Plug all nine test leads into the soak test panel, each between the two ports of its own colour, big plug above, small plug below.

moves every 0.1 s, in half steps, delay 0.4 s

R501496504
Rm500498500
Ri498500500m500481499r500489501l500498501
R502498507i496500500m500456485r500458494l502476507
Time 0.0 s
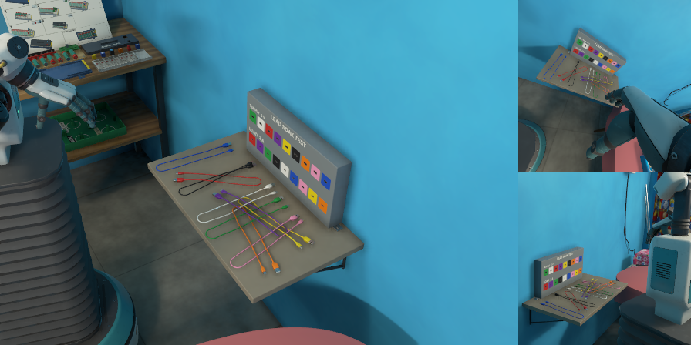C539 R394689528500600500596500529096t515488623i521606624m504606625r487607622l472604602e343653447

Ri495500500m502444462r502436467l506446496
Rm502458456r503448447l507438468
Ri498500500m502481468r502475456l504462454
Rr501496479l502488462
Rm500499494r500500495l500500484
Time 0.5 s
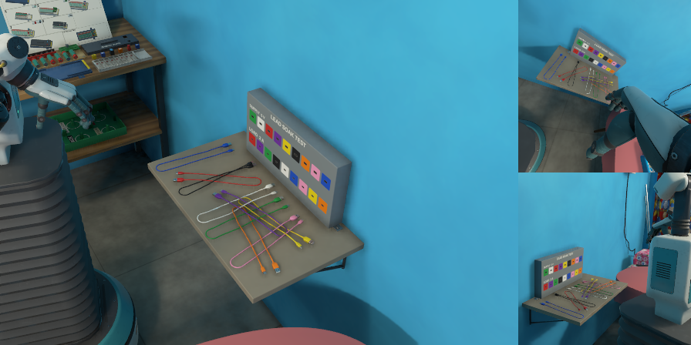C539 R394690528500600500596500529081t515488623i517606624m504562610r488564614l474578609e343653447

Rt500501500i500499500m500500495r500501495l501500494
Rt500511501i499489501
R501494504t500514501i500488501
R501492504t500514499i500485495
Rt500511493i500487488
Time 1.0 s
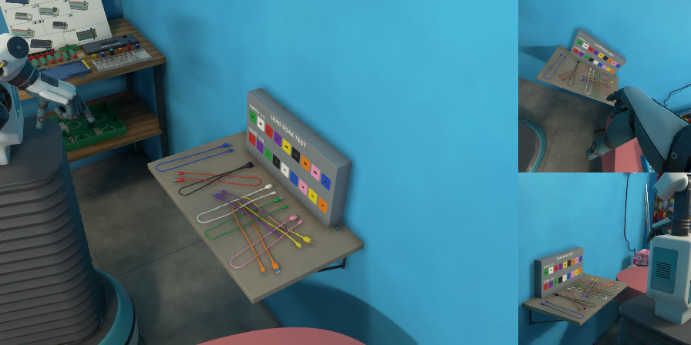C539 R394690528500600500596500529071t515488623i516605624m506543576r490539569l479538561e343653447

Rt500513485i500486483
Rt501511485i501489488
Rt501511489i501490494
Rt501512495i501490499
Rt501515498i501488500
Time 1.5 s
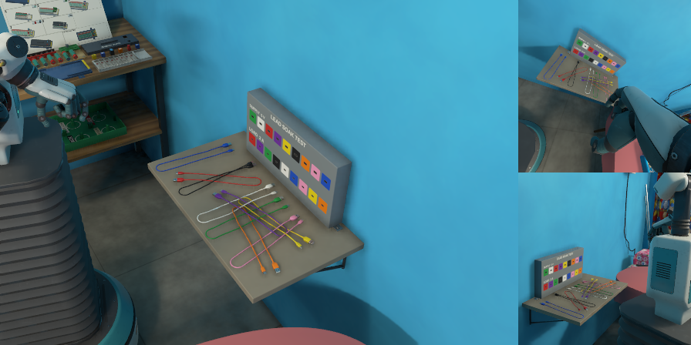C539 R394689527500600500596500529041t515507620i515583617m506543574r490540567l479539559e343653447

R501496509t501510499i501489500
R502496511i501494500
R503496510t501502500i501496500
Rt500501500i500498499
R502496505t500501498i501492496m500500499r500501498l500500499
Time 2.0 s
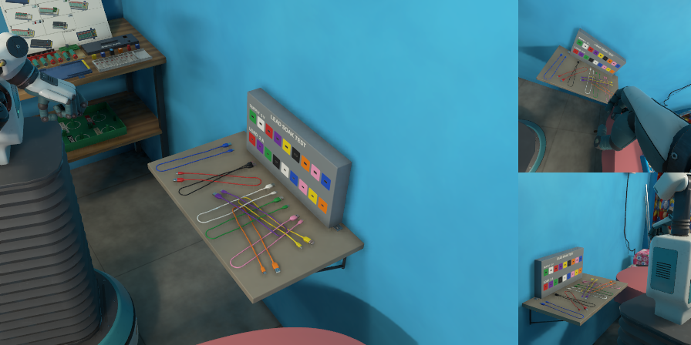C539 R394689528500600500596500530010t517528607i517564608m506543574r490540567l479539559e342652447

Rt500501500i500499500m500500501r500500499l500500501
Rt501504498i501496498m500501500r500500499l500501500
R500492506t500502501i499503502m500501501r500500501l500500501
R498478506e504490495
R499462504e505472493
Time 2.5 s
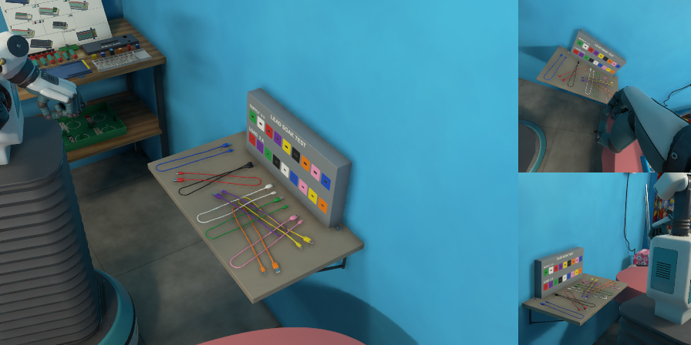C539 R394689528500600500596500529004t518531606i519557606m506543573r490540565l479539559e341650448

R501446504i500501500e499454496
R500446506e496448501
R500448506e496452499
R502454505e504458495
R504458506e509462493
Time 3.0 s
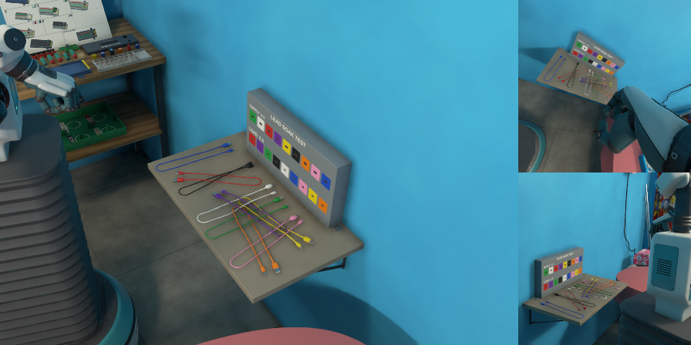C539 R394682528500600500596500529004t518533607i518560608m506544574r490540566l479539560e339643449

R504456506e508460495
R502454505e508460495
R502458505e512462491
R502472507e524474487
hold
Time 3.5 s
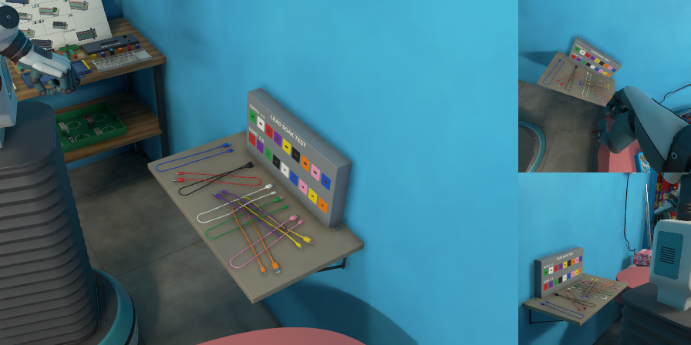C539 R394671528500600500596500530004t518533607i518560608m506544574r490540566l479539560e337630450

hold
hold
hold
hold
hold
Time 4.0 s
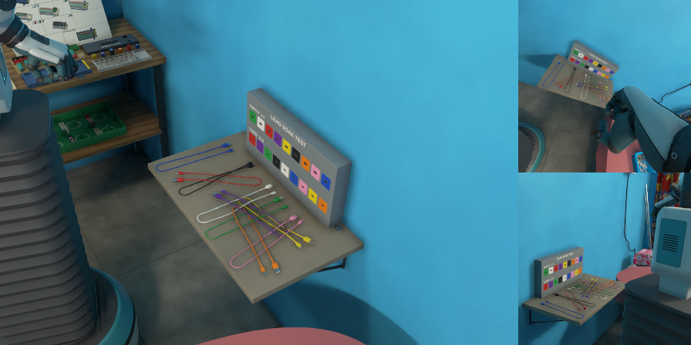C539 R394665528500600500596500530004t518533607i518560608m506544574r490540566l479539560e339623449

R502496505 B501500504
B502501514
B503503528
B505504541
B507505552
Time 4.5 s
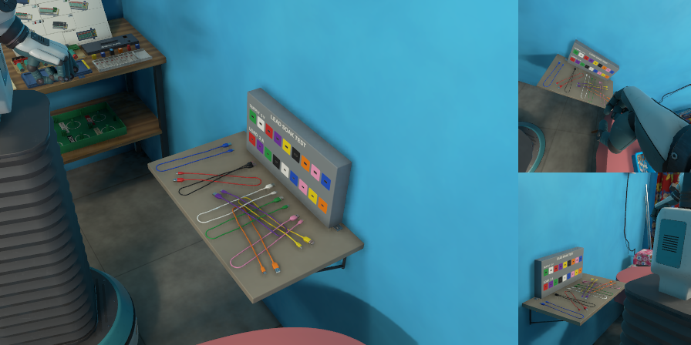C539 R394665528500600500595500530004t518533607i518560608m506544574r490540566l479539560e339623449

B508506560
B508507567
B509508573
B509508575
B509508577
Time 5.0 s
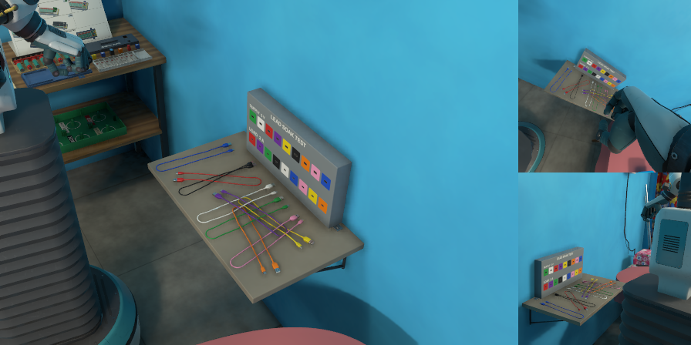C539 R401665543500600500589500545004t518533607i518560608m506544574r490540566l479539560e359622456

B509508574
B509507568
B508506562
B506505553
B505504541
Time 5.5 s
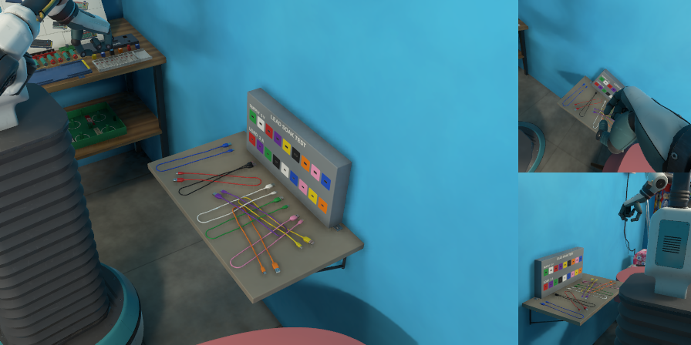C539 R407665570500600500573500568004t518533607i518560608m506544574r490540566l479539560e391623474

B504503529
B502502516
hold
hold
hold
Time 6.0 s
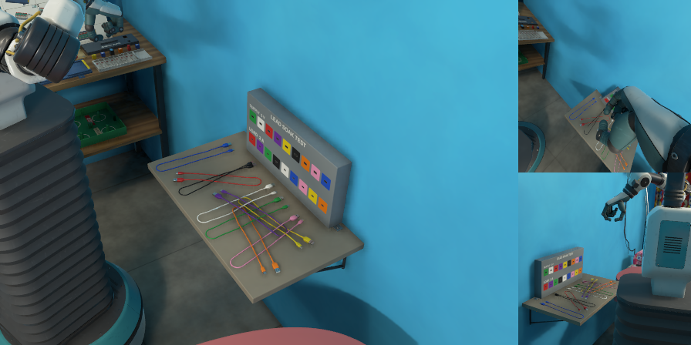C539 R407665588500600500560500580004t518533607i518560608m506544574r490540566l479539560e409623491

hold
hold
hold
hold
hold
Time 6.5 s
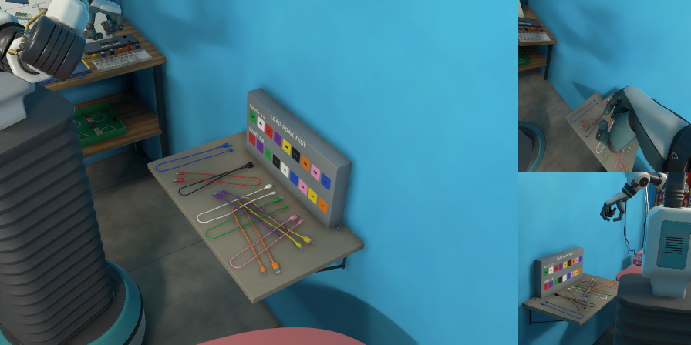C539 R407665589500600500559500581004t518533607i518560608m506544574r490540566l479539560e410623492

R499496508502502501500
R502494513506506502500
R505494517508508503500
R506492519509510505500
R506490524512512507500
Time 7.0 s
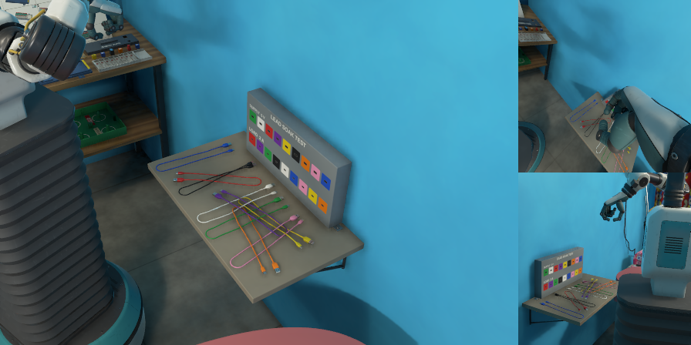C539 R407665589500600501559500580004t518533607i518560608m506544574r490540566l479539560e410623492

R508488526514516507500
R509488529516518508500
R511486529520518509500
R512484532521520512500
R513482535525522513500
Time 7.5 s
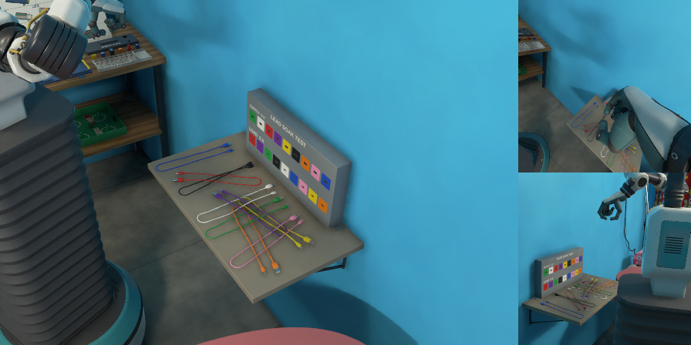C539 R409664593495599510567496574004t518533607i518560608m506544574r490540566l479539560e410622493

R514482537525522513500
R513480539526522516500
R517478540529524519500
R519474541531526520500
R519472541532524522500
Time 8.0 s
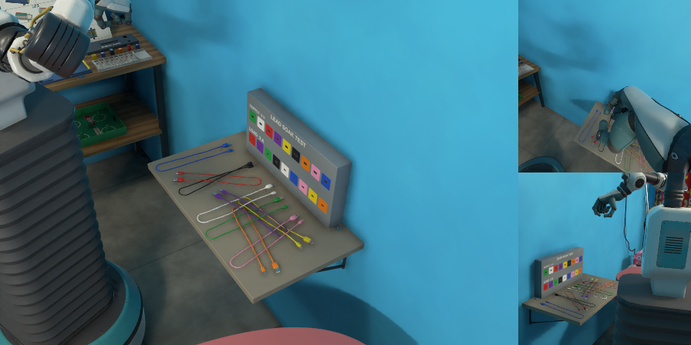C539 R411661600489595528578491561004t518533607i518560608m506544574r490540566l479539560e411622494

R519470541534524523500
R520470544537524526500
R521468542537524528500
R522466540538524531500
R522466540540522531500
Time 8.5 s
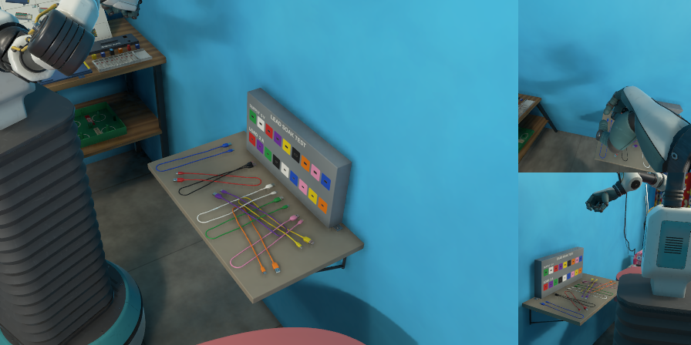C539 R416654611481580557592493539004t518533607i518560608m506544574r490540566l479539560e414622496

R522464538541520534500
R523464536542520537500
R524464534541518538500
R523464532541516540500
R521464531540512542500
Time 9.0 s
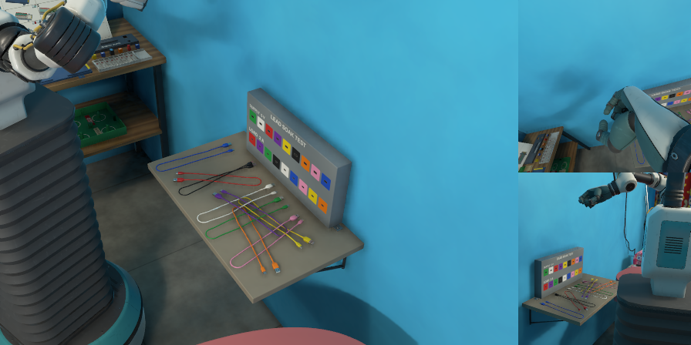C539 R422645620477551583597509521004t518533607i518560608m506544574r490540566l479539560e416622498

R521466529539510544500
R522468527539510546500
R521472525537508545500
R517474523535504545500
R516476521534502546500
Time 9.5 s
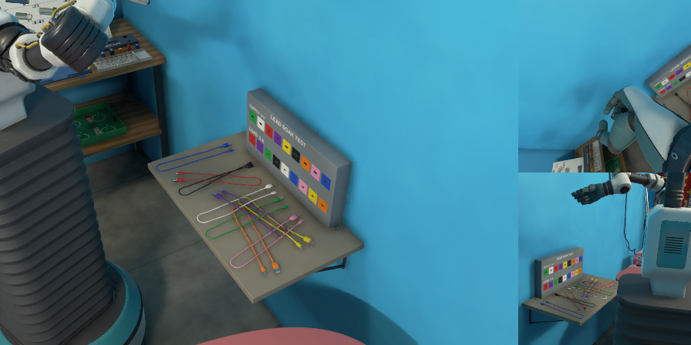C539 R428635627477511597591537517004t518533607i518560608m506544574r490540566l479539560e419622500

R517478519533500548500
R517482519531498550500e521518508
R515484518529494549500e520516509
R513488517527494548500e516510508
R511490517525492549500e514506509
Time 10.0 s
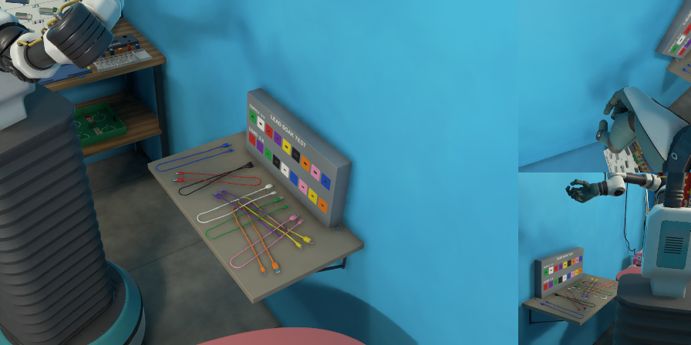C539 R434628631484474595572563530004t518533607i518560608m506544574r490540566l479539560e421621502

R509494516523490549500e514506509
R509498516519490547500e512504509
R507500515517488547500e509502510
R507502515513488545500
R505504515511486545500
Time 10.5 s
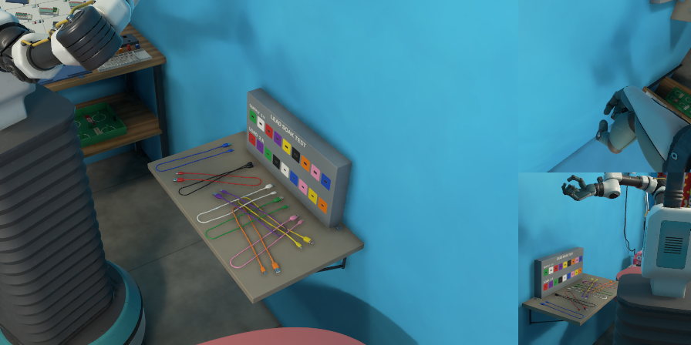C539 R438624633495448586539578549004t518533607i518560608m506544574r490540566l479539560e424623504

R503506514510486542500
R501508515508486541500
R502510513507486539500
R502510513505488538500
R500510511502488537500
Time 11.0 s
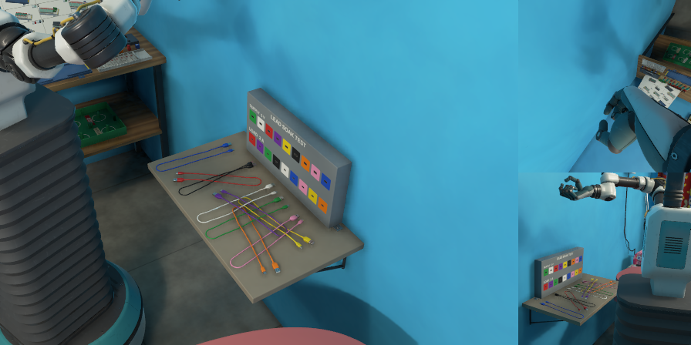C539 R441625635508439579501579561004t518533607i518560608m506544574r490540566l479539560e426623506

R500512511500488534500
R498512512499486532500
R498512512500488530500
R498510510499490525500
R497510508500490523500
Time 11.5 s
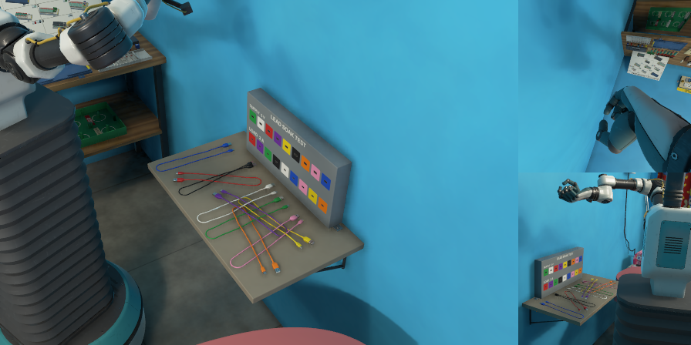C539 R443629636519441578470572562004t518533607i518560608m506544574r490540566l479539560e428624508

R497510508498492523500
R497508508497492520500
R495508507496494516500
R495506507498494512500
R495504507498496512500
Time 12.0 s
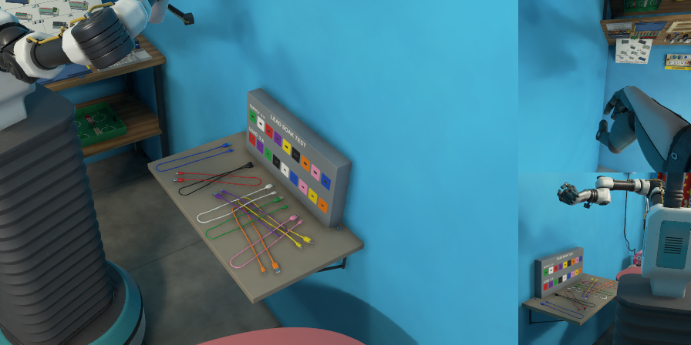C539 R443632637525447581448563558004t518533607i518560608m506544574r490540566l479539560e429625509

R497502508498496510500
R497502508
R497500508499498502500
hold
R498496506
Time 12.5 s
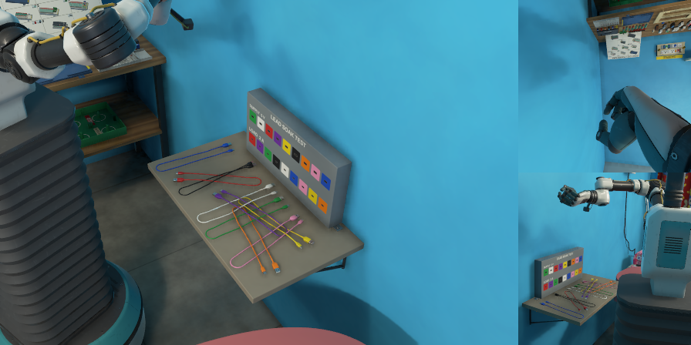C539 R443635638527451583439558554004t518533607i518560608m506544574r490540566l479539560e430625509

hold
hold
hold
R498498506499500502500
R498498506501500504500
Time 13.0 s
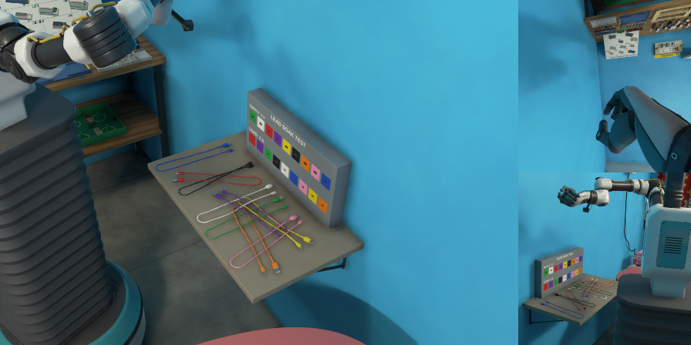C539 R443635638527452583438557553004t518533607i518560608m506544574r490540566l479539560e430625510

R497500508503500510500
R497502509503498516500
R498504510503498520500
R498506510505498527500
R501508509507498534500
R503508510509498539500
R507508509511498545500
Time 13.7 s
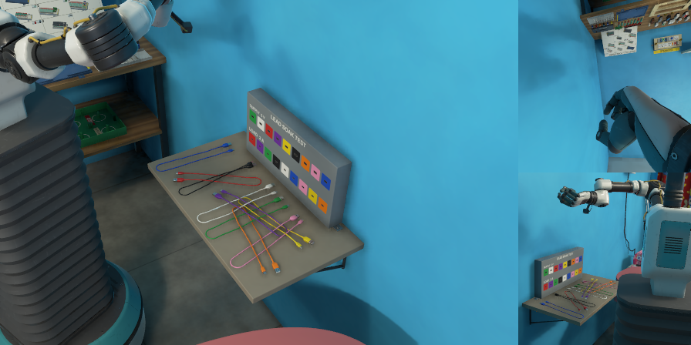C539 R443636638530453583433551553004t518533607i518560608m506544574r490540566l479539560e431627510

R509510510511498551500
R516512508514500556500
R521514506514500560500
R530516505517502564500
R538518501518504568500
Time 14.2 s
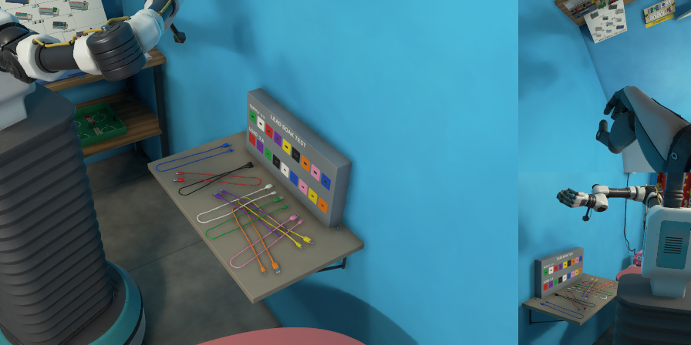C539 R445638639543459581420523555004t518533607i518560608m506544574r490540566l479539560e436636511

R549524499517506570500e513570500
R555532495518508573500e506574500
R565540490521510578500e503570499
R571552486521514578500e496580494
R580566480520516580500e489584494
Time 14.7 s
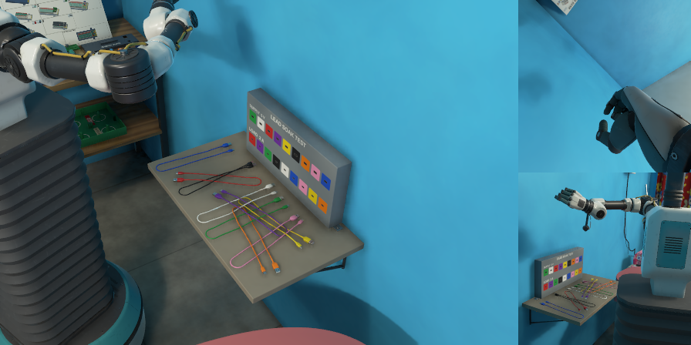C539 R453644639562479576422470556004t518533607i518560608m506544574r490540566l479539560e440653511

R582582474520518580500
R580592467520520580500
R578610462517524581500
R571624456516526580500e470574489
R563636450514526578500e466574488
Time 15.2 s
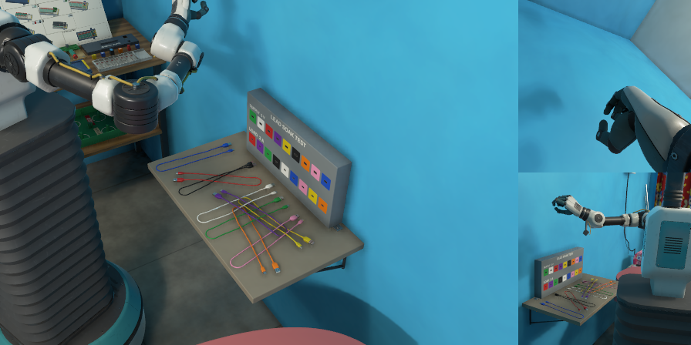C539 R472659634572514568466422552004t518533607i518560608m506544574r490540566l479539560e439672510

R551646446512528577500e462570488
R540652442511528574500e460564488
R528652440509530569500e457556489
R518648438506530564500
R507646439505528562500
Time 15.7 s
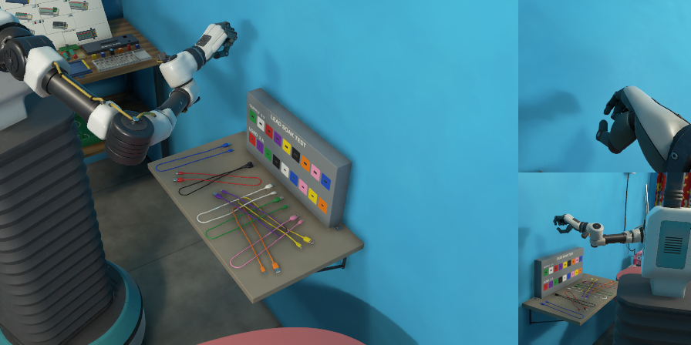C539 R490690622562552559535415539004t518533607i518560608m506544574r490540566l479539560e432690507

R494640440504526559500
R485630441502524554500
R479618446499522549500
R476608449499522542500
R473594456499520538500
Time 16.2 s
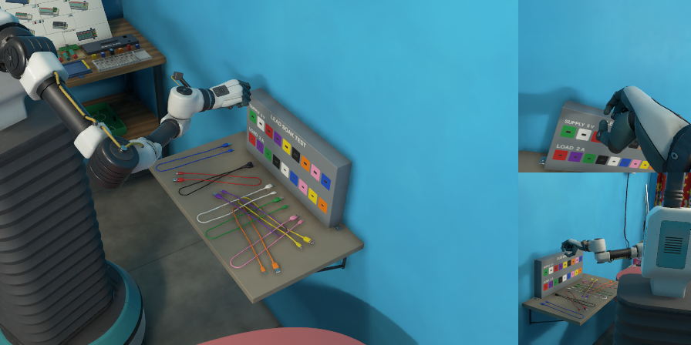C539 R495726608539576552580444521004t518533607i518560608m506544574r490540566l479539560e423702505

R472582460498516533500
R473566469501512528500
R477552475501510522500
R481538482498508516500
R485524488498506512500
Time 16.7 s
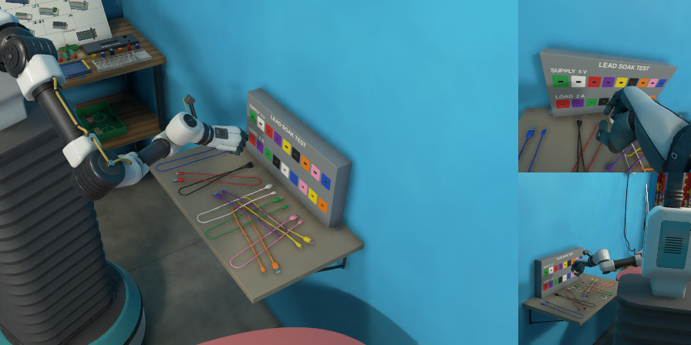C539 R488758593513587548599484502004t518533607i518560608m506544574r490540566l479539560e413710502

R491510495
hold
R499498502
hold
hold
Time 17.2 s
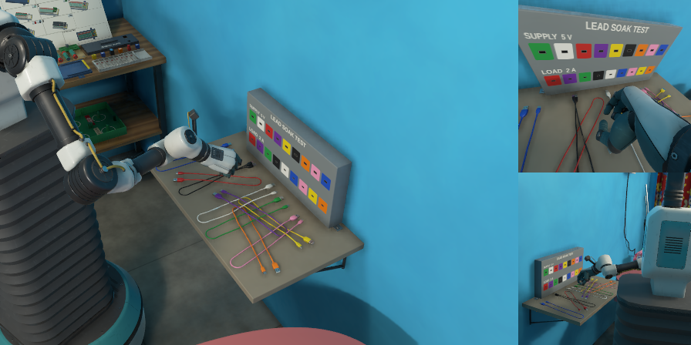C539 R483770588503588547600500494004t518533607i518560608m506544574r490540566l479539560e410712502

hold
hold
hold
R500498500
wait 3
R506502513498504499500
R513506528497512501500
R523514547493528502500
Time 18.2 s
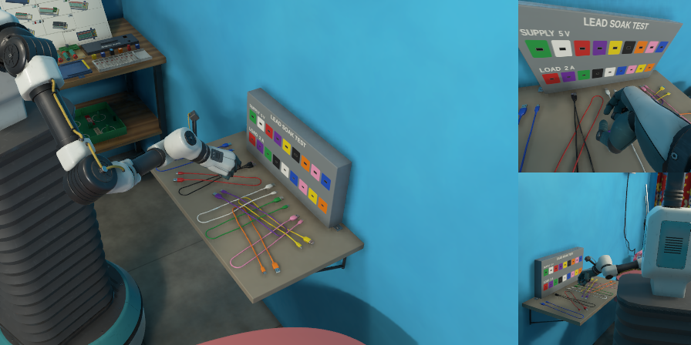C539 R483770587503588547600500494004t518533607i518560608m506544574r490540566l479539560e411711502

R529518560489544502500
R532522571486556503500
R533522574485562505500
R533524574484566509500
R532524569484568509500
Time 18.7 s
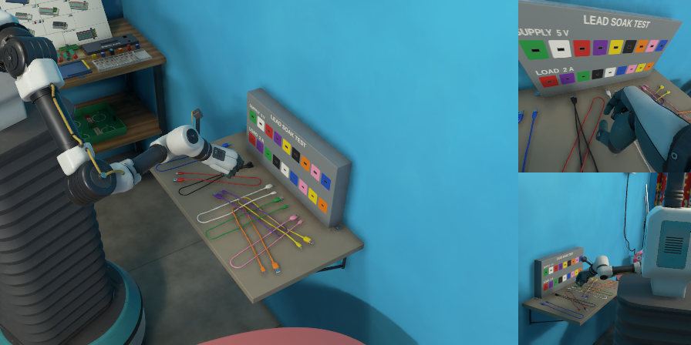C539 R487772593508590544598500482004t518533607i518560608m506544574r490540566l479539560e404729520

R526530556486560510500
R518536543489552507500
R509534522492534504500
R501526509497518503500
R498514499
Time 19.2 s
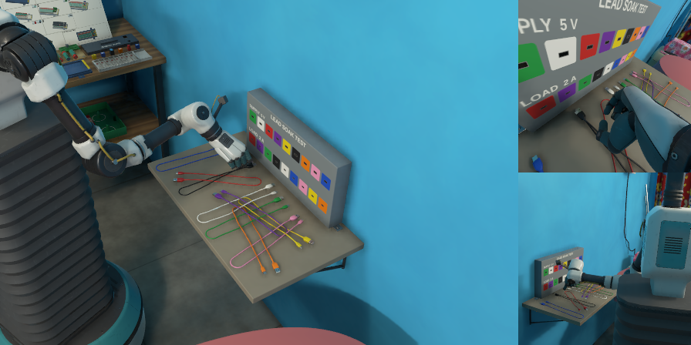C539 R496779609520595524575501434004t518533607i518560608m506544574r490540566l479539560e405736567

R499502497500502500500
R498496499
hold
hold
hold
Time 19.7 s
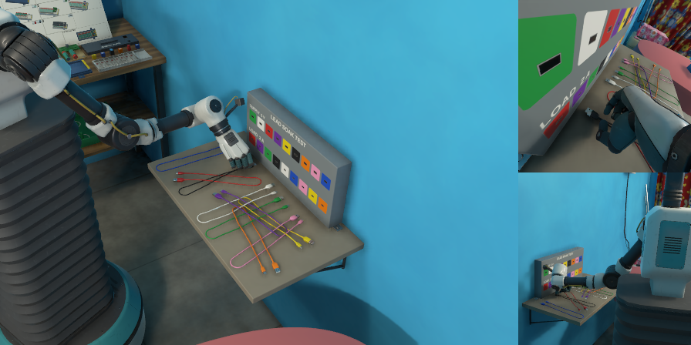C539 R498786614520597516560501420004t518533607i518560608m506544574r490540566l479539560e408731578

hold
R499496497
hold
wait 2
R496504499
R494514498
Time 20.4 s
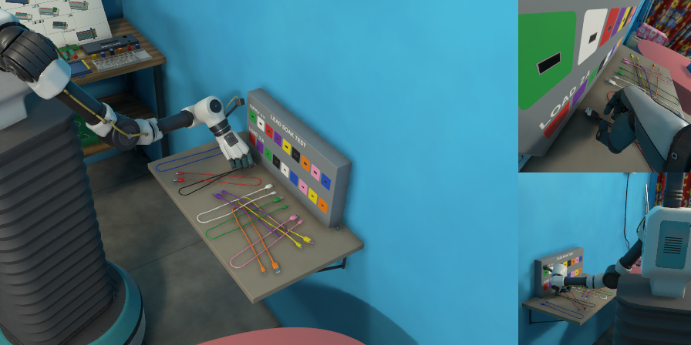C539 R498786613521597516560500420004t518533607i518560608m506544574r490540566l479539560e408731578

R494518500500502500500
R496514501
R497506501
hold
hold
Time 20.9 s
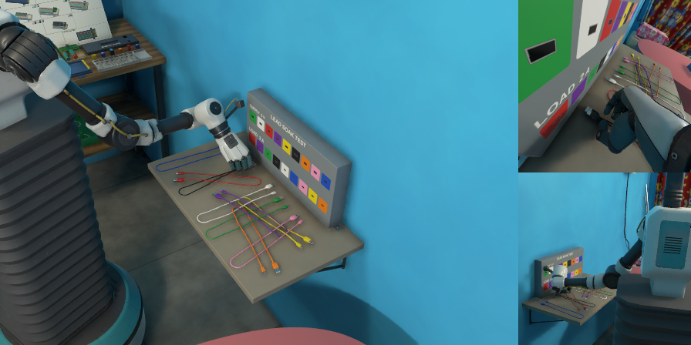C539 R498789613521597516560500420004t518533607i518560608m506544574r490540566l479539560e408731579

hold
Rt500505500i501495500
hold
Ri500495500
Ri500495500
Rt500501500i500495500
Rt500497500i501495500
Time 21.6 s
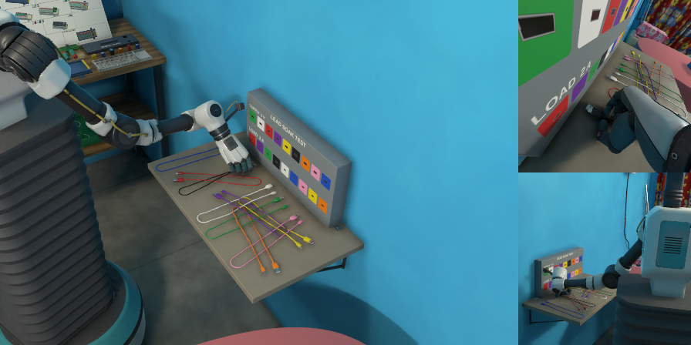C539 R498790613521597516559500419001t518535607i519558608m506544574r490540566l479539560e408731579

Ri501495499
Rt500505497i501496497m500500499r500500499l500500499
Rt500507497i500496497m500500498r500500498l500500498
Rt500508497m500500497r500500497
R496490499i501495497l501501498
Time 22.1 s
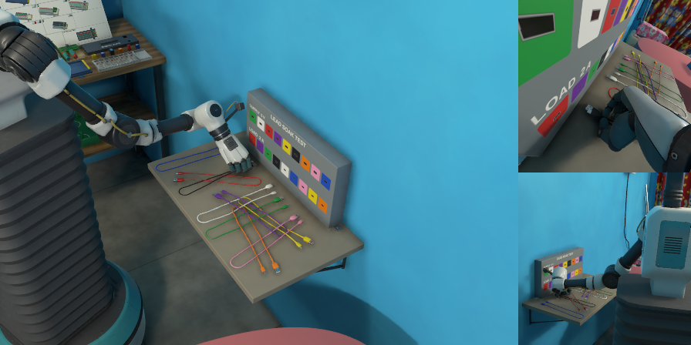C539 R498790613521597516559500419000t518536607i519552609m506544574r490540566l479539560e408731579

R494476498t501507497m500500498r500501498l501501498
R493464495t501508496i502494496m500500498r500501498
R493458495t501509496i502493496
R493468495t501509495i501492495l500500499
R496482499t501510495m500500499r500500499
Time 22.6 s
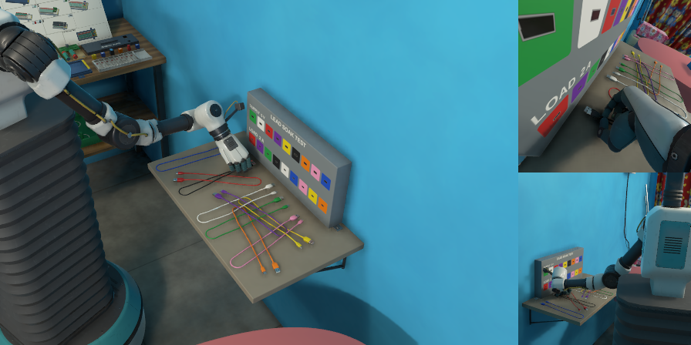C539 R497790613521597516559500419000t518538606i519551608m506544571r490540563l479539557e407731578

Rt501511494i497492494l500500499
Rt502511494i500490493m500500499r500500499
Rt502512494m500500498r500501498l500500499
Rt502512493m500500497r500501497l500501498
Ri501489493m500500497
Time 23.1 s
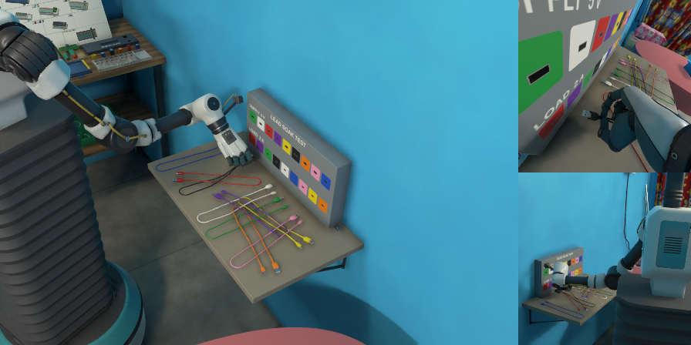C539 R496783612521597516559500419000t517538607i520552608m506544569r490541562l479540556e407732577

Rm500500497r500501497l501501498
Rm500500497l500501498
hold
Rt503513493i503488492m500501498r499501498l500501498
Rt503513492l500500499
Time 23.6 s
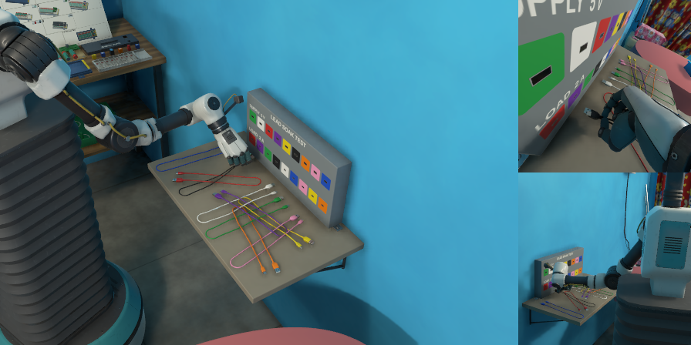C539 R497783613521597516559500419000t516538607i519552608m506544566r490542559l478541553e407732577

Rt503514492i503487491
R494504498t503515491
R488520498i503486490
R484532496
R488532498498500499500t503516490
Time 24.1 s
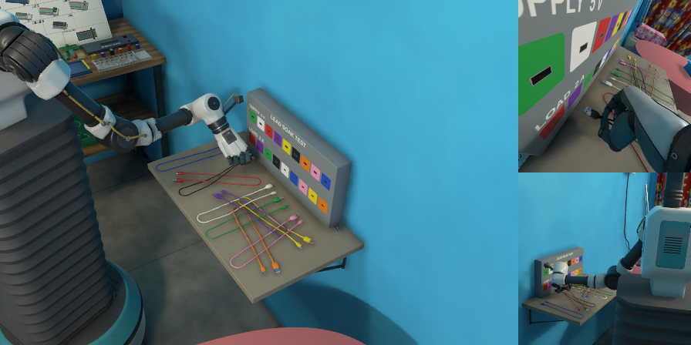C539 R497783613521597516559500419000t516538607i519552608m506545563r490543556l478542551e407732577

R494520498i503485489
Rt503517489
Ri503484488
hold
R498498499t504518488
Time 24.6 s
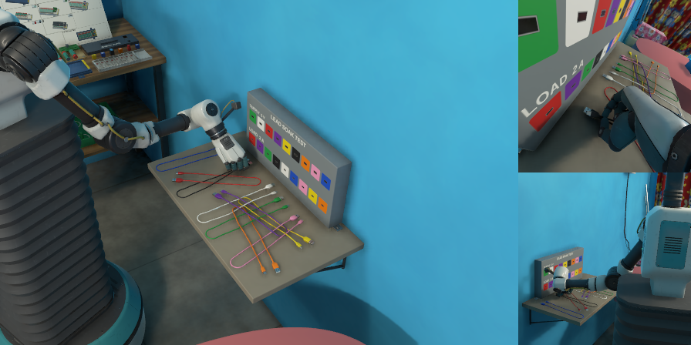C539 R495790612521597515559500419000t516539607i519552609m506545563r490543556l478542551e405733577

hold
Rt503513491i502489491m500499503r500499502l500499501
Rt501503497i500500497m500498507r500498506l501499502
Rt501496500i499508499m500499507r500499506l501498507
Rt501494500i499509500m500500506r500498508l501499505
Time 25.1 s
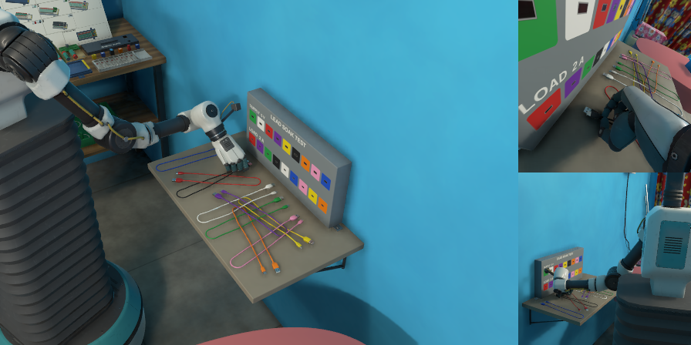C539 R495790612521597515559500419000t517539607i519552609m506545563r490543556l478542551e405733577

Rt501493501i498509501m500500502l500499503
Rt500496500i499504500m500500502l500500502
Rt500499500i499500500m500500502
Ri500499500
Rt500501500m500500502l501500501
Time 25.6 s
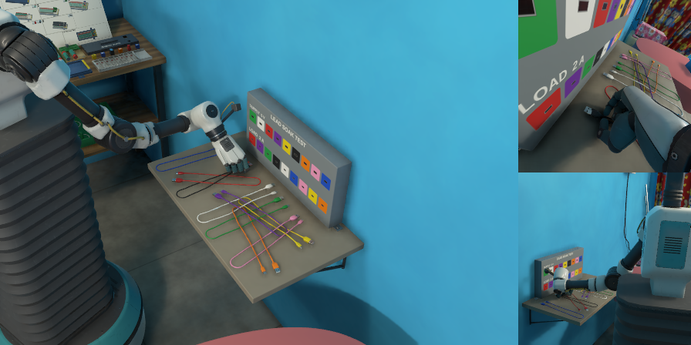C539 R495790612521597515559500419003t518534606i518561608m506544571r490540565l478540557e405733577

Ri500499500m500500502
hold
Rl500499501
hold
hold
R498494499499488504500
R499492497498480506500
R499492497496482505500
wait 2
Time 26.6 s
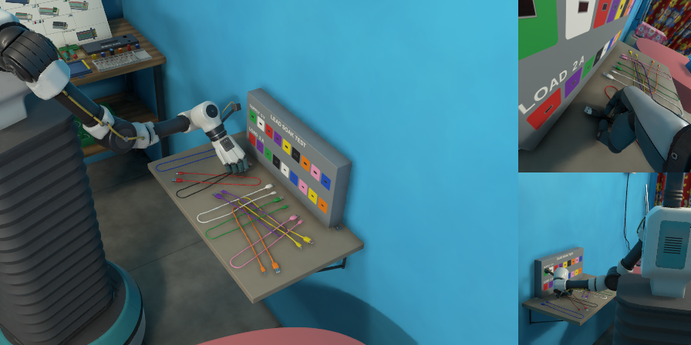C539 R495790612521597515560500420003t518534606i518561608m506543574r490540566l478539560e405733577

hold
R498496499t500504500i501495500
hold
R499496497500502500500i501495500
R498494499t500502500i500495500
R496482499i500495500
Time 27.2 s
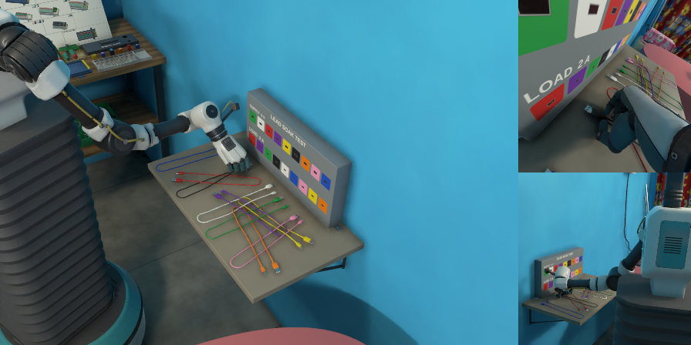C539 R495790612516598515567500426003t518534606i518561608m506543574r490540566l478539560e405733575

R494470498t500502500i500495499
R493462495t500503500i501495499
R493462495t500504500i501495498
R495474496t500505500
R497488497t500505497i501495496
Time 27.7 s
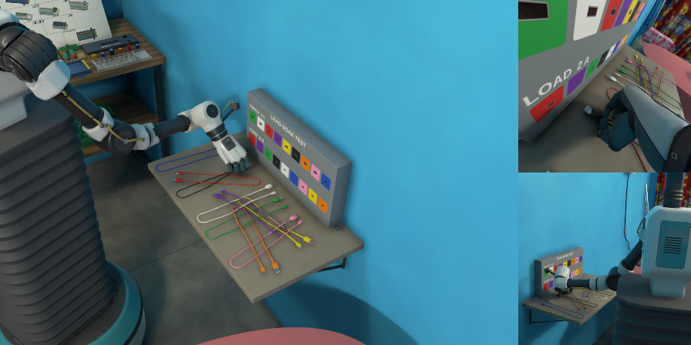C539 R495788612516598515567500425000t518538606i519553608m506543574r490540566l478539560e405734574

Rt502513491i503486490m500500497r500501498l501501498
Rt503521484i505480483r500500497
Ri505480484m500500497l501501497
R498494499t503517489i504484488m500500497r500500497
R501480498503500497500t502512493i503488492m500500497r500500497l501500498
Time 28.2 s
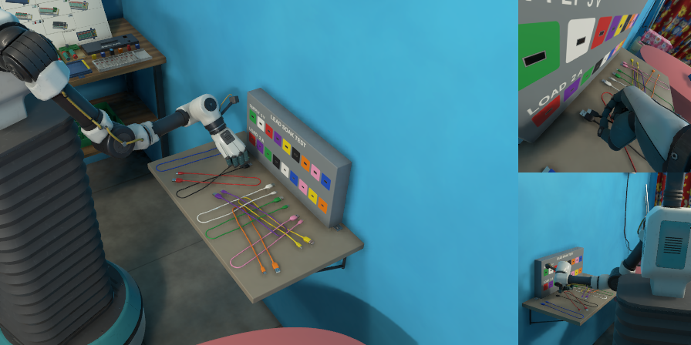C539 R494782611516598515567500425000t518539607i519552609m506543574r490540566l478539560e405734573

R505468491504500495500t501509495i502491495m500500497l500500498
R524466470510498491500t500506497i501494497m500500497r500500497l500500498
R546474449514498486500t500504497i501495497r500501498l500501498
R565488428515498482500t500505497m500500499l500501499
R567498427514500484500m500500501r500501500l500500501
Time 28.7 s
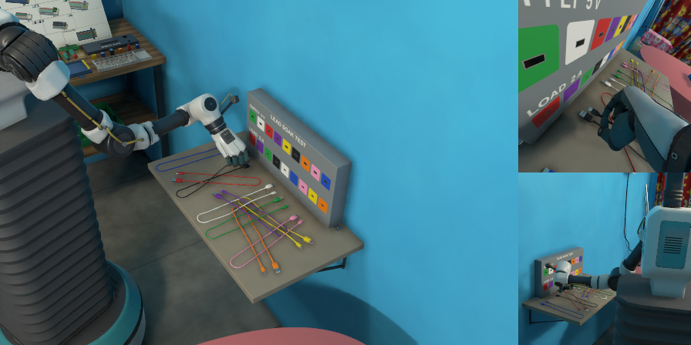C539 R494781610518597516566500425000t518539607i519551608m507544569r490540562l479540556e405734571

R551500442510500489500r500501501
R532496465m500500502
R512496485r500500501
hold
hold
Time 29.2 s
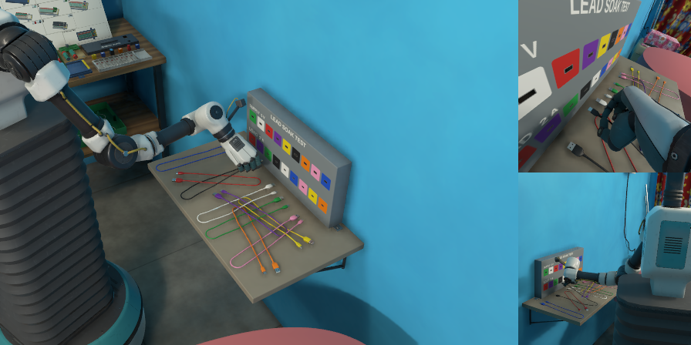C539 R508778597528592526567501426000t518539607i519551608m507544567r490541560l478540554e412733555

R498496499
hold
R502496501
R508496507
R512494513
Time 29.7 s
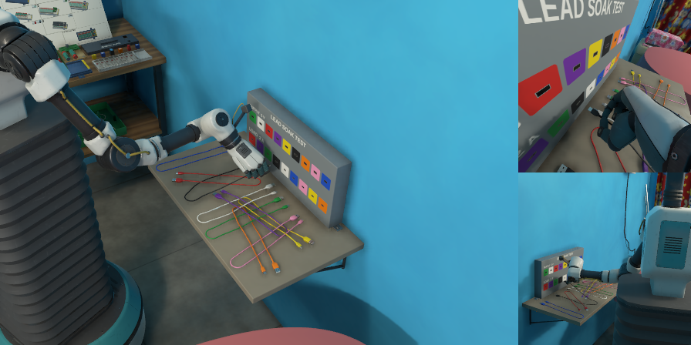C539 R511777594529592527567501426000t518539607i519551608m507543568r490541561l478540555e413732554

R517494519
R515494516
hold
R501496503
hold
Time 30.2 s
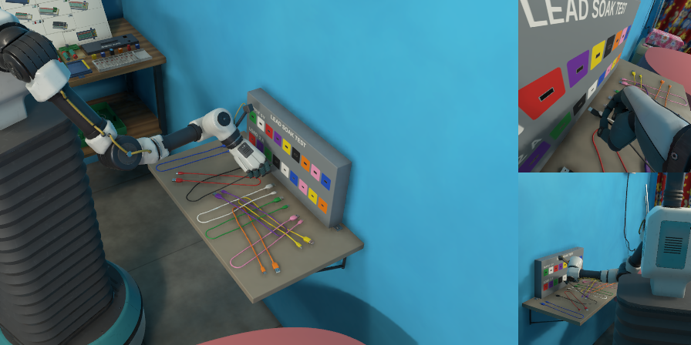C539 R513777595529592527567501426000t518539607i519551608m507543569r490541561l478540555e414732556

hold
R501494503
R507494505
R508494507
R507494505
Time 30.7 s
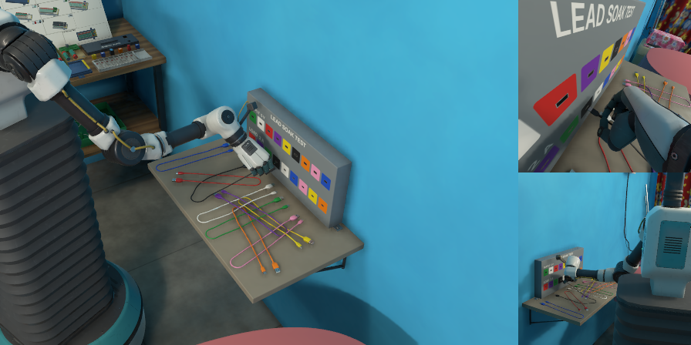C539 R515777597529592527567501426000t518539607i519551608m507543569r490541561l478540555e415731559

R505490504l501500501
R503486503502500501500r500500501
R504488506511500506500t500506497
R507490505521500512500t500505497m500500501
R508492503528500517500
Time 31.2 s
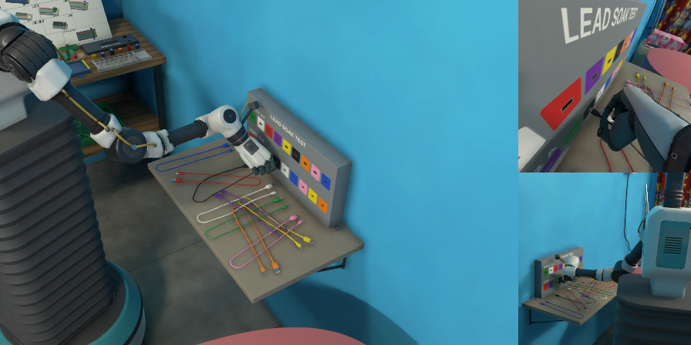C539 R517777598529592527567501426000t518539607i519551608m507544569r490541561l478540555e416730561

R505494504528500517500m499500502r500500501
R504494506517500511500l500500501
R506494506509498505500
hold
hold
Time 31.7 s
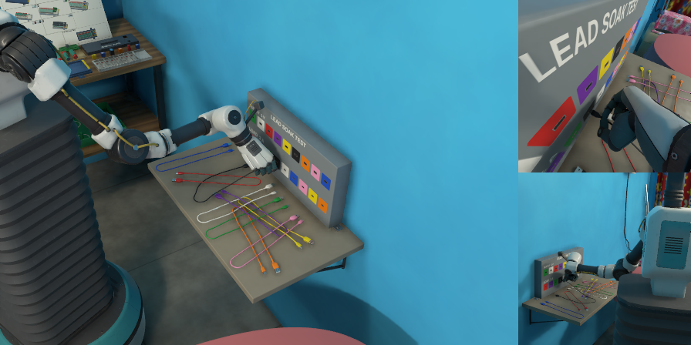C539 R517776598520589542566519427000t518538607i519551608m507543569r490541562l479540556e420728556

hold
R509494510
R513494516
R516492521
R516492521
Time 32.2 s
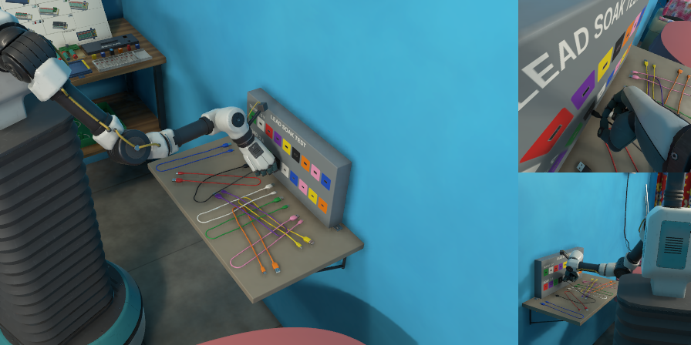C539 R517776598517588545566524429000t517538607i519551608m506543570r490541563l479540557e421727555

R515490518501500498500
hold
hold
R505492510
R502492507t503503499i500498498m500500501r500500501
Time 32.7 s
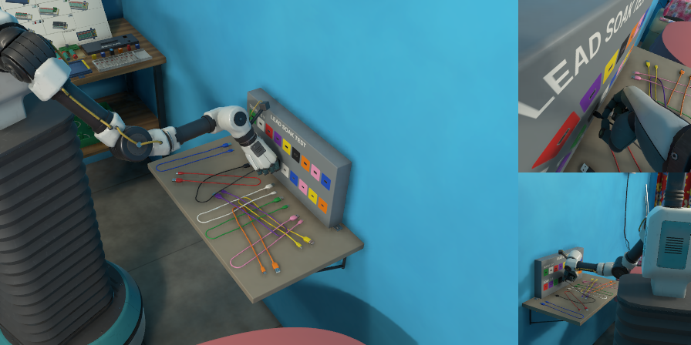C539 R519776600517588545566524428000t515538606i519551608m506543570r490541563l479540557e422726558

R497490501t503499500i500504499m500500502r500500502l500500501
R493488495t503496500i499508499m500500502l500500502
R486484486500498500500t502495500i499508499m500500502r500500502
R475482476497492501500m500500502
R463482467496478501500i500502500r500499501l500499501
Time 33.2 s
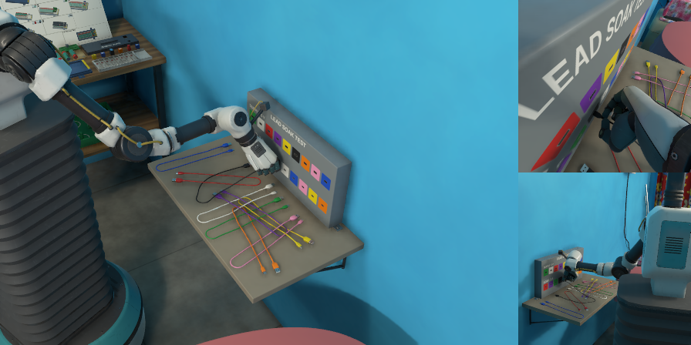C539 R518776600518588545566524429000t516538606i519553609m506543571r490541563l479540557e421726557

R451486465494462500500
R442494472494446500500
R440498484492438497500
R439502499492434497500
R439506510492434497500
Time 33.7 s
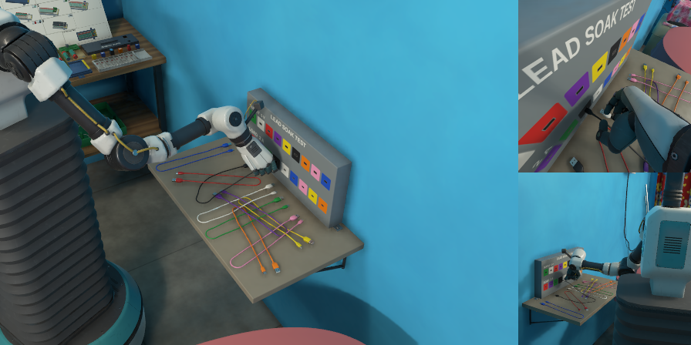C539 R512773594512589545575522437004t518533606i518561608m506543574r490540566l478539559e419727543

R439506516493434495500
R438508518493434495500
R438508518494434494500
R438506518494434494500
R438506518495432492500
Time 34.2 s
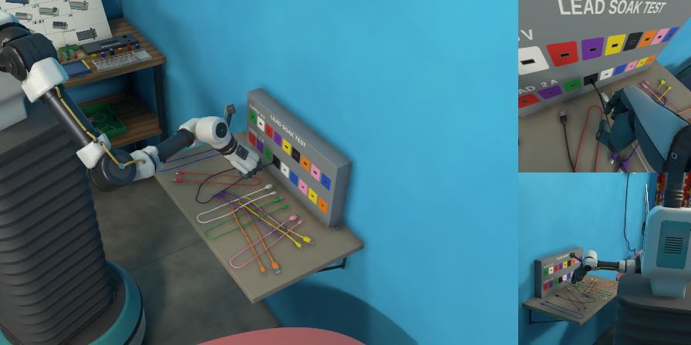C539 R496774593490592539598516485004t518533606i518561607m506543574r490540566l478539560e416723523

R438506518496432492500
R438508518496434492500
R437508520498432493500
R438508518499432491500
R438506518501432492500
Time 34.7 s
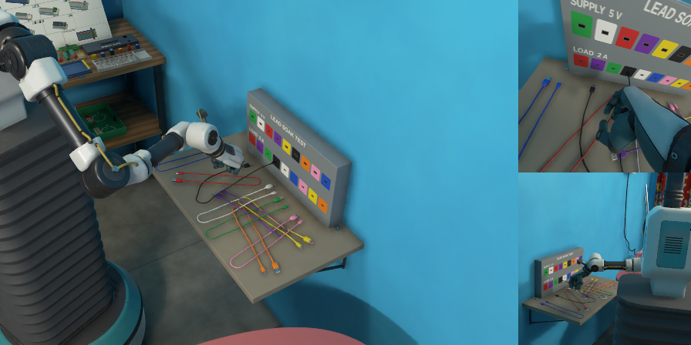C539 R480777597478594525591511540004t518533606i518561607m506543574r490540566l478539560e414720515

R438506518501432492500
R438506518503434492500
R437508520503434491500
R442510519503436491500
R454520515505442493500
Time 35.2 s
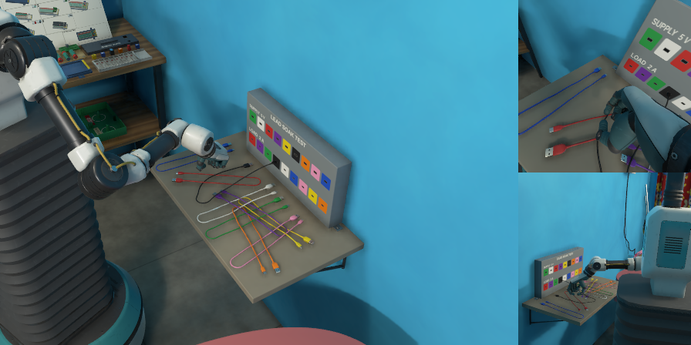C539 R465779600475596510554506584004t518533606i518561607m506543574r490540566l478539560e414719514

R467528509504450495500
R481530506503468499500
R492524504501484498500
R499514502
hold
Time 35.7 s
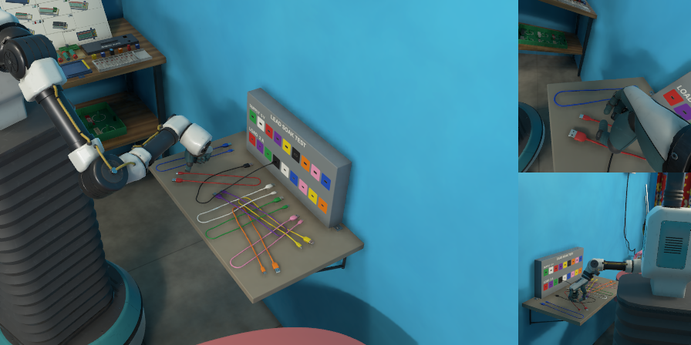C539 R453784603478598501507500600004t518533606i518561607m506543574r490540566l478539560e412724519

hold
hold
R497508501500498500500
R497520503
R497524503500498500500
R497518503
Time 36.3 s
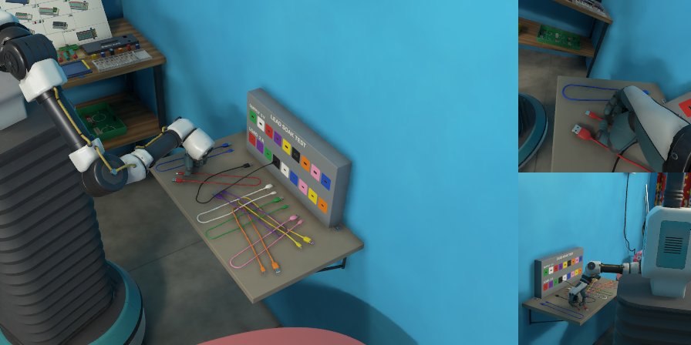C539 R452788604479598500499500600004t518533606i518561607m506543574r490540566l478539560e411726522

R497510501
Rt499500501
Rt499500502i499500502
hold
Ri499501502
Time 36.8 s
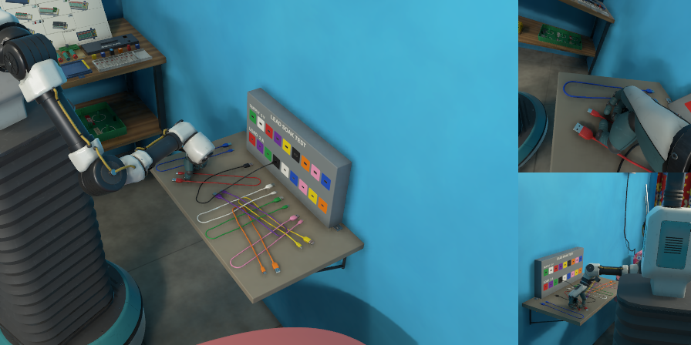C539 R452791604479598500498500600003t518534605i519560607m506543574r490540566l478539560e410728525

Rt500504501i501496501
hold
hold
R498510499i500496501
Ri500496501
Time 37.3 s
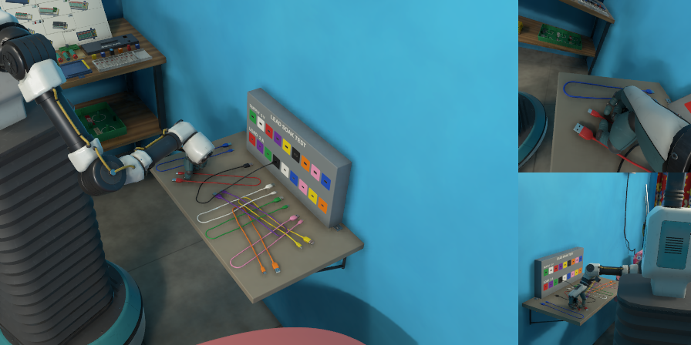C539 R452791604480598500498499600002t518534606i518560607m506543574r490540566l478539560e410728525

Rt499502501i500496501
Rt499502501i500496500
Rt499502501i500496500
Rt499503501i500496500
Rt499498501
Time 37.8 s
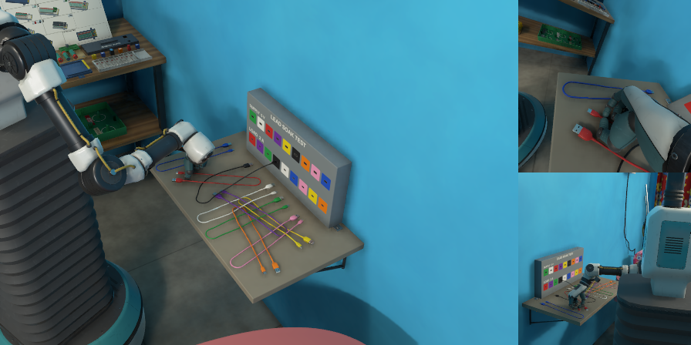C539 R452791605480598500498499600000t518538606i519553607m506543574r490540566l478539560e410728525

Rt500499500i500499500
Rt501508496i502492495m500500499r500501499l501500499
Rt502516491i503486490m500500497r500500497l501500497
Rt503522486i505481485
Rm500500497r500500497
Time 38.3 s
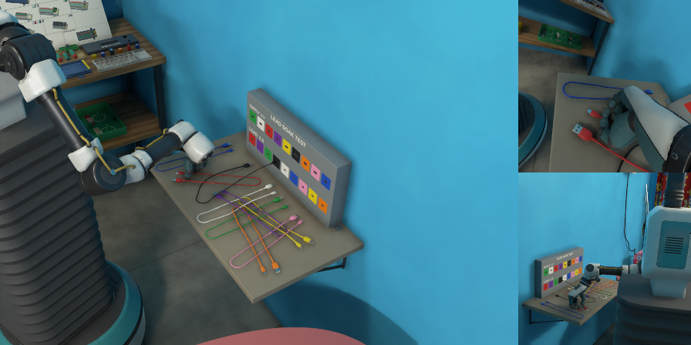C539 R452791605480598500498499600000t518538606i519551607m506543574r490540566l478539560e410728525

Rm500500497r500500497l501501497
R499500496m500500497
R501488496m500500497r500500497
R503474497m500500497r500500497l500500498
R504462501t502519487i504482486m500500497l500500498
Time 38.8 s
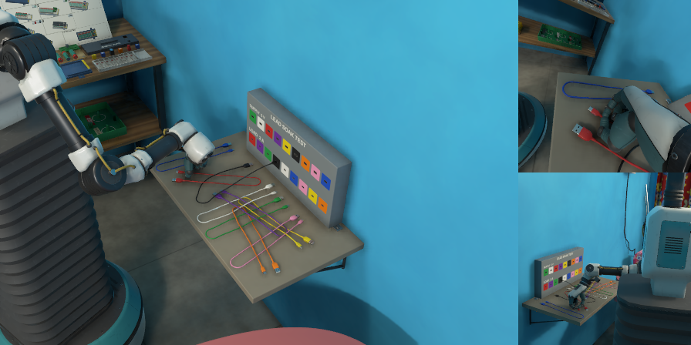C539 R452791605479598500498499600000t518539605i519551607m506543570r490540562l479539556e410728525

R502466501t502515491i504485490m500500497r499501497l500500498
R501480503t501511494i502489493m500500497l500501498
Rt501510495i502490494
Rm500501498r500501499l500501499
Rt501511494r500502499
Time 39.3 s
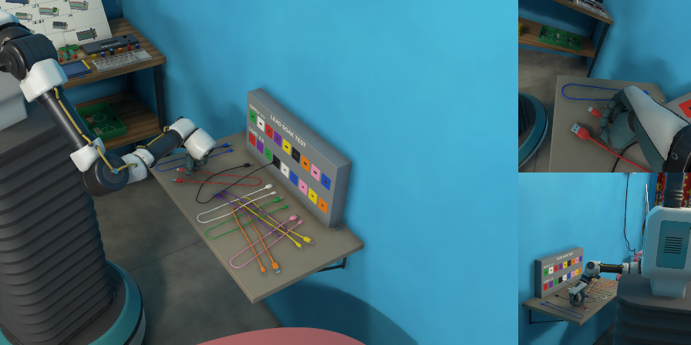C539 R453786604479598500498500600000t518539606i519551607m506543565r491540558l479540552e412725522

Rm500502499l500501499
Rm500501500
hold
hold
hold
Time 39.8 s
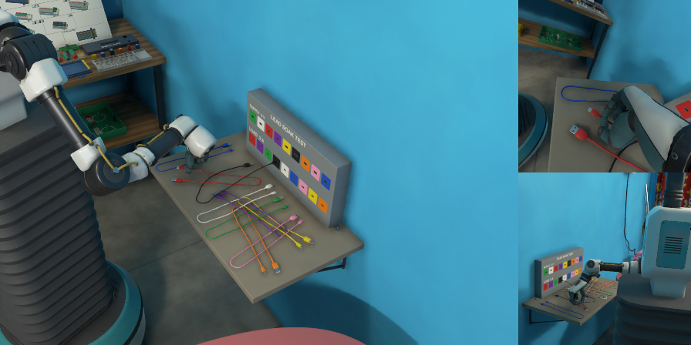C539 R453786604479598500498500600000t518539606i519551608m506545562r490542556l478541551e413725522

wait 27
R499484504500504500500
R504470506499512502500
R519460511499526502500
R537460520499542504500
R558470534499556504500
R573482544498564506500
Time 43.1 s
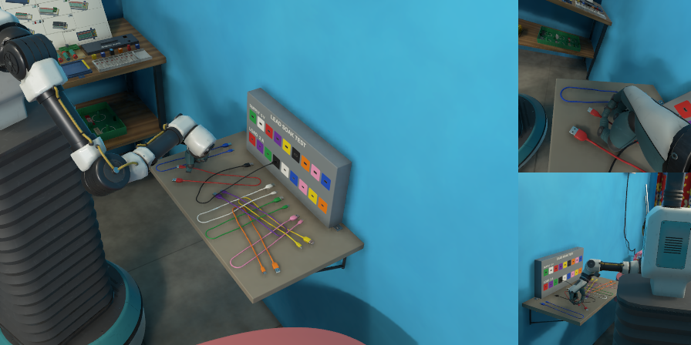C539 R453783605479598500501500600000t518539606i519551608m506545562r490543556l478542550e413724521

R581492551500568506500t501512493i502488492
R582494549501568504500t502514491i503486490
R578490548501566503500t502516490i503485489
R572482541501566503500t502518488i504483487
R550464527501566504500t503520486i505481485
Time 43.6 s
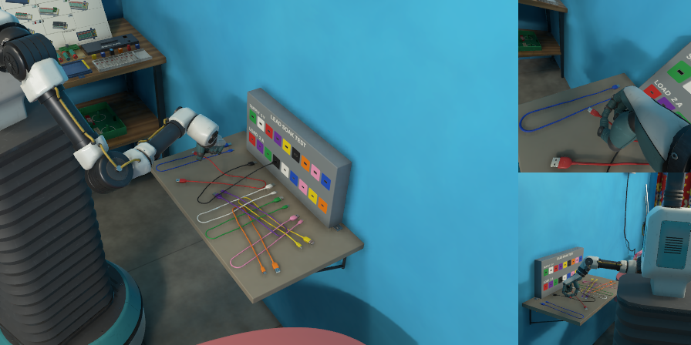C539 R468777613476597510546502589000t518539606i519551608m506545562r490543556l478542550e414727528

R528442512502568505500t503522484i505480483
R507420498503568503500
R493410489504566501500
R488410487504566501500
R488424487503566503500
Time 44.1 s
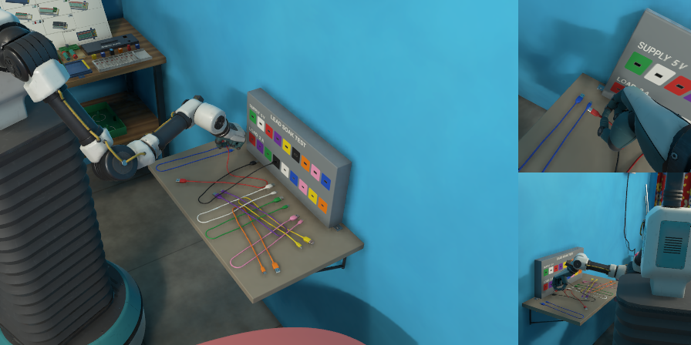C539 R483771622481595523586504550000t518540606i519551608m506545562r490543556l478542550e412732543

R490464492505566504500
R491510495505566504500
R492556499506566502500
R496582501504566501500
R501590504504566499500
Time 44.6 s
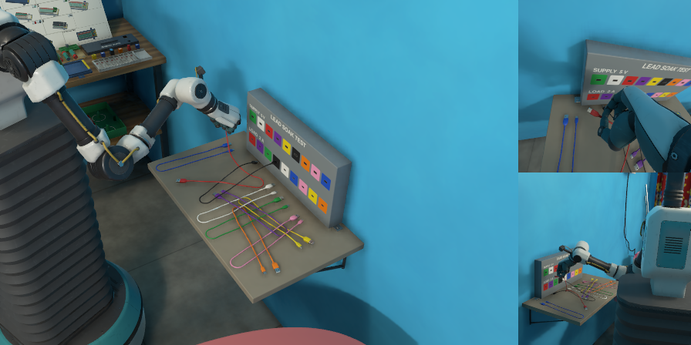C539 R483753619496594534600505496000t518540606i519551608m506545562r490543556l478542550e408735548

R509584510504566499500t502519487i504482486r500501500
R524564522505556498500t502518488i504483487
R537544528503546499500t502514491i503486490m500500499r500501499
R535522526503528499500t501511493i502489492
R524508517500514500500t502513492i503487491
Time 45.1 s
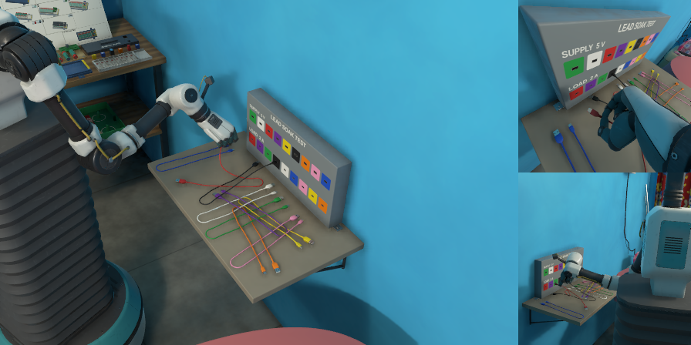C539 R484771620515592535582508443000t518540606i519551608m506545562r490543556l478542550e396739564

R511500506500504500500t501511493i502489492
Rm500500501
Rr500500501
hold
hold
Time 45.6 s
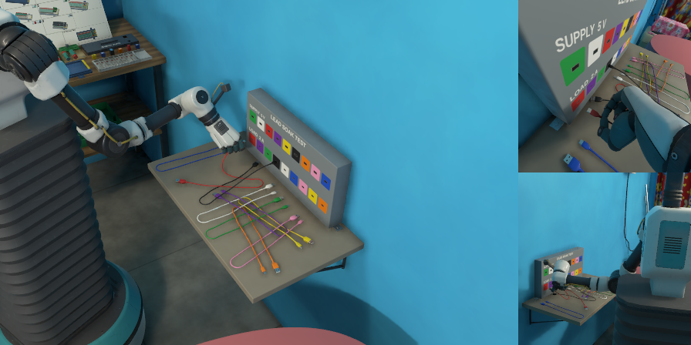C539 R491778625523592532567509426000t518539607i519551608m506545562r490544555l478542550e401735576

R507496505497502503500
R516494508494504506500
R522492510493506508500
R520492509493506508500
hold
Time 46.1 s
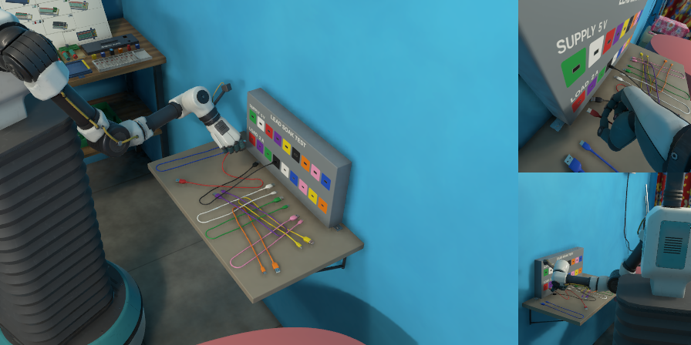C539 R491778625522592532567509426000t518539607i520551608m506545562r490543556l478542550e401735577

R501494503
hold
hold
hold
hold
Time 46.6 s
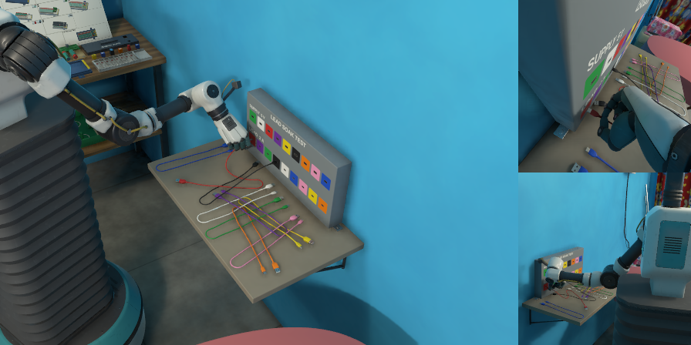C539 R495777626519595527564509423000t518539607i520551608m506545562r490543556l478542550e407730583

hold
R496494499
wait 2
R498496499
hold
R500498500501500498500
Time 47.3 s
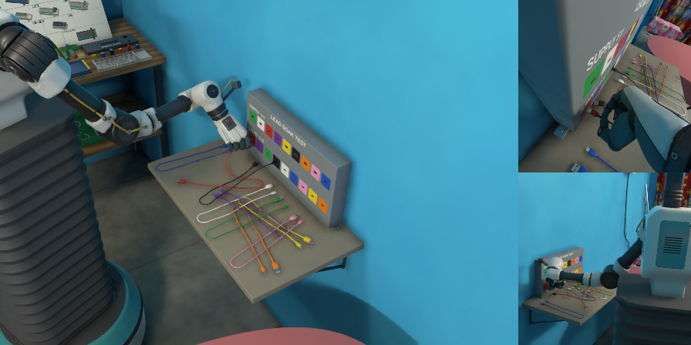C539 R495777626519595527564509423000t518539607i520551608m506545562r490543556l478542550e406730583

R501498503503500497500
R501500503503502497500
R503498503
R505496504501500498500
R505494504
R502490505
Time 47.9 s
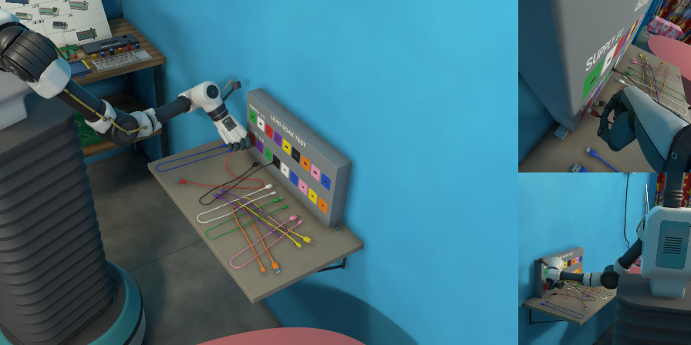C539 R496777627520594528563509423000t518539607i520551608m506545562r490543556l478542550e406730582

R501486504t501513493i502488492l500500501
R500484506495500496500t502515491i503486490
R502486507487500489500t502517489i503484488
R501490509480500484500t502519487i504482486
R502492507476500483500t503521485i505481484
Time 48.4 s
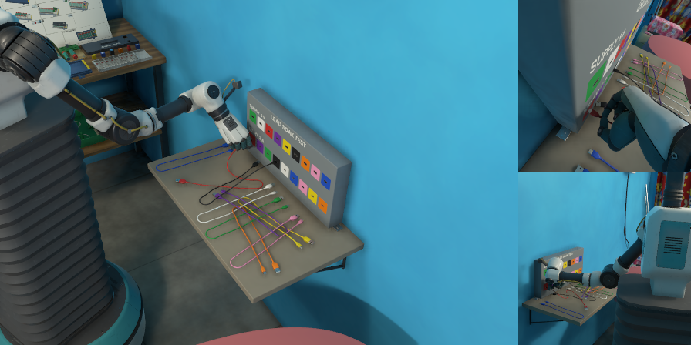C539 R497777627521594528563509423000t518539607i520551608m506545562r490543556l478542550e407729583

R501492509481500487500t503523483i505479482
R504492508490500492500t503521485i505480483
Rt503519487i505482485
Rt502516489i504484488m500500501r500499501
Rt502513492i503487491m500499502l501499501
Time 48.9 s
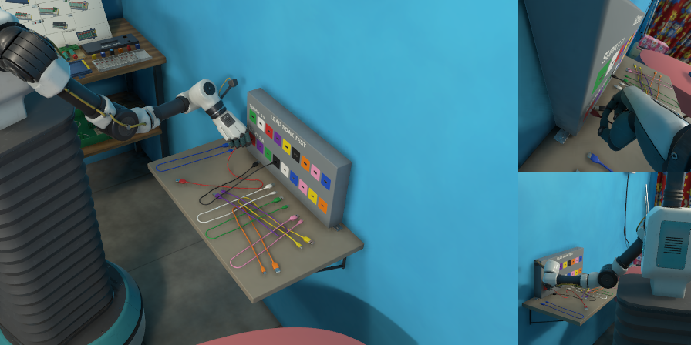C539 R497776628530594514563491423000t518540607i519551609m506545562r490544556l478542551e405728588

Rt501510494i502489493m500499503r500499502l501499502
Rt501507496i502492495m500499503r500499502l501499503
Rt500504497i501495496m500500504r500499503
R507492509t500505497i501494496m500500504r500499503l500499503
R510490512t501506497
R513488516t501507496i502493495
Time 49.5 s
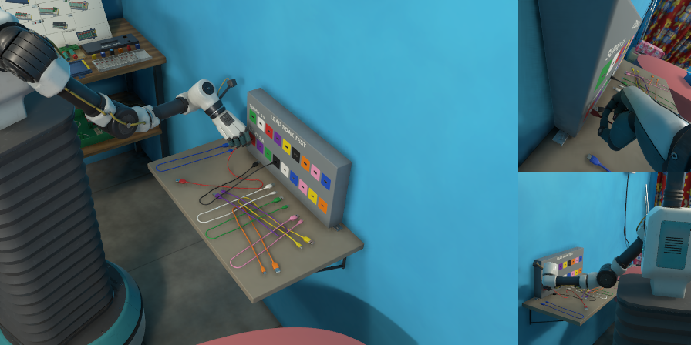C539 R497776628531594512563489423000t518539607i519551609m507544565r490542558l479541553e405728589

R515490516i502492495
Rt501508495i501491494
Rt502509496
R512490515
Rt502510496i499489493m500500499l501500499
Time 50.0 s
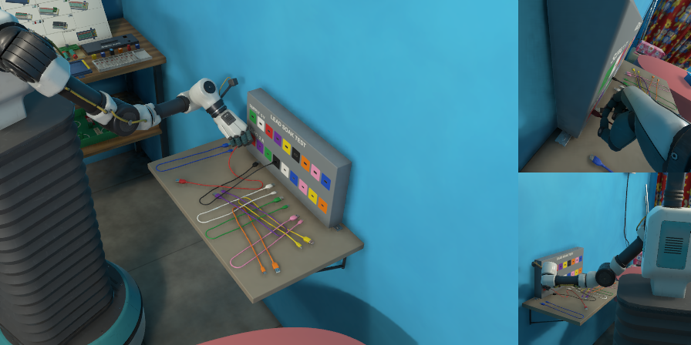C539 R498776629531594512563489423000t517539606i522552609m507544569r490541561l478540556e407726590

R510490514t502511495i499489492
R509492512t503509496i500490493l501500500
R504494508t503503498i500496496m500499503r500500502l500500502
R499494504t503497500i499505498m500499505r500498503l500500503
R491492497t503494501i499508499m500500505r500498503
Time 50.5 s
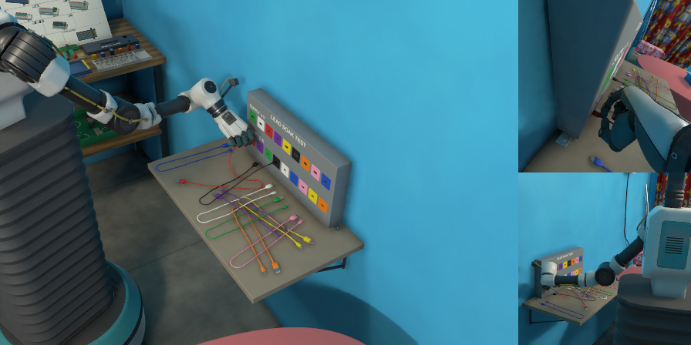C539 R498776629531594512563489423000t515539606i520552609m507544568r490541561l479540555e407726591

R488488487t503493501i499508499r500499503l500500502
R487482476t501496501i499505501
R492476457t500499500
R500476430499502502500l500499501
R505482404501504503500
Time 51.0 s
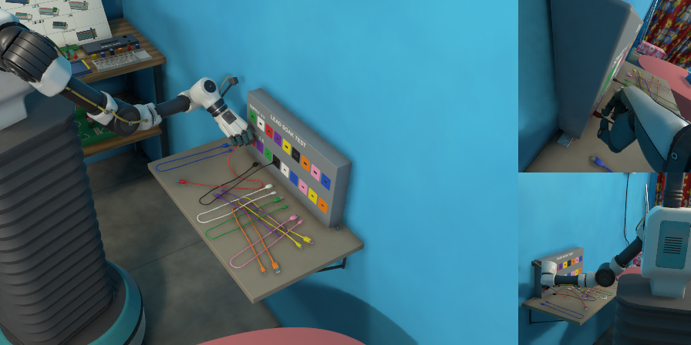C539 R498775629531594513563489423000t517536606i519558607m507543573r490539564l479540558e406727590

R511484389502504505500
R510486384502504505500
R512486385502504505500
R519494390502506505500
R534504400502506505500
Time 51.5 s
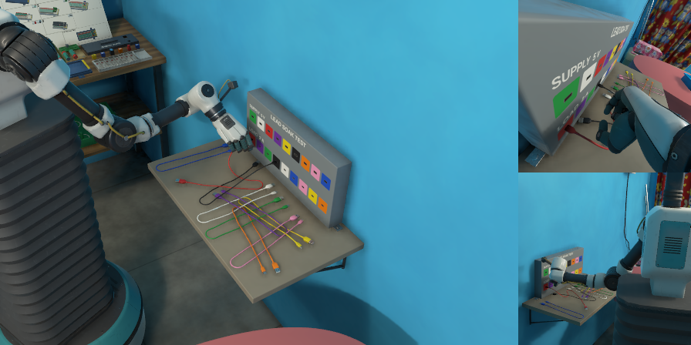C539 R499771610530595513562491422004t518533606i518561608m507544574r490540566l478539560e406734573

R552516408500506506500
R566526418500504506500
R573532422502504505500
R577534424502504505500
R570538430503506503500
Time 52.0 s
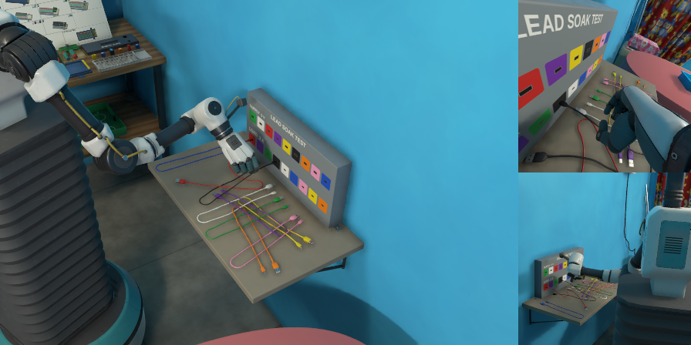C539 R506772584526596514559495419004t518533606i518561608m507544574r490540566l478539560e413732550

R557544442501504503500
R537544462501504503500
R515536482
R501522496
hold
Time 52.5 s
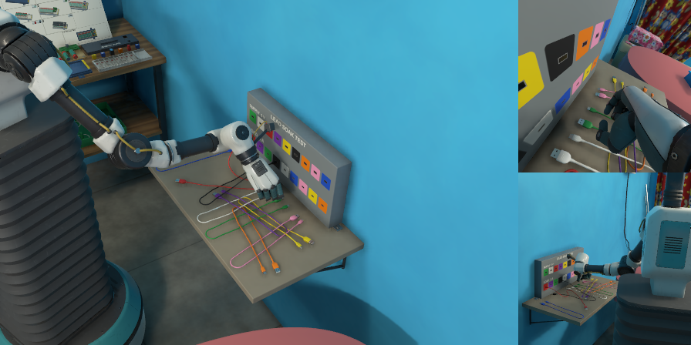C539 R524782566522596515556500417004t518533606i518561608m507544574r490540566l478539560e424724549

hold
hold
R498508499497498503500
R497518501493496508500
R497522501
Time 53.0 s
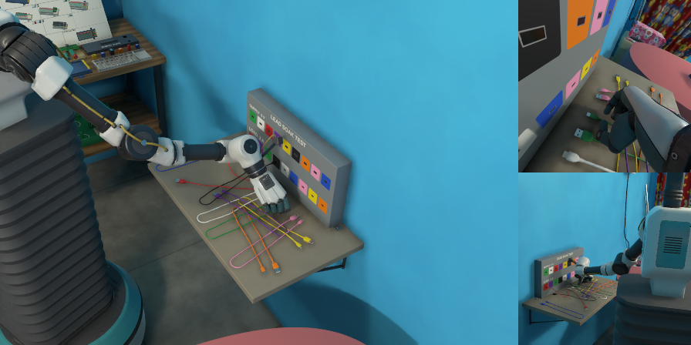C539 R526788564521597515555500417004t518533606i518561608m507544574r490540566l478539560e426722554

R495518502
R496510501
hold
hold
hold
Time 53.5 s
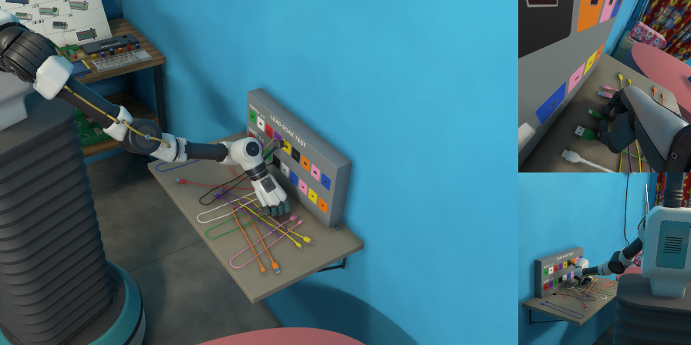C539 R527791564518598512557500418004t517533606i518561608m507544574r490540566l478539560e428720560

Rt500504501i500496501
hold
Ri500496501
Ri501495501
hold
Rt500496500i501495500
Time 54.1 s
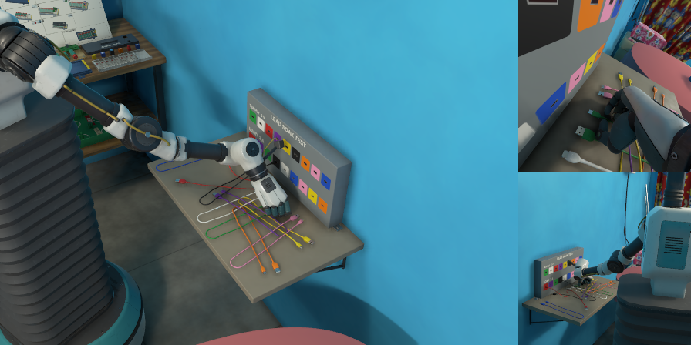C539 R527791563518598512557500418003t517534606i518560607m507544574r490540566l478539560e429720560

Rt500496501i500496500
Ri500496500
Ri500497500
Ri500501501
Rt501507497i501494496m500500499r500501499l501501499
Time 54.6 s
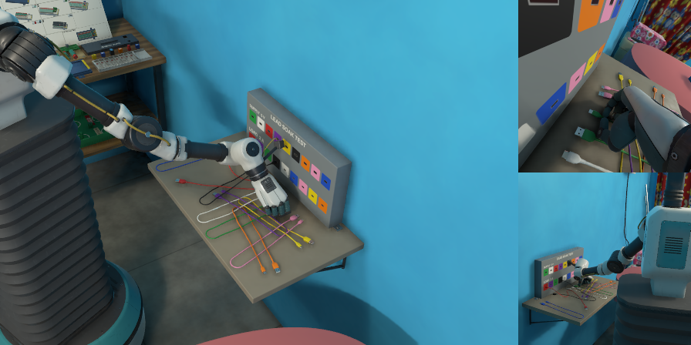C539 R527791563518598512557499418000t518536605i519553607m507544574r490540566l478539560e429719560

Rt502515492i503486491m500500497r500500497l501500497
Rt503521488i505482486
Ri504482487m500500497r500500497l501500497
Rm500500497r500500497l501500497
Rm500500497
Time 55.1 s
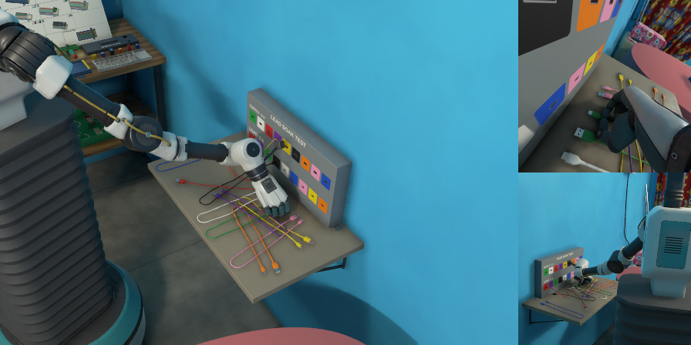C539 R527792563518598512557500418000t518537604i519551606m507544573r490540565l479539559e429720560

R492500499m500500497r500500497l500500498
R490486498t503520488i504481486m500500497r499500497l500500498
R489472496m500500497
R491460497t503519488m500500497r500501498l500501498
R490464498t502516491i503484488m500500497r500501498l500501498
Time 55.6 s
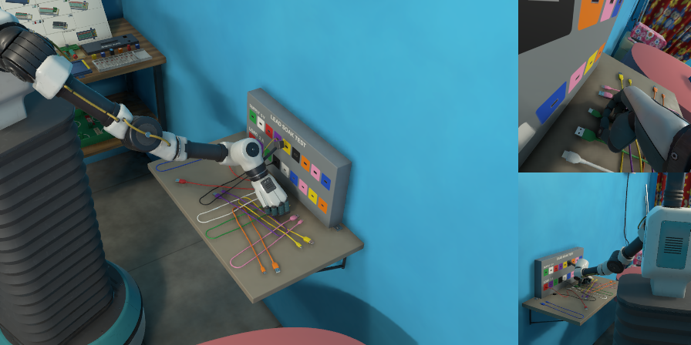C539 R527792564518598512557499418000t518538604i520550606m507544568r491540561l480539555e428720560

Rt502512494i503488492m500500497r500501498
R496490499t501511495i502489493m500501498r500501498l500501499
hold
Rr499502500
R497494501r499502500l500501500
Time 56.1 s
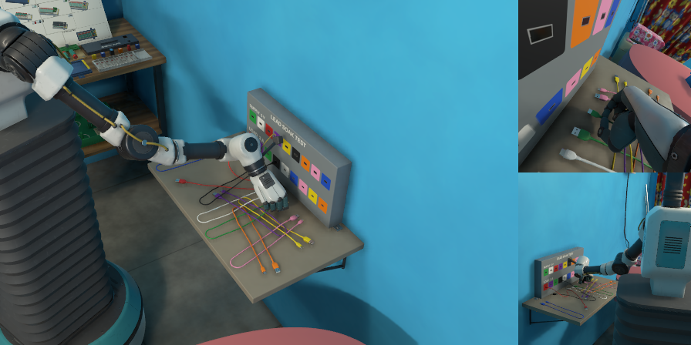C539 R525786563518598512557500418000t518538606i520550608m507544564r490540557l479540552e426722553

R495480502
R492464510502500501500
R478452530507498498500
R465450555512494496500
R450458578515492495500
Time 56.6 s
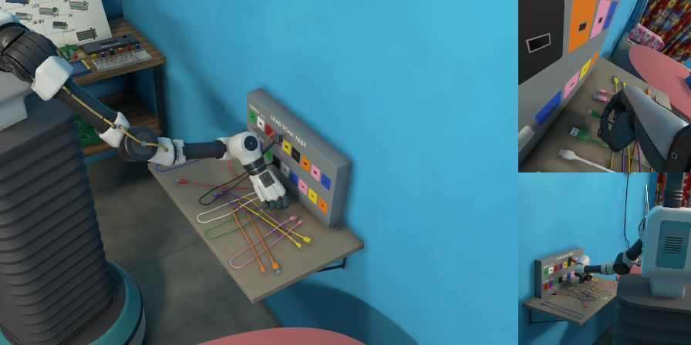C539 R525785563517598512557500418000t517538606i519550609m507545562r490542556l478541551e426722552

R443466592518492496500t502514492i503487490
R438474601521492495500t502516491i503485488
R440478600521490495500t503518489i504483486
R443482598520490497500t503517490i504484487
R451488588518490498500t502513492i503487490r500501499l500500499
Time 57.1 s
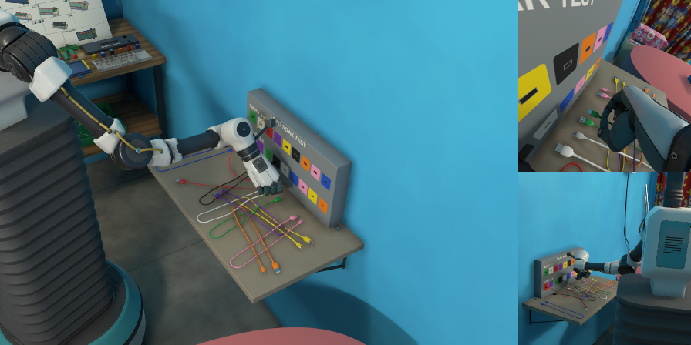C539 R518775575520596521560505420000t517538606i519550609m507545562r490543556l478542551e421726546

R469506567513494498500t502511494i503489492
R489522543509496499500
R503528522
R505522510l501500501
R503510503
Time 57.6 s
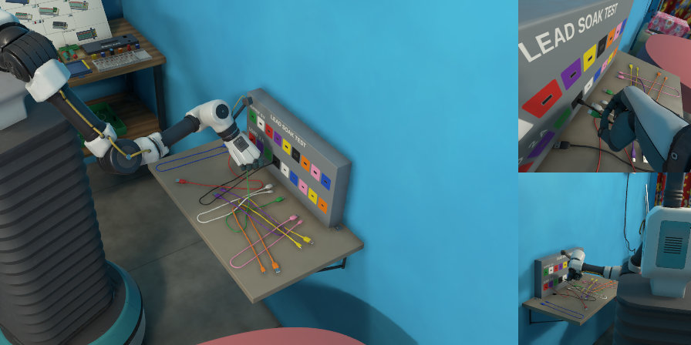C539 R504771599520590537566516427000t517538606i519550608m507545562r490543556l478542551e413732552

hold
R497496501501500498500
hold
hold
R507498505510498508500
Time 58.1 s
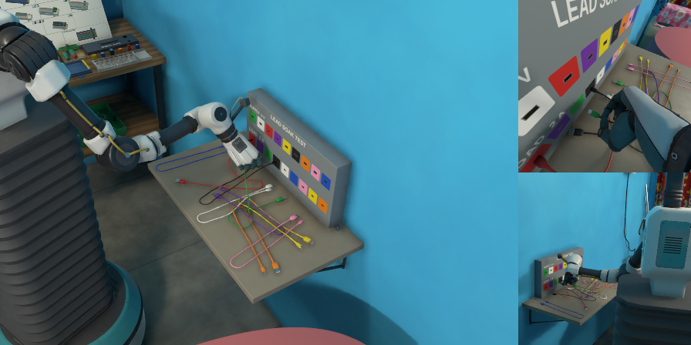C539 R505777604520589540567518428000t517538606i519550609m507545562r490543555l478542551e412733556

R516498510520498516500
R523496513525498520500t502512493i503487491
R521496512523498519500t502514491i503486489
R512494507515498512500t502511494i503488492
R505494504t502512493i503488491
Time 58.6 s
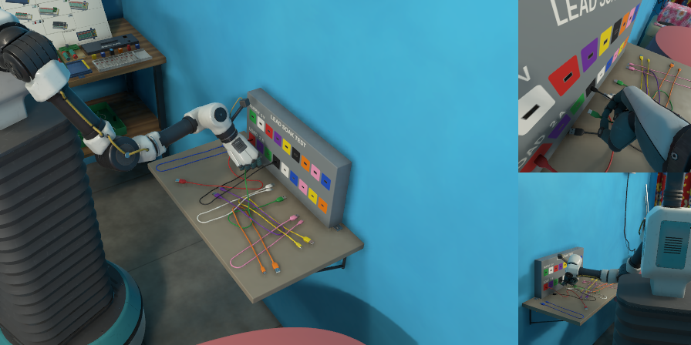C539 R506777605517588544567523429000t517538606i519550609m507545562r490544555l478542551e414731555

Rt502514492i503486489
Rt503517490i504484487
Rt503519488i504482485
R501494504t503521485i505480482
R504494508t504522484i506479481
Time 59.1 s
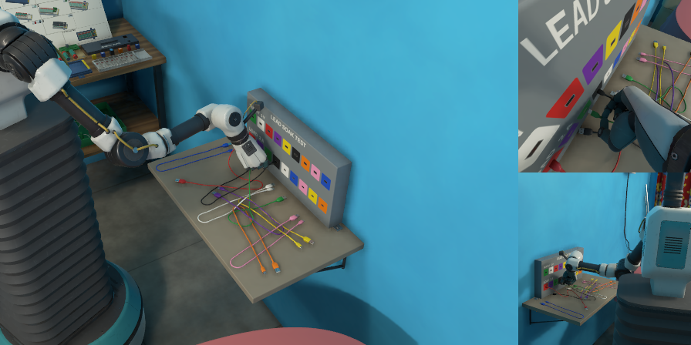C539 R509777606508583555564539433000t517538606i519550609m507545562r490544555l478542551e419728554

R505492510
R507492511
R507492511
R507492511
R507490511
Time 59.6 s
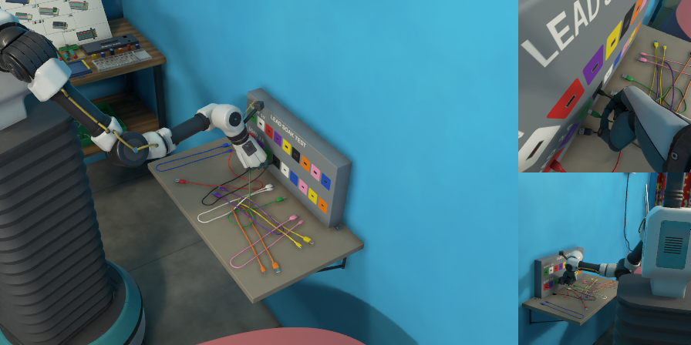C539 R509777607508583555564539433000t517539606i519550608m507545562r490544555l478542551e419728555

R504488512
R503486514
R505486515
R507488515501496498500
hold
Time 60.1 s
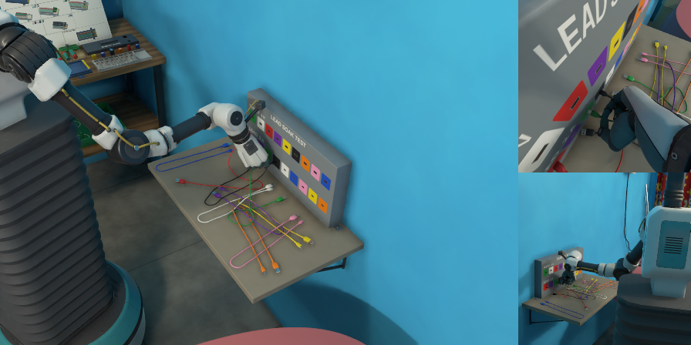C539 R510777607508583555563539433000t518539606i519550608m507545562r490544555l478542551e420728557

hold
R510488519
R515486523
R518486526
R519486528
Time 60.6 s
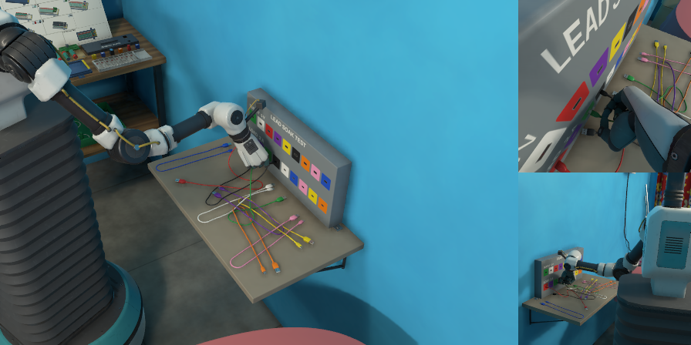C539 R510776608508583555563539433000t518539606i519550608m507545562r490544555l478542551e420728557

hold
hold
hold
R515486524
R516484525
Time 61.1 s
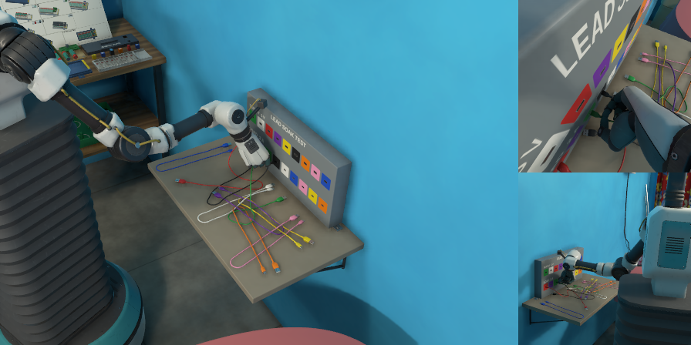C539 R511776609508583555562539432000t517539606i519550608m507545562r490544555l478542551e421727560

R518484528
hold
hold
hold
R513486522t503520486i505481484m500500501r500499501
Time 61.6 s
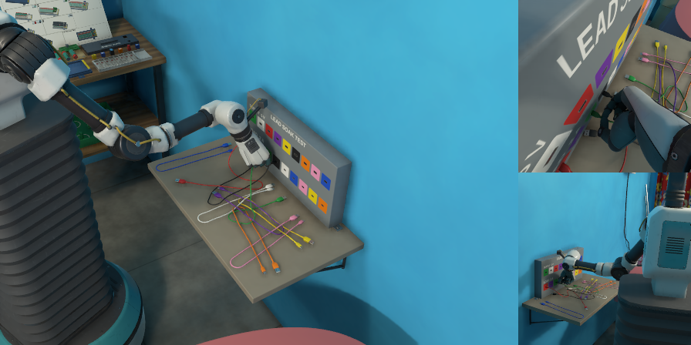C539 R511776609508583555562539432000t517539606i519550608m507545562r490544555l478542551e421726561

R507488515t502511493i502492492m500498503r500498504l500499501
R501488504t501499499i500505498m500497507r500498507l501498505
R491486495t500494501i499510500m499499510l501498508
R481482482496494499500t500493500i499510500
R473478469492494497500t499493501i499509501r500500502l500499504
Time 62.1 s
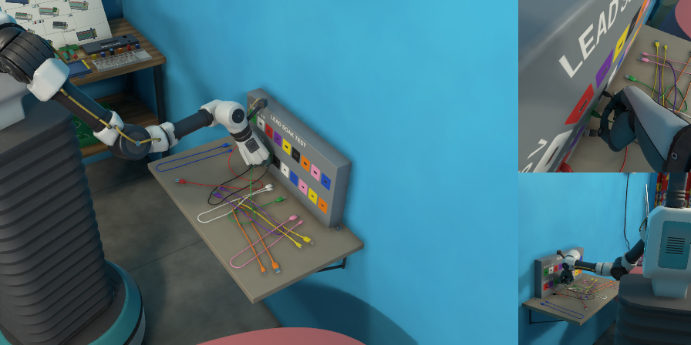C539 R511776609508583555562539432000t517539606i519550608m507545563r490543556l478542551e420727560

R467482450481496493500t500498500i499507501m500500502r500500502
R464496436471498492500i500502500m500500502r500500502
R496510428462498488500t500501500i500498500
R534524425458498487500i500497500r500499501
R553542436460498488500r500499501
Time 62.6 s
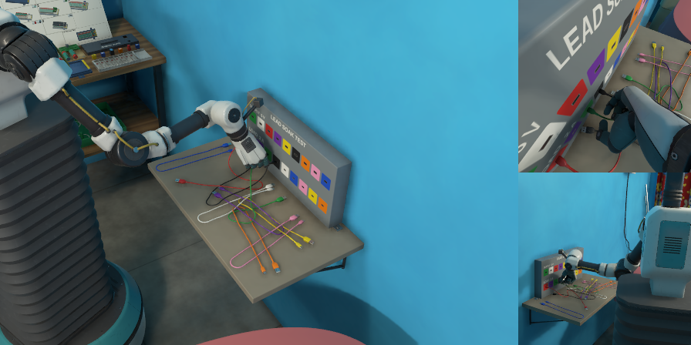C539 R507774605509584553564536432005t518532606i518562608m506543573r490541563l479539559e418729550

R548550451465498490500
R529546472477498494500r500500501
R510532489489500496500
R501516496
R496504499498500499500
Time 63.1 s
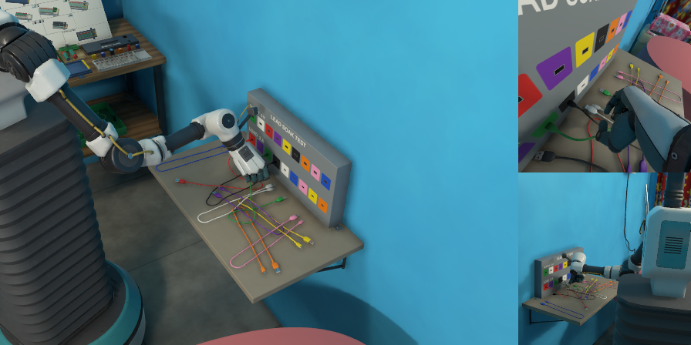C539 R512780587517595525567508426004t518533606i518562608m506543574r490540565l479539559e417729552

hold
hold
hold
R498506499501496498500
R499514497501494498500
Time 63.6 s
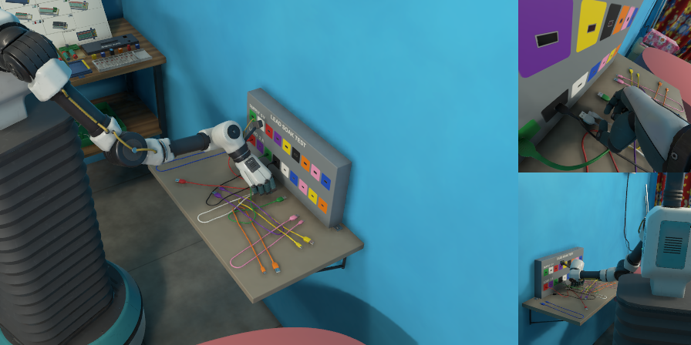C539 R515787584519597517568500426004t518533606i518561608m506543574r490540566l479539559e417729556

R499516496
R499512497500498500500
hold
R497500501
hold
hold
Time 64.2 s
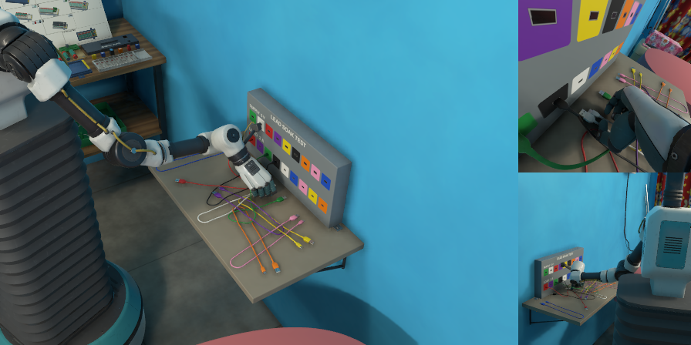C539 R515790583519597518570500428004t518533606i518561608m506543574r490540566l479539559e417730556

Rt500504501i501495500
hold
Rt500503500i501495500
Rt500502500i500495500
Ri500495500
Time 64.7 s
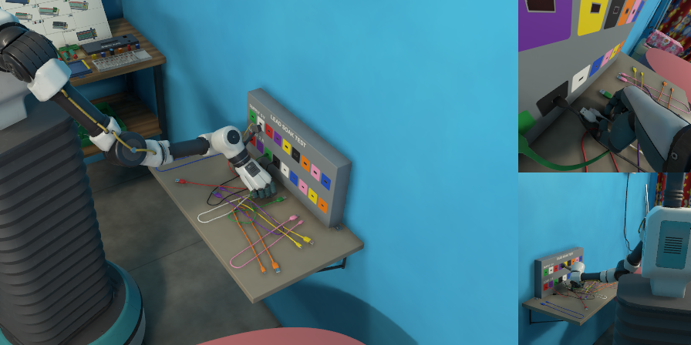C539 R515791583519597518570500428003t518534606i518561608m506543574r490540566l479539559e417730556

Rt500502500i501495499
Rt500503500i500500499
Rt500501500
Rt501507496i502491495m500500498r500500499l500501499
Rt502515490i504483489m500500497r500500497l501500498
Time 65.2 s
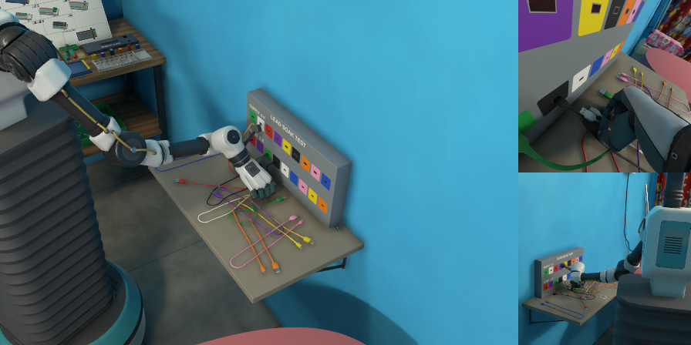C539 R515790583519597518570500428000t518537607i519554609m506543574r490540566l479539559e417730556

Rt503521485i503479484m500500497l501500497
Rt502519487i501483487m500500497r500500497l501501497
R498494499t503517490i503484489m500500497r500500497l501500497
R494484498t502513493i502488492m500500497r500500497l500500498
R492470497t502509495i502491495m500500497r500500497l500500498
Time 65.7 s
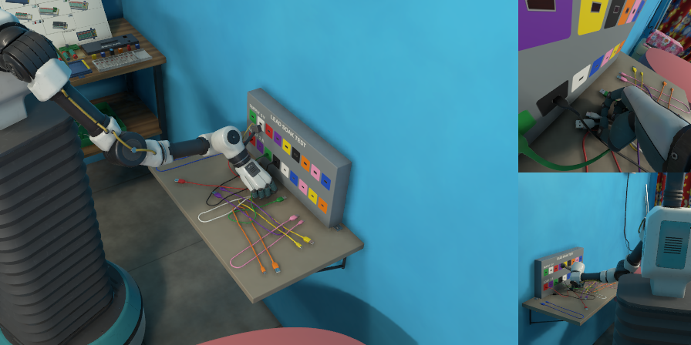C539 R515791583519597518570500428000t518539605i520551607m506543572r490540564l479539558e417730556

R492460497t502510494i502490494m500500497r500500497l500500498
R494460498m500500497l500501498
R494474498m500500497r500501497l500501498
Rm500500497
R498494499m500501498l500501499
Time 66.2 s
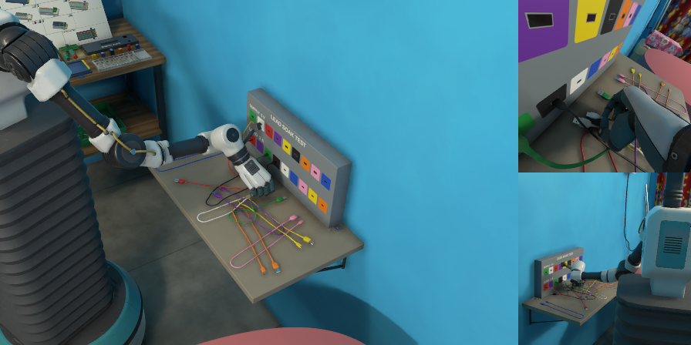C539 R514787583519597518570500428000t517539606i519551607m506543567r490540560l479540554e417730553

Rm500501498r500501499l500501499
Rm500501499
Rm500501499r499501499
Rr499501499
hold
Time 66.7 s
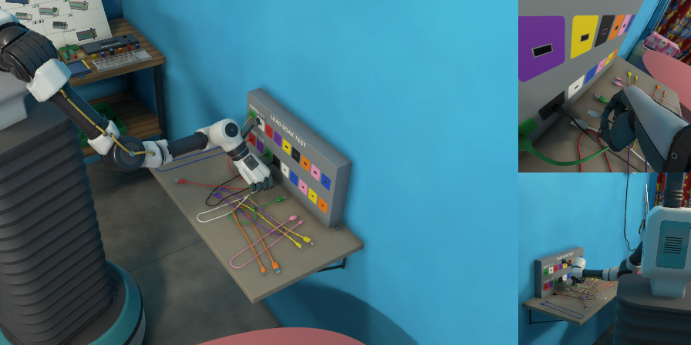C539 R514784582519597518570500428000t517539606i519551607m506544563r490541557l478541551e417730551

Rr500501500
hold
hold
hold
hold
hold
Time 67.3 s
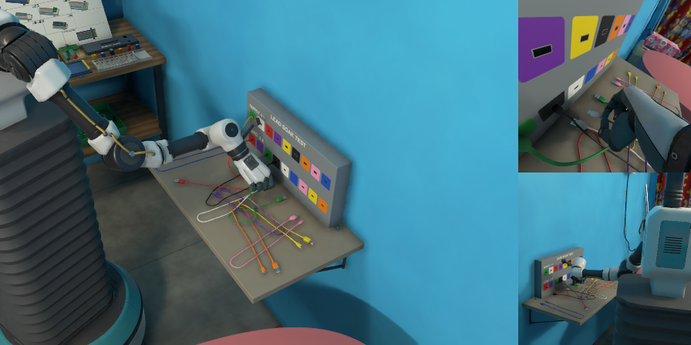C539 R514784582519597518570500428000t517539606i519551607m506545562r490543556l478542551e417730551

hold
hold
hold
hold
hold
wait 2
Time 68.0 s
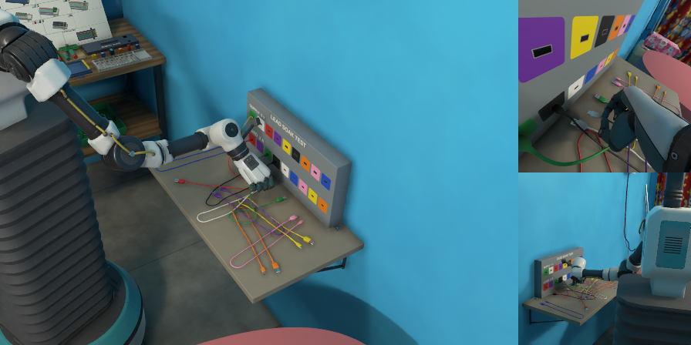C539 R514784582519597518570500428000t516538606i519551608m506545562r490543556l478542551e417730551

R497484501503504497500
R499472502506508494500
R506464502511514487500
R512468502513520481500
R516480504512518485500
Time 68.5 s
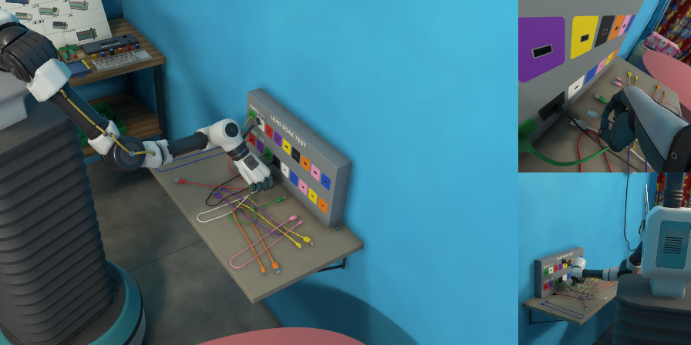C539 R514783583519596519569500428000t516538606i519551608m506545562r490543556l478542551e417730551

R517492506508512490500
R511498504
hold
hold
hold
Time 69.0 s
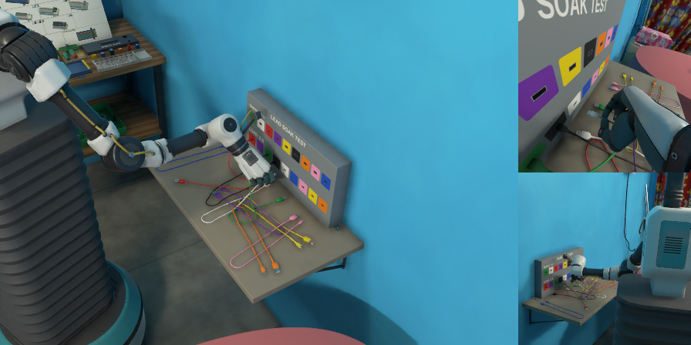C539 R518777583532592524559500419000t516538606i519551608m506545562r490543556l478542551e417729551

R504494506
R513492511
R519490513
R517492512
R510494508
hold
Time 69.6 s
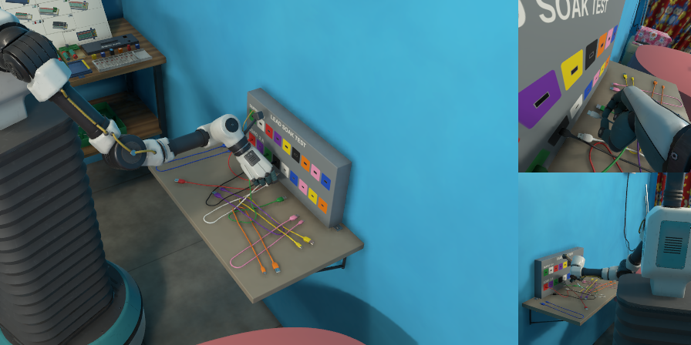C539 R519777584533591524559500419000t516538606i519551608m506545562r490543556l478542551e418729554

hold
hold
R503494503
R507496505
R508496507
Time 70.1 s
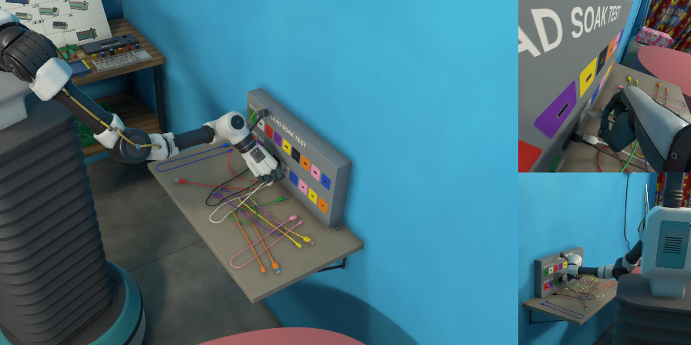C539 R523777587533591524559500419000t516538606i519551608m506545562r490543556l478542551e420727557

R504496506
R501492504
R500488506t503514492i503488492
R502490507t503516490i503486490
R503492510t504518489i504484489
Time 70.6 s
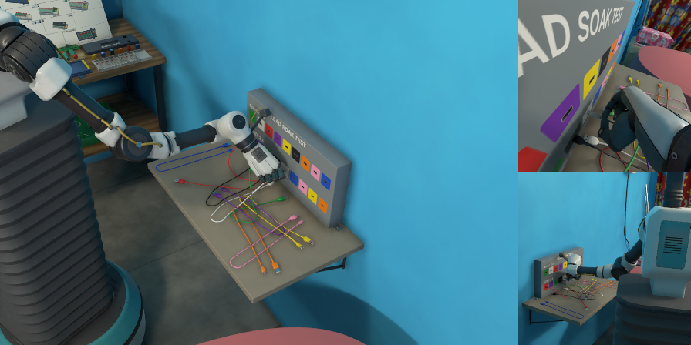C539 R524777587533591524559500419000t516538606i519551608m506545562r490543556l478542551e421726559

Rt504520487i504482487
Rt505522485i505481485
Rt505523484i505480483
hold
hold
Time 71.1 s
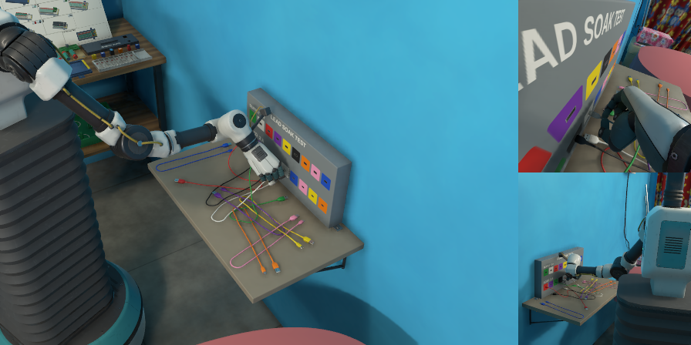C539 R524776588533591524559500419000t516539606i519551608m506545562r490543556l478542551e421726560

R505494508
R509492512
R512492515
R513492517
R515492518
R515492518
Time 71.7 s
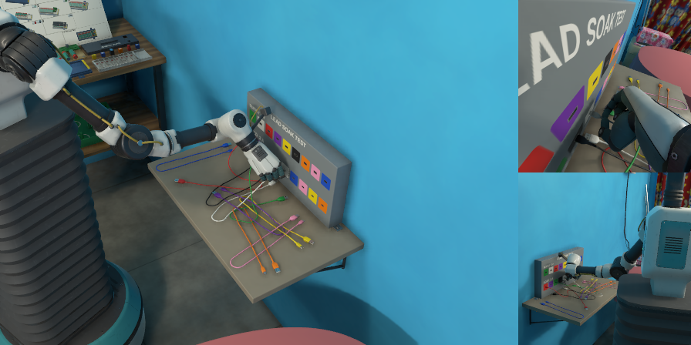C539 R524776588533591524559500419000t516539606i519551608m506545562r490543556l478542551e422726561

R515490518
hold
hold
R510492514i505480484
R505492508t504516489i503486489m500500502r500499502l500499501
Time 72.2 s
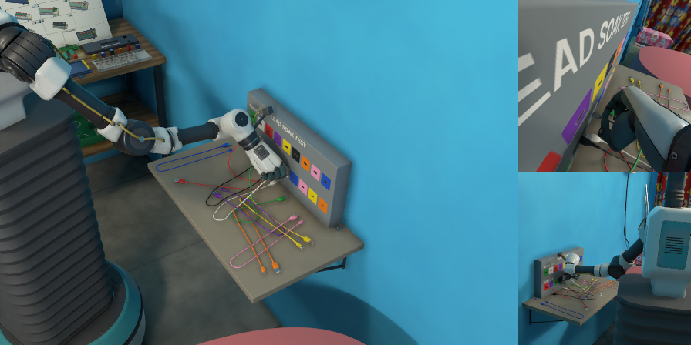C539 R525776589533592523558500419000t516539606i519551608m506545562r490543556l478542551e423724564

R499490502t502504496i500499496m500498507r500497504l501499503
R492486497t502495500i499508500m500499510r500498508l501498507
R488474493500498500500t502494501i499510501m500499508r500499507l501499505
R486458493500494500500t502493501i499510502m500500505
R483448488497482501500t500497501i499504501m500500502r500500502l500500502
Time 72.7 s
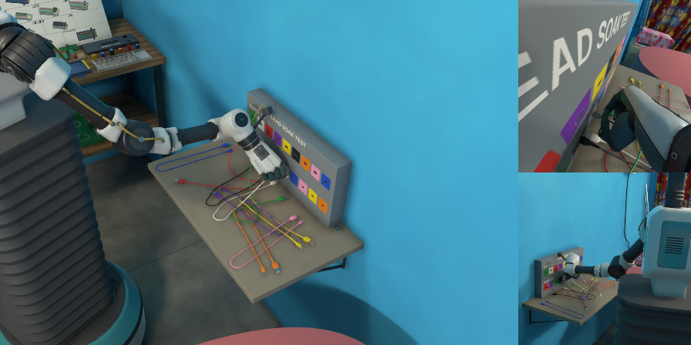C539 R525776589533591524559500419000t516539606i519552607m506544565r490541558l478541552e422725562

R485438488497468503500m500500502r500500502
R485438488497452503500i500499500l500500502
R484444492496442505500
R479462492494436504500
R472482496495436502500
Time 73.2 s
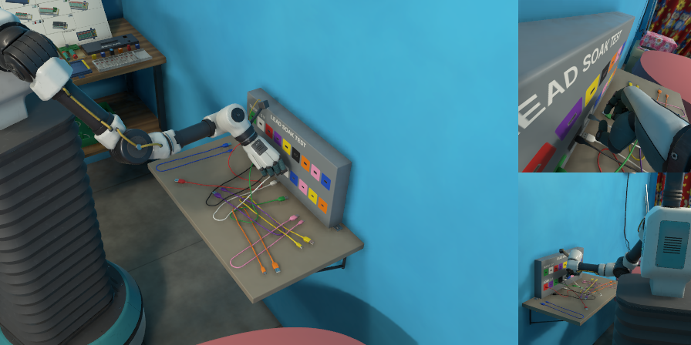C539 R523767587530592527568499426005t518533607i518562608m506543574r490540565l479539558e421726551

R463506497495438502500
R456520497495438502500
R455528496495436502500
R455530496495434502500
R455530494494436500500
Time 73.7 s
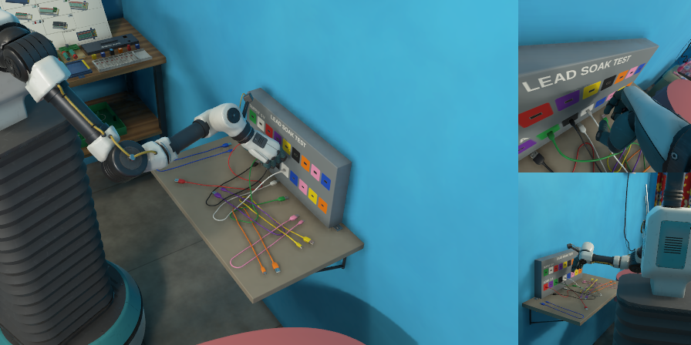C539 R516761585511594533595499470004t518533607i518561608m506543574r490540566l479539559e423719526

R455530496494436498500
R455532496494436498500
R455532496494434498500
R453532496494434498500
R454530498495434496500
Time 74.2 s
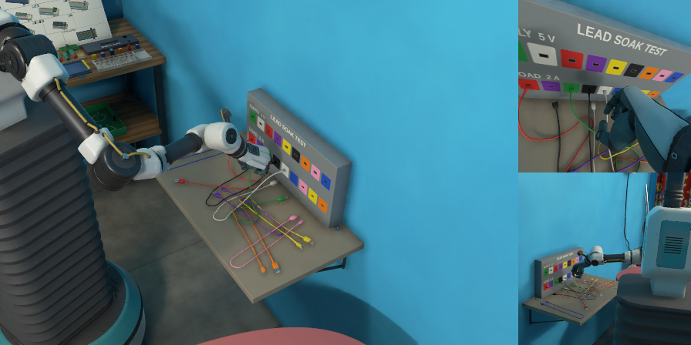C539 R505769584493596529597500524004t518533607i518561608m506543574r490540566l479539559e423709512

R454530498495434496500
R456530499495436496500
R464536500495442496500
R475540499497454497500
R485536501499468497500
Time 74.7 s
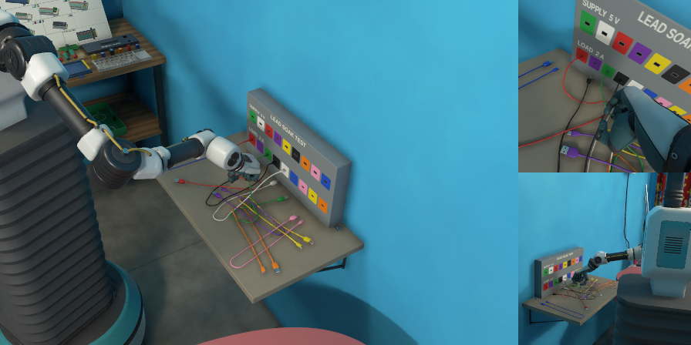C539 R493778582483597517569500572004t518533607i518561608m506543574r490540566l479539559e425705510

R493524502501484498500
R497512501500494500500
hold
hold
hold
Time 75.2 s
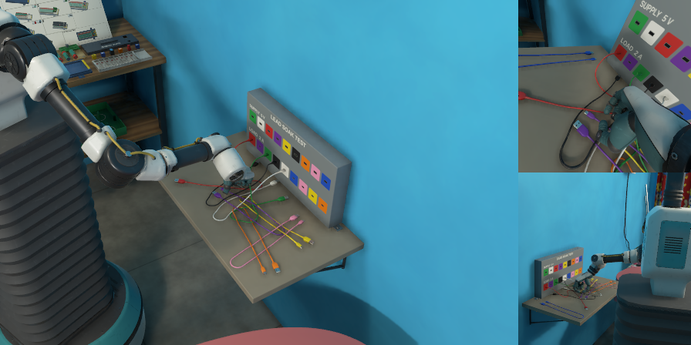C539 R488787582481598509540500592004t518533607i518561608m506543574r490540566l479539559e425711517

R497506503498504499500
R494516504499506497500
R494522504
R497520501500502500500
hold
R496508499
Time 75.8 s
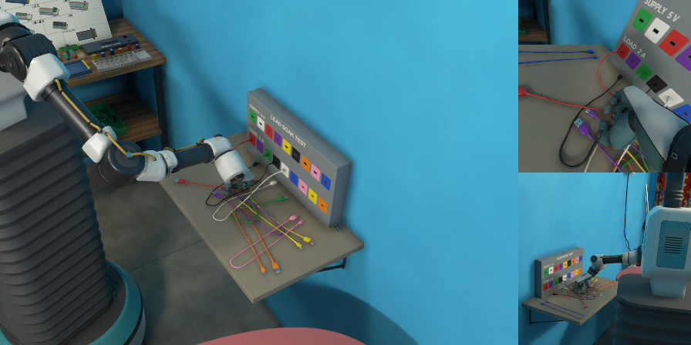C539 R488789582480598508541500591004t518533607i518561608m506543574r490540566l479539559e424713518

hold
Rt500501500
Ri499501502
Rt500504500i500497502
R497506497t500504500i500497501
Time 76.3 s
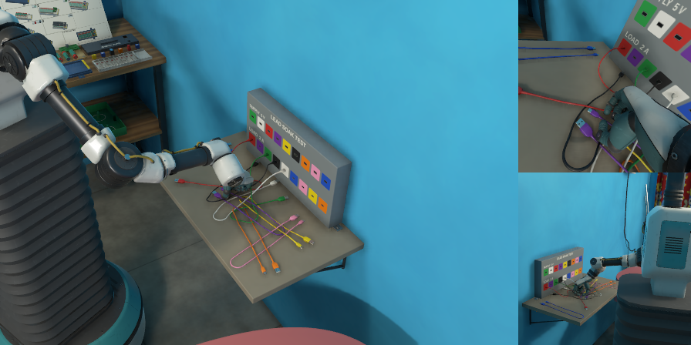C539 R488791583481598509542499591004t518533606i519560607m506543574r490540566l479539559e423715520

Ri500499501
Rt500502500i500502501
Rt500502500
Ri499502501
Rt499502500i499501501
Rt499503500i499501501
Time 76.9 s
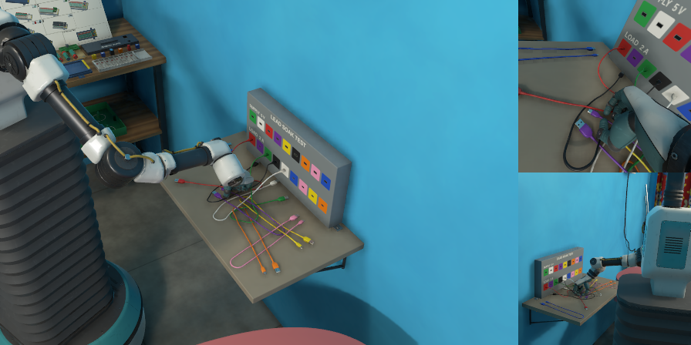C539 R488791583481598510542499591000t518537607i519558607m506543574r490540566l479539559e423715520

Rt500503500
Rt500503500
Rt500503500
Rt500503500i499501501
Rt500503500
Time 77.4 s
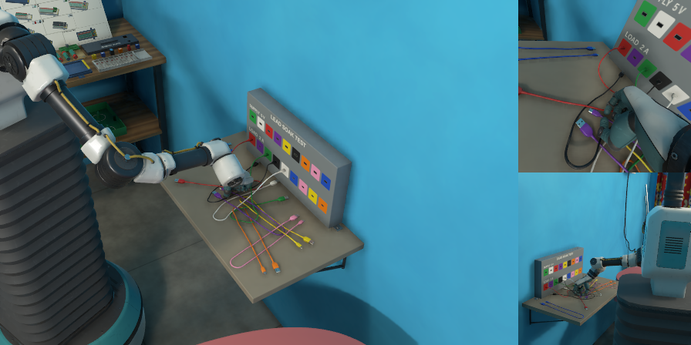C539 R487791583481598510542499591000t517540606i518560606m506543575r490540566l479539559e423715519

Rt500503500
Rt500503500i500502501
Rt500501499i500499501m500500499r500500499
Rt501507495i501492498m500500497r500500497l500500498
Rt503514489i503485493
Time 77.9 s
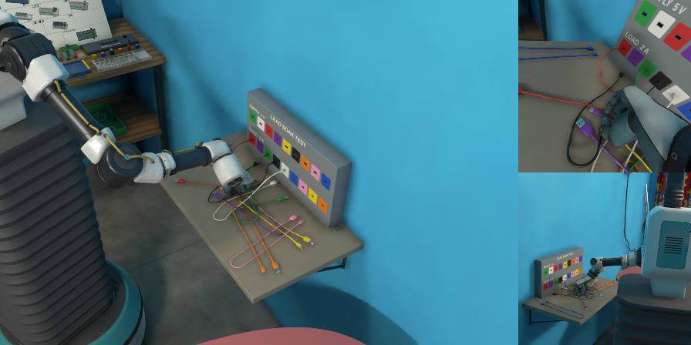C539 R487791583481598510542499591000t517544606i518560606m506543575r490540566l479539559e423715519

Rt504519485i504481489m500500497r500500497l501500497
Rm500500497r500500497
Rm500500497r500500497l501501498
Rm500500497r500500497l500500498
R499498496i504481489m500500497r500500497l500500498
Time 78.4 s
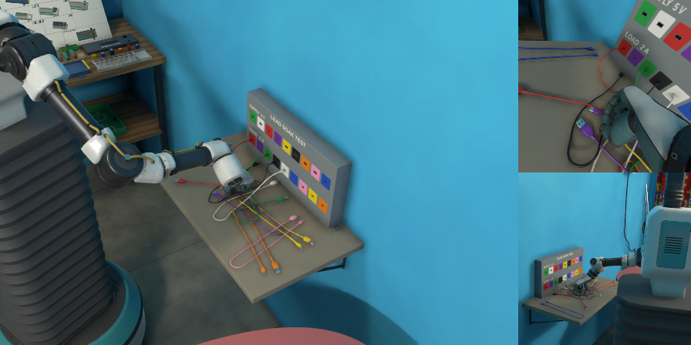C539 R488791583481598510542499591000t517546606i518559606m507544572r490540564l478540558e423715520

R500484494m500500497l500500498
R502472494t504520484m500500497r500501497l500501498
R503462499
R503466499t504521483i504481487m500501497l500501498
R498480499
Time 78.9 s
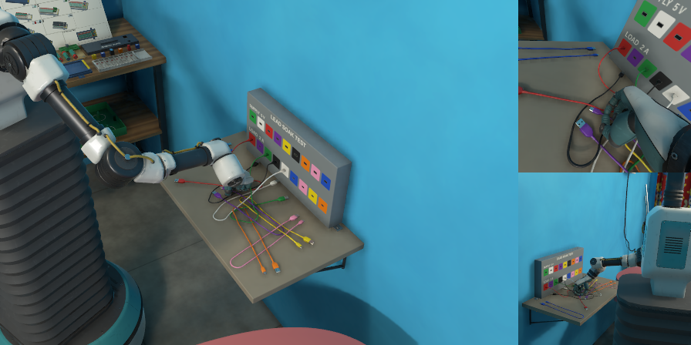C539 R488791582481598509542500591000t517546606i518559607m507544567r490540560l479540554e423714519

Ri504480487r500501499
hold
hold
Rr499501499l500501499
hold
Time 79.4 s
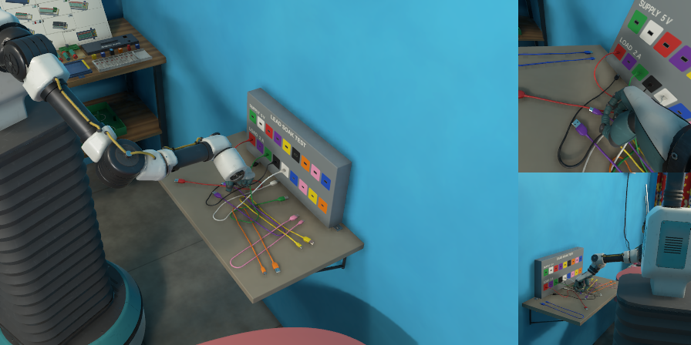C539 R488785581481598509542500591000t517546606i519559607m507545563r490541557l478541552e425710515

R497488501500502500500
R497474501500506500500
R492460505500516500500
R480450514501530503500
R468448523503538503500
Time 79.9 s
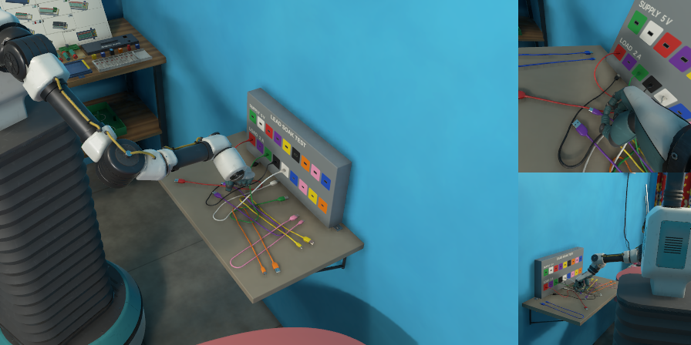C539 R488785581481598509542500591000t517546607i519559607m507545563r490542556l478542551e425710515

R459454530503540503500
R454462532503540503500
R454466534504540506500
R452466538505544504500
R451464540505548504500
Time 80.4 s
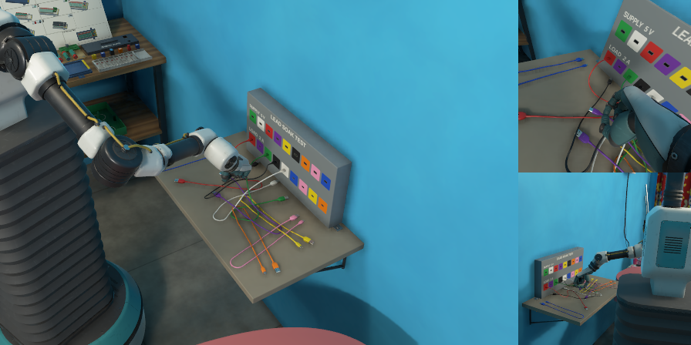C539 R485775584482597514560500580000t517546607i519559608m507545563r490542556l478542551e425699505

R459460543506554502500
R483454547508560503500
R514452550508562503500
R543452552508564503500
R563454550506564500500
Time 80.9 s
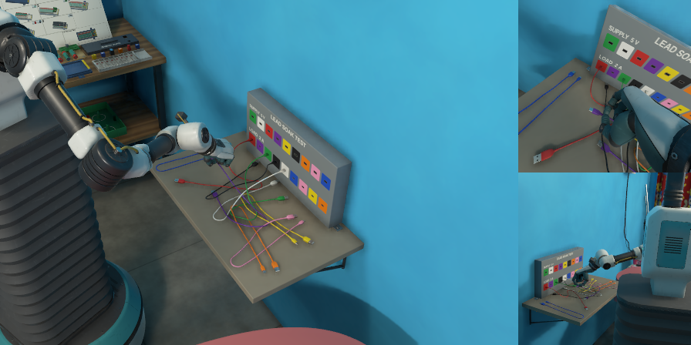C539 R473767593485596523585500552000t517546607i519559608m507545563r490542556l478542551e418704501

R571454551506564500500
R570460549506564500500
R563472544505564498500
R548498537505566498500
R530536524506566496500
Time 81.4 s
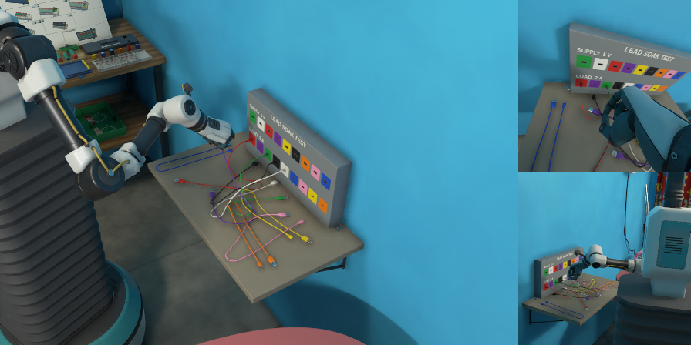C539 R481755605500594534600500501000t517546607i519559608m507545563r490542556l478542551e410729528

R513570511506566496500
R503588503504564495500
R501592503505560493500
R504582506502550494500
R508564507501536496500
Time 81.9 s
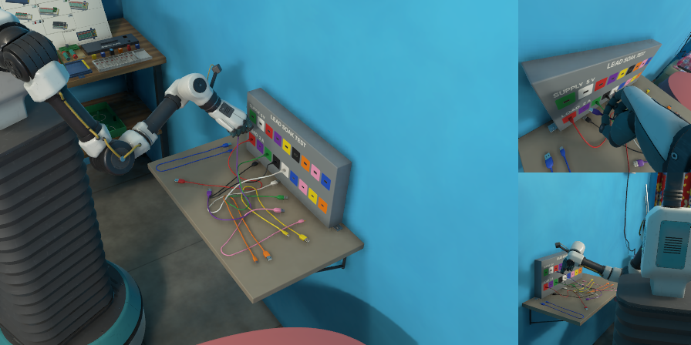C539 R494756614520592534585501447000t517546607i519559608m507545563r490542556l478542551e405736560

R510540508501520496500
R507520505501508498500
hold
R498498499
hold
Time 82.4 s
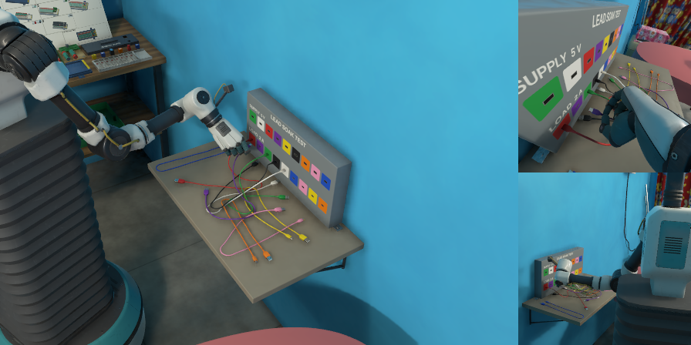C539 R497776615536590524556500417000t517546607i519559608m507545563r490542556l478542551e403735574

hold
hold
hold
hold
hold
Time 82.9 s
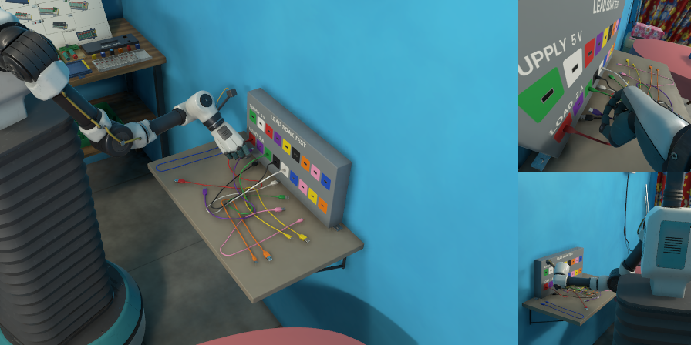C539 R497778616537590524555500416000t517546607i519559608m507545563r490542556l478542551e403734575

hold
hold
hold
hold
hold
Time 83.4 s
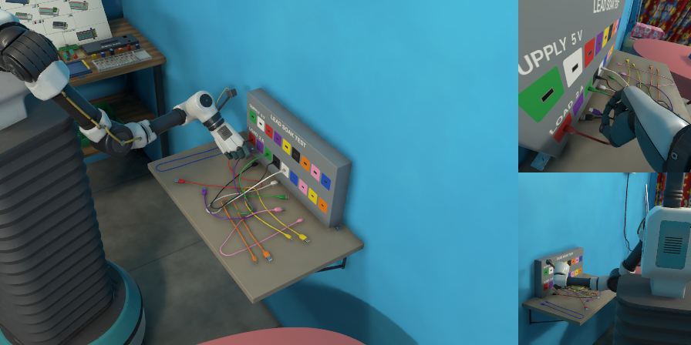C539 R497778616537590524555500416000t517546607i519559608m507545563r490542556l478542551e403734575

R508494503499500504500
R516492508496496505500
R524490511495494507500
R520492509495494509500
R512492507
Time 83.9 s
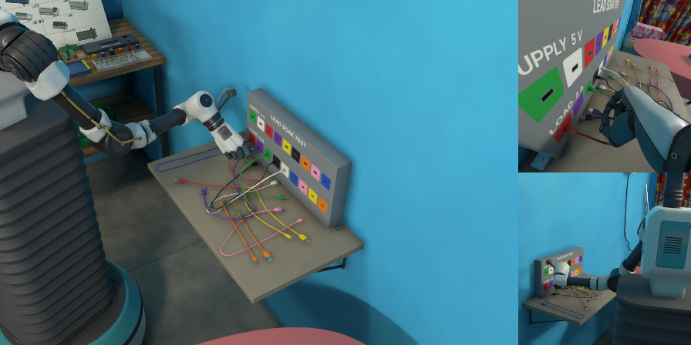C539 R497778616537590524555500416000t517546607i519559608m507545563r490542556l478542551e404734575

hold
hold
hold
R498498499
R500498500
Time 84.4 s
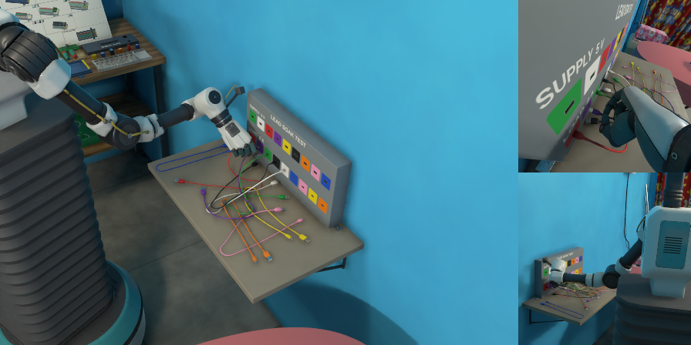C539 R502777618531593522558500418000t517546607i519559608m507545563r490542556l478542551e408730579

R501496503
R503496503
R503496503
R501494503
R498488506
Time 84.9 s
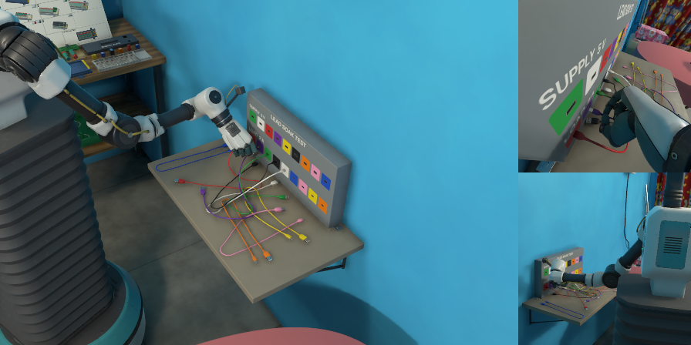C539 R502777618531593522558500418000t517546607i519559608m507545563r490542556l478542551e409730579

R497484509
R498486510
R501490509t505521482i504479485r500501500
hold
hold
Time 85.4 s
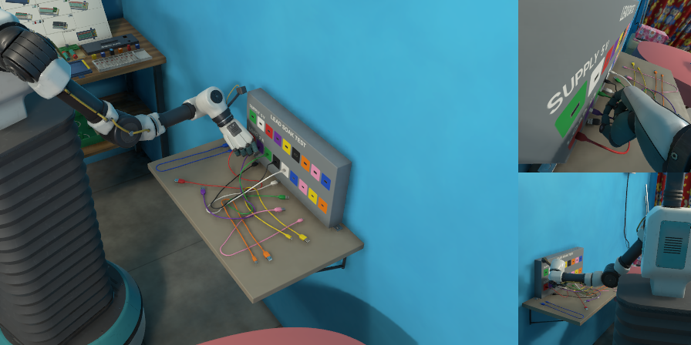C539 R503777618531593522557500418000t517546607i519559608m507545563r490542556l478542551e409730580

hold
R505494510501500496500
R508492514
R511492517504498495500
R513492517504498495500
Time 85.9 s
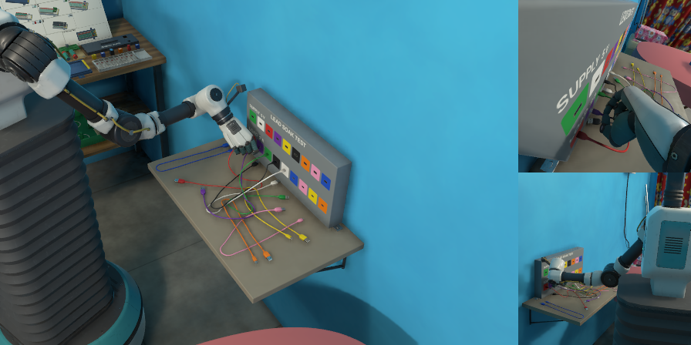C539 R503776619531593521557500418000t517546606i518559608m507545563r490543556l478542551e409729581

R515492518504498495500
R515492518504498495500
R513492517504498495500
hold
hold
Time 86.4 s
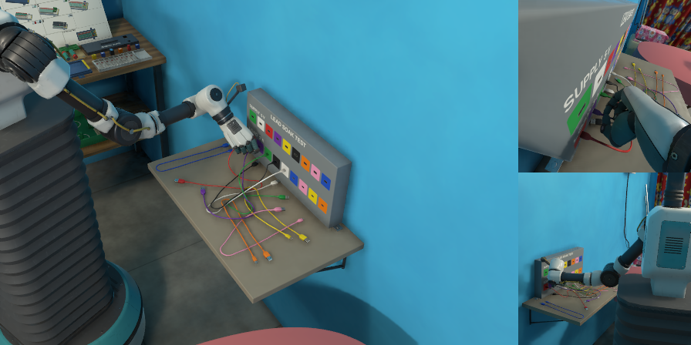C539 R504776620533592523557500418000t515546606i518559608m507545563r490543556l478542551e410729582

hold
hold
R508496514
hold
hold
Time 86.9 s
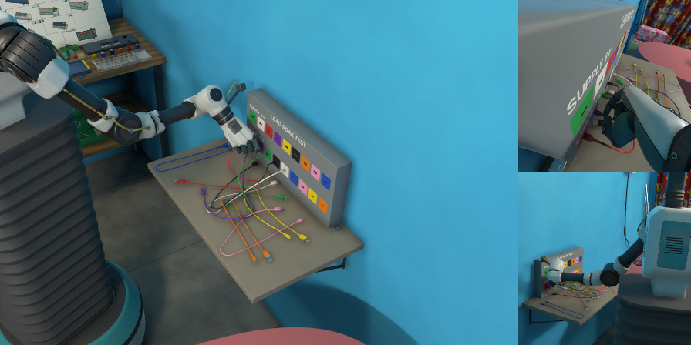C539 R504775621535591524557500418000t512546606i519560608m507545563r490543556l478542551e410728582

hold
hold
hold
hold
hold
hold
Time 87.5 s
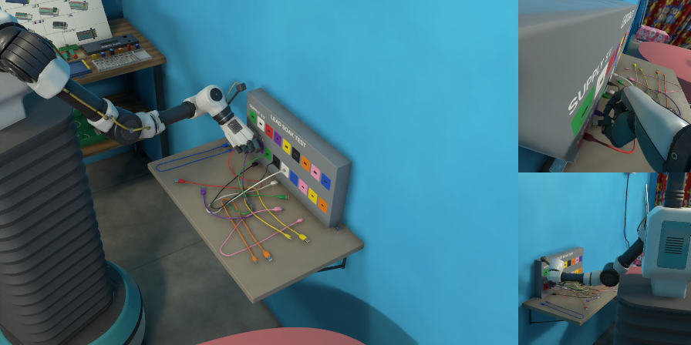C539 R505775621535591524557500418000t513546606i519560608m507545563r490543556l478542551e410728582

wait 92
Rt508522483
R505496510t508518485i504480487m500500501r500500501l501499501
R502496507t506506493i502488493m500499505r500498504l501498503
R497494501t503492500i500498498m500498508r500498508l501497506
R491492495t503488501i500501499m500500506r500498508l501498507
R486482486t502487501m500500506
R484472475499498502500t501492501i500502501m500500502r500499503l500500503
R494464453497496503500t500498500m500500502
R506468430495494507500m500500502l500500501
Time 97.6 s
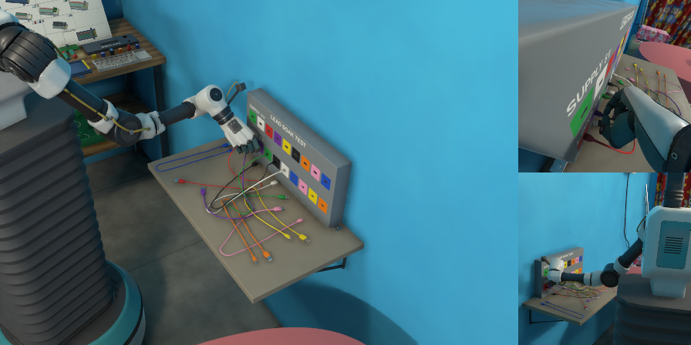C539 R505775621535590525558500418000t517540606i518559607m507543570r490541563l479539556e409730580

R527478414493494508500
R544490408493494508500
R553506413493492508500
R551520425493492508500
R539540446493494508500
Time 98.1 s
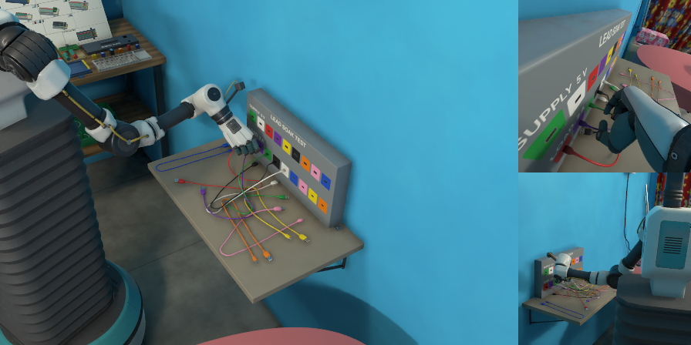C539 R505769608531592523560500420004t518533607i518561608m507543574r490540566l479539559e411732568

R526556469494494506500
R513564488495494507500
R505560498496496505500
R499548502497498503500
R497536501497498501500i499501501
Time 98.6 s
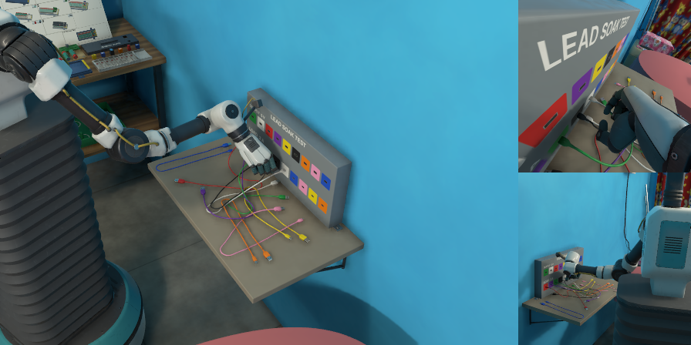C539 R516777591523595519565500424003t518533607i518561608m507543574r490540566l479539559e419728560

R499516502
hold
Ri499501501
hold
Rt500499500
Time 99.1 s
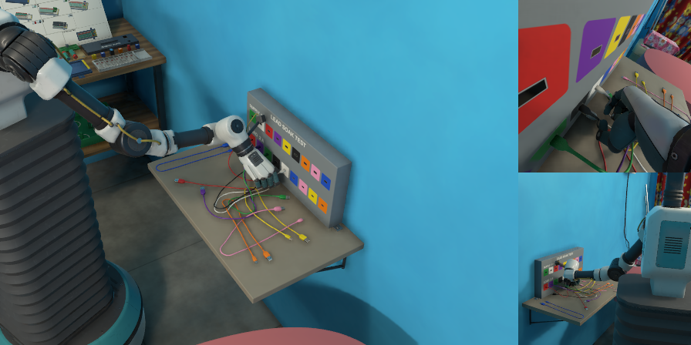C539 R518787591520596517567499426003t518534606i518560608m507543574r490540566l479539559e419727565

hold
hold
Ri500501500
R496500499
R496510499499498502500
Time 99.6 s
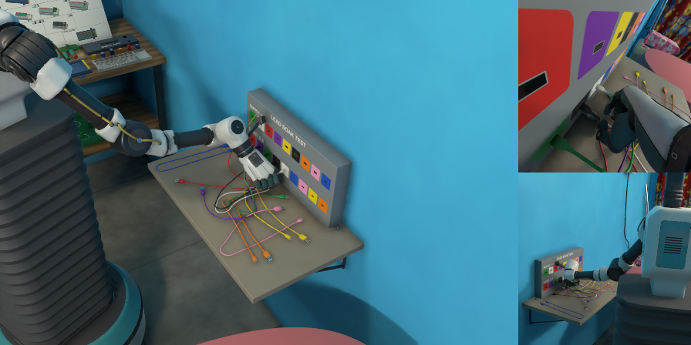C539 R518787591520596517567499426003t518533606i518561608m507543574r490540566l479539559e419727565

R498520499499496502500
R498522499i499501500
R496520499t499500500
R494516500
hold
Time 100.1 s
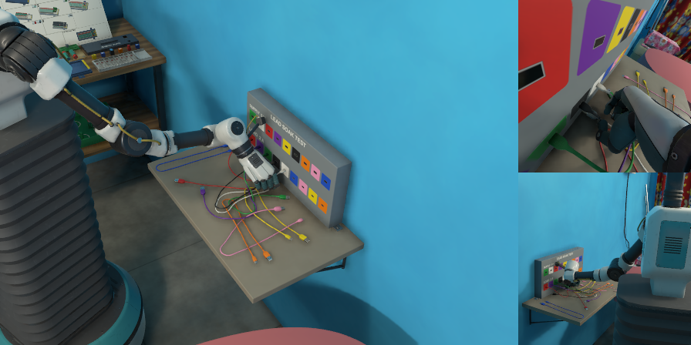C539 R518789591519597517568500427004t518533606i518561608m507543574r490540566l479539559e420727566

hold
Ri499501502
Rt498499502
hold
Rt499503501i500496501
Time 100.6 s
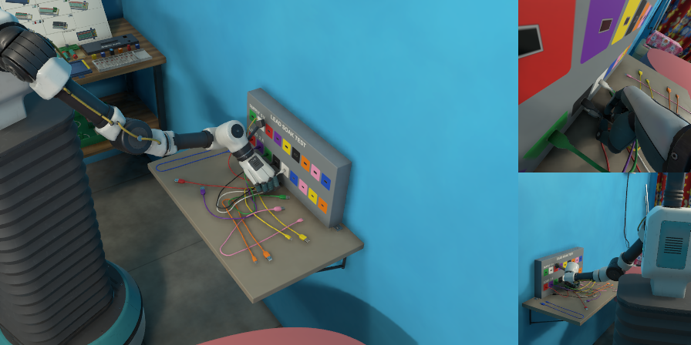C539 R518791591520596517568499427003t518534605i518561607m507543574r490540566l479539559e420726567

R496510499t499504501
Ri500496501
Ri500496501
Ri500496501
Rt499501501i500496501
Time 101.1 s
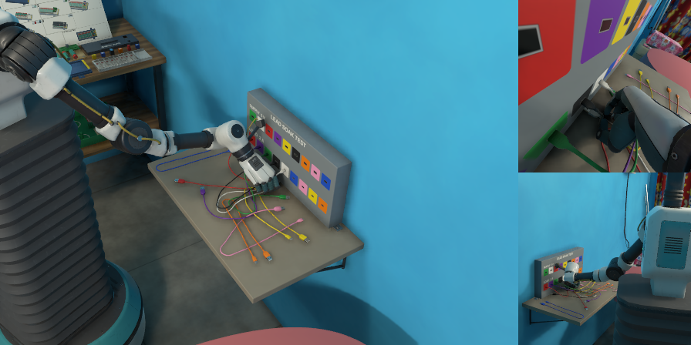C539 R518791591520596518568499427000t518537606i519557607m507543574r490540566l479539559e420726567

Rt499502501i500501501
Rt500505497i501495497m500500499r500500499l500500499
Rt501514491i503487491m500500497r500500497l501500498
Rt502521485i504480485l501500497
Ri505480485m500500497r500500497
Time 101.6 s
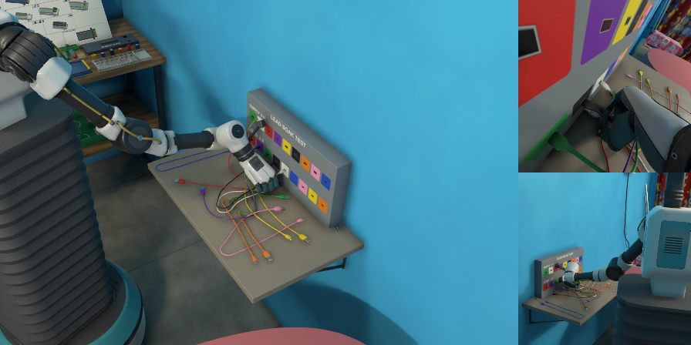C539 R518791591520596518568499427000t519539606i519553608m507543574r490540566l479539559e420726567

Rm500500497r500500497l501500497
R492504499m500500497r500500497
R491490497m500500497r500500497l500501498
R491476497m500500497r500501497l500500498
R491466495500500500500
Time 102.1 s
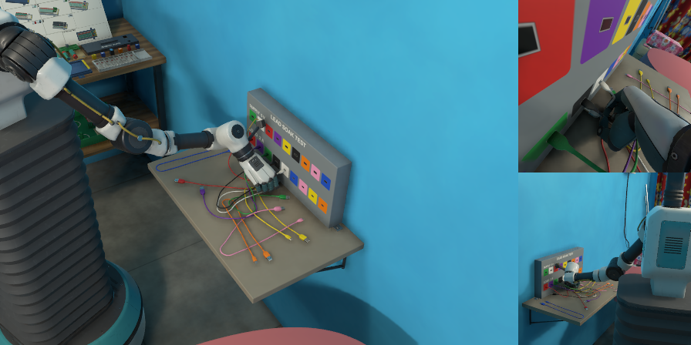C539 R518791591520596518568499427000t519539606i519553607m507543570r490540562l479539556e420726567

R492464497t502519486i504481486m500500497r500501497l500501498
R494474498t501515490i503485490m500500497l500501498
Rt501511493i503489493r500501498l500501498
Ri502489493m500501498l500501499
Rr500501499
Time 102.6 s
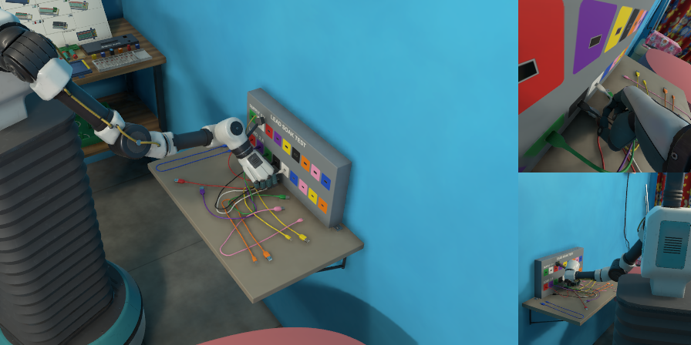C539 R516786590519597518568500427000t518539606i519553608m507543566r490540558l479540553e419728562

hold
hold
R496488499m500501500r499502500l500501500
R494476498
R491458497
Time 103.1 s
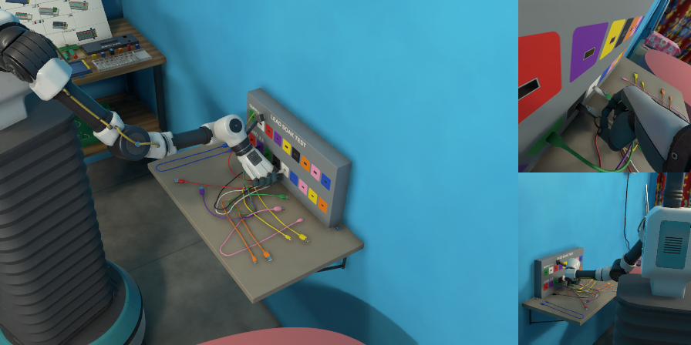C539 R516785590519597518568500427000t518539607i520552608m507544563r490542556l478541551e419728562

R486442497501502498500
R478424503503504497500
R470412512503506497500t501512493i502488492
R458414534504508495500t501514491i502486490
R446426555505510493500t502517489i503484488
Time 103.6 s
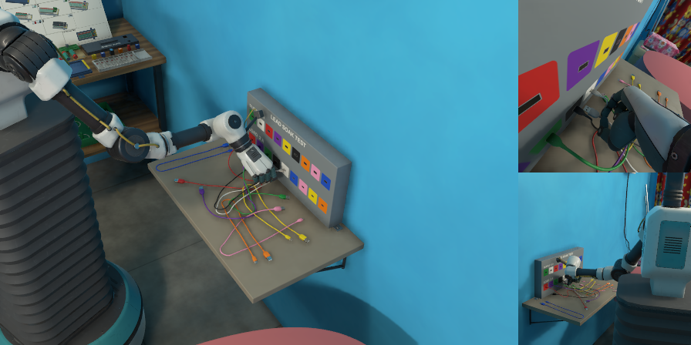C539 R515779589519596518568500427000t518539606i520552609m507545563r490543556l478542551e418729558

R438440571506510494500t502519487i504482486
R438448577506510494500t503521485i504480484
R448462573504508495500t503522483i505479482
R458476563503506497500
R473488545501504496500
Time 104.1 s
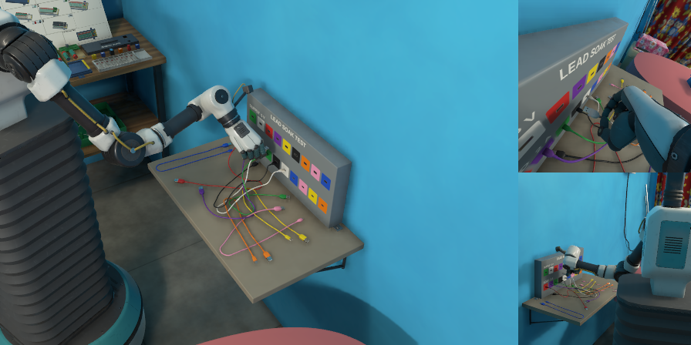C539 R505760599526595520563500422000t518540606i519552609m507545563r490543556l478542551e414731560

R483494528t503519487i504481485m500500499r500500499
R491496512t502515491i503485489m500500498r500501498l500500499
R495496502502500501500t502511494i503488492
Rm499500500r500500499
Rr500500501
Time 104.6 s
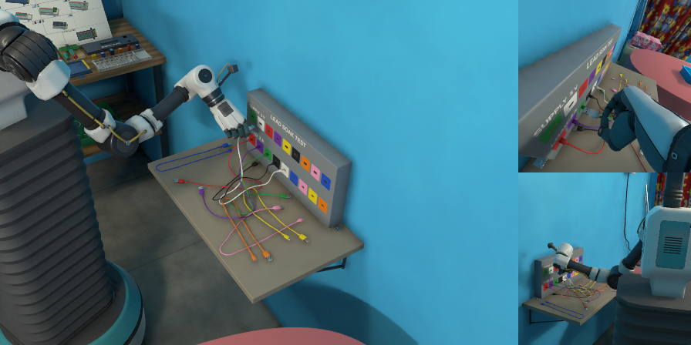C539 R496755612530593521559499419000t517540606i519553609m507545563r490543556l478542551e408733572

hold
R497498501495506496500
R497498501490514488500
R497500501485520484500
R497500501482522481500
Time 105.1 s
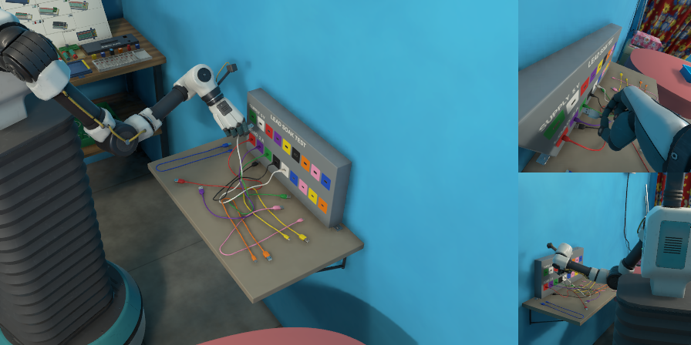C539 R496755613529593521559500419000t517540606i519553609m506545562r490544555l478542550e407733573

R497498501484518486500
R497498501
R497496501499502497500
R498496499
hold
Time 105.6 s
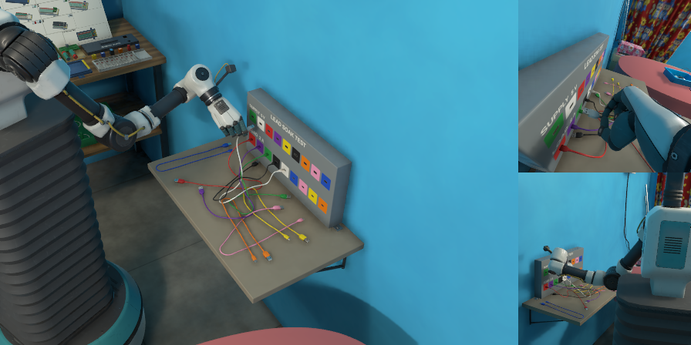C539 R496755613542590505545484412000t517540606i519553609m506545562r490544556l478542550e405732580

hold
R505494504499498502500
R514494507496496505500
R520492509495496507500
R519494511498496506500
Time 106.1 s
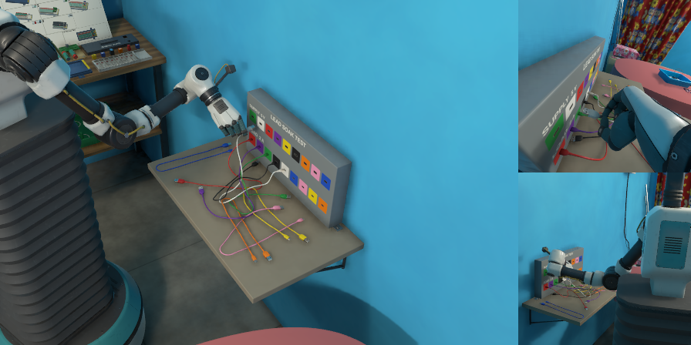C539 R496755613543590504544483412000t517540606i519553609m506545562r490544556l478542550e405732581

R512492509499496504500
hold
hold
hold
R502496501
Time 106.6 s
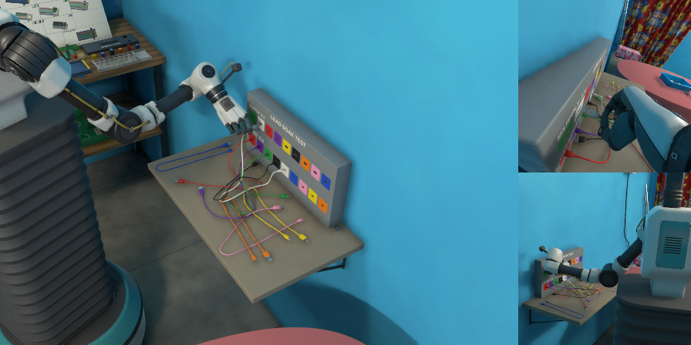C539 R501755615539592503548483414000t517540606i519553609m506545562r490544556l478542550e409728584

R505496504
R505496504
R501494504
R496488505
R494482506
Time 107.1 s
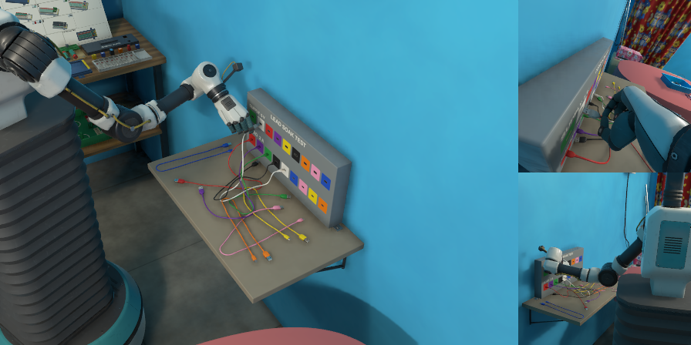C539 R501755615539592503548483414000t517540606i519553609m506545562r490544556l478542550e410728584

R495482507
R498488506
Rt502512493i503487491m500500501r500499500l501500501
Rt502514491i503485489
Rt503516489i504483487
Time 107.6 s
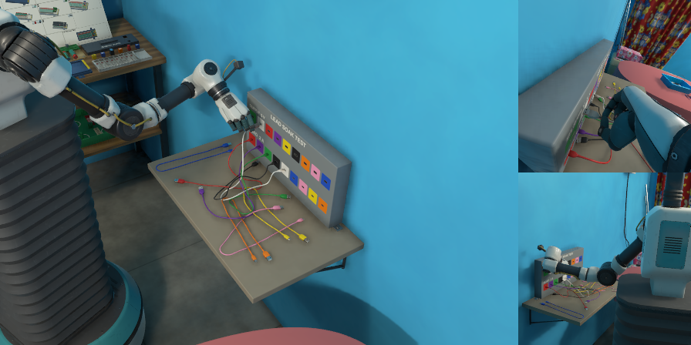C539 R501753616539592503548483414000t517540607i519553609m506545562r490544556l478542550e410727586

Rt503518487i504481485
Rt504520485i505480483
R503496503t504522483i506478481
R508496507t504522484
R511496510
R512496513
R515494516
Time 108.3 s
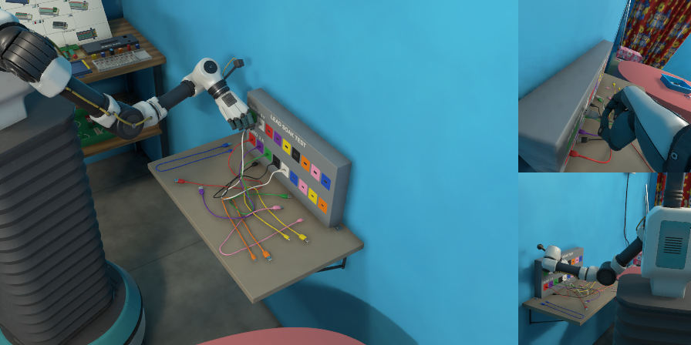C539 R501752617539592503548482414000t517540606i519553609m506545563r490543556l478542551e410726586

R518494519
R515496518
R512494515
hold
hold
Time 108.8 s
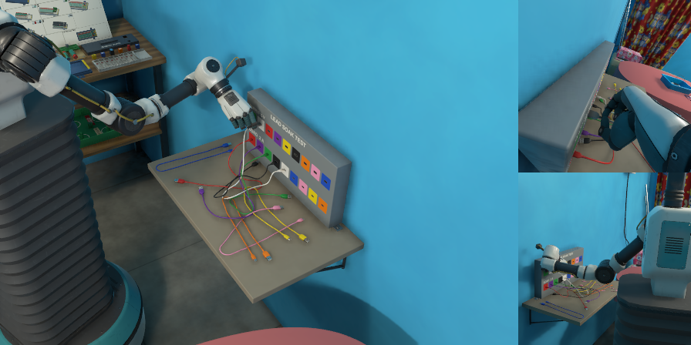C539 R503752618539592502548482414000t516541606i519553609m506545563r490543556l478542551e412724588

R507496511t505520486i505479483m500499501r500500501
R504496508t504510493i503489491m500498504r500498503l501498502
R495494502t502497499i500502497m500500506r500499505l501499505
R489490496t502493500i499507498m500499507r500498505l501498505
R488482485502500501500t501490502i499508499r500499504
R494478470504500499500t500494502i499506501m500500502r500500502l500500502
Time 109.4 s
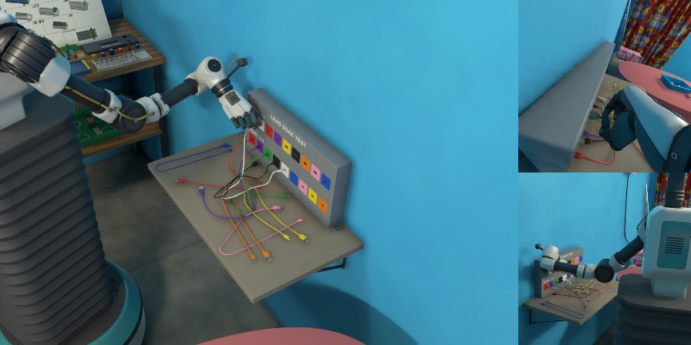C539 R504752618539592503548482414000t515541606i519553610m506545563r490543556l478542551e412724589

R510482444513498498500m500500502r500500502l500500502
R525496420520498497500m500500502r500500502
R541518411525498496500t500500499m500500503r500500502l500500502
R552536410527496497500r500500502l500500501
R555552418527496497500i500499500m500500502
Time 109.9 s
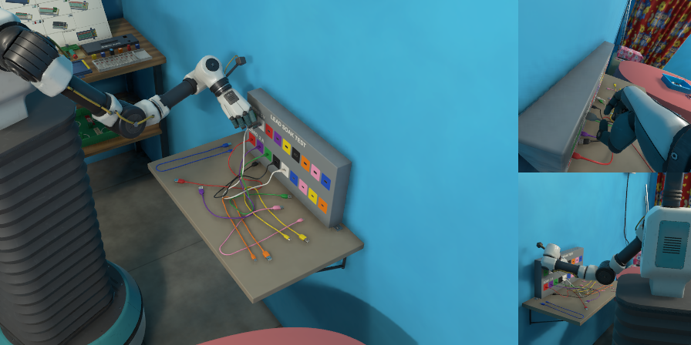C539 R503749615539592506548485414004t517533607i518561608m506544570r490541563l479540557e412727582

R552562427527496497500r500499501l500499501
R543568446525496496500
R535568462522496497500
R521552482516496497500
R511534493509498499500
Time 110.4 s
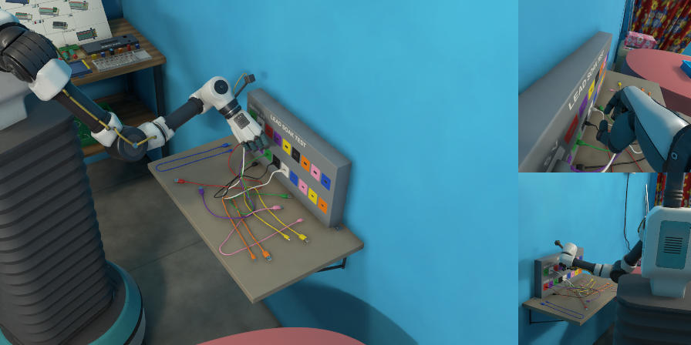C539 R515758595541587526551502414004t517533606i518561608m506543574r490541565l478540559e418729555

R502514501
hold
hold
hold
R499504502t501504501i501495500
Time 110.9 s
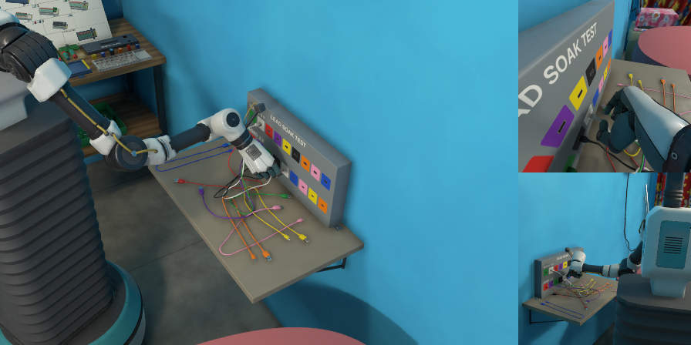C539 R522771589541582540553514416003t517533606i518561608m506543574r490540566l478539559e419728550

R499512502
R501516504t500504500i500495500
R499516502i501495500
R499510502501498498500i501495500
Rt500501500i501495499
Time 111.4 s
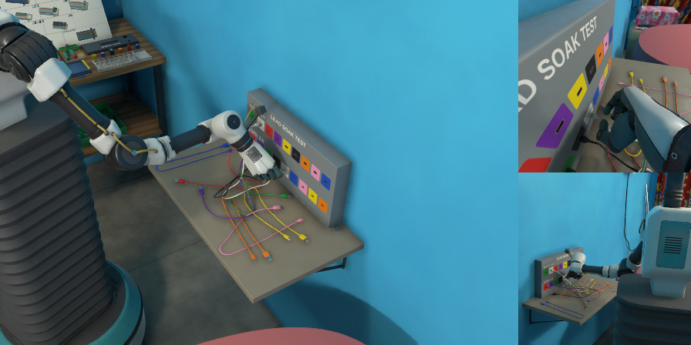C539 R522773589541582540553514416000t518536607i519557608m506543574r490540566l478539559e419728551

R504502499t500503500i499499499
R510504502t500505500
R512502507i500500499
R513496511t501505500
R513492516t501500499
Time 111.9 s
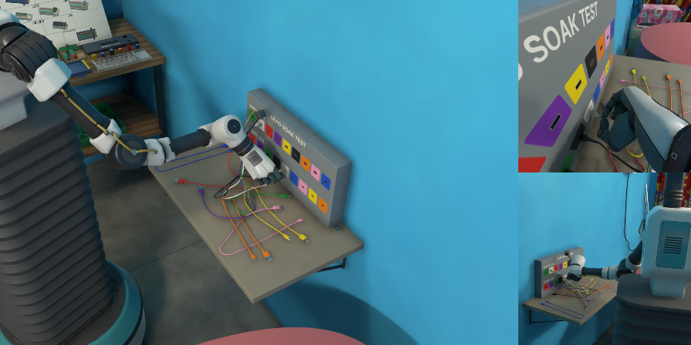C539 R523776589541582540554514417000t517538607i519553609m506543574r490540566l478539559e418729552

R513492516t503509494i502491494m500500498r500500499l501500499
R515490518t505517488i504483488m500500497r500500497l501500497
R516488521t506522484i505478484m500500497
R515488523t505521485m500500497r500500497
Ri505479486m500500497r500500497l501501497
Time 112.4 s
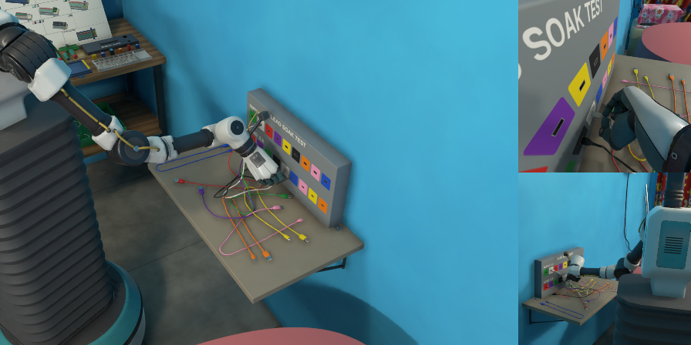C539 R525777590541582539553514417000t516540606i519555608m506543574r490540566l478539559e420727556

Rm500500497
Rm500500497r500500497
Rm500500497r500500497l500500498
hold
R515490518m500500497r500501498l500500498
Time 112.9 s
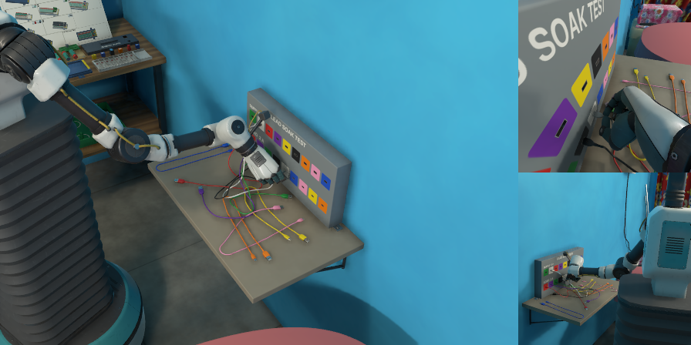C539 R525777590541582539553514416000t516542605i519554607m506543569r490540561l479540555e421727557

R517490519
R520490522
R522490523m500501498r499501499l500501499
Rt507517488i504482488
hold
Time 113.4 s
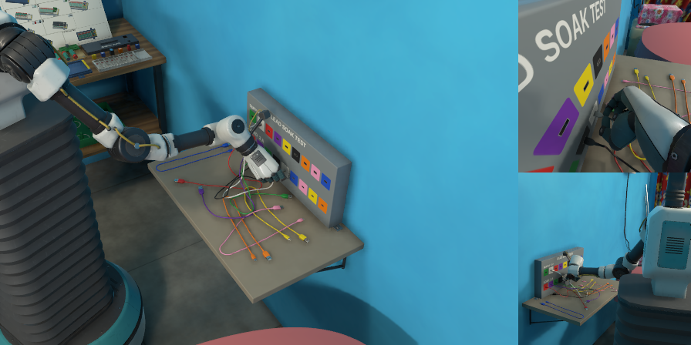C539 R526777591541582539553514416000t516542605i519554607m506544565r490540558l479540552e421727558

Rt508517489m500501500r500501499l500501499
hold
R517486523i504483489
R511488517t506510494i502489494m500500502r500500502l500499501
R503490510t505497501i500501500m500499504r500499504l501498506
R494490500t503488503i498510502m500497508r500498508l501498505
R485488488500500500500t503487503i498511502m500499508r500499505l500499504
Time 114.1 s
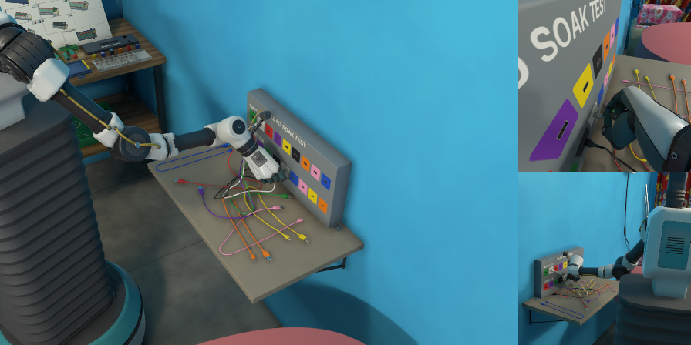C539 R526777590541582539553514416000t513545603i520552605m506545563r490542556l478542551e421726558

R481478476494498504500t504488503i498510501m500500506
R479470465486496508500t502495501i499504501m500501504r500500502l500500502
R481482448474490512500t501499500
R480510433464486517500i500499500r500500502
R483542441466486517500r500500502l500500502
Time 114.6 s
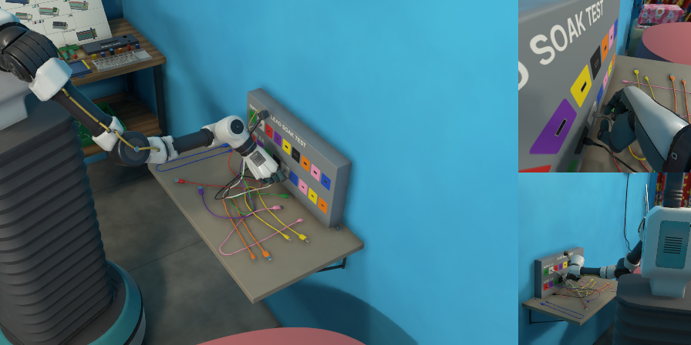C539 R524776589540583539554513417006t517532606i518563607m507543572r490540563l478539556e419728552

R488562462476490513500t500501500i500499500
R498564489
R506554506495498502500l501500501
R515532518
R519512524
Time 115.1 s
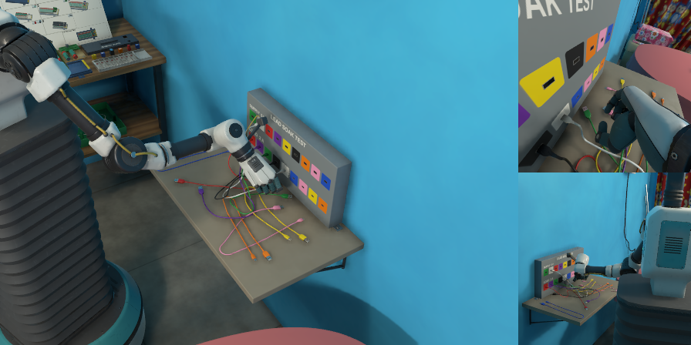C539 R520781574527594522561501421008t518531606i518563608m507544574r490540566l478539559e419728547

R520498522
R515496516
R507496509
hold
hold
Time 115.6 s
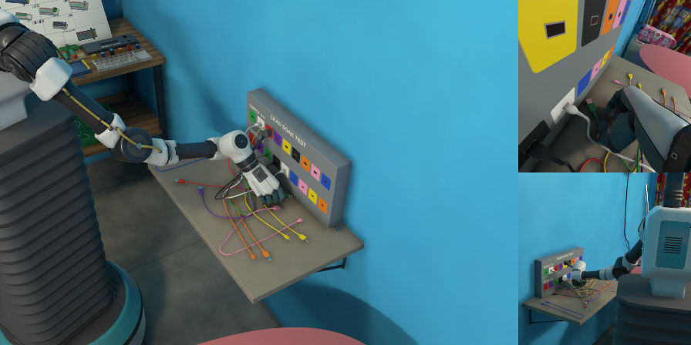C539 R524790578526595520562500421007t518531606i518563608m507544574r490540566l479539560e422726559

hold
hold
R498498506
R496500511
R497504509
R496506499
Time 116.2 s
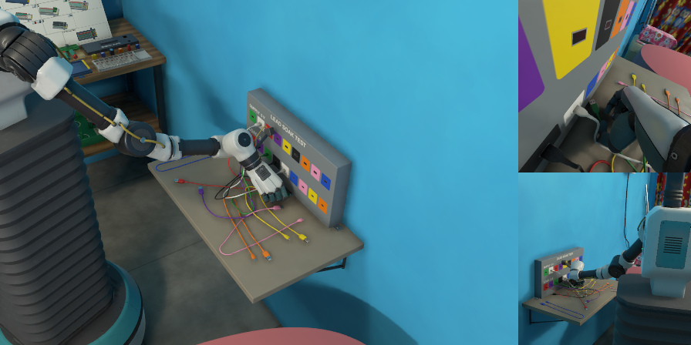C539 R525790579526595520562500421007t518531606i518563608m507544574r490540566l479539560e423724561

R497502484
R496500475
R499502478
R500502489t498500501
R499502496
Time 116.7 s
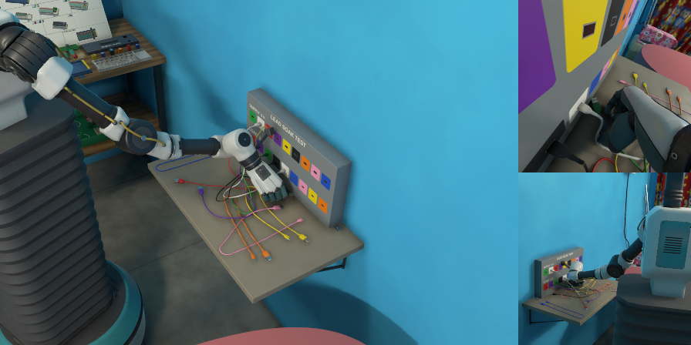C539 R525791581526594520562500421007t518531606i518563608m507544574r490540566l479539560e423724563

hold
hold
hold
R497494497
R498484499500500500500t498501501
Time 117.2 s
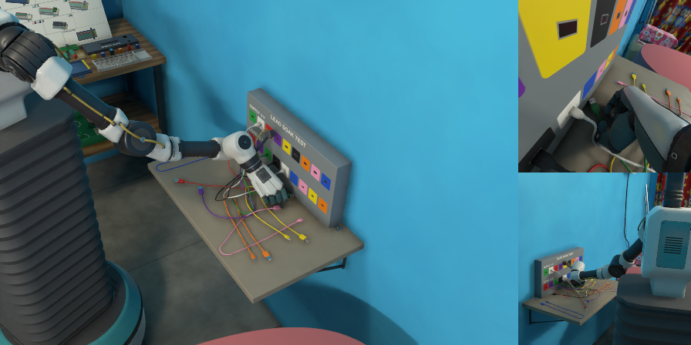C539 R525791578526594520562500421008t518531606i518563608m507544574r490540566l479539560e424724561

R500482506501500498500
R500484513t500501500
R498490512501500498500t501500500
hold
hold
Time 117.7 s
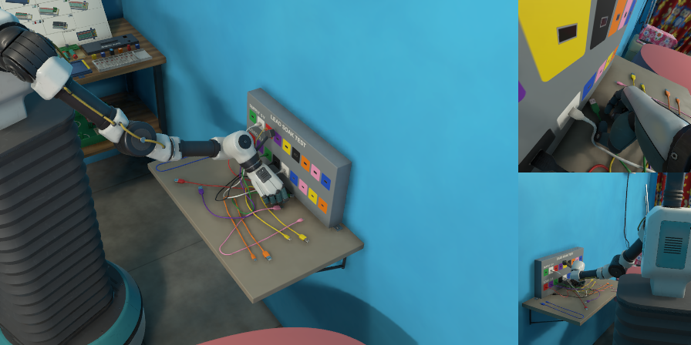C539 R526789578526594520562500421007t516531607i518563608m507544574r490540566l479539560e424724560

hold
R501504498
R503512499
R500516500
R497514501
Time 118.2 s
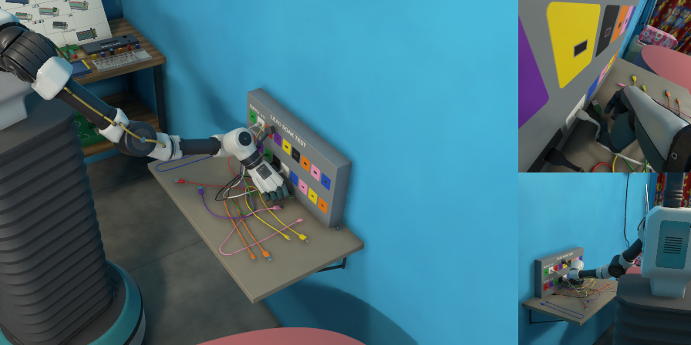C539 R526788580527594521562500421007t517532607i518563608m507544574r490540566l479539560e424724561

hold
hold
hold
Rt500504500i500495500
hold
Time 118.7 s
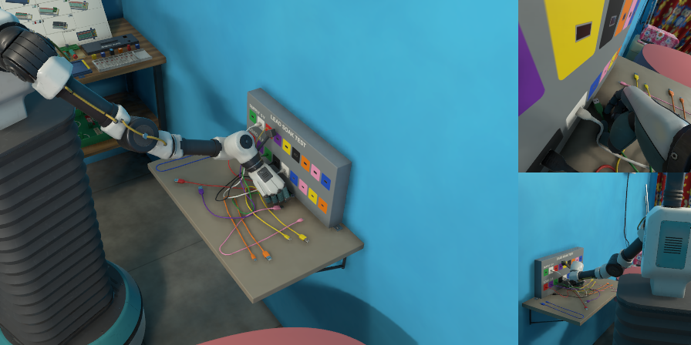C539 R527791580527594521562500421006t517532606i518563608m507544574r490540566l479539560e425723564

hold
Ri501495500
hold
Rt500498500i501495500
Ri500495500
Rt500502499i500497498
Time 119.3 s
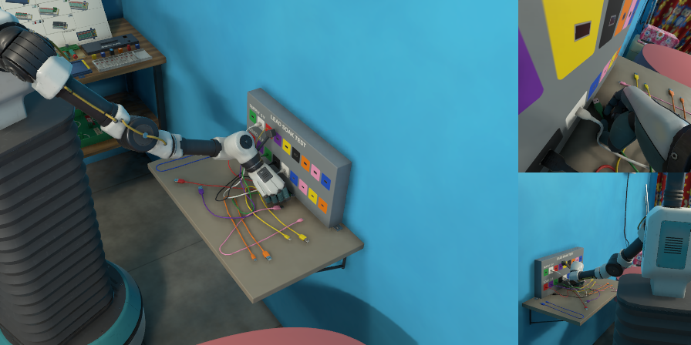C539 R527791580527594521562500421003t518534606i518560608m507544574r490540566l479539560e425723564

R495506502502500501500t501512495i502490494m500500498r500500497l500500498
Rt502521490i504484489m500500497
Rt502521488i504483488m500500497r500500497l501500497
Rt502520489i503483489m500500497r500500497l501500497
Rm500500497r500500497
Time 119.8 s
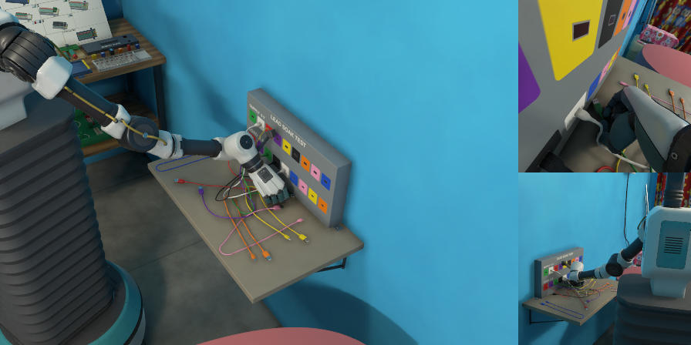C539 R527791579527594521562500421001t518534605i519555607m507544574r490540566l479539560e425723564

Rt503520488m500500497r500500497l500500498
R493498495t503521487i504482487m500500497r500500497l500500498
R486486491m500500497l500500498
R481472489t503521486m500500497r500501497l500501498
R483458494t504521486i505481486m500500497l500501498
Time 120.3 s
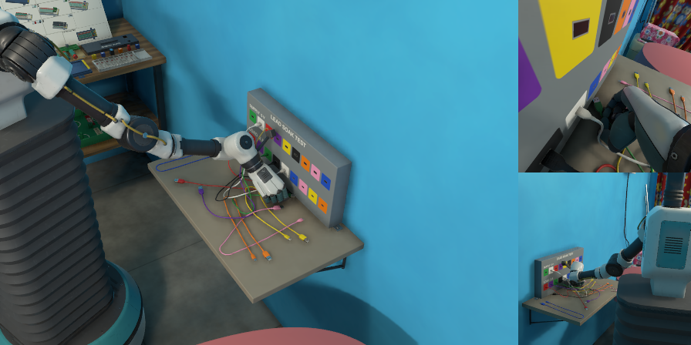C539 R527791580527594522561500421000t518538605i519552606m507544569r490540561l479539556e425723564

R486462497t504522485m500500497l500501498
R492476499t503518488i504484488m500501498r500501498l500501498
Rt502515491i503487491m500501498
Rt502511494i502490494m500501498
Rr499501499l500501499
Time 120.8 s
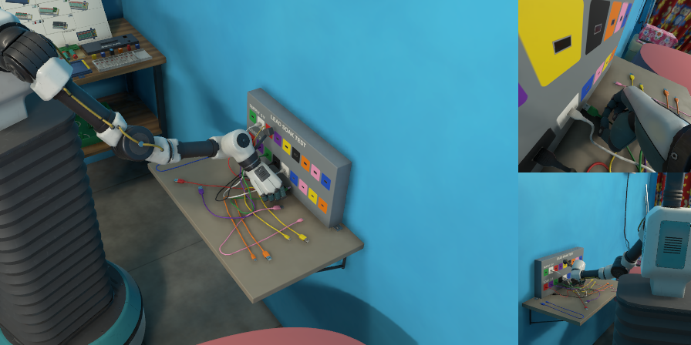C539 R524787578527594522561500421000t517539606i519551607m507544565r490541558l479540552e422726556

hold
Rt502512493m500500501r499502500
hold
R498494499
Rl500500501
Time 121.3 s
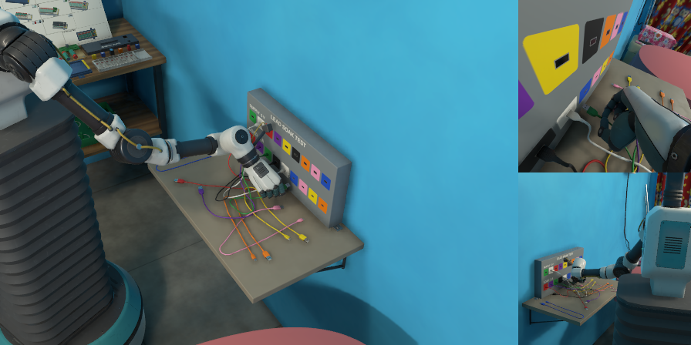C539 R524785578527594522561500421000t517539607i519551608m507545562r490542556l478542550e422726555

hold
hold
hold
hold
R492480497498500499500
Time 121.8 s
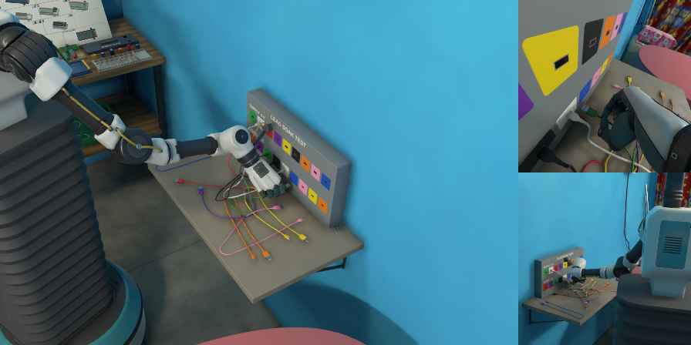C539 R524785578527594522561500421000t517539607i519551608m507545563r490543556l478542550e422726555

R486460497
R474434501496498501500
R462416510494498500500
R447412528492498499500t502513492i502488492
R434420546492498499500t503515490i503487490
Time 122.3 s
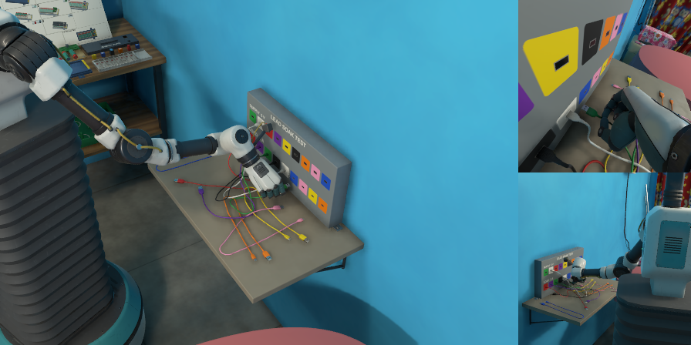C539 R523783577527594521561500421000t517539607i519551608m507545563r490543556l478542551e421727552

R425432564492498499500t503518489i503485489
R424438574492498499500t503520487i504483487
R427446584493498502500t504521485i505481485
R432450588493498502500t504523483i505479483
R436458587494496500500
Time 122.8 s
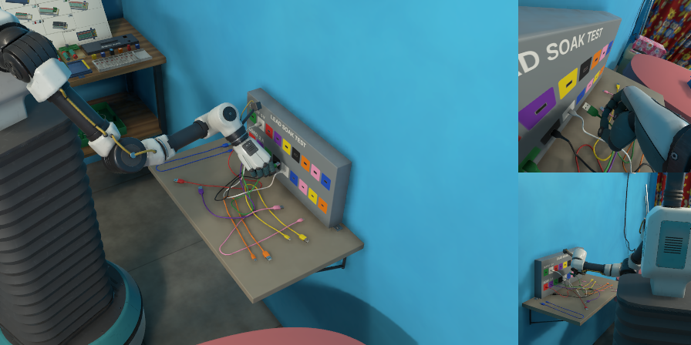C539 R512765583528595516563495422000t517539607i519551608m507545563r490543556l478542551e416730549

R444464584494498500500
R457478576494498500500t504522484i505481484l501500500
R471492568494498500500t503518488i504484488m500500499r500500499l501500499
R481504559t502514491i503488491r500501498l500500499
R485506552498498499500t502513492i502489492r500500499
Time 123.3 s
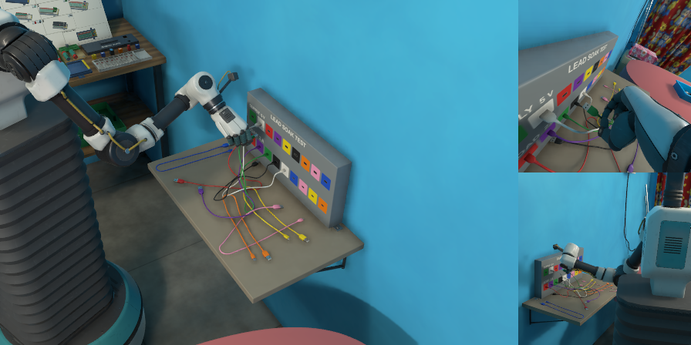C539 R495753603528595511564490424000t517539607i519551608m507545563r490543556l478542551e407734569

R488504538
R490502526
R493498512500500500500i502489492m500500501l501500501
hold
hold
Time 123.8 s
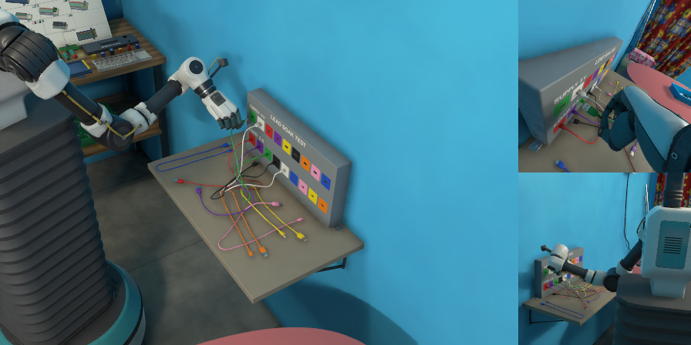C539 R489752619528596507565487425000t517539607i520551609m507545562r490544555l477542550e402732582

hold
hold
hold
hold
hold
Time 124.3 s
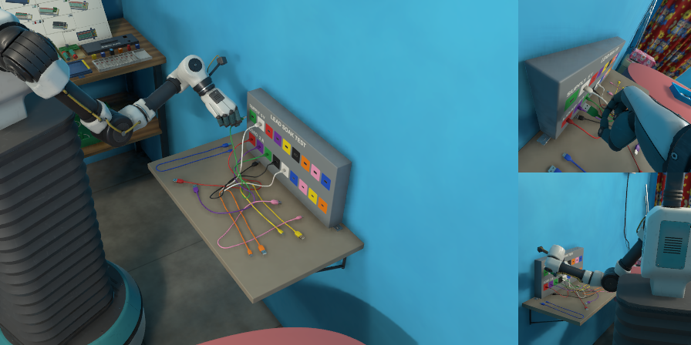C539 R488753621527596507565487425000t517539607i519551608m507545562r490543555l478542551e402732584

hold
hold
hold
hold
hold
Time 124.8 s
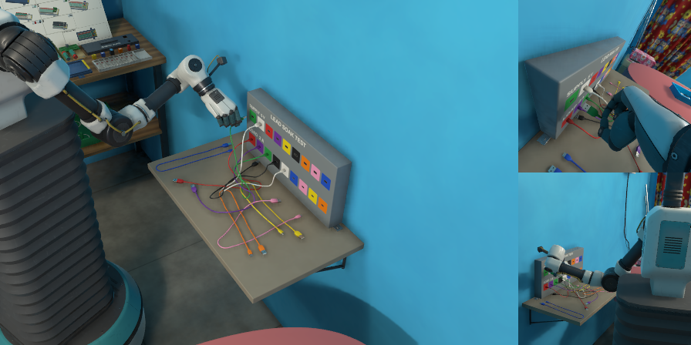C539 R488753621527596507565487425000t517539607i519551608m507545563r490543555l478542551e402732584

hold
hold
R498496499498500499500
R497500501499502497500
R499508502498506495500
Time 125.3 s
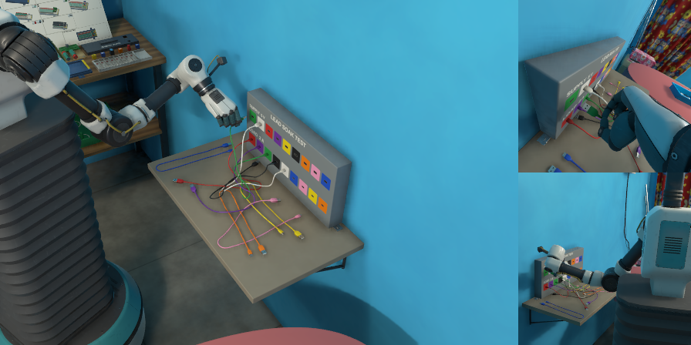C539 R488753621527596507565487425000t517539607i519551608m507545563r490543555l478542551e402732584

R499512504496510492500
R499508502498506493500
hold
R496498499
hold
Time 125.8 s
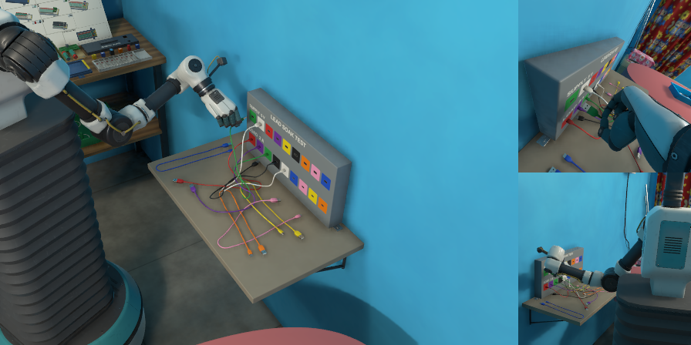C539 R489754621530595505563485424000t517539607i519551608m507545563r490543555l478542551e401732585

hold
hold
hold
hold
hold
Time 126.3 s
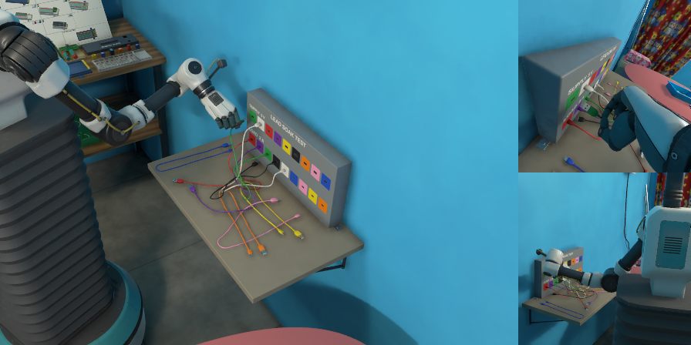C539 R489755621532595504561483423000t517539607i519551608m507545563r490543555l478542551e401732585

R505494504499500502500
R514492509496498505500
R521492512495496507500
R519492511496494505500
R512492509
hold
R496496499500500500500
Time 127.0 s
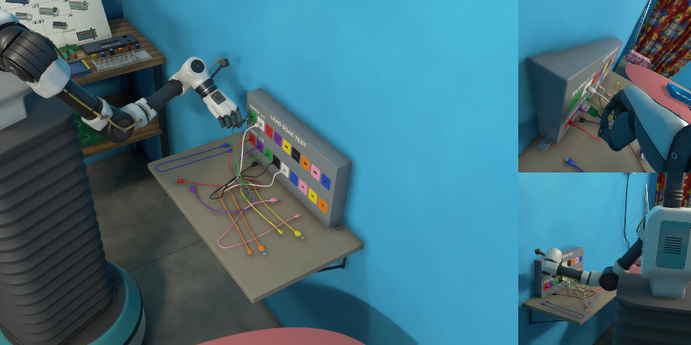C539 R491755623529596503563483424000t517539607i519551608m507545563r490543555l478542551e403729587

hold
hold
R497496501
hold
R499496504500502500500
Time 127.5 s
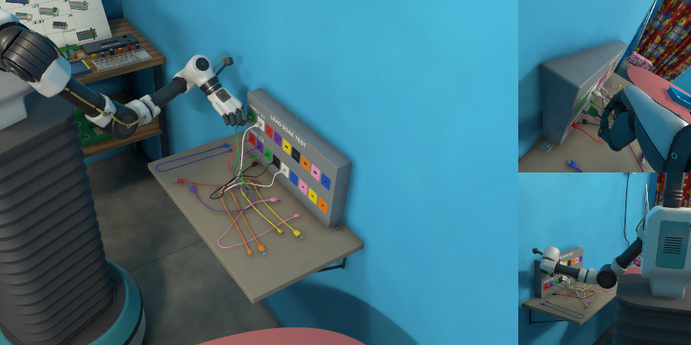C539 R493754624528596502564483425000t517539607i519551608m507545563r490543555l478542551e405728588

R501496504500506500500
R502496507
R502494505
R501496503
R501494503
R502486507t503515490i503487490
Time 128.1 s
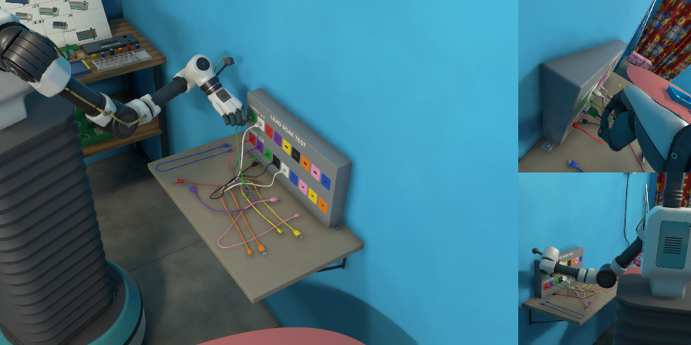C539 R494754624528596502563483424000t517539607i519551608m507545563r490543555l478542551e406727590

R503480510502500501500t503517489i504485489
R505482508512500507500t503519487i504483487
R508488507522500515500t504521485i505481485
R509492505529500519500t504523483i505480483
R509494503531500520500t504524482i505479482
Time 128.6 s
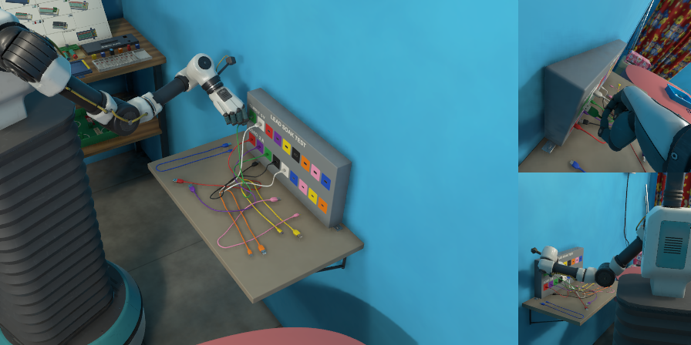C539 R494754625528596501562483424000t517539607i519551608m507545563r490543555l478542551e406726591

R509496503531500520500
R509496503531500520500
R509494503532500518500
R509494503532500518500
R509496503533498521500
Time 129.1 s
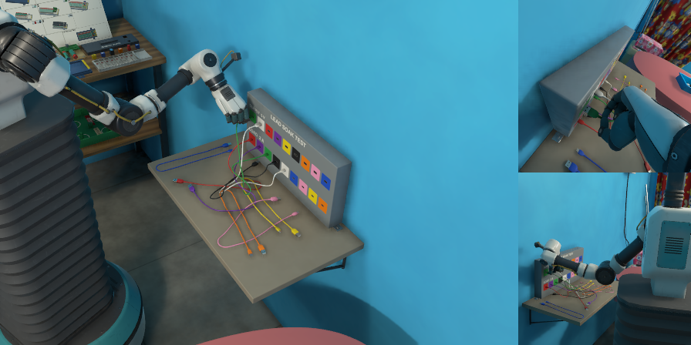C539 R494753626514597521563507422000t517539607i519551608m507545563r490543555l478542551e412725586

R509496503533498521500
R509496503531500520500
R509494505529500519500
R510494508521500512500
hold
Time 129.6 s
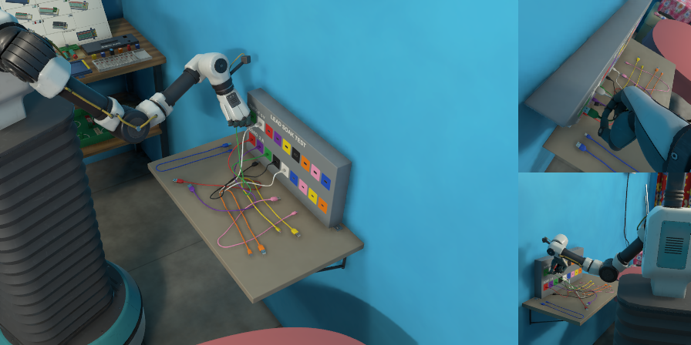C539 R494753626498589545559537429000t517539607i519551608m507545563r490543555l478542551e418725576

hold
hold
R508496507
R501498503
R492498497498500499500
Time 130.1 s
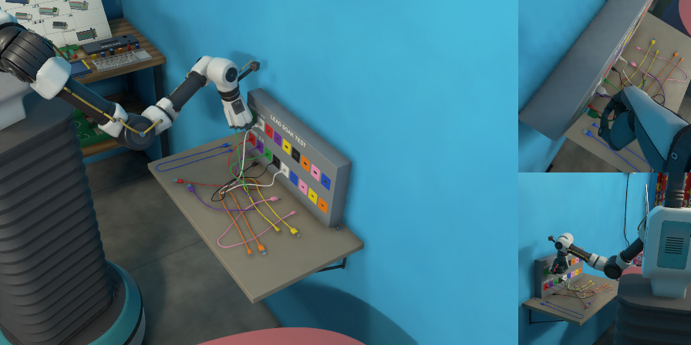C539 R494752626489580559555554436000t517539608i519551608m507545563r490543555l478542551e422724569

R489500496490502492500
R486500497480502486500
R484498498471502481500t504522483i505480483
R484496498470502478500t503518487i504484487m500500499l500500499
R484496496468502478500t503514491i503487491m500501499
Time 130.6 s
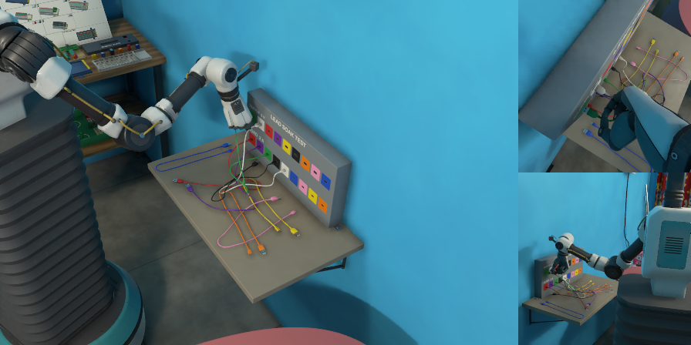C539 R493752626490581558555553436000t517540608i519551608m507545563r490543555l478542551e421725569

R487498495468500478500t502513492i502488492
R488498498468500478500t502515490i503487490l501500500
R488500498467500479500t503517488i504485488m500499501l501500501
R486500497467500479500t502515490i502487490
R486500497469500480500t502513492i502489492
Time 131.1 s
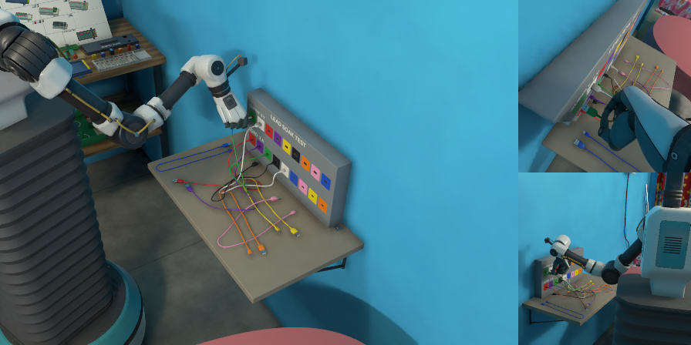C539 R491753624506593537561526425000t517539608i519551608m507546562r490543555l478542550e412729579

R487500500471500481500
R490500498474500484500
R492498499483498489500
hold
R496496499500500500500
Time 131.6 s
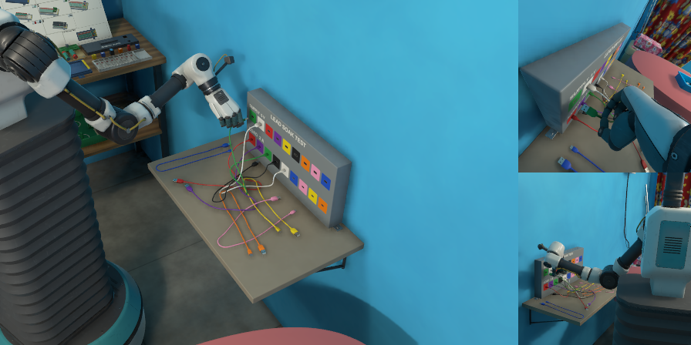C539 R489754623522597511563494422000t517539608i520551609m507545562r490543555l478542550e404730586

R498496499
hold
R500496500
R508496503501502498500
R518494504501504496500
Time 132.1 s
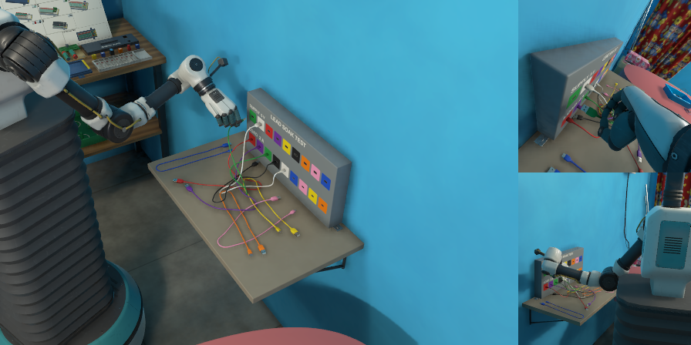C539 R488754622528596501563483424000t517539608i520551609m507545562r490543555l478542550e402730587

R521494506504504495500
R521494508
R511496504
R502496501501500498500
hold
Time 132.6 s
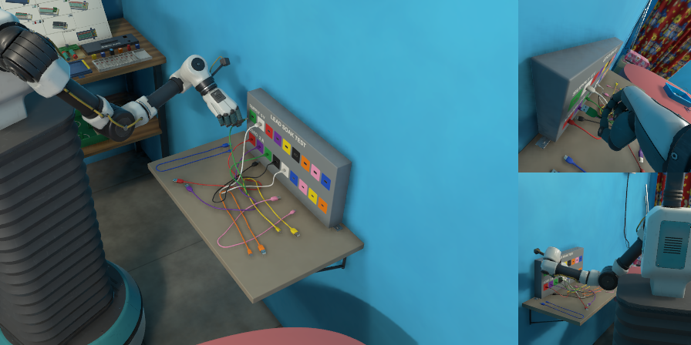C539 R491754623529596502561483423000t517539608i520551609m507545562r490543555l478542550e404729588

hold
hold
R497496503500504500500
R498496506500506500500
R502494507
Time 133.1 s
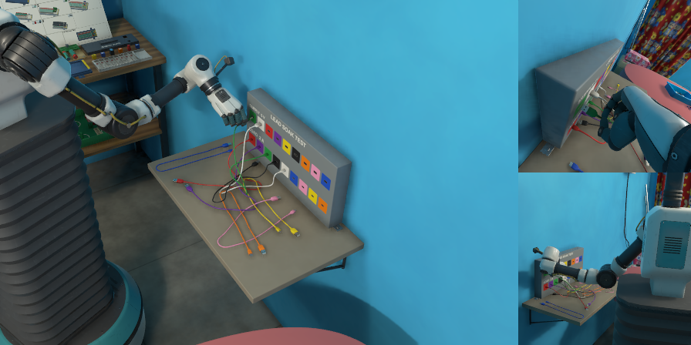C539 R493754624530595503560483422000t517539608i520551609m507545563r490543555l478542550e405728589

R502496505
R501496503
R501494503
R504488506t502515490i502486490
R507484511502500501500t503517488i503485488
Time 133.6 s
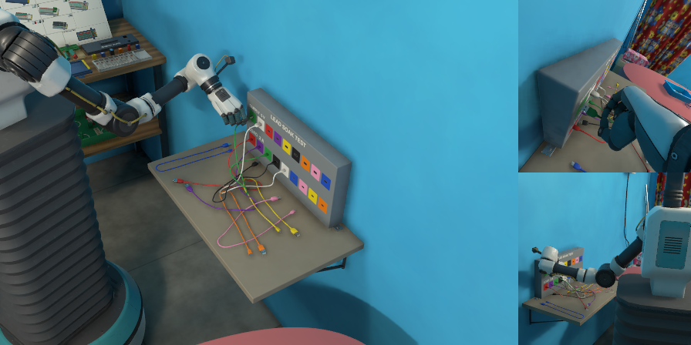C539 R494754625530595502558483421000t517539608i520551609m507545562r490543555l478542550e406727590

R509484512512500507500t503519486i503483486
R509490510522500515500t503521484i504481484
R512494507529500519500t504523483i505480483
R513494505531500520500t504524482i505479482
R511494504534500519500
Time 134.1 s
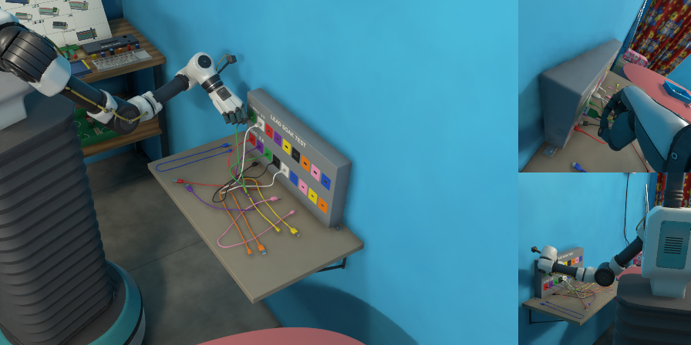C539 R494753625529596503558484420000t517539608i519551608m507545562r490543555l478542550e407725591

R511496506534500519500
R511496506531500520500
R511494506531500520500
R512494507531500520500
R512496507534500519500
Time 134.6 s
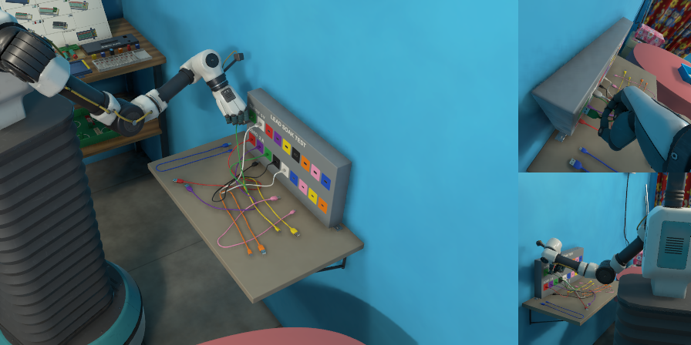C539 R494753626514595526558514420000t517540608i519551608m507545562r490543555l478542550e413725585

R512496507534500519500
R512496507530500517500
R512494509521500512500
R511492510
hold
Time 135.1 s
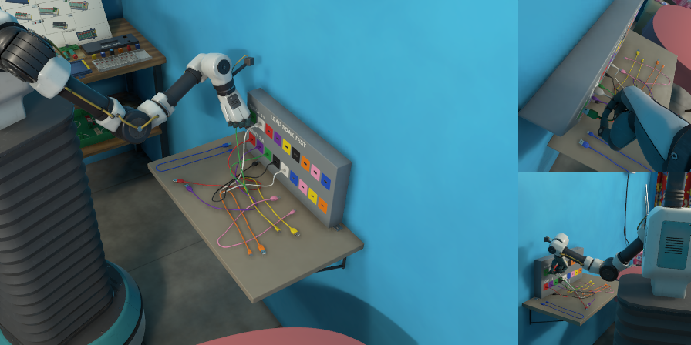C539 R494753626498586550553544427000t517540608i519551608m507545562r490543555l478542551e420725574

hold
hold
R503494503
R495496496499500497500
R490498492490500492500
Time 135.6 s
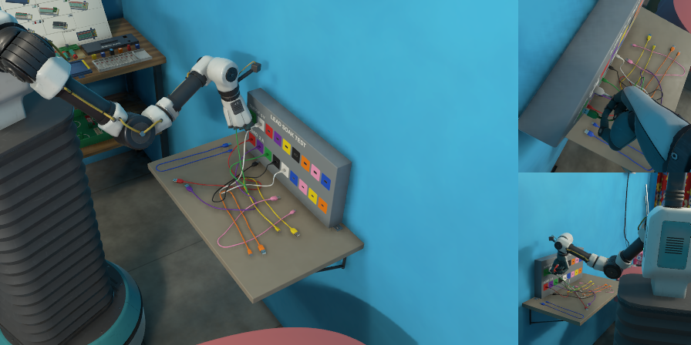C539 R494752626492580560549555433000t517540608i519551608m507545562r490543555l478542551e422724570

R488498493480500486500
R484496496473500482500
R484494498470500478500t504522483i505480483
R484496496468502476500t503519487i504483487
R486498497466502477500t504521485i505481485
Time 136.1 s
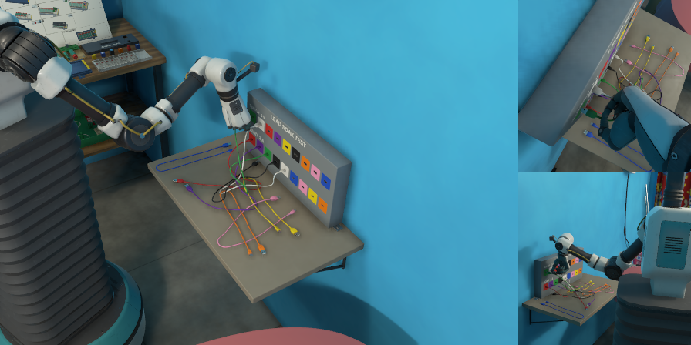C539 R493753625495582557551551431000t517540608i519551608m507545562r490543555l478542551e419726570

R487500495468500478500t504523483i505480483
R488498498467500479500
R487500495467500479500t504521485i505482485
R488498498467500479500t503518487i504483487
R486500497469500480500t502514491i503487491m500501499
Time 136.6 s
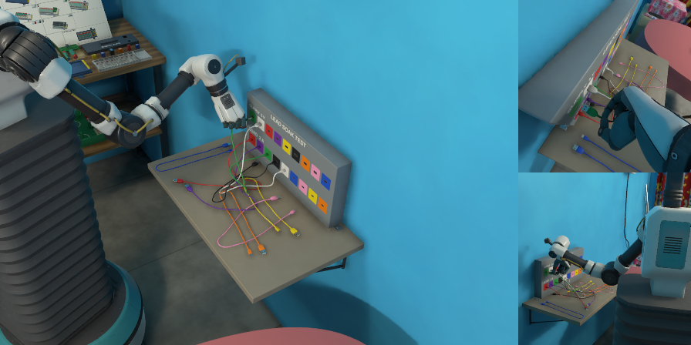C539 R491753623511594533557521421000t517540608i519551609m507545562r490543555l478542551e410729580

R488498498474500484500t502513492i503488492
R492498497483500489500
Rm500500501
hold
hold
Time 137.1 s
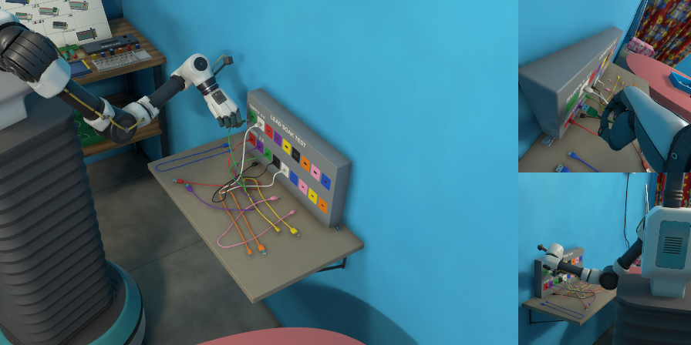C539 R489754622528596507559489420000t517539608i519551609m507545562r490543555l478542551e403730586

hold
hold
R486504493502494501500
R471514485502484501500
R454534475504470501500
R443550469506460502500
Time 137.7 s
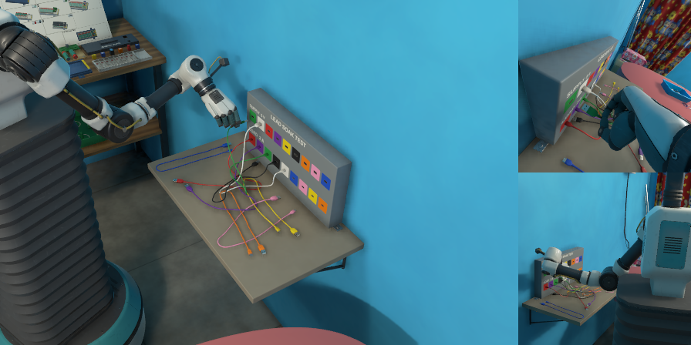C539 R489754621531595502558483421000t517539608i519551609m507546563r490543555l478542551e402730587

R438568465505454504500
R441576468505450504500
R444582471504450506500
R449582475504452506500t502514491i503488491
R458572481504462506500t502513492
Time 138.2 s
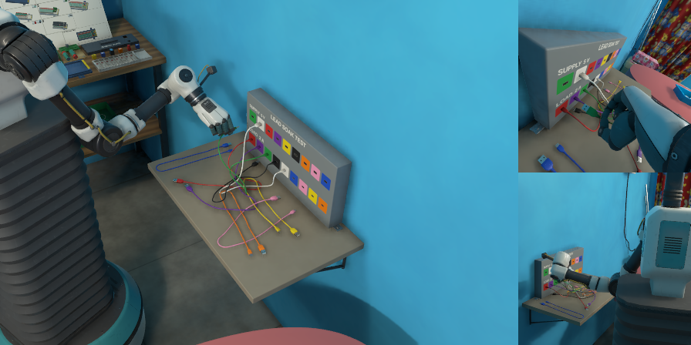C539 R480762616528595511574486435000t517539608i519551609m507546563r490543555l478542551e390740571

R468560484503472503500t502515490i503487490
R480546491503482503500t502513492i503488492
R487538495
R494526500501496503500
R496516501
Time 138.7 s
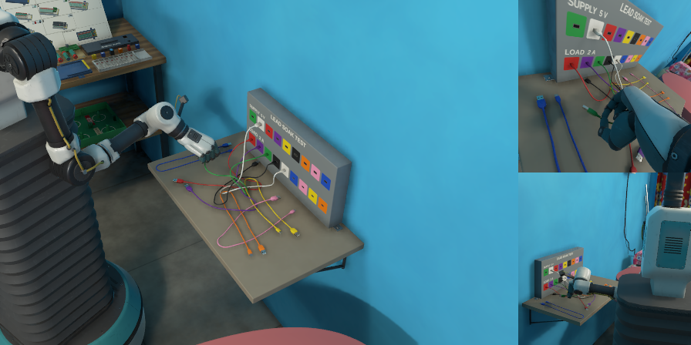C539 R467782610517596523594492467000t517539608i519551609m507546563r490543555l478542551e378744550

R498506499
hold
hold
hold
hold
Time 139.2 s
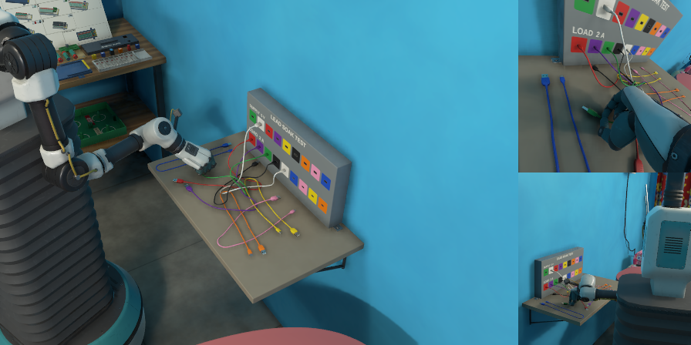C539 R465790609513596525596494473000t517539608i519551609m507546563r490543555l478542551e377744547

hold
R501498504
hold
hold
hold
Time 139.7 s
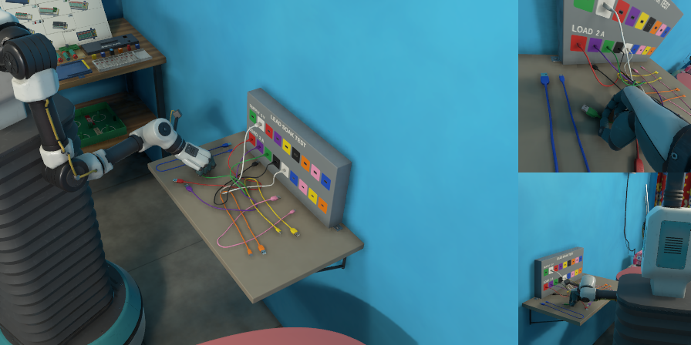C539 R465790609513596525596494473000t517539608i519551609m507546563r490543555l478542551e377744547

Ri503489492
Rt502508494i502494494m500500502r500499502l500499501
Rt501498498i500504498m499499504r500499503l501498505
Rt500491500i498512499m499499508r500499506l501497506
Rt499489501i496513500r500499505
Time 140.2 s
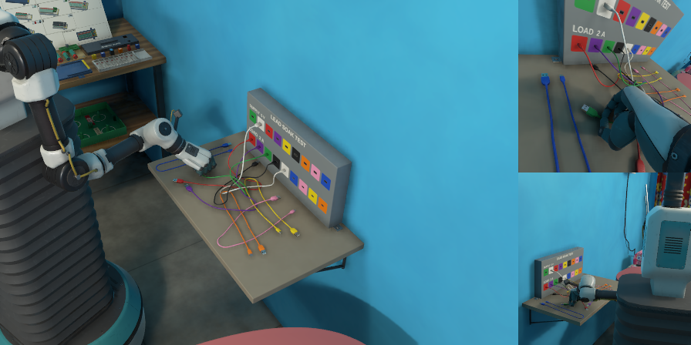C539 R465790609513596525596494473000t517539608i519551609m507546563r490543555l478542551e377744547

Rm500500506
Rt500496499m500500502r500500502l500500502
Rm500500502r500500502
Rt500500499r500500502l500500502
Rm500500502r500500502
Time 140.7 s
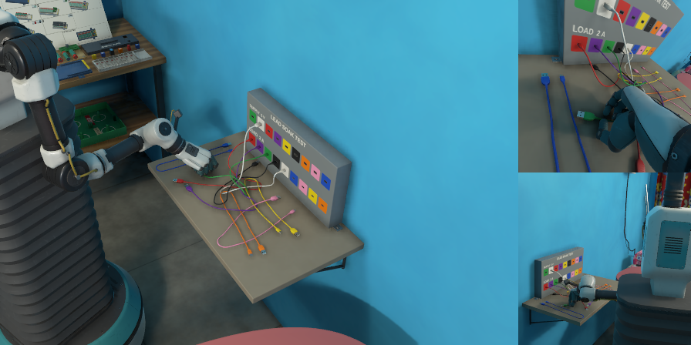C539 R465790609513596525596494473007t518531607i518563608m506544570r490542562l479539556e377744547

Rl501500501
R500488500m500499501r500499501l501500501
R500480500r500499501
R497474501
R497472501r500499501
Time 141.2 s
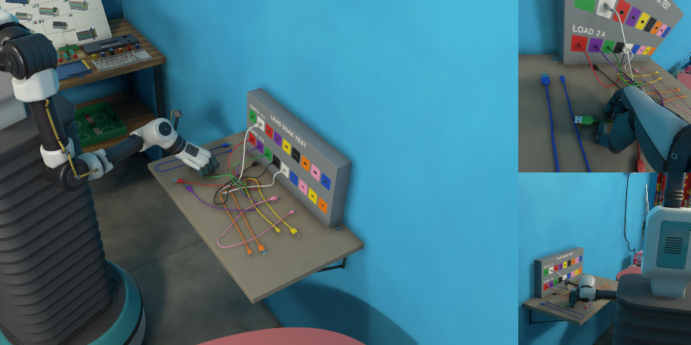C539 R465790609513596525596494473010t518529606i518565608m506544573r490542564l478539559e377744547

R497480501
hold
hold
hold
R497498508500492500500
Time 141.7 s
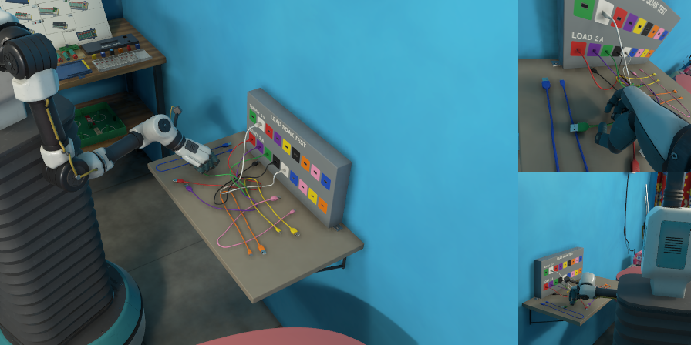C539 R465786609513596525596494473010t518529606i518565608m506543574r490540566l479539560e377744547

R495500513499480502500
R492502523496464505500
R489504530495452507500
R489504536495446507500
R490504535495446507500
R490504528496456505500
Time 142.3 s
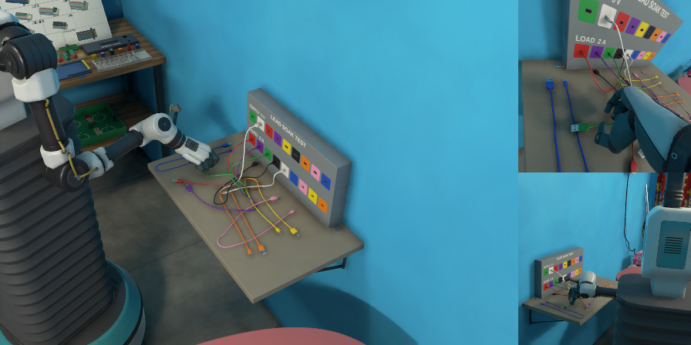C539 R464786611510596525598494482010t518529606i518565608m506543574r490540566l479539560e378744546

R492502521497470503500
R494500511497486501500
hold
hold
hold
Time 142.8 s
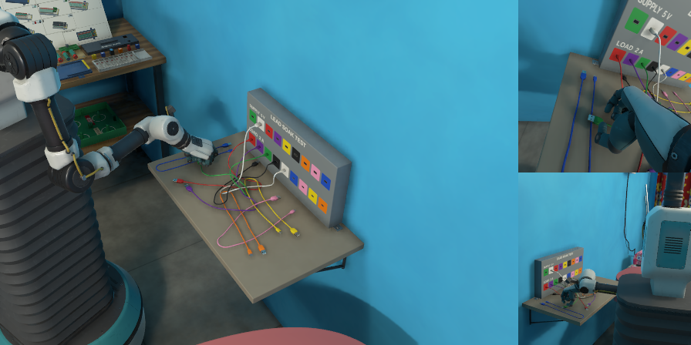C539 R462787618495597522597500523010t518529606i518565608m506543574r490540566l479539560e383743545

R497506501
R497514501500498500500
R497518501
R499512502
R499506502
hold
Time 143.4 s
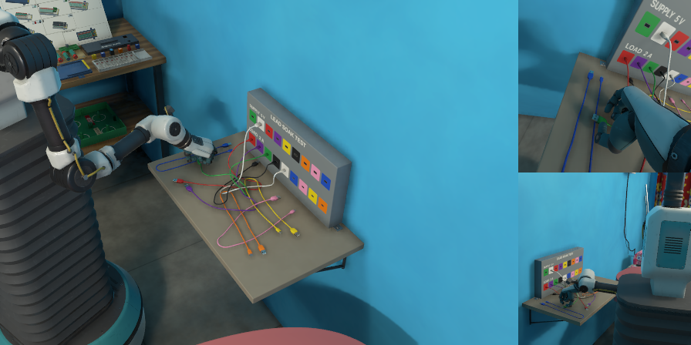C539 R461789619494597521596500527010t518529606i518565608m506543574r490540566l479539560e383743545

hold
Rt500505500i500495500
hold
Ri500495500
Ri501495500
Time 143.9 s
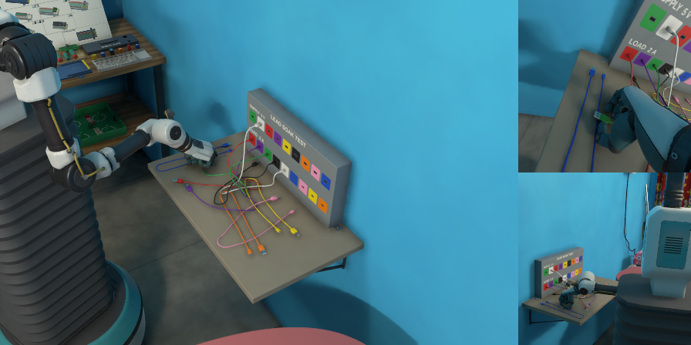C539 R461791619494597521596500527010t518529606i518565608m506543574r490540566l479539560e383743546

Rt500500499i501497498
Rt501507496i502491495m500500498r500500498l500500498
Rt502514492i503487491m500500497r500500497
Rt502515492i503486492m500500497l501500497
Rt501512495i500488494m500500497r500500497l501501497
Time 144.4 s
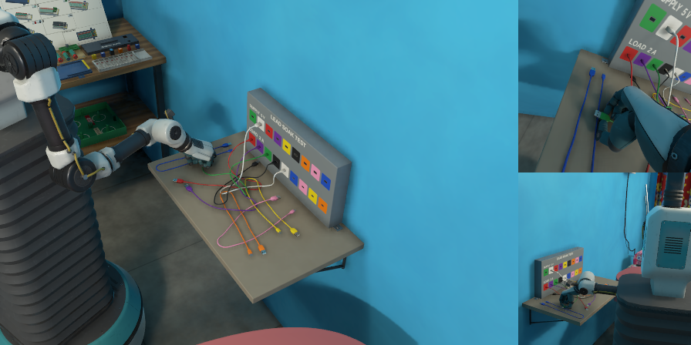C539 R461791619494597521596500527004t518533606i518560608m506543574r490540566l479539560e383743546

Rt500507497i497492496m500500497r500500497
Rt500506498i501493497m500500497l500500498
Rm500500497r500500497l500500498
R498492499m500500497l500500498
R499478497
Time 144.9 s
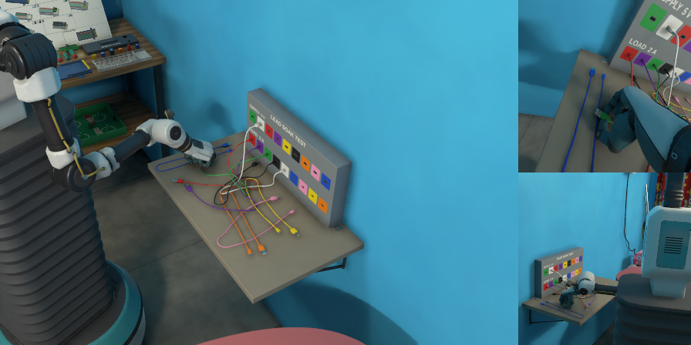C539 R461791619494597521596500527002t519534606i518559607m506543569r490540562l479540556e383743546

R501466496m500500497r500501498l500501498
R501460496
R499468496
R499482497m500501499r500501499l500501499
hold
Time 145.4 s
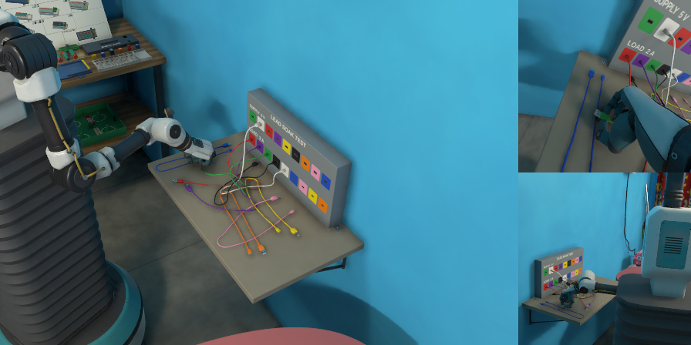C539 R461788618494597521596500527003t518534606i518559608m506543565r490540559l479540553e383743544

hold
R506486502502510501500t500508496i502491496m500501499r499501499
R514472503504520501500t500509496i502490495
R528450506506538500500t500510495r500501499
R535436509509552499500i502489494r500501499
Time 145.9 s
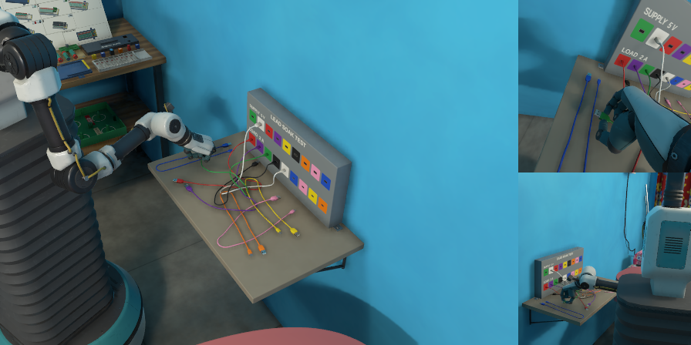C539 R461784618494597521596500527003t518534606i518559608m506544563r490541557l478542551e384742543

R541428511511560500500t501511495i502488494
R543430509509562499500t501514493i502486492
R547440511507556498500t501516492i503484491
R546454515507550498500t501513493i501487492l500500499
R548466515508544496500t503512494
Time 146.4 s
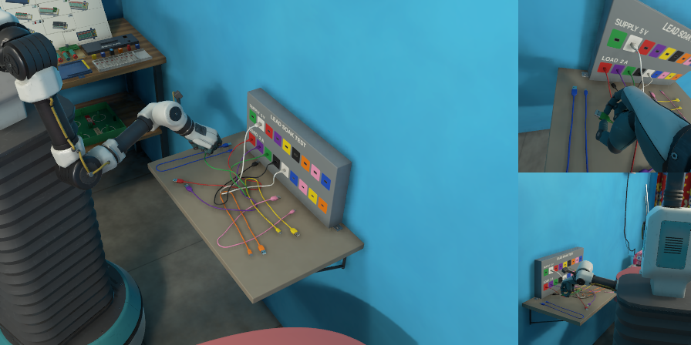C539 R469773619502596529600500494003t518534606i519559608m506545562r490543556l478542551e387743551

R548470515506542496500t503509496i500489493
R545472516506542496500t502509497
R545470516506542496500
R545472516504542495500
R541472515504538495500
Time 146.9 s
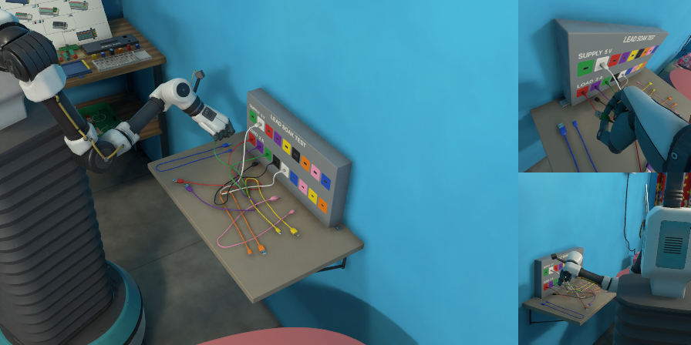C539 R481762622516594531588500453002t518535605i518559608m506545562r490543556l478542550e395740566

R530478511503530497500
R521484508501520496500
R509490503501510498500
hold
hold
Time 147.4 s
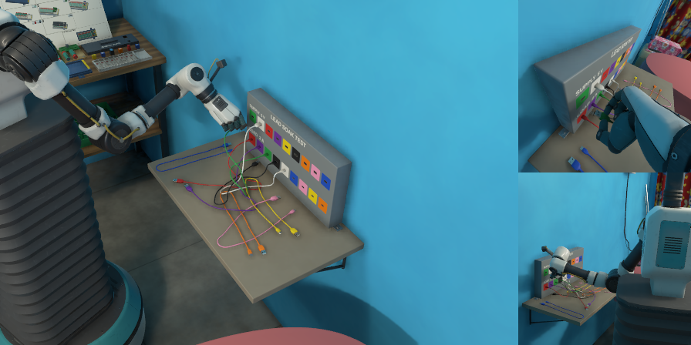C539 R493756626529592527568500427003t518534606i518559608m506545562r490543556l478542550e403733580

hold
hold
hold
R496496499
hold
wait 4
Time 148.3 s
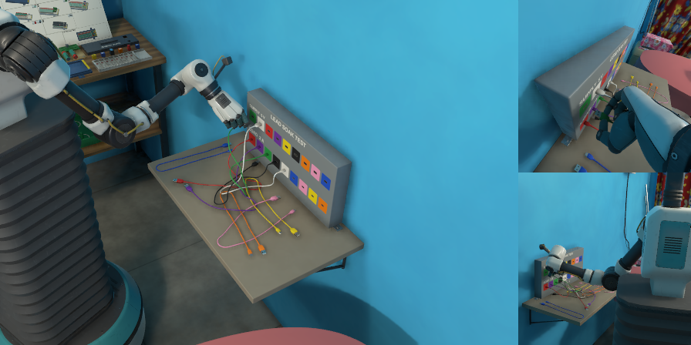C539 R494755626531591526565500424003t518534606i518559608m506545562r490543556l478542550e404732582

R501494503492504504500
R506492506484508509500
R511490510476510515500
R513492511473510516500
R513492511475508516500
R510492508480506514500
R503492503488504509500
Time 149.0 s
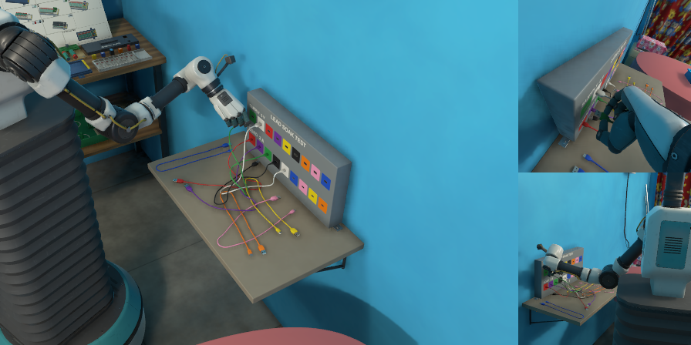C539 R496755627527595516561496421003t518534606i518559608m506545562r490543556l478542550e407727588

R498494499494502504500
hold
hold
hold
R503496503501500498500
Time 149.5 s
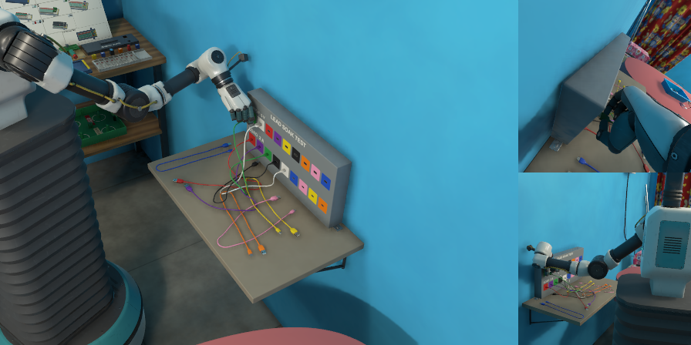C539 R498754628517598501558490419003t518534606i518559608m506545562r490543556l478542550e413718597

R508496507
R508494507
R505494504
R501494504t502510496i503488492
R499492504t503513494i503486490
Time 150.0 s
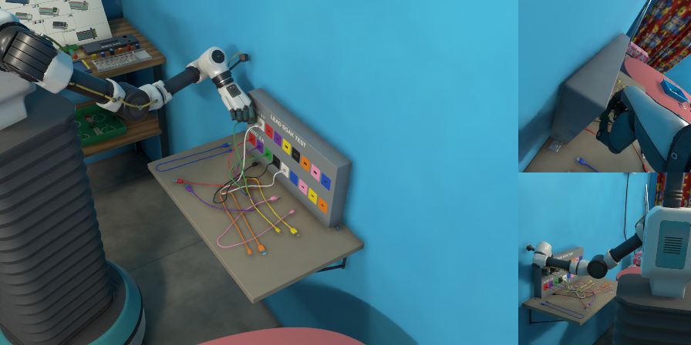C539 R499754629518598501558490419003t518534606i518559608m506545562r490543556l478542550e413717597

R500492506t503515493i503484489
Rt503517491i502482487
Rt503519489i502480485
Rt504521488i504479484
R499494504
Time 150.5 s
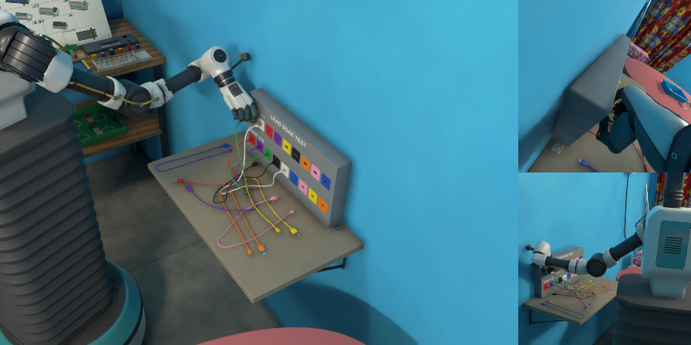C539 R499754629518598501558490419003t518534606i520559608m506545562r490543556l478542550e414716598

hold
hold
R502494505
R504494508
R505492508
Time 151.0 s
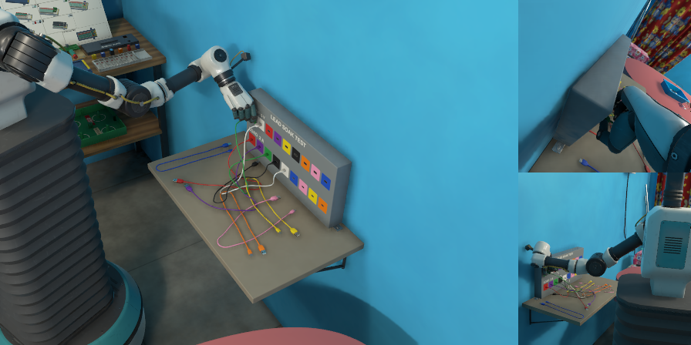C539 R499754630518598501558490419002t518534606i518559608m506545562r490543556l478542550e414716599

R507492511
hold
hold
R505494508
hold
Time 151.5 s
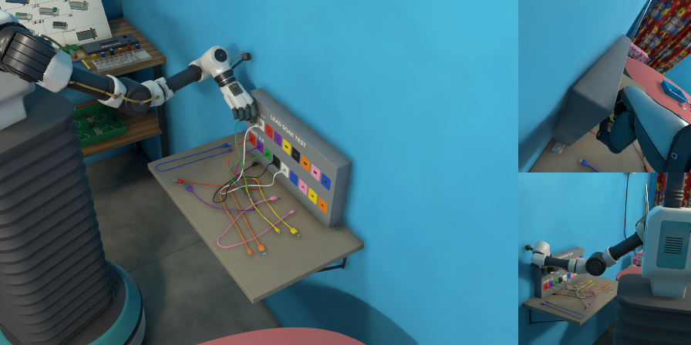C539 R500754630518598500558490419002t517534606i518559608m506545562r490543556l478542550e415715599

hold
R499494502t502511495i502488493
R494496498501500498500t499500500i500499500
Rt500498500i500502500
R494498498t500496501i500504499
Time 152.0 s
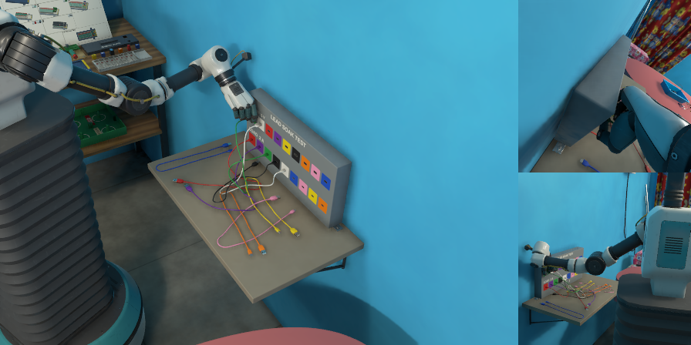C539 R500754630518598500558490419002t517534606i518559608m506545562r490543556l478542550e415714599

Rt500495500i500504499
R494496498
R491496495509502493500t500499499i499503500m500499502r500499502l500499501
R488496493519504483500m500499506l500499503
R483498489526504475500t501500500i500501500m500500507r500500505l501498506
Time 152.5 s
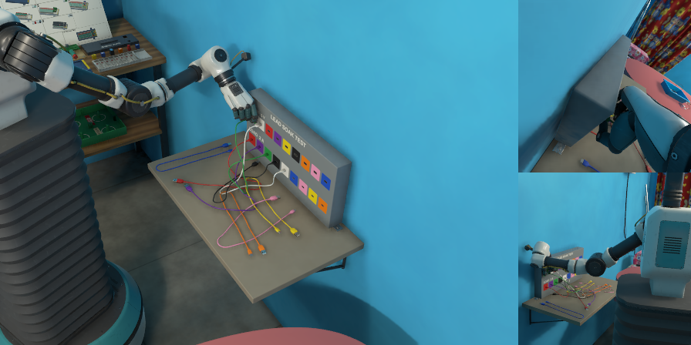C539 R500754630519598501558490419008t517530606i518563608m506545562r490543556l478542550e414716599

R483496489527504472500m500500506r500499504l501500504
R483498489530504470500t500500501m500500506r500498507l501500502
R484498490529504472500r500499505l500500502
R486502491523502478500m500500503r500499504
R489504494516502485500r500500502
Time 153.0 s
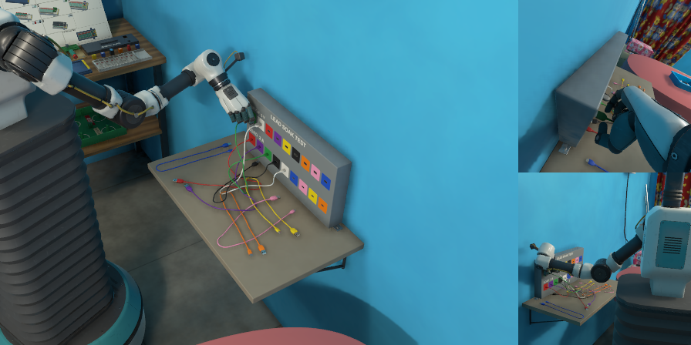C539 R498754629532594515555494417011t518529606i518566608m506544569r490542560l478540555e408725591

R494502498508500490500m500500501l500500502
hold
hold
Rl501500501
hold
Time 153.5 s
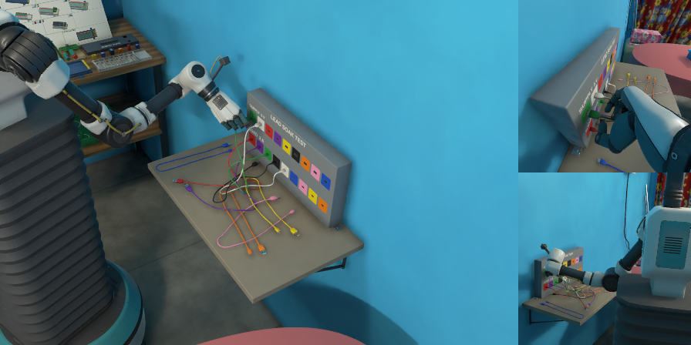C539 R496754627548583530553500415011t517529607i518566608m506544574r490540566l478540557e402732582

R496498499t500505500i500495500l501499501
R496500494
R496502494i500495500
Ri500495500
Ri500495500
Rt500497500i501495500
Rt500496500i501495500
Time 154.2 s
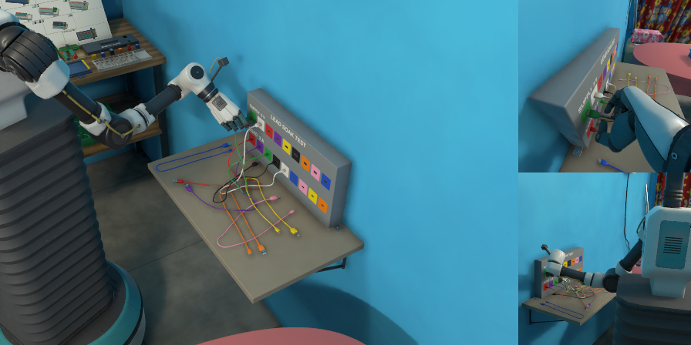C539 R496755627548583530553500415006t517532607i518562608m506544574r490540566l479539560e401733582

Ri501495500
Ri500495499
Ri500495499
R499494502i500495499
R504492508t500501499i500499499
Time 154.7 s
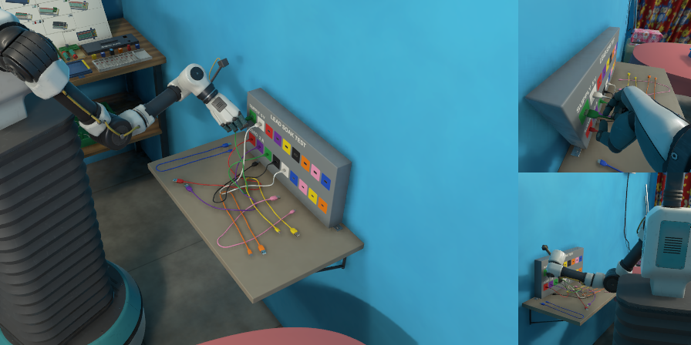C539 R496755627548583530553500415003t517531607i519555608m506544574r490540566l479539560e401733582

R506490513t501508497i501495496m500500499r500500499l500500499
R508492514t502516493i503488491m500500497r500500497l500500497
R510494512t503521489i504482486l501500497
R513494516t503521488i504481486m500500497r500500497
R515492518m500500497r500500497l501501497
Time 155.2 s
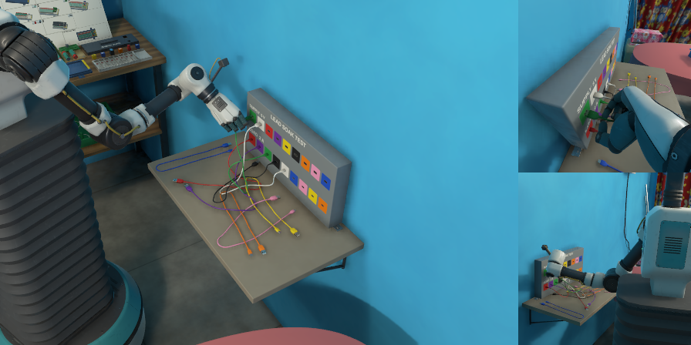C539 R497755628548583530553500415001t517531606i519550608m506544574r490540566l479539560e402732583

R518494521i505481486m500500497
R518494521t505518490i505481485m500500497r500500497
Ri505480485m500500497r500500497l500500498
Rm500500497l500500498
hold
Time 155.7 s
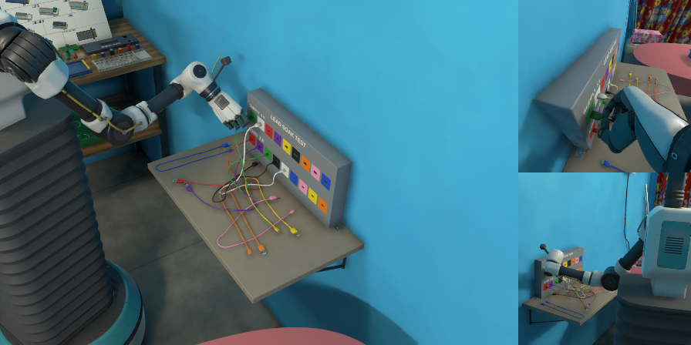C539 R498754629548583529552500415000t515539603i520549606m506544569r490540562l479540555e404730585

Rt506518489m500500497r500501498l500501498
hold
hold
R516494521m500501499r499501499l500501499
R517494519500500500500
hold
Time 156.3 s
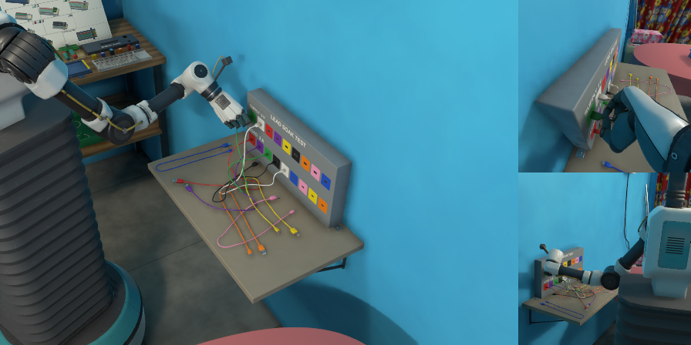C539 R499754629548583529552500415000t514540603i520549606m507544564r490540558l479540552e404730585

Rr500502499
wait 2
R512494515t506515491i504483487m500500501r500500501l500500501
R507494511t504506497i501495495m500500502r500499504l501499503
R497492503t504494502i499510501m500500506r500498508l501498507
R489488496500498500500t503489504i498515502m500499507r500499505l500498504
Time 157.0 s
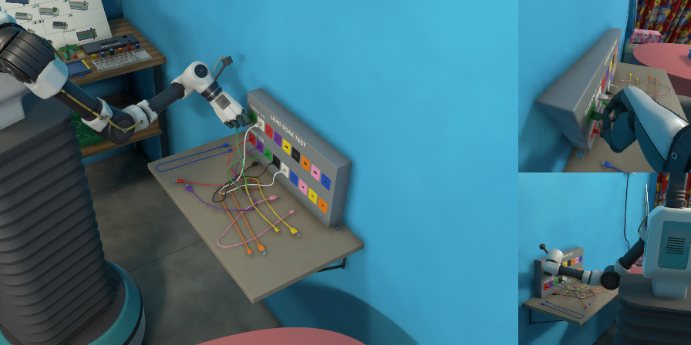C539 R499754629548583529552500415000t514540603i520549606m507545563r490543556l478542551e404730585

R479480488500494500500t503487505i496516502m500500506l500499502
R470478478497488503500t501492502m500500505r500500502l500500502
R461476473496470505500t500498500i499503500m500499504
R454480468494454506500i500499500
R451492465493442508500r500500502l500500502
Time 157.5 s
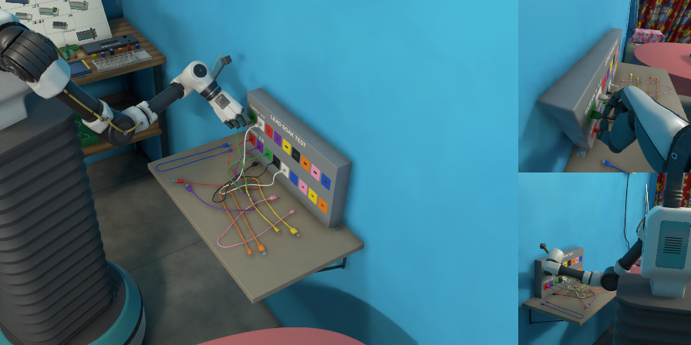C539 R497753628547583530554500416007t517531607i518562608m507544570r490541562l478539556e402732583

R451502465491438507500
R452514468492434505500
R454520468492434504500r500499501
R454524468492434504500
R456524469490434503500
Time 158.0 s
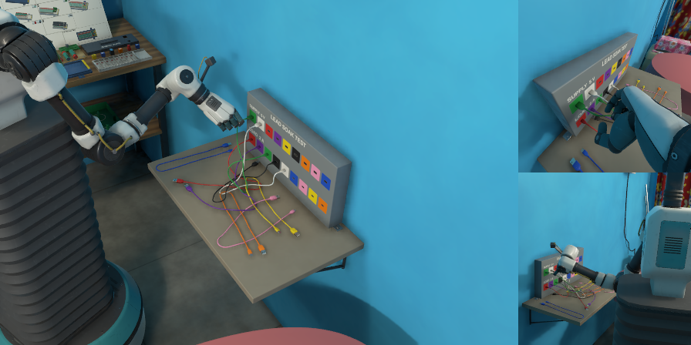C539 R486751620529587541581500442010t518529607i517565608m507543574r490541565l478539559e398739564

R456526469491434501500
R456526469491434501500
R455526471491436501500
R457524472492436499500
R456526473492436497500
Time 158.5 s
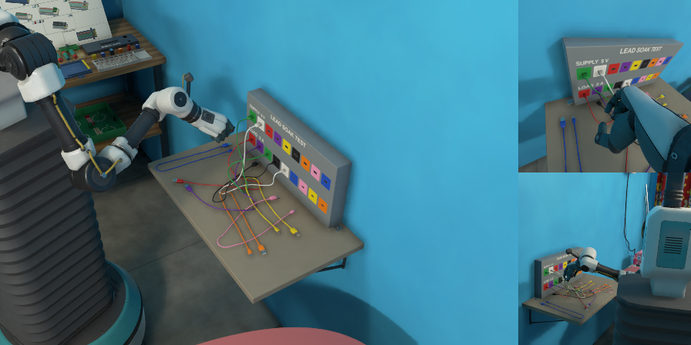C539 R474757612503591542600499495010t517529607i517565608m507543574r490540566l478540559e400736532

R458528474492436497500
R460536475492436497500
R462540476493436495500
R464542476494436494500
R464542476494434494500
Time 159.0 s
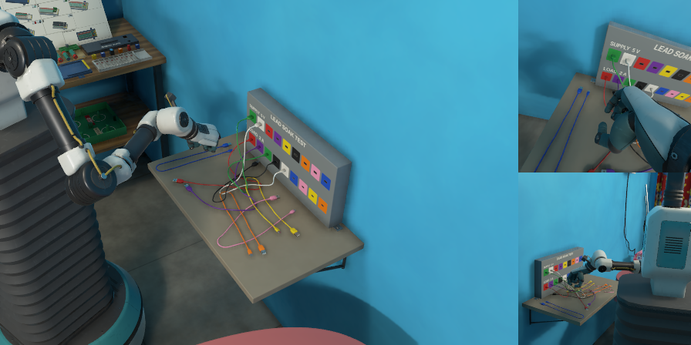C539 R463765604483593531587500549010t517529607i517565608m507543574r490540566l478540559e409718507

R462544476496434494500
R462546476496436492500
R467546479496444492500
R471546485498452493500
R481536493499468496500
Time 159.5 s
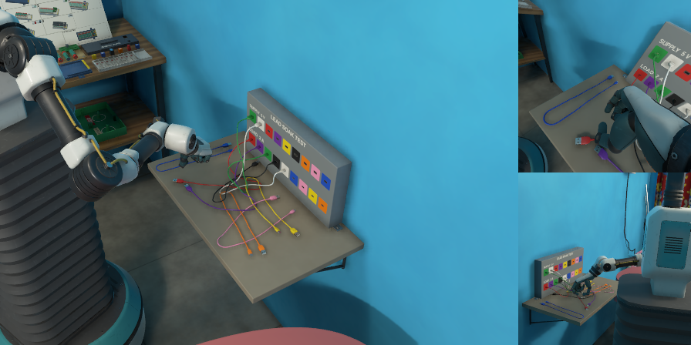C539 R453776597475596514547500588010t517529607i517565608m507543574r490540566l478540559e414709502

R490526498499482496500
R497514501499492497500
hold
hold
hold
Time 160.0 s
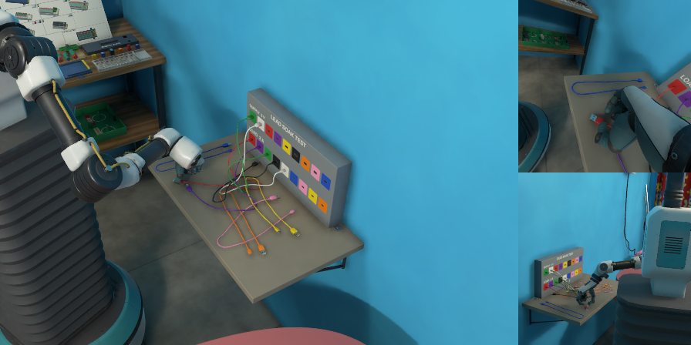C539 R448786593477597504515499599010t517529607i517565608m507543574r490540566l478540559e412715506

hold
hold
R499496504
hold
hold
R499498502
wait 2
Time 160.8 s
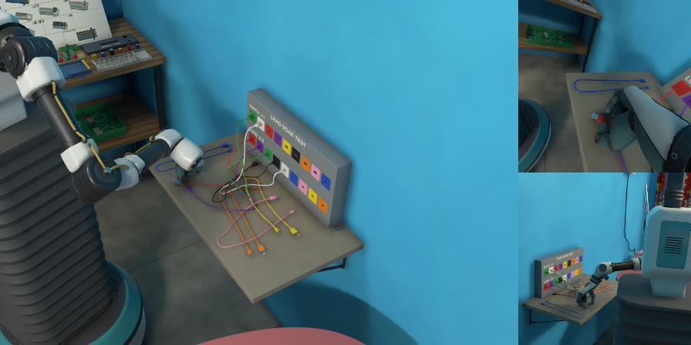C539 R448787593477597503513500599010t517529607i517565608m507543574r490540566l478540559e411716507

R499506504502504507500
R496514505502508513500
R496518505
R497516503500502506500
R499508502
R499502502500500500500
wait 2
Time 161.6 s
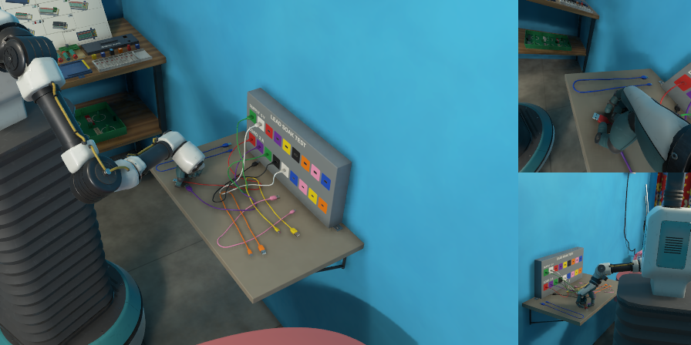C539 R447790594471596505517500599010t517529607i517565608m507543574r490540566l478540559e410719510

Rt500505500i501495500
hold
Ri501495500
Ri500495500
Rt499501499i500497499
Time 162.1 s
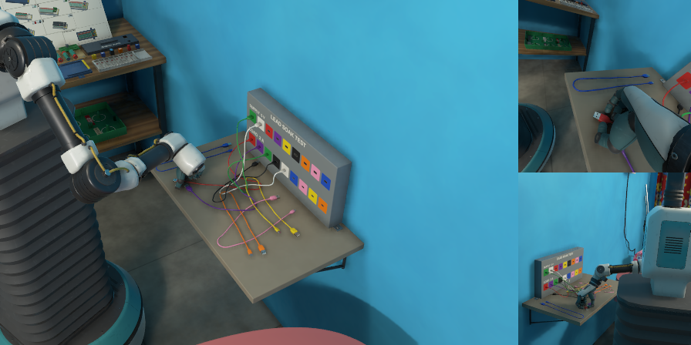C539 R447791594471596505517500599009t518529606i518564608m507543574r490540566l478540559e410719510

Rt500507496i501492495m500500497r500500497l501500498
Rt501514492i503487491
Rt502513493i503488492m500500497r500500497l501500497
Rt502514493i503487492m500500497r500500497
Rt501509495i500490494m500500497r500500497l501500498
Rt500504498i496494497m500500497r500500497l500500498
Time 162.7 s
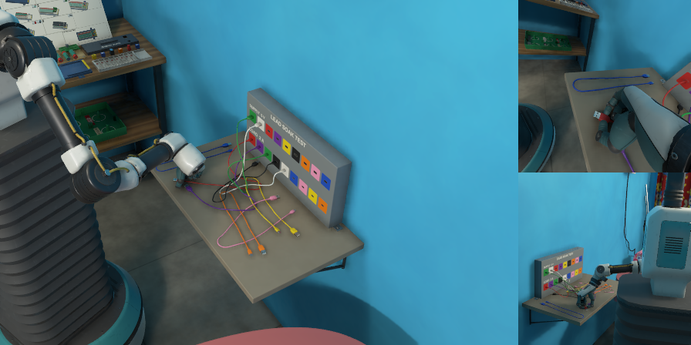C539 R447791594471596505517500599003t518533606i518559607m507543572r490540565l479540559e410719510

Rt501506497i494493496m500500497r500500497l500500498
R499496502t501504498i498494497m500500497l500500498
R502484501t501506497i500492496m500500497r500501497l500501498
R504470501t501505497i501493496m500500497l500501498
R506462502t500504497m500501498l500501498
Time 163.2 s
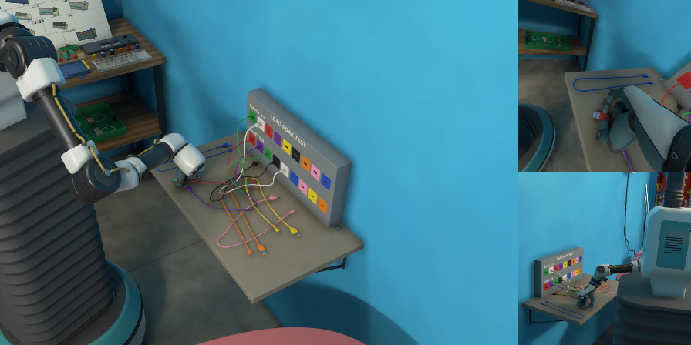C539 R447791594471596505517500599003t518534606i520560608m507543568r490540561l479540555e410719510

R504462501m500501498r499501499
R502474501i501494497m500501499l500501499
hold
Rr500502499
hold
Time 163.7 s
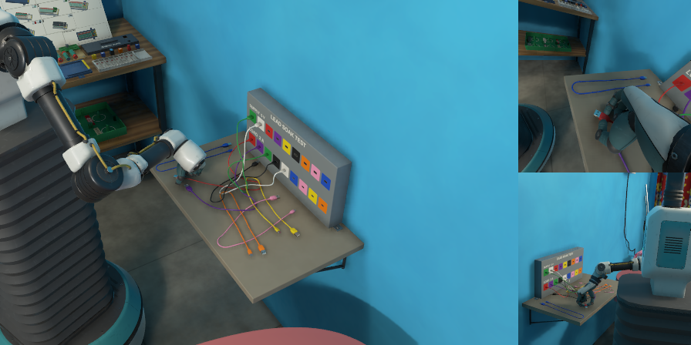C539 R448786594471596505517500599003t519533606i518560607m507544564r490541557l479541552e414714507

hold
R504490506500510500500t500506497i502493496
R511480506500522500500t500507496i502491495
R523464508500540500500t500509496i502489495
R528452510498554499500
R533446514500560500500
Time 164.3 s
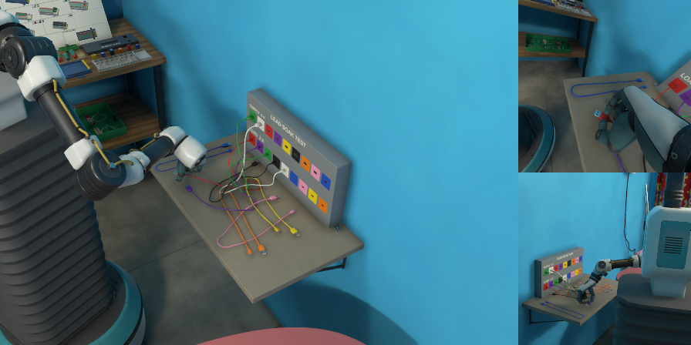C539 R448784594471595505517500598004t519533606i518560607m507545563r490543556l478542551e415712506

R533446514500562500500t500513493i502486492
R534450512502564501500t501516491i503484490
R538452512500566500500t502518490i502483489
R542458509500568500500t503520489i499481487
R544460508502568501500t504522487i503479485
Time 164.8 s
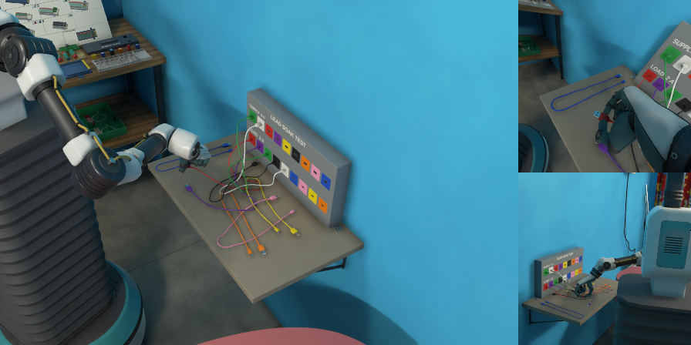C539 R455774596475596516554500584004t519533606i519559608m507545563r490543556l478542551e416705501

R545462504503568499500t503522486
R547462504501568498500
R545464506500568500500
R546466508500568500500
R550468508502568501500
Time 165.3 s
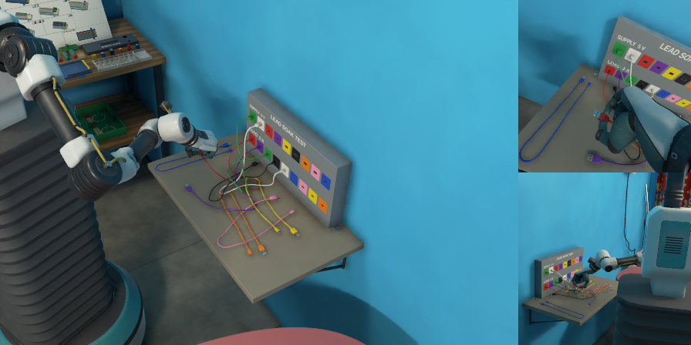C539 R466764598487595528591500542003t519533607i519559608m507545563r490543556l478542551e412712504

R559472509502566501500
R564478511503566503500
R568484512503566503500
R570486513504566501500
R567488514505564498500
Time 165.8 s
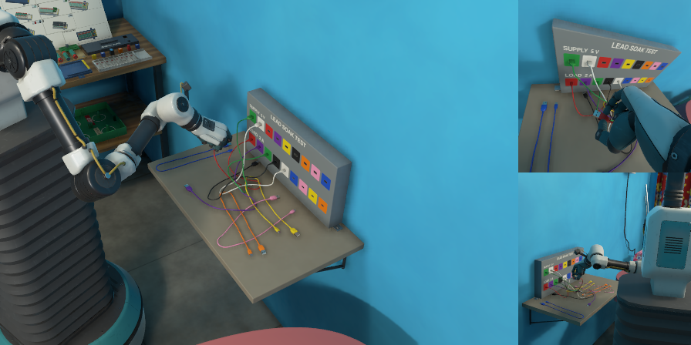C539 R479755599505595532599500485003t519533607i519559608m507545563r490543556l478542551e408729525

R558494517506556494500
R546502519509548488500
R537508522510540484500
R530510522511536481500t501519488i503481487l500500499
R523508519509528482500t501515491i503485490m500501499r500501498l500501499
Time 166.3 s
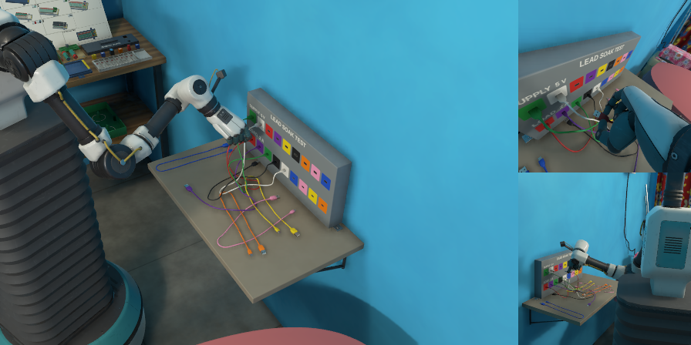C539 R497752602521593529576503436003t519533607i519559608m507545563r490543556l478542551e412733554

R516506514505520487500t500510494i502489493m500501498
R508502507t500510495m500501499r500501499
R501498503501504496500
R498496499t500511495i501488494m500500501r500500501
hold
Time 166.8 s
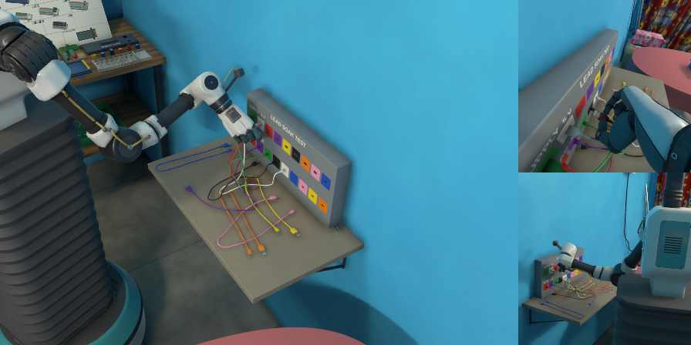C539 R506754607541587527553501415004t519533607i518559608m507545562r490543555l478542550e412732567

hold
hold
hold
R496496499
R494496498
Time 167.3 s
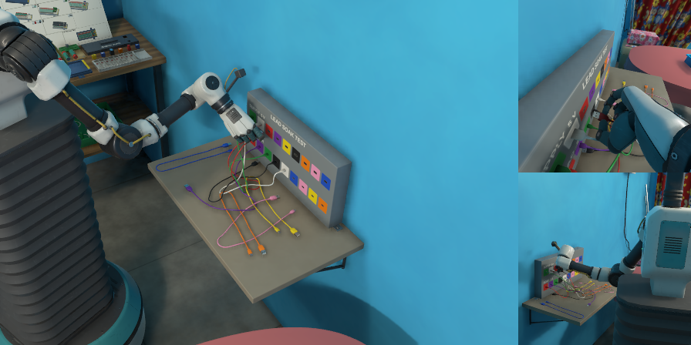C539 R507754608544586526551500414004t518533607i521558609m507546562r490544555l478543550e412732568

hold
hold
R498496499
hold
hold
R504494501497502509500
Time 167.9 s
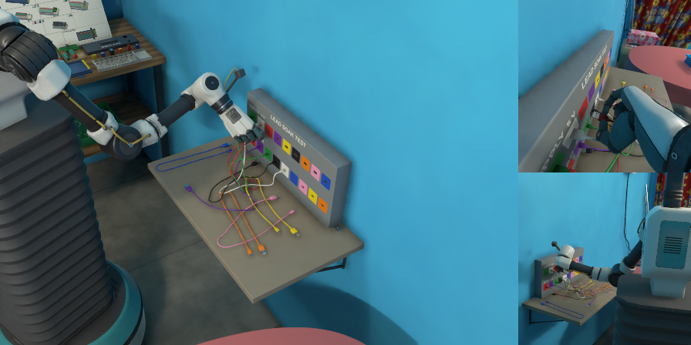C539 R507754607544586526551500414004t518533607i521558609m507546562r490544556l478543550e411732568

R509492503491502518500
R515490505489504526500
R515490505488506528500
R514488507490506528500
R511490506491504524500
R506492502
hold
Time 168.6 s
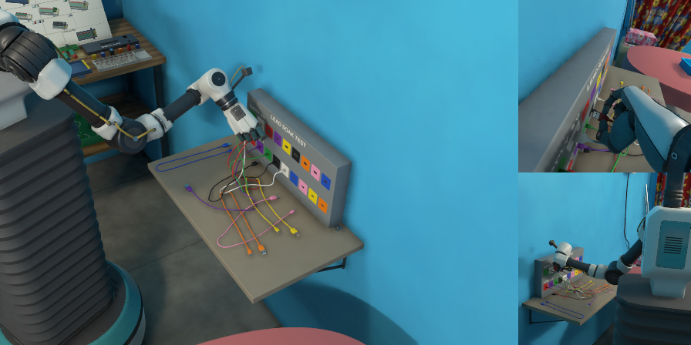C539 R509754608533592520549502413004t518533607i521558609m507546562r490544556l478543550e418726575

hold
R496494499500500500500
hold
hold
R503496503
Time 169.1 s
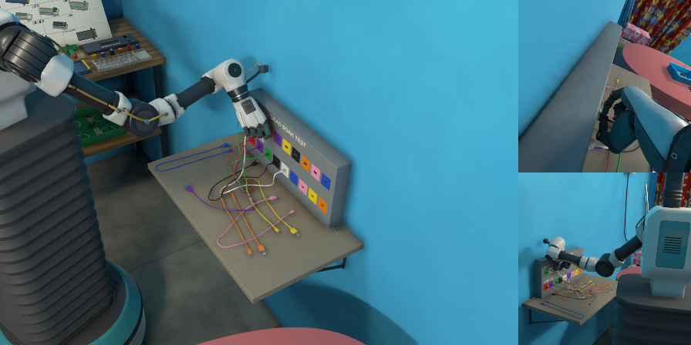C539 R511753609521597515547504412004t518533607i521558609m507546562r490544556l478543550e422720580

R506496506
R506496506
R503496503
R501494503
Rt502513493i500487492l501499501
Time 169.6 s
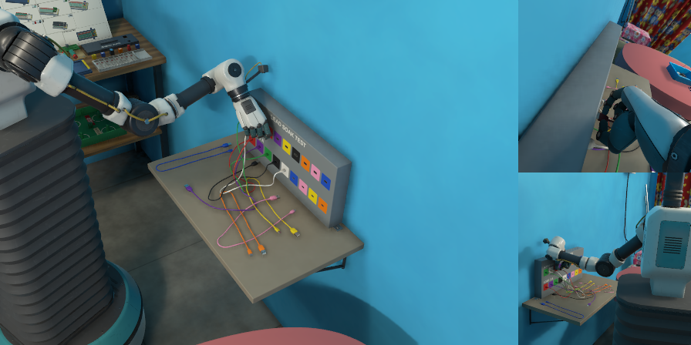C539 R511753609520597515547504412004t518533607i521558609m507546562r490544556l478543550e423719581

R501494504t502515492i500485491
R501494504t503517490i499483489
Rt504519488i497482487
Rt504517490i502483488
Rt503513493i503486491l500500499
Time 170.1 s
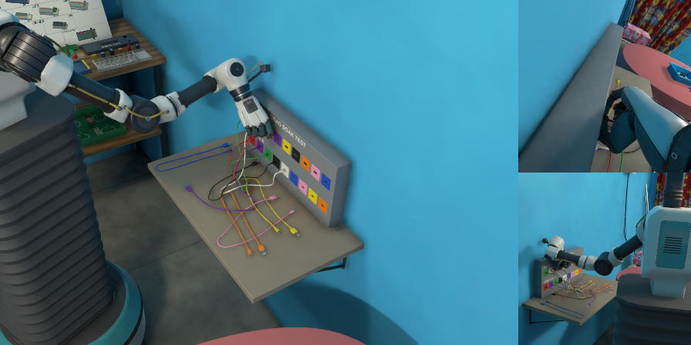C539 R513753609521597514546503411003t517534607i525558609m507546562r490544556l478542551e423718582

R498496499t502512494i503488493
hold
hold
R501496503t501514493i500486491l500500501
R502496505t502516491i500484489
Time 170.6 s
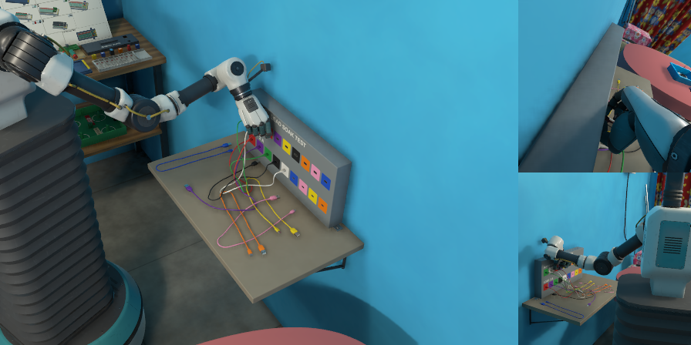C539 R513753610521597515547504412004t518533607i518559609m507546562r490544556l478542551e423718583

R504496508t502518490i499482488
R503496510t504520488i499481486
Rt505522486i503478484
Rt506523485i505477483
hold
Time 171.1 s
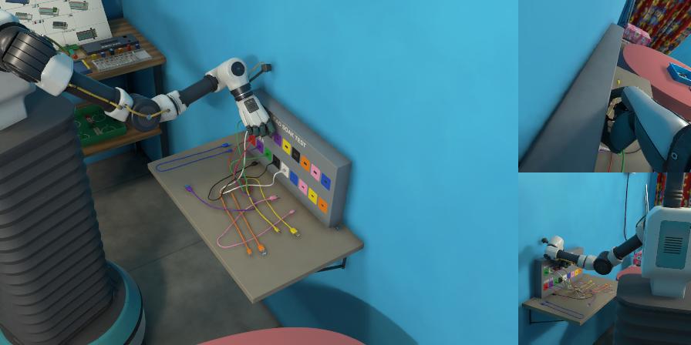C539 R513753610521597515546504412003t516534607i522558609m507546562r490544556l478542551e424717584

hold
R498496499t504522486i505479484
R496496499t502510495i502489494
Rt500499500i500501500
Rt500497500i500503500
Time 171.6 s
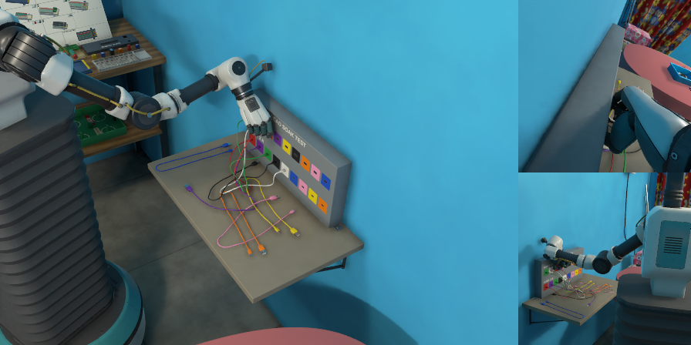C539 R514753611521597515547503412004t516533607i518559609m507546562r490544556l478542551e424717584

Rt500495501i499505500
Rt500493501i499507499m500499504r500499502l500499501
R493498495507500492500t501494501i499505499m500498507r500498506l501498505
R486498491516498485500t501496499i500502499m500498508r500499504l501499504
R481498487523496477500t501498498m500499507r500498506l501498504
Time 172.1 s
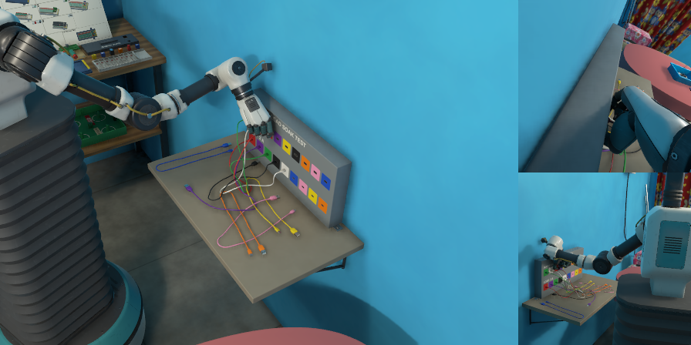C539 R514753611521597515547504412007t516531607i518561609m507546562r490544556l478542551e424717584

R481496487524494475500t501499498m500500505r500500503l501498503
R481498487526494475500t500503499
R483500489525494477500t500504500r500500502l500500502
R488504493516496485500r500499503
R494510498
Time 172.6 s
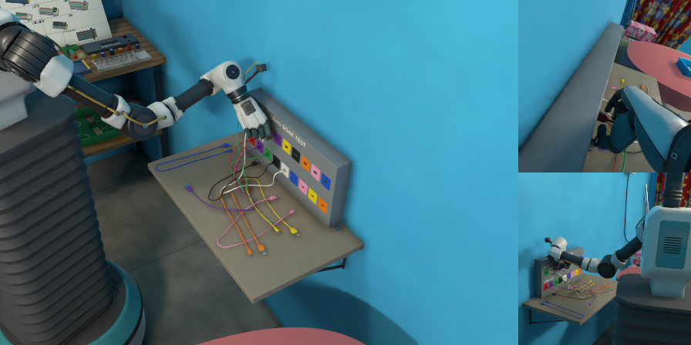C539 R512753610531591526549508413015t517525606i517566608m507543572r490541562l479539556e419726572

R497506501m499500501l500501501
hold
Rm500500501
hold
hold
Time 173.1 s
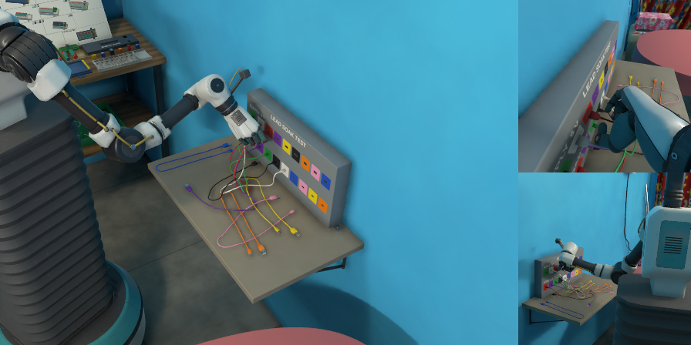C539 R510754608541582539553514416011t517528606i517566608m507544573r490540566l479539558e414731563

R494496500t500504500i500494499
R490498498
R490498498i501495500
Rt500502500i500495500
Rt500502500i500495500
Rt500498500i500495500
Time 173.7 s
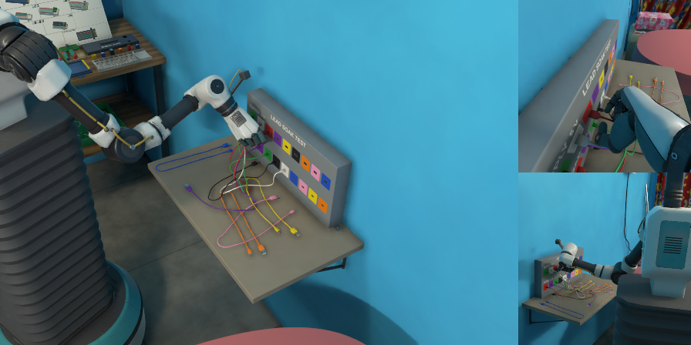C539 R509754608541582539553514416006t517531606i518562608m507543574r490540566l478539559e414731562

Rt500496500i500495500
Ri501495500
Ri501495499
Ri501495499
R503496503i500495498
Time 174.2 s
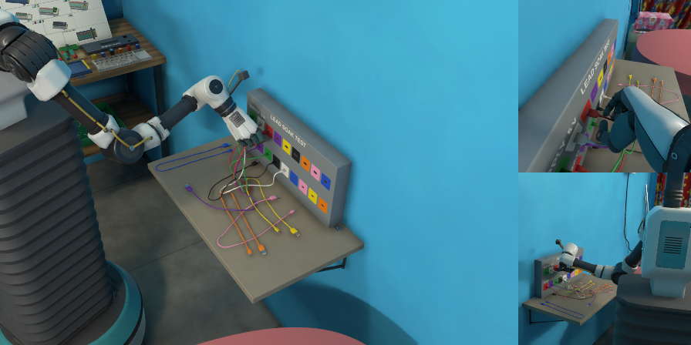C539 R509755608541582539553514416003t517532606i519555608m507543574r490540566l478539559e414731562

R509494505t500503499i500497498m500500499
R511494510501498498500t501511496i502492494m500500497r500500498l501500498
R510492512t501511496i502492495r500500497
R510492514t501509497i502491495m500500497l500500497
R513492517t502509497i502490495m500500497r500500497
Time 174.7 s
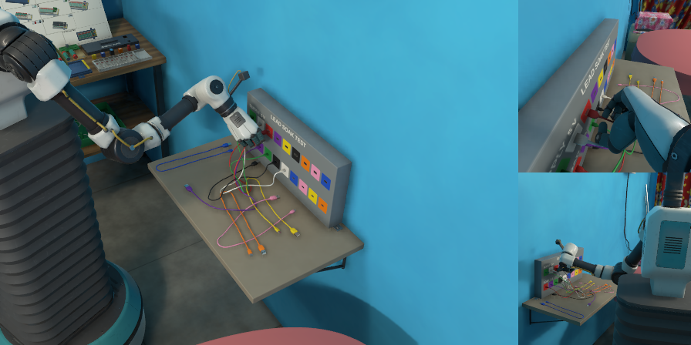C539 R510755608541583539553514416001t517530606i519550607m507543574r490540566l478539559e414731563

R516494521t502510496i502489494m500500497r500500497l500501498
R517494523i503488493m500500497l500501498
R515492523t502511495r500501498
Ri503487492m500500498
Rt503511495r499501498
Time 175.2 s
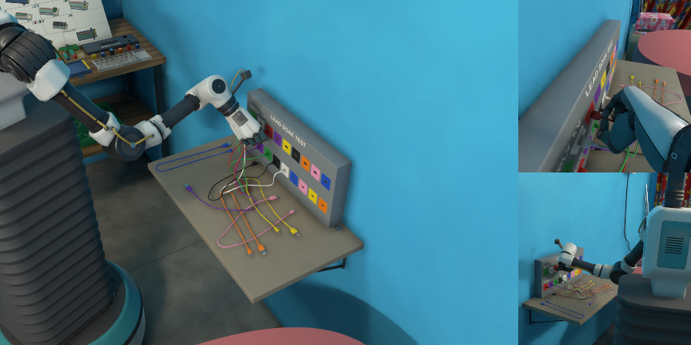C539 R511755609541582539553513416000t517536605i520549606m507544569r490540562l478540556e415730565

Rt503512494i503486491l500500499
hold
R510490519t503511495i503488492
R507492515t502504499i501498498m500500502r500500502l501500502
R501492509t501495503i498510501m499501504r501498504l500500503
R494490500t501492502i498514502m499500504r500499506l500500504
R487486489499498502500t501491503i497514502m500500506
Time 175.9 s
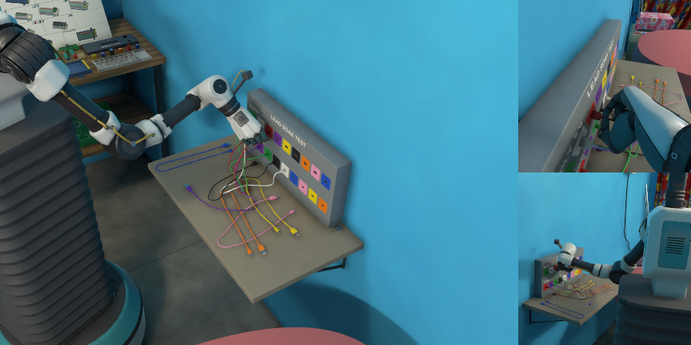C539 R512755609541582539553513416000t516537604i520550606m507544567r490541559l478540554e415730566

R478482479497494503500t500495501i498511501m500500502r500500502
R465478474495482502500i499503500m500500502r500500502l500500501
R450476469490468503500i500499500m500500501r500500501
R436486464487454502500
R432500465485444501500i500498500l501499501
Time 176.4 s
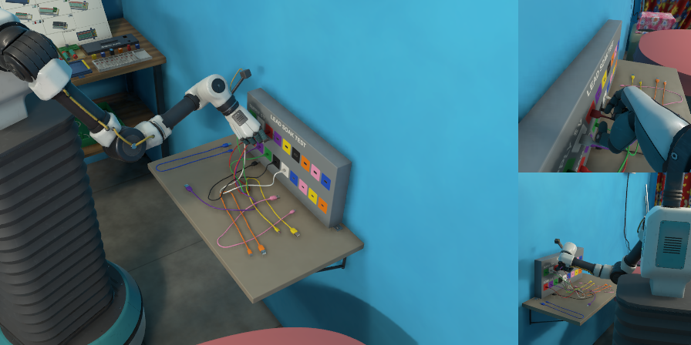C539 R510754609540582540554514417010t517529607i518565608m506544573r490540565l478540558e415730563

R429516468485440501500
R432526471487438502500
R431534473487436500500
R433536473488436498500
R433536473488436498500
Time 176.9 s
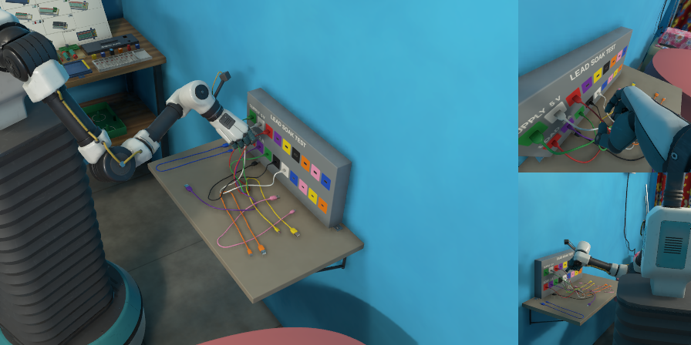C539 R495752600523587543582506443011t517529607i517565608m506544574r490540566l479540559e411731535

R433538473488436498500
R432546475489434496500
R434554478491436497500
R435562479491436497500
R437568479491438497500
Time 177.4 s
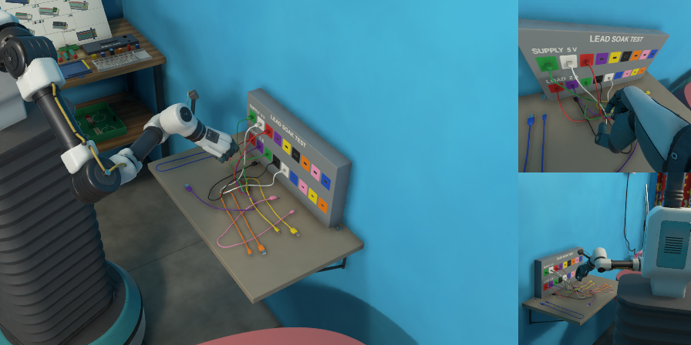C539 R477762592501592539600501494011t517529607i517565608m506544574r490540566l479539559e411714504

R442570483492442497500
R452568487494450498500
R466556494496460499500
R482538498496474499500
R493520502
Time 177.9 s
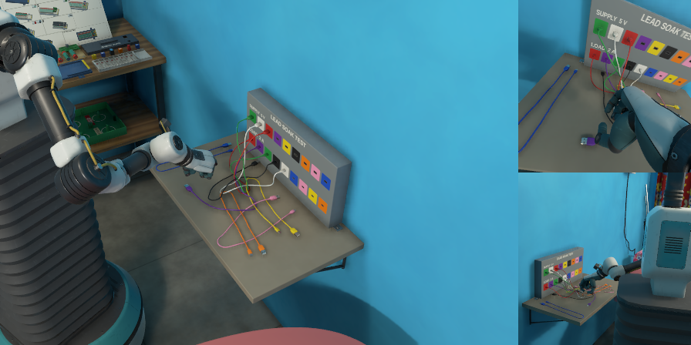C539 R461778586486595528589500546011t517529607i517565608m506544574r490540566l479539559e407706495

R497508501498496499500
hold
R499498502
R499498502500500500500
hold
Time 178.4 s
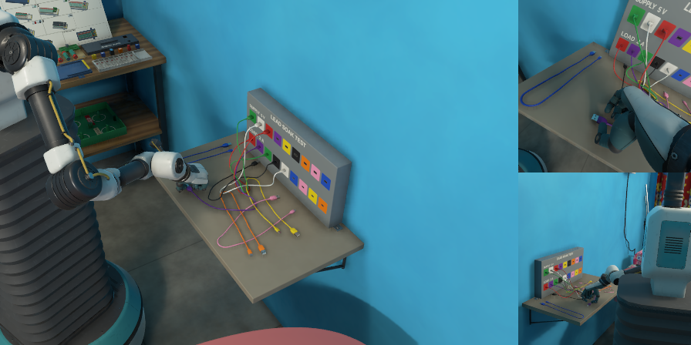C539 R456788584482596523578500563011t517529607i517565608m506544574r490540566l479539559e402712497

R499498502
R499506502
R497514503
R497516503
R497514503
R499508504
Rt500501500
hold
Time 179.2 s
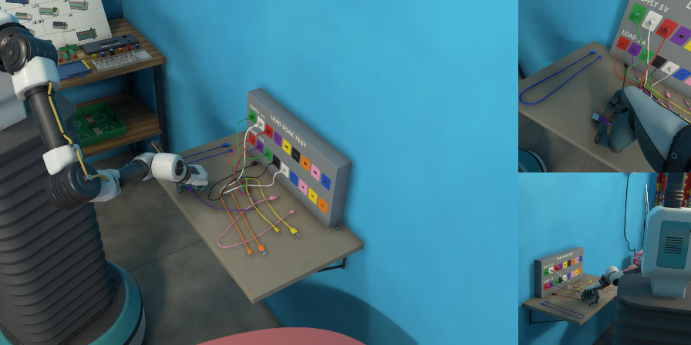C539 R456790584482596523578500563011t517529607i517565608m506544574r490540566l479539559e400715498

hold
Rt501505500i501495500
Rt500505500
Ri501495500
Ri500495500
Rt500501499i500497498
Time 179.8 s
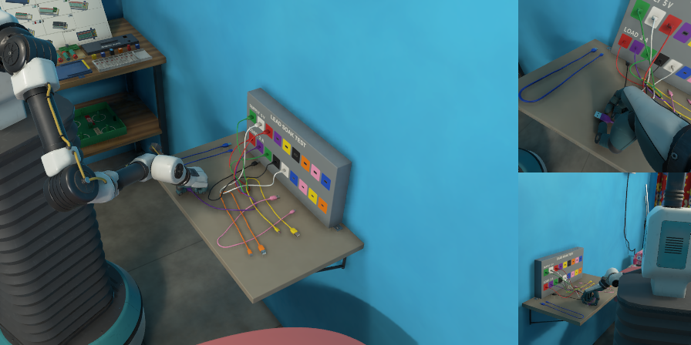C539 R455791585482596523577500563010t517529606i517565608m506544574r490540566l479539559e400716499

Rt501507496i502491495m500500497r500500497l500500498
Rt502513492i503487491
Rt502515492i503486491m500500497r500500497l501500497
Rt501516492i502484491m500500497r500500497
Rm500500497r500500497l501501498
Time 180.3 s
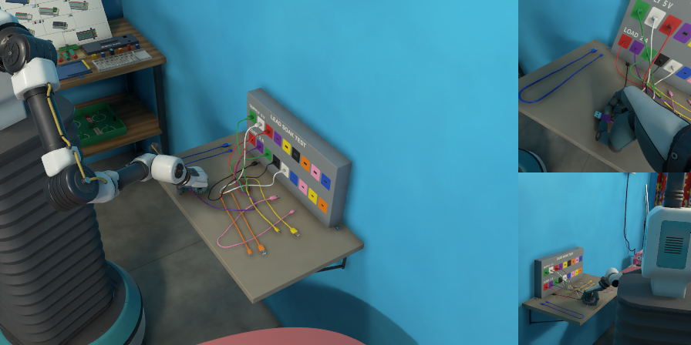C539 R456791585482596523577500563004t518533606i518560608m506544574r490540566l479539559e400716499

Rm500500497r500500497l500500498
Rm500500497r500500497l500500498
R500492500
R503480499m500500497r500501497l500501498
R503466497t501514492i502486491m500500497l500501498
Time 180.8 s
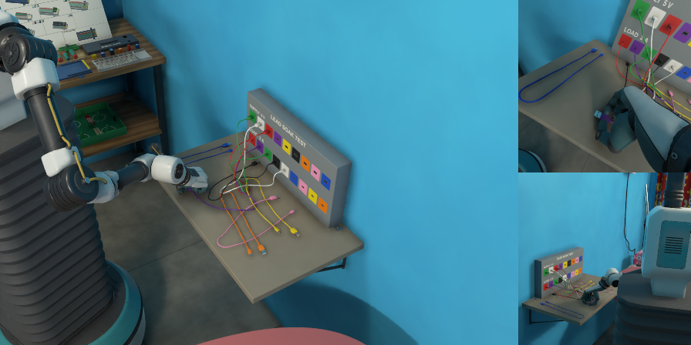C539 R456791585482596523577500563003t519533606i519559608m506544569r490540561l479540555e400716499

R503460497t500510495i501490494r500501498l500501498
R501468498t500507497i500492496m500501498r500501498l500501498
hold
Rr500502499
hold
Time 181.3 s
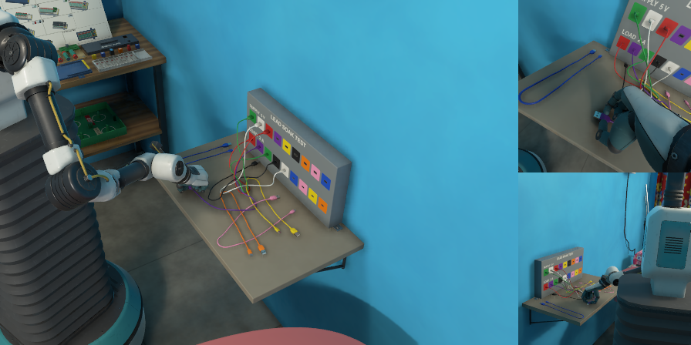C539 R456787584482596523578500563003t518533606i520559608m506544564r490541557l478541552e404710496

R499496502
hold
hold
hold
hold
R501498504
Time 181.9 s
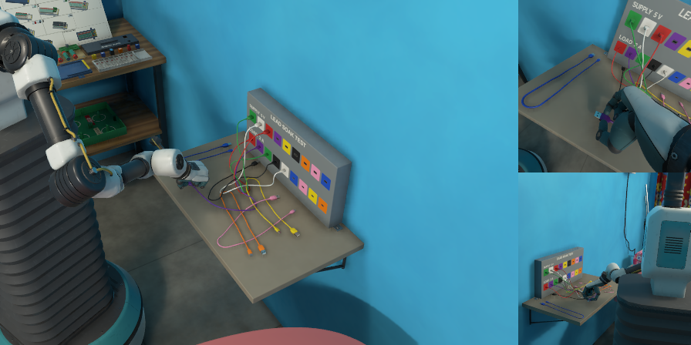C539 R456784584482596523578500563004t518533606i518559608m506545563r490543556l478542551e406707495

R501500504
hold
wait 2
R508484503500510500500t501509495i502490494
R516470504500522500500
R528450504500536500500t501511495i502488494
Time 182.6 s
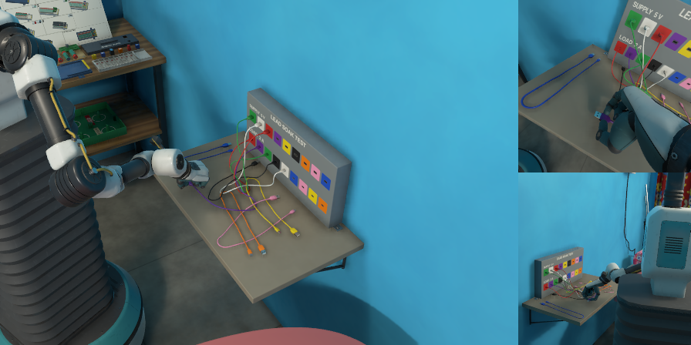C539 R457784584482596523577500563004t518533606i518559608m506545563r490543556l478542551e406708495

R535438504500546500500
R545430504500554500500
R554430505500562500500t501513493i503486492
R564436506503566499500t501516491i503484490
R567444508503568499500t502518490i504483489
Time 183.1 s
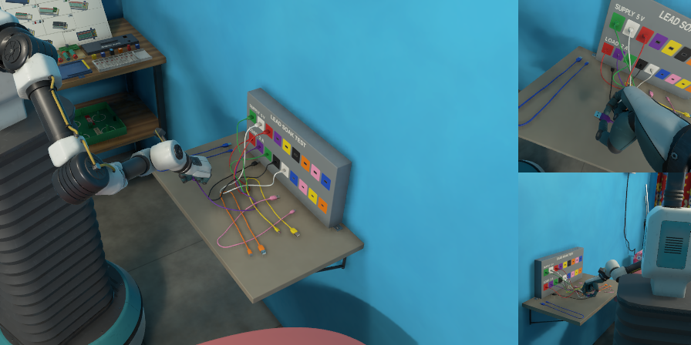C539 R461778584486596526587500549004t518533606i518559608m506545563r490543556l478542551e408704494

R568452506504568499500t502520488i504481486
R568454506504568501500t503522487i504479485
R573460510503568499500t503523486i505478484
R577462517503568499500
R580472525505568498500
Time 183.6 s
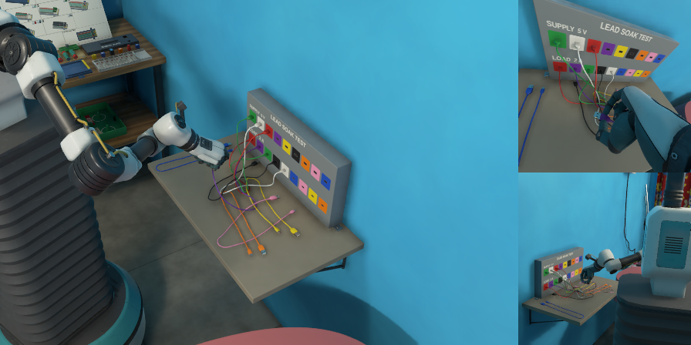C539 R478761585503595531600499491004t518533607i518559609m506545563r490543556l478542551e416704500

R588476534508568496500
R581488540510562495500
R567496539510554491500
R552504534509548488500
R538508531507542486500
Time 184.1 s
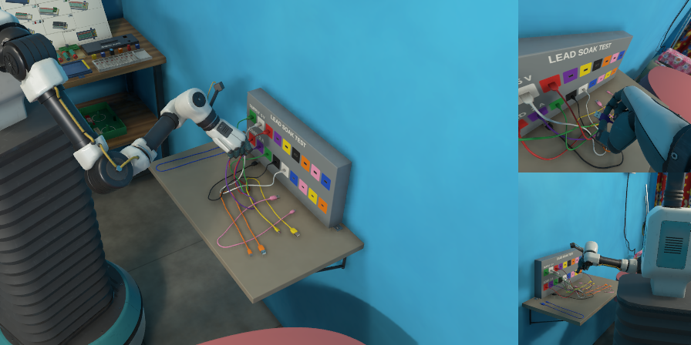C539 R499753588522593528578500438004t518533607i518559609m506545563r490543556l478542551e415728533

R527508525505532485500t502521487i505480486r499501500
R517506519504522489500t501519489i504482488
R509502510503512492500t500515492i503486491m500501499r499501499l500501499
Rt500512494i502488493
hold
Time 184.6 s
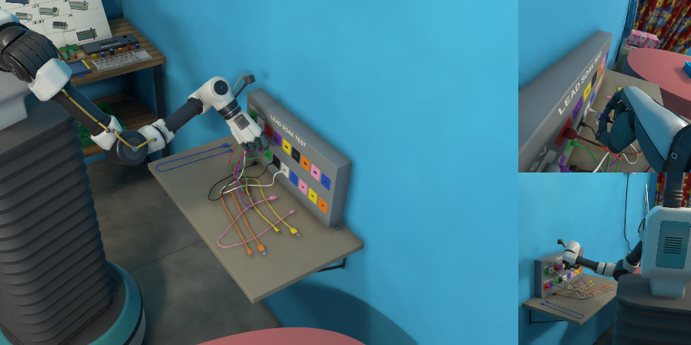C539 R513754596540589523549500413004t518533607i518559609m506545563r490543556l478542551e417729561

Rl500500501
hold
hold
hold
R496496499
R494496498
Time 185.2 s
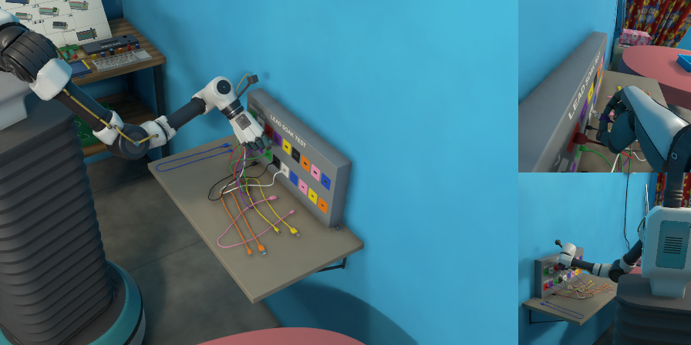C539 R514755598544587522544500410004t517533607i518559609m506546562r489544555l477543551e418729564

hold
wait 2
R508492503498492510500
R517488506498486518500
R523486508496482522500
R521488508494482521500
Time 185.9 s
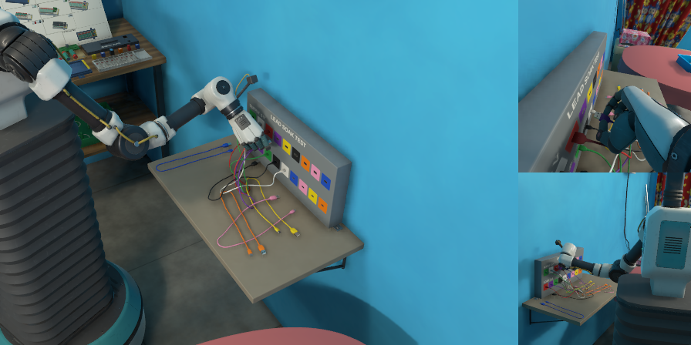C539 R514755597544587522544500410004t517533607i518559609m506546562r489544555l477543551e417729563

R513490505496488516500
hold
hold
hold
hold
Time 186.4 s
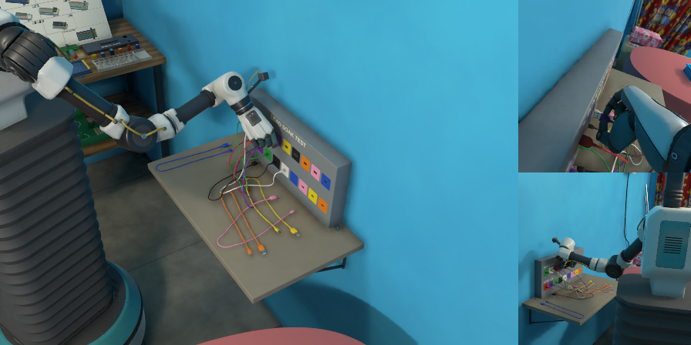C539 R518753599526594523555505416004t517533607i518559609m506546562r489544555l477543551e424723567

R500498500
R501498503
R503498503
R504496506
hold
R501494503
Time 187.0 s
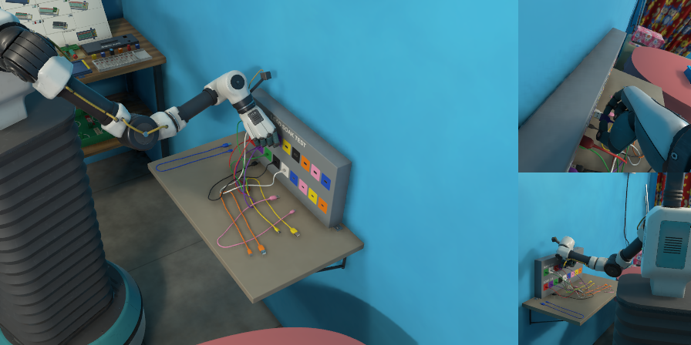C539 R519753599526594523555506416004t517533607i518559609m506546562r489544555l477543551e424722567

Rt502514493i503486492m500499501r500499501l501499500
R501494504t502516491i503484490
Rt503518489i504482488
R502492507t503520488i504480486
Rt504522486i504478484
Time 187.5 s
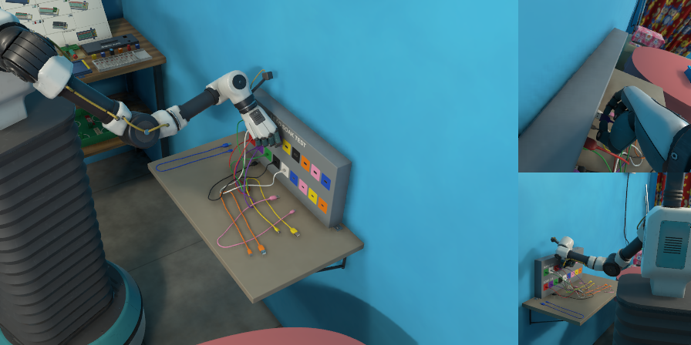C539 R520753600526594523555506416004t517533607i518559609m506546562r489544555l477542551e425722568

Rt504523486
R499496504i505477483
hold
hold
R501496504
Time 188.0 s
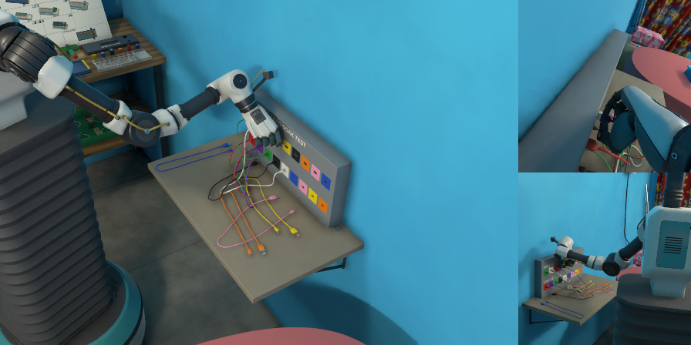C539 R520753600526594523554505416003t516533606i518559609m506545563r490543556l478542551e425721569

R504496508
R505496510
R507496511
hold
hold
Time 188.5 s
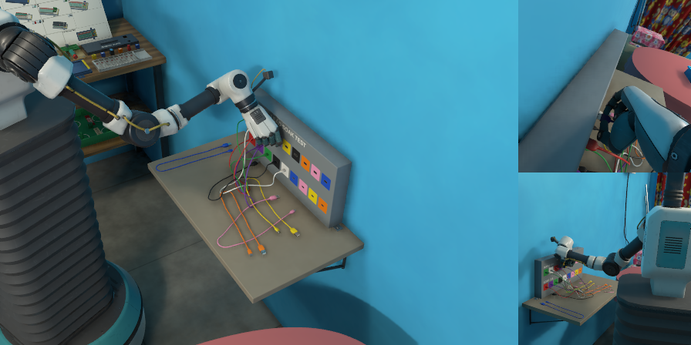C539 R520753600526594523554505416003t516534607i518559609m506545563r490543556l478542551e425721569

hold
R499496504t504518490i504482488
R494496498500500500500t501506497i501493497
R494498498t500499500i500501500
Rt500496501i500503500
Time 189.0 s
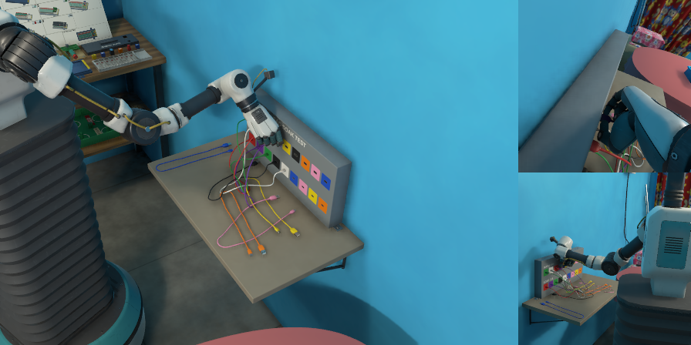C539 R521753601526594523554505416003t516534607i518559609m506545563r490543556l478542551e426720570

Rt499494501i499506500
R494496498501500498500t500493501i499507499m500499505r500500503l501499504
R489496494509502493500t501494501i500504499m500498507r500499504l500499503
R481498489518504485500t501495499i500501499m500499509r500498507l501498506
R476500485525504479500t501497499l500499503
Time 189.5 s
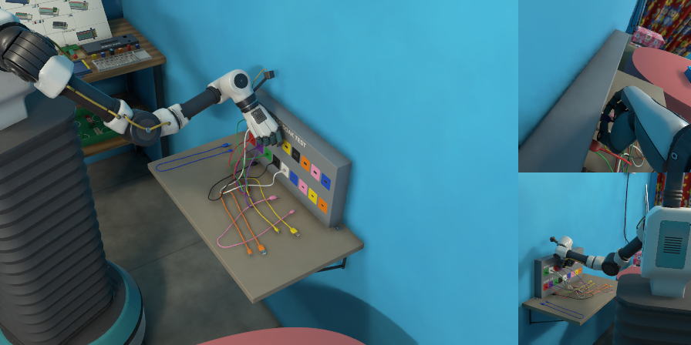C539 R521753601526594523554505416006t516531607i518561609m506545563r490543556l478542551e425721570

R474498484528502476500t501501499m500501504r500500503
R478504490521502484500t500504500i500499500r500500502l501500502
R487508495510500491500t500504500r500500502l501500502
R496506501503500497500m500500501
Rr500500502l500500502
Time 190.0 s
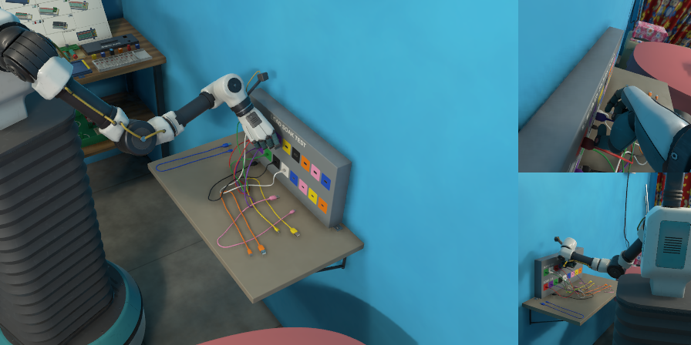C539 R518753599536587534553510416015t517525606i517566608m506543572r490541563l478539556e421727557

Rr500499501
hold
hold
R497498497t500504500i500495500
R495500496i501495500
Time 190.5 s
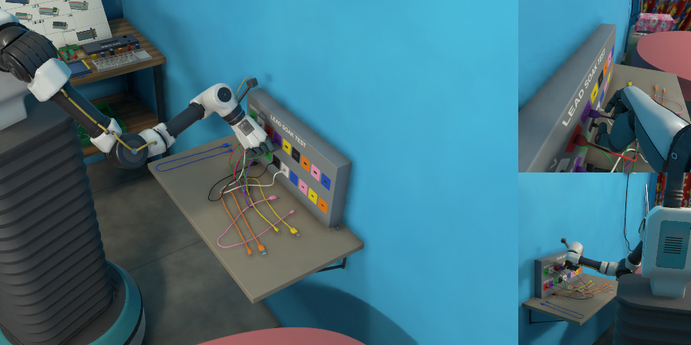C539 R516755598541582540554513417010t517529606i517565608m506544574r490541566l478539559e419728553

R495500496t500504500i501494500
Ri501494500
Rt500502500i500494500
Rt500498500i500494500
Rt500496500i500494499
Ri501494499
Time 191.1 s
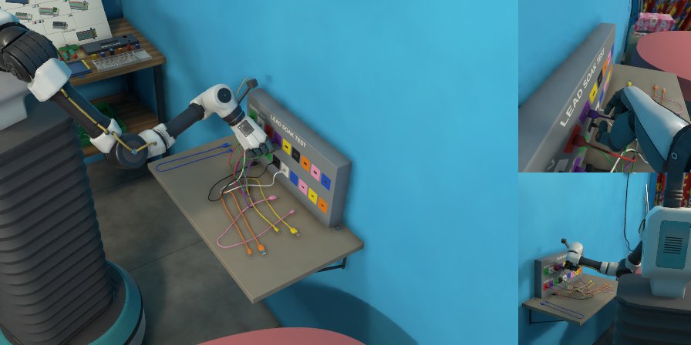C539 R516755597541582540553513417004t517533607i518560608m507544574r490540566l478539560e418729552

Ri501495499
Rt500501500i500499500
R502494505t501507498i501495497m500500499r500500499l501500499
R505494510t500504500i500497499m499500500r500501500l501500500
R508492514t500505500
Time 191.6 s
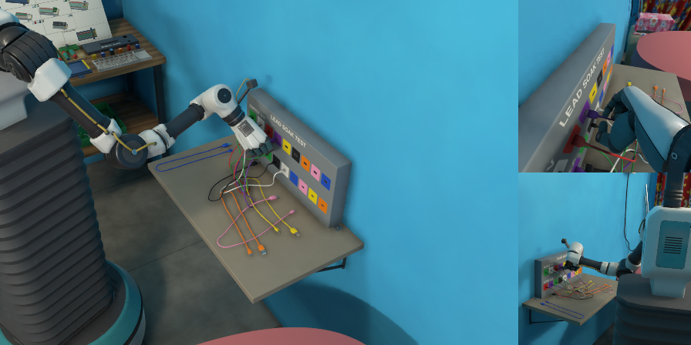C539 R516755597541582540554513417002t517530606i519551608m507544574r490540566l478539560e418729552

R511492517t500502500i500497499m500500501
R513492517t502511494i502489492m500500498r500500498l500500498
R515496518t504519488i504482485m500500497r500500497
R518494521t505522486i505480482l501500497
R519492524t505520488i505480484m500500497r500500497l501500497
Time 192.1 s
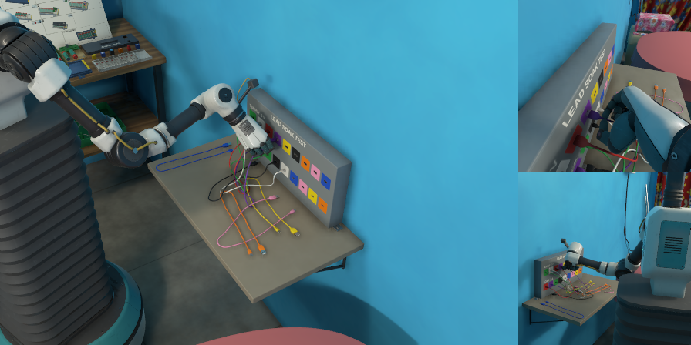C539 R517755598541582539553513416000t516534606i519549608m506544574r490541566l479539560e419728555

R515492523t505519490m500500497r500500497
Ri504481486m500500497l500500498
Rm500500497r500500497l500500498
Rm500500497l500500498
hold
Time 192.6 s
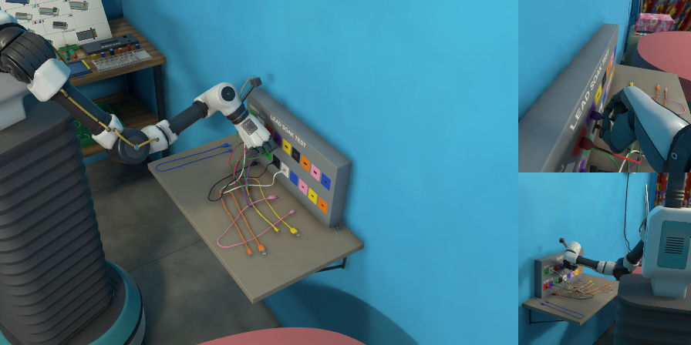C539 R519755599541583539553513416000t515539603i520548605m506544570r490540562l479539556e420727558

Rm500500497r500501498l500501498
hold
R508492518t505512494i503487491m500500501r500500501l500500501
R504492512t504502500i500501499m500499505r500498503
R497492503t503494504i498512502r500500505l500499505
R489490494t503492504i498513502m500498505r500500504
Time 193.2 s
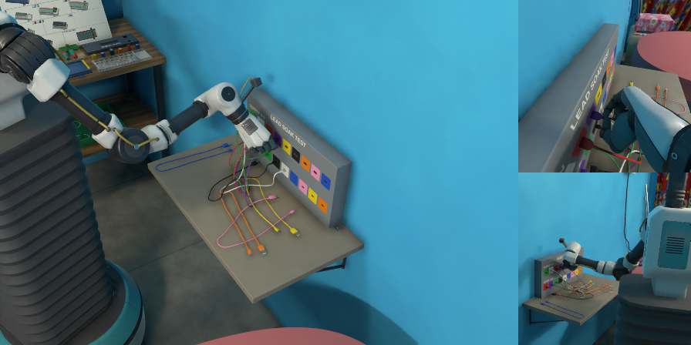C539 R518755599541582539553513416000t514539603i520549605m506544565r490541558l478540552e420727558

R480484480497500503500t503492504i498511502m500499504
R470480466492500505500t501497501i499505501m500500502r500500502l501500502
R456484446485500507500i500500501m500501502r500500502
R446494427477500511500i500498500r500500502l500500502
R446516414476500515500m500501502r500500502l500500502
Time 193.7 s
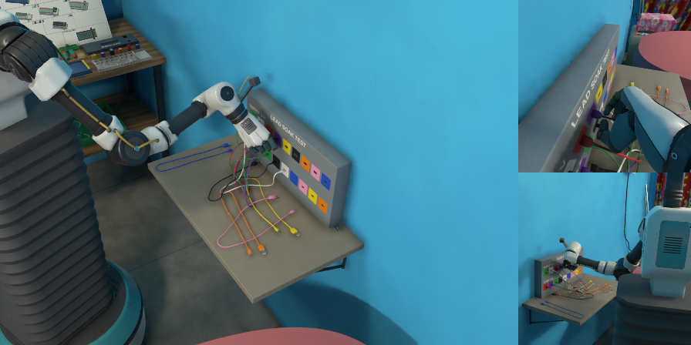C539 R517754599541582539554513417005t517532607i518562607m506542571r490540563l478539557e420728553

R454536411479498516500l500500501
R465556409482496515500
R472568409484496513500
R473572409487496512500
R472570409487494512500
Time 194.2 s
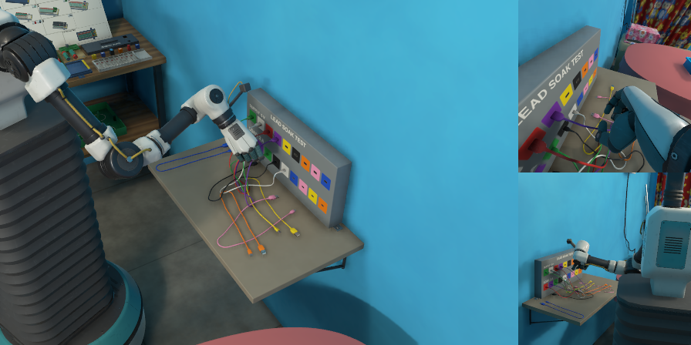C539 R505756580533591525553504415006t518532607i518562608m506543574r490540566l479539560e417727536

R466564407488488510500
R459558408491482507500
R454550411494472504500
R450540416497466503500
R451534425497460501500
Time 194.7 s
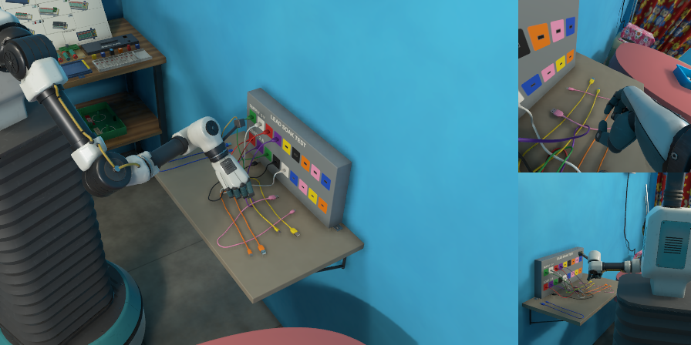C539 R498774556522596515557500418006t518532607i518562608m506543574r490540566l479539560e414719514

R452530434497456501500
R461522454499462502500
R474514473499472502500
R487506489499484502500
hold
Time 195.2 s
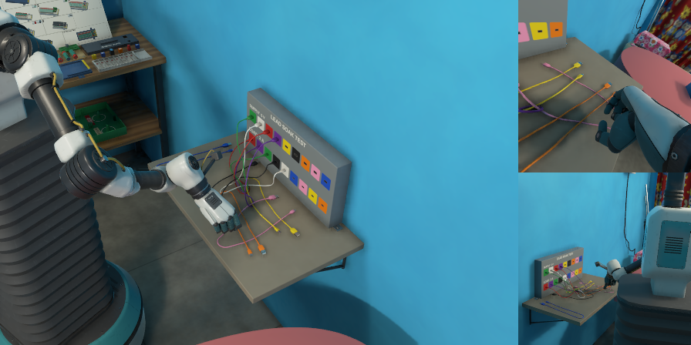C539 R487785535515597517579498439006t518532607i518562608m506543574r490540566l479539560e414694492

hold
hold
hold
hold
hold
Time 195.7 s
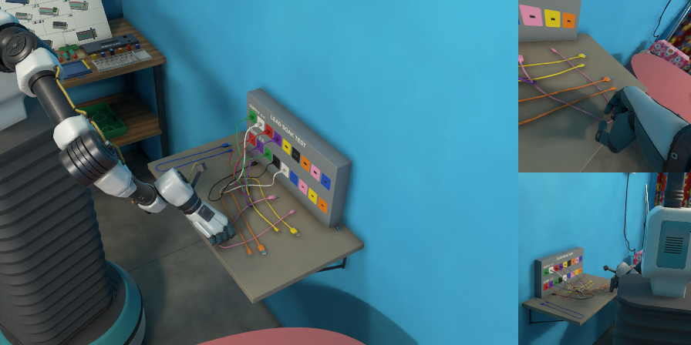C539 R483788531512597519587499450006t518532607i518562608m506543574r490540566l479539560e417686490

R501496503
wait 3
R500506500
R499516502
R499520502
R497516501
R497510501500500500500
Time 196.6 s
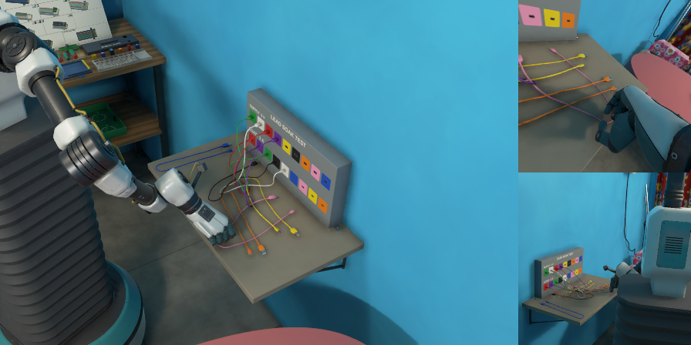C539 R483788531512597519587499450006t518532607i518562608m506543574r490540566l479539560e416688490

hold
R499504502
Rt499499501
hold
Rt499503501i500496501
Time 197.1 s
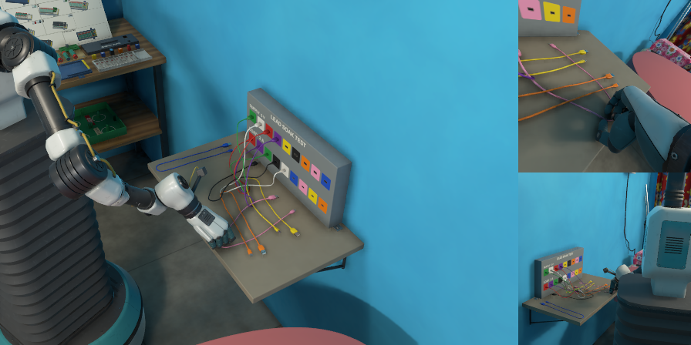C539 R483791532512597519587499450005t518533606i518562607m506543574r490540566l479539560e410696490

Rt500504501
Ri501496501
Ri501495501
hold
Rt500497501i500495501
Ri500496500
Rt500501499i500497498
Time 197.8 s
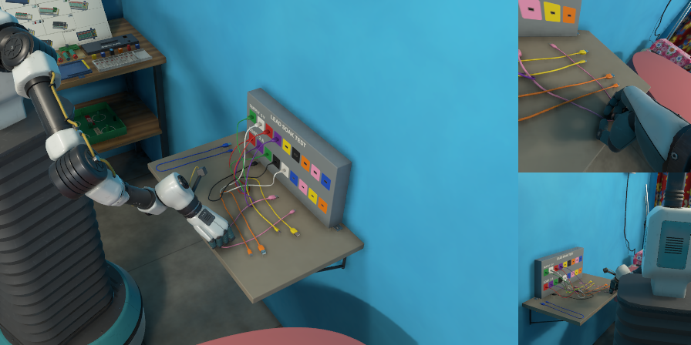C539 R483791532512597519587499450000t518536606i519558608m506543574r490540566l479539560e410696490

R497504501t501511495i502491494m500500498r500500498l500500498
Rt502519490i503485489m500500497r500500497l501500497
Rt503520489i504484488m500500497
Ri504483488m500500497r500500497l501501497
R496500499500502500500m500500497r500500497
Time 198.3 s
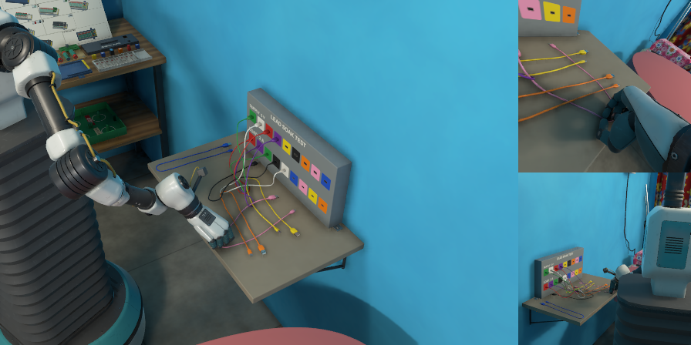C539 R483792532512597519587499450000t518536604i519552606m506543574r490540566l479539560e410696490

R486496497500506500500t503520488i504482487m500500497l500500498
R472494494500512500500t503520487m500500497r500500497l500500498
R458492491499518502500t503520486i505481485m500500497l500500498
R450492492499524502500t503521486i505480485m500500497r500501497l500501498
R447494493497526501500t502518489i504483488m500500497l500501498
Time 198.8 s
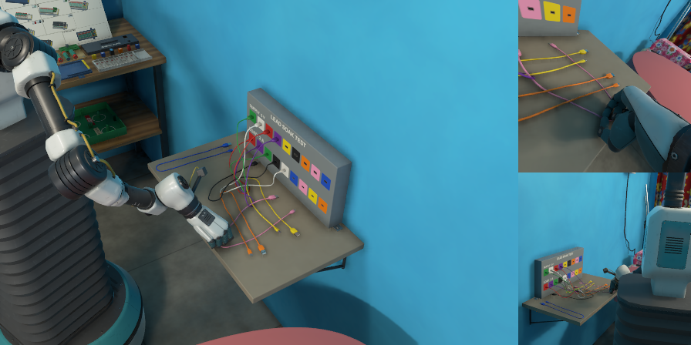C539 R483791532512597519586499449000t518539605i519552607m507544569r490540561l479540555e410696490

R445496493497528501500t502514492i503486491m500500497r500501497l500501498
R446496491497528501500t501511494i502489493m500500497l500501498
R454498492499524502500m500501498r499501499
R463498495500518500500r499502499
R475498497500512500500i502489492m500501500
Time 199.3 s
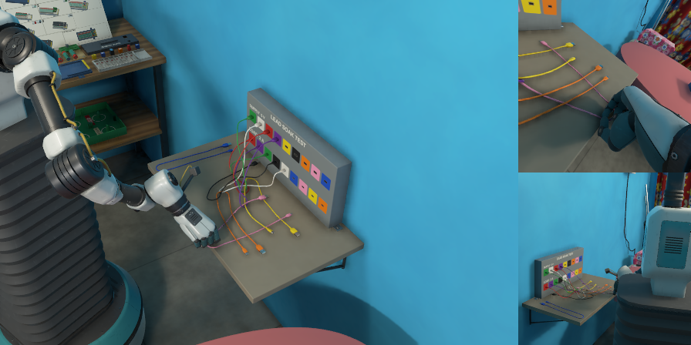C539 R472791529514598516576500435000t518540606i519551608m507544565r491541558l479541552e406695487

hold
hold
hold
hold
hold
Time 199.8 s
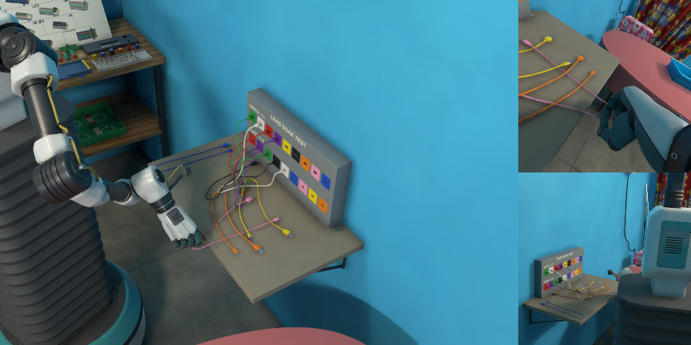C539 R463791527517598513564500423000t518539607i519551609m507545562r490543556l478542551e401698486

R501498504
hold
hold
hold
hold
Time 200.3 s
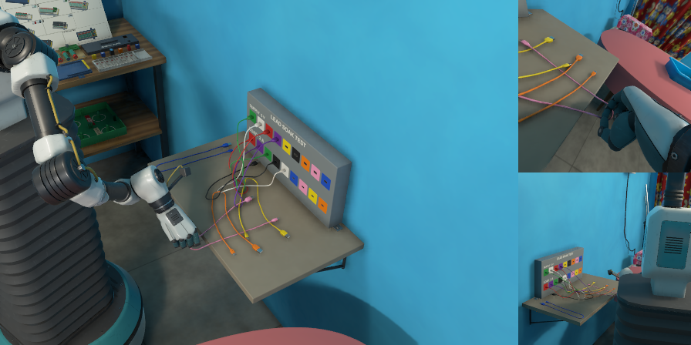C539 R463791527516598513564500423000t518539607i519551609m507545562r490543555l478542550e401698486

hold
Rt501508495i502493494m500500502r500500501l500500501
Rt500499498i500503497m500500504r500499504l501499503
Rt500492500i499512499m500499509r500498508l501498507
Rt500489502i498513500m500499506r500498506l501498505
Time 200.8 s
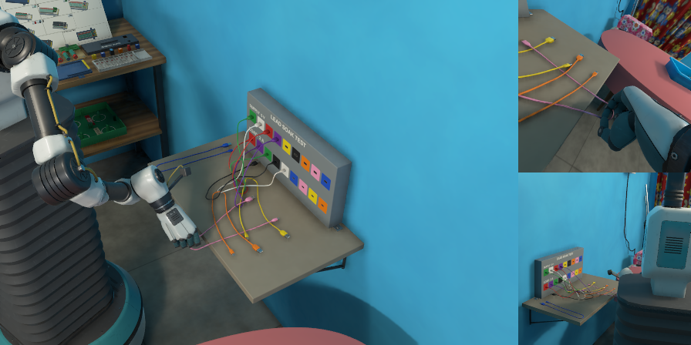C539 R463791527516598513564500423000t518539607i519551609m507545562r490543555l478542550e401698486

hold
Rt500496500m500500502r500500502l500500502
Ri500501500m499500504r500500502l500500502
Rr500500502
Rr500500502l500500502
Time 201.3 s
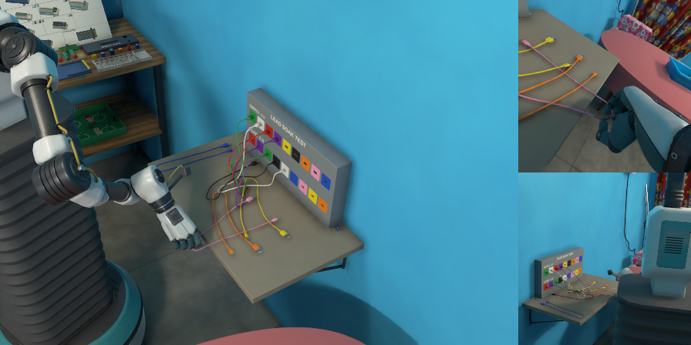C539 R463791527516598513564500423009t518530608i518564608m507544570r490540563l479539557e401698486

Rm500500501
R502490505
R505482508
R517476523500492500500
R530472541500484500500
R543472563497472501500
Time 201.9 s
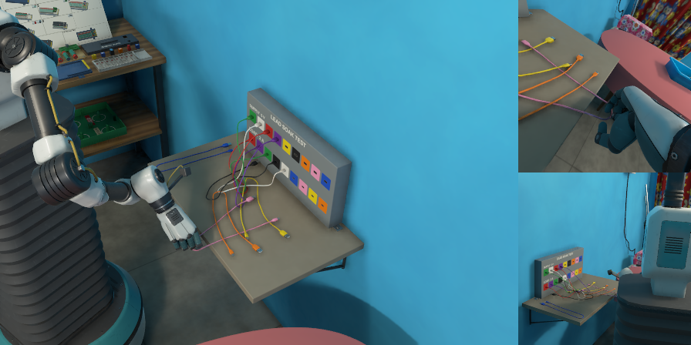C539 R463791527516598513564500423010t518529607i518565608m506543574r490540566l478539560e402698486

R554474579498460499500
R557478589500452500500
R551478587500446500500
R545476582500440500500
R538474578500438500500
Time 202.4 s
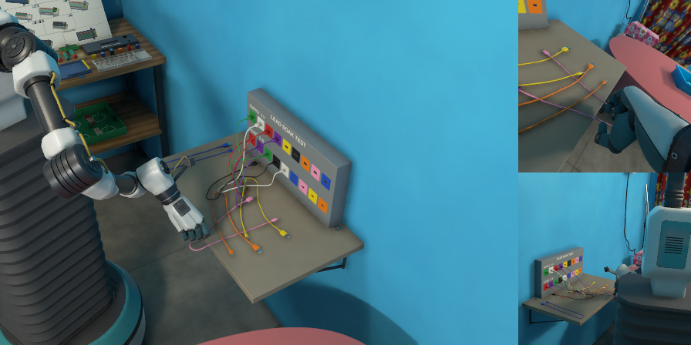C539 R470785536514598515574500433010t518529607i518565608m506543574r490540566l478539560e409696489

R535476574501438498500
R532478571501442498500
R526480558500452500500
R517484542500466500500
R509490522500482500500
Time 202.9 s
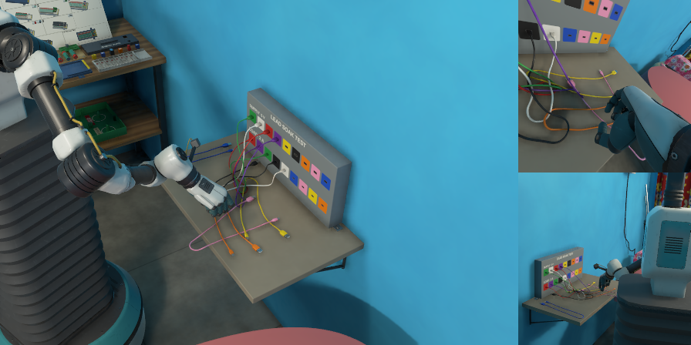C539 R482780557505598520597500476010t518529607i518565608m506543574r490540566l478539560e415696494

hold
hold
R497498501
R497498501500500500500
B500499500
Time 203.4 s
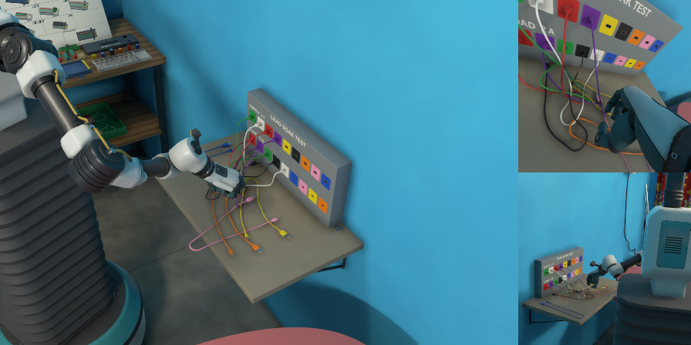C539 R486777567499598520600500506010t518529607i518565608m506543574r490540566l478539560e418696496

B499495500
B498489500
B498482500
B497476501
B496470501
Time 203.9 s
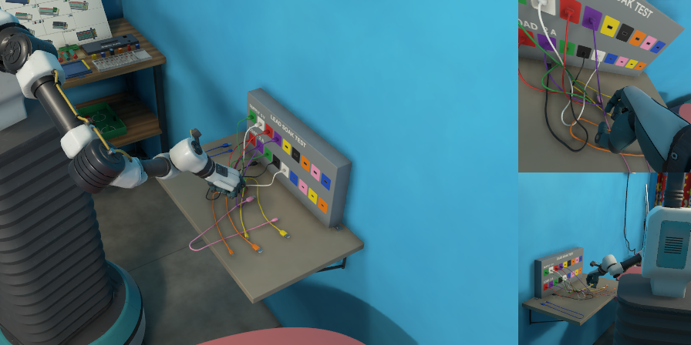C539 R486777567499598521600500507010t518529607i518565608m506543574r490540566l478539560e419697496

B496466501
B495463500
B495461500
B495459501
B495459501
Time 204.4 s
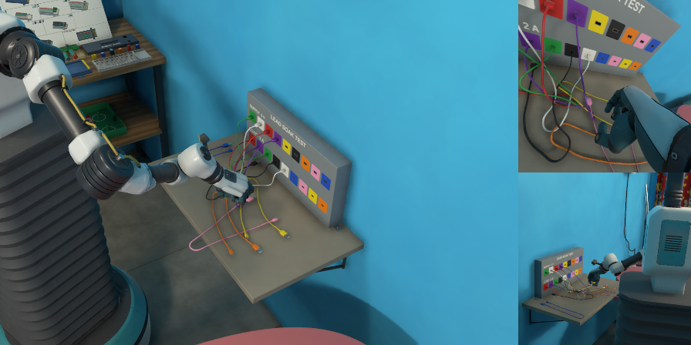C539 R495777559499598521600500507010t518529607i518565608m506543574r490540566l478539560e429697486

B494459501
B495461501
B495464501
R499496504 B496469500
B496473500
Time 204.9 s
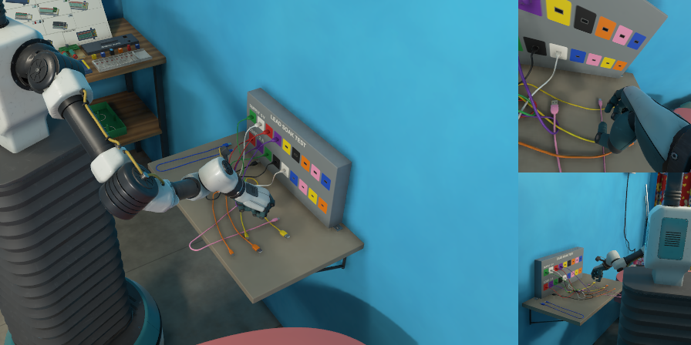C539 R511777544499598521600500507010t518529607i518565608m506543574r490540566l478539560e445697471

B497479500
B498485501
B499492500
hold
hold
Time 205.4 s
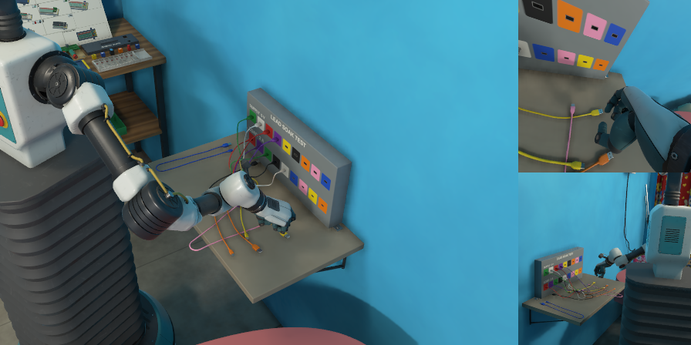C539 R523777533499598521600500507010t518529607i518565608m506543574r490540566l478539560e455697462

hold
hold
hold
R499500502500508500500t500498500i500501500
R499498504500520500500
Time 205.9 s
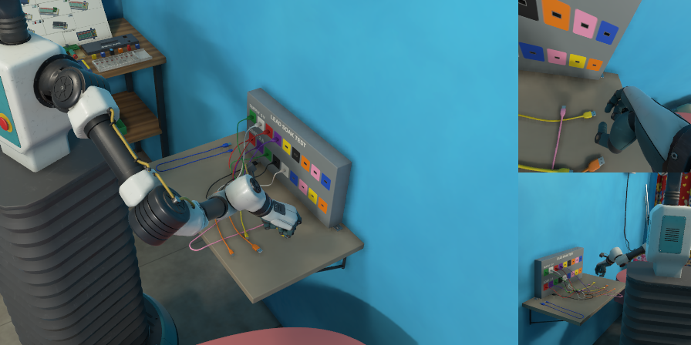C539 R526777531499598521600500507010t518529607i518565608m506543574r490540566l478539560e458697459

R497498508502536501500
R499500508503550499500
R498502510503560499500
R497504509503564499500
R498504510500564500500
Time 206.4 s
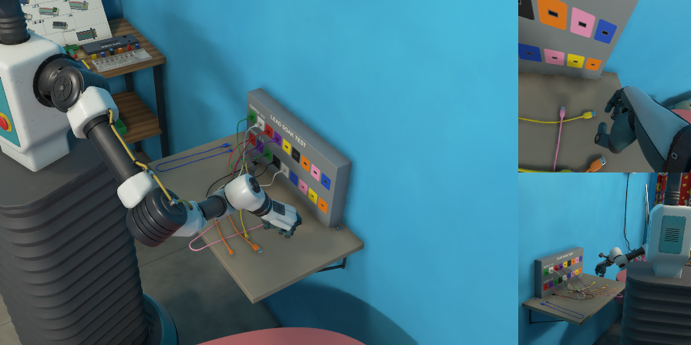C539 R526777530500598521600500498012t518528607i518566608m506543574r490540566l478539560e455703460

R498504510500564500500
R500502513501564498500
R498504510501564498500
R498504510501562498500
R498504510501564498500
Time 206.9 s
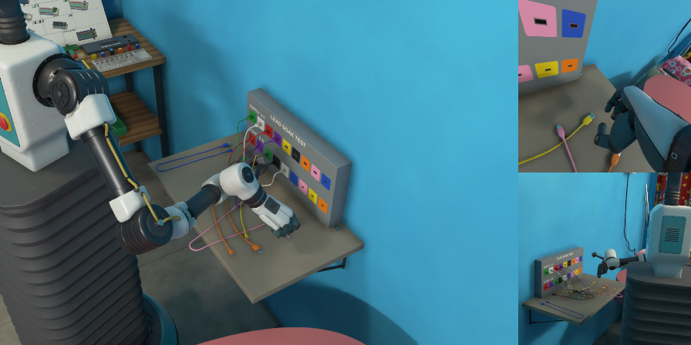C539 R526778532512597520586500449012t518527607i518566608m506543574r490540566l478539560e445726477

R500504511501564498500
R500504511501564498500
R502508511499564497500
R503514510499564497500
R505518510500564500500
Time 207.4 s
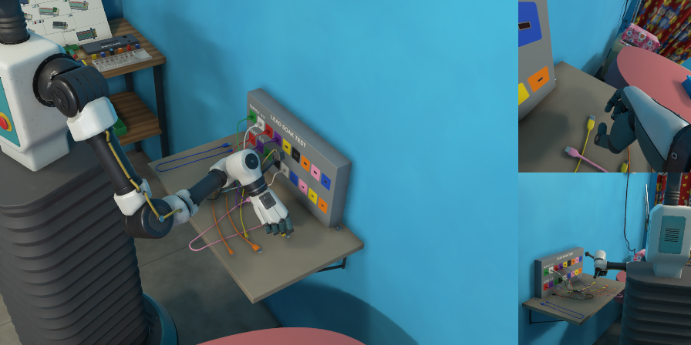C539 R527780535522597512546501411012t518527607i518566608m506543574r490540566l478539560e444735500

R505518510500564500500
R507518509500562500500
R505518508500556500500
R502512505500544500500
R501506503500530500500
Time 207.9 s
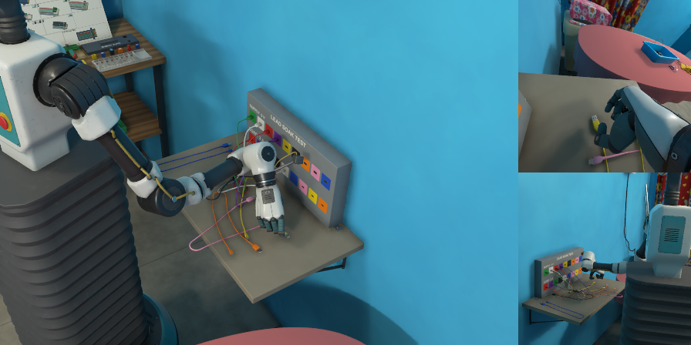C539 R528784536526597498492500400012t518527607i518566608m506543574r490540566l478539560e451733521

R498500499500516500500
R498498499
hold
hold
hold
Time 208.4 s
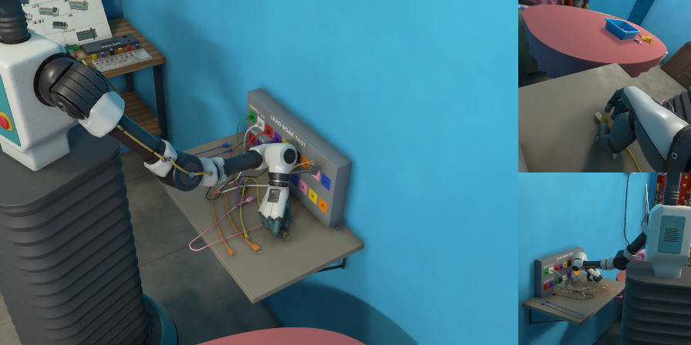C539 R529788538523597488455500411012t518527607i518566608m506543574r490540566l478539560e459726533

hold
R496496499
R495494496
hold
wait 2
R497506501500504500500
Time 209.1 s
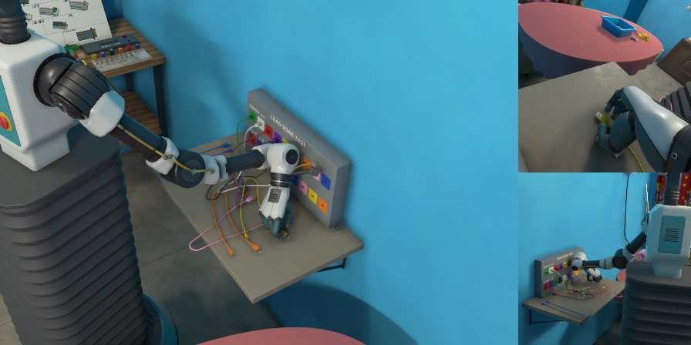C539 R529788538523597488454500411012t518527607i518566608m506543574r490540566l478539560e459726533

R497514501500508500500
R496516501
R496512501
hold
hold
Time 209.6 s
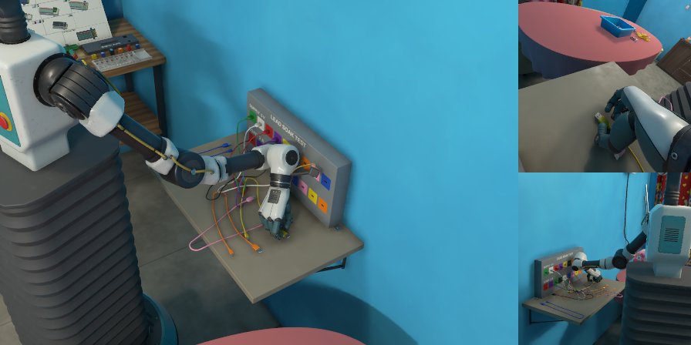C539 R529789538523597488452500412012t518527607i518566608m506543574r490540566l478539560e459725534

R496500499
hold
hold
Rt500504500i500495500
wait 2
Rt500503500i501495500
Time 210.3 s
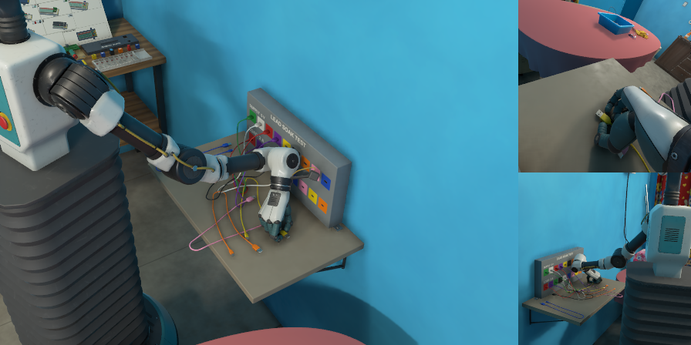C539 R529791538523597487451500413012t518528606i518566608m506543574r490540566l478539560e460725535

hold
Rt499498500i500499500
Rt500504498i501495497m500500499r500500499l501500499
Rt501511495i502490494m500500497r500500497l501500497
Rt502516493i503486492
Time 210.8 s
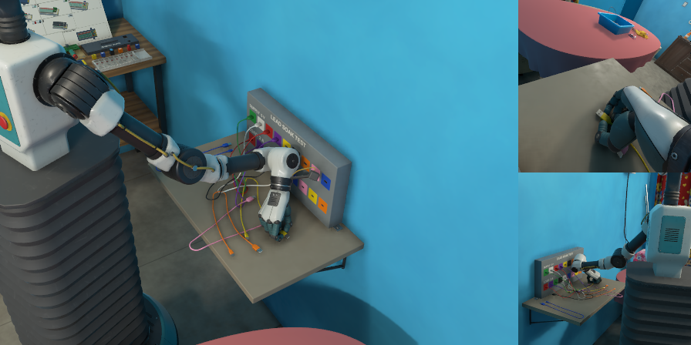C539 R529791538523597487451500413005t518532606i518561608m506543574r490540566l478539560e460725535

Rm500500497r500500497
Rt502516493i502485492m500500497r500500497l500500498
Rt502516492i501484491m500500497l500500498
Rm500500497r500500497l500500498
Rm500500497r500500497l501501498
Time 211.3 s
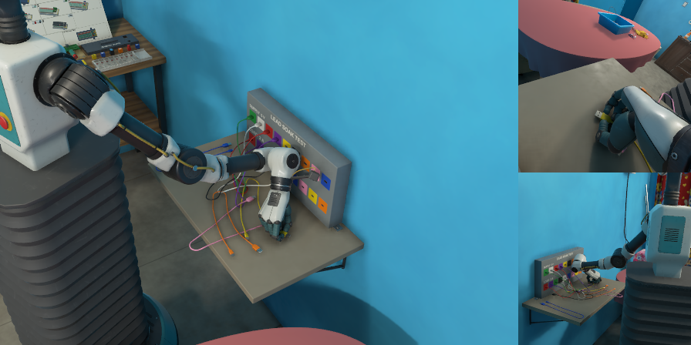C539 R529791538523597487451500413003t518533605i520559607m506543571r490540563l479540557e460725536

hold
Rm500500497r500501497l500501498
R496492499
R496478501
R495464502t502514492i502486491m500501498r500501499l500501498
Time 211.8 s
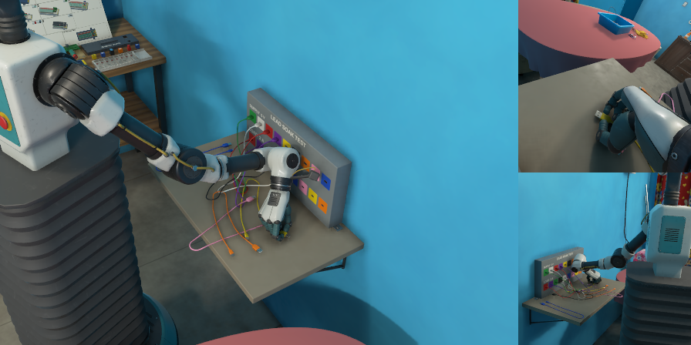C539 R529791538523597487451500413003t518533606i519559608m506544566r490540559l479540554e460725536

R494458506t502509495i501490494r500501499
R492468504t502507497i501493496
Rm500501499r499501499
R498492499
hold
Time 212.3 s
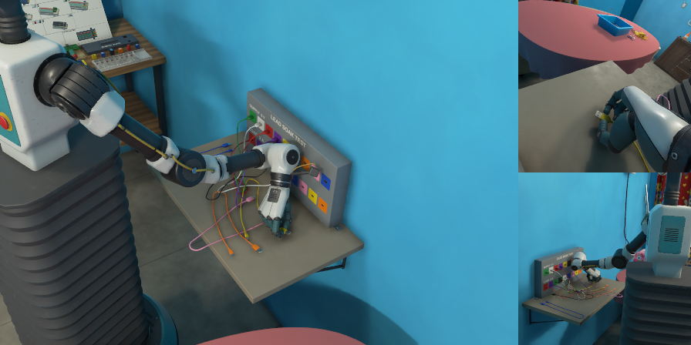C539 R528786538523597487451500413004t518533606i518559608m506544563r490542556l478542551e459726533

hold
R496496501
R501496503499494497500t501509495i501491495r500501500
R511498506496486492500i501490495
R524500509493472485500t501511495i501489495
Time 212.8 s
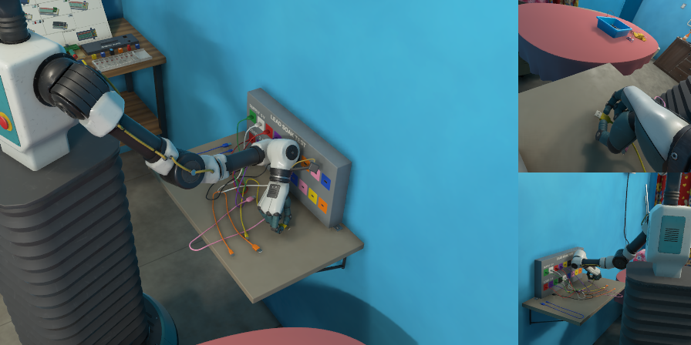C539 R528784538522597487451500413004t518533606i519559608m506545562r490542556l478542551e459726533

R538500512490458475500
R546498515491448471500t502512494i503488493
R544492518494442470500t502514492i503486491
R537474520497440478500t502517491i503484490
R526454522500440487500t503519489i502482488
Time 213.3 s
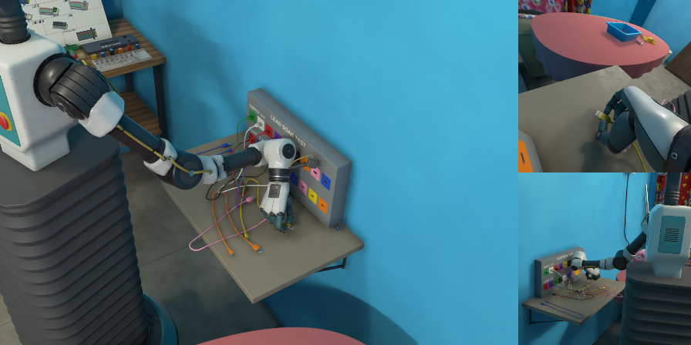C539 R534785540534593488467500406004t518533606i518559608m506545562r490543556l478542551e456728533

R518444521500446494500t503518490i502483489
R509454516501458496500t502514493i502487492r500501499
R504470512501474498500t502511494i502489494
R501484504
hold
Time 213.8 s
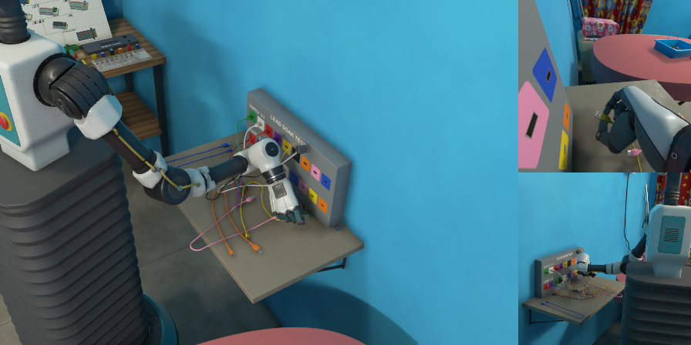C539 R543778546549587508516500401004t518533607i518559608m506545562r490543556l478542551e449734522

R497496501500500500500
R497496501
hold
hold
R508496495500496500500
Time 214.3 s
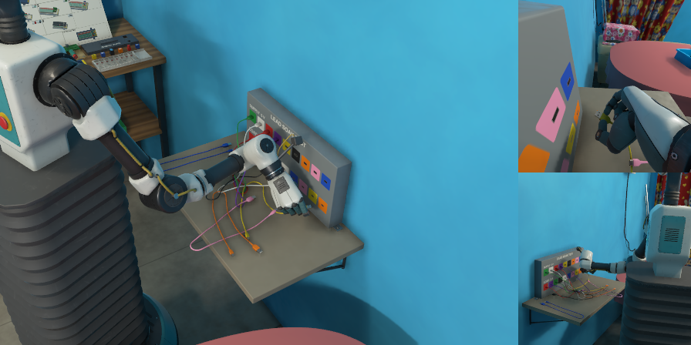C539 R544774548548587514527500404004t519533607i518559608m506545562r490544555l478542551e449735518

R518492492500492500500
R525480490500488500500
R521468495500486500500
R507452505499486502500
R493444512499488502500
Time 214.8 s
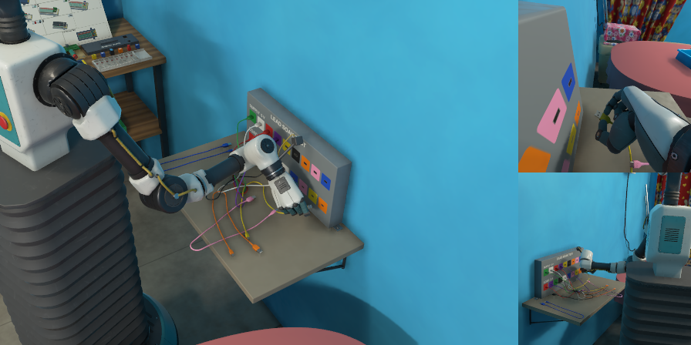C539 R545774547548587515529500404004t519533607i518559608m506545562r490544555l478542551e450734517

R486448514499492502500
R488462510499494502500
R494478506
R497492503
hold
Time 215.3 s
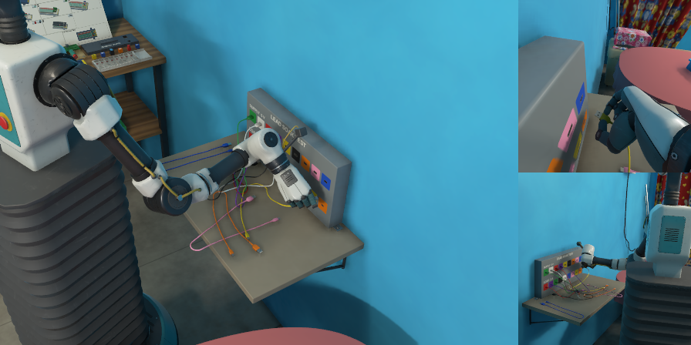C539 R547764548545587519539500408004t519533607i518559608m506545562r490544555l478542551e452733513

hold
hold
hold
hold
hold
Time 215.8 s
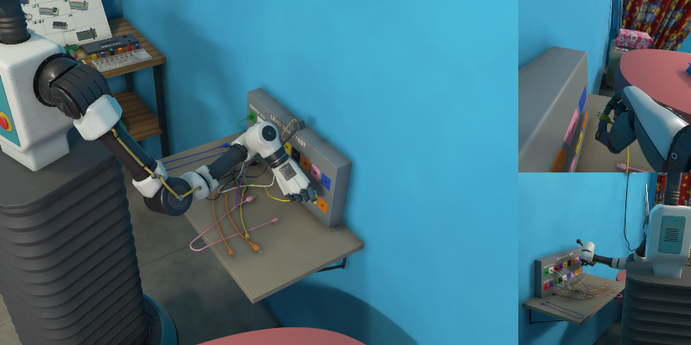C539 R546762549544588520540501409004t519533607i518559608m506545562r490544555l478542551e453732513

hold
R489490507498498499500
R475482516498494499500
R455472530499488502500
R439464544498484506500
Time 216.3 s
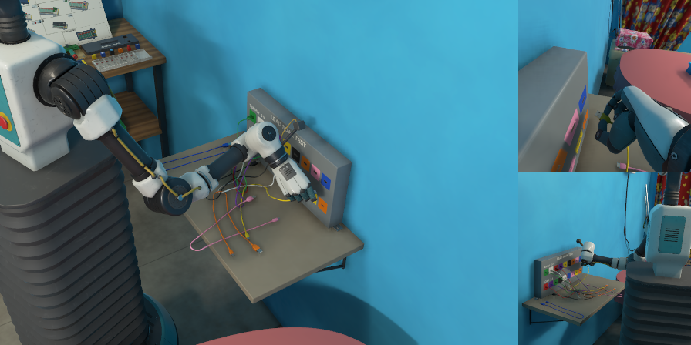C539 R546762549544588520540501409004t519533607i518559608m506545562r490544555l478542551e453732513

R430462558498482506500
R430468568496482505500t501512494i503488493r500499500
R433476580496480505500t501511494
R439484586495480507500t501511495i502489494
R450492586496480505500i499489493
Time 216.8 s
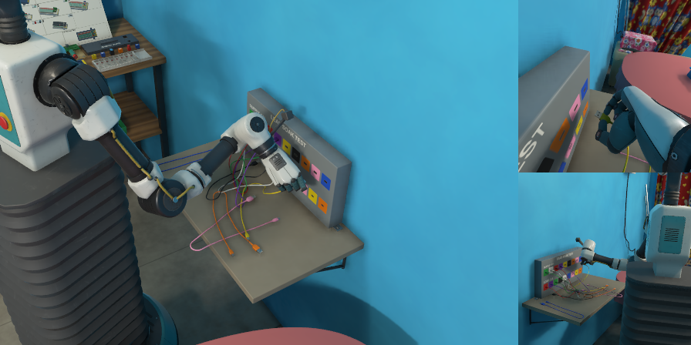C539 R535756557540589523549500413004t519533607i518559608m506545562r490544555l478542551e447736516

R460496579496482505500
R480500567499484504500
R495502554499488504500
R503504537499492502500
R502502524
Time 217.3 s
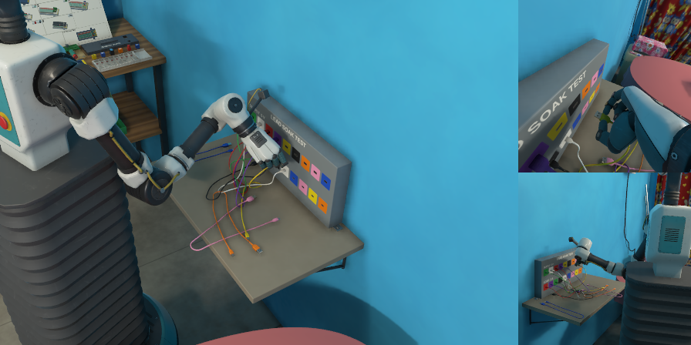C539 R521753577532591525563500422004t518533607i518559608m506545562r490543556l478542551e435738533

R500500511500498500500
hold
hold
R498496499
hold
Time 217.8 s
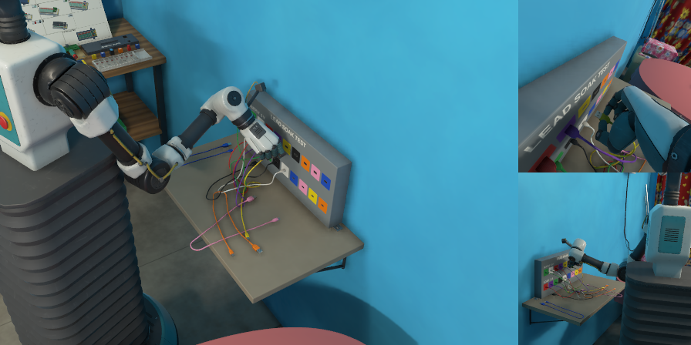C539 R521754586528592526568500426004t518533607i518559608m506545562r490543556l478542551e435737540

R503496503499502502500
R510494508497504509500
R517492512497506514500
R520492516496508516500
R517494512497508514500
R506494506497504508500
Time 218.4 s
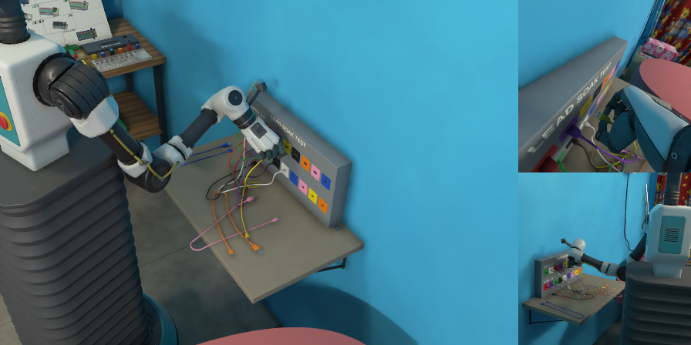C539 R522754587526593525567501426004t518533607i518559608m506545562r490543556l478542551e437735542

hold
hold
hold
R503496503
R507496505
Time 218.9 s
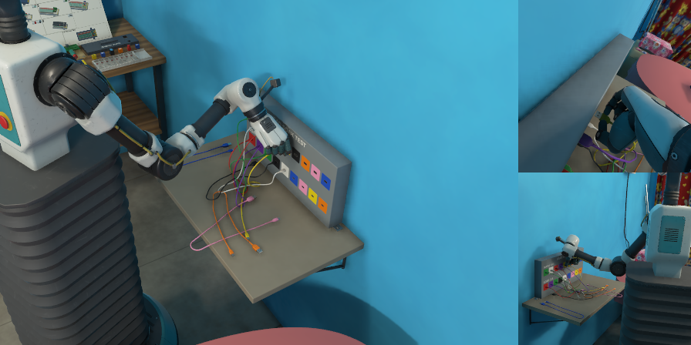C539 R525753589519596522563505423004t518533607i518559608m506545562r490543556l478542551e443731547

R507496505
R503496503
R501494503t501513493
Rt502515492i503486492
R501494503t501511494i502489494
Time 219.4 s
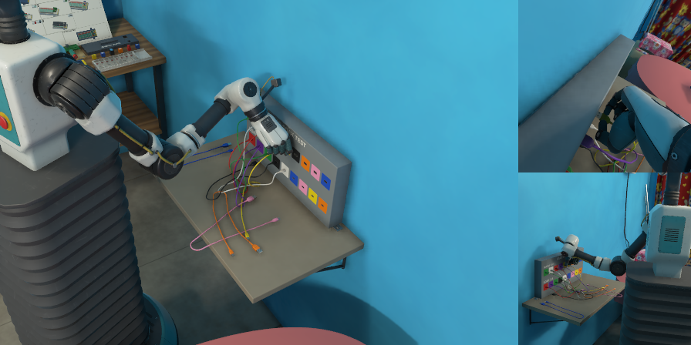C539 R526753590519596522564505423004t518533607i518559608m506545562r490543556l478542551e443730548

R501494503t502514493i503487493
Rt502516491i503485491
Rt503518490i503483489
Rt503518489i500480486
Rt504521487i503479484
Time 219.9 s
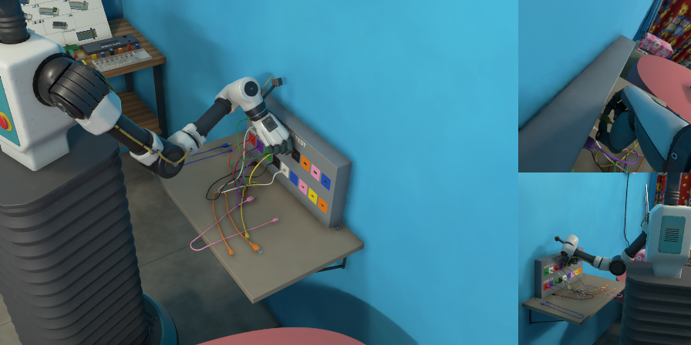C539 R527753590519596522563505423004t518533607i519559609m506545562r490543556l478542551e444730548

Rt504522486i505478484
R499498502
R501498503
R503498503
R505498504
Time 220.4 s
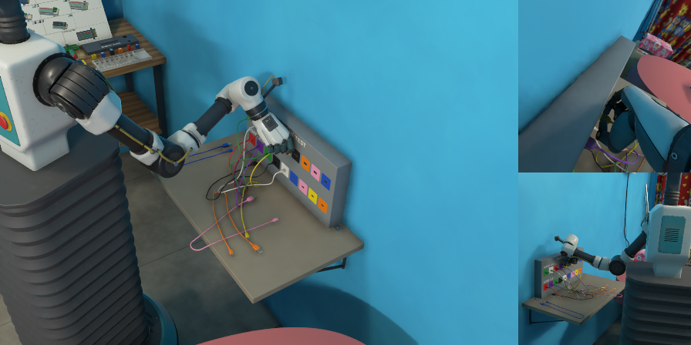C539 R527753590519596522564505423004t518533607i518559609m506545562r490543556l478542551e444730548

R506498506
hold
hold
R501496503t503522487i505479485
R498496499t501511494i502489494
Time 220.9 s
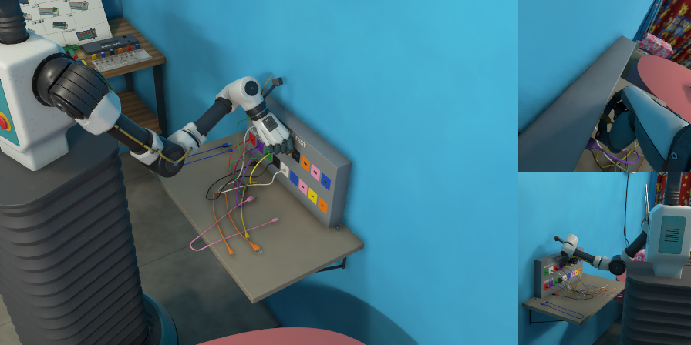C539 R527753591519596522563505423004t519533607i518559609m506545562r490543556l478542551e444729549

R494496498t500499500i500499500
Rt500497500i500502500
R494498498t500495500i499505500
Rt500494501i499507499m500499503r500498502l500499502
R494496498501502498500t499495501m500499506r500499503l500499503
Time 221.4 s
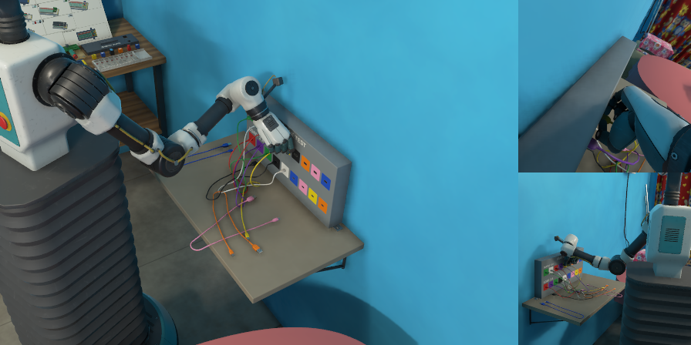C539 R527753591519596522564505423004t519533607i518559609m506545562r490543556l478542551e444729549

R491498497508506495500t499496500i500502499r500498507l501498506
R486498493515510488500t498498499m500500506l500499504
R483498489523512483500t499500499m500500506
R481496489525514479500t499502499r500500502l500500502
R479498488525514479500t500503500m500499504r500500502
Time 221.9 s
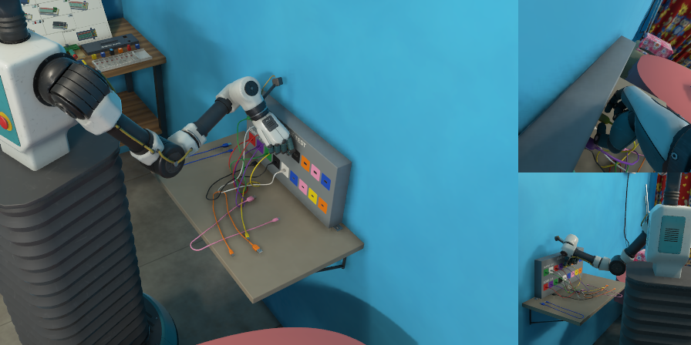C539 R527753590521595523562506422014t518526607i517566608m506544567r490541559l478540554e443730548

R481500489522514480500m500500502r500500502
R486504493516508487500m500500501r500500502l501500502
R492508497r500500502
R498506499
Rl500499501
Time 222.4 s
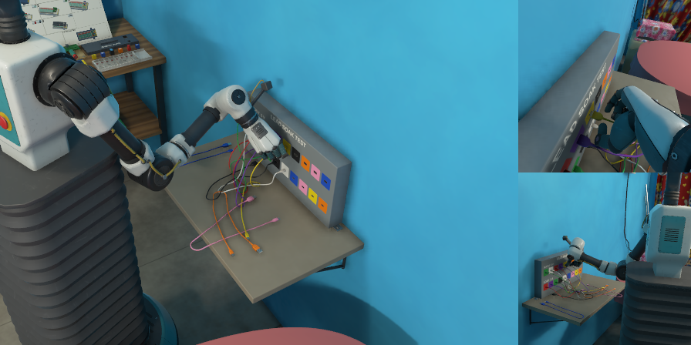C539 R523753588538584538554512417011t517528607i518566608m506543574r490540564l478540558e435737540

R498498499500502500500
hold
hold
R494496500t500505500i500495500
R492496499
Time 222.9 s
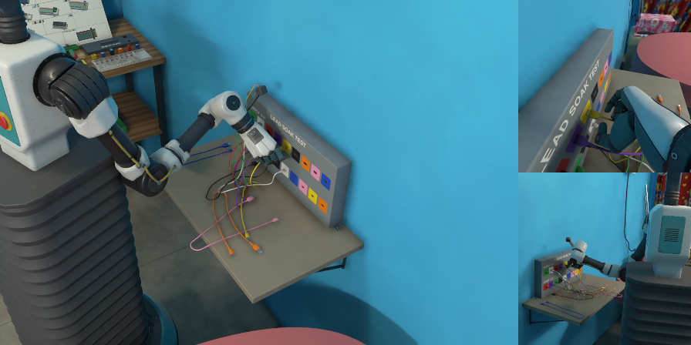C539 R523755588541582540554514417011t517529607i518566608m506544574r490540566l479539560e433738538

Ri501495500
Ri501495500
Ri501495500
Rt500497500i500495500
Rt500496500i500495500
Ri500495500
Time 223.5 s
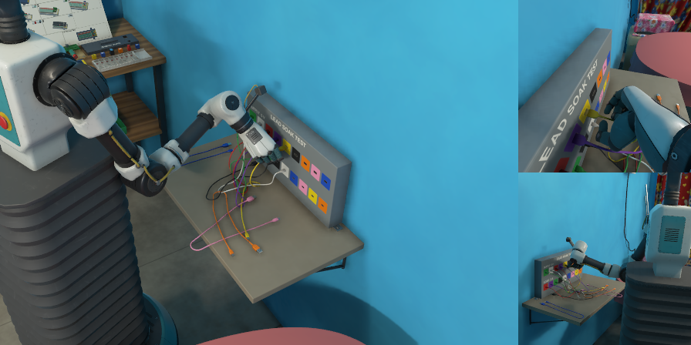C539 R522754588541582540553514416004t517533607i518561608m506544574r490540566l478539560e433738538

Ri501495500
Ri501495499
R503496503i501495498
R508496507t501503499i501497498
R511494510t502511495i502492494m500500498r500500498l501501498
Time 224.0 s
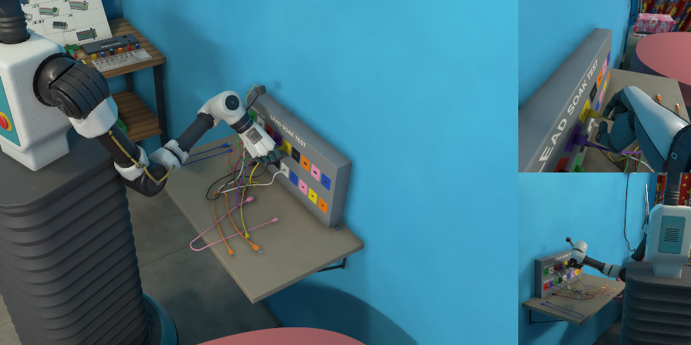C539 R522754588541582540553514416003t517530607i519554608m506544574r490540566l478539560e433738538

R510496512t502513495i502491494m500500497r500500497l501500497
R512494513t501511495i502491494m500500497
R513494516t501511495i502490494m500500497r500500497l500500497
R517494519i502489494m500500497r500500497
R520494522t502511495i502488493m500500497
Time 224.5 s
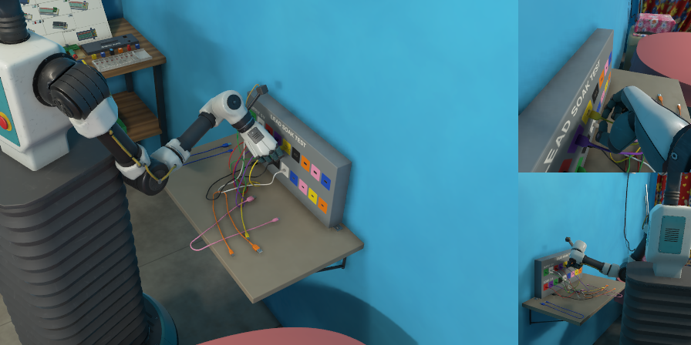C539 R524754589541582539553514416000t518534605i520549606m506544573r490540565l479539559e434737540

R522494523t502512495m500500497r500501498l500501498
Rt502512494i502487492
Rt503513494i503486492m500500498r500501498
Rl500501499
Rt503513493i503485491r500501498
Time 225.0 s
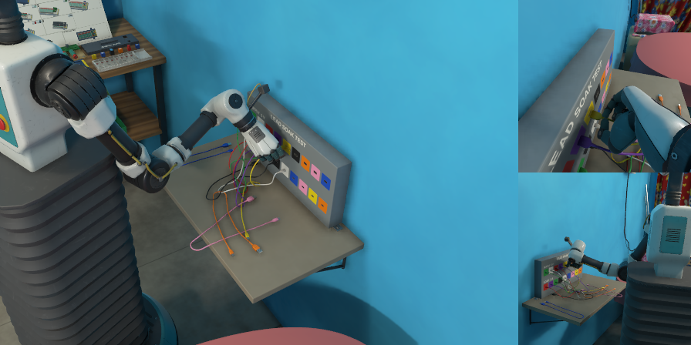C539 R525754589541582539552514416000t517536605i520549606m506544568r490540561l479539555e436736541

R510492519t503512494i503487493r500501500
R507492515t502506498i501496498m500500502r500500502l501499502
R502492507t501499501i499507501m500498504r500499504l500499503
R494492498t501496502i498510502m500500507l500500504
R491488488i498510502m500500506l500500503
R489482477497500501500t501496501i498508502m500500502r500500502
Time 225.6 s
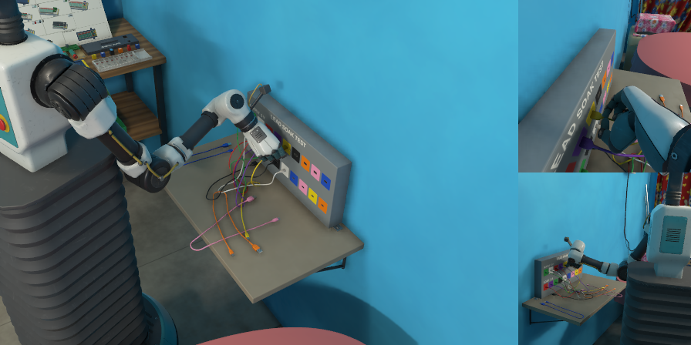C539 R525755589541582539553514416000t516537605i520550606m506544566r490542559l478541554e436736541

R493478461494500504500i499503501m500500502l500500501
R499482444491500507500t500499500i500499500r500500502l500500501
R501502426488500510500t500501500r500500502
R504524412484500513500t500501500
R501548411482500515500l500499501
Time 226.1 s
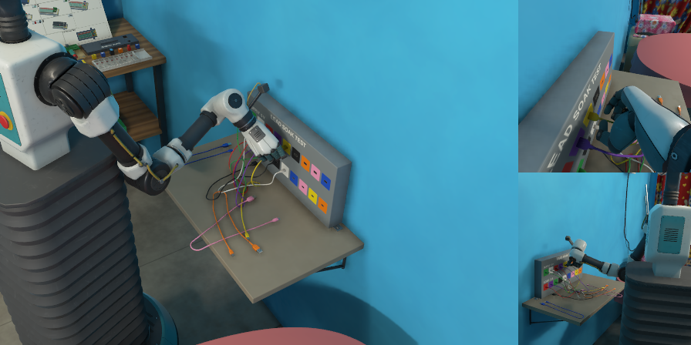C539 R524752586541583539553513416005t518533606i518562608m506543573r490541563l478540558e435737537

R496562418482500515500
R490576428483500513500
R486584440483500513500l501500500
R482586449483500513500
R482580457483500511500
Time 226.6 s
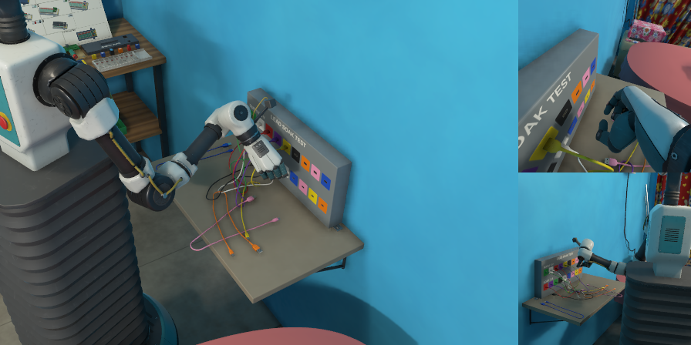C539 R524760565531591528552508415003t518534606i518561608m507543574r490541565l478539559e440739521

R484566467488500510500r500499501
R485552477490500509500
R487538484494500506500
R488526491495500502500
R493514495497500501500
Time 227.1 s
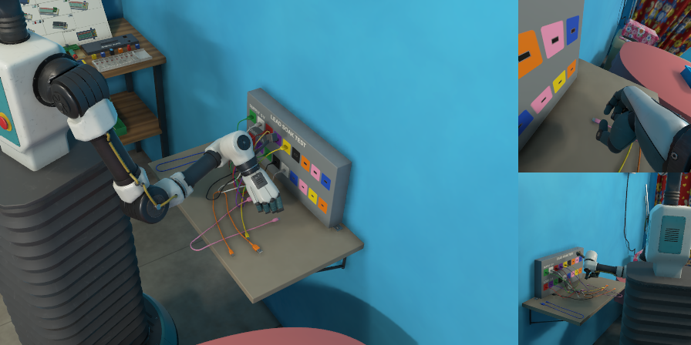C539 R520781552521597515552502414003t518534606i518561608m507543574r491541566l479539559e437740513

hold
R498498499
hold
hold
R498506499
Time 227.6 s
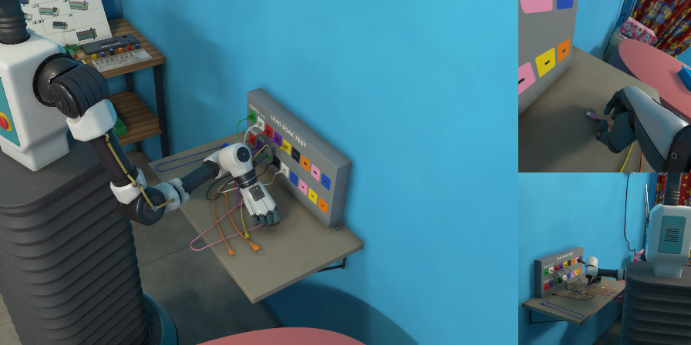C539 R519788549518598511552500414003t518534606i518561608m507543574r491540566l479539559e435740513

R498518499
R496524501
R497518501
R497510501
Rt500499501
R498506499499500502500
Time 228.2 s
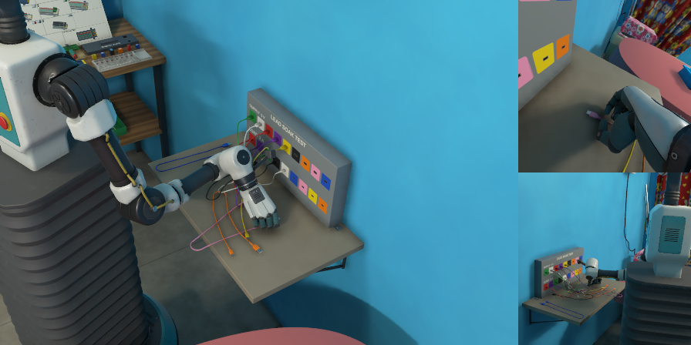C539 R518791549518598511552500414003t518534606i518561608m507543574r491540566l479539559e435741513

hold
hold
R497506501t500504501i501496501
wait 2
Ri500496501
Ri500496500
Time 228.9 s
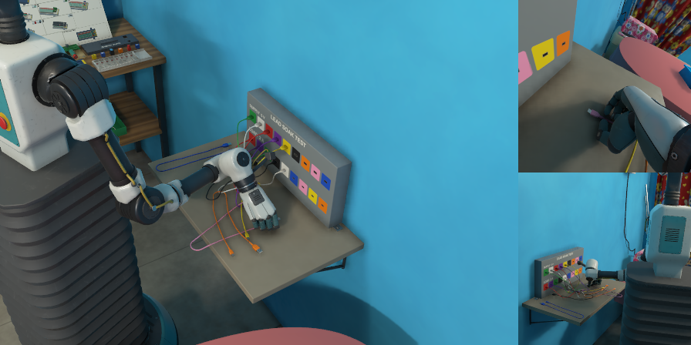C539 R518791549518598511552500415003t518534606i518560607m507543574r491540566l479539559e435740513

Rt500502500i500496500
Ri500496500
Rt499503501i500496500
hold
Rt500499501i501496500
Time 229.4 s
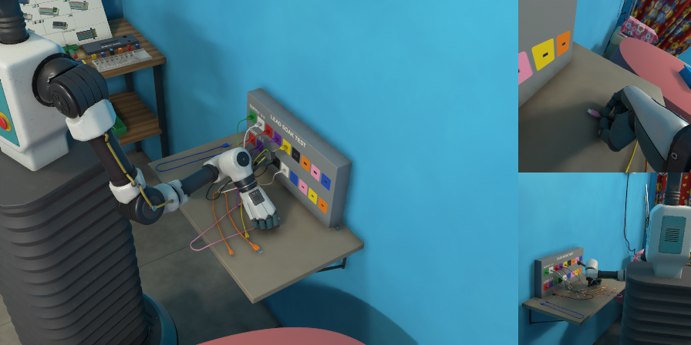C539 R519791549518598511552500415000t518538606i519554607m506543574r491540566l479539559e435740514

Rt500503498i501496498r500500499
Rt501512493i502488492m500500497r500500497l500500498
Rt502520487i504482486
Rt503522485i504480484m500500497r500500497l500500497
Rm500500497r500500497
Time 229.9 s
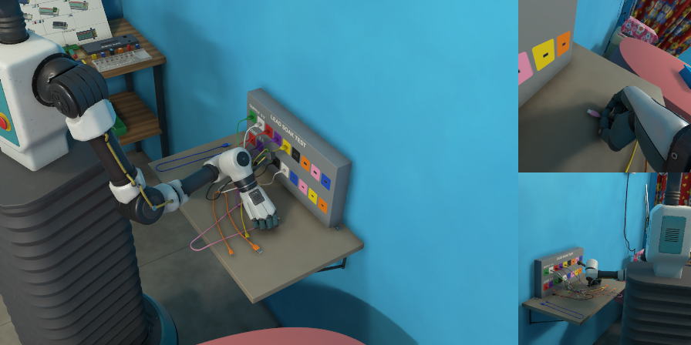C539 R519791549518598511552500414000t518538606i519552608m507543574r491540566l479539559e435740514

Rt503522485m500500497l501501498
R496500501m500500497r500500497l501501498
R494486500
R492472497t503522484m500500497r499500497l500500498
R492460497t503521485i505480484m500500497l500500498
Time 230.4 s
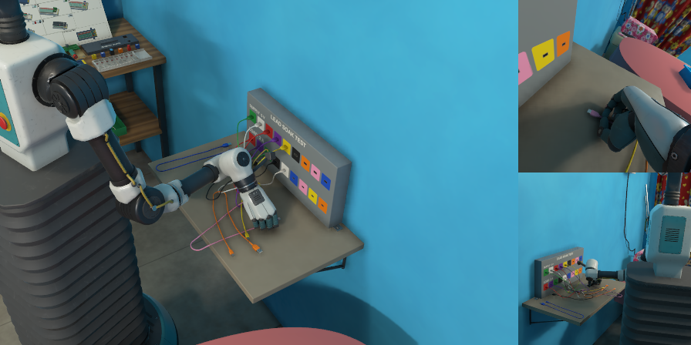C539 R519791549518598511552500415000t518538606i519552608m507543571r491540563l479539556e435740514

R492466497t502517489i504484488m500500497r500501497l500500498
Rt501513492i503488491m500500497r500501497l500500498
Rt501512493i502489492r500501498l500501498
Rm500501498r499501499
R499496502r499502500l500501499
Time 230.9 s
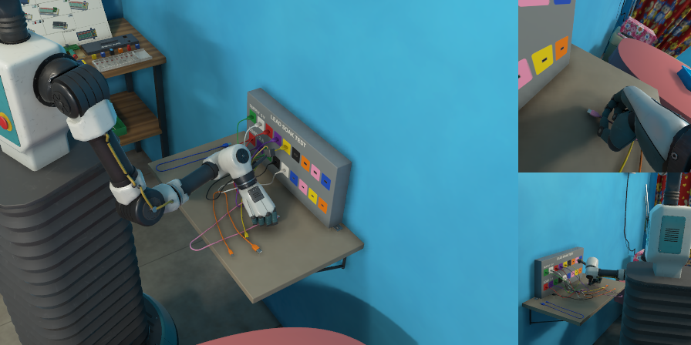C539 R517786548518598511552500414000t518539607i519552608m507543566r490540558l479540553e435740511

hold
R504492508499498497500
R513488517500496494500
R527480531500496487500
R540470547502494482500
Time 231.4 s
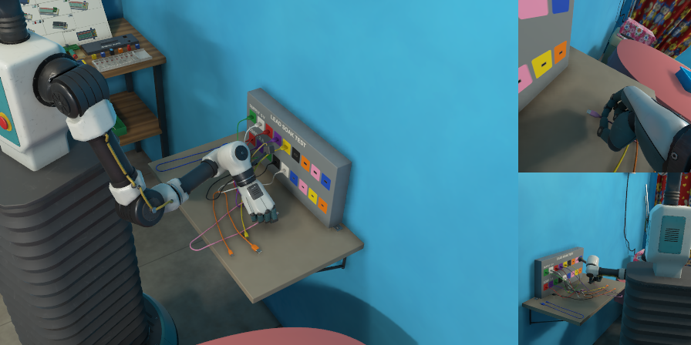C539 R517785548518598511552500414000t518539607i520552609m507544563r490542556l478542551e435740511

R547468553503492480500
R543470552503492480500
R532478541502494484500
R523482530502496488500
R513488517
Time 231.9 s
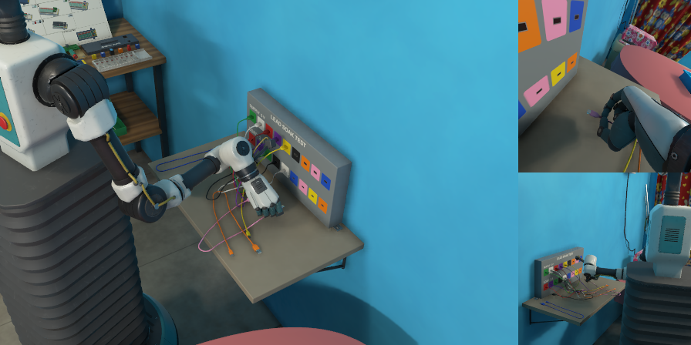C539 R524781555526596513555496416000t518539607i520552609m507544563r490542556l478542551e437740519

R504494506501498496500
hold
hold
hold
hold
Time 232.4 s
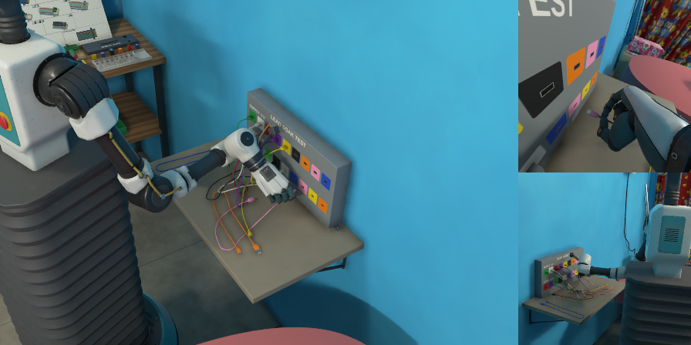C539 R531777564535592515557492419000t518539607i520552609m507544563r490542556l478542551e439739524

hold
R507498505
R516498510
R520498514
R519498511
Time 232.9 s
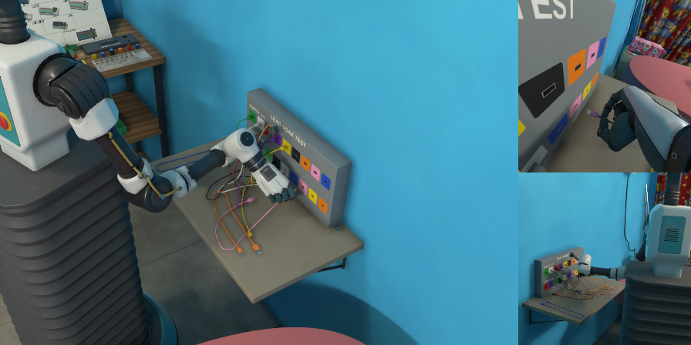C539 R531777563536592516558491419000t518539607i520552609m507544563r490542556l478542551e438739524

R512498507
hold
hold
hold
R502494501497496501500
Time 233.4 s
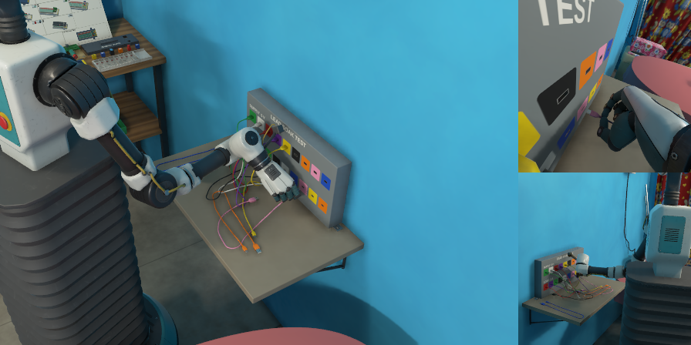C539 R535777566536592516558491419000t518539607i520552609m507544563r490542556l478542551e442737527

R504494501497492503500
R506492502
R505494504499498502500
R504494506
R504494508t501513492i502488491m500501500r500501499
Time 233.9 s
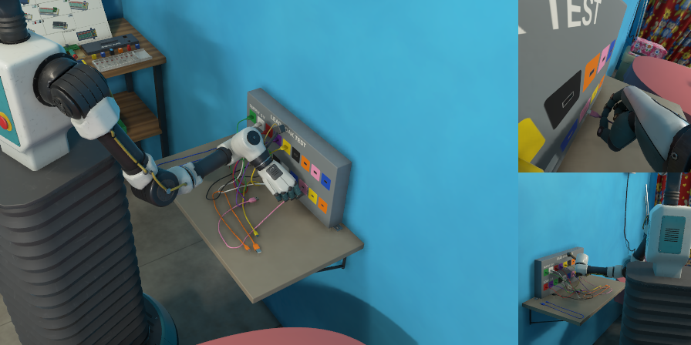C539 R536777566535592515559491420000t518539607i520552609m507544563r490542556l478542551e442737527

R500490511t501515491i502486490
R498486512t502517489i503484488
R500486513t503519487i504482486
R504490512t504521485i505480484
Rt504523483i505479482
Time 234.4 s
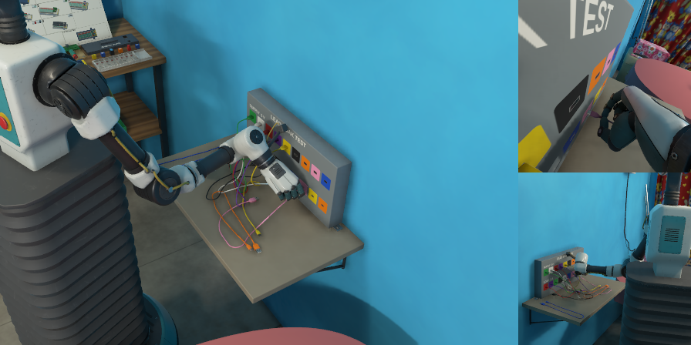C539 R537777566533593515561491421000t518539607i519552609m507545562r490543556l478542551e443736528

hold
hold
R509492510501500496500
R512492513504500495500
R515492516
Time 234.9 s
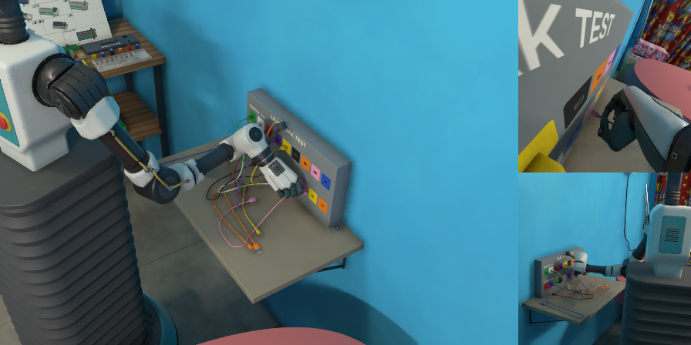C539 R537776568533593515561491421000t517539607i519552609m507545562r490543556l478542550e443736529

R517492517504498495500
R518492519505498493500
R520492520
R517492519
hold
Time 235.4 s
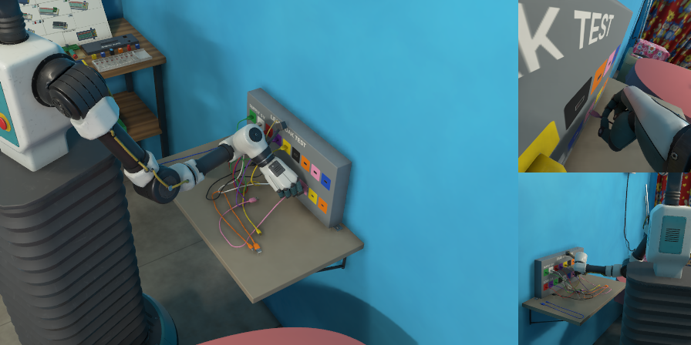C539 R537776568534592516560492421000t516539607i519552609m507545562r490543556l478542550e443736530

hold
hold
hold
R507496511t509521485i505480484m500500501r500500501l500500501
R502496507t507511492i502491492m500499505r500500503
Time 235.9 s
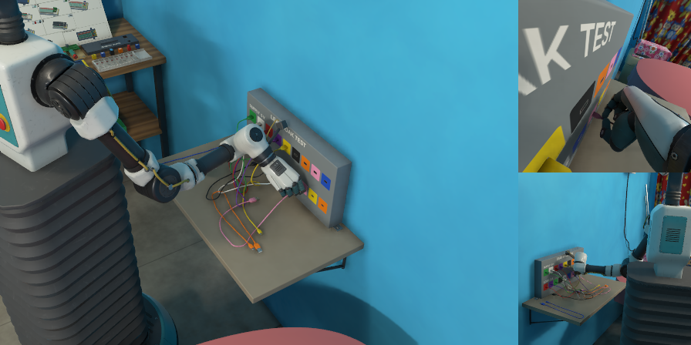C539 R539775569537591518560491421000t513539607i519552609m507545563r490543556l478542550e444736530

R495494502501500498500t506499498i500503498m500498508r500498507l501498504
R489488496t505494499i499508499m499499509r500498508l501498505
R481480489500504500500t504493501i499509500m499500507r500498506
R471474479501512503500t501494501i499507501m500500502r500499503
R454478462503524503500t500498500i499502500m500500502r500500502l500500502
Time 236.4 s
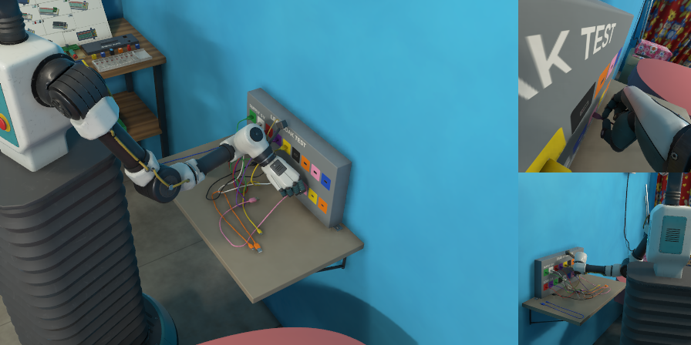C539 R539775569537591518561491421000t513539607i519553608m507544565r490543558l478542551e443736529

R438484448502536505500
R426498439504542508500i500499500r500500501l500500502
R428504442504544508500l500500502
R433516446504542506500
R441520453504538506500
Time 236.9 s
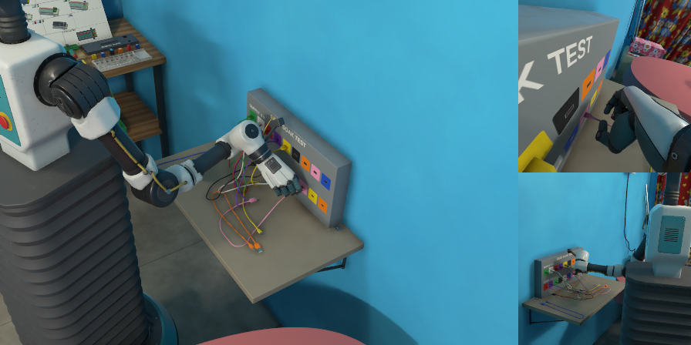C539 R532771564538591516552493415005t518533606i518561608m506543573r490540565l478540557e440738525

R454520462502528505500
R468514476503520503500
R483508488
hold
hold
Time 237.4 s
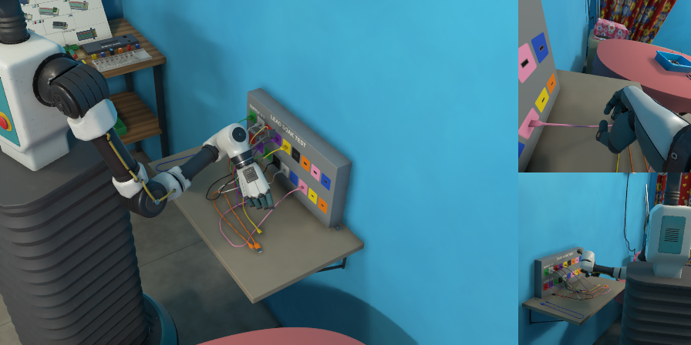C539 R516774550536593506520499402004t518533606i518561608m506543574r490540566l478540559e434741518

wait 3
R498496499
R499496497 B501502500
R501496496 B501503500
R501496496 B502504499
R503496492 B502504499
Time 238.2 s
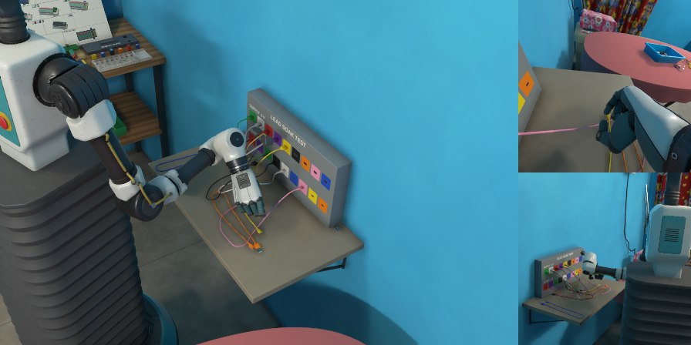C539 R513776547536593505514500401004t518533606i518561608m506543574r490540566l478540559e433741517

R505498491 B503505499
R506498489 B503506499
R507498488 B503507499
R507496488 B504508499
R508496484 B504509499
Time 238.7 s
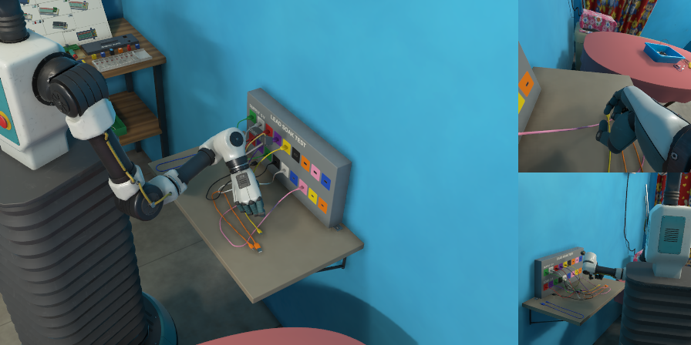C539 R513776547536593505514500401004t518533606i518561608m506543574r490540566l478540559e433741518

R510496484 B505510499
R511496483 B505511499
R511496481500498500500 B506512498
R512498479 B506512498
R512498479 B506512498
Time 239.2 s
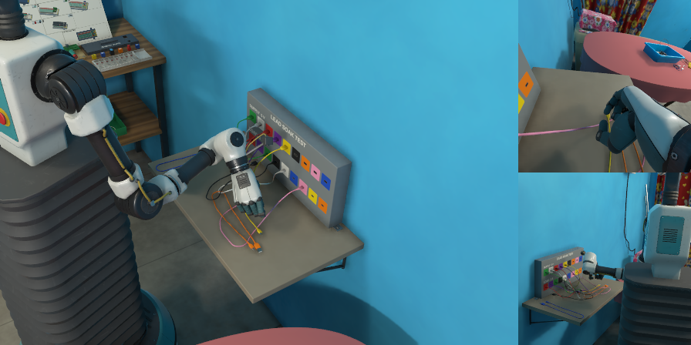C539 R513776547536593505513500401004t518533606i518561608m506543574r490540566l478540559e433740518

R513496477 B506513498
R513496475 B506514498
R513496475 B507514498
R513496475498498499500 B507514498
R516498474 B507515498
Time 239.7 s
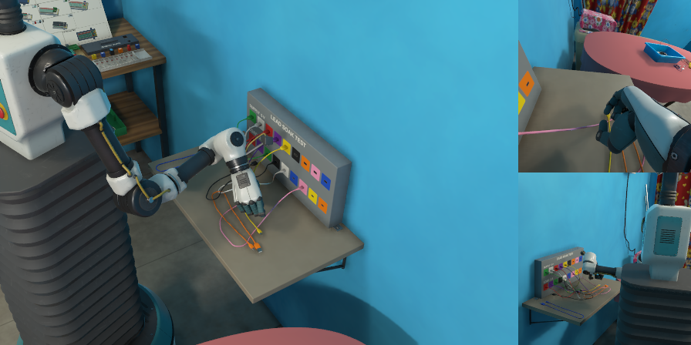C539 R513776547536593505513500401004t518533606i518561608m506543574r490540566l478540559e432738518

R516498474 B507515498
R514496473 B507515498
R514496473 B507516498
R516496474500498500500 B508516498
R516496474 B508515498
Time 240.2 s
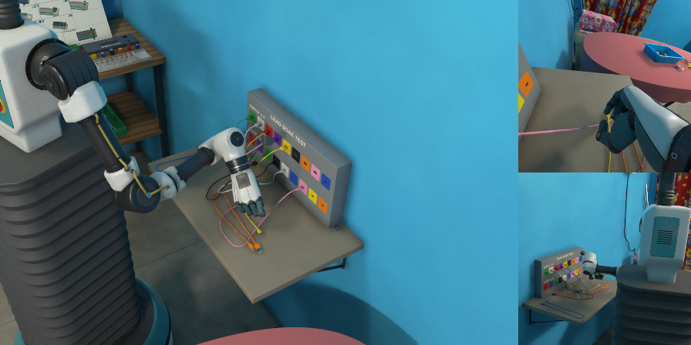C539 R513776547536593505514500401004t518533606i518561608m506543574r490540566l478540559e431736519

R517496472 B508515498
R516498474 B507515498
R514498473 B507515498
R513496475 B507515498
R513494475500498500500 B507515498
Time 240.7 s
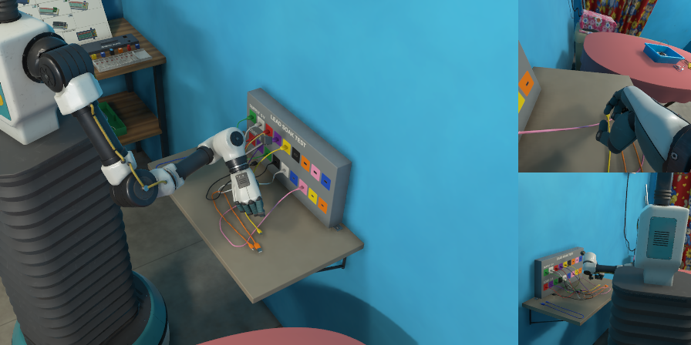C539 R513776547536593505514500401004t518533606i518561608m506543574r490540566l478540559e430732520

R516496474 B507515498
R515496476 B507514498
R515496478 B506513498
R512498479 B506513498
R512496479 B506512498
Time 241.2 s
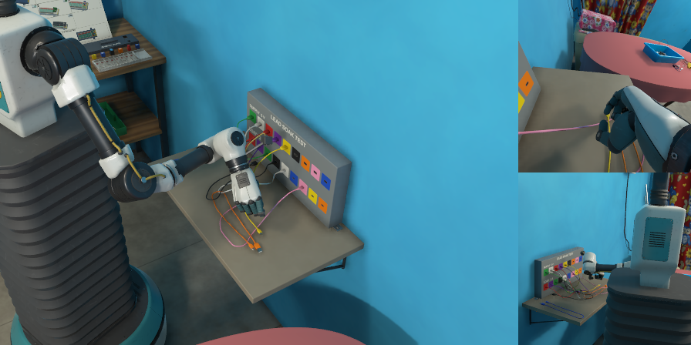C539 R513776547536593505514500401004t518533606i518561608m506543574r490540566l478540559e429728521

R509496480 B505511499
R511496483500498500500 B505510499
R509498482 B505510499
R508498484 B505509498
R509496486 B504509499
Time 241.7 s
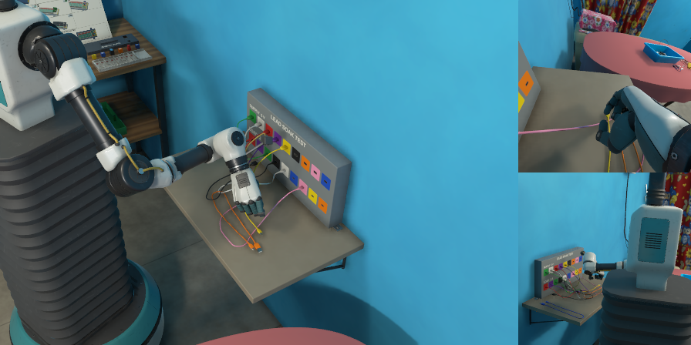C539 R513776547536593504513500401004t518533606i518561608m506543574r490540566l478540559e428724523

R507496488 B503508499
R506496489 B503507499
R503496491 B503505499
R505498493 B502504499
R504498495 B502504499
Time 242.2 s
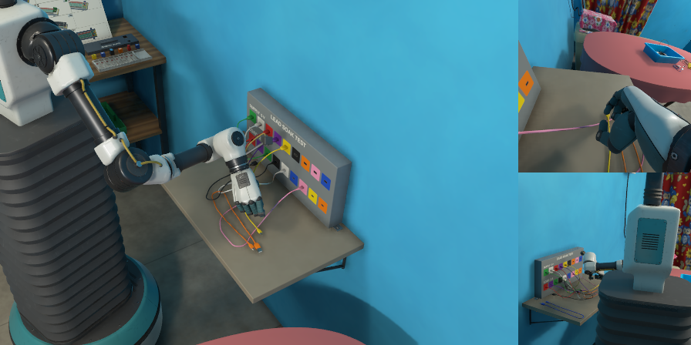C539 R513776548535593505514500401004t518533606i518561608m506543574r490540566l478540559e427721524

R501496496
R499496497 B501502500
hold
hold
R499496502
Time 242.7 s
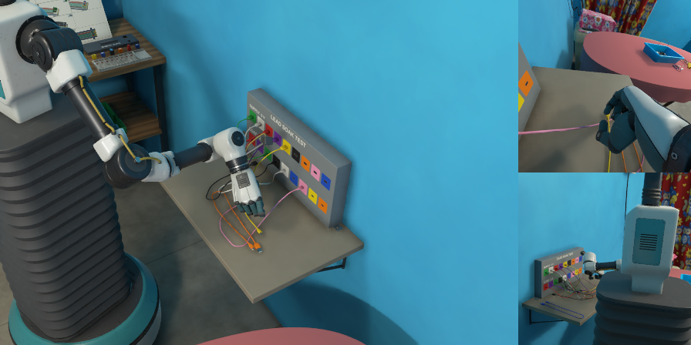C539 R513776547535593505513500401004t518533606i518561608m506543574r490540566l478540559e426720525

hold
hold
hold
R494502500499514502500
R490506498499528504500
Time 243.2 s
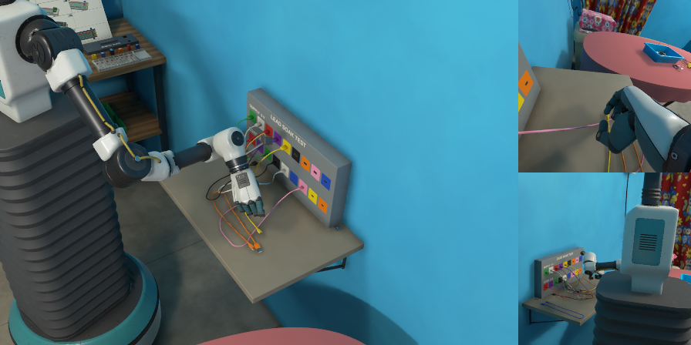C539 R513776547535593505513500401004t518533606i518561608m506543574r490540566l478540559e426720526

R486514497501546504500
R482518496500556506500
R482520496502558507500
R486518497502554507500
R491516497502548505500
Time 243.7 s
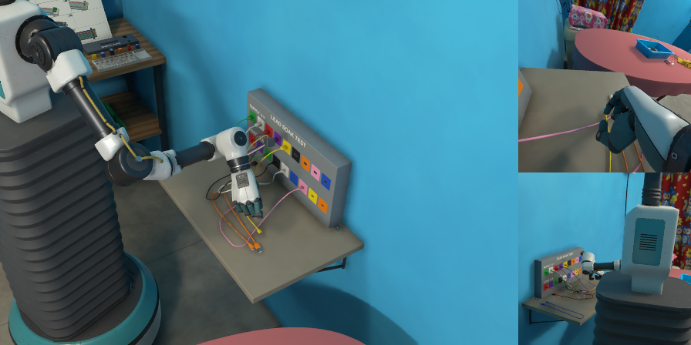C539 R511778546534594499496500400004t518533606i518561608m506543574r490540566l478540559e427723532

R490516498502544505500
R492514499502540505500
R492514499501538503500
R494510500501532503500
R494506500501524503500
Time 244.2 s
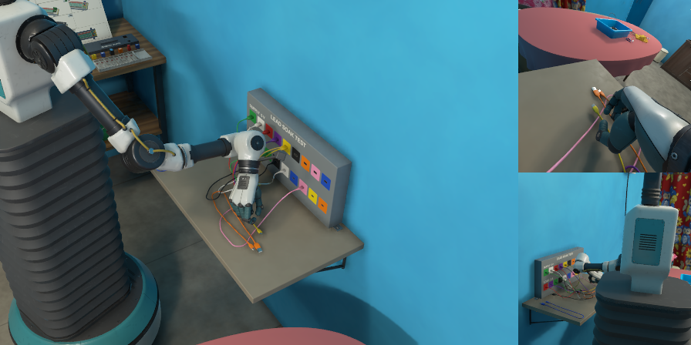C539 R508783545525596487453500412004t518533606i518561608m506543574r490540566l478540559e433725548

R496500501502514501500
R496498501
hold
hold
R496506499
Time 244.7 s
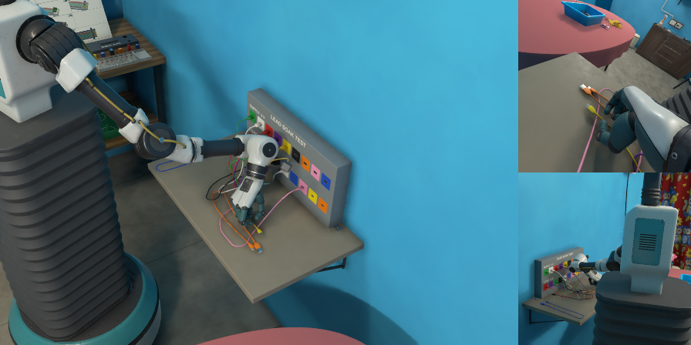C539 R507787545519597483433500426004t518533606i518561608m506543574r490540566l478540559e438722557

R496514499
R499516497
R503512492
R502506488
R503500486
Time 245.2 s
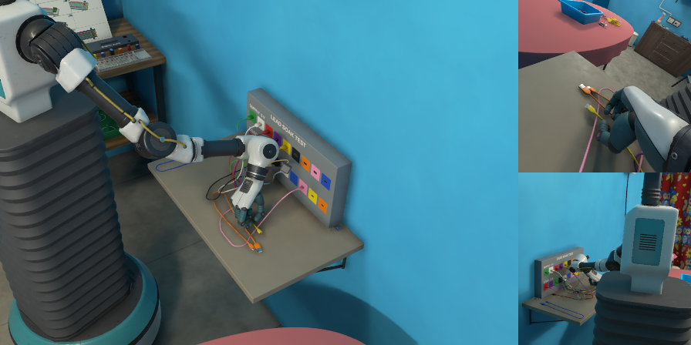C539 R507788544519597483433500426004t518533606i518561608m506543574r490540566l478540559e438722557

hold
hold
hold
hold
hold
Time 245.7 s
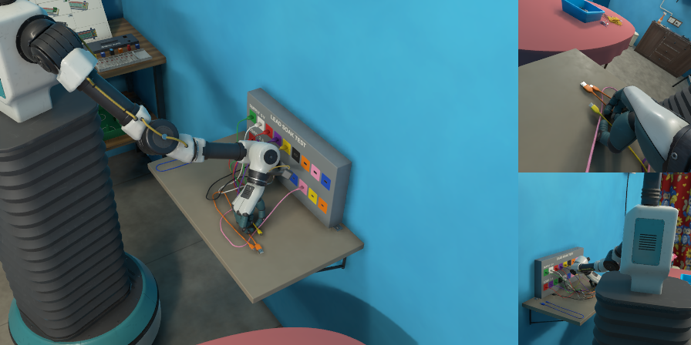C539 R508791542519597483433500426004t518533606i518561608m506543574r490540566l478540559e440721559

Rt500504501i500495500
R498496499
Rt500504500i501495500
R497496501i501495500
Ri501495500
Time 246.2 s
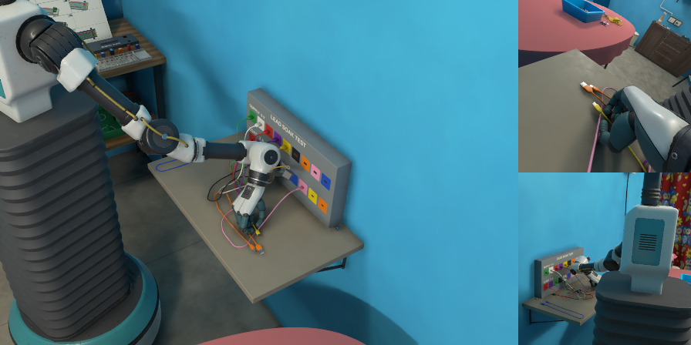C539 R508791542519597483433500426003t518534606i518560608m506543574r490540566l478540559e440721559

Rt500502500i500495499
Rt500503500i500494498
Rt500504500
Rt500504500i501495498
Rt500500499i500499499
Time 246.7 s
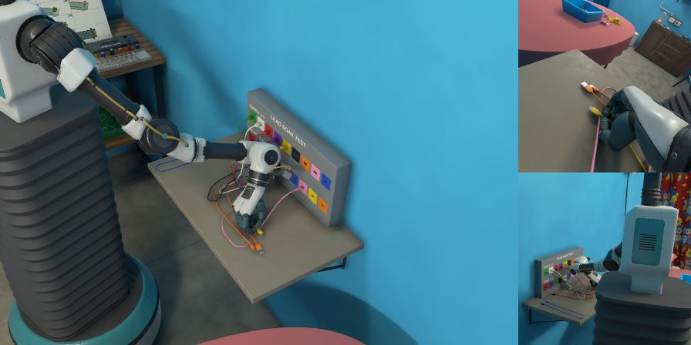C539 R508791542519597483433500426000t517537606i519554609m506544574r490540566l478540559e440721560

Rt502509494i502490493m500500499r500500499l501500499
Rt503517488i504483487m500500497r500500497l501500498
Rt504523484i505479483
Rt502517489i503485488m500500497r500500497l501500497
R496492501t502512493i503488492m500500497r500500497
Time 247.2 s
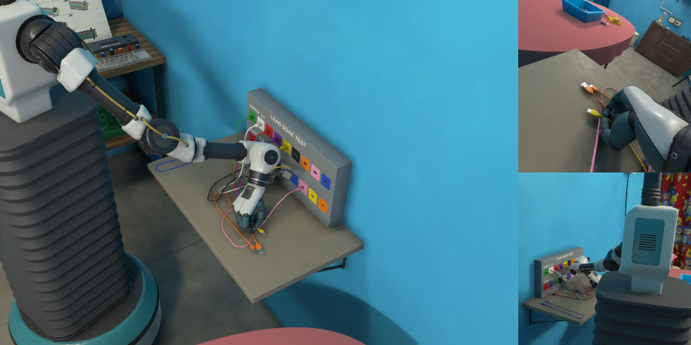C539 R508791542519597483433500426000t517539606i519552608m506543574r490540566l478540559e440721560

R497480503t502509495i502491494m500500497l501500498
R497466503m500500497r500500497l500500498
R499458504m500500497l500500498
R497460503m500500497r500501497l500500498
R497474503m500500497r500501497l500501498
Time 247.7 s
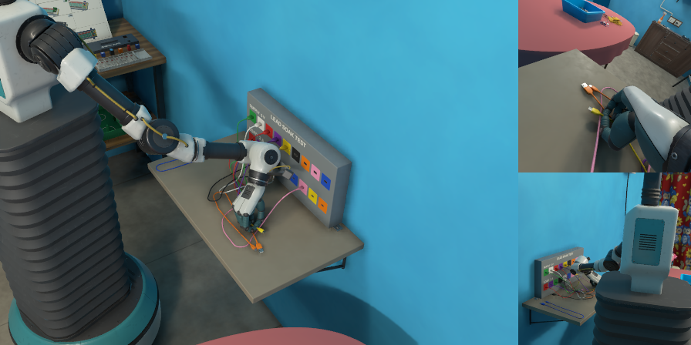C539 R508790542519597483433500426000t517541605i519549607m506544569r490540561l479540555e440721559

Rm500500497
Rm500501498r500501498l500501499
Rm500501498l500501499
Rr500501499
R502494501500494500500r499501499
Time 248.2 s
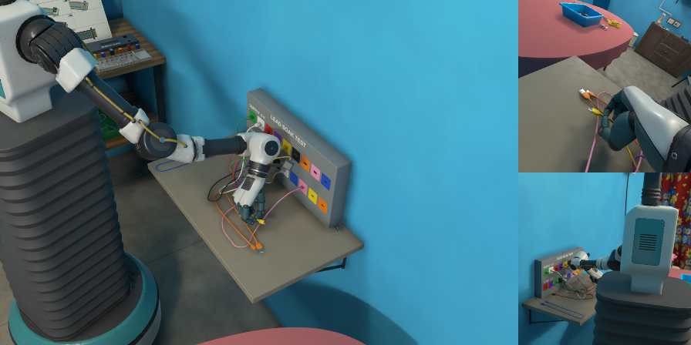C539 R508783543519597483433500426000t517541605i519550607m506544565r490541558l479541552e439721554

R508490503498486499500
R516484504498474499500r499501499
R526478505499460497500
R537474505499448497500
R542476507499440497500
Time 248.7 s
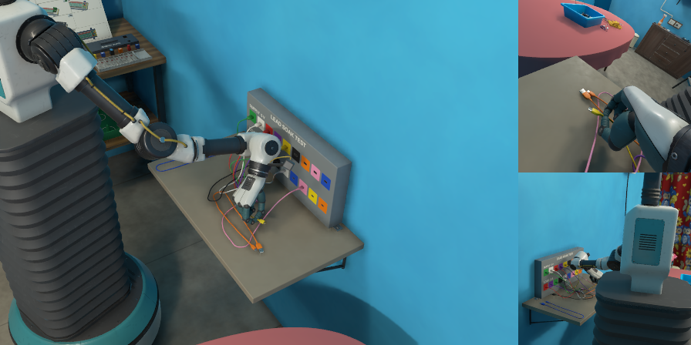C539 R509783543520597483436500423000t517541605i519550607m506545563r490542556l478542551e439721554

R546478508499438497500
R547482511499436496500
R546484513499438496500
R545486512499440496500t502510495i503489493
R541490515499446496500t502513493i503488491
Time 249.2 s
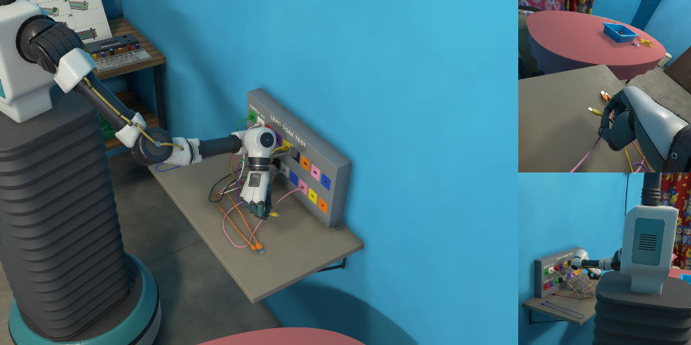C539 R519778545527596493474500403000t517541605i519550607m506545563r489543556l478542551e436722548

R535496515501452496500t502511495i503490493
R530500517501458498500t502513493i503488491
R525502518501460498500t503515491i504486489
R524504517501462498500t502510494i503489492r500501499l500501499
R522504516501464496500t502509495i502490493
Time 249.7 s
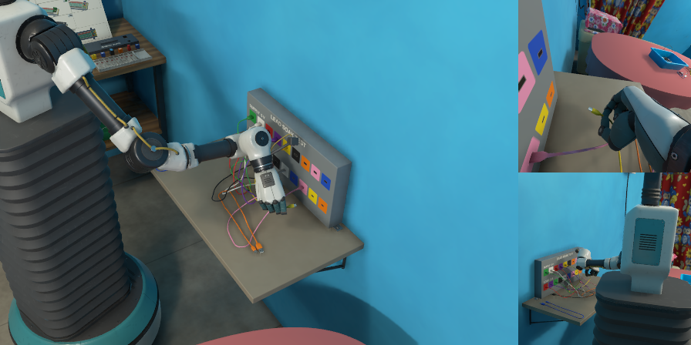C539 R530776549529595506522500403000t517541605i519550607m506545563r489543556l478542551e435721541

R519502513501470496500
R514500509501478498500
R507498505500488500500l501499501
Rr500500501
hold
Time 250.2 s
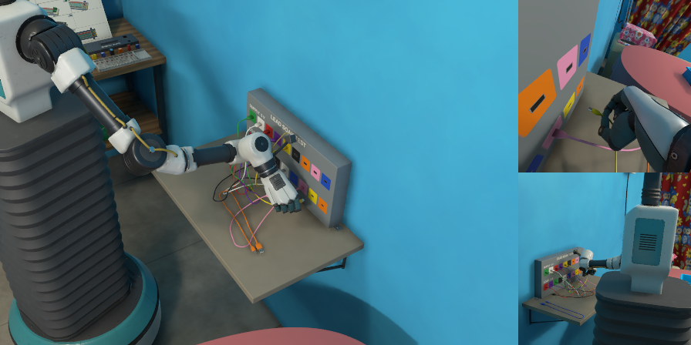C539 R536778553527595516552500414000t517541605i520550607m506545563r490543555l478543550e434720538

hold
R507500505503498499500
R517502511507496498500
R522502515509494499500
R521500512507494498500
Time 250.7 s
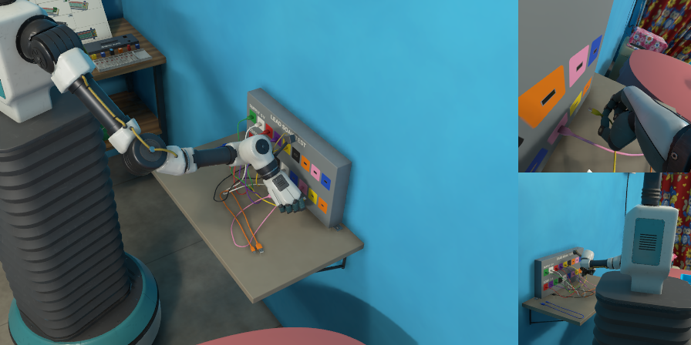C539 R537778554526595518556500417000t518541605i520550607m506545563r490543556l478542551e435720538

R512500509
R503498503503498499500
hold
hold
hold
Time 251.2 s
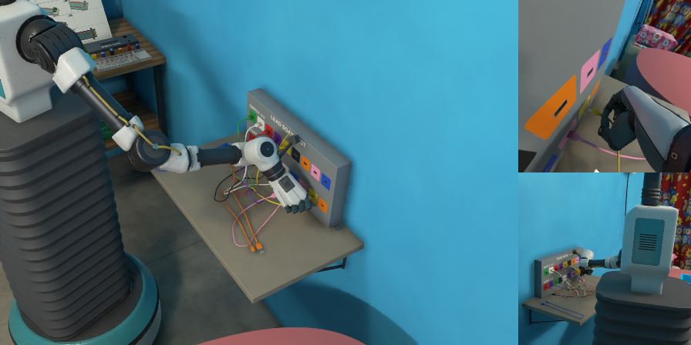C539 R542780556526593524560503420000t518541605i520550607m506545563r490543556l478542551e437720542

R501496503
R503496503
R502496505
R501494504501500498500
R501492504505500493500
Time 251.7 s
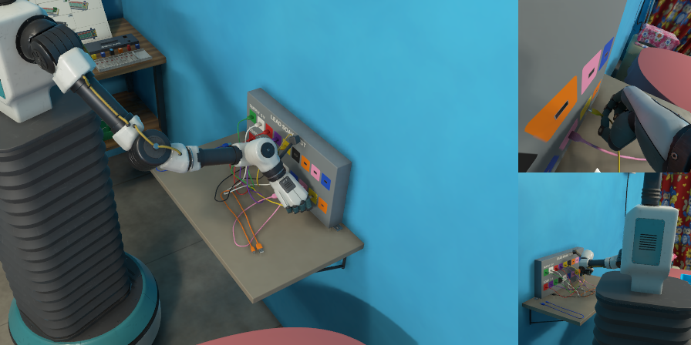C539 R542780556527593524560504420000t517541605i520550607m506545563r490543556l478542551e437719542

R499488504506500489500
R501486504509500488500t502511494i502489492
R502484505509500488500t502513493i503487491
R504486506509500488500t502515491i503485489
R505486508509500488500t503517489i504484487
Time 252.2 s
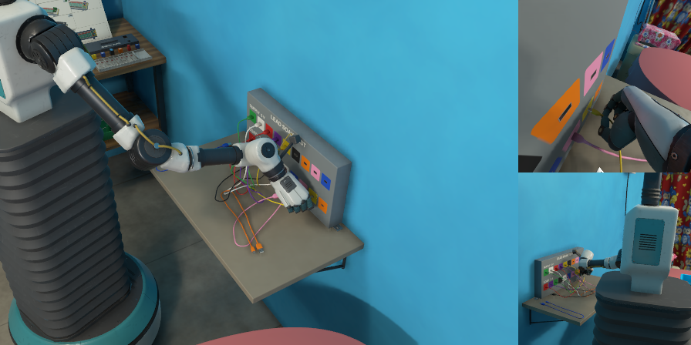C539 R543779557530592526560504420000t517541605i520550607m506545563r490543556l478542551e436720541

R503488510505498491500t504519487i505482485
Rt504520485i505480483
Rt504520486
R505494508501500498500
Ri505481484
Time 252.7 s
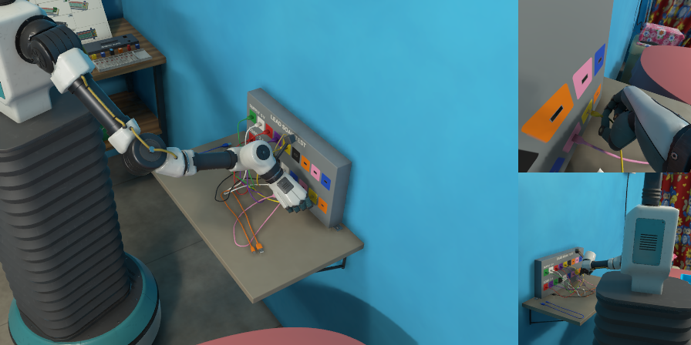C539 R543777557538587532560504420000t517541605i519550607m506545563r490543556l478542551e434719537

hold
R504494508507498505500
R502496507517496511500
R502496505526494516500
R502494505530492517500
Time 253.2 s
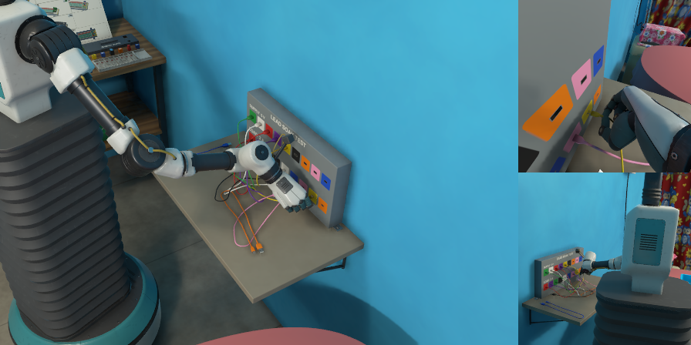C539 R544777557538586532560503420000t517541605i519550607m506545563r490543556l478542551e434719537

R504492508524492515500
R506492513
hold
R505492515
R505494515
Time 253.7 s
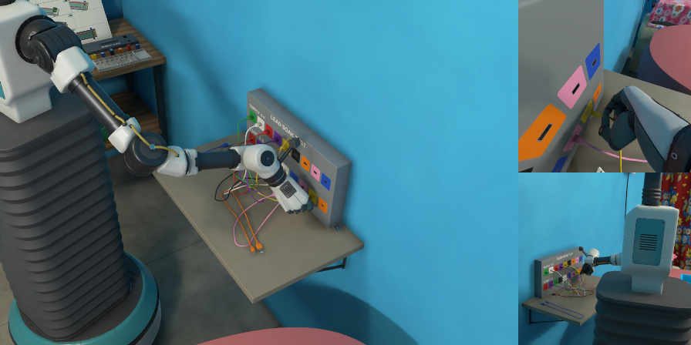C539 R543777558527583550561525425000t517541605i519550607m506545563r490543556l478542551e437714532

hold
hold
R505492515
R503494516501498498500
R502494518490498492500
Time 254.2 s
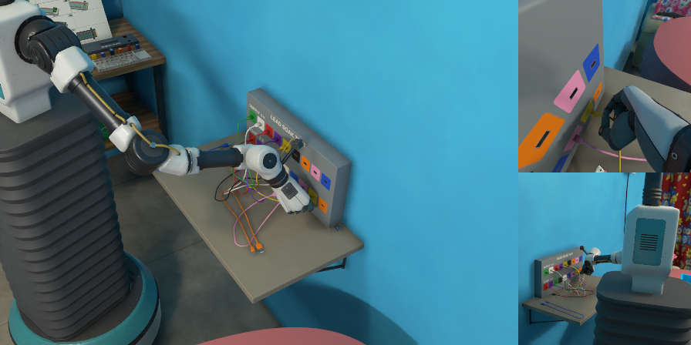C539 R543777558525582551561527426000t517541605i519550607m506545563r490543556l478542551e438714533

R502494518480498486500
R504494518471498481500
R505492517470498478500
R505494515470498478500
R505494515471498479500
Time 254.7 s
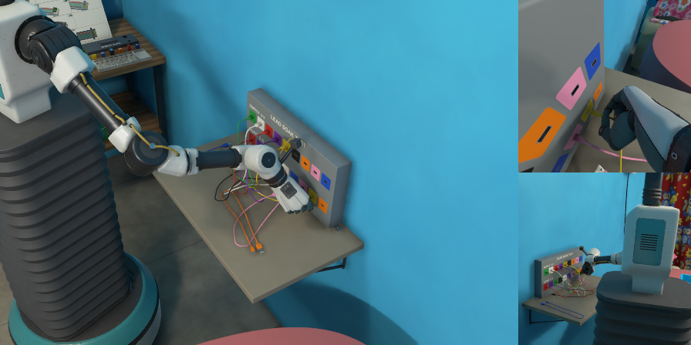C539 R543777558529584546562520424000t517541605i519550607m506545563r490543556l478542551e436716533

R505496515473498482500
R505494515473498482500
R505494515475498482500
R505496515480498486500
R507494515486498491500
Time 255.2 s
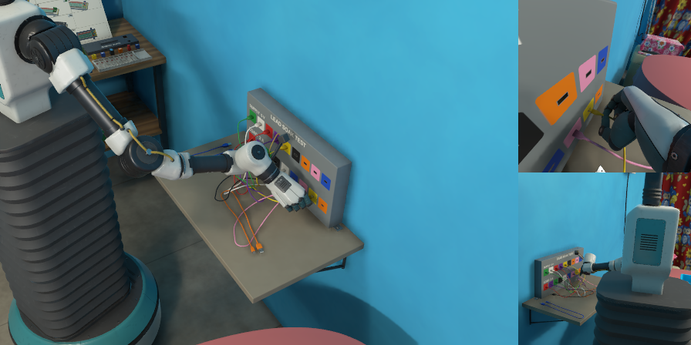C539 R543777558543587524563490423000t517541605i519550607m506545563r490543556l478542551e432722538

R508494514
hold
hold
R509494510512498507500t504519488i504482486
R508492507524498515500t503515491i503485489r500500499
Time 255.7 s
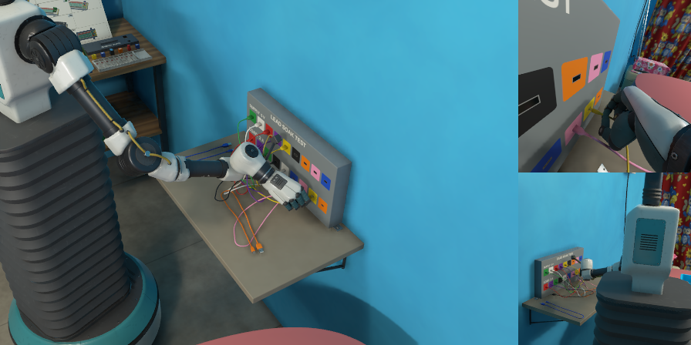C539 R543777558551585511561473426000t517541605i519550607m506545563r490543556l478542551e430725543

R508492507531498520500t503511494i503488492
R507492509532498522500t502509496i502490494
R507494511532498522500t502508497i502492495
R507492511533498521500t502507497
R506492513531498520500t501506498i501493496
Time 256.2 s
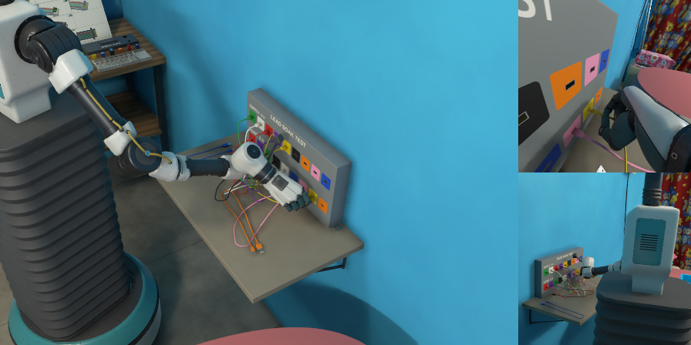C539 R543777557545587522563487423000t517541605i520550607m506545563r490543556l478542551e432722539

R509490512527498518500t501505498i501494496
R508490514517498512500
Ri499495497
Rt500505498
R508488518501498498500i498497499
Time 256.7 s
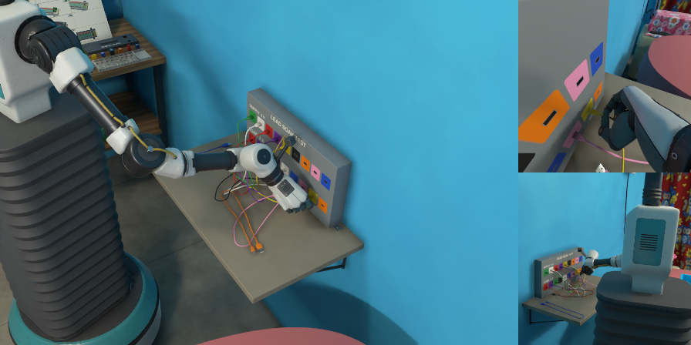C539 R542778558529584545562518424000t518541605i522549607m506545563r490543556l478542551e436716533

Rt500506499
hold
hold
R508494514488498491500
R507494515476498483500
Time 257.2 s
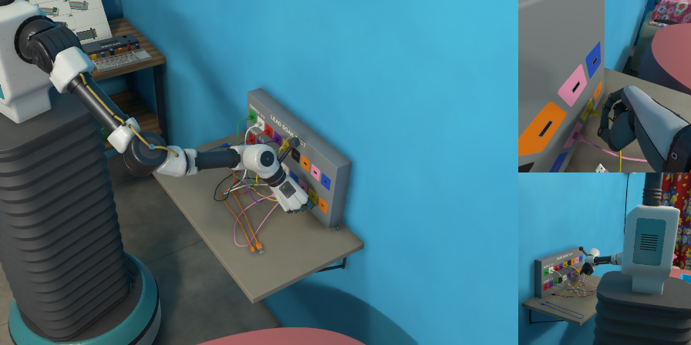C539 R542777558528584547562522425000t518539605i521549606m506545563r490543556l478542551e437715533

R506494517469498480500
R506494517468498478500
R507492515468498478500
R507492515468498478500
R507492515470498478500
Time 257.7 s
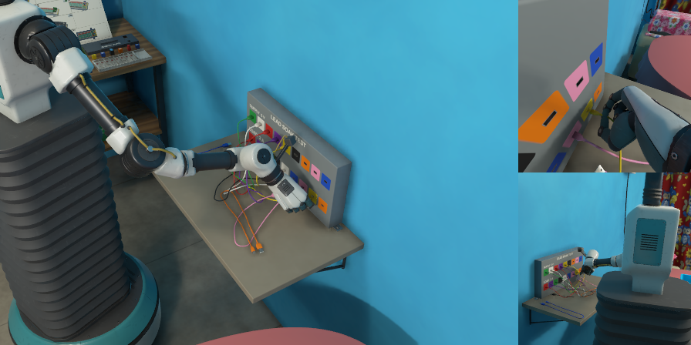C539 R543777558533586539563510423000t518540606i521549606m506545563r490543556l478542551e435717534

R507494515470498478500
R507494515471500481500
R507494515475500482500
R507494515483498488500
R507494515
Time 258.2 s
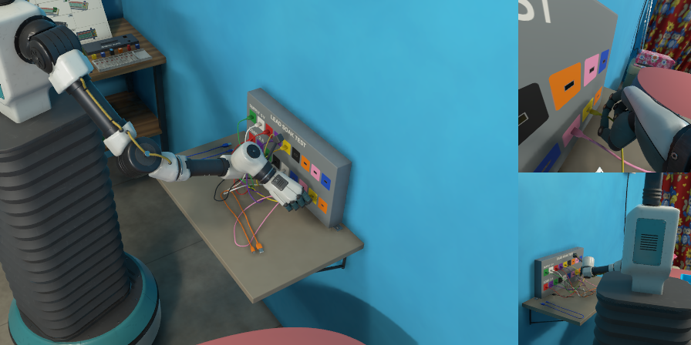C539 R543777557550585514562475426000t518540606i521549607m506545563r490543556l478542551e430725541

hold
hold
R507492515507500505500
R506492517516500510500
R504490518522498515500
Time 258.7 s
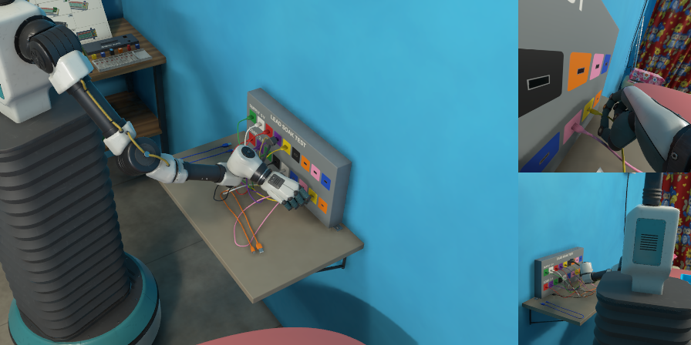C539 R543777557557582503559461429000t518540606i521549607m506545563r490543556l478542551e429727544

R504490518524498517500
R506490517525498518500
R507494511525500518500t501505498
R507494511524498515500
R507492511520498514500
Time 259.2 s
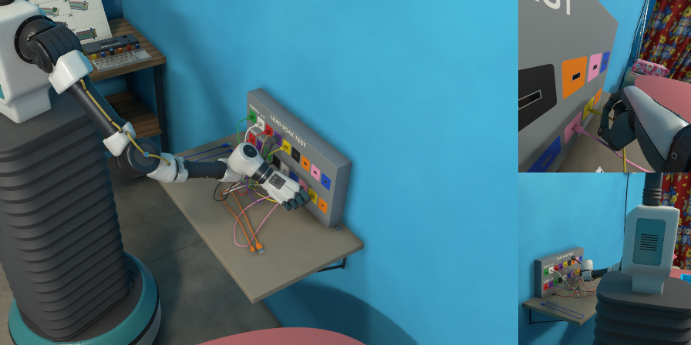C539 R543777559550585514562476425000t518540606i521550607m506545563r490543556l478542551e430725541

R507492511514498509500
hold
hold
hold
R510494508489498494500
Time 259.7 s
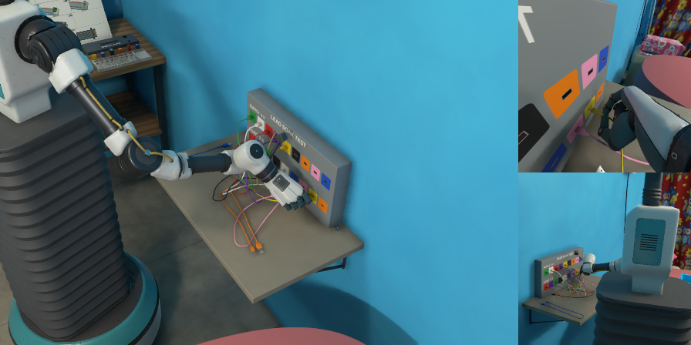C539 R542777559540587530564497423000t518540606i521549606m506545563r490543556l478542551e432721536

R511494506479498488500
R511498506474500484500
R511498506475500482500
R510496508475500482500
R507494509475498482500
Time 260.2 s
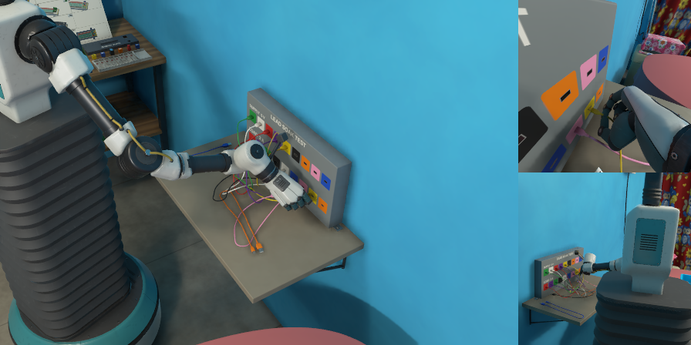C539 R542777558543587525564491423000t518540606i521549606m506545563r490543556l478542551e432722538

R505494510476498485500
R505494510480498486500
R505494510486500491500
hold
hold
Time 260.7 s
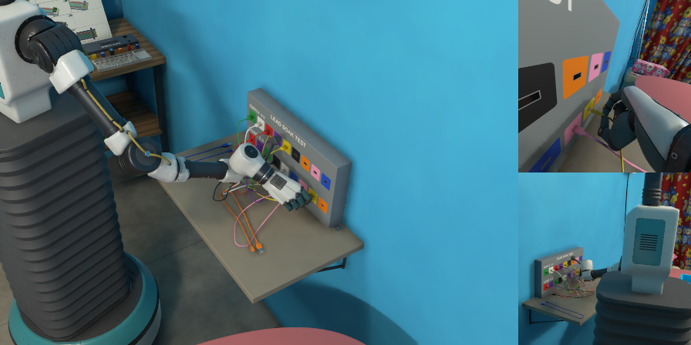C539 R544777557555583507561466428000t517540606i521549607m506545563r490543556l478542551e430726544

hold
R500494506502500501500t502510495i501491495m500500502r500500501l500500501
R494494500507500505500t502517489i502485489r500499502
R493494495515502512500t504522485i504481485m500500501r500500501
R495494492523504519500
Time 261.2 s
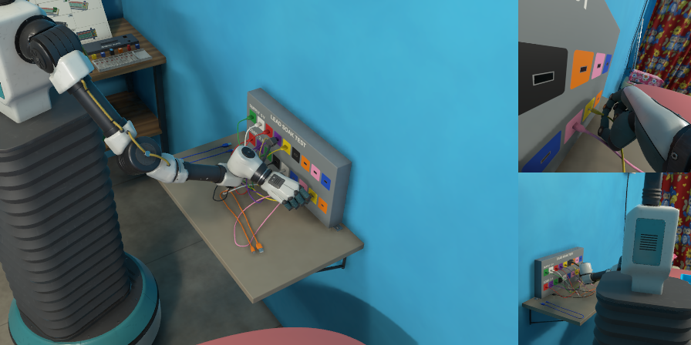C539 R544777557558581502559460430000t517540606i521549607m506545563r490543556l478542551e429727545

R494496494529504521500t504518488i504484488m500500499r500501499l500500499
R495496492530504522500t503514492i503487492m500501498r500501498l500501498
R495498492530504522500t502510494i502491494
R495496492530504522500t502511493i502490493
R494496494529502519500l501500500
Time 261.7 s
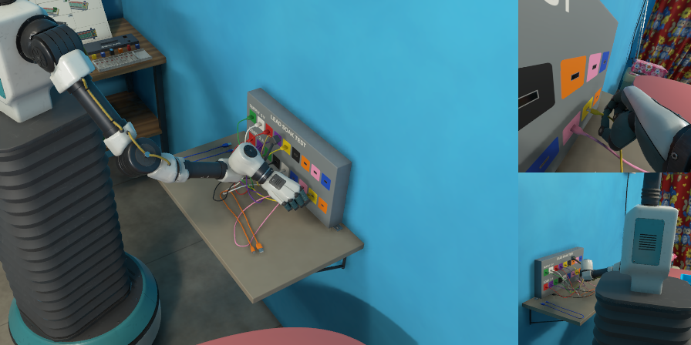C539 R542777557549586514561477424000t517541606i520549607m506545564r490543557l478542552e430724539

R493496495524502517500t503514492i503488492
R496498499515502512500t502513492
R497496501t502511494i502490494
Rt502510494
hold
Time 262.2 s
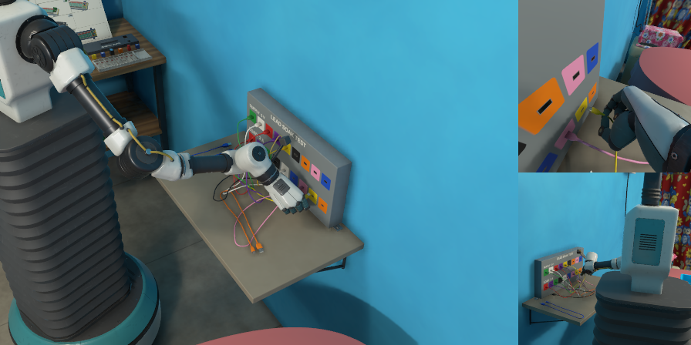C539 R541778555535587534560507420000t517541606i520549607m506546562r490544555l478542550e433717532

hold
Ri502491494
hold
hold
R491500495497508501500
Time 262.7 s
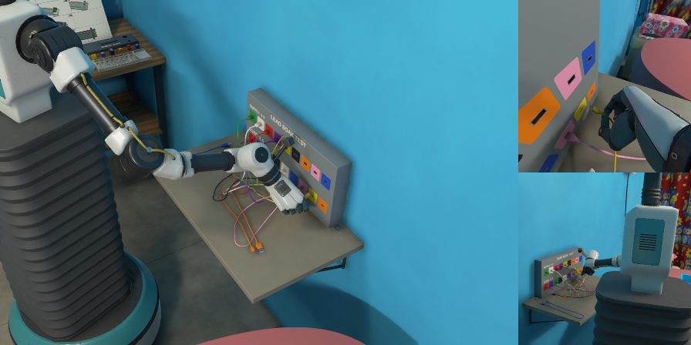C539 R541778555533587536559511420000t517540606i520549607m506546562r490544555l478542550e434717531

R483502488495518502500
R470508476492532505500
R460512469488544509500
R454520464487554512500t503513493i503489493m500500501l500499501
R452524461488560515500t503515491i503487491r500500501
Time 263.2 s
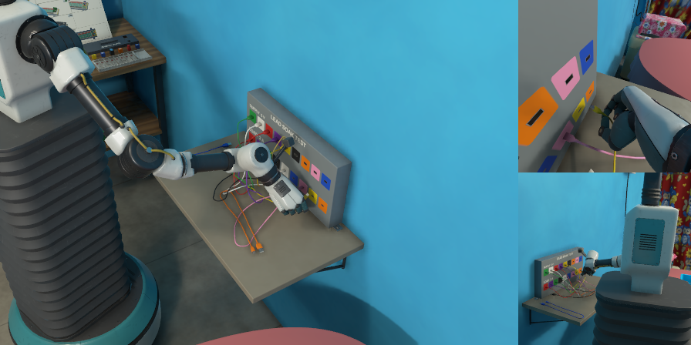C539 R539778554534588533555510417000t517540606i520549607m506546562r490544555l478542550e434717532

R452530461490560516500t504517489i504485489
R456530463490558516500t504519487i504483487
R464530470493550514500t504521485i504481485
R474526478495540513500i505481484
R481518487497528509500t505522484
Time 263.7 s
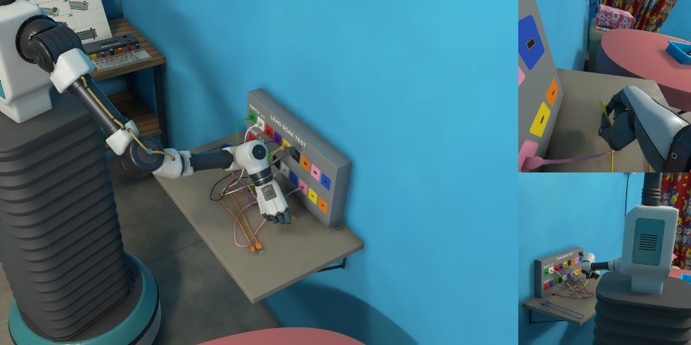C539 R529784544534593509513505401000t517541606i520549607m506546563r490543556l478542551e433722540

R488510493498516506500
hold
R494498498499502502500
hold
hold
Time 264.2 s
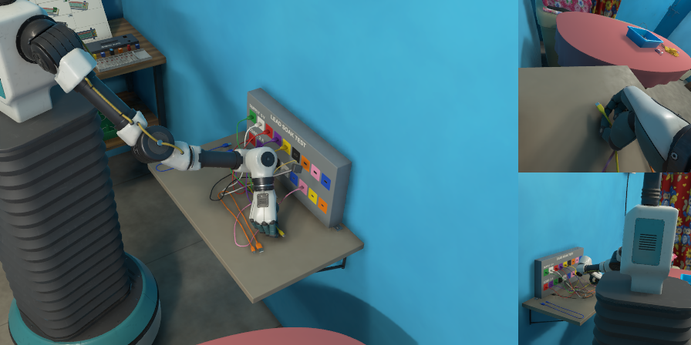C539 R523791538526596496482500402000t516541606i520549607m506546563r490543556l478542551e438722553

hold
Rt504519486i504483485m500499501r500499500
Rt503509493i502493493m500499504r500499502l501498502
Rt501497499i499506499m500498508r500499505l500499504
Rt501492501i498511501m500499509r500498506l501498505
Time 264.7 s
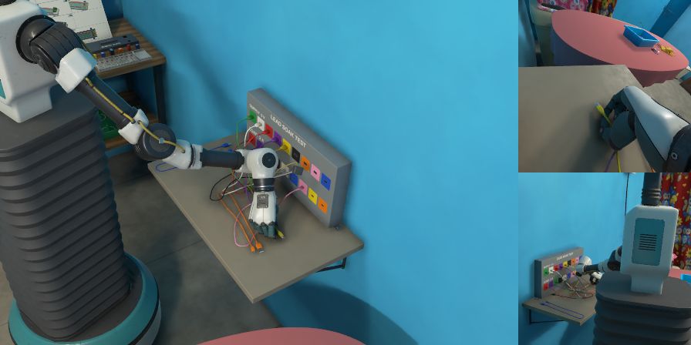C539 R523791538525597495481500402000t516541606i520549607m506546563r490543556l478542551e438722554

hold
Rm500499503r500500502l500500502
Rm500500502r500500502l500500502
Ri500501500
Rr500500502l501499502
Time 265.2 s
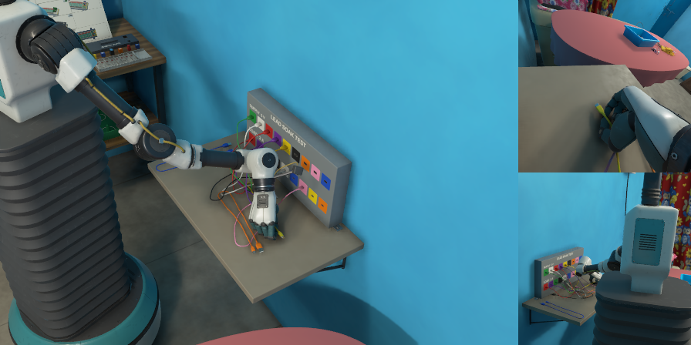C539 R523791538525597495481500402001t517535606i518558607m507543572r490541562l479539556e438722554

Rr500500502l501500502
hold
Rt500499500r500499501
hold
hold
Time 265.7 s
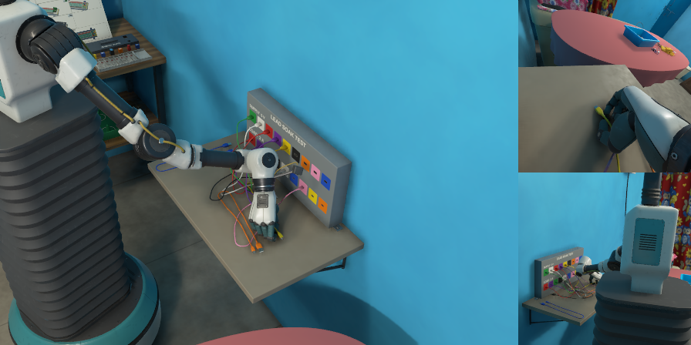C539 R523791538525597495481500402003t517534606i518561608m507543574r490541565l479539559e438722554

R506492500503514497500
R511488500506524496500
R508488501505520498500
hold
hold
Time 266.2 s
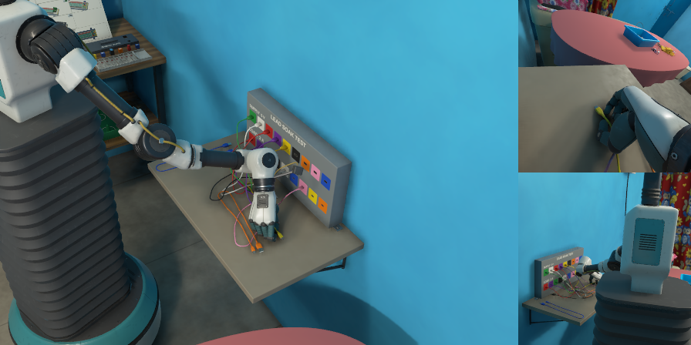C539 R523791538526597495478501402004t517533606i518561608m507543574r490540566l479539560e439721555

hold
hold
hold
R495494502
hold
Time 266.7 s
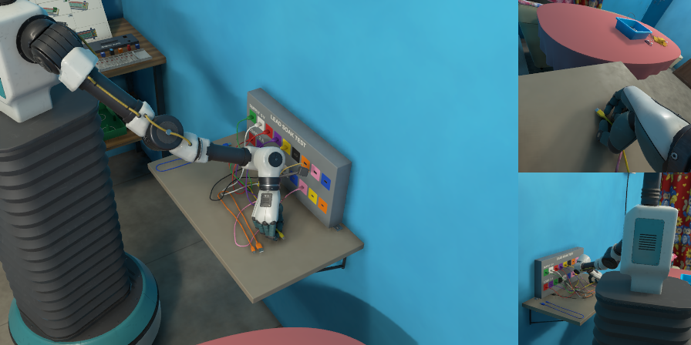C539 R525790538526596495469503405004t517533606i518561608m507543574r490540566l479539560e443718560

hold
hold
R494492498t500505500i500495500
hold
R496492499i500495500
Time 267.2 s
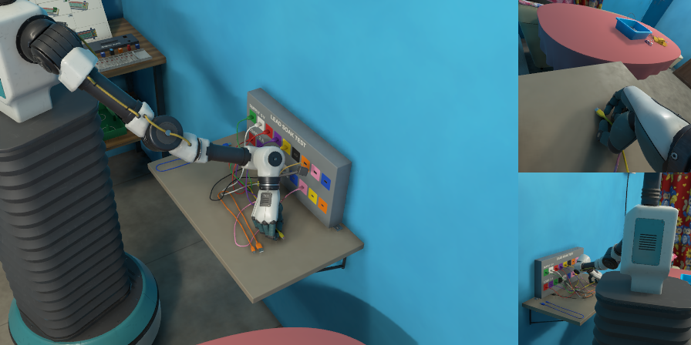C539 R525790538526596495470503405004t517533606i518561608m507543574r490540566l479539560e443718559

Ri500500499
Rt501501498i501496498
R496492501t501507495i502491495m500500497r500500497l500500498
R496480505t501508495i502489495
R497468508t501508496m500500497r500500497l501500497
R501462509t501508496i501492496m500500497r500500497
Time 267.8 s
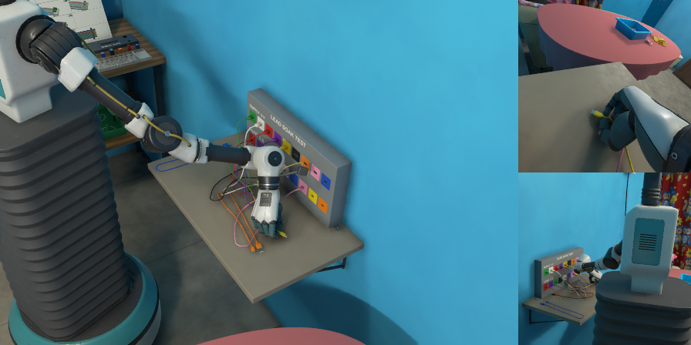C539 R525790538526596495470503405000t517537606i518557608m507543574r490540566l479539560e442718559

R502462507m500500497l501501497
R501474504t501509496i502492496m500500497r500500497
R497486503m500500497r500500497l500500498
Ri501491495m500500497l500500498
Rm500500497r500501497l500500498
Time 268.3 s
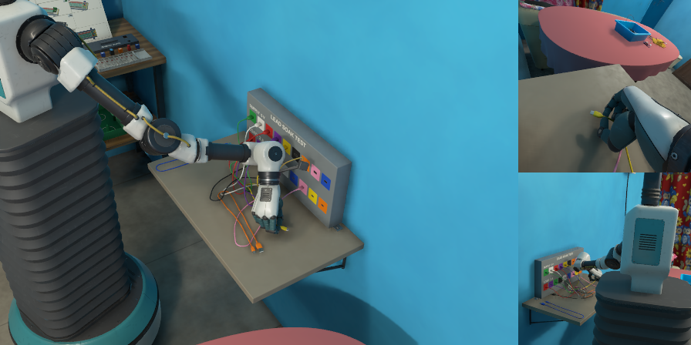C539 R525784539526596495469503405000t518538605i519553606m507544570r490540562l479539556e442718555

hold
Rt501509495m500501498r499501498l500501498
hold
R498496499
Rm500501499r500502499l500501499
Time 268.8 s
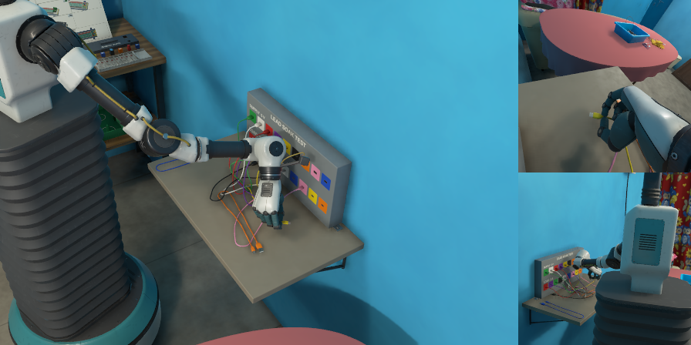C539 R525782540526596495470503405000t518539605i522552607m507544565r491541558l479540553e442718554

hold
R497496501
hold
hold
R502492507499490497500
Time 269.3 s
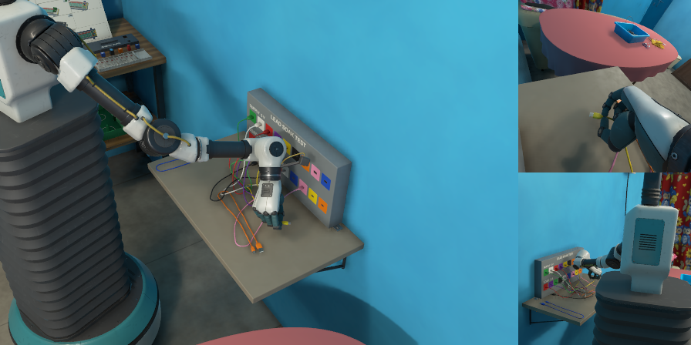C539 R526782539526596495469503405000t518539605i522552607m507545563r490543556l478542551e442718555

R508488514498478495500
R517484523495462490500
R523480530493450485500
R526482533494446481500
R527484531496448482500t502510494i500490494
R526488529497452484500t502513493i500488493
R526492527499456485500t501510494i500490494m500500499
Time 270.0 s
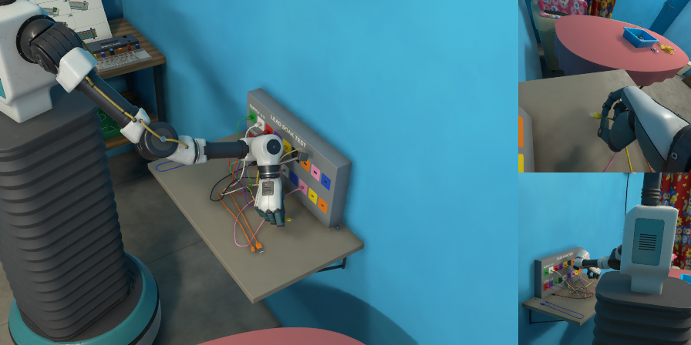C539 R529781543531595498487502401000t518539605i522552607m507545563r490543556l478542551e438721549

R525496526501460485500
R522496523502464488500
R515494518502472490500t502510495i501490494
R510494512501480492500i501491495
R504496508
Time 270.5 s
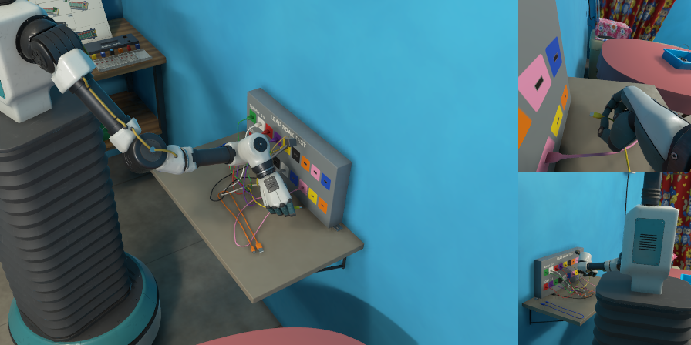C539 R536778550542590511529498404000t517539605i520552607m507545563r490543556l478542551e433723541

R501496503501496498500
hold
hold
R497496501
R502496505
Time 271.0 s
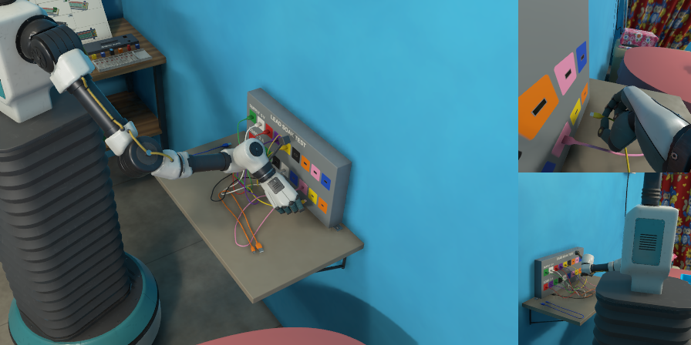C539 R540778554545587520546496411000t517539605i519552607m507545562r490543556l478542551e432722538

R509494510
R515494516
R518494519
R515494516
hold
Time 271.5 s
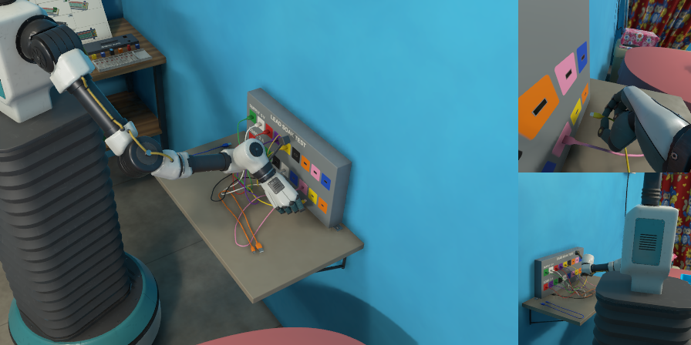C539 R540778555545587520546497411000t517539605i519552607m507545562r490543556l478542551e432722539

hold
hold
R501496503
R504496506
R505496508
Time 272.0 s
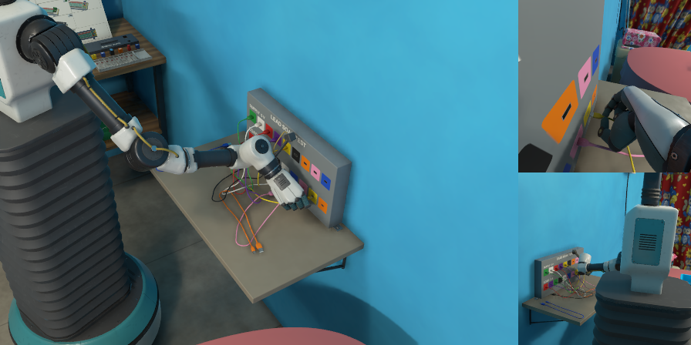C539 R544778558545587520546497411000t517539605i519552607m507545562r490543556l478542551e434723545

R502496505
R501492504
R498490506t502511494i502489493
R500490506t503513493i503487492m500500501
R502494507t503515491i503485490
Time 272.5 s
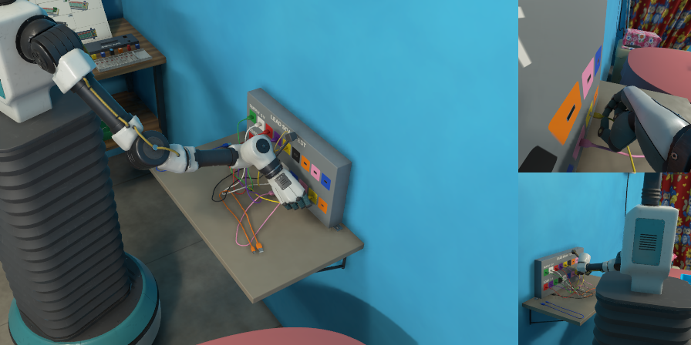C539 R545778558545587520546497411000t517539605i519552607m507545562r490543556l478542551e435723547

Rt503517489i503484488
Rt503519488i504482487
Rt504521486i504481485
hold
hold
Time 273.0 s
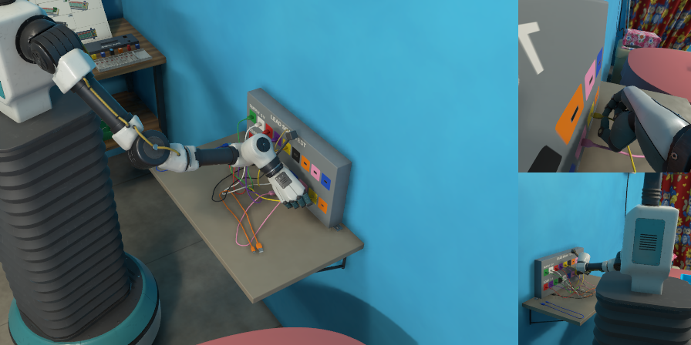C539 R545777559545587520546497411000t517539605i519552607m507545563r490543556l478542551e435723547

R504496508501500498500
R508496514501500496500
R511496517502500494500
R512494519502498494500
R514492520504498495500
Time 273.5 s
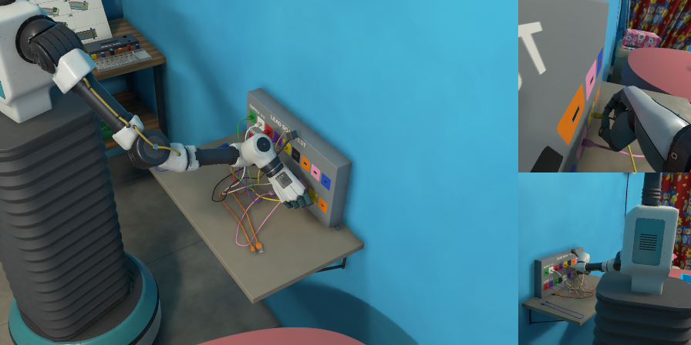C539 R545777559545587520546497411000t516540605i519552607m507545563r490543556l478542551e435723547

R513492522
R514492520501498496500
hold
hold
hold
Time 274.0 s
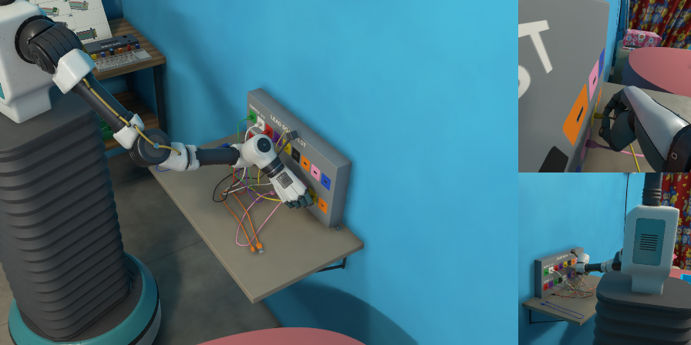C539 R546777560548585521545497411000t516541604i519552607m507545563r490543556l478542551e436723550

R507492515t505517490i504482488r500500501l500500501
R503492510t503508496i501492495m500500503r500499504
R497492503t502497501i500503500m500497507r500498508l501498505
R491486497t501493502i498508501m500497509r500498505l501498507
R488472491500502500500t500492502i495510501m499499508
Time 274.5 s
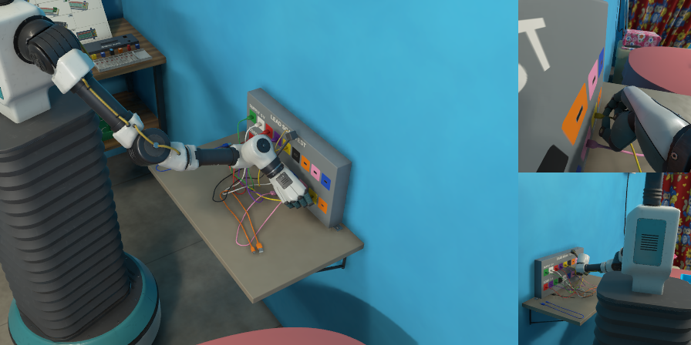C539 R546777560549585521544496411000t516541604i519553606m507545563r490543556l478542551e436723550

R477464481499512504500t500493502i496508501r500500502l500499504
R460462464499530508500t500497501i498503500r500500502l500500502
R446468450502544513500t499500500i500499500
R435482440503556516500t500501500r500500502l500500501
R429496438503560516500
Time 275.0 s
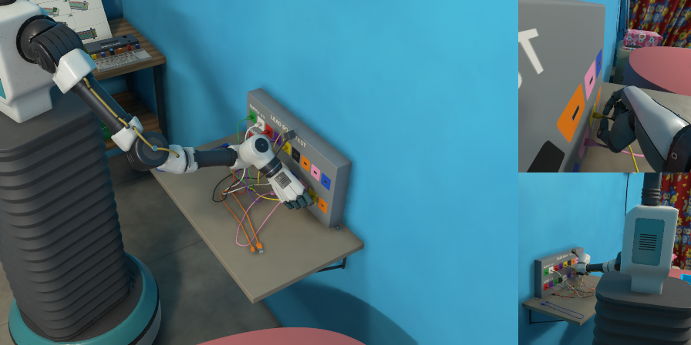C539 R545775559549584521544497410003t518534606i519561608m506543573r490541562l479540558e434722543

R425508437505562517500
R425514438506562517500r500500501
R424526440509564516500
R426536445509564516500
R430542451510560514500
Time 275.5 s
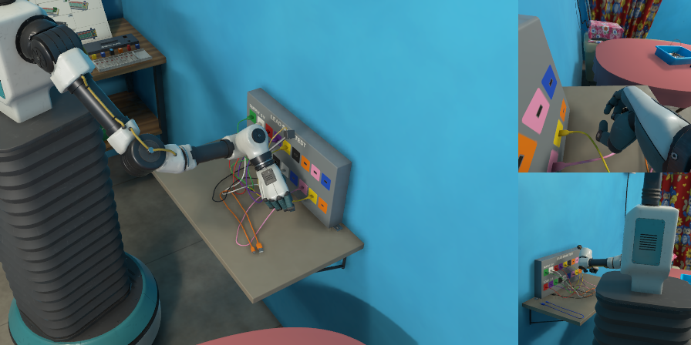C539 R530771545545589503504501400004t517533607i518561608m506543574r490540565l478539560e434719535

R439542457510556512500
R451540465510548508500
R466538477508538507500
R477528487505526504500
R485518495503516503500
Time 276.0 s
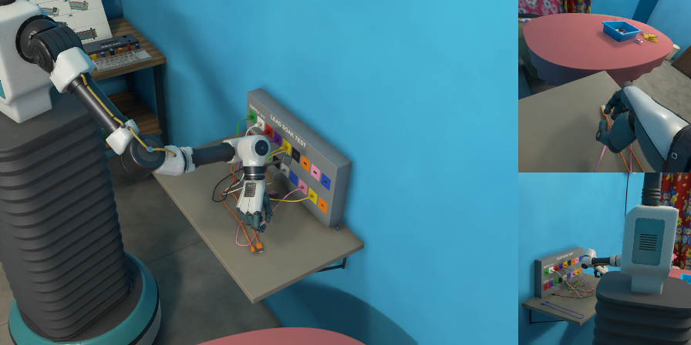C539 R513779530531594490453506412004t518533607i518561608m506543574r490540566l478539560e435717532

R492506497502508501500
hold
hold
R497496501
hold
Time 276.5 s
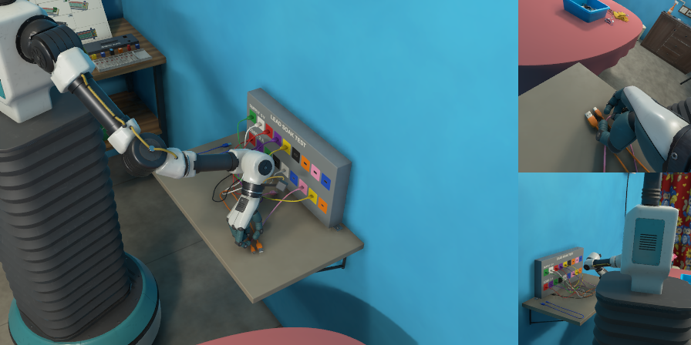C539 R506787526524596488432508427004t518533607i518561608m506543574r490540566l478539560e435717535

R497502503
R495510502
R493516502
R496516501
R497512501
hold
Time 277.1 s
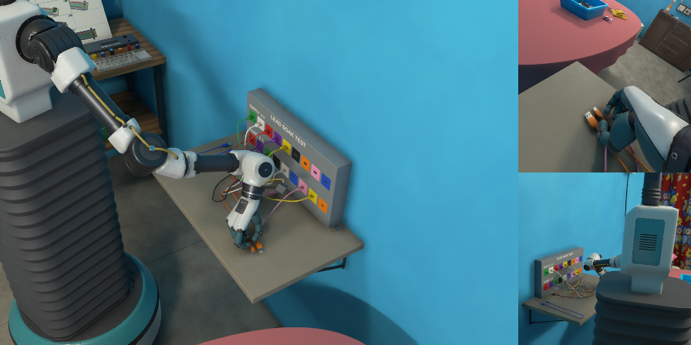C539 R506789526524596488432509427004t518533607i518561608m506543574r490540566l478539560e435718536

hold
Rt500504500i500497502
hold
Rt500504500i500497502
Ri500496501
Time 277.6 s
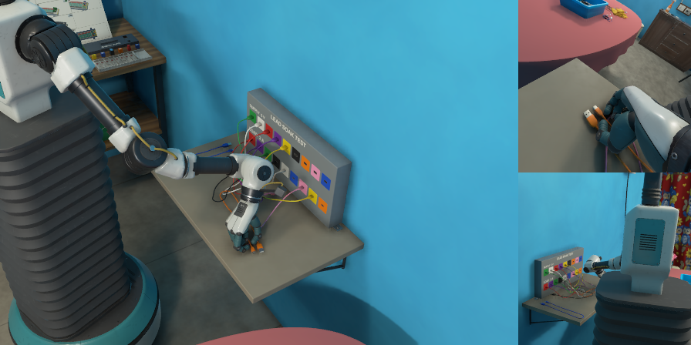C539 R505791525524596488432508427004t518533606i519560606m506543574r490540566l478539560e435719538

Rt500502500i500496501
Rt500502500i500496501
Rt500502500i500496501
R497504503t500504500i500501501
Rt500504497i500497498
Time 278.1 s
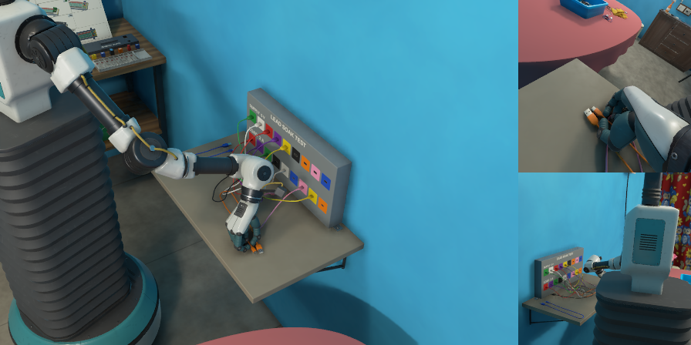C539 R505791525524596488432508427000t518537607i519555607m506543574r490540566l478539560e435719538

Rt501513492i502489493m500500498r500500497l501500498
Rt503519486i504481487m500500497l501500497
Rt503521485i504480486
Rt504520486m500500497r500500497l501500497
Rm500500497
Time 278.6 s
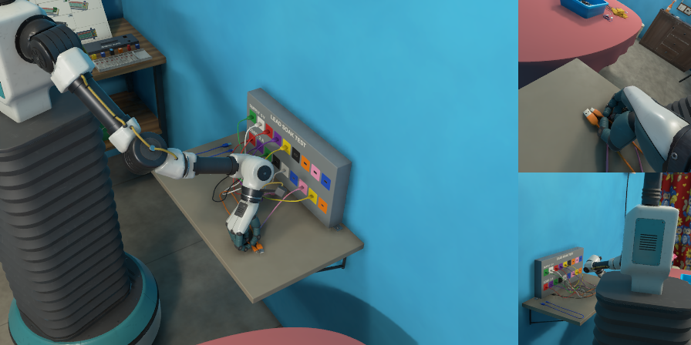C539 R506791525524596488432508427000t518540606i519554606m506543573r490540566l479539560e435719538

R497500503m501500497r500500497l500500498
R497486503i504481486m501500497r500500497l500500498
R498470506m500500497l500500498
R500456506t504519487i504482487m500500497r500501497l500501498
R500454506t503515490i503486490m500500497l500501498
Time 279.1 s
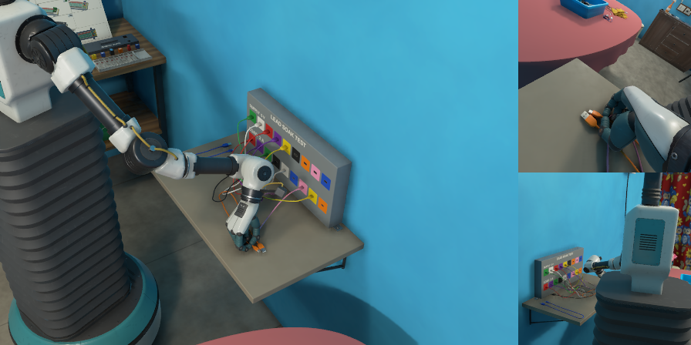C539 R506791525524596488432508427000t517540605i520552607m506543568r491540561l479539555e435719538

R500468506t502511494i502489494m500500497r499501497l500501498
Rt502510495i502490495m500501498l500501498
Rt502510494r499501499
Rm500502499r500502499l500501499
Rt502508496i501493496m500501500r500502500l500501500
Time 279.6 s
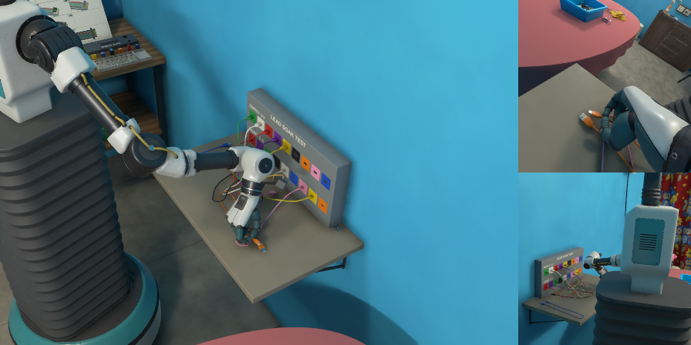C539 R506784526525596488432509427000t517540606i519552607m507543564r490541557l479540552e436716532

Rt502505498i501496498m500500502r500501502l500500501
R497494501500498500500m500499504r500499503l501499503
R506490502497492501500m500499505r500499504l501499503
R516486504494482500500i501495497r500499503l501499503
R530480511489466500500
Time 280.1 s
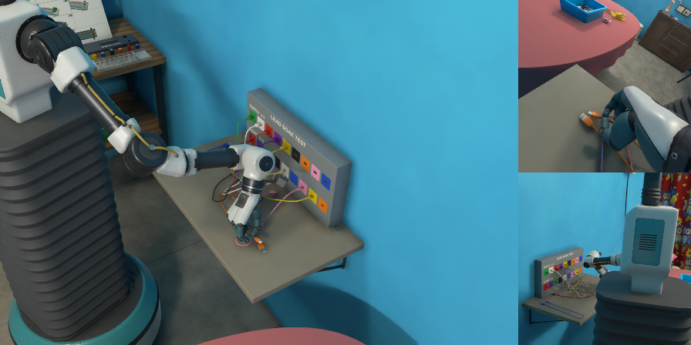C539 R506784527524596488432508427000t516539607i519553608m507545563r490543556l478542551e436716532

R543476516487450502500
R553476519483442500500
R556478521482438498500m500500501r500499501l500500501
R558482521482438496500m500500502
R562482523483436494500
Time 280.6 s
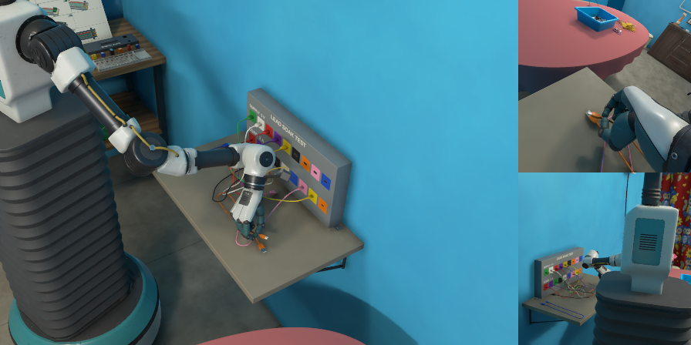C539 R512781528526596488449503414000t516539607i519553609m507544568r490542560l479540555e436717536

R559486524484438492500r500500501
R558488523484440490500m500500501l501500501
R551492523487446489500r500500501
R545494523489450490500
R539498523491456490500
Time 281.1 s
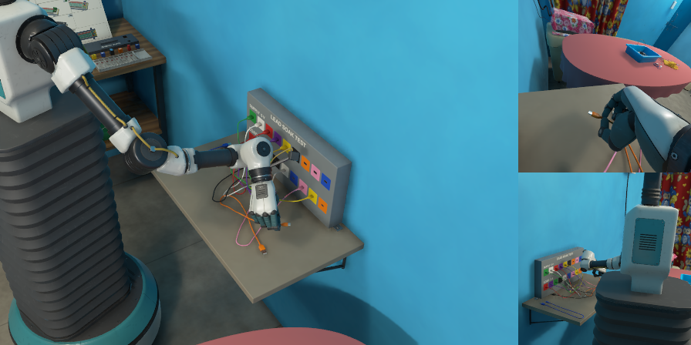C539 R528777534535593490500490401000t516539607i519553609m507544569r490541561l478540556e434720539

R537500522493458491500
R534502523495462490500
R530500522495464490500
R522500516496472492500
R513498511498482495500
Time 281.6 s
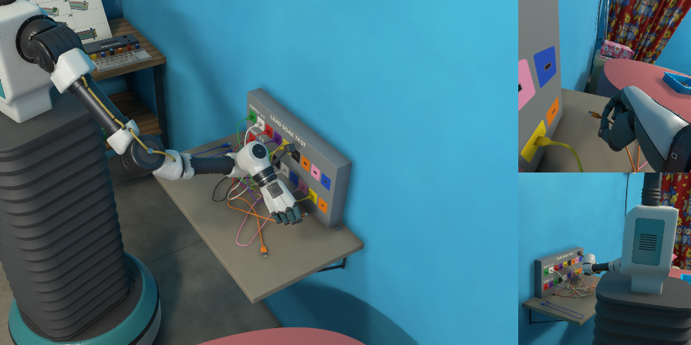C539 R540776539544590498539479410000t516539607i519553609m507544570r490541562l479540557e433721538

R506496506499490497500
R501496503501496498500
hold
Rr500500499l500500499
Rm500500499
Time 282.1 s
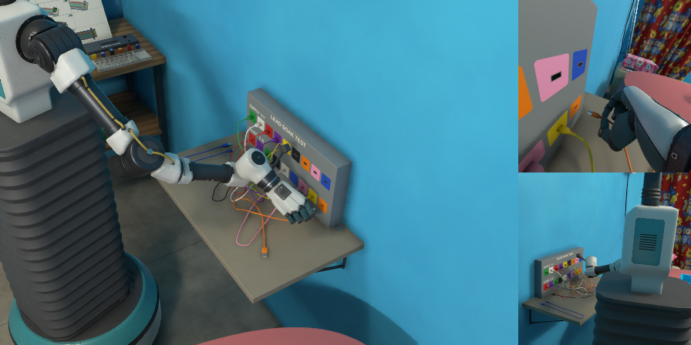C539 R545777543548587506556474421000t516539607i519553609m507544570r490541562l479540557e433721538

hold
hold
R499494502
hold
hold
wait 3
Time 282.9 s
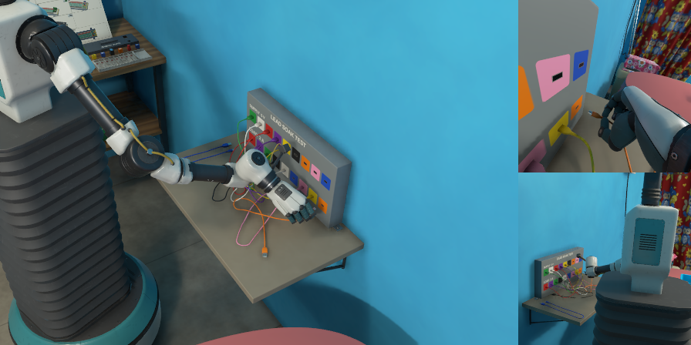C539 R546777543549587506556474421000t516539607i519553609m507544569r490541562l479540556e433721538

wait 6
R509496505492498497500
R517496511487494495500
R522496515483492494500
R519494513483494494500
R512496509489496496500
R503496503
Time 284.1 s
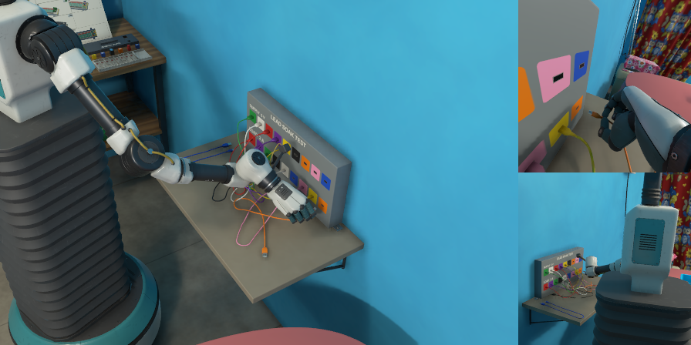C539 R547777544550587504556472423000t516539607i519553609m507544569r490541562l479540556e434722541

hold
R496494501500500500500
hold
hold
R501494503
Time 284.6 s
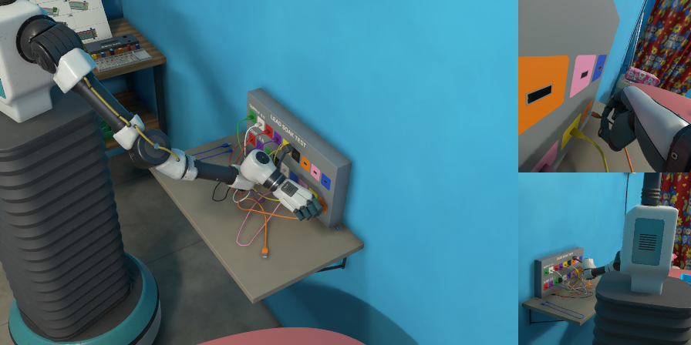C539 R551777546552585498558463428000t516539607i519553609m507544569r490541562l479540556e436722547

R504494506
R504494508500502500500
hold
R497490509
R493488512
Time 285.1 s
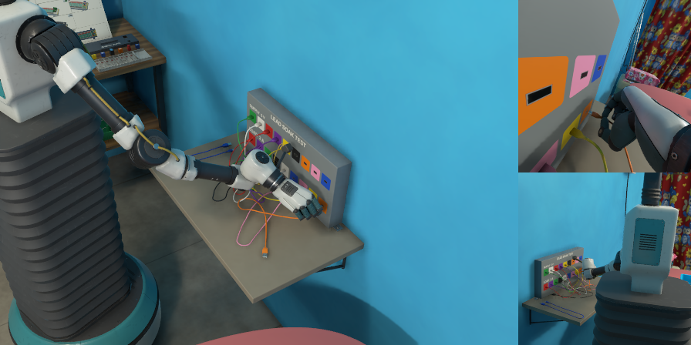C539 R551777546552585498558463428000t516539607i519553609m507544569r490541562l479540556e436722548

R495488513
R500490511m500500501r500500501l500500501
Rt502506497
Rt502507496i501494497
Ri501494496
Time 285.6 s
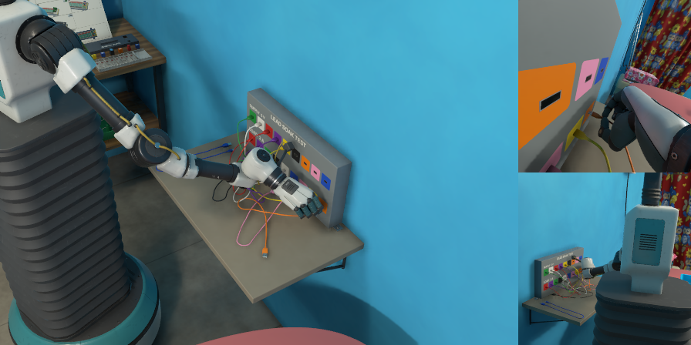C539 R551776547552585498558463427000t516539607i519553609m507544569r490541562l479540556e436722548

Rt502508495i501493496m500500499r500500499l501500499
Rt503509495
R502494505500494500500i502492495
R501496503500484500500t503510494
R501496503495482496500
R501494504485488488500t503511493i500490493m500500499r500501499l500500499
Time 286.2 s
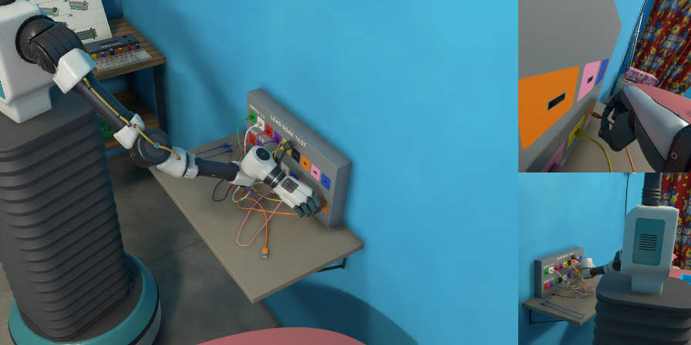C539 R551775547552586497558463427000t516539607i519552608m507544570r490541562l479540556e436722548

R501494509481496487500
R502494511t503512493i500489493
R502494511
Rt504513492i502488492m500500499r499500499
hold
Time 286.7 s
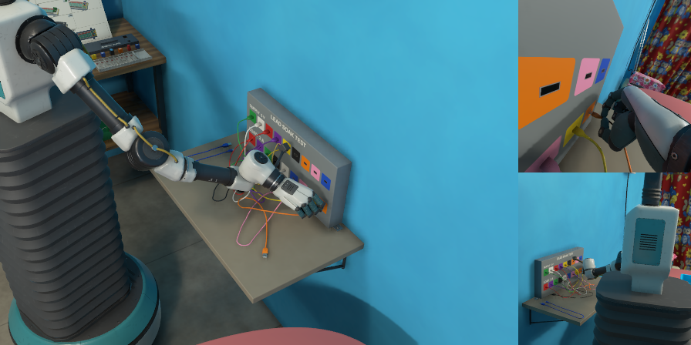C539 R551776547555583497562456435000t516539607i521553608m507544569r490541561l479540555e435723546

Rt505514491i503487491l500501499
hold
R500494506t505515490i503486490m500500499r500501499
R490496498504502501500
R481498487508506503500t505517489i503485490m500500499
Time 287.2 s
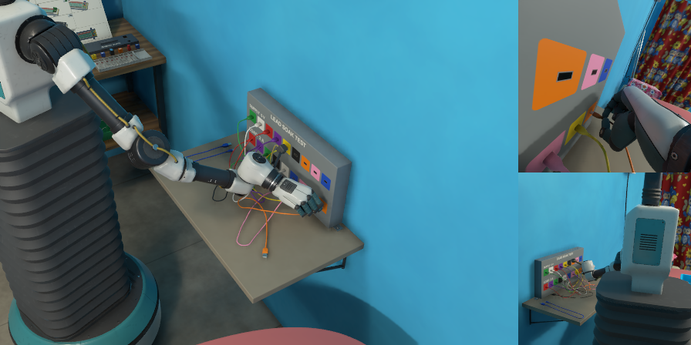C539 R552776547557582494561453437000t514539607i519552608m507544567r490541560l479540555e435723547

R473500475512510507500m500500499r500500499l500500499
R472500471516514510500t505515490i503487491m500501498r500501498l500500498
R480498480t504512493i502490493m500500497r500501497l500501498
R490498492m500501497l500501498
R496498501
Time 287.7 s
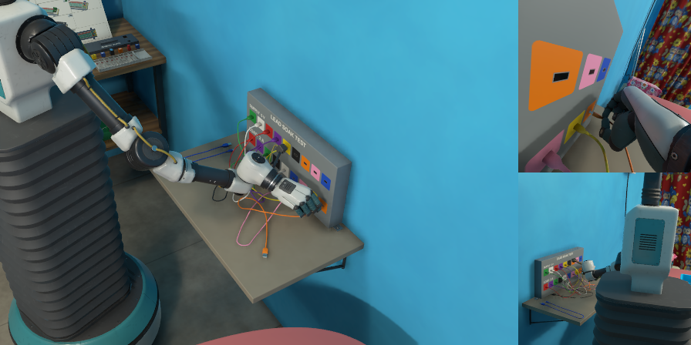C539 R550776546556583496560456434000t515539607i519552608m507544566r490542559l478541554e433723543

hold
hold
hold
R489500496504510506500
R480504491509520510500
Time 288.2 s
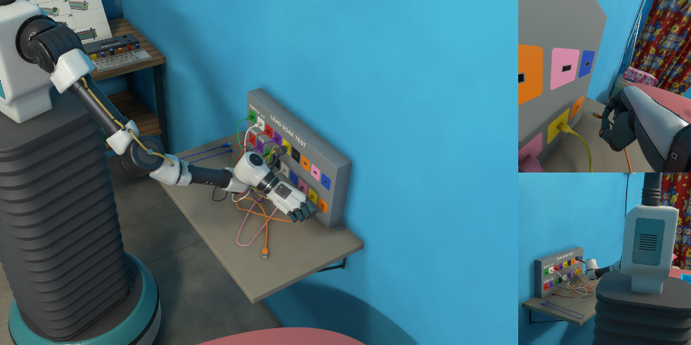C539 R546777543552585498558462428000t515539607i519552608m507545563r490543556l478542551e432723540

R468512484518534515500
R459520479525548520500
R456530480530556522500t504513492i502489493
R458538481532558522500t505515490i503487491
R463540484530552517500t505518488i503485489
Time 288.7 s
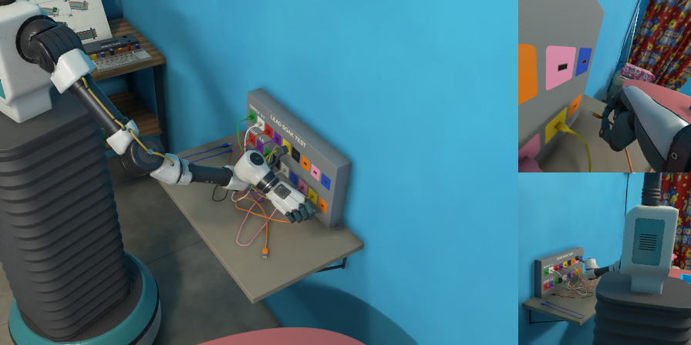C539 R544778541548587497553468421000t515539607i519552608m507545563r490543556l478542551e433723540

R471536487528546512500t505520487i503483488
R479524492519532507500t506521485i504481486
R488512498511520504500t506519486i504483487
R494502500506508502500t505519487r500500499
Rt505515490i503487491m500500499r500501499l500500499
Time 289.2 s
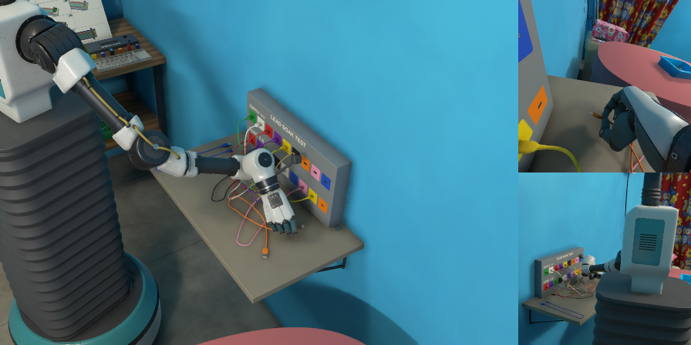C539 R534787536533594502515497401000t515539607i519552608m507545563r490543556l478542551e437721547

R496496499500500500500t504512493i502490493
hold
Rl501500500
hold
Rm500500501
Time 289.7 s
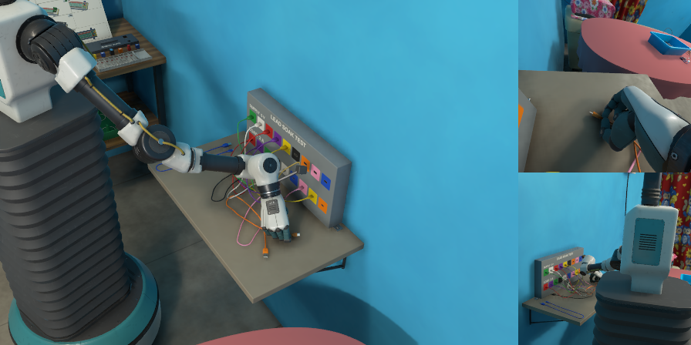C539 R532791536531595506503505400000t515539607i519551608m507545562r490543556l478542551e439720550

Rt504508494i501494495m500499503r500498502l500499501
Rt503500497i500502498m500498507r500499503l501499503
Rt502495500i498508500m499499507r500496507l501498506
Rt502494501i497509501m499499508r500498508
Rt501494501i498508501m500500506
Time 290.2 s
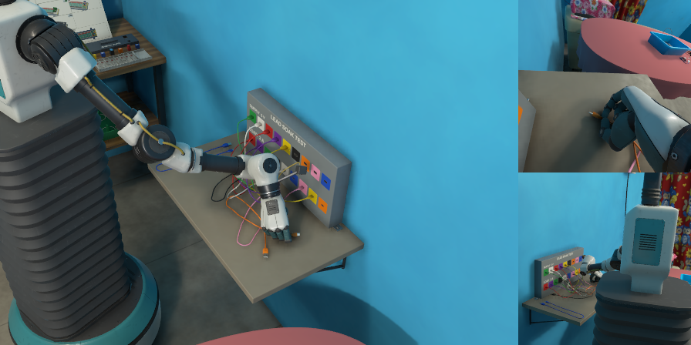C539 R532791536531595506502505400000t515539607i520552608m507545562r490544555l478542550e439720550

Rt500497500i499503500m500500502l500500502
Rm500501502r500500502l500500502
Ri500499500
Rl500500502
hold
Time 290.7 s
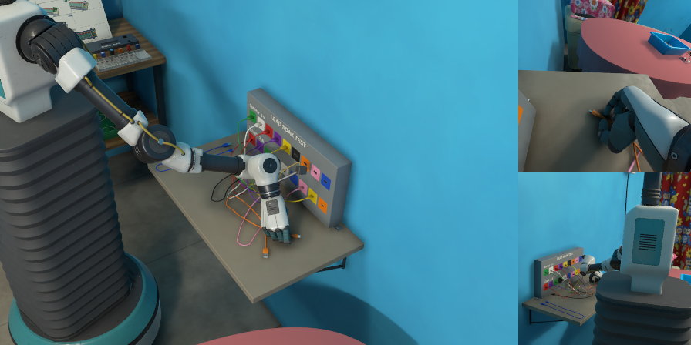C539 R532791536531595506502505400004t518533607i518561608m506543573r490540564l479540556e439720550

hold
Rl501499501
hold
hold
R496494501
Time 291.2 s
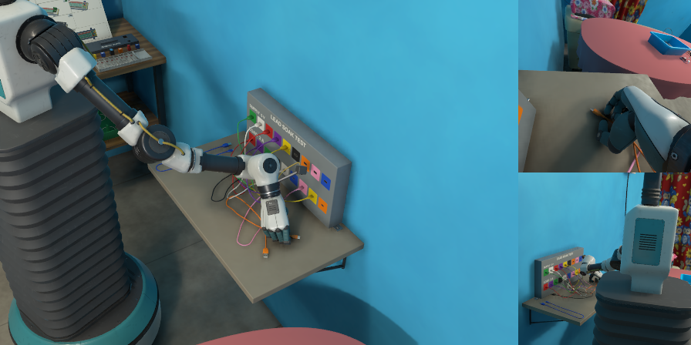C539 R532791536531595506502505400004t517533606i518561608m506544574r490540566l478540559e439720550

hold
hold
hold
R499496497506512494500
R501498496510520489500
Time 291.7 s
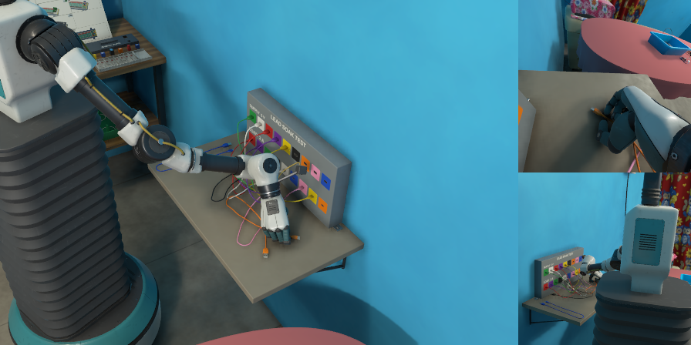C539 R532791536531595506503505400004t517533606i518561608m506544574r490540566l479539560e439720549

R503502497510518489500
R501506498507510492500
hold
hold
hold
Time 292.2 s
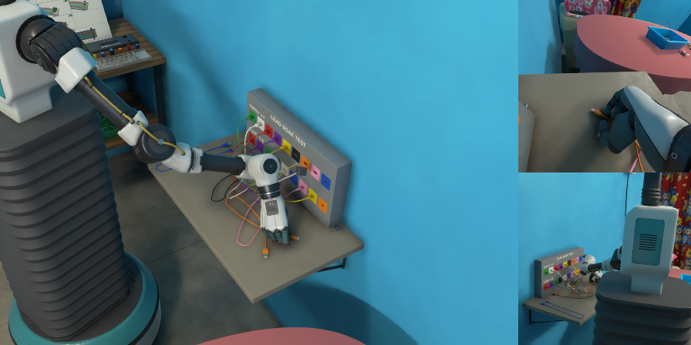C539 R533791535536593507494510401004t517533606i518561608m506544574r490540566l479539560e439720550

Rt500505500i500497502
R497504503
Ri500497501
R496504505502500501500t500503500i500496501
Rt501502498i501497499l500500499
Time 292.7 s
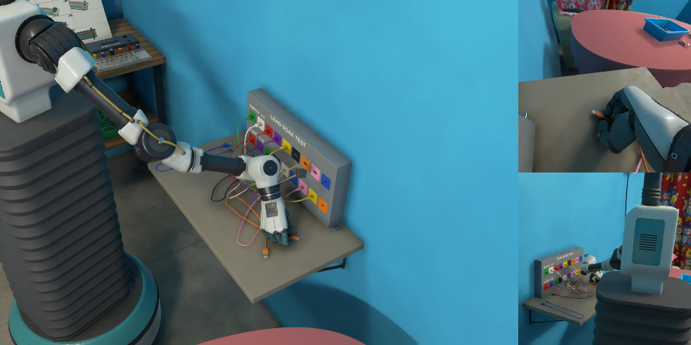C539 R533791535538592508492512401003t517533606i518559606m506544574r490540566l479539560e440720550

Rt502511492i502489494m500500497r500500498l500500498
Rt503519486i504483488r500500497l500500497
Rt503523484i504480486m500500497r500500497l501500497
Rm500500497r500500497
Rm500500497r500500497l501501497
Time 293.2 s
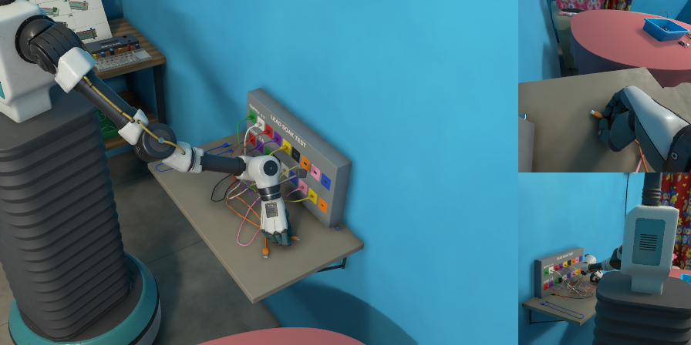C539 R533791534538592508491512401000t517536607i519556607m506544574r490540566l479539559e440719550

Rm500500497r500500497
Ri504479486m500500497r500500497l500500498
R497500503t503521485m500500497r500500497l500500498
R498486506
R498470506m500500497r500501498l500501498
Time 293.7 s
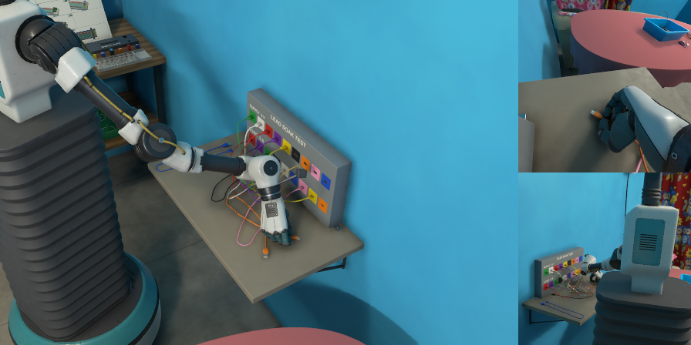C539 R533791534538592508491512401000t517537607i519555607m506544569r490540561l479539555e440719550

R501456504t503520486i503483488
R501454504t503516490i503486491m500500497r499501498l500501498
R501468504t502512493i502490494m500501498
R497486501t502511494i502491495r499501499l500501499
R497494501r500502499
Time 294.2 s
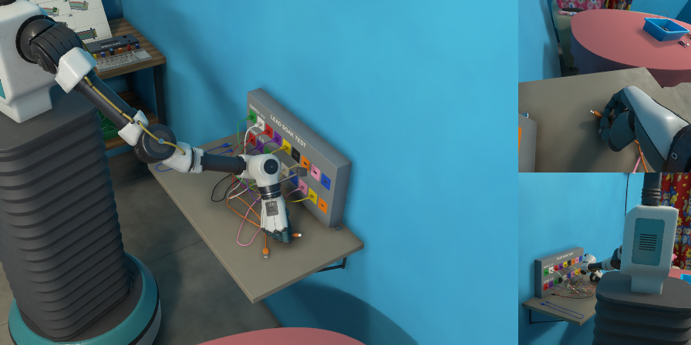C539 R534788535538592508492512401000t517539606i520552606m506544565r491540558l479540552e439719546

Rl500501500
hold
R487498500497500503500
R468504501493500508500
R454514503489498513500
R450520503486498514500
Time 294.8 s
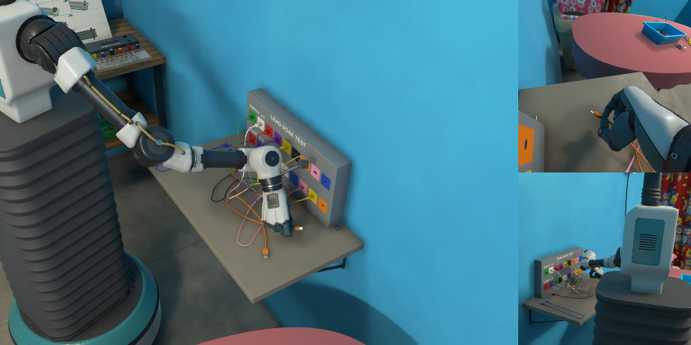C539 R534784536538592508492512401000t517539607i519552607m506545562r490542556l478542551e439718544

R459524502489498513500
R471522502491498512500
R485516501493498508500
R493506502
hold
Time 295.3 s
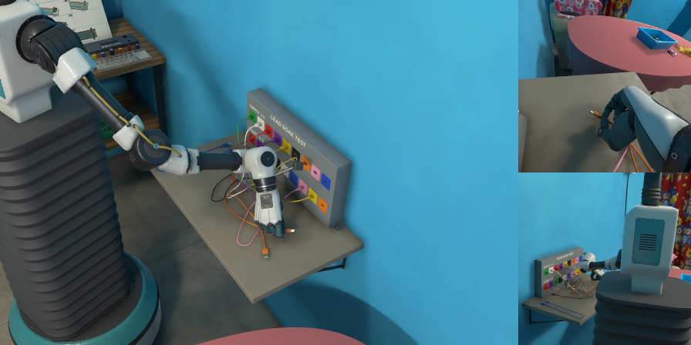C539 R526787536530595501492504400000t517539607i519552607m506545562r490542556l478542551e435721544

hold
Rm500500501r500501500
Rt501506495i501495496m500500502r500500502l500499501
Rt501498498i500505499m500499504r500499504l501498505
Rt501492501i499511500m500499510r500498508l500499506
Rt500491501i499512501m500499506r500499505l501498507
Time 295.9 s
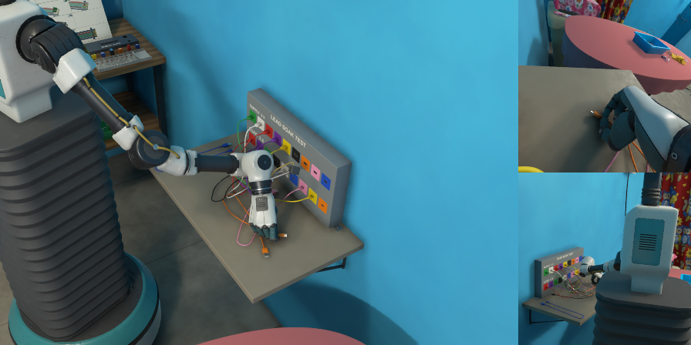C539 R523791535526597498493500400000t517539607i519552607m506545562r490543556l478542551e435722546

hold
Ri499503501m500500504r500500502
Rl500500501
Ri500499500r500500502
Rr500500502
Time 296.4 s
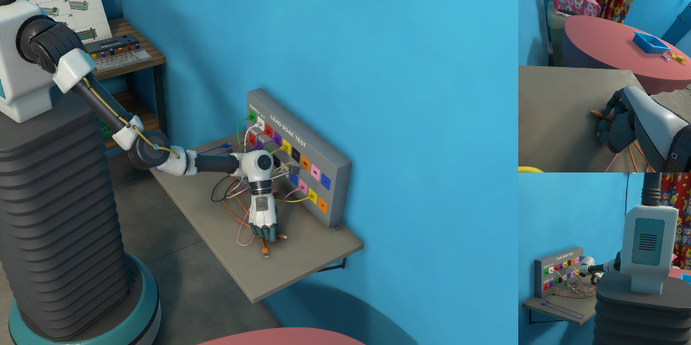C539 R523791535526597498493500400008t518531607i518564608m506544570r490541563l479539558e435722546

hold
Rr500499501
hold
hold
R499496496508508496500
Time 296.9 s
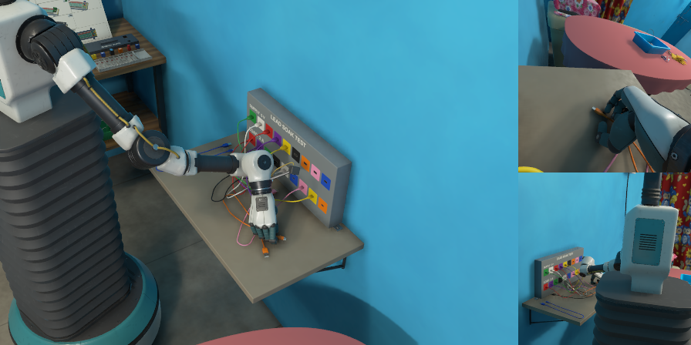C539 R523791535526597498493500400009t518530607i518564608m506543574r490541566l479539559e435722546

R505496491514514492500
R513496488514514492500
R517496489508510495500
R515498493
R511500498
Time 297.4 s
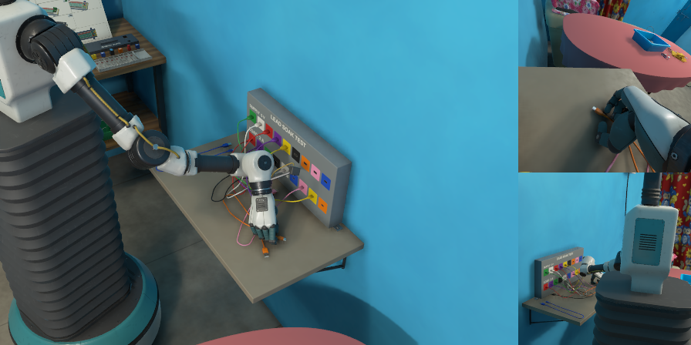C539 R524791535528596501488504401009t518530607i518564608m506543574r490540566l479539559e436722545

R504500499
hold
Ri499501501
hold
R497498501502500501500
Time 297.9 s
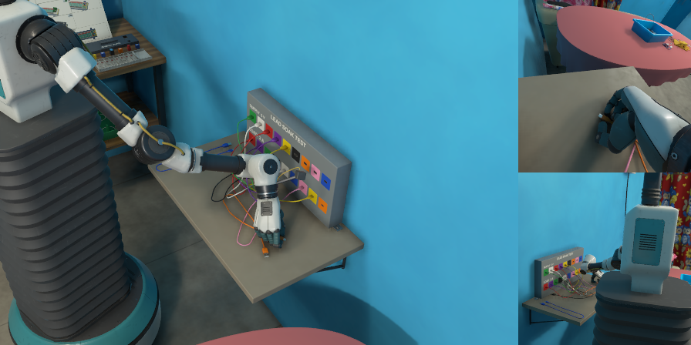C539 R528791533530595503484508402008t518530607i518563607m506543574r490540566l479539559e439720549

hold
hold
hold
R496500501493500502500t500505499i500496501
R494500500488500504500t500505500
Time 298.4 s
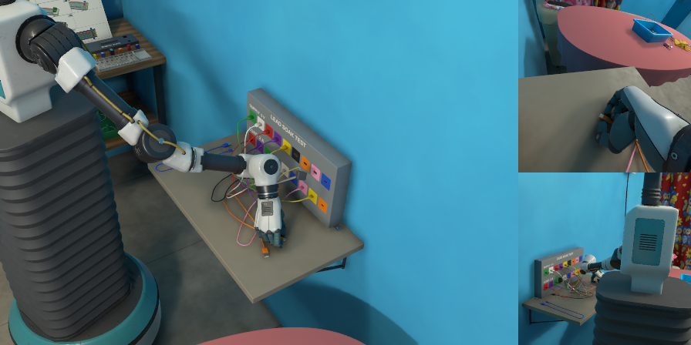C539 R528791533530595504484509402008t518530607i518563607m507543574r490540566l479539559e440719549

R493500502490500505500i501496501
R495500502t500502500i501495500
Rt500502500
Rt500500499i500498499
Rt501507496i501493496m500500497r500501498l500500498
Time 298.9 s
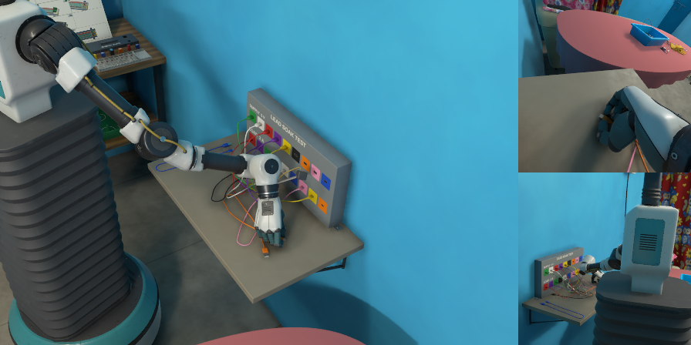C539 R528791532528596498484503401002t518534607i518559608m507543574r490540566l479539559e441719553

R495500502501500498500t501513492i502488492r500500497l501500497
R495500502500500489500t502514492i503487492m500500497
R495498502497500480500t502515491i502485491m500500497r500500497l501501497
R493498502495500473500m500500497r500500497
R493500502496500471500i503485492m500500497l500500498
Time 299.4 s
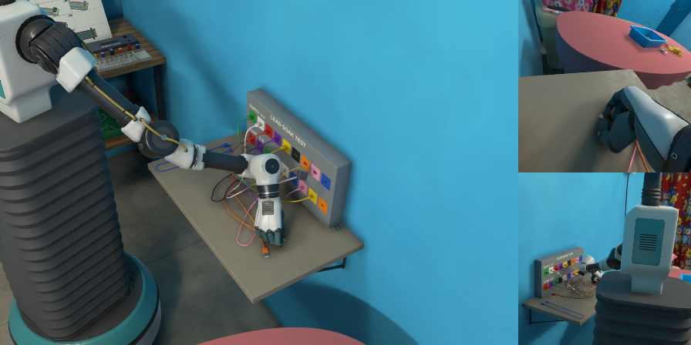C539 R528791532528596498484503401000t518535606i520557607m507544572r490540564l479539558e441719554

R495500502496500471500m500500497r500500497l500500498
R496498501497500473500
R496486501498500482500t502516491m500500497r500501497l500501498
R497472501i503484491m500500497l500501498
R499462502t501515492i503486492m500500497r499501498
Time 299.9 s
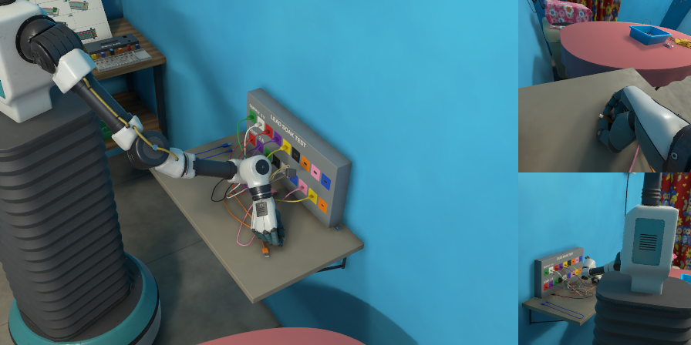C539 R528791532547588495484503401000t518536606i519556607m507544568r491540560l479540554e433724546

R497462501t501510494i502490494m500501498r499501498l500501498
R497474501t500507496i501493496m500501498
R497486501i502492495m500501499r500501499l500501499
Rr500502499
hold
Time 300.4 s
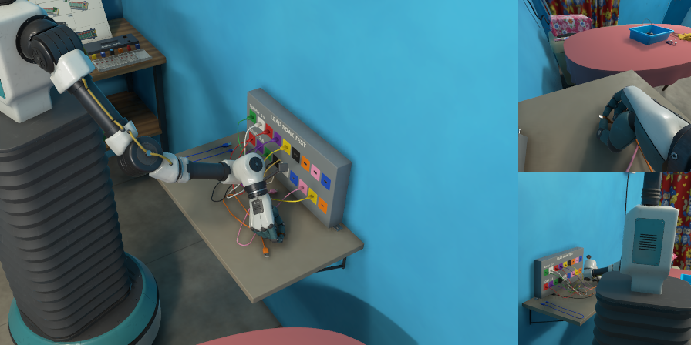C539 R528786532554584494484503401000t518538605i518556609m507544564r490541557l478541551e431724540

hold
hold
hold
R500496500
hold
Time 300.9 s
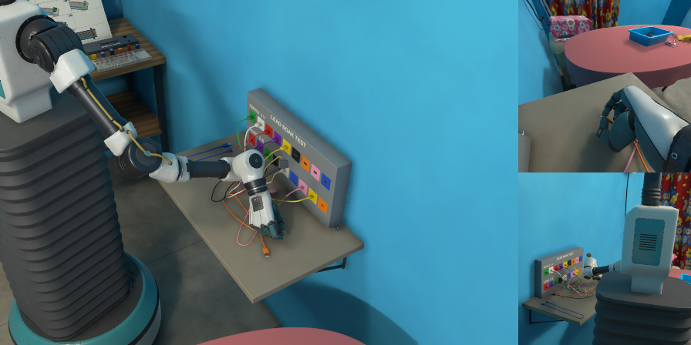C539 R528784532554584494484503401000t518538605i519556609m507545563r490543555l478542550e431723539

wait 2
R490494492499504504500
R480492480497508509500
R465492462496514518500
R451492446495518526500
R444496437495522530500
R440504438495522532500
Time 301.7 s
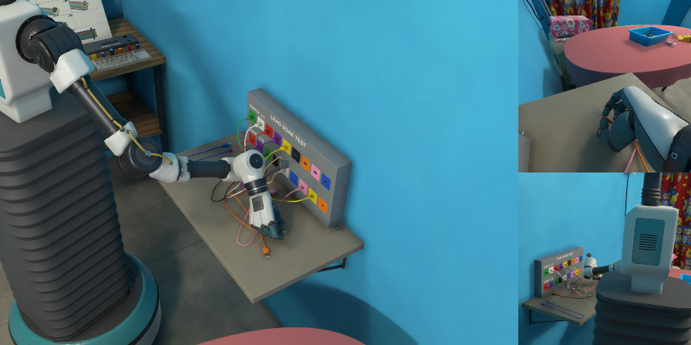C539 R527784531552585493482502402000t518538605i519556609m507545563r490543555l478542550e431723538

R443512447498520529500t501507497i501491494
R449516458499518525500t501506497i501492494
R462518469499514521500t501505498i501492495
R473520482498510516500
R482516491500506511500
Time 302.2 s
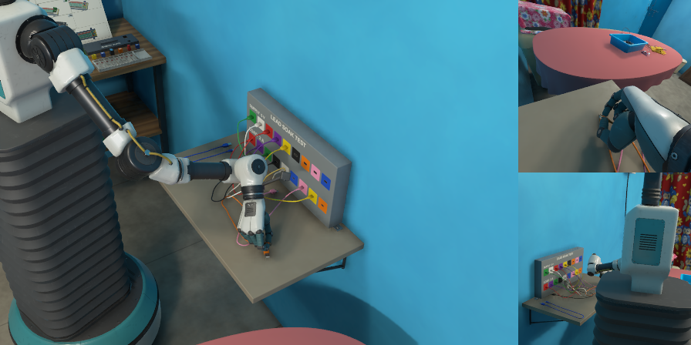C539 R514785517530594483468493406000t518538605i519556609m507545563r490543555l478542550e432719532

R489508496500504506500
hold
R494500500t500506497i501492494
Rt501508496i502490493
Rt501510495i503489492
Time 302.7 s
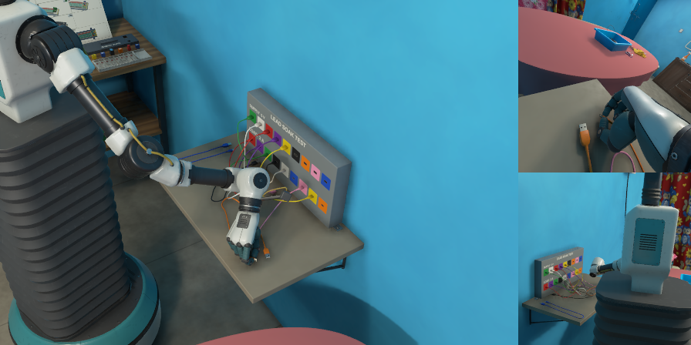C539 R506790511514597480460487409000t519537605i519556609m507545563r490543555l478542550e433719535

Rt501511494i503487491
R497496501t501512494
hold
hold
hold
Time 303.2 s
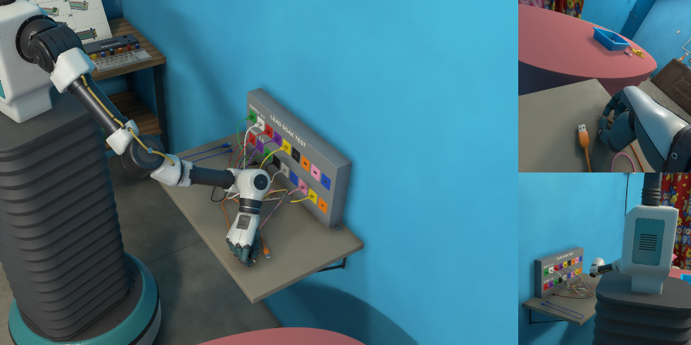C539 R506791511514597480460487409000t519537605i518556609m507545563r490543555l478542550e434719536

Rt501507497i502491495
R497498501t500501499i500498499
Rt500498500i500502500
Rt500496500i499504500
R496498501t500493501i499509500m500500502r500499501l500499501
Rt499493501i499508499m500499506r500497503l501497503
Rt499497501i500504499m500498507r500499505l500499504
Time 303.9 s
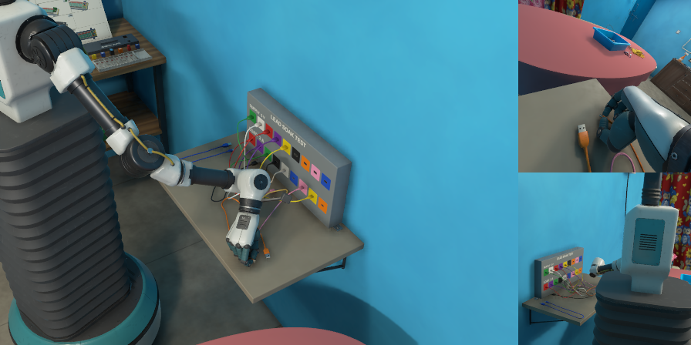C539 R506791511514597480460487409000t519537605i518556609m507545563r490543555l478542550e434719536

Rt499499501m500499507r500499504l501498504
Rt499500502i500499500m500500506r500499507l501499505
Rt499499502r500499505l501499504
Rr500500504l500500503
Rt499498501r500500502
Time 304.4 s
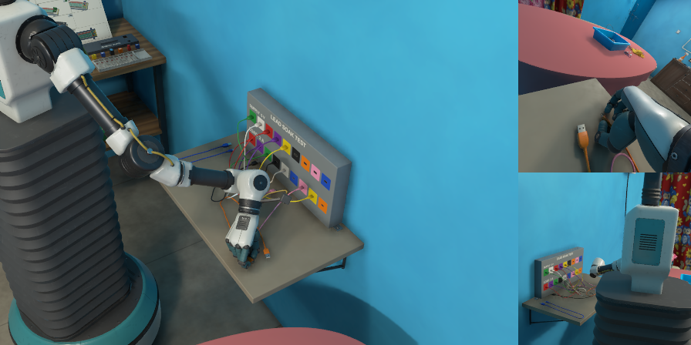C539 R506791510514597480460487409008t518531605i518565608m507543569r490541559l478540554e433720535

Rl500500502
hold
hold
hold
Rt498498502
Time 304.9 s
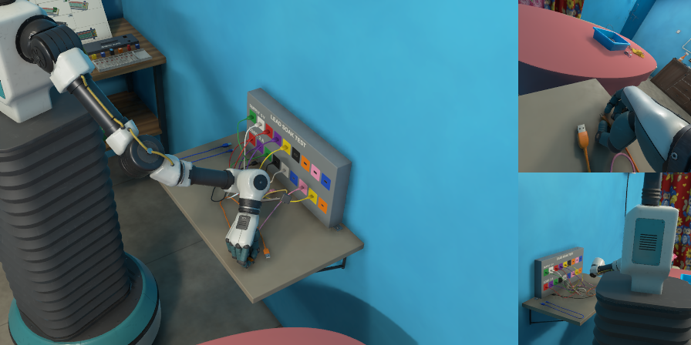C539 R506791510514597480460487409007t518531606i518564608m507543573r490540565l478539559e433719535

hold
hold
Rt499497501
hold
hold
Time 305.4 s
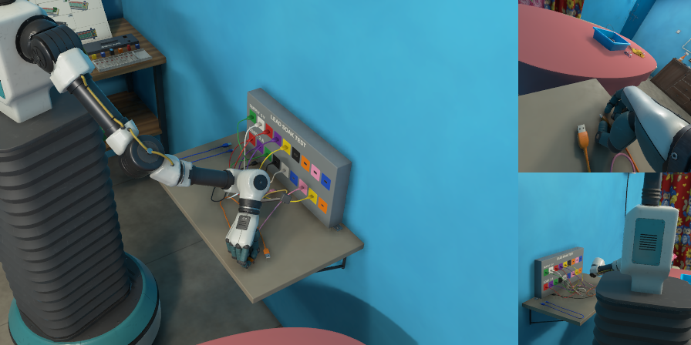C539 R506791510514597480460487409008t518531606i518564608m507543574r490540566l479539560e433719535

hold
hold
hold
hold
hold
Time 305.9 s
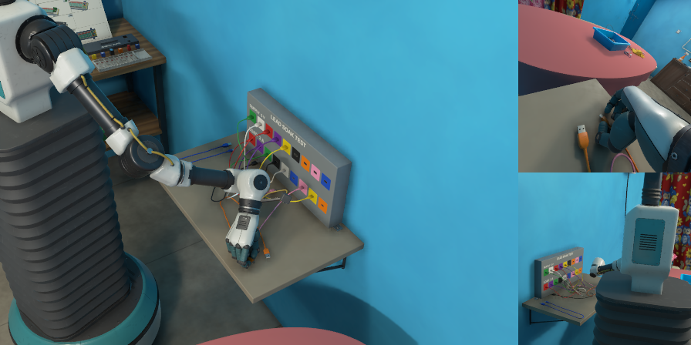C539 R506791510514597480460487409008t517530606i518564608m507543574r490540566l479539560e433719535

hold
R495494507503510499500t500502501i501497500
R494490511508520496500t501503499i501496498l500500499
R493488512511530493500t501509496i502491496m500500498r500500497l501500497
R491486512512534491500t502515492i503486493m500500497
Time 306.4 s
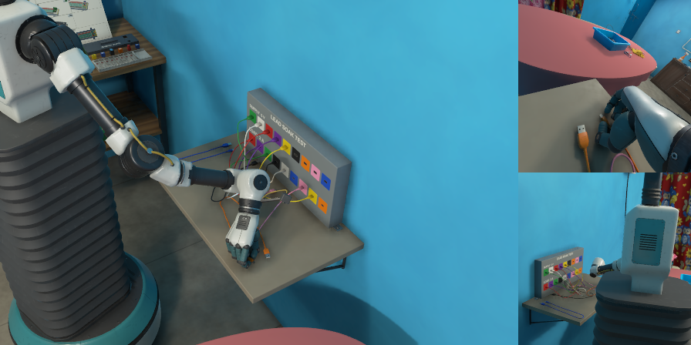C539 R506791510514597480460487409008t517530606i518564608m507543574r490540566l479539560e433719535

R486490514512536491500i502489495m500500497r500500497l501501497
R486496516512536491500t499495503i498506504m499500502r500500502l500500502
R486498516510534491500t499493503r500500502l500500502
R487498512509530493500t499493504m500500503
R491498507506518496500i499503501r500500501l500500501
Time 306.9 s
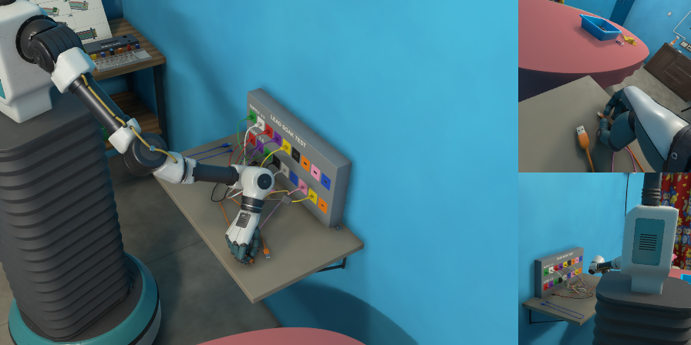C539 R505789513515598484441496419000t519540602i521553603m507544571r490540563l479539557e436717535

hold
hold
hold
R495500502
R495504502497498501500
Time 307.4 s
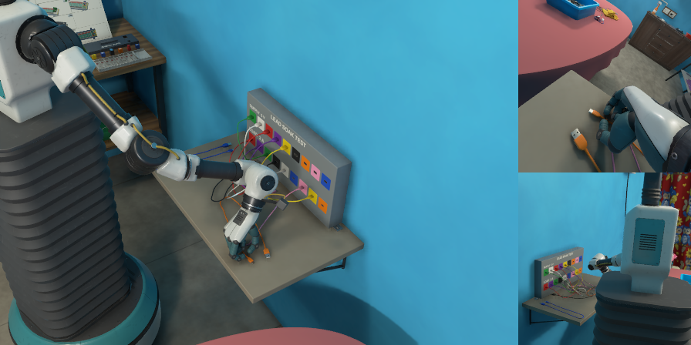C539 R503790515517598488424505435003t517534607i518561608m506543574r490540565l479539559e437715534

R497508503
R497508501
hold
Rt500499500
R497504501
hold
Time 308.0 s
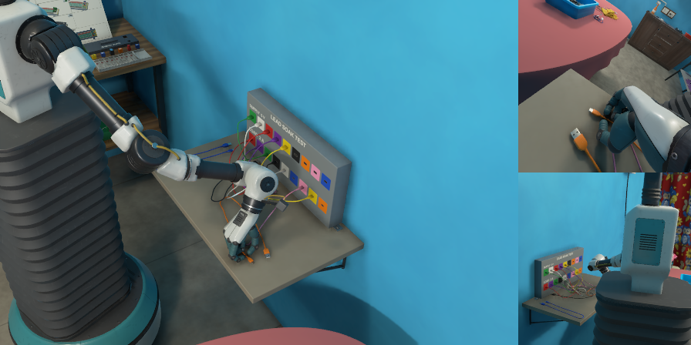C539 R503791516516598487425504434003t517534606i518561607m506543574r490540566l479539559e438716537

R497504503
Rt500504500i500496501
hold
hold
Rt500502501i500497502
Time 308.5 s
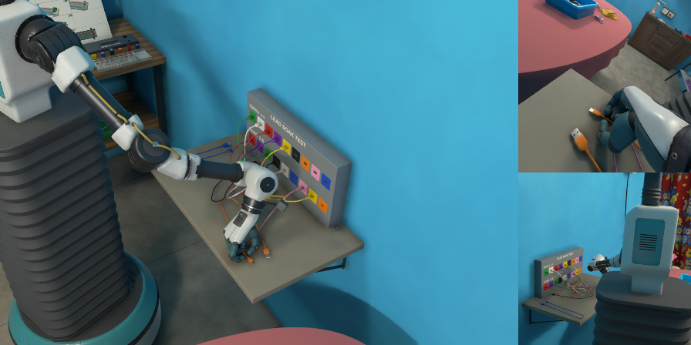C539 R503791515516598486425503434003t517533606i518560607m506543574r490540566l479539559e438716538

Ri500497502
Rt500501501i500497501
Rt500502501i500496501
Rt500503500i500496500
R497504503i500501501
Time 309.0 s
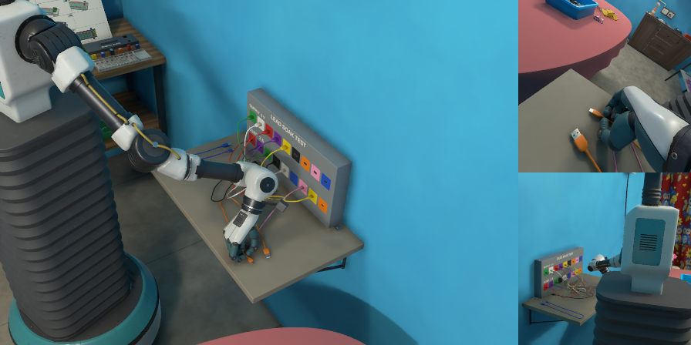C539 R503791515516598486425503434000t517538606i519555607m507543574r490540566l479539559e438716537

Rt501503498i501496498
Rt501504498m500500498r500501498l500500499
Ri501495498m500500497l500501498
R497496503t501505498i501494498r500500497
R496482505
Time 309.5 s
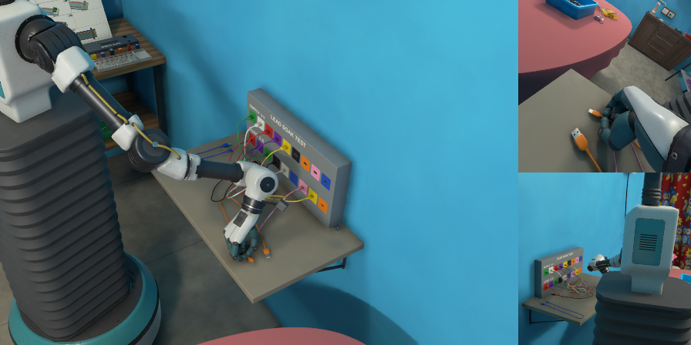C539 R503791516516598487425504434000t518539606i519554607m507543574r490540566l479539559e438716538

R494468504t501506497i501493497m500500498r500500498l501500498
R494458504t501508496i501493496m500500498r500501498
R492466505t501509495i501492495m500500497r500501498l500500498
R494480504t501510495i501491495m500500497r500500497l500500498
R497492503499500502500t501510494i501491494m500500497r499500497l500500498
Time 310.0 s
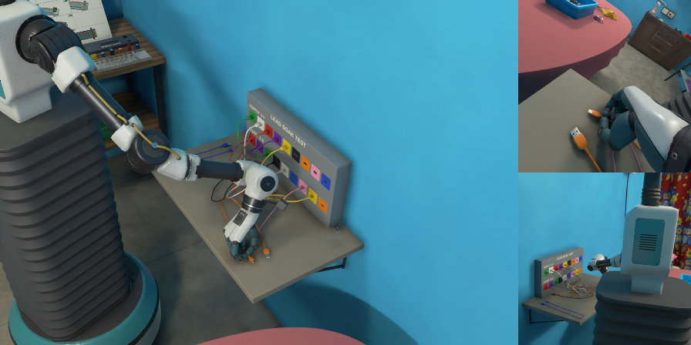C539 R503789516517598487425504434000t518539606i520553608m507543571r490540563l479540557e437715534

Rt501511494i502490494m500500497l501501498
R497496501m500500497r500501498l500501498
Rr500501498l500501498
R499492502499494497500m500501498
R504490506497486497500r500501498l500501498
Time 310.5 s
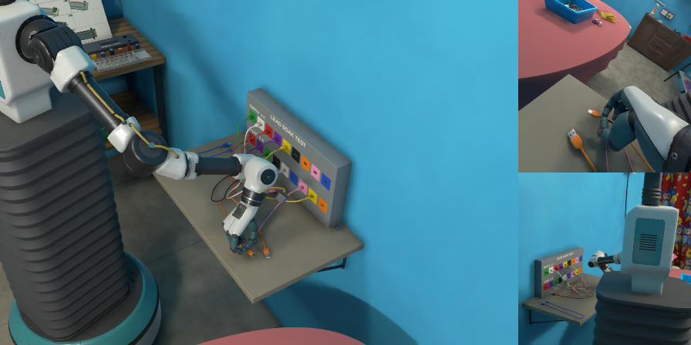C539 R502785517516598487425503434000t518539606i520553608m507544566r490541559l479540554e437713531

R516484510495474496500
R526480516493458495500
R533476521491446495500
R537474522492440493500
R540474523493438491500
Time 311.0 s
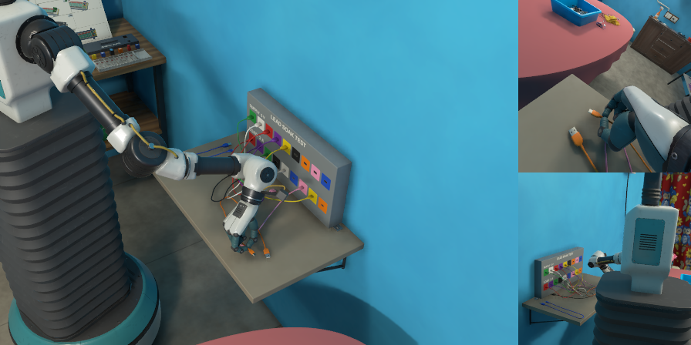C539 R504784517518597487431503428000t518539607i519552608m507545563r490542556l478542551e436713529

R545476527495436492500r499501500
R550480531496436492500
R556482533499436491500
R558484534499438491500t502514492i503488492
R560484535501438492500t502516490i503486490
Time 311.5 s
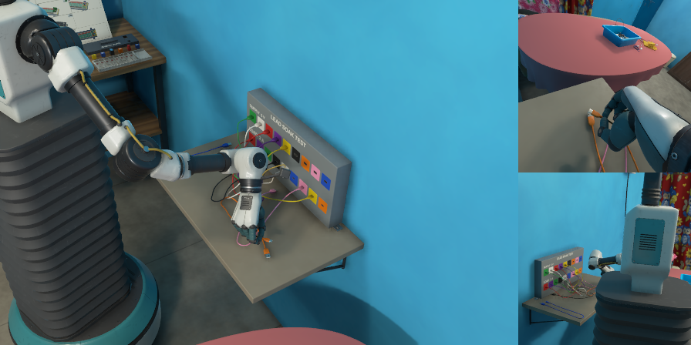C539 R514779523530595493475501403000t518539607i519552608m507545563r490542556l478542551e433712523

R558488534500442494500t503518488i504484488
R554492532500450494500t503520486i504482486
R552498534498460493500t503521486i504481486
R547502534498468495500t503521485i504481485
R545506535498472495500t503522484i504480484
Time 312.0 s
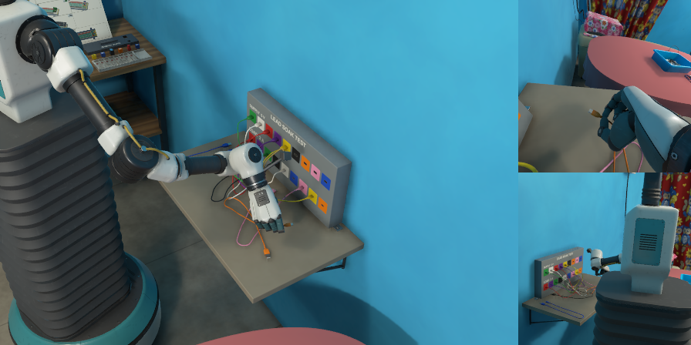C539 R529776532535593510528500404000t518539607i519553608m507545563r490543556l478542551e433710520

R542506532498476495500i505479483
R535506528498480495500t503521485i504480485
R522502521497486497500t504523483i505479483
R512498513499492497500t503520486i504482486m500501499
Rt502516490i503485490m500501498r500501499l500501499
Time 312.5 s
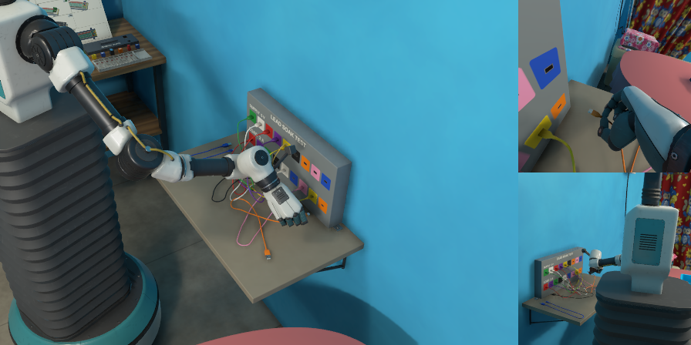C539 R541777540534592518554497416000t518539607i519553608m507545563r490543556l478542551e435715530

Rt501512493i502489493
R497496501500500500500
Rl501499500
hold
R499496502
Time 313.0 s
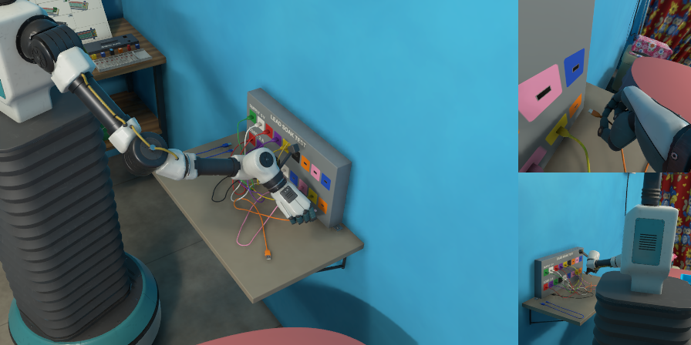C539 R545778543534592520560495420000t518539607i519553609m507546562r490544555l478543550e436717534

R506496506m500500501r500499501l500500501
R512494513
R517494519
R516494521
R510496514
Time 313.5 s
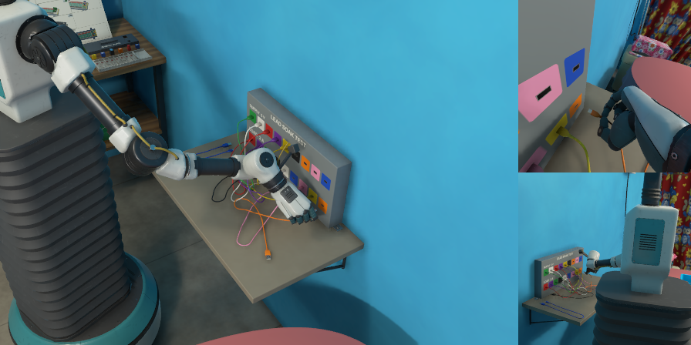C539 R546778543534592520560495420000t518539607i520553609m507546561r490544555l478542550e436717535

hold
hold
hold
hold
R501494503
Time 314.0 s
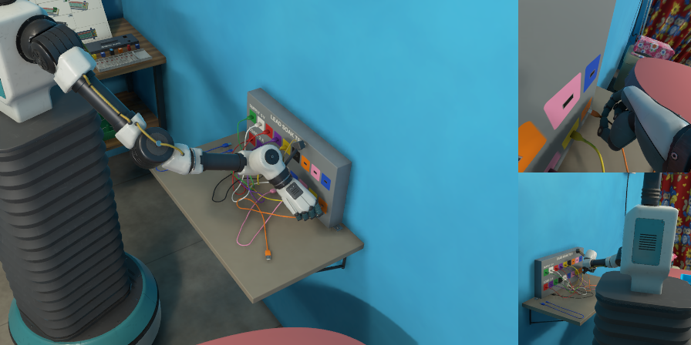C539 R549778547534592520560495420000t518539607i520553609m507546562r490543556l478542551e439717542

R504492506
R505492508
R504494506
R502490507t501513492i501487492
R499484508t502515490i502486490
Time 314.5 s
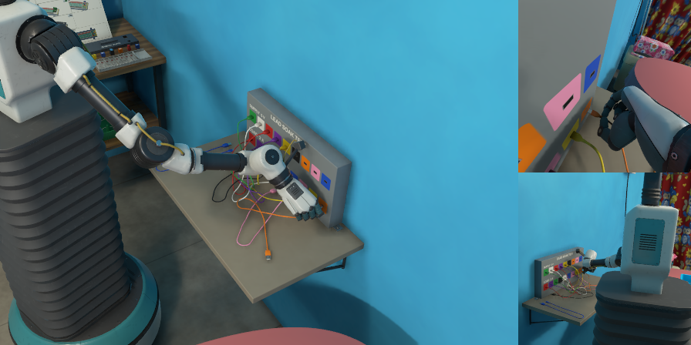C539 R550777547534592520560495420000t518539607i520553609m507546562r490543556l478542551e439717543

R501484509t503518488i503484488
Rt503520486i504482486
R504492508t504522484i505480484
Rt504523482i505479482
hold
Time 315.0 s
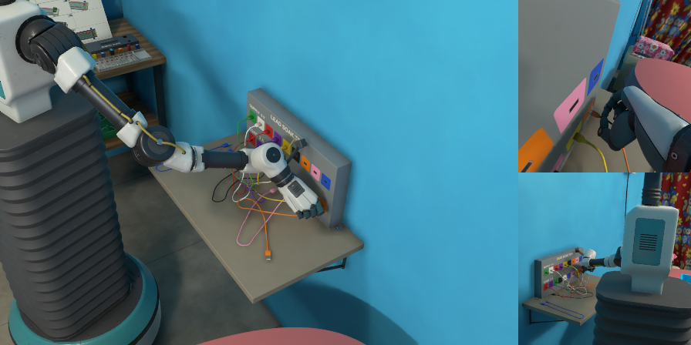C539 R550776548534592519560495420000t517539607i519552609m507546562r490543556l478542551e440717544

hold
R505494510
R508494514503500497500
R513492517504498495500
R516490521505498493500
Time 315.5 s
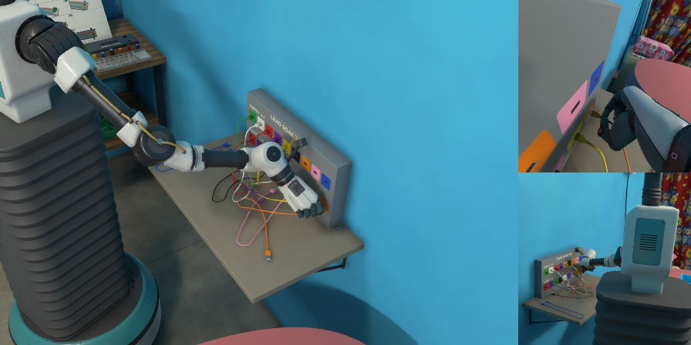C539 R550776548534592519560495420000t517540607i519553609m507546562r490543556l478542551e440717544

R518490521
R517490523504500495500
hold
hold
hold
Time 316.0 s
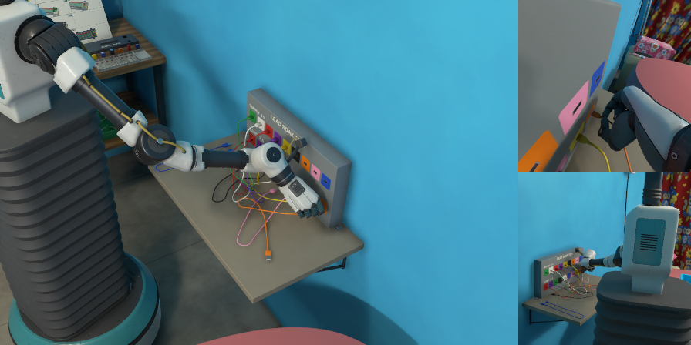C539 R551776549536591521559495420000t515539607i519553609m507546562r490543556l478542551e440717546

hold
R511492517
hold
hold
hold
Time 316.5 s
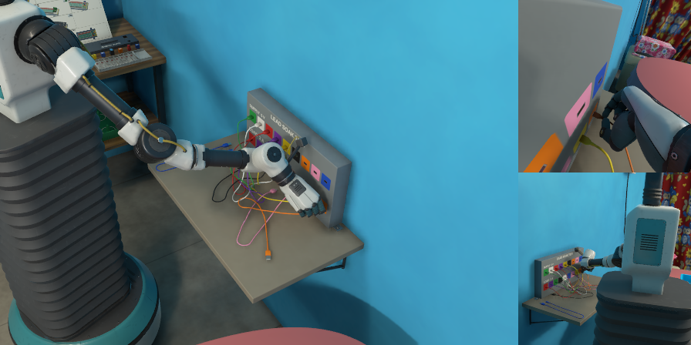C539 R552776549537591521559495419000t514539607i519553609m507546562r490543556l478542551e441717547

R505494515t507523483i505479483
R503494510t506515490i503487489m500499503r500499502l501499502
R497494503501498498500t504500496i500502496m500498507r500498506l501499503
R490490498t504490501i499511499m500497508r500499506l501498507
R483482494501498498500t503488500i498513500m500499508r500499504l501498506
R476474491503498499500t501489502r500500502
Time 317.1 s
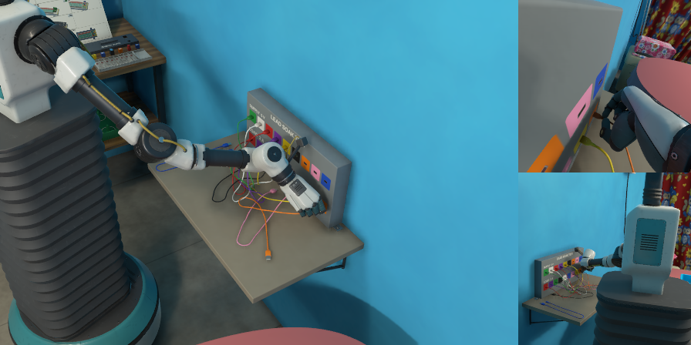C539 R552776549537590522559495420000t514539607i519553609m507546562r490543556l478542551e441717546

R458468493506492500500t500496500i499504501m499501504r500500502l500499502
R439468497509486503500r500500502
R422478516509480510500i500499500r500500502l500500501
R413486541506476513500r500500502
R412496561502474518500
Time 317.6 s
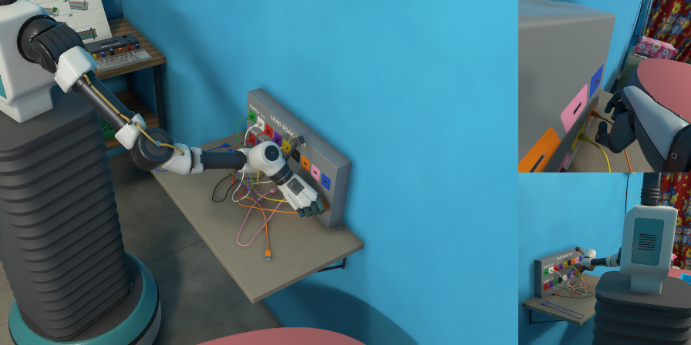C539 R549773549538589524561495421011t518528607i517566608m507543573r490541563l479539558e437715533

R416504572499474519500r500499501
R431518577497476520500
R447532581495480519500
R469542580494484517500
R484546573493488514500
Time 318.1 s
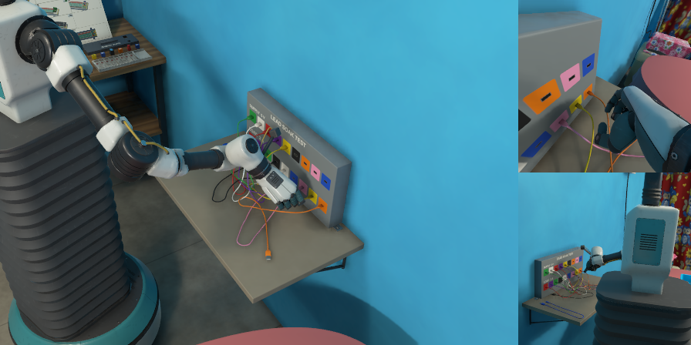C539 R529769556525591533574505433011t518528607i517566608m506543574r490541566l478539559e433701513

R500542559
R509538546496498505500
R511528528
R508518518
R505508510
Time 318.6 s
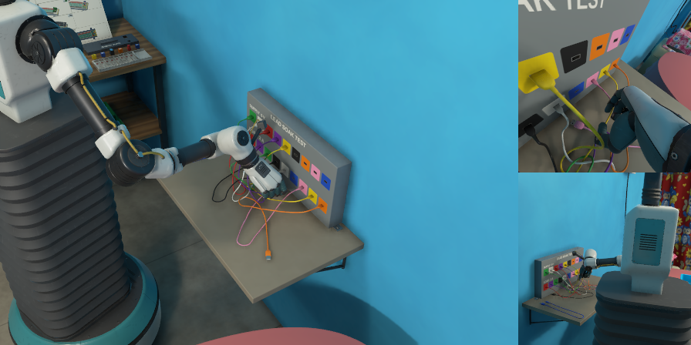C539 R519779574507595531581513443011t518528607i517566608m506543574r490540566l478539559e428721530

R501500504500500500500
hold
hold
hold
hold
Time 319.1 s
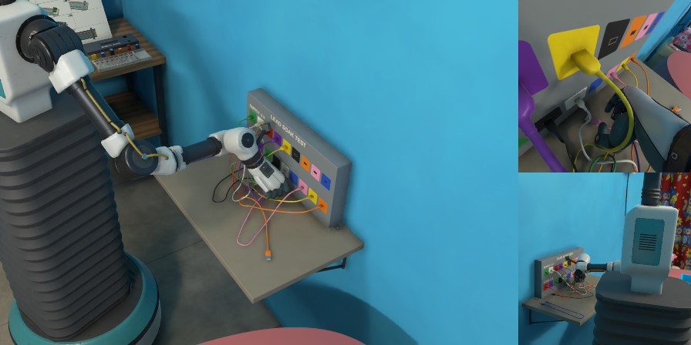C539 R522785580505595530581514443011t518528607i517566608m506543574r490540566l478539559e428726540

R498508512497498497500
R499518521496498494500
R498524523
R499520515499500497500
hold
R499502502
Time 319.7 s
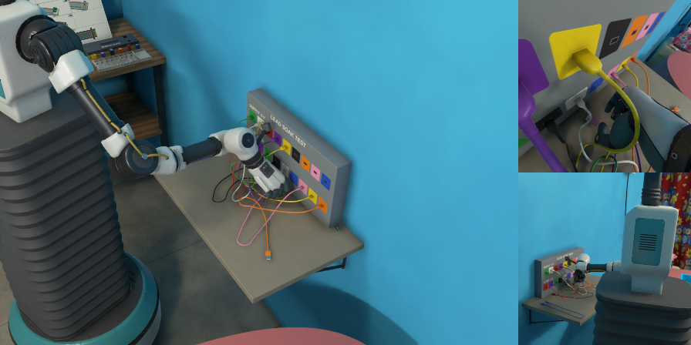C539 R522786581506595529582512444011t518528607i517566608m506543574r490540566l478539559e427727542

hold
hold
hold
R499498504
R502498505
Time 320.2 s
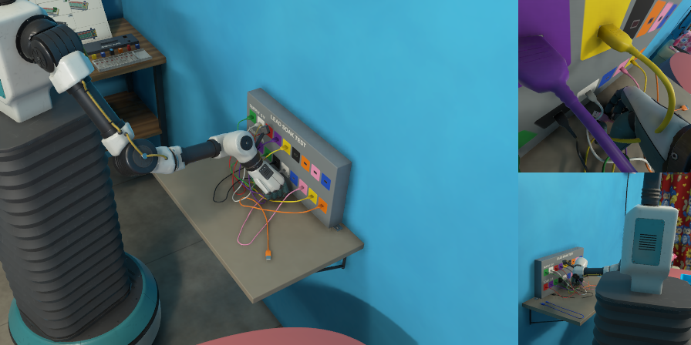C539 R522790584507596528582510444011t518528607i517566608m506543574r490540566l478539559e426729546

hold
hold
hold
Rt500505500i501495500
hold
Ri501495500
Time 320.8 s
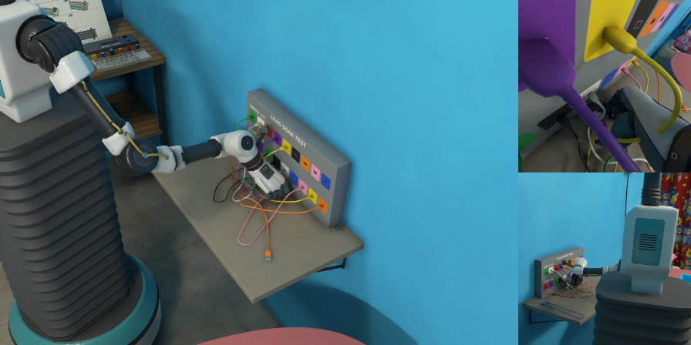C539 R522790584507596529582511444011t518528607i517566608m506543574r490540566l478539559e427729547

Ri500495500
Rt500497499i500499499
Rt501504497i501493496m500500498r500500499l501500499
Rt501512493i502487492m501500497r500500497l501500497
Rt502517492i503484491
Rm500500497r500500497
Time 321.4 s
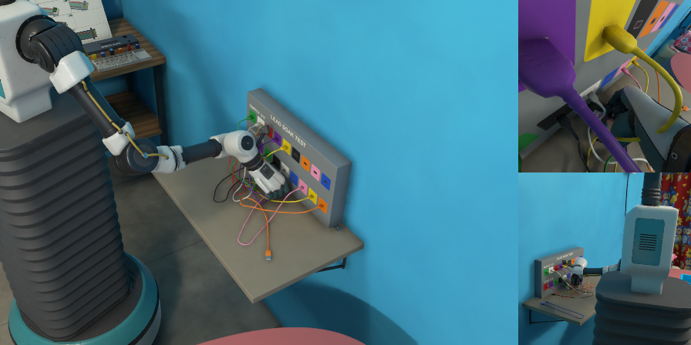C539 R522790584507596528582511444004t517532607i518561609m506543574r490540566l478539559e427729547

Ri503483490m500500497r500500497l501501497
Rt501516492i503483490m500500497
Rt501517491m500500497r500500497
Ri502483489m500500497r500501497l500500498
hold
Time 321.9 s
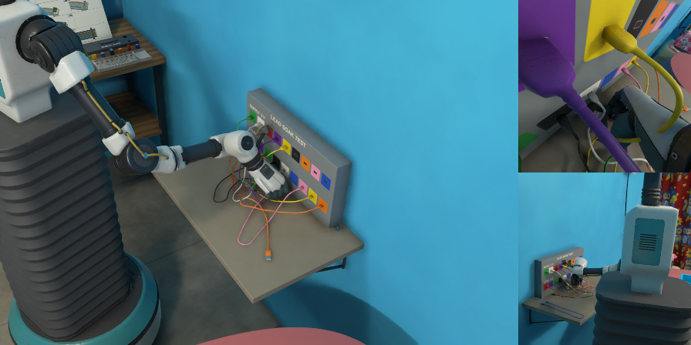C539 R522790584507596528582511444003t518533606i519559608m506543571r490540563l479539557e427729547

Ri503482488m500500497r500501497l500500498
R494490494
R490482488
R487470478m500501498r500501499l500501499
R487460472
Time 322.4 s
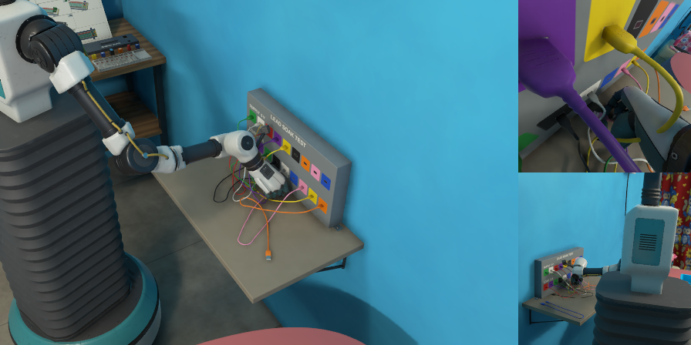C539 R522790584507596529582510444003t518533606i518559609m506544566r490541558l479540553e427729547

R487458472
R491464478r499501499l500501499
R495478485
hold
hold
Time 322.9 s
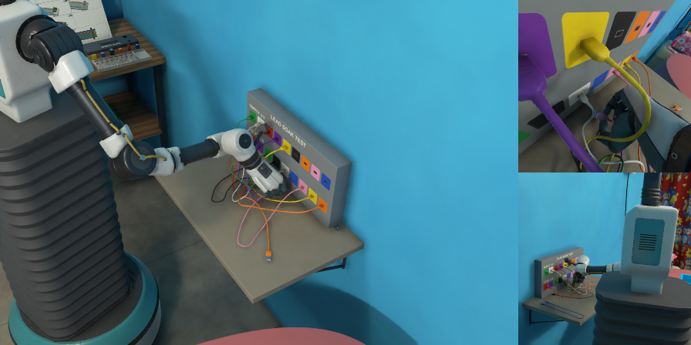C539 R520784579508596528582510444003t518533606i518559609m506544563r490542556l479541551e427725536

hold
hold
R499486491501504498500t503520488i505480486r500501500
R501472479502508494500t503522486i505478484
R506450460503514491500i505477484
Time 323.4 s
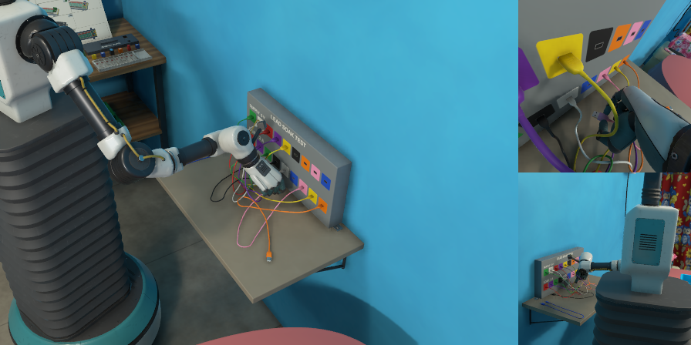C539 R519781577507596528582510444003t518533606i518559609m506545563r490542556l478542550e427723532

R513436447507520488500t502523486
R526426441508522484500
R538428443510524484500
R546434449508522484500
R552438457508522484500
R552448468505520485500
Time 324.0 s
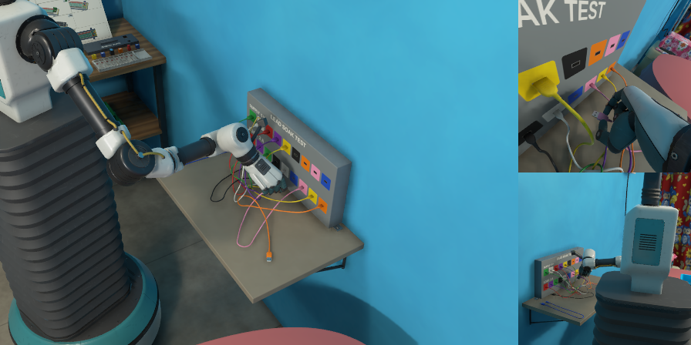C539 R522771568517594530576507435003t518533607i518559609m506545563r490543556l478542550e431709519

R550458480503518486500
R538472488502514490500
R525482494501510492500
hold
R502494501
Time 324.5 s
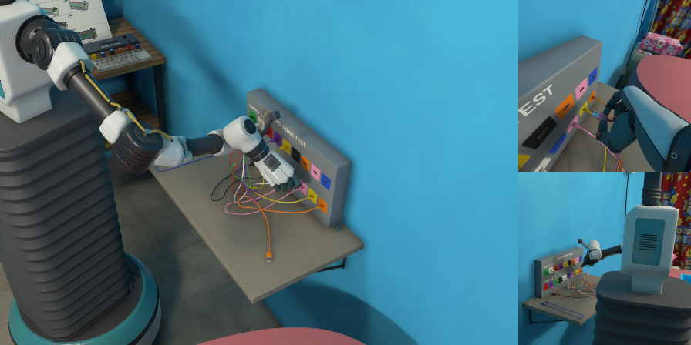C539 R535757557535588532563502423003t518533607i518559609m506545563r490543556l478542550e438697515

hold
hold
hold
hold
R504496506
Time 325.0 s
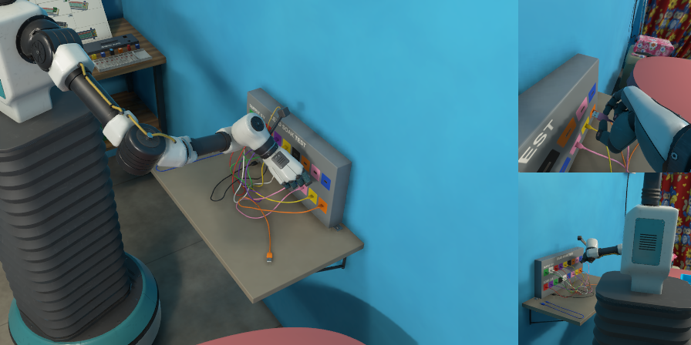C539 R540754556541586530559500419003t518533607i518559609m506545563r490543556l478542550e438700518

R513494511
R518492515501500498500
R516494514
R509496510501498498500
hold
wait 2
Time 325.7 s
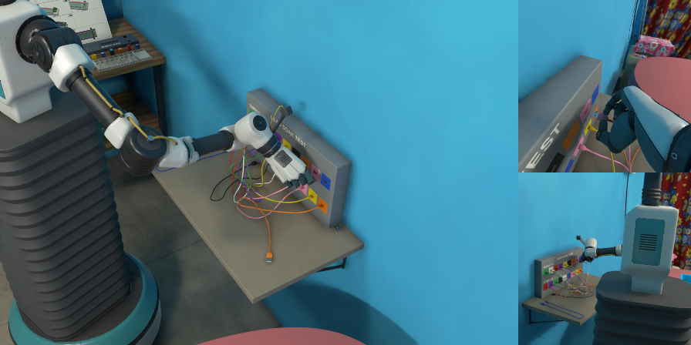C539 R543753558542586530559500419003t518533607i518559609m506545563r490543556l478542550e438705523

R499494502
R503494503
R504496506
R504496506
R502496505
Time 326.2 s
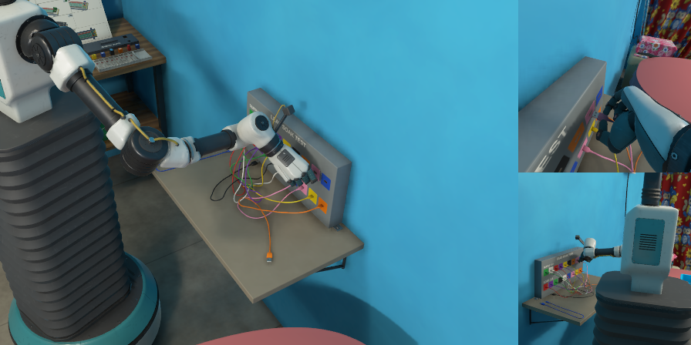C539 R544754558542585531560500420003t518533607i518559609m506545563r490543556l478542550e438706523

hold
R499494504
R499492504
R501492504
R500494506
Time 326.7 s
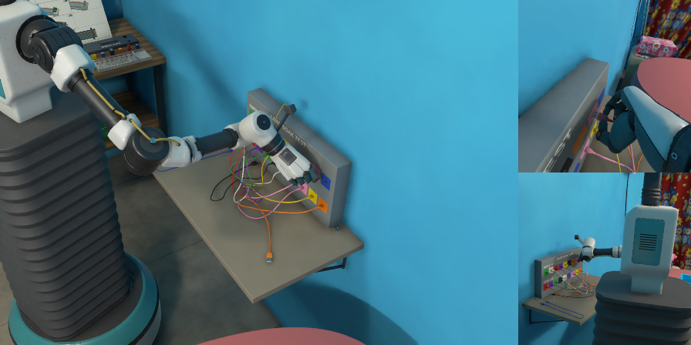C539 R546753559542586531560500420003t518534607i518559609m506545563r490543556l478542550e439708526

hold
R499496504
hold
hold
R501496504
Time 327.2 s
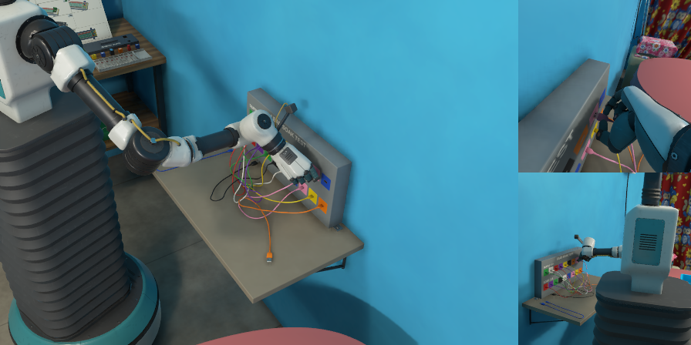C539 R546753560542586531559500420003t518534607i518559610m506545563r490543556l478542550e439708526

R504496506
R505496508
R505496508
hold
hold
hold
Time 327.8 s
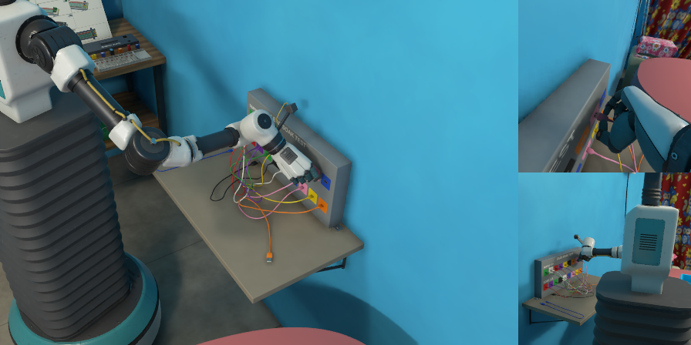C539 R546753560542585531559500420003t518534607i518559610m506545563r490543556l478542550e439709528

R497496501t502512493i502487492
R496496501500500500500t501500500i500499500
R496496499t500498500i500502500
Rt500495501i500504500
Rt500493501i500507499m500499503r500499502l500499501
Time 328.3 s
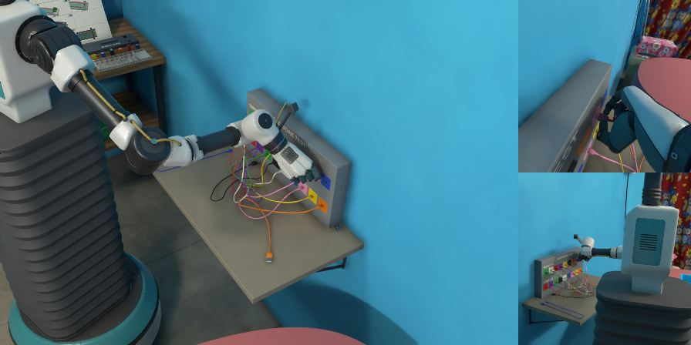C539 R547753560542585531559500419003t517534607i518559610m506545563r490543556l478542550e439709528

R496498499t500495500i500506498m500499506r500497503l501498505
R489498496501504498500t500500499i500503499m500500507r500498506l500499504
R484498492502508494500i500500499m500500506r500499504l501498504
R480498491502512494500i500499500m500500505l500499504
R481498489504512495500m500500504r500500502l501499504
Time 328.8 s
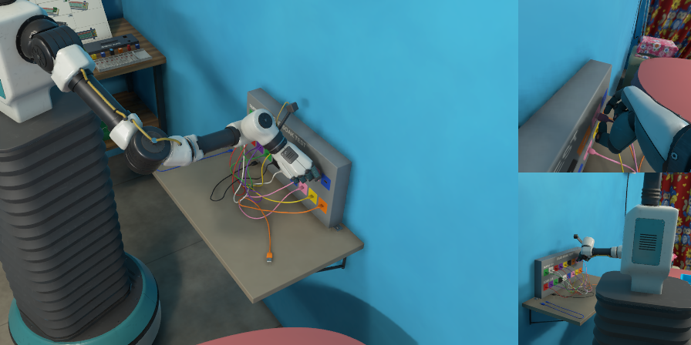C539 R547753560542585531559500420011t517528608i518565609m506544564r490542557l478541551e439708527

R486504493i500499500r500500502l500501503
R492508497501502498500r500500502l501500502
R497508501r500500502
Rr500500502
Rr500500502
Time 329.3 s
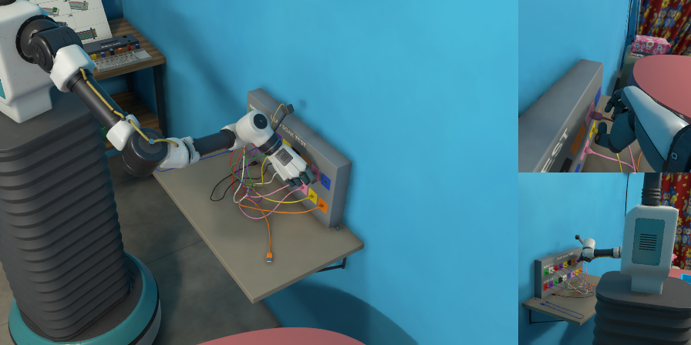C539 R543753558547583529553500415011t517529607i518566608m506544573r490541562l478539558e437707523

hold
hold
R498496499t500505500i500495500
R496496499
Ri500495500
Ri501495500
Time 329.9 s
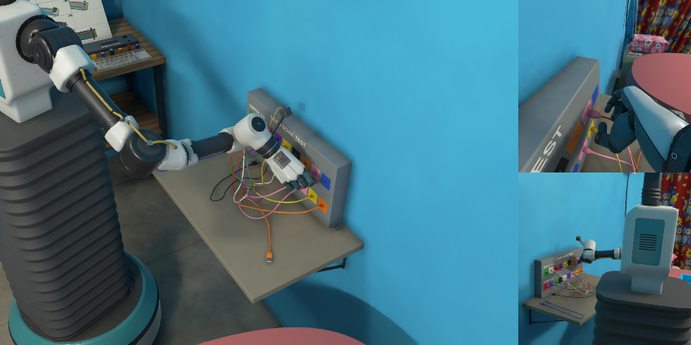C539 R543755558547583529553500415010t517529607i518565608m506544574r490540566l479539559e437708524

Rt500501500i501495500
Rt500497500i501495500
Rt500496500i500495500
Ri500495500
Rt501506498i501495497m500500499r500500499l500500499
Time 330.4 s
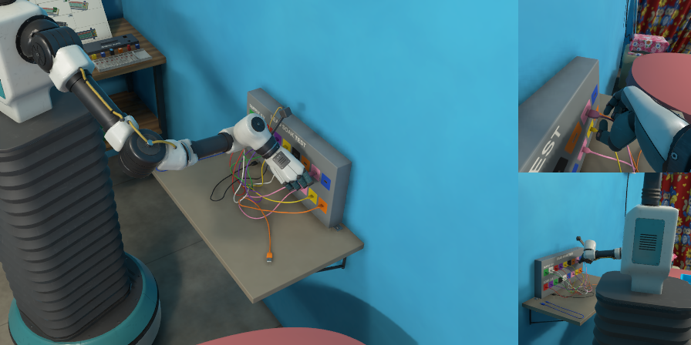C539 R543755558547583529553500415001t517534607i519558608m506544574r490540566l479539559e437708523

R499496502t500505500i501495499m500500501r500500501l500501500
R502496505i501495499l500500501
R505494510t499503501r500500501l500500501
R508494514t500504500i500501500
R511494517t501502498i500497497
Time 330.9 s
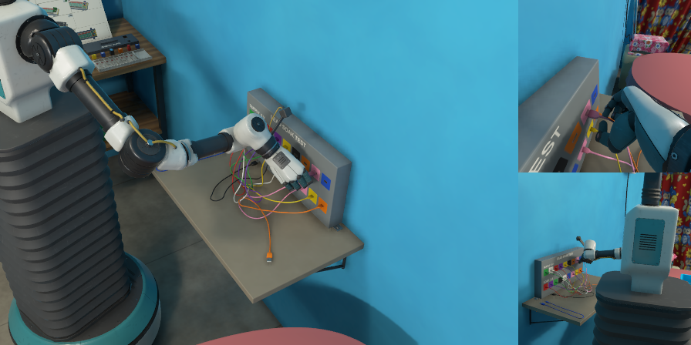C539 R543755557547583529553500415000t518535606i520551607m507544573r490540565l479539559e437708523

R513496517t503511493i502488491m500500497r500500498l500500498
R515494518t504518488i504481485r500500497l501500497
R516494521t505521487i505479484m500500497
R517492523m500500497r500500497l501501497
Rm500500497r500500497
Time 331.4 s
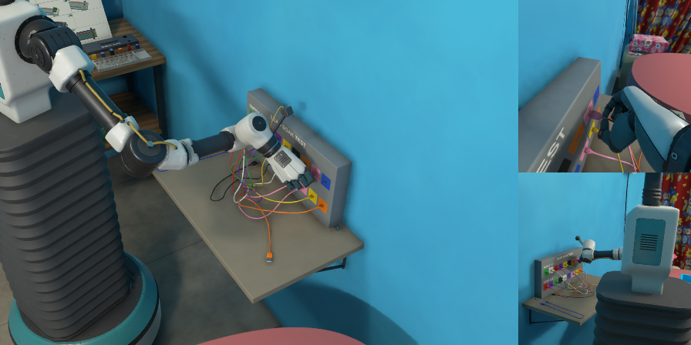C539 R544754558547583529552500415000t516537605i519551607m507544574r490540566l478539560e437710527

Rm500500497l501500498
Rm500500497r500500497l500500498
Rm500500497l500500498
hold
Rt506518490m500500497r500501497l500501498
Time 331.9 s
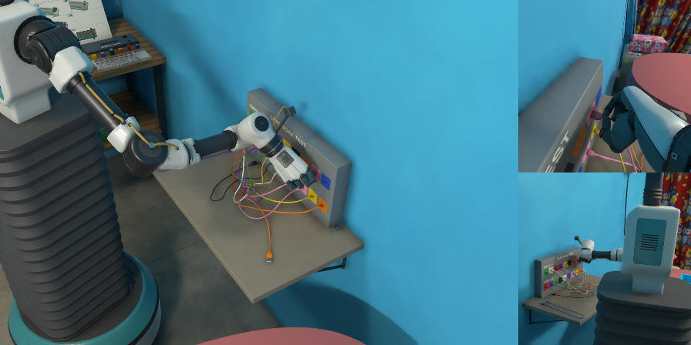C539 R545755559547583529552500415000t515539603i520550606m507544569r490540561l479540555e438712530

R510490521t506517491i505481486r500500498l500500498
R506492517t505511495i503489492m500500501r500500501l500500501
R502492511t504500501i500502499m500498504r500498503l500500503
R495490502t503494503i498510501m499499508r500500507l500499504
R487488495t504493504i499511502
R476482489496502505500t503493502i499509501l501498503
R460480488494502511500t501497501i500504501m500500502r500500502
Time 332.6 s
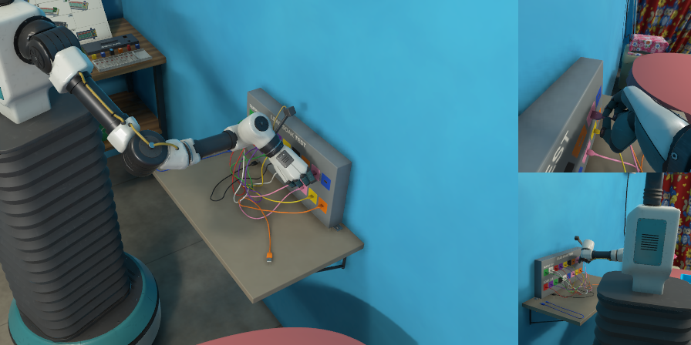C539 R545755559548583529552500415000t514540603i519550606m507544566r490540559l478540553e438712529

R439486493489504519500i499500500m500500501l500500502
R420496497485504524500t499501500i500498500
R410510508487504525500
R409518516488502521500l500501501
R411526521491502518500
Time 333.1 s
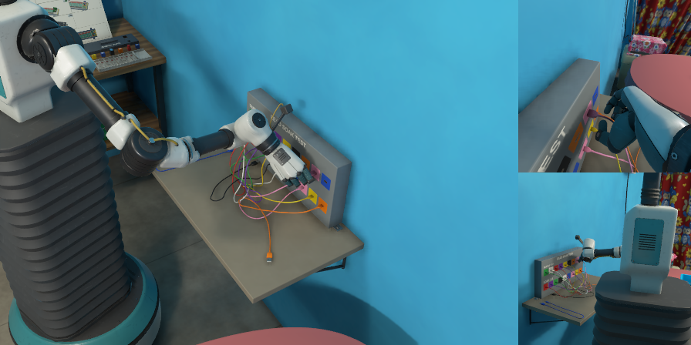C539 R540752557544585527552500415005t518532607i518563608m506543574r490540565l479538558e438702520

R422526523493500514500
R440520519494500511500
R461512513495500507500
R481504506499500504500
hold
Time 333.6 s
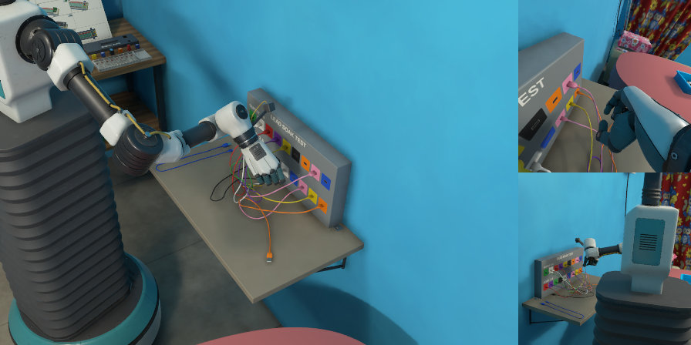C539 R518757559529594517549500413004t518533607i518561608m506543574r490540566l478539559e435700515

hold
hold
hold
hold
B495498507
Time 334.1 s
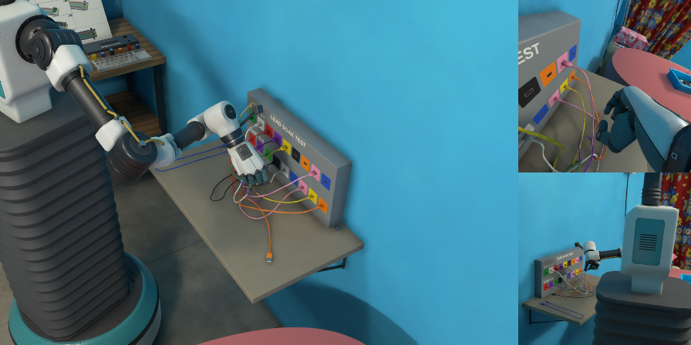C539 R511759561526596515550500413004t518533607i518561608m506543574r490540566l478539559e433704515

B485495521
R498496499 B474491536
B468489544
B468489543
B476492531
B489497514
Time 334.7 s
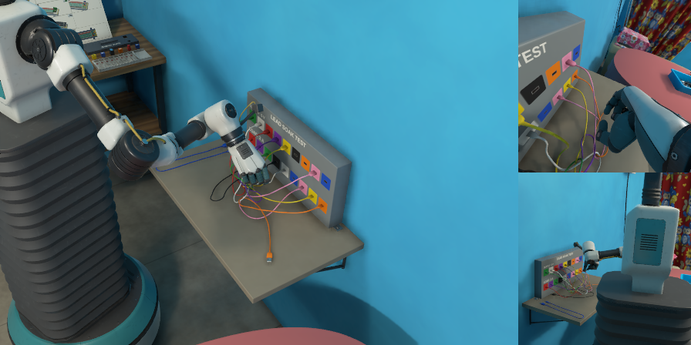C539 R511760565525596515553500415004t518533607i518561608m506543574r490540566l478539559e435703514

hold
hold
hold
hold
hold
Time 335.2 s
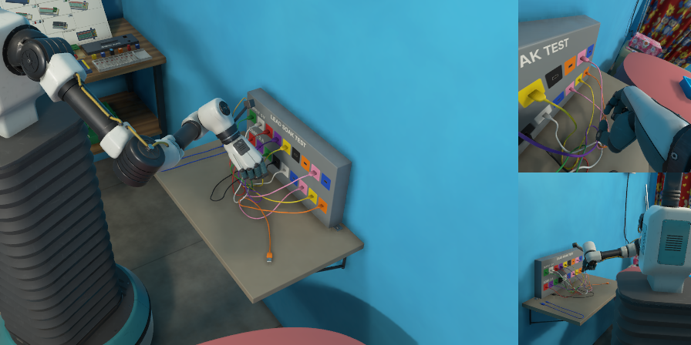C539 R508759568523596519562500422004t518533607i518561608m506543574r490540566l478539559e438705514

hold
hold
hold
hold
hold
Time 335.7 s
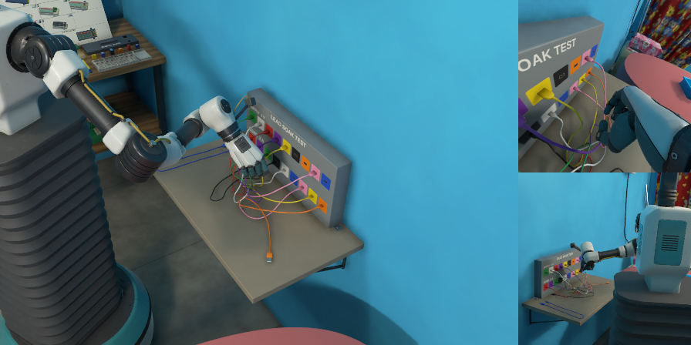C539 R509759570523596518562500422004t518533607i518561608m506543574r490540566l478539559e438704513

R484498509
R467502516
R438506531501502498500
R416508544
R401512555501504498500
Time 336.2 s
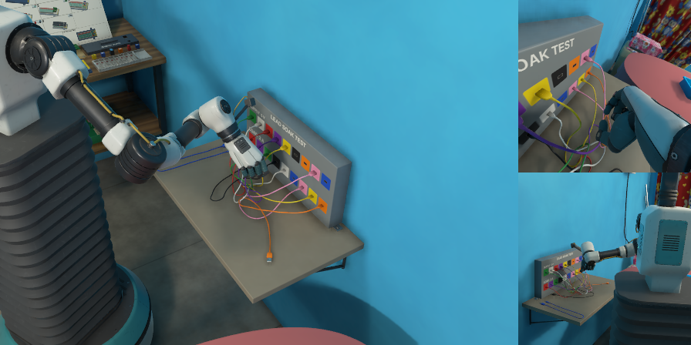C539 R509759570523596518562500422004t518533607i518561608m506543574r490540566l478539559e438704514

R400516564500504500500
R411520576499504502500
R424522587497504503500
R435526598496504505500
R443530603495504507500
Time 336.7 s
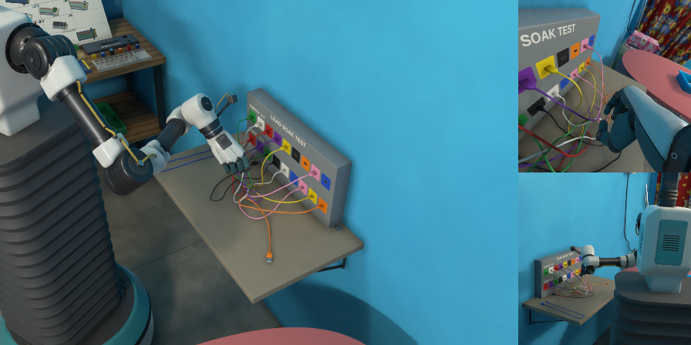C539 R491762579524595518560500420004t518533607i518561608m506543574r490540566l478539559e420728525

R457532608495504507500
R472536605496502505500
R493542602496502505500
R510550595499502504500
R525548584499502504500
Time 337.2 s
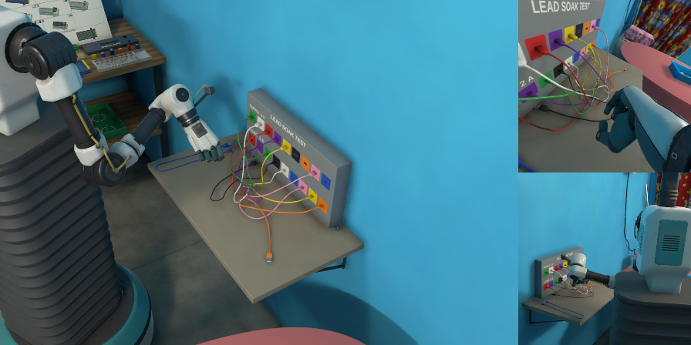C539 R473768602521597515558500418004t518533607i518561608m506543574r490540566l478539559e398743559

R529544568499502502500
R528538551
R526532535
R520520520
R513512511
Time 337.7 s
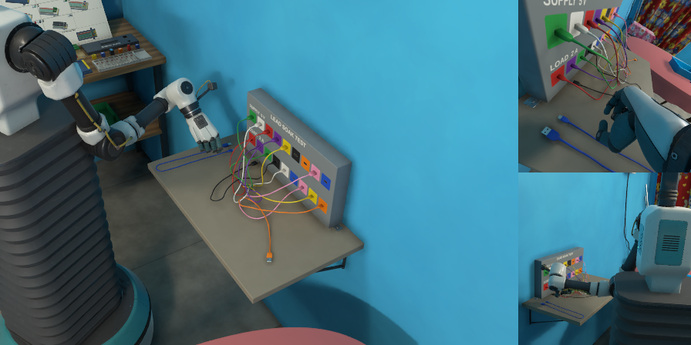C539 R474780625517598511556499417004t518533607i518561608m506543574r490540566l478539559e399738582

R505504504
hold
R498496499
hold
hold
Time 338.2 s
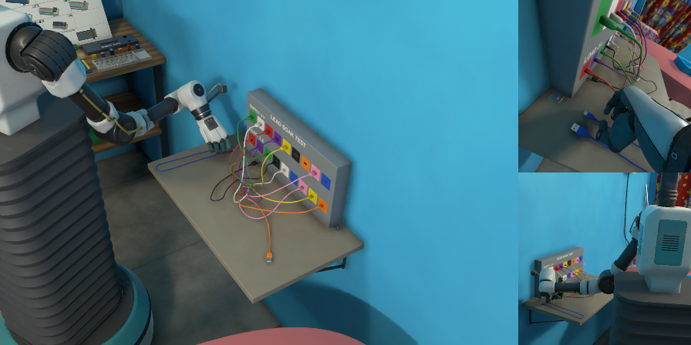C539 R480787633517598511556500417004t518533607i518561608m506543574r490540566l478539559e403734588

R499510502500506500500
R502520507500512500500
R502524507
R499520504
R496512499
hold
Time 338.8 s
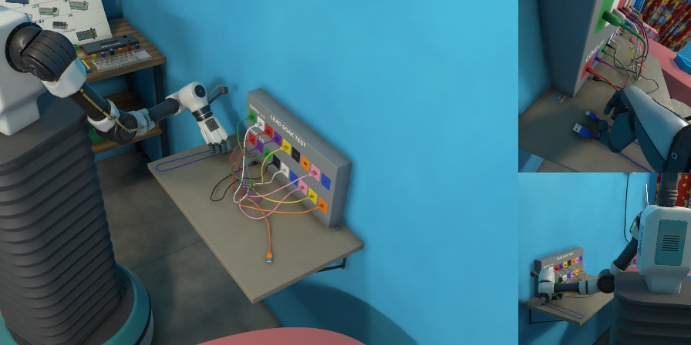C539 R480789633518598511553500415004t518533607i518561608m506543574r490540566l478539559e404733590

hold
hold
Rt500503501i500495501
hold
Ri500495500
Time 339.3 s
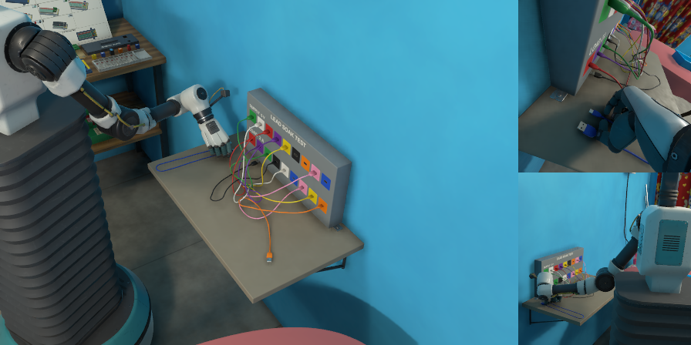C539 R480791634518598511551500414003t518534606i518561607m506543574r490540566l478539559e405732592

R496508499t500503500i501495500
Ri501495500
Rt500497500
Ri500496500
Rt500502499i500497499
Rm500500499r500501499l501500499
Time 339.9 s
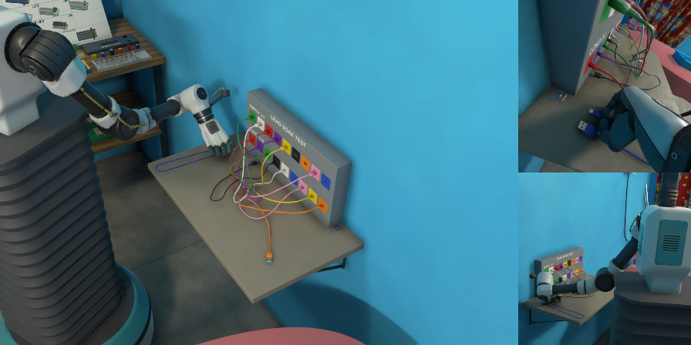C539 R480791634518598511551500414000t518537606i519554607m506543574r490540566l478539559e405732592

R496506501i500499499m500500498r500501498l501500498
R494498498t500504499i500498499
R492484497
R491470497t500504499i501497499m500500498r499500499l500500499
R492460497t500505498i501496498r499500498l500500499
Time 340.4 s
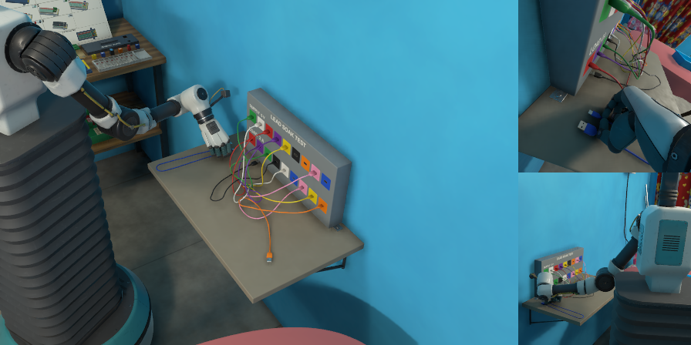C539 R481791634518598511551500414000t518536605i519551607m506543573r491541565l479539559e405732592

R492466497t501506498i501495497m500500497r500500497l500500498
Rt501506498i501494497m500500497l500500498
Rt501507497i501493496m500500497r500501497l500500498
Rt501508496m500500497l500501498
R498496499t500509496i500492495r500501498l500501498
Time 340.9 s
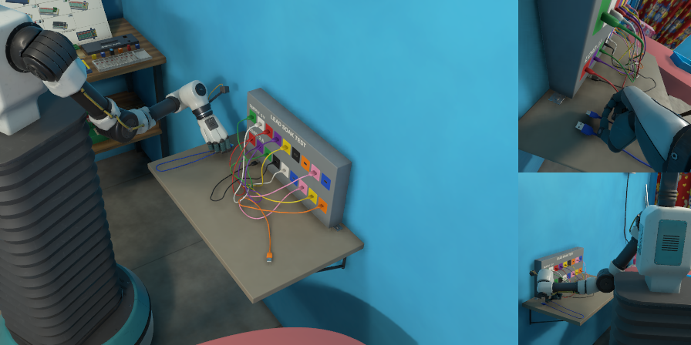C539 R479786633518598511551500414000t518538605i520551607m506543570r490540562l479540556e404733590

Rt500509495i500491494m500501498r500501498
Rt500510495i500490494m500501498r500501498l500501498
R492492493t501511494i501489493m500501498
R483484483500498500500m500501498r500501498l500501498
R470470466501496498500
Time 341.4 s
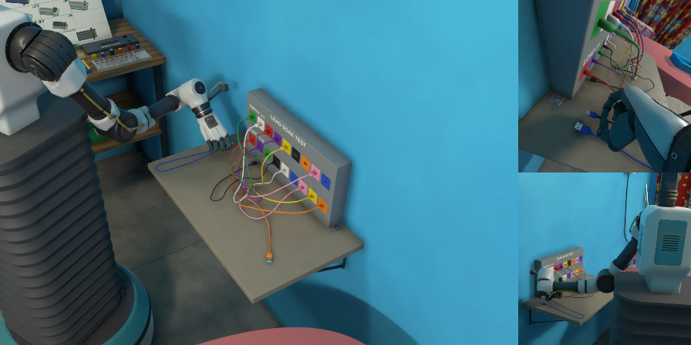C539 R479785633518598511551500414000t518539606i520551608m506544566r490542559l478541553e404733590

R459456443503494497500
R456446422504494495500t501512493i502488491
R461444407t502514492i503487490
R477446400501498496500t502515491i503486489
R493452397502498494500
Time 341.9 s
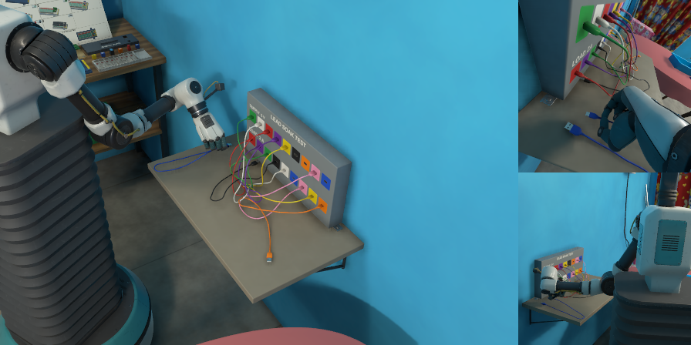C539 R475780627518598512553500415000t518539606i519551608m506545563r490543556l478542551e399738582

R512460396t502516490i503485488m500500501r499500501l501500501
R529468396501498496500
R543474394501498496500t502517489i503484487
R550480397501498496500t502515491i503486489r500500499
R555484401501498496500t501511494i502489492m500500499l500500499
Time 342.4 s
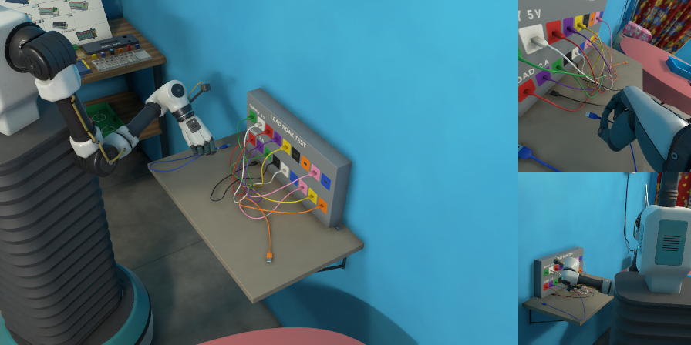C539 R471769602522596515556500417000t518539606i519551608m506545563r490543556l478542551e396743556

R560488411502498494500
R560490422502498494500
R556494435
R552496444501498496500t502513492i503487490
R554500456499498496500t502516490i503485488
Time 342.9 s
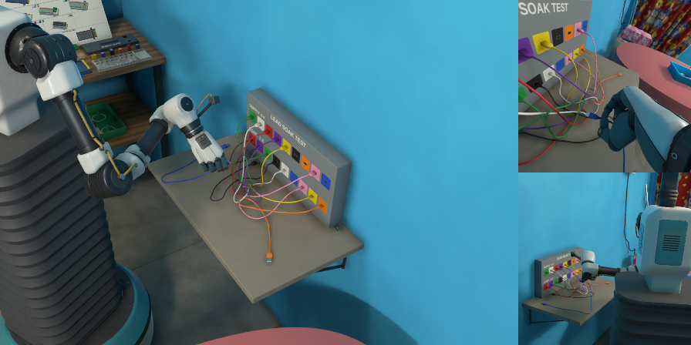C539 R484765577525595517557500418000t518539607i519551608m506545563r490543556l478542551e417727520

R567506469500498494500t503518488i504483486
R578514486500500494500t502516490i503485488m500500499r500501499
R583522507500500494500t501512493i502488491l500500499
R577528524500500494500t502514491i503486489
R567530533500500494500t502516489i503484487
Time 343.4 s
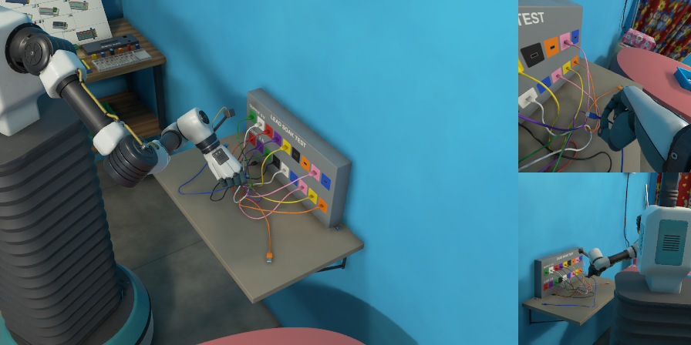C539 R499765563528594519559499419000t518539606i519551608m506545563r490543556l478542551e436697506

R557530536t503519487i504482485
R547528534499502496500t503520486i505481484l501500501
R540524530t503522484i505479482
R530518524499500496500
R521512518t503521485i505480483
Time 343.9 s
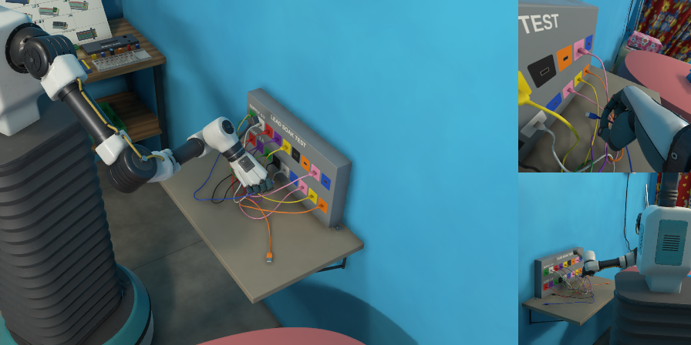C539 R517772567532593520558497419000t518539606i519551608m506545562r490543555l478542550e431718521

R509504510499500497500t503519487i505482485
Rt502515490i504485488m500501499l500500499
Rt501511493i502489491
hold
Rm500500501
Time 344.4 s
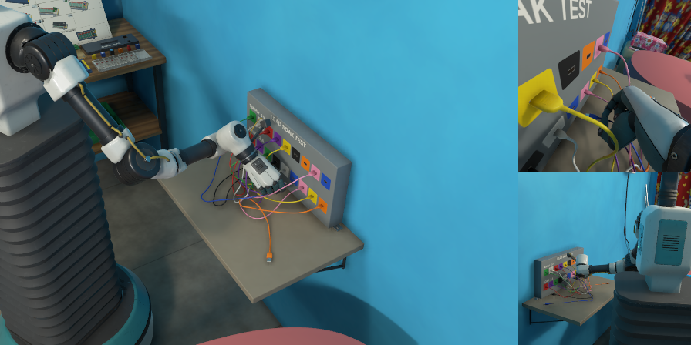C539 R525777572534592519558495419000t518540607i519550609m506545562r490543555l478542551e430725534

Rl500500501
R499496502502502501500m500499501
R502494505506506502500
R506492506511510506500
R508490507514512507500
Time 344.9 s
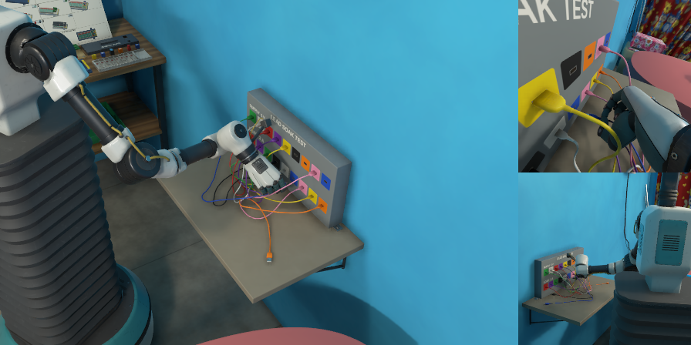C539 R525777572535592519558495418000t518539607i520551609m506546562r490543555l478542550e430725534

R510490508516512508500l501500500
hold
R501494503504502501500
R497496501
hold
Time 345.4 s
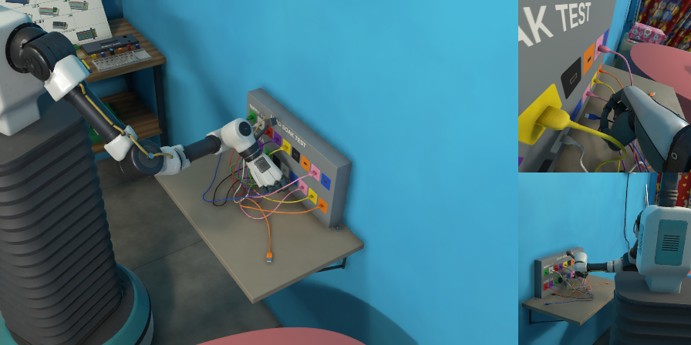C539 R527776574532591525551505414000t518539607i520551609m506545562r490543555l478542551e433723536

hold
R504498506
R510498508
R509496510
R503496503
hold
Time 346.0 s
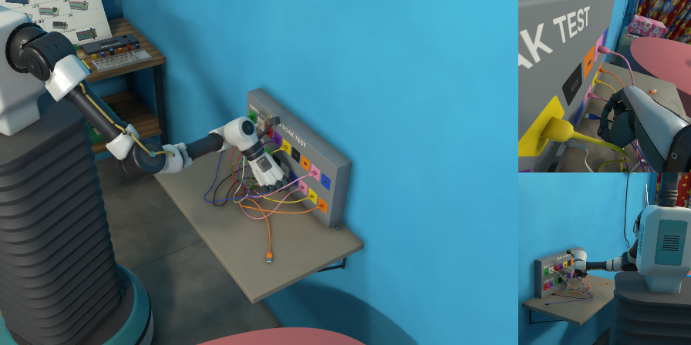C539 R527776574532591526550507414000t518539607i520551609m506545562r490543555l478542551e433723537

hold
hold
R497496501
hold
R499496502
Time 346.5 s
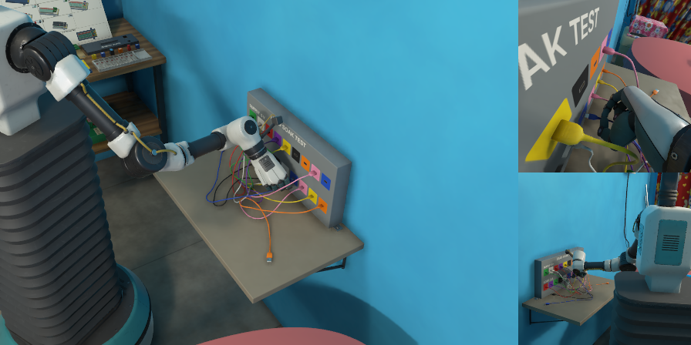C539 R529776575532591526550507414000t518539607i520551609m506545562r490543555l478542551e434723539

R504496501
R505496504
R504496506
R506496506
R507494509
R502492513t501513493i502487491
R497492514t502515491i503485489
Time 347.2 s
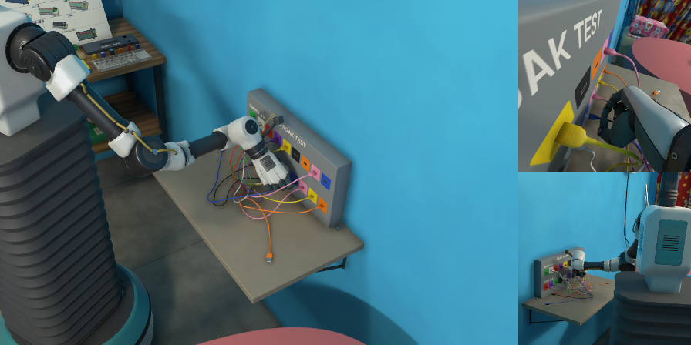C539 R530776576532591526550507414000t518539607i520551609m506545562r490543555l478542551e434723541

R499492515t502517489i503483487
R502494511t503519487i505482485
R505494510t503521485i505480483
Rt504522483i506478481
hold
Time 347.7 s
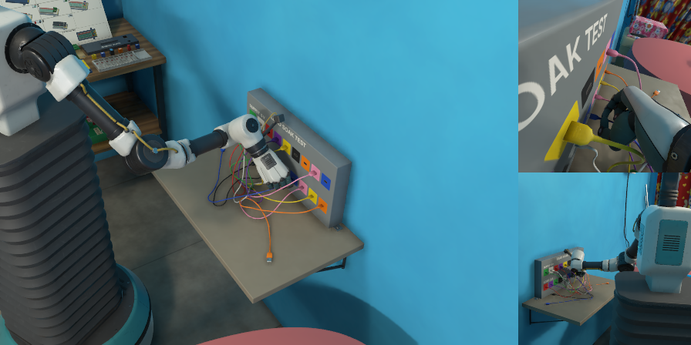C539 R530775577532591526550507414000t517540607i519551609m506545562r490543555l478542551e434723542

hold
R506496513
R509494516
R513494517
R514494520
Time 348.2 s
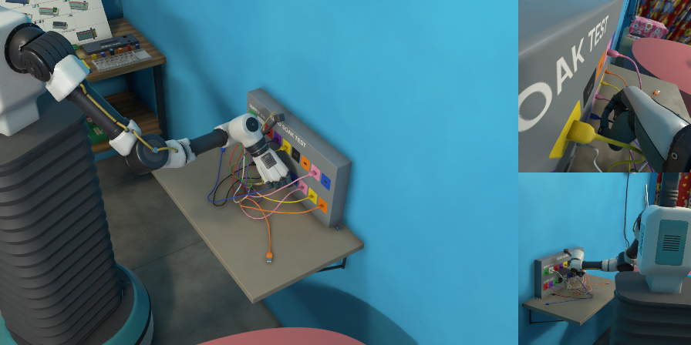C539 R530775578532591526550507414000t518540606i519551609m506545562r490543555l478542551e434723543

R516494521
R514494520
hold
R512494519
hold
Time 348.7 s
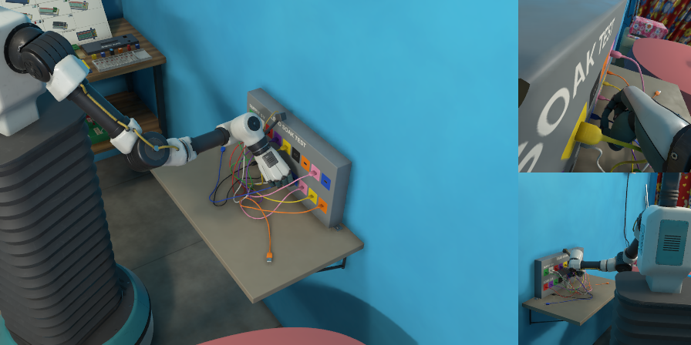C539 R532775579532592525550507413000t518540606i519551609m506545562r490543555l478542551e435723546

hold
R507496515t503519486i505481484m500500501r500499501l500500501
R503494510t501509493i502492492m500500504r500498504l500500503
R497492503t500496499i499506498m500499509r500497508l501498506
R489488494t500491501i499511500m500499507r500498505l501498505
R480480484501498498500t501489502i498512501
R465480472498496499500t500492501i499508501m500500502r500500502l500500502
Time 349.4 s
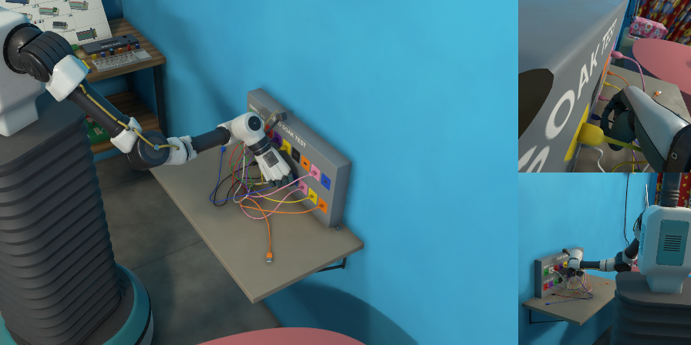C539 R532775579532591525550507414000t518540606i519551609m506545563r490543556l478542551e435723546

R445476459494494500500t500498500i500502500m500500502l500500502
R426476447490496503500m500500502r500500502
R415476441487506506500m500500502r500500502l500500501
R416476439486522510500m500500502r500500502l500500501
R423484436490542511500
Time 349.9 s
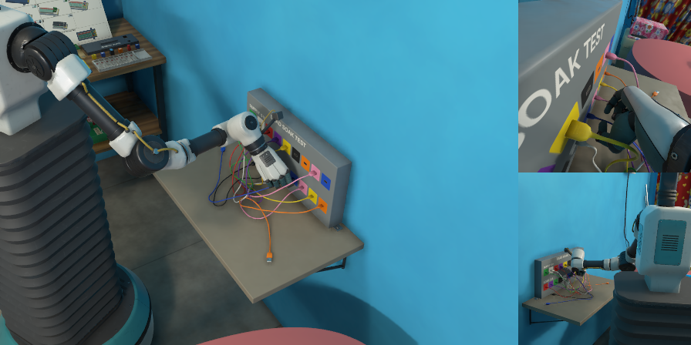C539 R527772576532591526552506415009t518530607i518564608m506544571r490540563l478540557e434721532

R437494434494556511500
R456504433497564509500l501499501
R474512437497564508500
R486514450498552506500
R491510467499536504500
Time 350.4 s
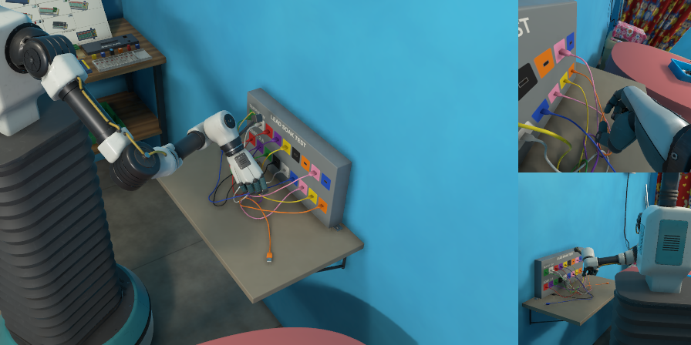C539 R510768561530594514540501408007t518531607i518563608m506544574r490540566l478540559e434712516

R495502483499518502500
R496498494
hold
hold
hold
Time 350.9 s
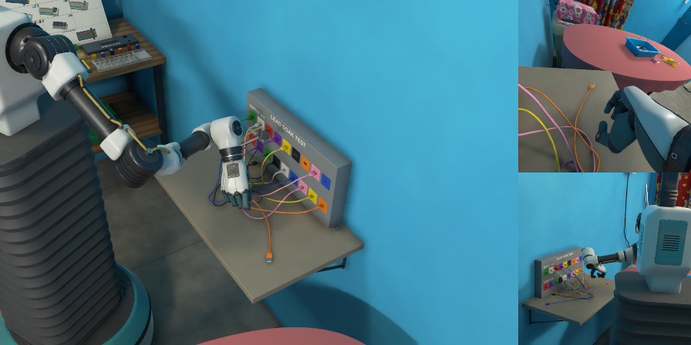C539 R503771546528596498494500400007t518531607i518563608m506544574r490540566l479539560e436709516

B500497498
B502488494
B503476488
B504467483
B504464481
B505465482
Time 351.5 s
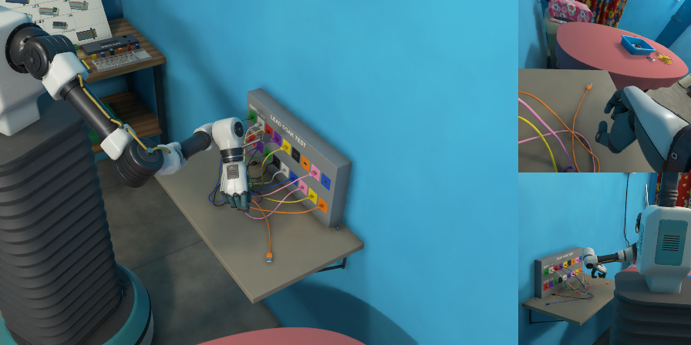C539 R503771545528596498492500400007t517531607i518563608m506544574r490540566l479539560e437710515

B504473486
B502485492
hold
hold
hold
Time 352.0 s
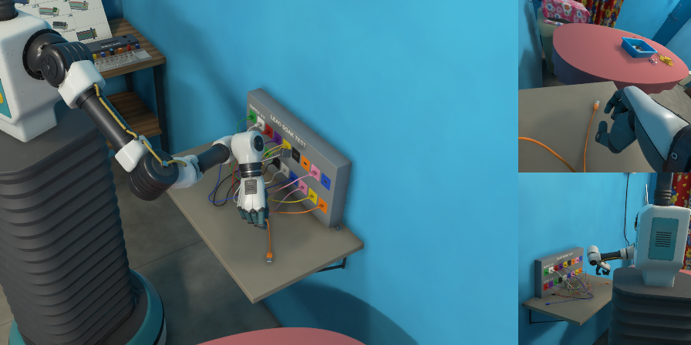C539 R518772527527596496486500401007t517531607i518563608m506544574r490540566l479539560e449709502

hold
hold
hold
hold
hold
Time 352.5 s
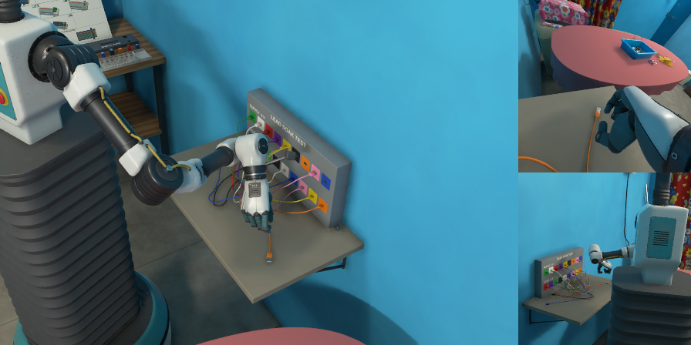C539 R518770526528596496485500401007t517531607i518563608m506544574r490540566l479539560e450709501

hold
hold
hold
R501506498501510503500
R500518494501522504500
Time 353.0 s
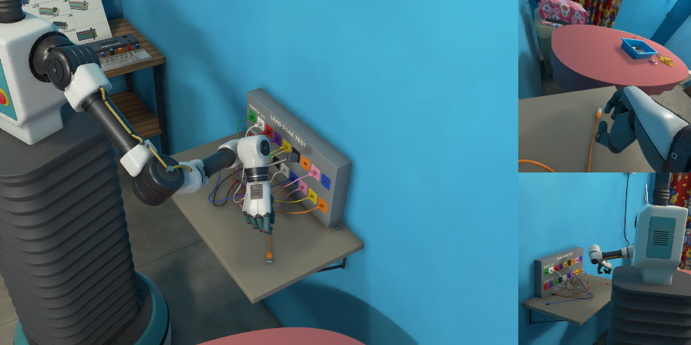C539 R519771525527596496485500401007t517531607i518563608m506544574r490540566l479539560e450709501

R502534490503542510500
R500544487502554511500
R502546490505558510500
R498542493504554508500
R498534495504548506500
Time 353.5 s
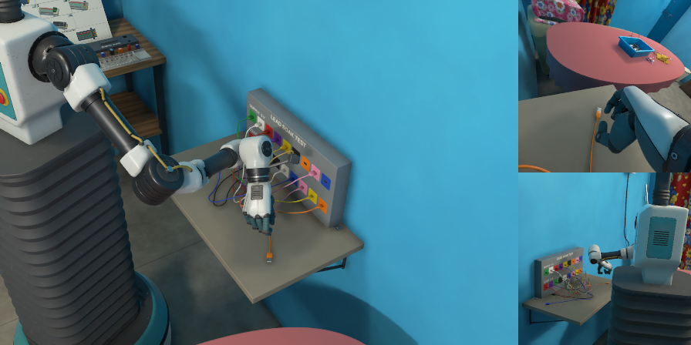C539 R519774524525597494476500403007t517531607i518563608m506544574r490540566l479539560e450714507

R498528495503542503500
R499520497502532501500
R499512497502522501500
R498504499500512500500
R496498501500504500500
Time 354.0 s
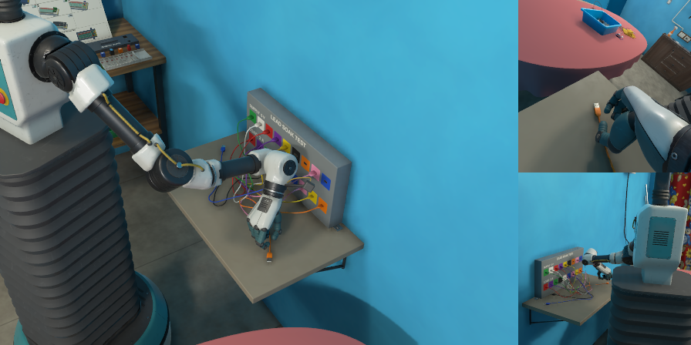C539 R519785522513599489435500424007t517531607i518563608m506544574r490540566l479539560e455719526

R496496501
hold
hold
hold
R494504500500504500500
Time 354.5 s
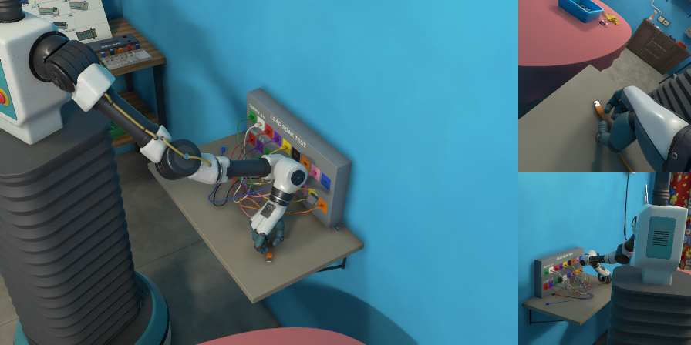C539 R519788522510599488425500434007t517531607i518563608m506544574r490540566l479539560e457718531

R489512500500508500500
R489518500500508500500
R494516500
R495514502i499501502
hold
R497510503i498503505
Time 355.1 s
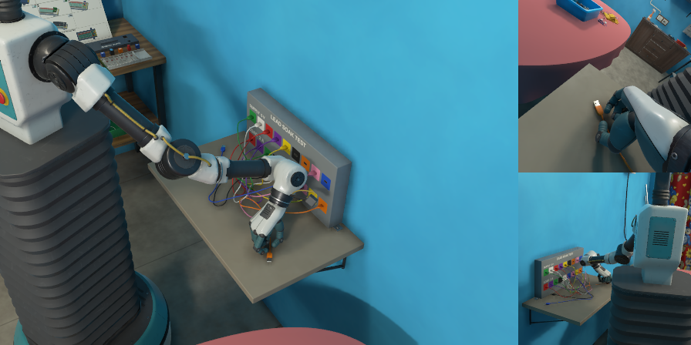C539 R519790521510599488423500436007t517531607i518562607m506544574r490540566l479539560e457718533

Ri498504505
Ri498504506
R497506503i498505506
R497500503i498505507
R496498505i498506507
R497498509
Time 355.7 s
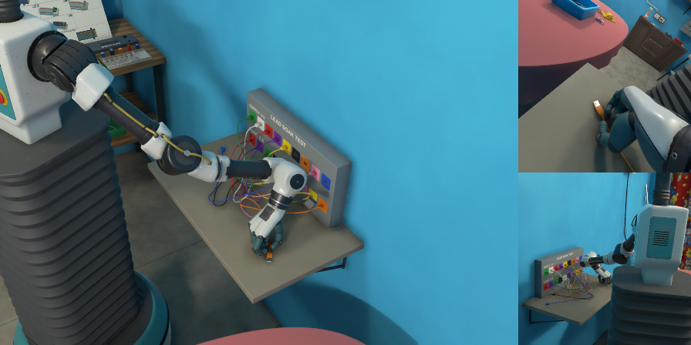C539 R518790521510599487422499437006t517531607i518561605m506544574r490540566l479539560e458718535

R494506511
R494514511i498505504
R494518506
Ri498505504
Ri498506504
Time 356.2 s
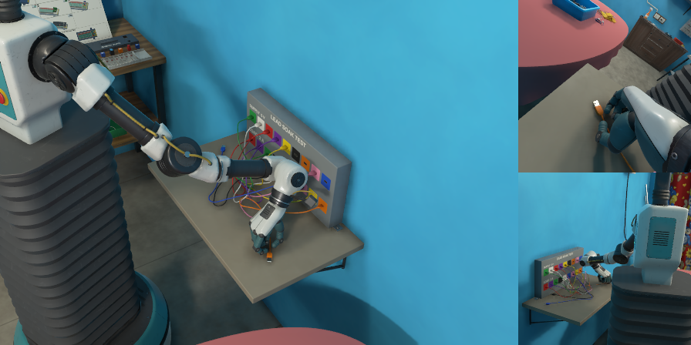C539 R519789521510599487423499437007t517531607i518563609m506544574r490540566l479539560e458718534

hold
hold
R494504506
R494496506
R495490507i498506505
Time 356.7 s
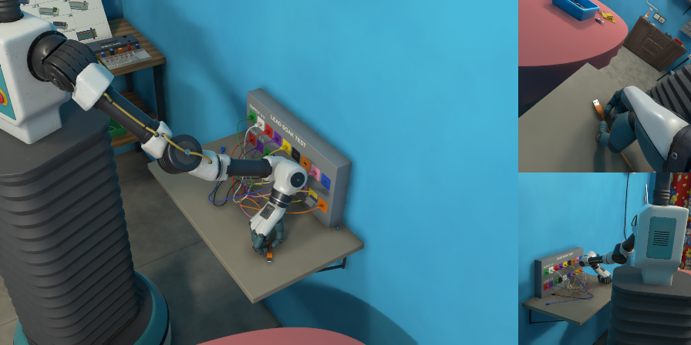C539 R519790522510599487423499437007t517531607i518563607m506544574r490540566l479539560e458718536

R495490507
R496498505i500500501
R497504503i501496497
R495510502i501495496
R495512502
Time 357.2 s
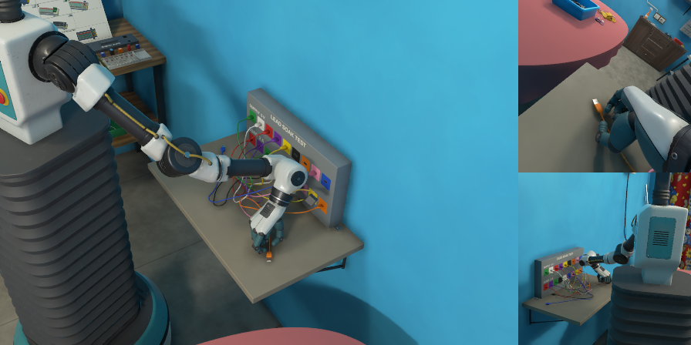C539 R519789523510599488423500437010t517531607i516569612m506544574r490540566l479539560e457718533

R496508501
hold
Rt500500499i500497499
Rt500503499i501494498m500500498r500500498l500500498
Rt501506497i502492496m500500497r500500497
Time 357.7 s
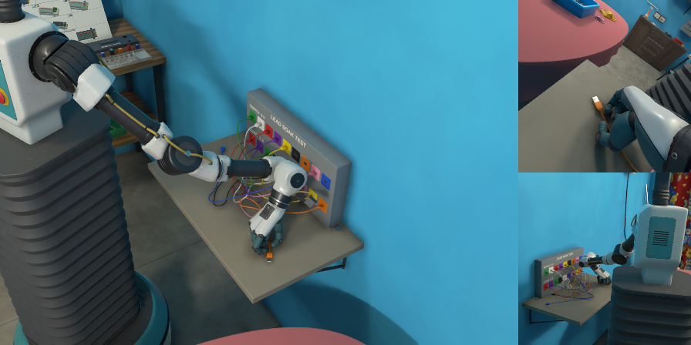C539 R519791523510599488423500437007t517531606i518564608m506544574r490540566l479539560e458718536

R496500499t501512495i502488494m500500497l501500497
R498498493t502519491i503484491m500500497r500500497l501500497
R500496489t502517491i503485492m500500497r500500497
R500496489t502515492m500500497l500500498
R500498494t502516491i503485492m500500497r500500497l500500498
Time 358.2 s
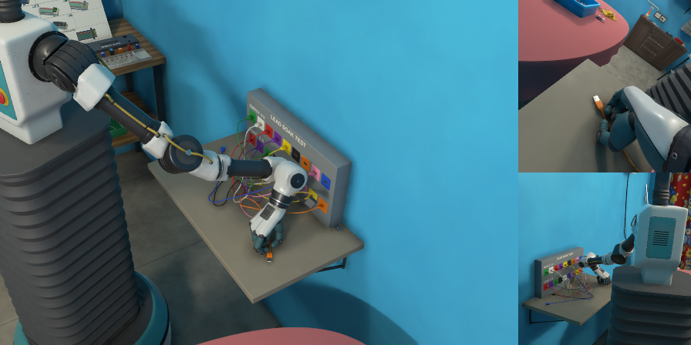C539 R519792523510599488423500437000t518537603i519556604m506544571r490540563l479539558e458718537

Rt502516490i503484491m500500497l500501498
R498490499500496500500t503517489i504483490m500500497r500501497l500501498
R496476501500486500500t503518488i504482489m500500497l500501498
R496462501500480500500t503519487i504482488r500501498l500501498
R493456502500476500500t503518488i504483489m500501498
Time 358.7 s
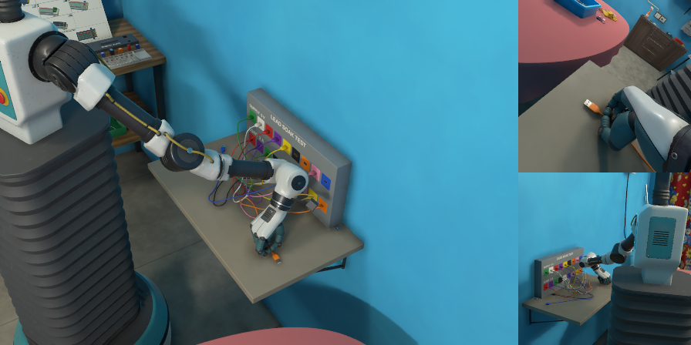C539 R520792521510599488423500437000t518541604i519553605m507544567r490540559l479539554e459717538

R493464502500480500500t502517489i503484490r499501499l500501499
R493480502t502513492i503488493m500501498r499501498l500501499
Rt501510494i502491495
Rr500501499l500501499
Rr500502500
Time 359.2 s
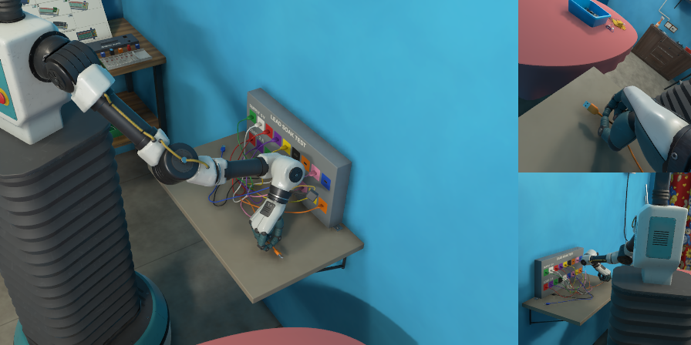C539 R519785521511599490433500426000t518540606i519552607m507544563r490541557l478541551e455718525

Rm500500501
R496496501501496498500r500501500
R493496502501488498500
R489496500501476496500
R484498498502460494500
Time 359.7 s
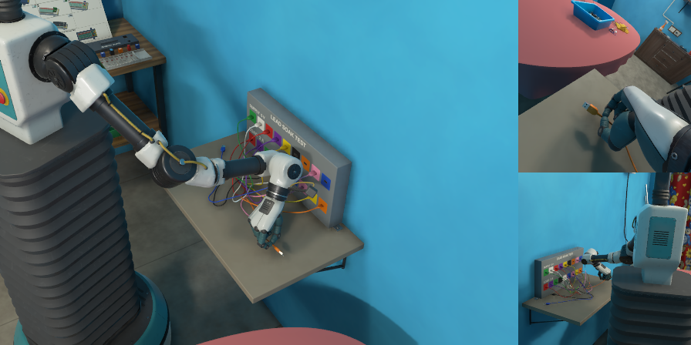C539 R519784521511599490434500425000t518540606i519552607m507545562r490543556l478542550e455718524

R480498497505450493500
R479498499505444493500
R479500499506444494500t502513492i503489493
R480506501508448496500t501511494i502491495
R480510501508454496500
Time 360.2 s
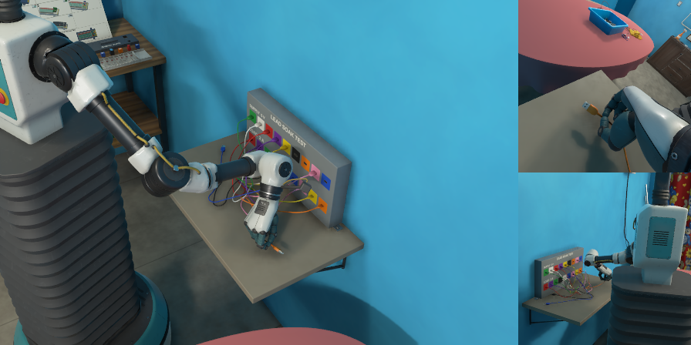C539 R517785521517598495455503411000t518540606i519552607m507545563r490543556l478542550e450718512

R484514503510460497500
R485516501510462497500i502490494
R487514502511464500500
R487512502508470501500
R490508503506480500500
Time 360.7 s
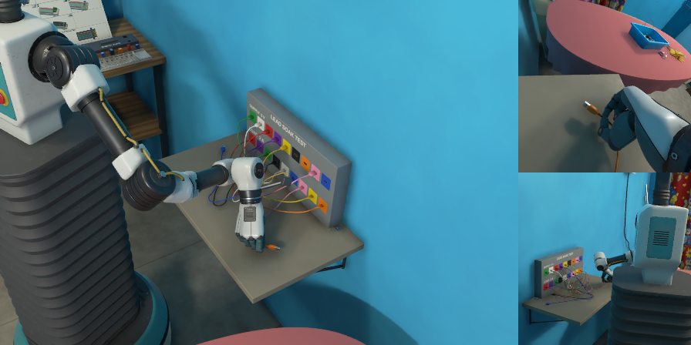C539 R512787522520597509496510401000t518540607i519552608m507545563r490543556l478542550e445709495

R493504502504488499500
hold
hold
hold
R499496502
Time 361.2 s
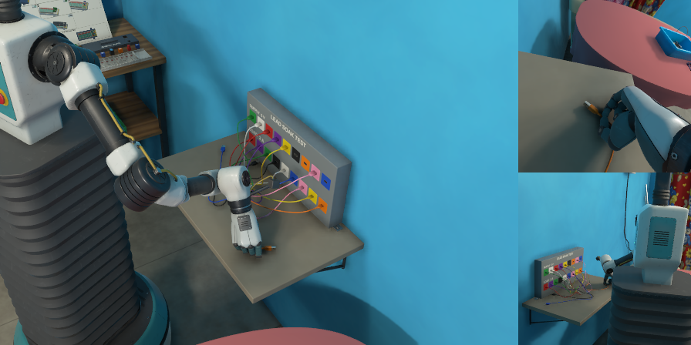C539 R510790522517596520518517403000t518540607i520552608m507545563r490543556l478542550e444702488

hold
R501496503
hold
hold
hold
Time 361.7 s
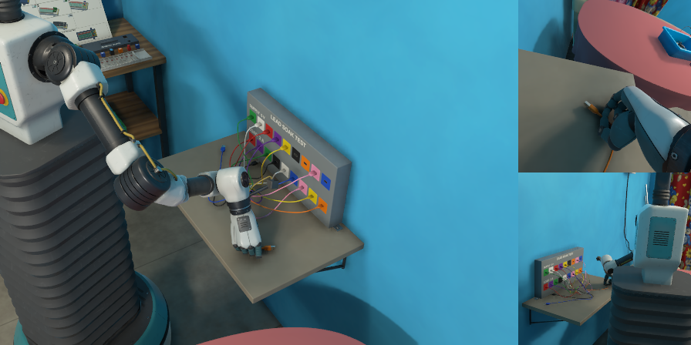C539 R510790522517596520518517403000t518540607i520552608m507545563r490543556l478542550e444701488

Rt501509494i501492494m500500501r500499501l501499501
Rt500501497i500500497m500499505r500498503l501498503
Rt499493500i497509500m500499509r500499505l501497505
Rt498489501i495513500m500501508r500498506l501498508
Rt499488503i497512501m500500506r500499504
Rt500494501i499506501m500499503r500500502l500500504
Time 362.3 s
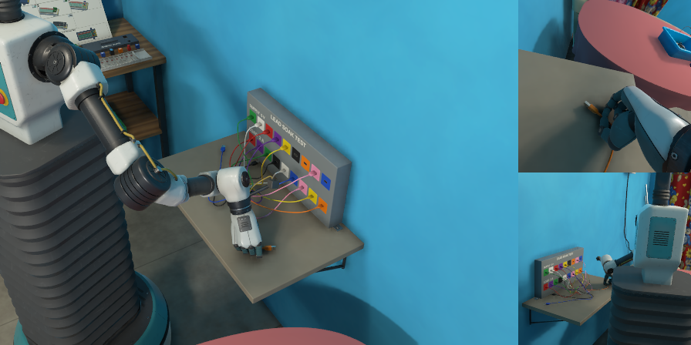C539 R510790522517596520518517403000t519540607i522552608m507545563r490543556l478542551e444702488

Rt500498499m500499502r500500502
Rr500500502
Rr500500502
Rr500500502
R500492500496504499500
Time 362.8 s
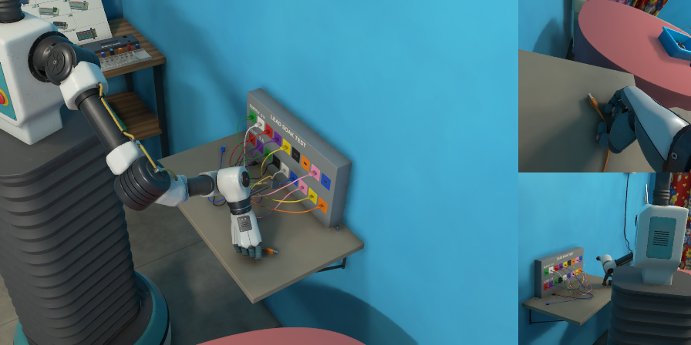C539 R510790522517596520518517403011t518528607i517565608m507544573r490541563l479539559e444701488

R502482501491512497500
R509476499485526495500
R518478498483542494500
R521484495482552496500
R521488495484552498500
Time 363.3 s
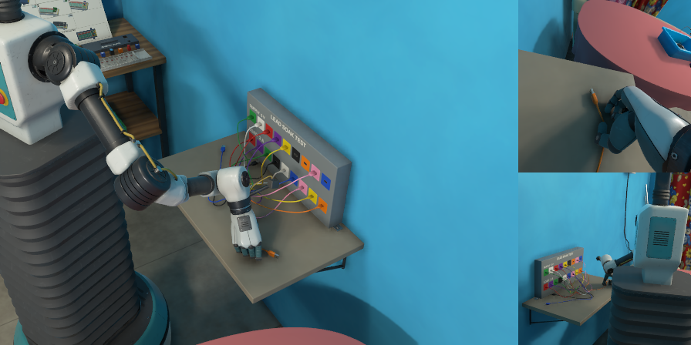C539 R510790522518597518517515403011t518529606i517565608m507544574r490541566l478539559e444703489

R516492497487540500500
R508494501492522499500
hold
hold
hold
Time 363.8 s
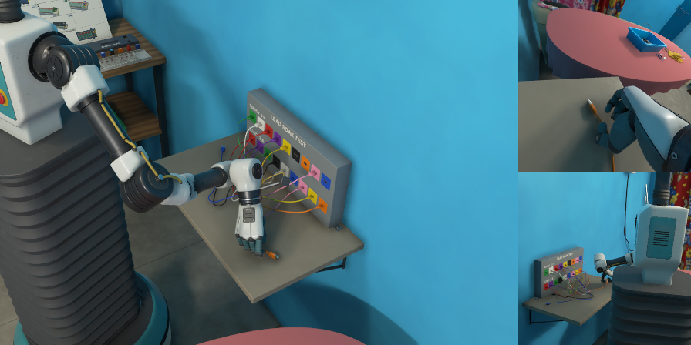C539 R515786520524597497481502402011t518529606i517566608m507544574r490541566l478539559e445717504

hold
hold
R506496494501518503500
R516494485502536505500
R524494481502550505500
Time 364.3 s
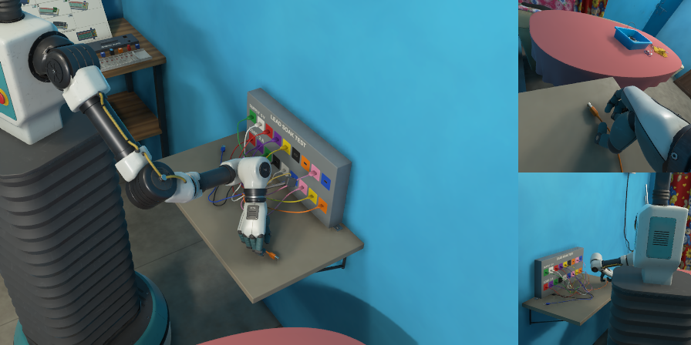C539 R516786519524597494475500403011t518529606i517566608m507544574r490541566l478539559e445718506

R524498481502552505500
R513508488501540503500
R500514494500526500500
R489510494
R487500489
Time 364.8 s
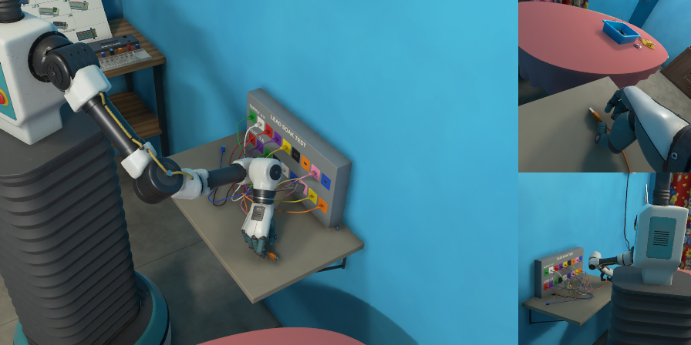C539 R519786516519598490452500412011t518529606i517566608m507544574r490541566l478539559e451718516

R486496486500500500500
R487496489
R491496495
R494496498
hold
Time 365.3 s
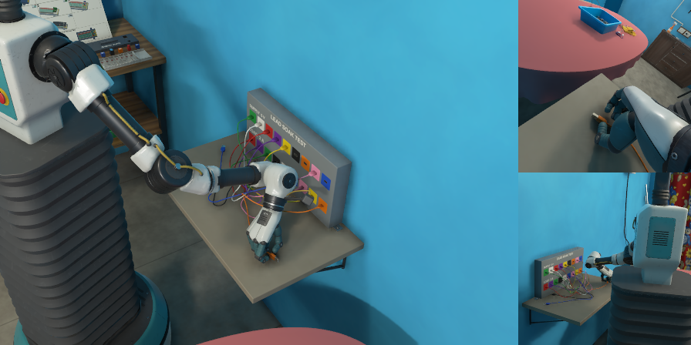C539 R519788513516598487438500421011t518529606i517566608m507544574r490541566l478539559e452719518

hold
hold
hold
hold
R496496501
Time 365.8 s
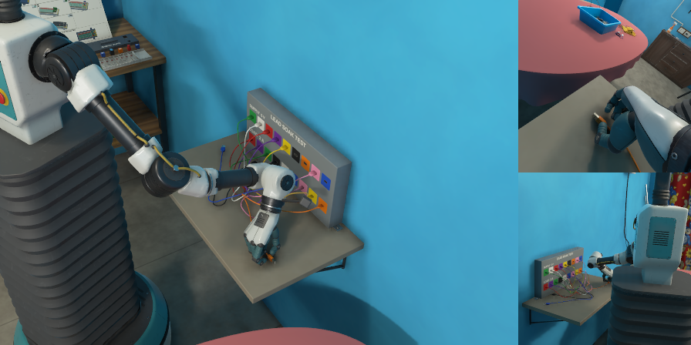C539 R518788512516598487438500421011t518529606i517566608m507544574r490541566l478539559e452718516

hold
hold
hold
R501490503t500499500i500501499
R504482506
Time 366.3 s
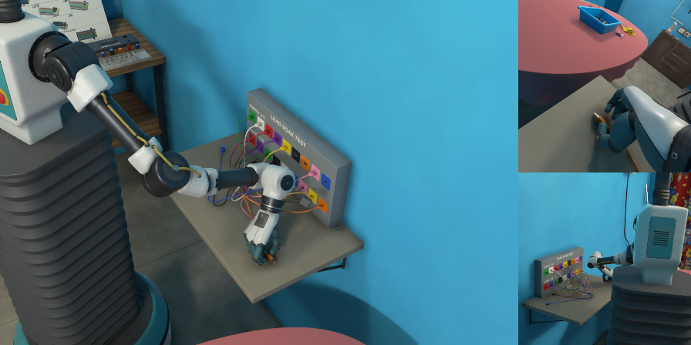C539 R518788512516598487438500421011t518529606i517566608m507544574r490541566l478539559e452718516

R510480512
R513486517502502501500
R514492520
R512496519501502503500
R508496514
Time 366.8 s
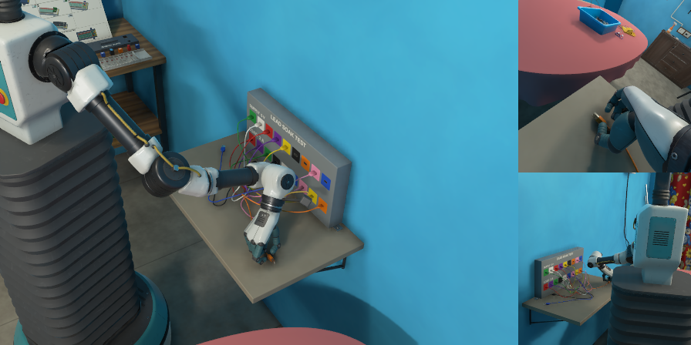C539 R518787513516598487438500421012t518528606i517566607m507544574r490541566l478539559e452717516

R502496507500502500500
hold
hold
R496500499
R494504498
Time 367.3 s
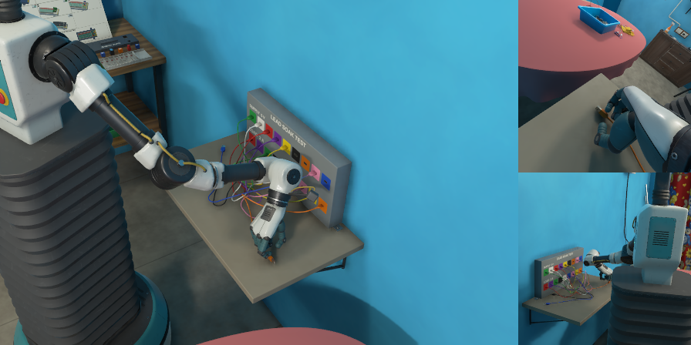C539 R522786517515598488437500422012t518528606i517567607m507544574r490541566l478539559e455718524

R494506498
R494504498
R492502497
R489500496i500500501
R487500495
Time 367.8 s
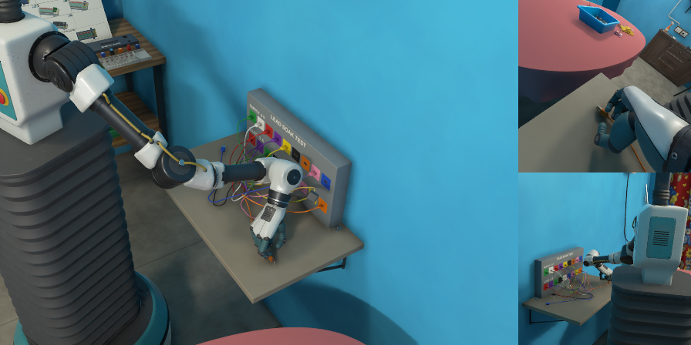C539 R521787516515598488437500423012t518528606i517567607m507544574r490541566l478539559e454719524

R488500493
R489502496i499502502
R489504496
R491504497
R494502498
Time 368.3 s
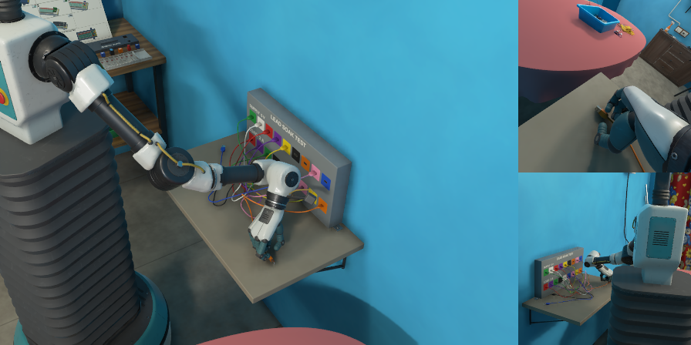C539 R520788515515598488437500423012t518528606i518565607m507544574r490541566l478539559e453719521

R494500498i500499499
R494500498
hold
hold
hold
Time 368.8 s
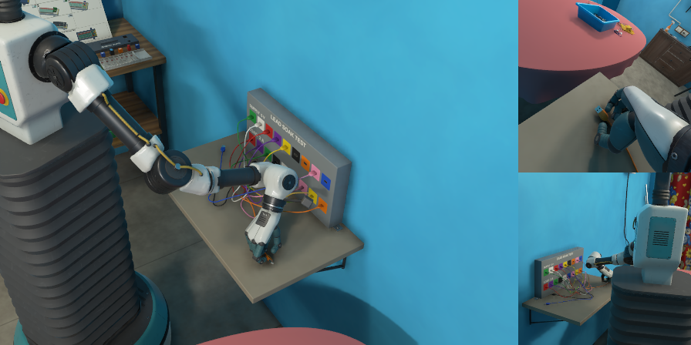C539 R518789514515598488437500423013t518528606i517567609m507544574r490541566l478539559e452719520

hold
R499486502
R501476504
R510474508
R515482512
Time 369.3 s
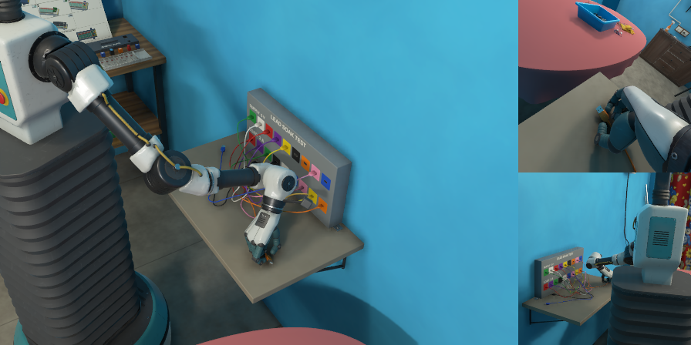C539 R518790514515598488437500423012t518528606i517567608m507544574r490541566l478539559e452719519

R513488511
hold
hold
hold
hold
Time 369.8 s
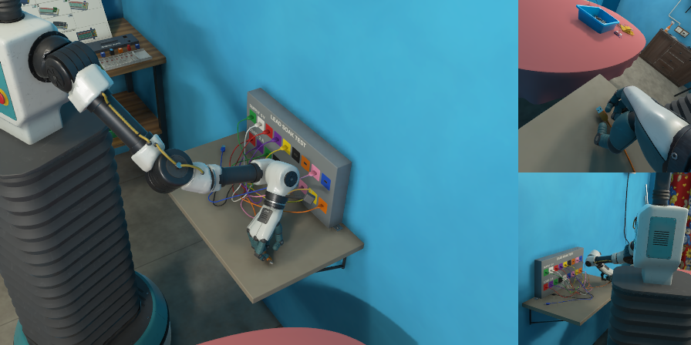C539 R520786515515598488437500423012t518528606i517567608m507544574r490541566l478539559e454718521

R496500501
R496504501
R496506501
R496506501
R496506501
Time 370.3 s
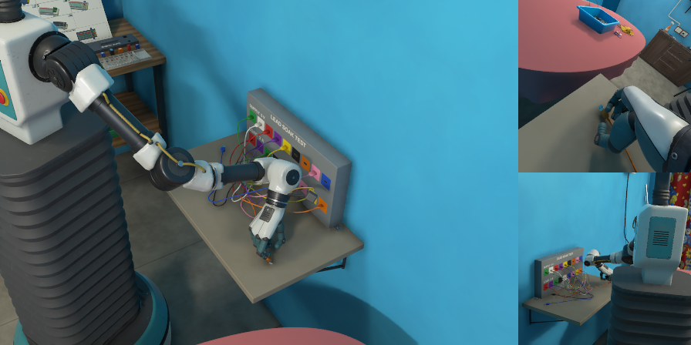C539 R521786516515598488437500423012t518528606i517567608m507544574r490541566l478539559e454718522

R496504499
R496502499
R496502501
R496500501
hold
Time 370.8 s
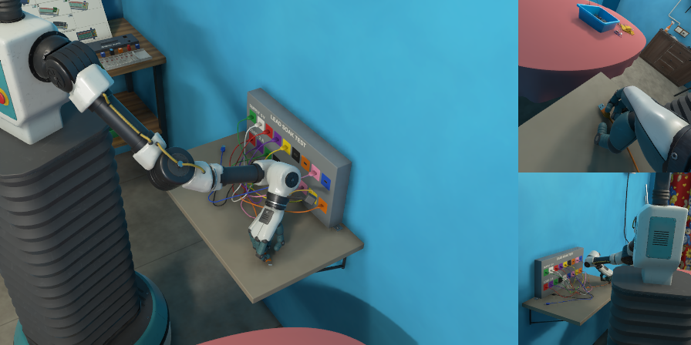C539 R520788516515598488437500423012t518528606i517566608m507544574r490541566l478539559e454719523

hold
R501496503
R506498506
R510498508i500501500
R514498509
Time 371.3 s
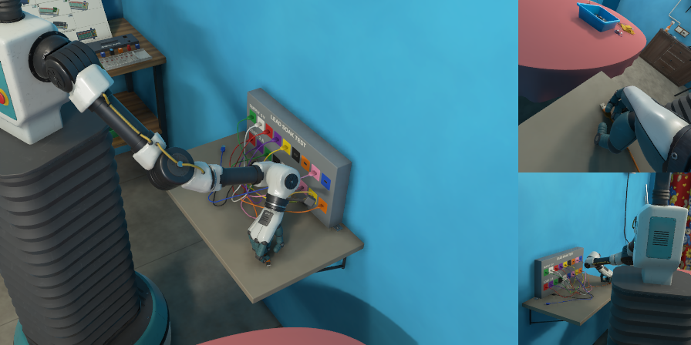C539 R520789515515598488437500423012t518528606i517566607m507544574r490541566l478539559e454719523

R514498509
R513498511i500500501
hold
R501496503
hold
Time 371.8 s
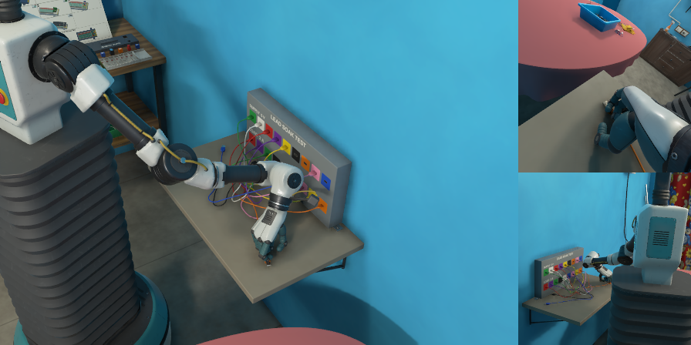C539 R523789517515598488437500423013t518528606i517567607m507544574r490541566l478539559e456719530

hold
hold
hold
R496494501
hold
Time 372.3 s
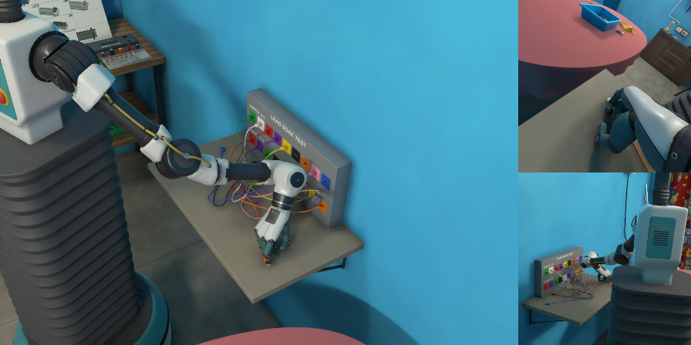C539 R525790518515598488437500423013t518528606i517567608m507544574r490541566l478539559e457719533

hold
hold
hold
hold
hold
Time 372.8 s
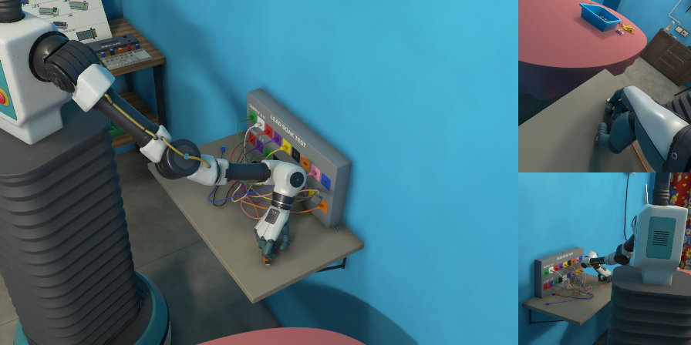C539 R524790518515598488437500423013t518528606i517567608m507544574r490541566l478539559e457719532

hold
R492488497500502500500t500498500i500502499
R487480495500504500500
R474480490500510500500
R462486488500516500500
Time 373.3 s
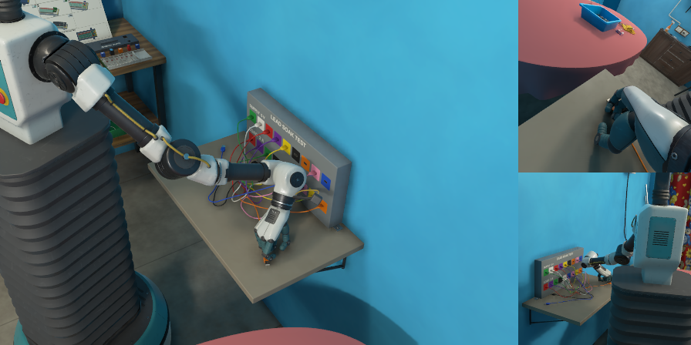C539 R524790518515598488437500423013t518528606i517567608m507544574r490541566l478539559e457719532

R458494487500518500500
R464502487500516500500
R477510492499512502500
R489514496499508502500
R497512503
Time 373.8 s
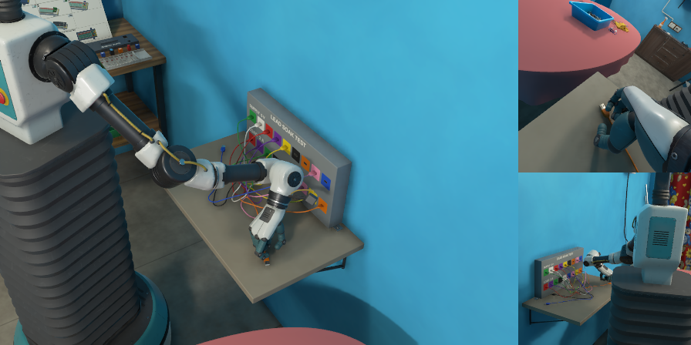C539 R518787515514598486430500429015t518526606i517569607m507544574r490541566l478539559e454718522

R501506503501500498500
R512500502501498498500
R519496501500496500500
R524496504500494500500
R523496506500492500500
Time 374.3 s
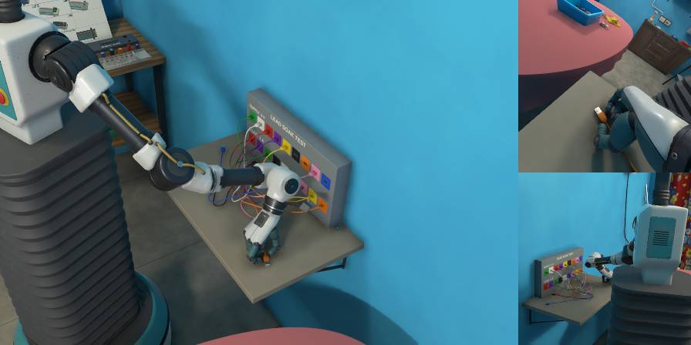C539 R516790514513598486426500433015t518526606i517569607m507544574r490541566l478539559e454719523

R522496510501490498500
R517494511500490500500
R511494506
hold
R496496501499498497500
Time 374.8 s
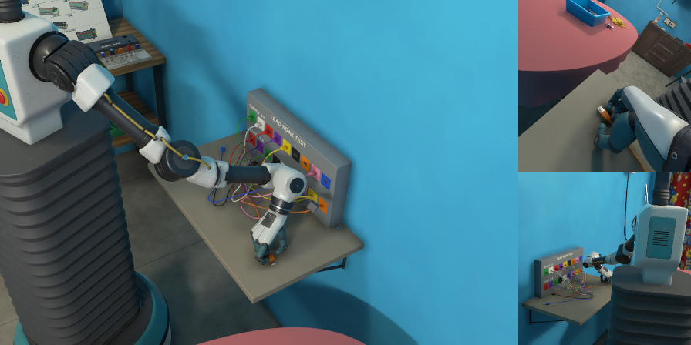C539 R522791515513598487429500429015t518526606i517569607m507544574r490541566l478539559e457718532

hold
hold
hold
R494496498496510501500t500502500i500499500
R493498495492518499500t500507498i501494498m500500498r500500498l500500498
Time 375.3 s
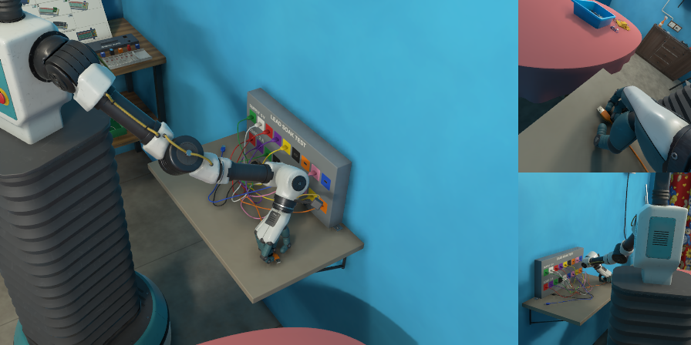C539 R524791516514598487432500427015t518526606i517569607m507544574r490541566l478539559e458718534

R490498498491522501500t500503499i500497499m499500500r500499500l501500500
R487496500493516502500t500508498i501493498m500500498r500500498l501500498
Rt500499501i500499501m500500501r500500501l500500501
Rt500504499i501494499m500500498r500500498l500500499
R492494499t499495502i499503502m500500502r500500502l500500502
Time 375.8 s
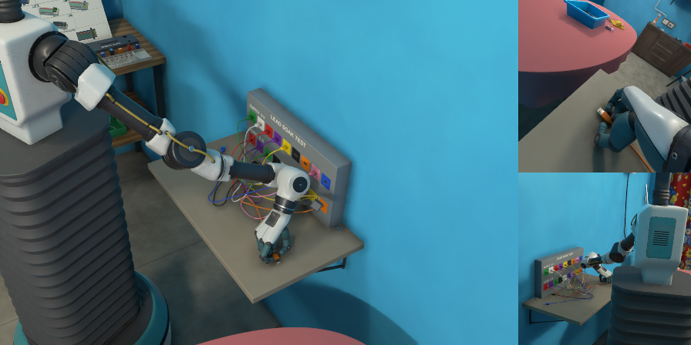C539 R524791515513598482425497434009t518530605i518565606m506544573r490540565l479539558e462714543

Rl500500501
Rt500495502i499505502
Ri500502500
Rt500497501
Rt500498501i500499500
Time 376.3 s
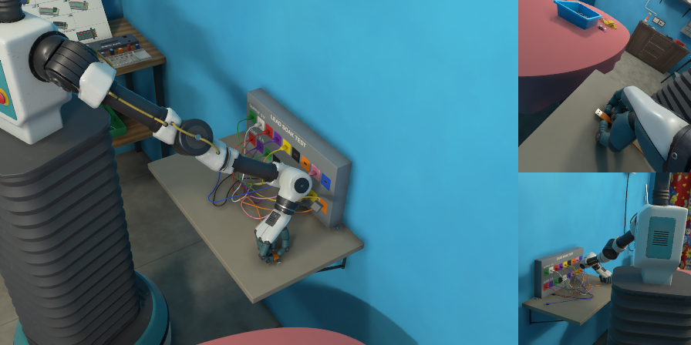C539 R523791515511597480423496436009t517530606i518564607m506543574r490540566l479539559e464712547

Rt500503500i500495500
R494494500500498500500
R494492500502496501500t500504500i501495500
Ri501495500
Rt500501500i500497500
Rt501504498i501494497m500500499r500500499l501500499
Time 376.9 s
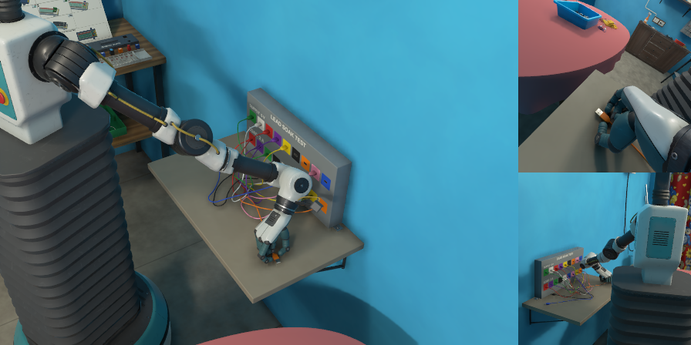C539 R523791515512597480423496436009t518530606i518564608m506544574r490540566l478539560e463712546

R493494502t501510494i502490493m500500497r500500497l501500497
Rt502515492i503486491
R496490501501498498500m500500497r500500497
R497480503501492498500t502517492i503484492m500500497r500500497l501500497
R497470503501484496500m500500497
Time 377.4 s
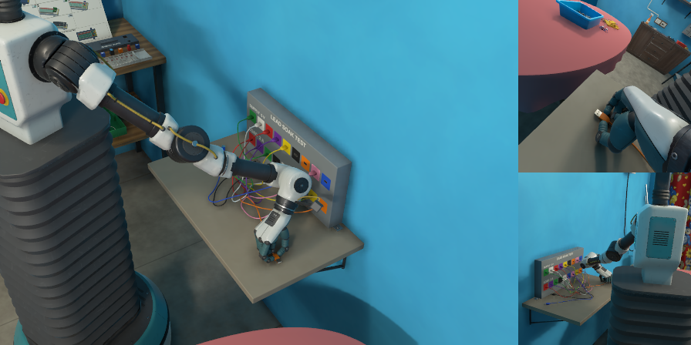C539 R523791515511598481424496435004t518532606i518560608m506544574r490540566l479539559e462714543

R494464506501476496500i503484491m500500497r500500497
R494464506502472494500t502517490m500500497r500500497l500500498
R495466509502472494500
R497476508503478497500m500500497r500501497l500501498
R498486506
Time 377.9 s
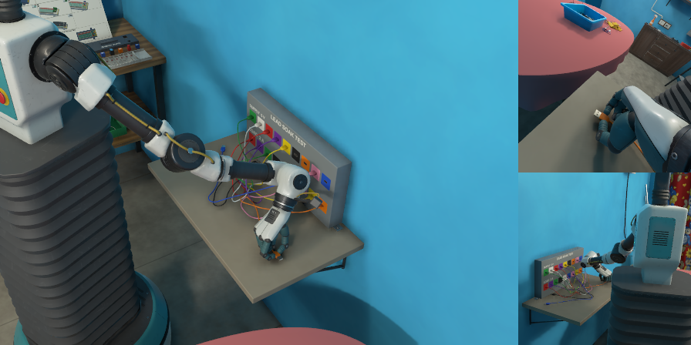C539 R523788516514597482429498430003t518533607i518559608m507544569r490540561l480539555e457718530

hold
Rm500501498r499501499l500501499
hold
hold
Rr500501499l500501499
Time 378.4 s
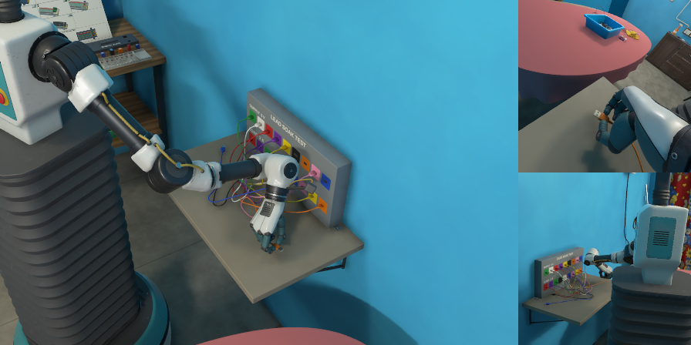C539 R523782517520597487442501418003t518533607i518559608m507544565r491541557l479540552e454718519

R497492503500496500500t503521487i505481487
R497484508498488499500t503522486i505480486r500502499
R500470517498474499500t503524485i505478485
R502456529499460497500
R503444539499448497500
R504438548499442497500
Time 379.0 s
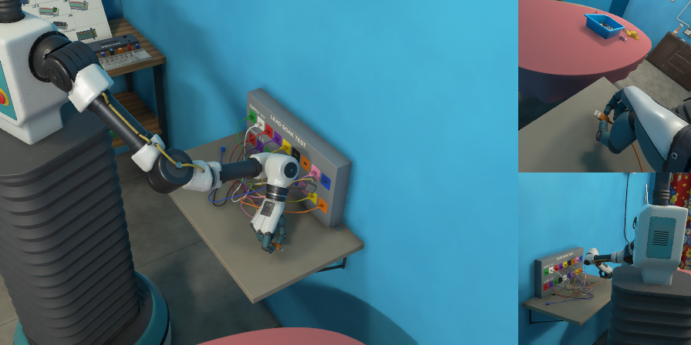C539 R523782517520597487443501418004t518533607i518559608m507545563r490542556l478542551e453717518

R505438557499442497500
R506440564501444498500
R508442571501444498500
R509444574501444498500
R511450576498444499500
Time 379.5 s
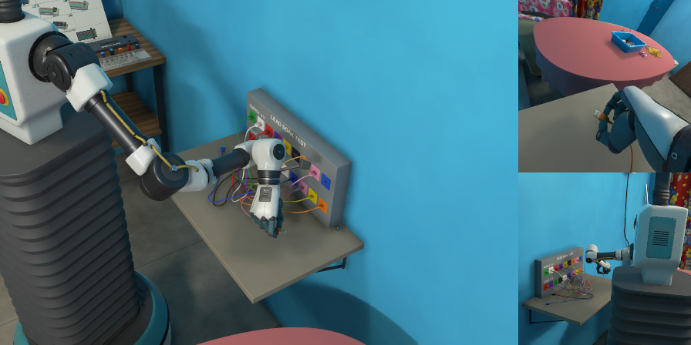C539 R524770526525597495479500402004t518533607i518559609m507545563r490543556l478542551e452713507

R513456581498442499500
R514464584499446497500
R517474583499448497500
R519482577499456497500
R521492565498464499500
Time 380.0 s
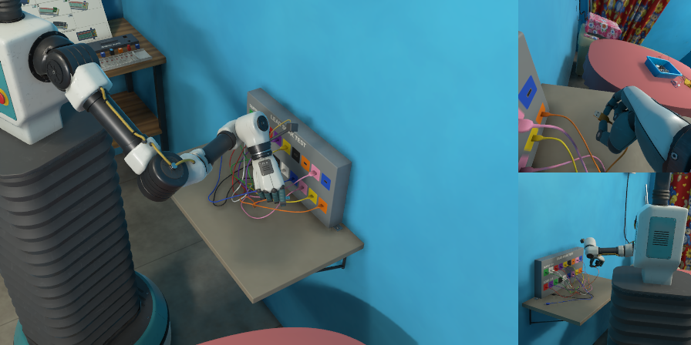C539 R527757544526596507528500404004t518533607i518559609m507545563r490543556l478542551e452712506

R518498549499476497500
R514500531499486497500
R506500517499494497500
hold
hold
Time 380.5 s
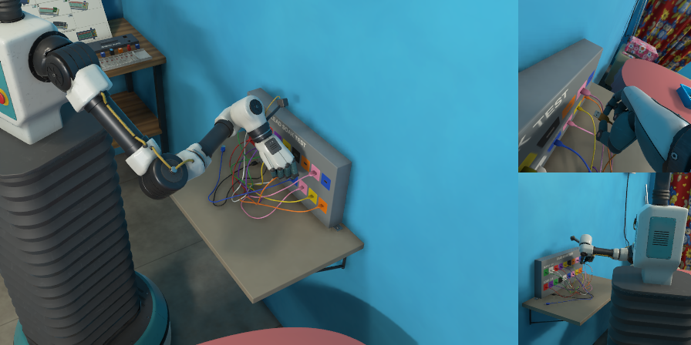C539 R531753563522596515562498421004t518533607i518559609m507545563r490543556l478542551e450720517

R500496500
hold
hold
R506496506
R515496512499502502500
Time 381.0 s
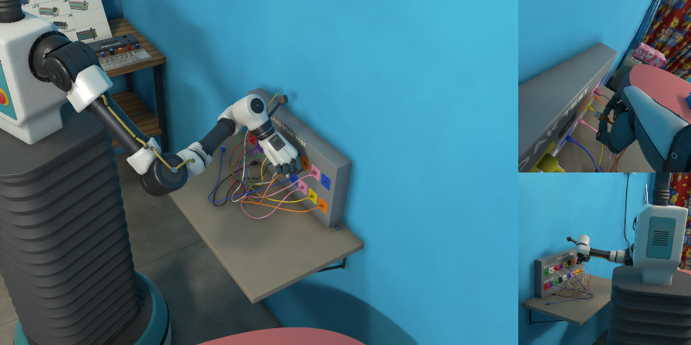C539 R533753566523596516565497424004t518533607i518559609m507545563r490543556l478542551e450722520

R520496514499504502500
R519496513499504504500
R511496510
hold
hold
hold
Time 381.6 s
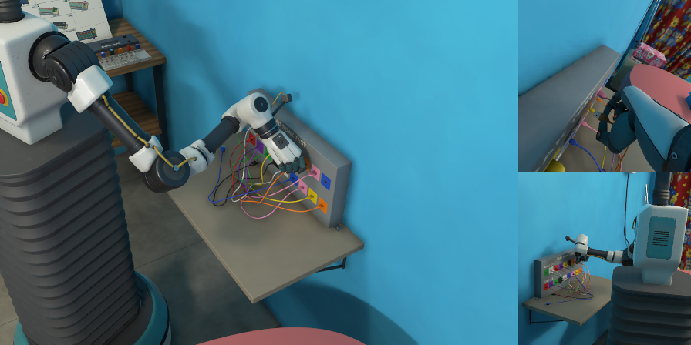C539 R536753568522596515564498423004t518533607i518559609m507545563r490543556l478542551e451723527

R500496500
R504498501
R505498504
R504498506
R502496505
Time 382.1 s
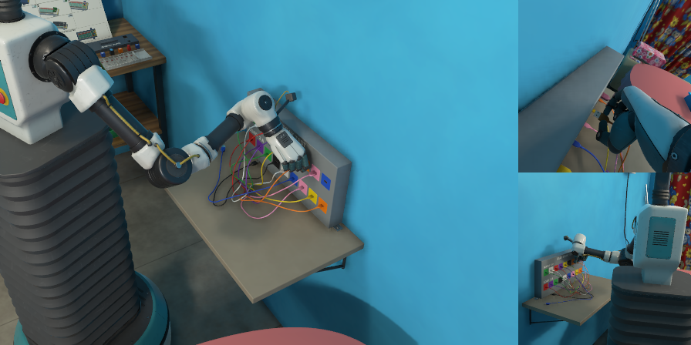C539 R537753569521597515563498423004t518533607i518559609m507545563r490543556l478542551e451723528

R501496503
R499494502
R499494504
R501494504500498500500
hold
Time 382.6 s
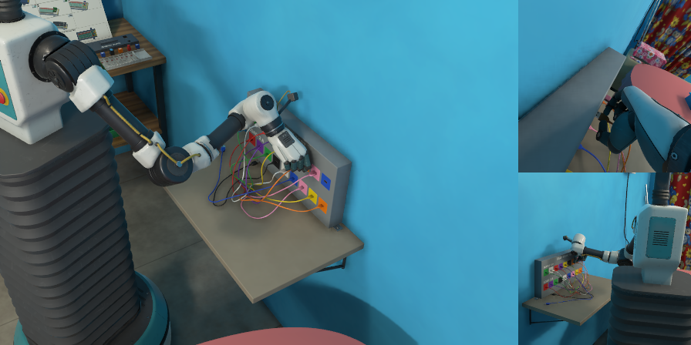C539 R539753569521597515563498423004t518533607i518559609m507545563r490543556l478542551e452723530

R501494504
hold
hold
R502496507
R505496510
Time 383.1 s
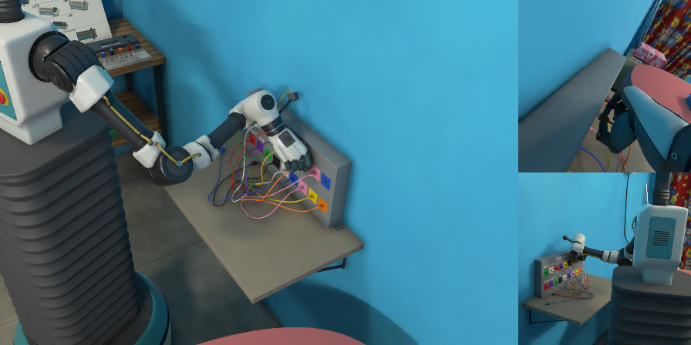C539 R539753569521597515564498423004t517533607i518559609m507545563r490543556l478542551e452723531

R505496510
R505494510
R505494510
hold
hold
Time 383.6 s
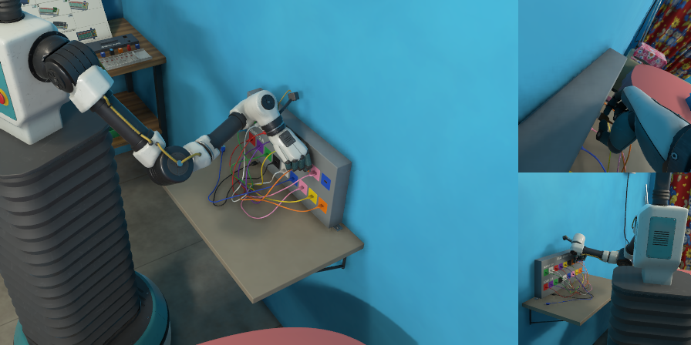C539 R539753570520597515564498423003t517533607i518559609m507545563r490543556l478542551e452723532

R497496503t503519488i504483489
R492496497t501507497i501493497
R491496497t500499500i500501500
Rt500496501i500503500
Rt499494501i499505500
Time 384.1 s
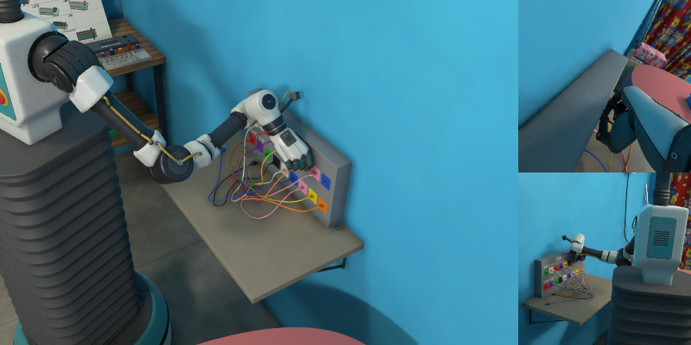C539 R540753570521597515564498423003t517533607i518559609m507545563r490543556l478542551e452723532

Rt499494499i499506498m500499505r500498504l500498504
R493496495507504492500t500498499m500498507l500499503
R488498493514510484500t500501499i500502499m500498508r500498507l501498506
R484498490519514477500i500499500m500500506r500499504l500499503
R483498489520514473500m500501504r500500504
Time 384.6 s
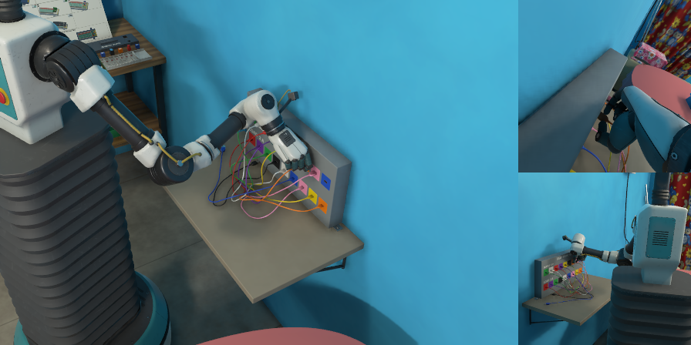C539 R539753570521597515564498423010t518529608i518563609m507545563r490543556l478542551e452723530

R482498491521512471500r500500502l500500502
R481500493520512475500m500500502r500500502
R488504498512508483500r500500502
R494510500505504491500l501500502
Rr500499501
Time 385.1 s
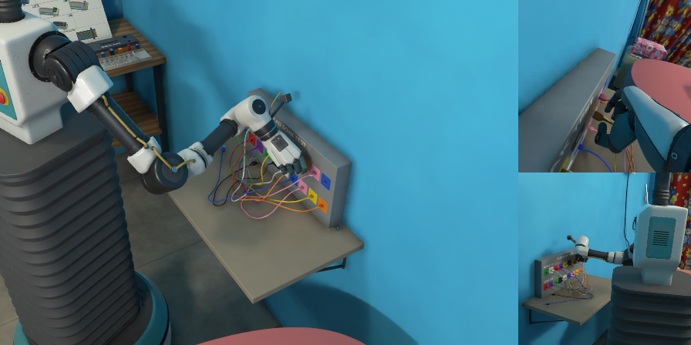C539 R537753568538589524556499417010t517529607i517565608m507543573r490541563l478539556e447723519

hold
hold
hold
hold
R500498500
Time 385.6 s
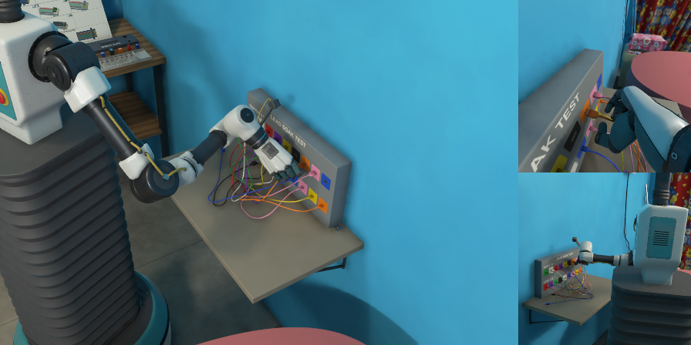C539 R535754568548583529552500415010t517529607i517565608m507543574r490540566l479539559e444724517

R502498501
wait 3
R497498503t500505500i501495500
R495500502
Ri501495500
Ri500495500
R497498501i500495500
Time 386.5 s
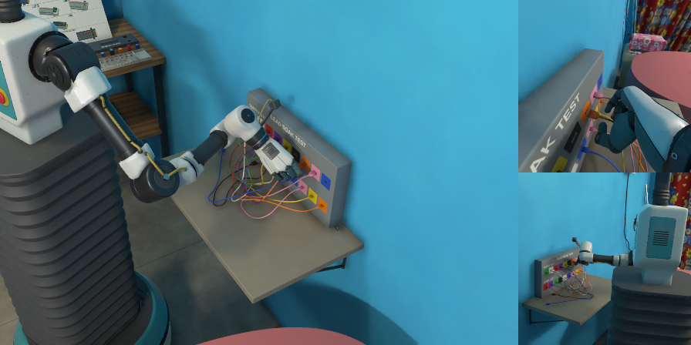C539 R536755567548583529552500415010t517529607i517565608m507543574r490540566l479539559e444724517

Rt500497500i500495500
Ri501495500
Ri501495500
Rt501506497i501495497m500500499r500500499l500500499
R499496502t500505500i500495499m500501500r500500501l500499500
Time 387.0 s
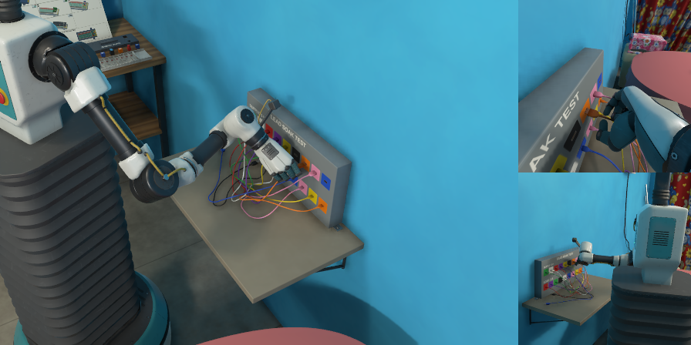C539 R535755568548583529552500415001t517534607i518557608m507543574r490540566l479539559e444725517

R505494504t500505500i500495499
R511492506t500503501r500500501l500500501
R513492511t500504500
R515494516t502508496i502492494m500500499r500501498l500501499
R517494519t504516490i504484487m500500497r500500497l501500497
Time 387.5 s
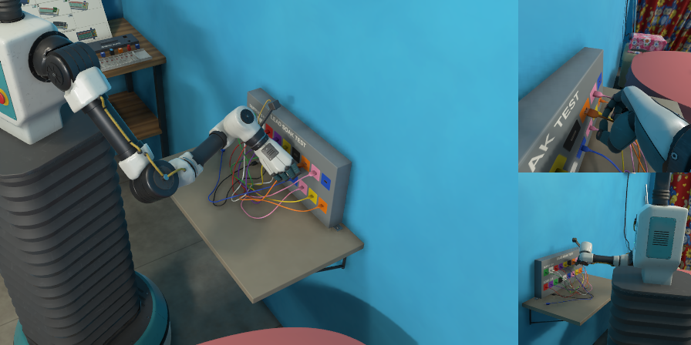C539 R535755568548583529552500415000t517535606i519551608m507543574r490540566l479539559e444725517

R518494519t505522485i505479481r500500497l501500497
R520494522t505520488i505480484m500500497r500500497
R523494525m500500497r500500497l501500497
R519494524i504481486m500500497r500500497
Rm500500497r500500497
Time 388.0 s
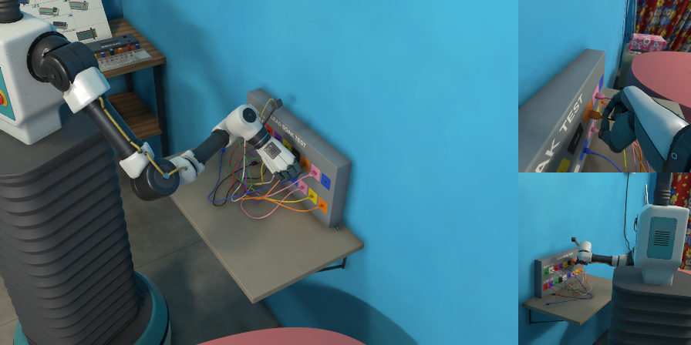C539 R537754568548583528552499414000t515538604i520550606m507544572r490540564l479539558e445726521

Rm500500497r500500497l500500498
Rm500500497l500500498
Rm500500497r500501497
R511492521t507515492i504483488m500500499r500501499
R506494517t505505499i501495496m499500502r500500502l500500502
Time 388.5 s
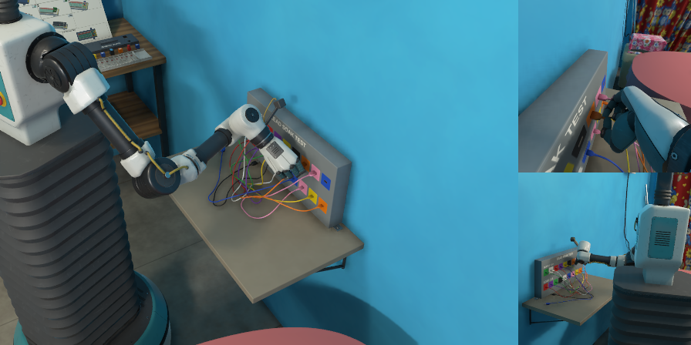C539 R539755569548583528551500414000t513540603i520550606m507544568r491540560l480539554e445726523

R501492509t505494503i499509501m500497505r499499506l500500504
R494492500t504489505i498514502m499499507l500500504
R484484492499500502500t505487506i498514501
R472476483498500506500t502491503i498511501m500501504r500500502l500500502
R456470482495500509500t500497500i499504500r500500502l500500502
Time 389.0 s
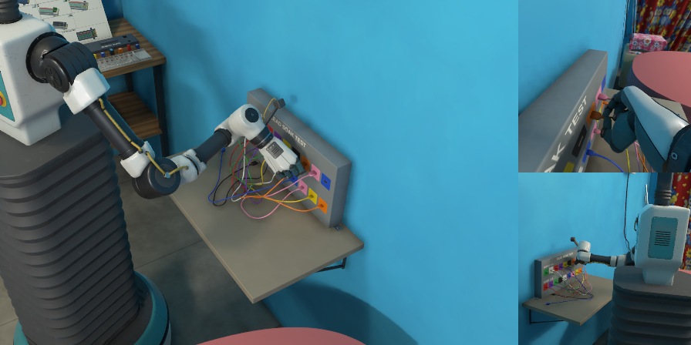C539 R538755569548583529552500415000t513540603i519553607m506543568r491540560l479539555e445726522

R440470483491498514500t499501498i500499500
R437472486490498516500r500501501l500500502
R448478490491500514500i500498500r500501501
R468486495494500511500
Ri500499500
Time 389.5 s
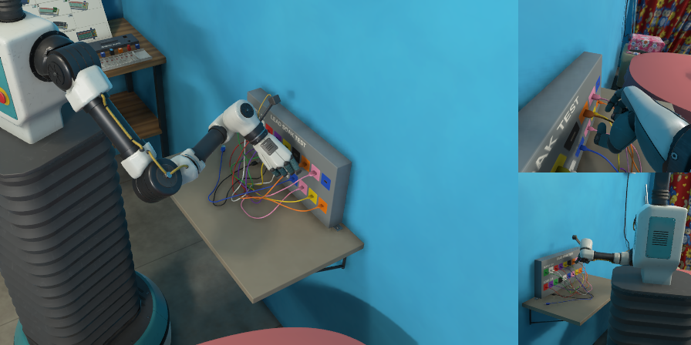C539 R531750566544586527552500415012t518528607i517567608m506543574r490539565l478539558e446721512

hold
hold
R497498501
hold
B497507503
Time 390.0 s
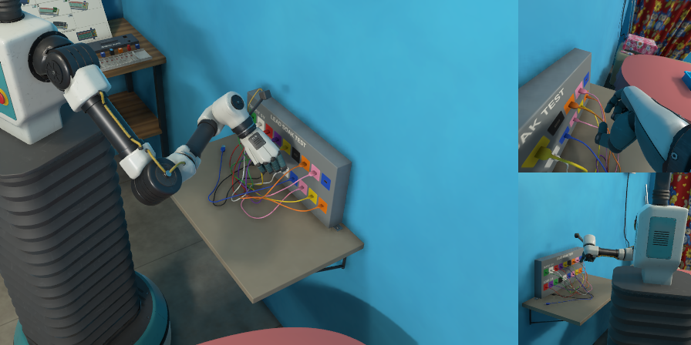C539 R523747564537590523553500415009t517529606i517565608m506543574r490540566l478539560e448717508

B492519508
B487532514
B484539517
B483540517
B485536515
B490526511
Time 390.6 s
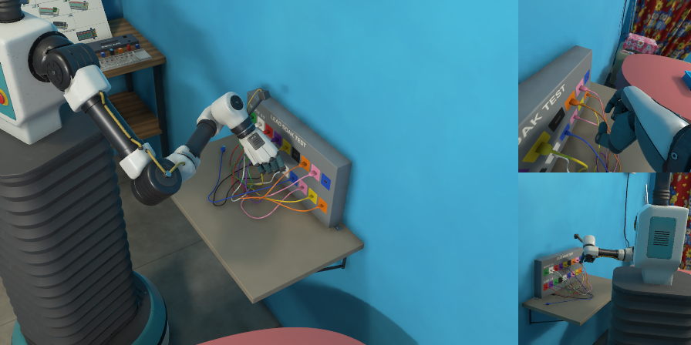C539 R519749567536590524554501416009t517529606i517565608m506543574r490540566l478539560e441717512

B495512505
hold
hold
hold
hold
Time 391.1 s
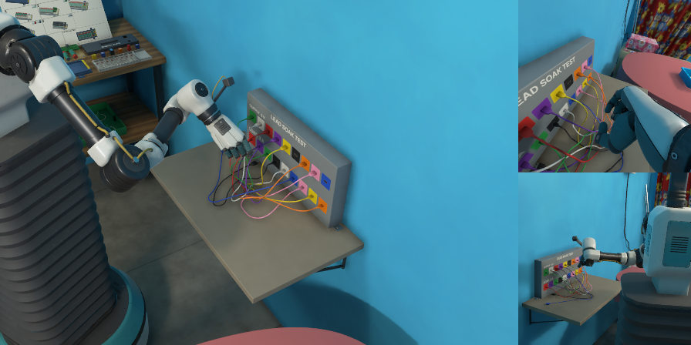C539 R497747580536590526559500419009t517529606i518565608m506543574r490540566l478539560e427717519

hold
hold
hold
hold
R491502512499498502500t500499501i500501500
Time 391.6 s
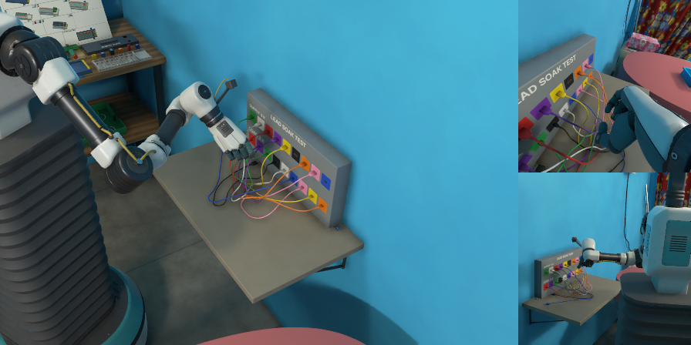C539 R499748579535590526559500419009t517529606i517565608m506543574r490540566l478539560e427717519

R476506525497494503500
R454512545496488505500t500499500
R438520560493482508500
R430528577490476509500
R431534584491474507500
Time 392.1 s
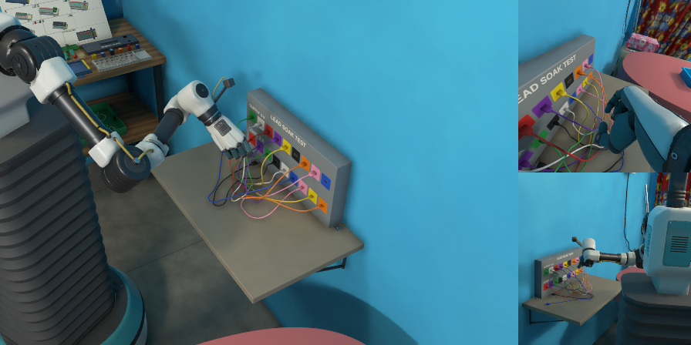C539 R498748581534590526559501420010t517529606i517565608m506543574r490540566l478539560e425721521

R440538589492472505500
R448544592492468504500
R457548595493464502500
R461550594494464500500
R470550589496466499500
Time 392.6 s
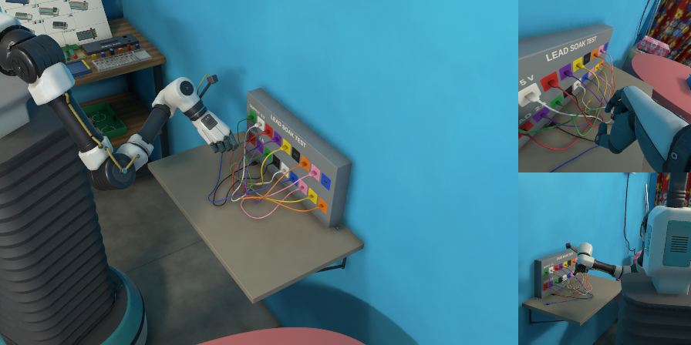C539 R482755597524594525573500431011t517528606i518566608m506543574r490540566l478539560e406738543

R479550580496470499500
R498550565498476499500
R511548551498480499500
R521546542498484499500
R524546539498486499500
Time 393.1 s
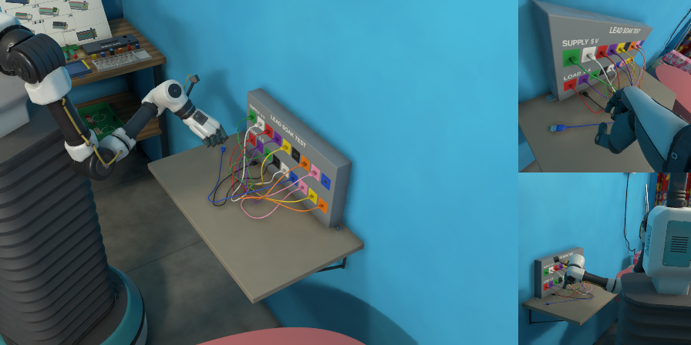C539 R472768620516596525589497455011t517528606i518566608m506543574r490540566l478539560e391742560

R522542538501486498500
R520538533501486498500
R515530524501490498500
R511518517500494500500
hold
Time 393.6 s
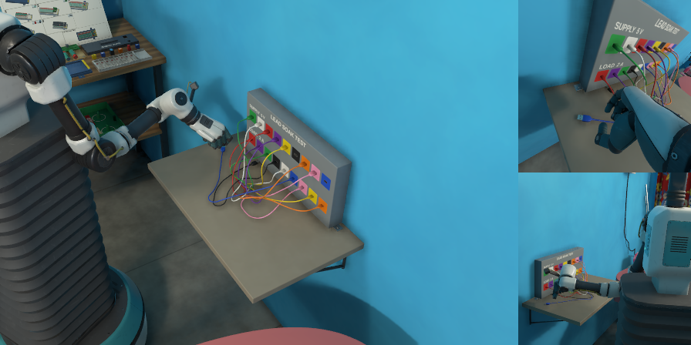C539 R476780632512596525595496470011t517528606i518566608m506543574r490540566l478539560e393741568

R501498503
hold
hold
R498508499500498500500
R500520500
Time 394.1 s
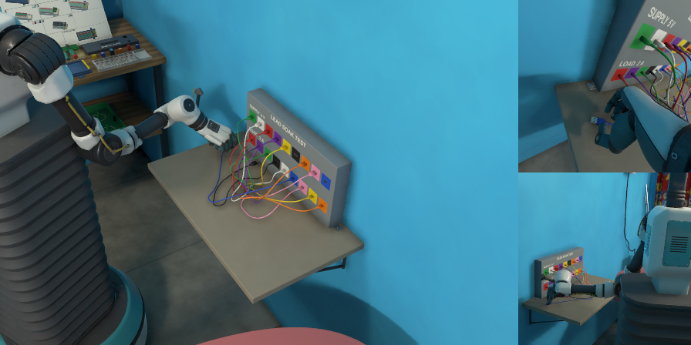C539 R479786637511596526597496476011t517528606i518566608m506543574r490540566l478539560e396739570

R500524500
R500516500502500501500
R500508500
R498502499
hold
hold
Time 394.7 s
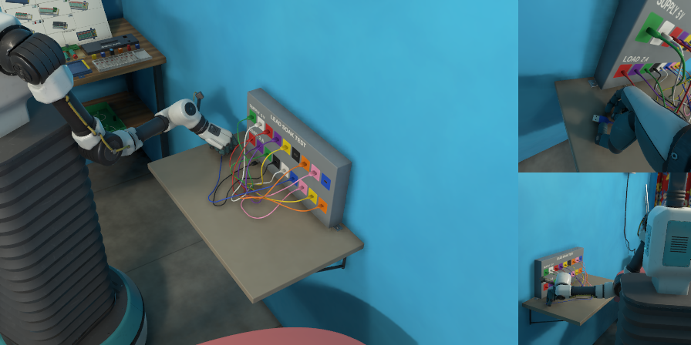C539 R479791637510596526597496477011t517528606i518566608m506543574r490540566l478539560e396739571

Rt500504501i500495500
hold
Ri500495500
Rt500503500i501495500
Ri501495500
Rt500500499i500497498
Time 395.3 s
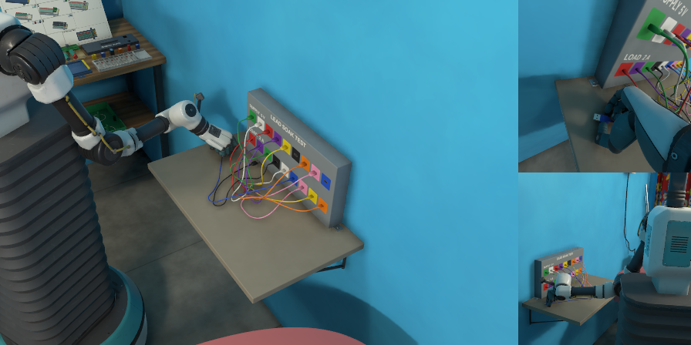C539 R479791637510596527597496477007t517531606i518562608m507543574r490540566l478539560e396739571

Rt501507496i502492494m500500498r500500498l501500498
Rt502513493i503487491m500500497r500500497
Rt501515492i503486491m500500497l501500497
Rt501516492i501484491m500500497r500500497l501500497
Rt501514493i499485492m500500497r500500497
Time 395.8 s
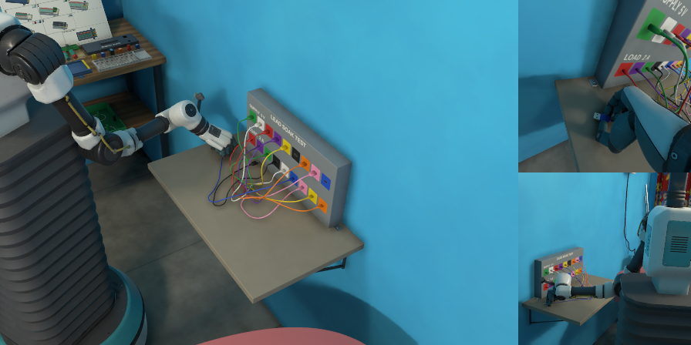C539 R479791637510596527597496477004t518532606i518559607m507543574r490540566l478539560e396739571

Rt501512494i501486493m500500497l501500498
R498498499t501514493i502485491m500500497r500500497l500500498
R499486497t502516491i504483490m500500497l500500498
R498472495t501516491m500500497r500501497l500500498
R498460495t501512493i501487492m500500497r500501497l500501498
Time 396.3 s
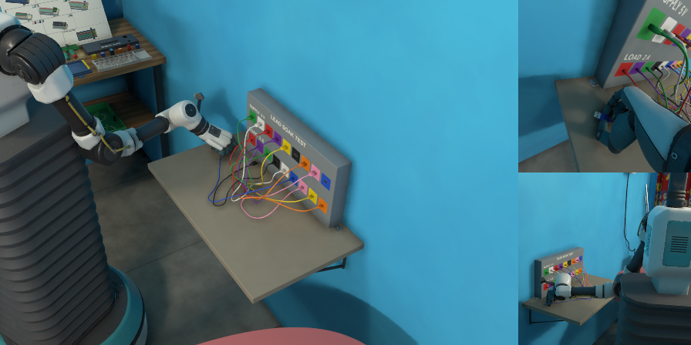C539 R479791637510596527597496477003t518533606i518559608m507543568r490540561l479539555e396739571

R498462495t500507496i502491495l500501498
R499472497i501492495m500501498r500501498
R499486497i500492495l500501499
Rm500502499r499502499
hold
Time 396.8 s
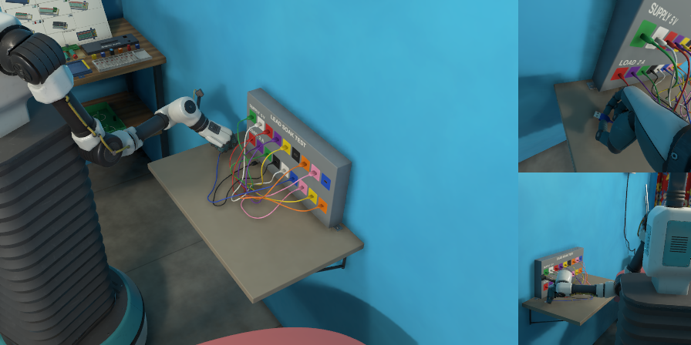C539 R479785636510596527597496477003t518533606i520559609m507543564r490541557l479540552e396740569

hold
R490486492500502500500t500509495i502490494l500501500
R482474479500508500500i502489494
R469458457500516500500
R459446436499524502500
R457440418501530503500t501511494i503488493
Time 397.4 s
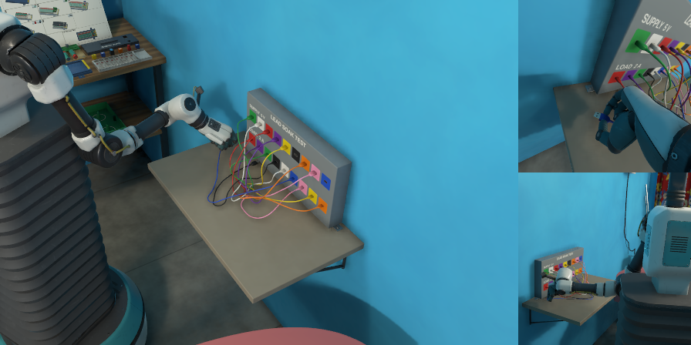C539 R479783636510596526597496477004t518533606i518559608m507545563r490543556l478541551e396740568

R463442408503534503500t501513493i503486491
R477450400503536503500t501515492i503484490
R493458397501538503500t502517490i502482488
R513468394501538503500t502519488i503480486
R529476396500536500500t503522486i505479484
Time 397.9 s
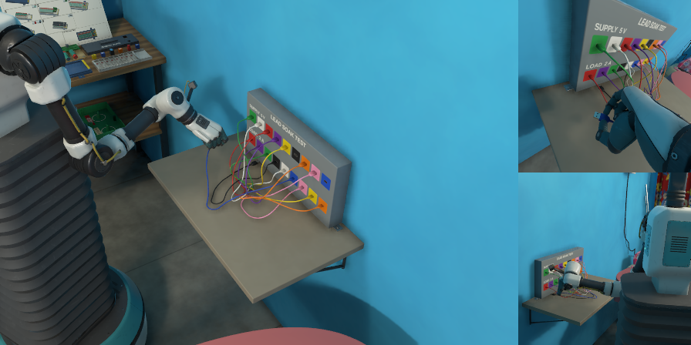C539 R472773622513596525592498460004t518533606i520559608m507545563r490543556l478542551e391742561

R540482395498536499500t502522486i505479485
R545484399497536501500t501520487i504480486
R555486403497534501500t500516491i503484490m500500499r500501499l500500499
R563488408497532501500t499511494i502488493
R570490413499532502500t499510495i501489494
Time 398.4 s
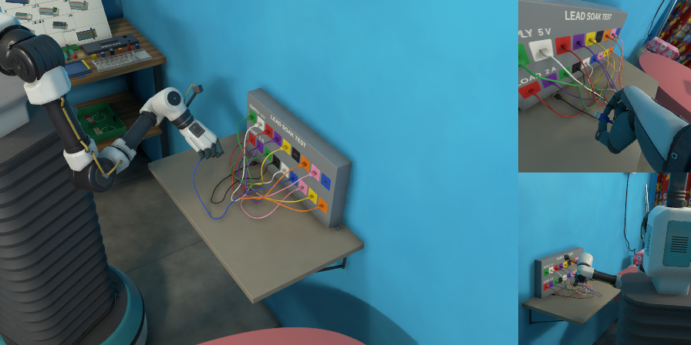C539 R475765593520596522573500432004t519533607i518559608m507545563r490543556l478542551e401739538

R575490417499530502500t501511494i502488493
R578488420497528501500t501513492i503486491m500500501
R579488422497524501500t501516491i503484490l501500501
R584484426500520500500t501518490i502482488r500500501
R587484430500514500500t502520488i503481486
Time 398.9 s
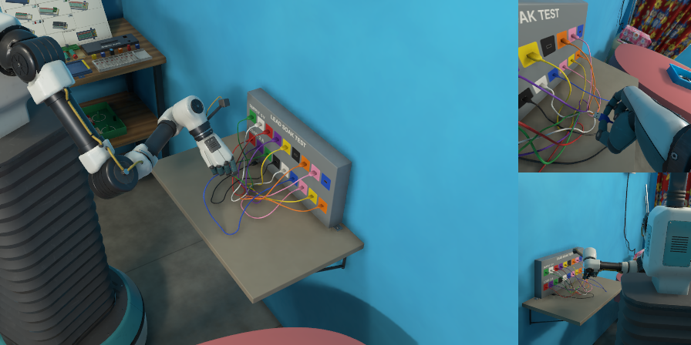C539 R492763570524596515551500414004t518533607i518559609m507545562r490543555l477542550e422721518

R590482435500510500500t503522486i504479484
R592480440501504498500
R598476453502496494500
R600474464503488492500
R595474479505482491500
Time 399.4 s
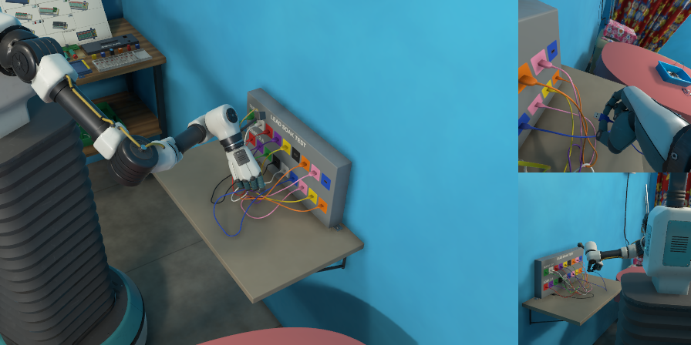C539 R514760551525596510537500407004t518533607i518559609m507545563r490543556l478542551e435703513

R586478491508478490500
R571484504508478490500
R555490514505482491500
R534494517505486493500
R520496516502490494500
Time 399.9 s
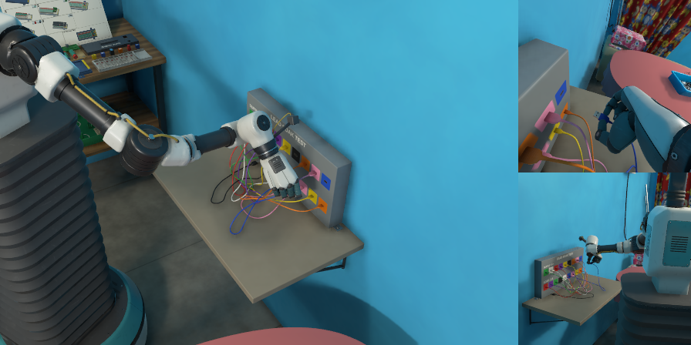C539 R538755543528594517546503411004t519533607i518558608m507545563r490543556l478542551e440701519

R507496509t500520487i504481486
Rt500516490i504484489m500500499r500500499l500500499
Rt499512493i502488493r500501498
Rt499510494i502489493r500500499
hold
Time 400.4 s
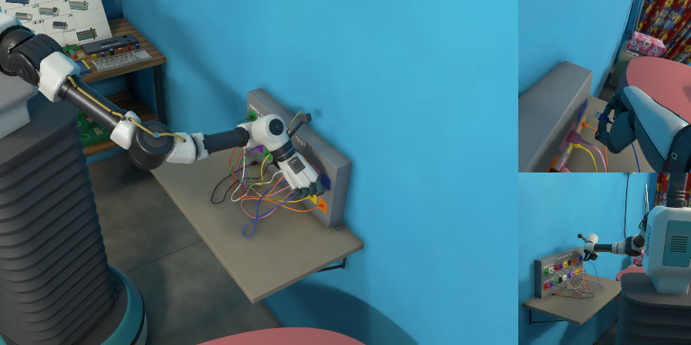C539 R548754546530592524555503417004t519533607i518559608m507545563r490543556l478542551e442704527

hold
hold
R496496501
hold
hold
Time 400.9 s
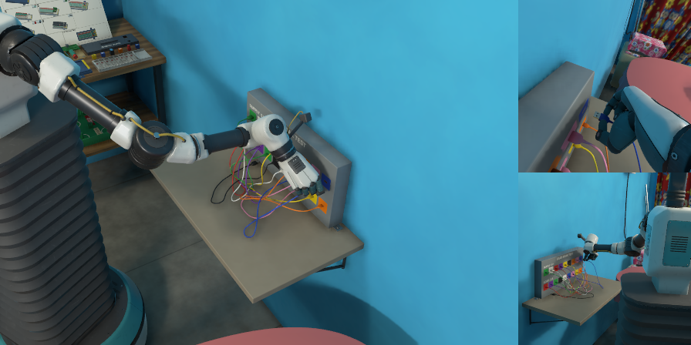C539 R548754546531592524555503417004t518533607i518559609m507545562r490543555l478542550e442704527

hold
R503494503499498502500
R512494509
R517494512497496503500
R514494514497496503500
R507494511
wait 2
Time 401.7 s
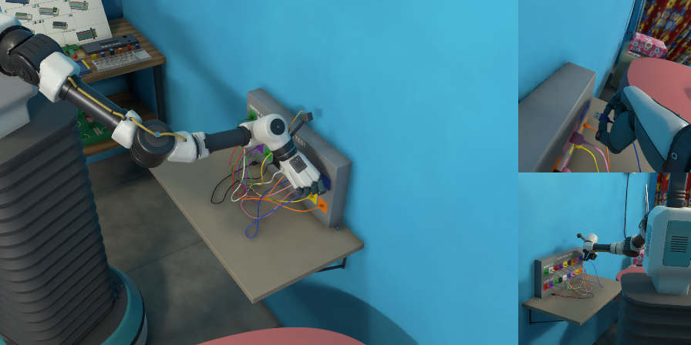C539 R550754547529593524556504417004t518533607i518559609m507545562r490543555l478542550e443705533

hold
R496496499
hold
R497496501
R499496502
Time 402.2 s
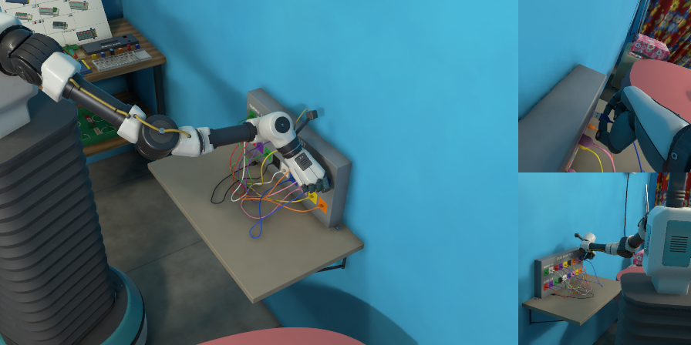C539 R551754549528593523557503418004t518533607i518559609m507545562r490543555l478542550e444705536

R501496503
R502494505
hold
R499494502
R499494502t500512493i503487492m500500501r500500501l501500501
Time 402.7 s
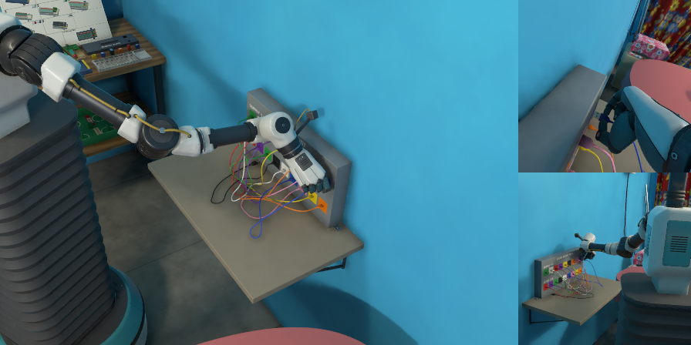C539 R552754549528593523557503418004t518533607i518559609m507545562r490543555l478542550e444705538

R499492504t500511494i503488493
Rt501513493i502486491
R500494506t502515492i500485490
Rt504517490i500483488
Rt504519488i501481486
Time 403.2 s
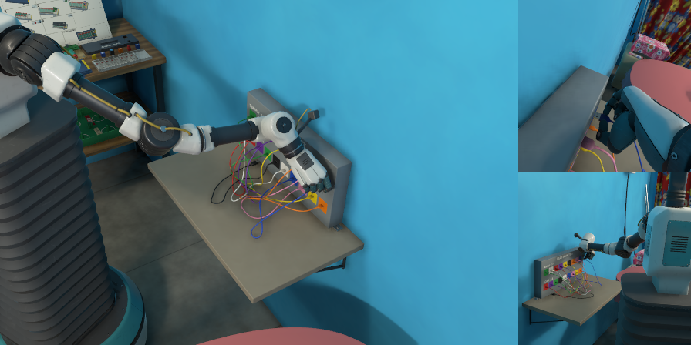C539 R553754549528593523557503418003t517533606i522558608m507545562r490543556l478542551e445705540

Rt505519488i504481487
Rt503516490i503484489r500500499
Rt504518489i504482488
Rt504520487i504481486
R494496500t504522485i504479484
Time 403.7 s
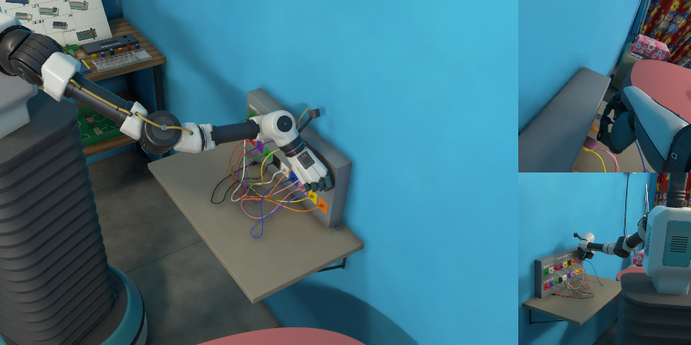C539 R553753550528593523557503418004t516533607i518559609m507545563r490543556l478542551e445705541

R489496496t504520487i504481487
R486496491t504522485i505479485
R487496489t503519488i504482488l500500499
Rt502514491i503486491m500500498r499501499
Rt502510494i502490494m500500499
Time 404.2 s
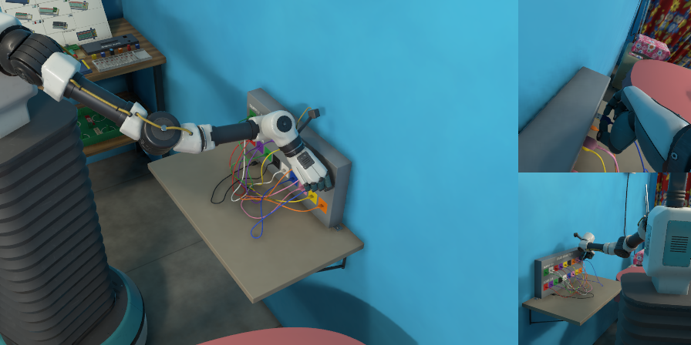C539 R553754550528593523557503418004t517533607i518559608m507545563r490543556l478542551e445705539

R496494501
Rm500500501
Rr500499501l500500501
R496496501500498500500
R499496502501494496500
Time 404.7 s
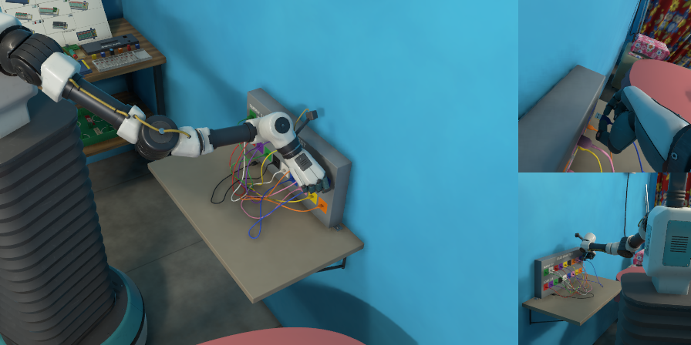C539 R551754549528593523557503418004t518533607i518559608m507545561r489544555l478542550e444705536

R503494503503488491500
hold
R497494501501496496500
hold
hold
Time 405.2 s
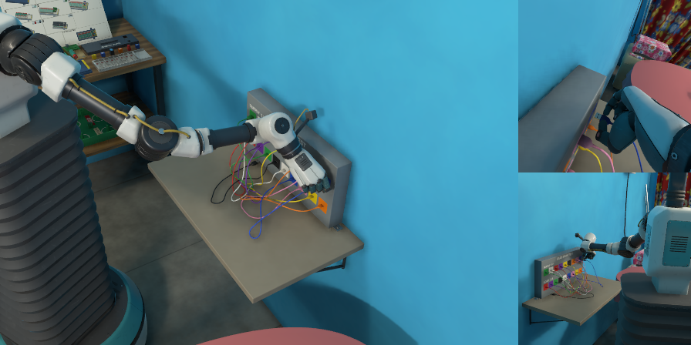C539 R552754549529592525561502420004t518533607i519559608m507545562r490543556l477542551e443705534

hold
R498496499
R502496501
R501494503
R501494504
R501496504
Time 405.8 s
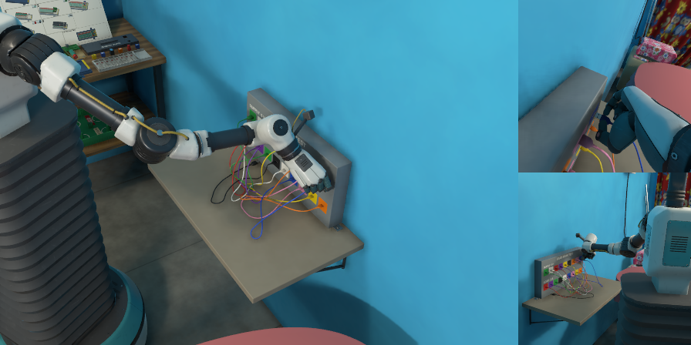C539 R553753549530592526562502422004t518533607i519559608m507545562r490543556l477542551e443705533

R501496504
Rt501513492i502488493l501500500
R501496504t502515491i503486492
Rt502517489i503484490
Rt503519487i504482488
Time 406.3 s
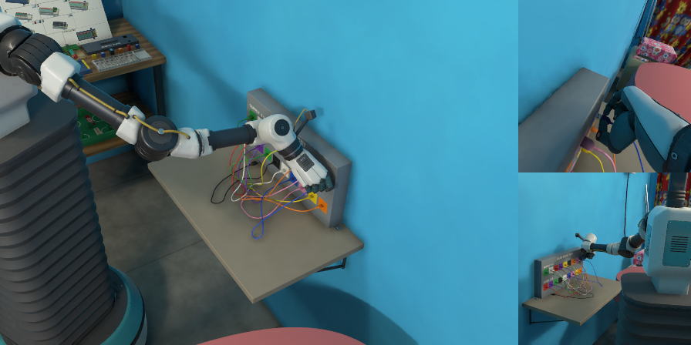C539 R553753550530592526562502422004t518533607i518559608m507545562r490543556l477542551e444705536

Rt503521486i504480487
R499496504t503522485i504479486
R495494502
R493492502
R491490501
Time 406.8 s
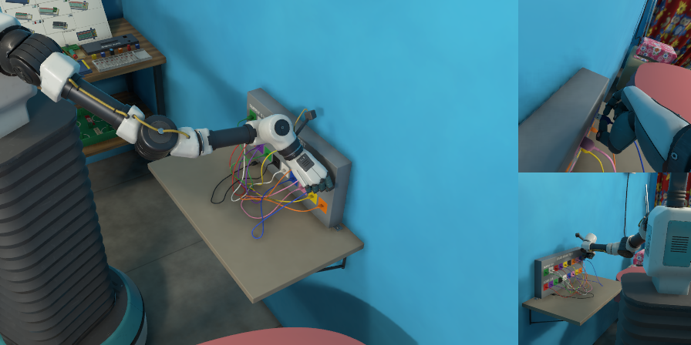C539 R553753549530592526562502421004t518533607i519559608m507545562r490543556l478542551e444705536

R491488501t502519487i503483489
Rt502515490i503487492m500500499r500501498l500500499
Rt501511493i501490495r500501499
hold
hold
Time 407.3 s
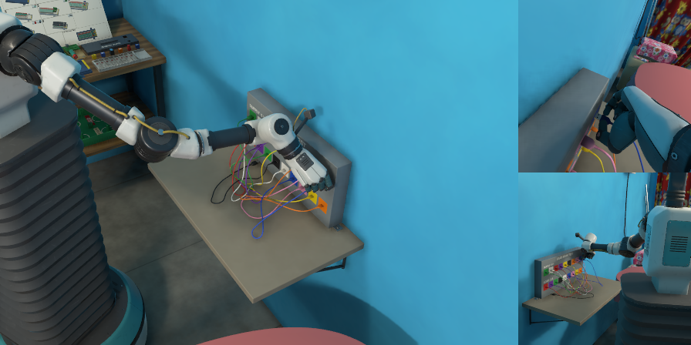C539 R553752550530592526562502422004t518533607i519558609m507545562r490543556l478542551e443704533

hold
R497496501
R499496502
R501496503
R501494504
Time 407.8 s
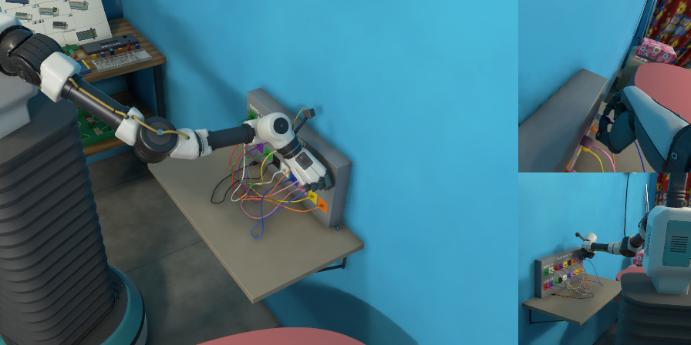C539 R553752550530592526562502422004t518533607i518559609m507545561r490544555l478542550e443704533

R501494504i502488493m500500501r500500501l501500501
R502496505t501513492i503486491
Rt502516490i504484489
Rt502518489i504482488
Rt502520488i504480486
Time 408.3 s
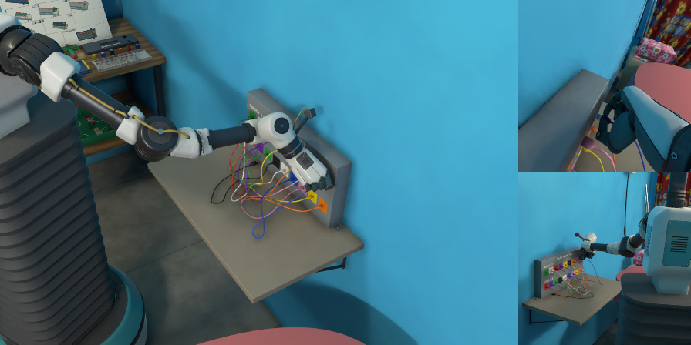C539 R553752550530592526562502421004t518533606i518559609m507545562r490544555l478542550e444705535

Rt503522486i505479484
hold
hold
hold
hold
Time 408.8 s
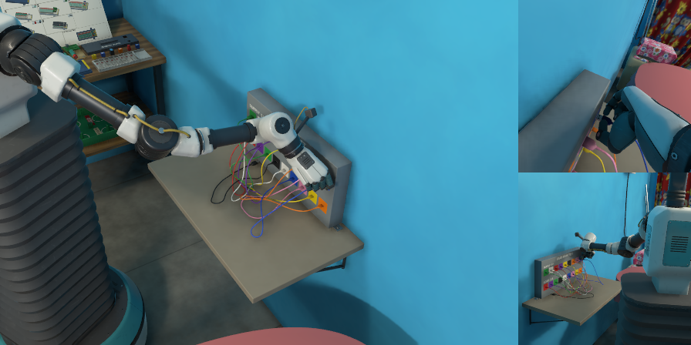C539 R554752550530592526562502422004t518533607i518559609m507545562r490544556l478542551e444705536

R494496498t502520487i504480485
R488498493t502518489i504482487
R475502482501502498500t501515491i503484490r500500499
R465506472501504498500t501510494i502489493m500500499l500500499
R456518463501506498500t500505496i501493495r500500498
R453532455501508496500t500505497i501493496r500500499
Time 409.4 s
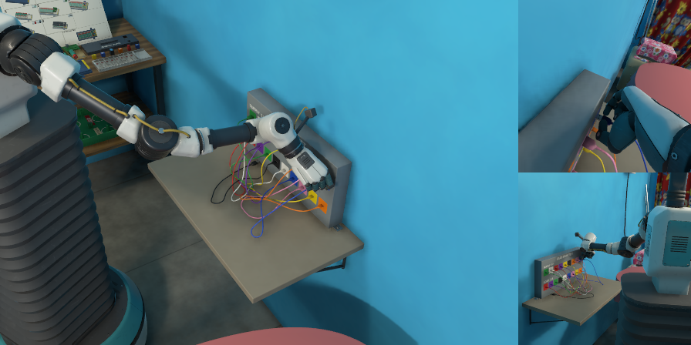C539 R553752550530592526562502422004t518533607i519559609m507545562r490544556l478542551e444705534

R453548449499510496500i500494496
R455558448499510496500t500504497m500500501r500500501
R463566457500512494500l501500501
R471574464498512493500
R478578473498510495500
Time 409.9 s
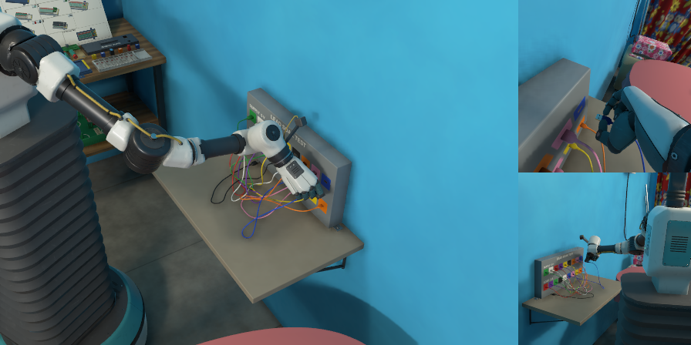C539 R545758542534591525558501419004t518533606i519559609m507545561r490543555l478542550e439701516

R483576481497508497500t500504498
R488560491497506497500
R492548497498506499500
R496534501
R496528501
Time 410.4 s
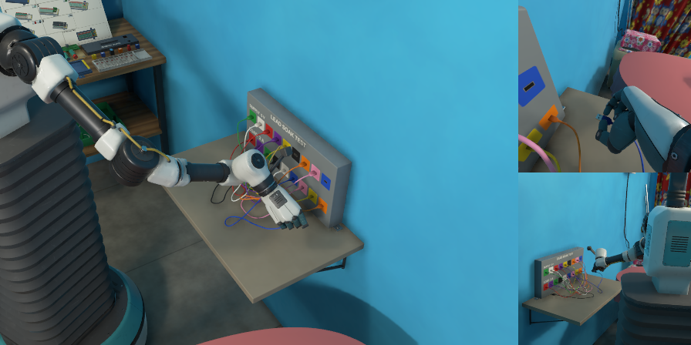C539 R538776531540589521550498414004t518533606i518559609m507545562r490543556l478542551e432711518

R496520501
R497512501
hold
hold
R496494501
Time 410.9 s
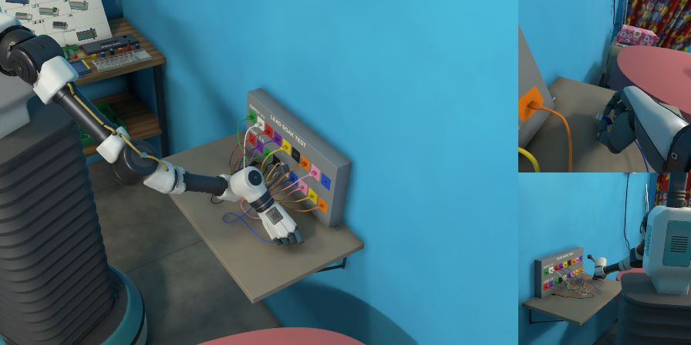C539 R537788531541589519548497412004t518533606i518559608m507545562r490543556l478542551e431718527

hold
hold
Rt500502499i501497499
R497496501t500501500i500499500
Rt500498500i500502500
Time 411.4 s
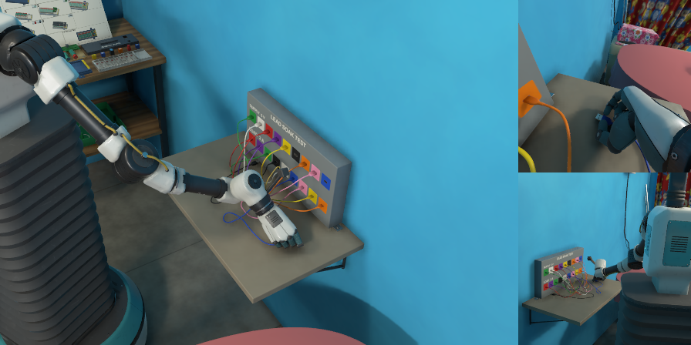C539 R537789531541589519548497412004t518533606i518559608m507545562r490543556l478542551e430719528

Rt500495500i499505499
Rt500494501i499506500
Rt499497500i499505500m500499505r500498503l500498504
Rm500499506r500499503l500499503
Rm500500506r500498506l501498506
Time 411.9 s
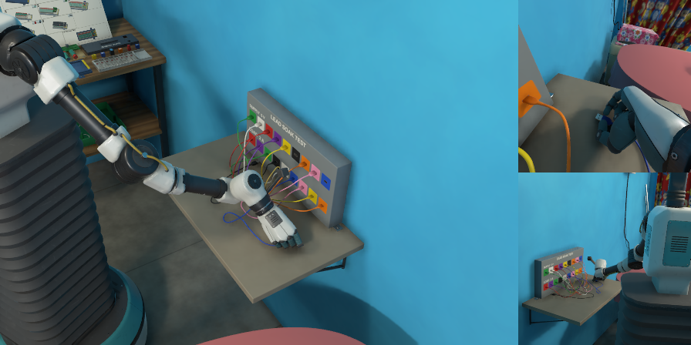C539 R537789531541589519548497412005t518532606i518560608m507545562r490543556l478542551e430719528

Rm500500506r500499503l500500503
Rm500499505l500500503
R497496501499502502500m500499504r500500502l500500502
R496498499498504506500m500499503
R496500499497506509500r500500502
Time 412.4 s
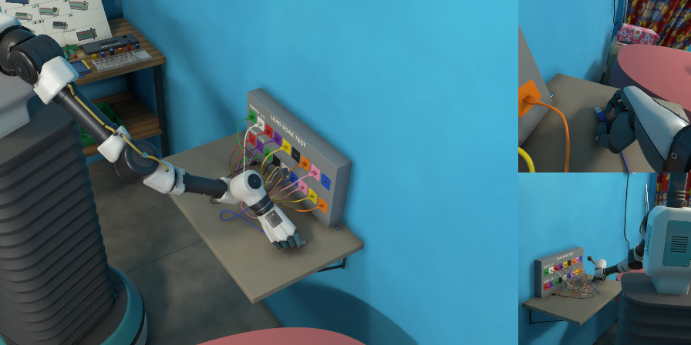C539 R537789531541589519548497412012t517528607i517566608m507545569r490541561l478540556e430719528

R494502500497508514500r500500502l501500501
R494502500496508516500r500500502
R494502500497506514500
R494500500498506510500r500499501l500499501
Rr500499501
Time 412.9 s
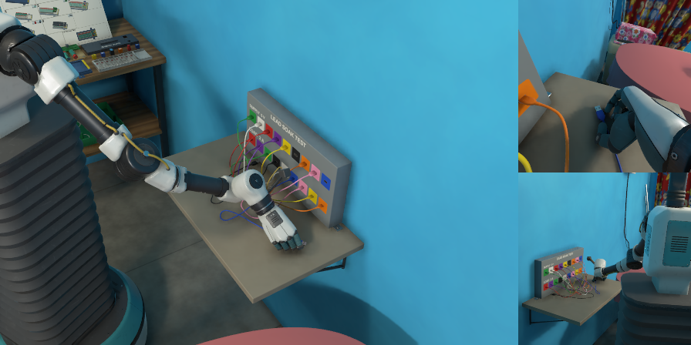C539 R537790530538591516545497411011t517528607i517566608m507543574r490541563l478540558e432718533

hold
hold
R497486501500502500500
R499474502502504501500i500499499
R502464501502506501500i500499499
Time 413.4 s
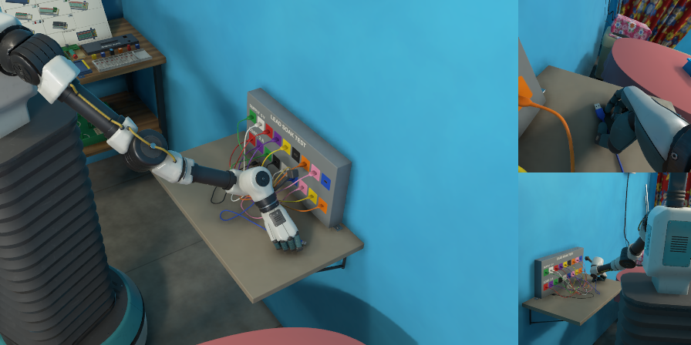C539 R536791530530594513541500409011t518528606i517566608m507543574r490540566l478539560e435717539

R502466501502506501500
R500474500
hold
R496494501
hold
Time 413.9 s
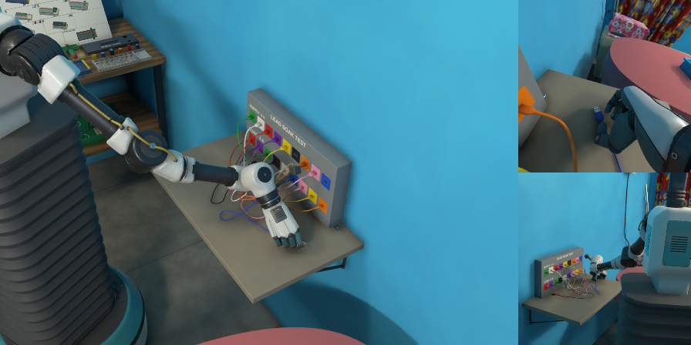C539 R537787530530594513538501407011t518528606i518565607m507543574r490540566l478539560e436716536

hold
R495494502
R492494504 B500498499
R489494507 B501496499
R488496509 B501495499
R485498512 B502493498
R481496517 B502491497
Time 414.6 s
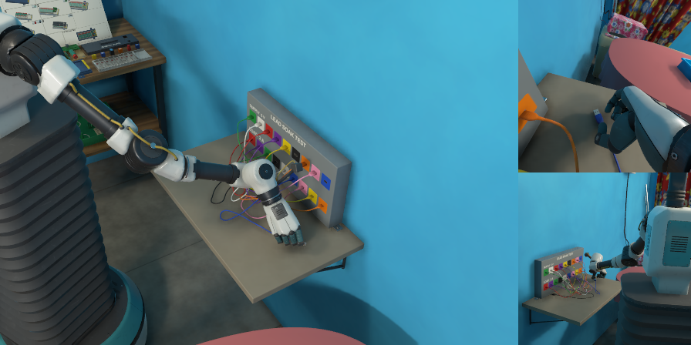C539 R537786530530594513537501407011t518528606i518565607m507543574r490540566l478539560e436715534

R479496518500498500500 B502490497
R475496521 B502489496
R473496522 B503487496
R472496524500498500500 B503486496
R471496526 B503486495
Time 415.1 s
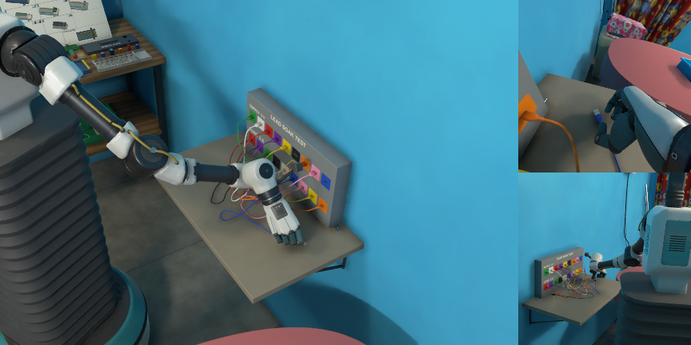C539 R537785530530594513537501407011t518528606i518565607m507543574r490540566l478539560e437717528

R470496525500498500500 B503485495
R466496528500496500500 B503484495
R467498526 B503484495
R467498526 B504484495
R466496528499498502500 B504484495
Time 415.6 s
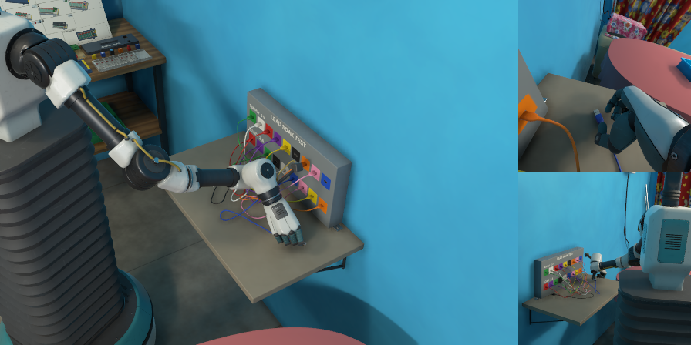C539 R537785530530594513536501407011t518528606i518565607m507543574r490540566l478539560e440718519

R470496530 B503485495
R471496528500498500500 B503485495
R472496524 B503486496
R473496522500498500500 B503487496
R475496521502498501500 B502489496
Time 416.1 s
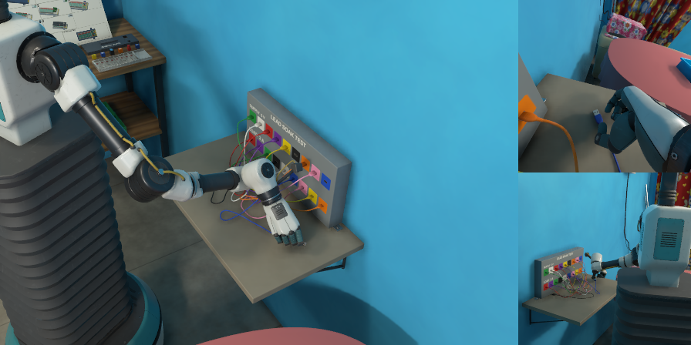C539 R537785530530595513537501407011t518528606i518565607m507543574r490540566l478539560e444719510

R479498518 B502490497
R482498515500498500500 B502491498
R484496513 B502492498
R490496511 B501494498
R493496508 B501497499
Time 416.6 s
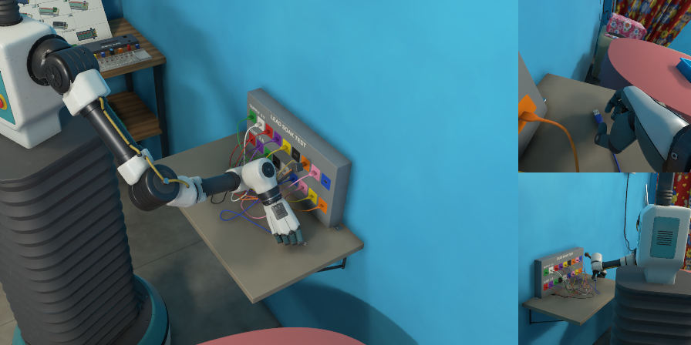C539 R537785530530594513536502407011t518528606i518565607m507543574r490540566l478539560e446721505

R494496506 B500498499
hold
hold
hold
hold
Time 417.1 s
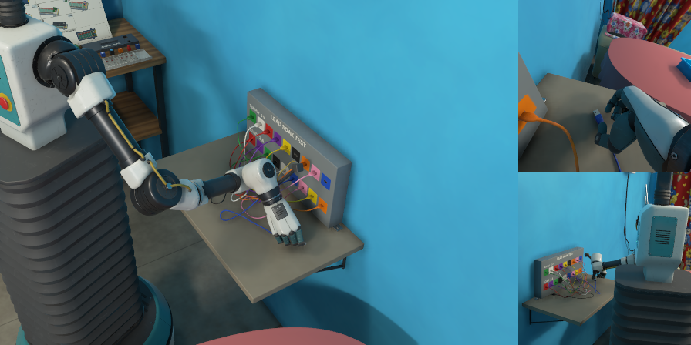C539 R538785530530595513537502407011t518528606i518565607m507543574r490540566l478539560e447722503

R502500501500514500500i500501500
R504502501501528503500
R503504503501538503500
R505504504501540503500
R505504504501544503500
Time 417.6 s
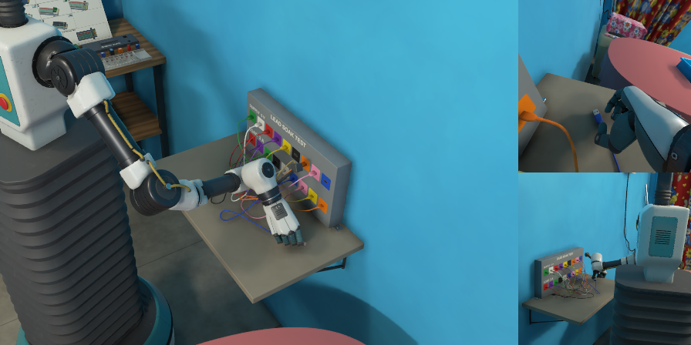C539 R537785530530595513536502407011t518528606i518565607m507543574r490540566l478539560e448722504

R506504502501544503500
R504508501501542503500
R504512501501538503500
R501514503501526503500
R497512501500514500500
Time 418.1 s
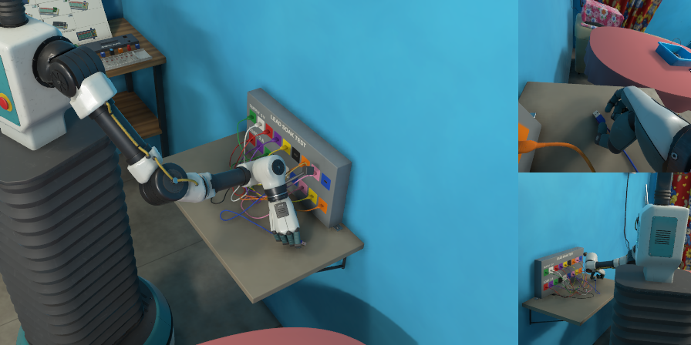C539 R539787530531595504503504400011t518528606i518566607m507543574r490540566l478539560e452725520

R496508501
hold
Ri500500501
hold
hold
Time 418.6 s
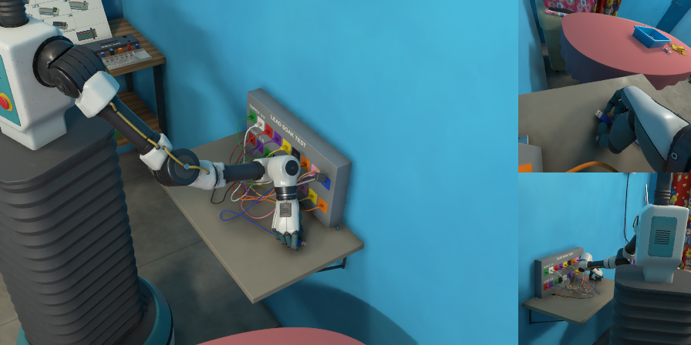C539 R540791530529596498480504402011t517528606i518566607m507543574r490540566l478539560e456724532

R497498501499500502500t500505500i500496501
R497500501497500501500
Ri500496500
Rt500502500i500495500
Ri500498500
Rt500502498i501495498m500500499r500500499l500500499
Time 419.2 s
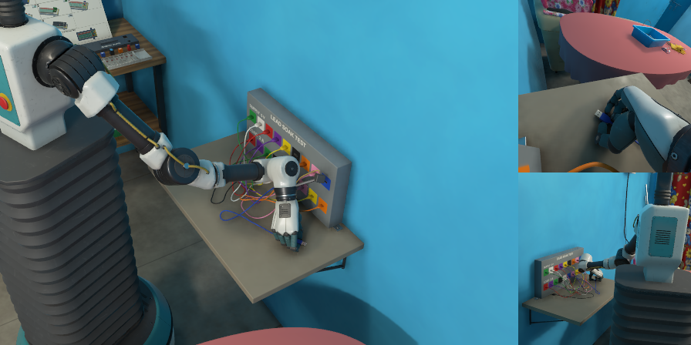C539 R540791530529596497479503402008t517530606i518564608m507543574r490540566l478539560e456724533

Rt501509495i502490495m500500497r500500497l501500497
R497498501500498500500t502514492i503486492
R497486501502496501500m500500497r500500497l501501497
R495474496503492499500t502516492i502485492m500500497r500500497l501501497
R496466494503490499500t501512495i500488495m500500497
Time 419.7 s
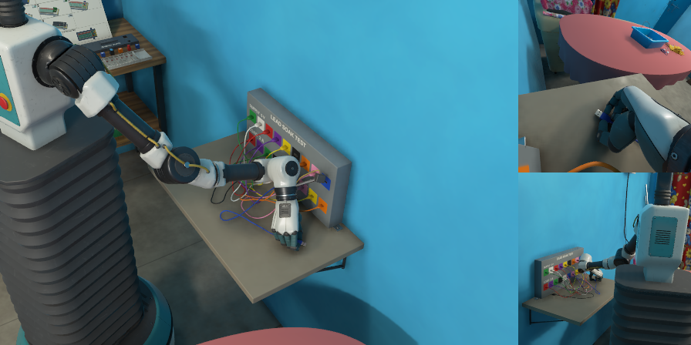C539 R540791530529596496479503402004t518533606i518560607m507543574r490540565l478539559e456724533

R494466494503490499500t501506498i498492497m500500497r500500497l500500498
R494476498m500500497r500500497l500500498
Rt502506497i501493496m500500497l500500498
Rm500500497r500501498l500501498
R500496500
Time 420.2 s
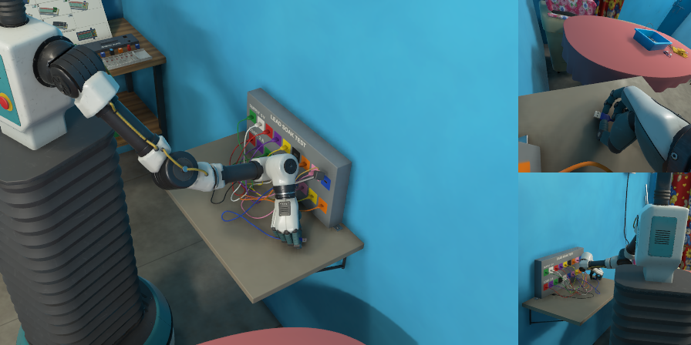C539 R539787529529596499485504401002t517534606i520560608m507543569r490540561l479540555e455724525

Rm500501498l500501499
Rm500501498r499501499l500501499
hold
R498496499
Rm500501499r500502499
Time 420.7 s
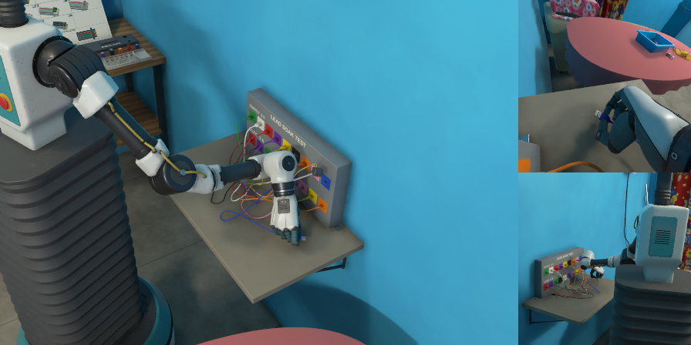C539 R539785529530596500486505401003t518533606i518560608m507543565r491541557l479541552e455724523

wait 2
R498484499500492500500
R497470501500482500500t501506497
R497446503500468500500i501494497
R497430508502456501500t501505498
R501416515501448498500
R504414525499444497500t500507497i501493496
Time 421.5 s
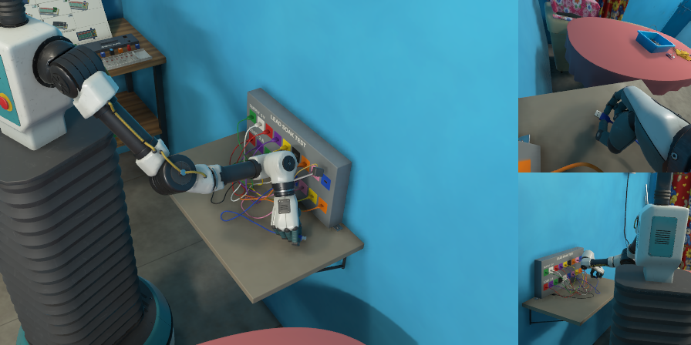C539 R539784529530596501490505401004t518533606i518560608m507545562r490543556l478542551e454723519

R509420535499446497500t501508496i502492495
R513430541498450499500t501510495i502491494
R518444543500458500500t501508496i502492495
R523458542501466498500t500505498i500495497
R524468539501474498500
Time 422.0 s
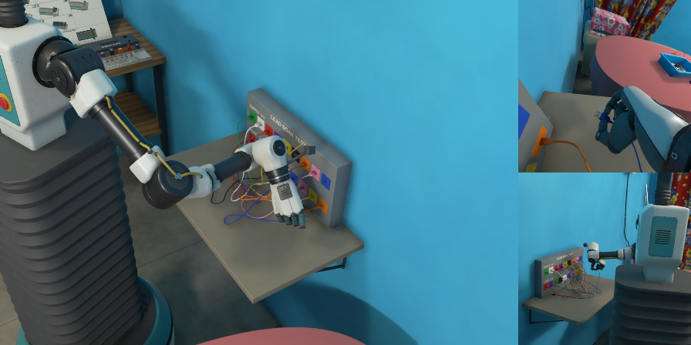C539 R540766532528595513529504404004t518533606i518559608m507545562r490543556l478542551e457709498

R521476535501478498500
R518482528501484498500
R512486519500490500500
R505492510500496500500
hold
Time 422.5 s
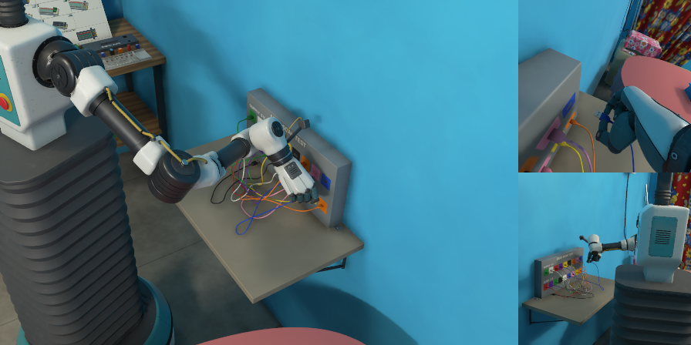C539 R545755543524595521557503418004t518533606i518560608m507545562r490543556l478542551e461702496

hold
hold
R508496507
R517496512500498500500
R522496516
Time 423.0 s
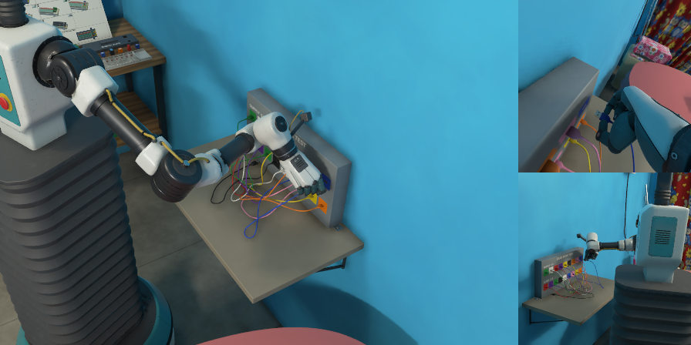C539 R547754546523595522562503422004t518533606i518560608m507545562r490543556l478542551e461704498

R521496518
hold
R504496506499500502500
hold
hold
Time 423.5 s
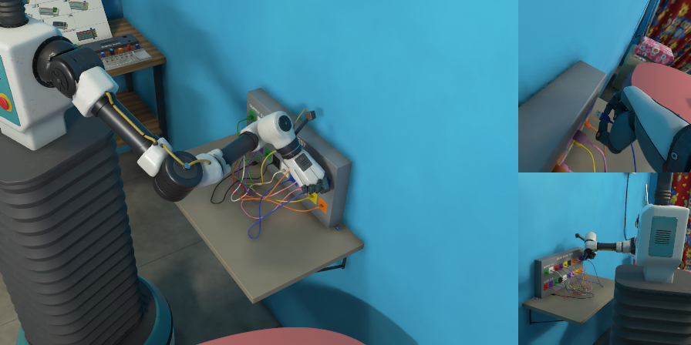C539 R551754549522595523563504423004t518533606i518560608m507545562r490543556l478542551e461709505

hold
R499496502i501494497
R501496503
R501496503
R501496504
R501496504
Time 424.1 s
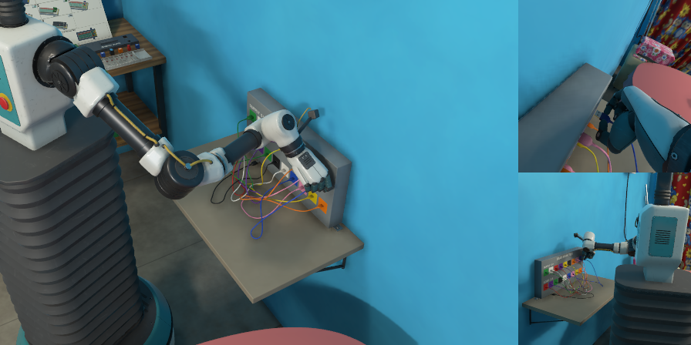C539 R552754549521595522563504423004t518533606i518560608m507545562r490543556l478542551e461711507

R501496504
R501496503
hold
hold
hold
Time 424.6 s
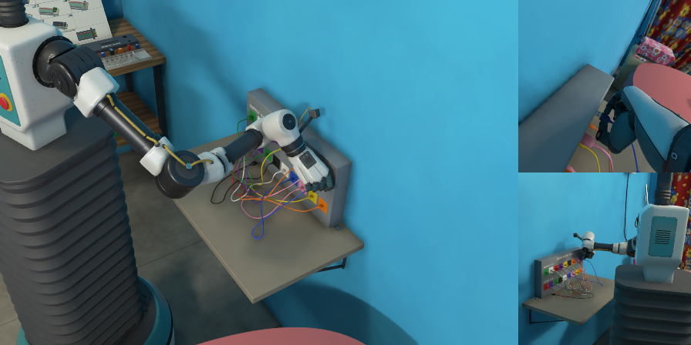C539 R553753550521595522563504423004t518533606i518560608m507545562r490543556l478542551e462712509

R501496503t501507497i501492496
R502496505t502509496i502491495
R504496506t502511495i502489494
R504496506t502513493i502487492
R505494508t502515492i503485491
R505494508t503517490i504483489
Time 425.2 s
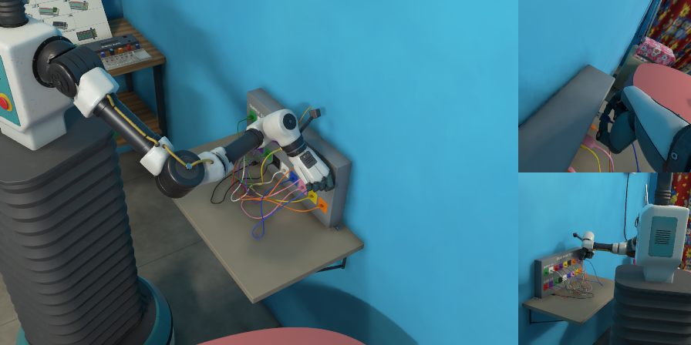C539 R553753550521595522563504423004t517533606i518560608m507545562r490543556l478542551e462712510

R505496508t503519489i504482488
Rt504521488i505480486
hold
Rt504521487
hold
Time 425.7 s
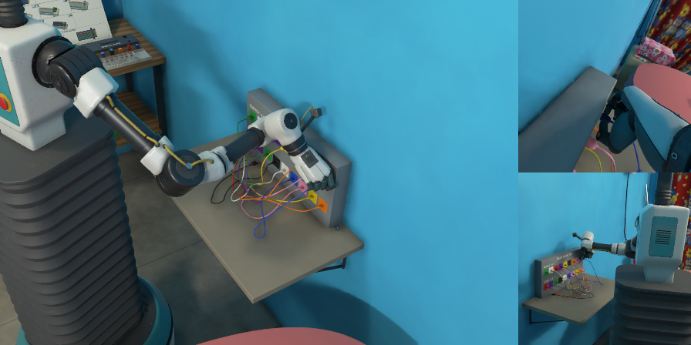C539 R554753551521595522563504422004t517533606i518560608m507545562r490543556l478542551e462713512

R501496504t502516492i503485491
R497496501t500505498i501495498
R496496499t500499500i500501500
Rt500496502i499503500
Rt500495501i499504500
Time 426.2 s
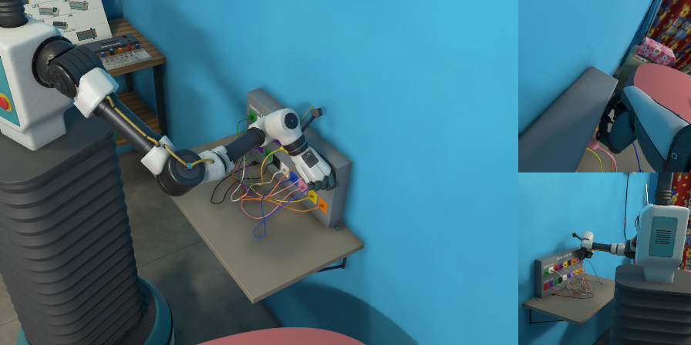C539 R554753551521595522563504422004t518533606i518559607m507545562r490543556l478542551e462713512

Rt500496500
R494498498501502498500t500497499
R489498494512508491500t500497499
R482498491523514485500
R477498487529516479500
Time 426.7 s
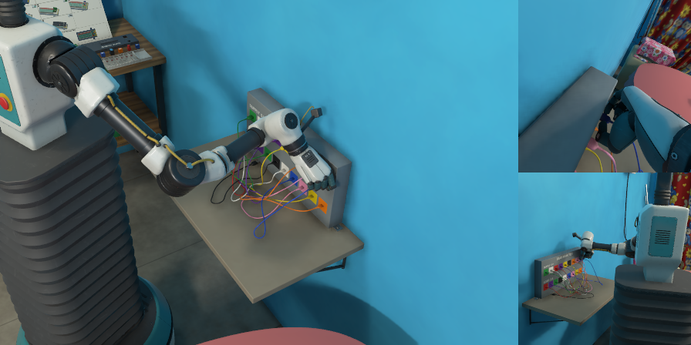C539 R554753551521595523563504423009t518530607i518563608m507545562r490543556l478542551e462712511

R475498487530516477500t500500501i500501500m500499503r500499502l500499501
R480504491523512483500t500501501m500499506r500497503l500499504
R487508495514508490500r500499505l500499503
Rm500500506r500499503l501499505
Rm500500506r500500502l500500503
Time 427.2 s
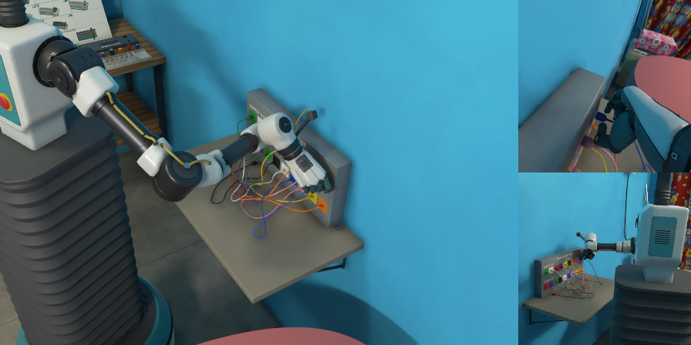C539 R551753549534588534556510418012t518527606i518564608m507545562r490543556l478542551e461703496

Rr500500502l500500503
Rm500500503r500500502l500500502
Rt500502500i500499500r500499505l501499503
R496496501t500505500i501495500l501499502
R494498498
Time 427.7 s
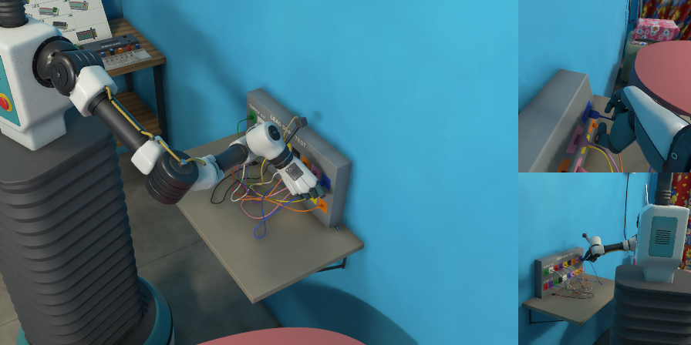C539 R550754548541582539553513416011t518528607i518565608m507544572r490541561l478540557e460700493

Ri501495500
Rt499502500i500495500
R497496501i500495500
Rt500497500i500495500
Rt500497499i500495499
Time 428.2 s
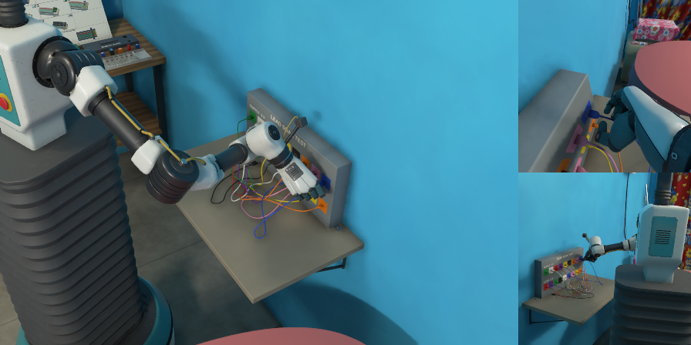C539 R549754548541582539553513416005t518533607i518560608m507544574r490540566l479539560e460699492

Rt501502498i501498498
Rt501511495i502492495m500500498r500501498l500500498
Rt500504500i501496499m499500501r500501500l501500500
R501496503t500503501i500497501
R505496508t500503499i500497499m500500501
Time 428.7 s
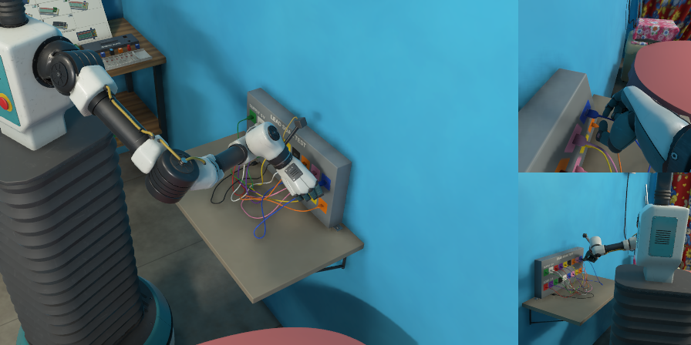C539 R549755547541582539553513416002t517532606i519554608m507544574r490540566l479539560e460699492

R509496512t502513493i502489492m500500497r500500498l500500498
R512496515t503517490i503485489r500500497
R513494517t502512494i502488493m500500497l500500497
R516494521t502508497i502492496m500500497r500500497l500500497
R519494524t501505499i501494498m500500497r500500497
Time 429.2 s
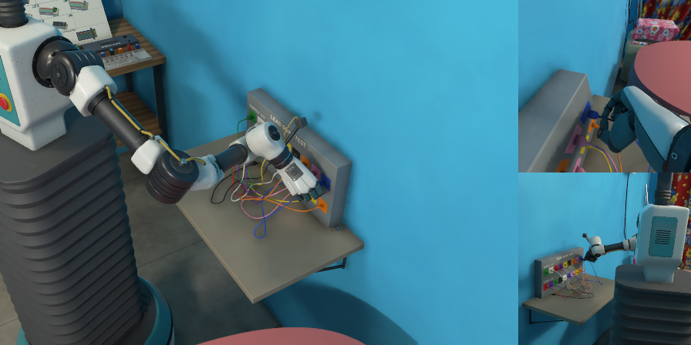C539 R550755548541582539553513416000t517537605i520551607m506544574r490541566l479539560e460702494

R519494524t501502500i500497499r500501498l500501499
R517490523t501501501i500497500m500499500r500501500
Rl500500501
Rt504502501i501495499
Rt504503500i501494498
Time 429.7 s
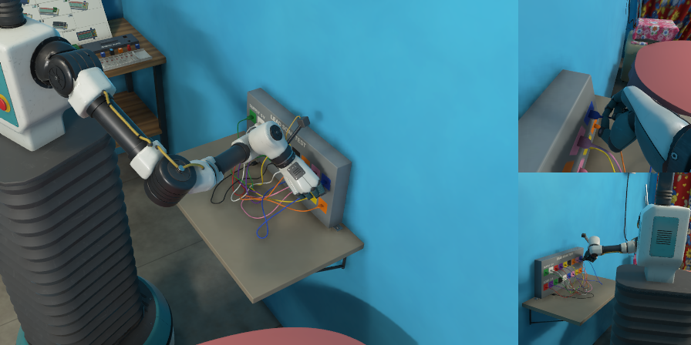C539 R551755549542582539552513416000t516539604i519551606m506544569r490541561l479539555e459707498

Rt504504500
Rt504504499i501493497
Rt504505499i501492497
Rl500501499
Rt504506499m500500499
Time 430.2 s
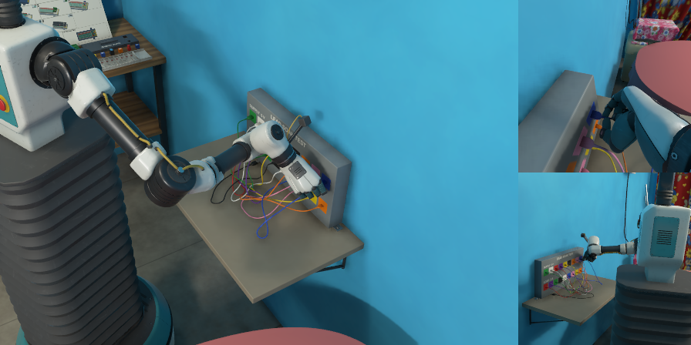C539 R552755549542582539552513416000t514539603i519552606m506543569r490541562l478539556e459708499

Ri502491496r500500499
R510492519t504504499i501494497m500501500r499500500l501500500
R507494515t504499501i500501500m500500502r500500502l501499502
R500492506t504493503i499509501m500501504r500500502l501498503
R492490497t504492504i499510502r500500502l500499504
R484484490t502493503i499510502m500500502r500500502l500500502
R476478485497502503500i499507502m500500502
R462470488490504505500t500499500i500502500l500500501
R449466494480508508500i500499500m500500501r500499501
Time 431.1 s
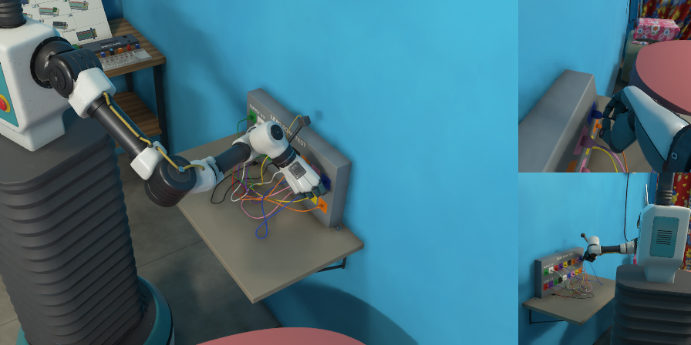C539 R551754550542582540553513416000t517536605i519557606m506544571r490541563l479539557e460705496

R449470499478510507500
R461478501483508506500r500499501
R476488502490506505500
Ri500499500
R497496501497500501500
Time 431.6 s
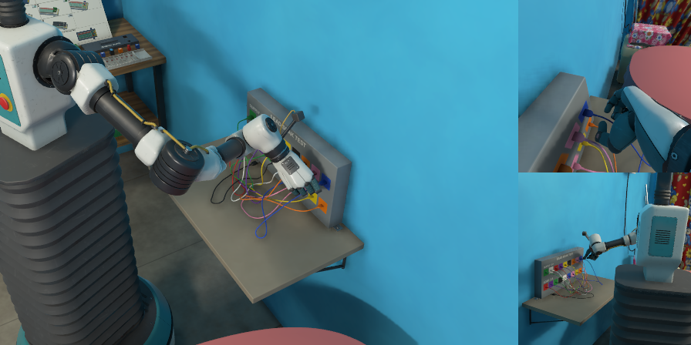C539 R543749547541586531550508413008t518531607i518564608m506544574r490541565l478539560e464691491

hold
hold
B500501501
B498509503
B494521507
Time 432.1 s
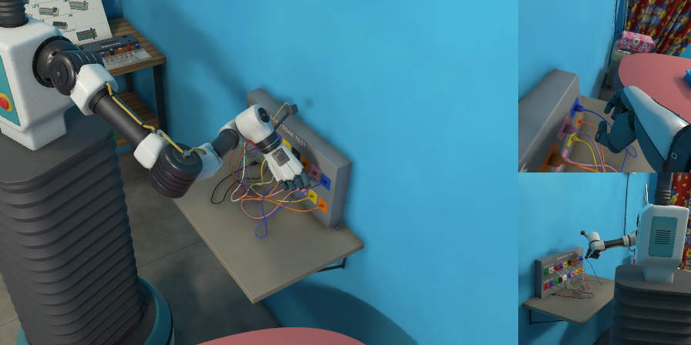C539 R540747546539589524546503412007t518531607i518563608m506544574r490540566l478539560e463694492

B490533512
B488542516
B486549519
B486551519
B486549518
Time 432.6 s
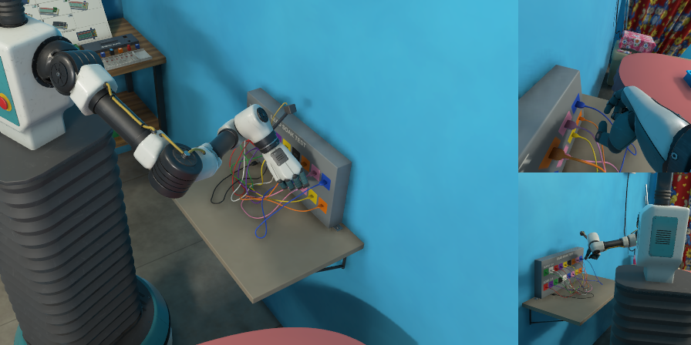C539 R535748550538589524548503412007t518531607i518563608m506544574r490540566l478539560e456694496

R506504496 B488544516
B490534513
B493523509
B497511505
hold
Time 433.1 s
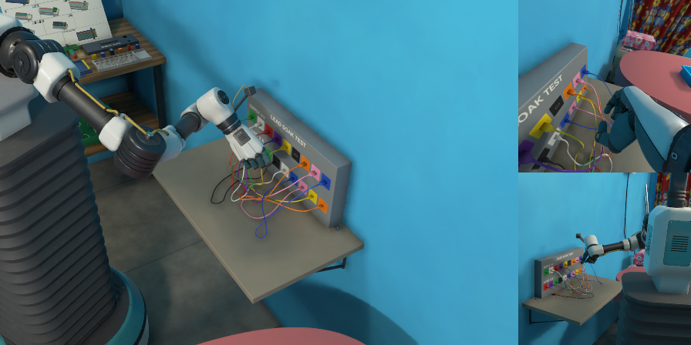C539 R508747571537589527554503416007t518531607i518563608m506544574r490540566l478539560e435694511

hold
hold
hold
hold
hold
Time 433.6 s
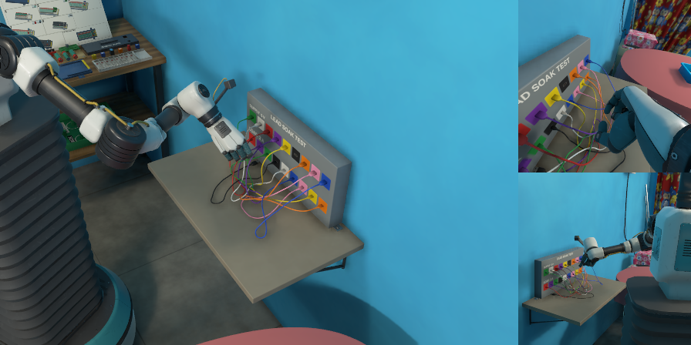C539 R500747576536589528556503417007t518531607i518563608m506544574r490540566l478539560e429694514

hold
hold
R485514505497498501500t500501500i500499500
R467530509t500502499i500497499l500500499
R441552517495496502500t499500500i500499500l501500500
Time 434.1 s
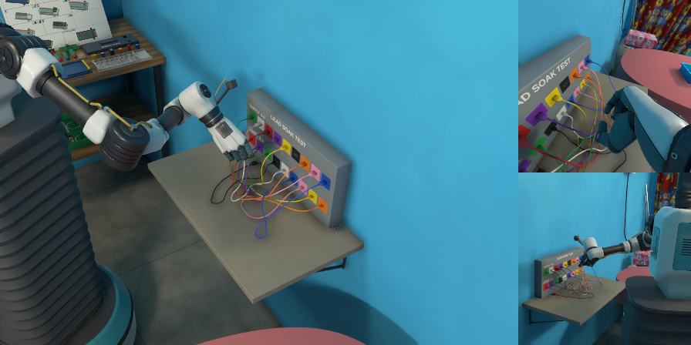C539 R500747577536589528556503417007t518531607i518563608m506544574r490540566l478539560e429694514

R427568520495494502500t499500500
R428582529494492504500
R439590538494490504500
R460594551494490504500
R477596558495490502500
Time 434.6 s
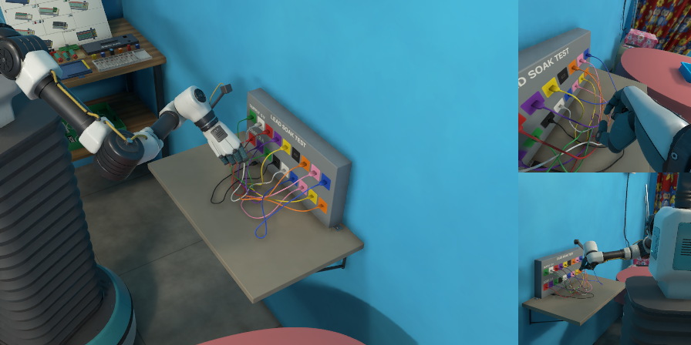C539 R492755579534590526557502418005t518532606i518561608m506544574r490540566l479539560e418713518

R491586554497490503500
R499572542499492502500
R505556527
R506544517500498500500
R505528508
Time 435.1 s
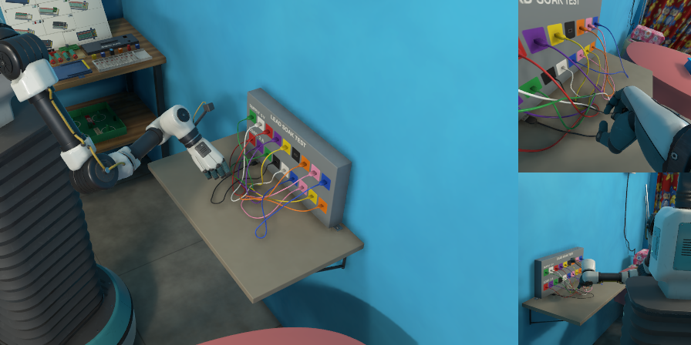C539 R481778589529593524564500423006t517532606i518561608m506544574r490540566l479539560e399735537

R501516503
R499506502501500498500
hold
Rt501500500
hold
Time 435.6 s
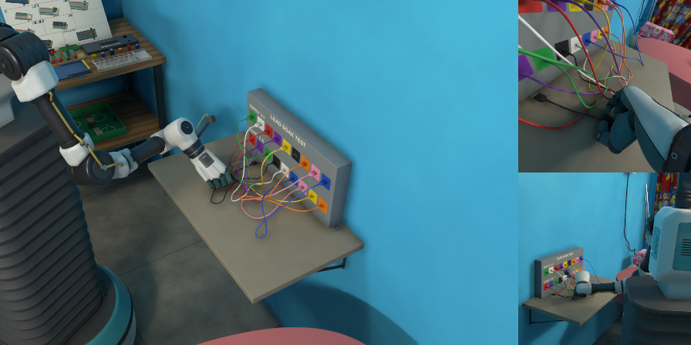C539 R482790595527593525566500425006t517532606i518561608m506544574r490540566l479539560e396737544

hold
hold
R498496499t500505500i500495500
hold
hold
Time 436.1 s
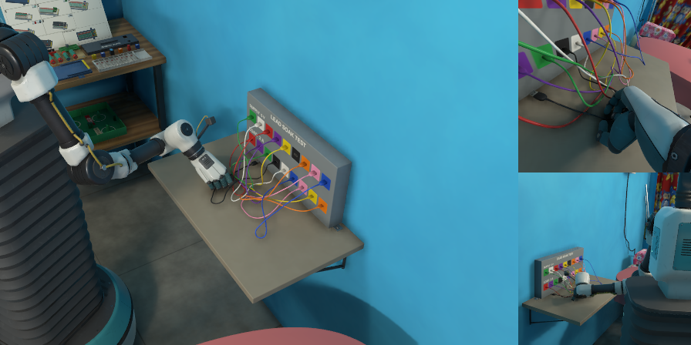C539 R482791595528593525567500425005t518532606i518561608m506544574r490540566l479539560e396738544

Ri501495500
Ri501495500
R497496501t500501500i501495500
R488492493t500502500i501495499
R476490485t499504500i500495499
R462484476499502502500i500495498
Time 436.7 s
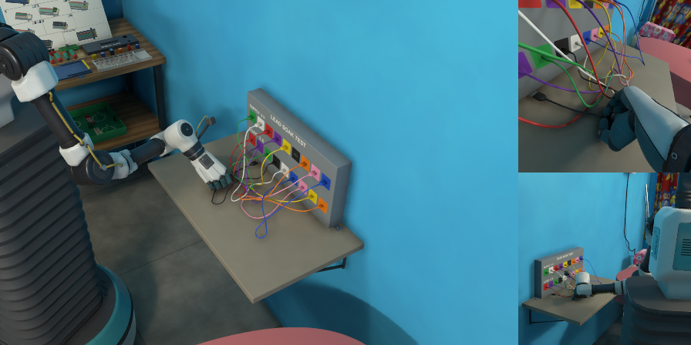C539 R482791595528593525566500425000t518537606i519555608m506544574r490540566l479539560e396738544

R451480470499506502500t500500499i500499499
R445478469497510503500t501509494i502491493m500500499r500500499l500500499
R444478473496514505500t502517489i504483487m500500497r500500497l500500497
R442482477496516505500t503523484i505479482
R442490477496516505500t503521486i504481484m500500497r500500497l501500497
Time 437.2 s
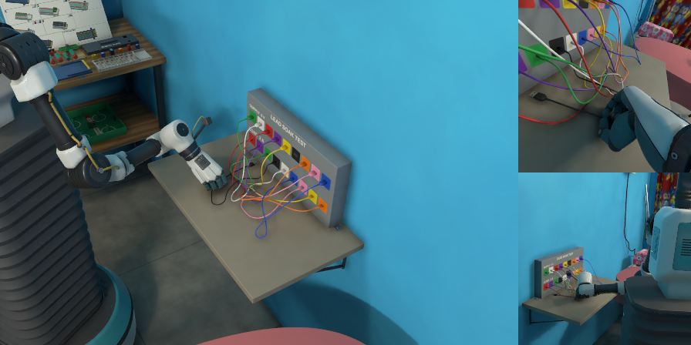C539 R477789591528593524566500425000t517538607i519552609m506544574r490540566l479539560e393737537

R441498476496514505500i504482485m500500497r500500497l501501497
R444504478496514505500m500500497
R450512480497512503500m500500497r500500497l500500498
R455520484497510503500m500500497r500500497l500500498
R464520487499506504500t504520486m500500497l500500498
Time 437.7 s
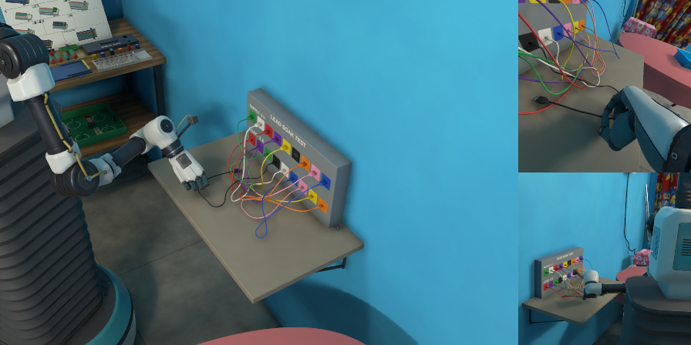C539 R463786584527594519556500417000t517541605i520549607m507544570r490540562l479539556e386739532

R473516492499504502500m500500497r499501498l500501498
R486508497m500500497
R494502500500502500500m500501498l500501499
Rr500501499l500501499
hold
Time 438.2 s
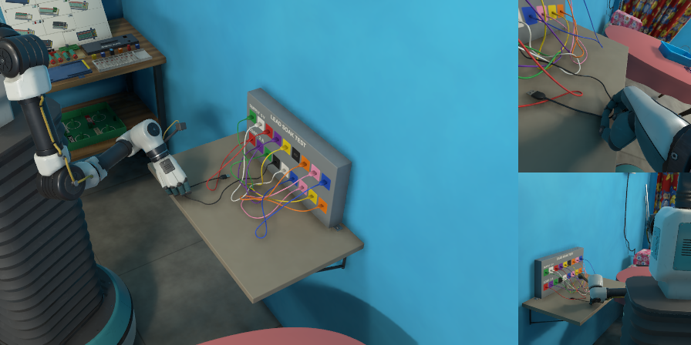C539 R452790579525596515549500413000t517541605i520549607m507544565r491540558l479540553e378740531

Rr500501499l500501499
Rr500501499
Rr500502499
R499498504
hold
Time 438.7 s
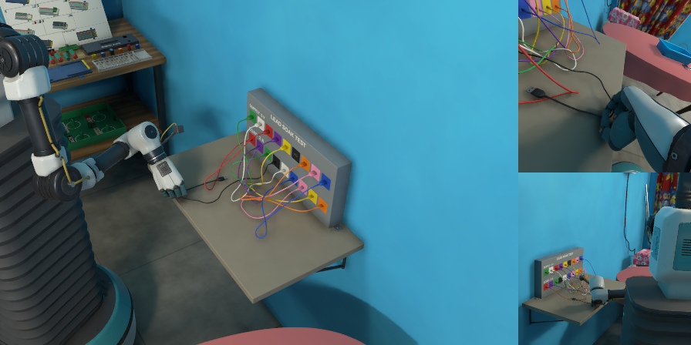C539 R451791579526596514548500412000t517541605i520549607m507545563r490541557l478541551e377740531

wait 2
R507498505
R512498509
R516500510
R514500509
R510498508
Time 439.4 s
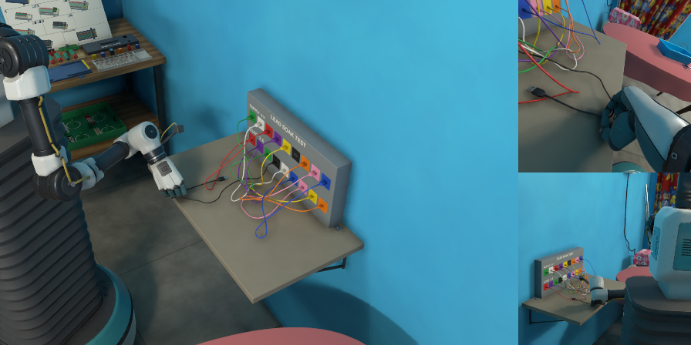C539 R451791579526596514548500412000t517541605i520549607m507545563r490543556l478542551e377740532

hold
R499498502
hold
hold
hold
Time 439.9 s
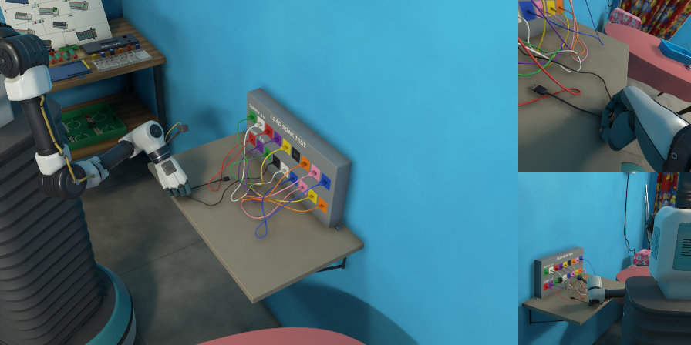C539 R454791581526596514548500412000t517541605i520549607m507545563r490543556l478542551e380740534

Rt504520487
Rt503513492i503489490m500500502r500499502l500499501
Rt501499499i500504498m500499503r500499503l501499503
Rt500489502i498515500m500499509r500498508l501498507
Rt501485504i498517501m500499506r500499505l500498505
Rt501485504i498515501l500499502
Rt500493502i499506501m499500504r500500502l500500502
Rt500496500i500500501
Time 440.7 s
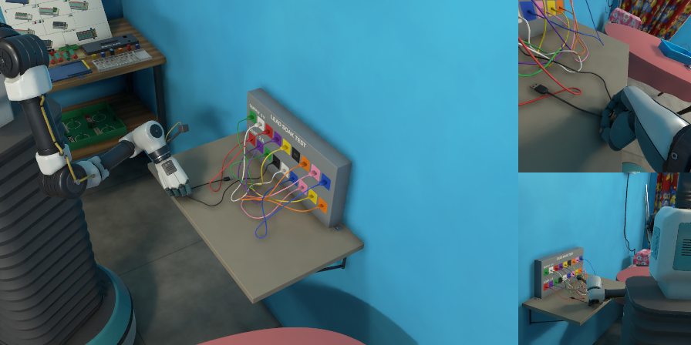C539 R454791581526596514548500412000t517541604i519552606m507544565r490542558l478541553e380740534

Rt499498499
Ri500498500m500500501r500500502l500500501
Rr500499502l501500501
R499494502t500504499i500497498m500500499r500499500l501500500
R501490504t500505499i500496498m500500497r500500497l501500497
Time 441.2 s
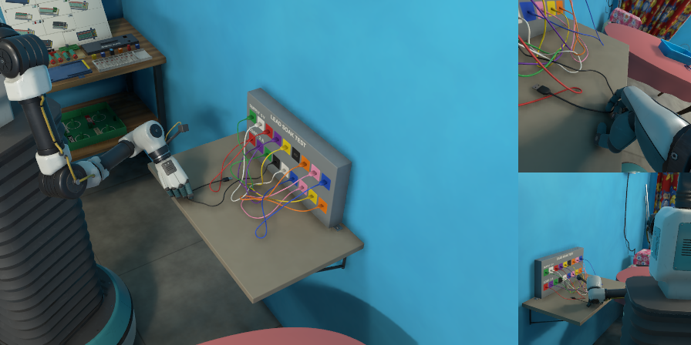C539 R454791581526596515548500412013t518527607i517567608m506544574r490541564l478539558e380740533

R501480509498502499500t500505499l500500497
R503472520498504499500t500504499i500497499m500500497r500500497
R507468539500508500500t500498501i500502501m500500502r500500502l500500502
R514472556500512500500l500500502
R523482570500514500500m500500502
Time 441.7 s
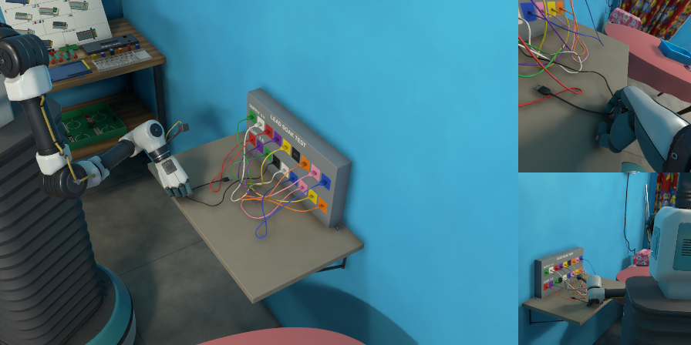C539 R455789581526596514548500412008t518530605i518563606m506543572r490541563l479540557e380740534

R531492577500514500500m500500502r500500502l500500502
R537498573500512500500
R542500560500510500500
R544502544500510500500
R544502531500510500500
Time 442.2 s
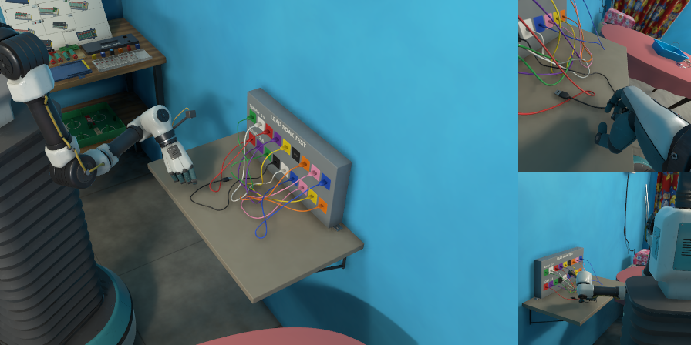C539 R459785595527596512539500408011t517528606i518565607m506543573r490540565l479539558e384742552

R537502522
R522500515501504498500
R508498507
hold
R498496499500500500500
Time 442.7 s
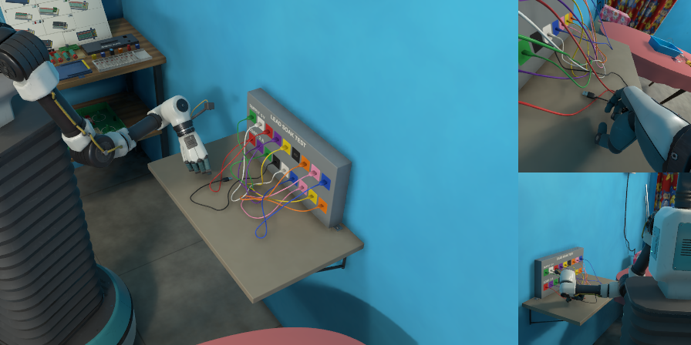C539 R470786606527596509532500405011t517528606i518565607m506543574r490540566l479539560e393738568

hold
hold
hold
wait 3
R504500495
R512502490500498500500
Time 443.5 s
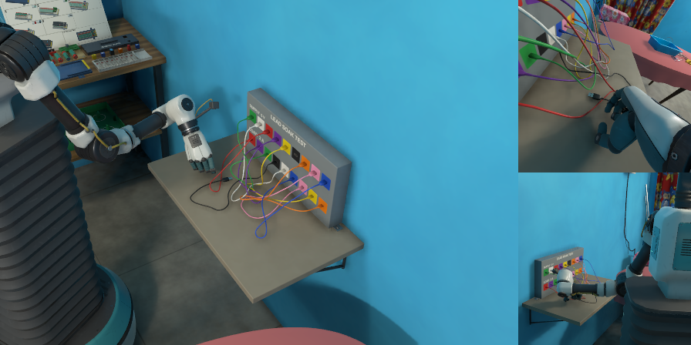C539 R471786607528596509531500405011t517528606i518565607m506543574r490540566l479539560e394737570

R524504485500496500500
R533504480500494500500
R532502476
R529500472500496500500
R525498471
R524498470500498500500
R517498476
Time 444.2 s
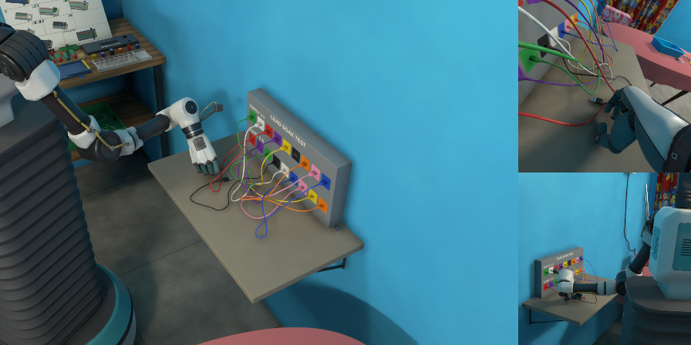C539 R477788603527596509533500406011t517528606i518565607m506543574r490540566l479539560e398736567

R512496485
R505496493
hold
hold
hold
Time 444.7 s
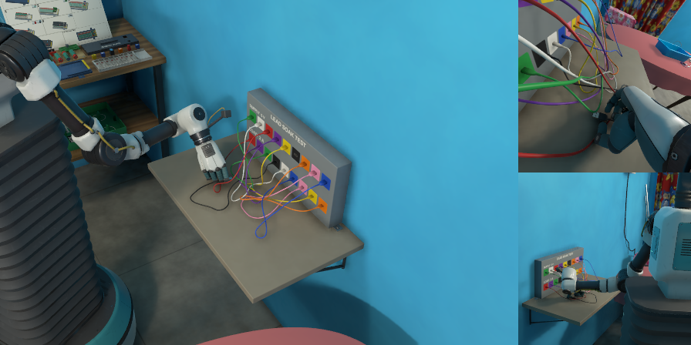C539 R483788597527596510535500406011t517528606i518565607m506543574r490540566l479539560e401735562

R498502499501498498500
R498508499501496498500
R496512499
R497510501500498500500
R497506501500498500500i499501501
R497502501
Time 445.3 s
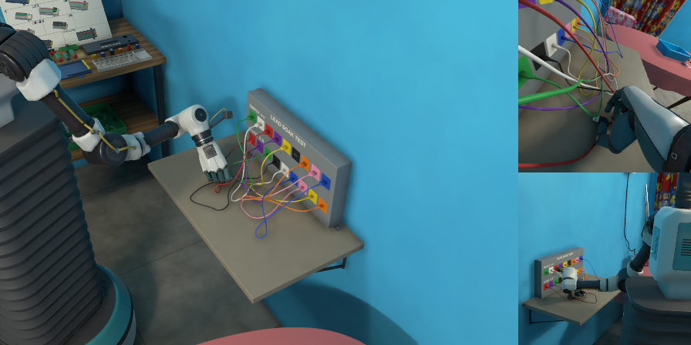C539 R484789596527596510536500407011t517528606i518565607m506543574r490540566l479539560e401735562

hold
hold
hold
Rt500505500i501495500
hold
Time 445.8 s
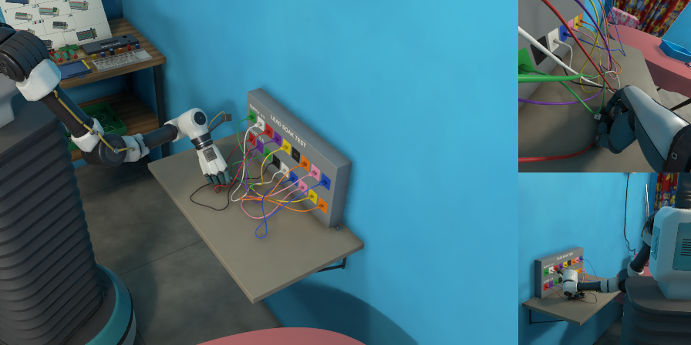C539 R484791597527596511537500407011t518528606i517566608m506543574r490540566l479539560e401736562

Ri501494499
Ri500494499
Rt499500500i500497500
Rt500503497i501494497m500500499r500500499l500500499
Rt501511494i502488493m500500497r500500497l500500497
Rt502517491i503483490l501500497
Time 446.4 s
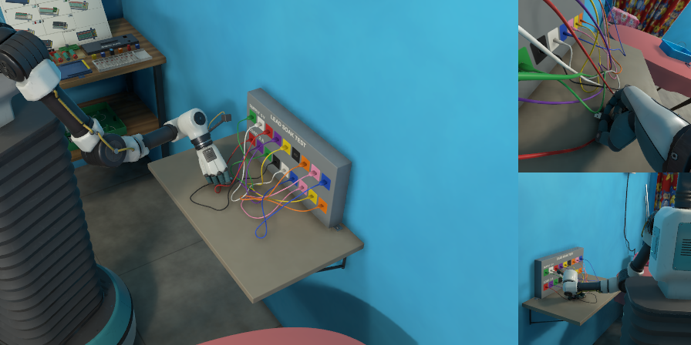C539 R484791597527596511537500407004t518532607i518560608m506543574r490540566l479539560e401736562

Rm500500497r500500497
Rt502516492m500500497r500500497l501501498
Rm500500497l500500498
Ri502484490m500500497r499500497l500500498
Rt502516491m500500497r499500497l500500498
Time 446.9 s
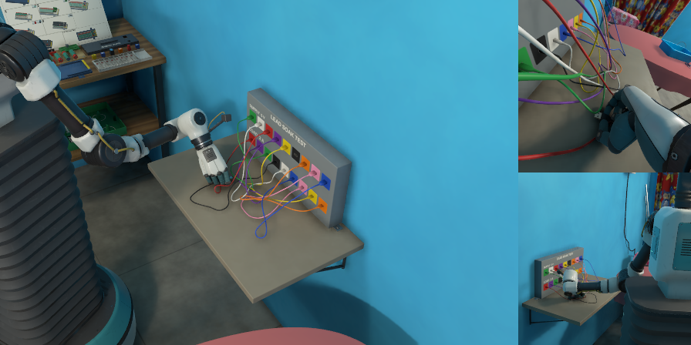C539 R484791597527596511537500407002t518533605i519558607m506543571r491540563l479539557e401736562

hold
R498496499m500500497r500501497l500501498
R498490499
R494484500
R485478501m500501498r500501499l500501498
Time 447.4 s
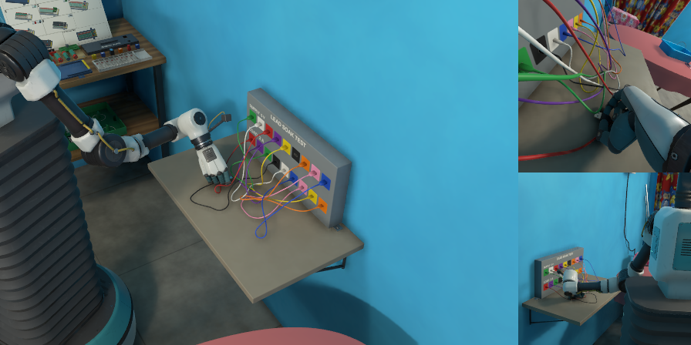C539 R484791597527596511537500407002t518534606i518558607m506543567r490540559l479540554e401736562

R475474504
R468472505500498500500
R466472507m500501499r500501499
R468476505
R479480505500498500500
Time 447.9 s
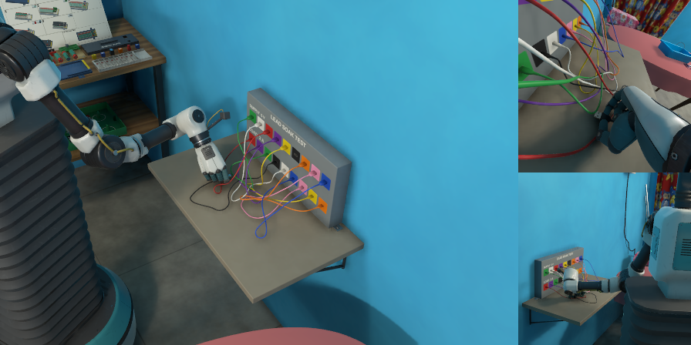C539 R481788597527596511537500407002t518534606i518558607m506544563r490542557l478542551e400736560

hold
hold
hold
R498496499
R496494499
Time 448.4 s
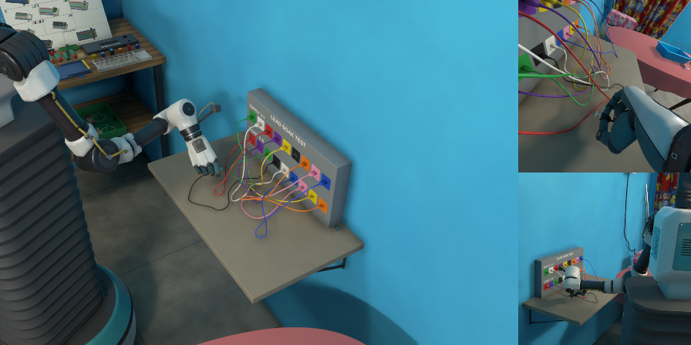C539 R475783598527596512539500408003t518534606i518558607m506545562r490542556l478542551e396738558

R491486495t502515492i503485491r499501500
R486476486t502514493i503486492
R482458472500498500500
R485444458499496502500i502486493
R504438448501496503500t502513494i503487493
R523438442501496503500
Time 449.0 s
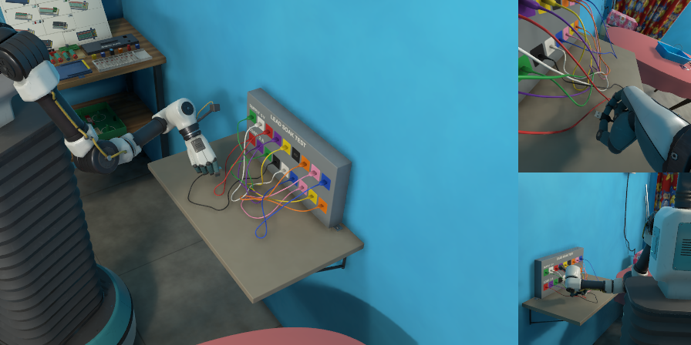C539 R474781597527596512539500408003t518534606i519558608m506545562r490543556l478542551e396738556

R540440442501496503500
R550442446499494502500
R560446452499496502500
R569452457499496502500
R578454462501496503500
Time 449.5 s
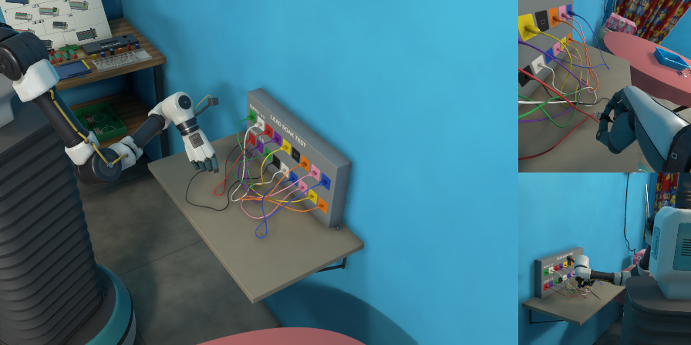C539 R477767584525596513542502409003t518534606i518558608m506545562r489543556l478542551e405732538

R580458467502496501500
R584462473502496501500
R588468481500496500500
R591476490499496502500
R587486502499496502500
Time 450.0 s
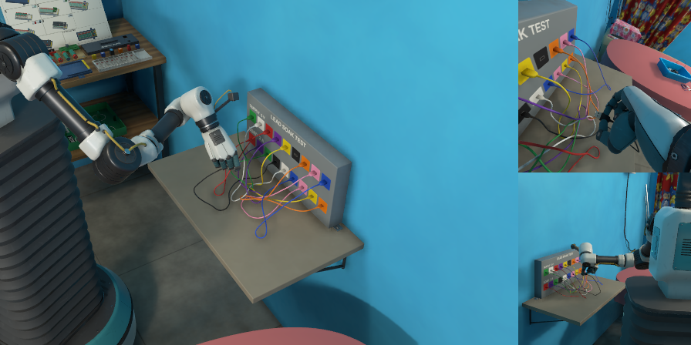C539 R495756573523596515545503411003t518534606i518558608m506545562r489543556l478542551e423712524

R577494511500496500500
R564502517500496500500
R550506520
R539508523
R525508520501498498500
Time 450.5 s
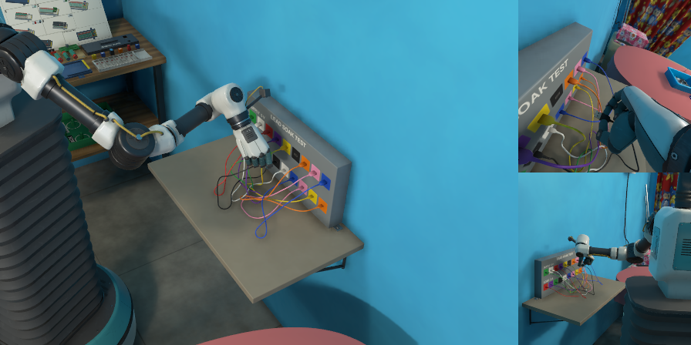C539 R517752571521597516548504413003t518534606i518558608m506545562r489543556l478542551e429710537

R514504514
R505500508
hold
R496496501
hold
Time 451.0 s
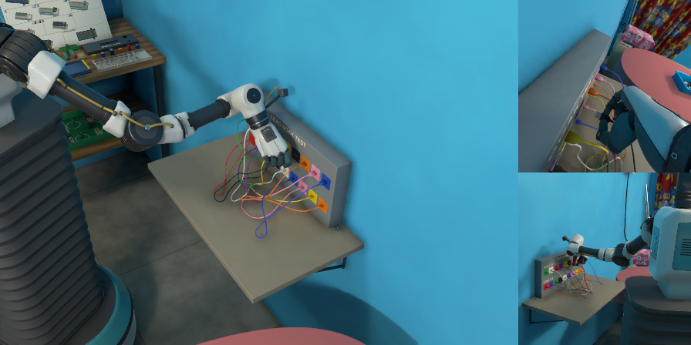C539 R527754576520596517550505413003t518534606i518558608m506545562r489543556l478542551e431711553

hold
hold
R501496503498498499500
R508496507
R513496511500498500500
R515496512501498498500
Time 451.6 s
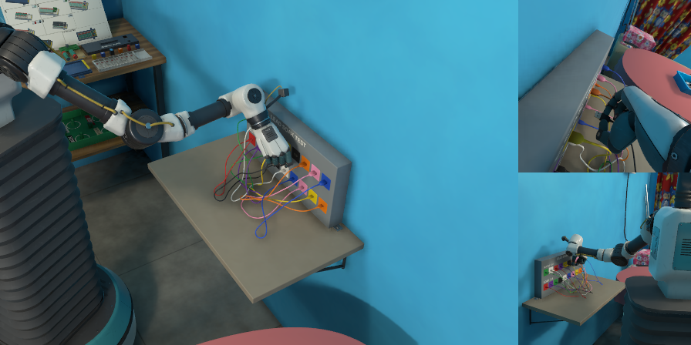C539 R527754576521596517550504413003t518534606i518558608m506545562r489543556l478542551e431711554

R513494511501496498500
R509496510
hold
R499494502
Rt501512494
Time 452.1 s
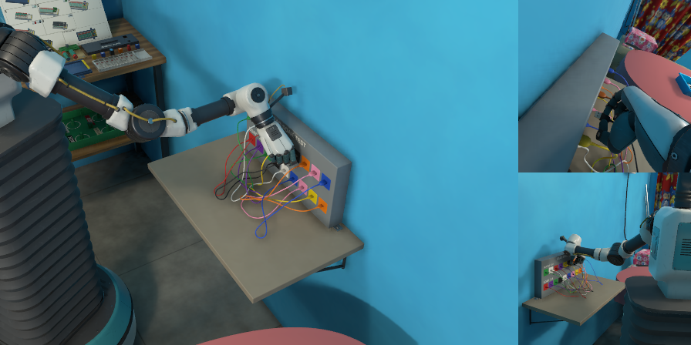C539 R531754579521596517552504415003t518534606i518558608m506545562r489543556l478542551e432709560

hold
R496496499
Rt501515492i503485491
R498496499i503485490
R500496500
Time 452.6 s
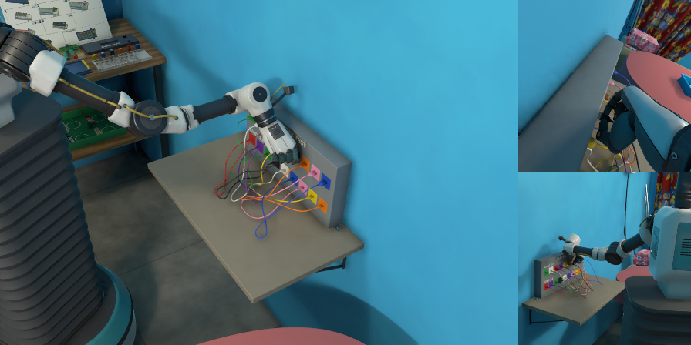C539 R532754579521596517552504415003t518534606i518558608m506545562r489543556l478542551e432709562

R502494501t502515492
R501494503
hold
R499494502
hold
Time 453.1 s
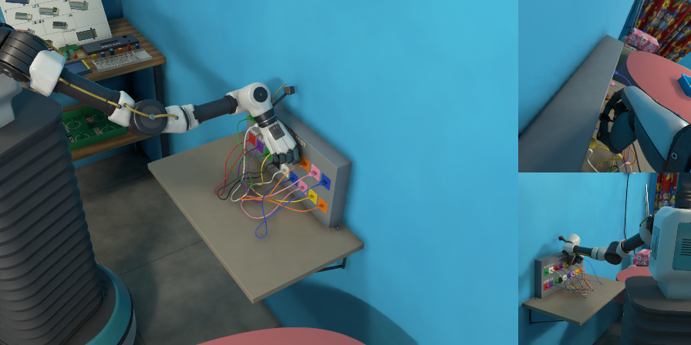C539 R532754580521596517552504415003t517534606i519558608m506545562r489543556l478542551e432708563

hold
R496494501
R494494498
R492494497
R491496497
R492496497
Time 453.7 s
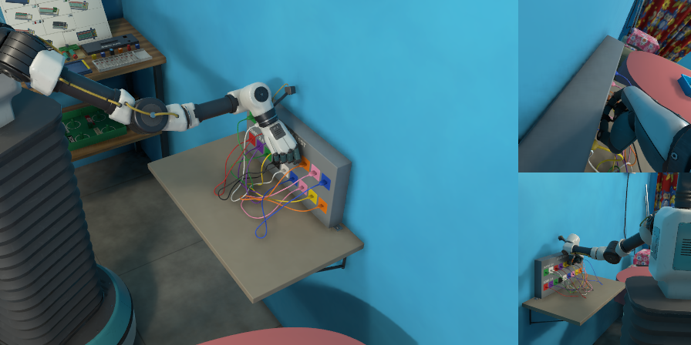C539 R533754580520596517552504415003t517534606i519558608m506545562r489543556l478542551e433708564

hold
hold
hold
hold
R494494498
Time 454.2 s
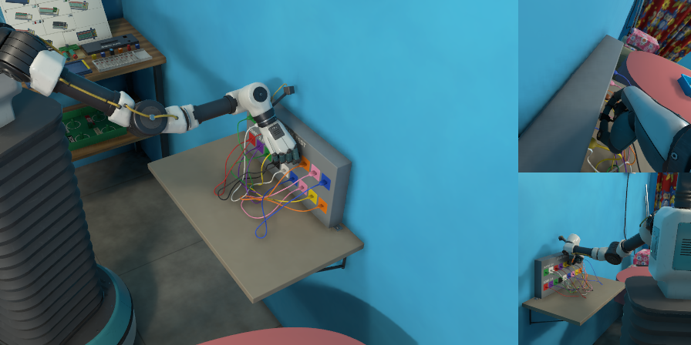C539 R532754580521596517552504415003t517534606i519558608m506545562r489543556l478542551e432708562

hold
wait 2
R496496499499508502500
R496496499499514504500
Rt503515492
R496496501
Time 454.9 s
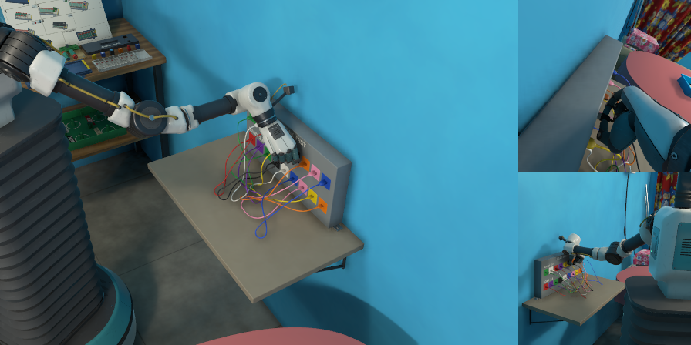C539 R532754579521596517552504415003t517534606i519558608m506545562r489543556l478542551e432709562

hold
hold
hold
R497496501
R499496502
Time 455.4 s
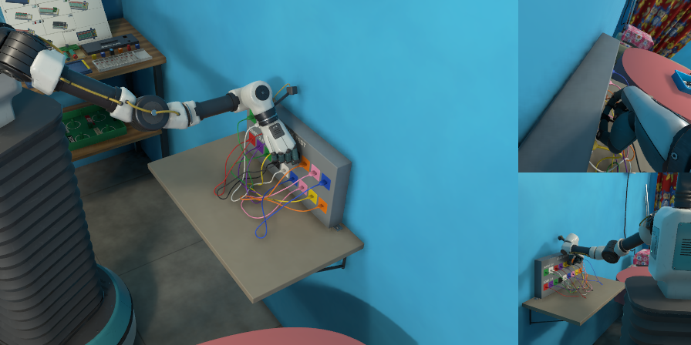C539 R532754579520597515547504412003t517534606i519558608m506545562r489543556l478542551e433707566

R501494503
hold
R499496502
hold
hold
hold
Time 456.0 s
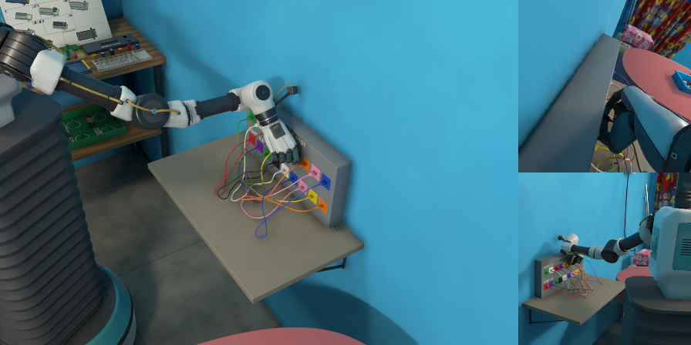C539 R532754580520597515547504412003t517534606i519558608m506545562r489543556l478542551e433706567

R496496501
R494496500
R492496497501500503500
R491496497504500506500t504515492
hold
R494494498
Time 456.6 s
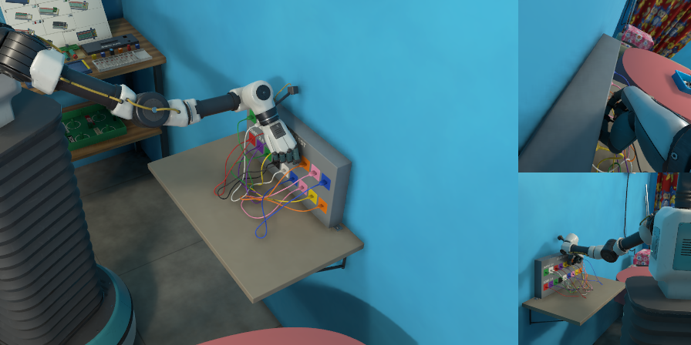C539 R532754580520597515547504412003t517534606i519558608m506545562r489543556l478542551e433706567

hold
hold
hold
hold
hold
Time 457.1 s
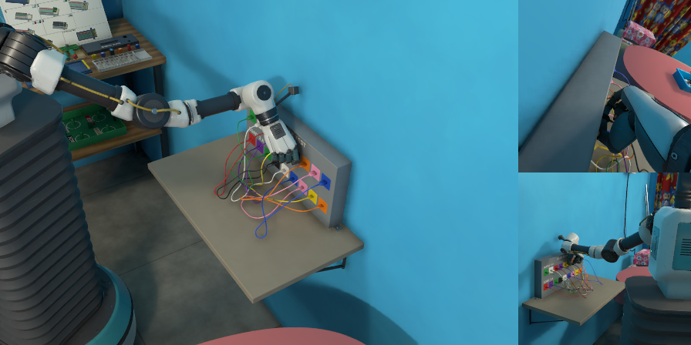C539 R532754580517597517547507412003t519534606i519558608m506545562r489543556l478542551e434705566

R494496498
R492496497500498500500
R495496496498490499500
R497494497497484501500
hold
R496494499500494500500
hold
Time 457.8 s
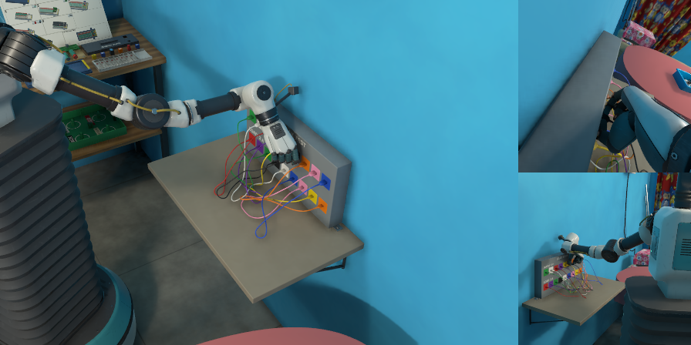C539 R531754579517597517548507412003t519534606i519558608m506545562r489543556l478542551e433706565

hold
hold
hold
R497496501
hold
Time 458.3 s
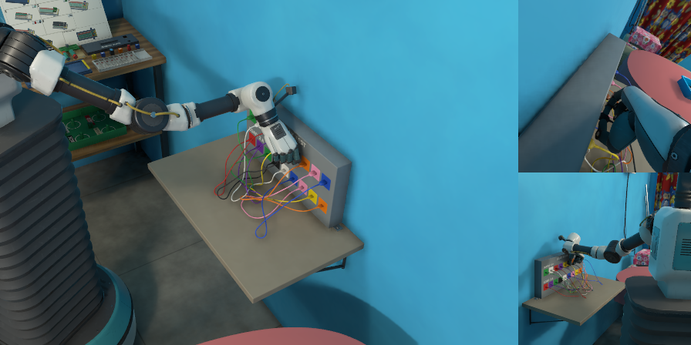C539 R532754579516597517554506416003t519534606i519558608m506545562r489543556l478542551e433707563

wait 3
R498496499
hold
R497496501
R497496501
hold
R498494499
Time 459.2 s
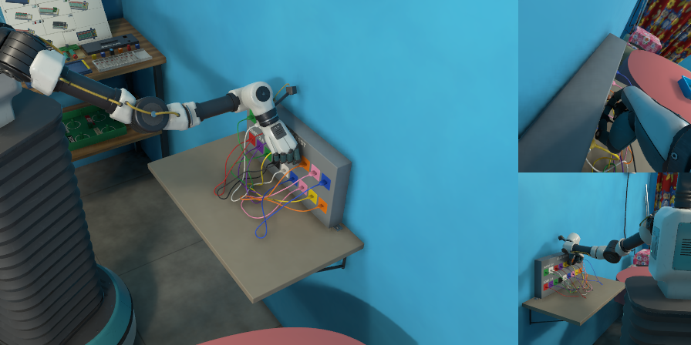C539 R532754580516597518554506416003t519534606i519558608m506545562r489543556l478542551e433706564

hold
hold
R499496502t501517491i503483489
R501494503t501518490
R501494503
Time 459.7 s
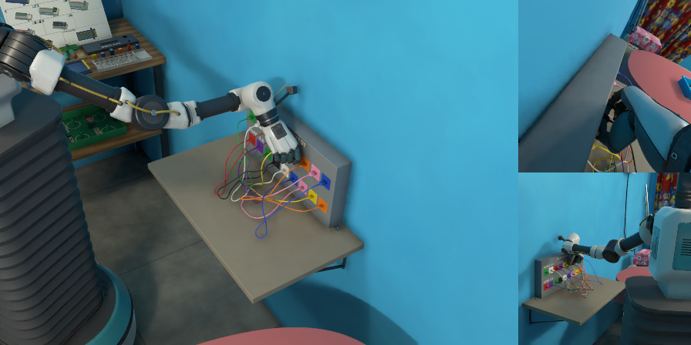C539 R532754580516597517554506416003t519534606i519558608m506545562r489543556l478542551e434706565

R501496503
R501496503
hold
hold
R501494503504500501500
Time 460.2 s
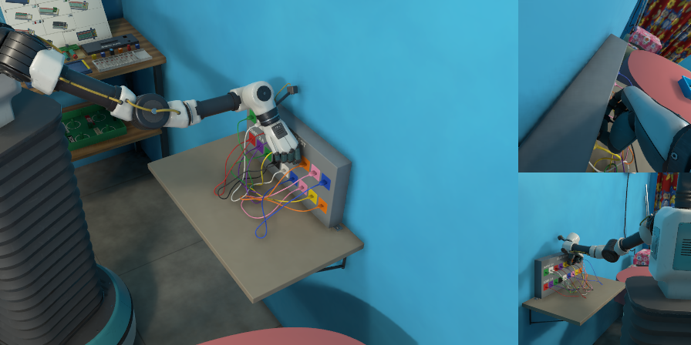C539 R532754580516597518554507416003t518534606i518558608m506545562r489543556l478542551e434705566

R501494504505500504500
R501494504502500501500
R501496504495498496500
R499496504497498497500
R499496504500500500500
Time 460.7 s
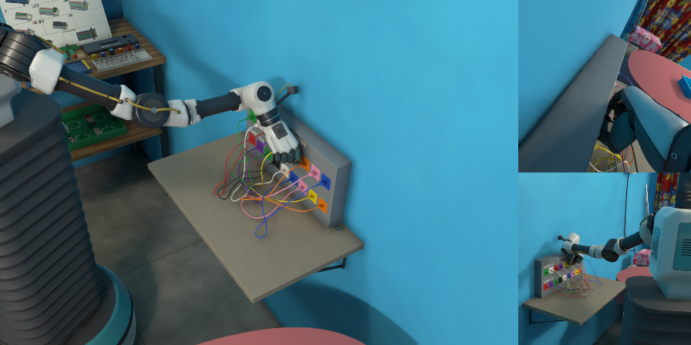C539 R533754580515597519554508416003t517534606i518558608m506545562r489543556l478542551e434704566

hold
R499496504502500501500
hold
hold
R501496504502498501500t503518490i504482488
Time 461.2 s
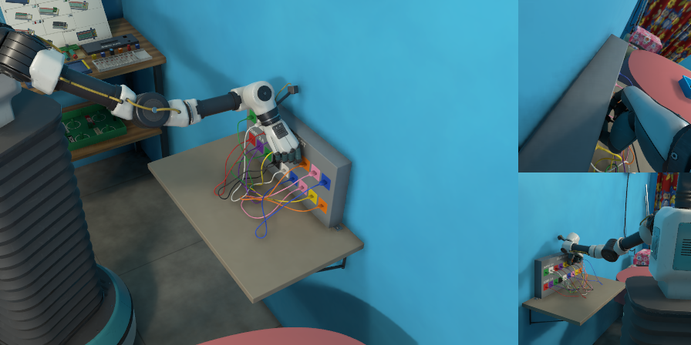C539 R533754580515597518553507416002t517534606i518558608m506545562r489543556l478542551e434704567

R502496507t503519489i504481487
R504496508
R504498508498500499500
hold
hold
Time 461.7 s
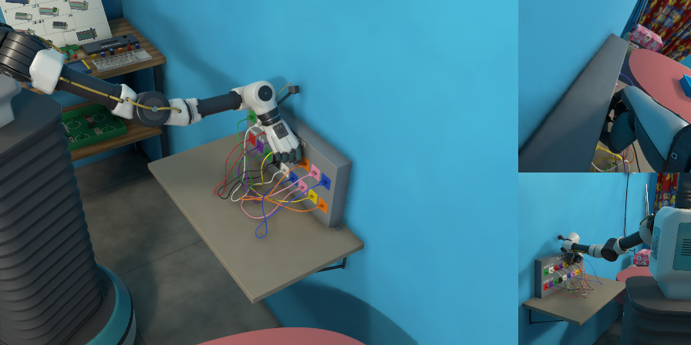C539 R533754580515597519554509416002t517534606i518558608m506545562r489543556l478542551e434704567

hold
R496496501t502510495i502489494
R493494495500500500500t501500500i500499500
R493496495t500498500i500502500
R492496497t499496500i499504500
Rt499494501i499506499m500499503r500499502l500499501
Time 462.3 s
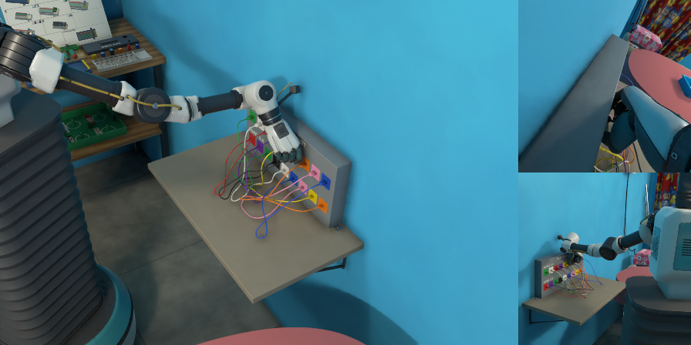C539 R533754581515597518553508416002t517534606i519558608m506545562r489543556l478542551e435703569

R493496495501500498500t500494502i499507500m500499506r500500504l501498505
R492498493507502492500t500494501i499507500m500500507r500499504l500499504
R487498489514502484500m500500506r501497504l501498504
R484500486521504478500t500497499i499505501m500500505r501498504l501499504
R480500484524504475500t500501499i499505501m500499504r500499504l501499504
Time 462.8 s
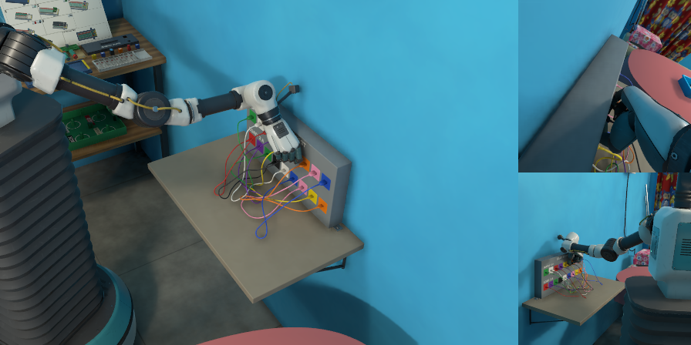C539 R533753581515597518553508416008t517530606i518561607m506544564r490543557l478541551e434705566

R481496487525502473500t501503499i500500501r500501503
R480496491522502474500t500504500i500499500m500500502r500500502
R483502494517500483500i500498500r500500502l500500501
R488506498510500491500
R496502501506500496500i500498500
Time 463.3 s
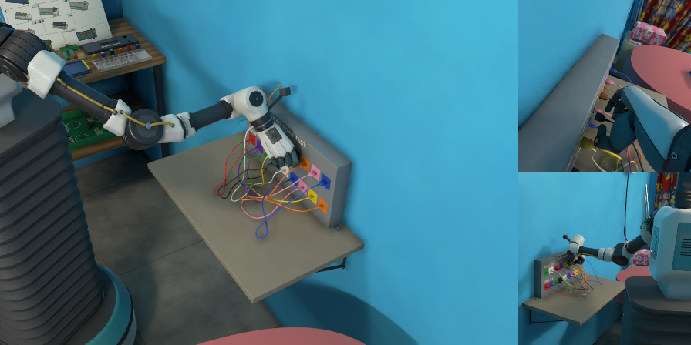C539 R531754578531590531552511416015t517526606i517568608m506544573r490540564l479539558e430712544

R497500501
hold
hold
hold
hold
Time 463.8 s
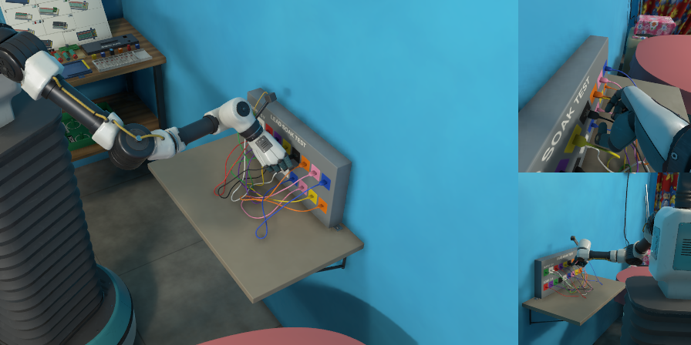C539 R529754578541582540553514417011t517529607i517566608m506544574r490541566l479539559e428711534

R497496501
R499496502
R499498502
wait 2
R497496501
hold
R496496501t501504500i501495500
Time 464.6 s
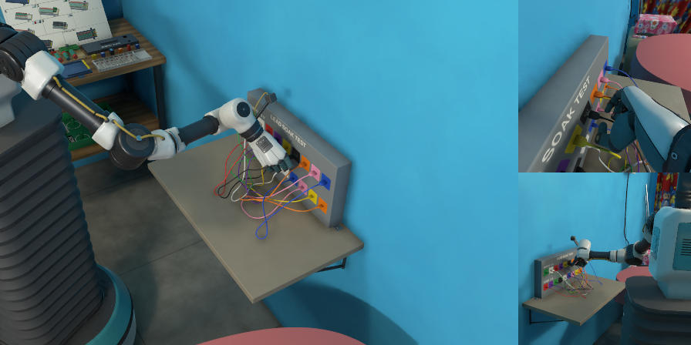C539 R529755578541582540553514417010t517529607i517565608m506544574r490541566l479539559e428711535

R492498499
R492498499i501495500
R494498500t500502500i500495500
Ri500495500
Rt500498500i501495500
Rt500497500i501495500
Rt500497500i501495500
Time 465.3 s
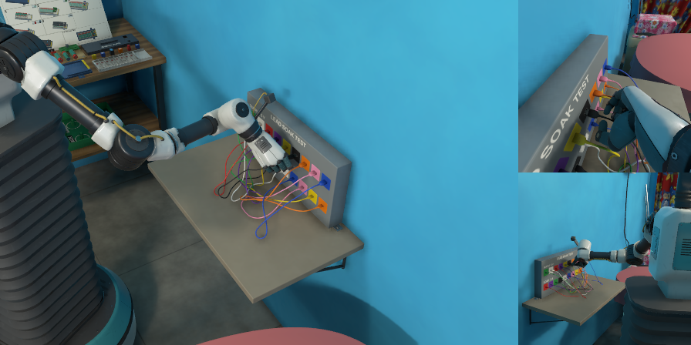C539 R529755578541582540553514417003t518533607i518560608m506544574r490541566l479539559e427711534

Rt500506498i500495497m500500499r500500499l500500499
Rt500505500i500495499m500499500r500499500l501500500
R499496502i501495499m500500501
R504494506t500503501m500500501
R510492508t500504500
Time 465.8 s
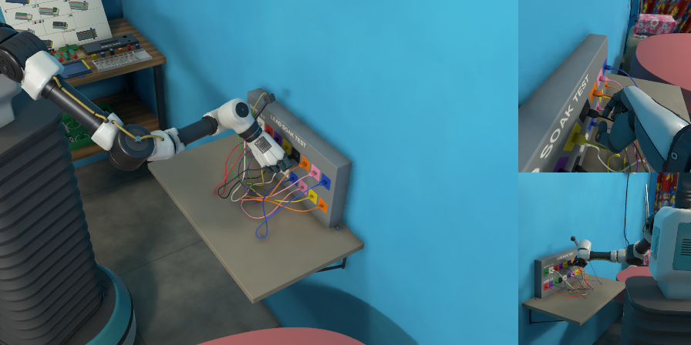C539 R528755578541582540553514417001t518532606i519552608m506544574r490541566l478539559e427711534

R513492511t500503498i500497497
R515492516t501504497i500495496m500500498r500501499l500500499
R517494519m500500497r500501498
R518494521t502504499l500501498
R517492523i501494497m500500498r500500498
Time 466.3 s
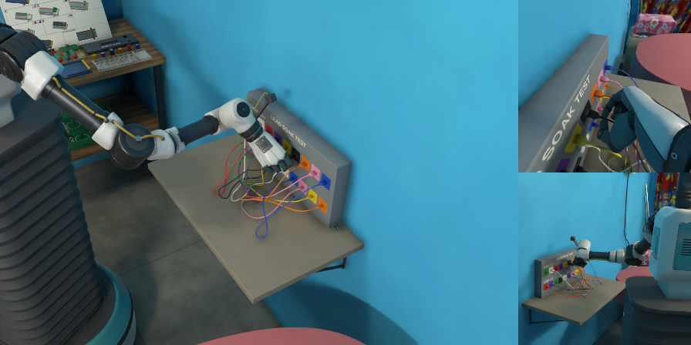C539 R530755578541582540553514416000t516536606i520550608m506543575r490540566l479539559e428712536

R513492522t502505499m500500498r500500498l500501498
R511492521i502493497
Rt504505499i502492496r500500498
Rt504506499i502491496m500500499l500500499
hold
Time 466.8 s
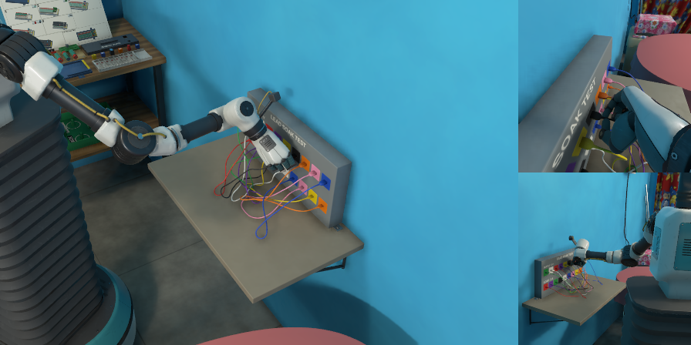C539 R532755579541582539553514416000t514537604i519551607m506544571r490540563l479540557e428713542

Rm500500499r500501499
R506492517t503501500i500498498m500500501r500500501l500500501
R504492512t502490503i498513501m500500502r500500502l500500502
R499492504t502485502i497522501m500499504r500499504
R492490493t501484502i497523501r500500502l500500502
R486484486t500489502i498518501m500500503r500500502
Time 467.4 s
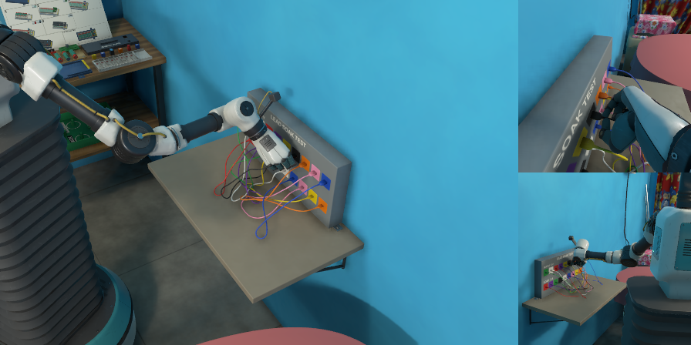C539 R532755579541582539552514416000t514538604i519551607m507544570r490541562l478540556e428713542

R478472484497500501500t500492501i499507500m499501502
R474456484496502499500t500497500i499505500l500499501
R467442490494504498500
R455438501492504497500t500501499i500499500
R447440512490504498500i500497500
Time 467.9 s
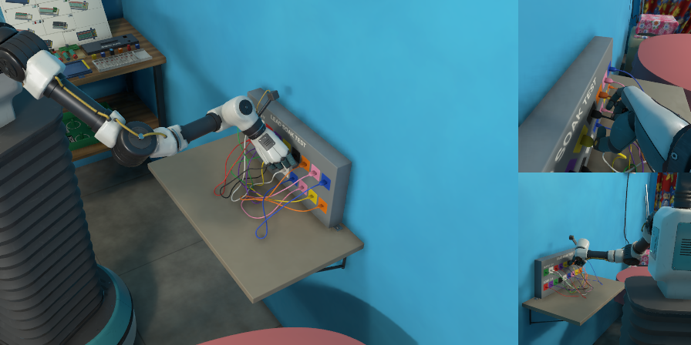C539 R530752579541582540554514417025t517519608i517575607m506543574r490540565l478540558e429710535

R435446521489504500500l501500500
R428448529489504502500m501500499
R425452530487504502500
R430456530489504502500
R446468525491502501500
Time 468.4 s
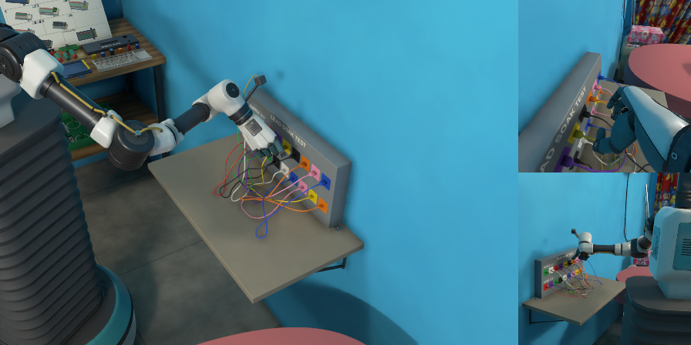C539 R519739578544584533551507414025t517519606i516575607m506544575r490540566l478539559e430702525

R464478517
R482488508497502501500
hold
hold
hold
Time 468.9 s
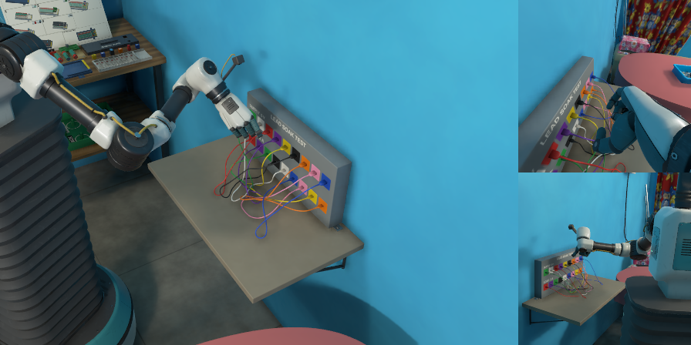C539 R505731584544586525549500413025t517519606i516575607m507544574r490540566l479539559e429707528

hold
hold
hold
hold
hold
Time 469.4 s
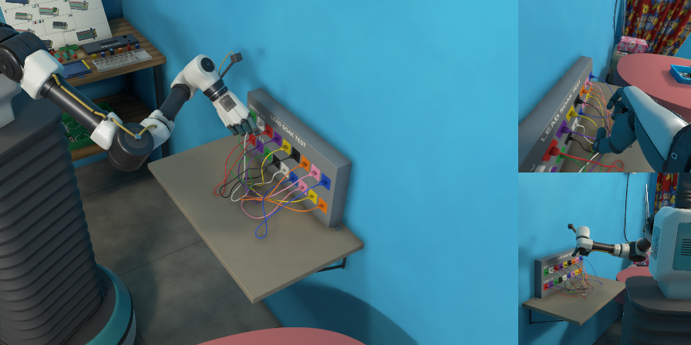C539 R504730584544587524548500412025t517519606i516575607m507544574r490540566l479539559e429708529

hold
hold
hold
hold
hold
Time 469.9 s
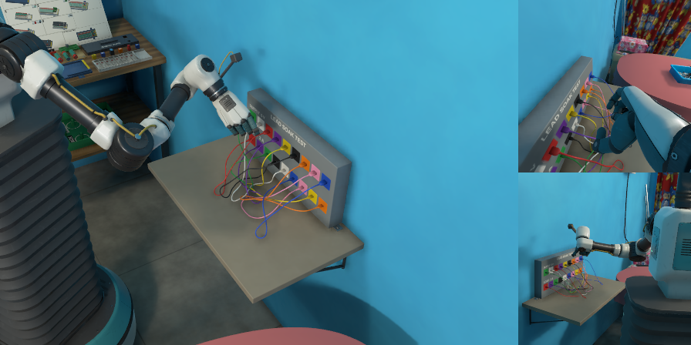C539 R504730584544587524548500412025t517519606i516575607m507544574r490540566l479539559e429708529

done
